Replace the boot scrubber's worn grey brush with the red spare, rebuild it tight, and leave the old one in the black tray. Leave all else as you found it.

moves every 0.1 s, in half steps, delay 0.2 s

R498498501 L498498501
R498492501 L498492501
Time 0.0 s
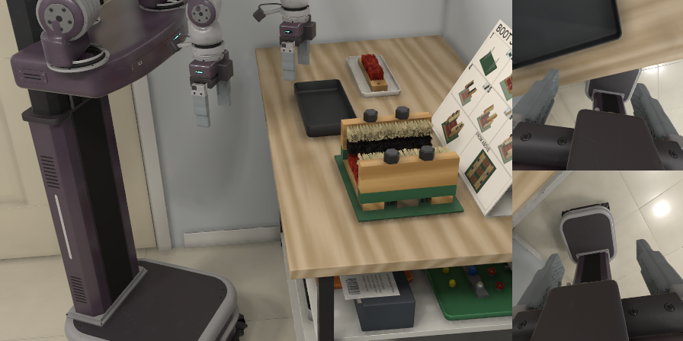C531 R469664586500600500463500407094e441543590 L515668648501600500462500408094e483550662

R498480501e500482500 L498480501e500482500
R497468499e504468498 L498468501e502468499
R497466499e506466499 L497466499e504466498
R498478501e504478498 L497476499e502478499
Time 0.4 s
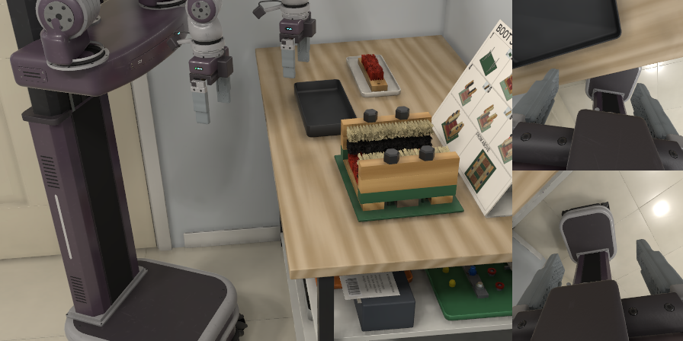C531 R469661586500600500463500407094e440541590 L515665648501600500462500408094e482549662

hold
hold
hold
L498498501
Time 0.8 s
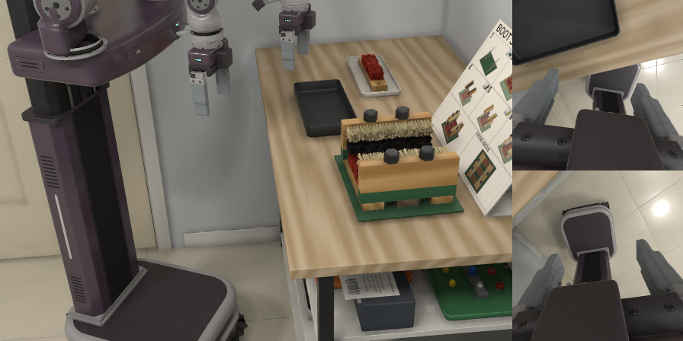C531 R469658586500600500463500407094e441536590 L515661648500600500462500408094e483544662

hold
B501500498
B504499490
B509497477
B514496464
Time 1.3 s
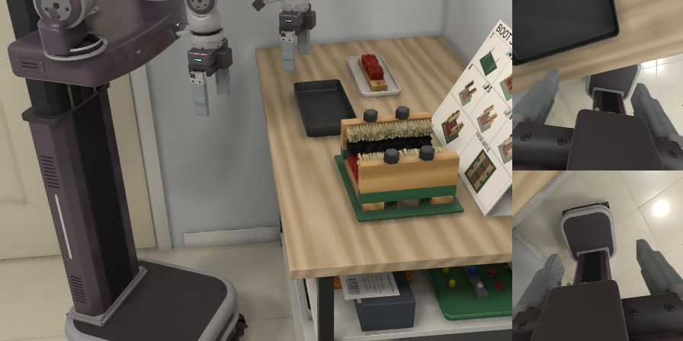C531 R469658586500600500462500407094e441536589 L515661647500600500461500408094e483544662

B519494453
B523493444
B526492435
B528491428
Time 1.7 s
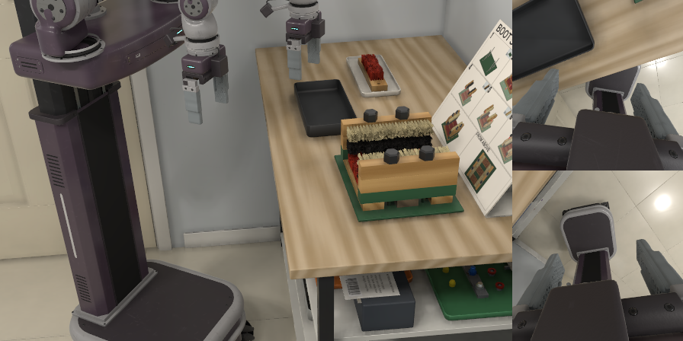C531 R467657574500600500452500412094e440536582 L520661630500600499451500413094e489544650

B530490424
B531489422
B531489422
B529490425
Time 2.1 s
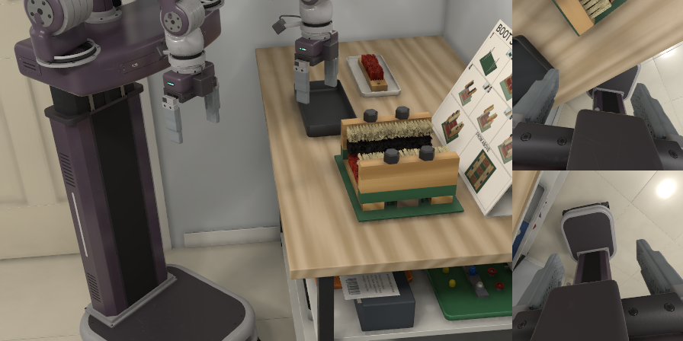C531 R460658553500600500434500425094e436536568 L524661597500600499434500425094e497544624

B528491429
B525492436
B522493445
B518494455
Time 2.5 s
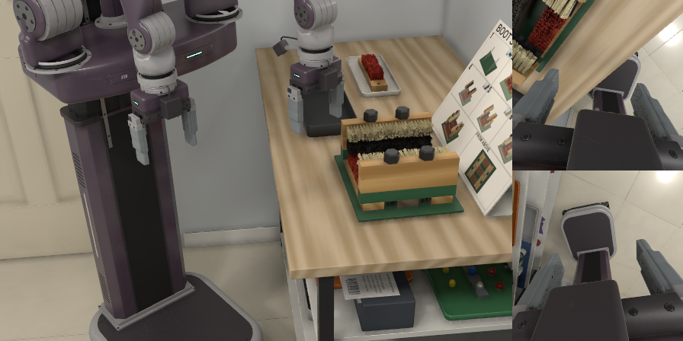C531 R448658534500600500419500441094e427536553 L520661562500600500419500441094e500544594

B513496467
B508498480
B503499492
hold
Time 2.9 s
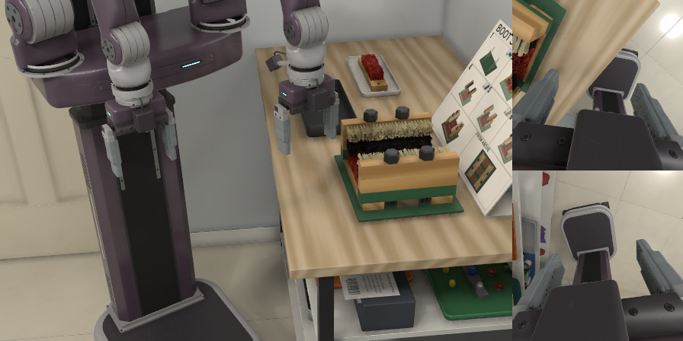C531 R440658524500600500413500451094e421536545 L515661543500600500413500452094e498544576

hold
hold
hold
hold
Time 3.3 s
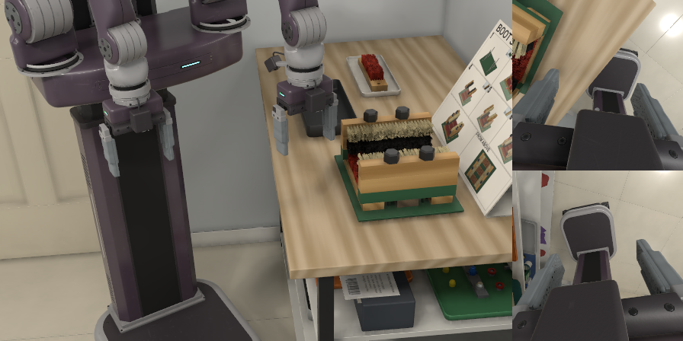C531 R439657525500600500413500451094e420536544 L515661543500600499412500452094e498544574

hold
hold
L514498507500520500460
L534498510500544500460
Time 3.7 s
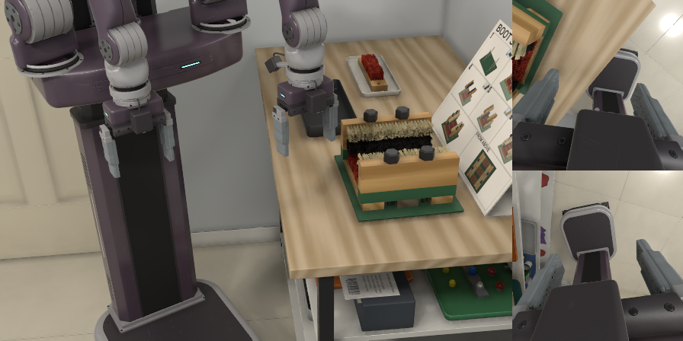C531 R440658524500600500413500451094e420536544 L515661543500600499412500452094e498544574

L551498513500566500460
L561498517500580500488
L569496518500586500500
L569496520500588500500
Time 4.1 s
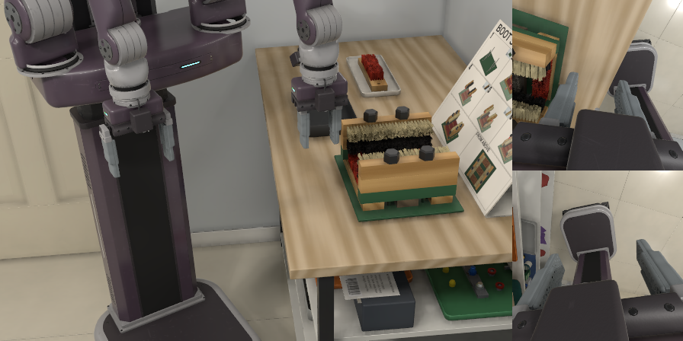C531 R440658524500600500413500451094e420536544 L523661545500600500401500487046e502544575

L569498520499590498500
L569498518499590498500
L570496517501590497500
L571496519501590497500
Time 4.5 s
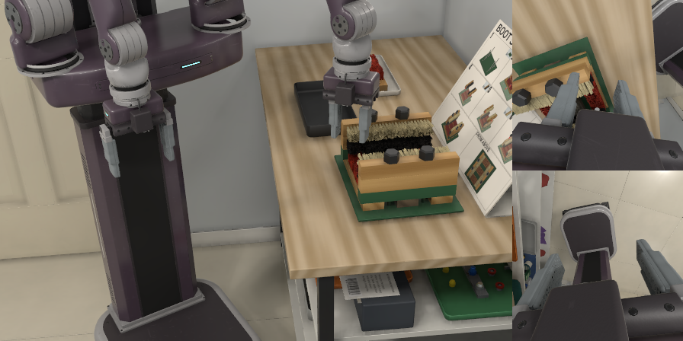C531 R440658524500600500413500451094e420536544 L538661549499600499413500550046e510546579

L567498519500588500500
L564498518500582500500
L552500515499566498500
L536504510499548498500
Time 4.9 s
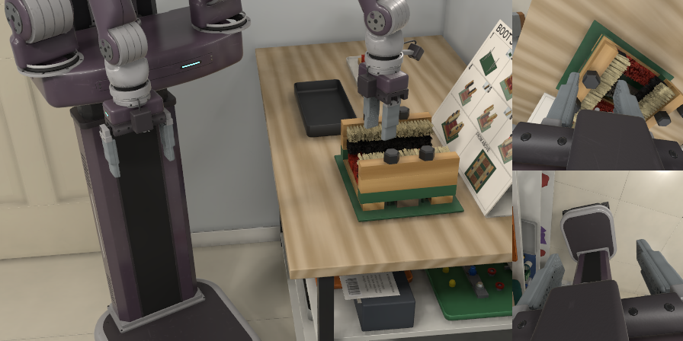C531 R440658524500600500413500451094e420536544 L553661552499600500461500592046e518550581

L516504506499524498500
L504500503499508498500
hold
hold
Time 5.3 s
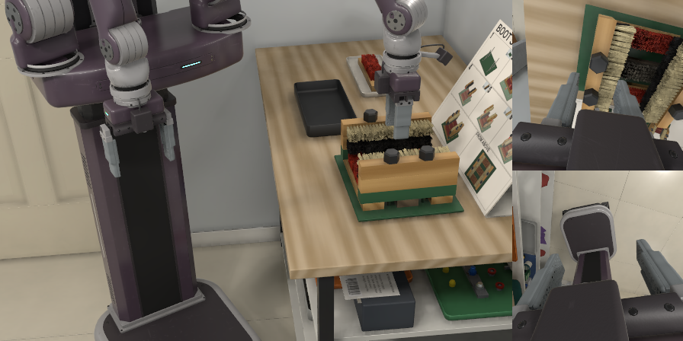C531 R440658524500600500413500451094e420536544 L560662554499600500489500599046e523553583

hold
hold
L496496500
hold
L496496502
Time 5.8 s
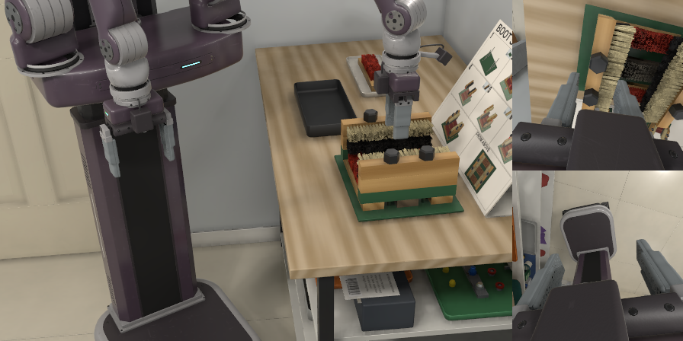C531 R440658524500600500413500451094e420536544 L560662554500600500490500599046e523553583

hold
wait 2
L493522499502496499500
L488546499502492499500
L491558500
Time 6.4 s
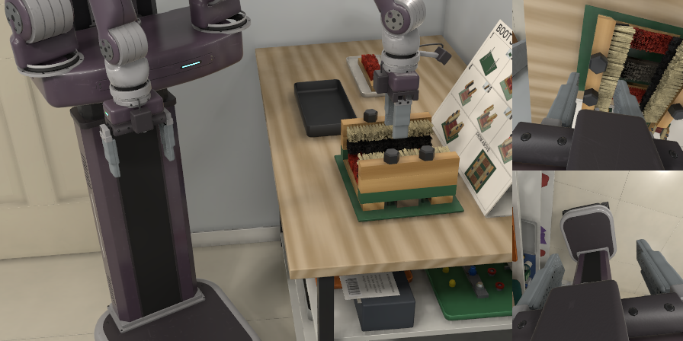C531 R440658524500600500413500451094e420536544 L559661554500600500490500599046e522552583

L496556500
L496546502
L496530502
L496512502
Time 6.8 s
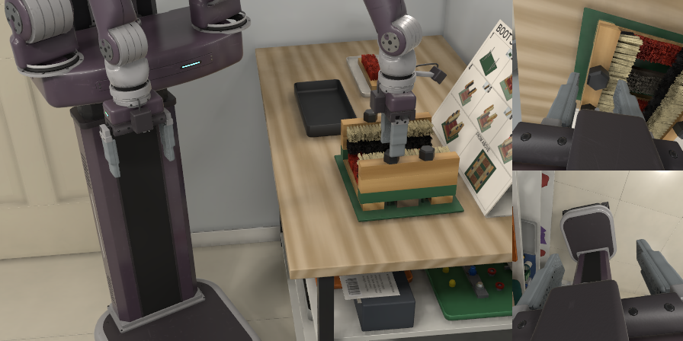C531 R440658524500600500413500451094e420536544 L558673554500600501486499599046e525560580

L498502501
hold
L498498501500498500460
L496498502500498500460
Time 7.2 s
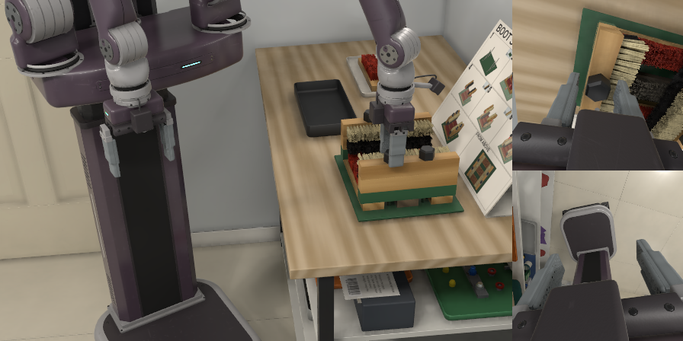C531 R440658524500600500413500451094e420536544 L558677554500600501486499599046e526563579

L496498502500500500469
hold
hold
hold
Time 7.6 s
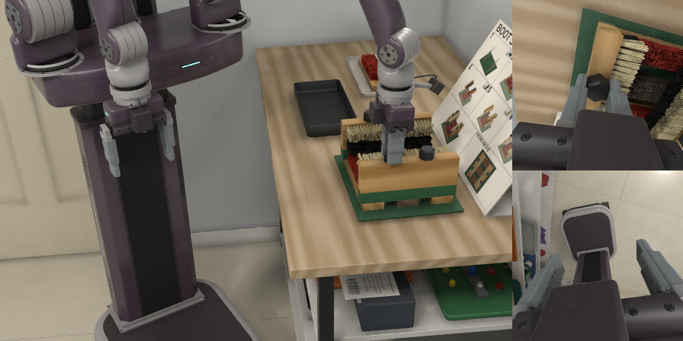C531 R440658524500600500413500451094e420536544 L558677554500600501486499599027e526563579

L498498501499458498500
L498498501499414498500
L498498501499396498500
L498498501501396497500
L498498501501396497500
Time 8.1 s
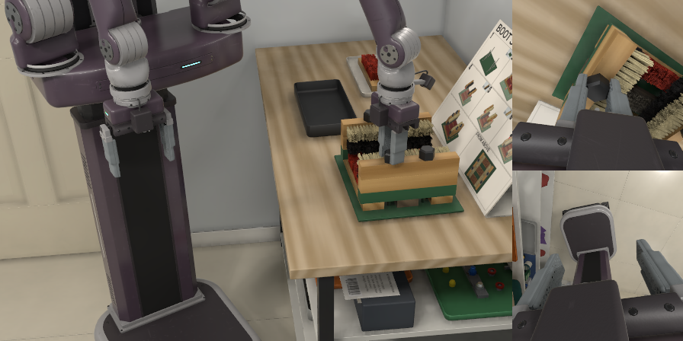C531 R440658524500600500413500451094e420536544 L558677554500600500448500586027e527563579

L498498501501396497500
L498498501501396497500
L498498501501396497500
L498498501501396497500
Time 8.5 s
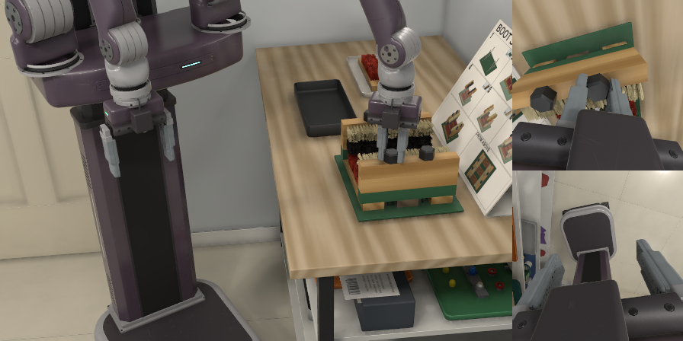C531 R440658524500600500413500451094e420536544 L558677554499600500403499526027e527563579

L498498501501396497500
L498498501504396498500
L498498501504396498500
L498498501504398498500
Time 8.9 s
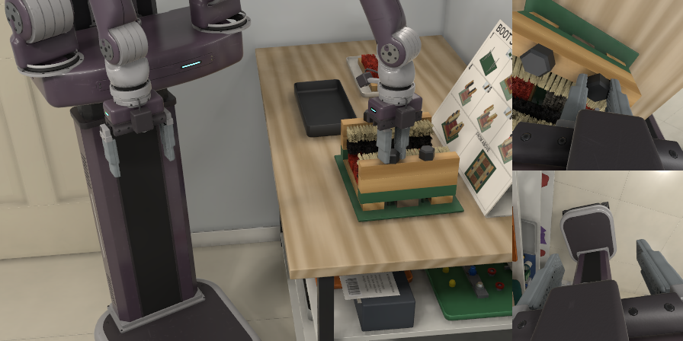C531 R440658524500600500413500451094e420536544 L558677554499600499413499451027e527563579

L498498501502398499500
L497498499504396498500
L497498499504396498500
L497498499502396499500
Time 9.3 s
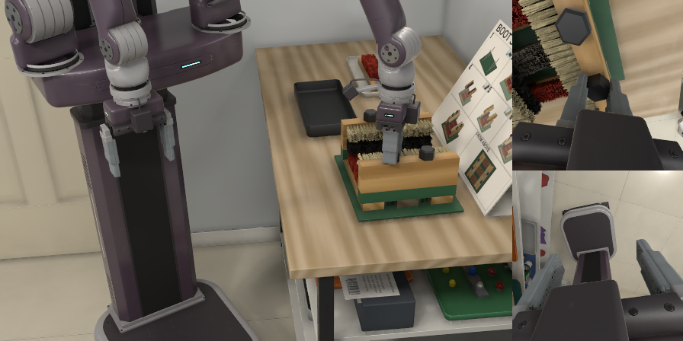C531 R440658524500600500413500451094e420536544 L558677554500600499471499404027e527563579

L497498499502396499500
L497498499502396499500
L497498499502396499500
L497498499502396499500
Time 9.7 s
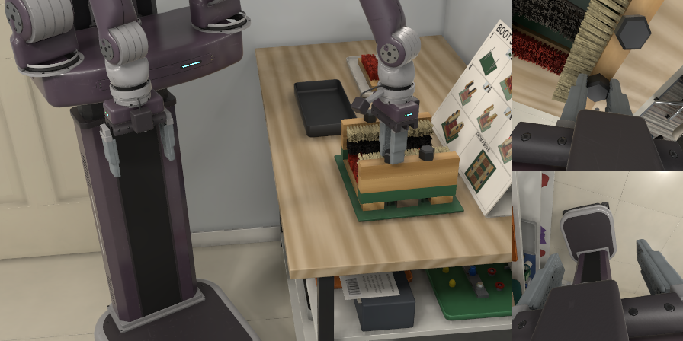C531 R440658524500600500413500451094e420536544 L558677554500600499545500411027e526563579

L497498499502396499500
L497498499502396499500
L497498499502396499500
L497498499502396499500
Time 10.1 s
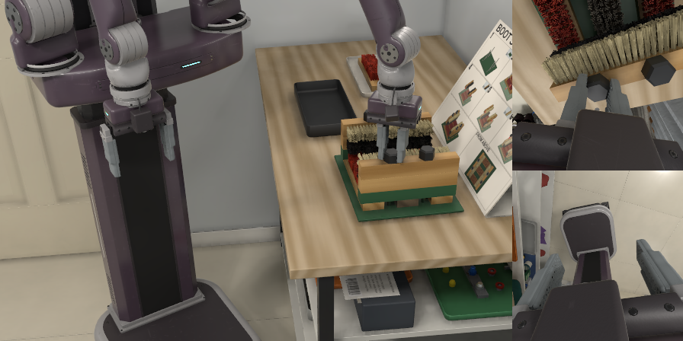C531 R440658524500600500413500451094e420536544 L558677554500600499594500467027e526563579

L497498499502402499500
L497498499502438499500
hold
L497498499503496501500
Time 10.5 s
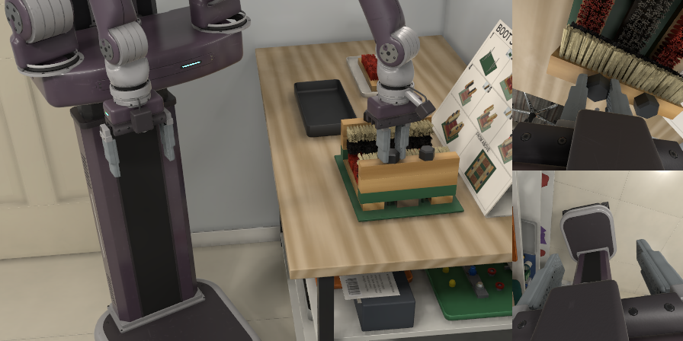C531 R440658524500600500413500451094e420536544 L558677554500600499593500537027e526563579

hold
hold
L498498501500500500500
hold
hold
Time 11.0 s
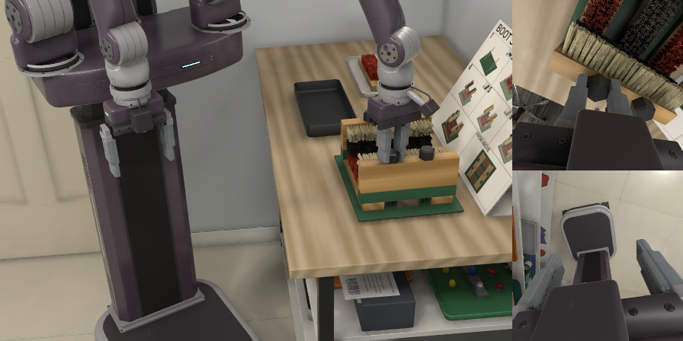C531 R440658524500600500413500451094e420536544 L558677554500600499591500542027e526563579

hold
L497498499500500500513
hold
hold
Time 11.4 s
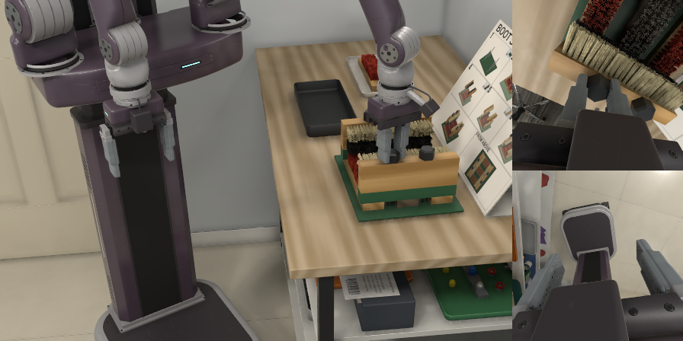C531 R440658524500600500413500451094e420536544 L558677554500600499591500542028e526563579

hold
L497498504500504500500
L499498503502538499500
L498496501502580499500
L497496499500604500500
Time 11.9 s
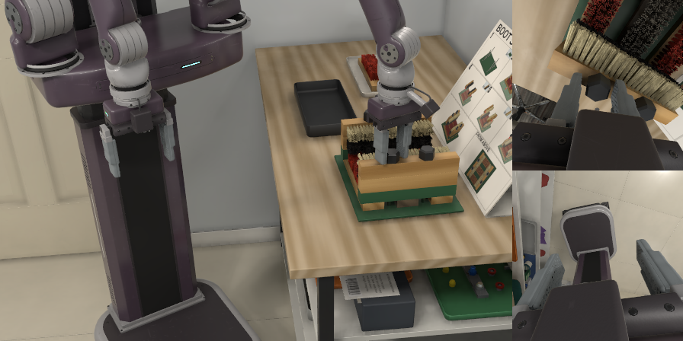C531 R440658524500600500413500451094e420536544 L558677554500600499591501541040e526563579

L497498499500608500500
L498498501500610500500
L498498501501610502500
L498498501499608503500
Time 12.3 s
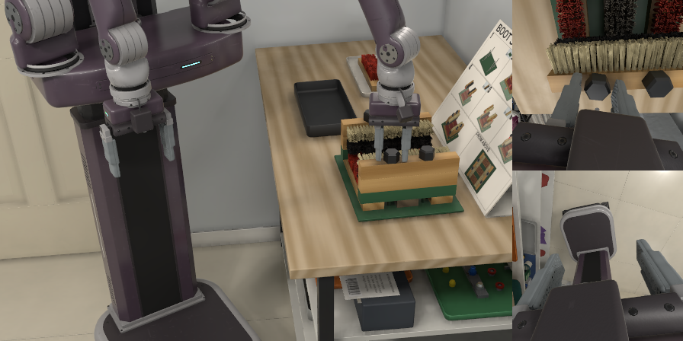C531 R440658524500600500413500451094e420536544 L558677554500600500597500475040e526563579

L498498501499608503500
L498498501500608500500
L498498501500610500500
L496498502498610501500
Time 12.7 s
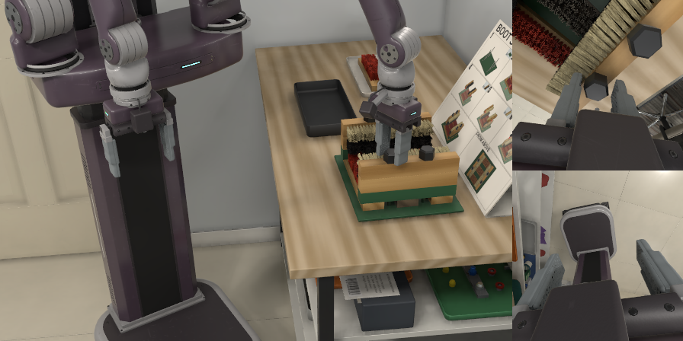C531 R440658524500600500413500451094e420536544 L558677554500600500549500413040e526563579

L496498502499608503500
L498498501500608500500
L498498501500610500500
L496498502500610500500
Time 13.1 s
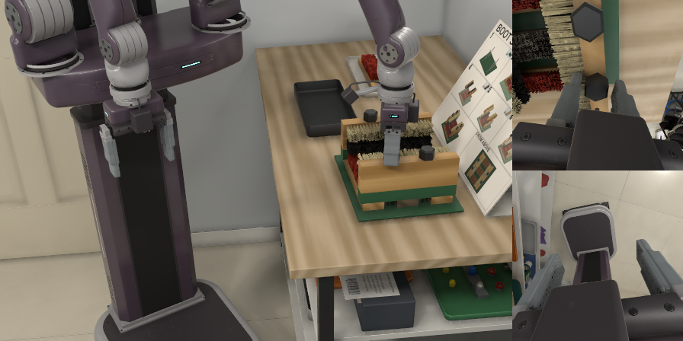C531 R440658524500600500413500451094e420536544 L558677554500600500471500404040e526563579

L498498501500608500500
L498498501500608500500
L498498501501610502500
L498496501501608502500
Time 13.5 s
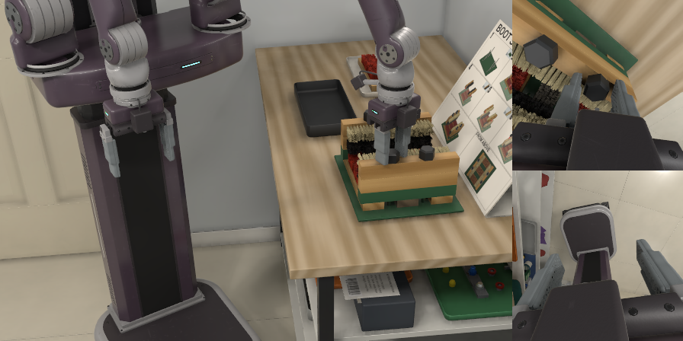C531 R440658524500600500413500451094e420536544 L558677554500600500411500455040e526563579

L498498501500608500500
L498498501498610501500
L496498502498610501500
L498498501500608500500
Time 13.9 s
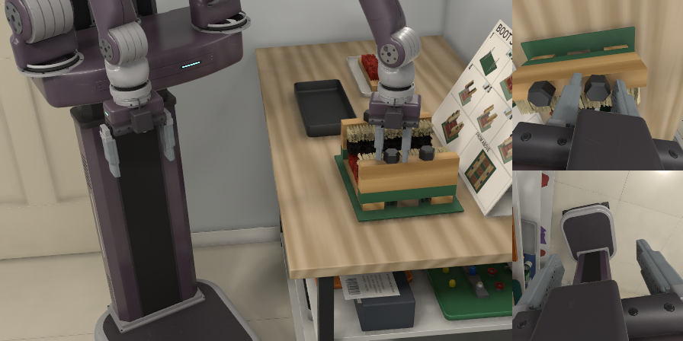C531 R440658524500600500413500451094e420536544 L558677554500600501406500533040e526563579

L498498501500608500500
L498496501500608500500
L498496501498606501500
L498498501498574501500
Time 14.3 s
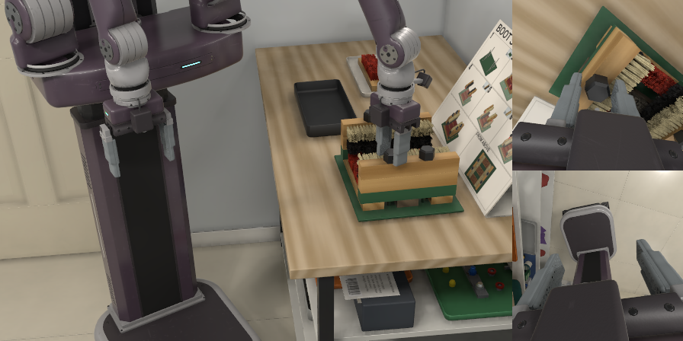C531 R440658524500600500413500451094e420536544 L558677554500600501459500591040e526563579

L499498503500530500500
hold
L498498501500500500478
hold
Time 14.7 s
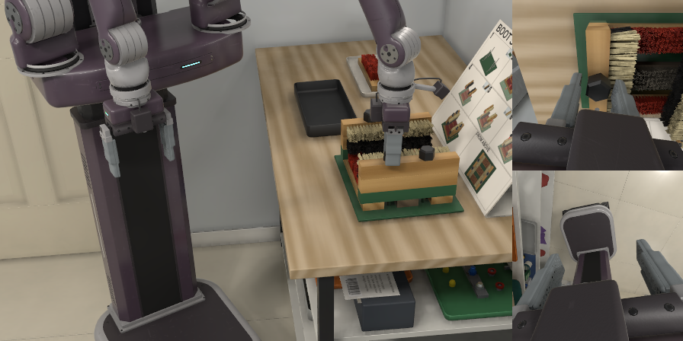C531 R440658524500600500413500451094e420536544 L558677554500600500510500599040e526563579

hold
hold
L497498499499496498500
L497498499499464498500
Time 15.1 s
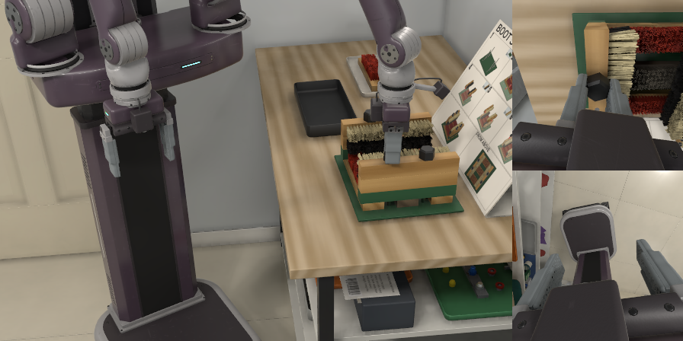C531 R440658524500600500413500451094e420536544 L558677554500600501511499599027e526563579

L497498499499420498500
L497498499499396498500
L497498499501390497500
L497498499501390497500
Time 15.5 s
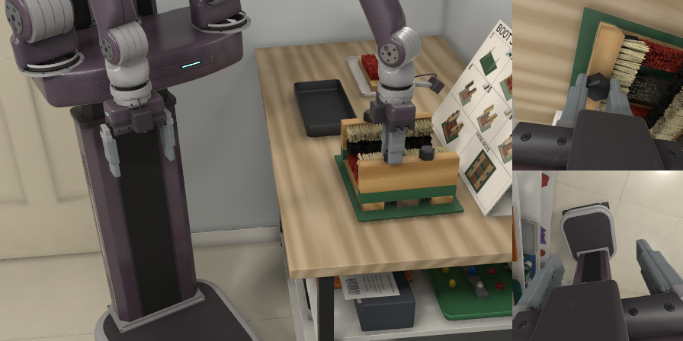C531 R440658524500600500413500451094e420536544 L558677554500600500473500596027e526563579

L497498499501390497500
L497498499501388497500
L497498499502388499500
L497498499502390499500
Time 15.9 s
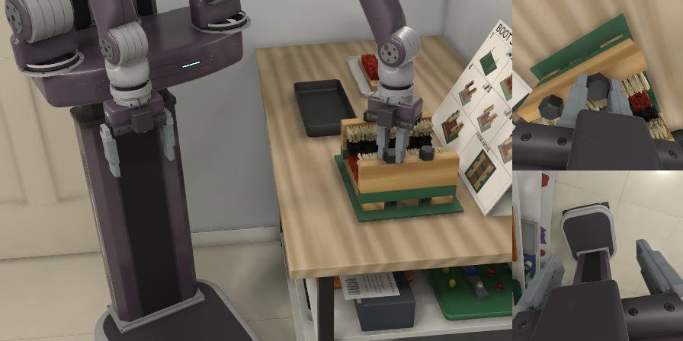C531 R440658524500600500413500451094e420536544 L558677554500600500412500548027e526563579

L497498499502390499500
L497498499502390499500
L497498499502390499500
L497498499502388499500
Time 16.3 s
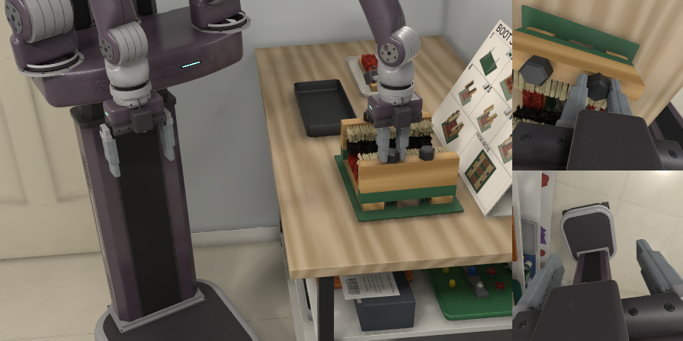C531 R440658524500600500413500451094e420536544 L558677554500600499405500470027e526563580

L497498499504388498500
L497498499504390498500
L497498499502390499500
L497498499502390499500
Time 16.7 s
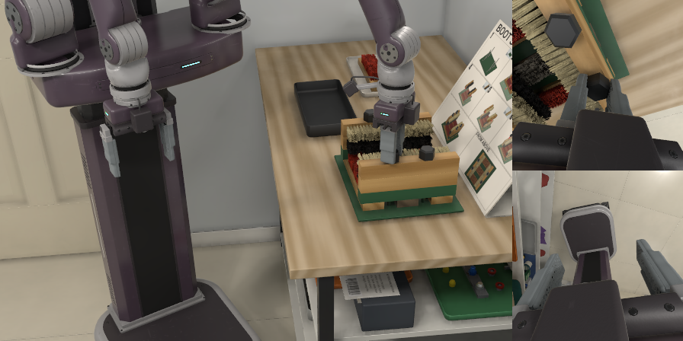C531 R440658524500600500413500451094e420536544 L558677554500600500456500410027e526563580

L497498499502388499500
L497498499502388499500
L498498501504390498500
L498498501504390498500
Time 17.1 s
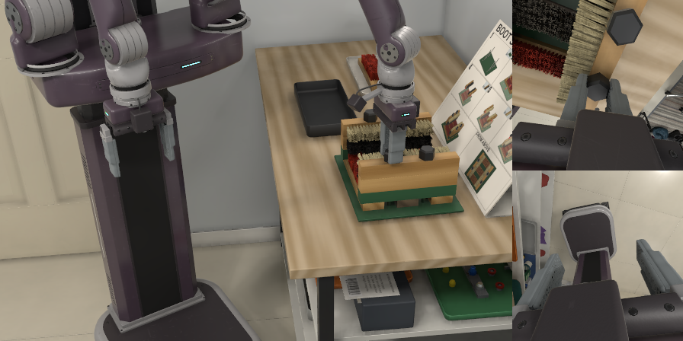C531 R440658524500600500413500451094e420536544 L558677554500600499534500406027e526563580

L498498501502390499500
L498498501502390499500
L498498501502390499500
L498498501502390499500
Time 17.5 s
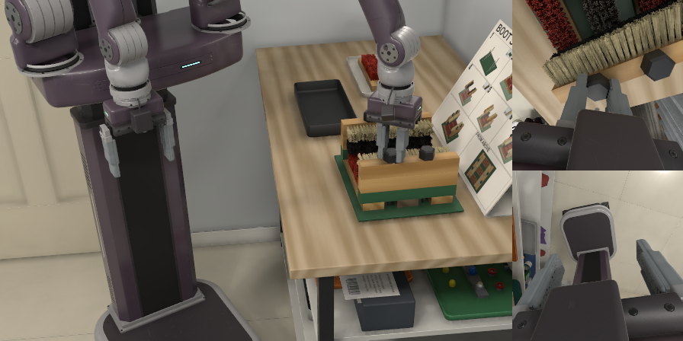C531 R440658524500600500413500451094e420536544 L558677554500600499592500460027e526563580

L498498501502394499500
L498498501502428499500
L497498499502468499500
hold
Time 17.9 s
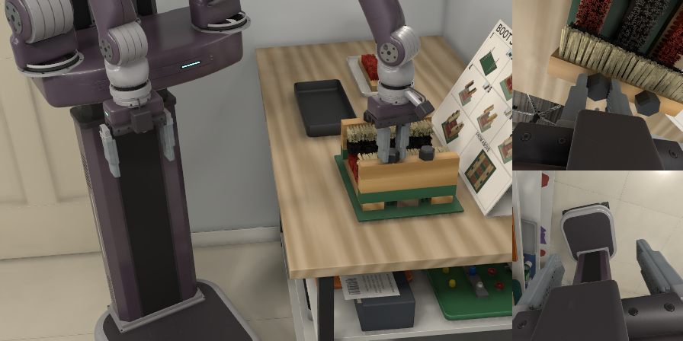C531 R440658524500600500413500451094e420536544 L558677554500600499594500535027e526563580

hold
L498498501503502501513
hold
hold
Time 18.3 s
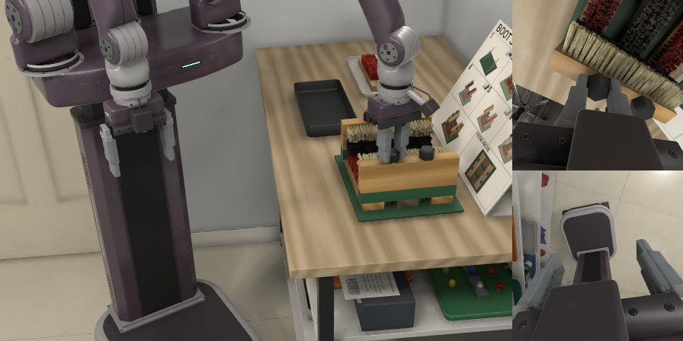C531 R440658524500600500413500451094e420536544 L558677554500600499591500541027e526563580

L496498502
L496498502500502500500
L496498502500536500500
L498498501500580500500
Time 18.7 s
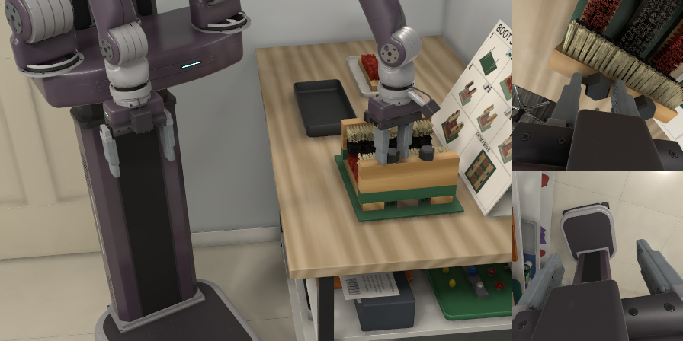C531 R440658524500600500413500451094e420536544 L558677554500600500591500541040e526563580

L498498501500604500500
L498498501500608500500
L498498501498608501500
L498498501498608501500
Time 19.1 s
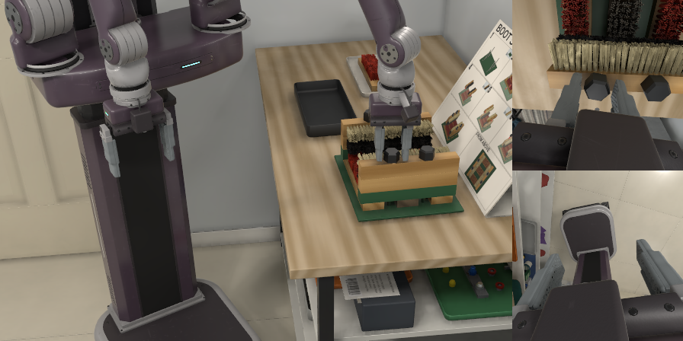C531 R440658524500600500413500451094e420536544 L558677554500600501599500484040e526563579

L496498502500608500500
L496496502500610500500
L498496501501610502500
L498498501501610502500
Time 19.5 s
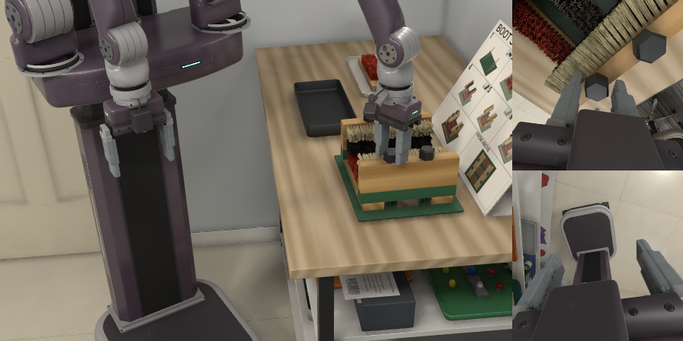C531 R440658524500600500413500451094e420536544 L558677554501600500557500418040e525563579

L498498501498608501500
L498498501498608501500
L498498501500608500500
L498498501500610500500
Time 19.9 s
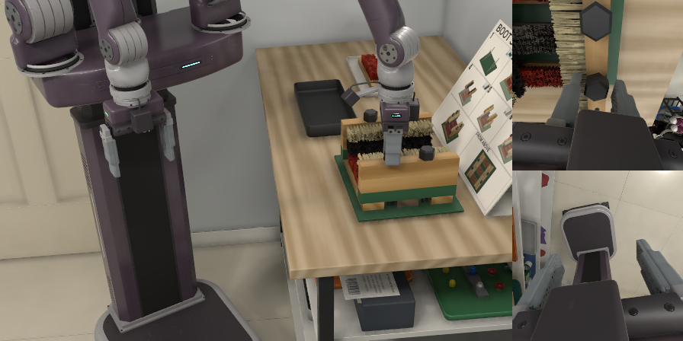C531 R440658524500600500413500451094e420536544 L558677554500600500480500402040e525563580

L498498501501610502500
L498498501501608502500
L498498501500608500500
L496498502500608500500
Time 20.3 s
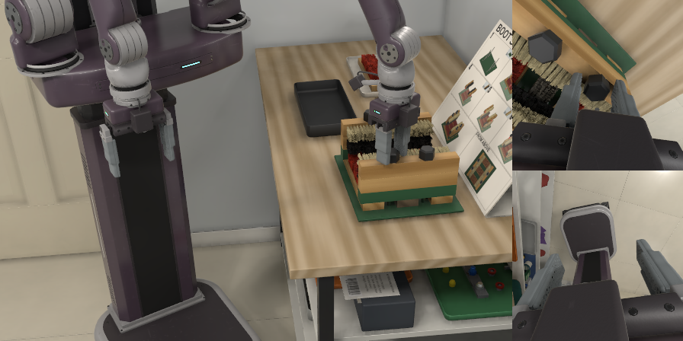C531 R440658524500600500413500451094e420536544 L558677554500600500416500446040e526563579

L496498502500608500500
L498498501498610501500
L498498501498610501500
L498498501500608500500
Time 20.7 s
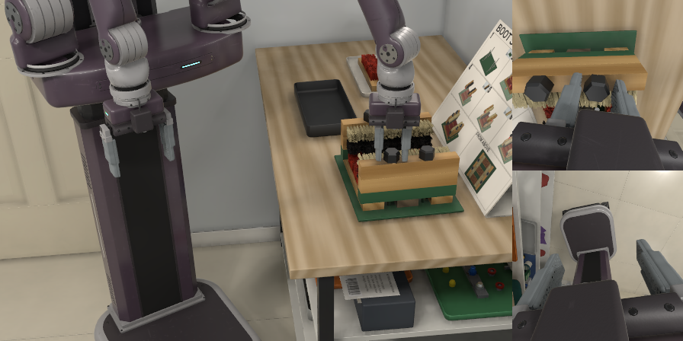C531 R440658524500600500413500451094e420536544 L558677554500600500403500523040e525563579

L498496501500608500500
L498496501500610500500
L498498501500610500500
L498498501500606500500
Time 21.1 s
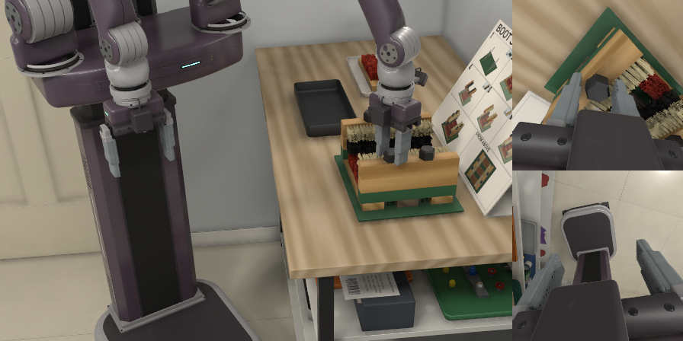C531 R440658524500600500413500451094e420536544 L558677554500600500450500586040e525563579

L498498501500572500500
L498498501500530500500
hold
L496498502500500500478
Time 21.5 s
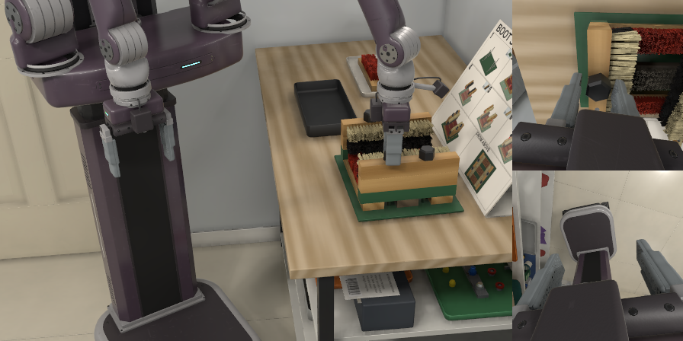C531 R440658524500600500413500451094e420536544 L558677554500600501510499600040e525563579

hold
hold
hold
L497498499498496501500
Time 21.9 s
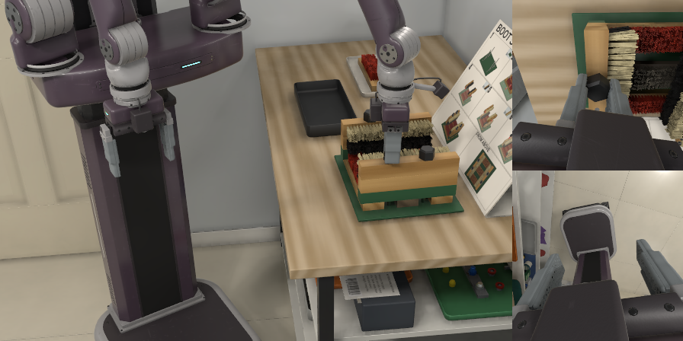C531 R440658524500600500413500451094e420536544 L558677554500600501511499599027e525563579

L497498499500462500500
L497496499499420498500
L497496499499398498500
L497496499499392498500
Re498500501 L497496499501390497500e505496496
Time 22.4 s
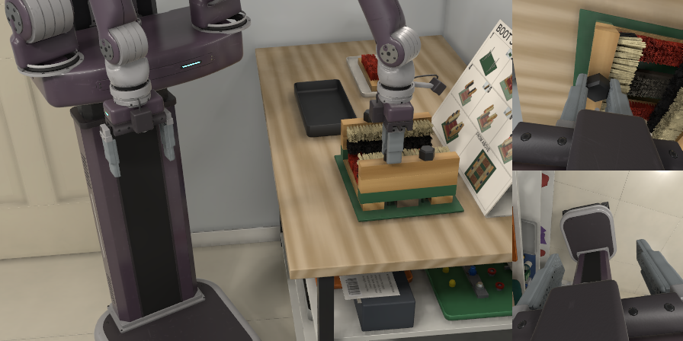C531 R440658524500600500413500451094e420536544 L558677554500600501483499598027e525563579

L497496499501388497500
L497496499501388497500
L498496501501390497500
L498496501502390499500
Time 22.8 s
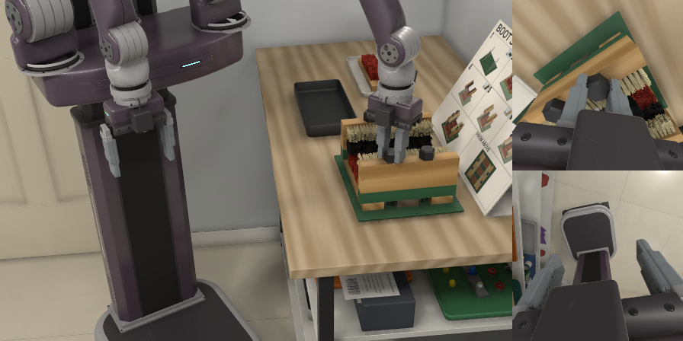C531 R440658524500600500413500451094e420536544 L558677554500600500417500556027e526563579

L497496499502390499500
L497496499502390499500
L497496499502392499500
L497496499502392499500
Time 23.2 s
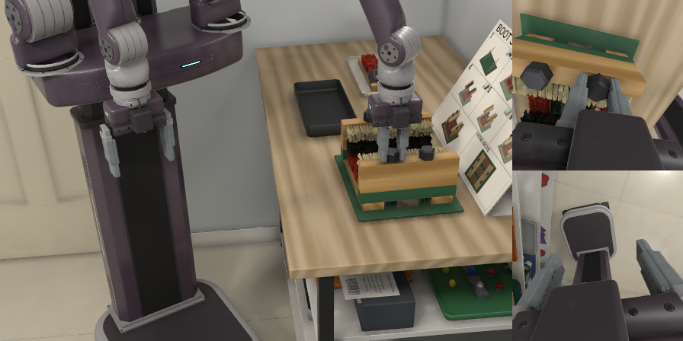C531 R440658524500600500413500451094e420536544 L558677554500600500402500479027e526563579

L497496499502390499500
L497496499502390499500
L497496499502392499500
L497496499504392498500
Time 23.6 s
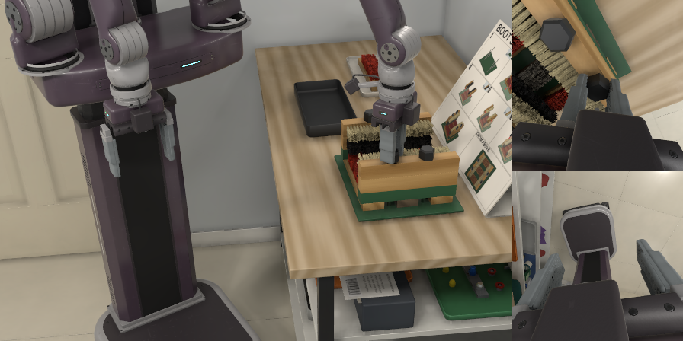C531 R440658524500600500413500451094e420536544 L558677554500600500448499415027e526563579

L497496499504390498500
L497496499502390499500
L497496499502390499500
L497496499504392498500
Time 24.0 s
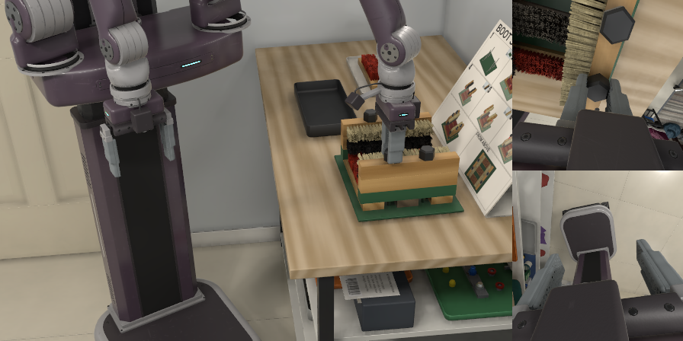C531 R440658524500600500413500451094e420536544 L558676554500600500525500403027e526563579

L497496499504392498500
L497496499502390499500
L497496499502390499500
L497496499502392499500
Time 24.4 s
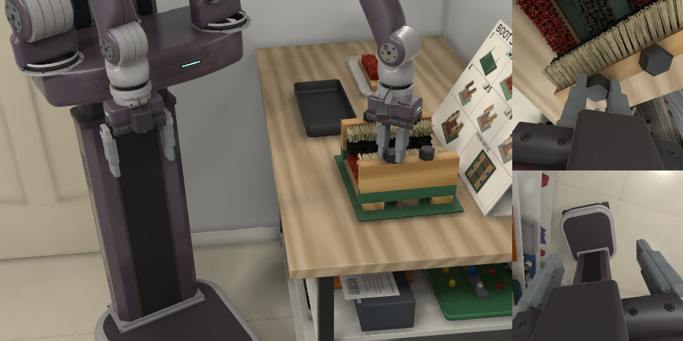C531 R440658524500600500413500451094e420536544 L558676554500600500587500451027e526563579

L497496499502394499500
L497498499502426499500
hold
L497498499502494499500
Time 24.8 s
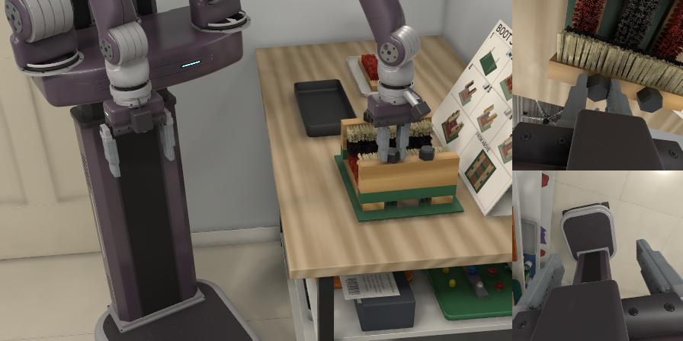C531 R440658524500600500413500451094e420536544 L558676554500600500596500528027e526563580

hold
hold
L498498501500500500500
hold
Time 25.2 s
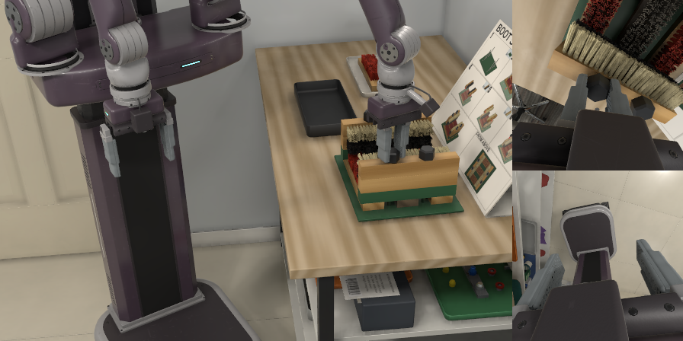C531 R440658524500600500413500451094e420536544 L558676554500600500591500541027e526563580

hold
hold
L497498499500500500513
hold
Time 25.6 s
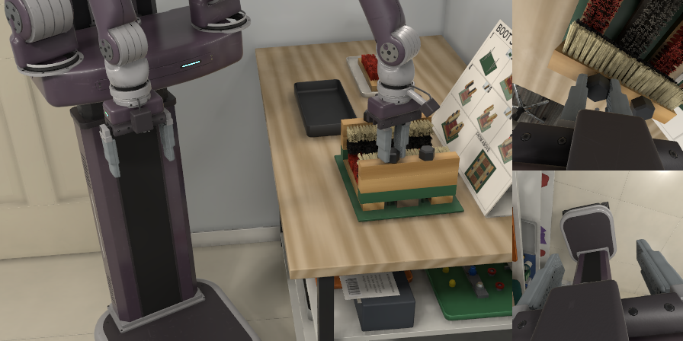C531 R440658524500600500413500451094e420536544 L558676554500600500591500542027e526563580

hold
L498498501502528499500
L498496501502570499500
L498496501500596500500
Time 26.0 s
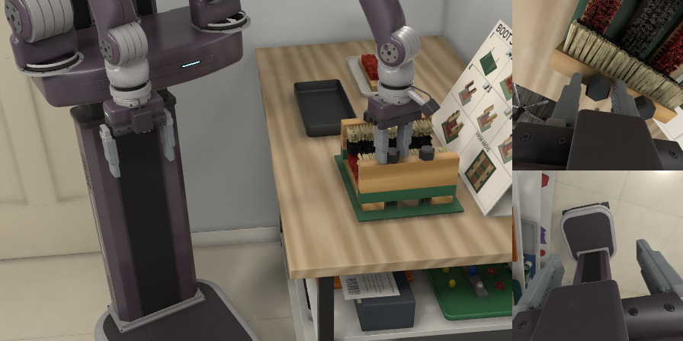C531 R440658524500600500413500451094e420536544 L558676554500600500592500540040e526563580

L498498501498602501500
L498498501498602501500
L498498501500602500500
L496498502501604502500
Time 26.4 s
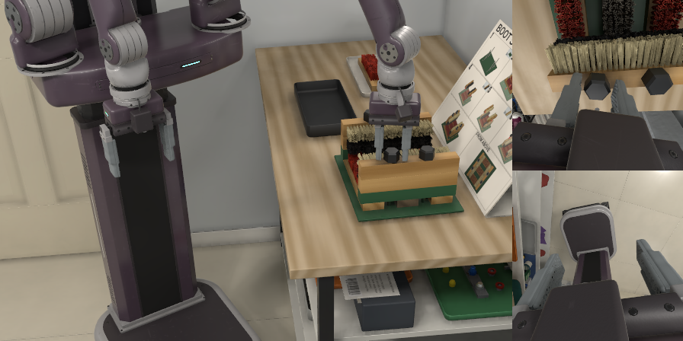C531 R440658524500600500413500451094e420536544 L558676554500600500596500473040e526563579

L496498502501604502500
L498498501500602500500
L498498501498602501500
L498498501498604501500
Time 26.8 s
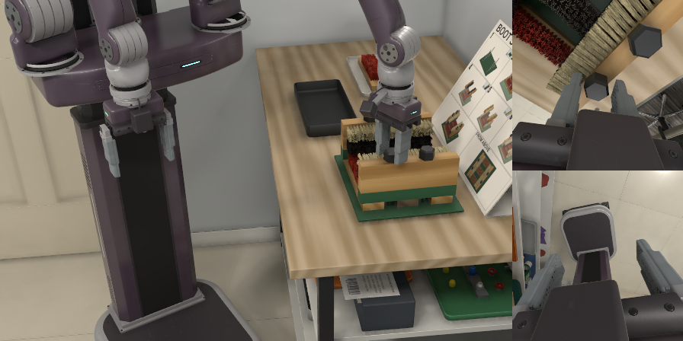C531 R440658524500600500413500451094e420536544 L558676554500600500550500414040e526563579

L499498503500602500500
L498498501500602500500
L498498501501604502500
L496498502501602502500
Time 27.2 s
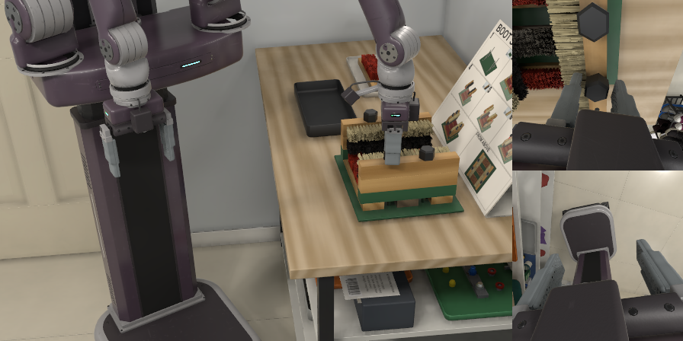C531 R440658524500600500413500451094e420536544 L558676554500600500477500403040e526563579

L496498502500602500500
L498498501500602500500
L498496501500602500500
L498496501500604500500
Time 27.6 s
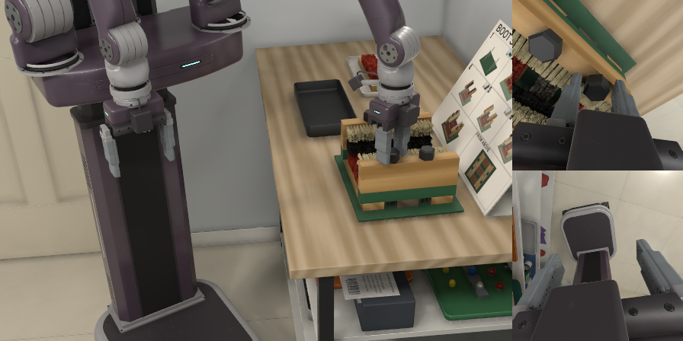C531 R440658524500600500413500451094e420536544 L558676554500600500416500445040e526563579

L498498501498604501500
L498498501499602503500
L498498501500602500500
L498498501500576500500
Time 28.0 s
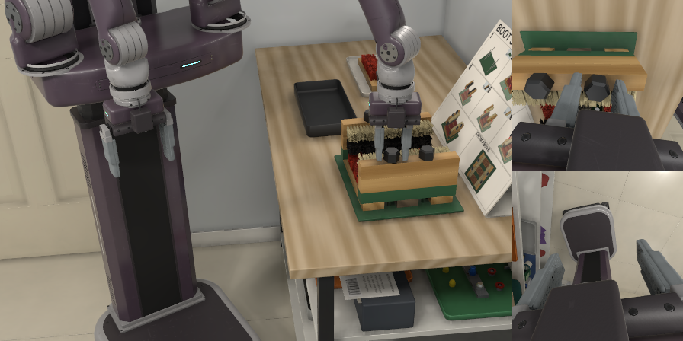C531 R440658524500600500413500451094e420536544 L558676554500600500402500518040e526563579

L496498502500536500500
hold
L498498501500500500478
L498498501
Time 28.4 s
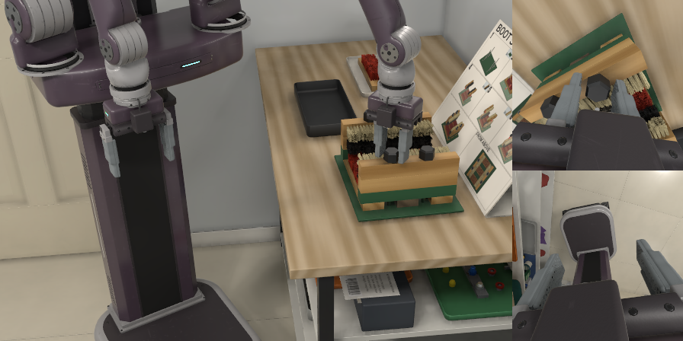C531 R440658524500600500413500451094e420536544 L558676554500600500419500559040e526563579

hold
hold
hold
L498498501499472498500
L498498501499432498500
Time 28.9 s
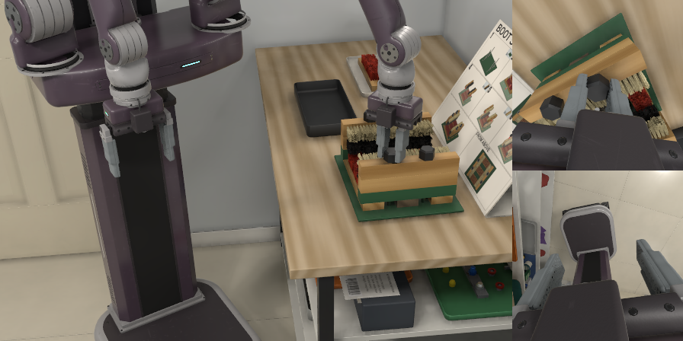C531 R440658524500600500413500451094e420536544 L558676554500600500419499559027e526563579

L498498501501406497500
L498498501501398497500
L498498501501396497500
L498498501501396497500
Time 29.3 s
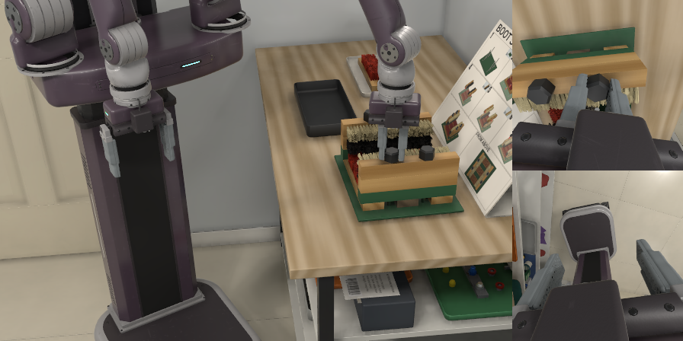C531 R440658524500600500413500451094e420536544 L558676554500600500401500511027e526563579

L498498501501396497500
L498498501501396497500
L496498502501396497500
L496498502501396497500
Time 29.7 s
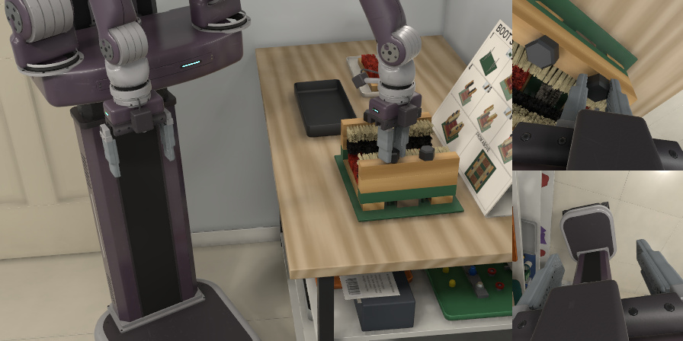C531 R440658524500600500413500451094e420536544 L558676554500600500421500439027e526563580

L496498500502396499500
L496498500504396498500
L496498500504396498500
L496498500504396498500
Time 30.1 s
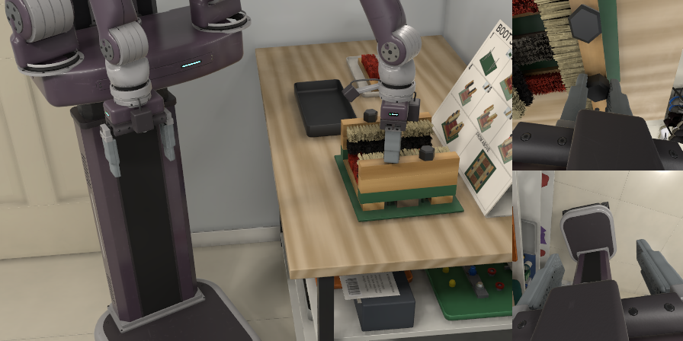C531 R440658524500600500413500451094e420536544 L558676554500600499485499401027e526563580

L496498500502396499500
L497498499502398499500
L497498499502396499500
L497498499502396499500
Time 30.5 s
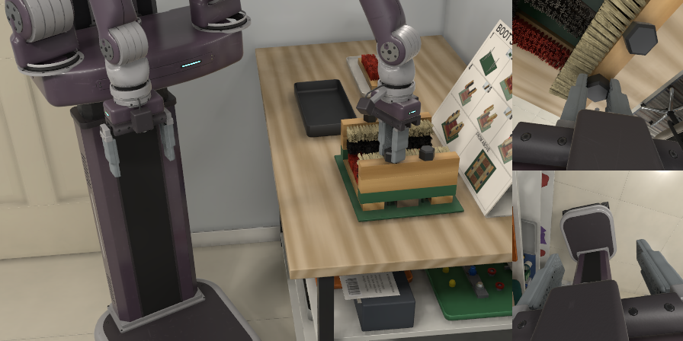C531 R440658524500600500413500451094e420536544 L558676554500600499558500419027e526563580

L497498499502396499500
L496498497504398498500
L497496499502424499500
L497494499500464500500
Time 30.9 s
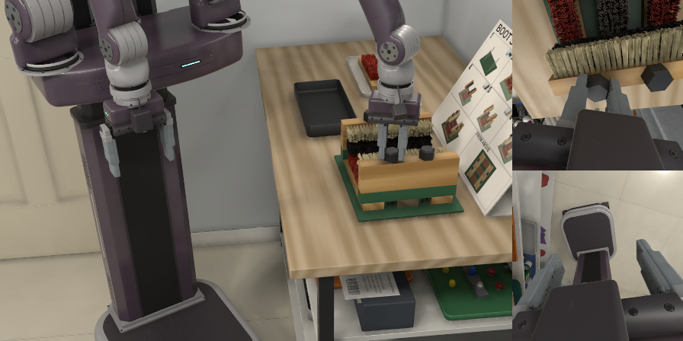C531 R440658524500600500413500451094e420536544 L558676554500600500598500482027e526563580

L497492499
hold
hold
L497492499
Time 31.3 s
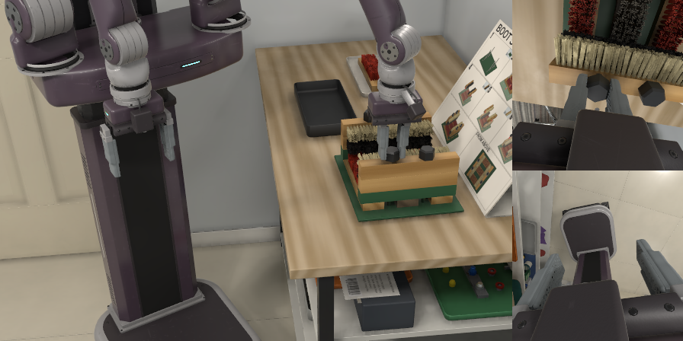C531 R440658524500600500413500451094e420536544 L558676554500600501600500507027e525563580

L497470499499502498500
L496446495499508498500
L487440486500538500500
L479448475501570502500
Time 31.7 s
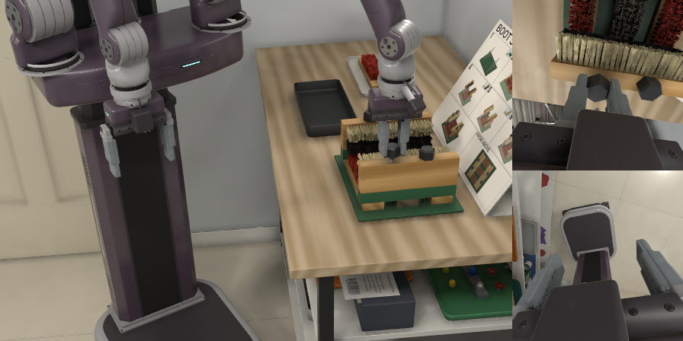C531 R440658524500600500413500451094e420536544 L558672554501600500600499506027e524561580

L476468467501590502500
L475486466501596502500
L475502466499598503500
L475508466499600503500
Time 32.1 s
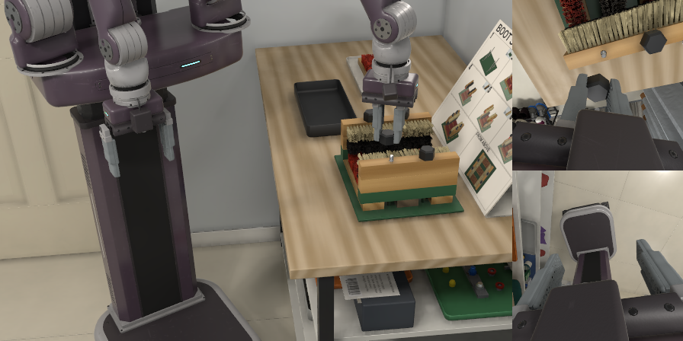C531 R440658524500600500413500451094e420536544 L554663548501600501589500455027e519554580

L473518466498600501500
L472530465498598501500
L470548465498598501500
L473560466500598500500
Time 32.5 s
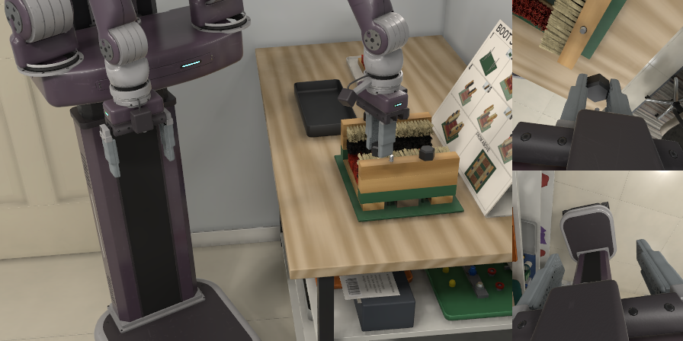C531 R440658524500600500413500451094e420536544 L549666540500600500536500407027e517557575

L471568467500600500500
L472574469498596501500
L476590474498582501500
L482604480498562501500
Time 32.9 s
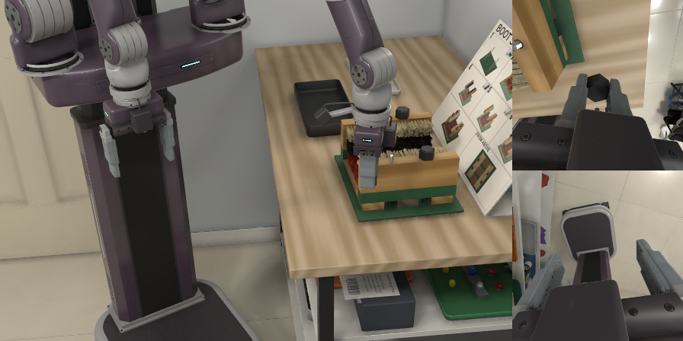C531 R440658524500600500413500451094e420536545 L543680533500600501465501406027e516566567

L489600490497534499500
L496582497497512499500
L499554503
L500530504
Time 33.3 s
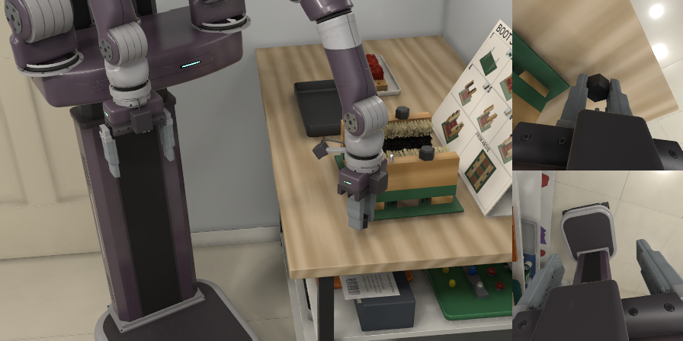C531 R440658524500600500413500451094e420536545 L540700529500600501432501426027e517584561

L499512503
hold
hold
hold
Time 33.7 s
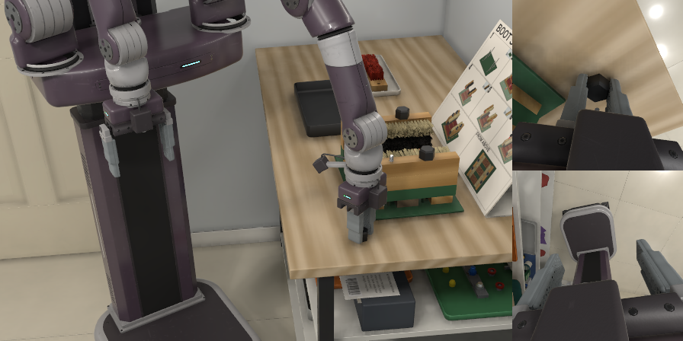C531 R439658524500600500413500451094e420536545 L540706529500600500432500426027e518591560

L498502501500500500515
hold
hold
hold
L499482503500502500500
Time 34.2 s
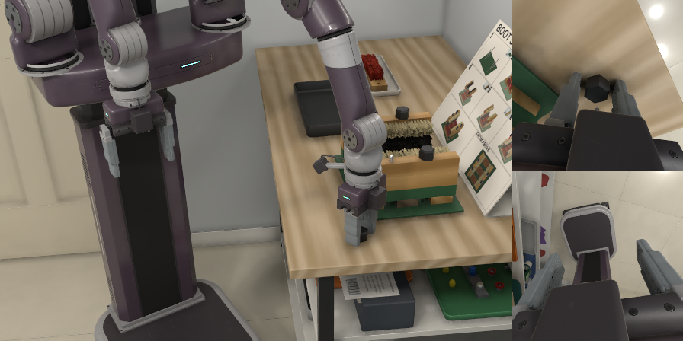C531 R440658524500600500413500451094e420536544 L540707529500600500432500427042e518591560

L503460505500506500500
L515434513500528500500
L532414525500560500500
L543404535501584502500
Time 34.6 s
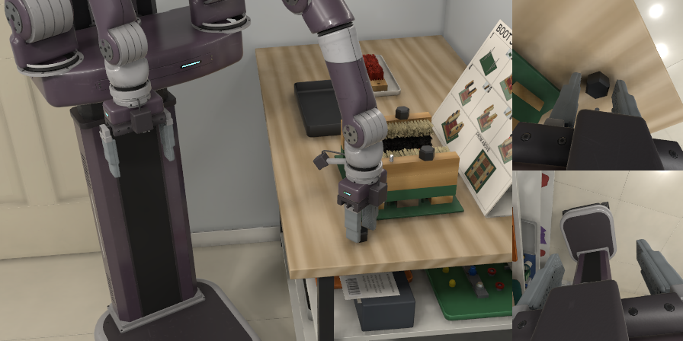C531 R440658524500600500413500451094e420536545 L540703529500600500431500428042e518588560

L548400539501594502500
L550402540501596502504
L550410540501596502500
L550428540503596501500
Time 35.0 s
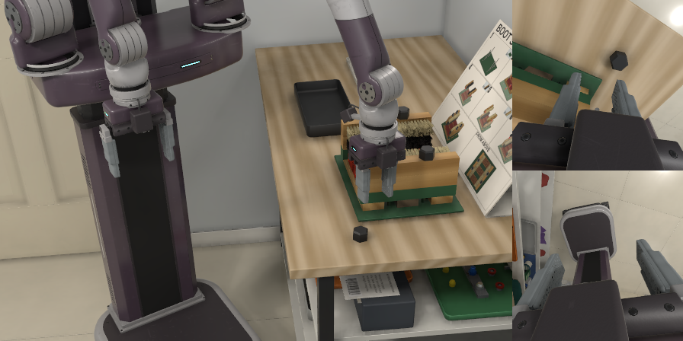C531 R440658524500600500413500451094e420536544 L549684536500600500403500474042e520572568

L552448539502596499500
L552468539500596500500
L551482538500596500500
L551490538500596500500
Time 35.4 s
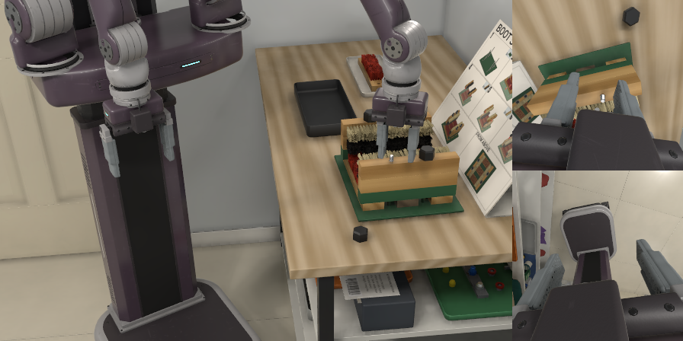C531 R440658524500600500413500451094e420536544 L560669544500600500410500543046e523562576

L549496538500594500500
L542500533500582500500
L532502525502564499500
L518504516502542499500
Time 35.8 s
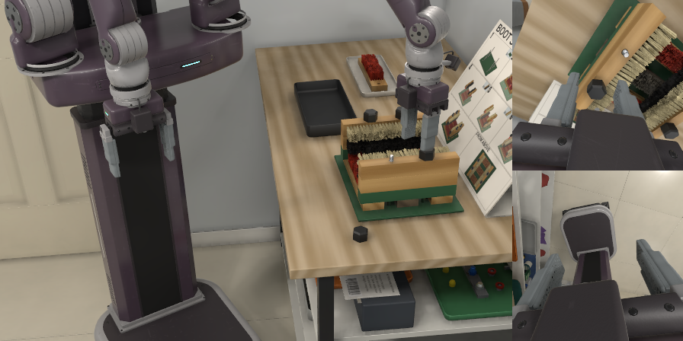C531 R440658524500600500413500451094e420536544 L571667552500600500459500591046e529563582

hold
L499498503499504498500
hold
hold
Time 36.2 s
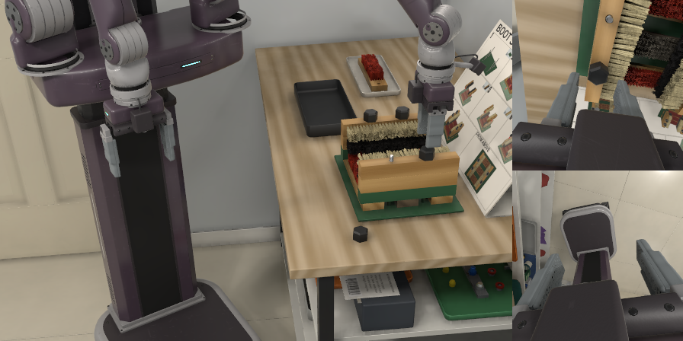C531 R440658524500600500413500451094e420536544 L576668555500600501491499600046e532565583

L496514502
L496528502
L496534502
L497530499
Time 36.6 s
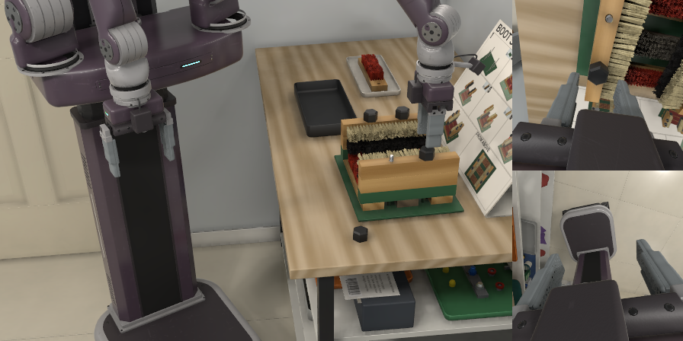C531 R440658524500600500413500451094e420536544 L576669555500600500491500600046e532566584

L497524499
L498516501
L496508502
hold
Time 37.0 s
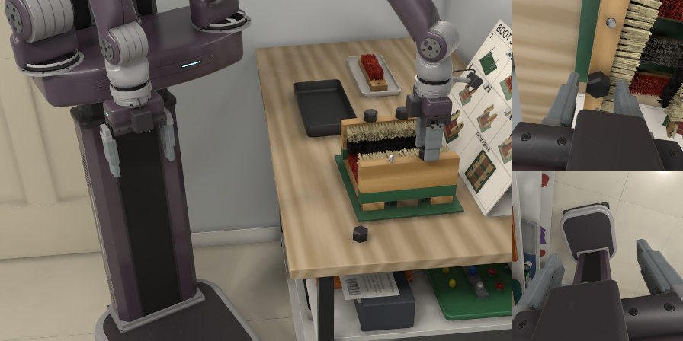C531 R440658524500600500413500451094e420536545 L576676555500600500491500600046e533571582

hold
L498498501500500500460
L498498501500500500460
L498498501500500500460
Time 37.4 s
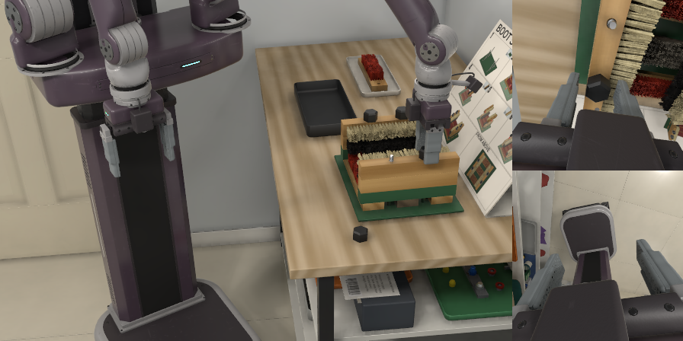C531 R440658524500600500413500451094e420536545 L576677555500600500491500600046e534571582

hold
hold
hold
L497496499499456498500
L497496499499412498500
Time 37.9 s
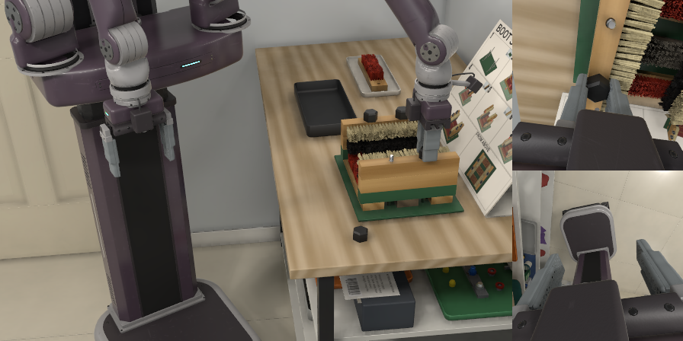C531 R440658524500600500413500451094e420536544 L576677556500600501491499600027e534572582

L497496499499392498500
L497496499501392497500
L497496499501392497500
L497496499501392497500
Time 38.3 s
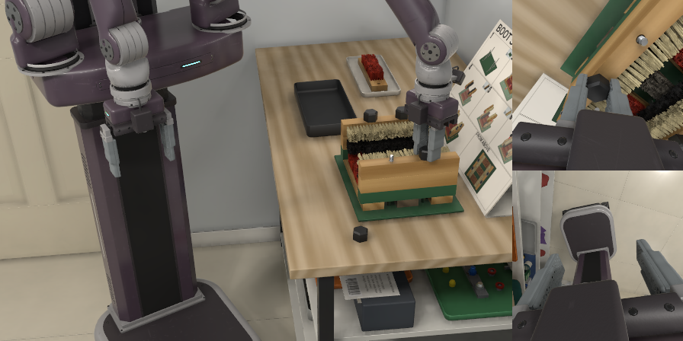C531 R440658524500600500413500451094e420536544 L576677555500600500436500577027e534571582

L497496499501392497500
L497496499502392499500
L497496499502392499500
L497496499502392499500
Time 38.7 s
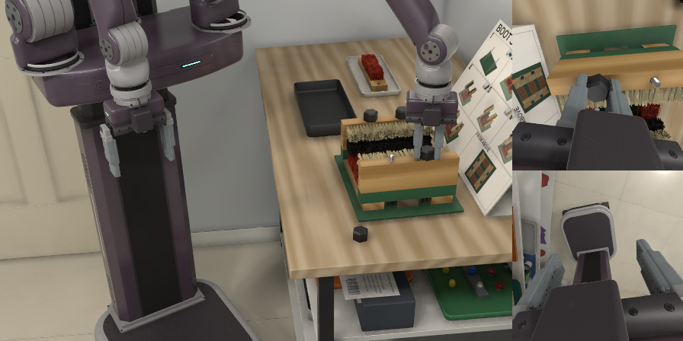C531 R440658524500600500413500451094e420536544 L576677555500600500400500509027e534571583

L497496499502392499500
L497496499504392498500
L497496499504392498500
L497496499502392499500
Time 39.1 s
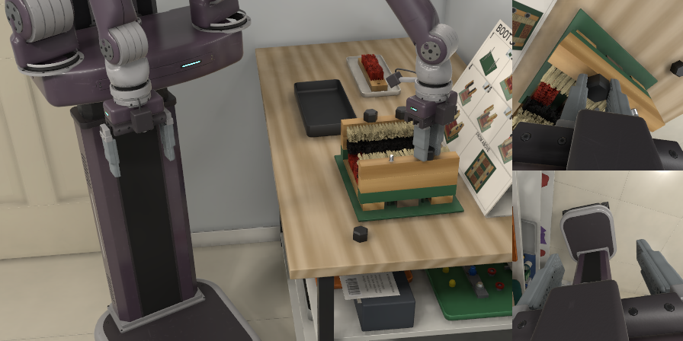C531 R440658524500600500413500451094e420536544 L576677555500600499424499435027e534571583

L497496499502392499500
L497496499502392499500
L497496499502392499500
L497496499504392498500
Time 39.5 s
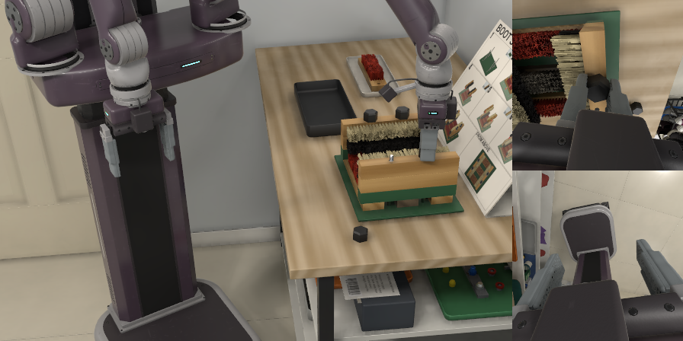C531 R440658524500600500413500451094e420536544 L576677555500600499493499400027e534572583

L497496499504392498500
L497496499502392499500
L497496499502392499500
L497496499502392499500
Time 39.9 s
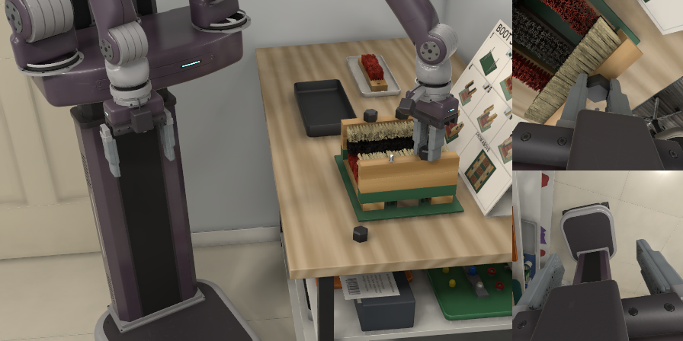C531 R440658524500600500413500451094e420536544 L576677556500600499566499425027e534571583

L497496499502392499500
L497496499502392499500
L497496499502392499500
L497496499502400499500
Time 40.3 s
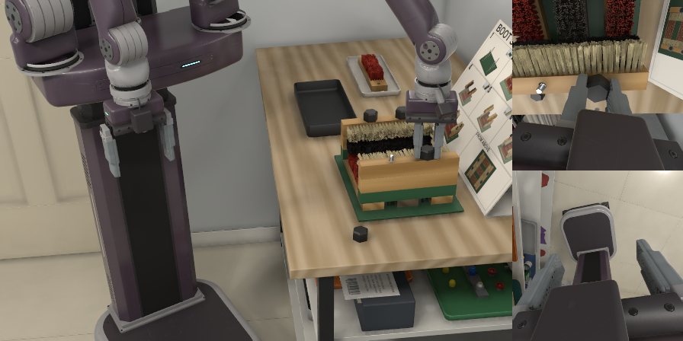C531 R440658524500600500413500451094e420536544 L576677556500600499600500494027e534571583

L497496499503438501500
L497496499503476501500
hold
hold
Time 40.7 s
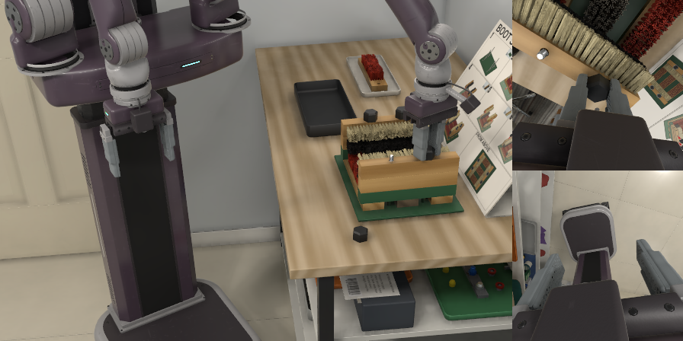C531 R440658524500600500413500451094e420536544 L576677556500600499587500549027e534571583

L497496499502500499513
hold
hold
hold
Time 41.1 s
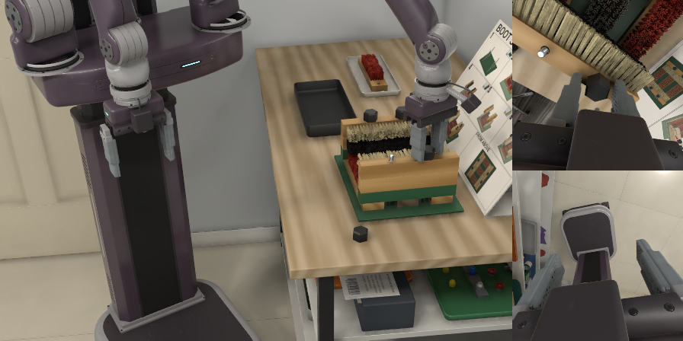C531 R440658524500600500413500451094e420536544 L576677555501600500586500550040e533571583

L496498502501508502500
L496498502501546502500
L498498501500586500500
L498498501498604501500
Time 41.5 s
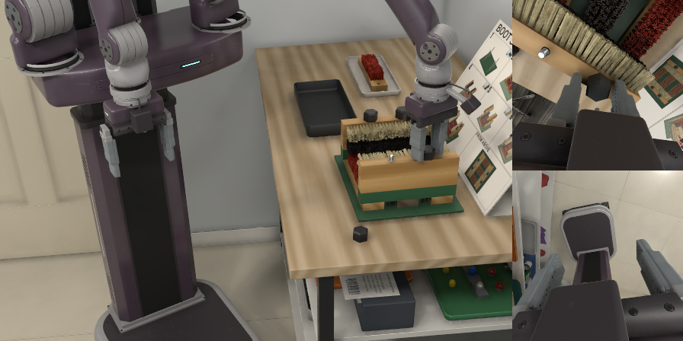C531 R440658524500600500413500451094e420536544 L576677555500600500589500545040e533571582

L498498501498608501500
L498498501500610500500
L496498502500610500500
L496496502500608500500
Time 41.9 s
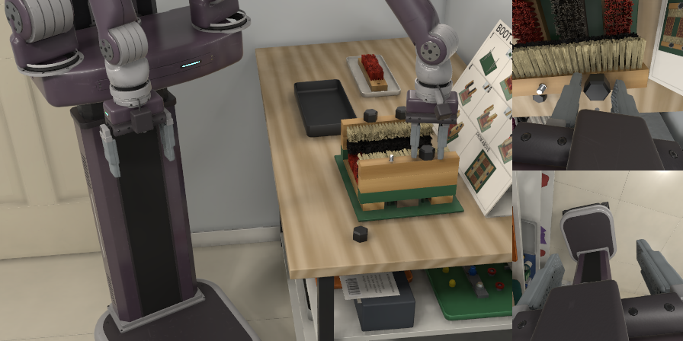C531 R440658524500600500413500451094e420536544 L576677555500600500596500471040e534572582

L498496501499608503500
L498498501499610503500
L498498501500610500500
L496498502500608500500
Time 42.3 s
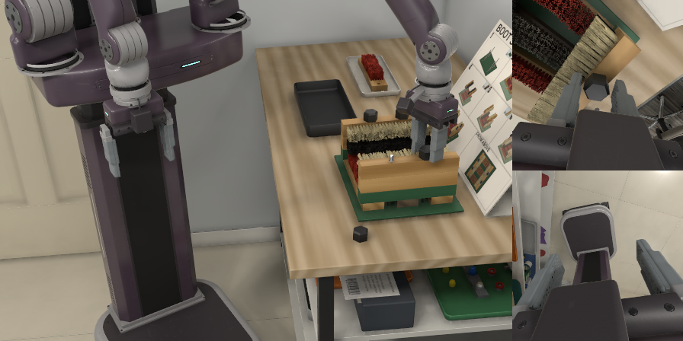C531 R440658524500600500413500451094e420536544 L576677555500600500545500411040e533571582

L496498500500608500500
L498498501500608500500
L498496501500610500500
L498496501501610502500
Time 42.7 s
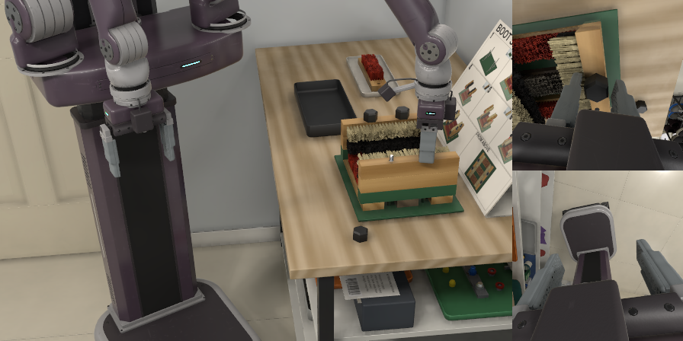C531 R440658524500600500413500451094e420536544 L576677555500600500467500406040e533571582

L498498501501608502500
L498498501498608501500
L496498502498608501500
L496498502500608500500
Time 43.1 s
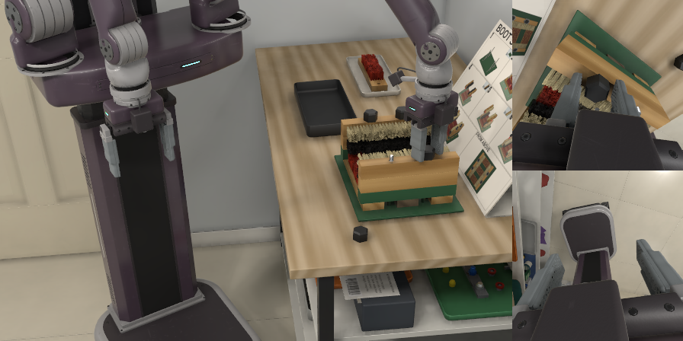C531 R440658524500600500413500451094e420536544 L576677555500600500409500458040e534572582

L496498500500610500500
L497496499500610500500
L498496501500610500500
L498496501500608500500
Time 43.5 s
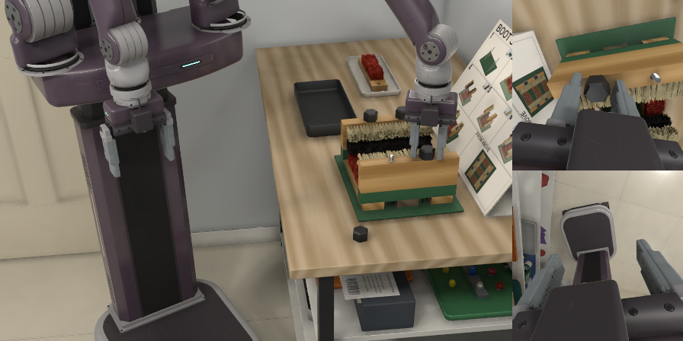C531 R440658524500600500413500451094e420536545 L576677555500600500407500537040e534572582

L498498501498608501500
L498498501498608501500
L498498501500602500500
L496498502500564500500
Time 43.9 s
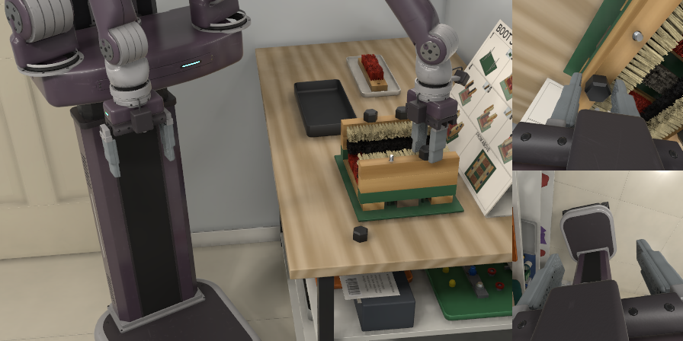C531 R440658524500600500413500451094e420536544 L576677555500600500462500593040e534572582

L496498502500524500500
hold
L498496501500500500478
hold
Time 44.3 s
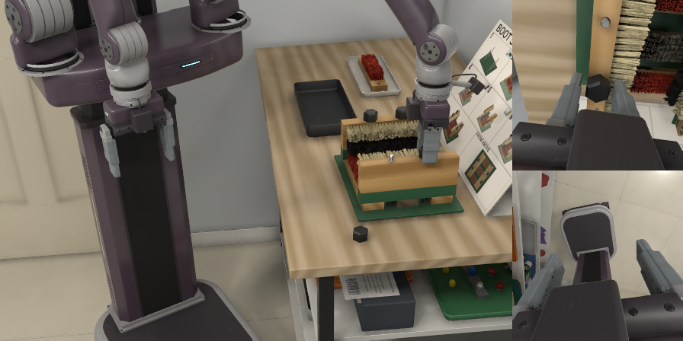C531 R440658524500600500413500451094e420536544 L576677555500600500501500600040e534572582

hold
hold
L497498499499492498500
L497498499499454498500
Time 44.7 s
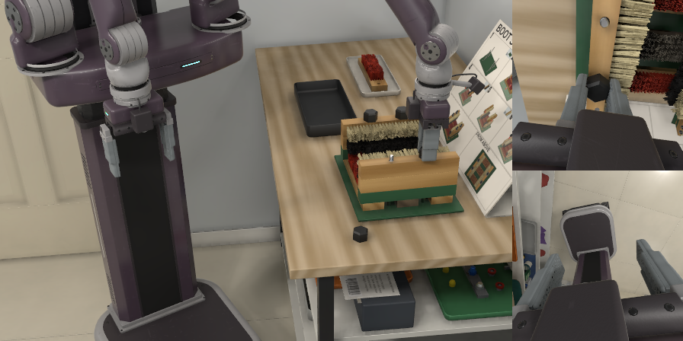C531 R440658524500600500413500451094e420536544 L576677556500600500501500600027e534572582

L497498499499414498500
L497498499499394498500
L497498499501390497500
L497498499501390497500
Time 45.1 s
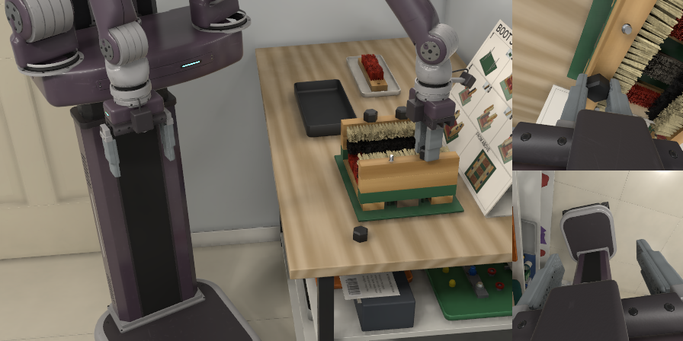C531 R440658524500600500413500451094e420536544 L576677555500600500460500592027e534572583

L497498499502390499500
L497498499502392499500
L497498499502392499500
L497498499502390499500
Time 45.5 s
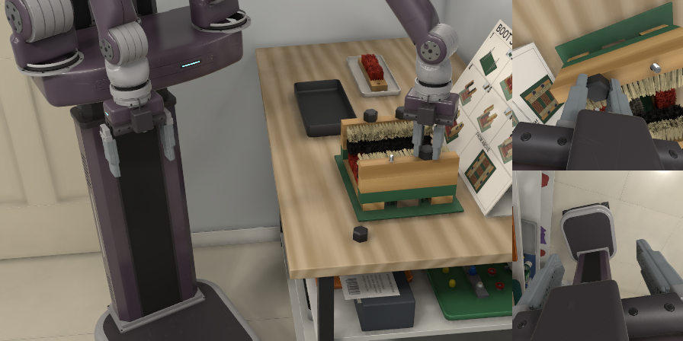C531 R440658524500600500413500451094e420536544 L576677555500600500406500534027e534572583

L497498499502390499500
L497498499502390499500
L497498499502390499500
L497498499502390499500
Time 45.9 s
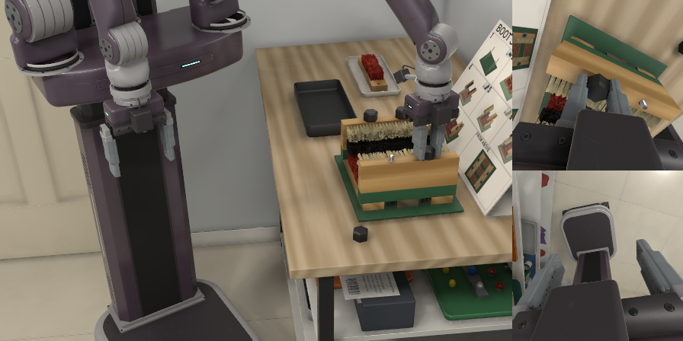C531 R440658524500600500413500451094e420536544 L576677555500600499410500456027e534572583

L497498499502390499500
L497498499502390499500
L497498499502390499500
L497498499502390499500
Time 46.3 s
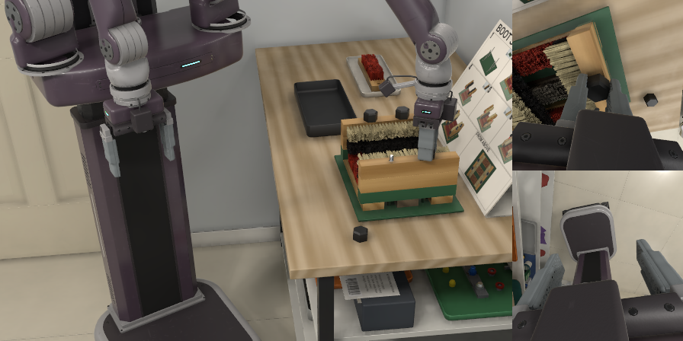C531 R440658524500600500413500451094e420536544 L576677555500600499470499405027e534571583

L497498499502390499500
Re498500501 L497498499502392499500e504496494
L497498499503392501500
L497498499503390501500
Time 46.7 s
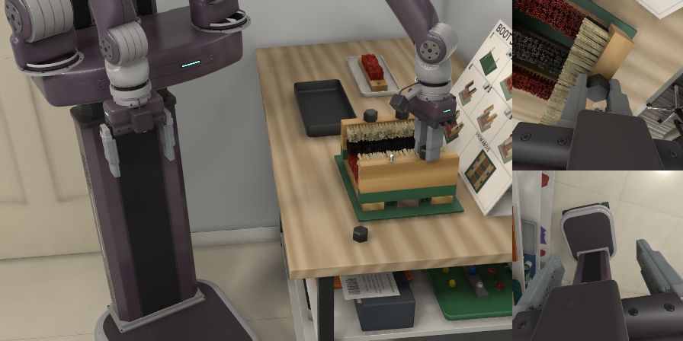C531 R440658524500600500413500451094e420536544 L576677556500600499548499412027e533571583

L497498499502390499500
L497498499502390499500
L497498499503390501500
L497498499503390501500
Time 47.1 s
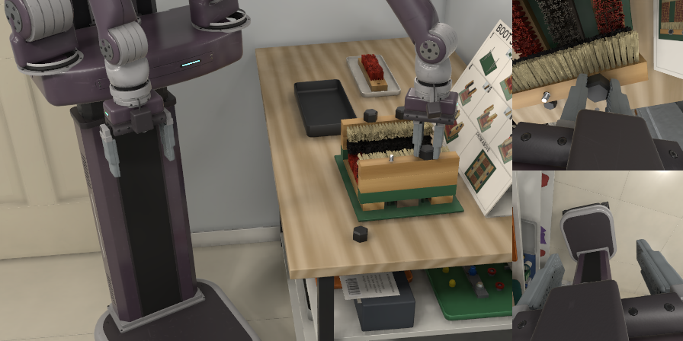C531 R440658524500600500413500451094e420536545 L576677556500600499596499473027e534571583

L497498499502398499500
L497498499502436499500
L497498499502476499500
hold
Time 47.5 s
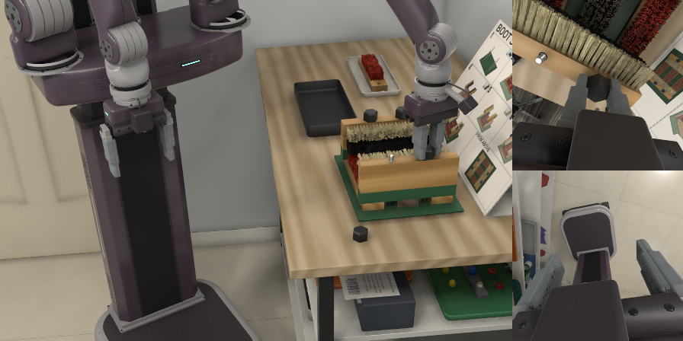C531 R440658524500600500413500451094e420536545 L576677556500600499589500546027e534571582

hold
L498498501500500500500
hold
hold
hold
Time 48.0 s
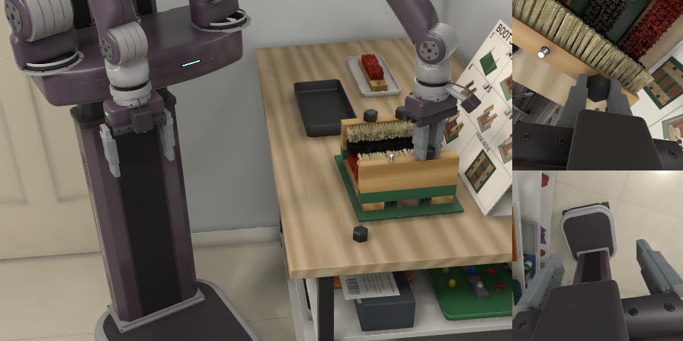C531 R440658524500600500413500451094e420536545 L576677556500600499587500550027e534571582

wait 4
L498498501500500500513
hold
hold
L496498502502528499500
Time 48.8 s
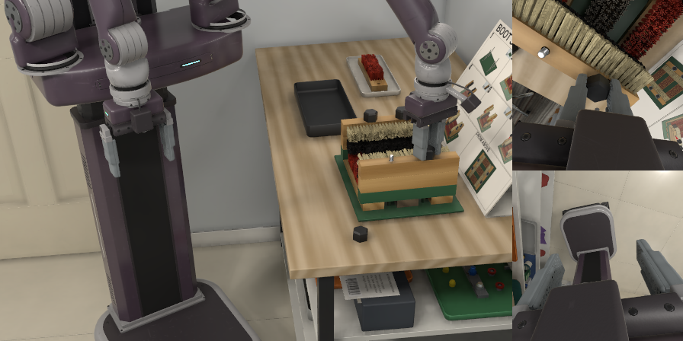C531 R440658524500600500413500451094e420536545 L576677556500600499587500550040e534571583

L496496500503572501500
L497496499501600502500
L497498499498608501500
L498498501498608501500
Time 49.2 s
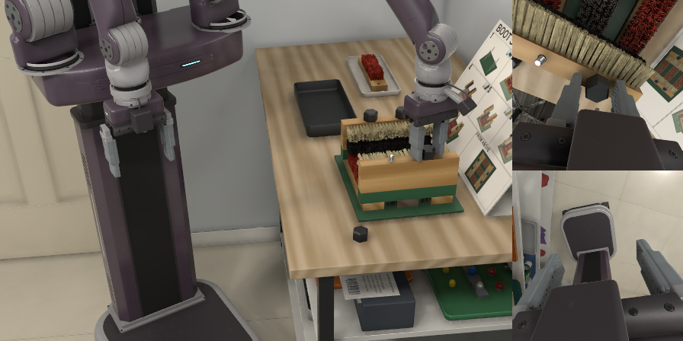C531 R440658524500600500413500451094e420536545 L576677555500600500596500528040e534571582

L498498501500610500500
L498498501500610500500
L496498502500610500500
L496496502501608502500
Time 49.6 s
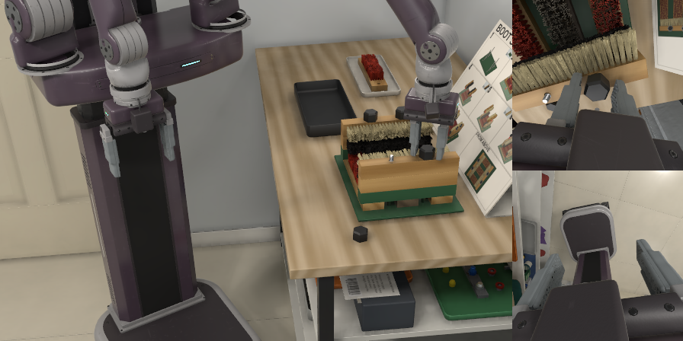C531 R440658524500600500413500451094e420536545 L576677555500600500587500451040e534571582

L498496501501608502500
L498498501498610501500
L496498502498610501500
L496498502500608500500
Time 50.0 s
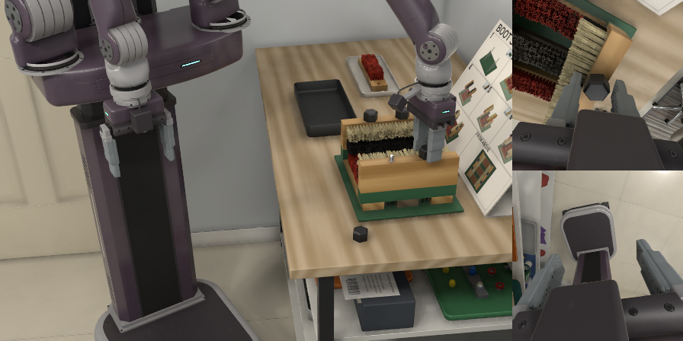C531 R440658524500600500413500451094e420536545 L576677555500600501525500403040e534571582

L498498501500608500500
L498498501501608502500
L498496501501608502500
L497496499500608500500
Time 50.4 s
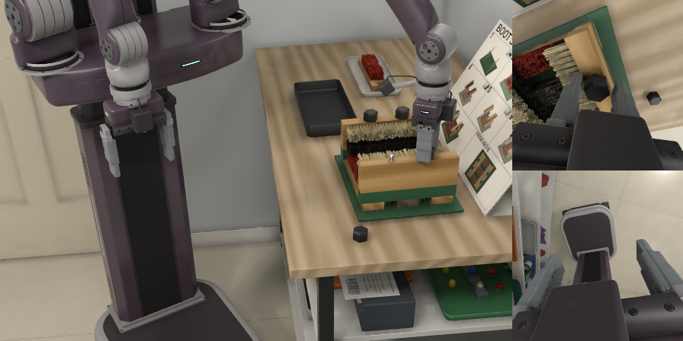C531 R440658524500600500413500451094e420536545 L576677555500600500447500415040e534571582

L496498500500610500500
L496498502500610500500
L498498501498608501500
L498496501498608501500
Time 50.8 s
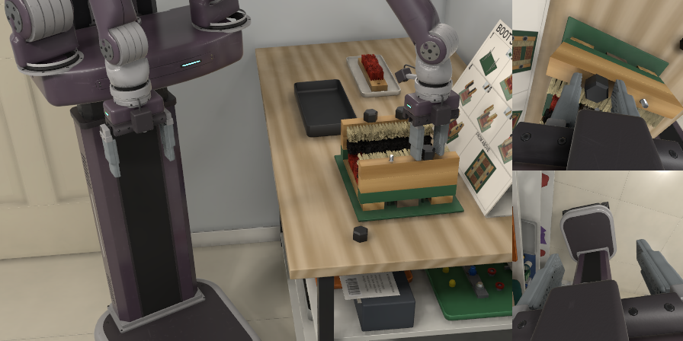C531 R440658524500600500413500451094e420536545 L576677555500600500402500480040e534571582

L498498501500610500500
L498498501500610500500
L498498501500608500500
L496496502500608500500
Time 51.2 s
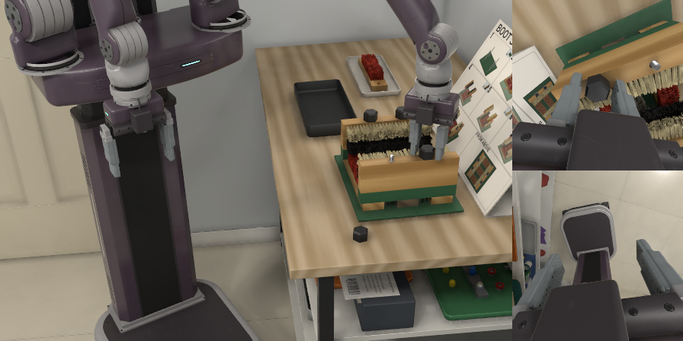C531 R440658524500600500413500451094e420536545 L576677555500600500418500557040e534571582

L496496502500608500500
L498498501500580500500
L498498501500538500500
hold
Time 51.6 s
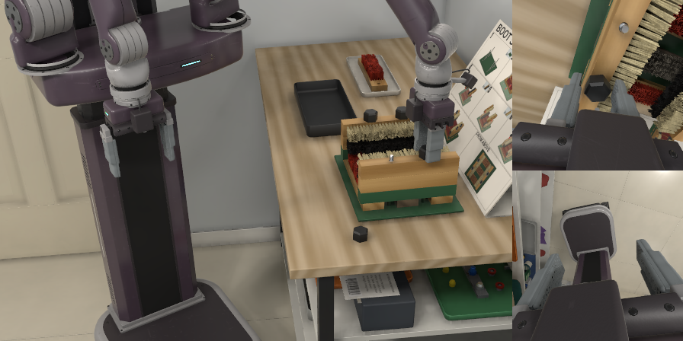C531 R440658524500600500413500451094e420536545 L576677555500600500483500599040e534571582

L498496501498500501478
hold
hold
L497498499
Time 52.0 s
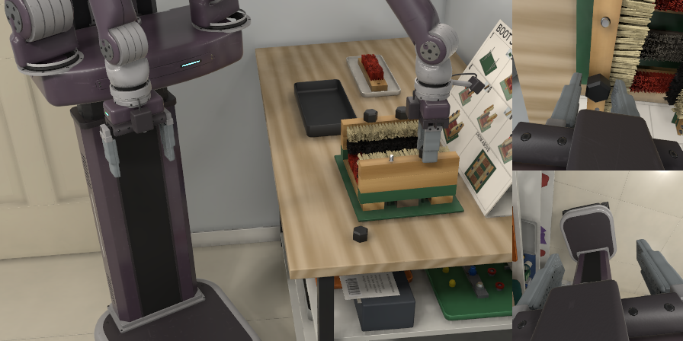C531 R440658524500600500413500451094e420536545 L576677555500600500500500600035e534571582

hold
L497498499500472500500
L497498499502428499500
L497498499501400497500
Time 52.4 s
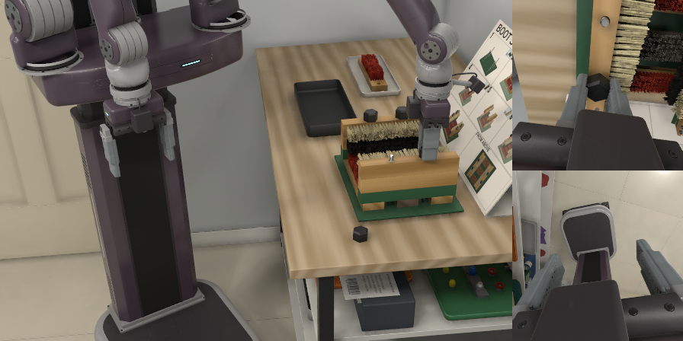C531 R440658524500600500413500451094e420536545 L576677556500600500498500600027e534571582

L497498499501390497500
L497498499502390499500
L497498499502390499500
L497498499502390499500
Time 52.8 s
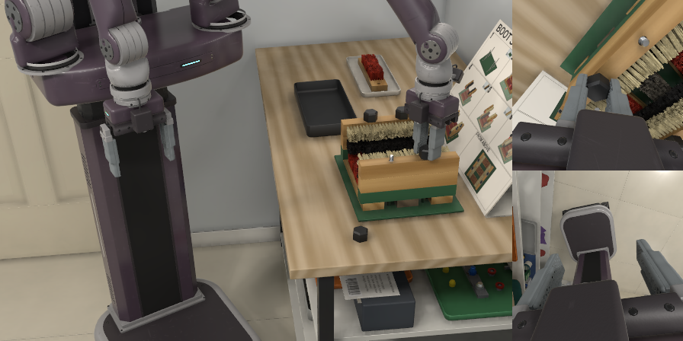C531 R440658524500600500413500451094e420536545 L576677556500600500433500574027e534571583

L497498499502390499500
L497498499502390499500
L497498499504388498500
L497498499504388498500
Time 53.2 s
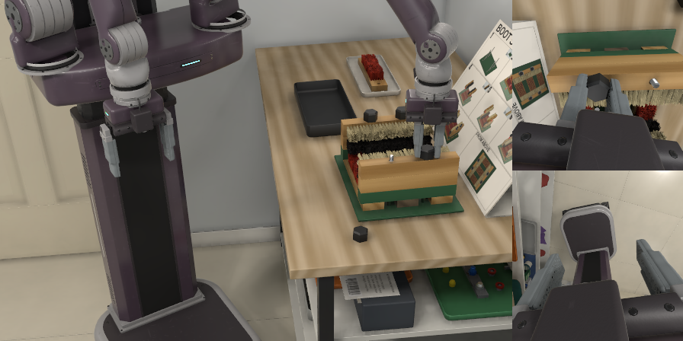C531 R440658524500600500413500451094e420536545 L576677556500600499400500504027e534571583

L497498499502390499500
L497498499502390499500
L497498499502390499500
L497498499502390499500
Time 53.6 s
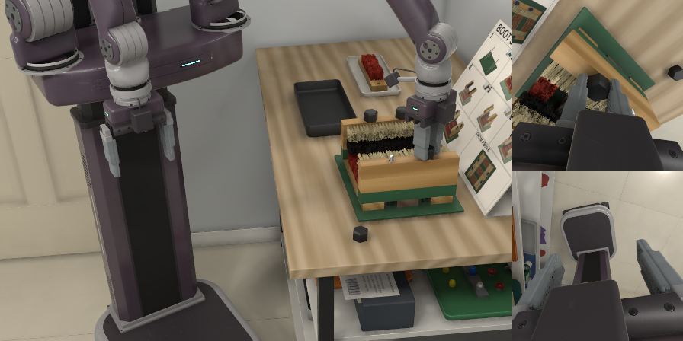C531 R440658524500600500413500451094e420536545 L576677556500600500428500430027e534571582

L497498499502390499500
L497498499502390499500
L497498499502390499500
L497498499502390499500
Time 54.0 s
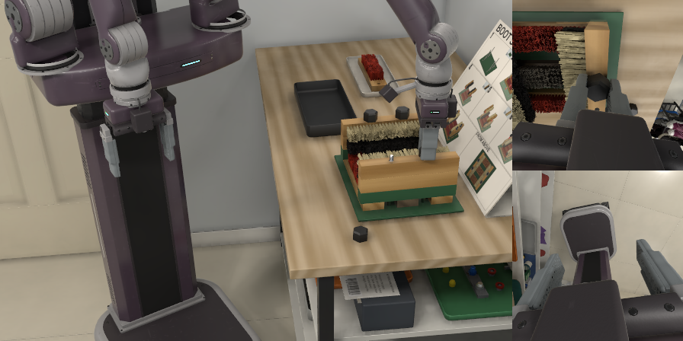C531 R440658524500600500413500451094e420536545 L576677556500600500501500400027e534571583

L498498501502388499500
L498498501502390499500
L498498501504390498500
L498498501504390498500
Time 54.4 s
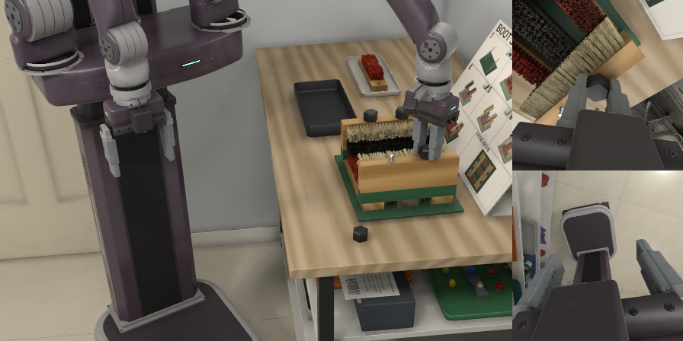C531 R440658524500600500413500451094e420536545 L576677555500600499573500432027e534571583

L497498499502390499500
L497498499502392499500
L498498501502392499500
L498498501502418499500
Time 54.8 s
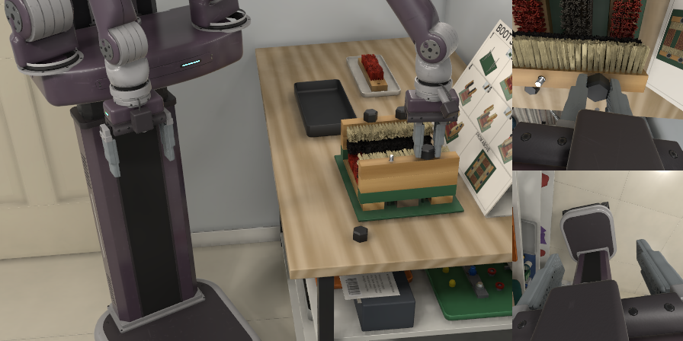C531 R440658524500600500413500451094e420536545 L576676555500600499600500505027e534571583

L498498501502462499500
hold
hold
L497498499502500499513
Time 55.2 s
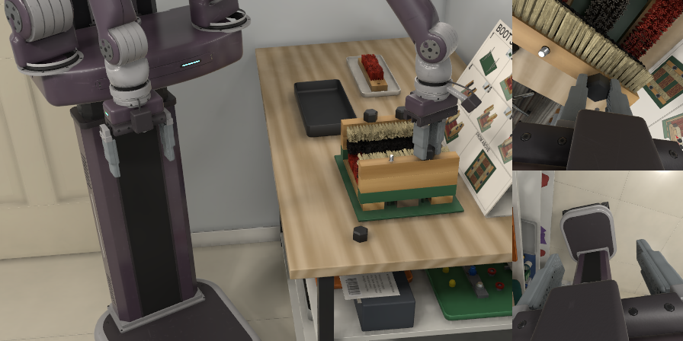C531 R440658524500600500413500451094e420536545 L576676555500600499587500550027e534571583

hold
L496498502
hold
L497498504500510500500
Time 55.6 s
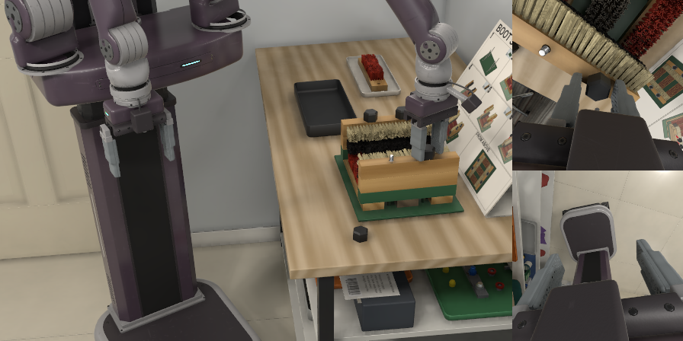C531 R440658524500600500413500451094e420536545 L576677555500600500587500550040e534571582

L496498502500546500500
L498498501501584502500
L498498501501600502500
L498498501498602501500
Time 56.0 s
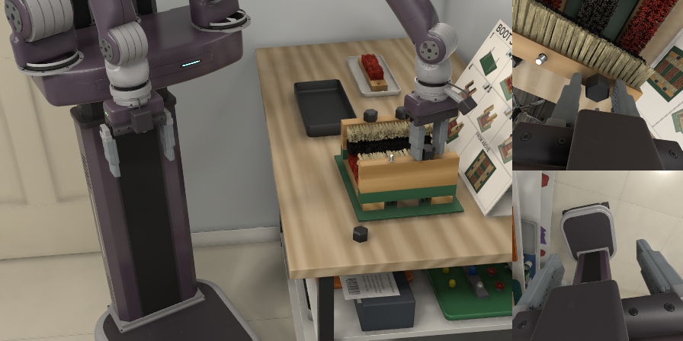C531 R440658524500600500413500451094e420536545 L576677555500600500596500529040e534571582

L498496501498602501500
L496496502500604500500
L496498500500604500500
L497498499500602500500
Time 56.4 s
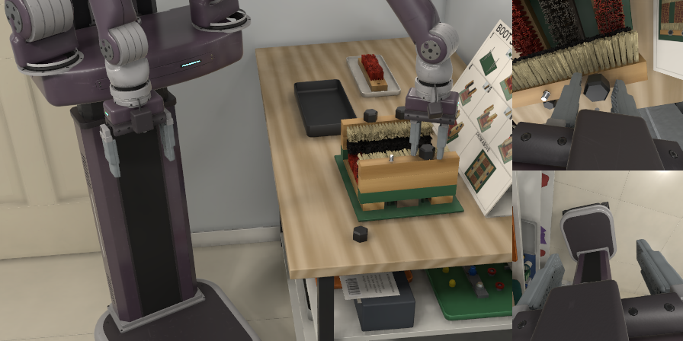C531 R440658524500600500413500451094e420536545 L576677555500600500590500456040e534571583

L498498501501602502500
L498498501499604503500
L496498502498604501500
L498496501500602500500
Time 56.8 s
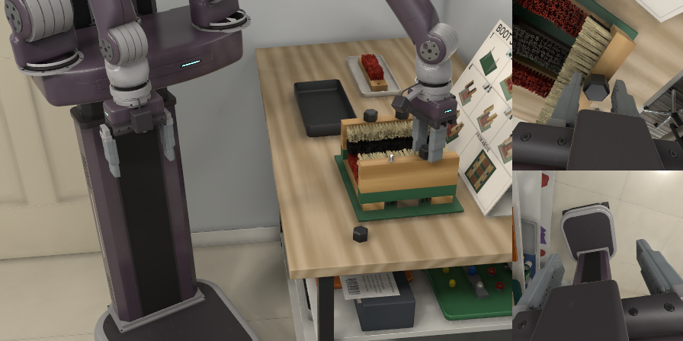C531 R440658524500600500413500451094e420536545 L576677555500600501534501406040e534571582

L496496502500602500500
L496498502500604500500
L498498501500602500500
L498498501501602502500
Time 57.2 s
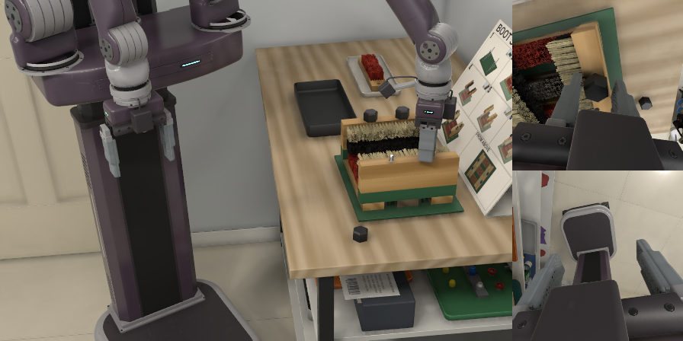C531 R440658524500600500413500451094e420536545 L576677555500600500451500413040e533571583

L498498501501604502500
L498498501498602501500
L498496501498602501500
L496496502500602500500
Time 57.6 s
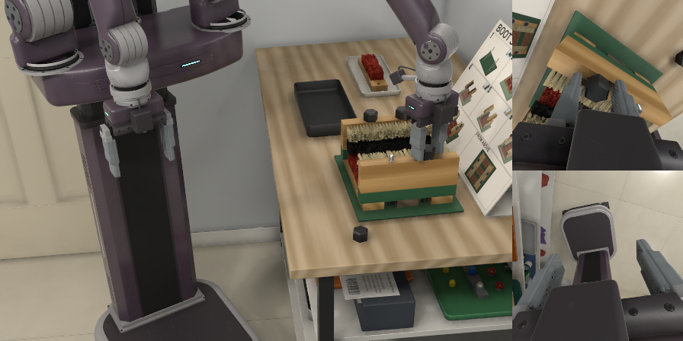C531 R440658524500600500413500451094e420536545 L576677555500600500408500462040e534571582

L496496500500604500500
L497498499500594500500
L498498501500556500500
L498498501500520500500
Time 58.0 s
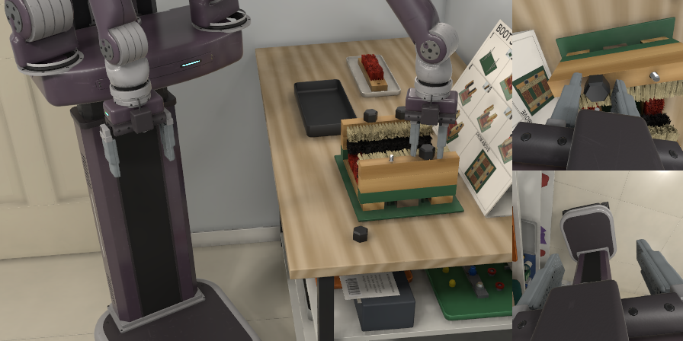C531 R440658524500600500413500451094e420536545 L576676555500600500407500535040e534571582

hold
L498498501499498498478
hold
L496496502500500500500
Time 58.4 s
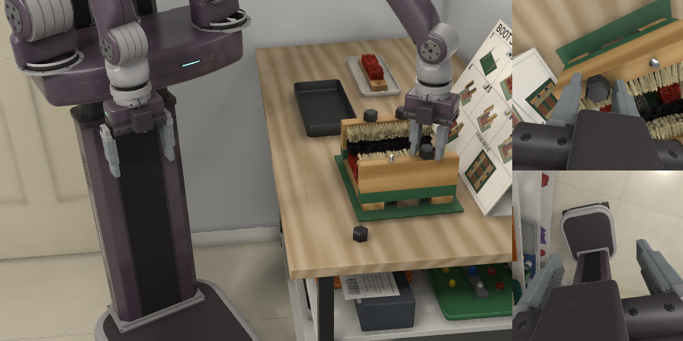C531 R440658524500600500413500451094e420536545 L576677555500600500414500550040e534571582

hold
L498496501500490500500
L498496501500450500500
L498496501499410498500
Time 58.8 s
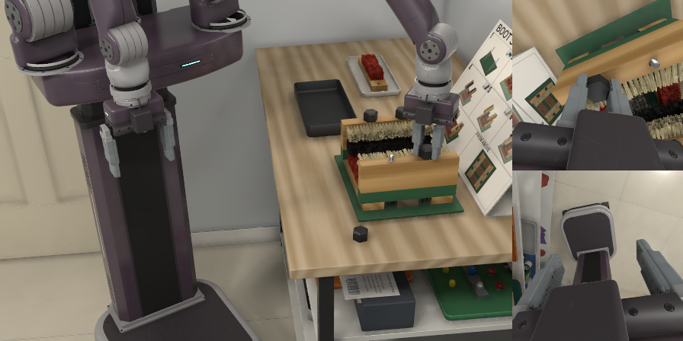C531 R440658524500600500413500451094e420536545 L576677555500600500413500550027e533571582

L498496501499392498500
L498496501502390499500
L498496501502390499500
L496496502501388497500
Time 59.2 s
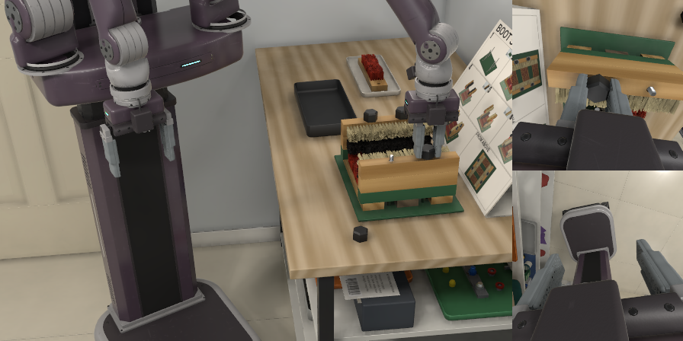C531 R440658524500600500413500451094e420536545 L576677555500600500401500488027e534571583

L496496502501388497500
L496496502502390499500
L496496502502390499500
L496496500502390499500
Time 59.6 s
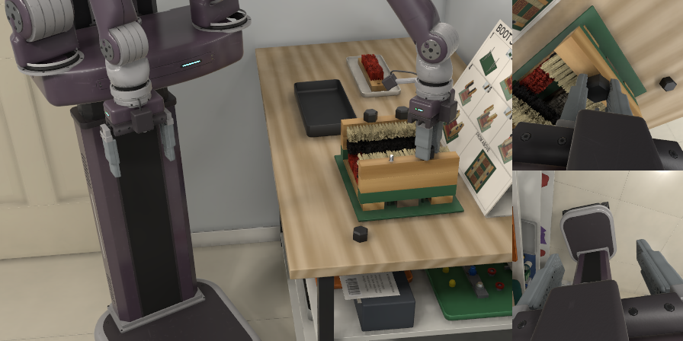C531 R440658524500600500413500451094e420536545 L576677555500600499441499419027e534571583

L496496500504390498500
L496496500504390498500
L496496500502388499500
L496496500502388499500
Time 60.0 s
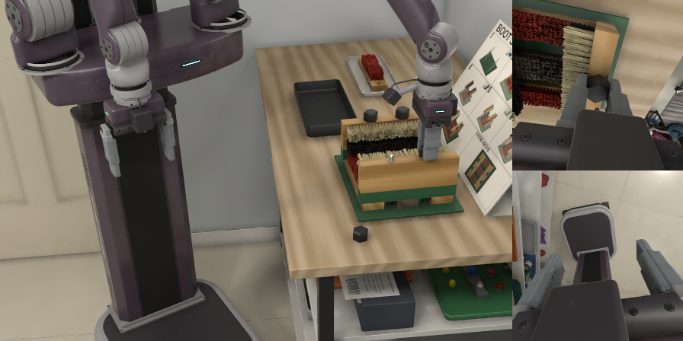C531 R440658525500600500413500451094e420536545 L576676556500600499518499402027e534571583

L496496500502390499500
L497496499502390499500
L497496499502390499500
L497496499503400501500
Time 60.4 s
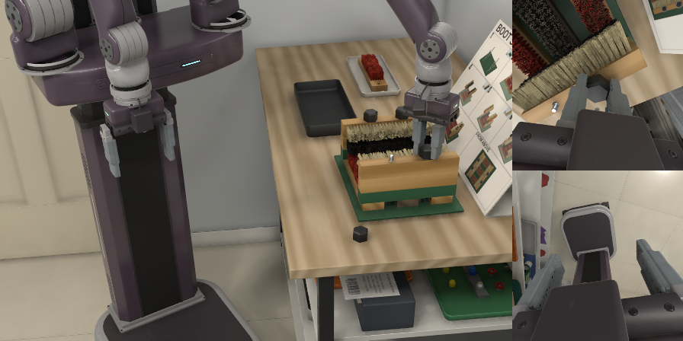C531 R440658524500600500413500451094e420536545 L576676556500600499584499446027e533571583

L497494499503438501500
L497492499
L497494499499498498500
L497496499
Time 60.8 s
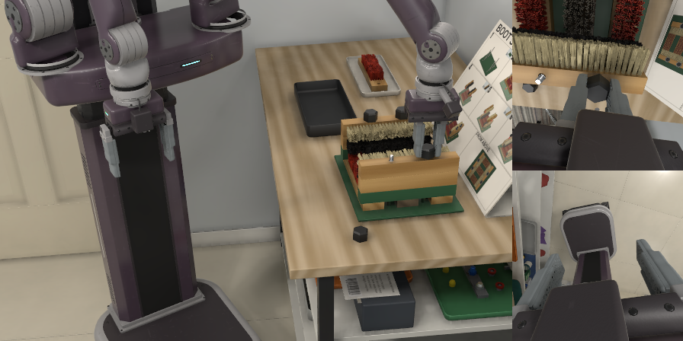C531 R440658524500600500413500451094e420536545 L576676556499600501600501501027e534571583

hold
hold
L497472499
L491450495500506500500
L472438482500526500500
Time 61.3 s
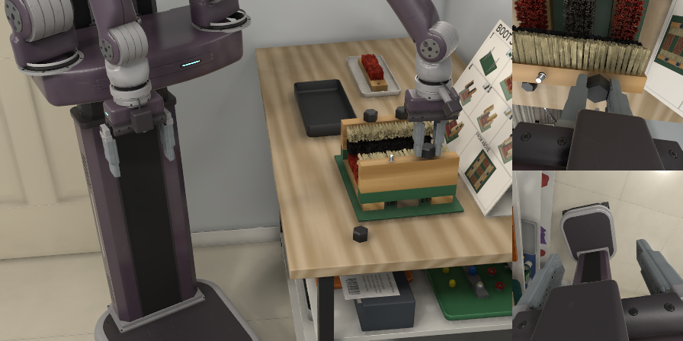C531 R440658524500600500413500451094e420536545 L576676556500600500600500501027e533571583

L450442469500548500500
L428462452501568502500
L415486443501584502500
L408504437501592502500
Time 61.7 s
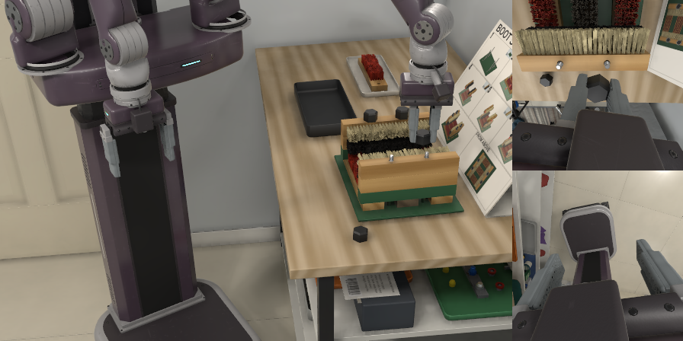C531 R440658524500600500413500451094e420536545 L571665552501600500599499483027e528561582

L405514437499594503500
L406526438499592503500
L406538443499590503500
L409548444499588503500
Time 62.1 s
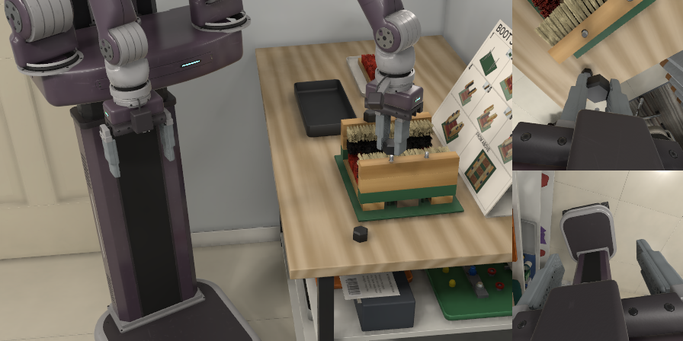C531 R440658524500600500413500451094e420536545 L553665539501600501569500427027e518558574

L413556444499586503500
L425572454498574501500
L439588465498558501500
L463600478498536501500
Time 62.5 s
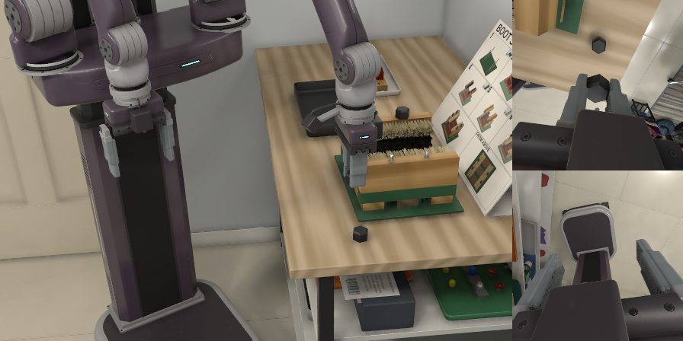C531 R440658524500600500413500451094e420536545 L534674526500600501511501401027e509564564

L482606491498518501500
L493594499
L498572501
L499546503
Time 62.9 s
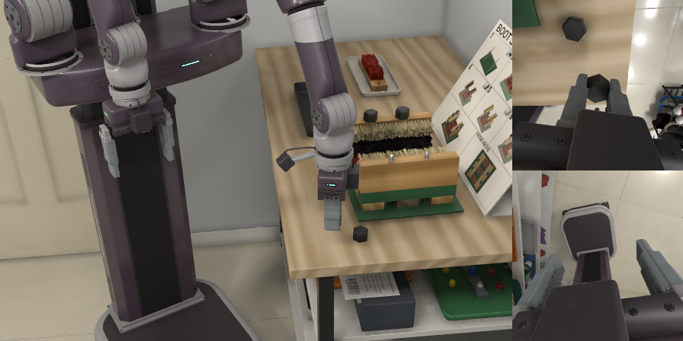C531 R439658524500600500413500451094e420536545 L525695521500600501482501402027e507581556

L499528503
L499512503
L500502500
hold
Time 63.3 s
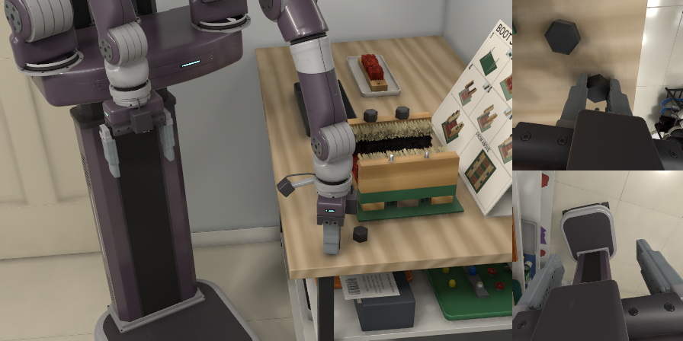C531 R440658524500600500413500451094e420536545 L525706521500600501481501402027e508591554

hold
L498500501500500500515
hold
hold
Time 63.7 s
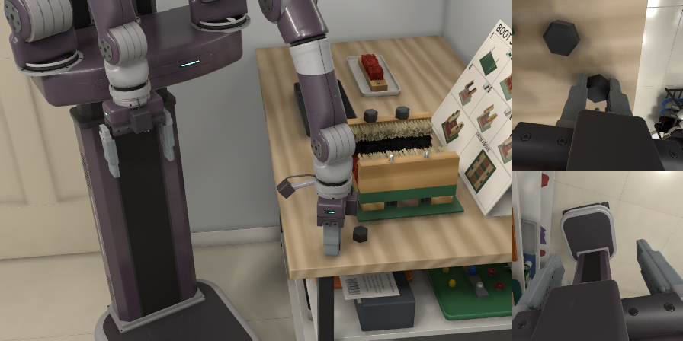C531 R439658524500600500413500451094e420536545 L525707521500600500481500402030e508591554

hold
L499486503
L499462503
L503440505500502500500
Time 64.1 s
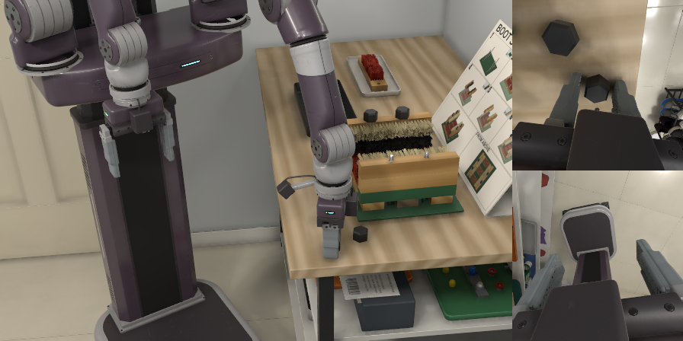C531 R440658524500600500413500451094e420536545 L525707521500600500481500402042e508591554

L506426513500508500500
L515420531500520500500
L528420555500534500500
L539424572503544501504
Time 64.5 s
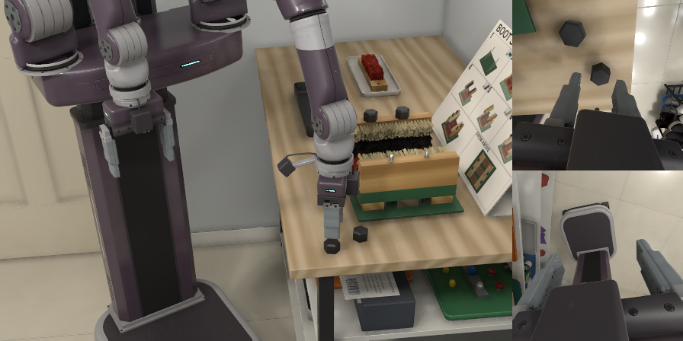C531 R440658524500600500413500451094e420536545 L526694522500600499477500403042e507581557

L544430583503550501500
L546434587503554501500
L547434589503556501500
L548438590503558501500
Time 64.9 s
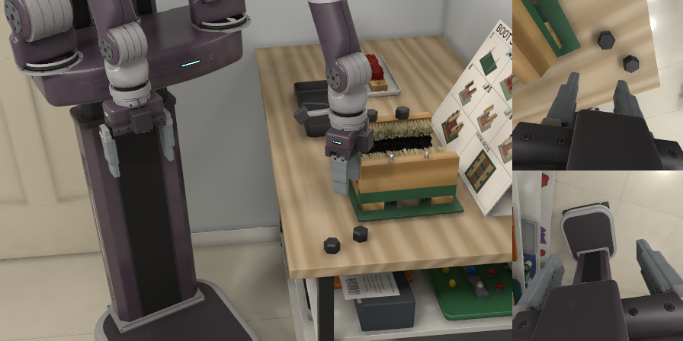C531 R440658524500600500413500451094e420536545 L535678538500600499447500415046e511564567

L548444592503558501500
L551452598503560501500
L554462599500562500500
L556472599500564500500
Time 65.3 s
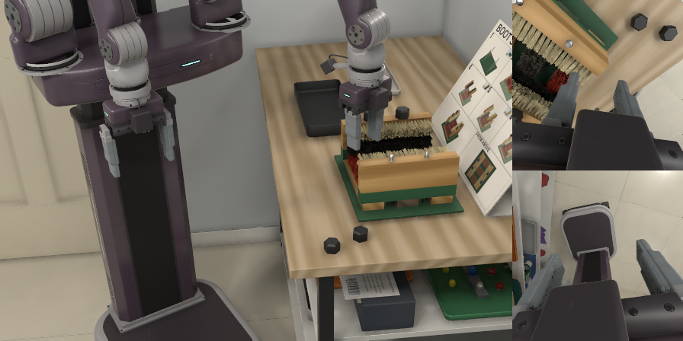C531 R440658524500600500413500451094e420536545 L545666556500600500417500445046e515552581

L557480601502566499500
L556488604502566499500
L556492604502566499500
L555500602502564499500
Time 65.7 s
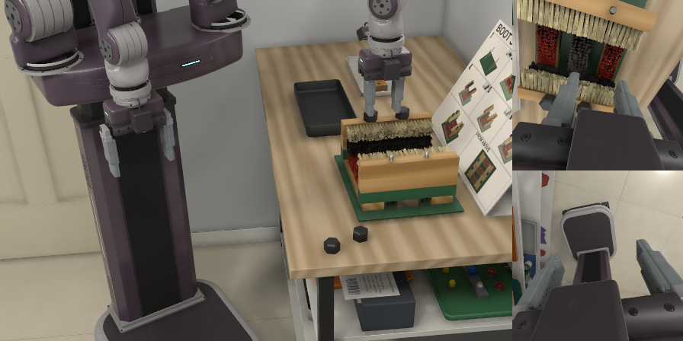C531 R440658524500600500413500451094e420536545 L558661577500600499401500489046e520547595

L555510598502562499500
L543524577502550499500
L523536544504528498500
L506534517504510498500
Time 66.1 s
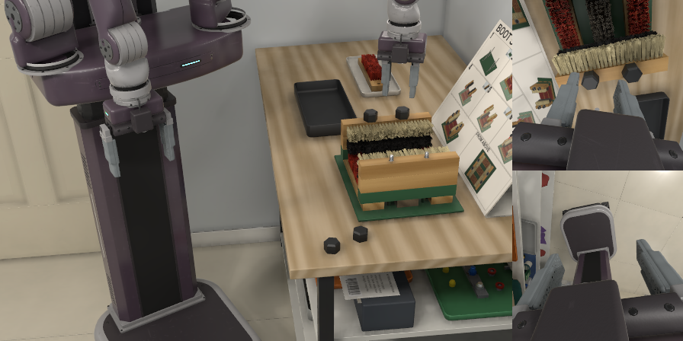C531 R440658524500600500413500451094e420536545 L570662598499600499406500534046e527549607

L498516505
hold
L499498503499500498500
hold
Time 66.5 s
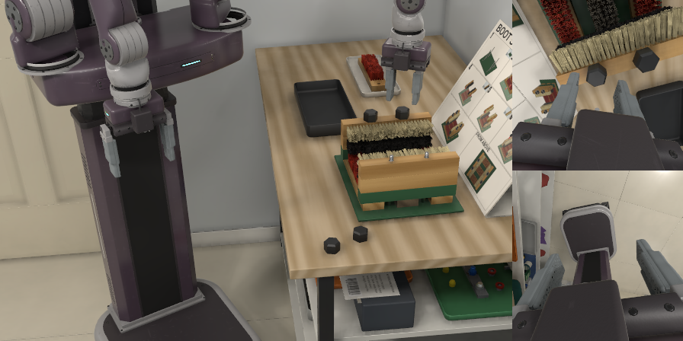C531 R440658524500600500413500451094e420536544 L572668601500600500409499541046e532554609

L498498501
L498506501
L498520501
L501530502
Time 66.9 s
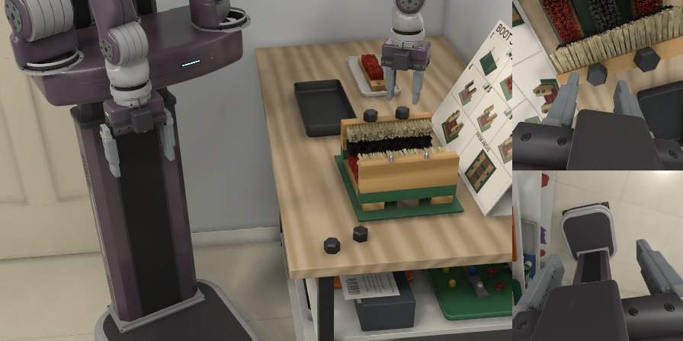C531 R440658524500600500413500451094e420536545 L572668601500600500409500541046e532554609

L499530503
L498526501
L498520501
L496514500
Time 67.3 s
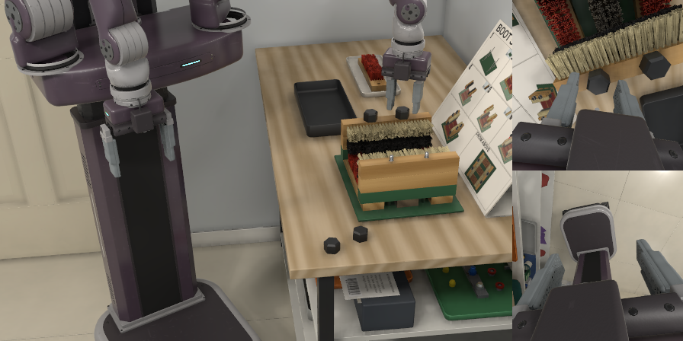C531 R440658524500600500413500451094e420536545 L572675602500600500409500541046e534558609

hold
hold
hold
L498498501500502500460
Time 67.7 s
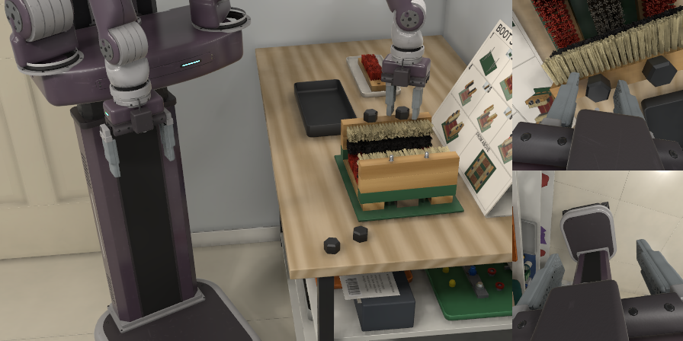C531 R440658524500600500413500451094e420536545 L572677601500600500409500541046e536561609

L498498501500502500460
L498498501500500500466
hold
hold
hold
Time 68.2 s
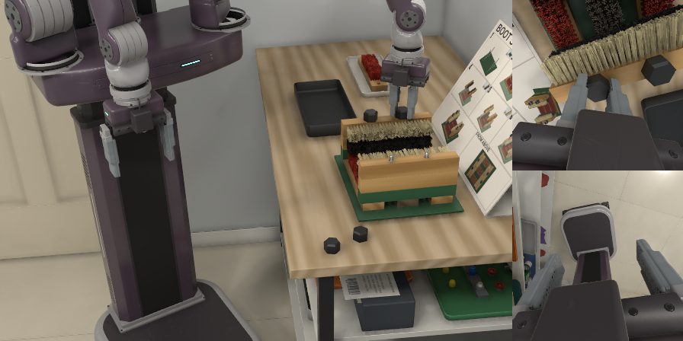C531 R440658524500600500413500451094e420536545 L572677602500600500409500542027e536561609

L500498500499454498500
L500498500501410497500
L500498500501390497500
Re498500501 L500498500502388499500e506496499
L500498500502390499500
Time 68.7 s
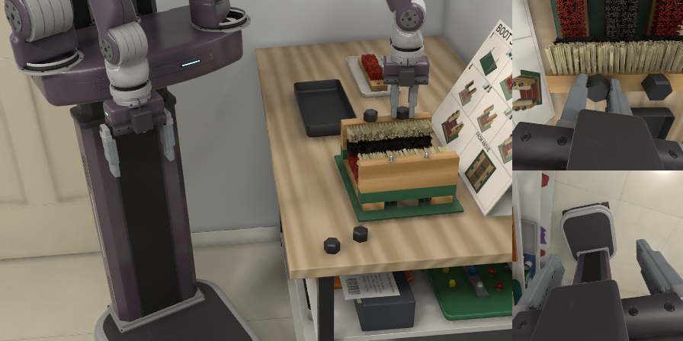C531 R440658524500600500413500451094e420536545 L572677601500600500400500491027e536561609

L500498500502390499500
L498498501502390499500
L498498501502390499500
L498498501504390498500
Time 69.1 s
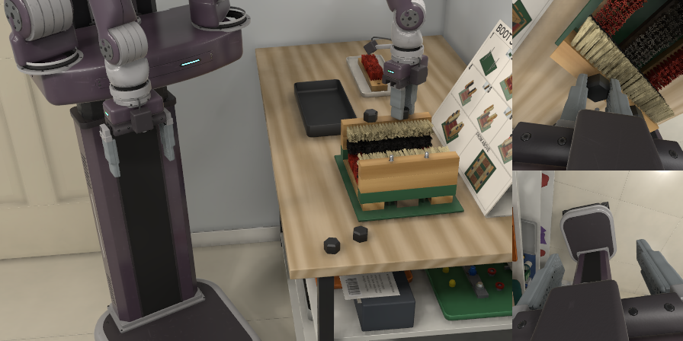C531 R440658524500600500413500451094e420536545 L572677602500600499430499428027e537561609

L498498501504390500500
L498498501503390501500
L498498501502390499500
L498498501502390499500
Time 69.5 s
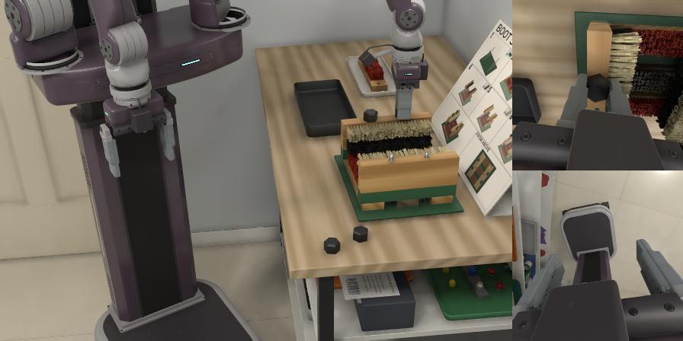C531 R440658524500600500413500451094e420536545 L572677602500600499504499400027e536560609

L498498501503390501500
L500498500503390501500
L500498500503390501500
L500498500503390501500
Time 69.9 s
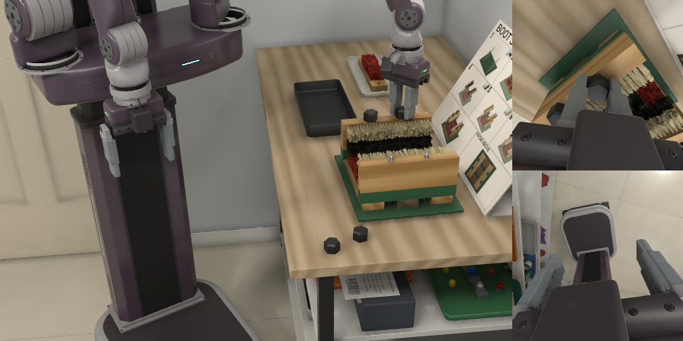C531 R440658524500600500413500451094e420536545 L572677602500600499575499434027e536560609

L500498500503390501500
L500498500503390501500
L500498500503390501500
L500498500503390501500
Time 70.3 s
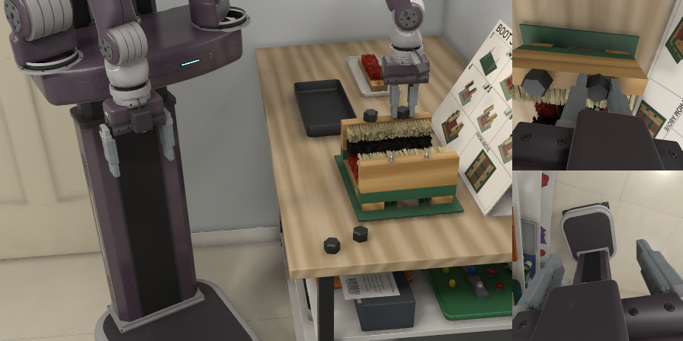C531 R440658524500600500413500451094e420536545 L572677602501600499600499510027e536560609

L500498500503398501500
L500498500501434502500
hold
hold
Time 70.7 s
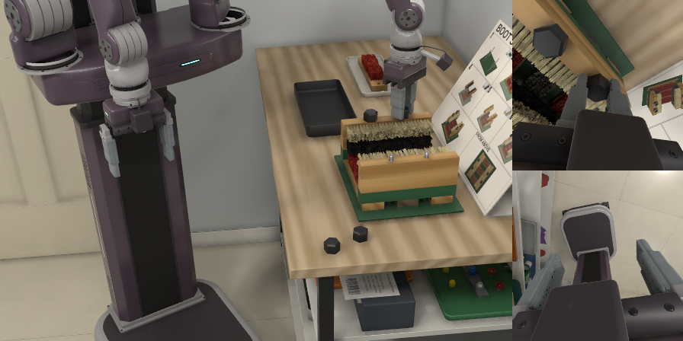C531 R440658524500600500413500451094e420536545 L572677602500600500566500575027e536560609

hold
L498498501500500500500
hold
hold
hold
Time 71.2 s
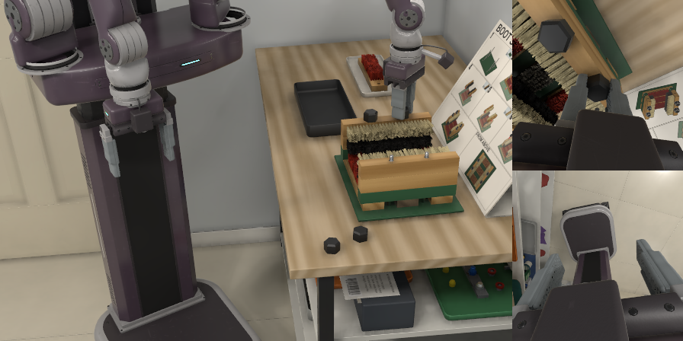C531 R440658524500600500413500451094e420536545 L572677602500600500562500578027e536560609

L498498501500500500500
hold
hold
hold
L498498501500500500513
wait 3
L496496500500510500500
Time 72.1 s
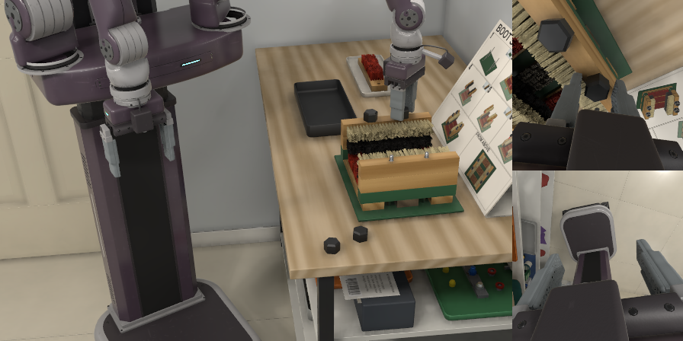C531 R440658524500600500413500451094e420536545 L572677602500600500562500578040e536560609

L497496499500550500500
L500498500500590500500
L498498501500606500500
L498498501500608500500
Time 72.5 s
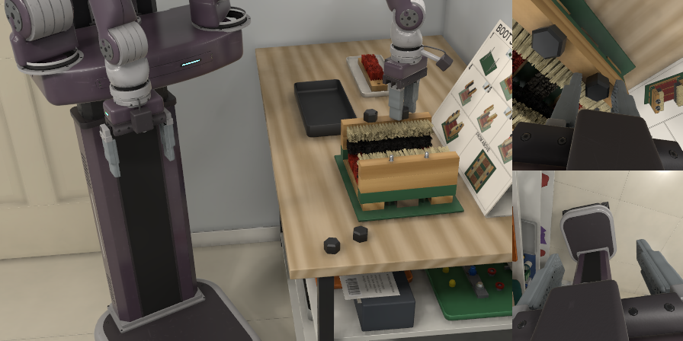C531 R440658524500600500413500451094e420536545 L572677601500600500579500561040e536560609

L496498502500610500500
L496498502500610500500
L498498501500608500500
L498498501498608501500
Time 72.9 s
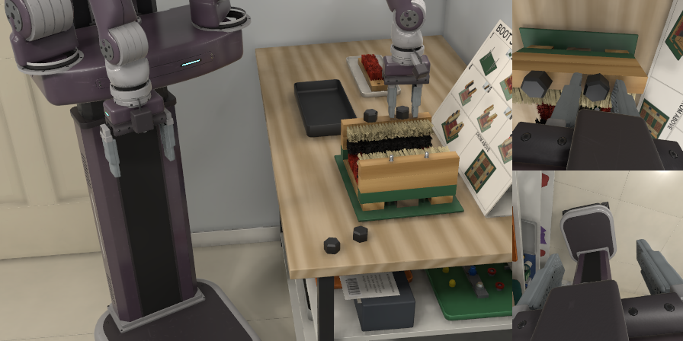C531 R440658524500600500413500451094e420536545 L572677602500600500599500485040e536561609

L498498501498610501500
L498496501500610500500
L496496500500608500500
L496498500500608500500
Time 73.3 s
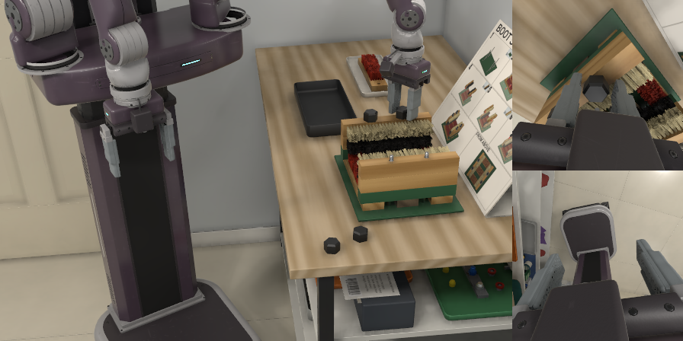C531 R440658524500600500413500451094e420536545 L572677602500600500558500418040e536561609

L498498501500608500500
L498498501500610500500
L498498501500608500500
L496498502500608500500
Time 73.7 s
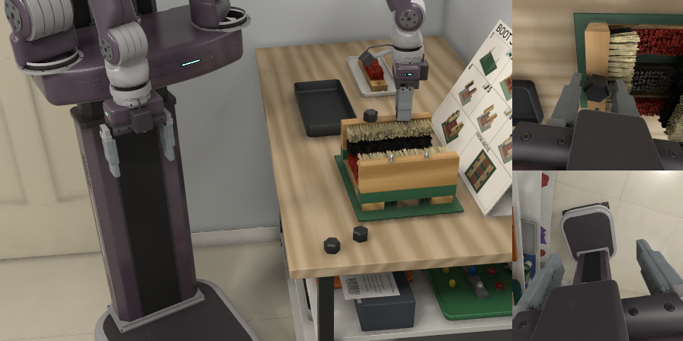C531 R440658524500600500413500451094e420536545 L572677601501600500482500402040e536560609

L496496502500608500500
L496496502500610500500
L498498501500610500500
L498498501500610500500
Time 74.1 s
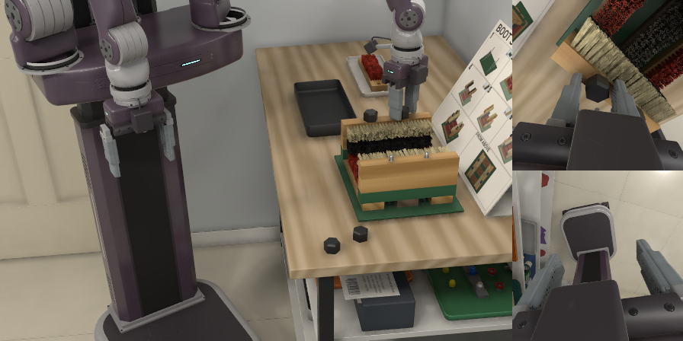C531 R440658524500600500413500451094e420536545 L572677602501600500416500445040e536560609

L497498499500608500500
L497498499500608500500
L496498502500608500500
L496496502500610500500
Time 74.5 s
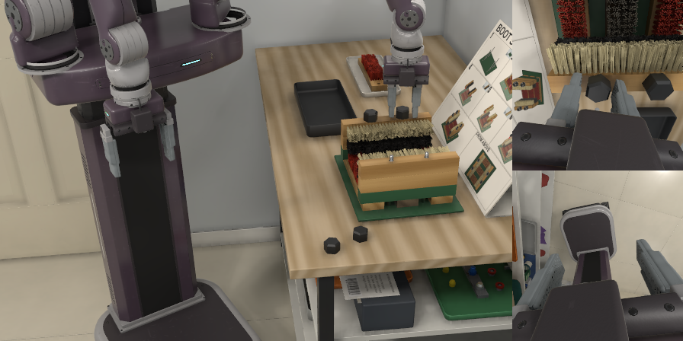C531 R440658524500600500413500451094e420536545 L572677601500600500403500522040e536560609

L498496501500610500500
L498498501498598501500
L498498501498560501500
hold
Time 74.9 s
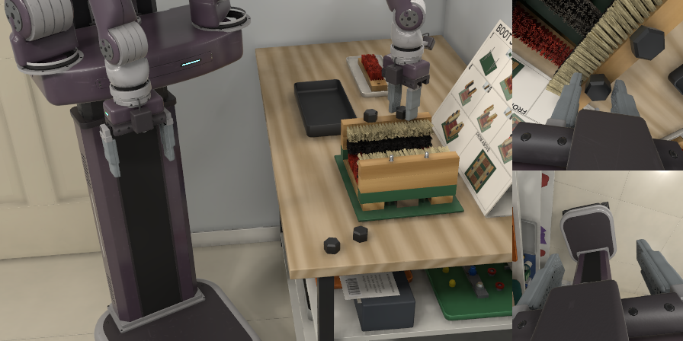C531 R440658524500600500413500451094e420536545 L572677601500600500449500586040e536560609

hold
L496498500502498499478
hold
L498498501500500500500
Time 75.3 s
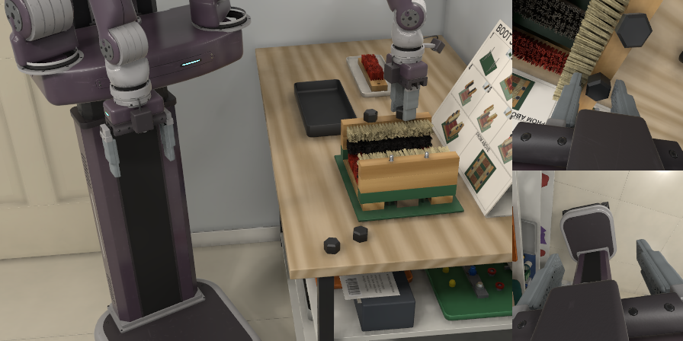C531 R440658524500600500413500451094e420536545 L572677602500600500464500593040e536560609

hold
L498498501500490500500
L498498501500450500500
L497498499499412498500
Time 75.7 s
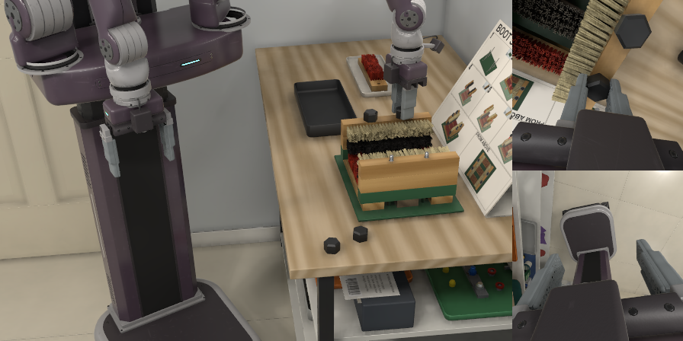C531 R440658524500600500413500451094e420536545 L572677602500600501463499593027e536561609

L499498498499394498500
L499498498499392498500
L499498498501390497500
L499498498502390499500
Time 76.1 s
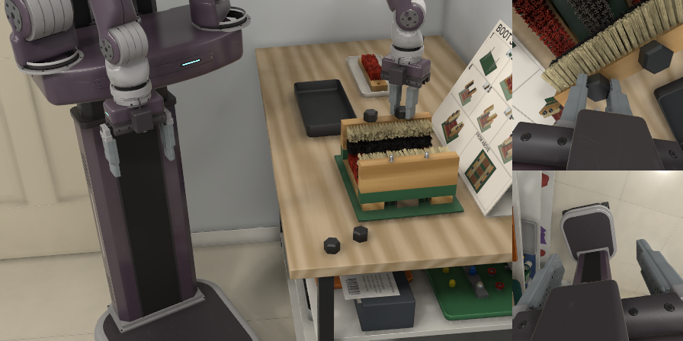C531 R440658525500600500413500451094e420536545 L572677602500600500415500553027e536561609

L499498498502390499500
L500498500502390499500
L500498500502392499500
L500498500502392499500
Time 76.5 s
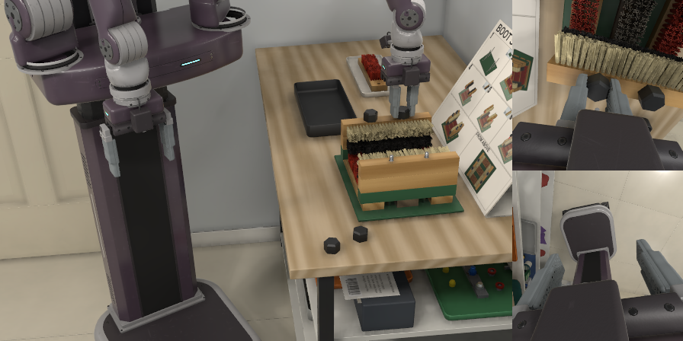C531 R440658525500600500413500451094e420536545 L572677602500600500403500476027e536561609

L500498500502390499500
L500498500502390499500
L500498500502390499500
L500498500502390499500
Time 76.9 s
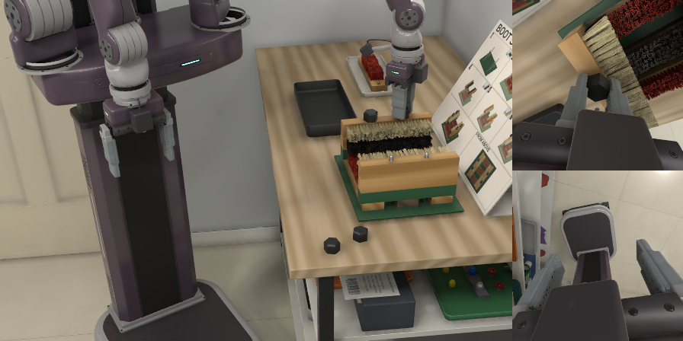C531 R440658524500600500413500451094e420536545 L572677602500600499450499413027e536561609

L500498500503390501500
L500498500503392501500
L500498500502392499500
L500498500502390499500
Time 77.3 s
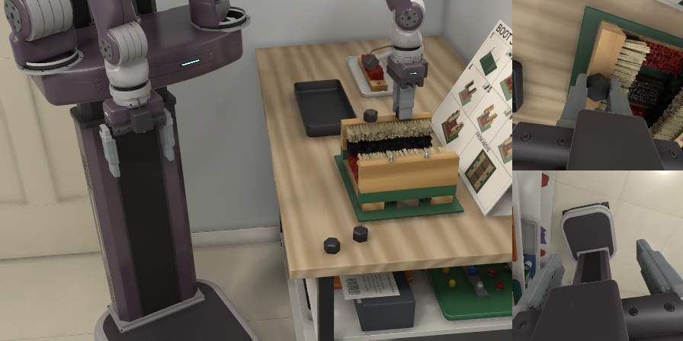C531 R440658524500600500413500451094e420536545 L572677602500600499528499404027e536560609

L500498500503390501500
L500498500503390501500
L500498500503392501500
L500498500503392501500
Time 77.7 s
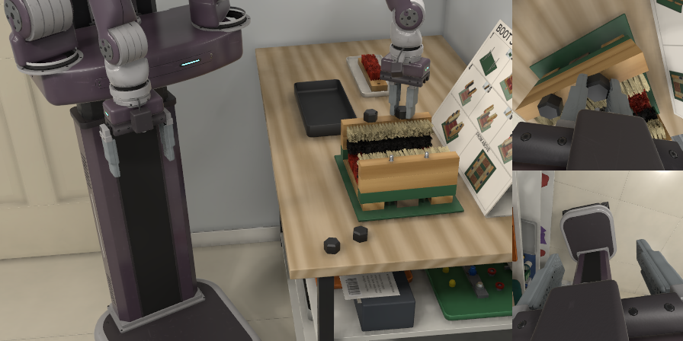C531 R440658524500600500413500451094e420536545 L572677601500600499589499454027e536560609

L500498500503390501500
L498498501503390501500
L498498501503390501500
L498498501503402501500
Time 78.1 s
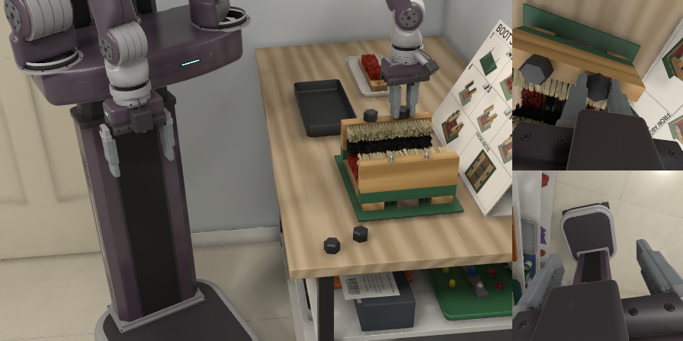C531 R440658524500600500413500451094e420536545 L572677601501600499595500532027e536560609

L498498501503440501500
hold
hold
L498498501501500502513
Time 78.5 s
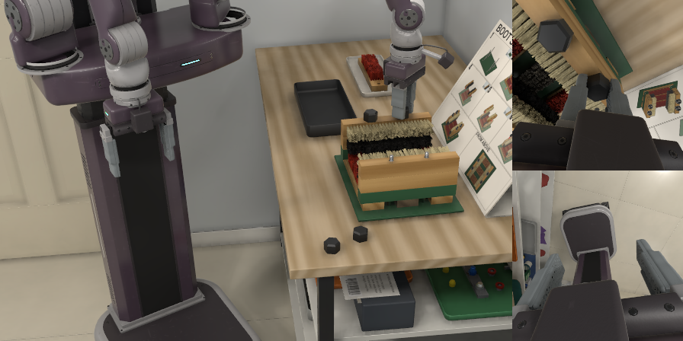C531 R440658524500600500413500451094e420536545 L572677602501600500563500578027e536560609

hold
hold
hold
hold
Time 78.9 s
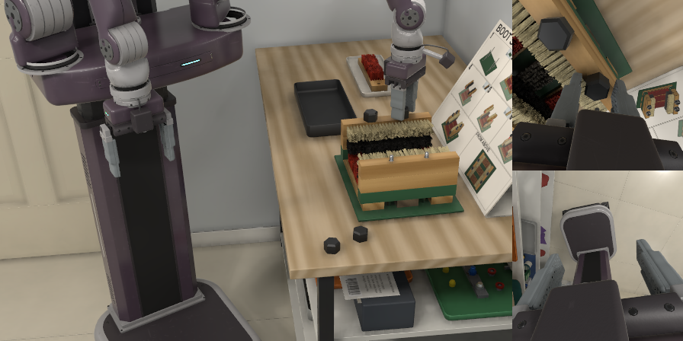C531 R440658524500600500413500451094e420536545 L572677601500600500562500578040e536560609

L496496502500528500500
L496498502500572500500
L498498501500600500500
L497498499500608500500
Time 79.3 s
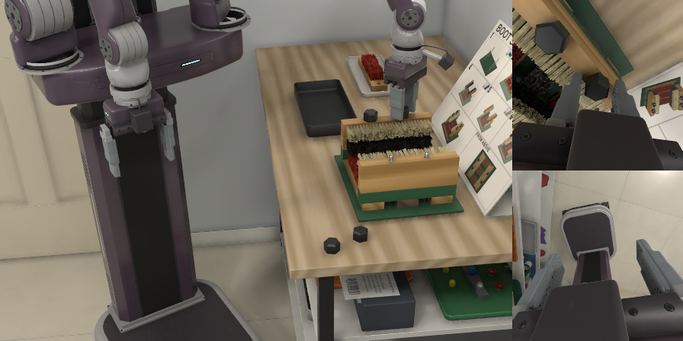C531 R440658524500600500413500451094e420536545 L572677602500600500573500568040e536560609

L497498499500608500500
L496498502498608501500
L496496502498608501500
L496496502498610501500
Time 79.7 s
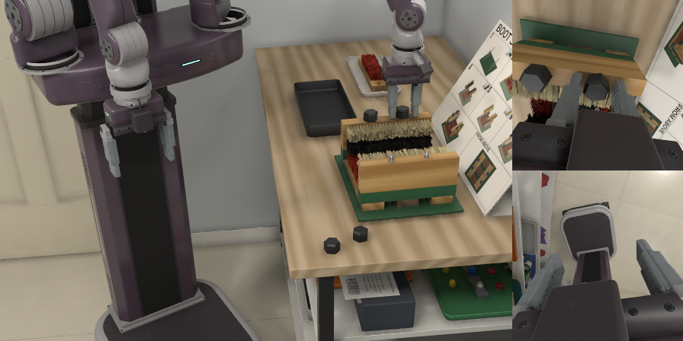C531 R440658524500600500413500451094e420536545 L572677601500600501600500495040e536561608

L498498501500610500500
L498498501500608500500
L498498501500608500500
L498498501498610501500
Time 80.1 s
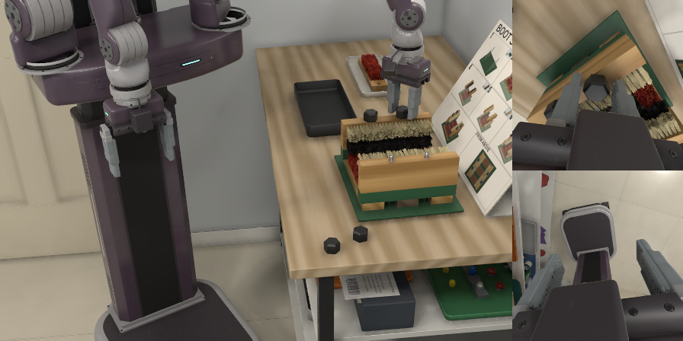C531 R440658524500600500413500451094e420536545 L572677602500600500566500425040e536560609

L498498501498610501500
L496498502500608500500
L496498500500608500500
L497498499500608500500
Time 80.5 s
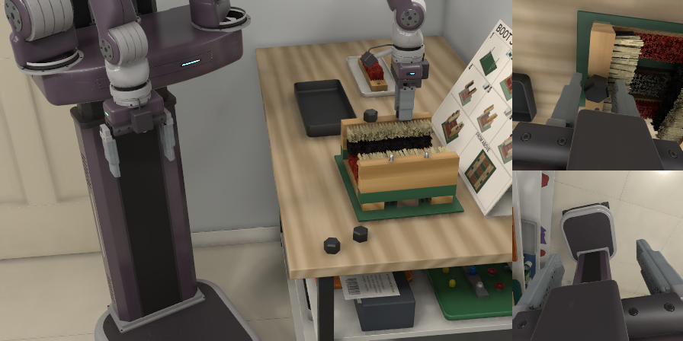C531 R440658524500600500413500451094e420536545 L572677602500600500491500400040e536560609

L498496501500608500500
L498496501500610500500
L496498502500610500500
L498498501500608500500
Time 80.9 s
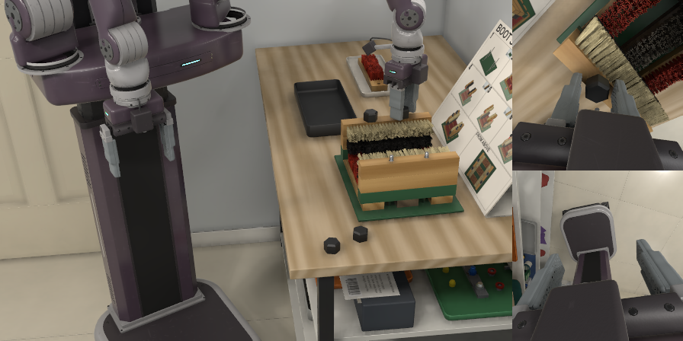C531 R440658524500600500413500451094e420536545 L572677601500600500422500437040e536560609

L498498501500608500500
L498498501500610500500
L496498502498610501500
L496498502498608501500
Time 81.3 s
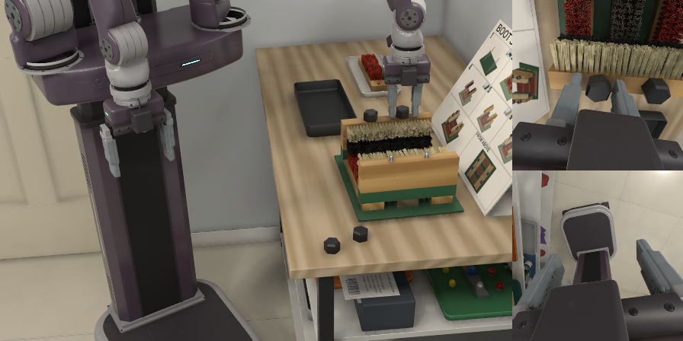C531 R440658524500600500413500451094e420536545 L572677601500600500401500512040e536560609

L498498501500608500500
L497498499500608500500
L497496499500582500500
L498496501500538500500
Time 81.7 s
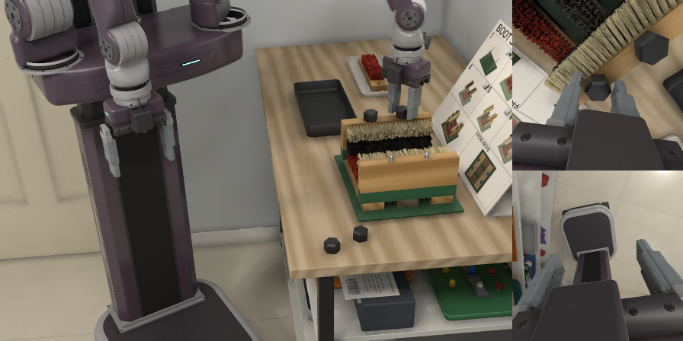C531 R440658524500600500413500451094e420536545 L572677602500600500440500580040e536561609

hold
L496498502499500498478
hold
hold
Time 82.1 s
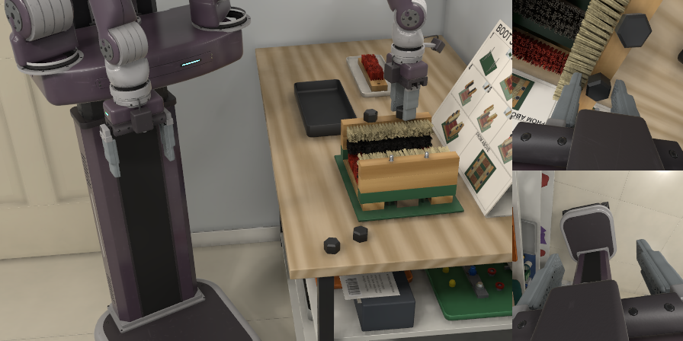C531 R440658524500600500413500451094e420536545 L572677601500600501464499593040e536560609

hold
hold
L497498499500472500500
L497498499500428500500
L497498499500400500500
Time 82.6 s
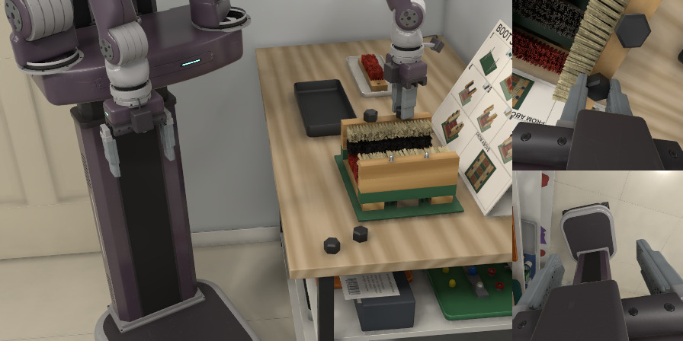C531 R440658524500600500413500451094e420536545 L572677602500600500462500593027e536560609

L497498499500392500500
L497498499500390500500
L499498498502388499500
L499498498502388499500
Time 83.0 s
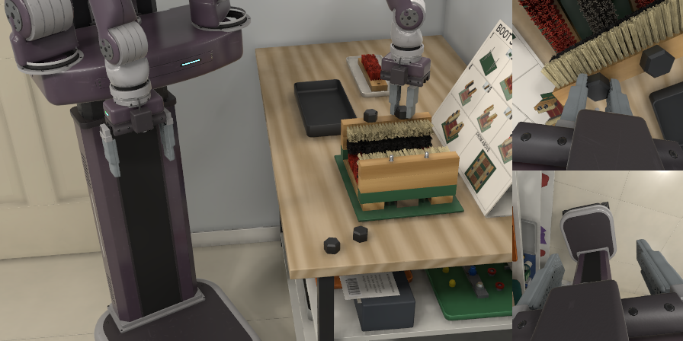C531 R440658524500600500413500451094e420536545 L572677602500600500411500545027e536560609

L499498498502390499500
L499498498502390499500
L499498498502390499500
L499498498502388499500
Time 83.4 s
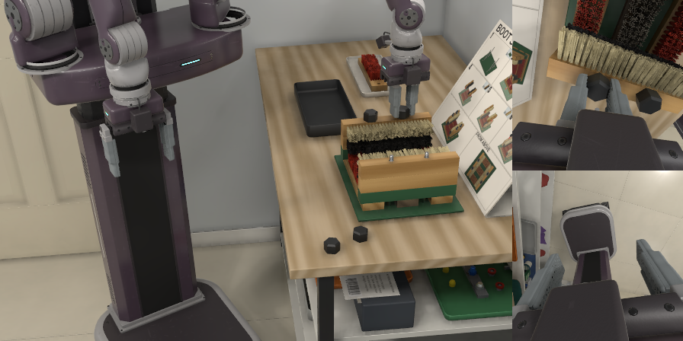C531 R440658525500600500413500451094e420536545 L572677602500600500406500467027e536560609

L499498498502388499500
L500498500502390499500
L502498499502390499500
L502498499502388499500
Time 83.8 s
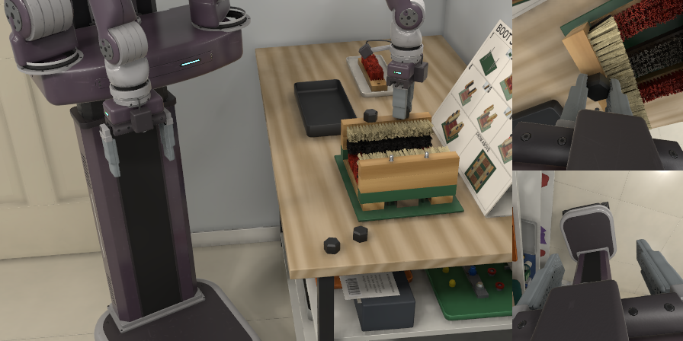C531 R440658524500600500413500451094e420536545 L572677602500600500459500409027e536560609

L502498499502390499500
L500498500502390499500
L500498500502390499500
L500498500502390499500
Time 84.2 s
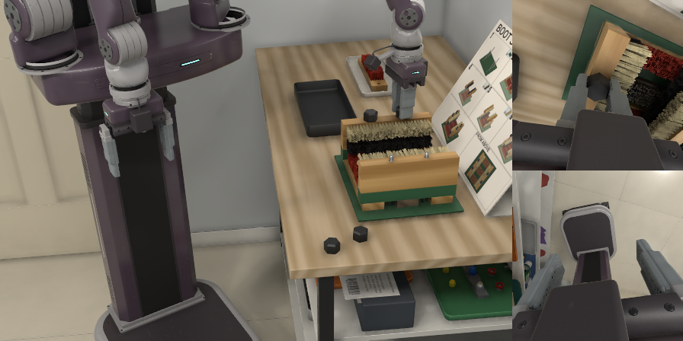C531 R440658524500600500413500451094e420536545 L572677602500600499537499407027e536560609

L500498500502390499500
L501498502502390499500
L501498502503390501500
L501498502503390501500
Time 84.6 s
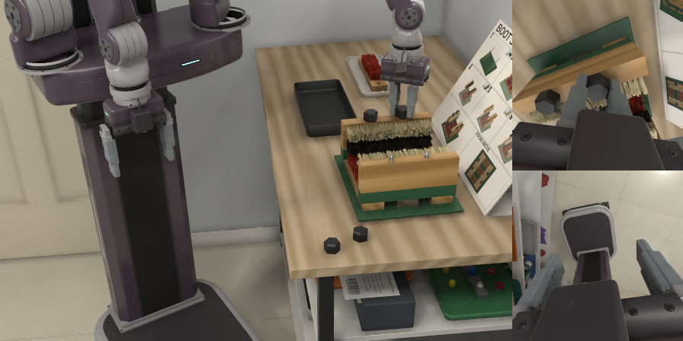C531 R440658524500600500413500451094e420536545 L572677601500600499593499463027e536560609

L498498501503390501500
L498498501503392501500
L498498501503392501500
L498498501503418501500
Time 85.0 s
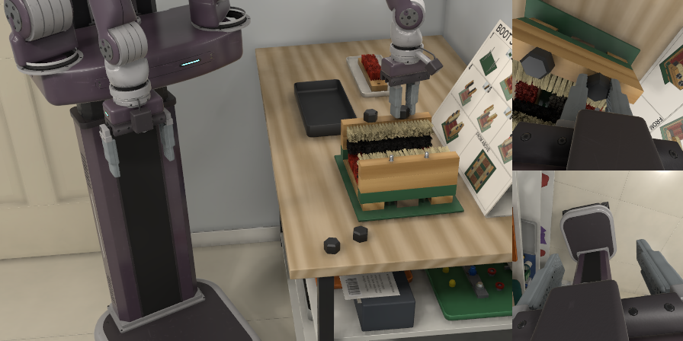C531 R440658524500600500413500451094e420536545 L572677601500600499591500541027e536560609

L498498501503462501500
hold
hold
L498498501501500502513
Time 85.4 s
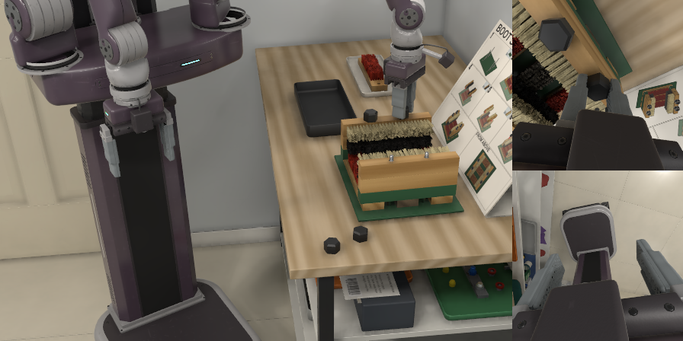C531 R440658524500600500413500451094e420536545 L572677601501600500563500578027e535560609

hold
hold
hold
L496498502500510500500
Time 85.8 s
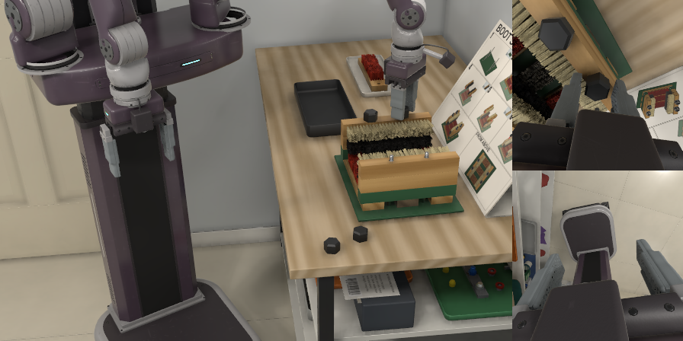C531 R440658524500600500413500451094e420536545 L572677601500600500563500578040e536560609

L496496502499550498500
L498496501499588498500
L498498501500606500500
L498498501500608500500
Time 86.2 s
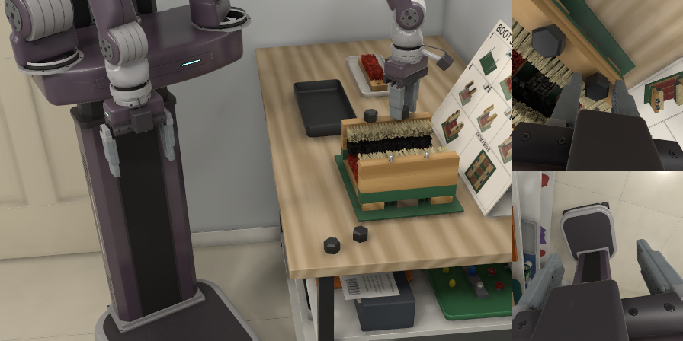C531 R440658524500600500413500451094e420536545 L572676602500600500579500561040e536560609

L498498501500608500500
L496498500500608500500
L496498500498610501500
L496498502498610501500
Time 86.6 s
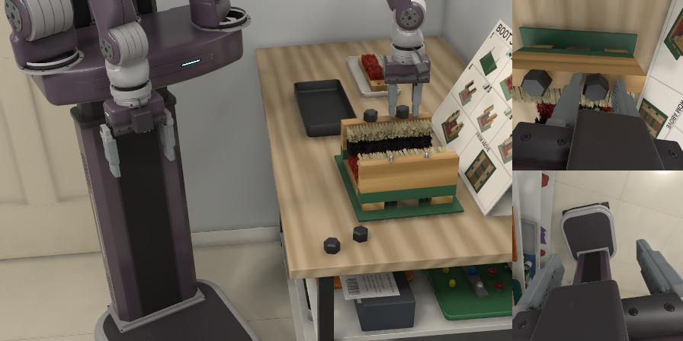C531 R440658524500600500413500451094e420536545 L572677601500600500599500486040e536560609

L498498501500608500500
L498498501500608500500
L498496501500610500500
L496496502500610500500
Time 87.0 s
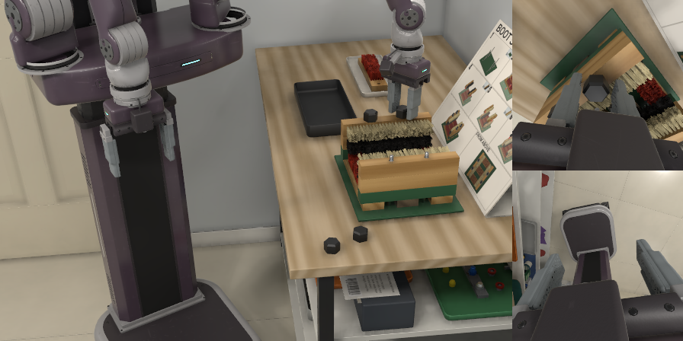C531 R440658524500600500413500451094e420536545 L572677601500600500558500419040e536560609

L496498502500608500500
L496498502500608500500
L498498501501608502500
L497498499501608502500
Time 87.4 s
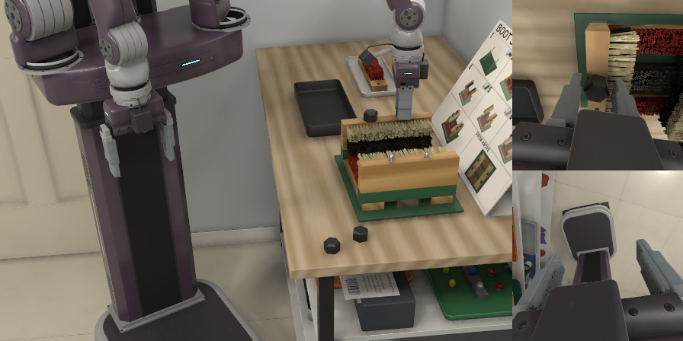C531 R440658524500600500413500451094e420536545 L572677602501600500481500402040e535560609

L497498499500610500500
L496496502498610501500
L496496502498610501500
L498498501500608500500
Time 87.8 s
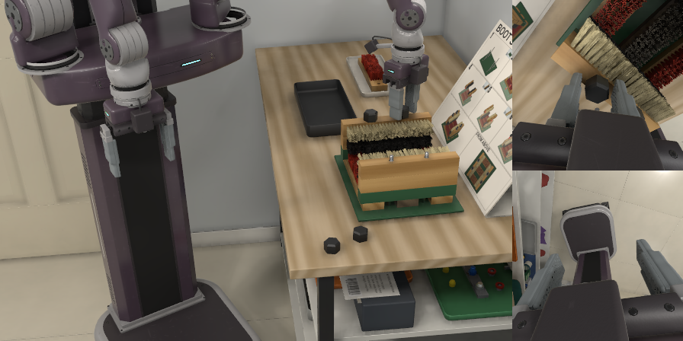C531 R440658524500600500413500451094e420536545 L572677601500600500416500446040e536560609

L498498501500608500500
L498498501500610500500
L496498502497610499500
L496498502498608501500
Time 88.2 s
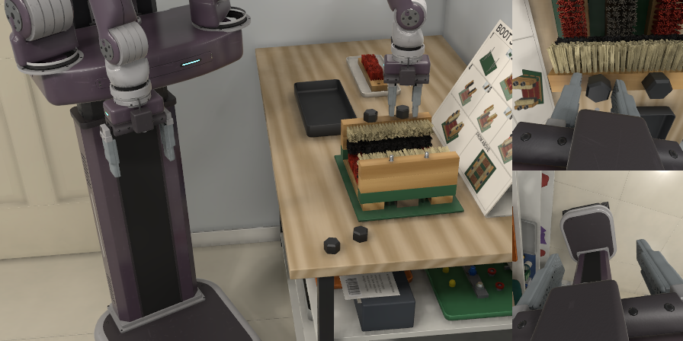C531 R440658524500600500413500451094e420536545 L572677601500600500403500523040e536560609

L496498502500608500500
L497498499500598500500
L497498499500560500500
hold
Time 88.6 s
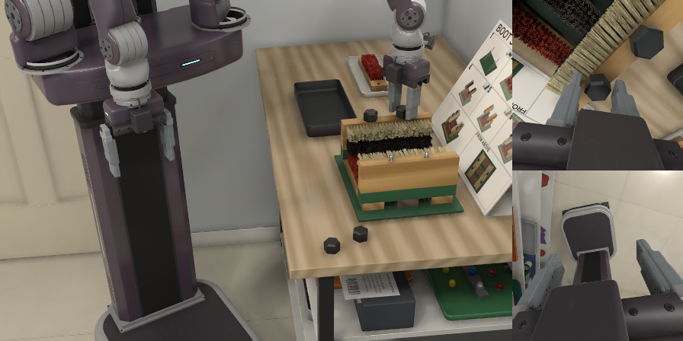C531 R440658524500600500413500451094e420536545 L572677602500600500448500586040e536560609

hold
L498496501499500498478
hold
L496498502
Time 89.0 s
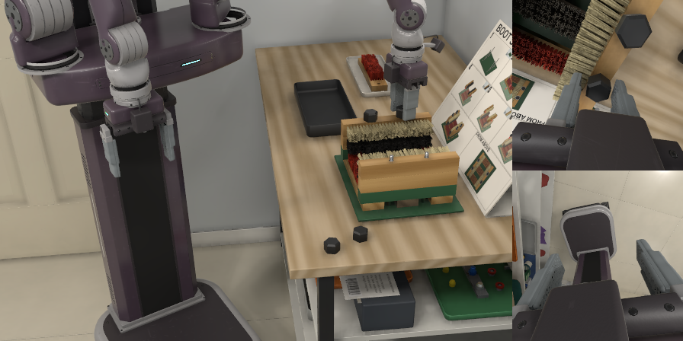C531 R440658524500600500413500451094e420536545 L572677601500600501464499593040e536560609

hold
L497498499500490500500
L497498499500450500500
L497498499500412500500
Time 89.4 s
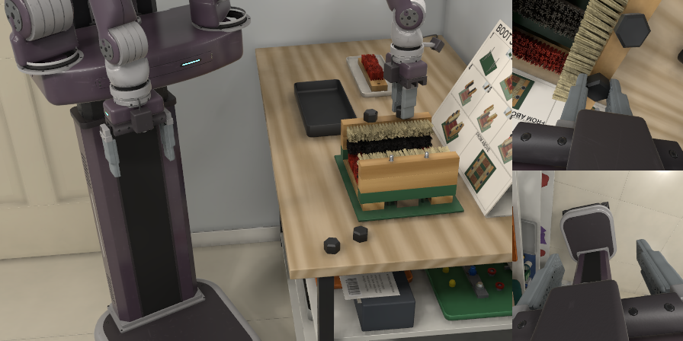C531 R440658524500600500413500451094e420536545 L572677602500600500463500593027e536560609

L497498499500396500500
L497498499500392500500
L499498498502392499500
L499498498502392499500
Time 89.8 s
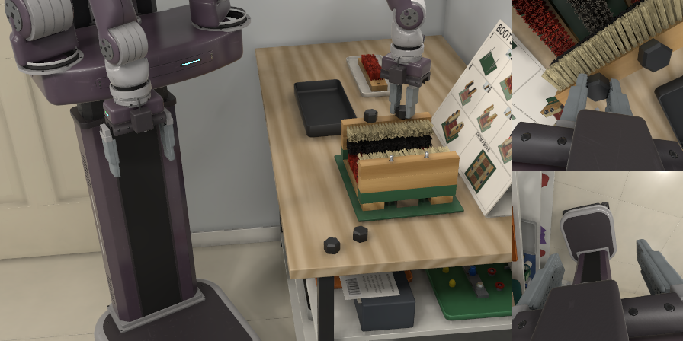C531 R440658524500600500413500451094e420536545 L572677602500600500416500555027e536560609

L499498498502390499500
L499498498502390499500
L499498498502390499500
L499498498502392499500
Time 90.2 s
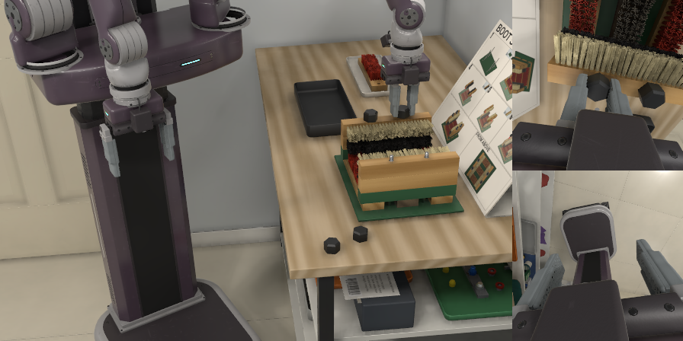C531 R440657525500600500413500451094e420536545 L572677602500600500402500479027e536560609

L499498498502392499500
L499498498502390499500
L502498499502390499500
L502498499502392499500
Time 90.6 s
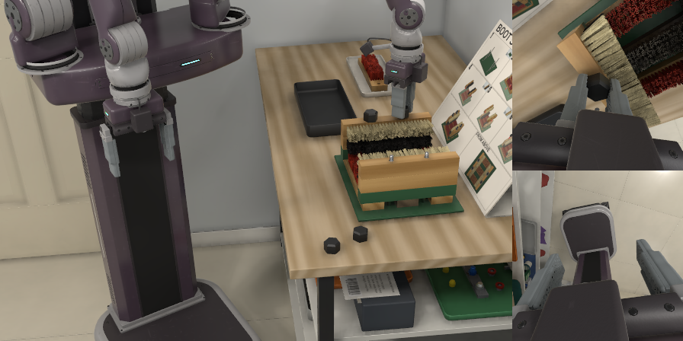C531 R440658524500600500413500451094e420536545 L572677602500600500446500416027e535560609

L502498499502392499500
L502498499502390499500
L500498500502390499500
L500498500502392499500
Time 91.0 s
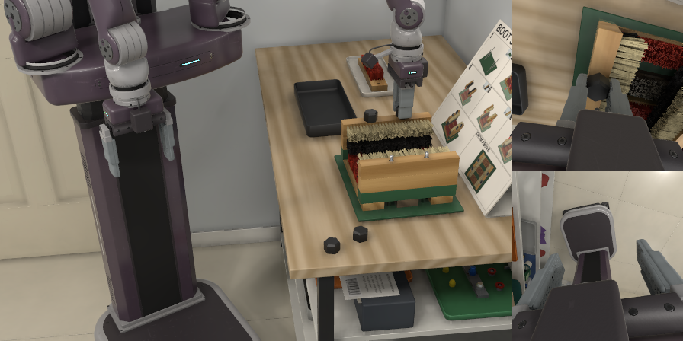C531 R440658524500600500413500451094e420536545 L572676602500600500522500403027e535560609

L500498500502392499500
L500498500502392499500
L501498502503392501500
L501496502503402501500
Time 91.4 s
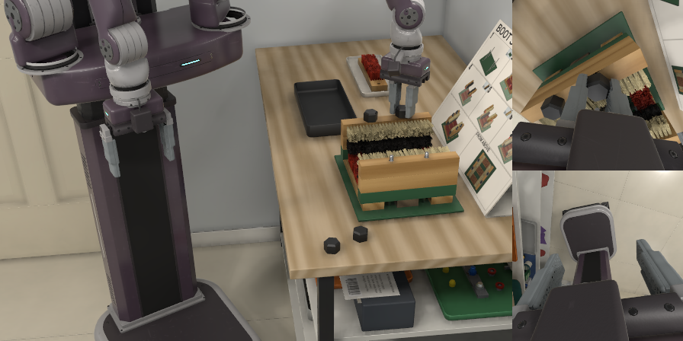C531 R440658524500600500413500451094e420536545 L572676601500600499585499448027e535560609

L498494501503440501500
L498492501501478497500
hold
hold
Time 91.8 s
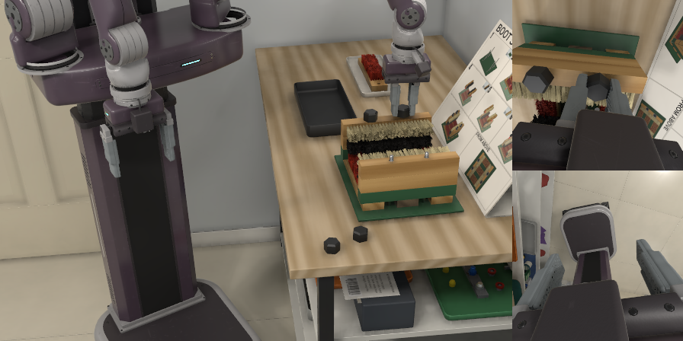C531 R440658524500600500413500451094e420536545 L572676601500600500600500501027e535560609

L498498501
hold
L498492501
L497470499500502500500
L492448493500506500500
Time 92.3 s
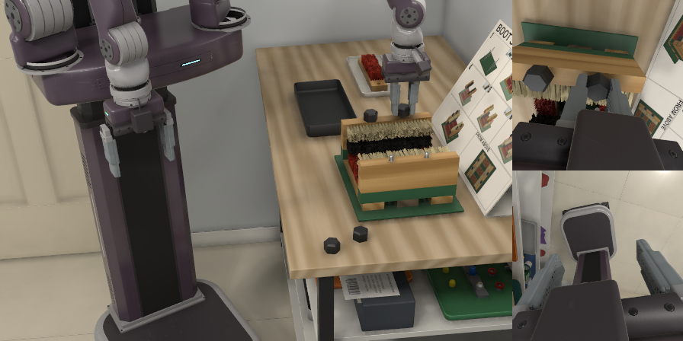C531 R440658524500600500413500451094e420536545 L572676601500600500600500502027e535560609

L475440472500524500500
L457446447500542500500
L441466422501560502500
L431488407499572503500
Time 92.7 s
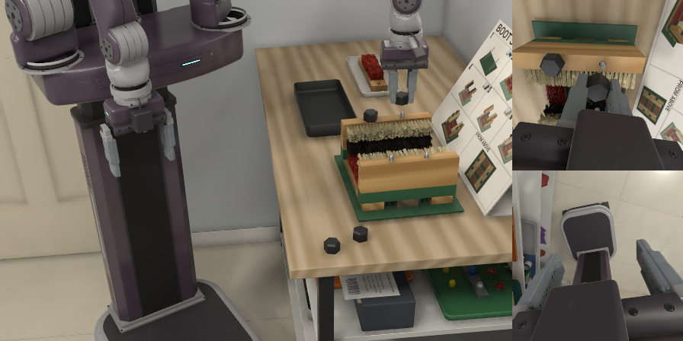C531 R440658524500600500413500451094e420536545 L569666597501600500599499490027e530553608

L428502401499578503500
L427508402499578503500
L426514405499578503500
L426520405496578502500
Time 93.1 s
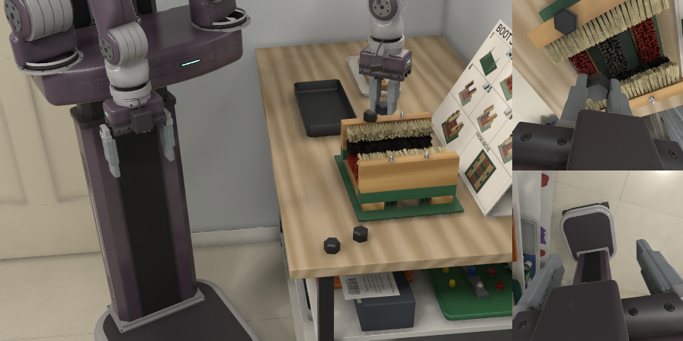C531 R440658524500600500413500451094e420536545 L556664578501600501581500441027e522548597

L427528406496576502500
L427536408499576503500
L429542407499574503500
L431548411498572501500
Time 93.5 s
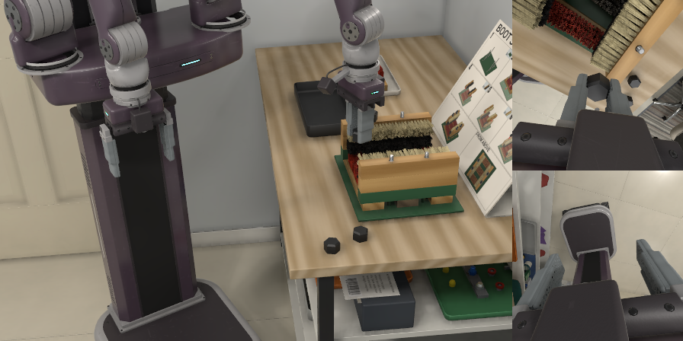C531 R440658524500600500413500451094e420536545 L541669558501600501537501407027e515551584

L438562421496564502500
L448580436496554502500
L466600461498534501500
L482608482498516501500
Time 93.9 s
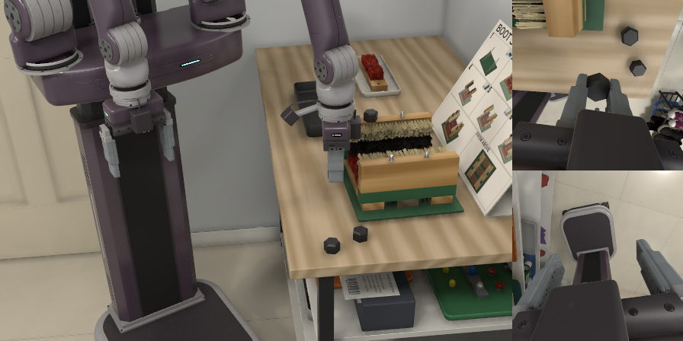C531 R439658524500600500413500451094e420536545 L527681540500600501489501401027e509560569

L494596496
L496574502
L497548504
L497528504
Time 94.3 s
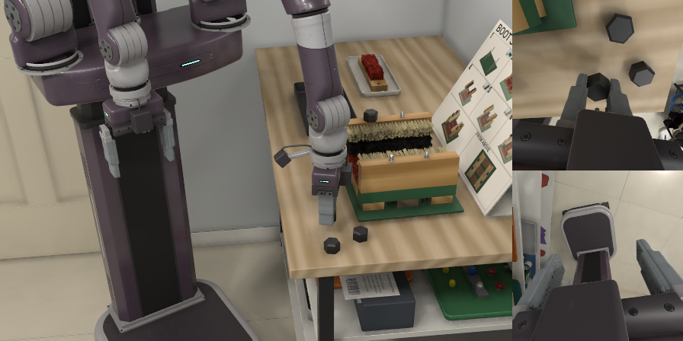C531 R440658524500600500413500451094e420536545 L524701536500600501478501402027e510579560

L498512501
hold
hold
L499502503500500500515
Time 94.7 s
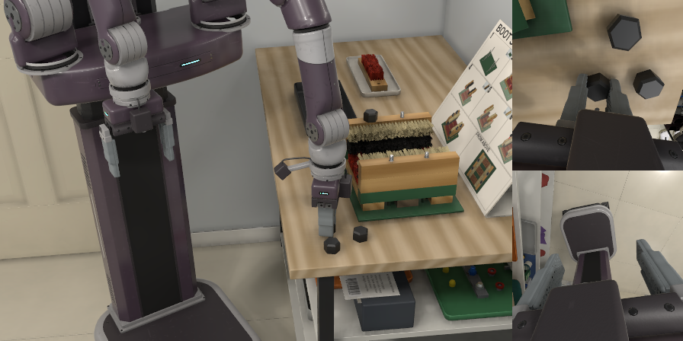C531 R439658524500600500413500451094e420536545 L524707536500600500478500402027e510585559

hold
hold
L498482505500502500500
L498458510500506500500
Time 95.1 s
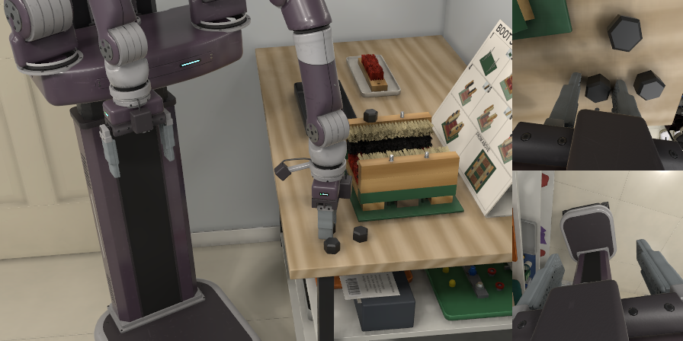C531 R440658524500600500413500451094e420536545 L524707536500600500478500402042e510585559

L501436530500522500500
L505422562500542500500
L507416583500556500500
L506416592501562502504
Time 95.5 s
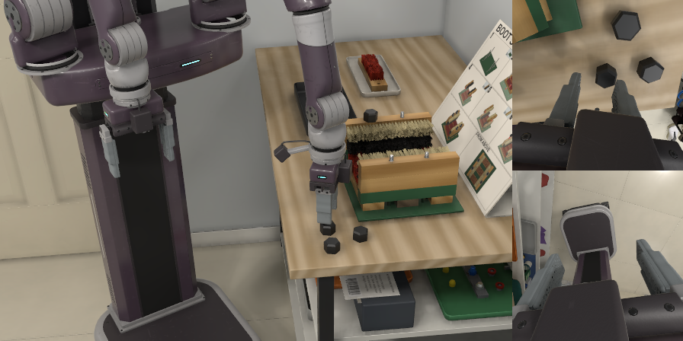C531 R440658524500600500413500451094e420536545 L525697540500600500467500406042e510578562

L509418593503564501500
L512420594503564501500
L521426596503570501500
L534438599503576501500
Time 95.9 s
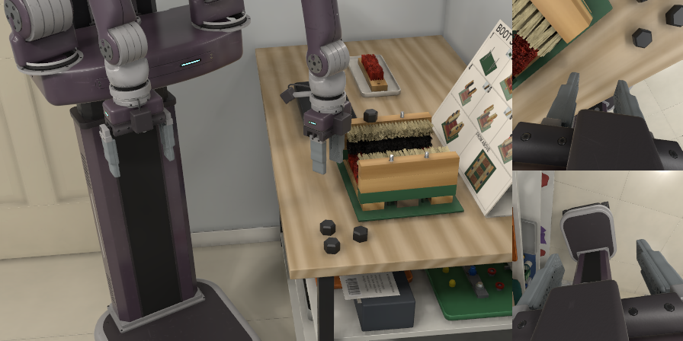C531 R440658524500600500413500451094e420536545 L527680559500600499429500430046e511559575

L550454600503580501500
L565470600503584501500
L576484594502584499500
L581492590502584499500
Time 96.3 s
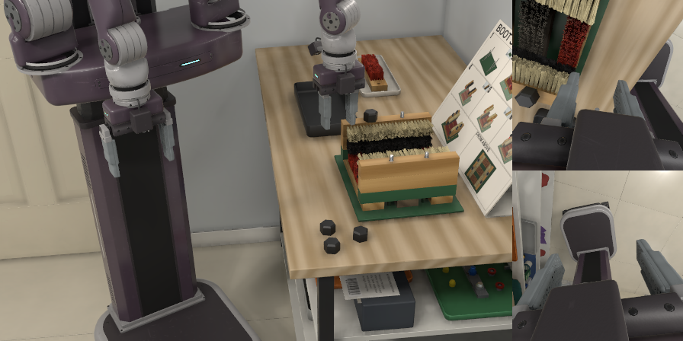C531 R439658524500600500413500451094e420536545 L535668580500600499402500478046e514546592

L573500578502572499500
L553506559502554499500
L531506536502532499500
L512500516503514496500
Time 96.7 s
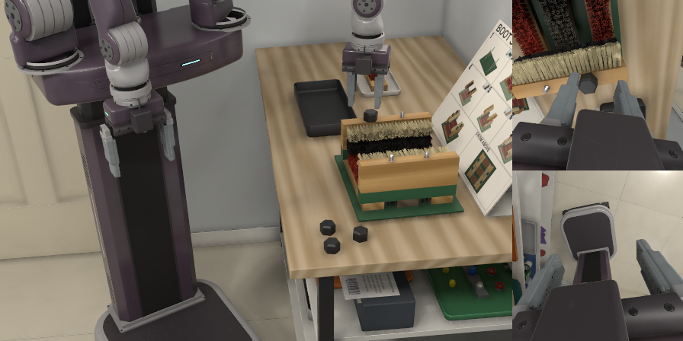C531 R440658524500600500413500451094e420536545 L551667597499600499406500533046e522547605

hold
hold
L498500501500500500500
L500514500500498500500
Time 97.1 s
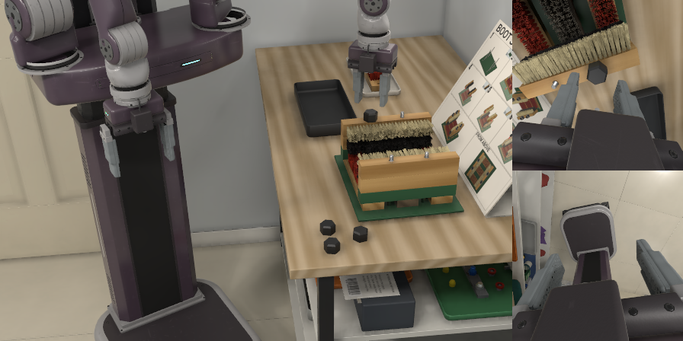C531 R440658524500600500413500451094e420536545 L554668600500600500410500543046e524548608

L501526497
L499532498
L497528499
L496524500
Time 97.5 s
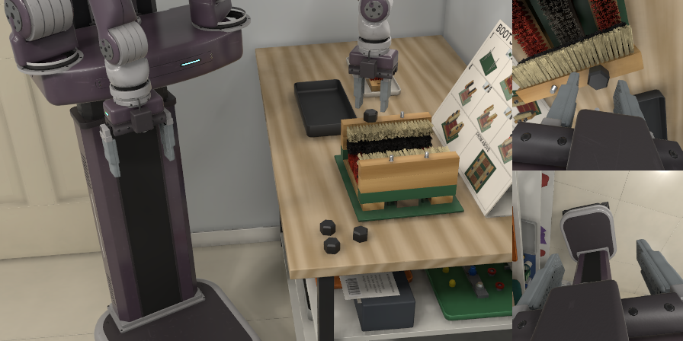C531 R440658524500600500413500451094e420536545 L554672600500600500409500542046e526550607

L496518500
L498510501
hold
hold
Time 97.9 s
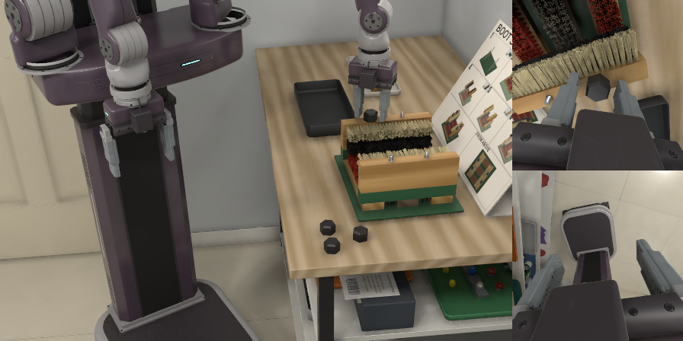C531 R440658524500600500413500451094e420536545 L554677600500600500409500542046e529555606

L496496502500498500460
L496498502500498500460
L496498502500500500460
L500498500499500498490
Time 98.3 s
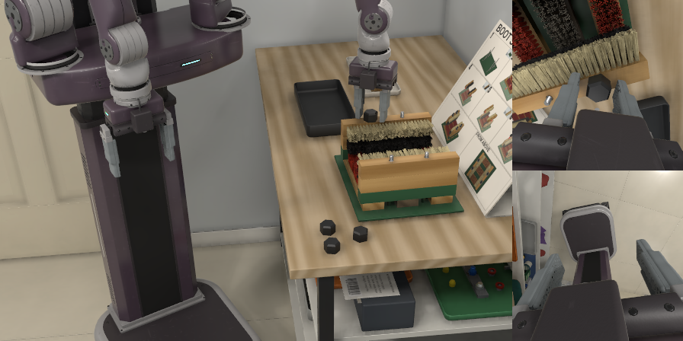C531 R440658524500600500413500451094e420536545 L554677600500600500409500541029e529555606

L500498500499500498490
L500498500500500500490
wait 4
L498498501
hold
hold
hold
L500498500500456500500
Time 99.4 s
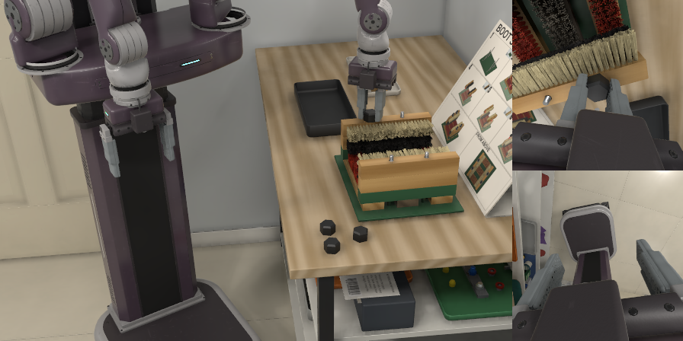C531 R440658524500600500413500451094e420536545 L554677600500600500409500541027e529555606

L500498500500412500500
L500498500501392497500
L500498500502390499500
L500498500502390499500
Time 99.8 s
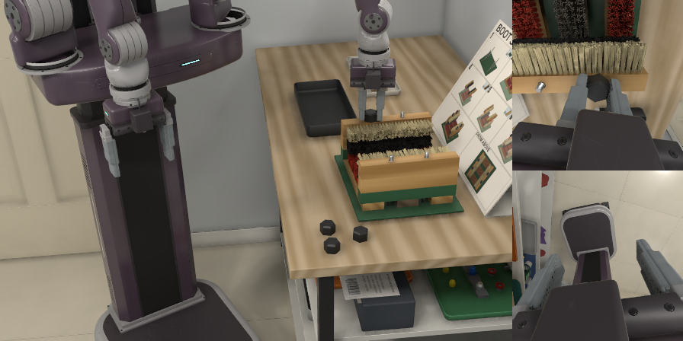C531 R440658524500600500413500451094e420536545 L554677600500600500400500502027e529555606

L500498500502390499500
L500498500502392499500
L500498500502392499500
L500498500502392499500
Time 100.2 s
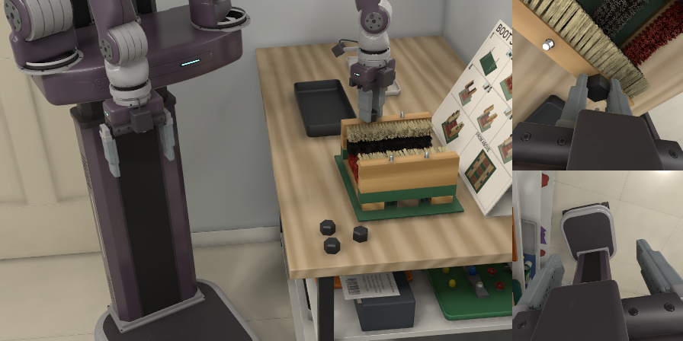C531 R440658524500600500413500451094e420536545 L554677600500600499430499429027e529555607

L500498500504392498500
L499498498504390500500
L499498498503392501500
L499498498502392499500
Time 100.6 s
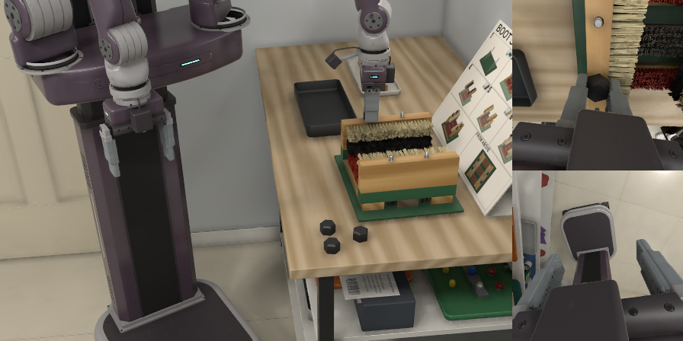C531 R440658524500600500413500451094e420536545 L554677600500600499502499400027e529555607

L499498498502392499500
L499498498502392499500
L499498498503390501500
L499498498503390501500
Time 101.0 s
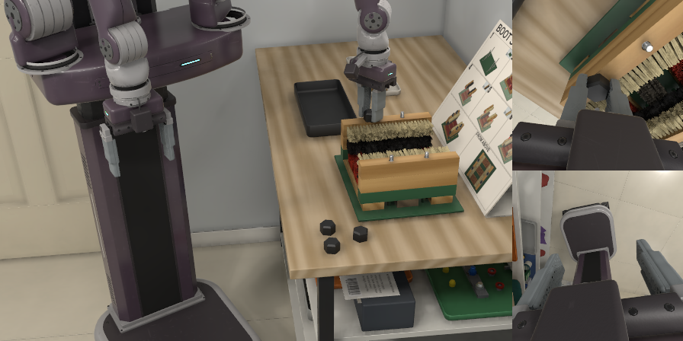C531 R440657525500600500413500451094e420536545 L554677600500600499573499431027e529555607

L499498498503392501500
L499498498503392501500
L499498498502392499500
L499498498502392499500
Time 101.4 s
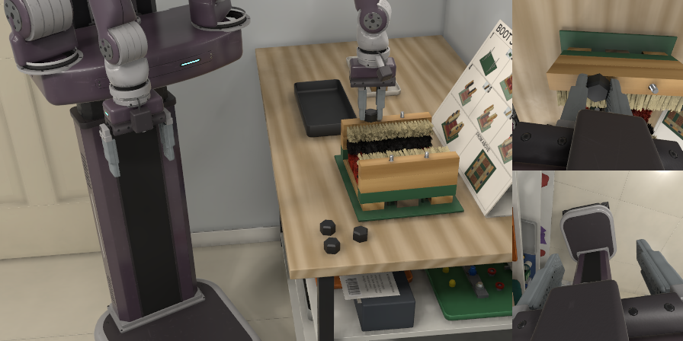C531 R440657525500600500413500451094e420536545 L554677600500600500600500505027e529555607

L501498497502400499500
L501498497502436499500
L501498497502474499500
hold
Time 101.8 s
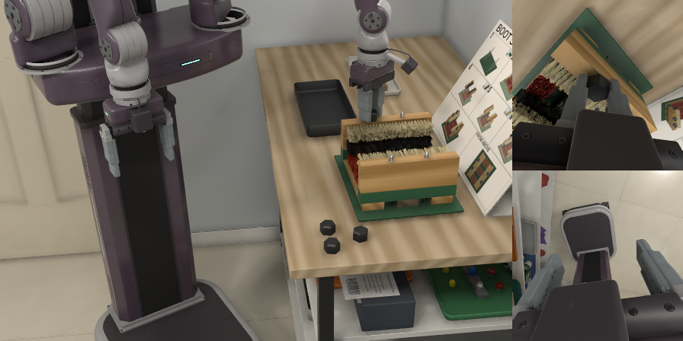C531 R440657525500600500413500451094e420536545 L554677600500600500571500571027e529555607

hold
L499498498500500500500
hold
hold
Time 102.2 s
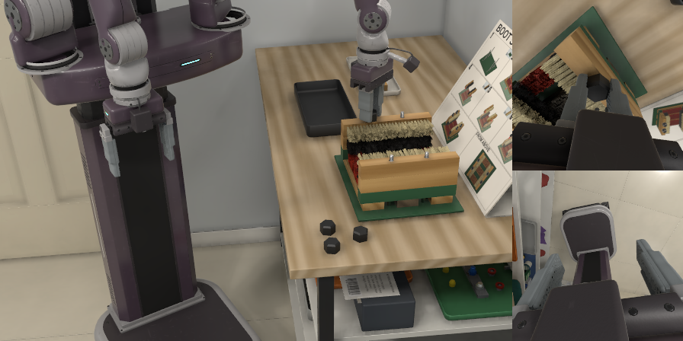C531 R440657525500600500413500451094e420536545 L554677600500600499566500575027e529555607

hold
L499498498500502500513
hold
hold
hold
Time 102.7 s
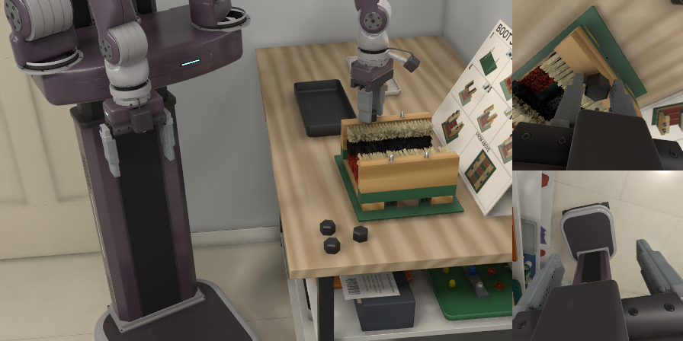C531 R440658524500600500413500451094e420536545 L554677600500600499566500575040e529555607

L496498502500504500500
L496498502500538500500
L498498501500580500500
L498498501500604500500
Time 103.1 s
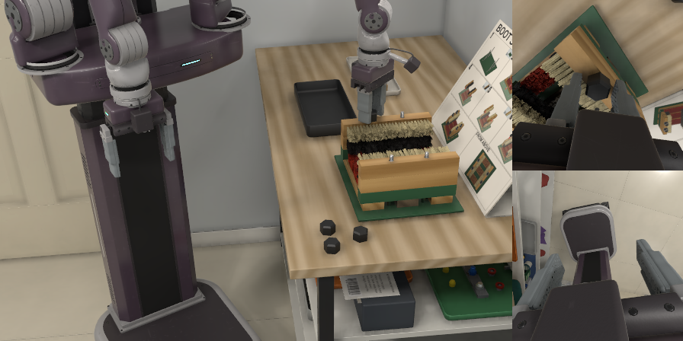C531 R440658524500600500413500451094e420536545 L554677600500600500570500572040e529555607

L498498501500608500500
L498498501500608500500
L498496501500610500500
L496496502498608501500
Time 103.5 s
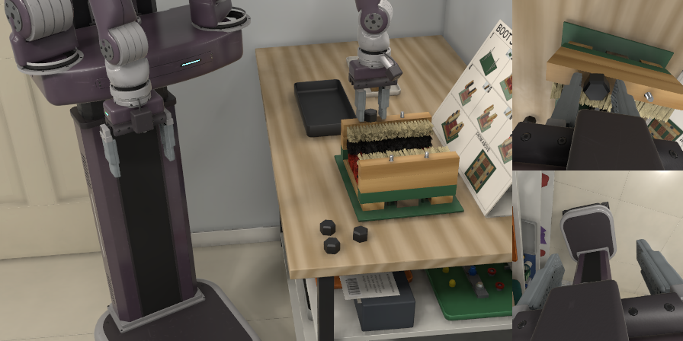C531 R440658524500600500413500451094e420536545 L554677600500600500600500506040e529555606

L496498502498608501500
L496498502498608501500
L497498499500610500500
L498498501500610500500
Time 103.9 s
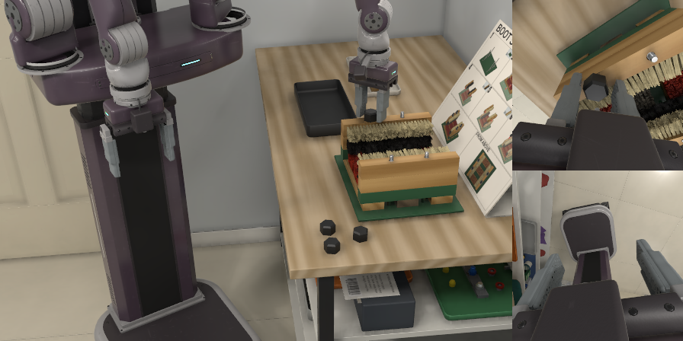C531 R440658524500600500413500451094e420536545 L554677600500600500573500432040e529555607

L498498501500610500500
L496498502498608501500
L496498502498608501500
L498498501500608500500
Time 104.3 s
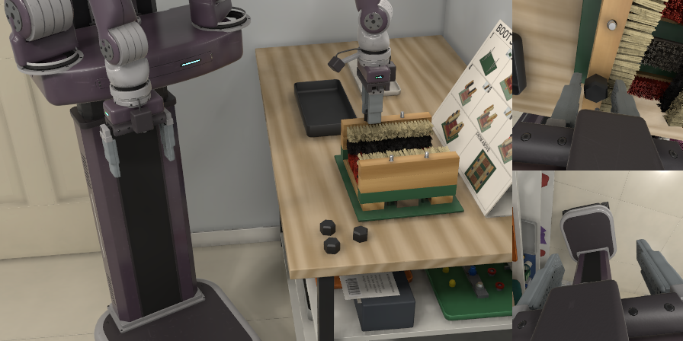C531 R440658524500600500413500451094e420536545 L555677600500600500501500400040e529555606

L498498501500610500500
L497498499500610500500
L496498502500608500500
L496498502500608500500
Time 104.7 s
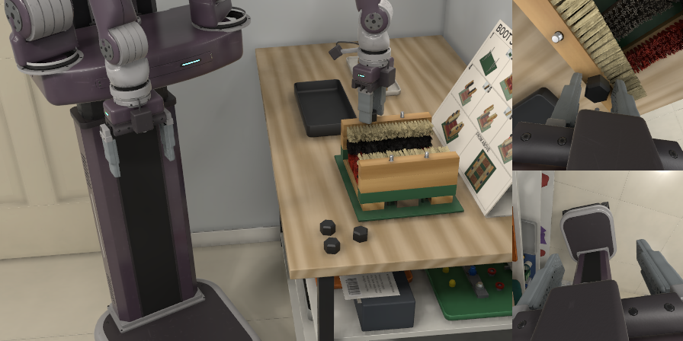C531 R440658524500600500413500451094e420536545 L554677600500600500429500430040e529555606

L498496501498608501500
L498496501498610501500
L498498501500610500500
L498498501499608498500
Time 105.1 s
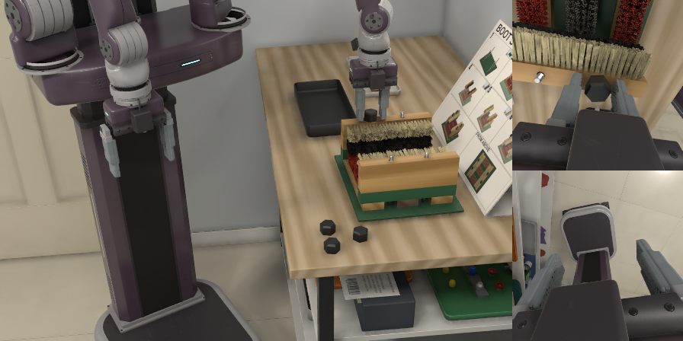C531 R440658524500600500413500451094e420536545 L554677600500600500400500503040e529555606

L498498501499608498500
L498498501500608500500
L496498500500606500500
L498498501498572501500
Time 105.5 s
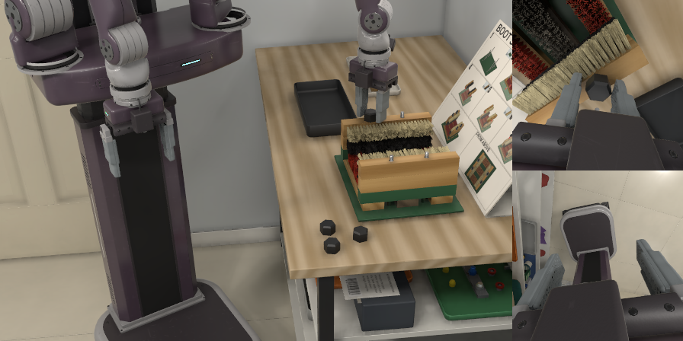C531 R440658524500600500413500451094e420536545 L555677600500600500433500574040e529555606

L498498501498530501500
L498498501500506500500
L496498502500500500478
hold
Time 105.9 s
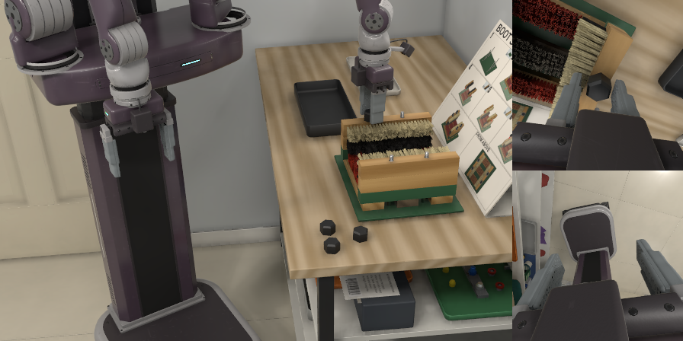C531 R440658524500600500413500451094e420536545 L555677600500600500470500595040e530555606

hold
hold
L497496499499496498500
L497496499499464498500
L497496499502422499500
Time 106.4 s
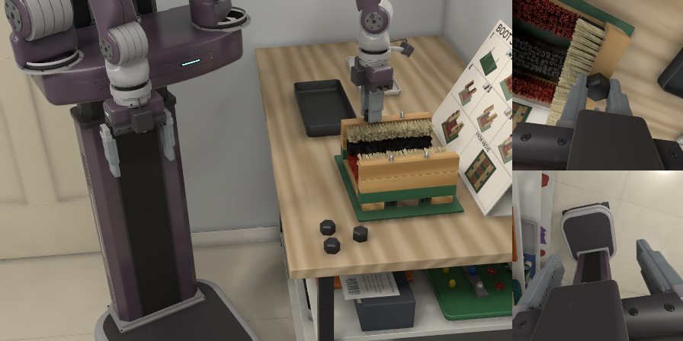C531 R440658524500600500413500451094e420536545 L554677600499600500470500595027e530555607

L499496498502396499500
L499496498502390499500
L499496498502390499500
L499496498502390499500
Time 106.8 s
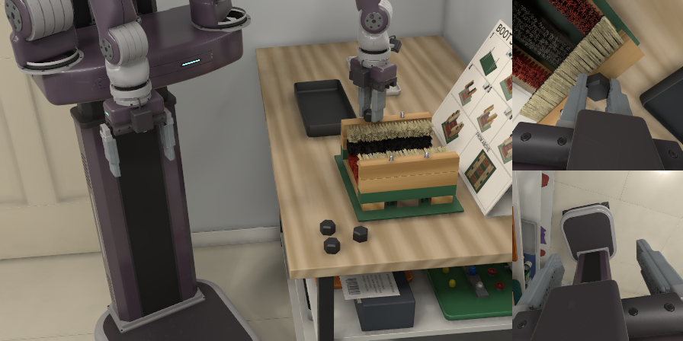C531 R440657525500600500413500451094e420536545 L554677600500600500429500571027e530555607

L499496498502390499500
L499496498504390498500
L501496497503390501500
L501496497502390499500
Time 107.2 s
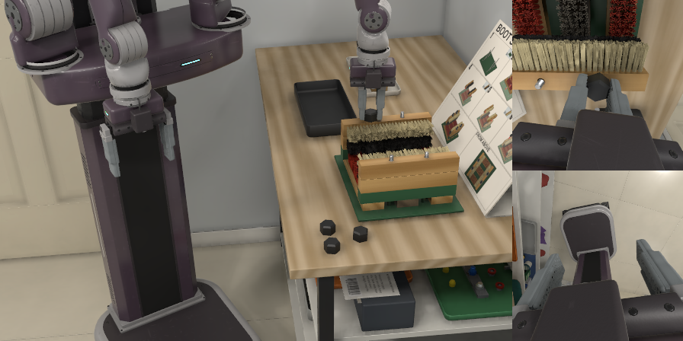C531 R440657525500600500413500451094e420536545 L554677600500600499400500498027e529555607

L501496497502390499500
L501496497500390500500
L501496497500390500500
L501496497502390499500
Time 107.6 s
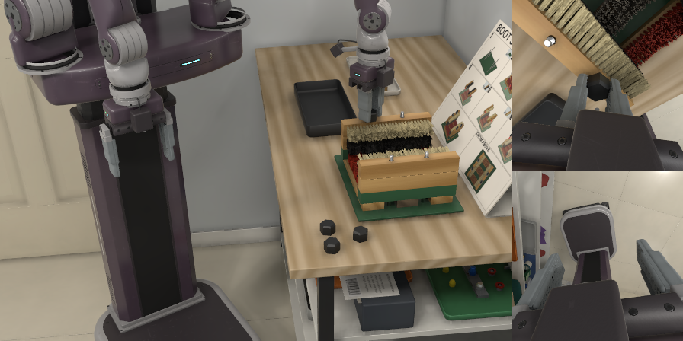C531 R440657525500600500413500451094e420536545 L554677600500600500432500427027e529555607

L501496497502388499500
L502496499502390499500
L502496499502390499500
L502496499502390499500
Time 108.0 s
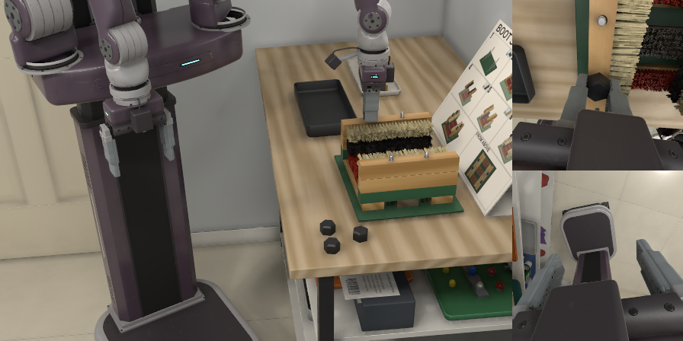C531 R440657525500600500413500451094e420536545 L554677600500600500506500400027e529555607

L502496499502390499500
L502496499502390499500
L500496500502388499500
L500496500503390501500
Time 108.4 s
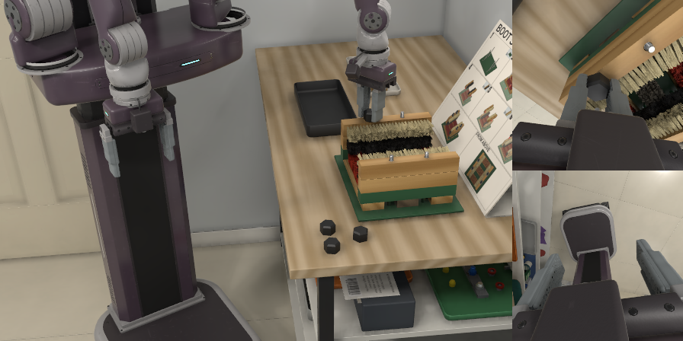C531 R440658524500600500413500451094e420536545 L554677600500600499576500435027e529555607

L500496500503390501500
L500496500503390501500
L500496500503390501500
L498496501503394501500
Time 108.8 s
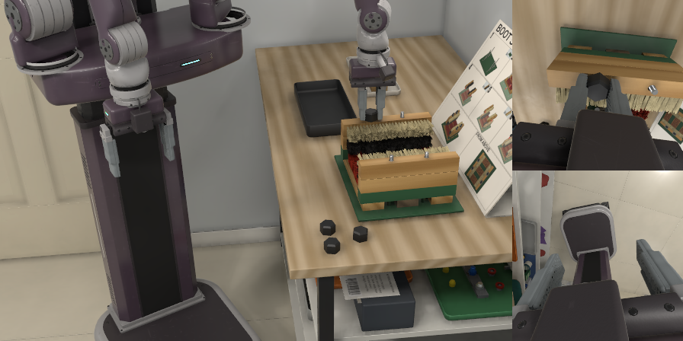C531 R440658524500600500413500451094e420536545 L554677600500600499599500510027e529555607

L498496501503426501500
hold
hold
hold
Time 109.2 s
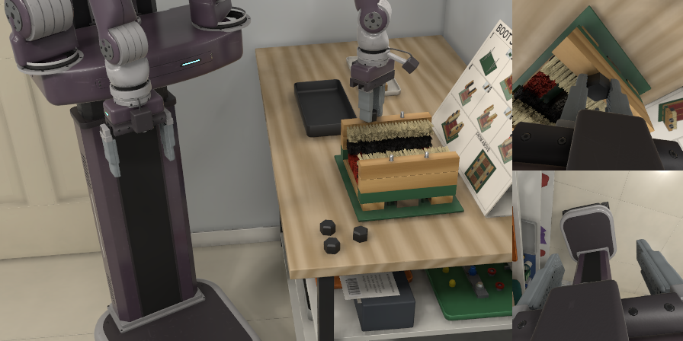C531 R440658524500600500413500451094e420536545 L554677600500600499569500572027e529555607

L498496501501500502513
hold
hold
L496500502502500499500
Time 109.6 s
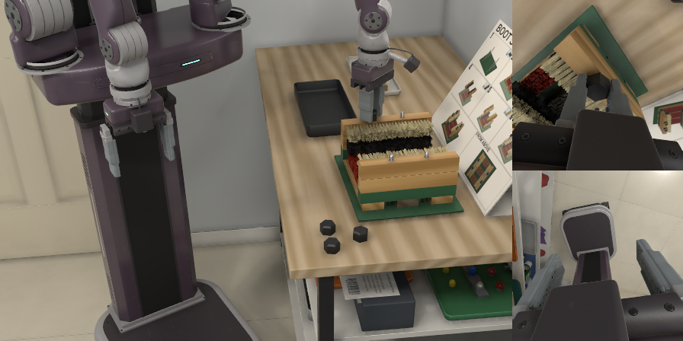C531 R440658524500600500413500451094e420536545 L554677600500600500567500574040e529555607

L496498502500516500500
L496498500500558500500
L498498501500592500500
L498498501500606500500
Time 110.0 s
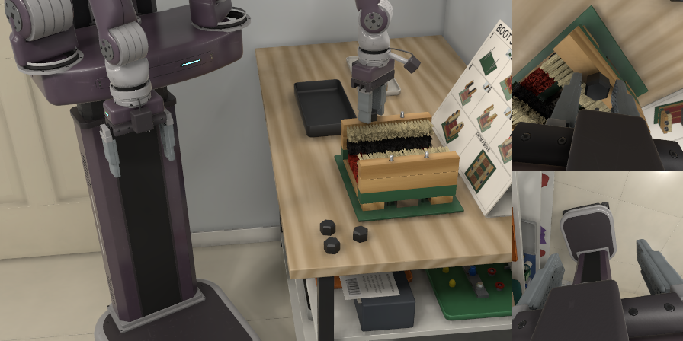C531 R440658524500600500413500451094e420536545 L554677600500600500570500571040e529555607

L498498501498608501500
L496498502498610501500
L496498502498610501500
L498496501500608500500
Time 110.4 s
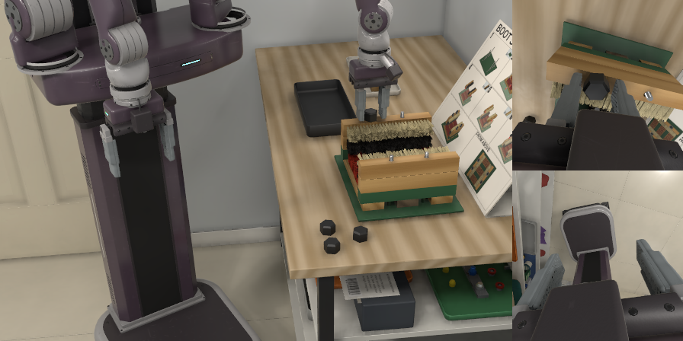C531 R440658524500600500413500451094e420536545 L554677600500600500600500506040e529555606

L498496501500608500500
L498498501498610501500
L498498501498610501500
L498498501500608500500
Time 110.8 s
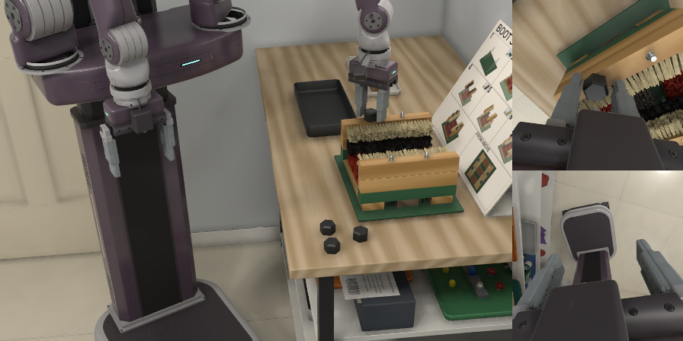C531 R440658524500600500413500451094e420536545 L554677600500600501573500432040e529555606

L497498499500608500500
L496498500498608501500
L496498502498610501500
L498498501500610500500
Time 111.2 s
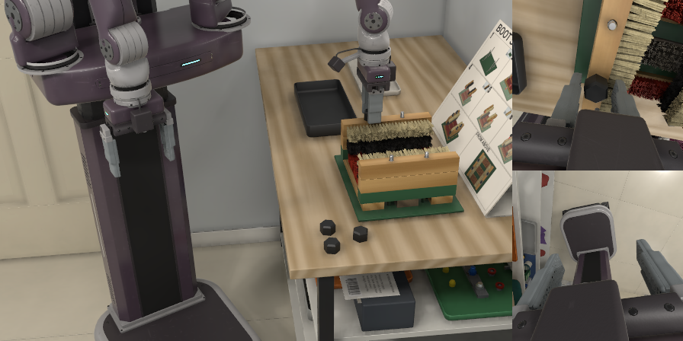C531 R440658524500600500413500451094e420536545 L554677600500600500502500400040e529555606

L498498501500608500500
L498496501500608500500
L496498502500610500500
L496498502498610501500
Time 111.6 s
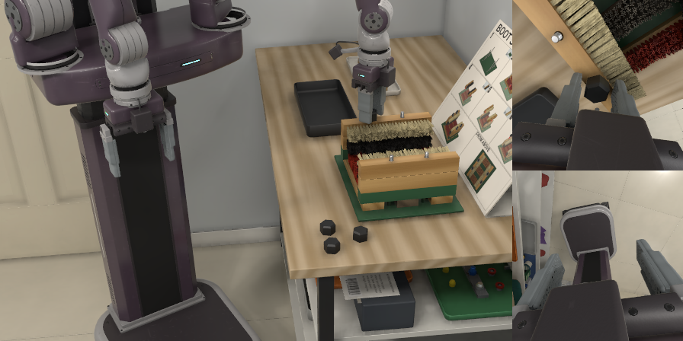C531 R440658524500600500413500451094e420536545 L554677600500600500429500430040e529555606

L496498502498608501500
L498498501500608500500
L498498501500608500500
L496498502500610500500
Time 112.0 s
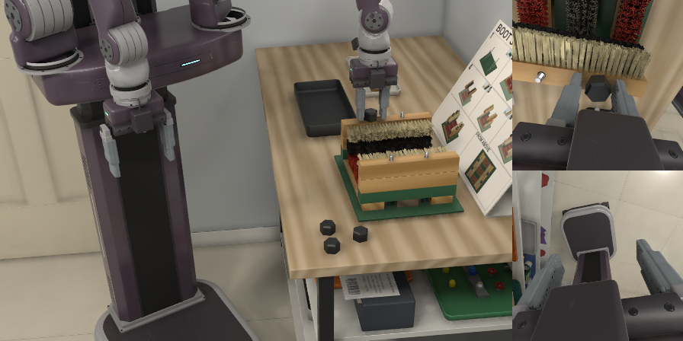C531 R440658524500600500413500451094e420536545 L554677600500600500400500503040e530555606

L496498502498610501500
L497498499498608501500
L498498501499592498500
L498496501499552498500
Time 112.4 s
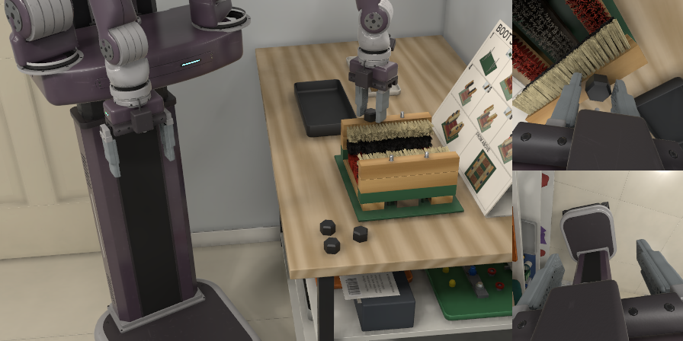C531 R440658524500600500413500451094e420536545 L554677600500600500433499574040e530555606

hold
hold
L496498502500498500478
hold
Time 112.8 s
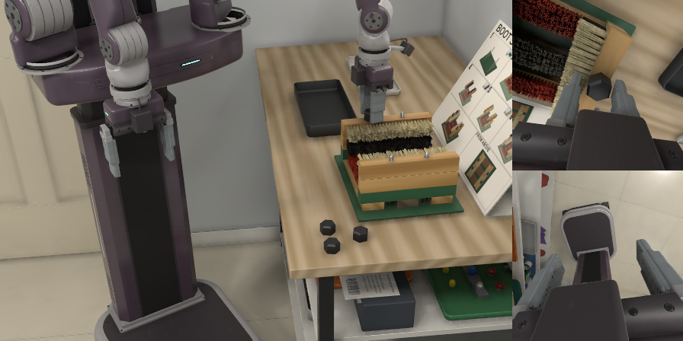C531 R440658524500600500413500451094e420536545 L555677600500600500470500595040e530555606

hold
hold
L499498498500484500500
L499498498500442500500
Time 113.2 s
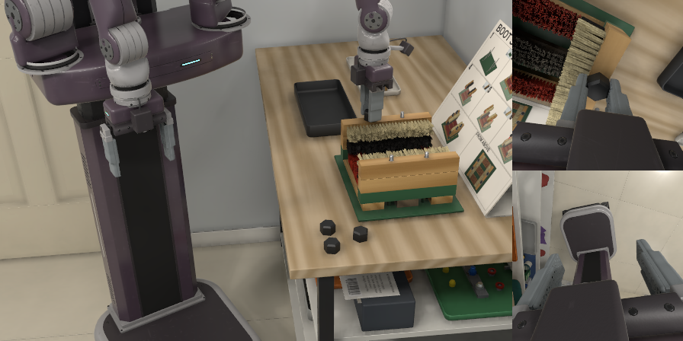C531 R440658525500600500413500451094e420536545 L554677600500600500469500595027e530555606

L499498498499406498500
L499498498502392499500
L499498498502390499500
L499498498502388499500
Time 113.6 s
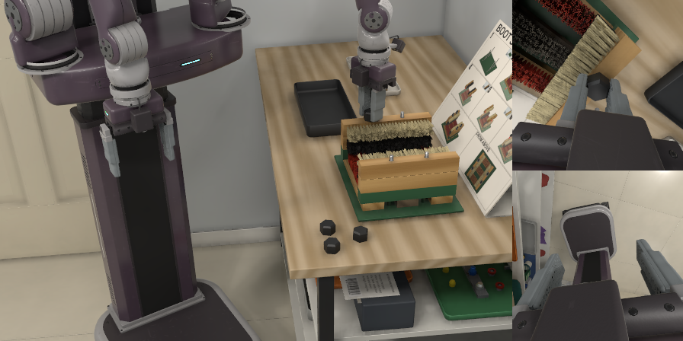C531 R440657525500600500413500451094e420536545 L554677600500600500437500578027e530555607

L499498498502388499500
L499498498502390499500
L501498497502390499500
L501498497502390499500
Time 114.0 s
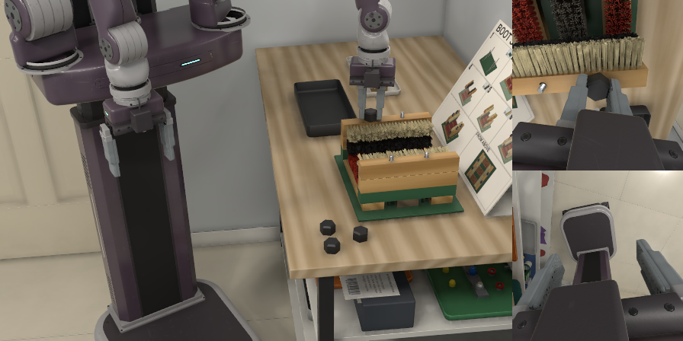C531 R440657525500600500413500451094e420536545 L554677600500600499400500508027e530555607

L501498497502390499500
L501498497503390501500
L501498497503390501500
L501498497502390499500
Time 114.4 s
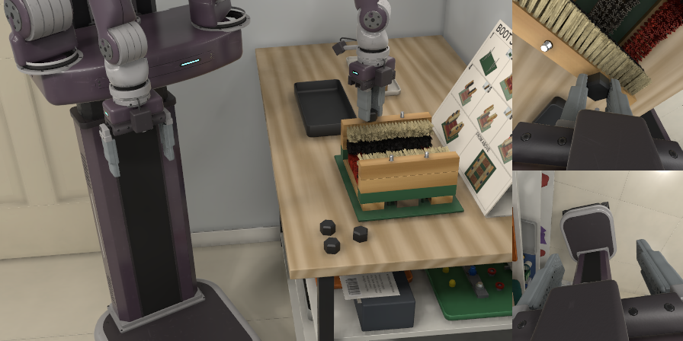C531 R439657525500600500413500451094e420536545 L554677600500600499425500434027e529555607

L501498497502388499500
L502498499502388499500
L502498499502390499500
L502498499502390499500
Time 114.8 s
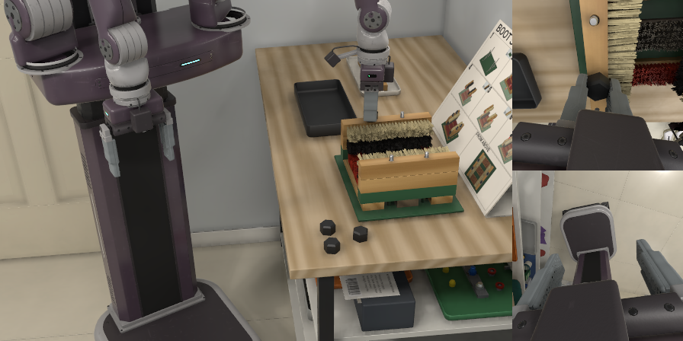C531 R440657524500600500413500451094e420536545 L554677600500600500495500400027e529555607

L502498499502390499500
L502498499502390499500
L502498499503388501500
L500498500503388501500
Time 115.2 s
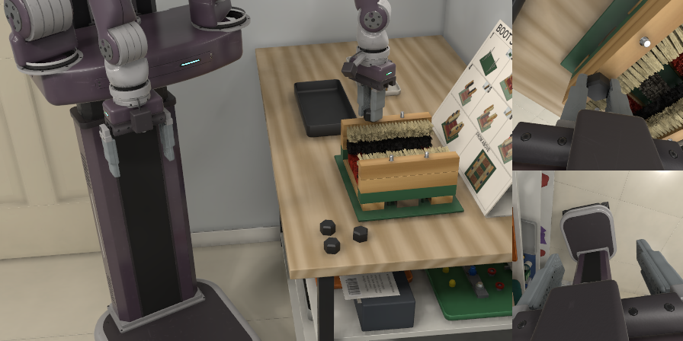C531 R440658524500600500413500451094e420536545 L554677600500600499569499427027e529555607

L500498500503390501500
L500498500503390501500
L500498500503390501500
L500498500503390501500
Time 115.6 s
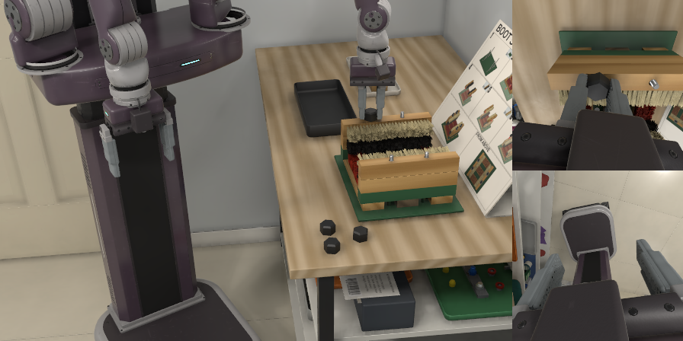C531 R440658524500600500413500451094e420536545 L554677600500600499600500500027e529554607

L498498501503406501500
L498498501503448501500
hold
hold
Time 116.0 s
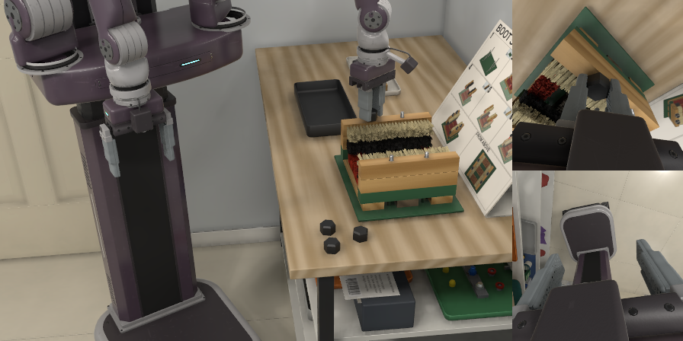C531 R440658524500600500413500451094e420536545 L554677600500600499572500569027e529554607

L498498501501500502513
hold
hold
L498498501502500499500
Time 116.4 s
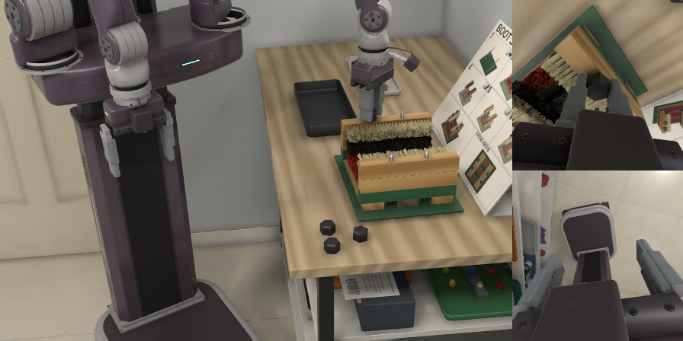C531 R440658524500600500413500451094e420536545 L554677600500600500567500574040e529554607

L498498501502502499500
L498498501500536500500
L498498501498578501500
L496498502498602501500
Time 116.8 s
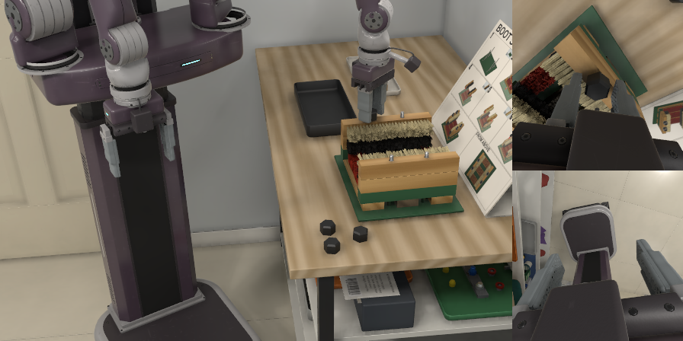C531 R440658524500600500413500451094e420536545 L554677600500600501568500574040e529555606

L496498502500608500500
L496498500499610498500
L497498499498610501500
L498498501498610501500
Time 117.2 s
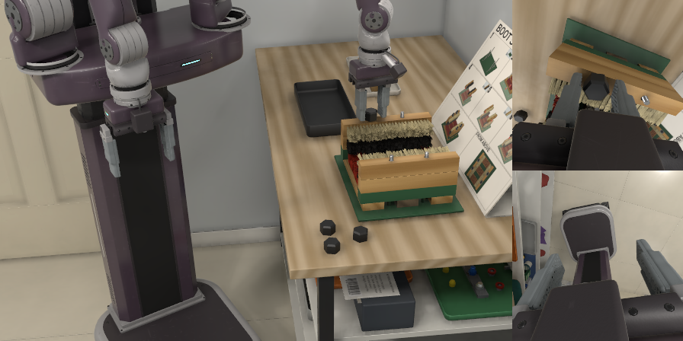C531 R440658524500600500413500451094e420536545 L554677600500600501599500516040e529555606

L498498501498608501500
L496498502500608500500
L496498502500608500500
L496498502500610500500
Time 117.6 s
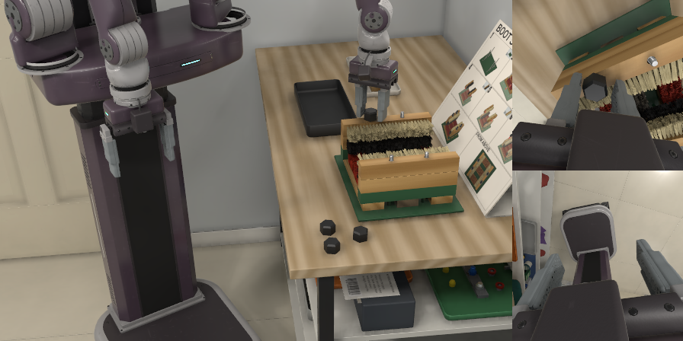C531 R440658524500600500413500451094e420536545 L555677600500600500573500432040e529555606

L496498502500610500500
L498496501498608501500
L498496501498608501500
L496498502500610500500
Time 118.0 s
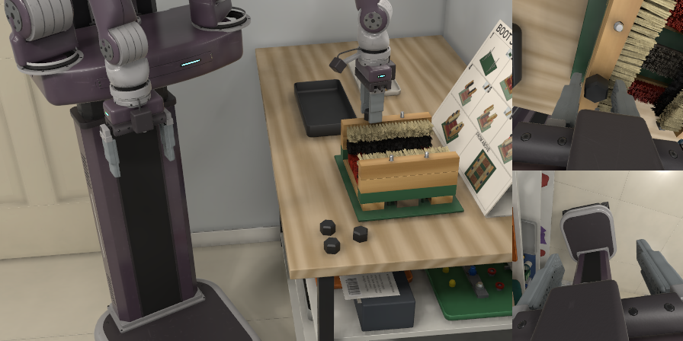C531 R440658524500600500413500451094e420536545 L554677600500600500511500401040e529555606

L496498500500610500500
L497498499500608500500
L498498501500608500500
L498498501500608500500
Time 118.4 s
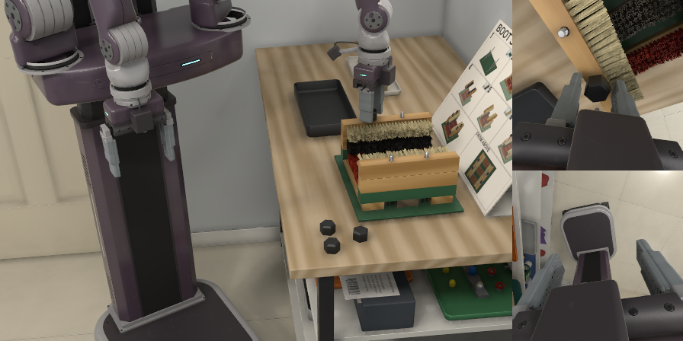C531 R440658524500600500413500451094e420536545 L554677600500600500436500423040e529554606

L496498502500608500500
L496498502500610500500
L498498501500610500500
L498498501498608501500
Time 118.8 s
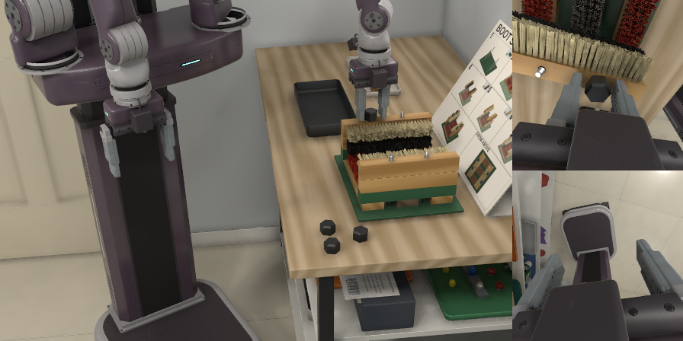C531 R440658524500600500413500451094e420536545 L554677600500600500400500492040e529554606

L498498501498608501500
L496498502500608500500
L498496501499606498500
L498496501499574498500
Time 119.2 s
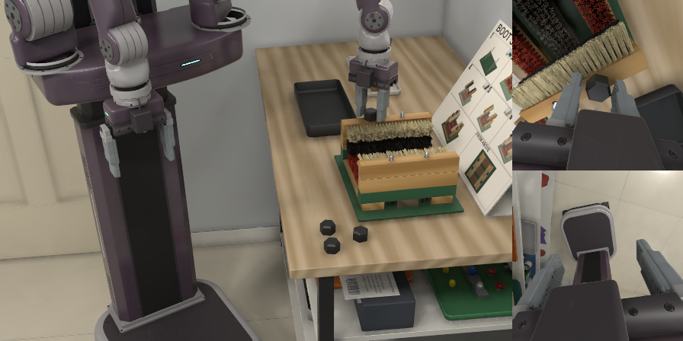C531 R440658524500600500413500451094e420536545 L554677600500600500426500567040e530555606

L498498501500530500500
hold
L498498501500498500478
hold
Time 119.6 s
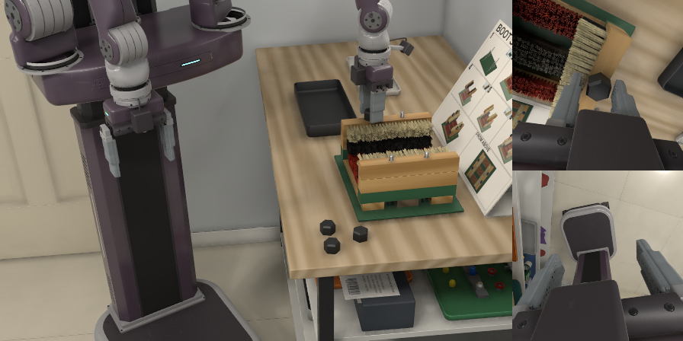C531 R440658524500600500413500451094e420536545 L554677600500600500470500595040e530554606

hold
hold
L497498499499498498500
L497498499499464498500
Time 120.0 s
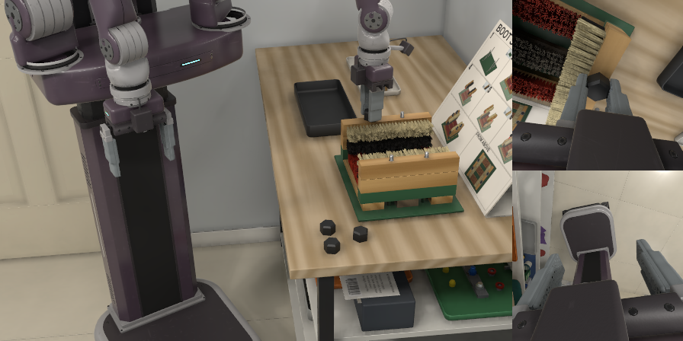C531 R440657525500600500413500451094e420536545 L554677600500600501469499595027e530554606

L497498499500422500500
L499496498500396500500
L499496498501390497500
L498498496501390497500
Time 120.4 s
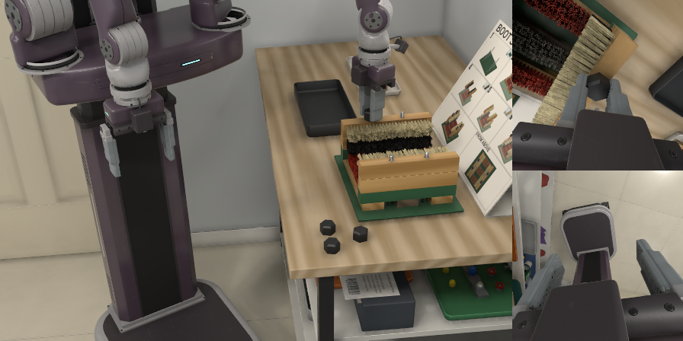C531 R440658524500600500413500451094e420536545 L554677600500600500445500583027e530554606

L498498496502390499500
L498498496502390499500
L501498497502390499500
L501498497502390499500
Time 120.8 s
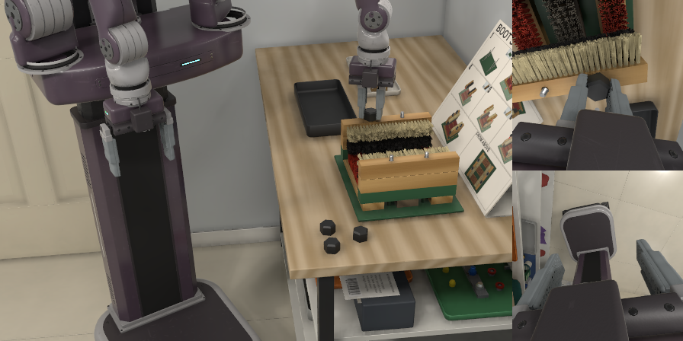C531 R440657525500600500413500451094e420536545 L554677600500600500402500518027e530554607

L501498497502390499500
L501498497502390499500
L501498497502390499500
L501498497502390499500
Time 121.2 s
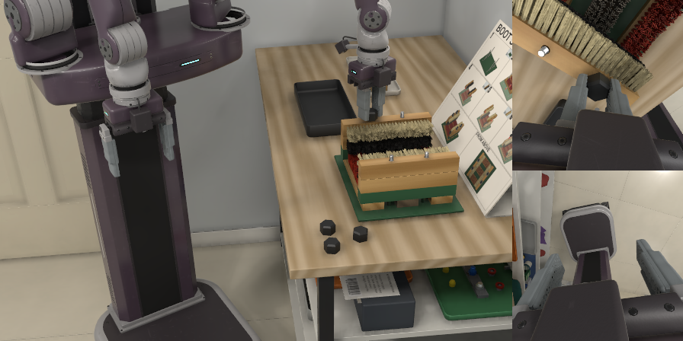C531 R439657525500600500413500451094e420536545 L554677600500600500419500442027e529554607

L501496497502390499500
L502498499502390499500
L502498499502390499500
L502498499502390499500
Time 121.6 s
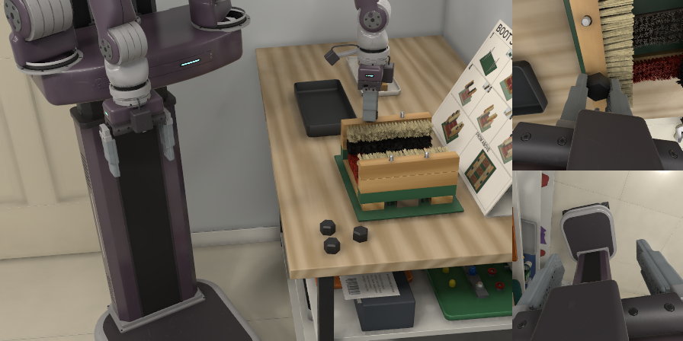C531 R440658524500600500413500451094e420536545 L554677600500600500485500401027e529554607

L502498499502390499500
L502498499503390501500
L502498499503390501500
L503496501503390501500
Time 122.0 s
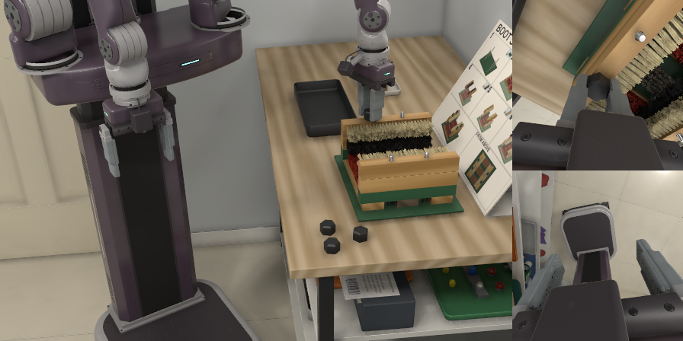C531 R440658524500600500413500451094e420536545 L554677600500600499561499421027e529554607

L501496502503392501500
L501494502503426501500
L500494500501468497500
hold
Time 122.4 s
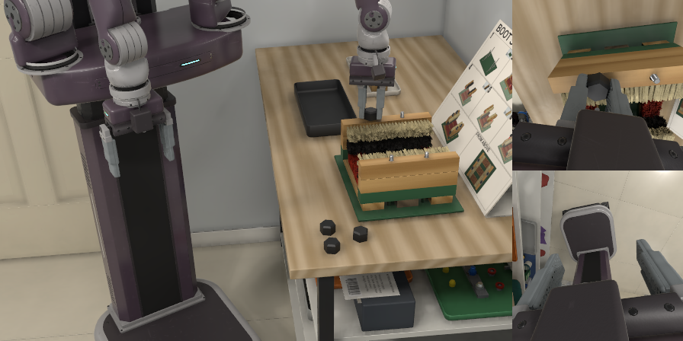C531 R440658524500600500413500451094e420536545 L554676600499600500599501488027e529554607

hold
L498496501
hold
L498496501
L498480501
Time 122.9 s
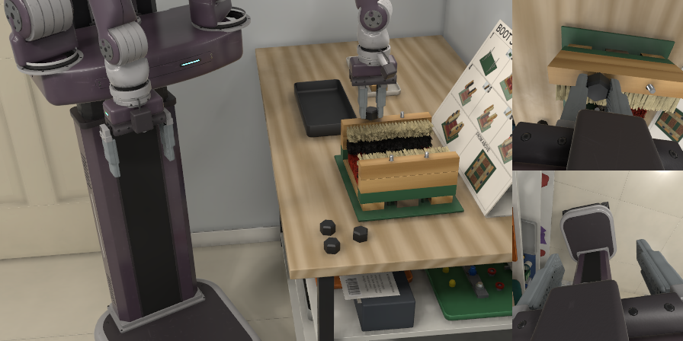C531 R440658524500600500413500451094e420536545 L554676600500600500600500503027e529554606

L497458504500502500500
L485442514500514500500
L464440526501528502500
L443468543501548502500
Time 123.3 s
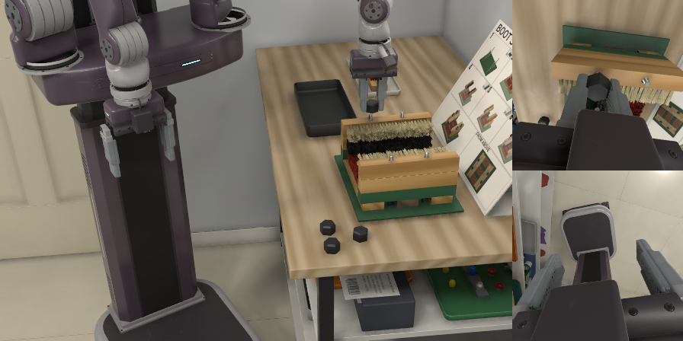C531 R440658524500600500413500451094e420536545 L554670600501600500600499501027e526551607

L427506557501562502500
L434548556498558501500
L448578545500546500500
Re502500499 L457596536501538502500e535580519
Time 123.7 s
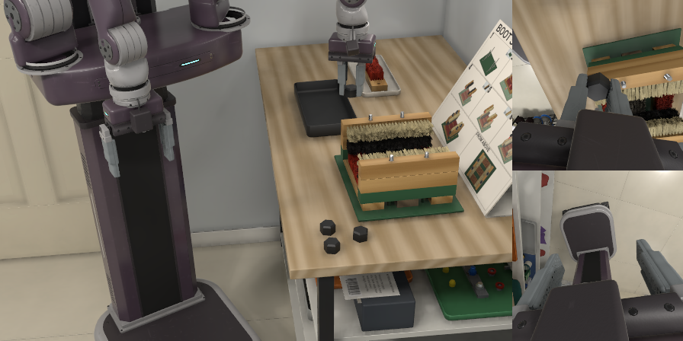C531 R439658524500600500413500451094e420536545 L542667610501600500594499465027e519543613

L464600531500534500500
L465600530499532498500
L465596528499530498500
L475582521501520497500
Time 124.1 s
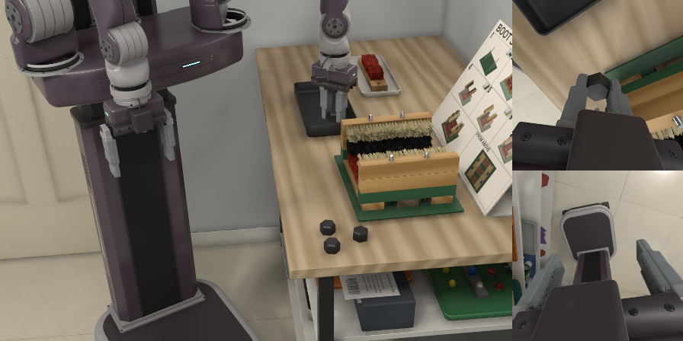C531 R440658524500600500413500451094e420536545 L534688617499600500580500441027e527558617

L485564511502510499500
L493544503
L497528499
L497512499
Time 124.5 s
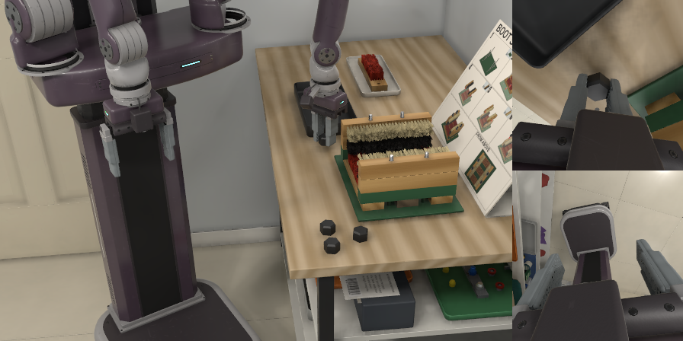C531 R440657524500600500413500451094e420536545 L530705621500600500572501431027e533578621

Le401508501
Le401506501
Le401504501
hold
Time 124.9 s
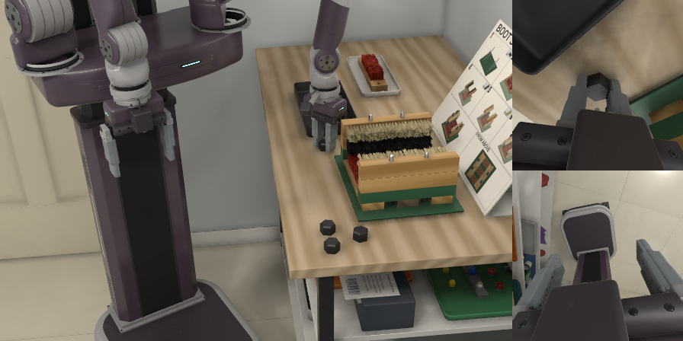C531 R440658524500600500413500451094e420536545 L530707621500600500572500431027e533580621

hold
L498500501500500500515
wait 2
L497498499
L497496499
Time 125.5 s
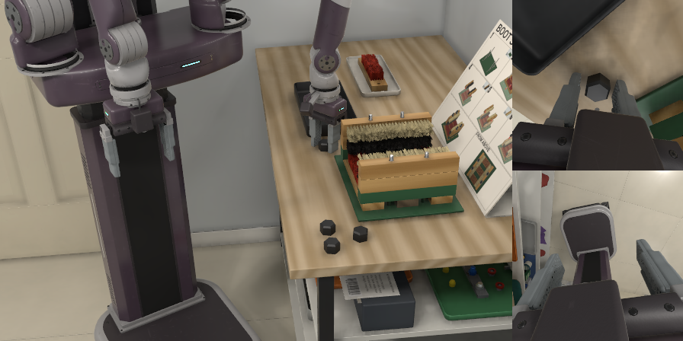C531 R440658524500600500413500451094e420536545 L530707621500600500572500431042e533580621

L500480500
L504458500499502498500
L521436499500510500500
Re498500501 L543422497500520500500e492424497
Re496500502 L559414494498526501500e492420497
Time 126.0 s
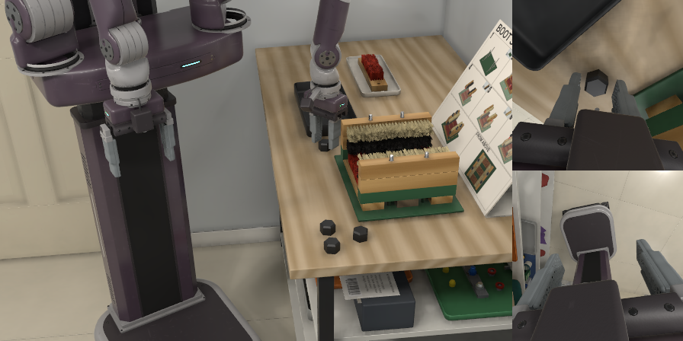C531 R440658524500600500413500451094e420536545 L531703621500600500572500430042e532576621

L564412496500528500531e478424495
L565412493501530502500
L566414486501532502500
L567428464500538500500
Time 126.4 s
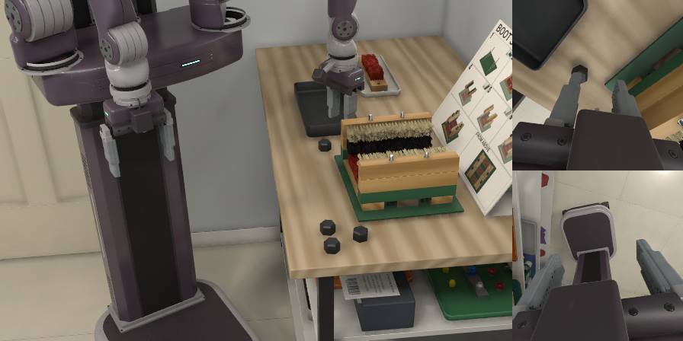C531 R440658524500600500413500451094e420537545 L542685620501600500559500419054e529560620

L564448439500546500500
L556472418500548500500
L547490409498544501500
L532510427498534501500
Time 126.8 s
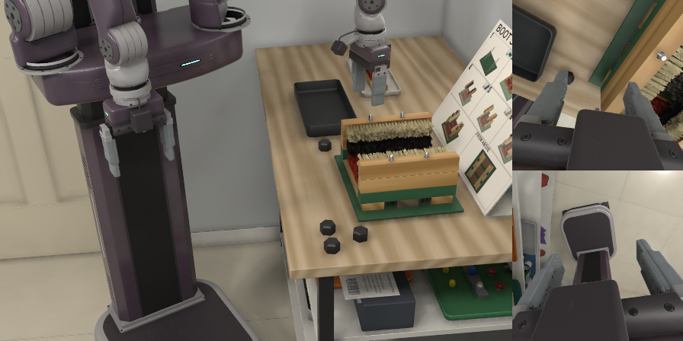C531 R440657525500600500413500451094e420536545 L556671612500600501534501406073e526551615

L515524457498520501500
L505520482497510499500
hold
hold
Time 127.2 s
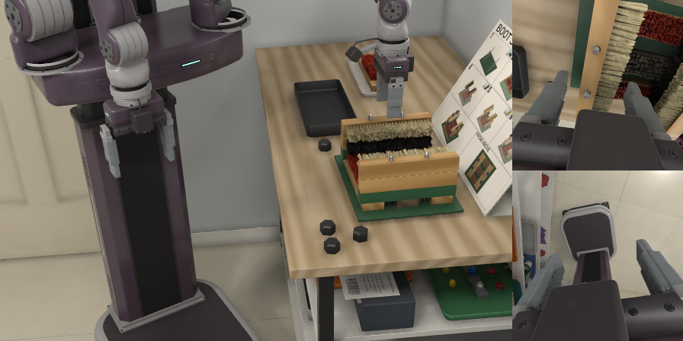C531 R440658524500600500413500451094e420536545 L563672598499600501510501401073e529555606

hold
L497516499504500500500
L498534496506498499500
L496540497
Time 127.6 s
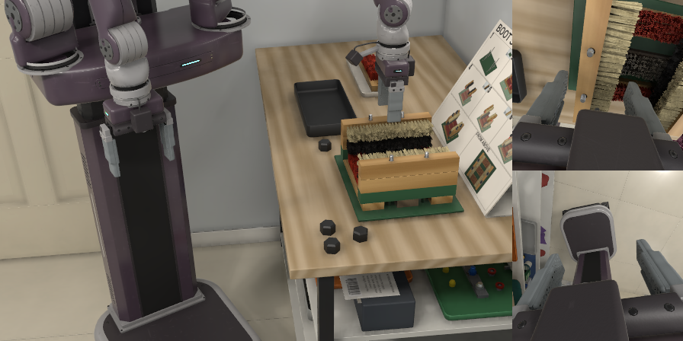C531 R440658524500600500413500451094e420536545 L564673597500600500508500400073e530556606

L497536499502500499500
L496530502
L496522502
L496510502
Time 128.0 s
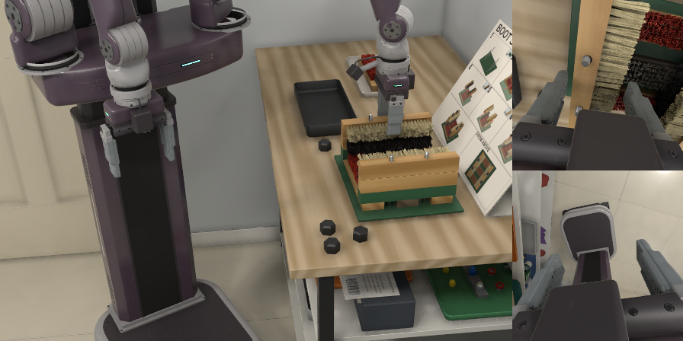C531 R440658524500600500413500451094e420536545 L564681596500600503509503400073e533562604

hold
L498498501
L498498501500500500460
L498498501500500500460
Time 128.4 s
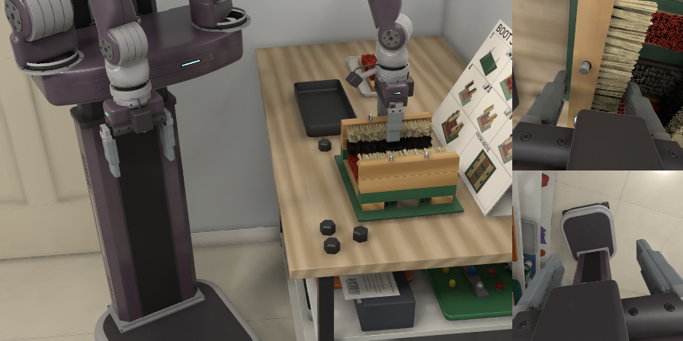C531 R440658524500600500413500451094e420536545 L564684597500600503509503400073e534565603

L498498501500500500460
L497498499500500500490
L497498499500500500490
L498498501500500500490
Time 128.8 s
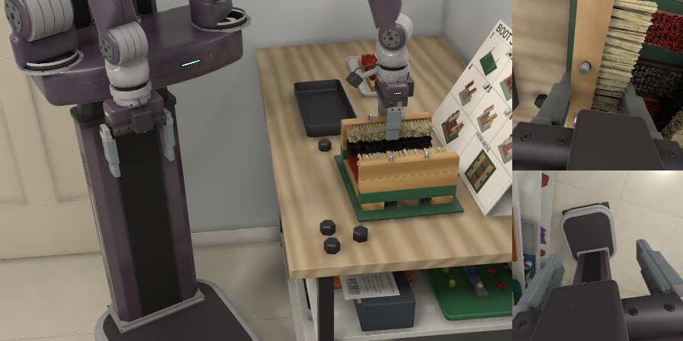C531 R440658524500600500413500451094e420536545 L564684597500600503509503400059e534565603

hold
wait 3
L498472501
L498444501
L496422500
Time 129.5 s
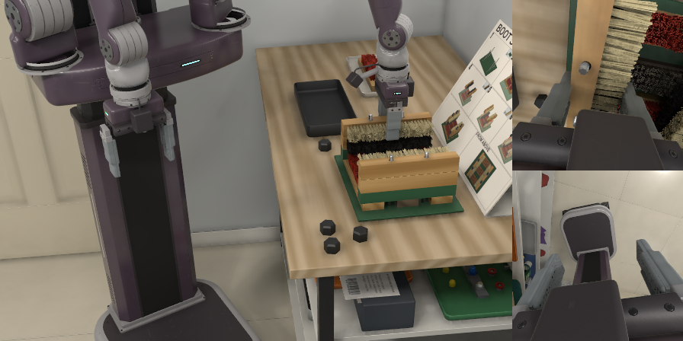C531 R440658524500600500413500451094e420536545 L564684597500600504509504400059e534565603

L493412499500504500500
L481412493500518500500
L466422485500538500500
L443450474500564500500
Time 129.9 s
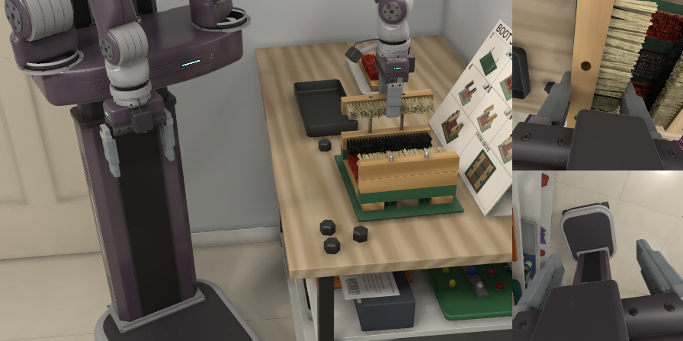C531 R440658524500600500413500451094e420536545 L563668596501600503506503400059e528554605

L424478465500584500500
L414498464502594499500
L413508462502598499500
L414512464502598499500
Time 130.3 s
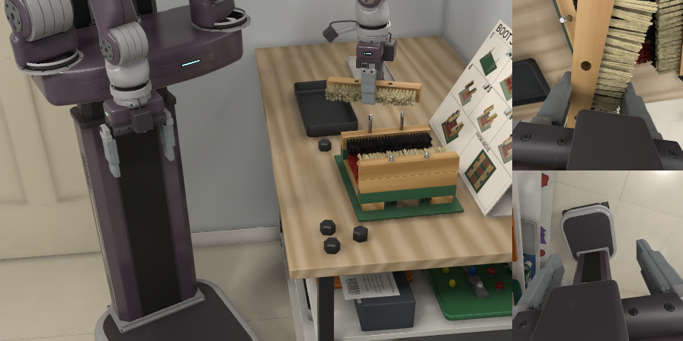C531 R440658524500600500413500451094e420537545 L551660590503600503458504409059e517543603

L414516464502596499500
L419536465504592498500
L425562469504584498500
L450590479502554499500
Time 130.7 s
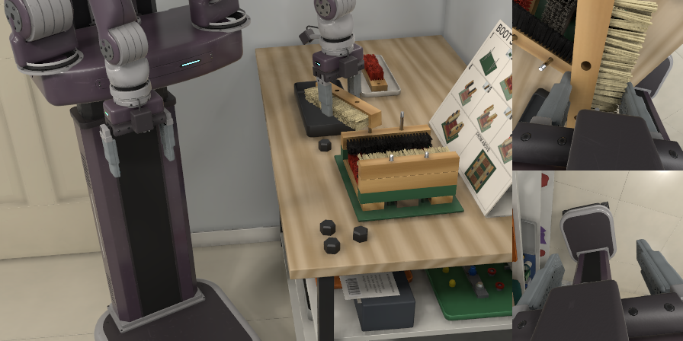C531 R440658524500600500413500451094e420536545 L534663582507600502409507459059e508541597

L474610492500526500500
L489618501
L495614503
L496596502
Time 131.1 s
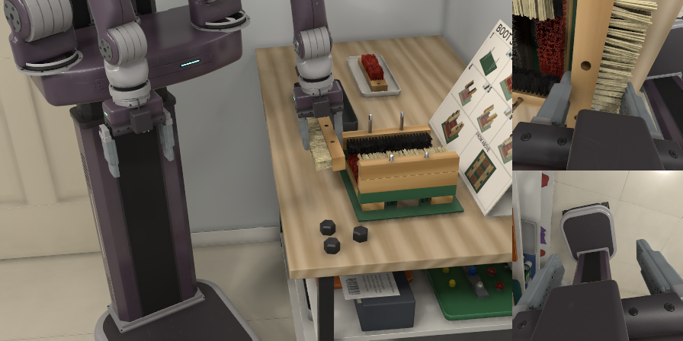C531 R440658524500600500413500451094e420536545 L525684578508600502401508491059e507557590

L496574502
L496548502
L496526502
L498510501
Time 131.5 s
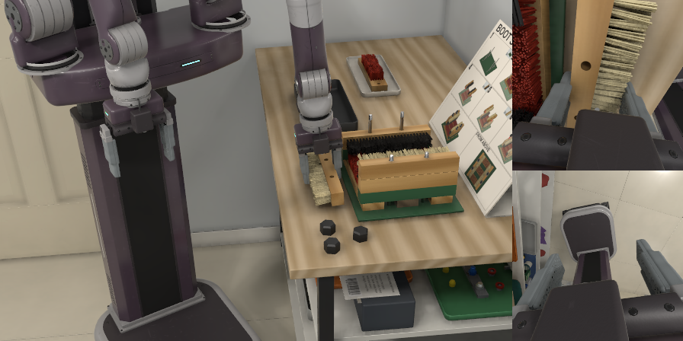C531 R440658524500600500413500451094e420536545 L525704578508600502401508492059e508578589

hold
hold
hold
L498498501
hold
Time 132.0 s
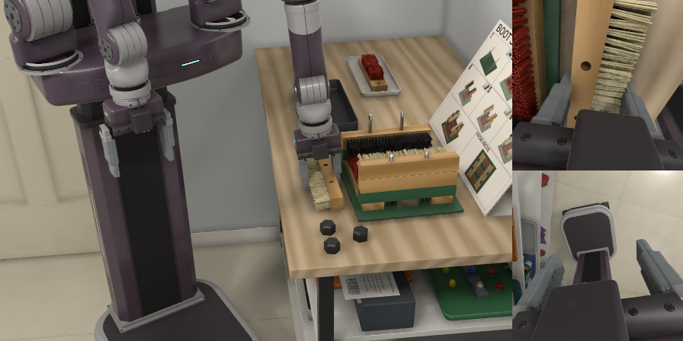C531 R440658524500600500413500451094e420537545 L525706578509600501401509492059e507581590

hold
hold
L499498503500500500510
hold
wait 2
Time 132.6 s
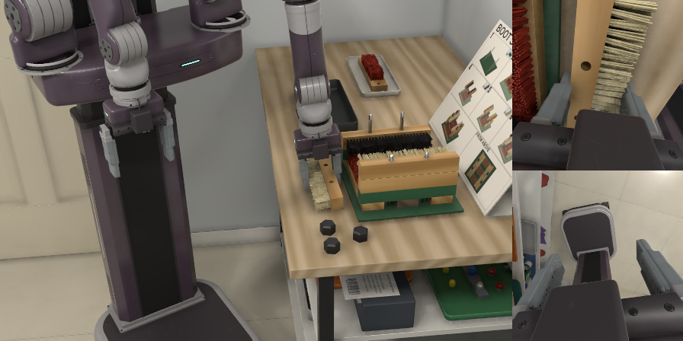C531 R440658524500600500413500451094e420536545 L525706578509600501401509492069e507581590

L498490501
L498466501
L502440499499498498500
L507422497500488500500
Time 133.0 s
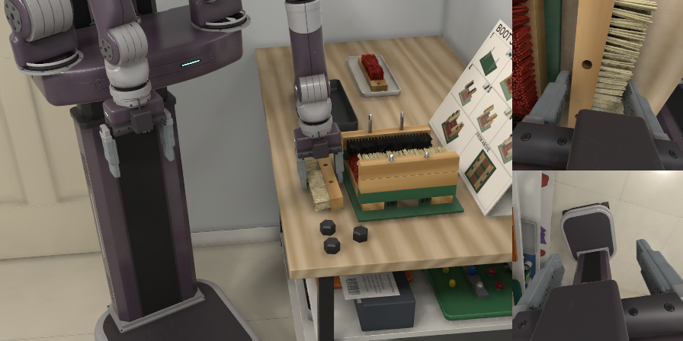C531 R440658524500600500413500451094e420536545 L525704578508600501401509492069e507581590

L523414489498472501500
L548410479496448502500
L569412472495426504504
Re498500501 L582420468494412505500e550438489
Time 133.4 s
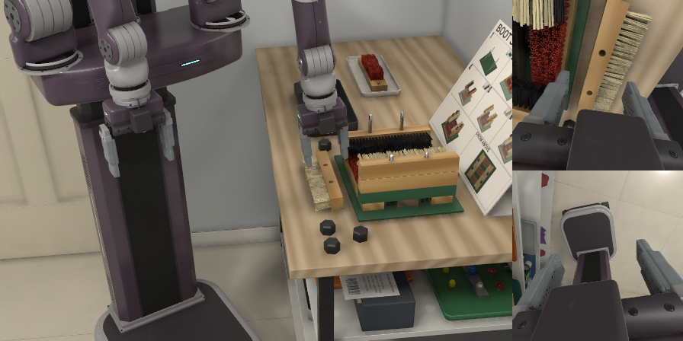C531 R439658524500600500413500451094e420537545 L529688576509600501403509477069e508566589

L588432462494404505500
L591450459495400504500
L591468459495400504500
L591484459497402504500
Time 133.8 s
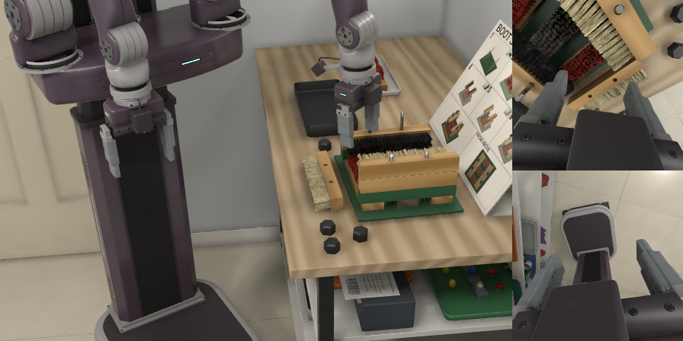C531 R440658524500600500413500451094e420537545 L546672569505600501437503423073e517553588

L579500462497414504500
L556520473499438503500
L531526485500464500500
L511516495499486498500
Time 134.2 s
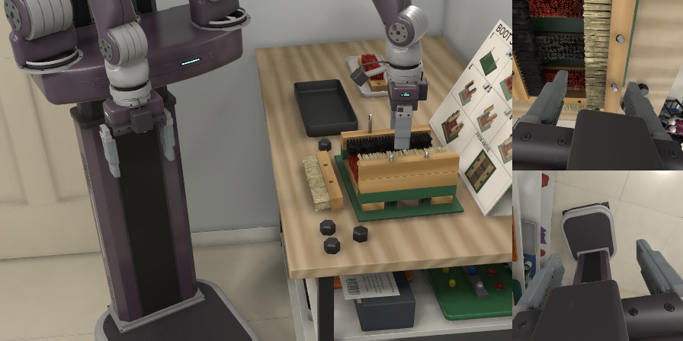C531 R440658524500600500413500451094e420537545 L564670560500600501498501400073e525559586

hold
L496496502499500498500
hold
hold
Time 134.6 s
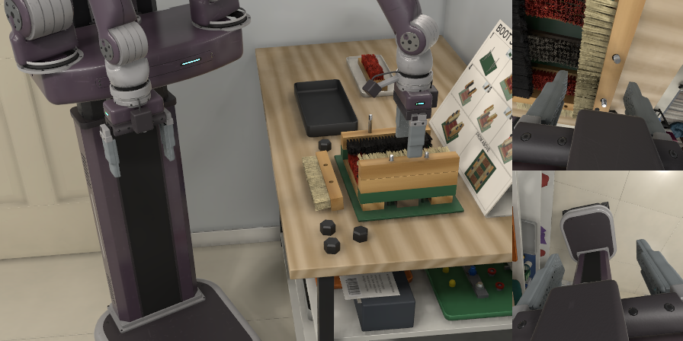C531 R440658524500600500413500451094e420536545 L567673559500600501509501400073e529564584

L497516499497500499500
L497534499495500498500
L496540500495500498500
L497536499
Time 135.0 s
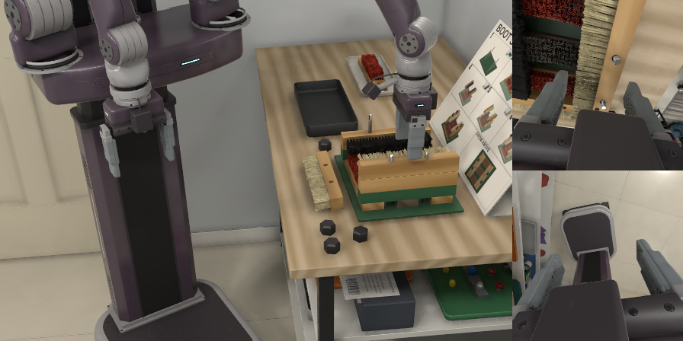C531 R440658524500600500413500451094e420536545 L567676559500600499510499400073e529565584

L498530501
L496522502
hold
L498500501
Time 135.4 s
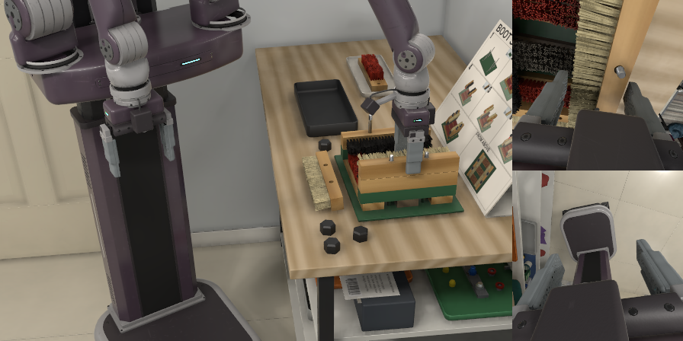C531 R440658524500600500413500451094e420536545 L567683559500600498509498400073e531570584

L498498501
L498498501498500501460
L498498501498500501460
L498498501500500500460
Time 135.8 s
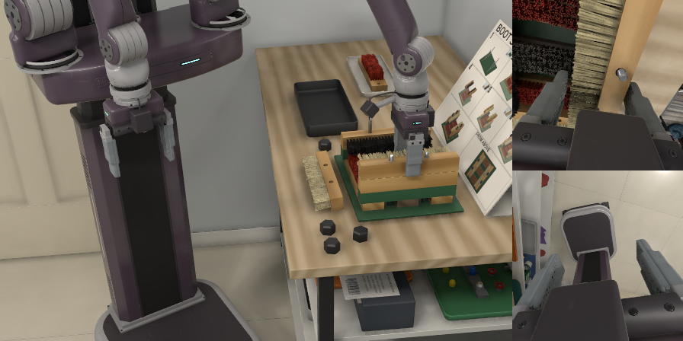C531 R440658524500600500413500451094e420536545 L567684559501600497509497400073e531571583

L498498501500500500490
L497498499500500500490
L498498501500500500490
hold
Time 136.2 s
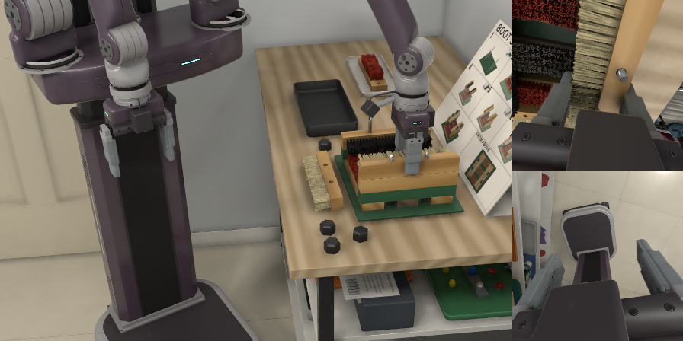C531 R440658524500600500413500451094e420536545 L567684559500600497509497400059e531572584

hold
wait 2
L497470499
L498442501
L498420501
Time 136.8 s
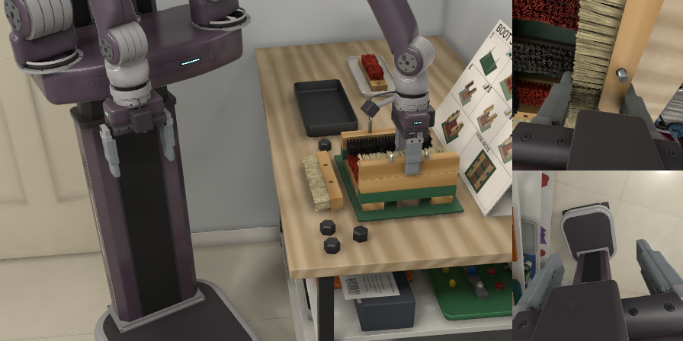C531 R440658524500600500413500451094e420537545 L567684559500600497509497400059e531572584

L497410504
L496408520
L497416544500500500500
L497442577498500501500
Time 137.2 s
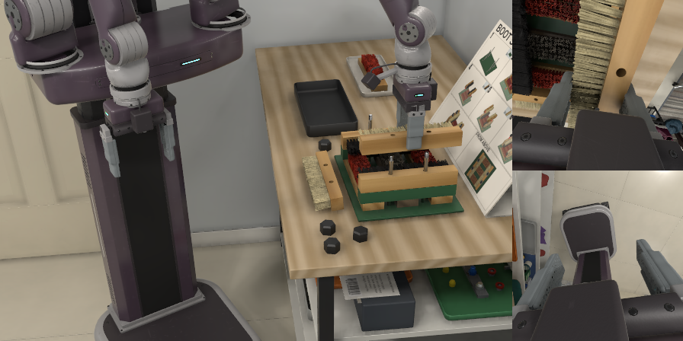C531 R440658524500600500413500451094e420536545 L567668559501600497509497400059e527561586

L496470608498500501500
L497494623498500501500
L498510625498500501500
L498530621498502501500
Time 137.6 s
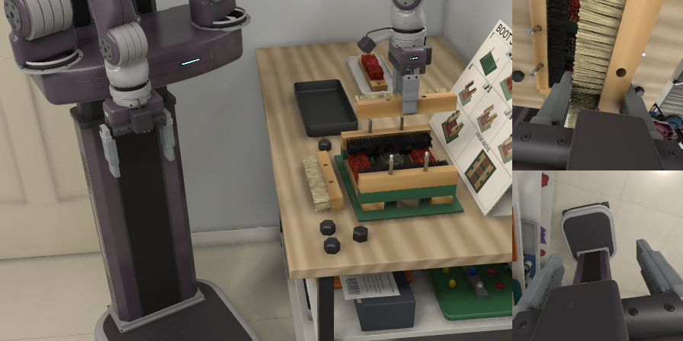C531 R440658524500600500413500451094e420537545 L567658577501600495509495401059e524549597

L498542616
L498554612499500498500
L498564607499500498500
L499576596
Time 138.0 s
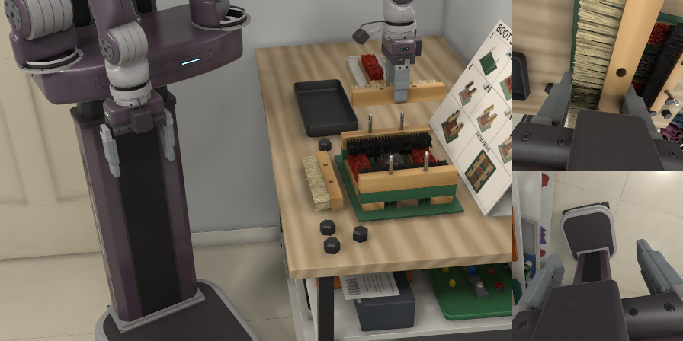C531 R440658524500600500413500451094e420537545 L568665602500600493508493401059e527550611

L499588582499500498500
L497604555
L497612530
L496602511
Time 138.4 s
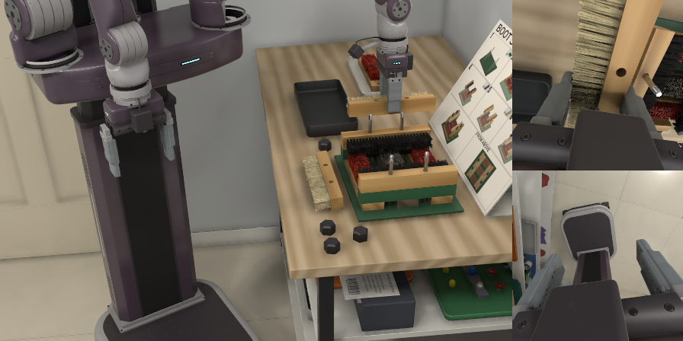C531 R440657524500600500413500451094e420537545 L568683621501600491508491401059e535562623

L497580504
L496552500
L496530500
L498512501
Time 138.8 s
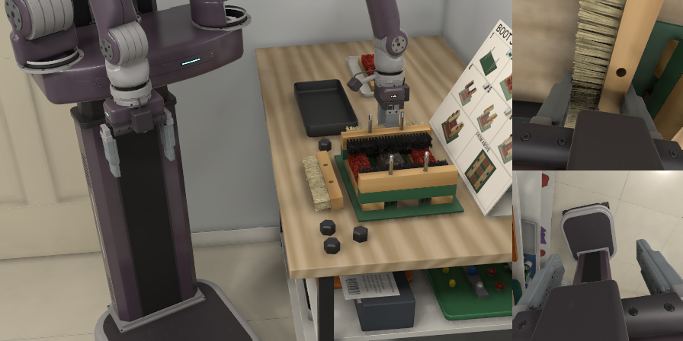C531 R440658524500600500413500451094e420537545 L568703623501600492508492401059e541580626

L498502501
hold
hold
L498500501498500501510
hold
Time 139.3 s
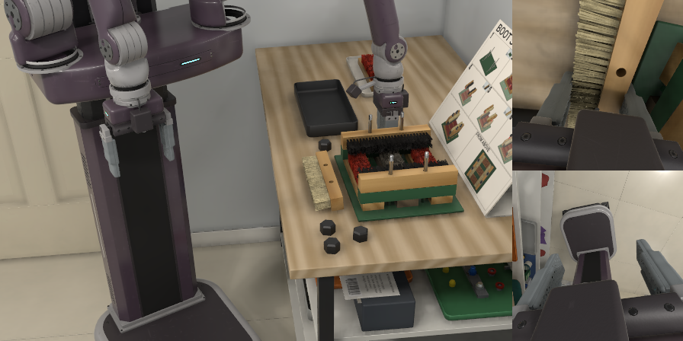C531 R440658524500600500413500451094e420537545 L568706623501600492508492401059e542584626

hold
hold
L497486499
L497464499
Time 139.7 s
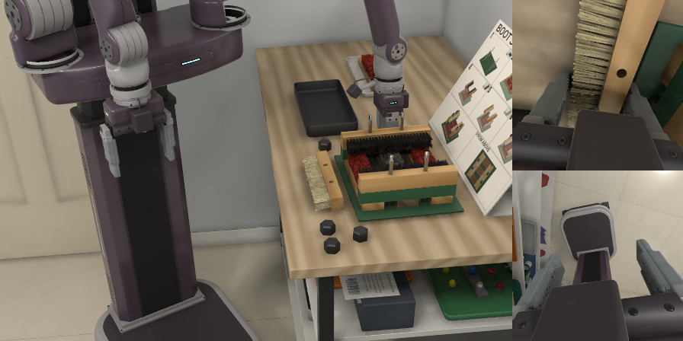C531 R440658524500600500413500451094e420537545 L568706623501600491508491401069e542584627

L497442499
L498426501
L496418502
L498416501
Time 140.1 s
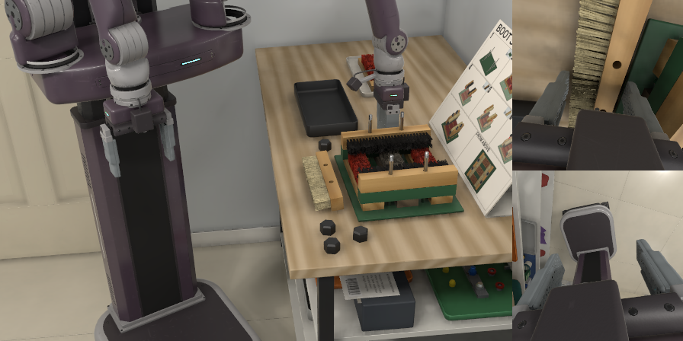C531 R440658524500600500413500451094e420537545 L568700623501600491508491401069e540578626

L496416497501500502504
L497418488
L493430468503500501500
L489448439507500501500
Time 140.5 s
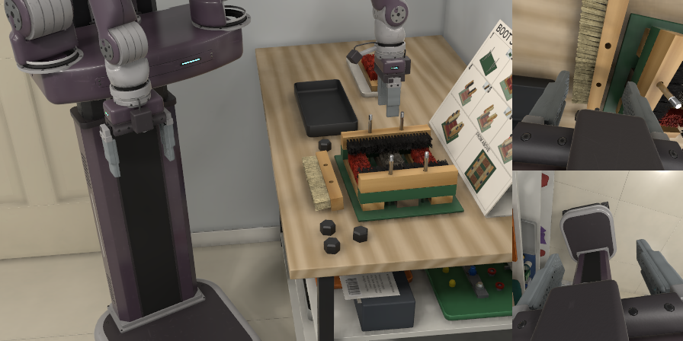C531 R440658524500600500413500451094e420537545 L568682623501600491508491401073e535563626

L484472415509500500500
L482494402509498500500
L485506412507498501500
L488512433505500502500
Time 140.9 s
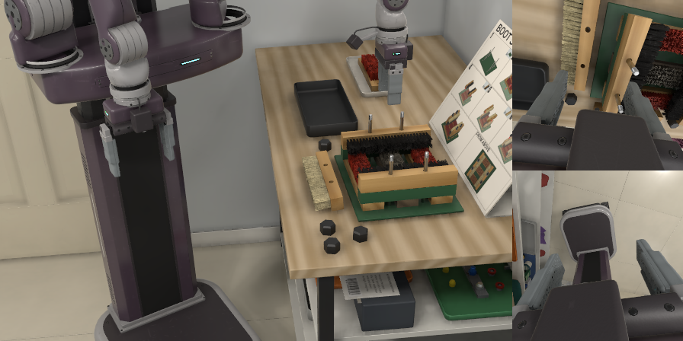C531 R440658524500600500413500451094e420537545 L566671611501600496508496400073e530554617

L492510460
hold
L496498497
hold
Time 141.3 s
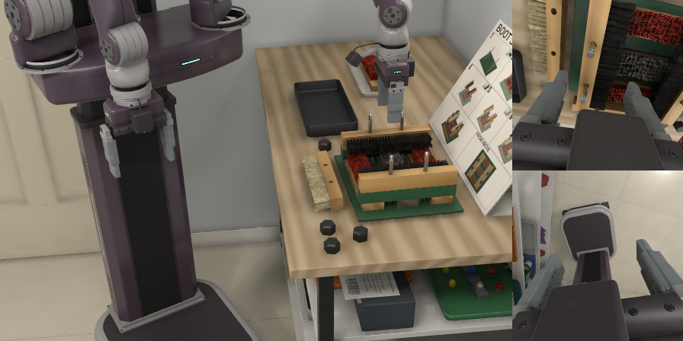C531 R440658524500600500413500451094e420537545 L564674597500600501509501400073e530556606

hold
L498526501503500501500
L498554501506500499500
L498570501504500500500
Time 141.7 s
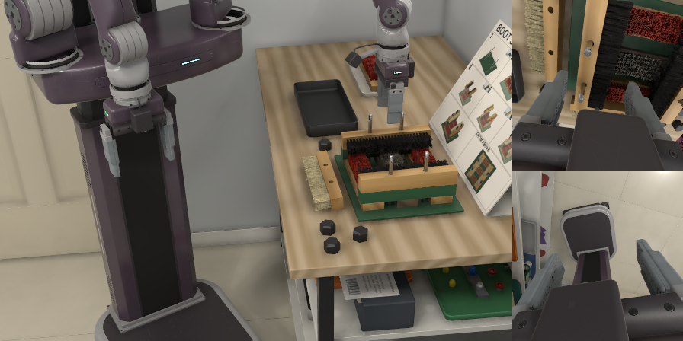C531 R440658524500600500413500451094e420537545 L563674596500600500509500400073e530556605

L498570501
L496554502
L496534502
L498516501
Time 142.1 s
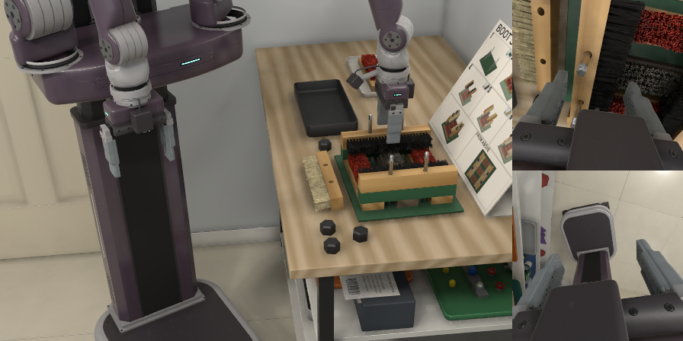C531 R440658524500600500413500451094e420537545 L564687596499600503509503400073e535567603

hold
hold
L496498500500500500460
L496498500500500500460
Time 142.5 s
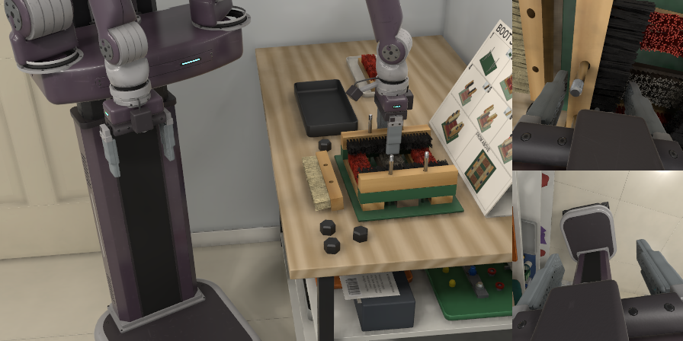C531 R440658524500600500413500451094e420537545 L564692596500600503509503400073e537571603

L498498501500500500460
L499498498499500498490
L499498498499500498490
L499498498500500500490
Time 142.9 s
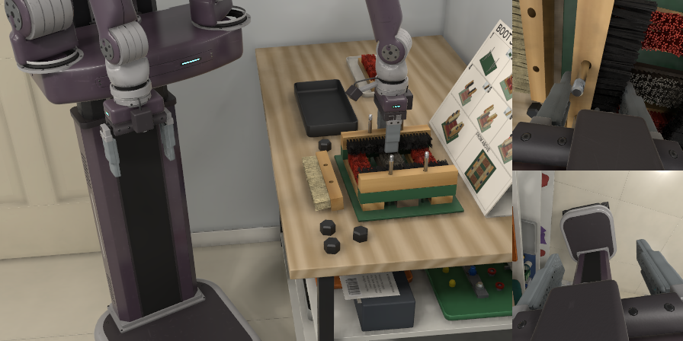C531 R440657525500600500413500451094e420537545 L563692596499600503509503400059e537571603

hold
hold
hold
hold
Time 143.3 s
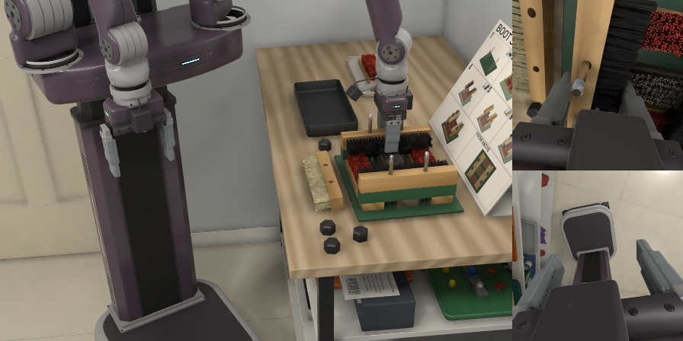C531 R440658524500600500413500451094e420537545 L563692596499600503509503400059e537571603

L499472498
L499444498
L499422498
L497410499
L497406499
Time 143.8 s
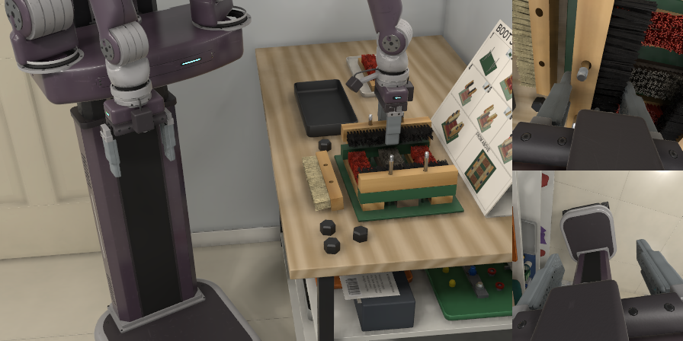C531 R440658524500600500413500451094e420537545 L564685596500600503509503400059e535567603

L500408504
L507418528502500499500
L514432553
L523464585503500501500
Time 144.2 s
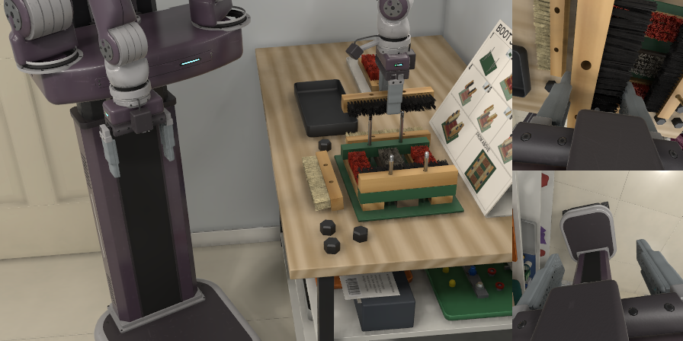C531 R440658524500600500413500451094e420537545 L564667597500600503509503400059e528553605

L528498606
L534518617504500500500
L534522617506500499500
L532522618506500499500
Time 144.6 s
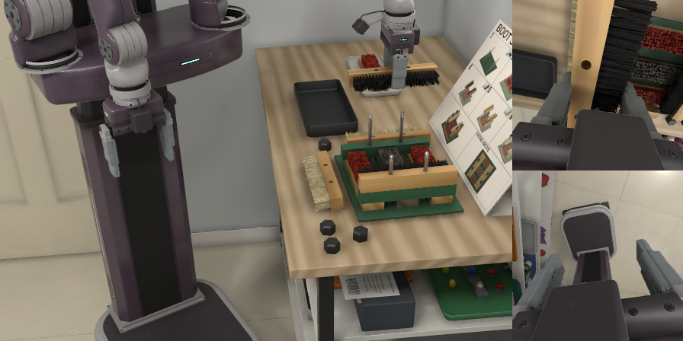C531 R440658524500600500413500451094e420537545 L569662615500600503509504400059e527548615

L531524616
L531528616504500500500
L528538611506502499500
L523564586
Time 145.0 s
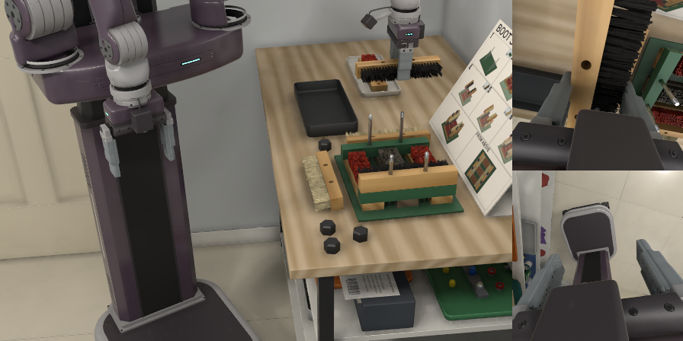C531 R440658524500600500413500451094e420537545 L577668640499600506509506401059e533555628

L514592558
L508610530
L501612511
L498598501
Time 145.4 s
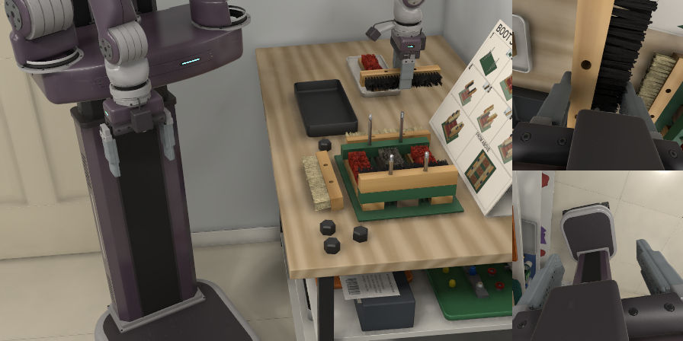C531 R440657525500600500413500451094e420537545 L581684656499600508508508401059e540569639

L498576501
L498548501
L496526502
L496510500
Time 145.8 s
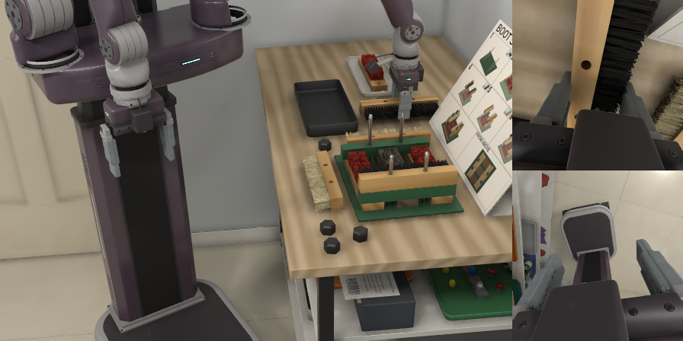C531 R440658524500600500413500451094e419537545 L582703656499600509508509401059e544587641

L497502499
hold
hold
L498498501
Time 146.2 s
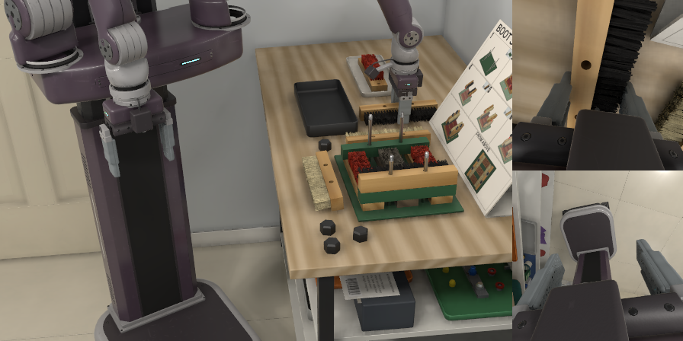C531 R440658524500600500413500451094e420537545 L582706656499600509508509401059e544591641

hold
hold
hold
hold
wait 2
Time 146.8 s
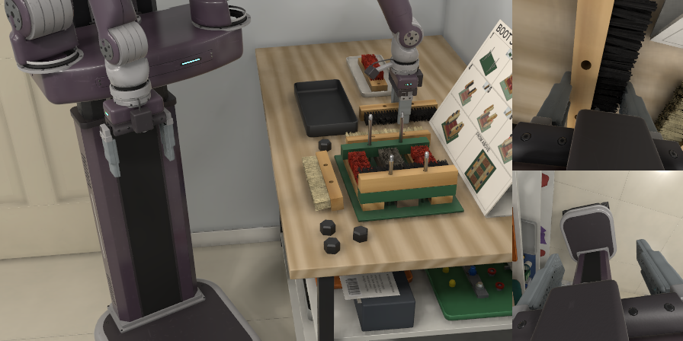C531 R440658524500600500413500451094e420537545 L582705656499600509508509401059e544590641

hold
L497498499500500500510
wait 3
L498492501
L498474501
L498452496
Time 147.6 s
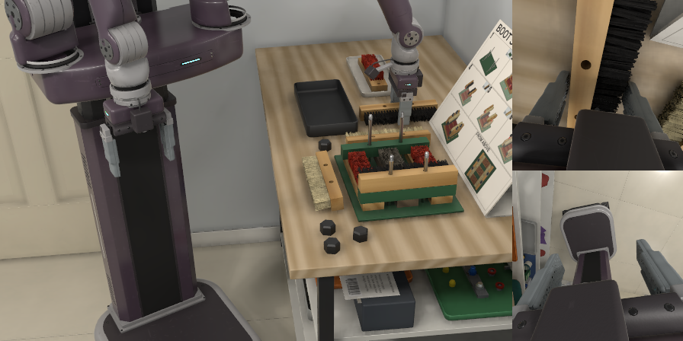C531 R440658524500600500413500451094e420537545 L581706656499600509508509401069e544590641

L497434484
L494424463
L489428434498500501500
L485436412498500501504
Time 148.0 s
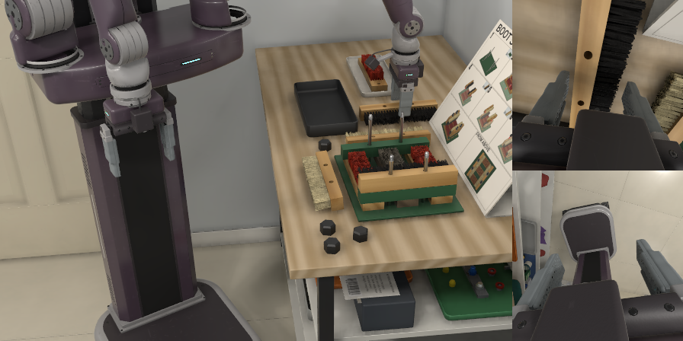C531 R440658524500600500413500451094e420537545 L581697655500600509508509401069e543582640

L484440401496498500500
L484442397
L484444397496500502500
L481448396496500502500
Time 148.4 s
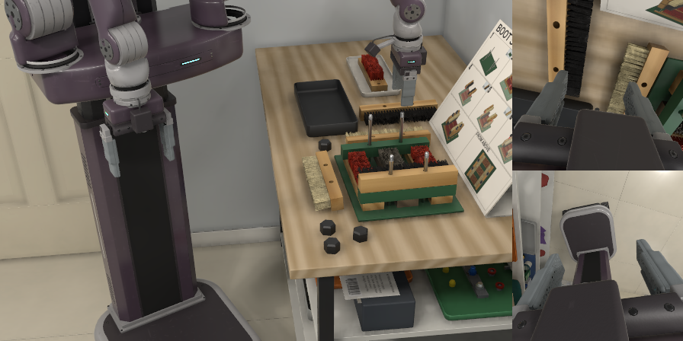C531 R440658524500600500413500451094e420537545 L579683638500600508508508401073e540568629

L482454393
L481460390496500500500
L482466387494500501500
L482474387
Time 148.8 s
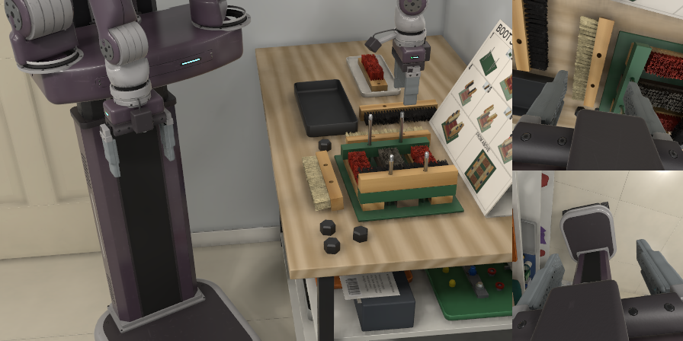C531 R440658524500600500413500451094e420537545 L576672616500600506509506401073e535559616

L481482385496500502500
L480488383496500500500
L480494383494500501500
L478500384
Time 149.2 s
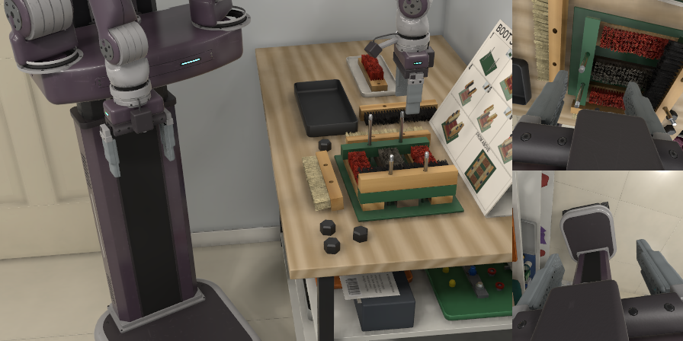C531 R440658524500600500413500451094e420537545 L572667592500600504509504400073e531555603

L480508388496500500500
L482518402495500498500
L488532437
L492536470
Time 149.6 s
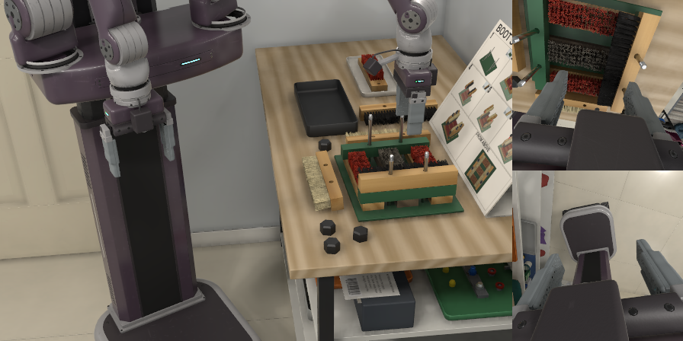C531 R440658524500600500413500451094e420537545 L568667568500600502509502400073e528558590

L496524491
hold
hold
hold
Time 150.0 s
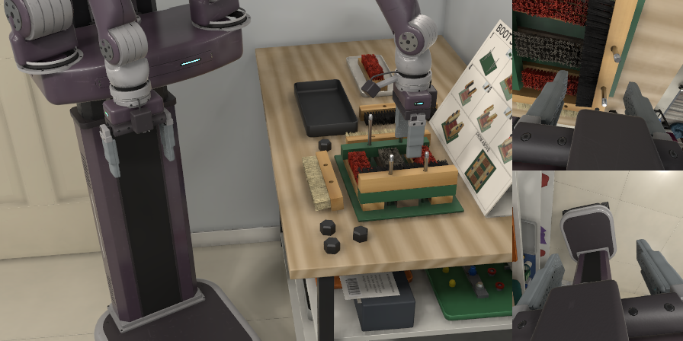C531 R440658524500600500413500451094e420536545 L567674559500600501509501400073e528564584

L497524499496500500500
L497552499494500501500
L498570501496500500500
L498572501
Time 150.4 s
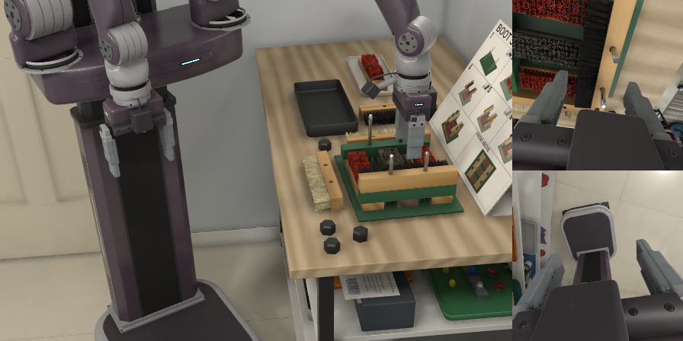C531 R440658524500600500413500451094e420536545 L567675559500600499509499400073e529565584

L496556502
L496536502
L498516501
hold
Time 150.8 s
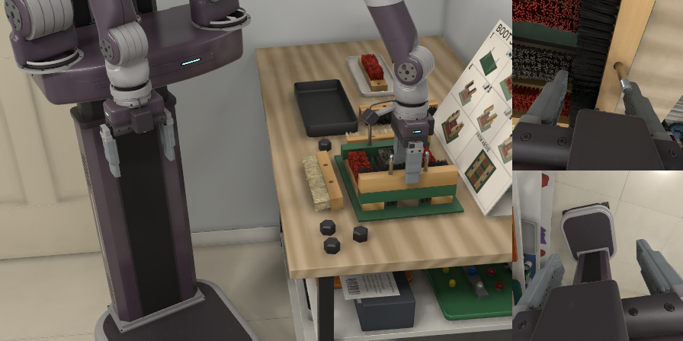C531 R440658524500600500413500451094e420536545 L567690559500600498509498400073e533576583

hold
L498498501499500498460
L498498501500500500460
L496498500500500500460
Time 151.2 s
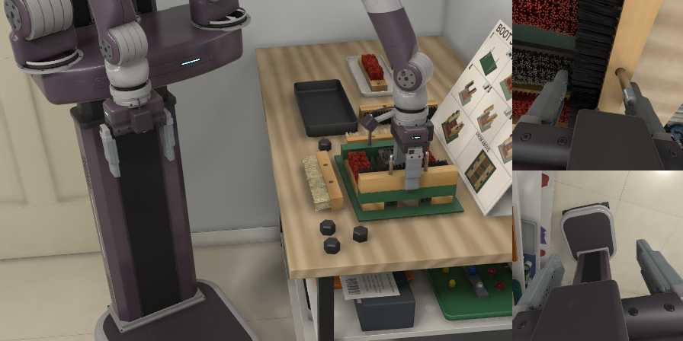C531 R440658524500600500413500451094e420536545 L567692559500600497509497400073e533578582

L496498500500500500490
L498498501500500500490
L498498501500500500490
hold
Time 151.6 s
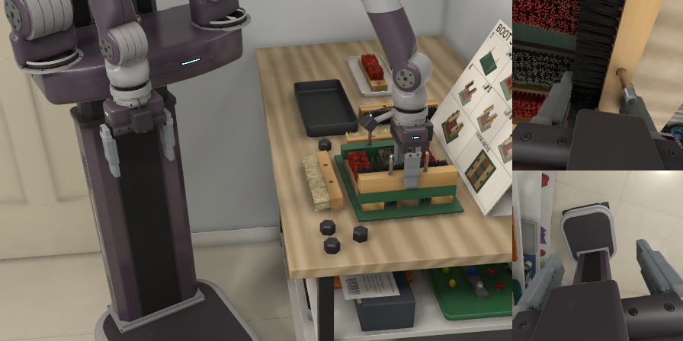C531 R440658524500600500413500451094e420536545 L567692559501600497509497400059e533578582

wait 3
L498472501
L498444501
L498422501
L496412500
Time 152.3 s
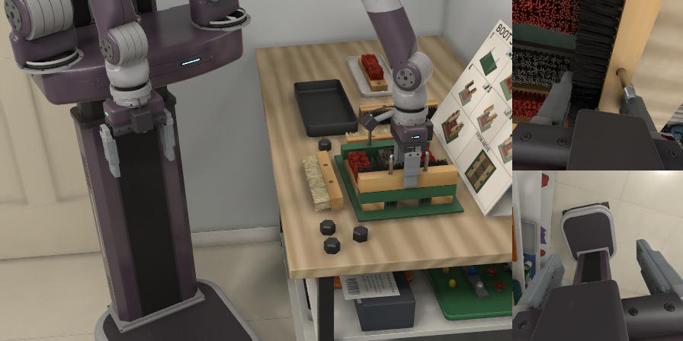C531 R440658524500600500413500451094e420537545 L567691559500600497509497400059e533576583

L498404501
L499404498
L502410486
L505422469498500501500
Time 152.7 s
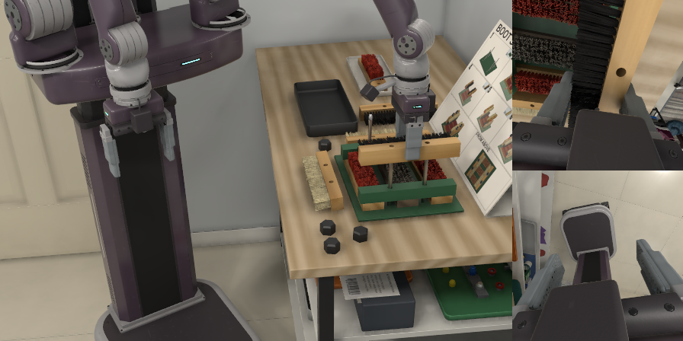C531 R440658524500600500413500451094e420536545 L567673559501600497509497400059e528563585

L514458436496500500500
L520502408496500500500
L518554412496502500500
L513588430495502498500
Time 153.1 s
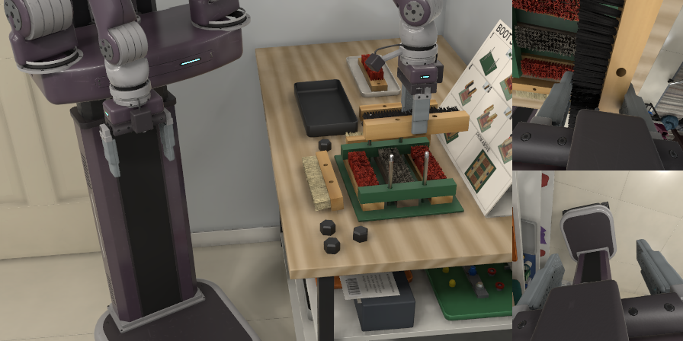C531 R440657524500600500413500451094e420537545 L568659552500600495509495401059e525556585

L509604445494500496500
L505608451
L503612459495500498500
L502612468
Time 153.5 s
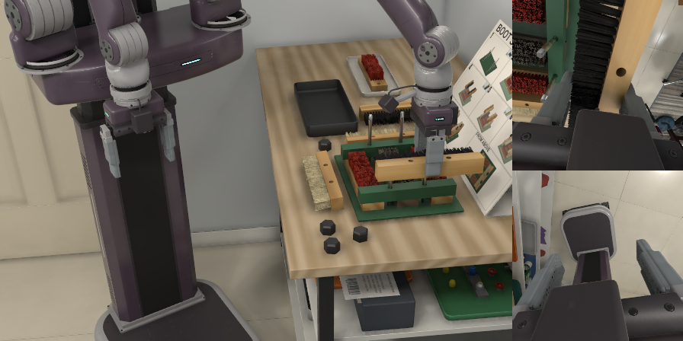C531 R440658524500600500413500451094e420536545 L572675536500600494508494401059e530575574

L502596481
L499576494
L498550501
L496528502
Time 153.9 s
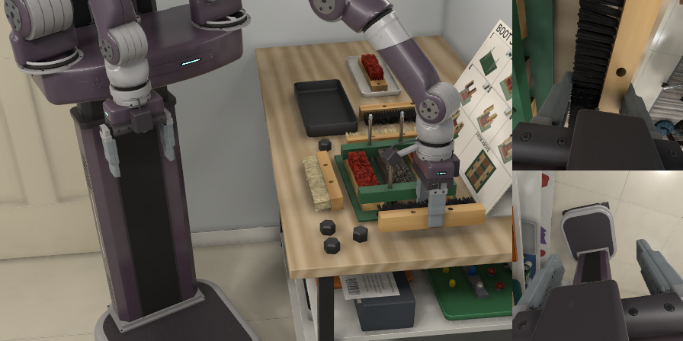C531 R440658524500600500413500451094e420536545 L573698528500600492509492401059e531598570

L498510501
hold
hold
hold
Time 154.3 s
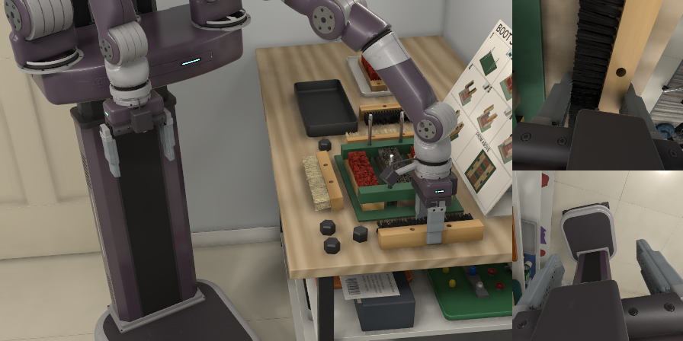C531 R440658524500600500413500451094e420536545 L573705528501600491508491401059e531606570

L498502501500500500510
hold
hold
hold
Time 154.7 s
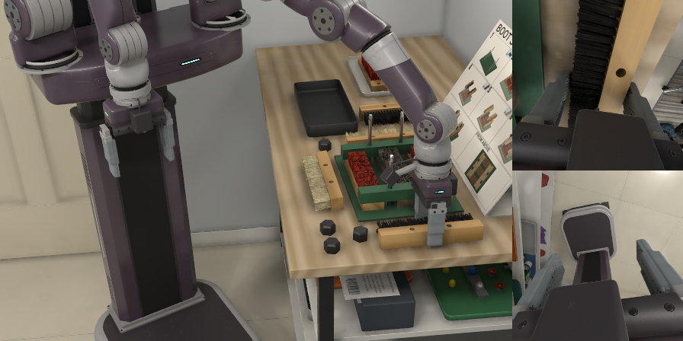C531 R440658524500600500413500451094e420536545 L573706528501600491508491401069e531606570

L497484504
L496460502
L496438506
L493424512
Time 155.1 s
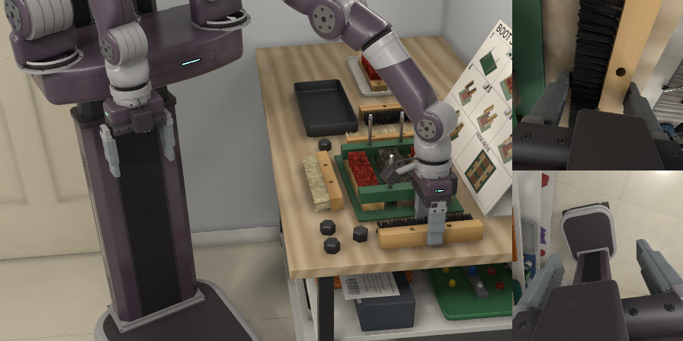C531 R440658524500600500413500451094e420536545 L573704528501600491508491401069e531605570

L489418532
L481420558503500501500
L474428581505500502471
L470436596
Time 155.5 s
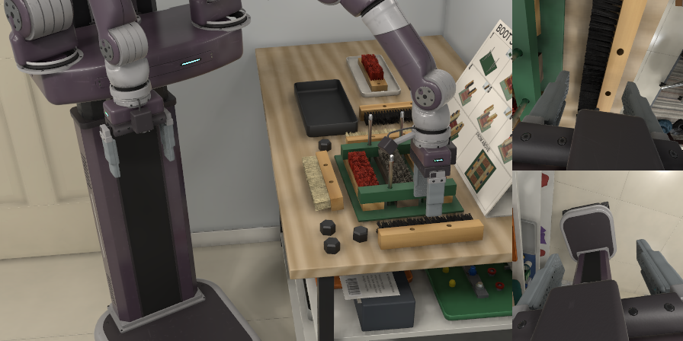C531 R440658524500600500413500451094e420536545 L572689533501600491508491401069e531589571

L469444601505500502500
L469448606505500502500
L468456609505500502500
L467466611505500502500
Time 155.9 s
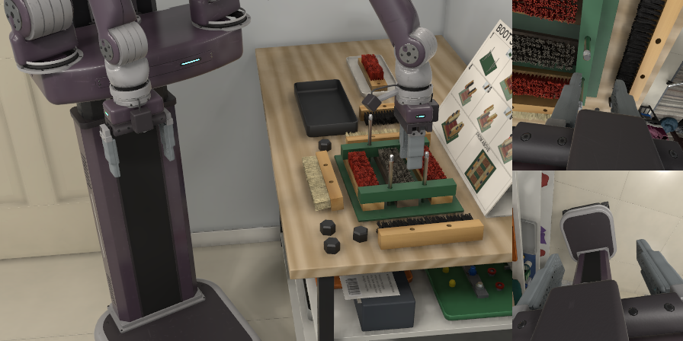C531 R440658524500600500413500451094e420536545 L566676553501600493509493401040e529568581

L467476613506500504500
L468486615508500503500
L468492615
L467496613505500502500
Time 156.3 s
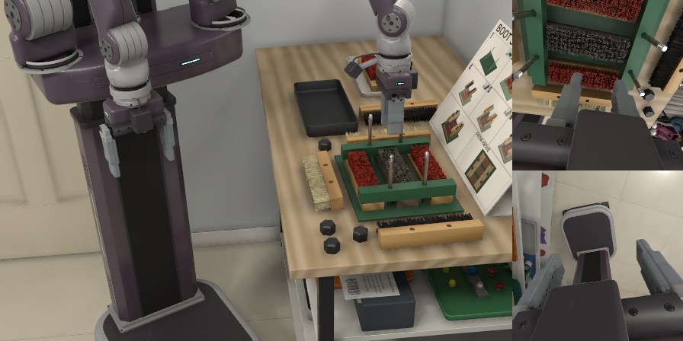C531 R440658524500600500413500451094e420537545 L560670576501600496509496400040e526555594

L472506595505500502500
L481522562
L489524532
L494514512
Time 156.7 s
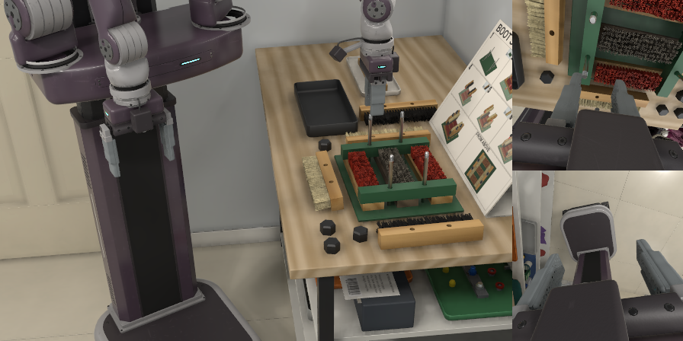C531 R440657524500600500413500451094e420537545 L555671597500600499509499400040e524551606

L497502504
L498498501502500499500
hold
hold
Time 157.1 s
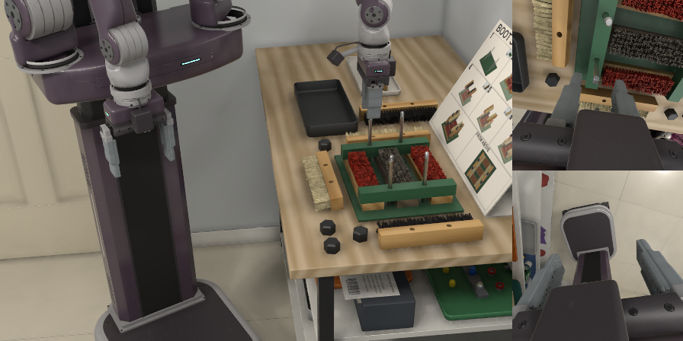C531 R440658524500600500413500451094e420537545 L554674599500600500509500400040e526553607

hold
L499522503
L499548503
L496572502
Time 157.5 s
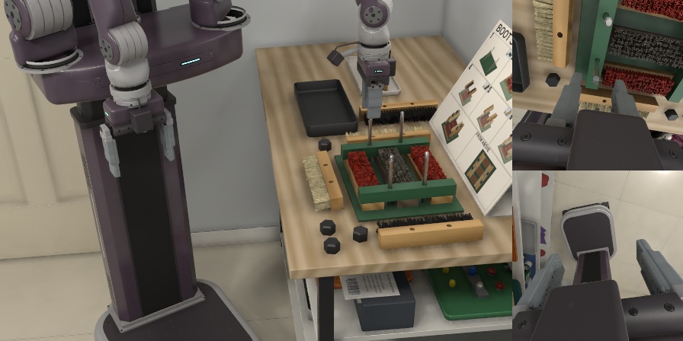C531 R440658524500600500413500451094e420537545 L554674599500600500509500400040e526553607

L498582501
L498570501
L496546502
L496528502
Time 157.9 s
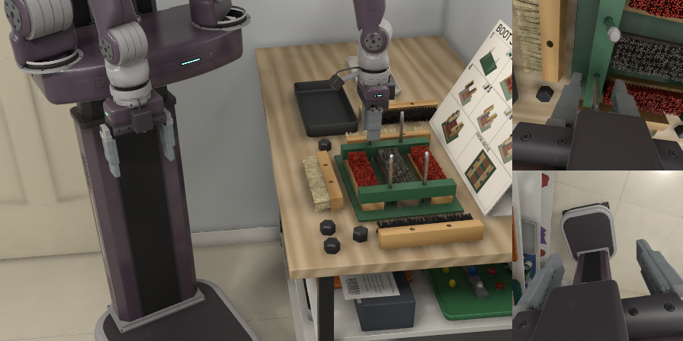C531 R440658524500600500413500451094e420537545 L554690600499600500509500400040e532565606

L496520500
L498510501
L498502501
hold
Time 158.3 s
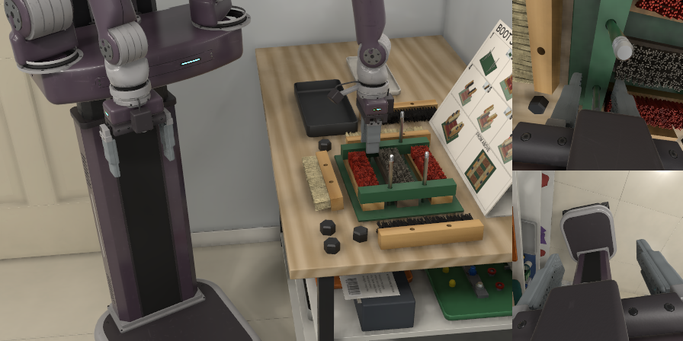C531 R440658524500600500413500451094e420537545 L554696600500600500509500400040e535572605

L497498499499500498460
hold
L496498502500500500500
hold
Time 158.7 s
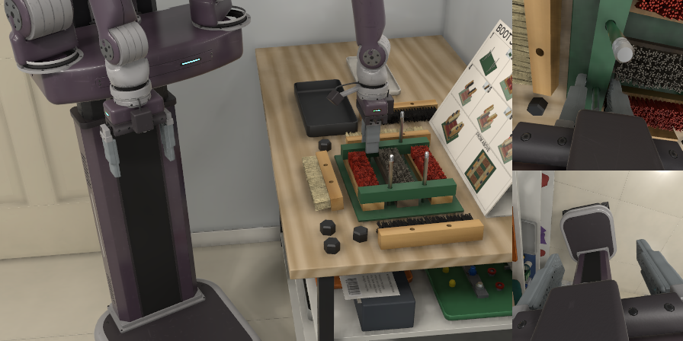C531 R440658524500600500413500451094e420537545 L554697600500600500509500400026e535572605

hold
hold
L498472501
L498446501
L496426502
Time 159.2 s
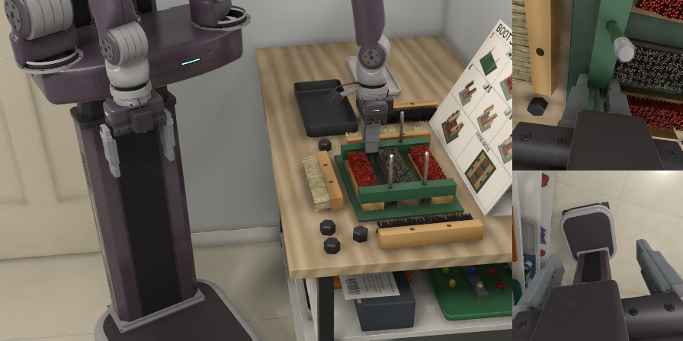C531 R440658524500600500413500451094e420537545 L554696600500600500509500400025e535572605

L496416502
L498412501
L498418501
L500436500
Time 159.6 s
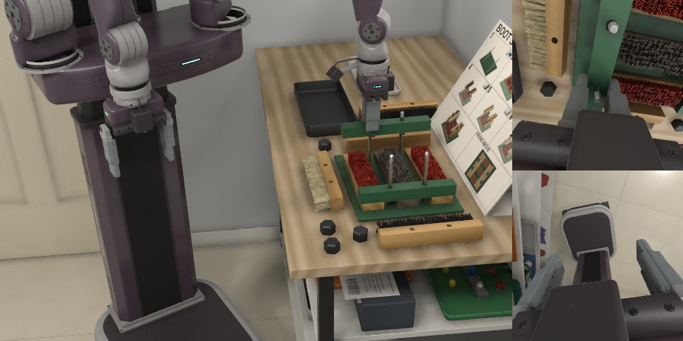C531 R440658524500600500413500451094e420537545 L554680600501600500509500400025e530560606

L498454501
L500466509
L504474522
L510486553
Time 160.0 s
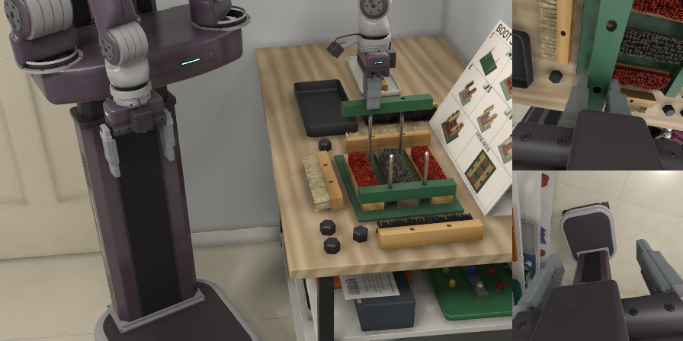C531 R440658524500600500413500451094e420537545 L554668600500600500509500400025e524550608

L517494583
L522498602
L525500612
L526506616
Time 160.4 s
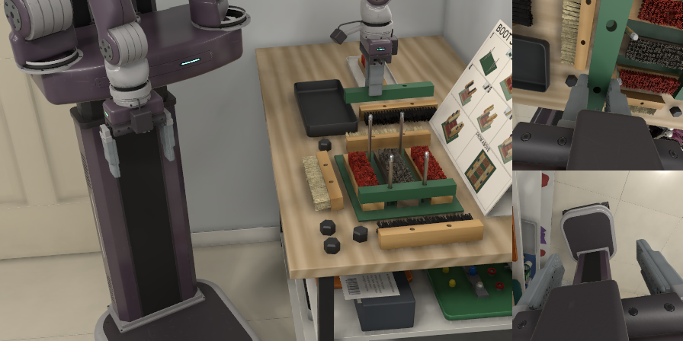C531 R440658524500600500413500451094e420537545 L557666613500600499509499400025e524548615

L526514614
L527524611
L528534609
L526544605
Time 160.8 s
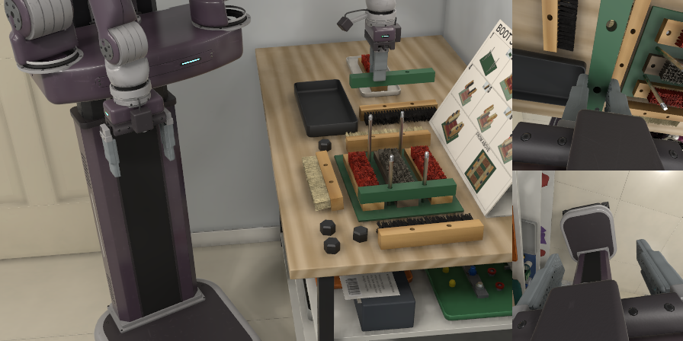C531 R440658524500600500413500451094e420537545 L564669637500600499509499400025e527551629

L526552605
L524556602
L525558599501502497500
L521570585
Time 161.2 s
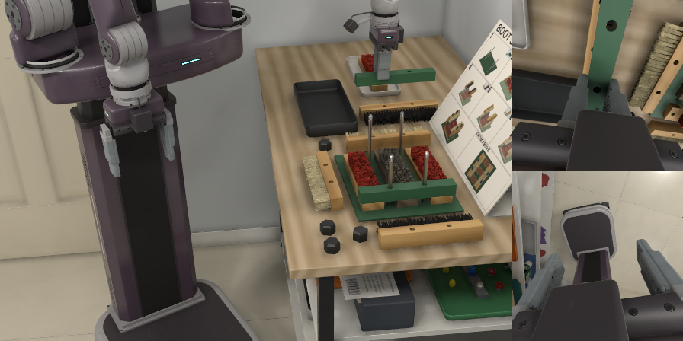C531 R440657524500600500413500451094e420537545 L569679659499600499509499400025e533562643

L517580567
L509578538
L503566512
L498546501
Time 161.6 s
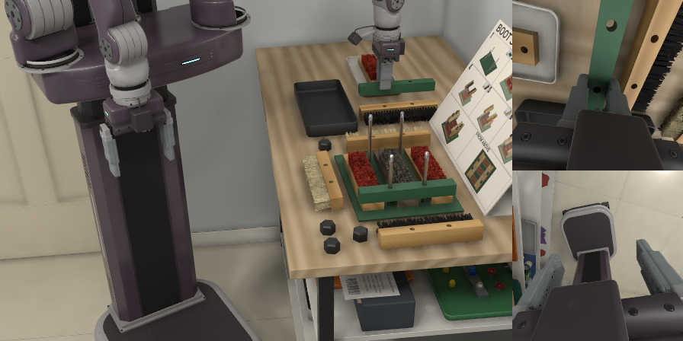C531 R440657525500600500413500451094e419537545 L574694675499600499508499400025e536580655

L496526497
L499510498
hold
L497502499
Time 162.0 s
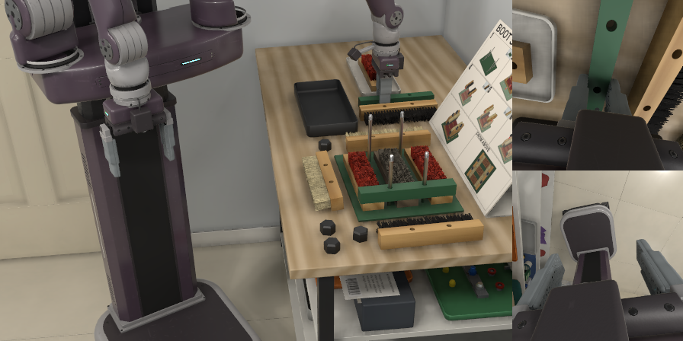C531 R440658524500600500413500451094e419537545 L574703676501600500508500400025e538589657

hold
L500498500
hold
hold
hold
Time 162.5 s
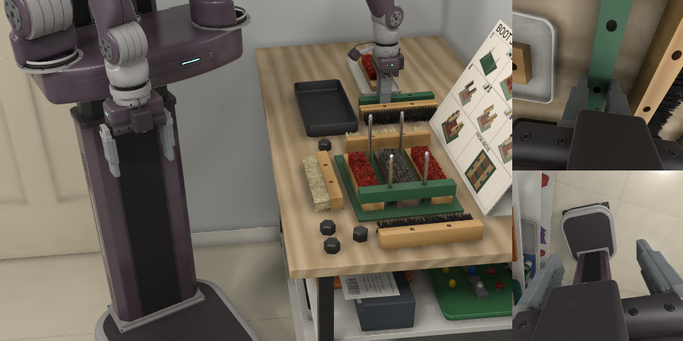C531 R440658525500600500413500451094e420537545 L574703676500600500508500400025e538590657

hold
L497498499500500500511
hold
L497498499
hold
L497492499
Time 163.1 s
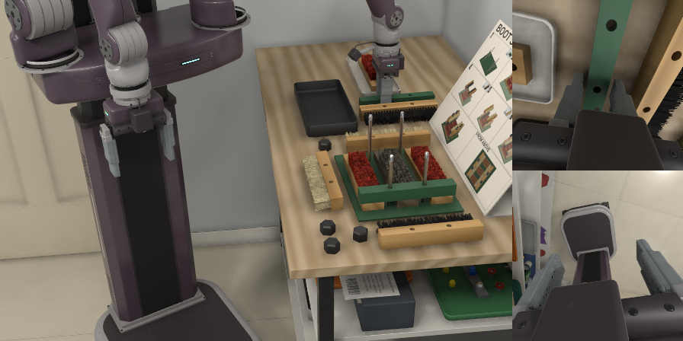C531 R440657525500600500413500451094e420537545 L574703676500600500508500400036e538590657

L496472495
L495452485
L493438457
L490436427
L487442404
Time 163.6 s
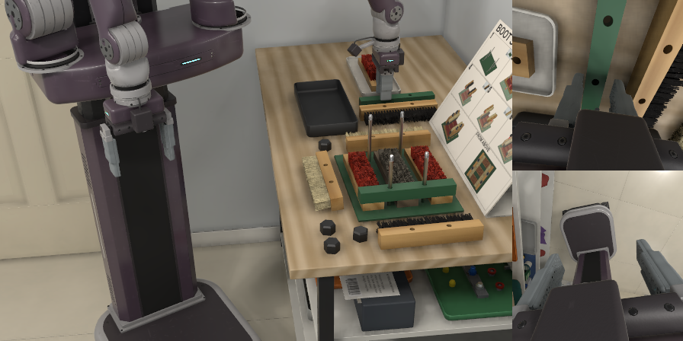C531 R440657525500600500413500451094e420537545 L574698675501600500508500400036e537584656

L487450393499500503504
L488454391
L485454390
L484456388
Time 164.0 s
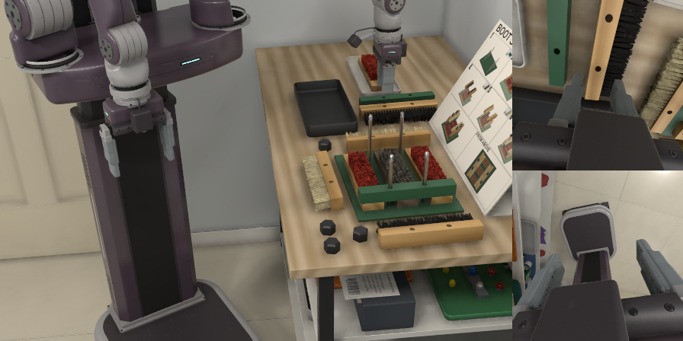C531 R440658524500600500413500451094e420537545 L572686656501600500508500400040e536570644

L484458388
L484462388498500501500
L483466386
L484470383
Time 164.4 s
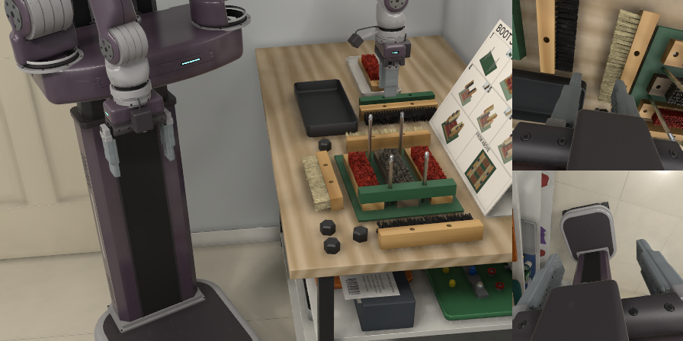C531 R440658524500600500413500451094e420537545 L569677633500600500508500400040e534560629

L484476383
L483482382498498501500
L482486382
L482490382
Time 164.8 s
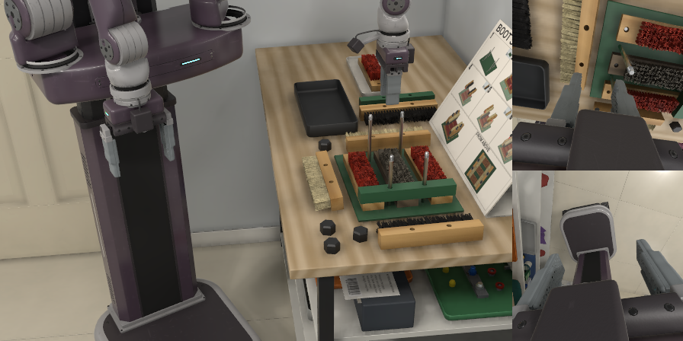C531 R440658524500600500413500451094e420537545 L566671609500600501508500400040e530554613

L481494381
L483496380
L483498382499500498500
L484498383
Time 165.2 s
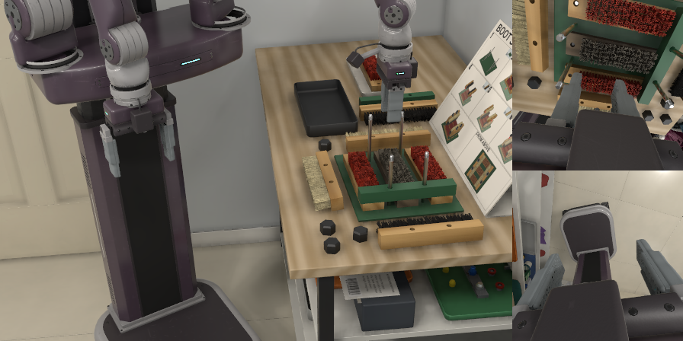C531 R440658524500600500413500451094e420537545 L562670583500600501509501400040e527554598

L483502395
L486516425
L493526457
L497518484
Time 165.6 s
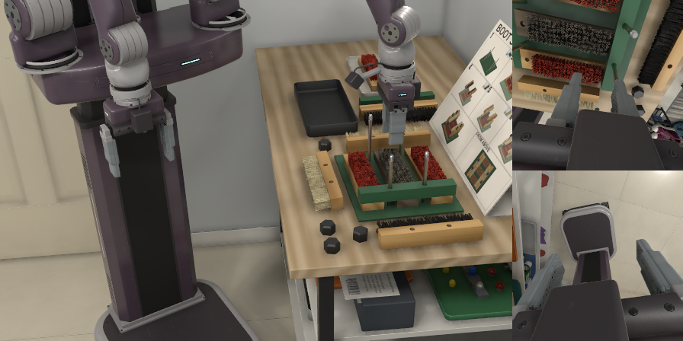C531 R440658524500600500413500451094e420537545 L559670560501600501509501400040e524558585

L498504496
hold
hold
L497522499
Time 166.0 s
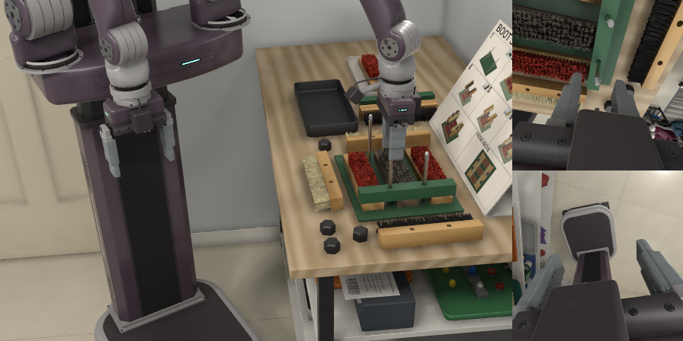C531 R440658524500600500413500451094e420536545 L558674554500600500509500400040e524562581

L497548499
L497574499
L497584499
L498570501
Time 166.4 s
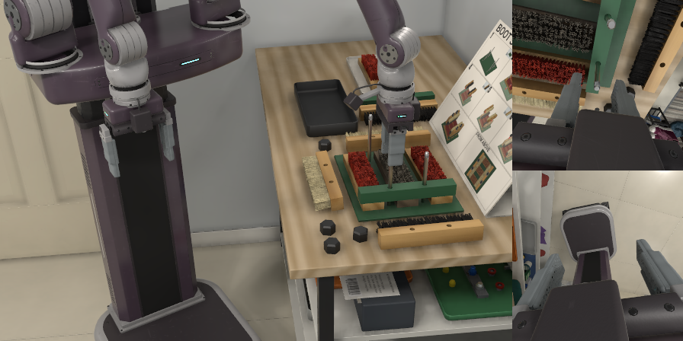C531 R440658524500600500413500451094e420537545 L558679554500600500509500400040e525566580

L498548501
L496530502
L496520502
L498508501
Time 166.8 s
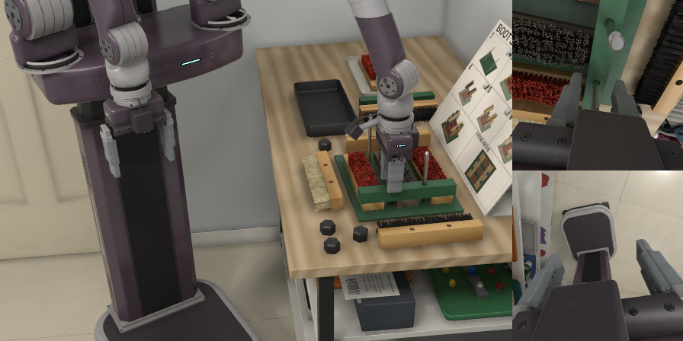C531 R440658524500600500413500451094e420536545 L558693553500600500509500400040e529577577

L498502501
hold
L498498501500500500460
hold
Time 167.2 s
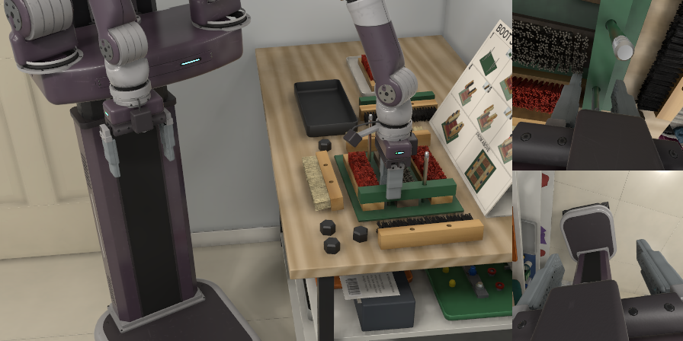C531 R440658524500600500413500451094e420536545 L558697554500600500509500400040e529580577

hold
hold
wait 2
L498472501
L498444501
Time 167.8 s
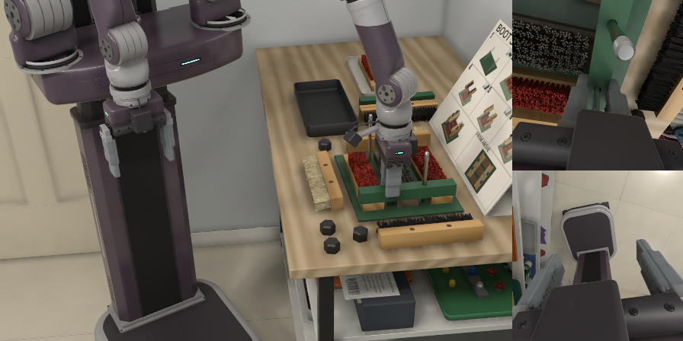C531 R440658524500600500413500451094e420537545 L558697554500600500509500400025e529580577

L498422501
L498412501
L498406501
L498406501
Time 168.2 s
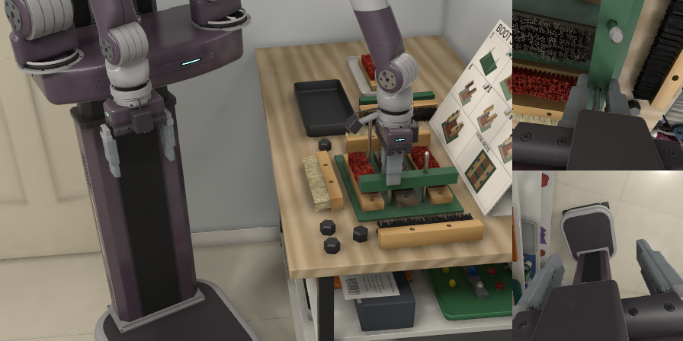C531 R440658524500600500413500451094e420536545 L558687554501600500509500400025e527572578

L498406501
L497406499500502500500
L491408500501508502500
L479412499501518502500
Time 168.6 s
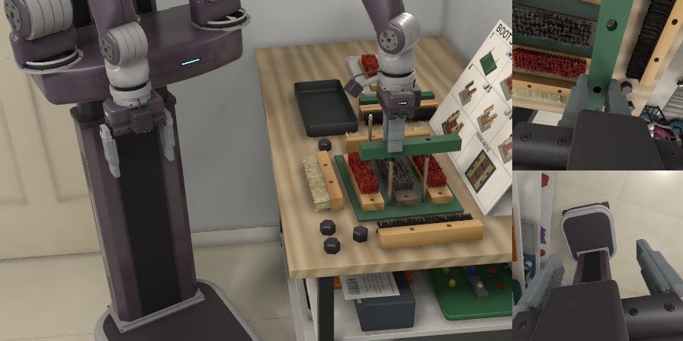C531 R440658524500600500413500451094e420537545 L558668554501600500509500400025e522558582

L453430494500544500500
L426452489500570500500
L409480486501588502500
L404508484501594502500
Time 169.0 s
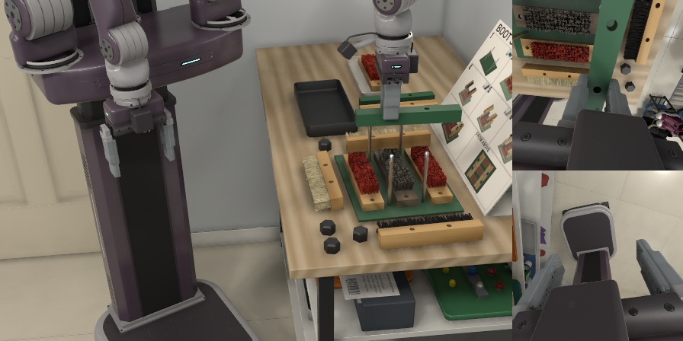C531 R440658524500600500413500451094e420537545 L554651553501600499493499400025e514546586

L407544487501590502500
L415572489501582502500
L425592491501574502500
L432600492498566501500
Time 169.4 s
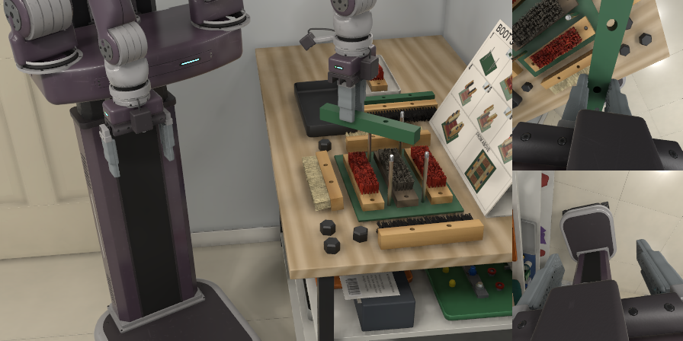C531 R439658524500600500413500451094e420537545 L535652550501600500434500425025e505542584

L436604495498562501500
L438604496498558501500
L445606495498552501500
L456608497498540501500
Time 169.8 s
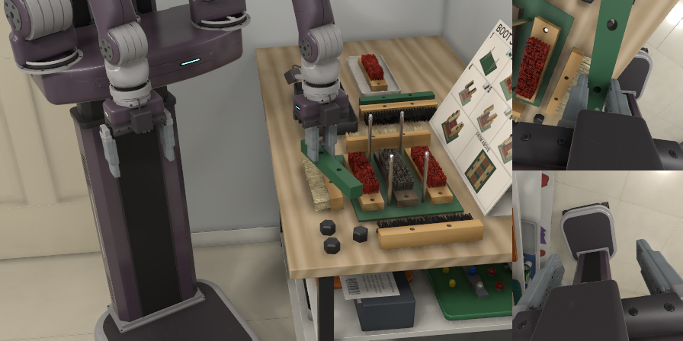C531 R440658524500600500413500451094e420537545 L521673548500600501406500466025e504554574

L473594500497524499500
L489576501
L496550502
L499528503
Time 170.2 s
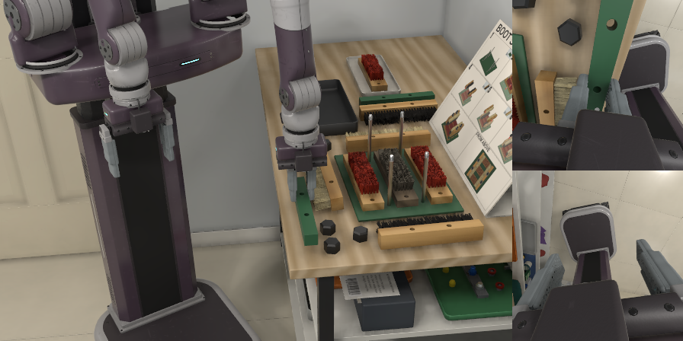C531 R440658524500600500413500451094e420536545 L512696546500600501400500494025e503571564

L499512503
hold
hold
hold
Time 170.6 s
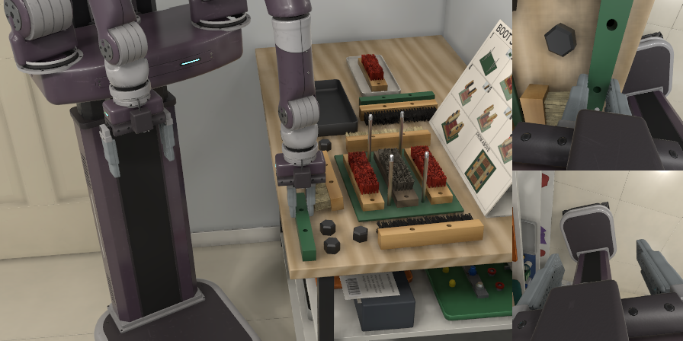C531 R440658524500600500413500451094e420536545 L512703547501600499400500495025e504578562

hold
L498500501501500502511
hold
hold
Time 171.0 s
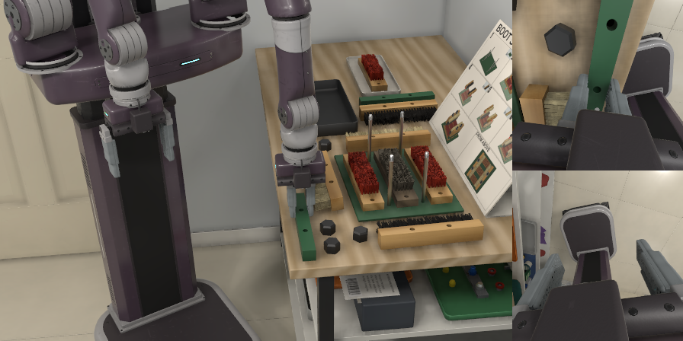C531 R440658524500600500413500451094e420537545 L512703547500600499400500495028e504578562

hold
L504486505500492500500
L512466507500476500500
L528448511500452500500
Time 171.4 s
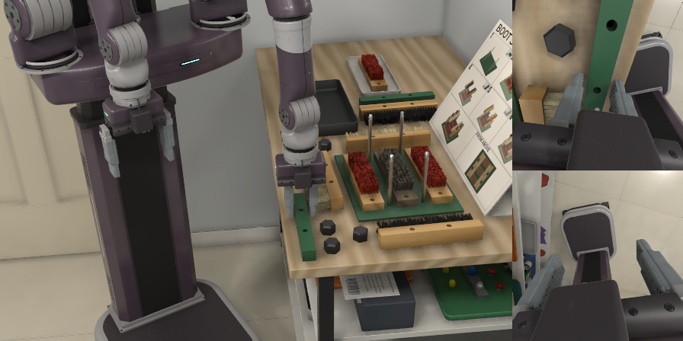C531 R440658524500600500413500451094e420537545 L512703547500600500400500494036e504579562

L542442518502426499500
L552442520502410499500
L557442522502404499500
L557440522500402500522
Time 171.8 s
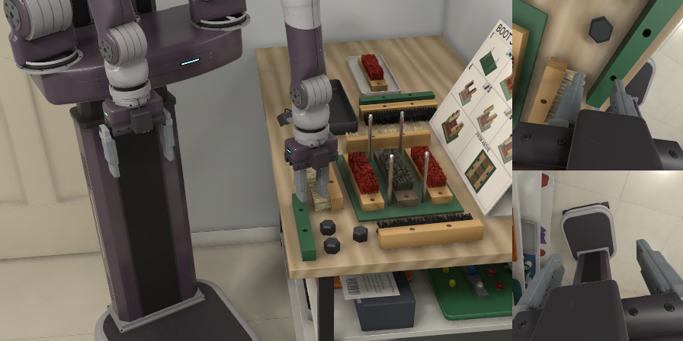C531 R439658524500600500413500451094e420537545 L519693549500600500411500455036e507570566

L557442522500402500500
L557448522502402499500
L557456522502402499500
L556464520502402499500
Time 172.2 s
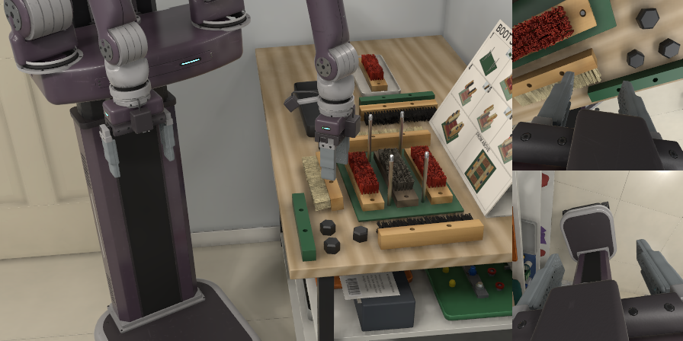C531 R440658524500600500413500451094e420537545 L531681553500600499463499407058e512561574

L558472519502402499500
L558480519502404499500
L556486520502404499500
L556490520501404497500
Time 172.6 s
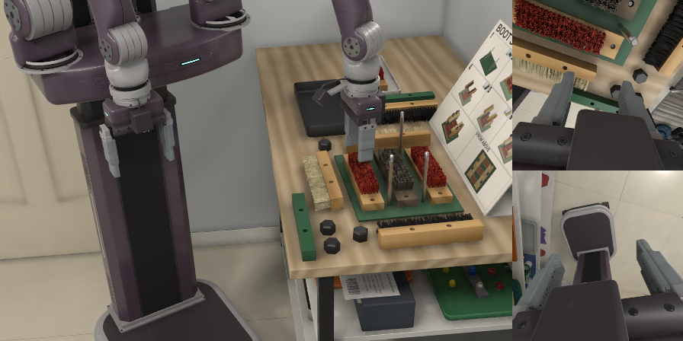C531 R440658524500600500413500451094e420537545 L544674558500600500534500406058e517556581

L554496521501404497500
L556498520501404497500
L555498518501404497500
L548500517499416498500
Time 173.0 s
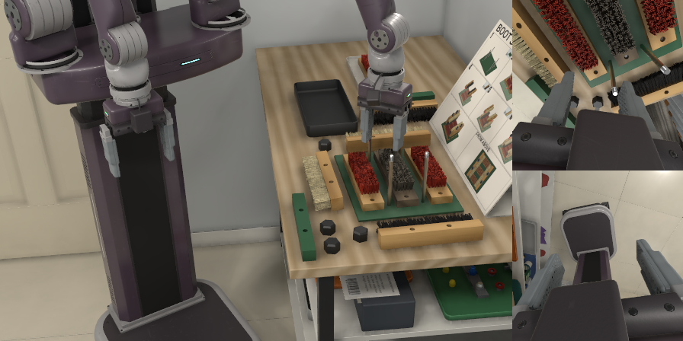C531 R440658524500600500413500451094e420536545 L556673562500600500587500451058e523558585

L537504513499434498500
L521504508500458500500
L506502504502482499500
hold
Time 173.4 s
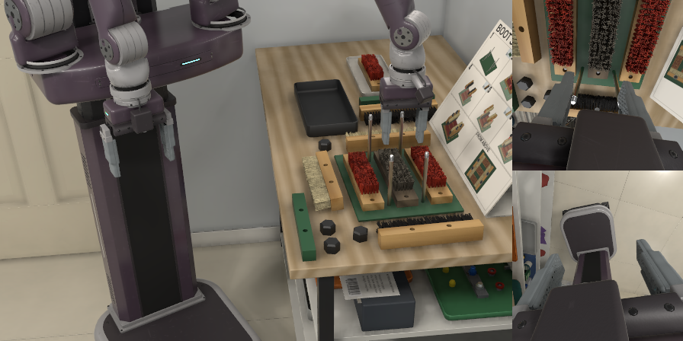C531 R440658524500600500413500451094e420536545 L566673565500600500600500505058e528561587

hold
hold
L498522501
L498552501
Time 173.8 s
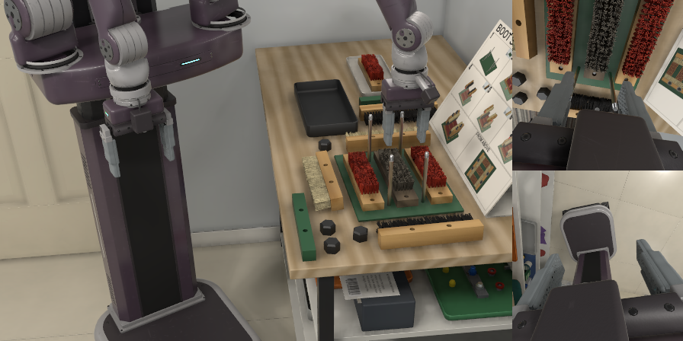C531 R440658524500600500413500451094e420536545 L566674565500600500600500509058e529562587

L498584501
L498602501
L498596501
L498576501
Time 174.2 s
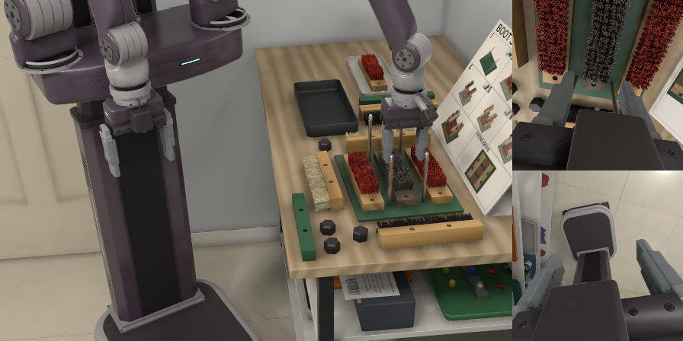C531 R440658524500600500413500451094e420537545 L566690565499600501600501509058e533575585

L496552502
L496532502496500497460
L498514501499500498460
L500504500499500498460
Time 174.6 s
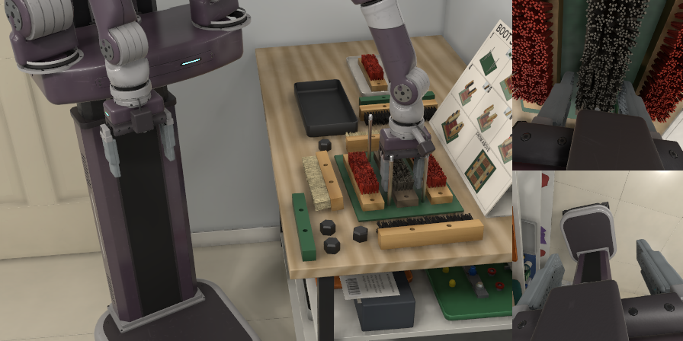C531 R440658524500600500413500451094e420536545 L566702565500600500600500509058e535584583

L499500498499500498490
L498500501500500500490
L498500501500500500490
hold
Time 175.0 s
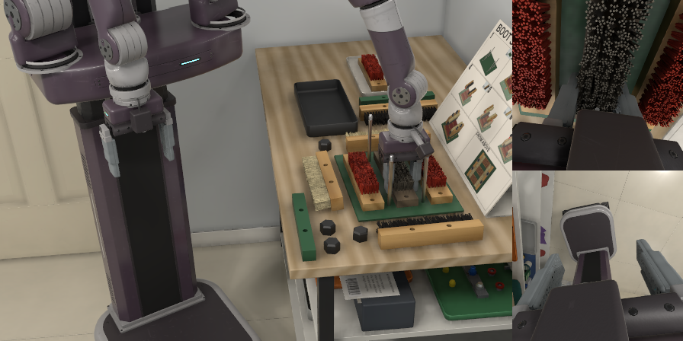C531 R440658524500600500413500451094e420537545 L566703565500600500600500509044e536586583

hold
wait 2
L498476501
L498448501
L498424501
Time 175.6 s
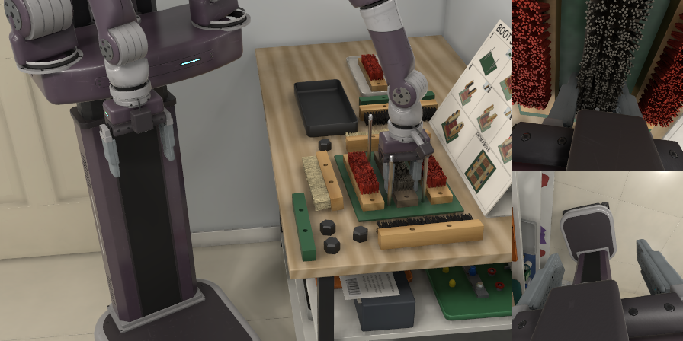C531 R440658524500600500413500451094e420537545 L566703565500600500600500509044e536586584

L496412502
L498408501
L498408501
L496408502
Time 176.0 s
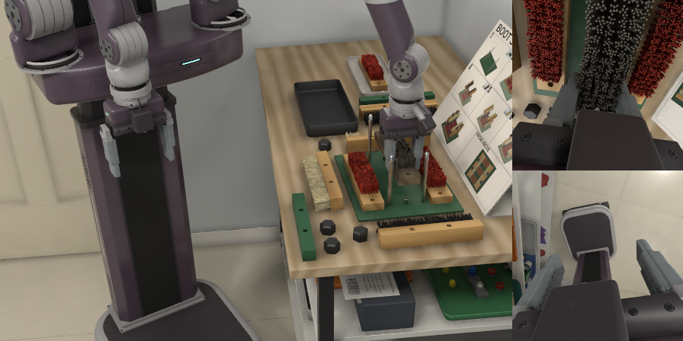C531 R440658524500600500413500451094e420536545 L566687565501600499600499509044e533574585

L495410507
L489418528
L480428552
L470454581
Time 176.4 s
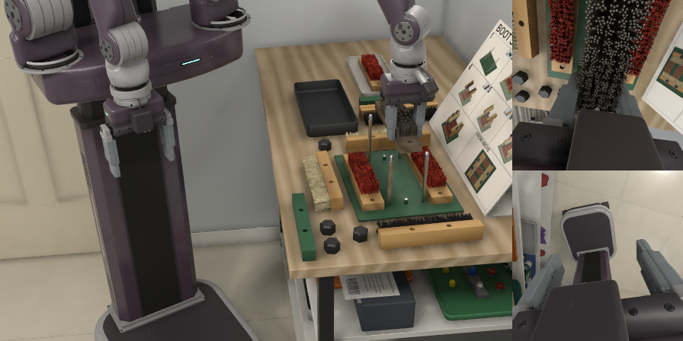C531 R440658524500600500413500451094e420537545 L566669566501600499600499509044e528560588

L461478603501502502500
L459492613
L458498616
L457504614
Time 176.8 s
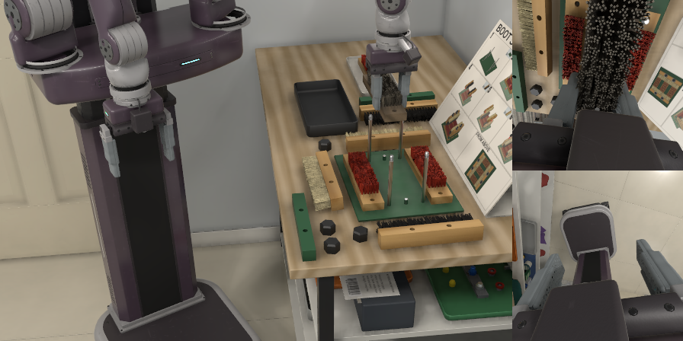C531 R440658524500600500413500451094e420537545 L560661584501600499600500508044e523548599

L457512614
L459518613
L459524610
L459532610
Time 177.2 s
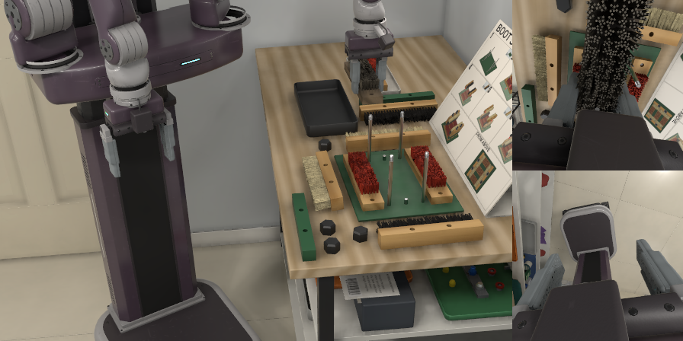C531 R440658524500600500413500451094e420537545 L552663608500600499600500508044e520544612

Re502500499 L459538610503502501500e502526570
L462542607
L463544604502500499500
L462546602
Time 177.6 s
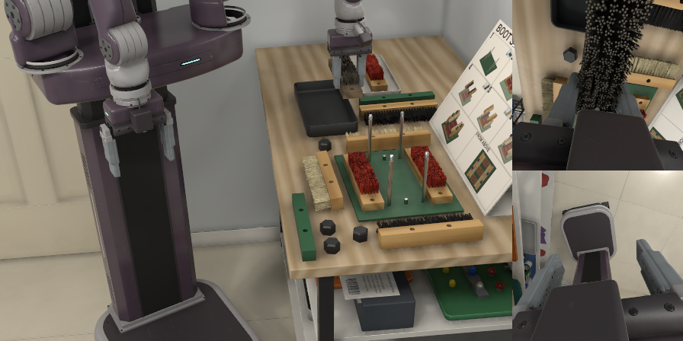C531 R440658524500600500413500451094e420536545 L544671631500600499600500507044e521547627

L465546599
L471540578
L478530555
L487516528
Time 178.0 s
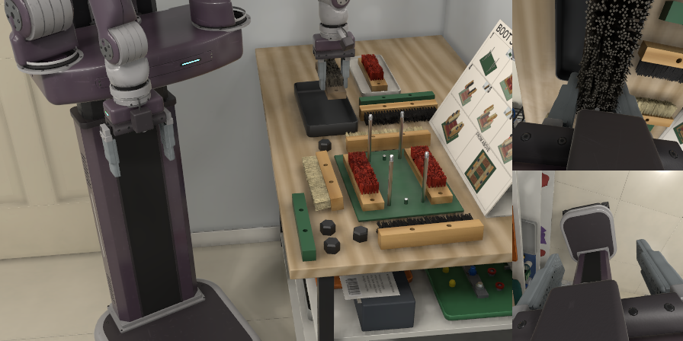C531 R440657525500600500413500451094e420536545 L537681652500600498600500507044e521555643

hold
L498498501
hold
hold
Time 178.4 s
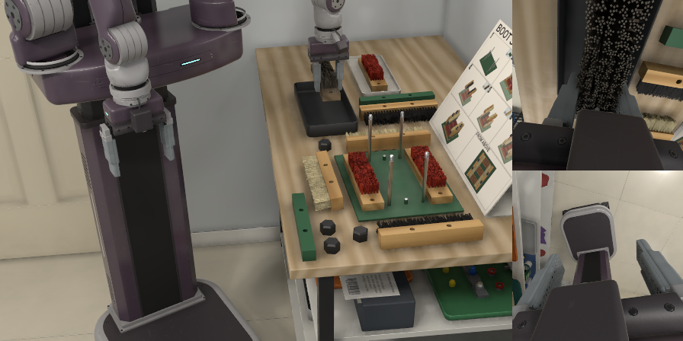C531 R440657525500600500413500451094e420536545 L535685657500600500600500507044e521559649

hold
L498518501
L496540500
L497562499
L498570501
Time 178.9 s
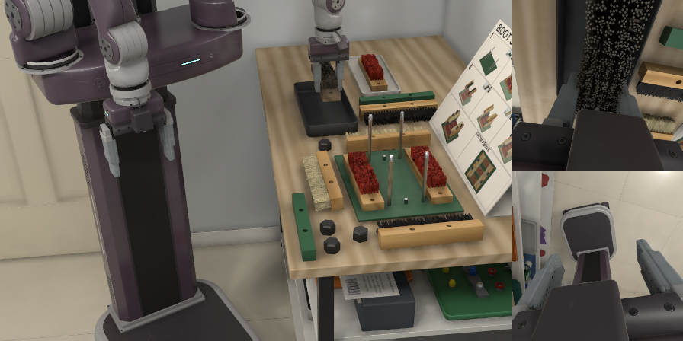C531 R440657525500600500413500451094e420536545 L536686657500600500600500507044e522561650

Re501500502 L497562499e536558520
L497544499e532542520
L497528499e519530511
L497518499e507520505
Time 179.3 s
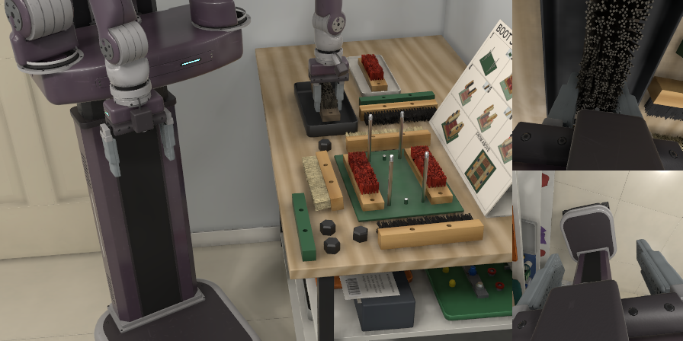C531 R440657525500600500413500451094e420536545 L535700657499600500600501507044e528574653

Le501508502
L497500499
hold
hold
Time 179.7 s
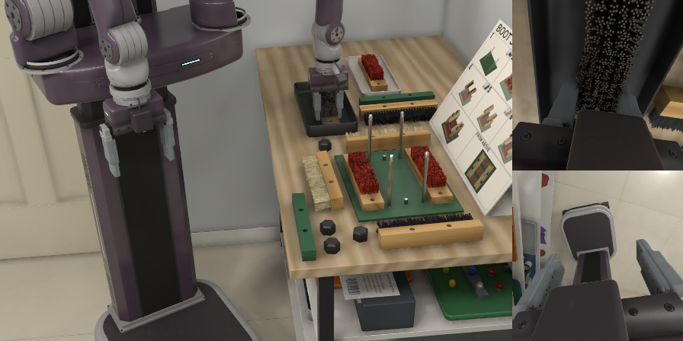C531 R440658524500600500413500451094e419537545 L535705657500600500600500507044e530578654

L497502499500500500510
hold
hold
hold
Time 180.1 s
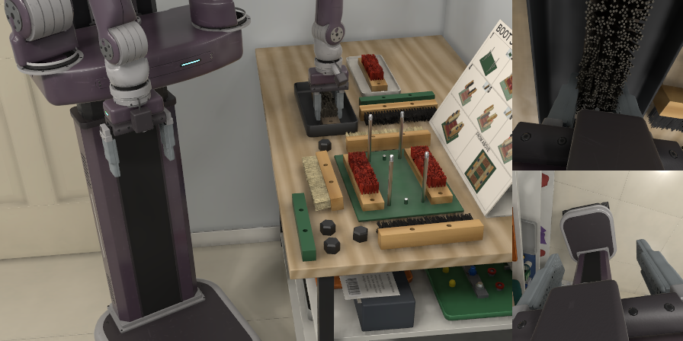C531 R440657525500600500413500451094e419537545 L536705657501600500600499508049e530578654

L498484501
L498462501
Re502500499 L499442503e473448486
L504430509e466438485
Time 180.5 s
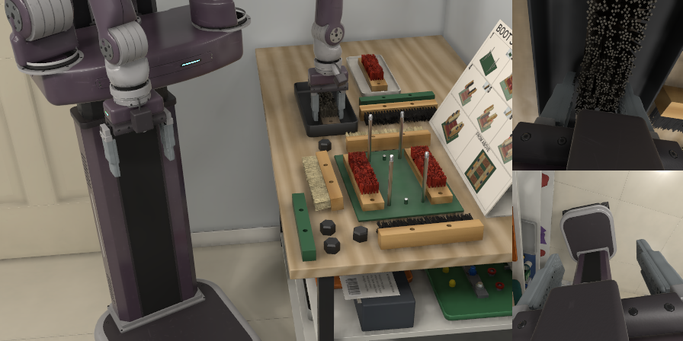C531 R440658525500600500413500451094e419537545 L535704657500600500600500508054e530577654

L520438528
L543462557
L560486580
L567498590
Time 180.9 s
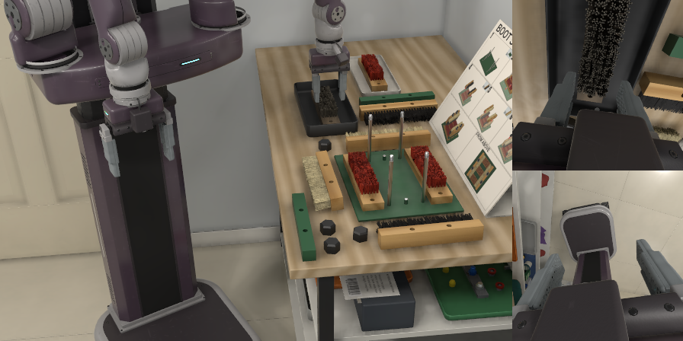C531 R439657524500600500413500451094e420536545 L537691660501600501600499508054e524566653

L567504590500502500504
L565504591
L565504591
L567504590
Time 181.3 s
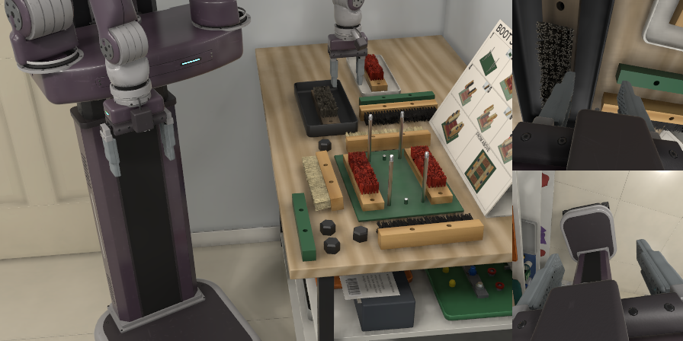C531 R440657525500600500413500451094e420536545 L551690678500600499600500507058e526570660

L567506590502502499500
L567506590
L559506576
L543508557
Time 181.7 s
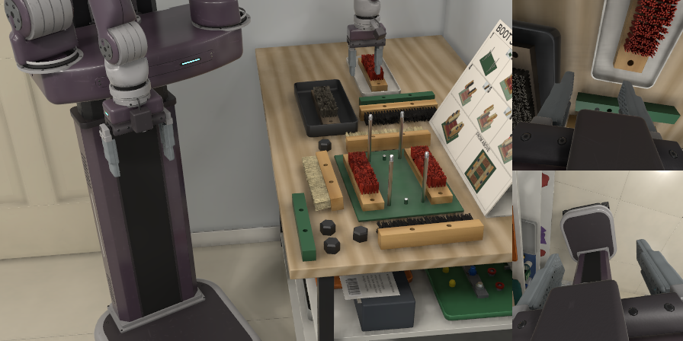C531 R440657525500600500413500451094e420536545 L566691697500600499600501506058e530583668

L524508533
L510504513
hold
hold
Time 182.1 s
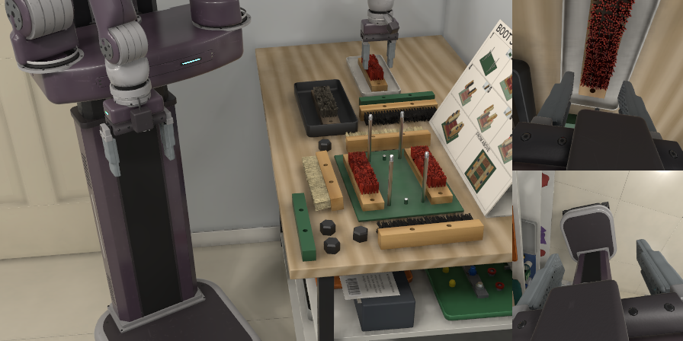C531 R440657525500600500413500451094e420536545 L575693710499600499600501506058e532597672

hold
L497498499
L497500499
L493516503
L489532505
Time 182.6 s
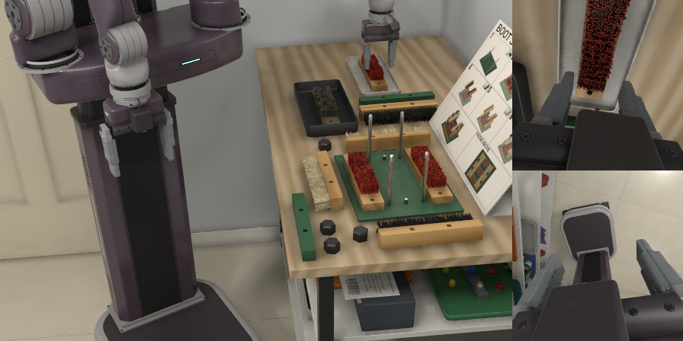C531 R440657525500600500413500451094e420536545 L576694710500600500600500506058e532598672

L491538504
L496538502
L497532499
L497524499
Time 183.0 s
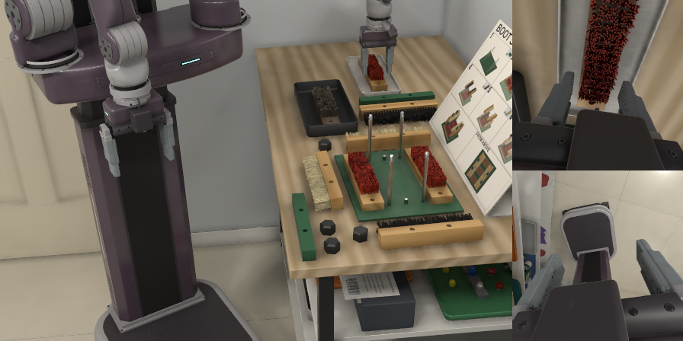C531 R440657525500600500413500451094e420536545 L574699711500600500600500506058e531603673

hold
L497502499
hold
L499498498500500500460
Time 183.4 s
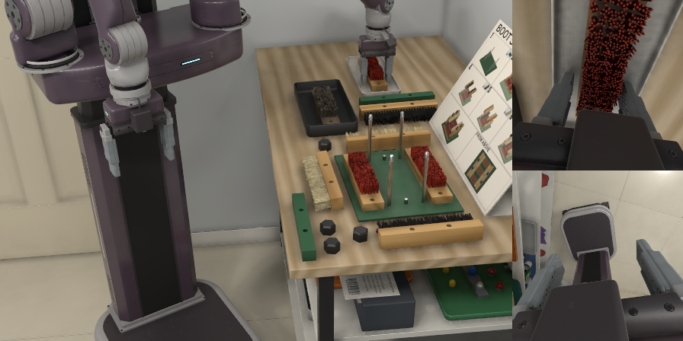C531 R440657525500600500413500451094e420536545 L574705711500600500600500506058e531609673

L499498498500500500460
L499498498500500500460
L499498498500500500490
L497498499500500500490
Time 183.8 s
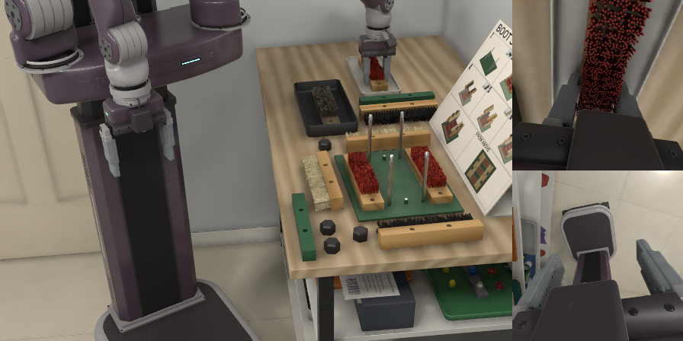C531 R440657525500600500413500451094e420536545 L574705711500600500600500506044e531610673

L497498499500500500490
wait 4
L498472496
L498446492
L493428472
L484426443
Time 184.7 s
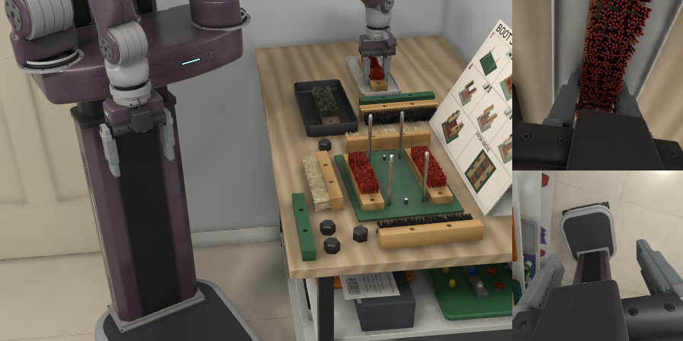C531 R440657525500600500413500451094e420536545 L574704711500600500600500506044e531608673

L478434413
L474444395
L473452387
L472452385498500501500
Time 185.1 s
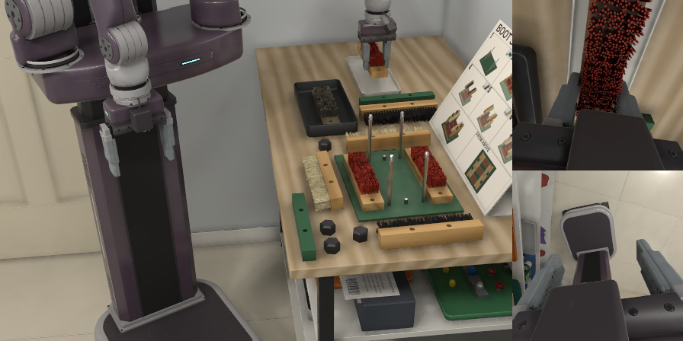C531 R440657525500600500413500451094e420536545 L572690701501600500600499506044e531585668

L472454385
L473454387
L474456386498498501500
L478458384
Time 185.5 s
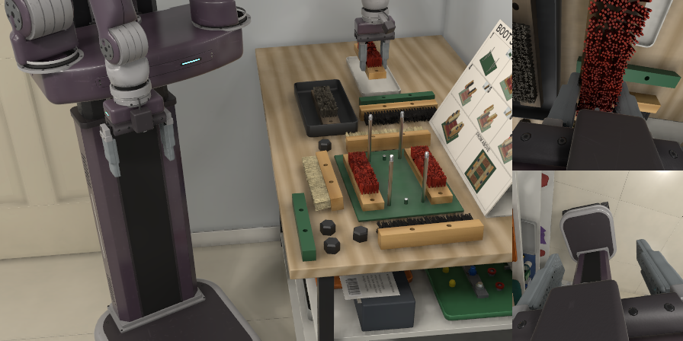C531 R440658525500600500413500451094e420536545 L566680677501600501600499506044e530567655

L482462382
L485468381
L489472379
L491474380
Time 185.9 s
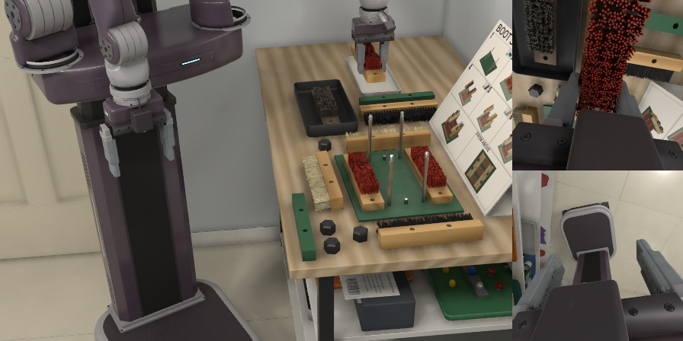C531 R440658524500600500413500451094e420536545 L562672652501600500600499507044e527555640

L496478380500500500500
L500482378500498500500
L503486377
L506490378
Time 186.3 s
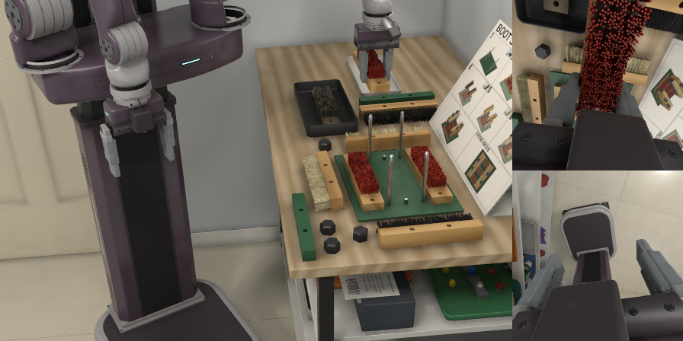C531 R440658524500600500413500451094e420536545 L561667627500600501600500507044e526550624

L509494378
L512496377
L512498377
L511500379497498499500
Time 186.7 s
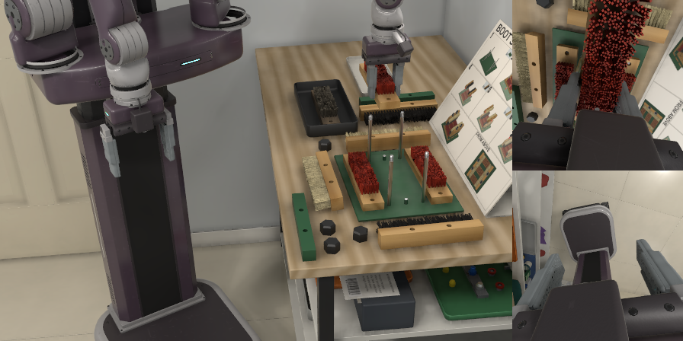C531 R440658524500600500413500451094e420536545 L562666601500600501600500508044e525550609

L513514383
L511534393
L507570426
L502598462
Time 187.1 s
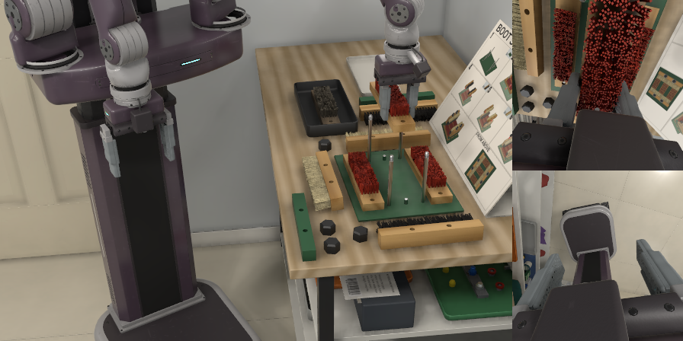C531 R440658524500600500413500451094e420536545 L565667576500600501600500509044e526555595

L500610487
L499602498
L498578501
L498550501
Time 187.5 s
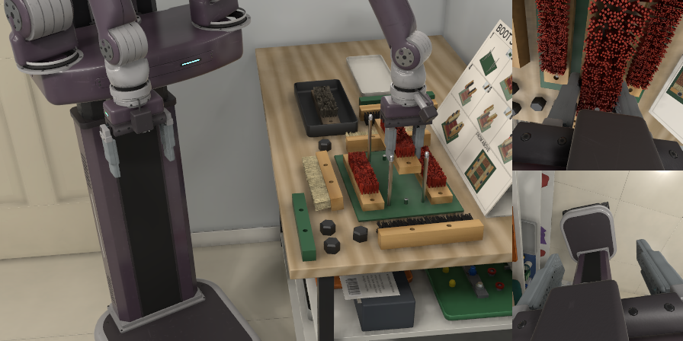C531 R440658524500600500413500451094e420536545 L566686565499600500600501509044e532572586

L498522501
hold
hold
L496498502
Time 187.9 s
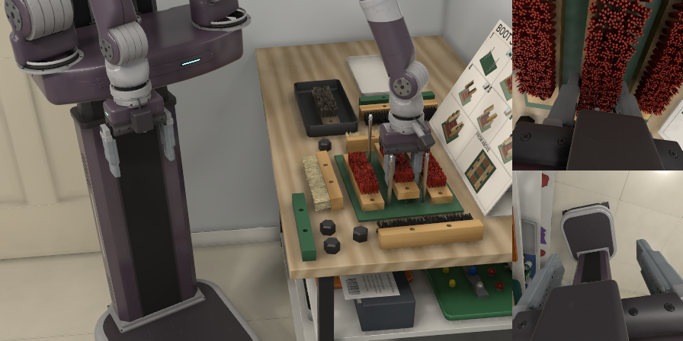C531 R440658524500600500413500451094e420536545 L566699565500600500600500509044e535582584

L496502502
L496506502
L498508501
L498508501
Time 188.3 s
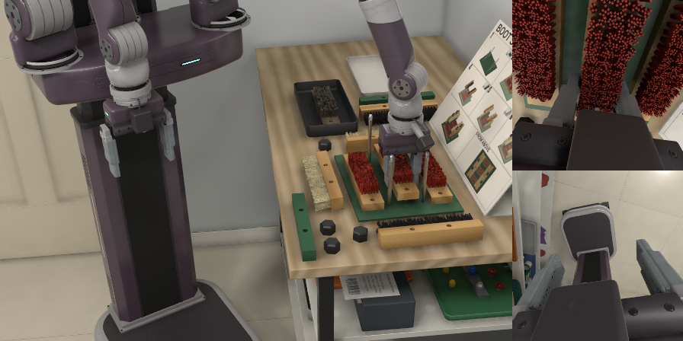C531 R440658524500600500413500451094e420536545 L566699565500600500600500509044e535582584

L498506501
L498506501
L498506501
L498506501
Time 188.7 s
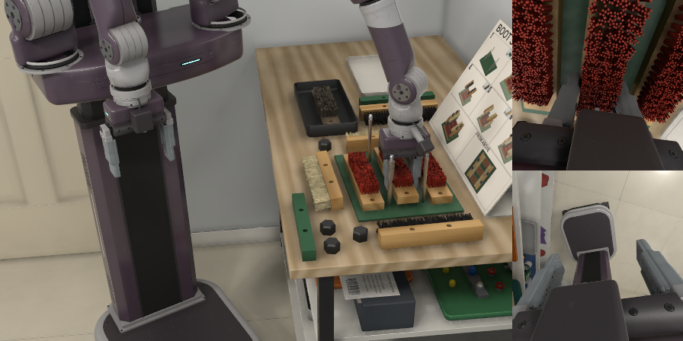C531 R440658524500600500413500451094e420536545 L566702565500600500600500509044e535584584

L498504501
L496504502
L496502502
hold
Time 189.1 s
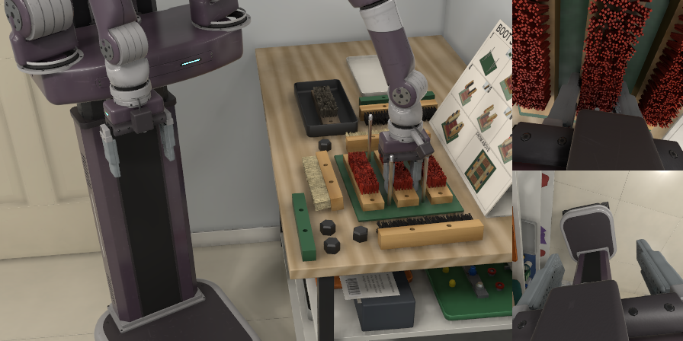C531 R440658524500600500413500451094e420536545 L566704565500600500600500509044e535586584

hold
L496500502502500499511
hold
hold
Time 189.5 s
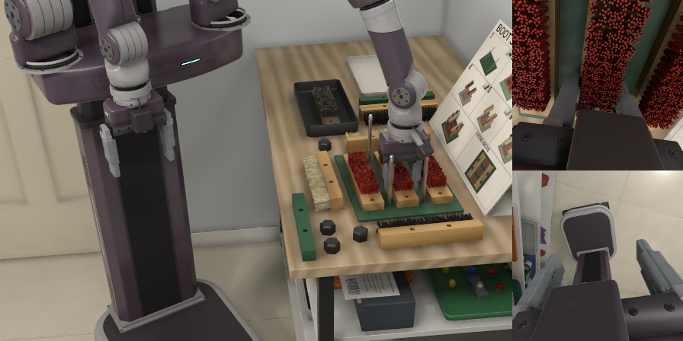C531 R440658524500600500413500451094e420536545 L566704565500600499600500509045e535587584

hold
L498484501
L498460501
L493438499
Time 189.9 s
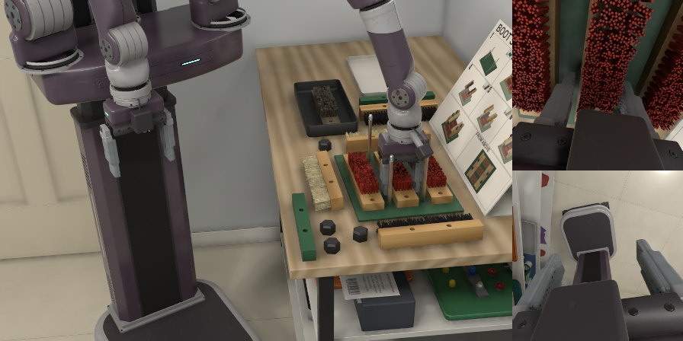C531 R440658524500600500413500451094e420536545 L566704565500600500600500509055e535587584

L483426497
L458434491
L423458482501502502500
L396482472
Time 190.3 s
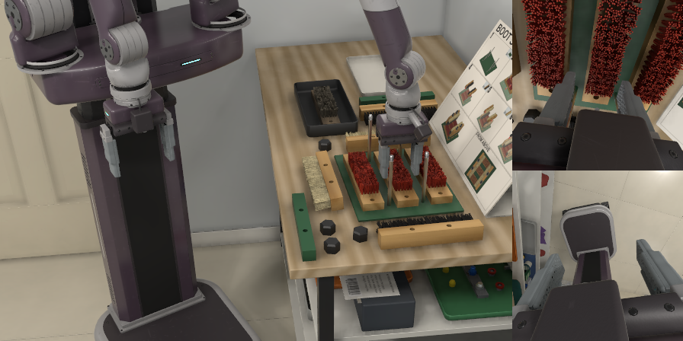C531 R440658524500600500413500451094e420536545 L564691565501600500600499509055e533577585

L384494467501502502500
L387498459500502500485
L393500447
L401500432499502503500
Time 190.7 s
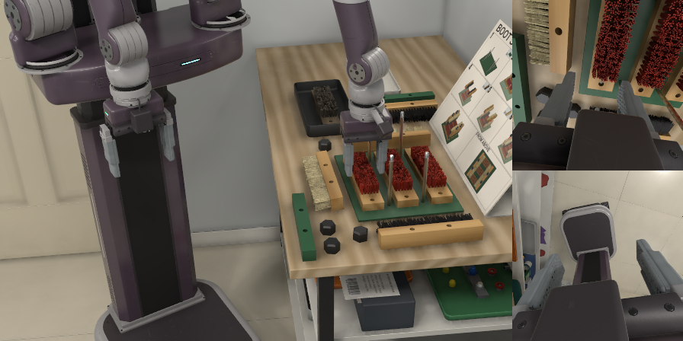C531 R440658524500600500413500451094e420536545 L543688559501600500600499508055e522568579

L413500420499502503500
L424500410
L428500406498502501500
L442508421498504501500
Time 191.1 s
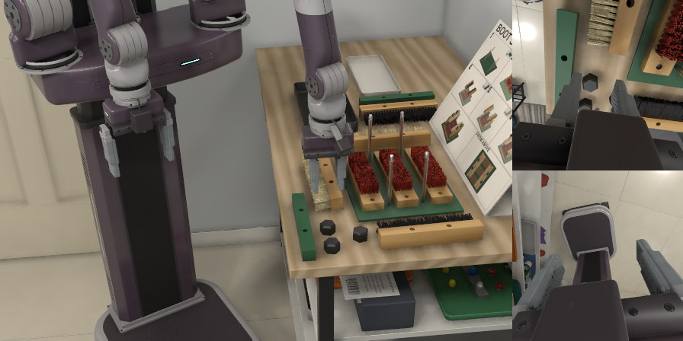C531 R440658524500600500413500451094e420536545 L523688544501600501600499506040e509567568

L462524447
L479526475
L491514491
hold
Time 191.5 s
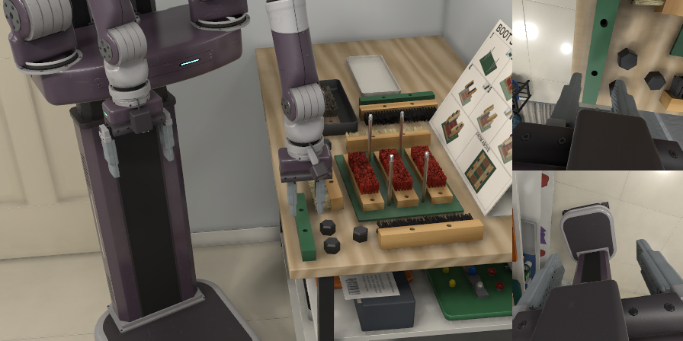C531 R439658524500600500413500451094e420536545 L513691529501600501600499505040e500572559

L500498500
hold
L500508500
L498524501
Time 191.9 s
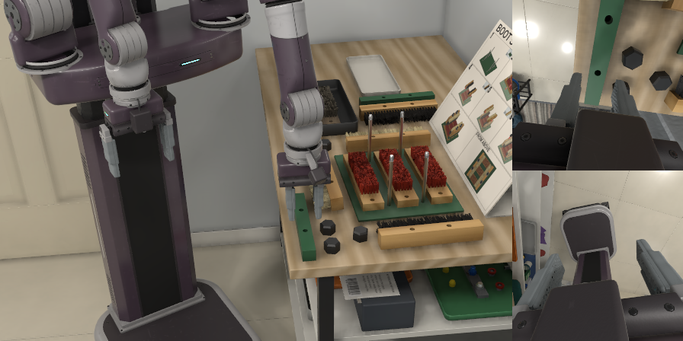C531 R440658524500600500413500451094e420536545 L512692529500600500600500505040e500573559

L499536503
L499538503
L499534503
L499526503
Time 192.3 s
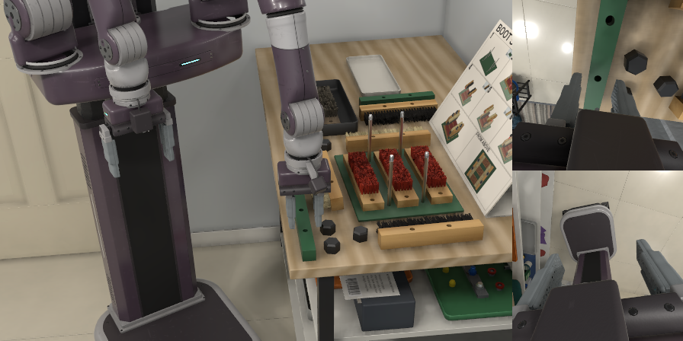C531 R440658524500600500413500451094e420536545 L512698528500600500600500505040e500577557

L499516503
L498506501
hold
hold
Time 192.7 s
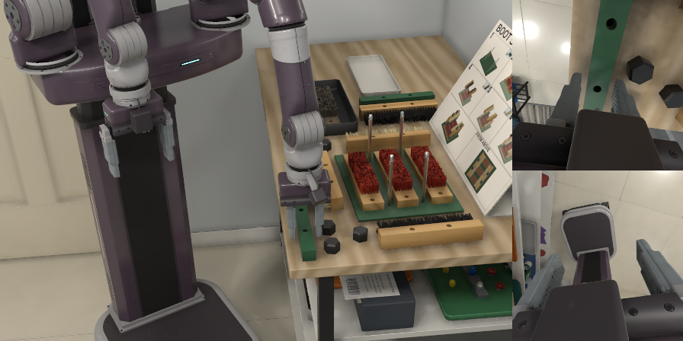C531 R440658524500600500413500451094e420536545 L513703529500600500600500505040e501583556

L499498503500500500460
hold
hold
hold
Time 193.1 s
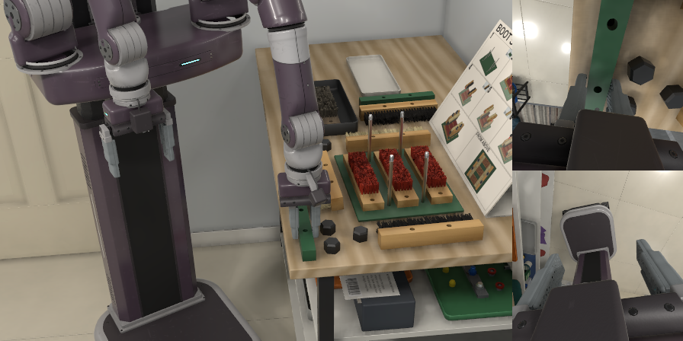C531 R439658524500600500413500451094e420536545 L512703529500600500600500505025e501583556

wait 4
L501498502
hold
hold
hold
L501476502
L501452502500502500500
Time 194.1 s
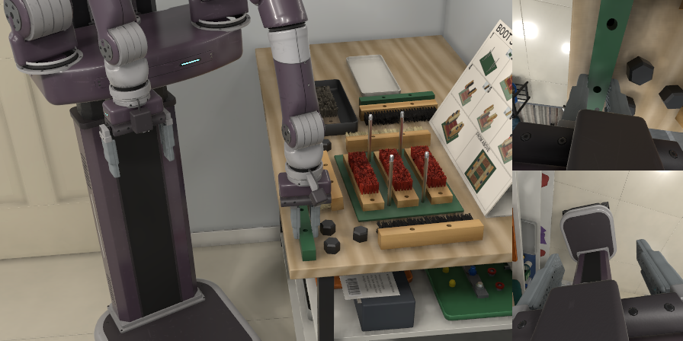C531 R440658524500600500413500451094e420536545 L513703529500600500600500505025e501583556

L511432508500510500500
L523422516500524500500
L542416527501542502500
L558418534503556501500
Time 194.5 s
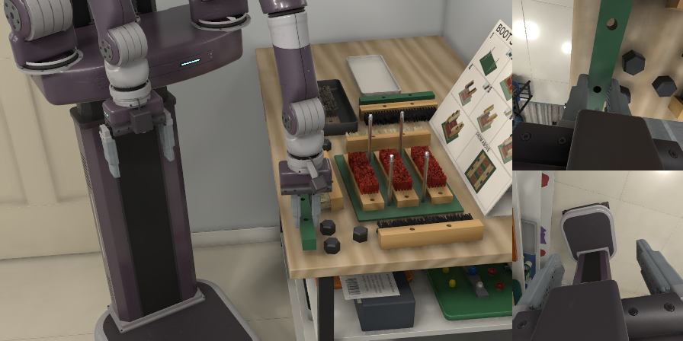C531 R440658524500600500413500451094e420536545 L514695529500600499600500502025e501575558

L567420539503564501500
L571422542502570499500
L575432546500576500500
L582446547502580499500
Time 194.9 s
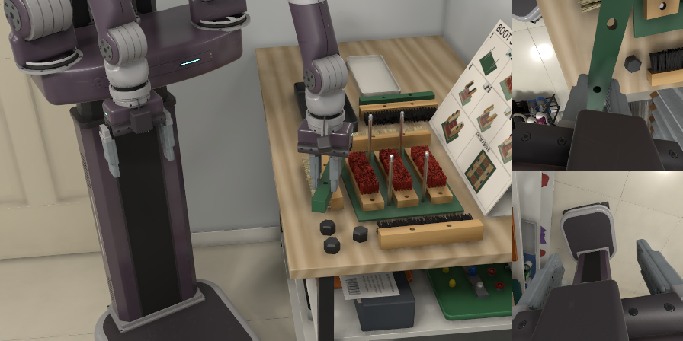C531 R440658524500600500413500451094e420536545 L525678536500600499593500464025e506562567

L588466549503584501500
L589480548503586501500
L585492548500582500500
L575498542499572498500
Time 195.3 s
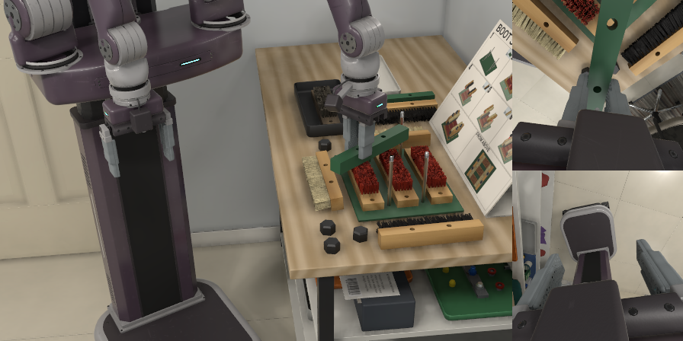C531 R439658524500600500413500451094e420536545 L542667545500600499558500419025e513555577

L549510528501548497500
L522516514501522497500
L504512505
L498502501500502500500
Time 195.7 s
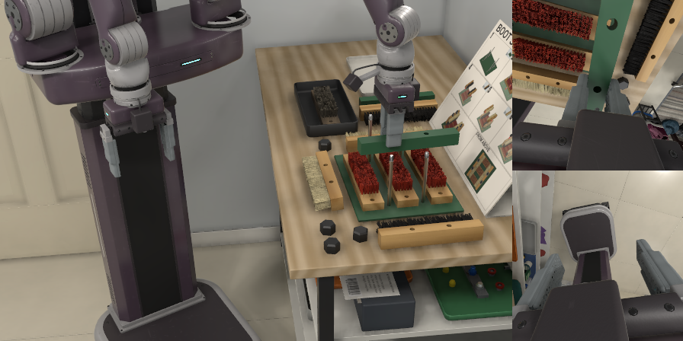C531 R440658524500600500413500451094e420536545 L558667553500600500512500401025e522557582

L498498501
hold
L498498501
L496500500
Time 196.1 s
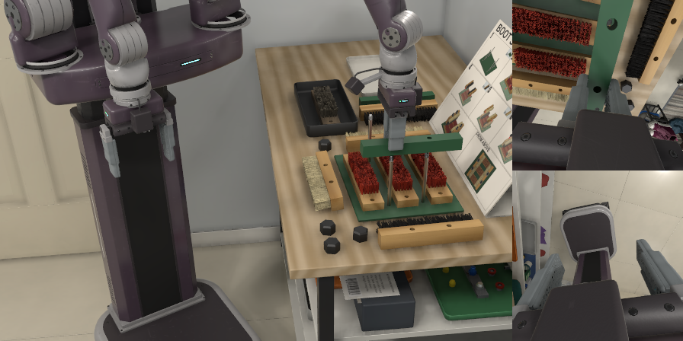C531 R440658524500600500413500451094e420536545 L558669554500600500509500400025e523559582

L496504500501500497500
L496506500
L496508502
L498508501
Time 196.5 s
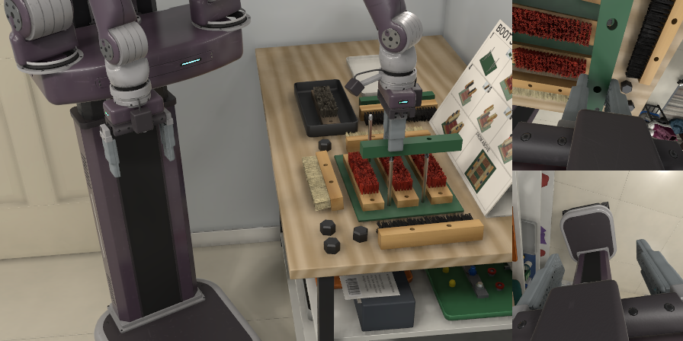C531 R440658524500600500413500451094e420536545 L558670554500600500509500400025e523559582

L498506501
L498506501
L498508501
L498508501
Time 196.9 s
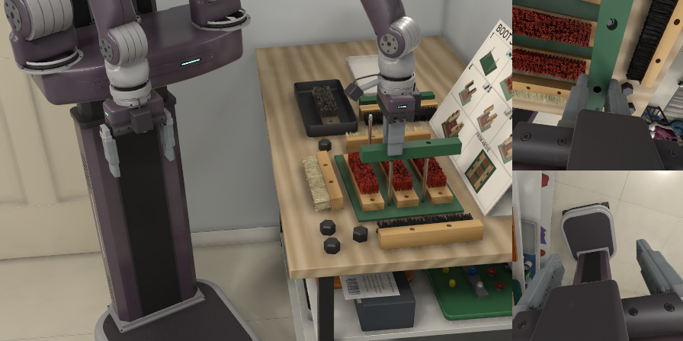C531 R440658524500600500413500451094e420536545 L558672554500600500509500400025e523561581

L498508501
L498508501
L498496501
hold
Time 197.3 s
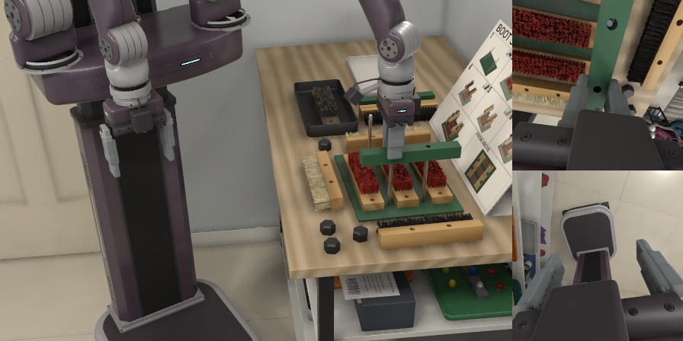C531 R440658524500600500413500451094e420536545 L558674554501600500509500400025e524562581

hold
hold
hold
hold
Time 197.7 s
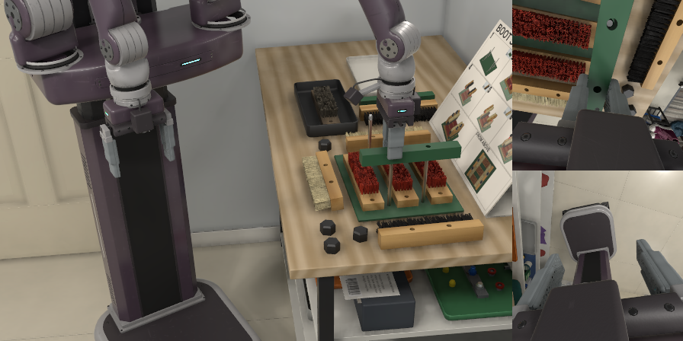C531 R440658524500600500413500451094e420536545 L558674554500600500509500400025e524562581

L494500501
L492500502
L489500501
hold
hold
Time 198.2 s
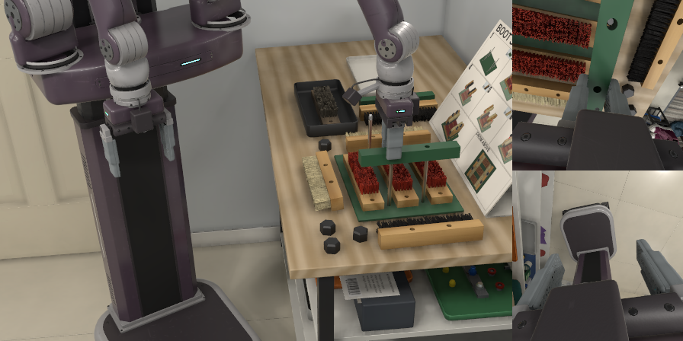C531 R440658524500600500413500451094e420536545 L558674554501600500509500400025e524562581

hold
L496498502
L499498503
L499502503
L500502500
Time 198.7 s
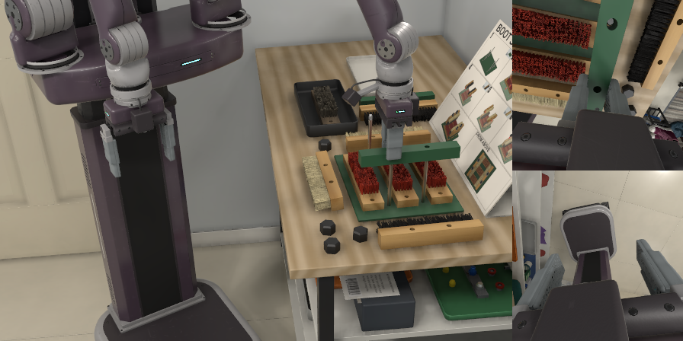C531 R440658524500600500413500451094e420536545 L558674554501600500509500400025e523562581

L500500500
L498498501
hold
hold
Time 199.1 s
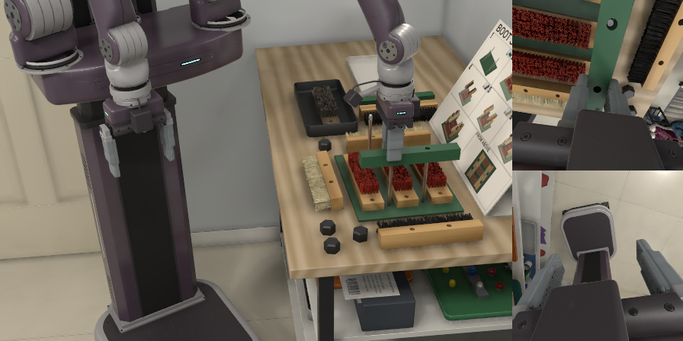C531 R440658524500600500413500451094e420536545 L558675554500600500509500400025e524563580

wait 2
L498520501
L498542501
L498554501
L498556501
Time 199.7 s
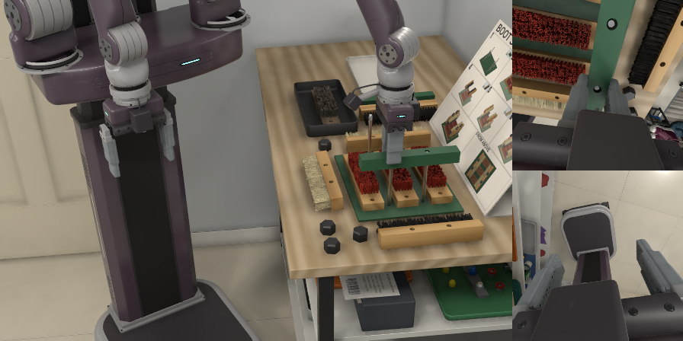C531 R440658524500600500413500451094e420536545 L558679554500600500509500400025e525564580

L498558501
L498554501
L496540502
L498526501
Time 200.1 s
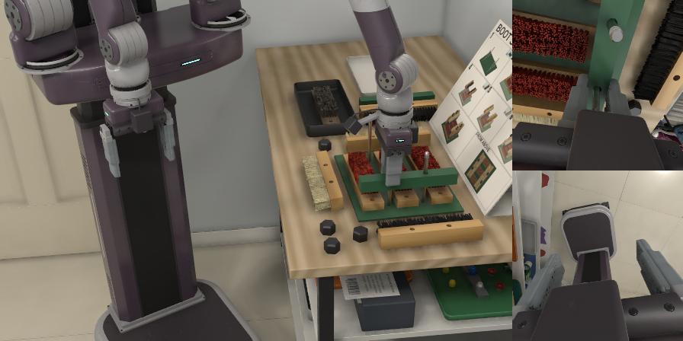C531 R440658524500600500413500451094e420536545 L558691554500600501509501400025e528574578

L498510501
hold
hold
L498498501
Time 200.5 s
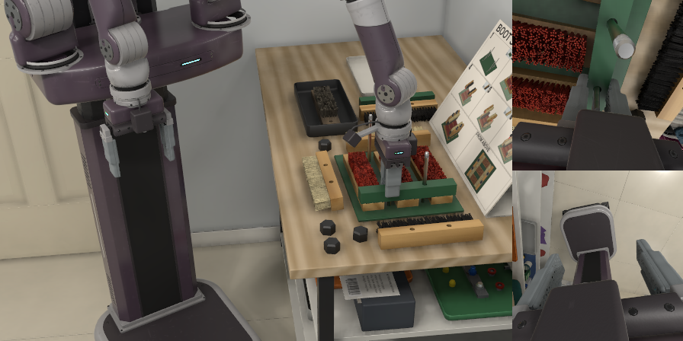C531 R440658524500600500413500451094e420536545 L558697554501600500509500400025e529580577

L498498501500500500512
hold
hold
hold
L498494501
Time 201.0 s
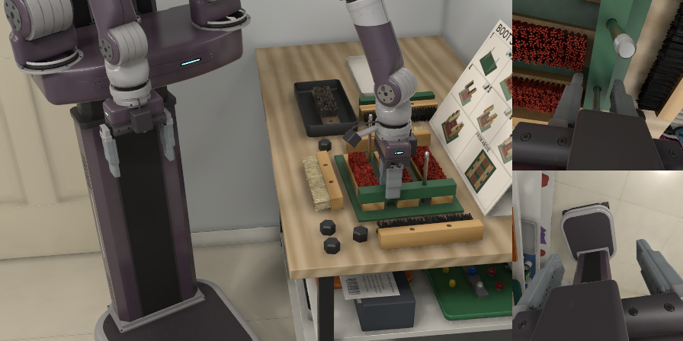C531 R440658524500600500413500451094e420536545 L558697554500600500509500400037e529580577

L498472501
L498448501
L498426501
L498416501
L497410504
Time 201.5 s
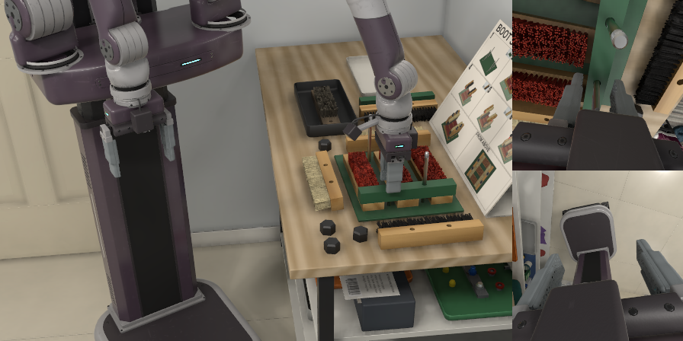C531 R440658524500600500413500451094e420536545 L558691554501600500509500400037e528575577

L498412510501500502503
L501418530
L505432557
L508456587
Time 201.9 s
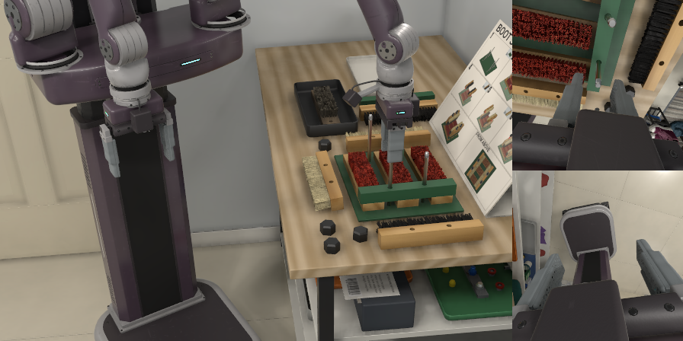C531 R440658524500600500413500451094e420536545 L558671555501600500509500400040e523558583

L510480610
L511494621
L511500621
L511502621
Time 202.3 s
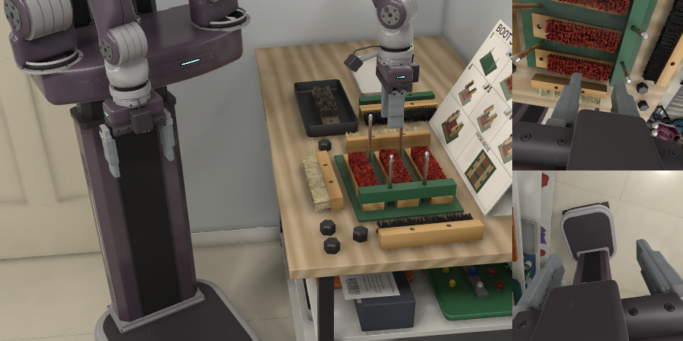C531 R440658524500600500413500451094e420536545 L560663571500600500509500400040e523551593

L511504621
L511510621
L513516620500500500500
L513520620
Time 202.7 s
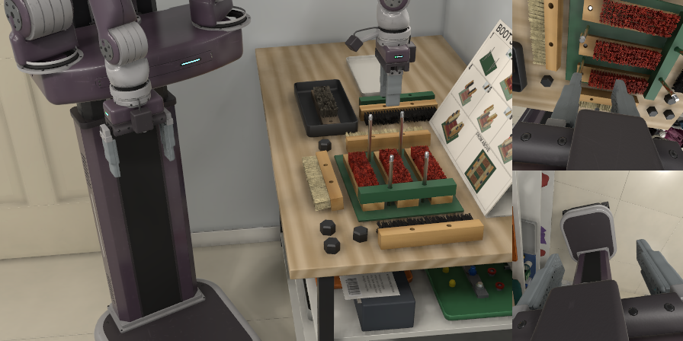C531 R440658524500600500413500451094e420536545 L563664596500600500509500400040e525549607

L513526620
L512530618
L510536615
L511540612
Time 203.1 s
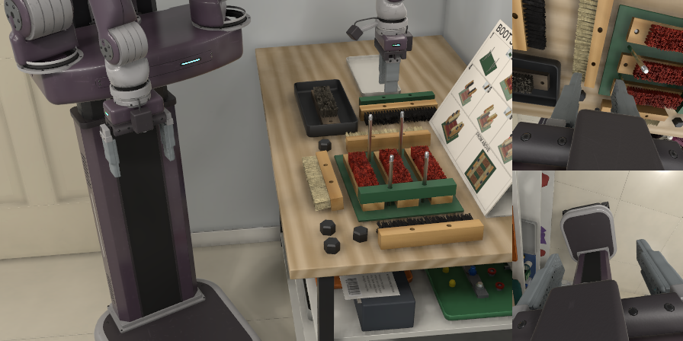C531 R440658524500600500413500451094e420536545 L567668622500600499509499400040e529552622

L514544613
L514546613
L511548612
L512548609
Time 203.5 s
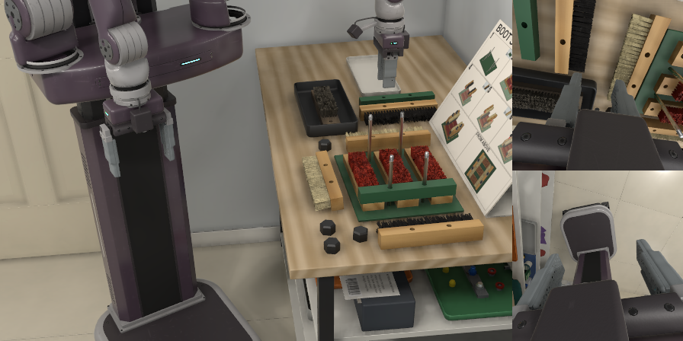C531 R440658524500600500413500451094e420536545 L570677645500600499509499400040e534561637

L512546603502502499500
L509540584
L506532559
L501518530
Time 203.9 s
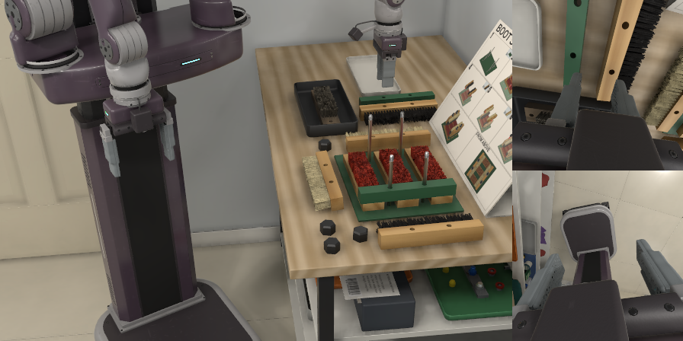C531 R440657525500600500413500451094e420536545 L573687668499600499508499400040e536574651

L499506512
hold
hold
hold
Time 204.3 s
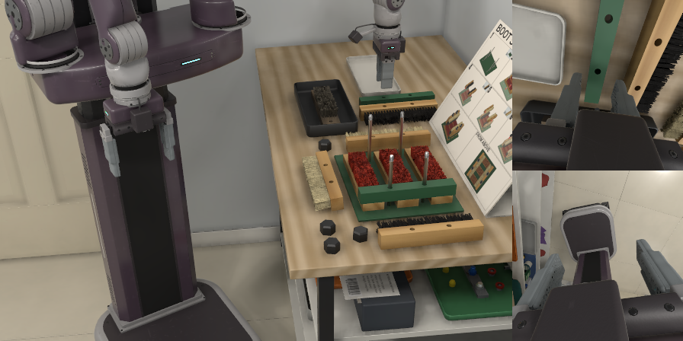C531 R440657525500600500413500451094e420536545 L574692676500600499508499400040e536580656

hold
L499498498
hold
hold
L497498499
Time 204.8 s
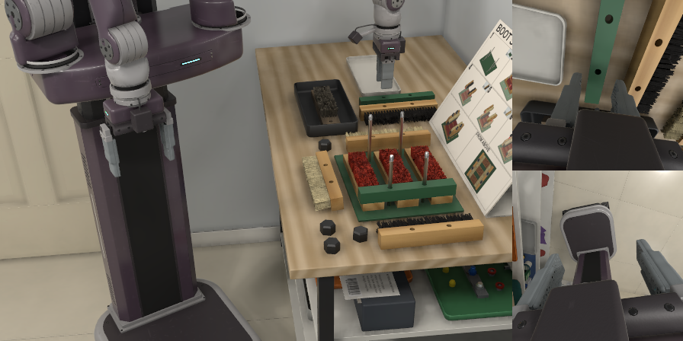C531 R440658524500600500413500451094e420536545 L574692676500600500508500400040e536580656

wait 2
L497516499
L499534498
L500540500
L500536500
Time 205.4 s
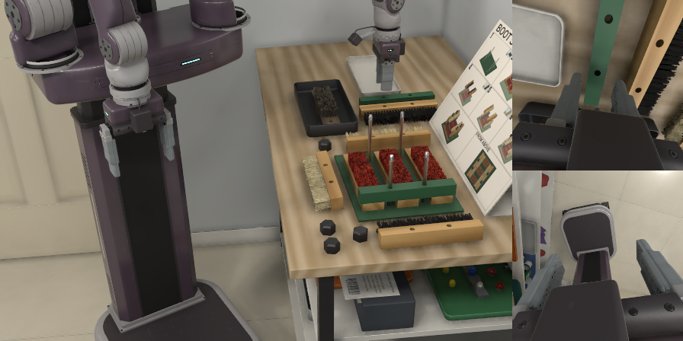C531 R440658524500600500413500451094e420536545 L574694676500600500508500400040e537581656

L498530501
L497522499
L497510499
hold
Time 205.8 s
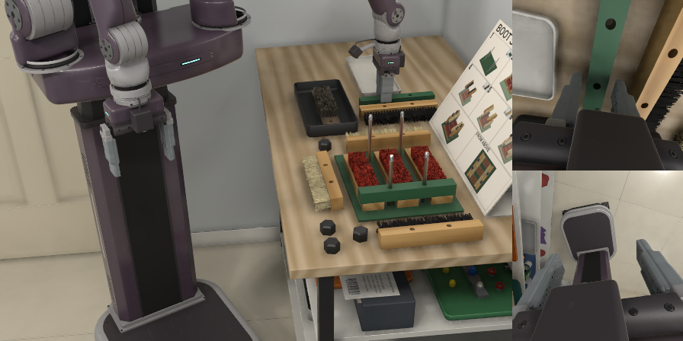C531 R440657525500600500413500451094e420536545 L574703676500600500508500400040e538589657

hold
L498498501502500499460
hold
hold
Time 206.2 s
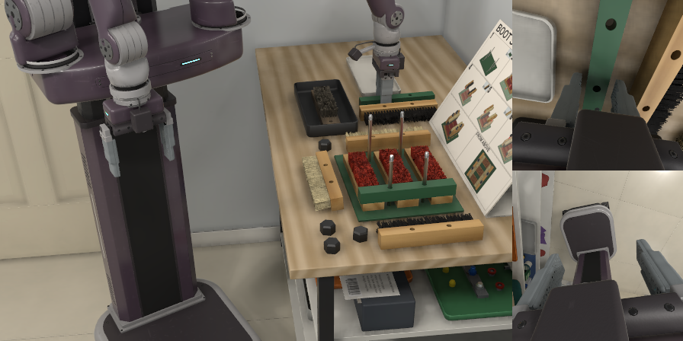C531 R440658524500600500413500451094e420536545 L574703676500600500508500400035e538589657

hold
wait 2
L497476495
L495450485
L488432457
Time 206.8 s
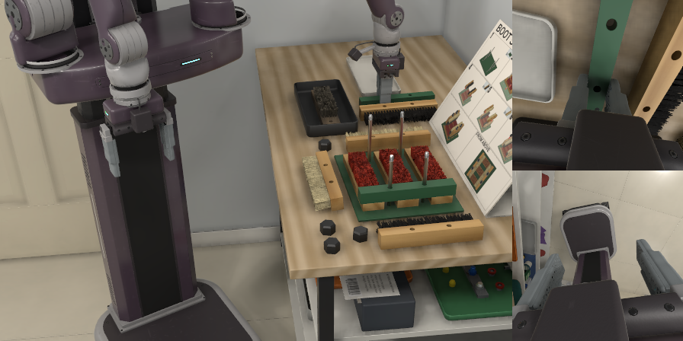C531 R440658525500600500413500451094e420536545 L574703676500600500508500400025e538589656

L480426430
L477424414498500501500
L477424409
L476426407
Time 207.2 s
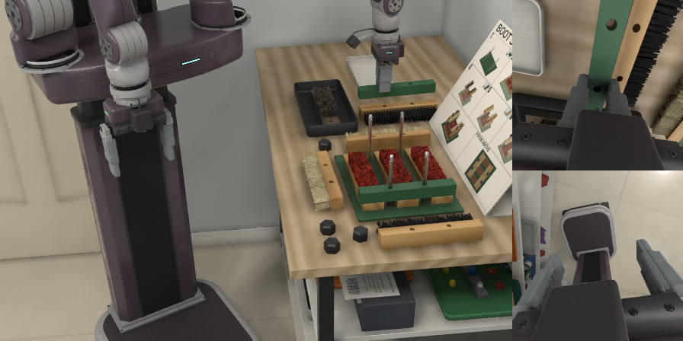C531 R440658525500600500413500451094e420536545 L571689665501600501508501400025e536576651

L476428407
L474436404498498501500
L473444398
L471458392
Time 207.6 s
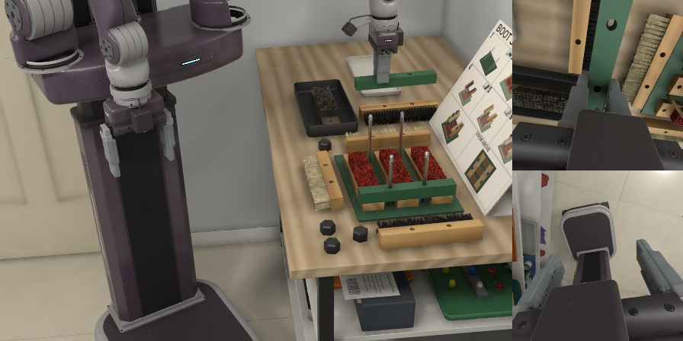C531 R440658524500600500413500451094e420536545 L567674646501600501508501400025e532559638

L469470388
L468482387
L466492388
L467496394
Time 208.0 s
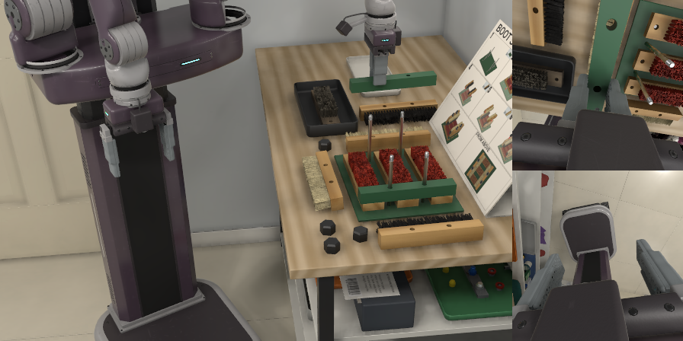C531 R440658524500600500413500451094e420536545 L561666623501600501509501400025e526549624

L471500403
L480508434
L490518469
L496512491
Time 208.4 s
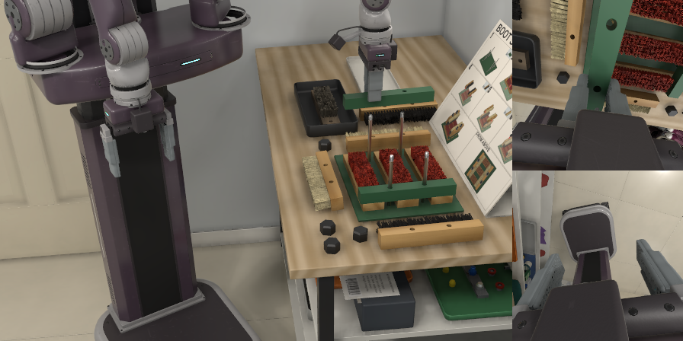C531 R440658524500600500413500451094e420536545 L555667602500600501509501400025e523548610

L497504499
hold
hold
hold
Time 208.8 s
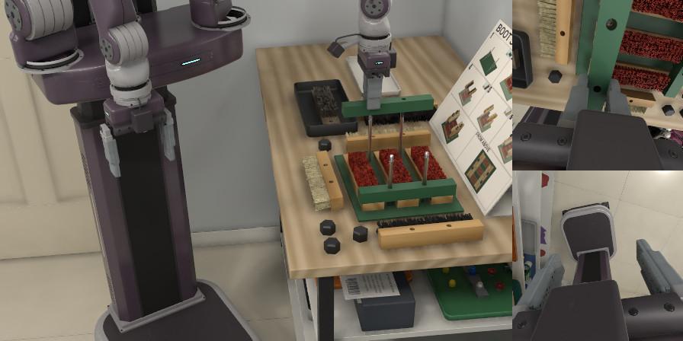C531 R440658524500600500413500451094e420536545 L554669600500600500509500400025e524550608

hold
L496496502
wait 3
L496498500
L496502500
L496504502
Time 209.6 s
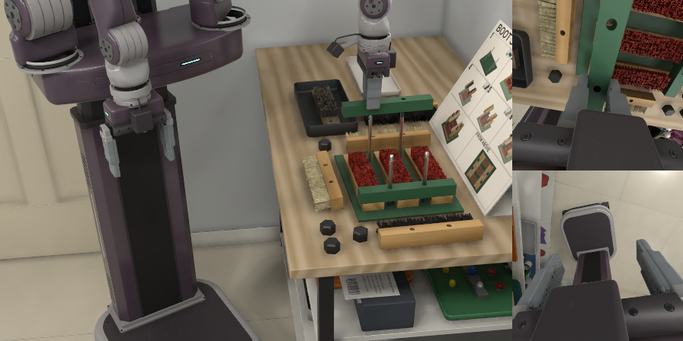C531 R440658524500600500413500451094e420536545 L554669600500600500509500400025e524550608

L498506501
L498508501
L498508501
L498506501
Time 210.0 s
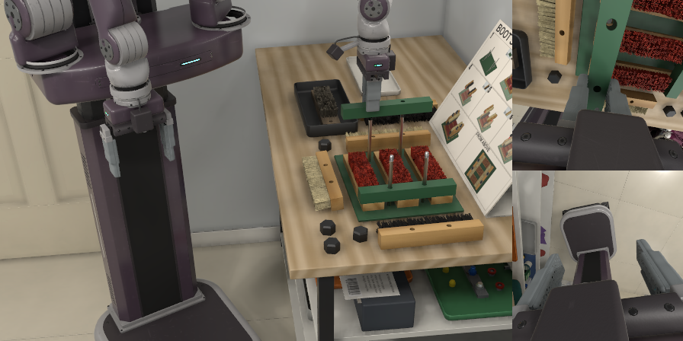C531 R440658524500600500413500451094e420536545 L554671600500600500509500400025e524551608

L498506501
L496508502
L496508502
L498506501
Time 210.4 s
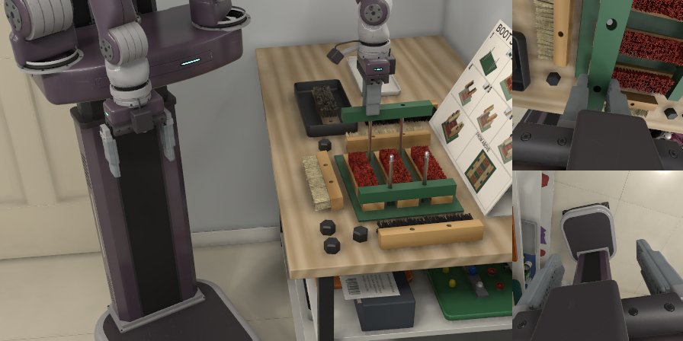C531 R440658524500600500413500451094e420536545 L554673600500600500509500400025e526552607

L498506501
L498504501
hold
hold
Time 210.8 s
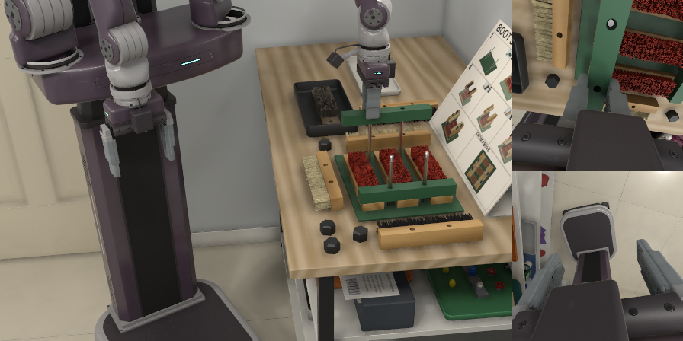C531 R440658524500600500413500451094e420536545 L554675600500600500509500400025e527554607

L496498500
hold
L496508502
L498528501
L498546501
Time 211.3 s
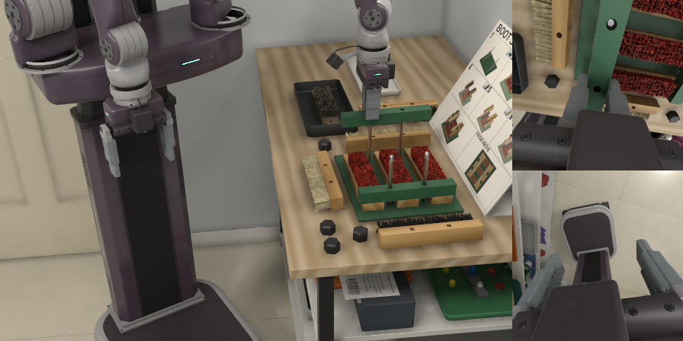C531 R440658524500600500413500451094e420536545 L554676600500600500509500400025e527554607

L498556501
L498558501
L498556501
L496546500
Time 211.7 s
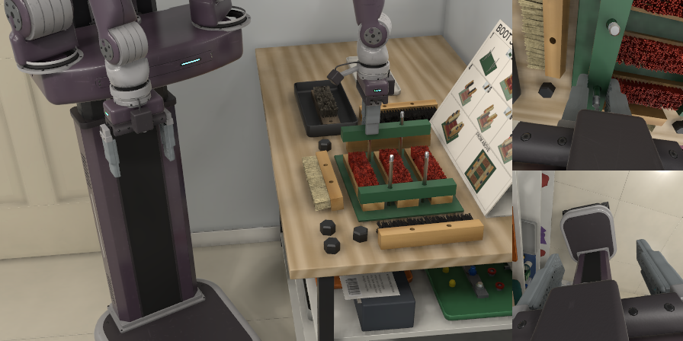C531 R440658524500600500413500451094e420536545 L554687600500600500509500400025e531562606

L496532500
L496516502
L498504501
hold
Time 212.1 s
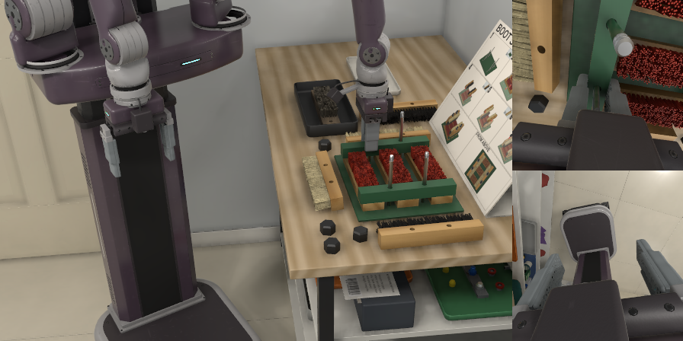C531 R440658524500600500413500451094e420536545 L554696600500600500509500400025e535571605

hold
hold
L498498501500500500512
hold
hold
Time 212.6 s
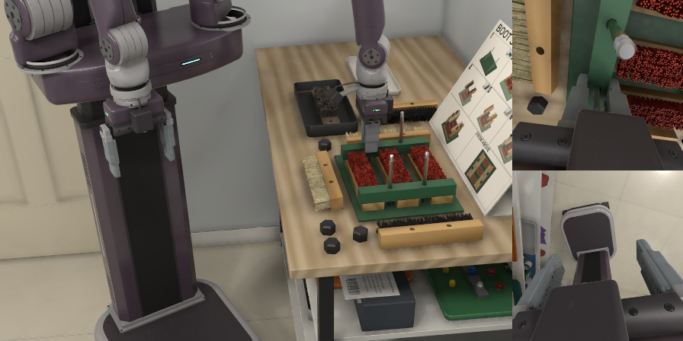C531 R440658524500600500413500451094e420536545 L554696600500600500509500400025e535572605

hold
L496484502
L496458502
L498432501
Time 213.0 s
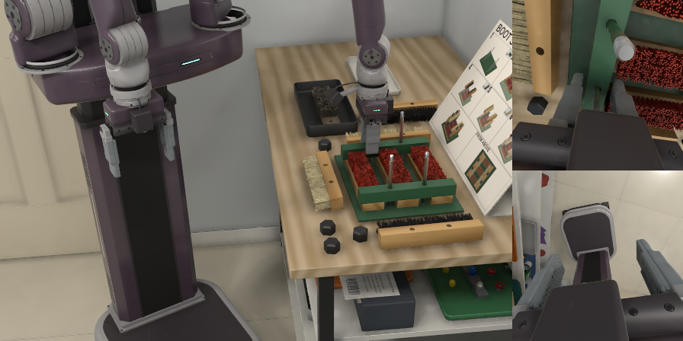C531 R440658524500600500413500451094e420536545 L554696600500600500509500400037e536572605

L497416499
L496408497
L497406495
L505414478500500500536
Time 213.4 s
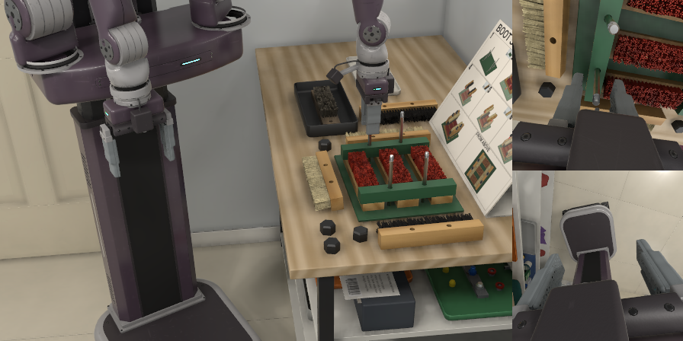C531 R440658524500600500413500451094e420536545 L554682600500600500509500400037e531561606

L513428449
L523450418498500501500
L529476393496500502500
L532500381494502501500
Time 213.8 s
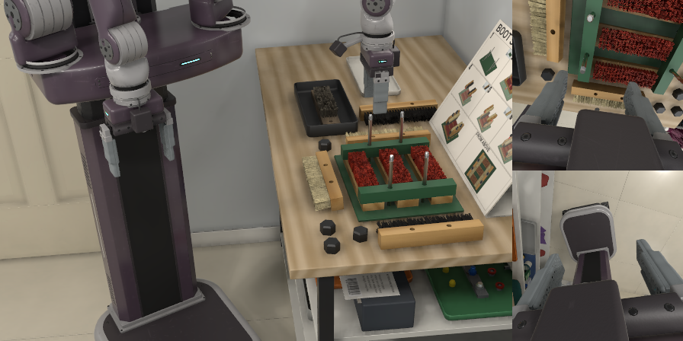C531 R440658524500600500413500451094e420536545 L556665592501600499509499400073e522548605

L533516378
L530532382495500498500
L527546385493500499500
L526560392
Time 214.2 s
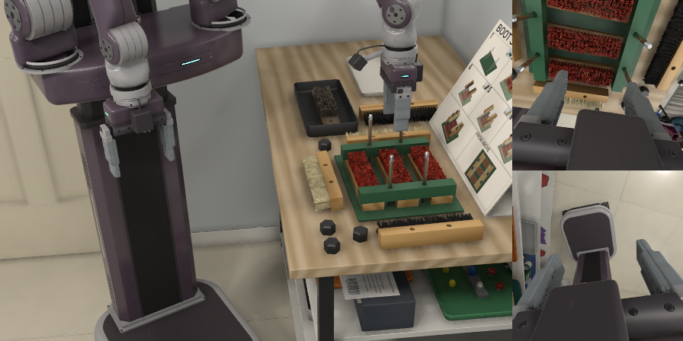C531 R440658524500600500413500451094e420536545 L563666567500600497508497400073e524553593

L525570399495500498500
L522576403495500498500
L521578404495500498500
L518572416495500498500
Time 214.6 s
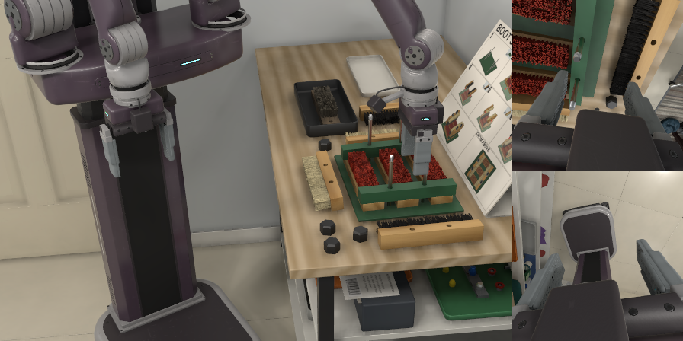C531 R440658524500600500413500451094e420536545 L569679545500600495509495401073e529570579

L514558436494500496500
L508536461
L501516484
L498504496497500499500
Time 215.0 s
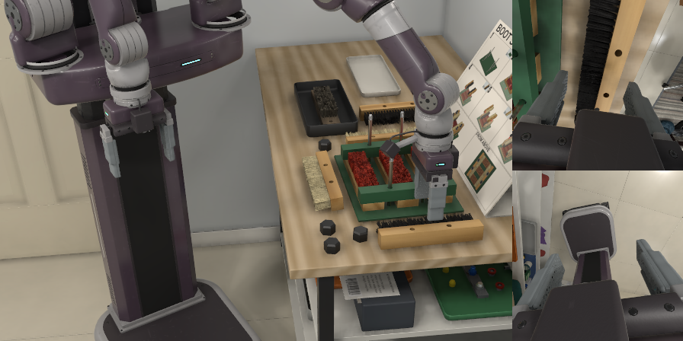C531 R440658524500600500413500451094e420536545 L573693529500600493509493401073e531591570

L498498501
hold
hold
L498516501
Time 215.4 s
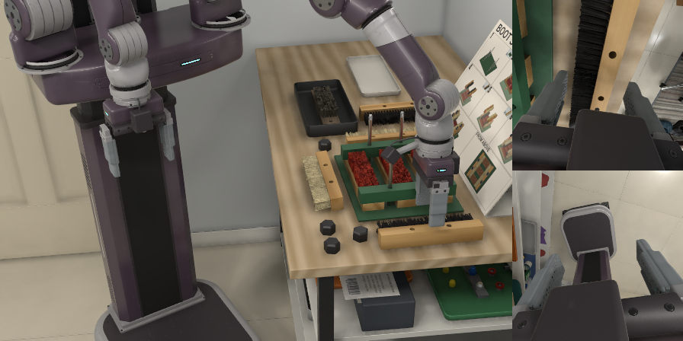C531 R440658524500600500413500451094e420536545 L573694528501600492509491401073e531594570

L498534501
L498540501
L498536501
L496530502
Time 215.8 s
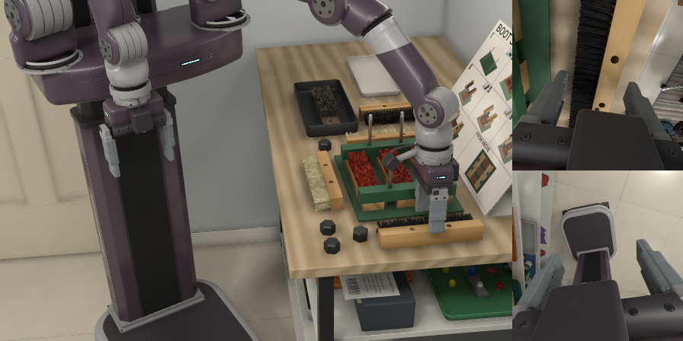C531 R440658524500600500413500451094e420536545 L573699528501600492509492401073e531598570

L496522502
L498512501
hold
hold
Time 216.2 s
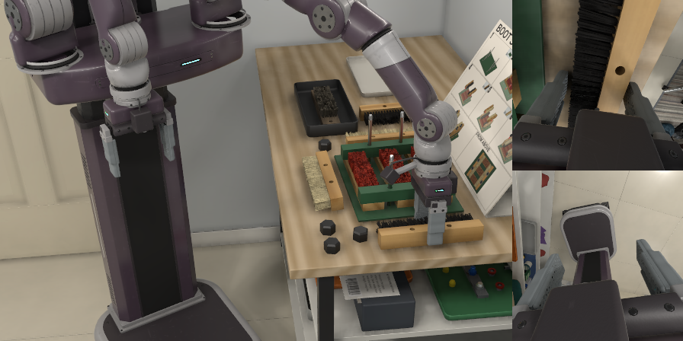C531 R440658524500600500413500451094e420536545 L573705528501600492509492401073e531605570

L498496501500500500460
L498496501500500500460
L498498501500500500460
L498498501499500498490
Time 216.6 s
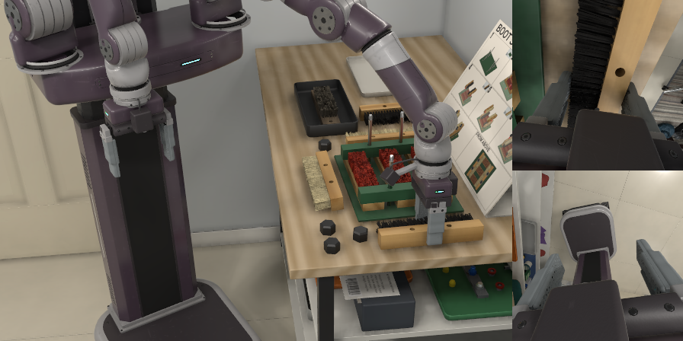C531 R440658524500600500413500451094e420536545 L573705528501600492509492401059e531606570

L496498502499500498490
L496498502500500500490
hold
hold
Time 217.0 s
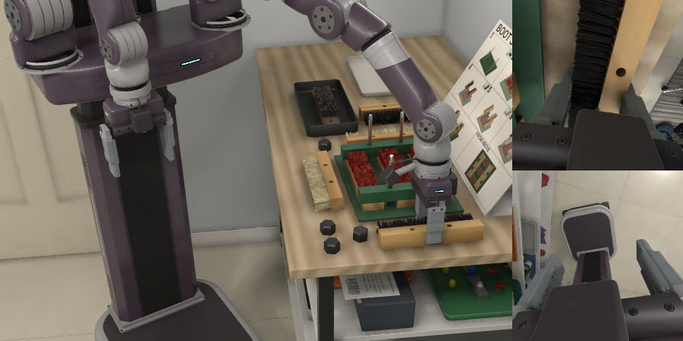C531 R440658524500600500413500451094e420536545 L573705528501600491509491401059e531605570

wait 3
L499472503
L498442505
L493412519502500499500
L489396536
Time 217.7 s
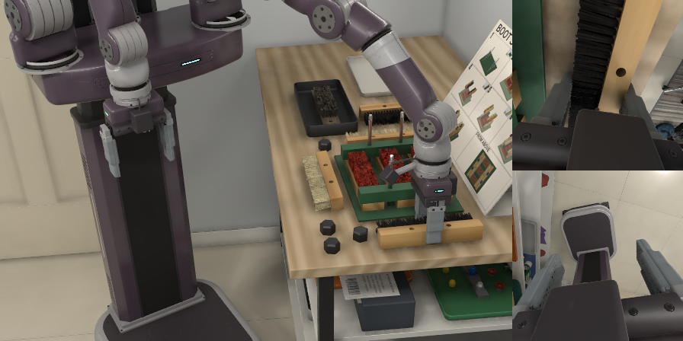C531 R440658524500600500413500451094e420536545 L573704528501600491509491401059e531604570

L485384547505500502500
L484384554
L483392566508500503500
L482408579510500502500
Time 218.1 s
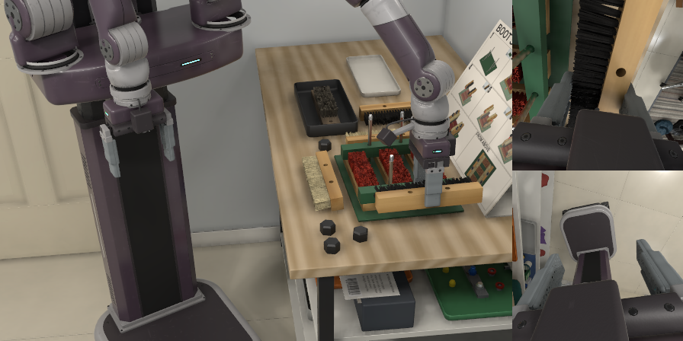C531 R440658524500600500413500451094e420536545 L571684534502600492509492401059e530581573

L480446594510500502500
L479486596510500502500
L486516564
L492530526
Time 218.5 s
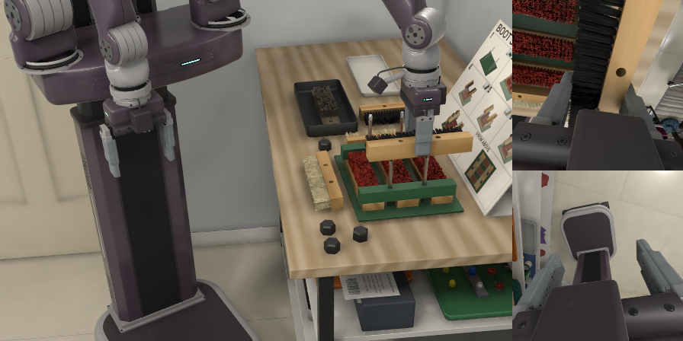C531 R440658524500600500413500451094e420536545 L568667550501600497509497400059e527562582

L495524504
hold
L498496501
hold
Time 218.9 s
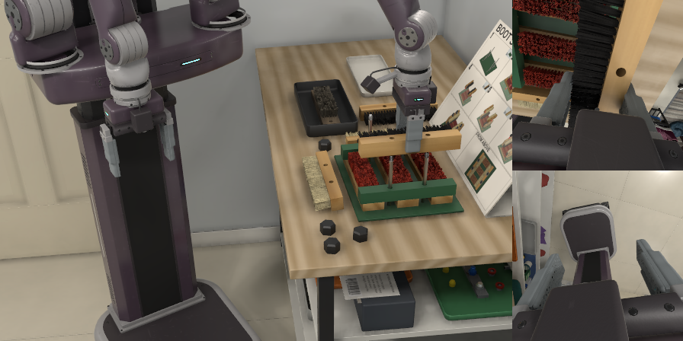C531 R440658524500600500413500451094e420536545 L567672559500600500509500400059e528562585

hold
hold
hold
L500502500
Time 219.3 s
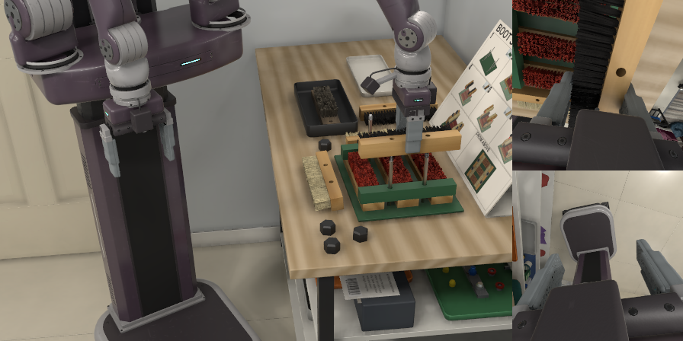C531 R440658524500600500413500451094e420536545 L567672559500600500509500400059e528562585

L498504501
L498506501
L496506502
L496508502
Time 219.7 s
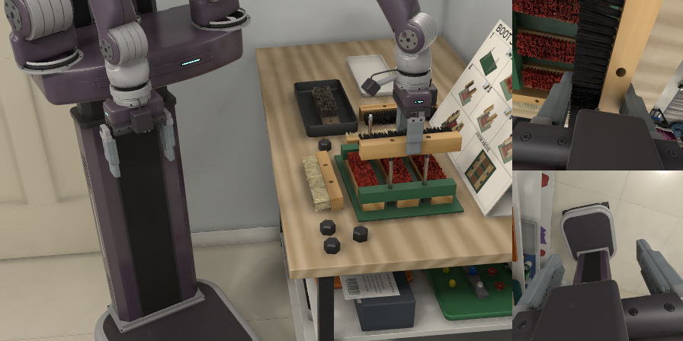C531 R440658524500600500413500451094e420536545 L567672559500600500509500400059e528563584

L496508502
L498506501
L498506501
L498506501
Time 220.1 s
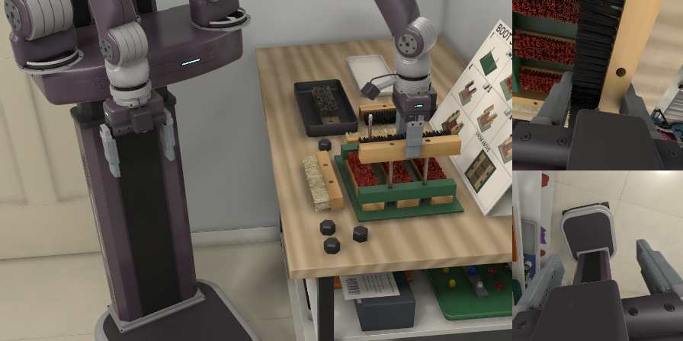C531 R440658524500600500413500451094e420536545 L567675559500600500509500400059e529565584

L496508502
L498508501
L498504501
hold
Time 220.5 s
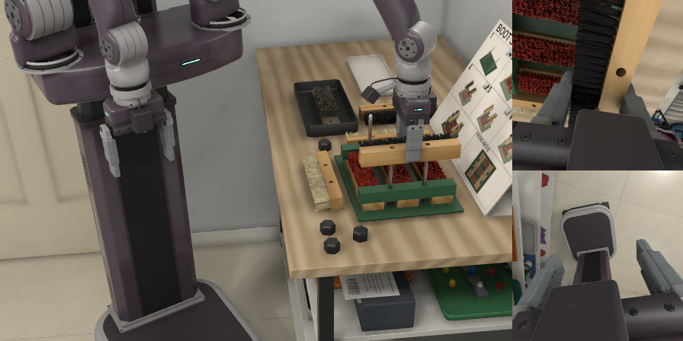C531 R440658524500600500413500451094e420536545 L567677559500600500509500400059e529566584

hold
L496518500
L496540500
L498554501
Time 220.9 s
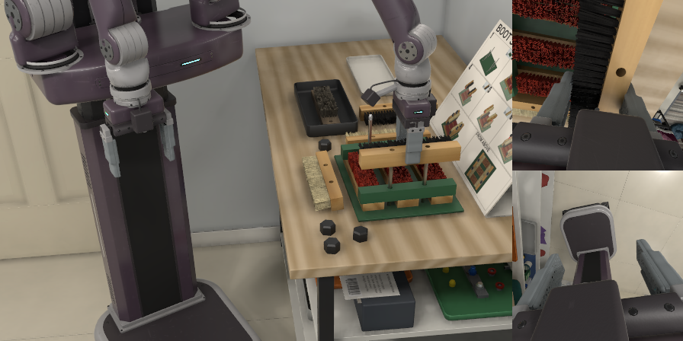C531 R440658524500600500413500451094e420536545 L567678559500600500509500400059e530567584

L498552501
L498540501
L496524502
L496510502
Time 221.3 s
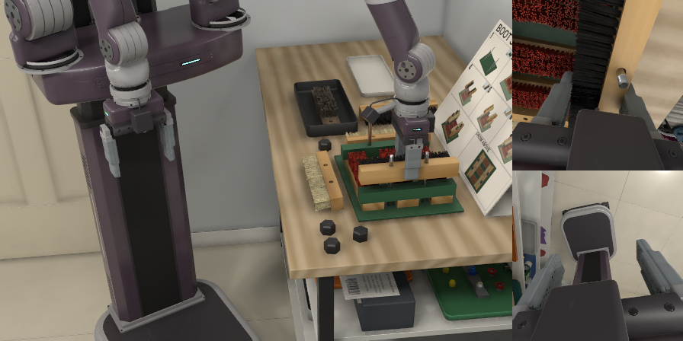C531 R440658524500600500413500451094e420536545 L567688559500600500509500400059e532575582

hold
hold
hold
L498498501500500500511
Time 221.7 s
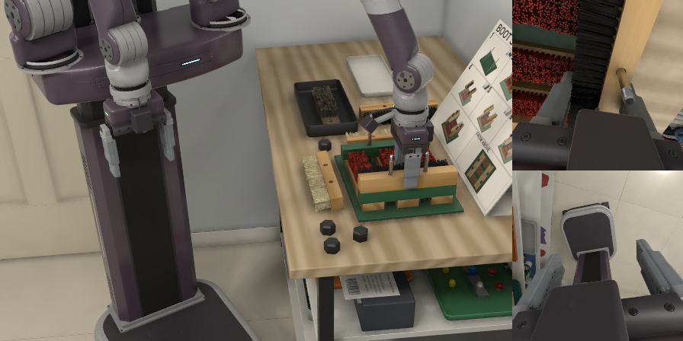C531 R440658524500600500413500451094e420536545 L567692559500600500509500400059e533578581

hold
hold
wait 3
L498484501
L498460501
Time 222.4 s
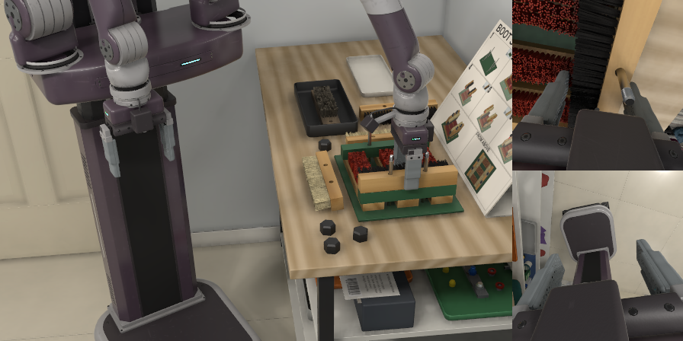C531 R440658524500600500413500451094e420536545 L567692559500600500509500400070e533578581

L497438499
L497422499
L498414505
L500412513
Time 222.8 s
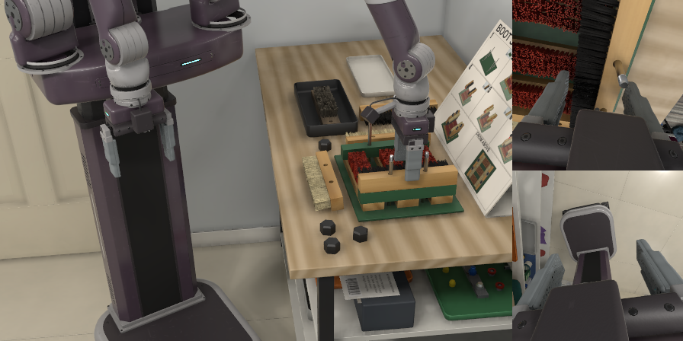C531 R440658524500600500413500451094e420536545 L567685559501600500509500400070e531572582

L501422535503500501503
L507440565
L511462592503500501500
L513482611
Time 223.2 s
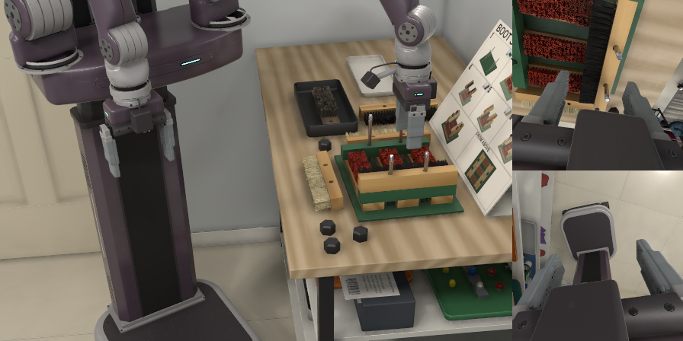C531 R440658524500600500413500451094e420536545 L567668562501600500509500400073e527559587

L514496617505500502500
L513504620
L512510618
L514516617504500500500
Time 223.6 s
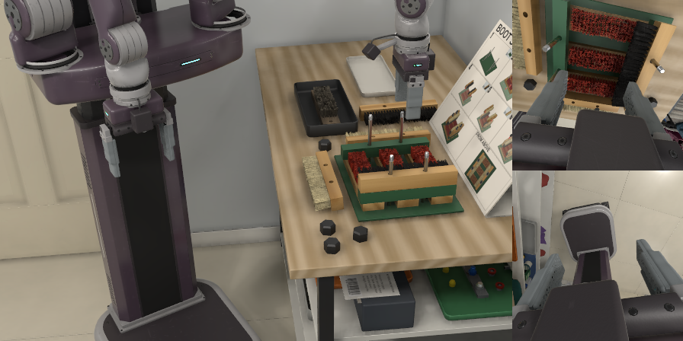C531 R440658524500600500413500451094e420536545 L570663584500600502508502400073e528553599

L514526617
L515534615504500500500
L513542611504500500500
L513550607506500499500
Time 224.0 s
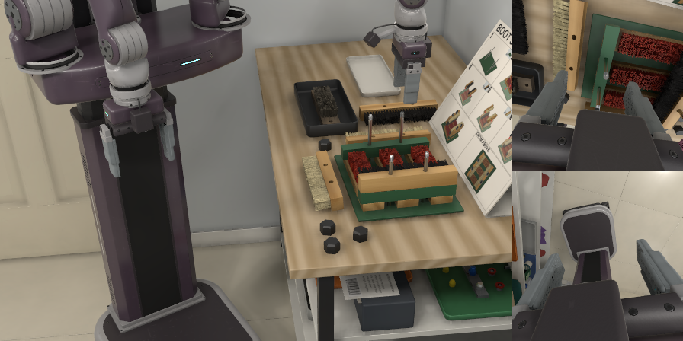C531 R440658524500600500413500451094e420536545 L574667608500600503508503400073e532554612

L512556605
L514558604
L513560602504500498500
L512560600
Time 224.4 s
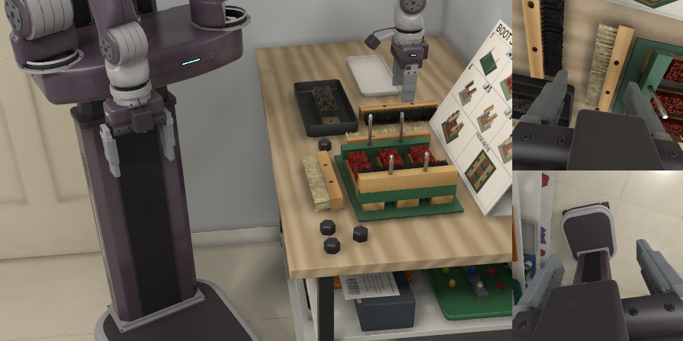C531 R440658524500600500413500451094e420536545 L577677631499600506508506401073e538563625

L511554588504500500500
L508544567
L504528540504500498500
L500512518
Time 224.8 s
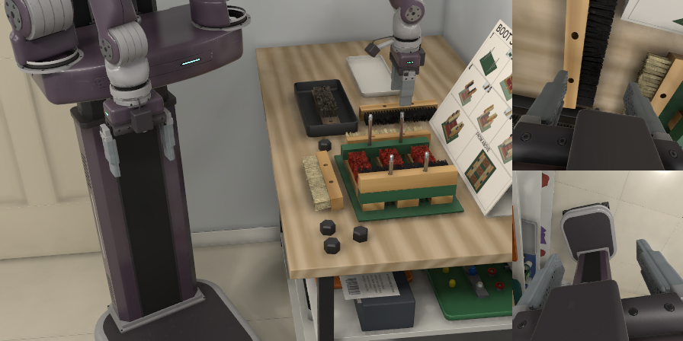C531 R440657525500600500413500451094e420536545 L581690651499600507508507401073e542576638

hold
hold
hold
L500516500
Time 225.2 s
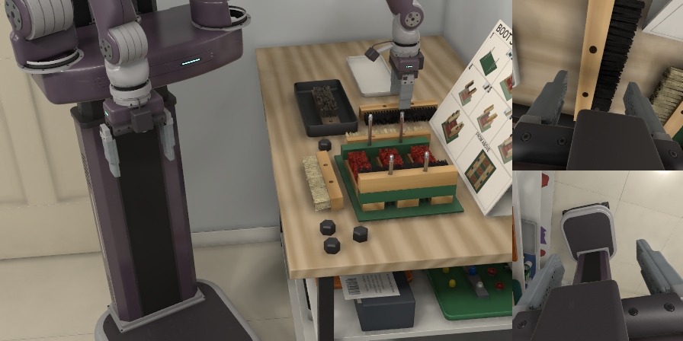C531 R440658524500600500413500451094e420536545 L581694656499600508508509401073e543580641

L502534499
L499540498
L497536499
L497530499
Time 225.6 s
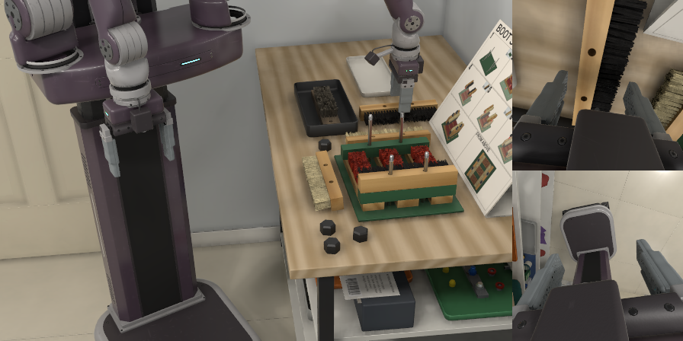C531 R440658524500600500413500451094e420536545 L581698656499600509508509401073e543584641

L497522499
L498512501
hold
hold
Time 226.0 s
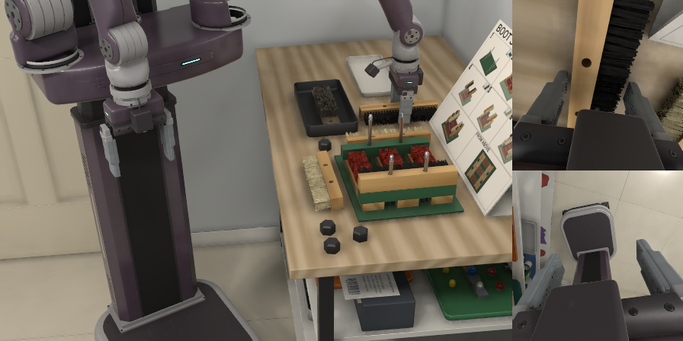C531 R440658524500600500413500451094e420536545 L582705656499600509508509401073e544590641

L497496499500500500460
L497496499500500500460
L498498501500500500460
L498498501500500500490
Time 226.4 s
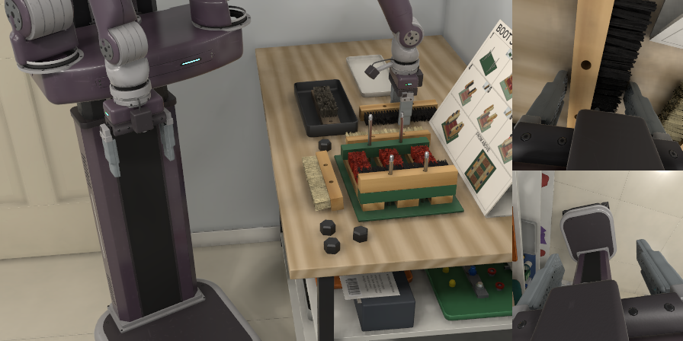C531 R440658524500600500413500451094e420536545 L582705656499600509508509401065e544590641

L498498501500500500490
L497498499500500500490
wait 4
L498472501
L498444501
L498420501
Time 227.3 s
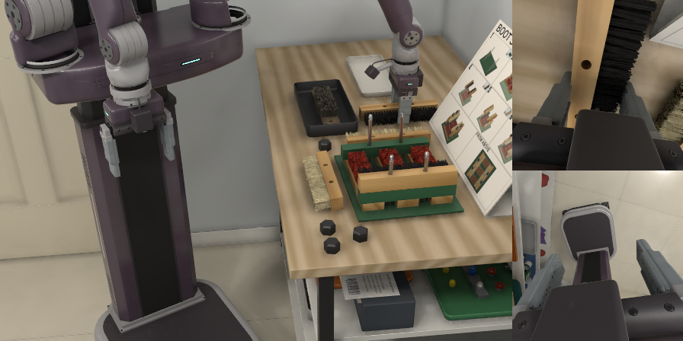C531 R440658524500600500413500451094e420536545 L581705656499600509508509401059e544589641

L496410497
L495408489
L493410477
L485418450497500499500
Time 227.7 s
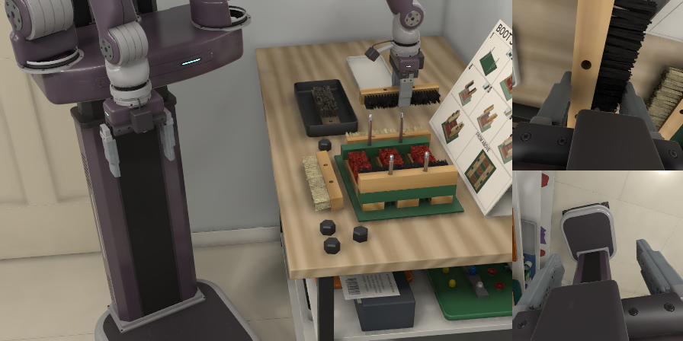C531 R440658524500600500413500451094e420536545 L581691656500600509508509401059e542577640

L476426423496500500500
L469440402496500500500
L468450391494500501500
L465462386494500501500
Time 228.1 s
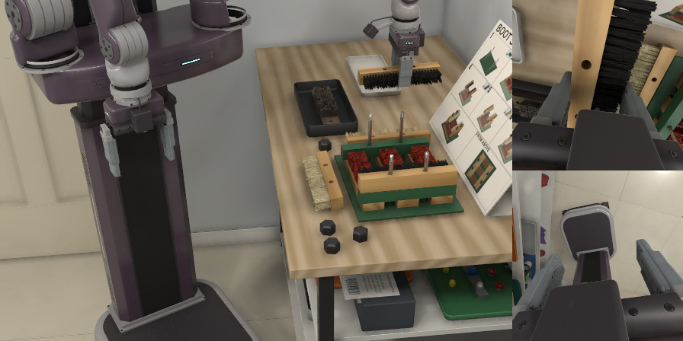C531 R440658525500600500413500451094e420536545 L578674646500600508508508401059e536562633

L465470384494500501500
L462482383494500501500
L460492384494500501500
L463500389494498501500
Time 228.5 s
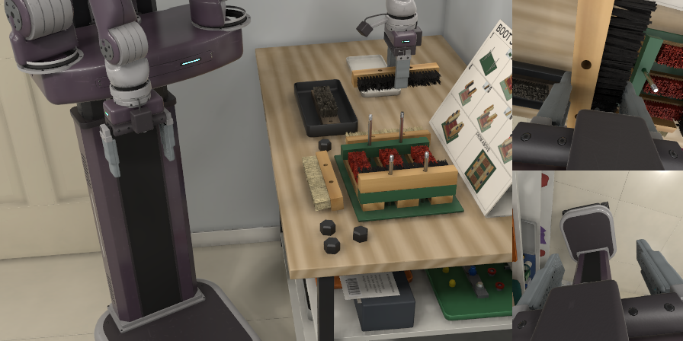C531 R440658524500600500413500451094e420536545 L572666622501600505508505400059e530552620

L469508402493498499500
L479522441
L490532478
L496522497
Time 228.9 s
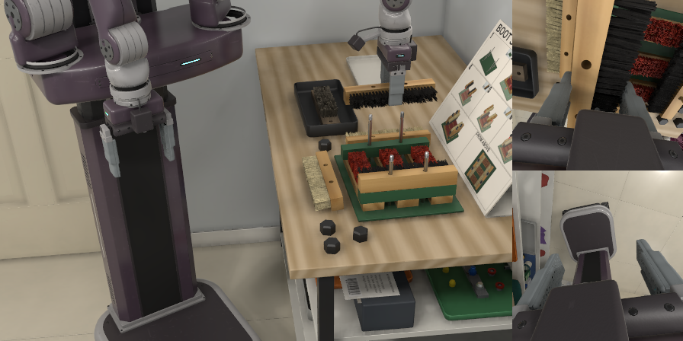C531 R440658524500600500413500451094e420536545 L565667599501600502509502400059e527551608

hold
hold
hold
hold
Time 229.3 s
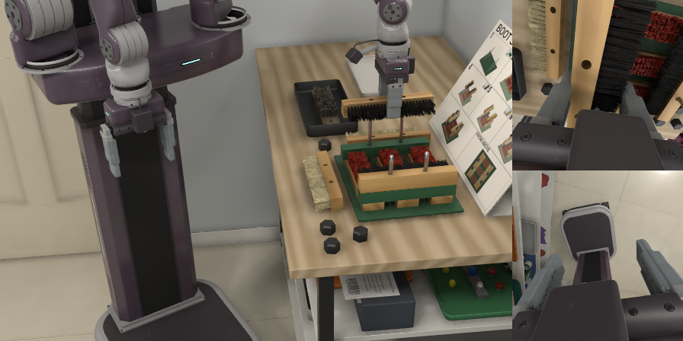C531 R440658524500600500413500451094e420536545 L564671596500600500509500400059e529554606

L498500501
L498504501
L498506501
L498506501
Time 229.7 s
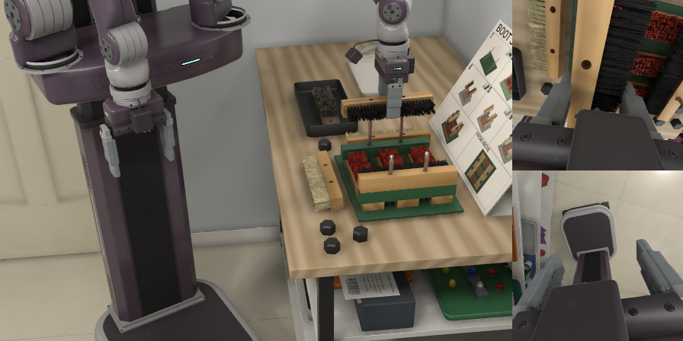C531 R440658524500600500413500451094e420536545 L563672596501600500509500400059e529554606

L496506500
L496506500
L496508500
L498508501
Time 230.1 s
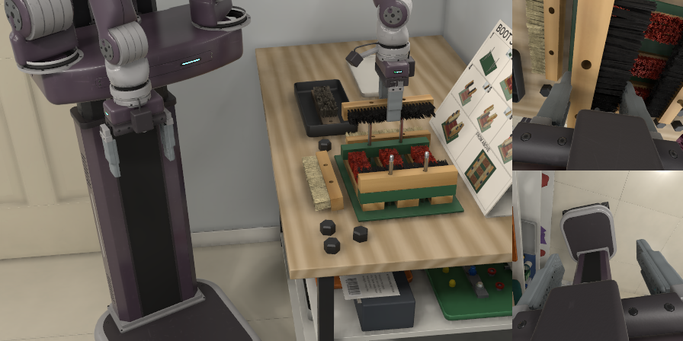C531 R440658524500600500413500451094e420536545 L564673596500600500509500400059e530556605

L498508501
L498506501
L498506501
L496508500
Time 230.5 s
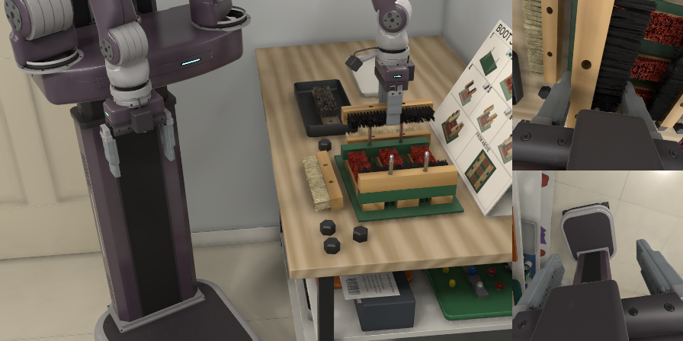C531 R440658524500600500413500451094e420536545 L564676596500600500509500400059e531557605

L498498501500500500500
hold
L498496501499500498500
hold
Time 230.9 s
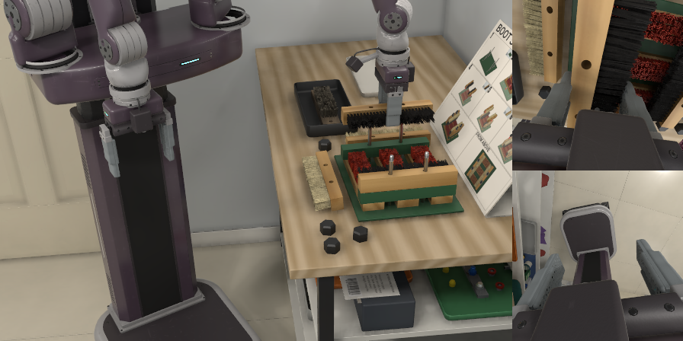C531 R440658524500600500413500451094e420537545 L563676596499600501509501400059e531558605

hold
hold
L495498503
L491500504
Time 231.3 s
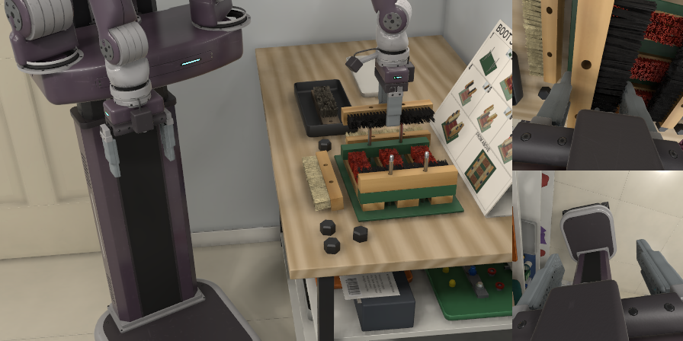C531 R440658524500600500413500451094e420536545 L563676596500600500509500400059e531558605

hold
hold
L497498499
L501498497
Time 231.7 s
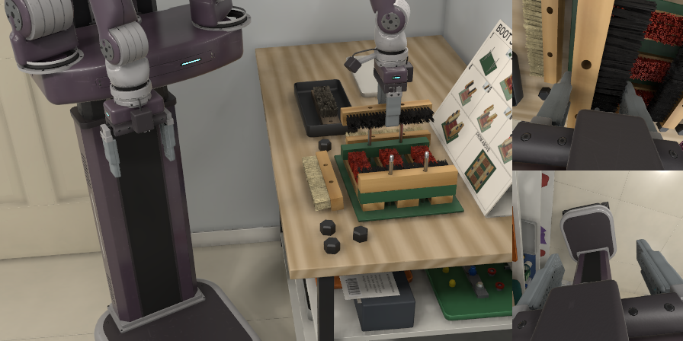C531 R440658524500600500413500451094e420536545 L563676597501600500509500400059e531558605

L505496496498500501500
L506496495
hold
hold
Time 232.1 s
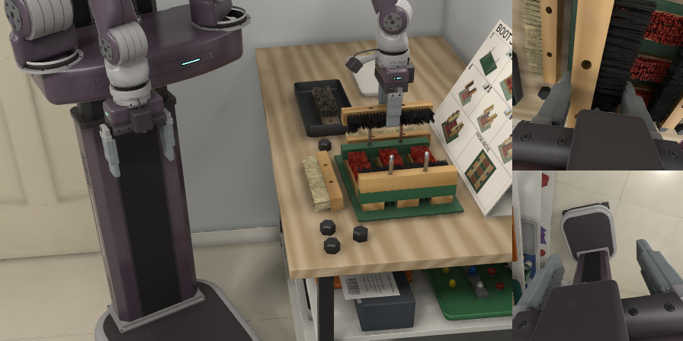C531 R440658524500600500413500451094e420536545 L564677596499600500509500400059e531558605

L499496498
L496496500
L496500500
L496502500
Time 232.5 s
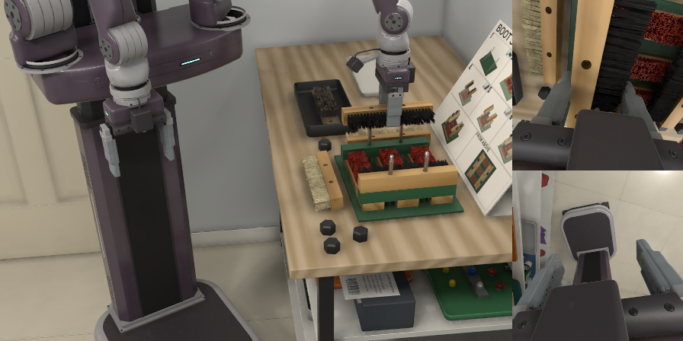C531 R440658525500600500413500451094e420536545 L564677596500600500509500400059e531558605

hold
hold
hold
L498518501
L498542501
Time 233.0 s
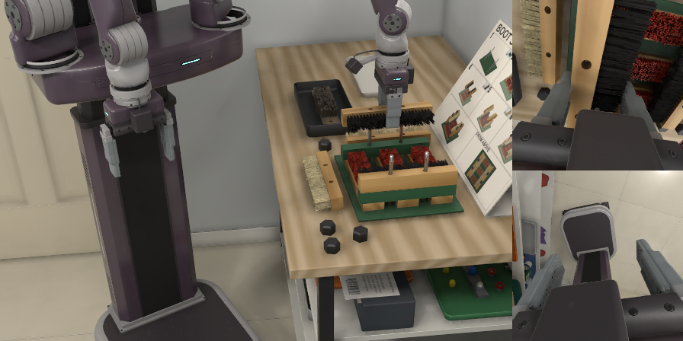C531 R440658524500600500413500451094e420536545 L563677596500600500509500400059e531559605

L498554501
L500552500
L497540499
L496526500
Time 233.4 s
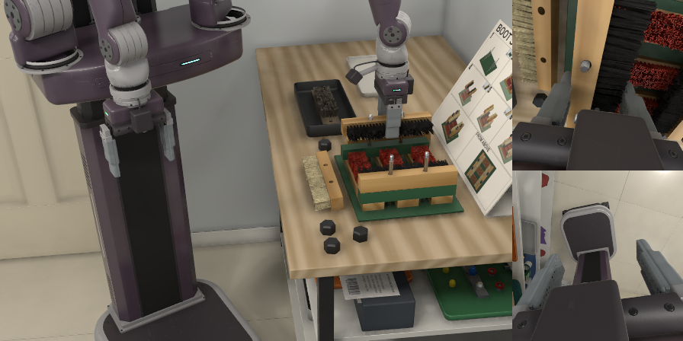C531 R440658524500600500413500451094e420536545 L564685596500600500509500400059e535565604

L496512500
hold
hold
L498496501500500500511
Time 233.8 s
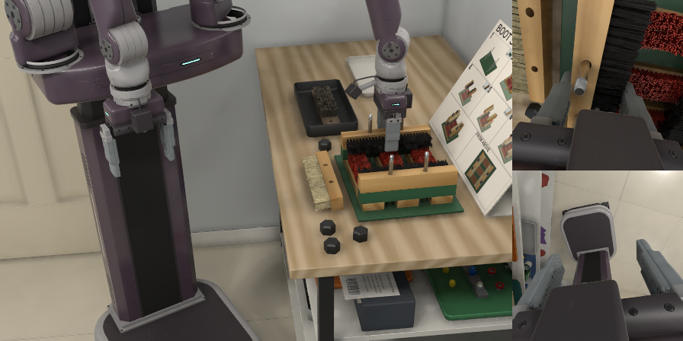C531 R440658524500600500413500451094e420536545 L563692596500600500509500400059e537571604

hold
hold
hold
L498494501
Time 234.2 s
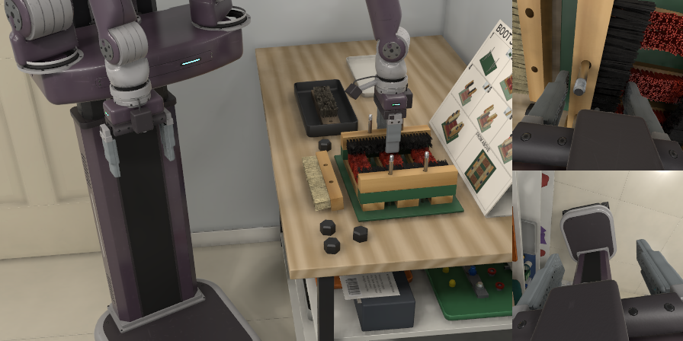C531 R440658524500600500413500451094e420536545 L564692596500600500509500400070e537570604

L498476501
L496454502
L497434504
L498424510
L503426530497500499500
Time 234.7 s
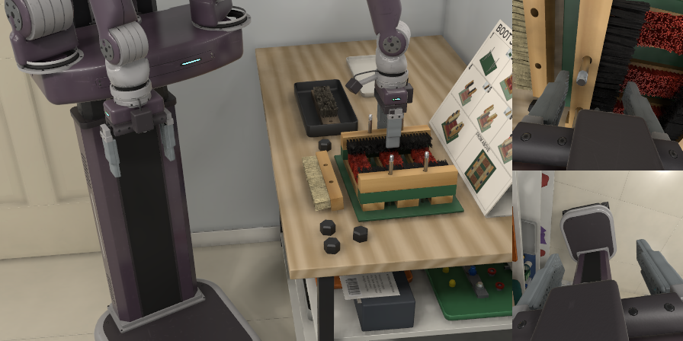C531 R440658524500600500413500451094e420536545 L564687596500600500509500400070e535566604

L508438554496500500503
L511464579494500501500
L513490596491502500500
L512528594491502500500
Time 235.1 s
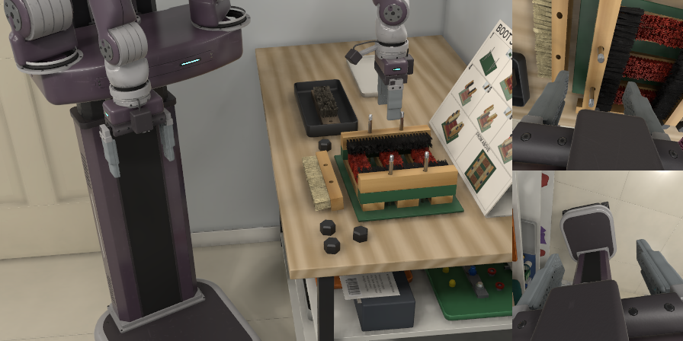C531 R440658524500600500413500451094e420536545 L564673602501600498509498400073e530555610

L510558577494500501500
L505582547497500499500
L501592520
L498576505
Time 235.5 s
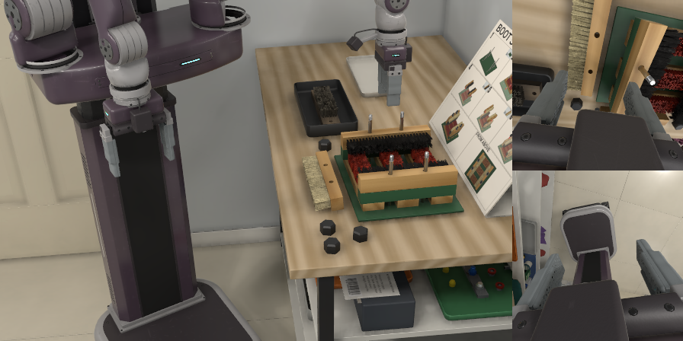C531 R440657525500600500413500451094e420536545 L568677621500600491508491401073e533559624

L498552501
L497526499
hold
hold
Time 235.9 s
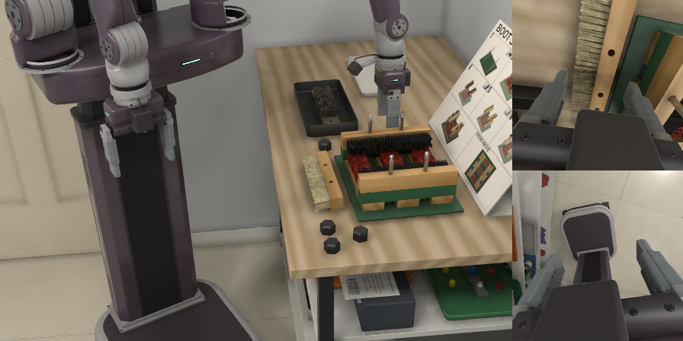C531 R440658524500600500413500451094e420536545 L568693623501600491508491401073e539572626

L496498502500500500500
hold
L498502501
L498516501
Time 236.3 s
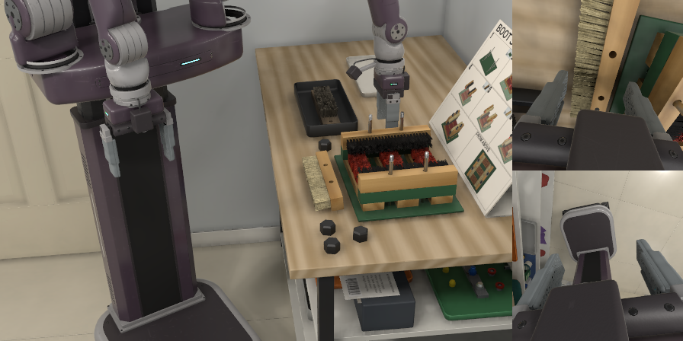C531 R440658524500600500413500451094e420536545 L568694623501600491508491401073e539573626

L498532501
L498538501
L498538501
L498530501
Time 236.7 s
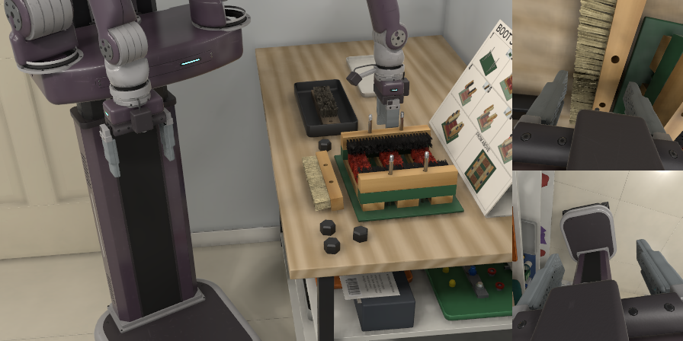C531 R440658524500600500413500451094e420536545 L568699623501600491508491401073e540577626

L498522501
L497510499
hold
hold
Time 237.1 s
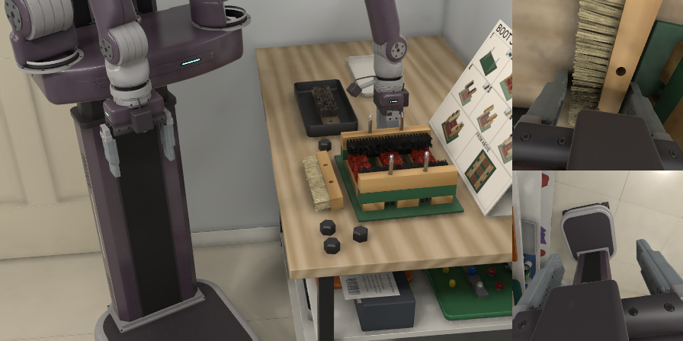C531 R440658524500600500413500451094e420536545 L568706623501600491508491401073e542584627

L498498501500500500460
L498498501500500500460
L498498501500500500460
L498498501500500500490
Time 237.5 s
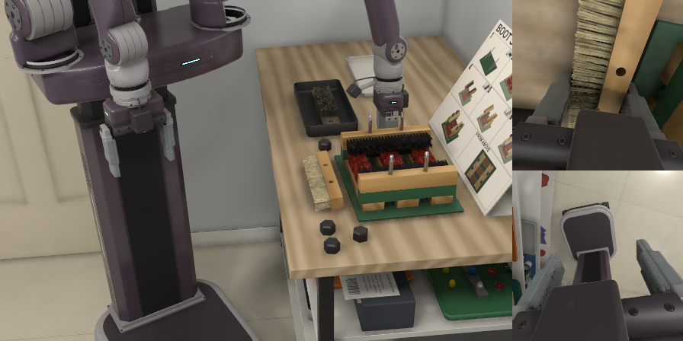C531 R440658524500600500413500451094e420536545 L568706623501600492508491401059e542584626

L498498501500500500490
L498498501500500500490
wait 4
L498474501
L498448501
L498426501
L496414500
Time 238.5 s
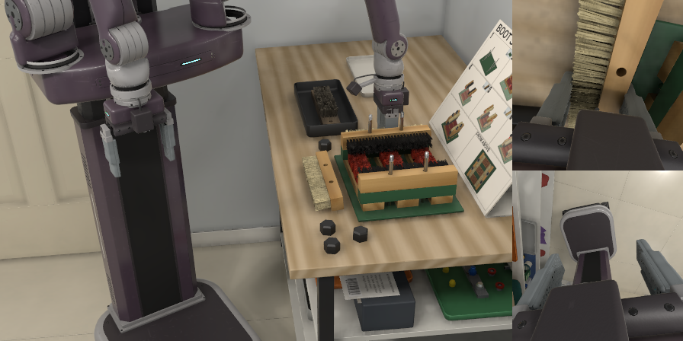C531 R440658524500600500413500451094e420536545 L568703623501600492508492401059e542582626

L496410500
L498412496
L499416485
L498422468
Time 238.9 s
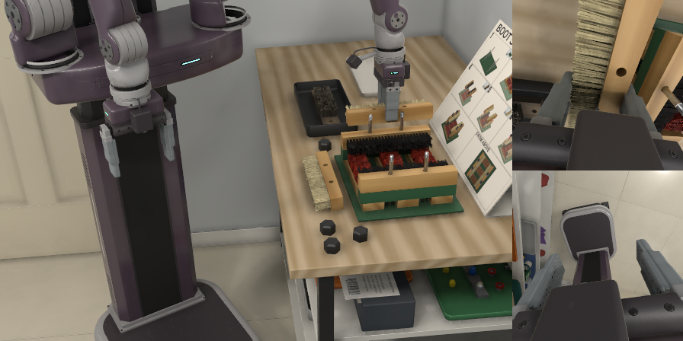C531 R440658524500600500413500451094e420536545 L568685623501600492508492401059e537567626

L497440437503500501500
L498458408
L498476390504500500500
L499486385504500500500
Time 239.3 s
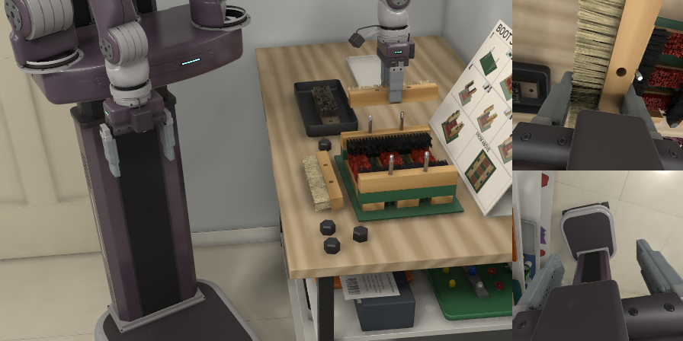C531 R440657525500600500413500451094e420536545 L568671613501600493508493401059e531555621

L498492384503500501500
L498494384503500501500
L496494385
L494496385502500499500
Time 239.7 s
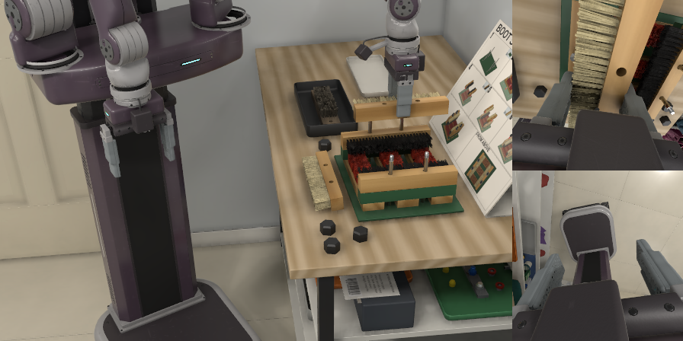C531 R440658524500600500413500451094e420536545 L568669589500600497508497400059e530554605

L494498390502498499500
L495500401502500499500
L495508434502500499500
L497518470500500500500
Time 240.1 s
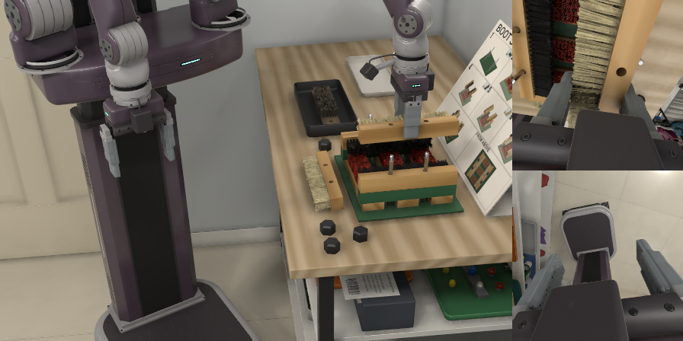C531 R440658524500600500413500451094e420536545 L567669565500600500509500400059e528558590

L498512492
L499502498
hold
hold
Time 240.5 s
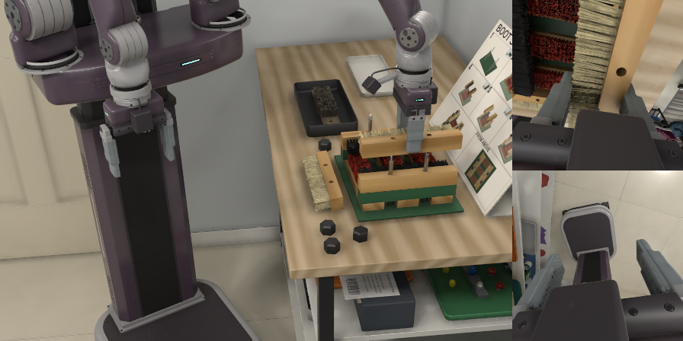C531 R440658524500600500413500451094e420536545 L567671559500600500509500400059e528562585

hold
L496500500
L496504500
L496506502
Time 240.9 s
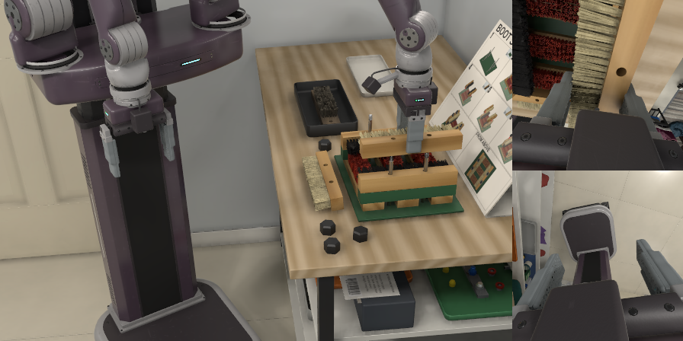C531 R440658524500600500413500451094e420536545 L567672559500600500509500400059e528562585

L498506501
L498508501
L498508501
L496506502
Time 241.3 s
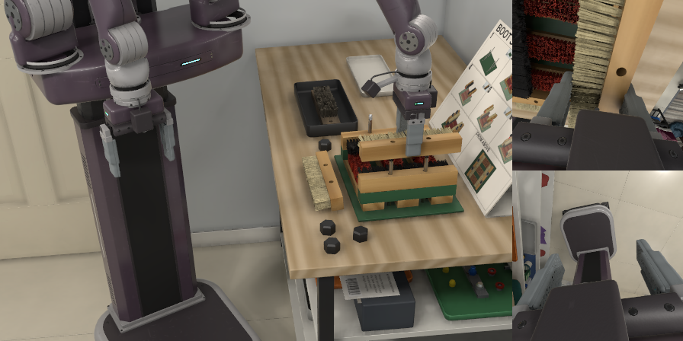C531 R440658524500600500413500451094e420536545 L567674559500600500509500400059e529563584

L496506502
L496506502
L498508501
L498508501
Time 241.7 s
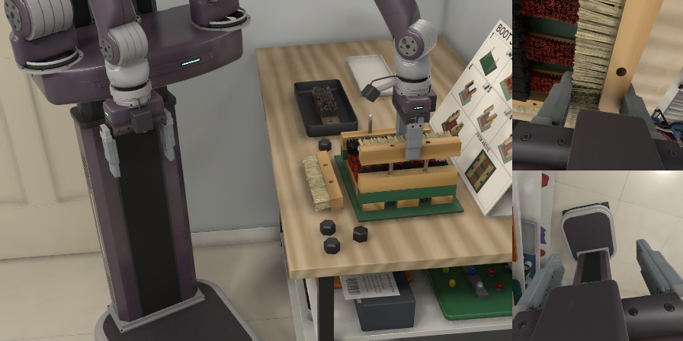C531 R440658524500600500413500451094e420536545 L567676559500600500509500400059e529565584

L498506501
hold
hold
hold
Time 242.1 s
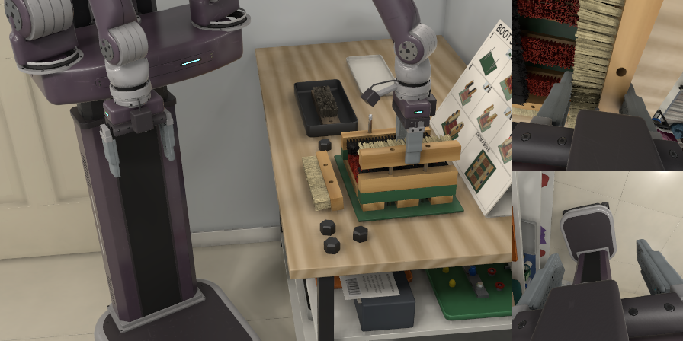C531 R440658524500600500413500451094e420536545 L567678559500600500509500400059e530567583

L498514501
L497528499
L498530501
L498520501
hold
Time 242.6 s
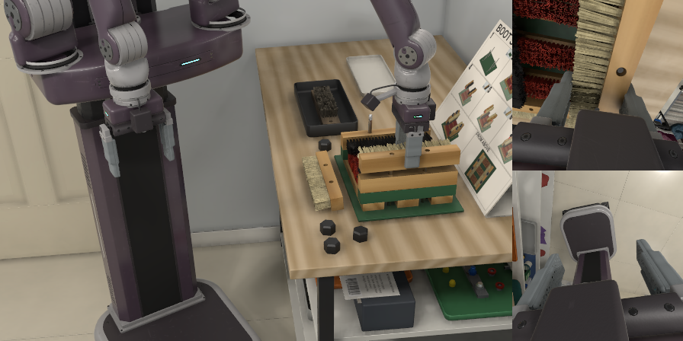C531 R440658524500600500413500451094e420536545 L567681559500600500509500400059e531569583

hold
hold
L496498502500500500511
hold
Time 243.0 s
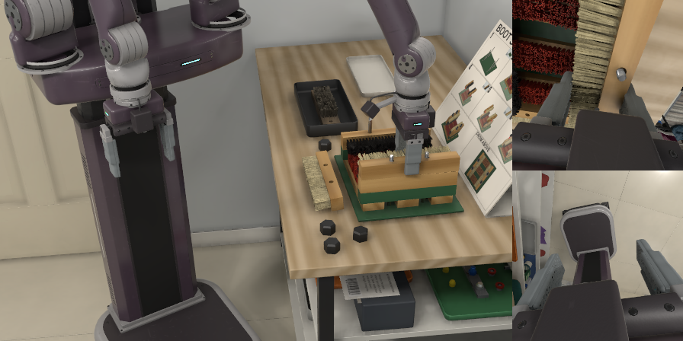C531 R440658524500600500413500451094e420536545 L567684559500600500509500400059e531572582

hold
hold
L498484501
L498460501
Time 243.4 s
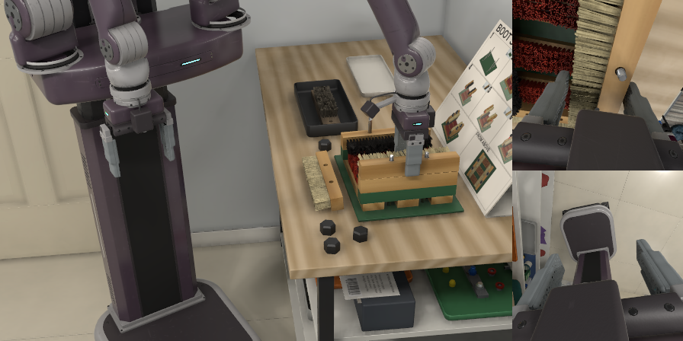C531 R440658524500600500413500451094e420536545 L567684559500600500509500400070e531572582

L491438504500508500500
L477424509501522497500
L454434520501544497500
L428460530501572497500
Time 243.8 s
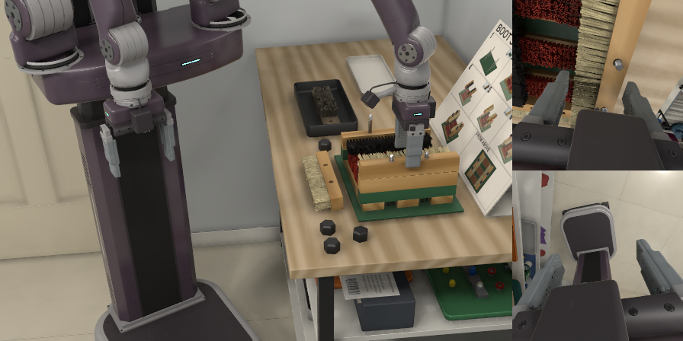C531 R440658524500600500413500451094e420536545 L566677559500600500507500400070e529566584

L413488537503590496503
L409512541505596496500
L411536540505596497500
L413560541505590497500
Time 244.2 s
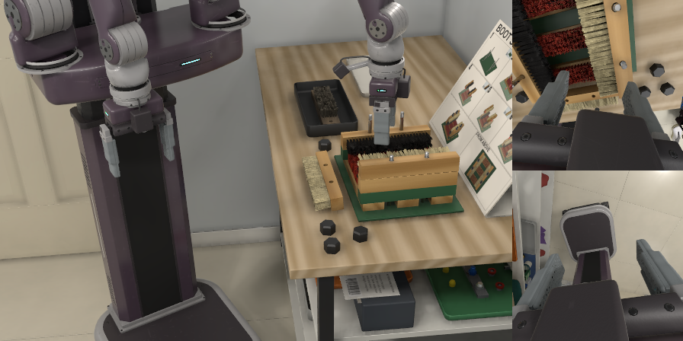C531 R440658524500600500413500451094e420536545 L553668565504600500461501408073e520553587

L419576539505586497500
L422584537505580497500
L433574532505568497500
L449560527504550498500
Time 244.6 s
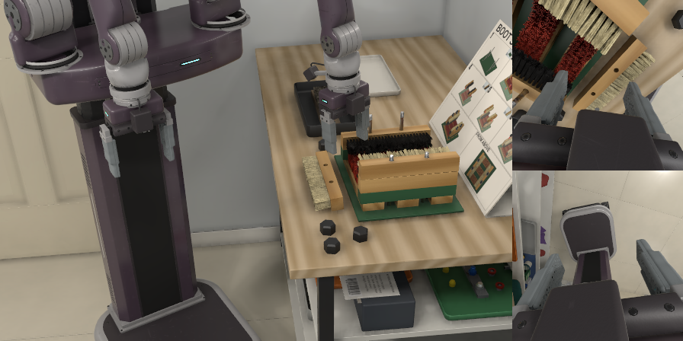C531 R440658524500600500413500451094e420536545 L536681573507600501412506453073e516557586

L468538517504530498500
L486516509502512499500
hold
hold
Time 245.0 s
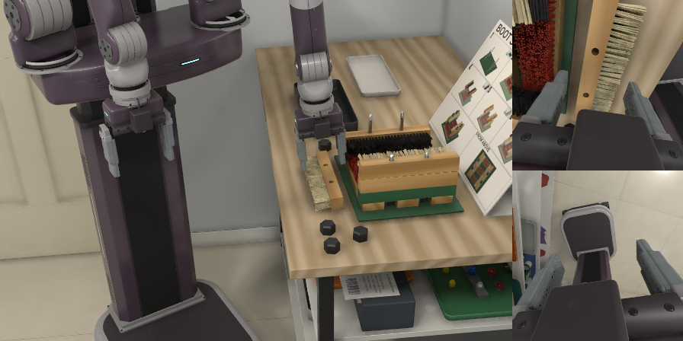C531 R439657524500600500413500451094e420536545 L525694578509600501401509490073e507569589

hold
hold
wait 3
L499516503
L498534501
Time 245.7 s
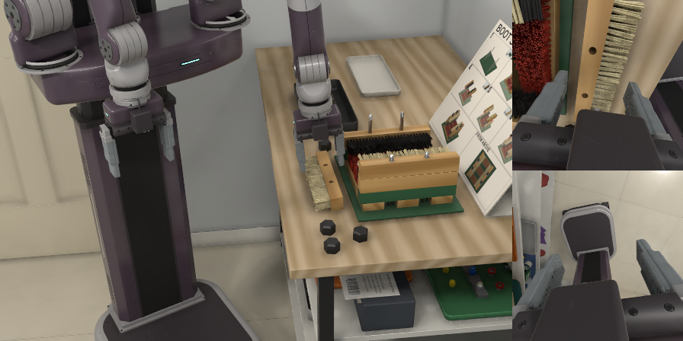C531 R440658524500600500413500451094e420536545 L525694578509600501401509491073e507570590

L498540501
L498538501
L499530503
L496522502
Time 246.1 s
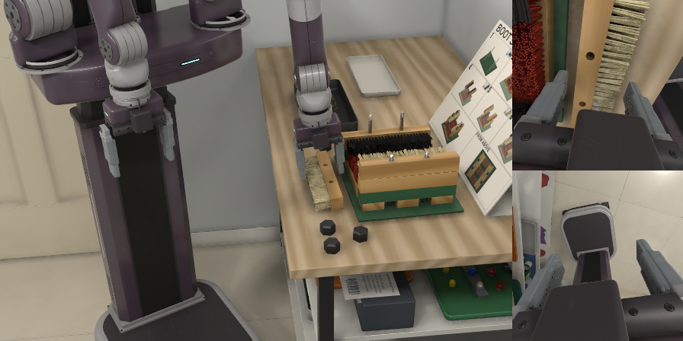C531 R440658524500600500413500451094e420536545 L525700578509600501401509491073e508576589

L498510501
hold
hold
L498498501500502500460
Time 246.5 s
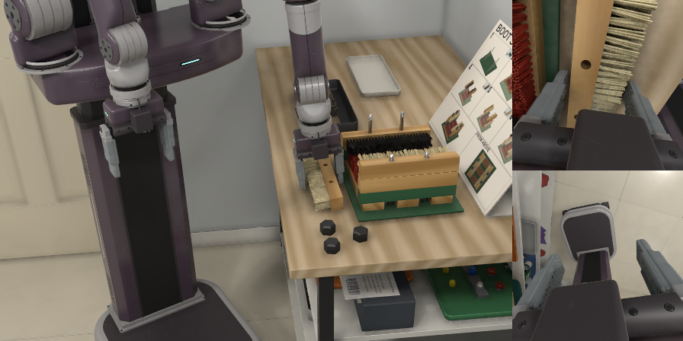C531 R440658524500600500413500451094e420536545 L525706579509600501401509491073e507581589

L498498501500502500460
L498498501499500498460
L498498501499500498490
L498498501500500500490
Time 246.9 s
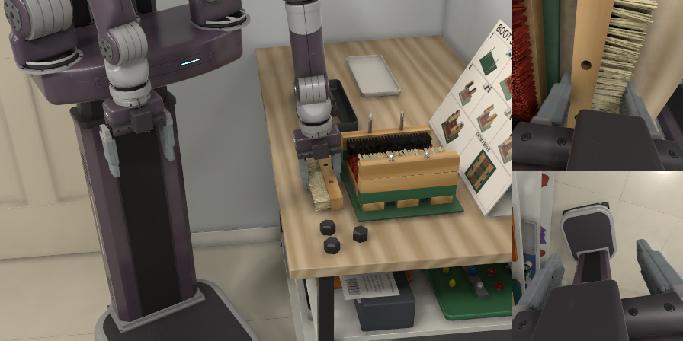C531 R440658524500600500413500451094e420536545 L525706578509600501401509492059e507581589

L498498501500500500490
hold
hold
hold
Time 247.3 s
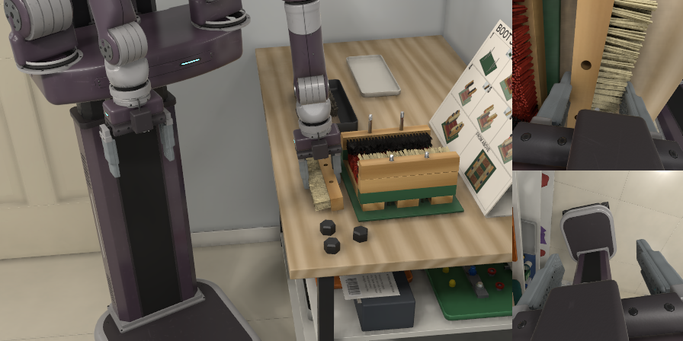C531 R440658524500600500413500451094e420536545 L525706578509600501401509492059e507581590

hold
L499474503
L498448501
L498428501
L498418501
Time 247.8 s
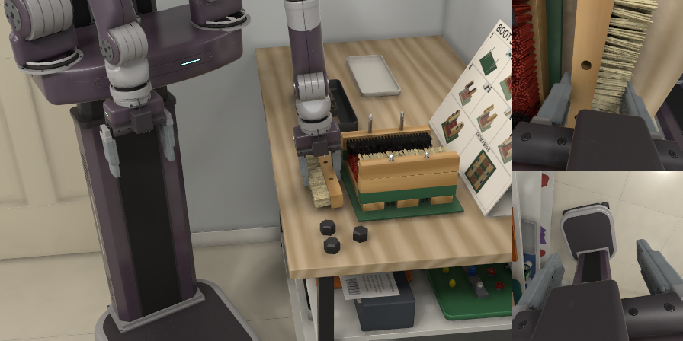C531 R440658524500600500413500451094e420536545 L525702578509600501401509492059e507579590

L498412501
L500412500
L501412502501498502500
L504414505499492503500
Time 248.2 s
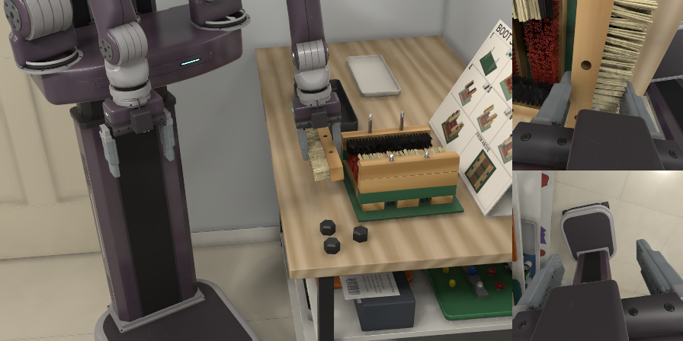C531 R440658524500600500413500451094e420536545 L525685578510600501401510492059e506563591

L519422511497474504500
L538436519496454502500
L558464530496432502500
L573486536495416504500
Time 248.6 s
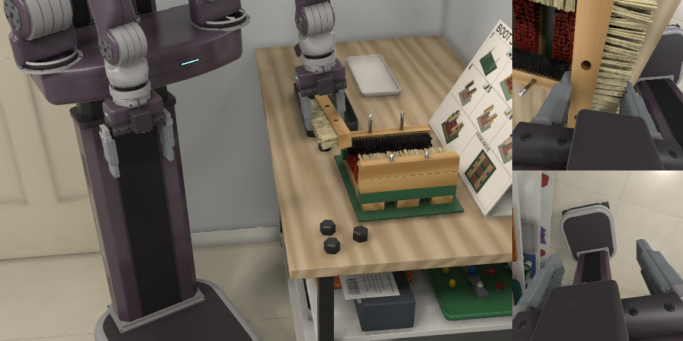C531 R439658524500600500413500451094e420536545 L528668580508600500403508479059e507545592

L578500538495408504500
L580506537495406503500
L578506538496406502500
L576506539497408504500
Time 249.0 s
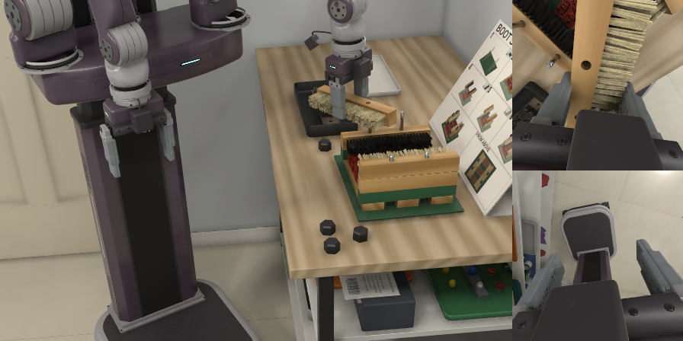C531 R440658524500600500413500451094e420536545 L543666587504600501432503427059e517543597

L574506538499412503500
Re498500501 L566508533501422502500e550522521
L544516523500448500500
L521522512499474498500
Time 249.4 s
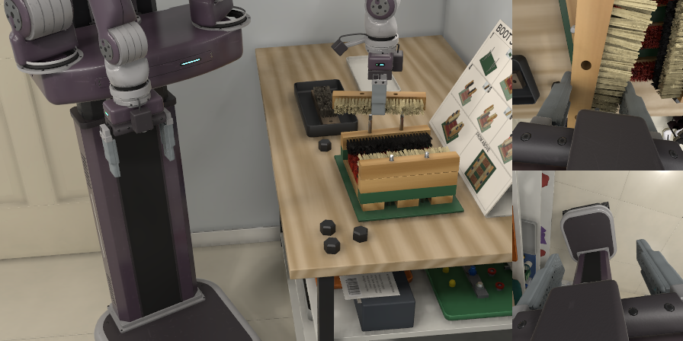C531 R440658524500600500413500451094e420536545 L559668595500600500491500400059e527548604

L504514505
hold
L498496501500498500500
L498496501
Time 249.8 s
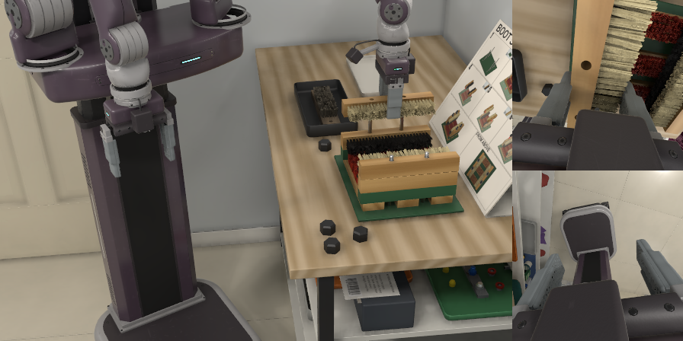C531 R440658524500600500413500451094e420537545 L564672597500600500508500400059e533552605

L498498501500500500500
hold
L497500499
L497502499
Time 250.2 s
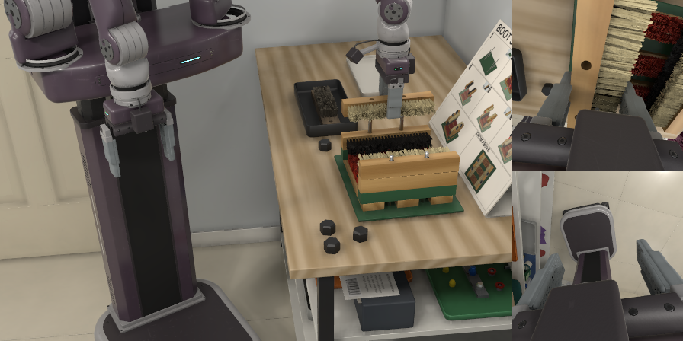C531 R440658524500600500413500451094e420537545 L564672597500600500509500400059e533552605

L496504500
L496506502
L496508502
L498508501
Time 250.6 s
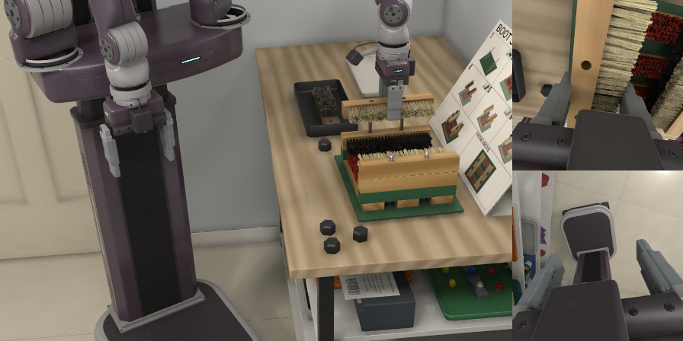C531 R440658524500600500413500451094e420537545 L564673597500600500509500400059e534553605

L498506501
L497506499
L497506499
L498506501
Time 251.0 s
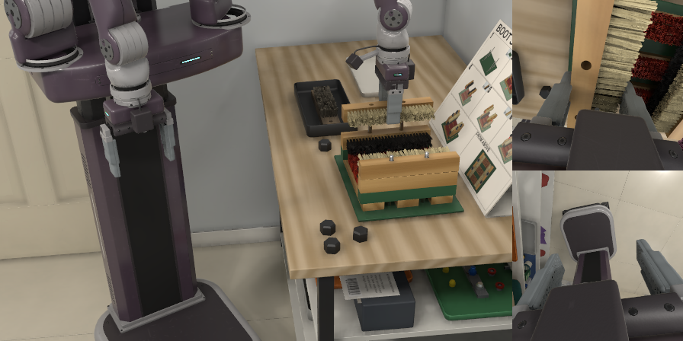C531 R440658524500600500413500451094e420537545 L564675597500600500509500400059e535555605

L498508501
L498508501
L498496501
hold
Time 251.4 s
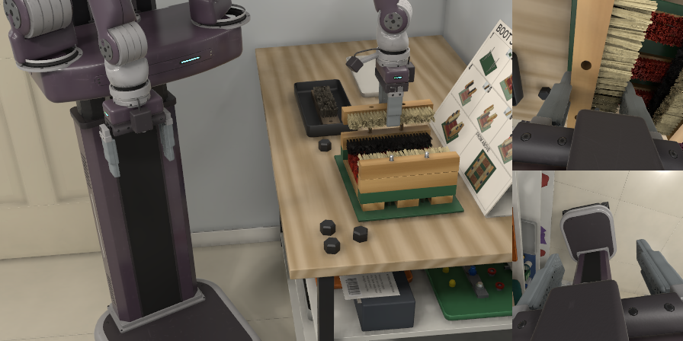C531 R439658524500600500413500451094e420536545 L564676596500600500509500400059e535556604

hold
hold
hold
hold
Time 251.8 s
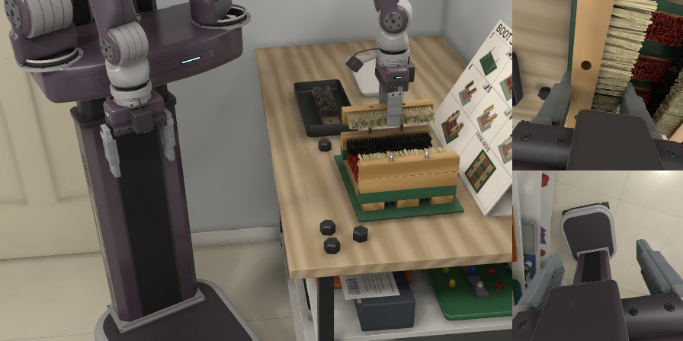C531 R440658524500600500413500451094e420537545 L564676596500600500509500400059e535556604

L494500501
L491500500
L489500501
L491498500
hold
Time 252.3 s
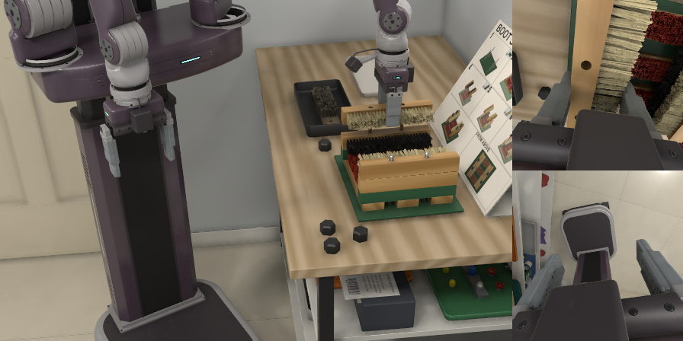C531 R440658524500600500413500451094e420537545 L563677596500600500509500400059e535556604

hold
L496498502
L499498503
L499500503
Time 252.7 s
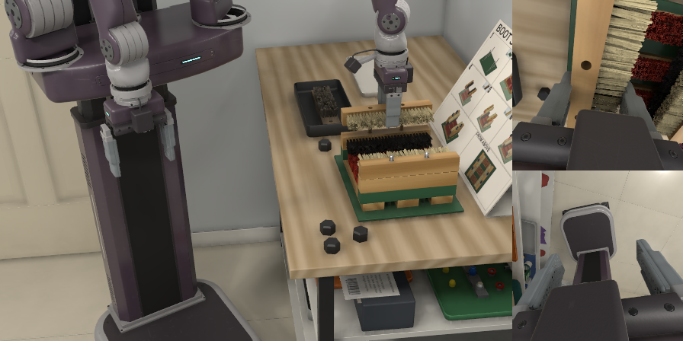C531 R440658524500600500413500451094e420537545 L563677596501600500509500400059e535556604

L498502501
hold
hold
hold
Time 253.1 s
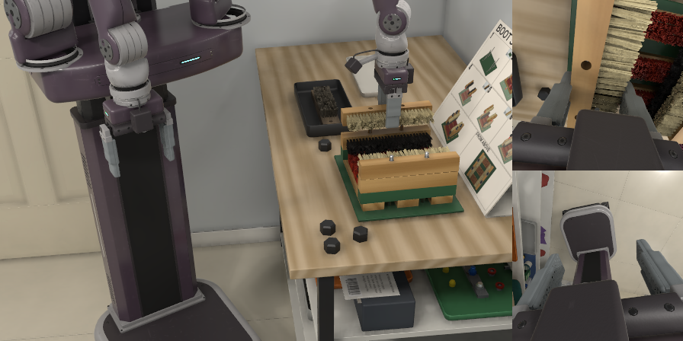C531 R440658524500600500413500451094e420537545 L563677597500600500509500400059e536557604

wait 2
L498514501
L498530501
L498530501
L498520501
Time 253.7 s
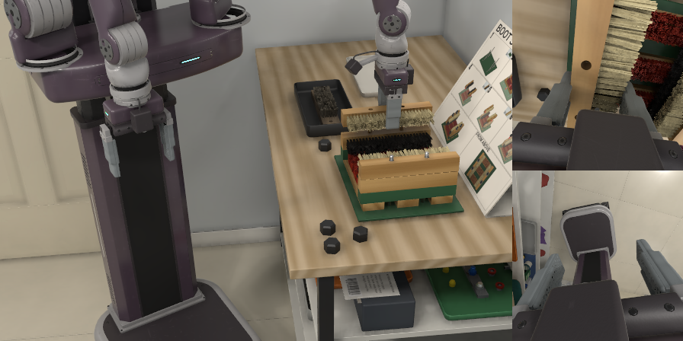C531 R440658524500600500413500451094e420537545 L563679596500600500509500400059e536558604

L496510502
hold
hold
hold
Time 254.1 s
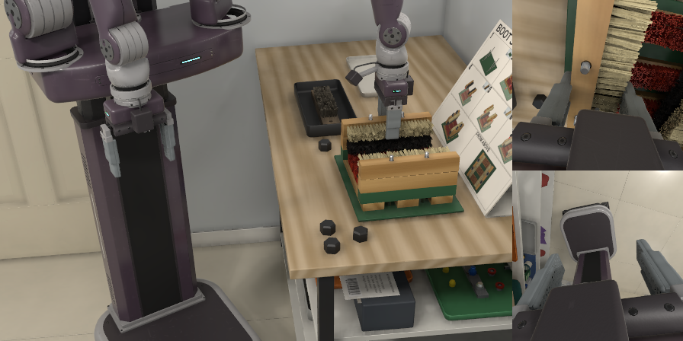C531 R440658524500600500413500451094e420537545 L564684596500600500509500400059e538562604

L497498499500500500511
hold
hold
hold
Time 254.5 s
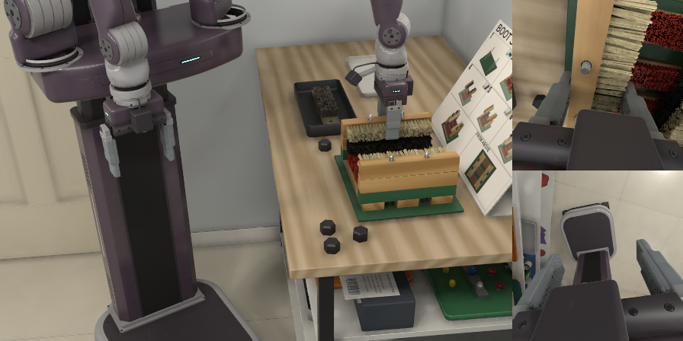C531 R440658524500600500413500451094e420537545 L564684596500600500509500400070e538562603

L496492502
L496472502
L496450502
L486432509500494500500
L472428520500484500500
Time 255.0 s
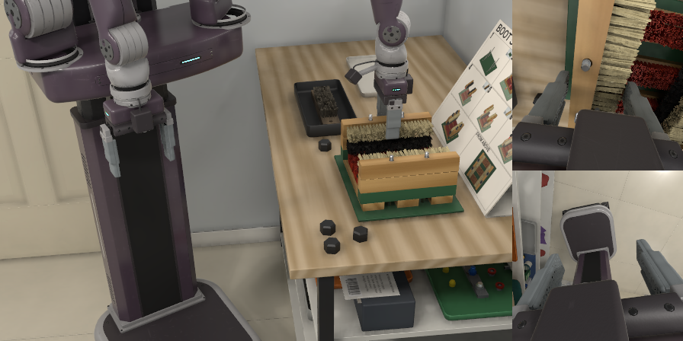C531 R440658524500600500413500451094e420537545 L563681596500600500509500400070e536558604

L446446539500468500500
L420474556501452502476
L408504566501444502500
L407528569501444502500
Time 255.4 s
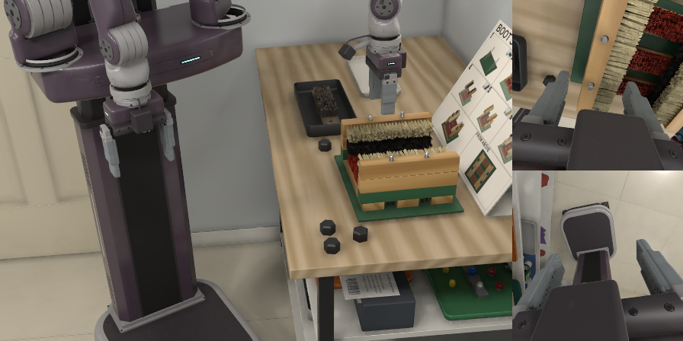C531 R440658524500600500413500451094e420537545 L558669601501600500521499402070e530548608

L413548564500446500500
Re498500501 L421564558500452500500e539550541
L441582544500464500500e557578535
L461592530501476502500
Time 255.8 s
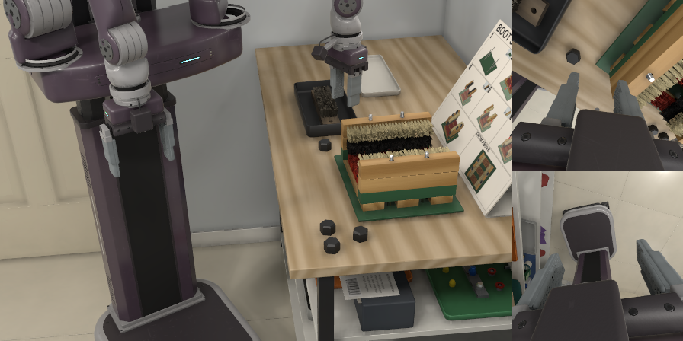C531 R440658524500600500413500451094e420537545 L539674615501600500557499418046e528548616

L480580514
L491556504502496499500
L496528500
hold
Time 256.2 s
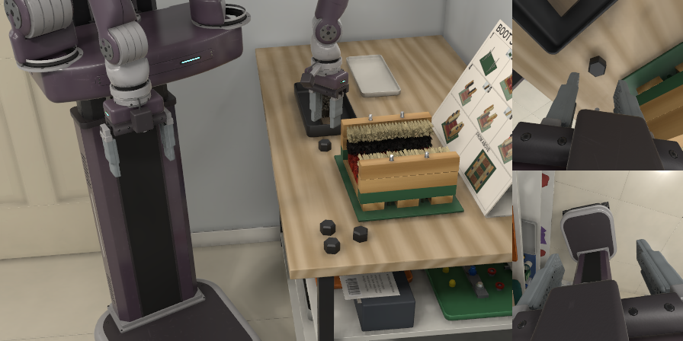C531 R440657524500600500413500451094e419537545 L531692622499600500572500430046e539565622

hold
hold
L498516501500502500500
L497534499500504500500
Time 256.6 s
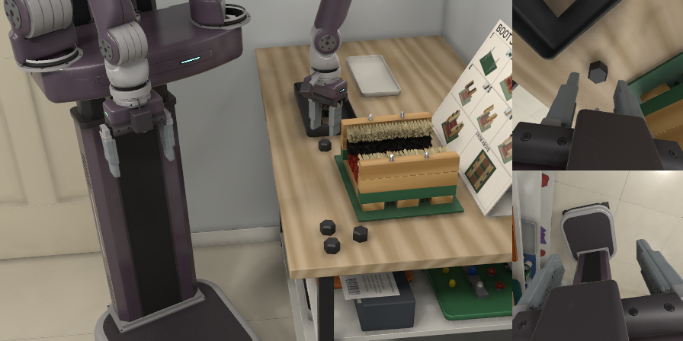C531 R440658524500600500413500451094e419537545 L531696622500600500572500431046e540569622

L497540499500504500500
L497538499
L498530501
L498522501499500498500
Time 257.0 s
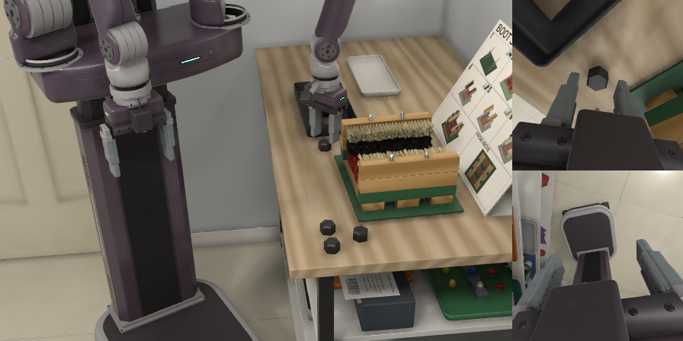C531 R440658524500600500413500451094e419537545 L531702622500600500571500429046e542576622

hold
L496502500
hold
L498498501500500500460
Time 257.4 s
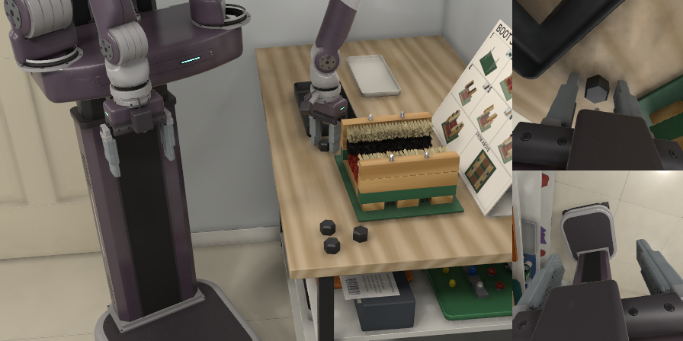C531 R440658524500600500413500451094e419537545 L531707622500600500571500429046e543581622

L500498500500500500460
L498498501500500500460
hold
hold
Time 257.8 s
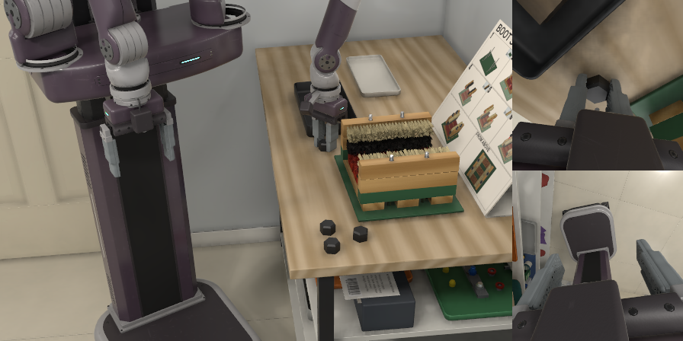C531 R440658524500600500413500451094e419537545 L531707622500600500571500429027e543581622

hold
L499474498500496500500
L504446494500488500500
L516420483500464500500
L530404475500440500500
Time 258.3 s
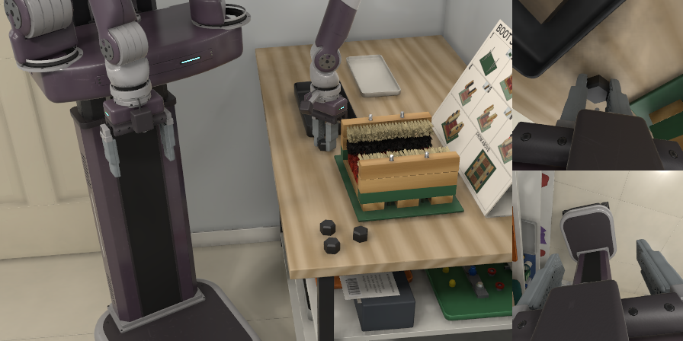C531 R440658524500600500413500451094e419537545 L531705621500600500571500430027e543579622

L536396469500428500500
L537396467500422500500
L541408465500418500500
L544424461498412501500
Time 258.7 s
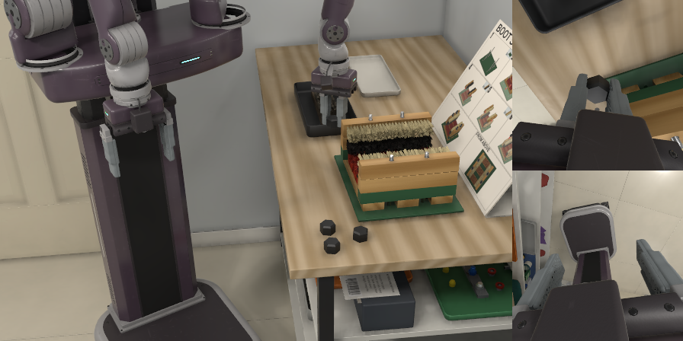C531 R440658524500600500413500451094e419537545 L536686617501600500592499461027e536559617

L546452458501408502500e483464473
L546476458501408502500e493490472
L545490459500412500500e503504474
L537498462499420498500e508508476
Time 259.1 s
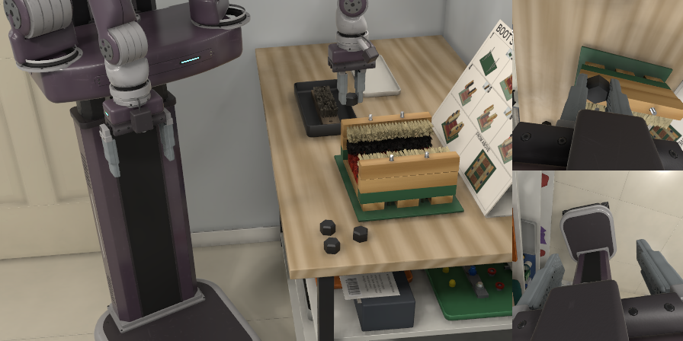C531 R440658524500600500413500451094e419537545 L545671608500600500597500523027e529546611

L523510474499446498500e511516481
L510518489499472498500e513518490
L501512497e509512496
Le504504498
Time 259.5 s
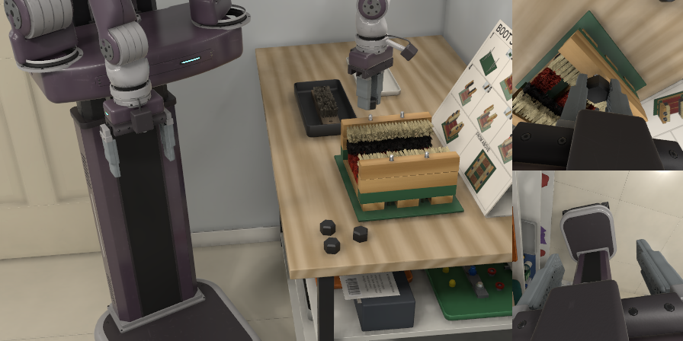C531 R440658524500600500413500451094e419537545 L554671601500600500571500571027e531548607

L498498501
hold
hold
hold
L496500502
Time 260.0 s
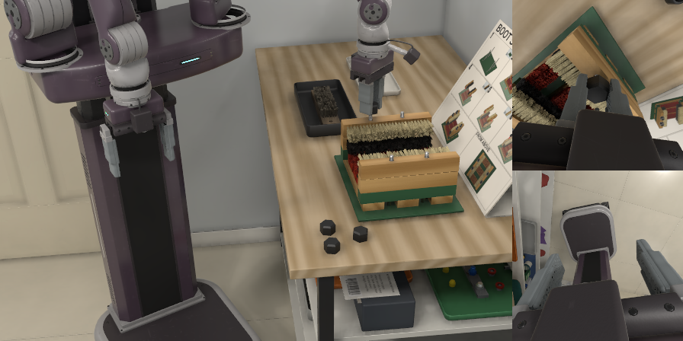C531 R440658524500600500413500451094e419537545 L554673600500600500567500574027e532549606

L496502500
L496504500
L496506502
L496508502
L498510501
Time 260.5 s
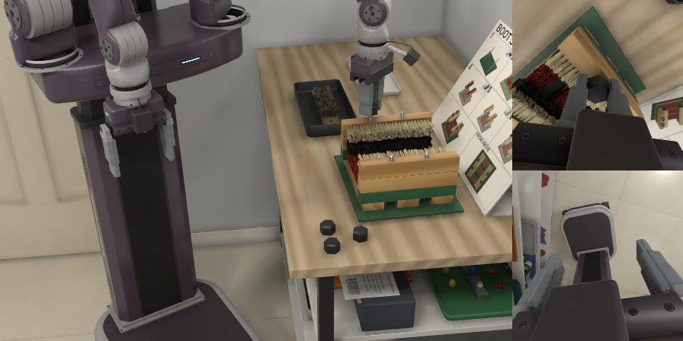C531 R440658524500600500413500451094e419537545 L554673600500600500567500574027e533550606

L498510501
L498508501
L497504499
hold
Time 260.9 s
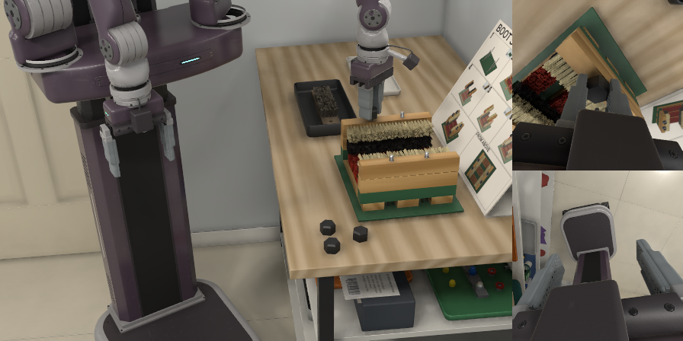C531 R440658524500600500413500451094e419537545 L554676600500600500567500574027e534552606

hold
hold
L499498498500544500500
L499500498500590500500
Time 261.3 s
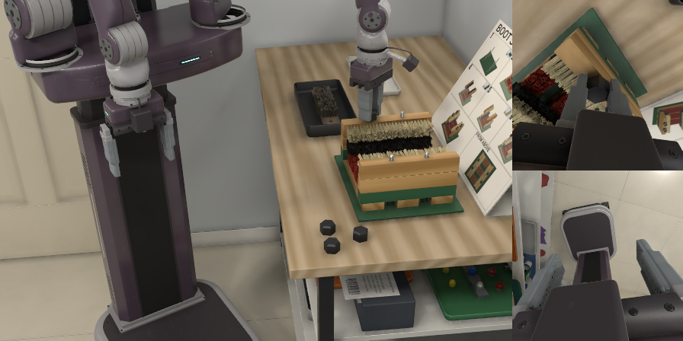C531 R440657525500600500413500451094e419537545 L554677600500600500567500574027e534553605

L497500499500610500500
L497500499500612500500
L497500499500612500500
L496500497500612500500
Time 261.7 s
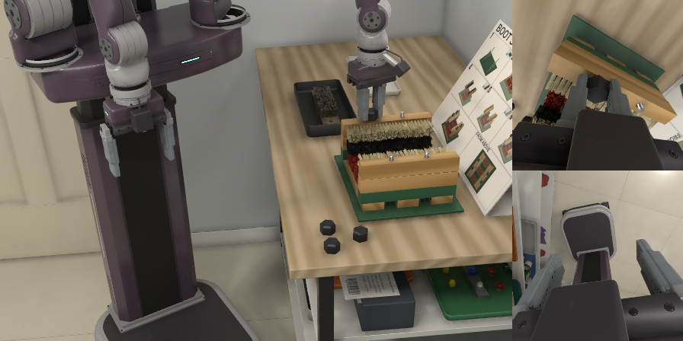C531 R440657525500600500413500451094e419537545 L554677600500600500595500531027e534553605

L495500498500612500500
L495500498498612501500
L495500498499612503500
L493500499501612502500
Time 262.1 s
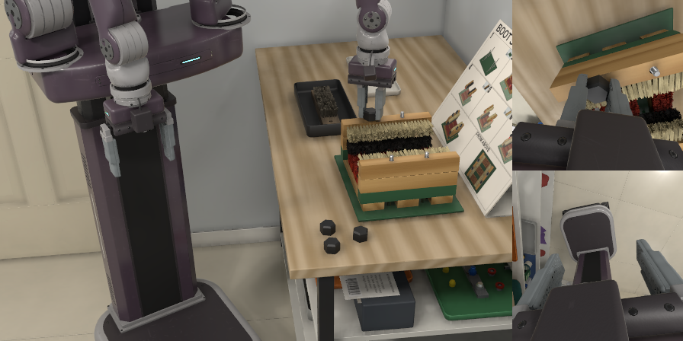C531 R440658525500600500413500451094e419537545 L554677600501600500588499452027e534553605

L493500499498612501500
L493500499499612503500
L492500502501614502500
L492500502501612502500
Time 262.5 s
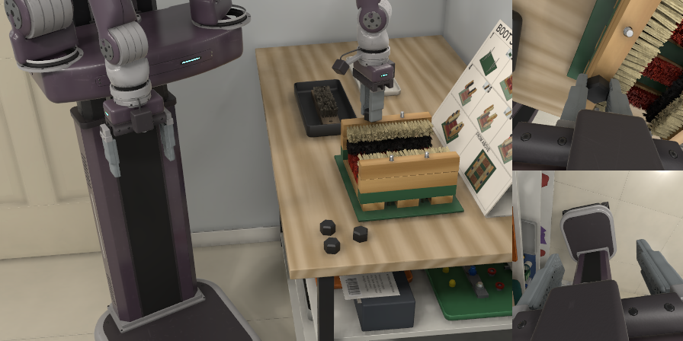C531 R440658524500600500413500451094e419537545 L555677600501600500525500403027e534553605

L492500502501612502500
L492500502501612502500
L493500503501612502500
L493500503501612502500
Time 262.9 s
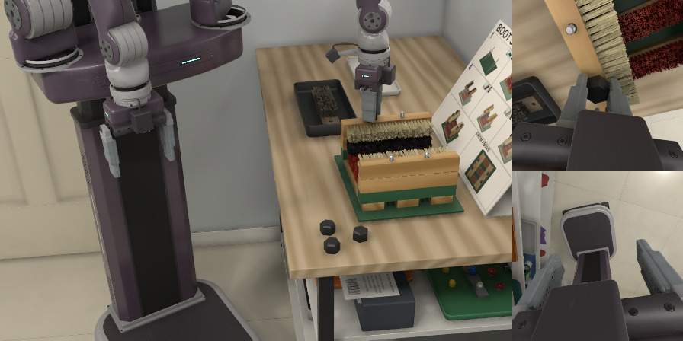C531 R440658524500600500413500451094e419537545 L555677600501600500446500416027e534553605

L494500505501612502500
L494500505501612502500
L495500504501612502500
L495500504501614502500
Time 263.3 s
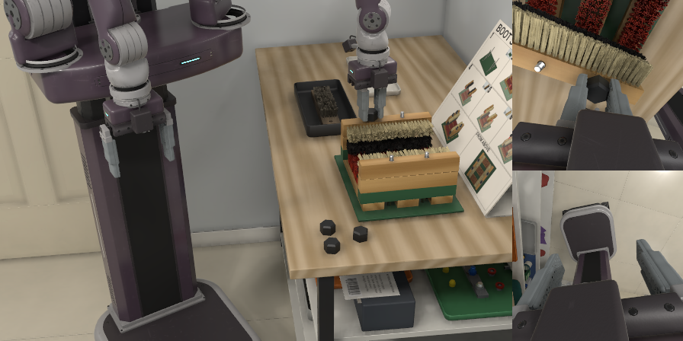C531 R440658524500600500413500451094e419537545 L554677599501600499402501482027e534553605

L496500506501612502500
L498500505501612502500
L498500505502612499500
L498500505502604499500
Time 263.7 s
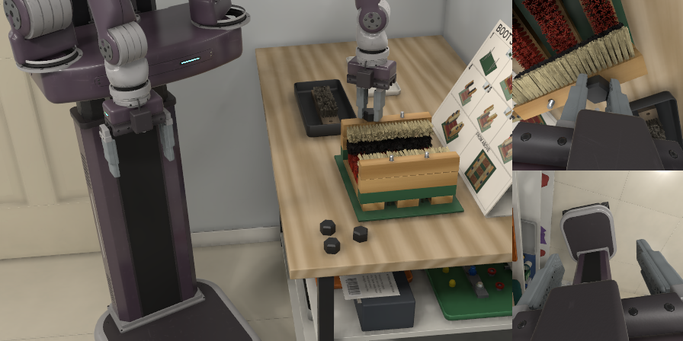C531 R440658524500600500413500451094e419537545 L554677600501600499420501560027e534553605

L499500503500566500500
L499498503502526499500
hold
hold
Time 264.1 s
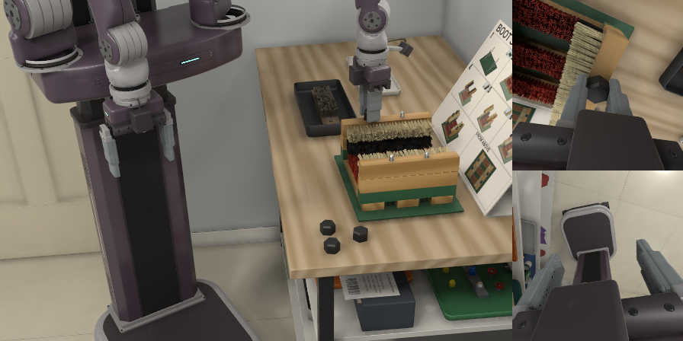C531 R440658524500600500413500451094e419537545 L554677600500600499475501597027e534553605

L499500503500500500513
hold
hold
hold
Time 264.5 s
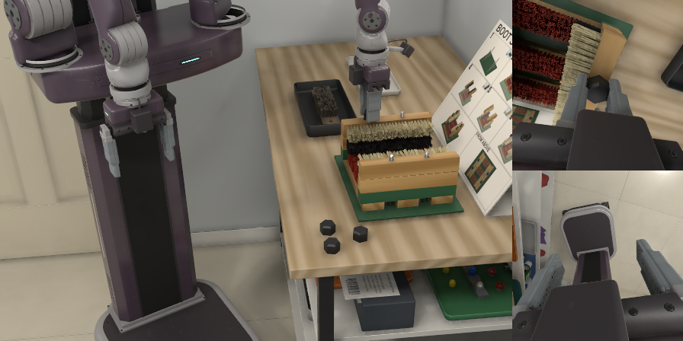C531 R440658524500600500413500451094e419537545 L554677600500600499478501597029e534553605

L498496501502492499500
L496496502502456499500
L496498502500416500500
L498498501500396500500
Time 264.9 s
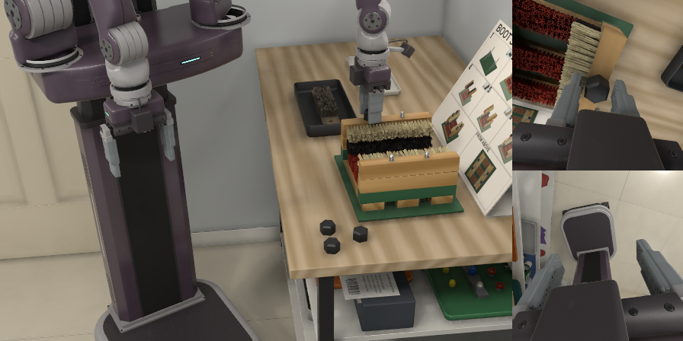C531 R440658524500600500413500451094e419537545 L554677600500600500476500597040e534553605

L498498501500390500500
L496498502500390500500
L496498502502390499500
L496498500502392499500
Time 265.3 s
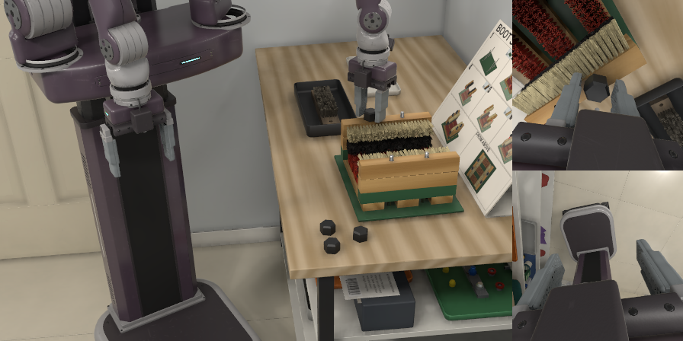C531 R440658524500600500413500451094e419537545 L554677600500600500419500559040e534553605

L497498499500390500500
L498498501500390500500
L498496501500392500500
L498496501500392500500
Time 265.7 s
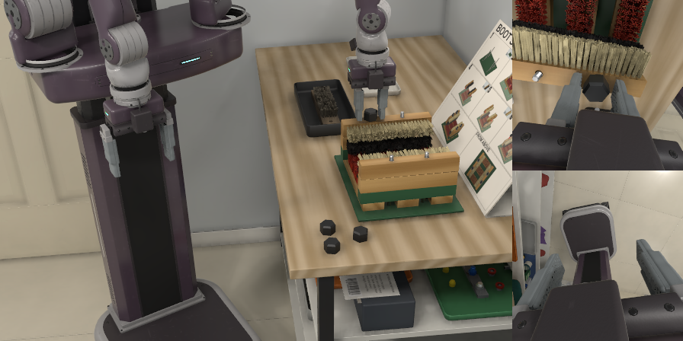C531 R440658524500600500413500451094e419537545 L554677600500600500402500482040e534553605

L496498502500390500500
L496498502500390500500
L498498501502392499500
L498498501502392499500
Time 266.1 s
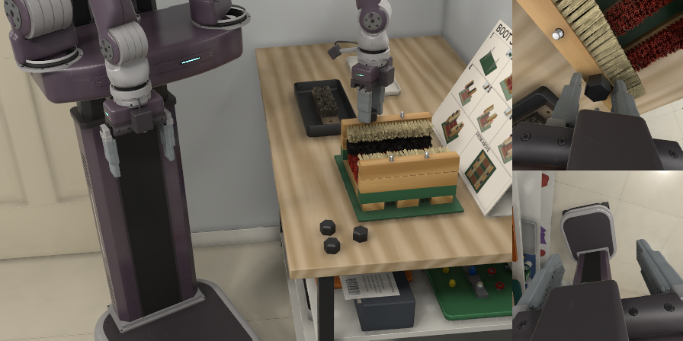C531 R440658524500600500413500451094e419537545 L554677600500600500445500417040e534553605

L496498500500390500500
L496498500499390498500
L498498501499392498500
L498498501500392500500
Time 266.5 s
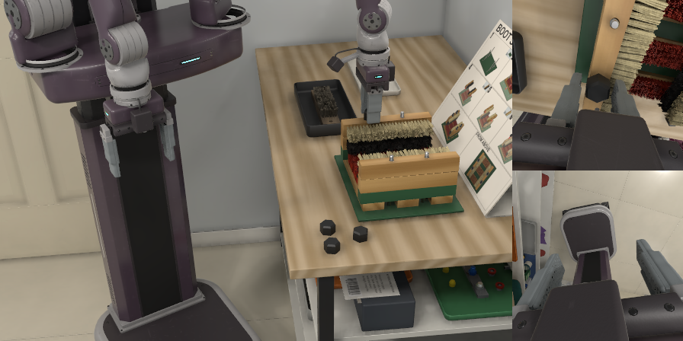C531 R440658524500600500413500451094e419537545 L554677600500600500522500402040e534553605

L498498501500392500500
L498498501502392499500
L496496502502390499500
L496496500500390500500
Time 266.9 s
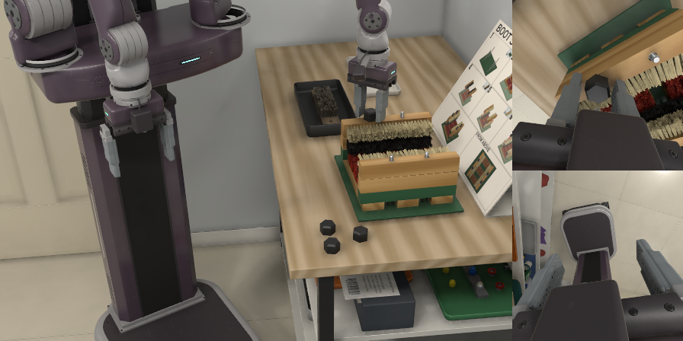C531 R440658524500600500413500451094e419537545 L554677600500600500585500448040e534553606

L497498499499390498500
L498498501501392497500
L496498502502400499500
L496498502500436500500
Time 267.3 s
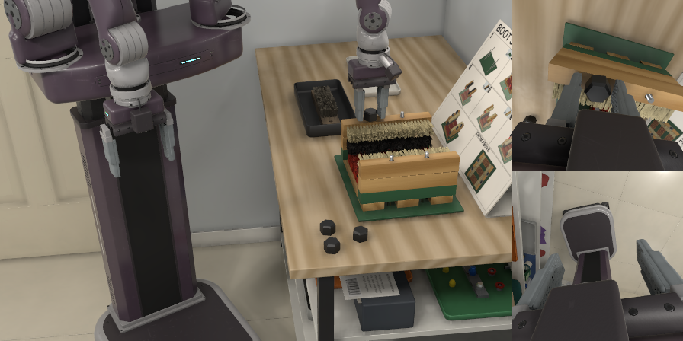C531 R440658524500600500413500451094e419537545 L554677600500600500596500526040e533553606

hold
hold
L498498501500502500478
hold
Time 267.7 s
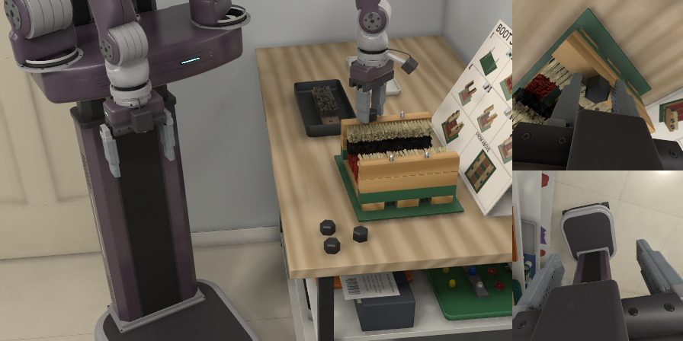C531 R440658524500600500413500451094e419537545 L554677600500600500573500568040e533553606

hold
hold
L497498499500506500500
L497498499500544500500
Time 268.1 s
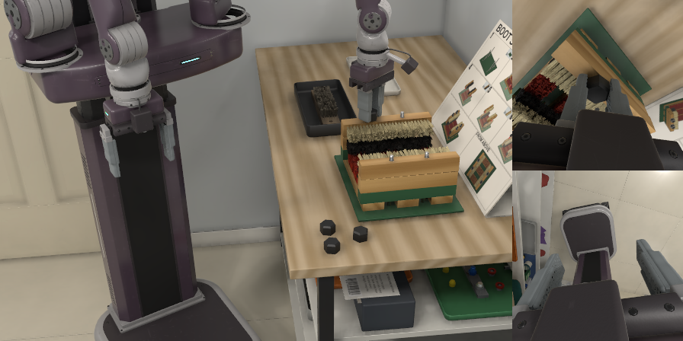C531 R440658524500600500413500451094e419537545 L554677600500600500573500568027e533553606

L497498499500586500500
L497498499500606500500
L497498499498608501500
L496498500498610501500
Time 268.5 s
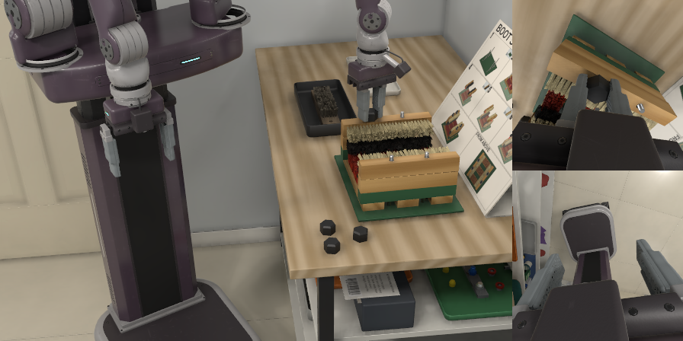C531 R440658524500600500413500451094e419537545 L554677600500600500594500533027e533553605

L496498500498610501500
Re498500501 L496498500498610501500e508498498
Re505498496 L496498500498608501500e507498501
L496498500498608501500
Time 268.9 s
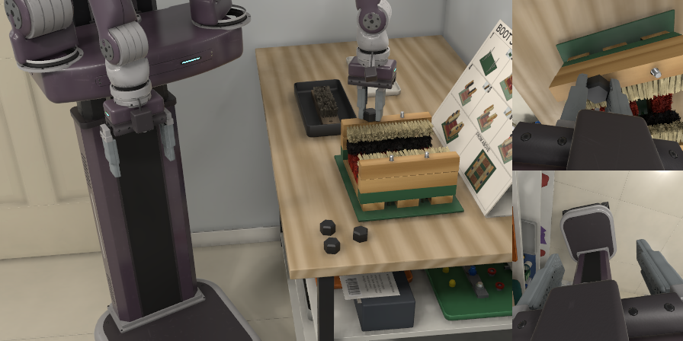C531 R440658524500600500413500451094e419537545 L554677600501600500589500454027e533553605

L494498501499608503500
L494498501499608503500
L494498501499608503500
L494498501499610503500
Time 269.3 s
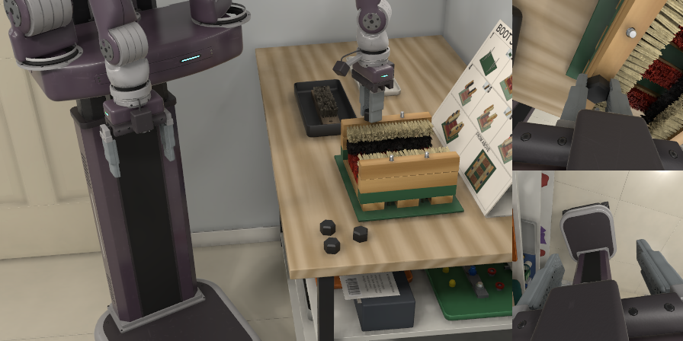C531 R440658524500600500413500451094e420537545 L554677600501600500529500404027e534553605

L494498501499610503500
L494498501501610502500
L495498503501608502500
L495498503501608502500
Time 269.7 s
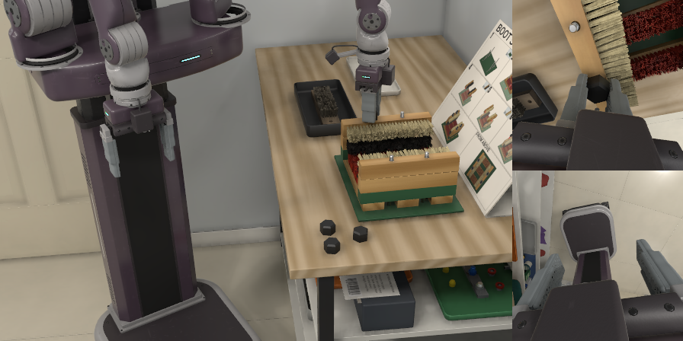C531 R440658524500600500413500451094e420537545 L554677600501600500451501413027e534553605

L495498503501608502500
L495498503501610502500
L495498504501610502500
L495498504501608502500
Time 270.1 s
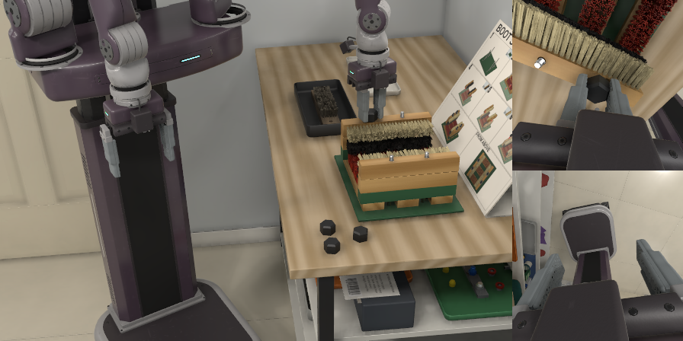C531 R440658524500600500413500451094e420537545 L554677600501600500403501475027e534553605

L495498504501608502500
L495498504501608502500
L497498504501610502500
L497498504503610501500
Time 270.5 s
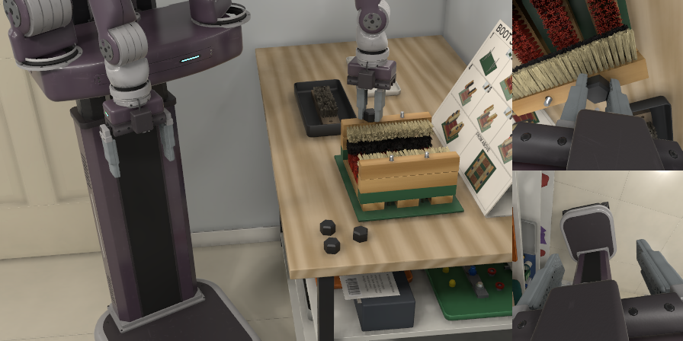C531 R440658524500600500413500451094e420536545 L554677600501600499415501553027e534553606

L497498504503600501500
L497498504503564501500
hold
hold
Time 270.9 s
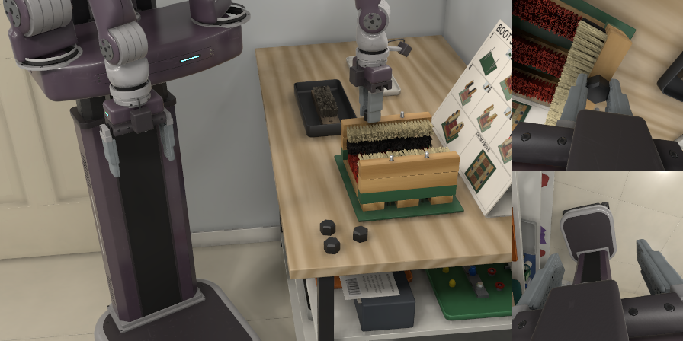C531 R440658524500600500413500451094e420537545 L554677600500600499473501596027e534553606

hold
L499498503502500499513
hold
hold
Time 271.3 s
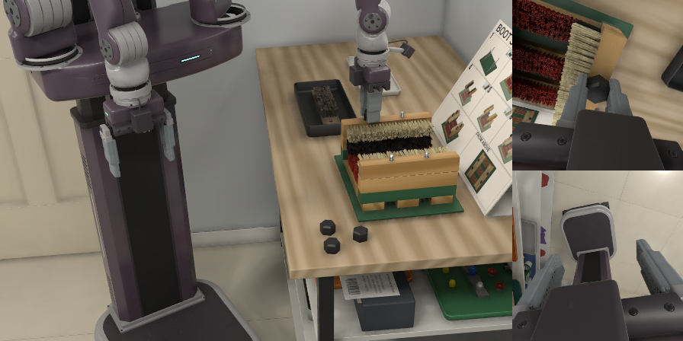C531 R440658524500600500413500451094e420537545 L554677600500600500478500597027e534553606

hold
L497496499500476500500
L496496500500434500500
L496498502500402500500
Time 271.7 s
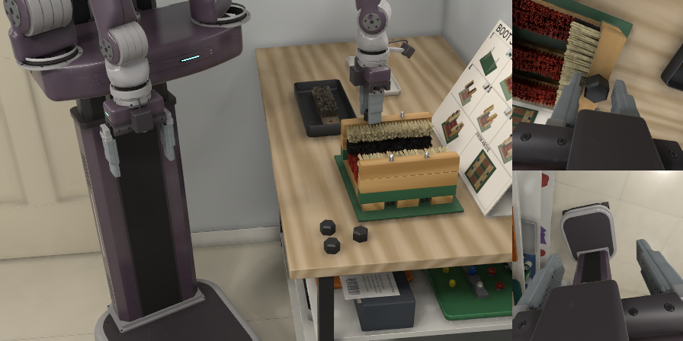C531 R440658524500600500413500451094e420537545 L554677600500600500476500597040e534553605

L498498501500392500500
L498498501500390500500
L496498502502390499500
L496498502502392499500
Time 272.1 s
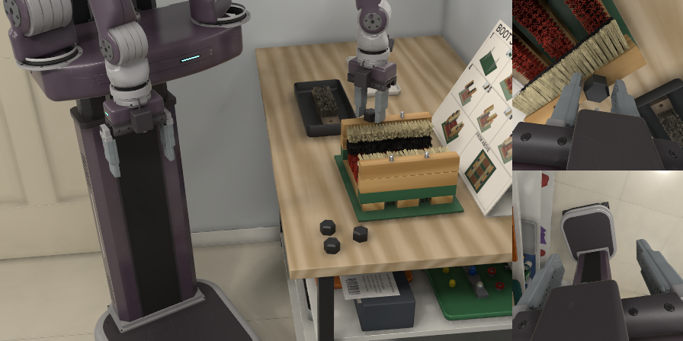C531 R440658524500600500413500451094e420537545 L554677600500600500419500559040e534553605

L496498502500392500500
L498498501500390500500
L498498501500390500500
L497498499500392500500
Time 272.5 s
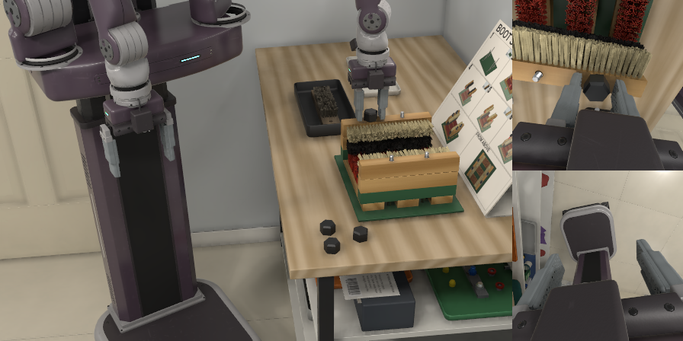C531 R440658524500600500413500451094e420537545 L554677600500600500402500482040e534553605

L496498502500390500500
L496496502502390499500
L498496501502392499500
L497498499500392500500
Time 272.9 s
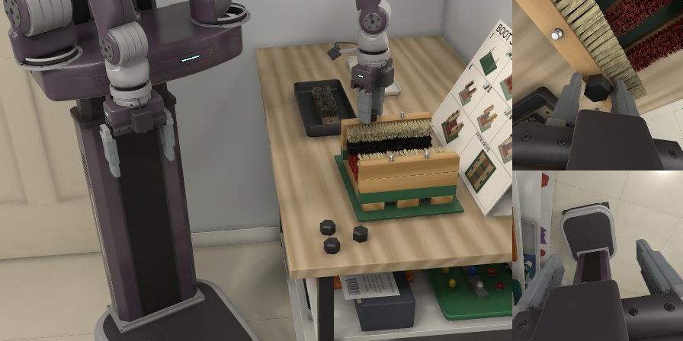C531 R440658524500600500413500451094e420537545 L554677600500600500445500416040e534554606

L497498499500390500500
L498498501500390500500
L496498502499392498500
L496498502501392497500
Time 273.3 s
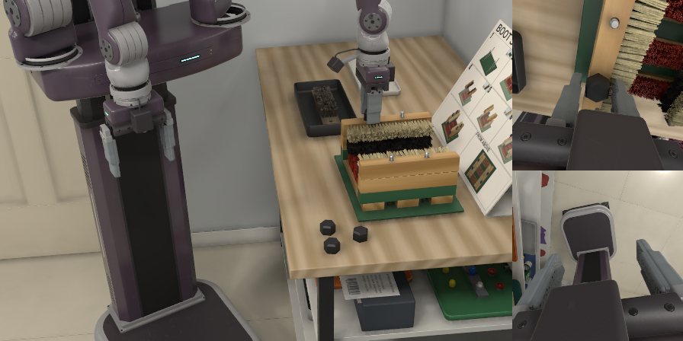C531 R440658524500600500413500451094e420537545 L554677600500600500522500402040e533554605

L496498502502392499500
L498498501500392500500
L498498501500390500500
L496498502500390500500
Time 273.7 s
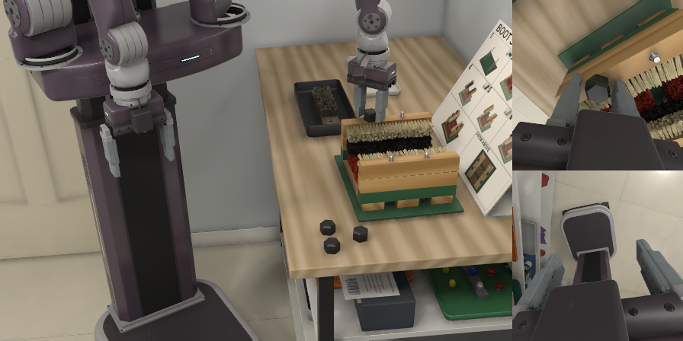C531 R440658524500600500413500451094e420537545 L554677600500600500585500448040e533554605

L496498500499392498500
L497496499501392497500
L498496501502392499500
L498498501500416500500
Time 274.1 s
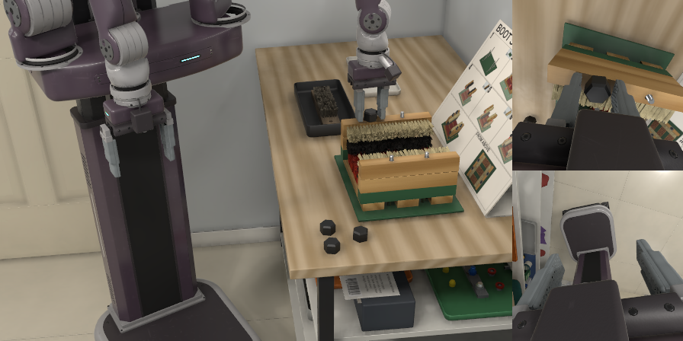C531 R440658524500600500413500451094e420537545 L554677600500600500597500526040e533554606

L496498502500458500500
hold
hold
L498498501500500500478
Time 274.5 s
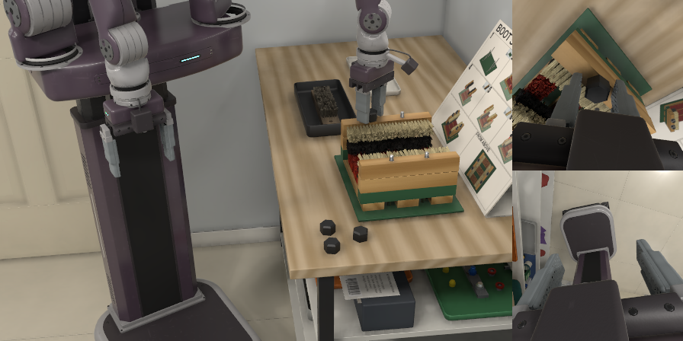C531 R440658524500600500413500451094e420537545 L554677600500600500573500568040e533554606

hold
hold
hold
L498498501500526500500
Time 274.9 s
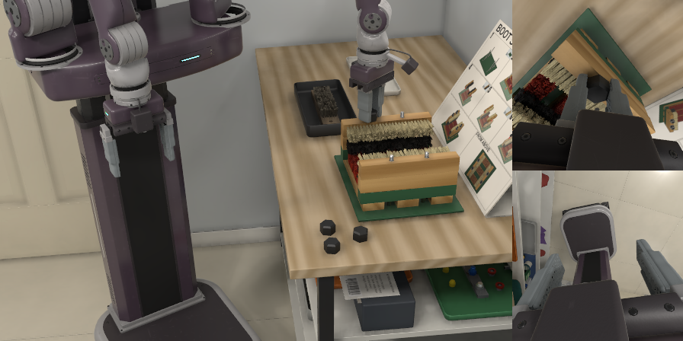C531 R440658524500600500413500451094e420537545 L554677600500600500573500568027e533554606

L498498501500568500500
L497498499500598500500
L497498499500608500500
L497498499498608501500
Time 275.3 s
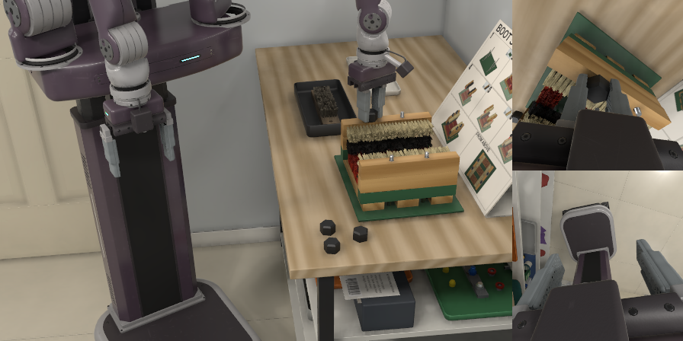C531 R440658524500600500413500451094e420537545 L554677600500600500591500542027e533554606

L496498500498608501500
L496498500498608501500
L496498500498610501500
L496498500498610501500
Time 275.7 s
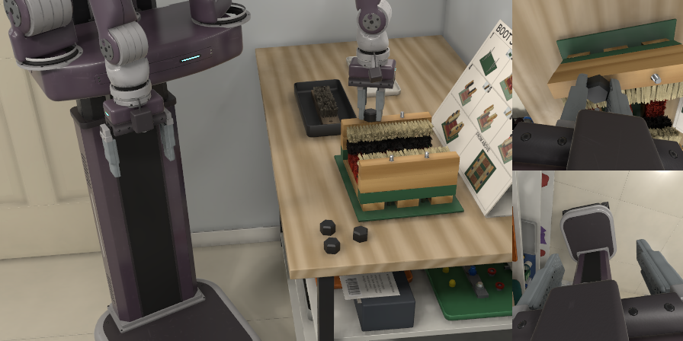C531 R440658524500600500413500451094e420537545 L554677600501600501593500464027e533554605

L496498500499608503500
L494498501499608503500
L494498501499608503500
L494498501499608503500
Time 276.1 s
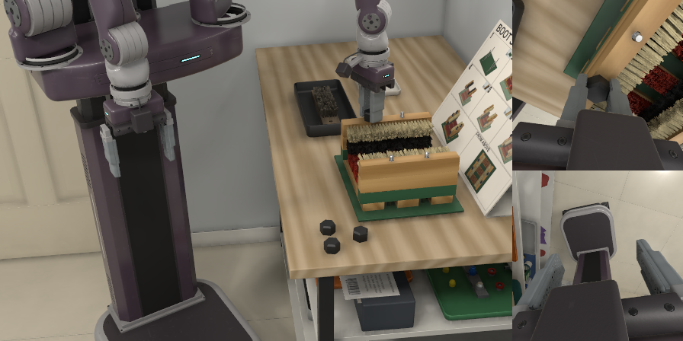C531 R440658524500600500413500451094e420537545 L554677600501600500538500408027e533554605

L494498501499608503500
L494498501501610502500
L495498503501610502500
L495498503501608502500
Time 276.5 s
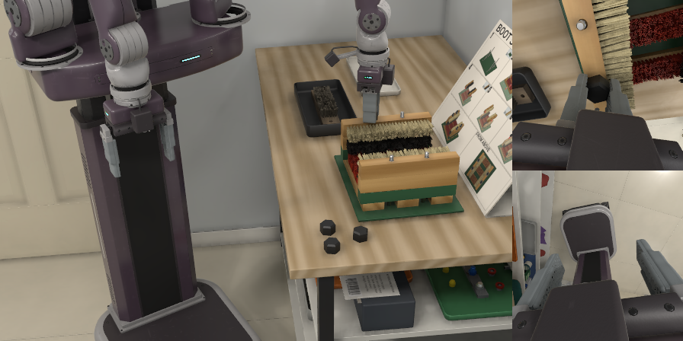C531 R440658524500600500413500451094e420537545 L554677600501600500460500408027e533554606

L495498503501608502500
L495498503501610502500
L495498503501610502500
L495498504501608502500
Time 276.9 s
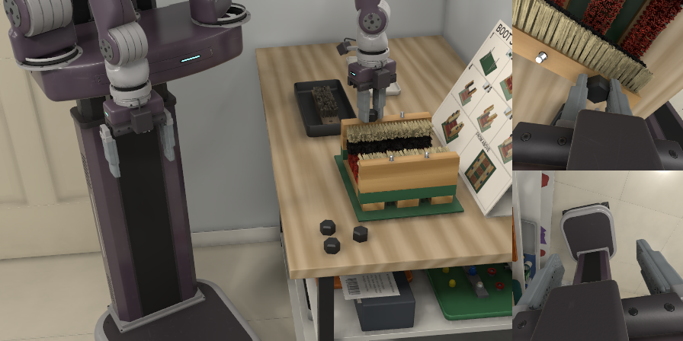C531 R440658524500600500413500451094e420537545 L554678600501600499406501465027e533554606

L495498504503608501500
L495498504503608501500
L497498504501610502500
L497498504501610502500
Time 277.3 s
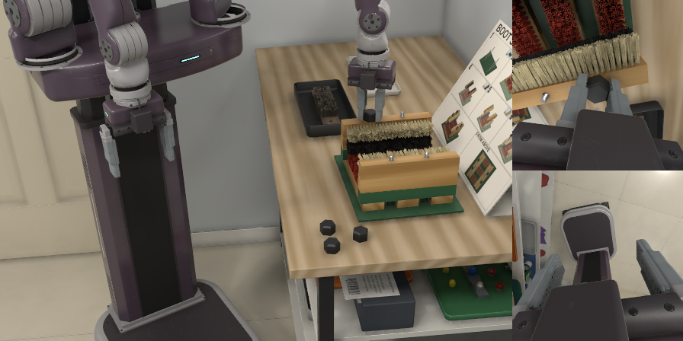C531 R440658524500600500413500451094e420537545 L554678600501600499410501544027e533554606

L497498504502608499500
L497498504502584499500
L497498504500542500500
hold
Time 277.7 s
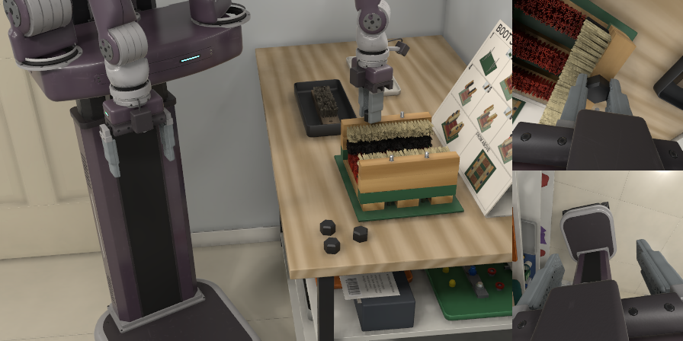C531 R440658524500600500413500451094e420536545 L554678600500600499467501595027e533554606

hold
hold
L499498503502500499513
hold
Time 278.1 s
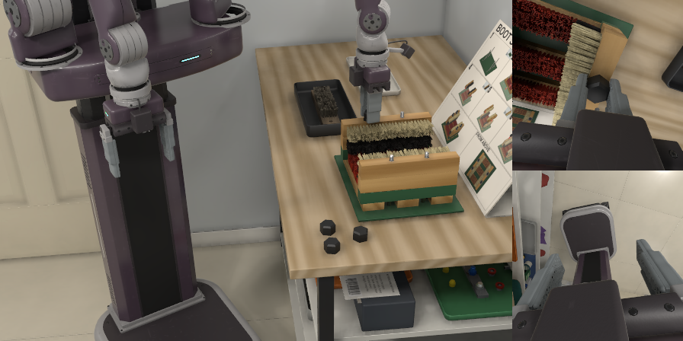C531 R440658524500600500413500451094e420537545 L554678600500600499478501597027e533554606

hold
hold
L497498499500476500500
L497498499500436500500
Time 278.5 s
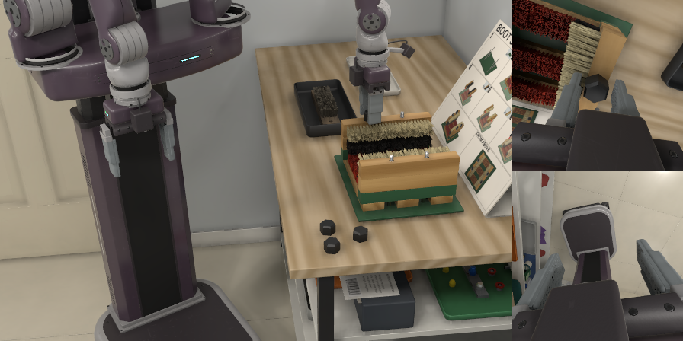C531 R440658524500600500413500451094e420537545 L554678600501600500478500598040e533554606

L496496502500408500500
L496496502500398500500
L496498502500396500500
L498498501500398500500
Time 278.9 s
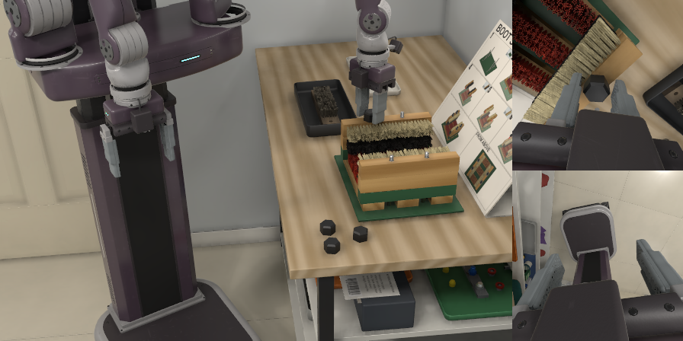C531 R440658524500600500413500451094e420537545 L554678600500600500434500575040e533554606

L498498501502398499500
L498498501502398499500
L496498500500396500500
L496498500500396500500
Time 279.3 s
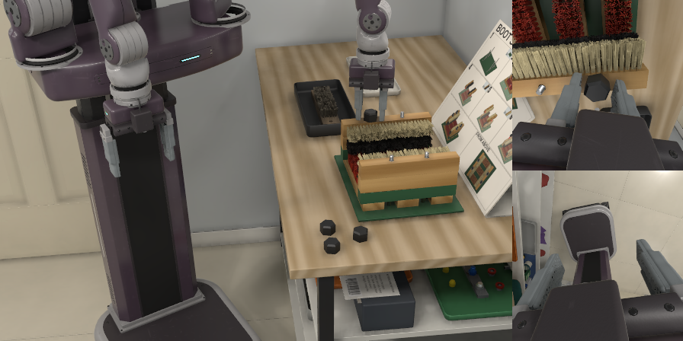C531 R440658524500600500413500451094e420537545 L554678600500600500400500510040e533554606

L498498501500398500500
L498498501500398500500
L496498502500398500500
L496498502500398500500
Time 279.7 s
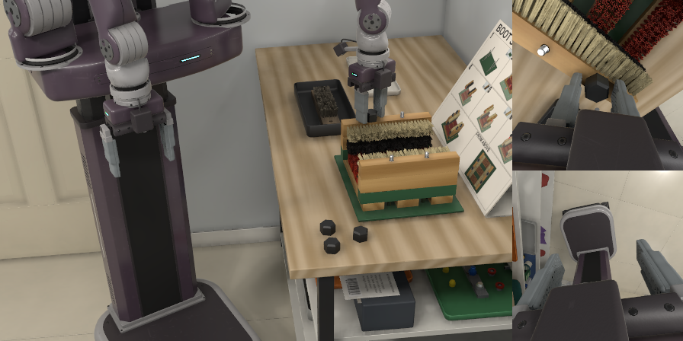C531 R440658524500600500413500451094e420537545 L554678600500600500422500438040e533554606

L498496501502396499500
L498496501502396499500
L497498499500398500500
L498498501499396498500
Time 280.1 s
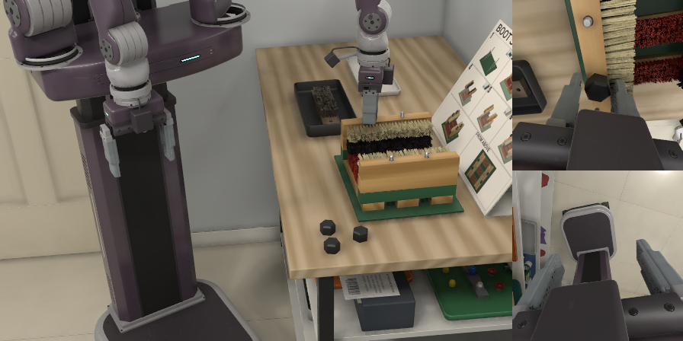C531 R440658524500600500413500451094e420537545 L554677600500600501486501401040e533554606

L498498501499396498500
L496498502500398500500
L496498502500398500500
L498498501500398500500
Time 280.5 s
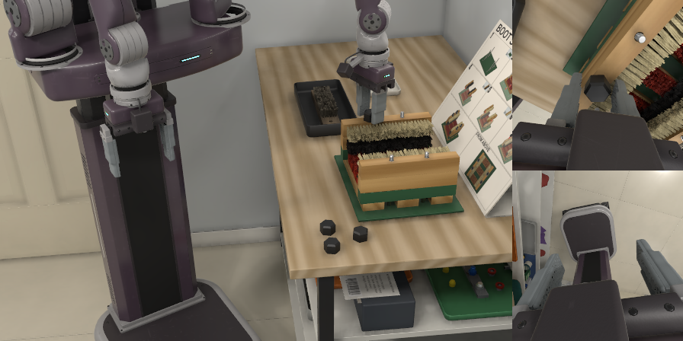C531 R440658524500600500413500451094e420537545 L554678600500600500558500419040e533554606

L497498499500420500500
L496498500502460499500
hold
hold
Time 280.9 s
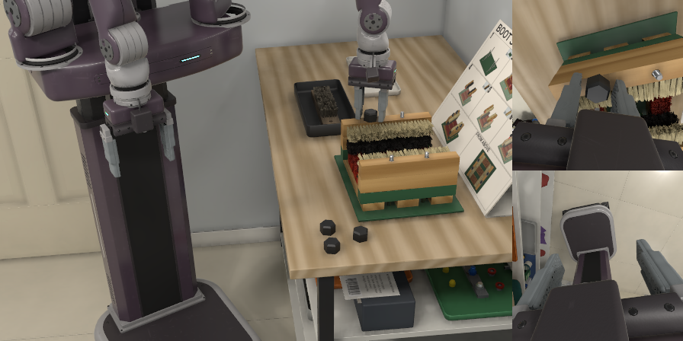C531 R440658524500600500413500451094e420537545 L554678600500600500595500470040e533554606

L498498501500500500478
hold
hold
hold
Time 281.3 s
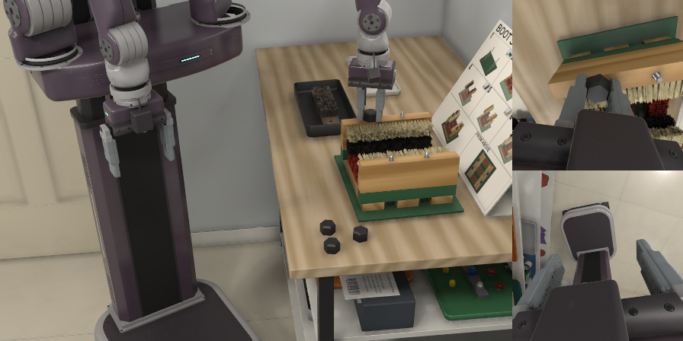C531 R440658524500600500413500451094e420537545 L554678600500600501596500471027e533554605

L496498502498522501500
L496498502498562501500
L496498502500590500500
L496498502498598501500
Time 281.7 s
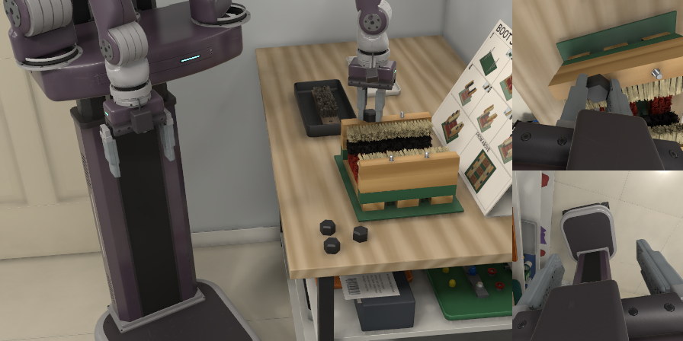C531 R440658524500600500413500451094e420537545 L554678600500600500592500460027e533554606

L496498502498598501500
L496498502498598501500
L496498502498598501500
L496498502498598501500
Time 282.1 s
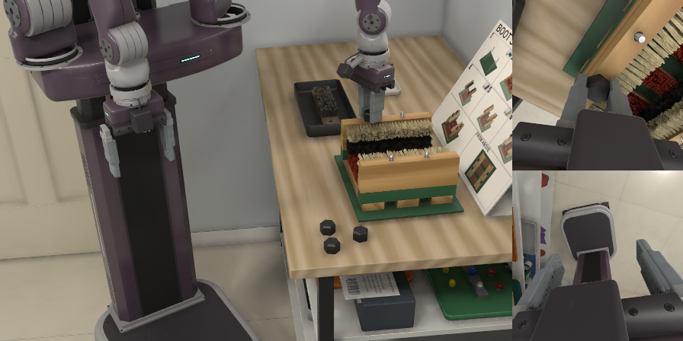C531 R440658524500600500413500451094e420537545 L554678600501600500543500410027e533554606

L496498502498598501500
L496498502499598503500
L496498502501598502500
L496498502501598502500
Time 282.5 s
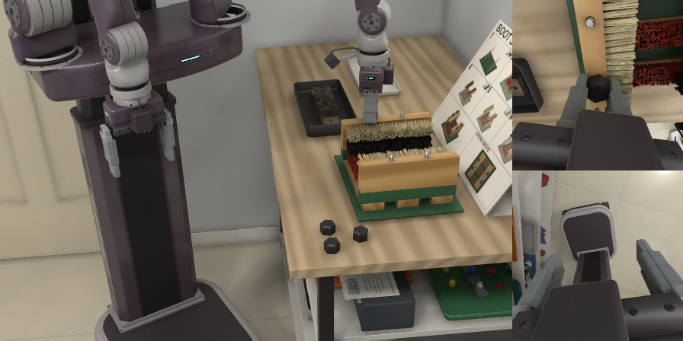C531 R440658524500600500413500451094e420536545 L554678600501600500472500404027e533554606

L496498502501600502500
L496498502501600502500
L496498502501598502500
L496498502501598502500
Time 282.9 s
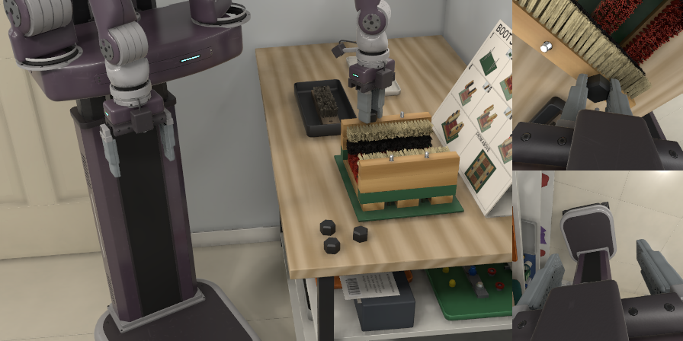C531 R440658524500600500413500451094e420537545 L554678600501600500415501447027e533554606

L496498502501590502500
L496498502501572502500
L496498502501560502500
L496498502501556502500
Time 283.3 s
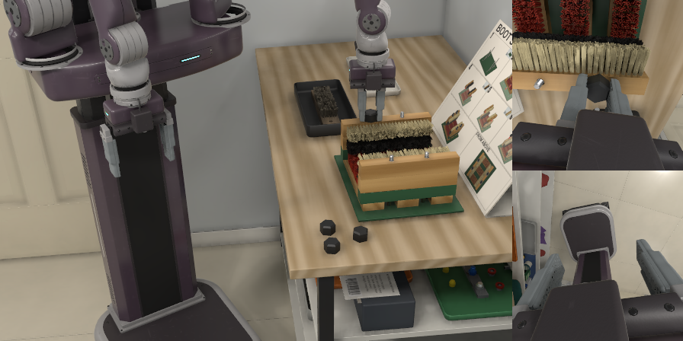C531 R440658524500600500413500451094e420537545 L554678600501600500401501511027e533554606

L496498502501556502500
L496498502501556502500
L496498502501544502500
L496498502501524502500
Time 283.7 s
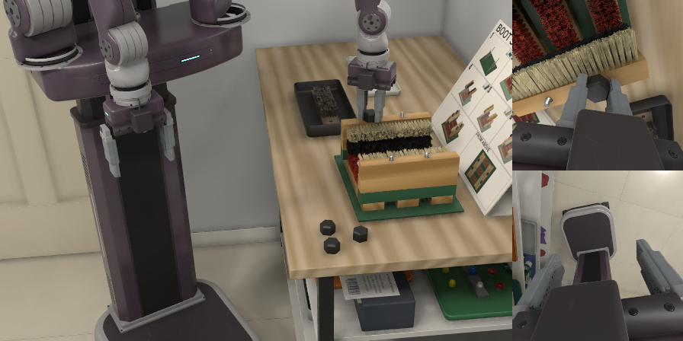C531 R440658524500600500413500451094e420537545 L554678600501600500413501549027e533554606

hold
L496498502500506500500
hold
hold
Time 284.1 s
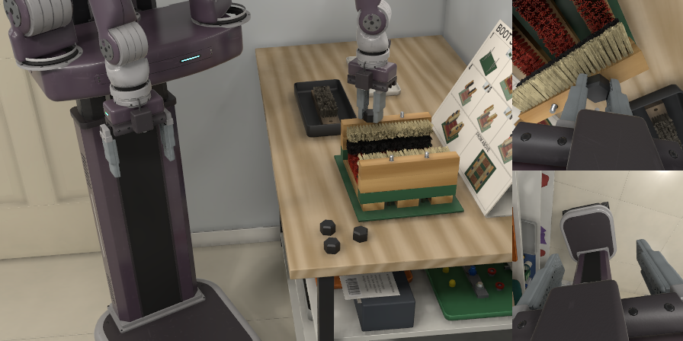C531 R440658524500600500413500451094e420537545 L554678600501600500420500560027e533554606

L498498501500500500500
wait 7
L498498501500500500515
hold
hold
hold
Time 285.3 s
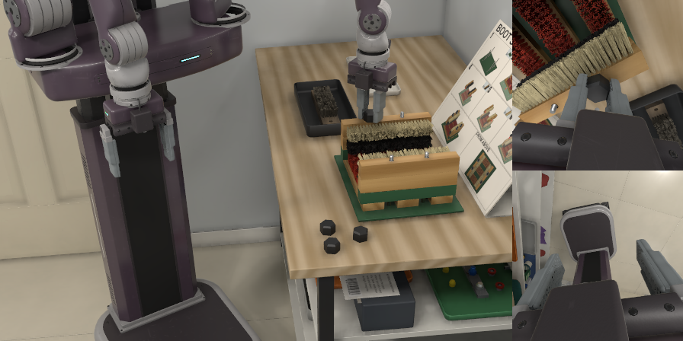C531 R440658524500600500413500451094e420537545 L554678600501600500420500560039e533554606

L496492502
L496472500500502500500
L493452495500498500500
L483442475500478500500
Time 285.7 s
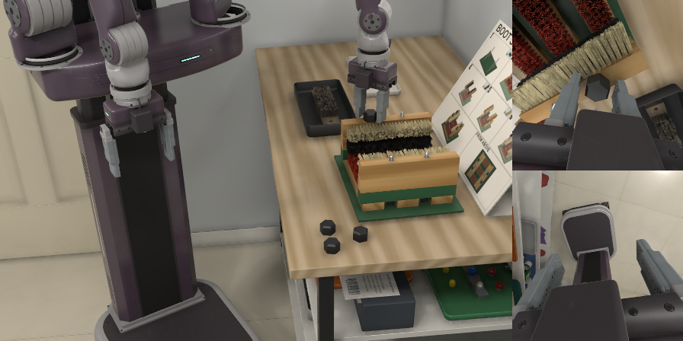C531 R440658524500600500413500451094e420537545 L554677600500600500420500560042e533554606

L473448449500454500500
L463470422500430500500
L457490405500416500504
L454504398500410500500
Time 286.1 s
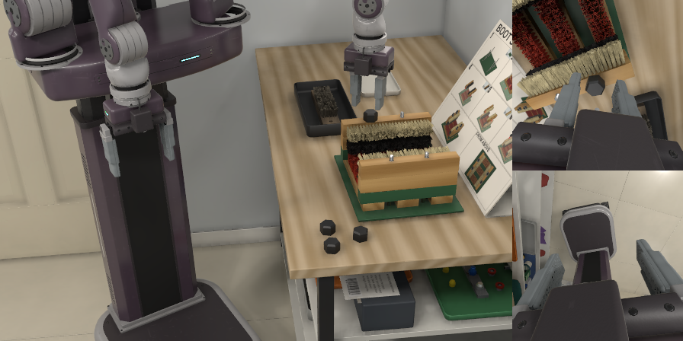C531 R440658524500600500413500451094e420537545 L551666592501600500409501541042e526545603

L454510398498408501500
L452520399498408501500
L451528402498410501500
L452538403498410501500
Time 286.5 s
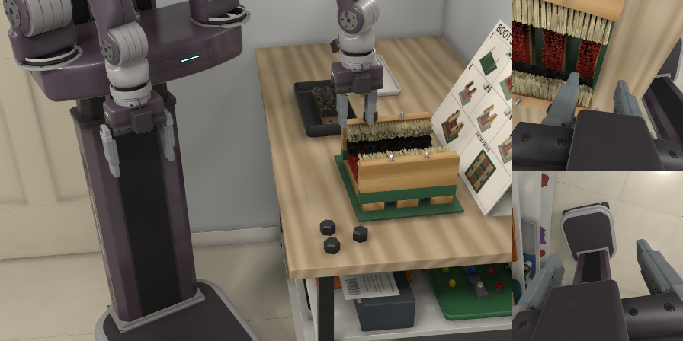C531 R440658524500600500413500451094e420537545 L541668571501600501403501476046e519546589

L454544404497412499500
L454550404497414499500
L455556411497420499500
L461570428497434499500
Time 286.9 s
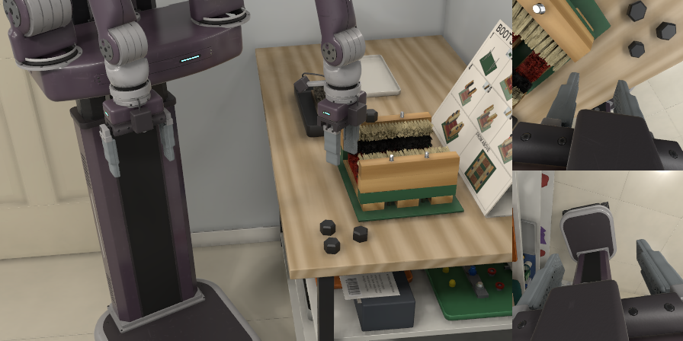C531 R440658524500600500413500451094e420536545 L532676550501600501437501423046e514554574

L472576447497452499500
L484568472496472502500
L493548490496488502500
L497524499
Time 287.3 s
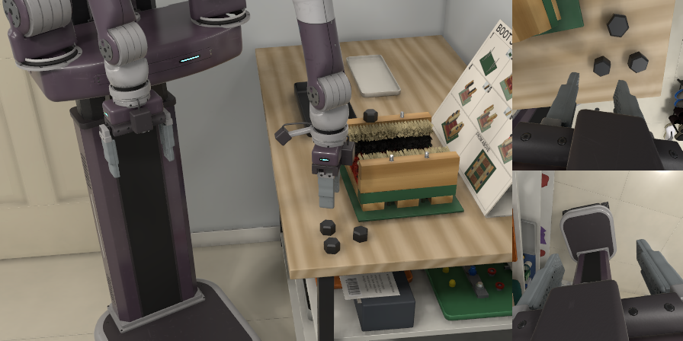C531 R439658524500600500413500451094e420536545 L525691536501600501475502403046e510568561

L498508501
hold
hold
L498516501499502498500
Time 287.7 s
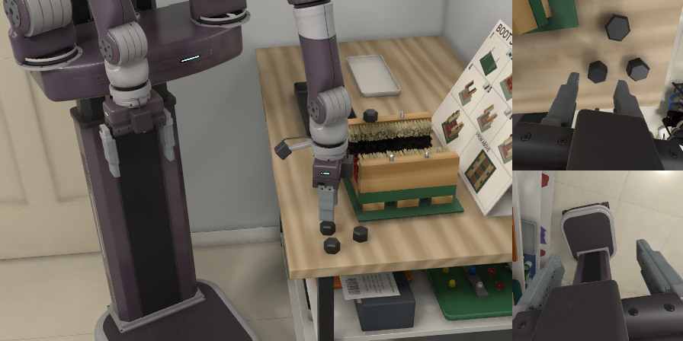C531 R440658524500600500413500451094e420536545 L525695536500600500478500402046e511574559

L496532502499504498500
L496540502500504500500
L498538501
L500530500
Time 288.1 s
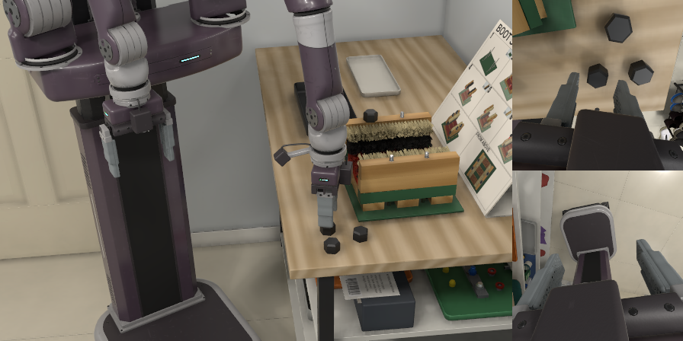C531 R440658524500600500413500451094e420536545 L524700536500600500476500403046e511577558

L499522503
L499510503
L498502501
hold
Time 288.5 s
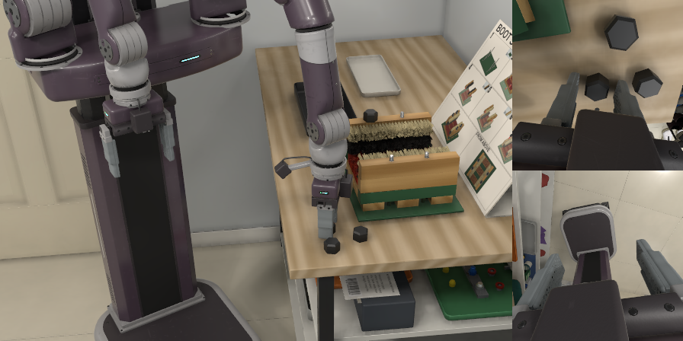C531 R440658524500600500413500451094e420536545 L524707536500600500476500403046e512584557

L498498501500502500460
L498498501500502500460
L498498501500500500460
hold
hold
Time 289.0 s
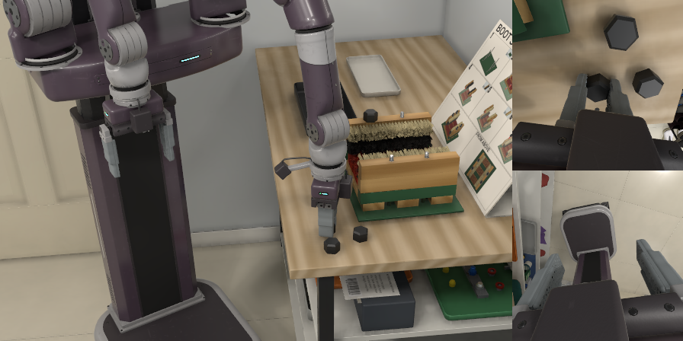C531 R440658524500600500413500451094e420536545 L524707536500600500475500403027e511584557

hold
L501472502
L502444508499494498500
L507424528500476500500
L513418551500452500500
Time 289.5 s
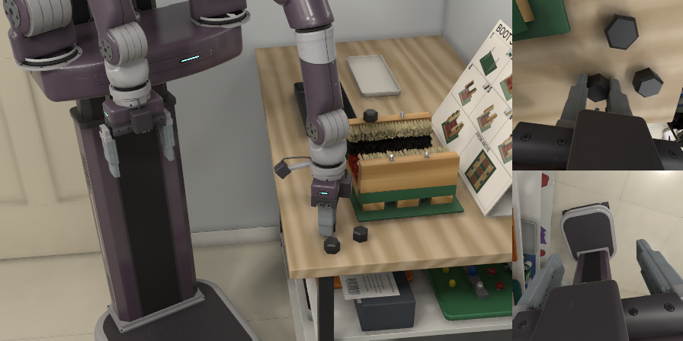C531 R440658524500600500413500451094e420536545 L524705536500600500475500403027e511582557

L523420576500428500500
L529426593503412501500
L532428600503404501500
L534430599503402501500
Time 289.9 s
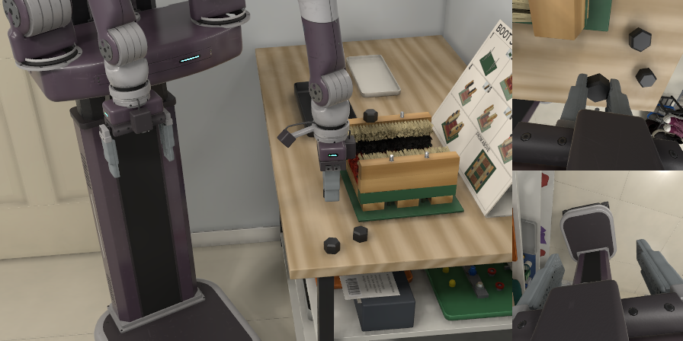C531 R439658524500600500413500451094e420536545 L527688545501600499507499400027e513566566

L538438597503402501500
L546446596502400499500
L554456590502400499500
L562468583503398501500
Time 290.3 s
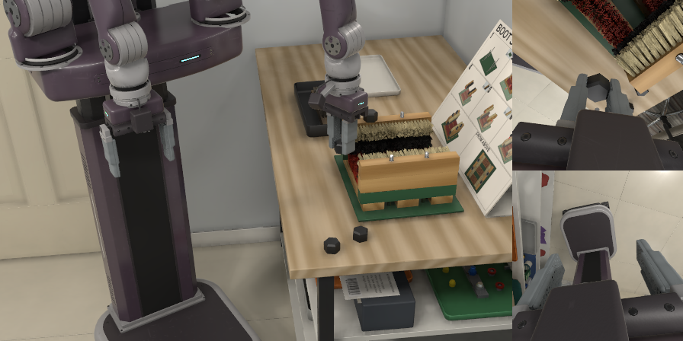C531 R440658524500600500413500451094e420537545 L535674566500600499570499428027e518551582

L570478577503398501500
L577486574502400499500
L580492570504400498500
L582498570504400498500
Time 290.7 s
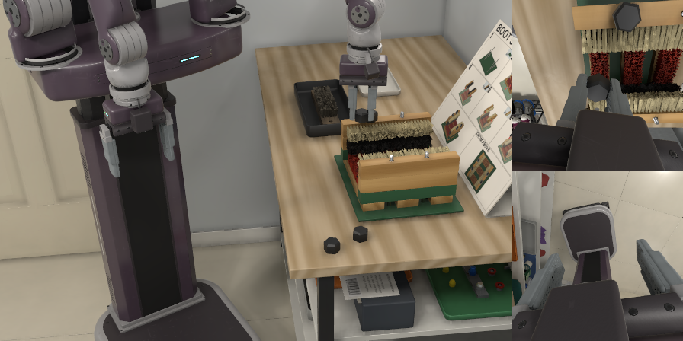C531 R440658524500600500413500451094e420537545 L548667583499600499600501494027e523546596

L579504564504404498500
L570510558501416497500
L544522537501448497500
L516532515501478497500
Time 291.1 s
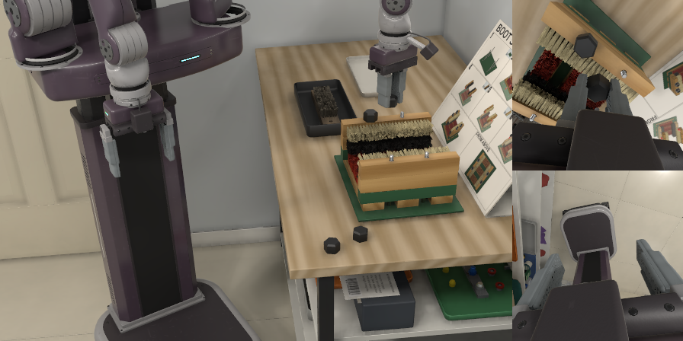C531 R440658524500600500413500451094e420537545 L566667597499600500579501561027e531550606

L499522503
L496508500
hold
hold
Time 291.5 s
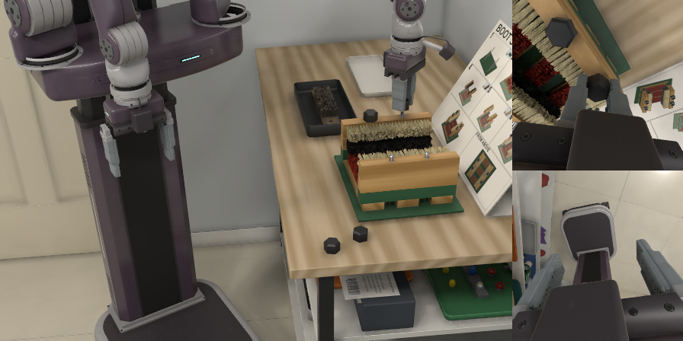C531 R440658524500600500413500451094e420537545 L572672602500600500563500578027e536555609

hold
L498500501
L500504500
L500506500
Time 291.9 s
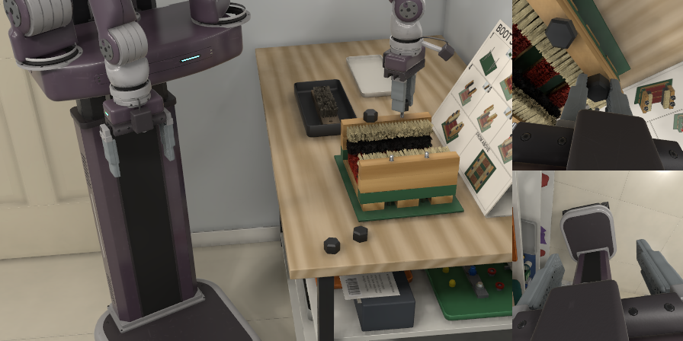C531 R440658524500600500413500451094e420537545 L572673602500600500562500578027e536556609

L498508501
L496508502
L496508502
L498508501
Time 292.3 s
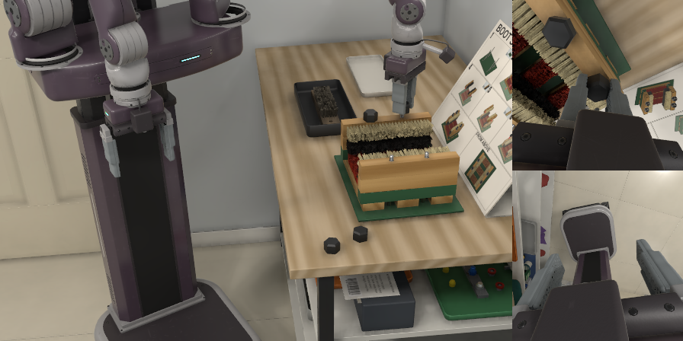C531 R440658524500600500413500451094e420537545 L572674601500600500562500578027e537557609

L498508501
hold
hold
hold
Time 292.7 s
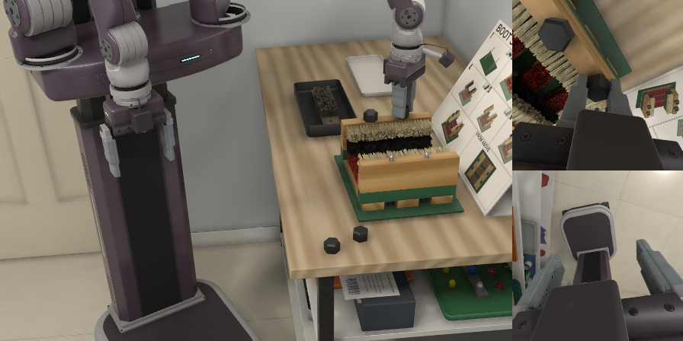C531 R440658524500600500413500451094e420537545 L572676602500600500562500578027e538559609

L498500501500546500500
L498500501500592500500
L498500501500610500500
L498500501500612500500
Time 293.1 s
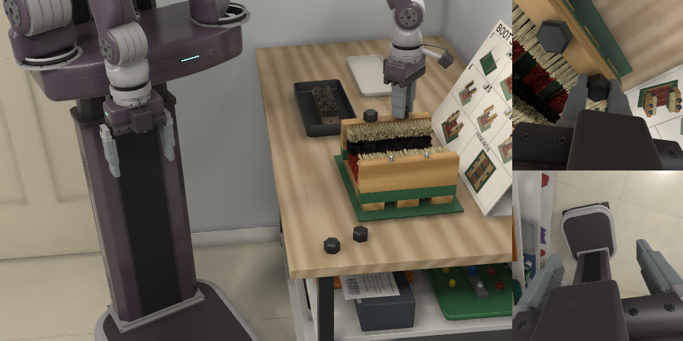C531 R440658524500600500413500451094e420537545 L572677602500600500572500570027e538559609

L498500501500612500500
L498500501500612500500
L498500501500612500500
L498500501500612500500
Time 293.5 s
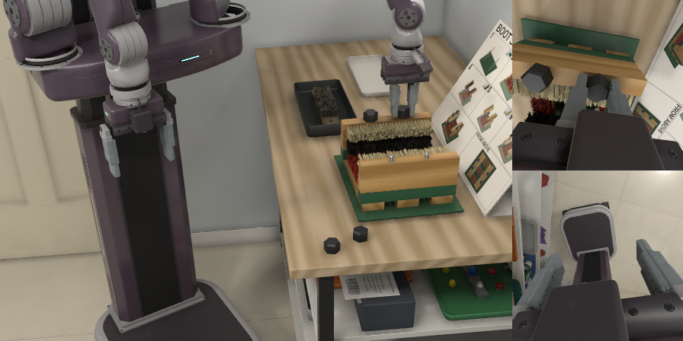C531 R440658524500600500413500451094e420537545 L572677602501600500599499486027e538559608

L498500501500612500500
L498500501501612502500
L498500501501612502500
L498500501501612502500
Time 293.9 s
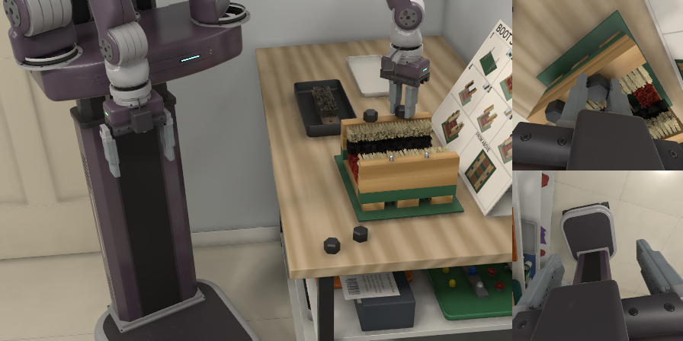C531 R440658524500600500413500451094e420537545 L572677602501600500566499425027e538559608

L498500501501612502500
L498500501501612502500
L498500501501612502500
L498500501500612500500
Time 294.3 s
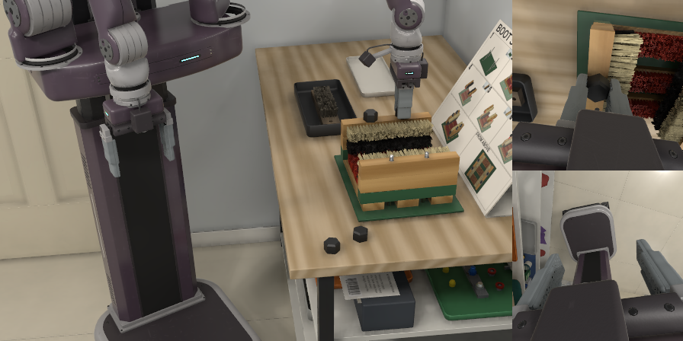C531 R440658524500600500413500451094e420537545 L572677602501600500490500401027e538559608

L498500501501610502500
L498500501501610502500
L498500501500610500500
L498500501500612500500
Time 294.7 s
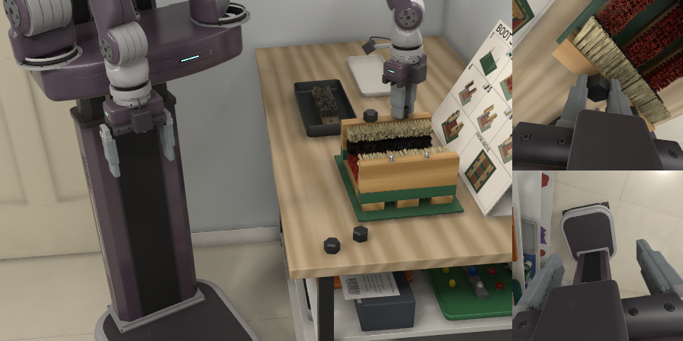C531 R440658524500600500413500451094e420537545 L572677602501600500420500440027e538559608

L498500501501612502500
L498500501501610502500
L498500501500610500500
L498500501500610500500
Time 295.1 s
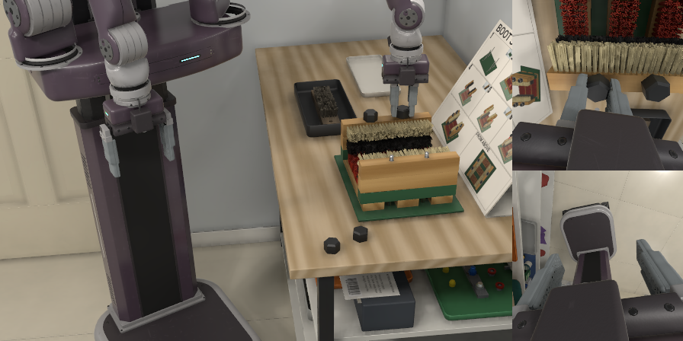C531 R440658524500600500413500451094e420537545 L572677602501600500402501518027e538559608

L498500501500610500500
L498500501500604500500
L498500501501566502500
L498500501501524502500
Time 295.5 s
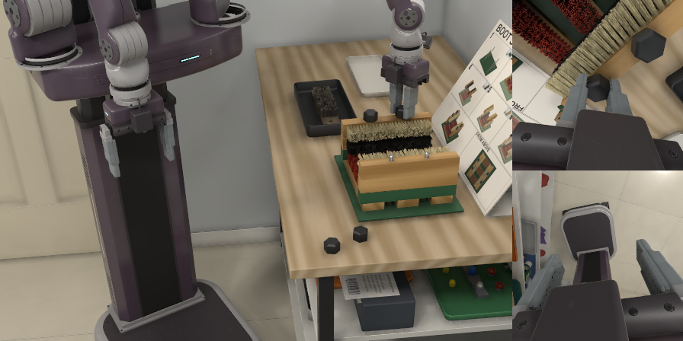C531 R440658524500600500413500451094e420537545 L572677602501600500445501583027e538559609

hold
hold
L498500501500500500513
hold
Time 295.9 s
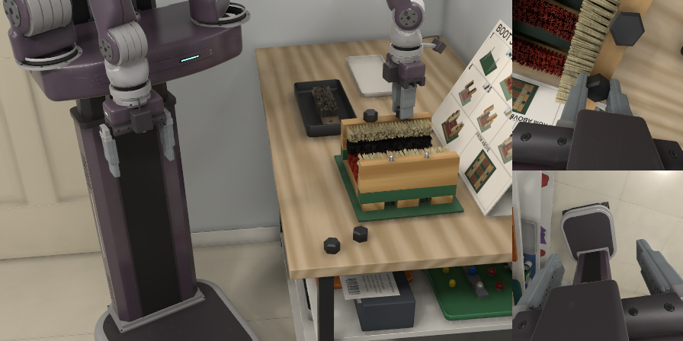C531 R440658524500600500413500451094e420537545 L572677602501600500472500596027e538559609

hold
hold
L496496500500492500500
L496496502500454500500
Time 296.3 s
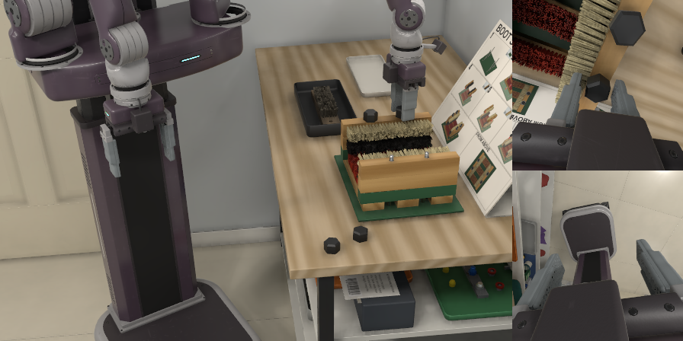C531 R440658524500600500413500451094e420537545 L572677602500600500472500596040e538559609

L498498501500414500500
L498498501500394500500
L498498501502392499500
L496498502502392499500
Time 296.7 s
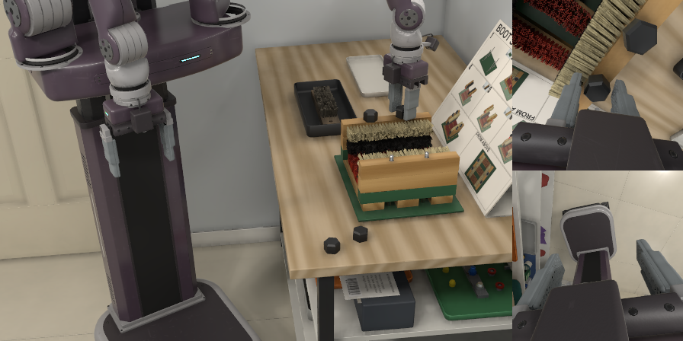C531 R440658524500600500413500451094e420537545 L572677602500600500443500582040e538559609

L496498500500390500500
L497498499500390500500
Re498500501 L498496501500392500500e508498498
L498498501500392500500
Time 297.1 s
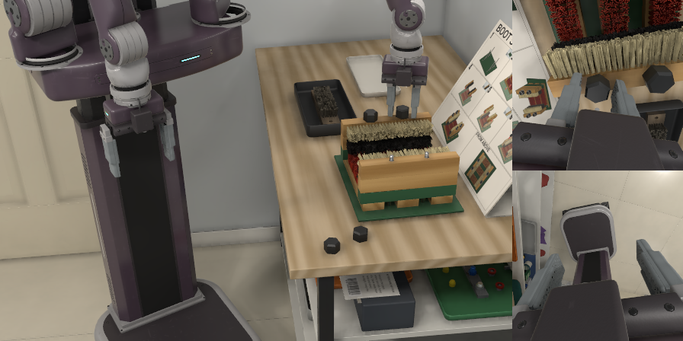C531 R440658524500600500413500451094e420537545 L572677602500600500401500516040e538559608

L498498501500390500500
L496498502502390499500
L496496502502390499500
L497498499500392500500
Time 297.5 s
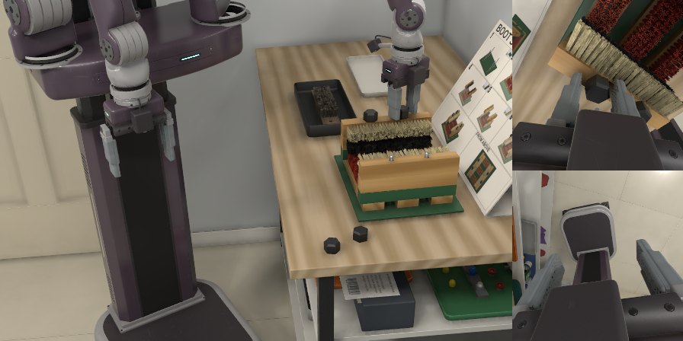C531 R440658524500600500413500451094e420537545 L572677602500600500420500440040e539559608

L498498501499392498500
L498498501500392500500
L498496501500390500500
L496496502500390500500
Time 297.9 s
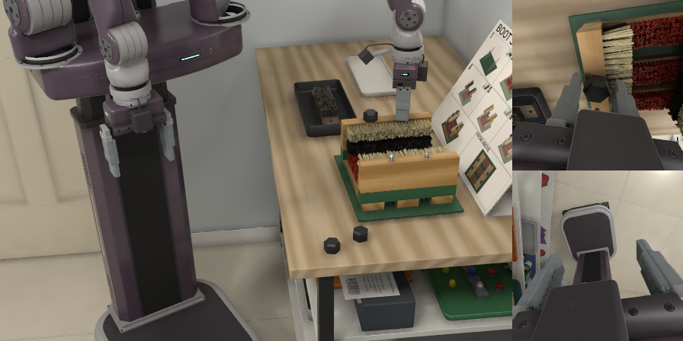C531 R440658524500600500413500451094e419537545 L572677602500600500488500401040e538559608

L496498500502392499500
L497498499502392499500
L498498501499392498500
L496498502499392498500
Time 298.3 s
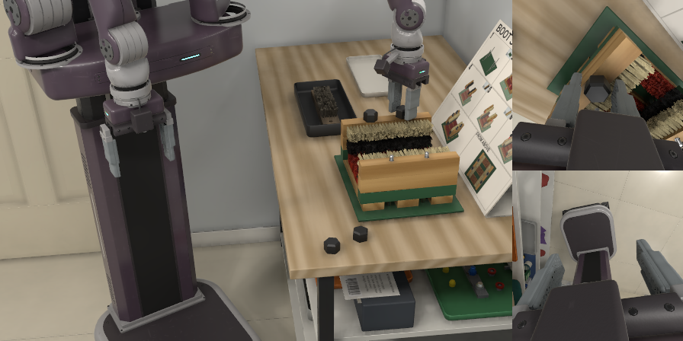C531 R440658524500600500413500451094e419537545 L572677602500600500563500423040e538559608

L496498502500390500500
L498498501500390500500
L498498501502392499500
L497498499502392499500
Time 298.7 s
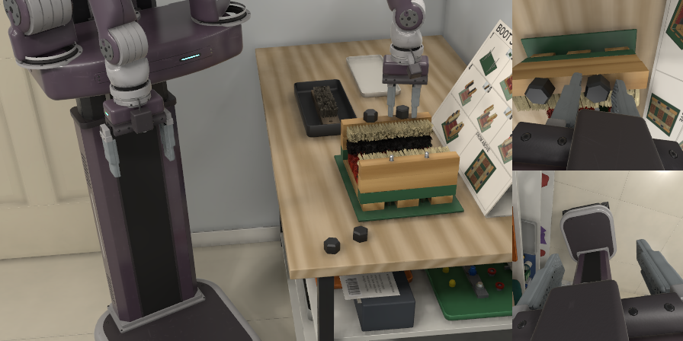C531 R440658524500600500413500451094e419537545 L572677602500600500600500492040e538559608

L497496499502398499500
L498496501499436498500
L496498502499476498500
L496498502
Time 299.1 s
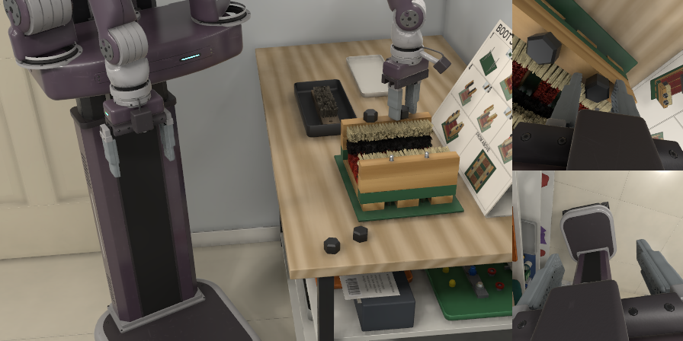C531 R440658524500600500413500451094e419537545 L572677601500600500576500565040e538559608

L498498501500500500478
hold
hold
hold
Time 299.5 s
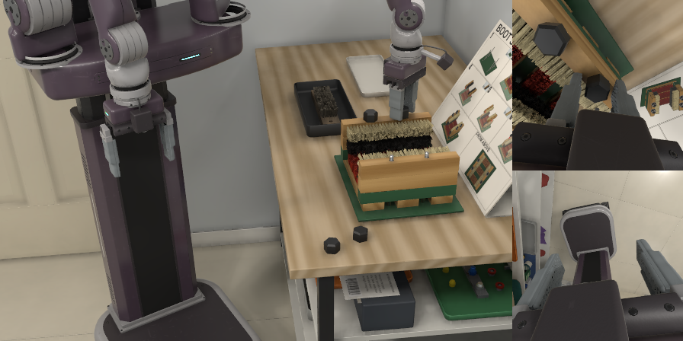C531 R440658524500600500413500451094e419537545 L572677602500600500568500573040e538559608

L498498501500508500500
L498498501500546500500
L498498501500586500500
L498498501500606500500
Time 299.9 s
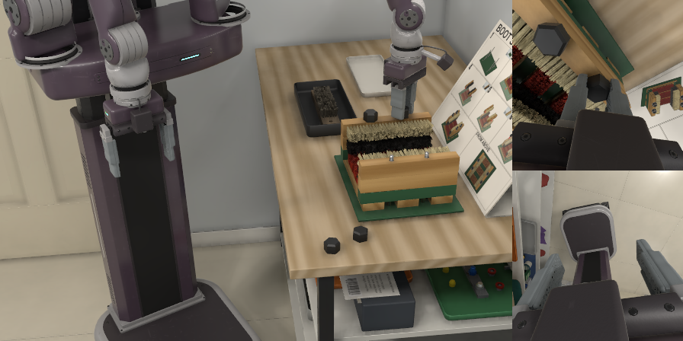C531 R440658524500600500413500451094e420537545 L572677602500600500570500571027e538559608

L498498501500608500500
L498498501500608500500
L498498501498608501500
L498498501498610501500
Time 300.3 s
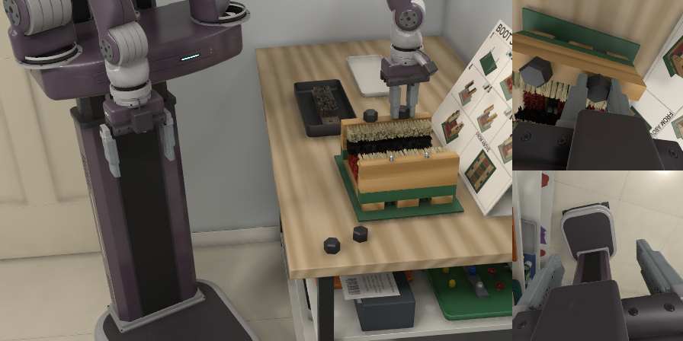C531 R440658524500600500413500451094e420537545 L572677602500600500600500509027e538559608

L498498501498610501500
L498498501498608501500
L498498501499608503500
L498498501499610503500
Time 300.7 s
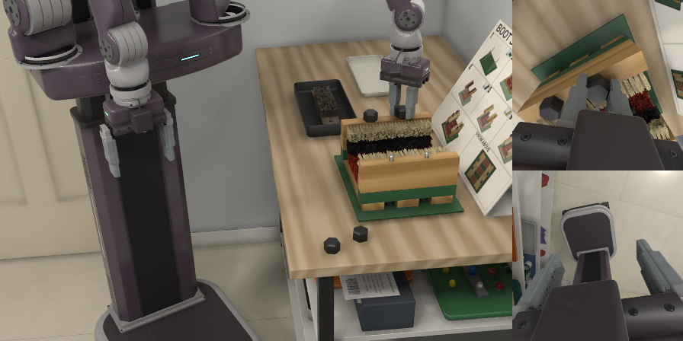C531 R440658524500600500413500451094e420537545 L572677602501600500576500434027e538559608

L498498501499610503500
L498498501501608502500
L498498501501608502500
L498498501501610502500
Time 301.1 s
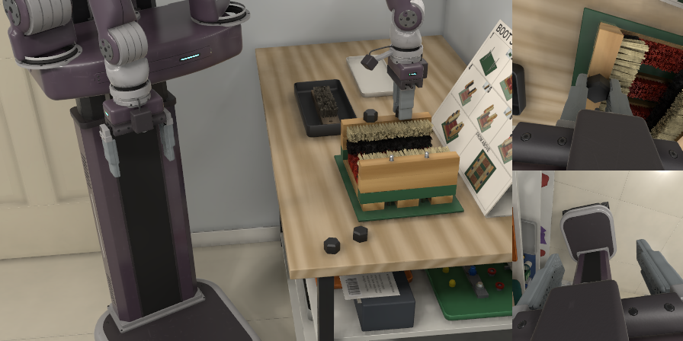C531 R440658524500600500413500451094e420537545 L572677602501600500505500400027e538559608

L498498501501610502500
L498498501501610502500
L498498501501608502500
L498498501501608502500
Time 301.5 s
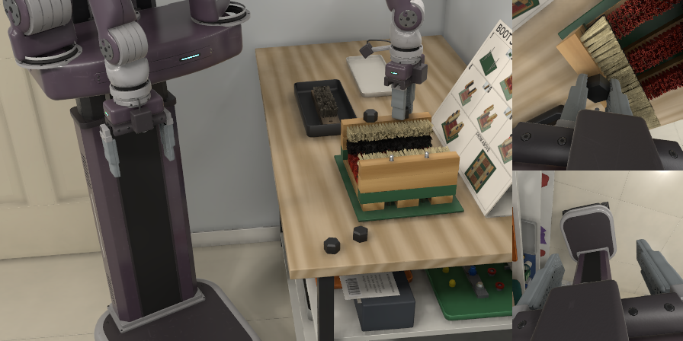C531 R440658524500600500413500451094e420537545 L572677602501600500431500427027e538559608

L498498501501608502500
L498498501501610502500
L498498501501610502500
L498498501501608502500
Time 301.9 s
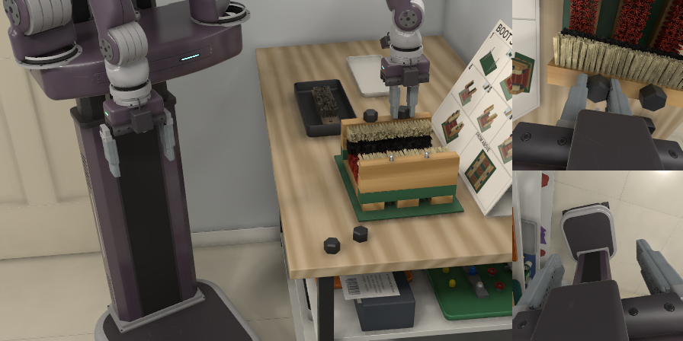C531 R440658524500600500413500451094e420537545 L572677602501600500400501499027e538559608

L498498501501608502500
L498498501501608502500
L498498501501602502500
L498498501501564502500
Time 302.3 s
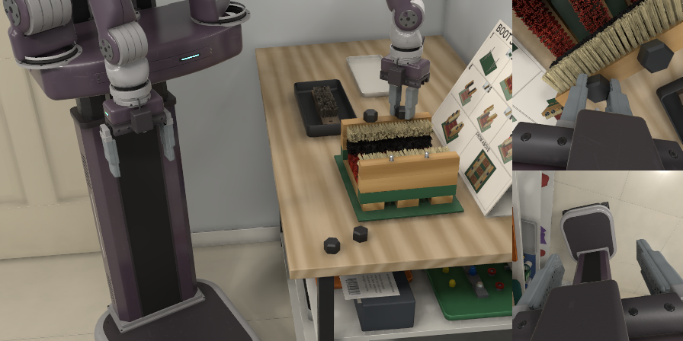C531 R440658524500600500413500451094e420537545 L572677602501600500430501571027e538559608

L498498501501524502500
hold
hold
L498498501500498500513
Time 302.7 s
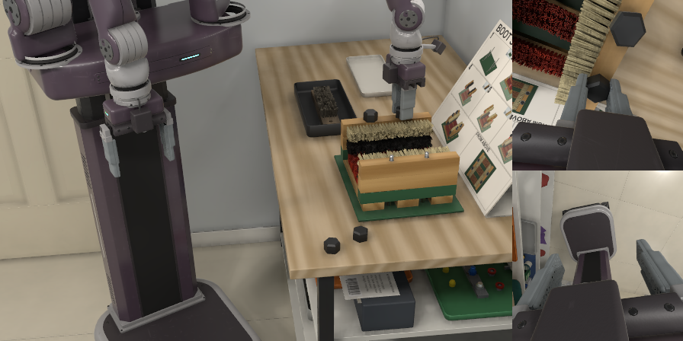C531 R440658524500600500413500451094e420537545 L572677602501600500472500596027e538559608

hold
hold
L496498500501500502500
L496496500501492502500
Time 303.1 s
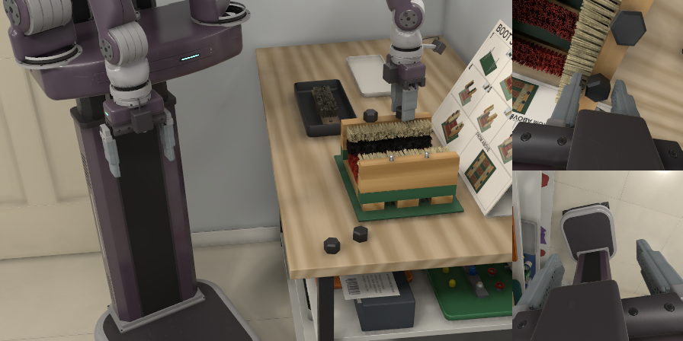C531 R440658524500600500413500451094e420537545 L572677602501600500472501596040e538559609

L496496502500456500500
L498498501500416500500
L498498501502394499500
L498498501502390499500
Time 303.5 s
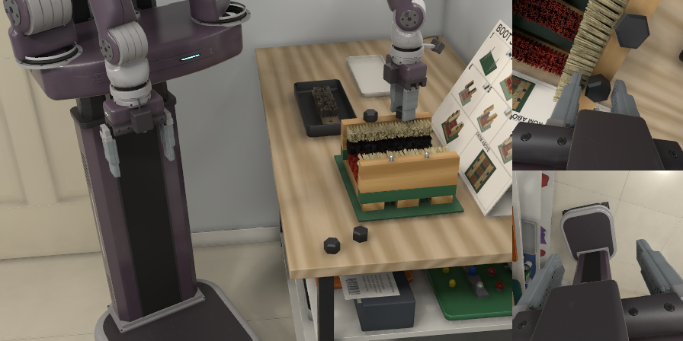C531 R440658524500600500413500451094e419537545 L572677602500600500459500591040e538559608

L496498500500392500500
L496498502500392500500
L496496502502390499500
L496498502502390499500
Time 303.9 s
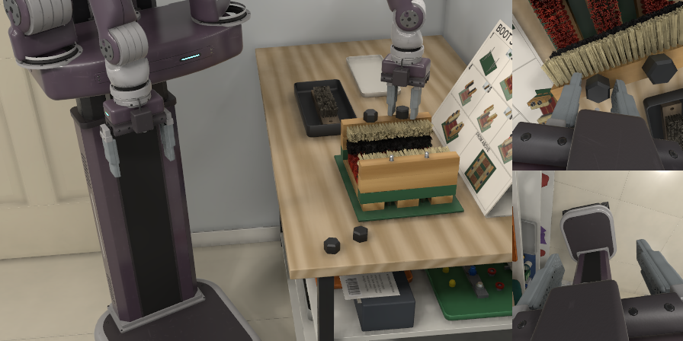C531 R440658524500600500413500451094e419537545 L572677601500600500407500536040e538559608

L497498499500392500500
L498498501500392500500
L498498501500392500500
L496498502500390500500
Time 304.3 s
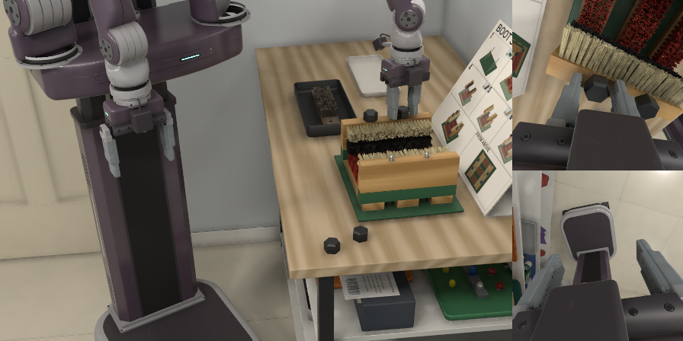C531 R440658524500600500413500451094e419537545 L572677601500600500414500448040e538559608

L496498502500390500500
L496498500502392499500
L497498499502392499500
L498496501499390498500
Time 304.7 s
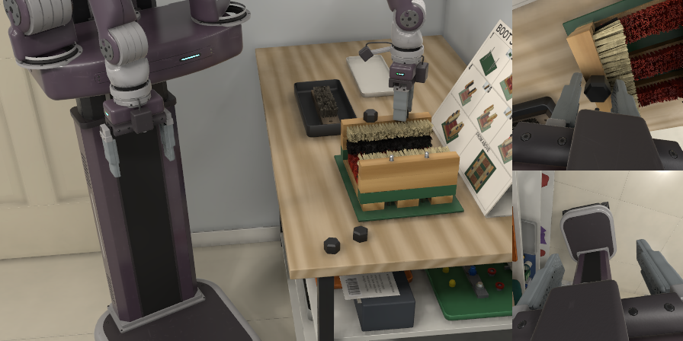C531 R440658524500600500413500451094e419537545 L572677602500600500469500405040e538560609

L498496501499390498500
L498498501500392500500
L498498501500392500500
L498498501500392500500
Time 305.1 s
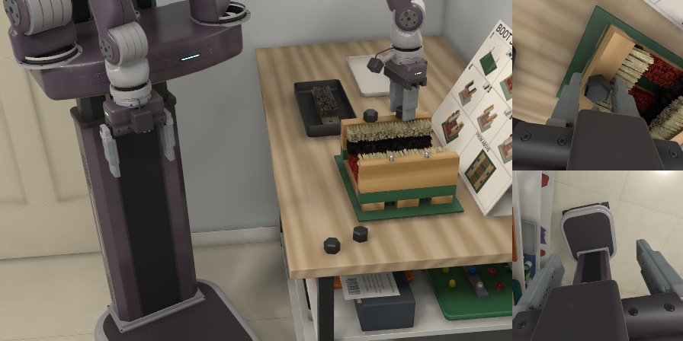C531 R440658524500600500413500451094e419537545 L572677602500600500547500412040e538559609

L497498499502392499500
L497498499502390499500
L496496502499390498500
L496496502499392498500
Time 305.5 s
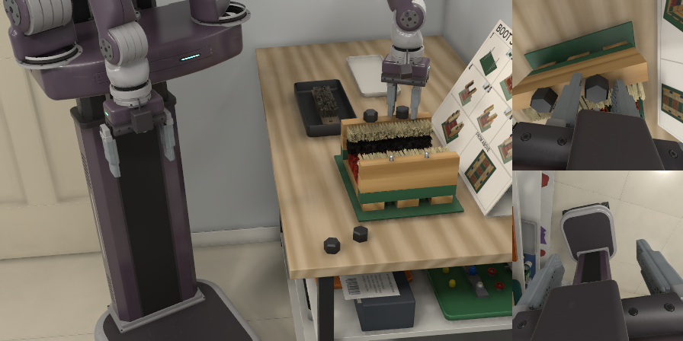C531 R440658524500600500413500451094e419537545 L572677601500600500596500472040e538560608

L498498501502392499500
L498498501502398499500
L498498501500436500500
L498498501500476500500
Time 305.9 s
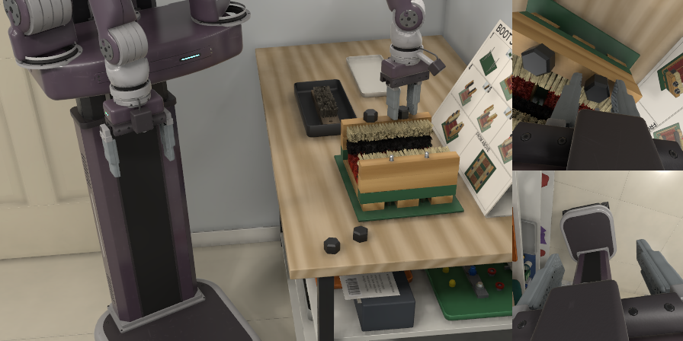C531 R440658524500600500413500451094e419537545 L572677602500600500587500550040e538560608

hold
L497496499499500498478
hold
L496498502500502500500
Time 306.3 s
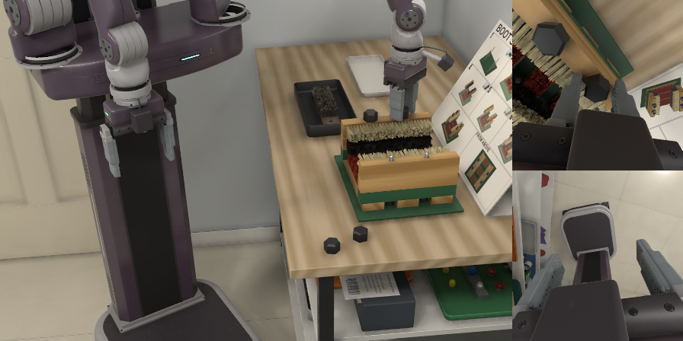C531 R440658524500600500413500451094e419537545 L572677602500600500568500573040e538560608

hold
hold
hold
hold
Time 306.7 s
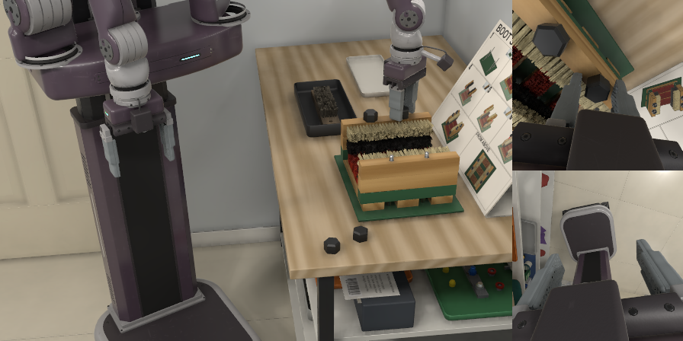C531 R440658524500600500413500451094e419537545 L572677602500600500569500572040e538560609

hold
L498496501500506500500
L498496501500544500500
L498496501500586500500
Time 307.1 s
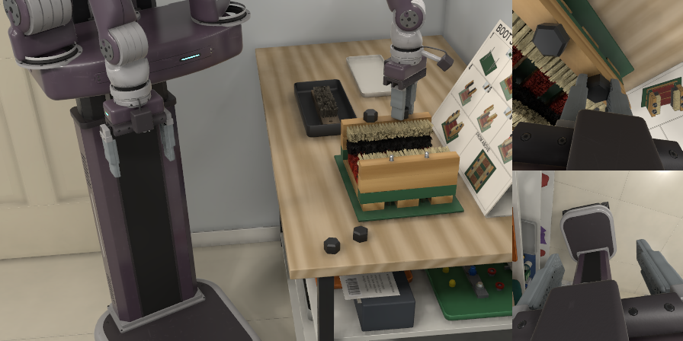C531 R440658524500600500413500451094e420537545 L572677602500600500569500572027e538560608

L498496501500606500500
L498496501500608500500
L498496501498608501500
L498496501498608501500
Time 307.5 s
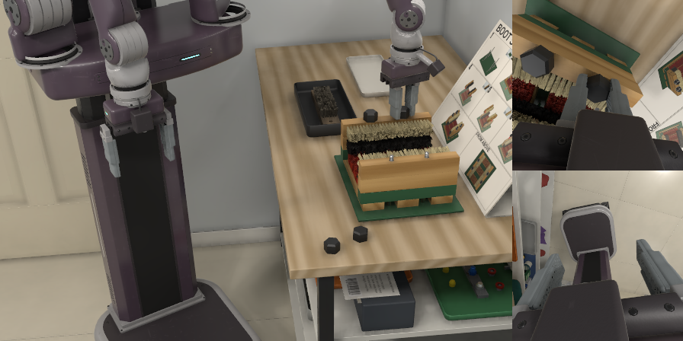C531 R440658524500600500413500451094e420537545 L572677602500600500596500529027e538560608

L498496501498610501500
L498496501498610501500
L498496501499608503500
L498496501499608503500
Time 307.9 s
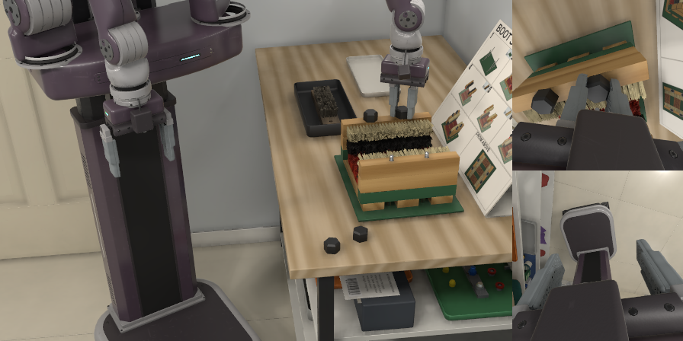C531 R440658524500600500413500451094e420537545 L572677602501600500587500451027e538560608

L498496501499610503500
L498496501499610503500
L498496501499608503500
L498496501501608502500
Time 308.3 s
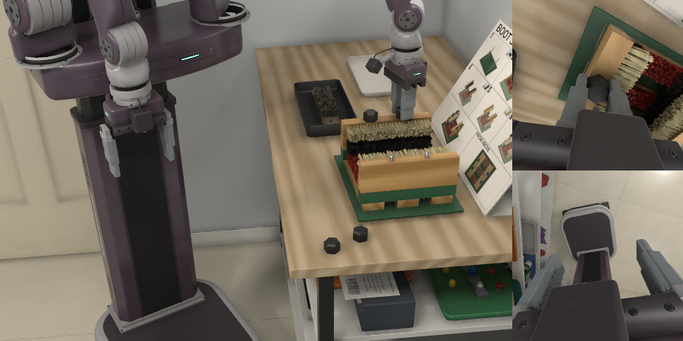C531 R440658524500600500413500451094e420537545 L572678602501600500525500403027e538560608

L498496501501608502500
L498496501501610502500
L498496501501610502500
L498496501501608502500
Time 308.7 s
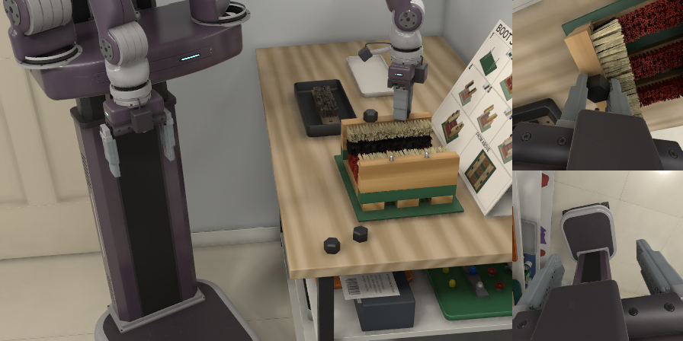C531 R440658524500600500413500451094e420537545 L572678602501600500448500415027e538560608

L498496501500608500500
L498496501500610500500
L498496501501610502500
L498496501501608502500
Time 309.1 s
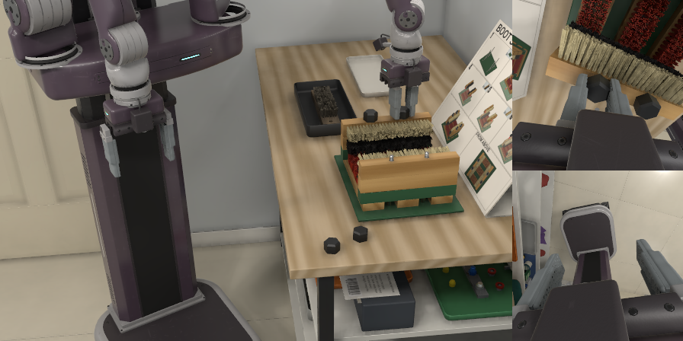C531 R440658524500600500413500451094e420537545 L572678602501600500402501479027e538560608

L498496501501608502500
L498496501501608502500
L498496501501610502500
L498496501501602502500
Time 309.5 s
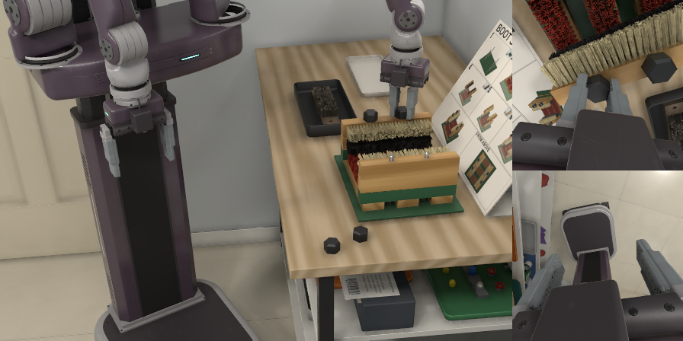C531 R440658524500600500413500451094e420537545 L572678602501600500417501556027e538560608

L498496501501564502500
L498496501501524502500
hold
hold
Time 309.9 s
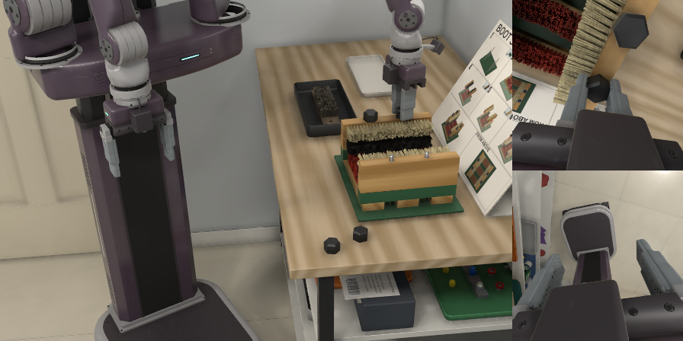C531 R440658524500600500413500451094e420537545 L572678602501600500470500595027e538560608

L498496501500498500513
hold
hold
L496498500501500502500
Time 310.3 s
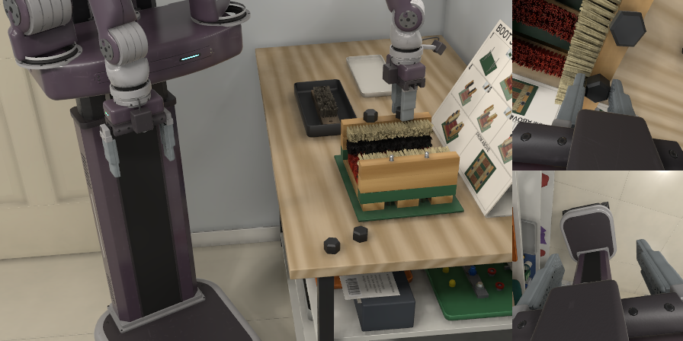C531 R440658524500600500413500451094e420537545 L572677602501600500472501596040e538560608

L496498500501494502500
L496498502500458500500
L496498502500418500500
L496498502500400500500
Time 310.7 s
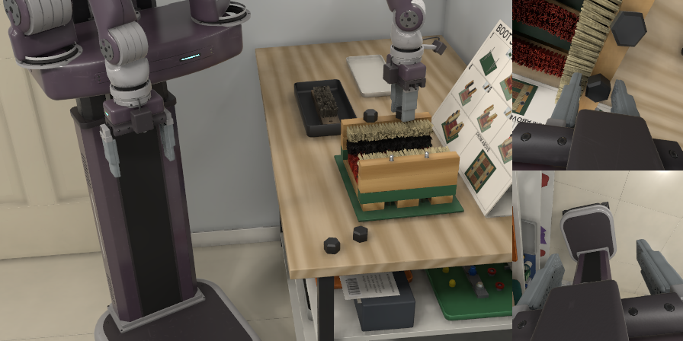C531 R440658524500600500413500451094e419537545 L572677601500600500470500595040e538560608

L498498501500398500500
L498498501502398499500
L497498499502396499500
L497498499500396500500
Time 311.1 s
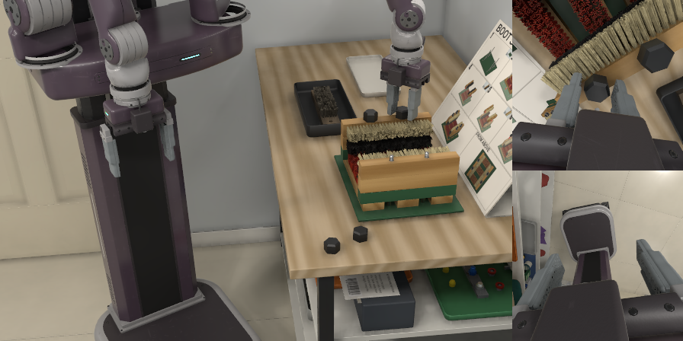C531 R440658524500600500413500451094e419537545 L572678602500600500418500557040e538560609

L496496502500398500500
L496496502500398500500
L498498501500396500500
L498498501502396499500
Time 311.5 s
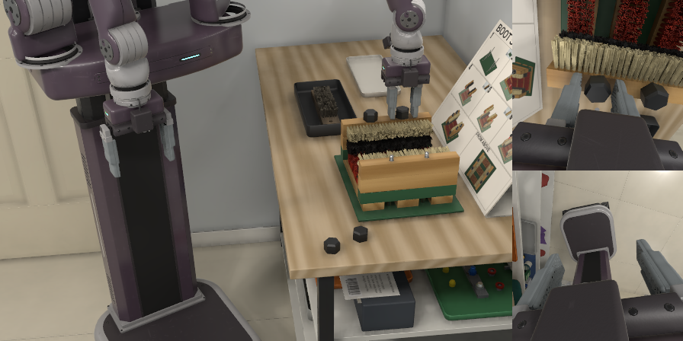C531 R440658524500600500413500451094e419537545 L572678602500600500401500484040e538560608

L498498501502398499500
L496498500500398500500
L496498502500396500500
L498498501500398500500
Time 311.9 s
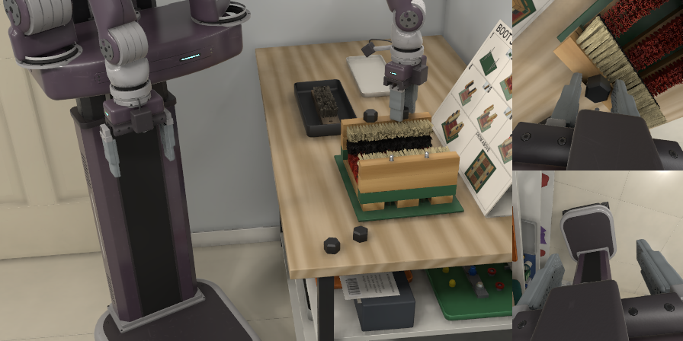C531 R440658524500600500413500451094e419537545 L572678602500600500439501421040e538560608

L498498501499398498500
L498496501499396498500
L496496500500396500500
L497498499500398500500
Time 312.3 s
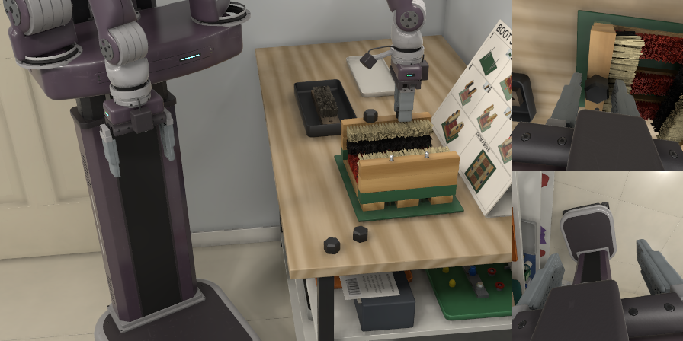C531 R440658524500600500413500451094e419537545 L572678602500600500511500401040e538560609

L498498501502398499500
L498498501502398499500
L498498501500404500500
L496498502500440500500
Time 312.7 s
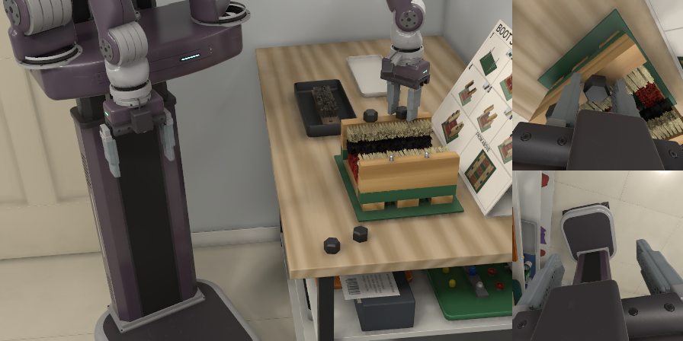C531 R440658524500600500413500451094e419537545 L572678602500600500577500436040e538560608

L496496502500478500500
hold
L497498499499500498478
hold
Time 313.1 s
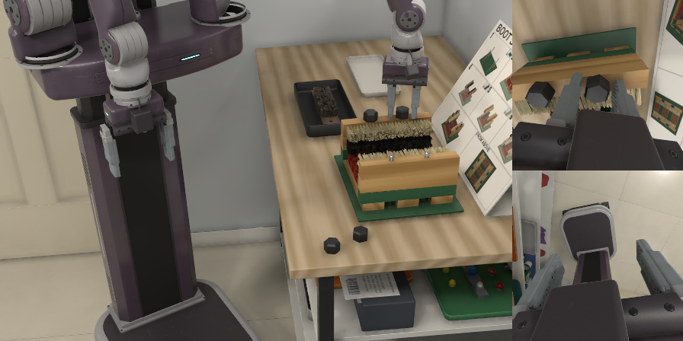C531 R440658524500600500413500451094e419537545 L572678602500600500597500477040e538560608

L498498501
hold
L498498501500506500500
L498498501500540500500
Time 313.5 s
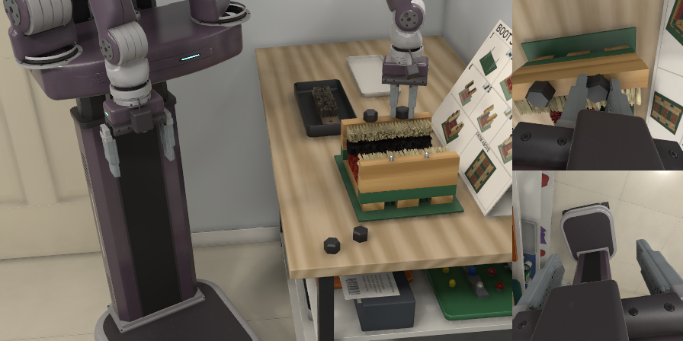C531 R440658524500600500413500451094e419537545 L572678602500600500597500477027e537560609

L498498501500578500500
L498498501500596500500
L498498501500598500500
L498498501500598500500
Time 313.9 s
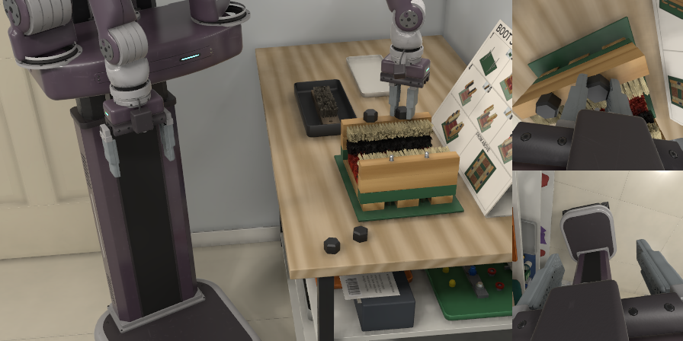C531 R440658524500600500413500451094e420537545 L572678602500600500582500442027e538560608

L498498501498598501500
L498498501498598501500
L498498501498598501500
L498498501500598500500
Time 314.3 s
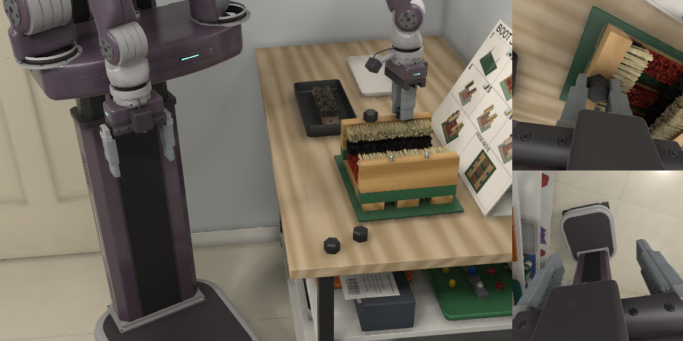C531 R440658524500600500413500451094e420537545 L572678602500600500523500403027e537560608

L498498501500598500500
L498498501498598501500
L498498501498600501500
L498498501501600502500
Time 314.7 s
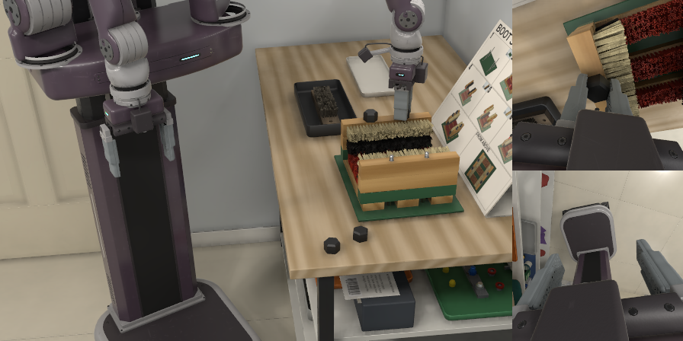C531 R440658524500600500413500451094e420537545 L572678602501600500453500412027e537560608

L498498501501598502500
L498498501498598501500
L498498501498596501500
L498498501501580502500
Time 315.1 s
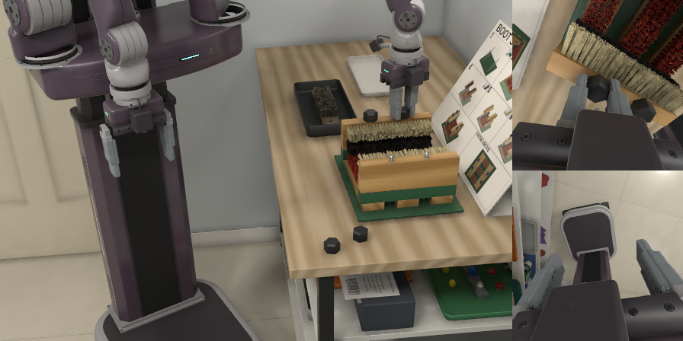C531 R440658524500600500413500451094e420537545 L572678602501600500406501466027e537560608

L498498501501564502500
L498498501498556501500
L498498501498554501500
L498498501501554502500
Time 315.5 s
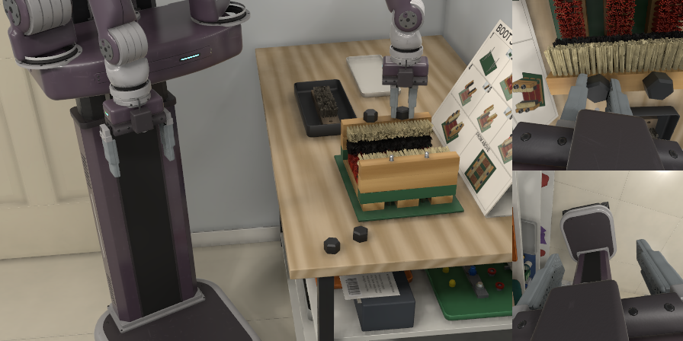C531 R440658524500600500413500451094e420537545 L572678602501600500402501521027e537560608

L498498501501552502500
L498498501500534500500
hold
hold
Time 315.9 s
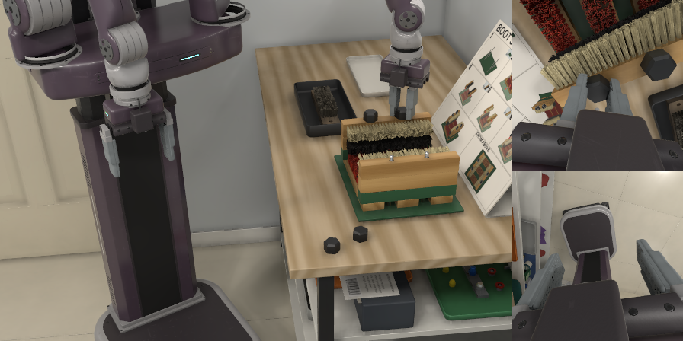C531 R440658524500600500413500451094e420537545 L572678602501600500416500554027e537560608

hold
L498498501500522500500
L498498501500540500500
L498498501500548500500
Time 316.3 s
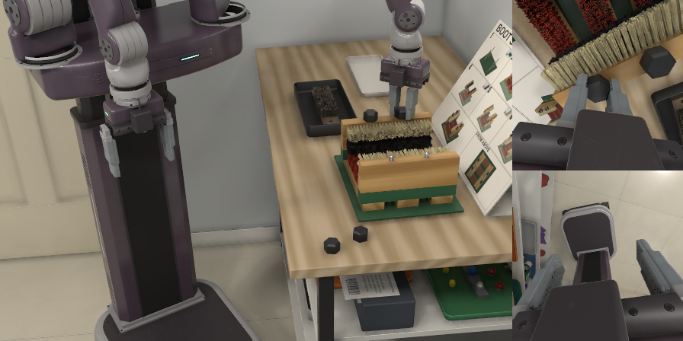C531 R440658524500600500413500451094e420537545 L572678602501600500418500557027e537560608

L498498501500548500500
L498498501500532500500
hold
L498498501500506500500
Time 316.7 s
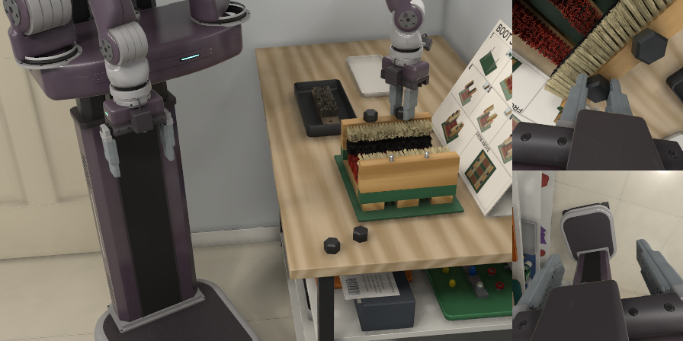C531 R440658524500600500413500451094e420537545 L572678602501600500439500579027e537560608

hold
L498498501500504500515
hold
hold
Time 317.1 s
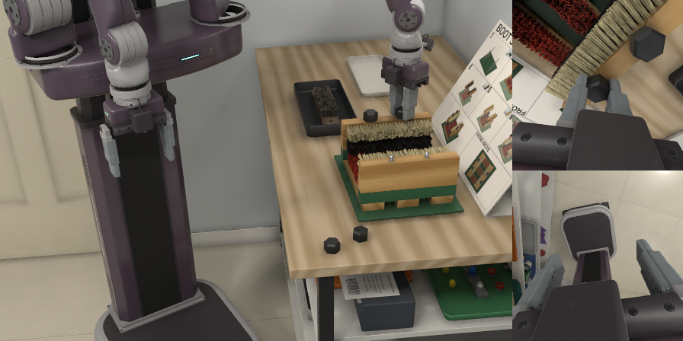C531 R440658524500600500413500451094e420537545 L572678602501600500441500581030e537560608

hold
L496494500
L496472500
L494450496500496500500
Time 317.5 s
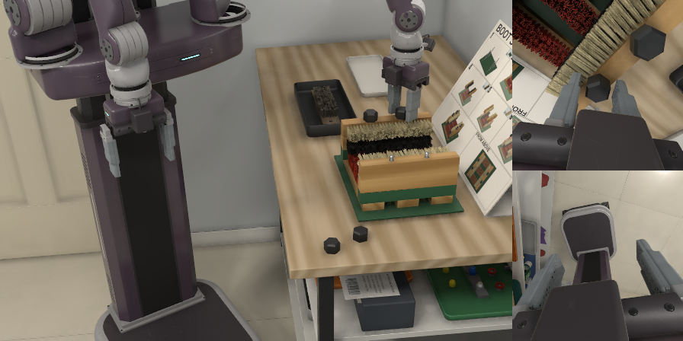C531 R440658524500600500413500451094e420537545 L572678602500600500442500581042e538560608

L483442473500476500500
L465450446500454500500
L451470419500434500500
L443488403500420500504
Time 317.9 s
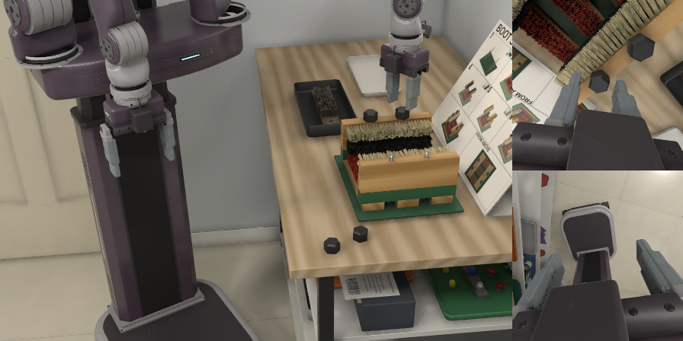C531 R440658525500600500413500451094e419537545 L570668598501600500433501574042e534554607

L439500396499414503500
L438506394499412503500
L438510397498412501500
L438516397500414500500
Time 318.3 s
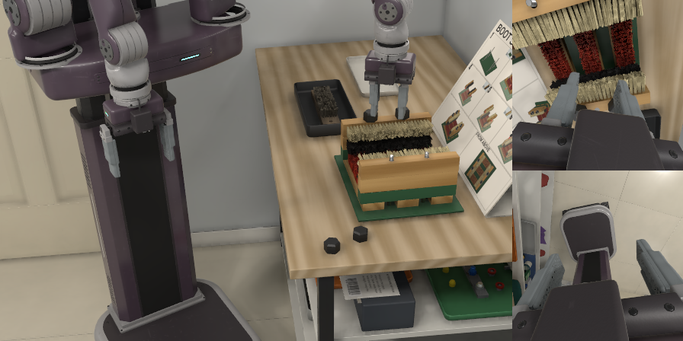C531 R440658524500600500413500451094e420537545 L558666577500600500403500525046e526550596

L438524397500414500500
L438532399497416499500
L440540402497416499500
L441546404497418499500
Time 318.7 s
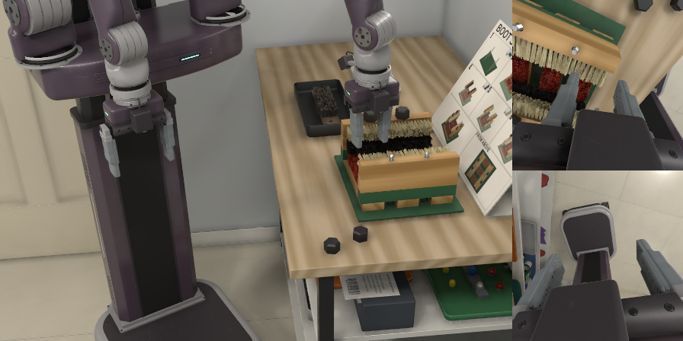C531 R440658524500600500413500451094e420537545 L546670555501600501407501463046e520553581

L442550406497420499500
L443552408497422499500
L445556413497426499500
L450560422496434500500
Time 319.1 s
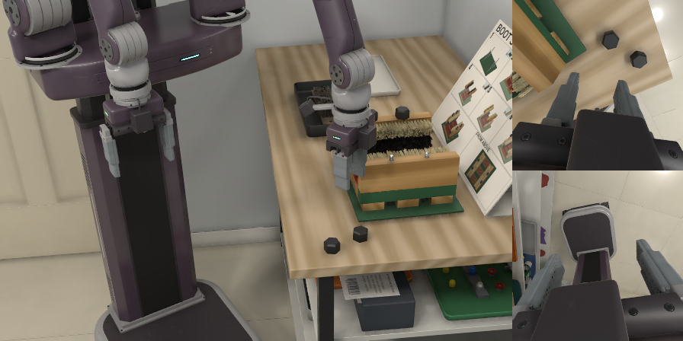C531 R440658524500600500413500451094e419537545 L534680535501600501444502417046e513563567

L465560450496456502500
L484552476498480501500
L495530494497494499500
hold
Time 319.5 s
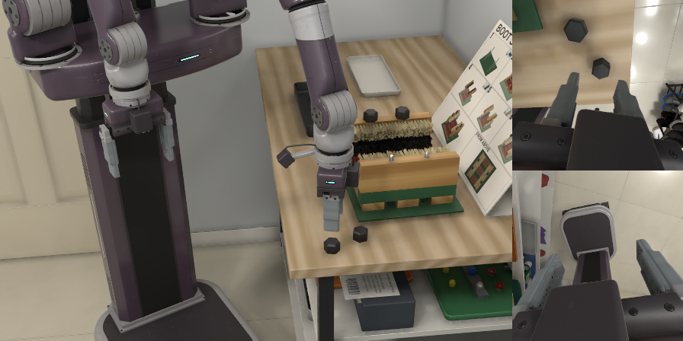C531 R439658524500600500413500451094e419537545 L525693521500600501480501402046e507576556

hold
L499500503
L498502501
L500518500
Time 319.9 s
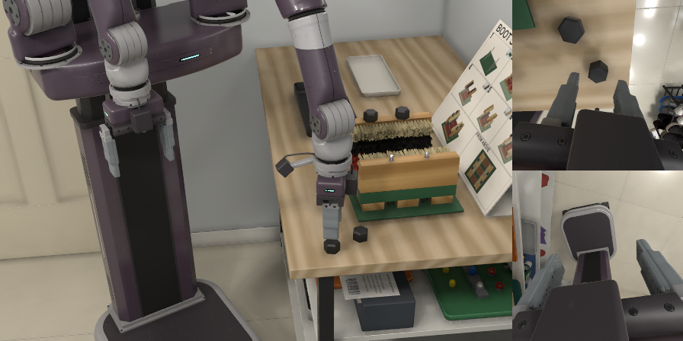C531 R439658524500600500413500451094e419537545 L525695521501600500481500402046e507580555

L500532500500498500500
L499540503
L498538501
L498530501
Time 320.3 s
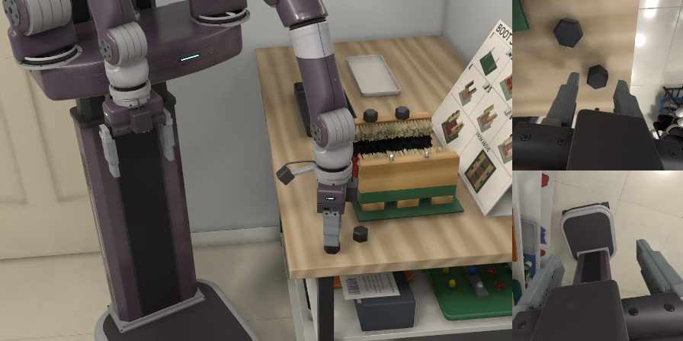C531 R440658524500600500413500451094e419537545 L525700521500600501482501402046e508584555

L498522501
L498510501
L499502503
hold
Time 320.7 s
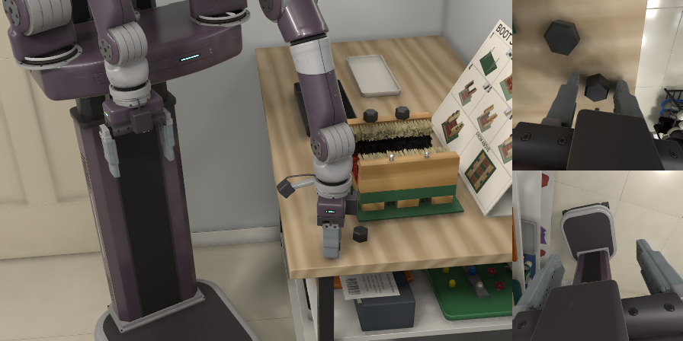C531 R440658524500600500413500451094e419537545 L525707521500600501482501402046e508590554

L498498501498500501460
L498498501500500500460
L499498503500500500469
hold
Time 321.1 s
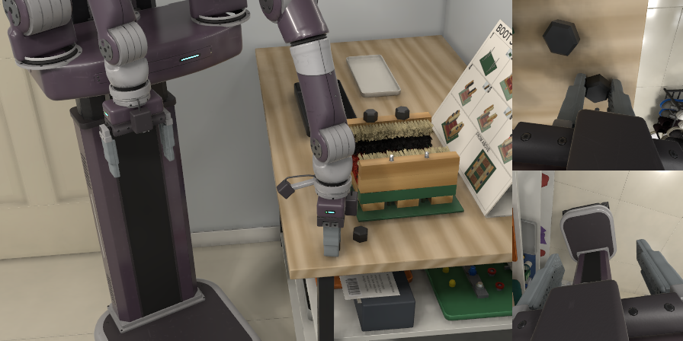C531 R440658524500600500413500451094e419537545 L525707521500600500482500402027e508590554

hold
hold
L502476504500496500500
L508452507500488500500
L528434522500462500500
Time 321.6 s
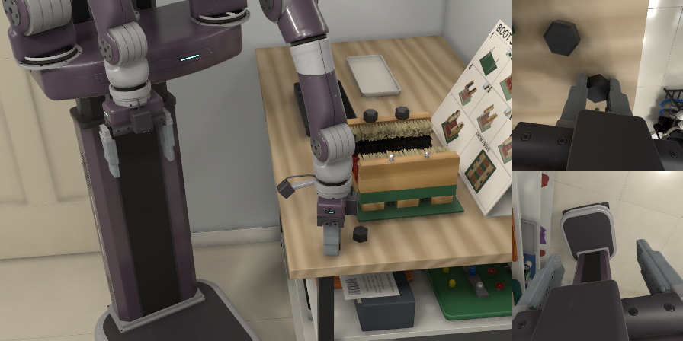C531 R440658524500600500413500451094e419537545 L525707521500600500482500402027e508590554

L549424537500436500500
L559418545502422499500
L563416548503416501500
L565418549503414501500
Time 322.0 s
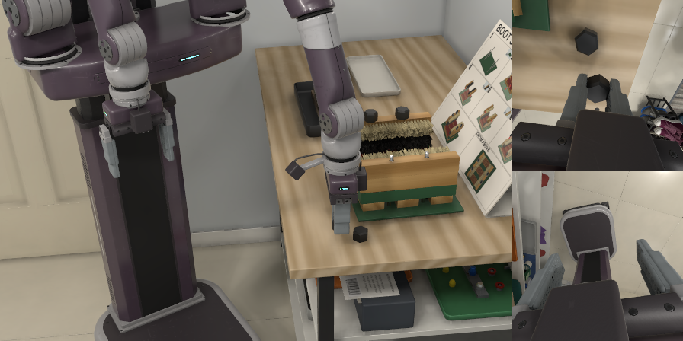C531 R439658524500600500413500451094e419537545 L531694525500600499508499400027e511579558

L565424549502412499500
L568436550502410499500
L568450550502410499500
L568468550502410499500
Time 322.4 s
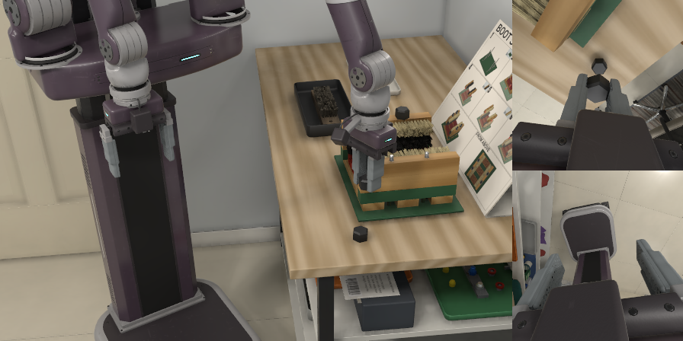C531 R440658524500600500413500451094e419537545 L545678535500600500565500424027e517565568

L570480549502408499500
L570488549501408497500
L567494548501410497500
L565498544501416497500
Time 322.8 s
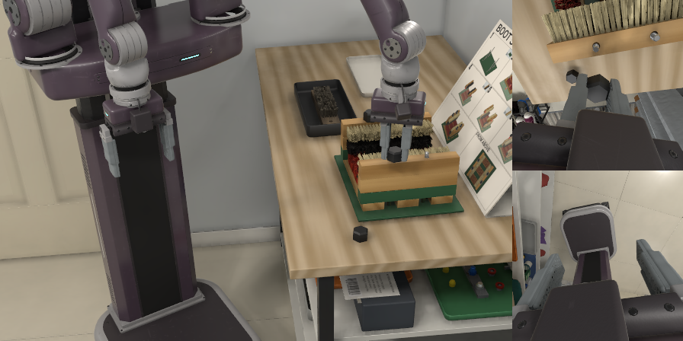C531 R440658524500600500413500451094e419537545 L559670545499600500598501480027e524561576

L557500540502426499500
L537510527499450498500
L515518513499476498500
L503514505
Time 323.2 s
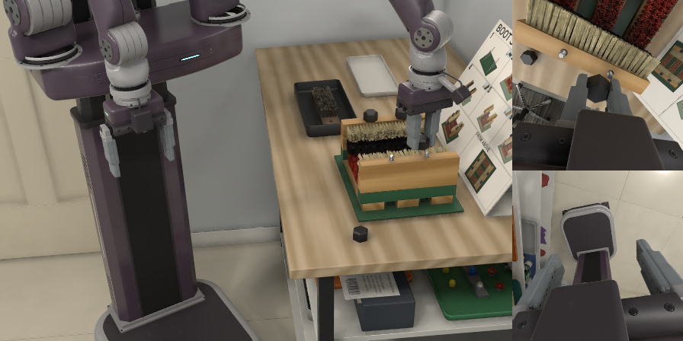C531 R440658524500600500413500451094e419537545 L573670554499600500592501540027e532565582

hold
hold
hold
hold
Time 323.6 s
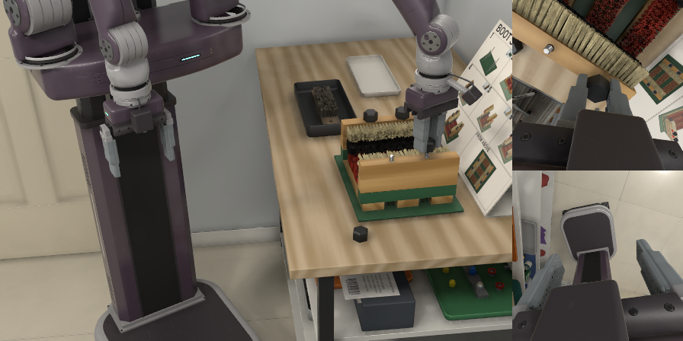C531 R440658524500600500413500451094e419537545 L576673556500600500587500550027e533567583

L498498501
L499500498
L499504498
L497506499
L498508501
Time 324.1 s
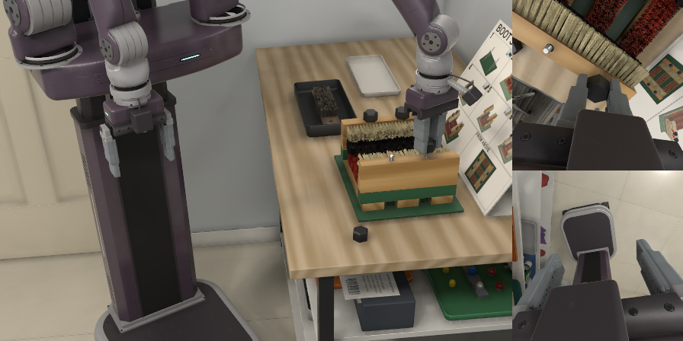C531 R440658524500600500413500451094e419537545 L576673556500600500587500549027e534567583

L498508501
L498508501
L498508501
L498508501
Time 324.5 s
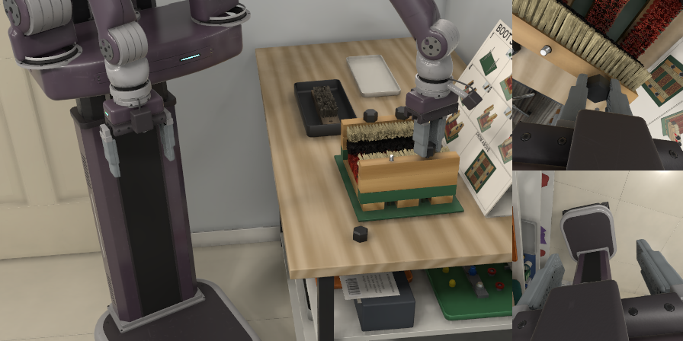C531 R440658524500600500413500451094e419537545 L576675556500600500587500549027e534569583

hold
L498500501
hold
hold
L498500501499544498500
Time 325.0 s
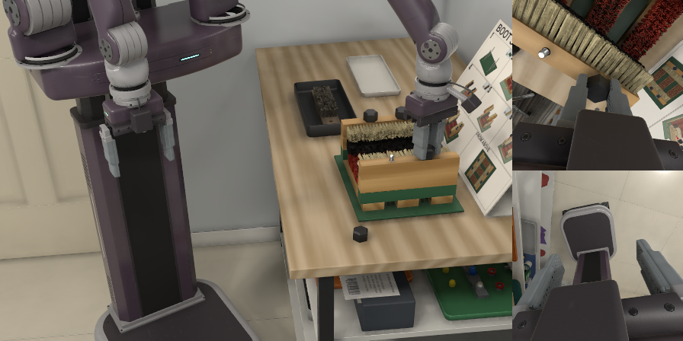C531 R440658524500600500413500451094e419537545 L576677556500600500587500549027e534570582

L498500501499590498500
L498500501500610500500
L498500501500612500500
L498500501500612500500
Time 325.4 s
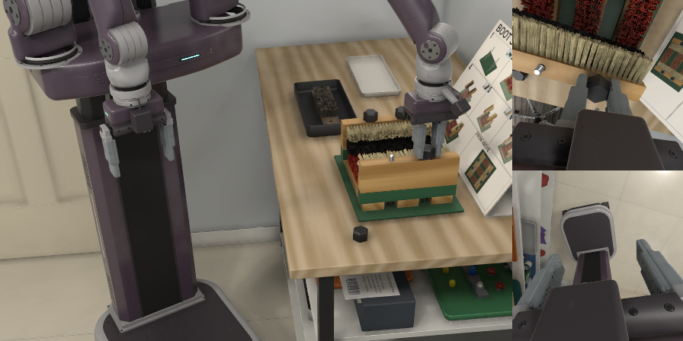C531 R440658524500600500413500451094e419537545 L576677556500600500599500510027e534570582

L498500501498610501500
L498500501498610501500
L498500501498612501500
L498500501498612501500
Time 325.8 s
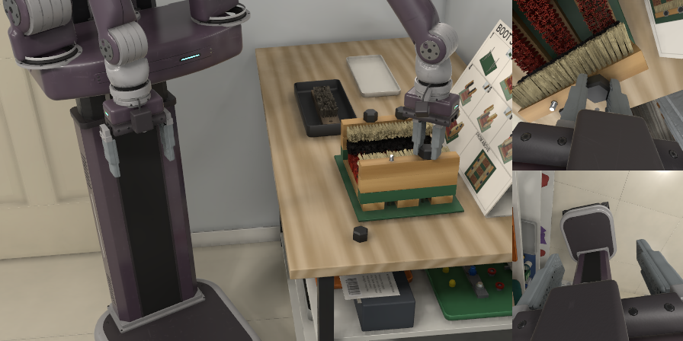C531 R440658524500600500413500451094e419537545 L576677556500600500575500434027e534570582

L498500501501610502500
L496500502501610502500
L496500502499610503500
L496500502501612502500
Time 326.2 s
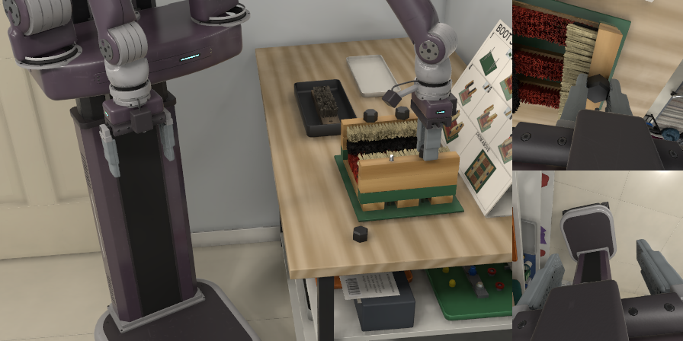C531 R440658524500600500413500451094e419537545 L576677555501600500493500400027e534570582

L496500502501612502500
L496500502501610502500
L496500502501610502500
L496500502501612502500
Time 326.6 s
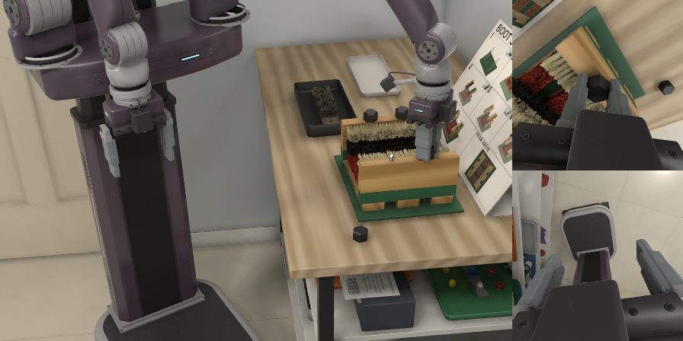C531 R440658524500600500413500451094e419537545 L576677555501600499429500429027e534570582

L496500502501612502500
L496500502503610501500
L497500504503610501500
L499500503503610501500
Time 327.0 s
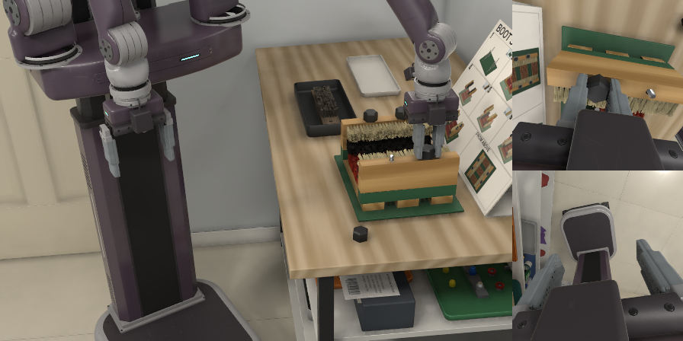C531 R440658524500600500413500451094e419537545 L576677555501600499400501503027e534570582

L499500503503612501500
L499500503503612501500
L499500503503610501500
L499500503503610501500
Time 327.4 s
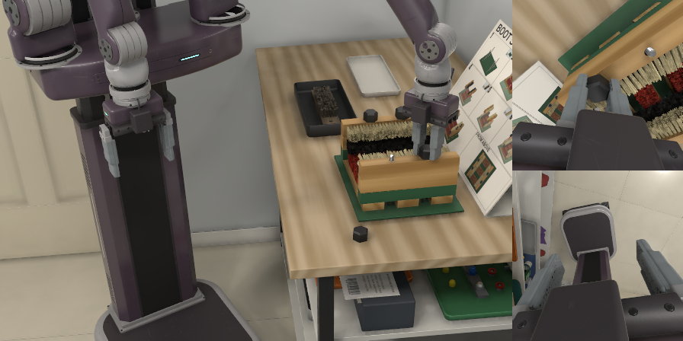C531 R439658524500600500413500451094e419537545 L576677555500600499434501575027e534570582

L498500501502604499500
L498500501502566499500
hold
L498500501502504499500
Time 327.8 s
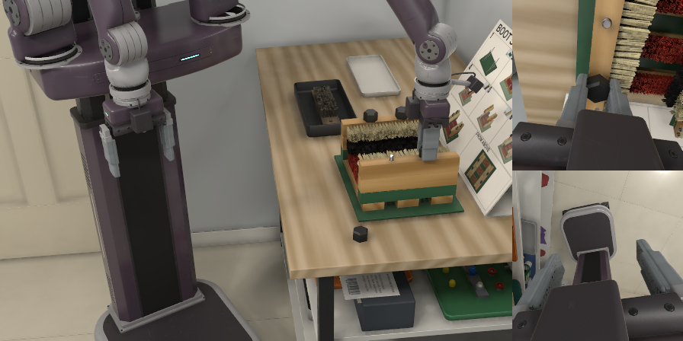C531 R440658524500600500413500451094e419537545 L576677555500600499504501600027e534570582

hold
hold
L498498501502500499513
L498498501502492499500
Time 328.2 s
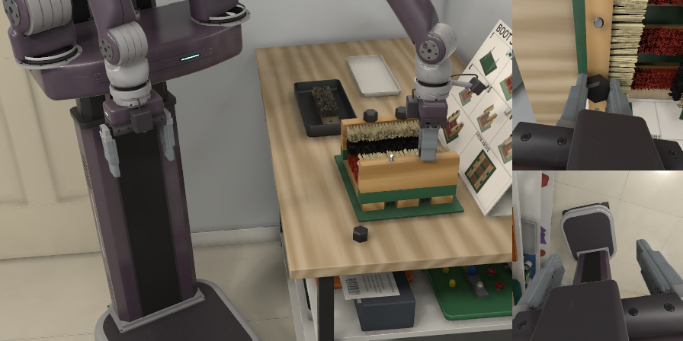C531 R440658524500600500413500451094e420537545 L576677555500600499509501600027e534570582

L498496501502454499500
L498496501500414500500
L498496501500394500500
L498496501502390499500
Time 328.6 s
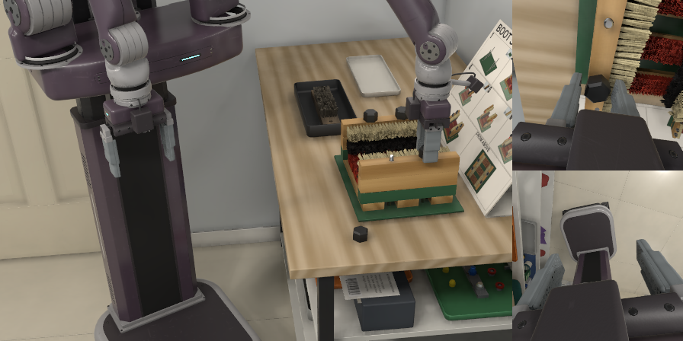C531 R440658524500600500413500451094e419537545 L576677555500600500487500599040e534570582

L498498501501392497500
L498498501499392498500
L498498501500390500500
L496498502500390500500
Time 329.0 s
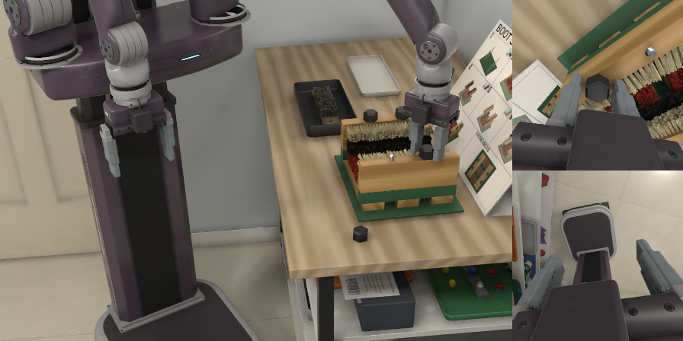C531 R440658524500600500413500451094e419537545 L576677555500600500419500559040e534570582

L496498502502392499500
L498496501502392499500
L498496501500392500500
L498498501499390498500
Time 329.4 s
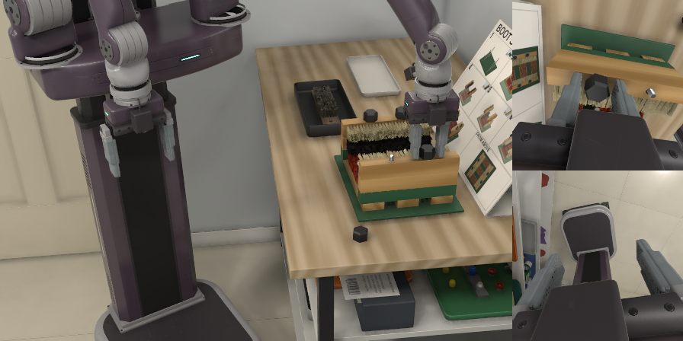C531 R440658524500600500413500451094e419537545 L576677556500600500401500483040e534570582

L498498501499390498500
L496498500500392500500
L496498502500392500500
L498498501502392499500
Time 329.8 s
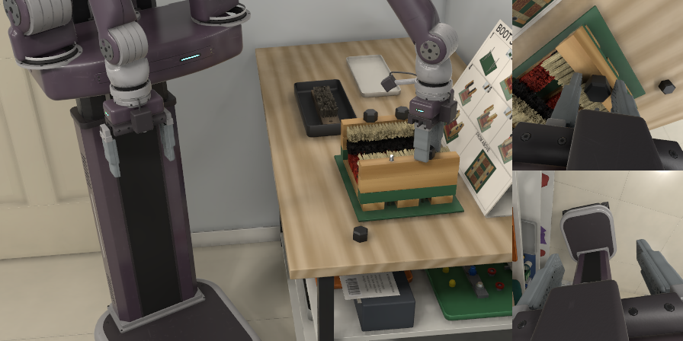C531 R440658524500600500413500451094e419537545 L576677556500600500445500417040e534570582

L498496501502390499500
L497496499499392498500
L498498501499392498500
L496498502499390498500
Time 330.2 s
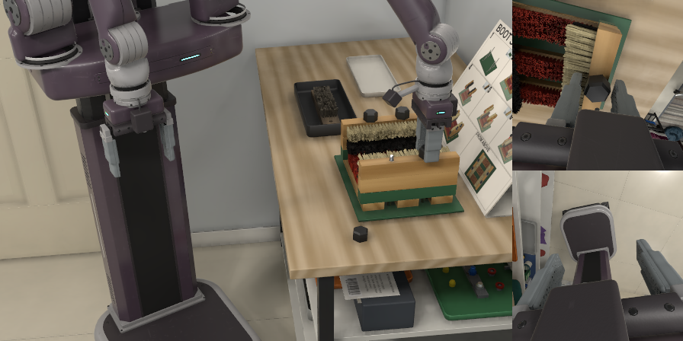C531 R440658524500600500413500451094e419537545 L576677555500600501521501402040e534571582

L496498502500392500500
L498498501500392500500
L498498501502392499500
L497496499501390497500
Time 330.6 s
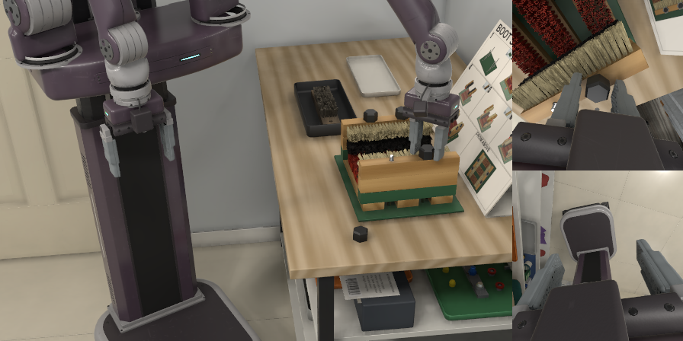C531 R440658524500600500413500451094e419537545 L576677556500600500585500447040e534570582

L497496499501390497500
L496498502499398498500
L496498502500436500500
hold
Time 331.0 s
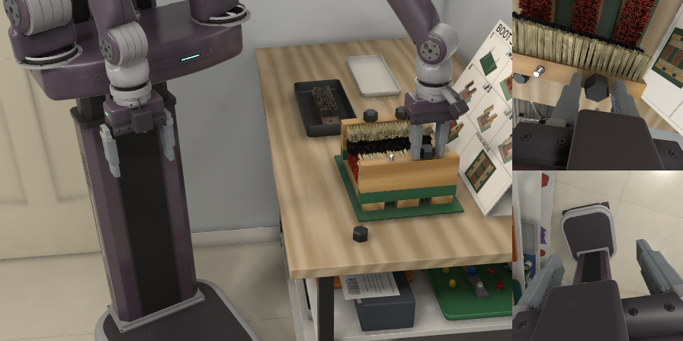C531 R440658524500600500413500451094e419537545 L576677555500600500597500525040e534570582

hold
L498498501499500498478
hold
hold
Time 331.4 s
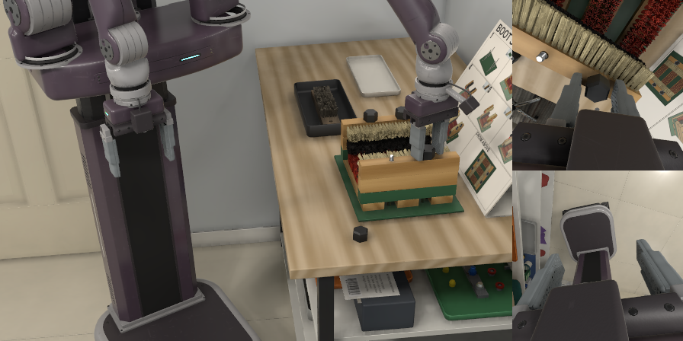C531 R440658524500600500413500451094e419537545 L576677555500600500590500543040e534571582

hold
L498496501500508500500
L498498501500546500500
L498498501500586500500
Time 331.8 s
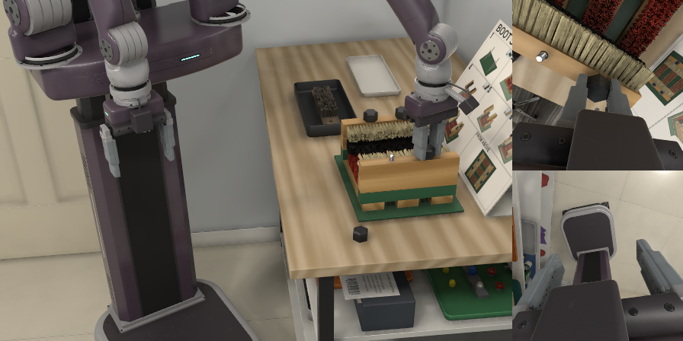C531 R440658524500600500413500451094e419537545 L576677555500600500590500543027e534570582

L498498501500606500500
L498498501500608500500
L498498501501608502500
L498498501501608502500
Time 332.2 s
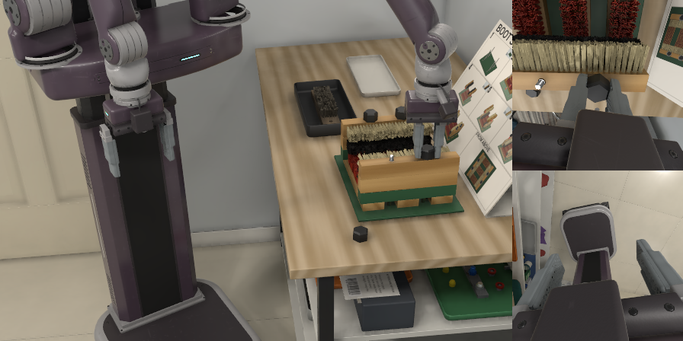C531 R440658524500600500413500451094e419537545 L576677555501600500598499482027e534570582

L498498501501610502500
L498498501501610502500
L498498501501610502500
L498498501501608502500
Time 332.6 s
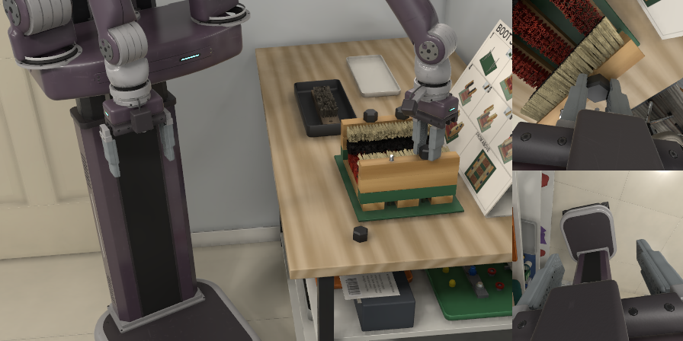C531 R440658524500600500413500451094e419537545 L576677555501600500555499417027e534570582

L498498501501608502500
L498498501501608502500
L498498501501610502500
L498498501501610502500
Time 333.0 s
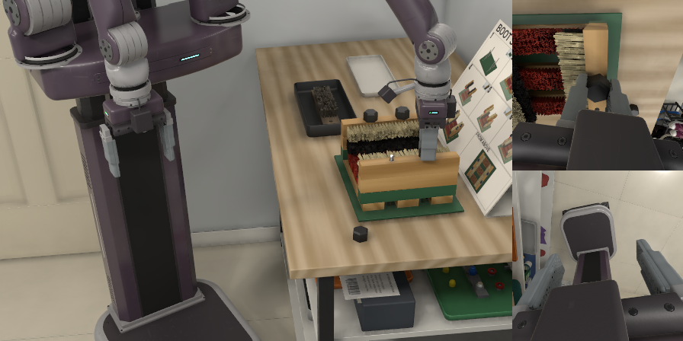C531 R440658524500600500413500451094e419537545 L576677555501600499479500402027e534570582

L498498501503610501500
L498498501503608501500
L498498501503608501500
L498498501503608501500
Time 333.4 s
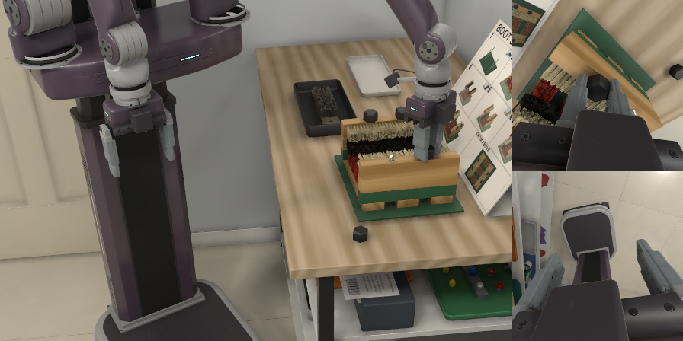C531 R440658524500600500413500451094e419537545 L576677555501600499414500448027e534570582

L498498501503610501500
L498498501503610501500
L498498501503610501500
L498498501501608502500
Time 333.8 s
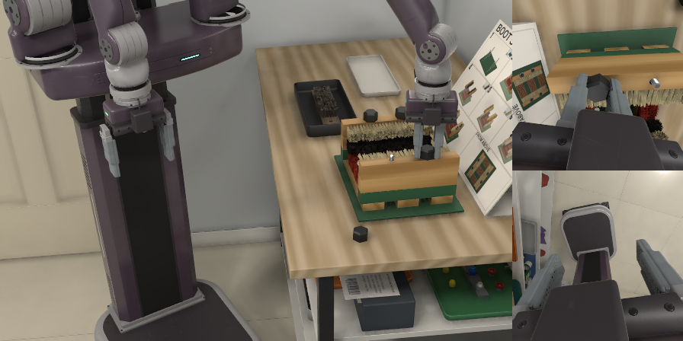C531 R440658524500600500413500451094e419537545 L576677555500600499403500526027e534571582

L498498501500608500500
L498498501500610500500
L498498501501610502500
L498498501501600502500
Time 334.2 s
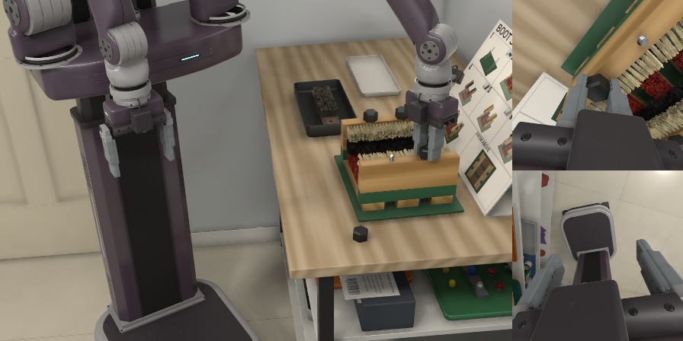C531 R440658524500600500413500451094e419537545 L576677555500600500452501588027e534571582

L498498501500564500500
hold
hold
hold
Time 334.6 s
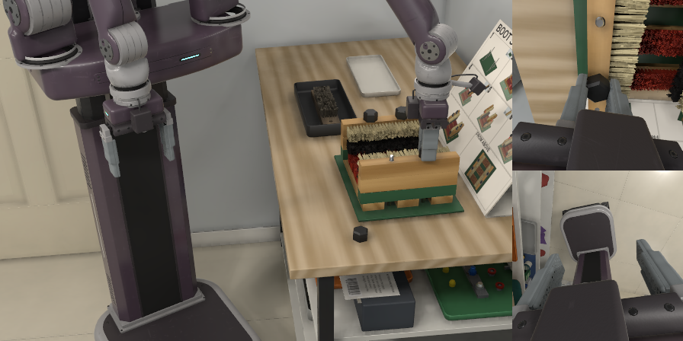C531 R440658524500600500413500451094e419537545 L576677555500600500508500600027e534571582

L498496501500500500513
hold
hold
L496498502
L496498502500476500500
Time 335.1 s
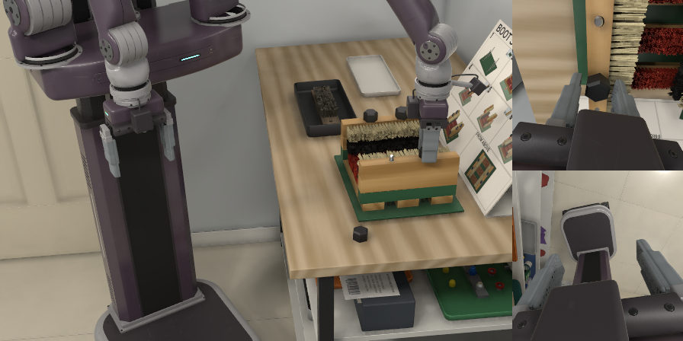C531 R440658524500600500413500451094e419537545 L576677555500600500508500600040e534570582

L496498502502434499500
L498498501502402499500
L497498499500392500500
L498498501500392500500
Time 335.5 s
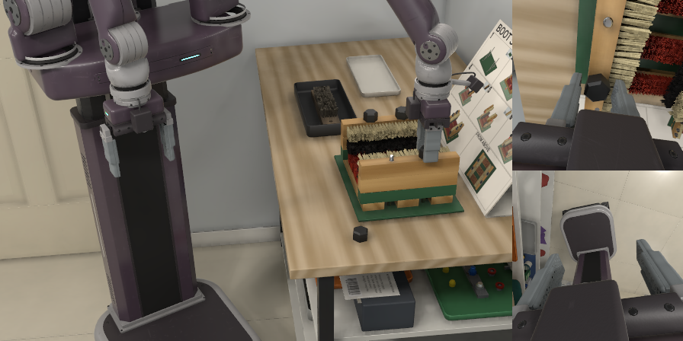C531 R440658524500600500413500451094e419537545 L576677556500600500487500599040e534571582

L496498502500390500500
L496498502501390497500
L498496501502392499500
L498496501500392500500
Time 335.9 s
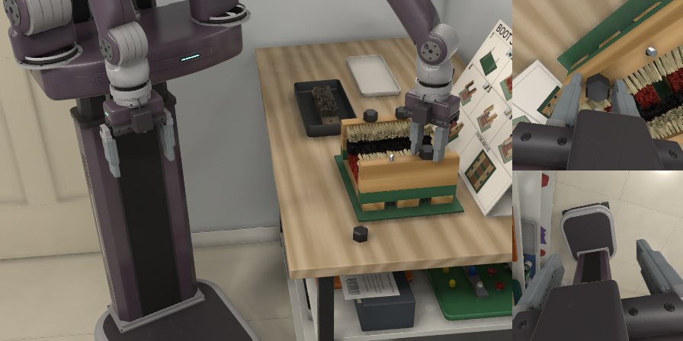C531 R440658524500600500413500451094e419537545 L576677556500600500419500559040e534571582

L498498501500390500500
L496498502500390500500
L496498500501392497500
L497498499501392497500
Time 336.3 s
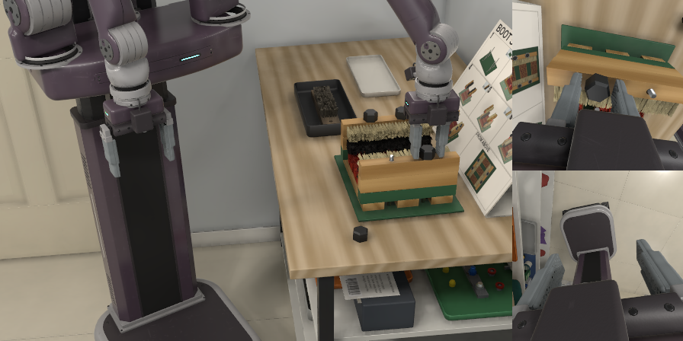C531 R440658524500600500413500451094e419537545 L576677556500600500402500483040e534571582

L498496501500390500500
L498496501500390500500
L498498501500392500500
L496498502499392498500
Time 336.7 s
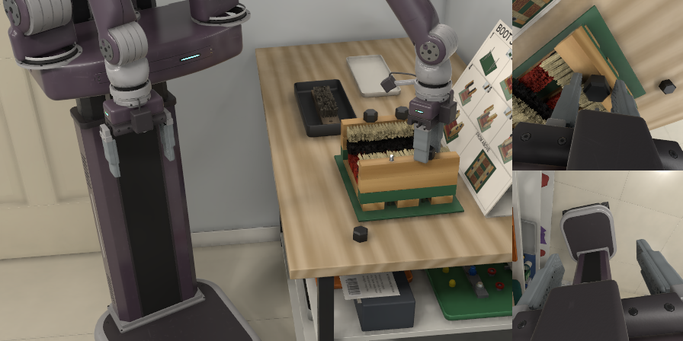C531 R440658524500600500413500451094e419537545 L576677555500600500444500417040e534571582

L496498502499392498500
L498498501500390500500
L498496501500390500500
L498498501502390499500
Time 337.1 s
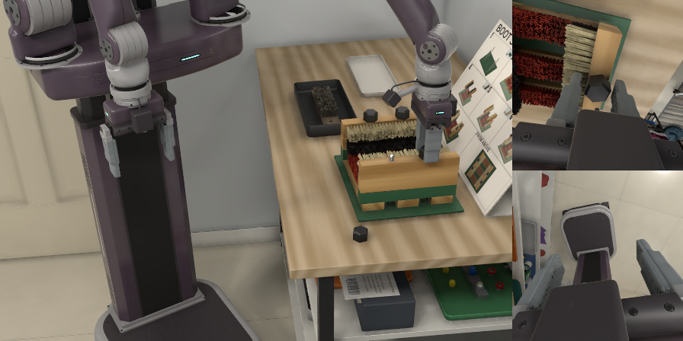C531 R440658524500600500413500451094e419537545 L576677556500600500521500402040e534571582

L496498500502392499500
L497498499499392498500
L496496502499392498500
L496496502501392497500
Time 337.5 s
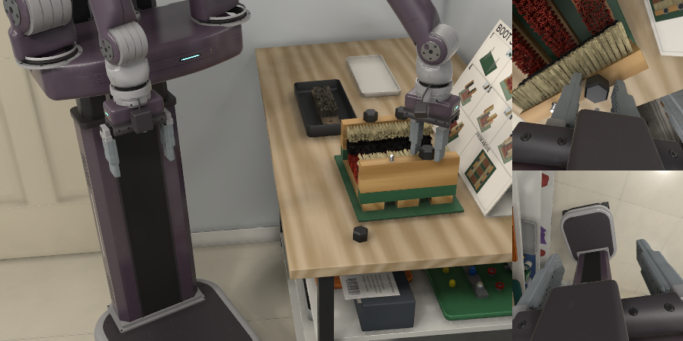C531 R440658524500600500413500451094e419537545 L576677555500600500585500448040e534571582

L498498501502390499500
L498498501500414500500
L498498501499458498500
hold
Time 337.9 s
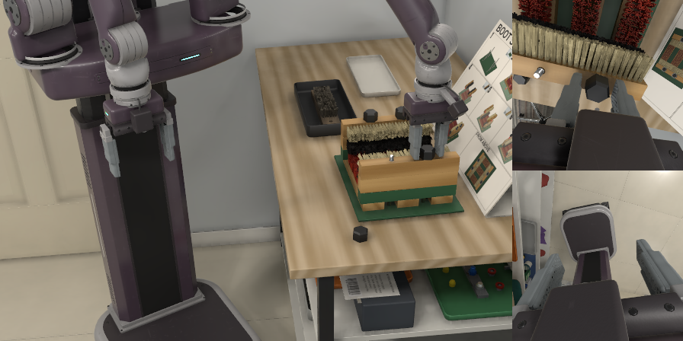C531 R440658524500600500413500451094e419537545 L576677556500600500597500525040e534571582

hold
L498496501500502500478
hold
hold
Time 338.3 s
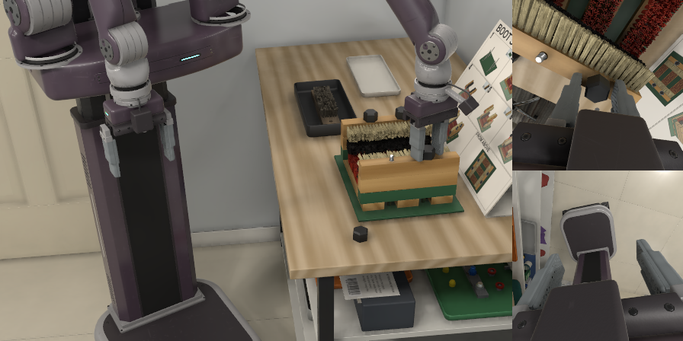C531 R440658524500600500413500451094e419537545 L576677556500600500590500543040e534571582

hold
L498498501500524500500
L498498501500566500500
L498498501500598500500
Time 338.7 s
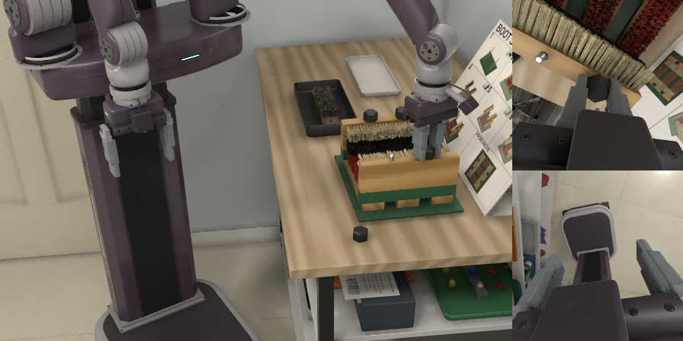C531 R440658524500600500413500451094e419537545 L576677556500600500591500542027e534571582

L498498501500608500500
L498498501501608502500
L498498501501608502500
L498498501501610502500
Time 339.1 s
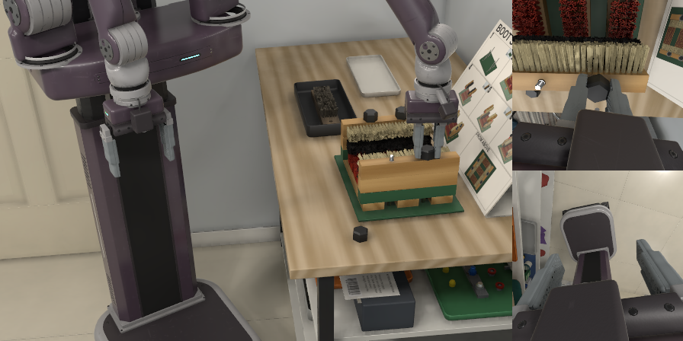C531 R440658524500600500413500451094e419537545 L576677556501600500598499482027e534571582

L498498501501610502500
L498498501501608502500
L498498501501608502500
L496498502501610502500
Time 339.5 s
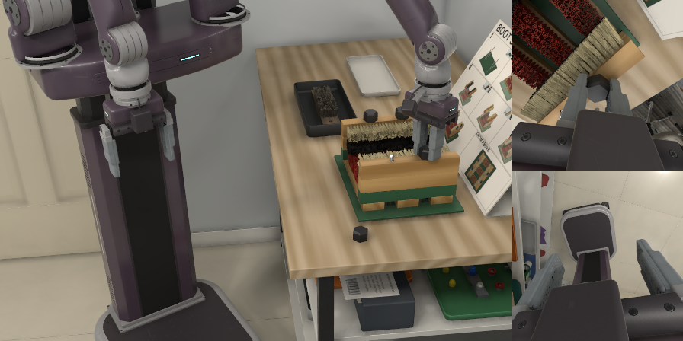C531 R440658524500600500413500451094e419537545 L576677556501600500555499417027e534571582

L496498502501610502500
L496498502502610504500
L496498502502608504500
L496498502501608502500
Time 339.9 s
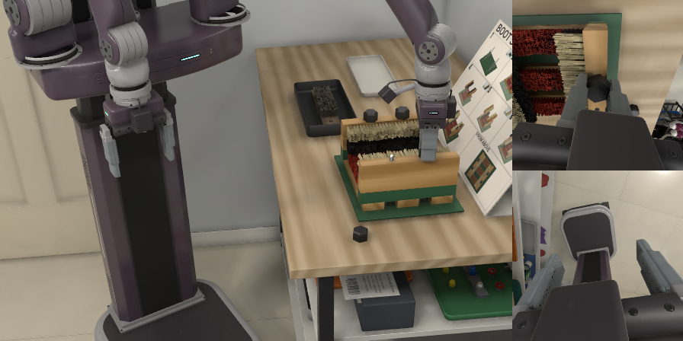C531 R440658524500600500413500451094e419537545 L576677555501600499478500402027e534570582

L496498502501610502500
L496498502503610501500
L496498502503610501500
L498498501501608502500
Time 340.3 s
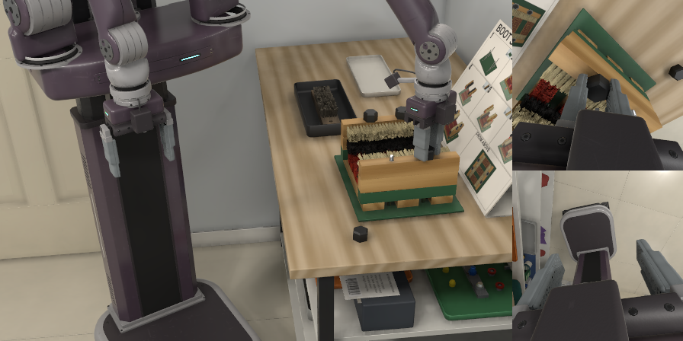C531 R440658524500600500413500451094e419537545 L576677555501600499415500448027e534571582

L498498501501608502500
L498498501503610501500
L498498501501610502500
L498498501501608502500
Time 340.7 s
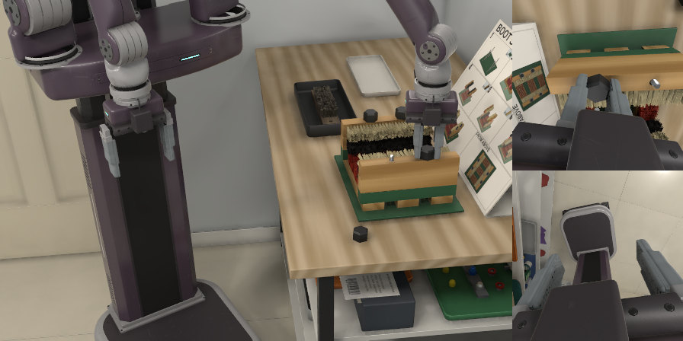C531 R440658524500600500413500451094e419537545 L576677555500600499403501525027e534571582

L498498501501608502500
L498498501501610502500
L498498501501610502500
L498498501501584502500
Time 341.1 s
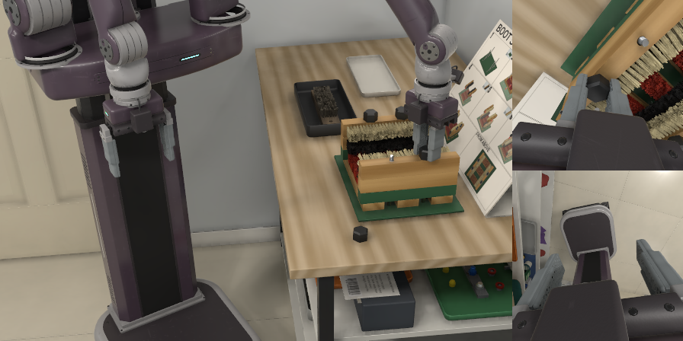C531 R440658524500600500413500451094e419537545 L576677555500600500451500587027e534571582

L498498501500542500500
hold
hold
L498498501500500500513
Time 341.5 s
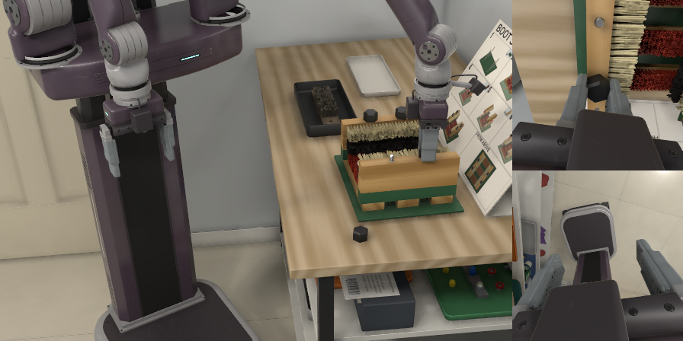C531 R440658524500600500413500451094e419537545 L576677555500600500508500600027e534571582

hold
hold
hold
L496496502500492500500
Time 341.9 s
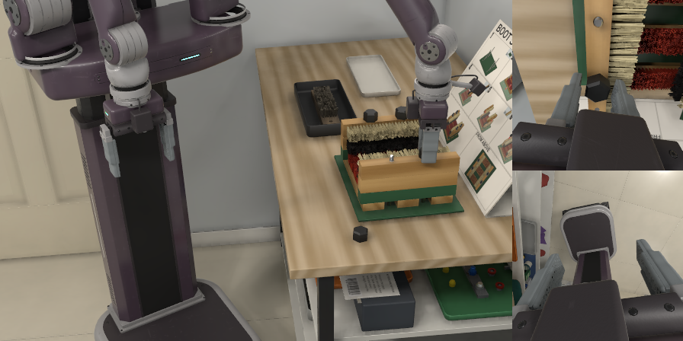C531 R440658524500600500413500451094e419537545 L576677555500600500509500600040e534571582

L496496502500458500500
L498498501502420499500
L498498501502400499500
L498498501500398500500
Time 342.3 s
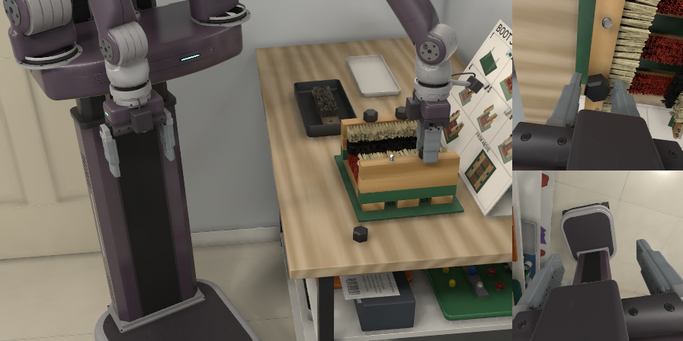C531 R440658524500600500413500451094e419537545 L576677556500600500488500599040e534571582

L496498502500398500500
L496498502500396500500
L497498499502396499500
L498498501501396497500
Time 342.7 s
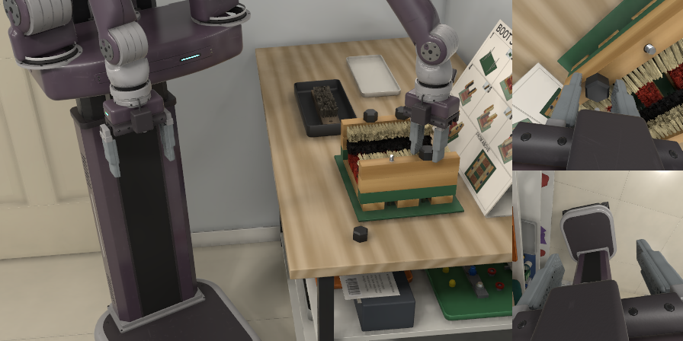C531 R440658524500600500413500451094e419537545 L576677556500600500423500564040e534571582

L498498501501398497500
L496496502500398500500
L498496501500398500500
L498498501500396500500
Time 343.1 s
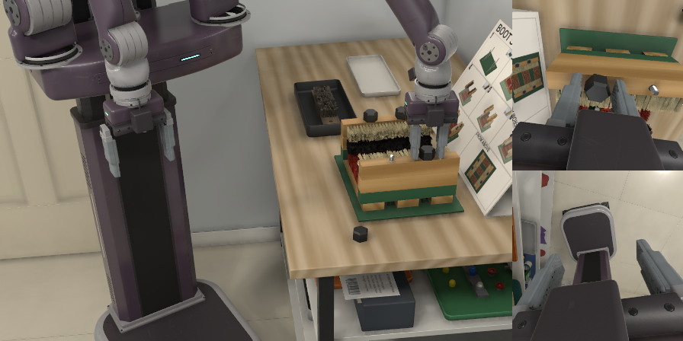C531 R440658524500600500413500451094e419537545 L576677556500600500400500493040e534571582

L496498502500396500500
L496498502499396498500
L497496499501398497500
L497496499500398500500
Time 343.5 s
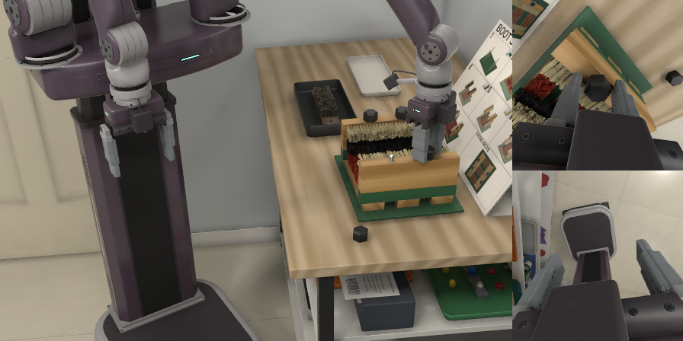C531 R440658524500600500413500451094e419537545 L576677556500600500433500426040e534571582

L498498501500398500500
L498498501500398500500
L498498501499398498500
L496498502501396497500
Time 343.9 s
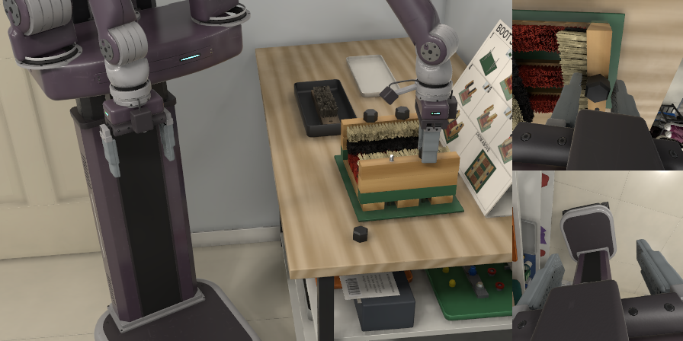C531 R440658524500600500413500451094e419537545 L576677556500600500502500400040e534571582

L496498502502396499500
L497496499500404500500
L498496501499440498500
L496498502499478498500
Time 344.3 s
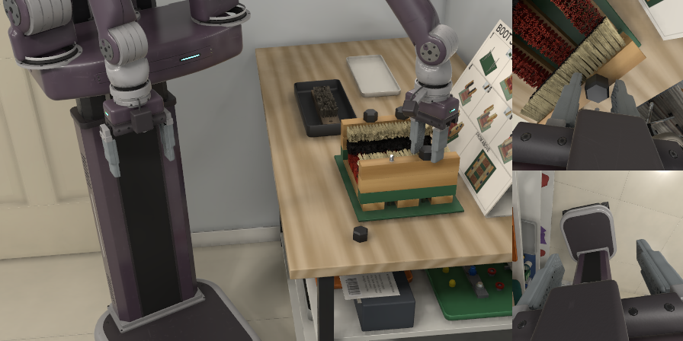C531 R440658524500600500413500451094e419537545 L576677555500600501571500429040e534571582

hold
L498496501500500500478
hold
hold
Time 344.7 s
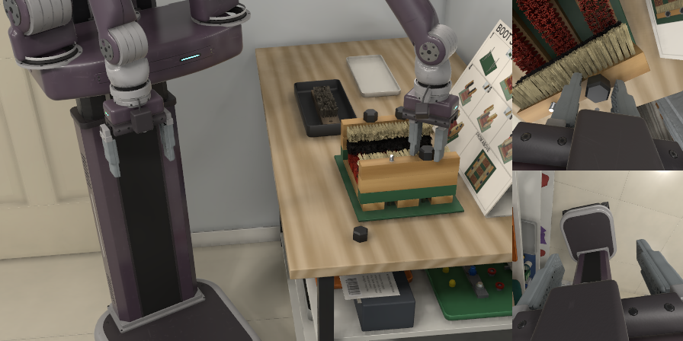C531 R440658524500600500413500451094e419537545 L576677556500600500582500443040e534571582

hold
L498498501500508500500
L498498501500542500500
L498498501500576500500
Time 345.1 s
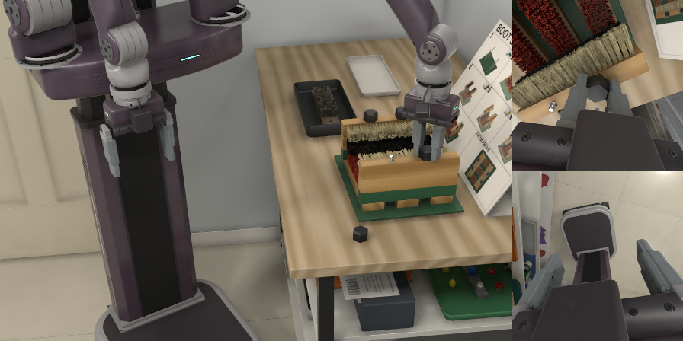C531 R440658524500600500413500451094e419537545 L576677556500600500582500443027e534571582

L498498501500594500500
L498498501501598502500
L498498501501598502500
L496498502501598502500
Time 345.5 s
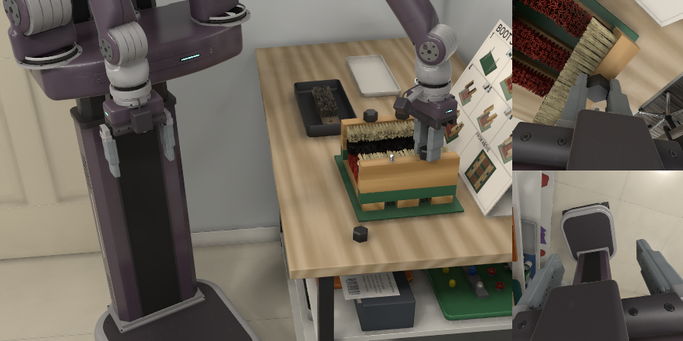C531 R440658524500600500413500451094e419537545 L576677556501600500540500408027e534571582

L496498502501600502500
L496498502501600502500
L496498502501598502500
L496498502501598502500
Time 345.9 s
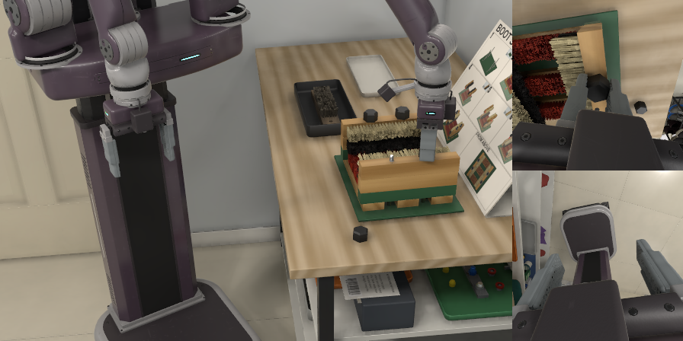C531 R440658524500600500413500451094e419537545 L576677555501600500468500405027e534571582

L496498502501598502500
L496498502501598502500
L496498502501598502500
L496498502501598502500
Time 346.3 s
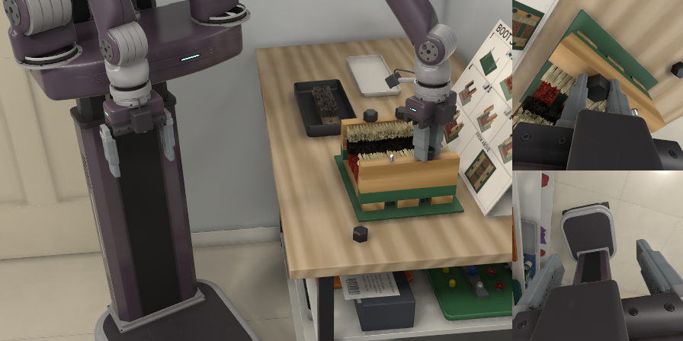C531 R440658524500600500413500451094e419537545 L576677555501600499413501450027e534571582

L496498502503598501500
L498498501503596501500
L498498501503582501500
L498498501503566501500
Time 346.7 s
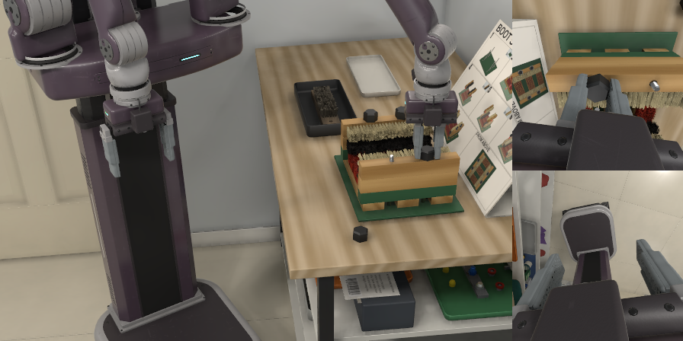C531 R440658524500600500413500451094e419537545 L576677555501600499402501520027e534571582

L499498503501556502500
L499498503501554502500
L499498503501556502500
L498498501501554502500
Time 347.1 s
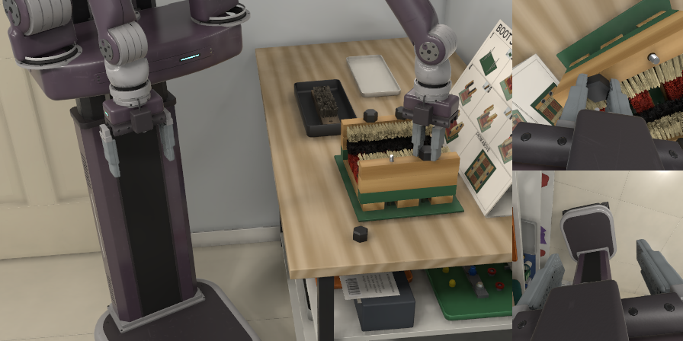C531 R440658524500600500413500451094e419537545 L576677555501600499422501562027e534571582

L498498501501534502500
hold
hold
L498498501502504499515
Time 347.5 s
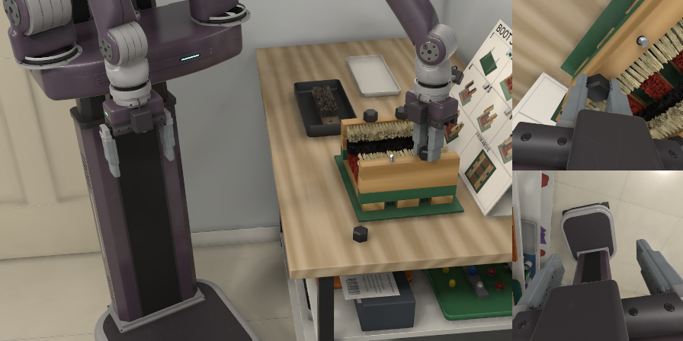C531 R440658524500600500413500451094e419537545 L576677555500600499443501582027e534571582

hold
hold
hold
L496494502500498500500
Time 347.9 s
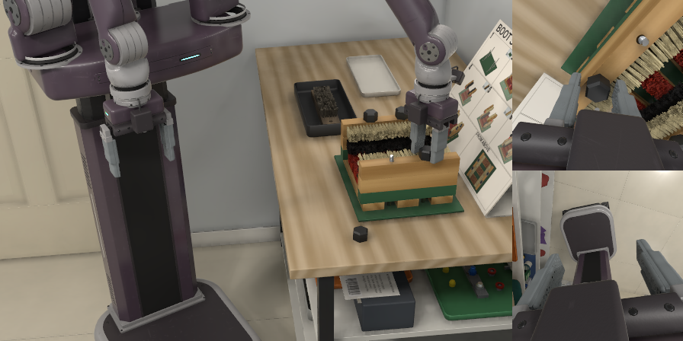C531 R440658524500600500413500451094e419537545 L576677555501600500444500583042e534571582

L496474500500496500500
L491454495500490500500
L471454481500462500500
L448470465500430500500
L438486454500412500500
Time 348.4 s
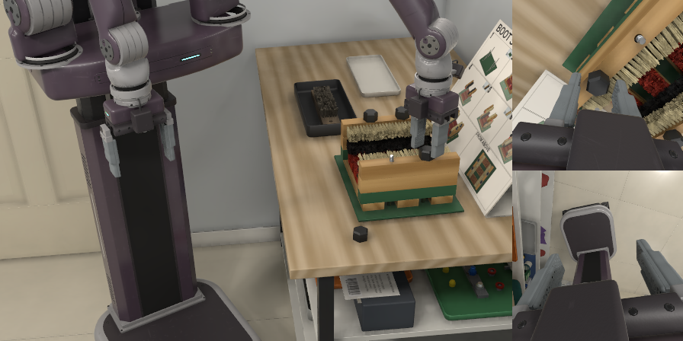C531 R440658524500600500413500451094e419537545 L576673555501600500441500581042e533567582

L435500451500408500504
L433516452500406500500
L433530452500404500500
L433548452500404500500
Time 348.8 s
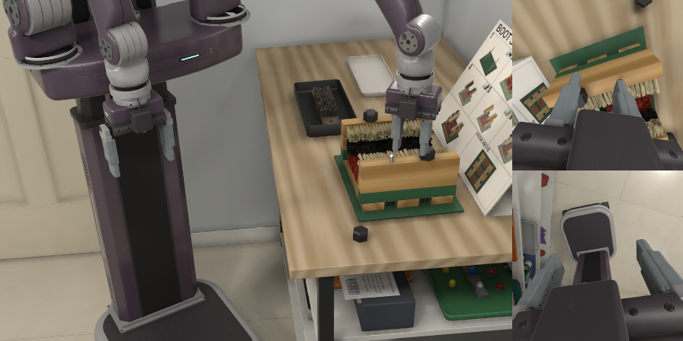C531 R440658524500600500413500451094e419537545 L564669546501600500406501535044e526563577

L432564455500406500500
L433574457498406501500
L438574459497412499500
L453566471497438499500
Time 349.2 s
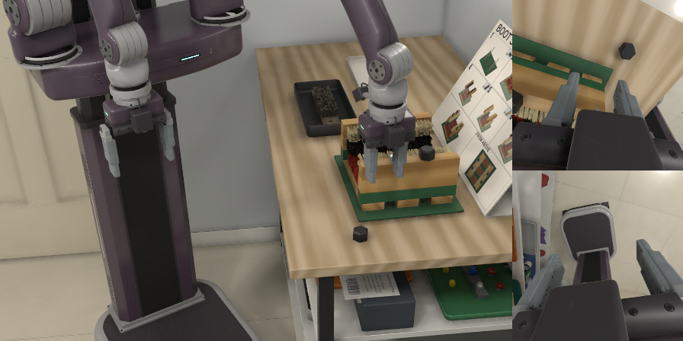C531 R440658524500600500413500451094e419537545 L550679536500600501406501466046e520568568

L473554486498468501500
L489530496498488501500
L497510499
hold
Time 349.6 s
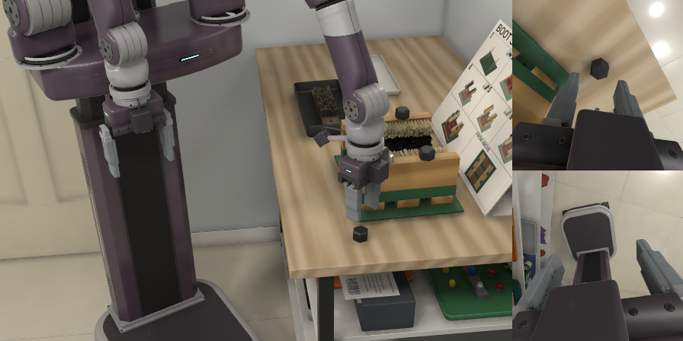C531 R440658524500600500413500451094e419537545 L540694529500600501431501428046e517580562

hold
hold
hold
L498514501500502500500
L498532501500506500500
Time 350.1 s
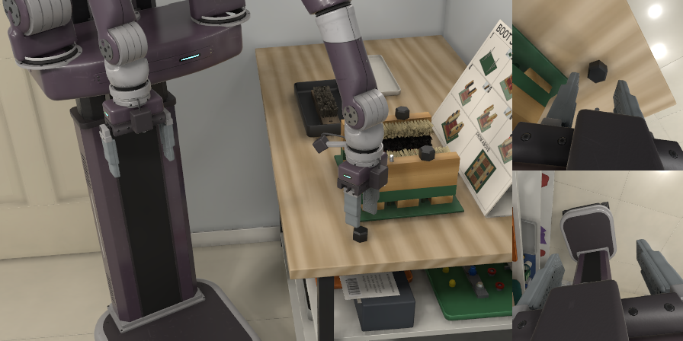C531 R440658524500600500413500451094e419537545 L540695529500600500432500427046e517581561

L499540503
L499538503499504498500
L498530501
L498522501
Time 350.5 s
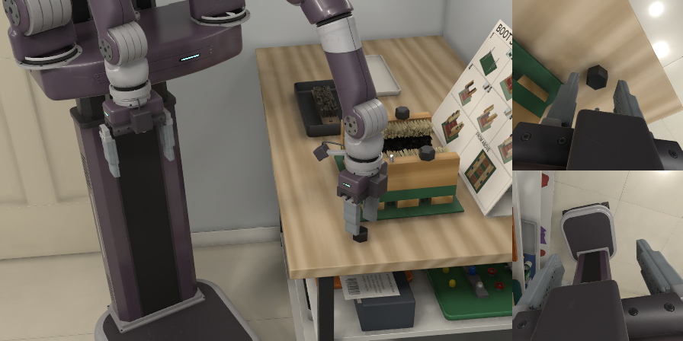C531 R440658524500600500413500451094e419537545 L540701529500600501430500429046e517586561

hold
L498502501
hold
L498498501500500500460
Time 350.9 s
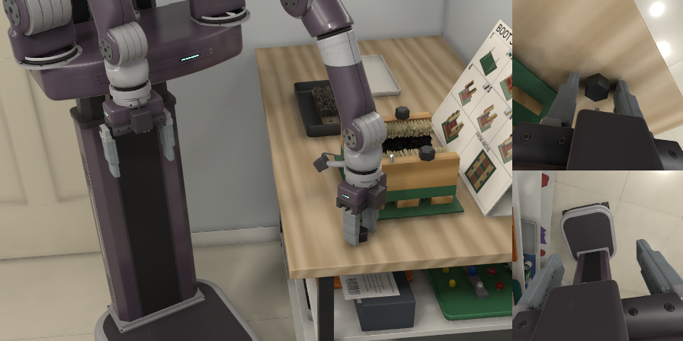C531 R440658524500600500413500451094e419537545 L540706529500600500429500429046e517591560

L499498503500500500460
L499498503500500500460
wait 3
L498498501500500500463
hold
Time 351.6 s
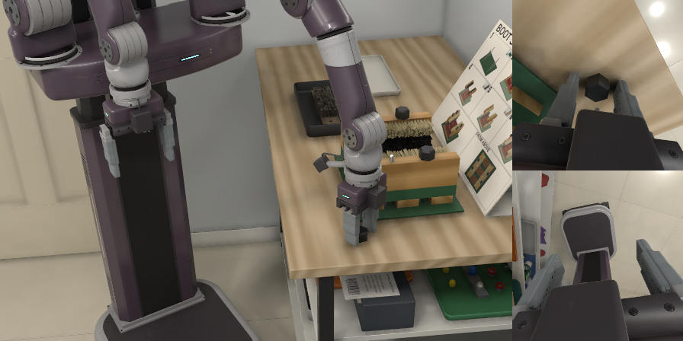C531 R440658524500600500413500451094e419537545 L540706529500600500429500429037e517591560

hold
hold
L501474502500492500500
L503450505500482500500
L508432516500454500500
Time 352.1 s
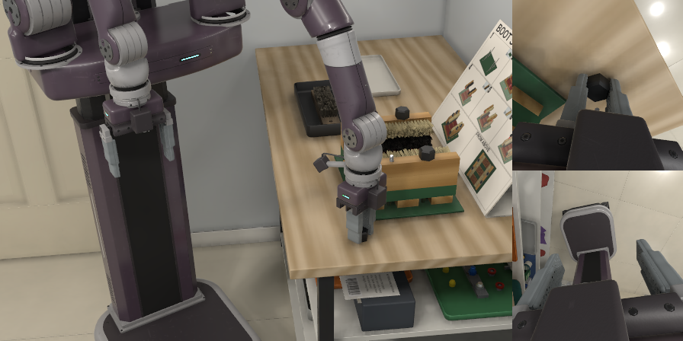C531 R440658524500600500413500451094e419537545 L540706529500600500430500429027e517591560

L513428527500426500500
L516424530500412500500
L519424531500408500500
L519426531503408501500
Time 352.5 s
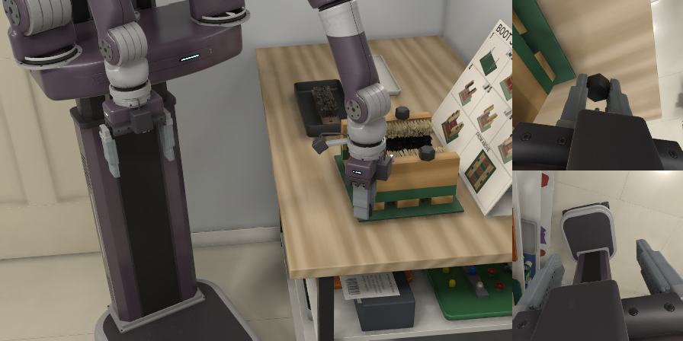C531 R440658524500600500413500451094e419537545 L542692533500600499463500407027e518579563

L519428531503408501500
L516436530502408499500
L519446531500406500500
L519462531500406500500
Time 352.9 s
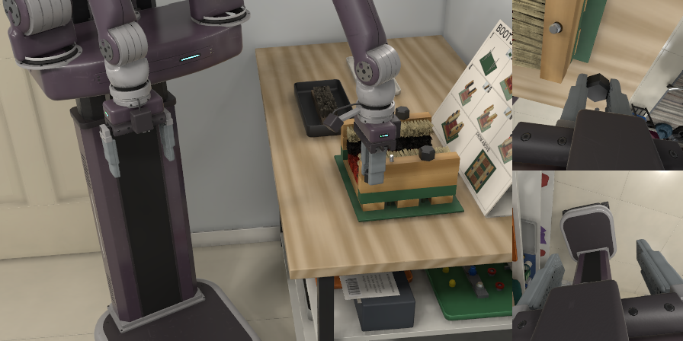C531 R440658524500600500413500451094e419537545 L547677539500600500529500404027e518565570

L519476531502408499500
L520486528502410499500
L520492528500408500500
L518494529500408500500
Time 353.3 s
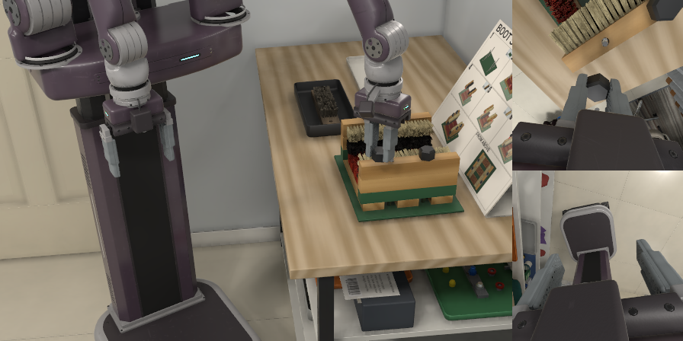C531 R440658524500600500413500451094e419537545 L551670545500600500583500444027e519559575

L518496529502410499500
L517498527501414497500
L516500524501422497500
L510510517500446500500
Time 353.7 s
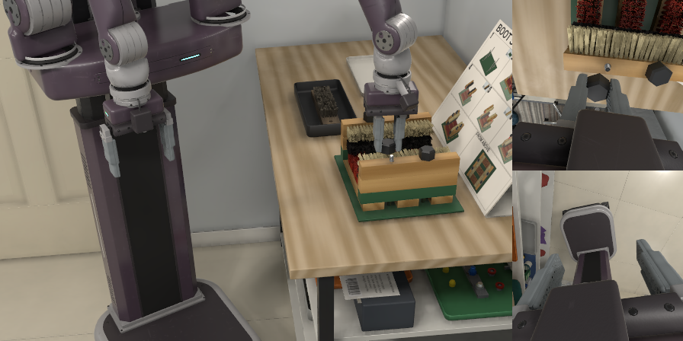C531 R440658524500600500413500451094e419537545 L556669551500600500600500508027e522558579

L504518509500474500500
L500514504
hold
hold
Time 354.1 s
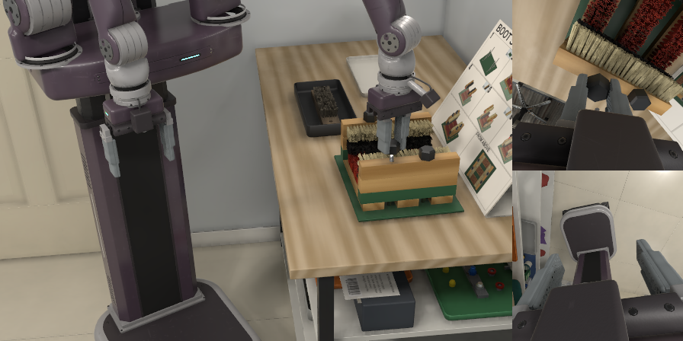C531 R440658524500600500413500451094e419537545 L558672554500600500591500541027e524559581

hold
hold
L498498501500498500500
L499502498
L499504498
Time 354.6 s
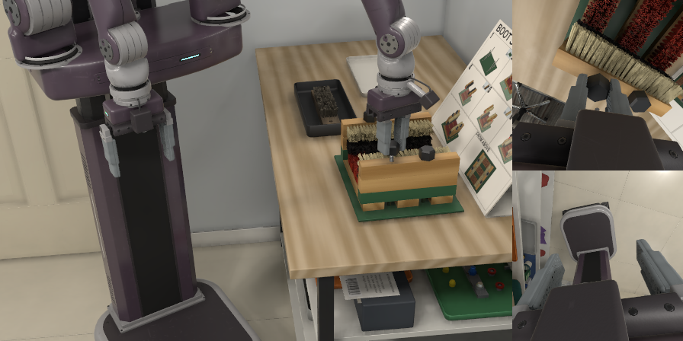C531 R440658524500600500413500451094e419537545 L558672554500600500591500541027e525560581

L497506499
L498508501
L498508501
L498508501
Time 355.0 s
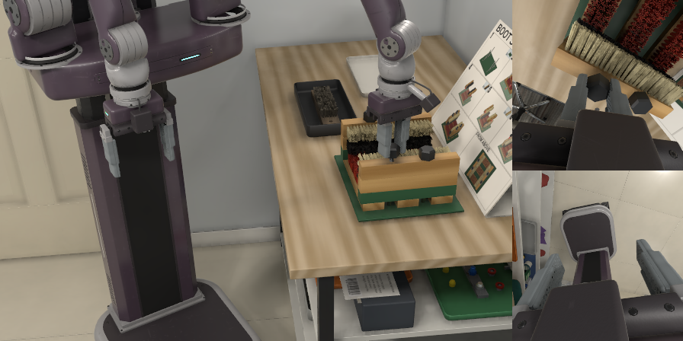C531 R440658524500600500413500451094e419537545 L558674554500600500591500541027e525561580

L498508501
L498508501
hold
hold
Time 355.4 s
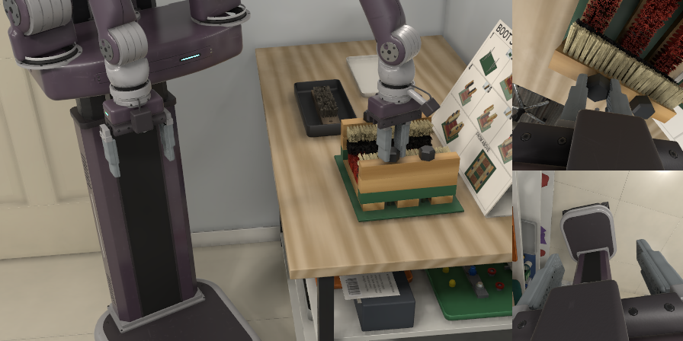C531 R440658524500600500413500451094e419537545 L558676554500600500591500541027e526563580

hold
L498498501
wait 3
L498500501500546500500
L497500499500592500500
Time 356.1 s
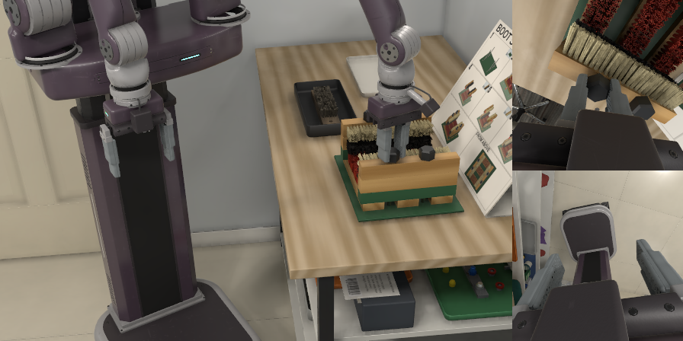C531 R440658524500600500413500451094e419537545 L558676554500600500591500541027e526563580

L497502499500610500500
L497502499500610500500
L497502499500612500500
L497502499498612501500
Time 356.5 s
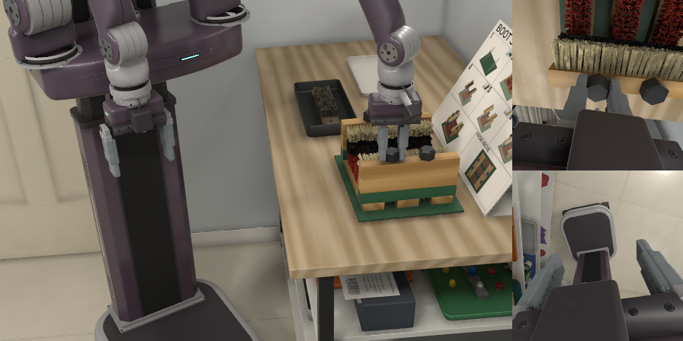C531 R440657524500600500413500451094e420537545 L558676554500600500600500490027e526563579

L497502499498612501500
L496502500501612502500
L496502500501612502500
L496502500499612503500
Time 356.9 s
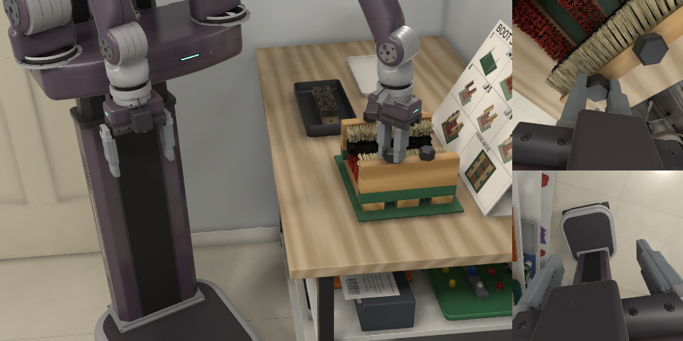C531 R440658524500600500413500451094e420537545 L558676554501600500561500421027e526563579

L496502502501612502500
L496502502501612502500
L496502502501612502500
L496502502501612502500
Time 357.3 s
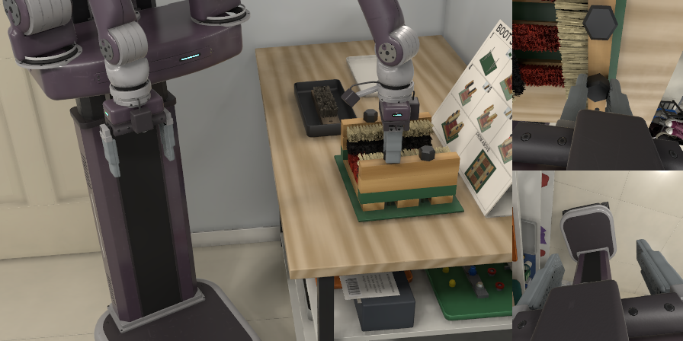C531 R440658524500600500413500451094e420537545 L558676554501600500484500401027e526563579

L496502502501612502500
L496502502501612502500
L496502502503612501500
L496502502503612501500
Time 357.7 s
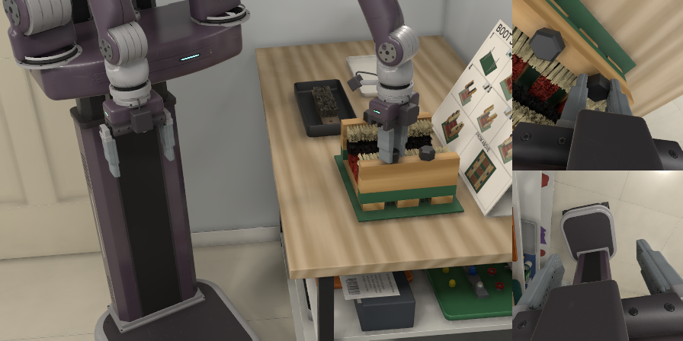C531 R440658524500600500413500451094e419537545 L558676554501600499417500444027e526563580

L496502502503612501500
L496502502503612501500
L496502502503612501500
L496502502503612501500
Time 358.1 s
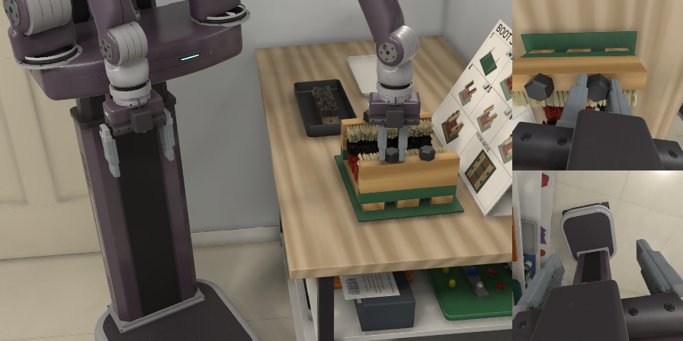C531 R440658524500600500413500451094e420537545 L558676554501600499403501523027e526563580

L498502501503612501500
L498502501503612501500
L498502501502612499500
L498502501502604499500
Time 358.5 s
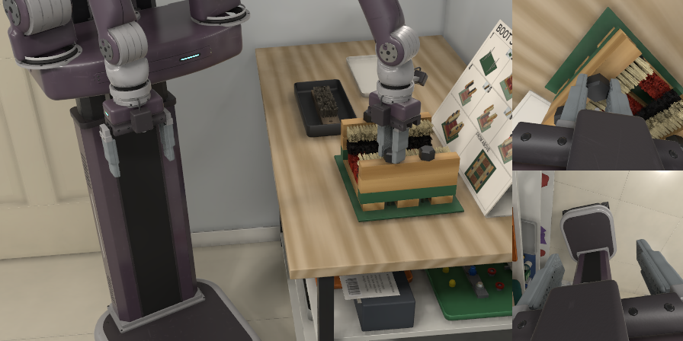C531 R440658524500600500413500451094e420537545 L558676554500600499450501587027e526563579

L498502501502566499500
L498502501502526499500
hold
hold
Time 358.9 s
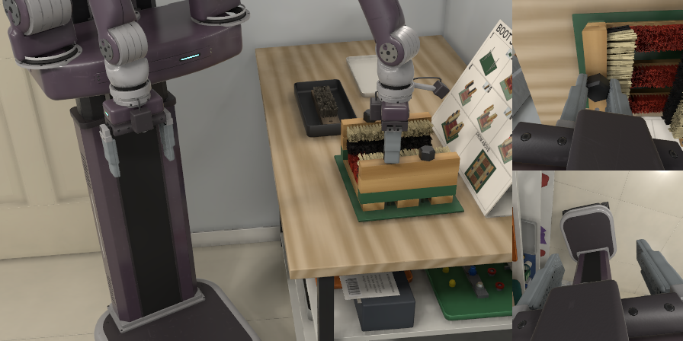C531 R440658524500600500413500451094e420537545 L558677554500600499516501599027e526563579

L498498501502500499513
L498498501502492499500
L498496501502456499500
L496496502502416499500
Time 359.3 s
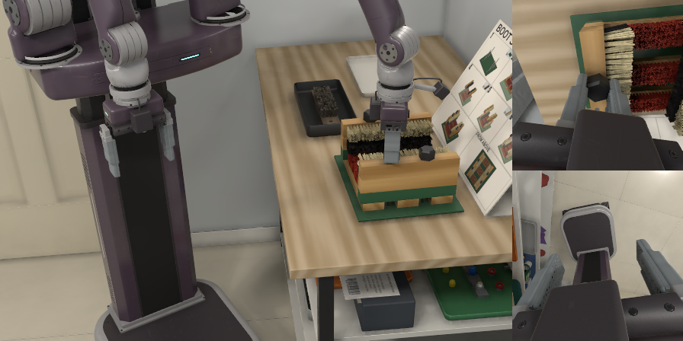C531 R440658524500600500413500451094e420537545 L558677554500600499518501598029e526563579

L496496502500394500500
L496498502500392500500
L498498501502392499500
L498498501502390499500
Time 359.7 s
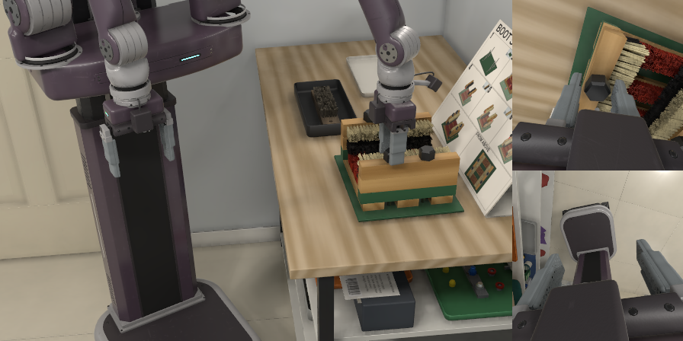C531 R440658524500600500413500451094e419537545 L558676554500600500467500594040e526563579

L498498501499390498500
L498498501499390498500
L498498501500392500500
L498498501500392500500
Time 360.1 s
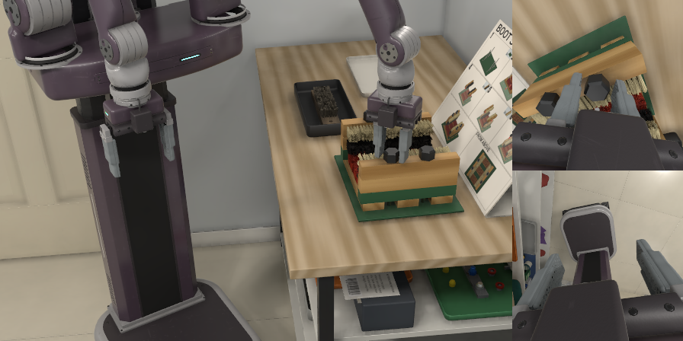C531 R440658524500600500413500451094e419537545 L558676554500600500409500542040e526563579

L498498501502392499500
L498498501502390499500
L498498501499390498500
L496498502499392498500
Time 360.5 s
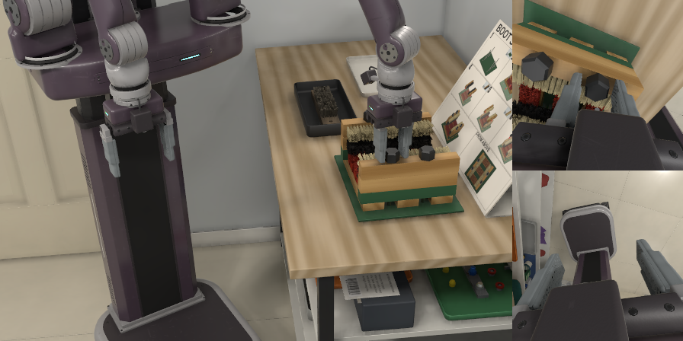C531 R440658524500600500413500451094e419537545 L558676554500600500407500464040e526563579

L496498502500392500500
L498498501500392500500
L498498501500390500500
L498498501499390498500
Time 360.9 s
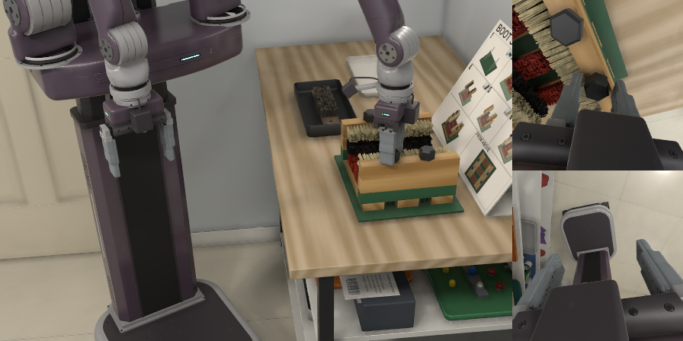C531 R440658524500600500413500451094e419537545 L558676554500600500462500408040e526563579

L498498501499392498500
L498496501500392500500
L498496501500390500500
L498498501501390497500
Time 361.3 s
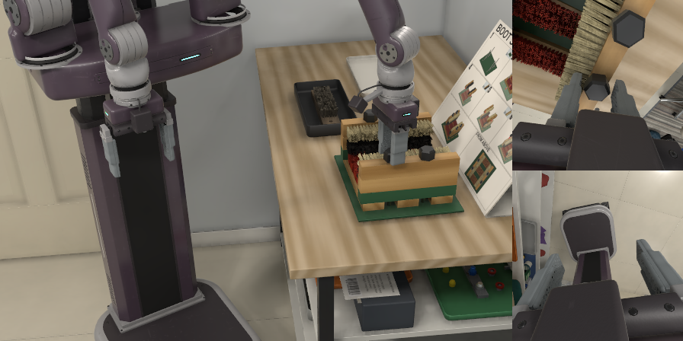C531 R440658524500600500413500451094e419537545 L558677554500600500540500408040e526563579

L498498501501392497500
L498498501500392500500
L498498501500392500500
L498498501499398498500
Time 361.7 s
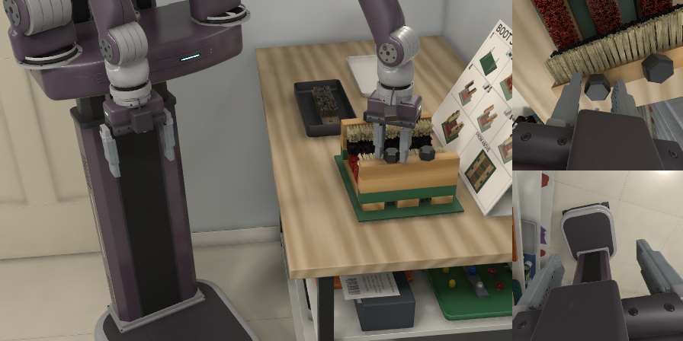C531 R440658524500600500413500451094e419537545 L558676554500600500594500466040e526563579

L496498502499436498500
L496498502500476500500
hold
L498498501500500500478
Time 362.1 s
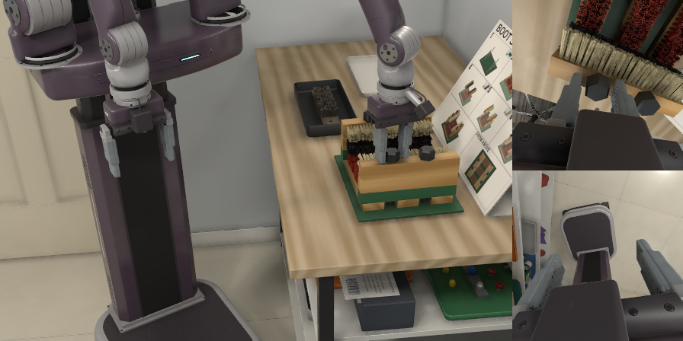C531 R440658524500600500413500451094e419537545 L558676554500600500595500532040e526563580

hold
hold
hold
L498498501500508500500
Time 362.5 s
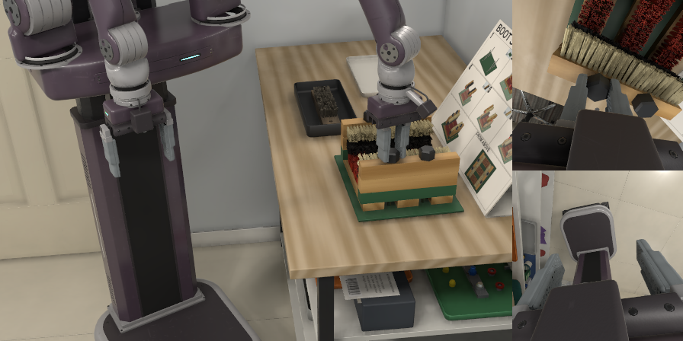C531 R440658524500600500413500451094e419537545 L558676554500600500594500534027e526563580

L498498501500546500500
L498498501500586500500
L498498501500604500500
L497498499500608500500
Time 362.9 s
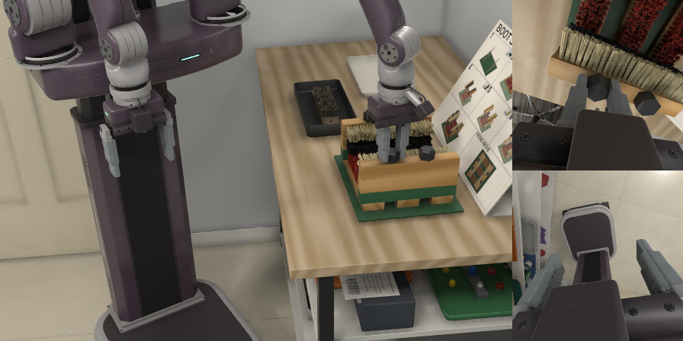C531 R440658524500600500413500451094e419537545 L558676554500600500598500520027e526563580

L497498499500610500500
L497498499498610501500
L498498501500608500500
L496498502501608502500
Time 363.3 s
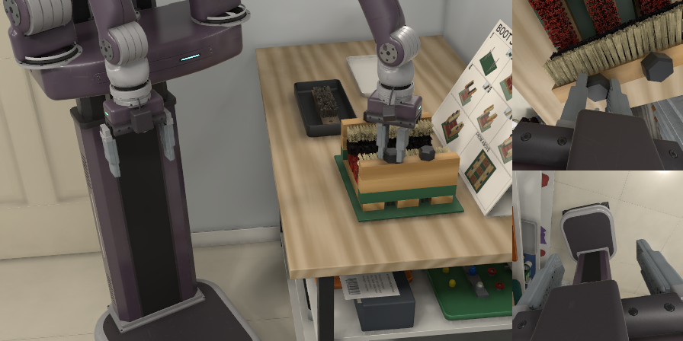C531 R440658524500600500413500451094e419537545 L558676554500600500583500445027e526563579

L496498502499608503500
L496498502501610502500
L496498502501610502500
L496498502501608502500
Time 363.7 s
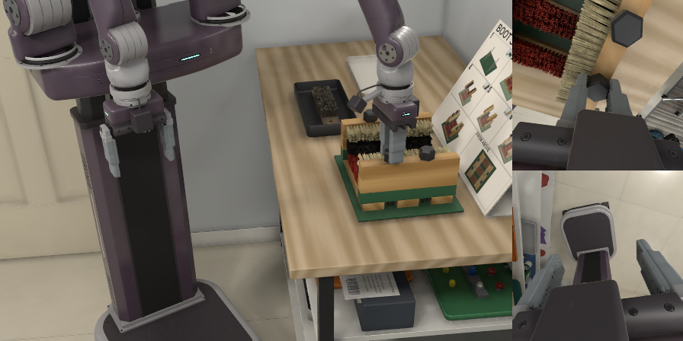C531 R440658524500600500413500451094e419537545 L558677554501600500519500402027e526563579

L496498502501608502500
L496498502501610502500
L496498502501610502500
L496498502501610502500
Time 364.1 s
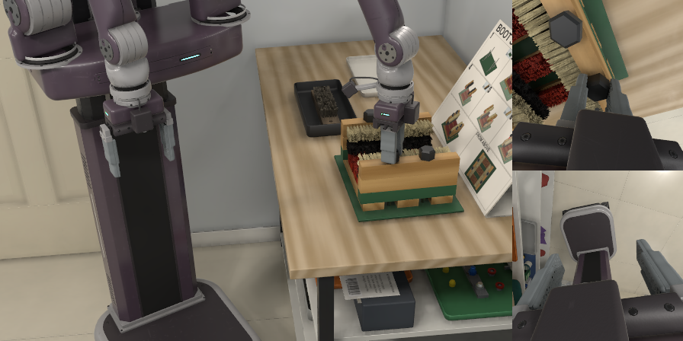C531 R440658524500600500413500451094e419537545 L558677554501600499442500419027e526563579

L496498502503610501500
L496498502503608501500
L496498502503608501500
L496498502503610501500
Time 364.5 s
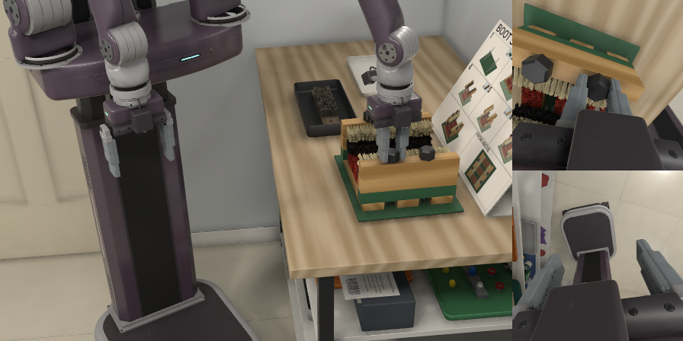C531 R440658524500600500413500451094e419537545 L558677554501600499401501486027e526563580

L496498502503610501500
L498498501503610501500
L498498501503608501500
L498498501503608501500
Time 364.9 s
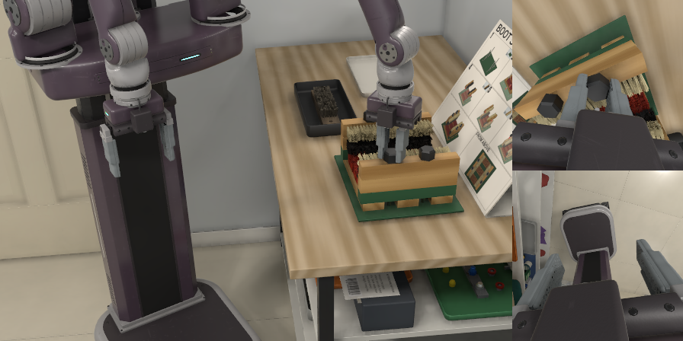C531 R440658524500600500413500451094e419537545 L558677554501600499421501562027e526563580

L498498501503610501500
L498498501503602501500
L498498501502564499500
L498498501502524499500
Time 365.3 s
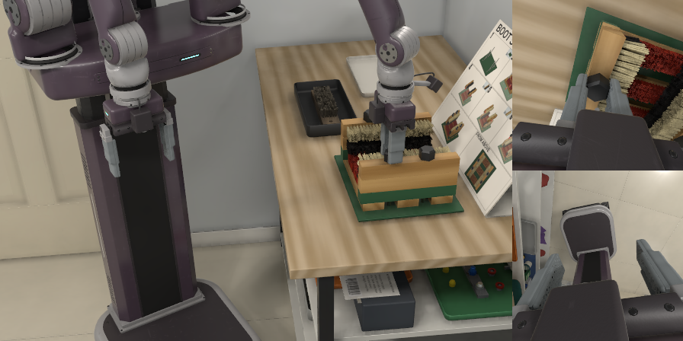C531 R440658524500600500413500451094e419537545 L558677554500600499490501599027e526563579

hold
hold
L498498501502500499513
hold
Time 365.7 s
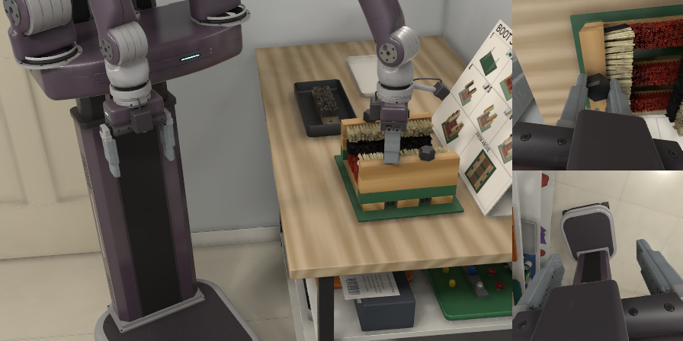C531 R440658524500600500413500451094e419537545 L558677554500600499518501598027e526563579

hold
hold
L496496502500492500500
L496496502500456500500
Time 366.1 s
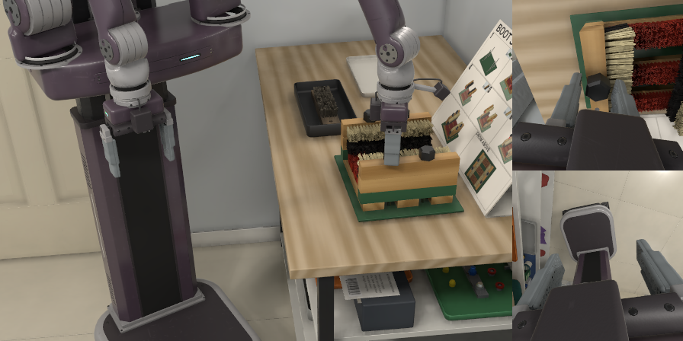C531 R440658524500600500413500451094e419537545 L558677554501600500519500598040e526563579

L498498501500416500500
L498498501500394500500
L498498501500390500500
L498498501502390499500
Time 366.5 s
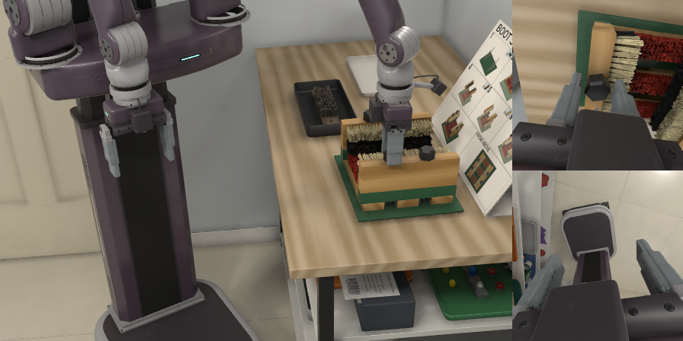C531 R440658524500600500413500451094e419537545 L558677554500600500487500599040e526563579

L498498501502392499500
L498498501499392498500
L496498502499390498500
L496498502500390500500
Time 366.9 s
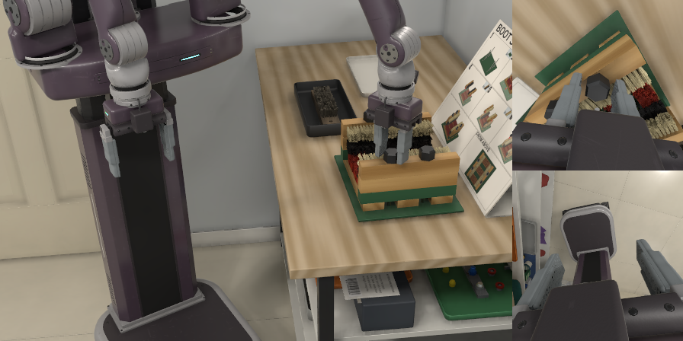C531 R440658524500600500413500451094e419537545 L558677554500600500419500559040e526563579

L498498501500392500500
L498498501502392499500
L498498501502392499500
L498498501500392500500
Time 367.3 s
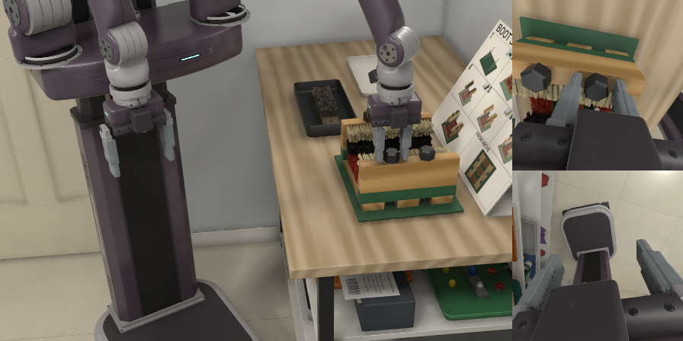C531 R440658524500600500413500451094e419537545 L558677554500600500402500483040e526563579

L498498501499390498500
L498498501499390498500
L498496501500392500500
L498496501500392500500
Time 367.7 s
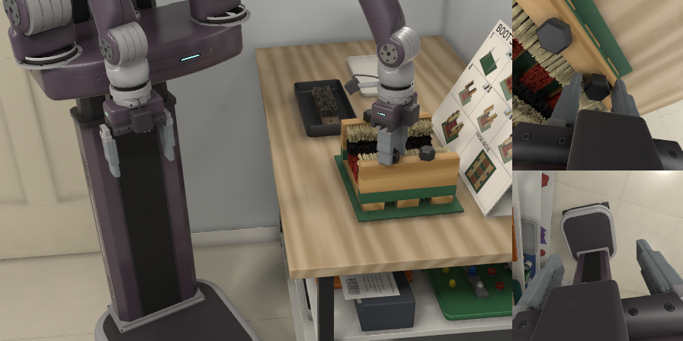C531 R440658524500600500413500451094e419537545 L558677554500600500444500417040e526563579

L498498501499390498500
L496498502499390498500
L496498502500392500500
L498498501500392500500
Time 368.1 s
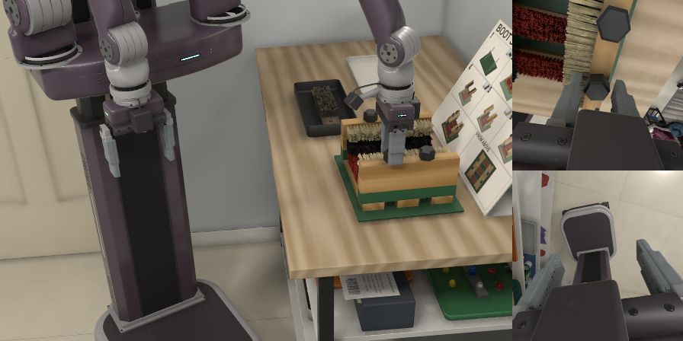C531 R440658524500600500413500451094e419537545 L558677554500600500521500402040e526563579

L498498501502392499500
L498498501502390499500
L498498501499390498500
L498498501499392498500
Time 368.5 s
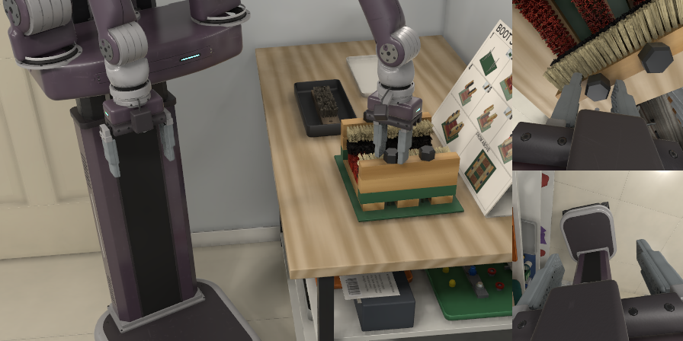C531 R440658524500600500413500451094e419537545 L558677554500600500585500447040e526563579

L498498501499400498500
L498496501502436499500
L498496501500476500500
hold
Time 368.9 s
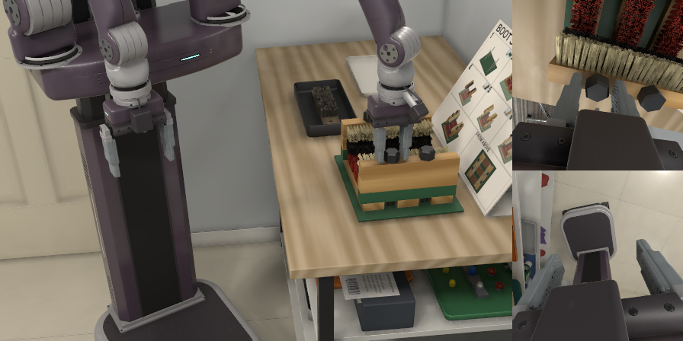C531 R440658524500600500413500451094e419537545 L558677554500600500597500523040e526563579

L498498501500500500478
hold
hold
hold
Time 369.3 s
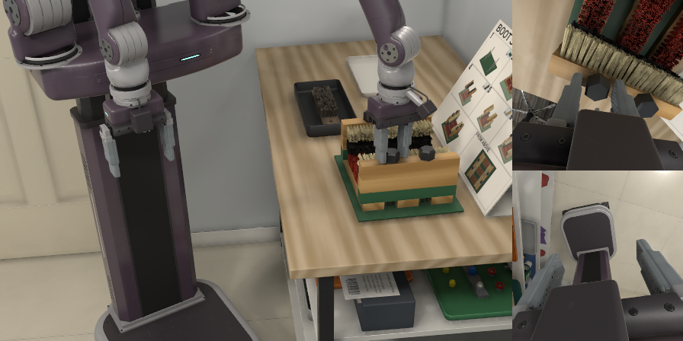C531 R440658524500600500413500451094e419537545 L558677554500600500594500534027e526563579

L498498501500508500500
L498498501500546500500
L498498501500586500500
L498498501500604500500
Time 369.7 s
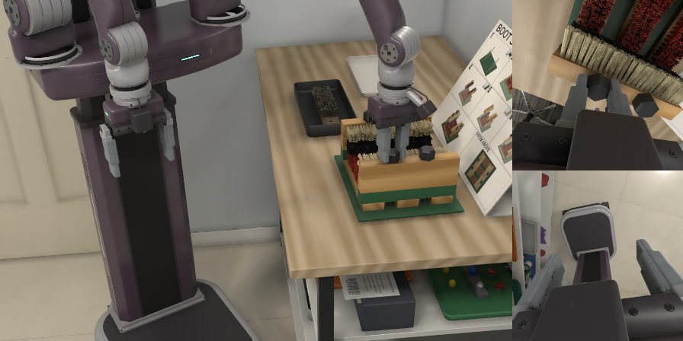C531 R440658524500600500413500451094e419537545 L558677554500600500595500532027e526563579

L498498501500608500500
L498498501500610500500
L498498501498610501500
L498498501499608503500
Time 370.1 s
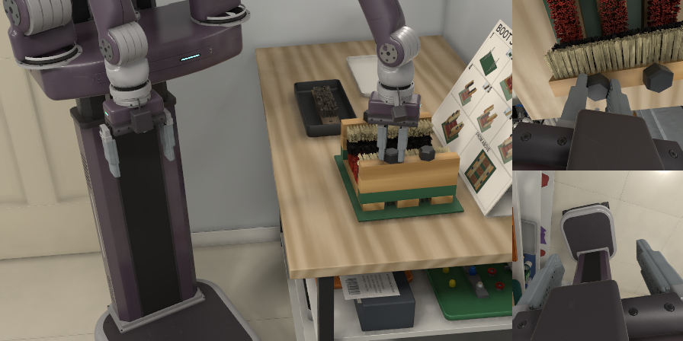C531 R440658524500600500413500451094e419537545 L558677554500600500593500463027e526563579

L498498501501608502500
L498498501501608502500
L498498501501610502500
L498498501501610502500
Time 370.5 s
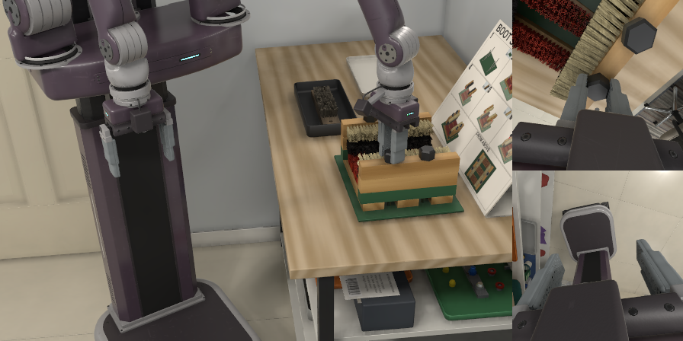C531 R440658524500600500413500451094e419537545 L558677554501600500538500407027e526563579

L498498501501608502500
L498498501501608502500
L498498501501610502500
L498498501501610502500
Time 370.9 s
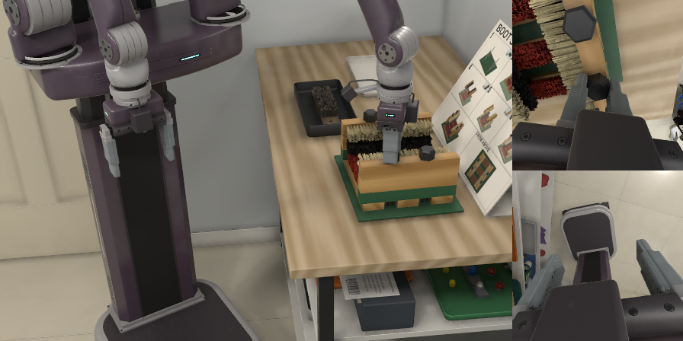C531 R440658524500600500413500451094e419537545 L558677554501600499459500409027e526563579

L498498501503608501500
L498498501503608501500
L498498501503610501500
L498498501503610501500
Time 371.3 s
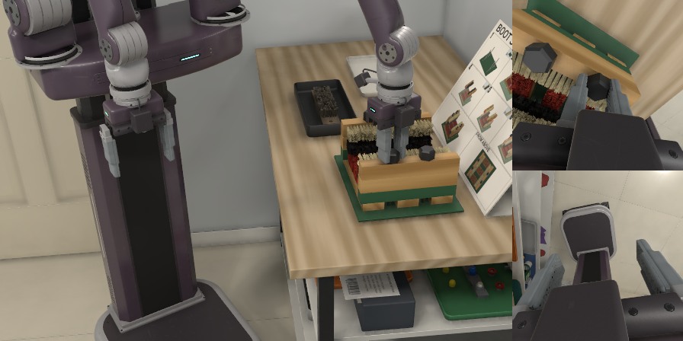C531 R440658524500600500413500451094e419537545 L558677554501600499406500466027e526563580

L498498501503608501500
L498498501501608502500
L498498501501610502500
L498498501501610502500
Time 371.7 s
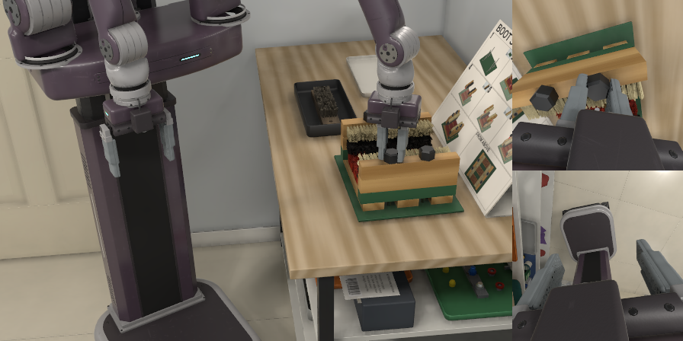C531 R440658524500600500413500451094e419537545 L558677554500600500410501544027e526563579

L496498502501608502500
L496498502501608502500
L496498502501602502500
L496498502501564502500
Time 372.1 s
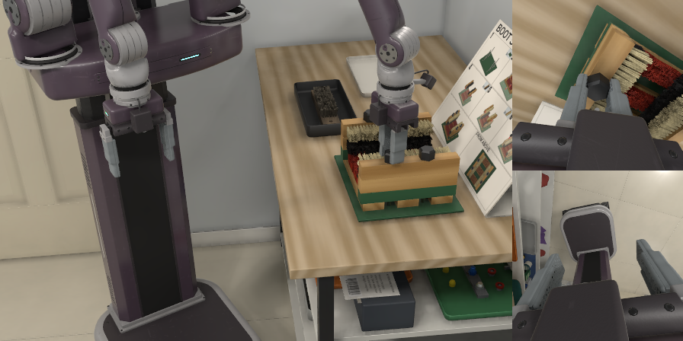C531 R440658524500600500413500451094e419537545 L558677554501600500470501595027e526563579

L496498502501524502500
hold
hold
L496498502501500502513
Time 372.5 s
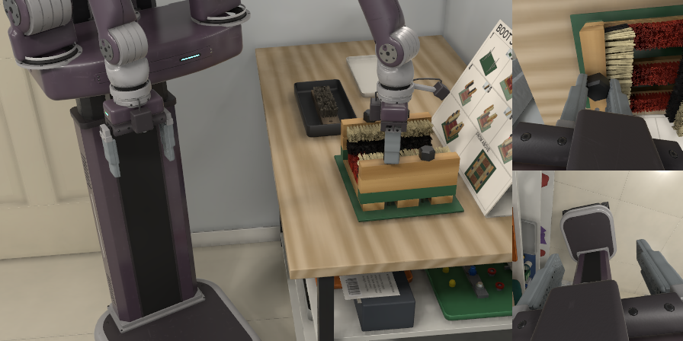C531 R440658524500600500413500451094e419537545 L558677554501600500518500598027e526563579

hold
hold
L498498501
L498498501500494500500
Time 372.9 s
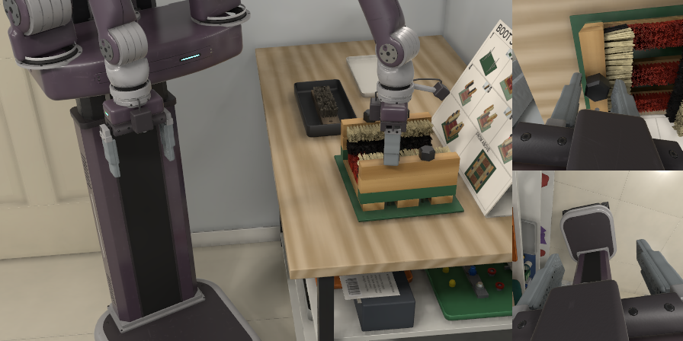C531 R440658524500600500413500451094e419537545 L558677554500600500518500598040e526563579

L498498501502458499500
L498498501502420499500
L498498501499400498500
L498498501499396498500
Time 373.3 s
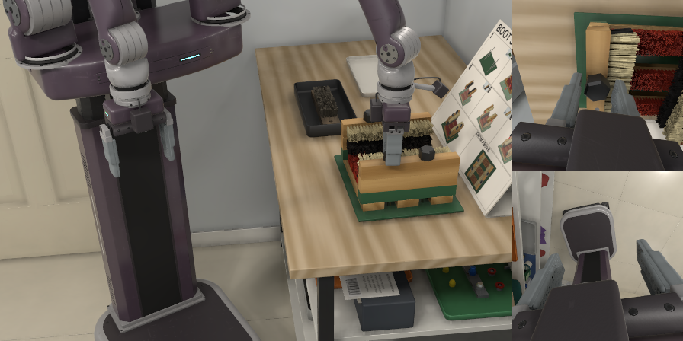C531 R440658524500600500413500451094e419537545 L558677554500600501498499600040e526563579

L498498501500396500500
L498498501500398500500
L498498501502398499500
L496498502502398499500
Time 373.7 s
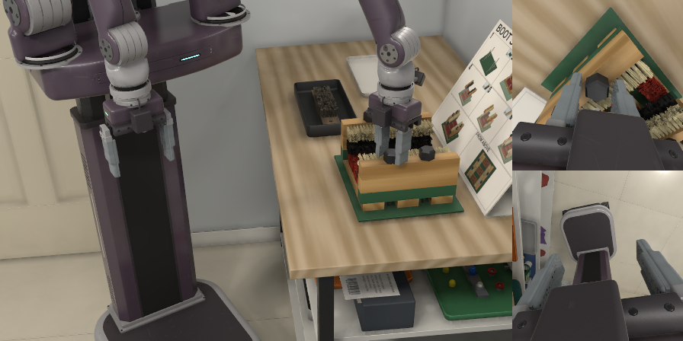C531 R440658524500600500413500451094e419537545 L558677554500600500429500571040e526563579

L497498499499396498500
L498498501499396498500
L496496502500398500500
L498496501500398500500
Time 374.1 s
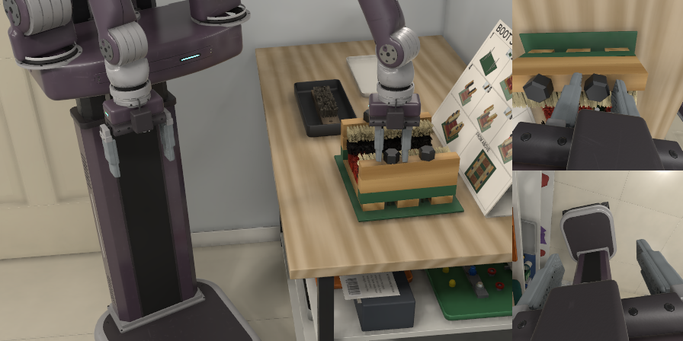C531 R440658524500600500413500451094e419537545 L558677554501600500400501502040e526563579

L498498501500398500500
L498498501500398500500
L498498501502398499500
L498498501502396499500
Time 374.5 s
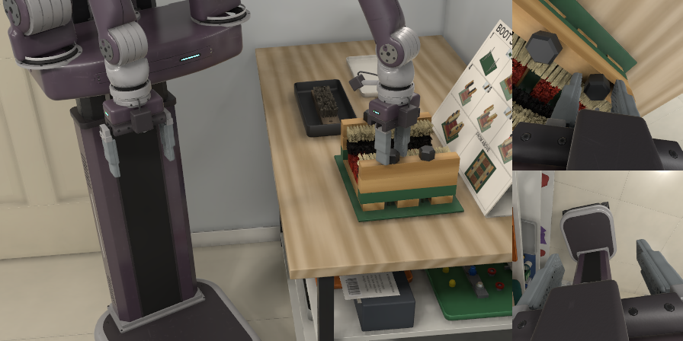C531 R440658524500600500413500451094e419537545 L558677554500600500425500433040e526563579

L498498501499396498500
L498498501499396498500
L496498502500398500500
L496498502500398500500
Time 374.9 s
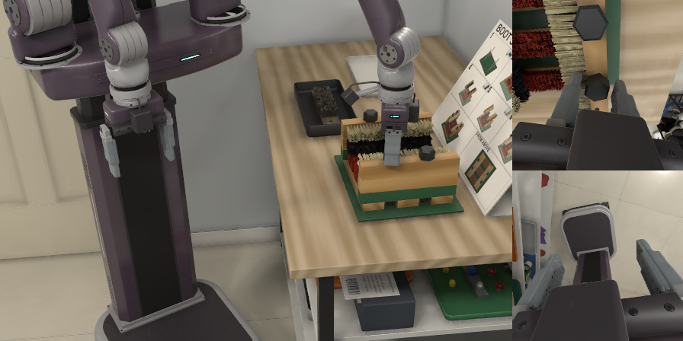C531 R440658524500600500413500451094e419537545 L558677554500600500493500400040e526563579

L498498501499398498500
L498498501499404498500
L498496501500438500500
hold
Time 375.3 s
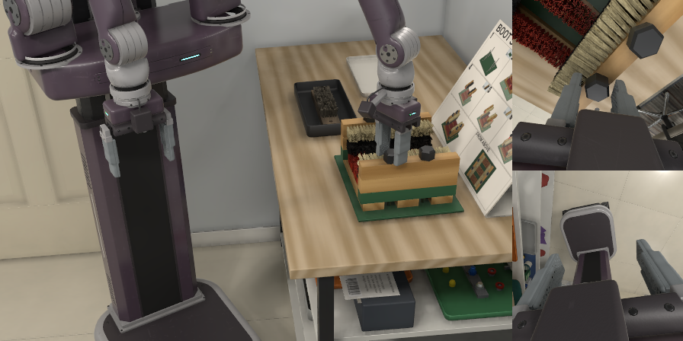C531 R440658524500600500413500451094e419537545 L558677554500600500563500422040e526563579

hold
L498498501499500498478
hold
hold
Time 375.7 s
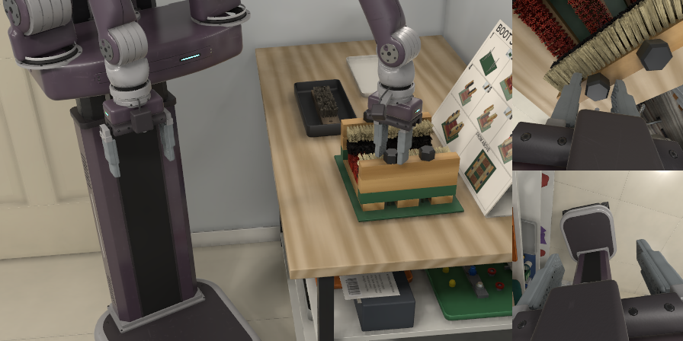C531 R440658524500600500413500451094e419537545 L558677554500600500576500435040e526563579

hold
L498498501500508500500
L498498501500540500500
L498498501500576500500
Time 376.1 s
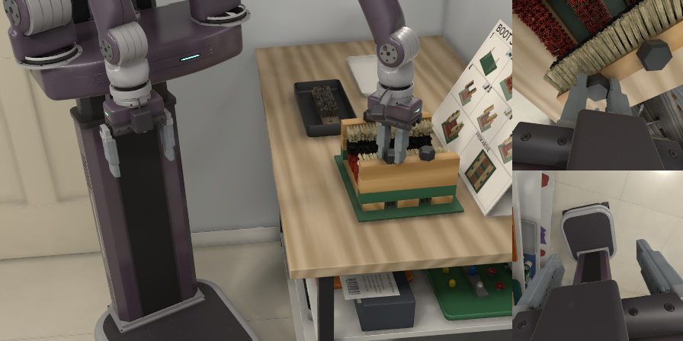C531 R440658524500600500413500451094e419537545 L558677554500600500576500435027e526563579

L498498501500594500500
L498498501501598502500
L496498502501600502500
L496498502501600502500
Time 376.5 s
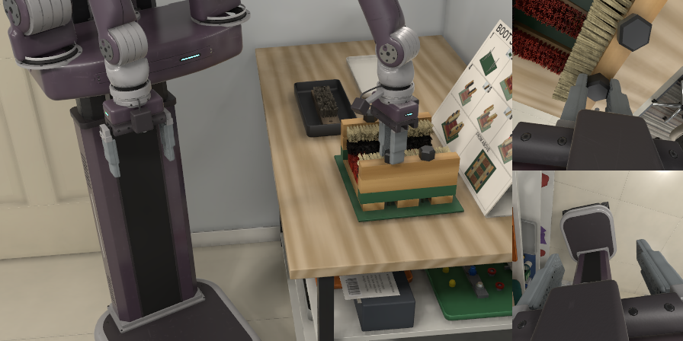C531 R440658524500600500413500451094e419537545 L558677554500600500530500405027e526563579

L496498502501598502500
L496498502501598502500
L496498502501598502500
L496498502501598502500
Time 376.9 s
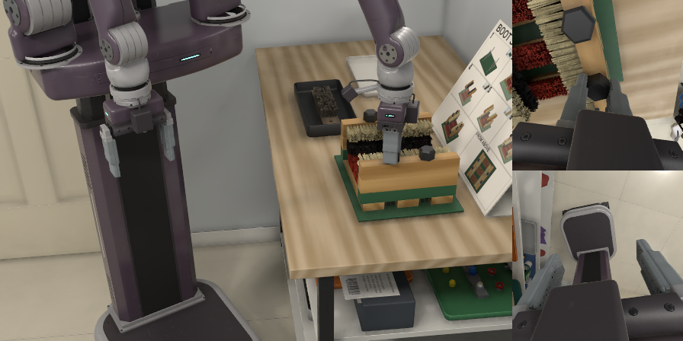C531 R440658524500600500413500451094e419537545 L558677554501600500459500409027e526563579

L496498502501598502500
L496498502501598502500
L496498502501598502500
L496498502501598502500
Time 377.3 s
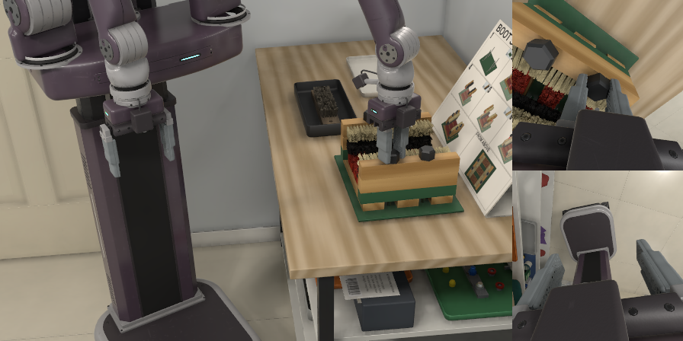C531 R440658524500600500413500451094e419537545 L558677554501600499409500459027e526563579

L498498501501598502500
L498498501501596502500
L498498501501580502500
L498498501501564502500
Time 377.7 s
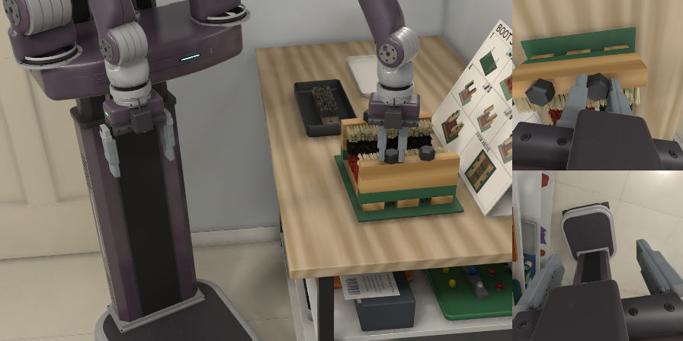C531 R440658524500600500413500451094e419537545 L558677554500600499405501530027e526563579

L498498501501556502500
L498498501501554502500
L498498501501554502500
L498498501501552502500
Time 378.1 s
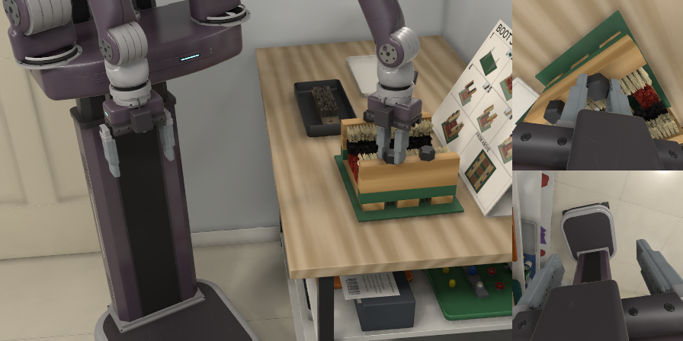C531 R440658524500600500413500451094e419537545 L558677554500600500429501570027e526563579

L498498501500534500500
hold
hold
L498498501500504500515
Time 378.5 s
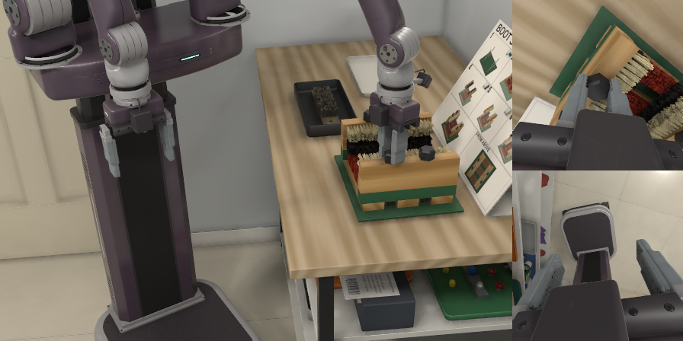C531 R440658524500600500413500451094e419537545 L558677554500600500451500587027e526563579

hold
hold
hold
L496494502
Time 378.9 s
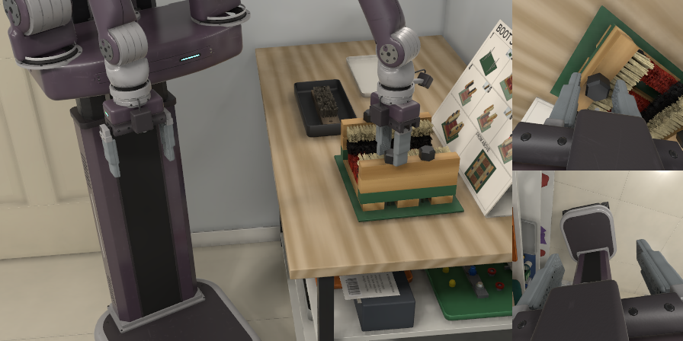C531 R440658524500600500413500451094e419537545 L558677554500600500452500588042e526563579

L496478502
L495458503502496499500
L480446514502474499500
L463446529500450500500
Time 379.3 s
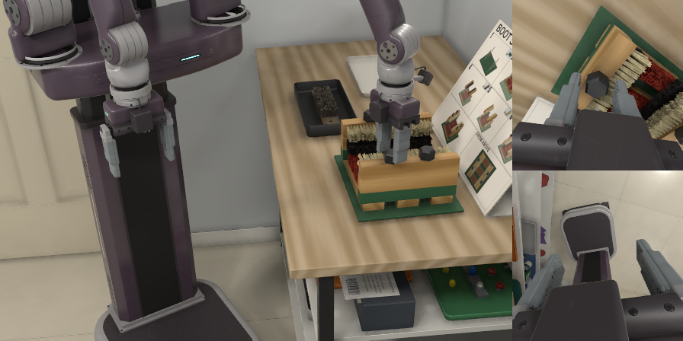C531 R440658524500600500413500451094e419537545 L558674554500600500452500588042e525562580

L448452540500430500500
L440456546500420500500
L438460547501416502500
L438462547501416502540
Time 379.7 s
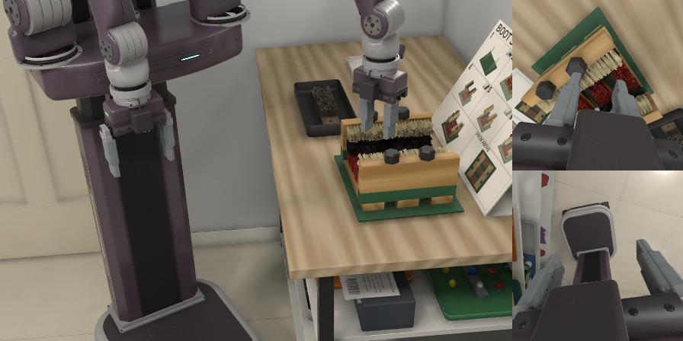C531 R440658524500600500413500451094e419537545 L550664560501600500422501563042e519551584

L440462546501416502540
L441462544501420502540
L453470536501436502540
L465478528503454501540
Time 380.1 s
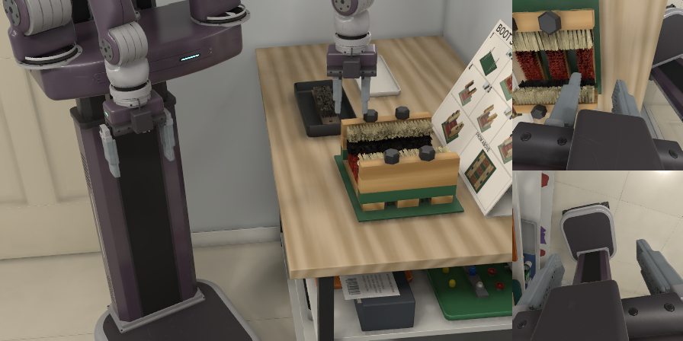C531 R440658524500600500413500451094e420537545 L538656570501600499400501506042e510540591

L481488516503474501534
hold
hold
hold
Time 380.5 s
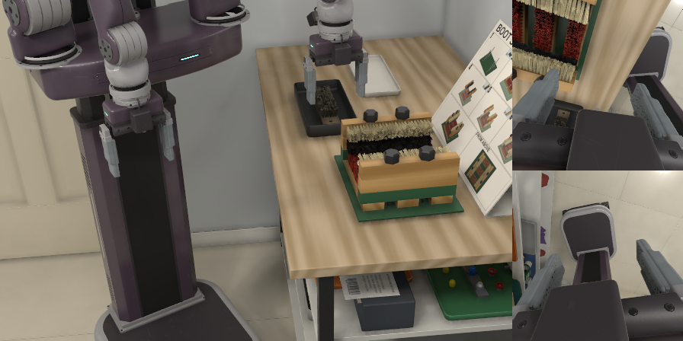C531 R439658524500600500413500451094e420537545 L532652574501600500403501478094e504534596

L496498502
hold
hold
hold
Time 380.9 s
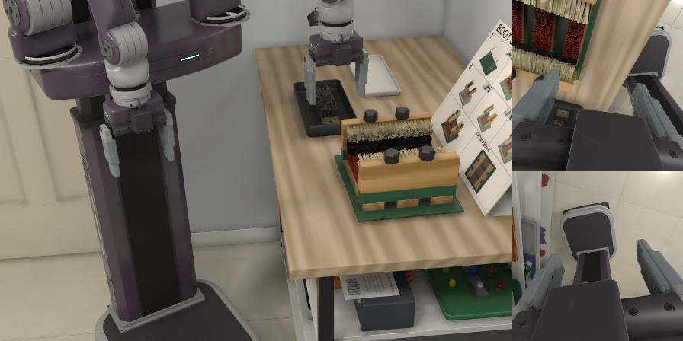C531 R440658524500600500413500451094e420537545 L532652574500600500402500478094e504534596

hold
hold
hold
hold
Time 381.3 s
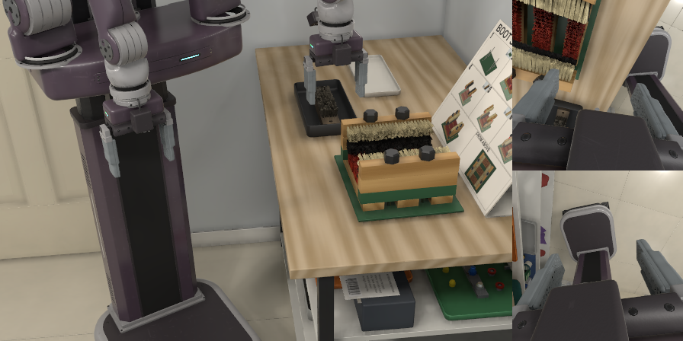C531 R440658524500600500413500451094e420537545 L532652574500600500402500478094e504534596

hold
hold
hold
hold
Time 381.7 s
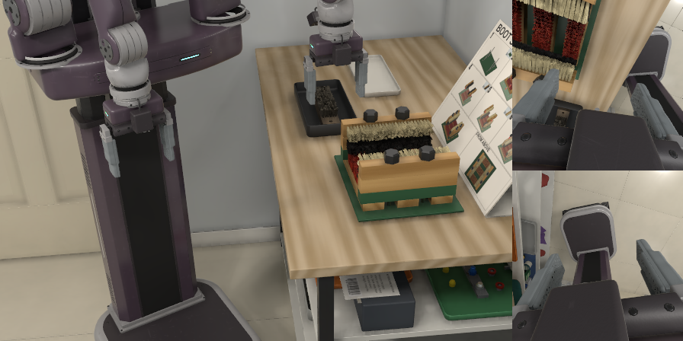C531 R440658524500600500413500451094e420537545 L532652574500600500402500478094e504534596

done
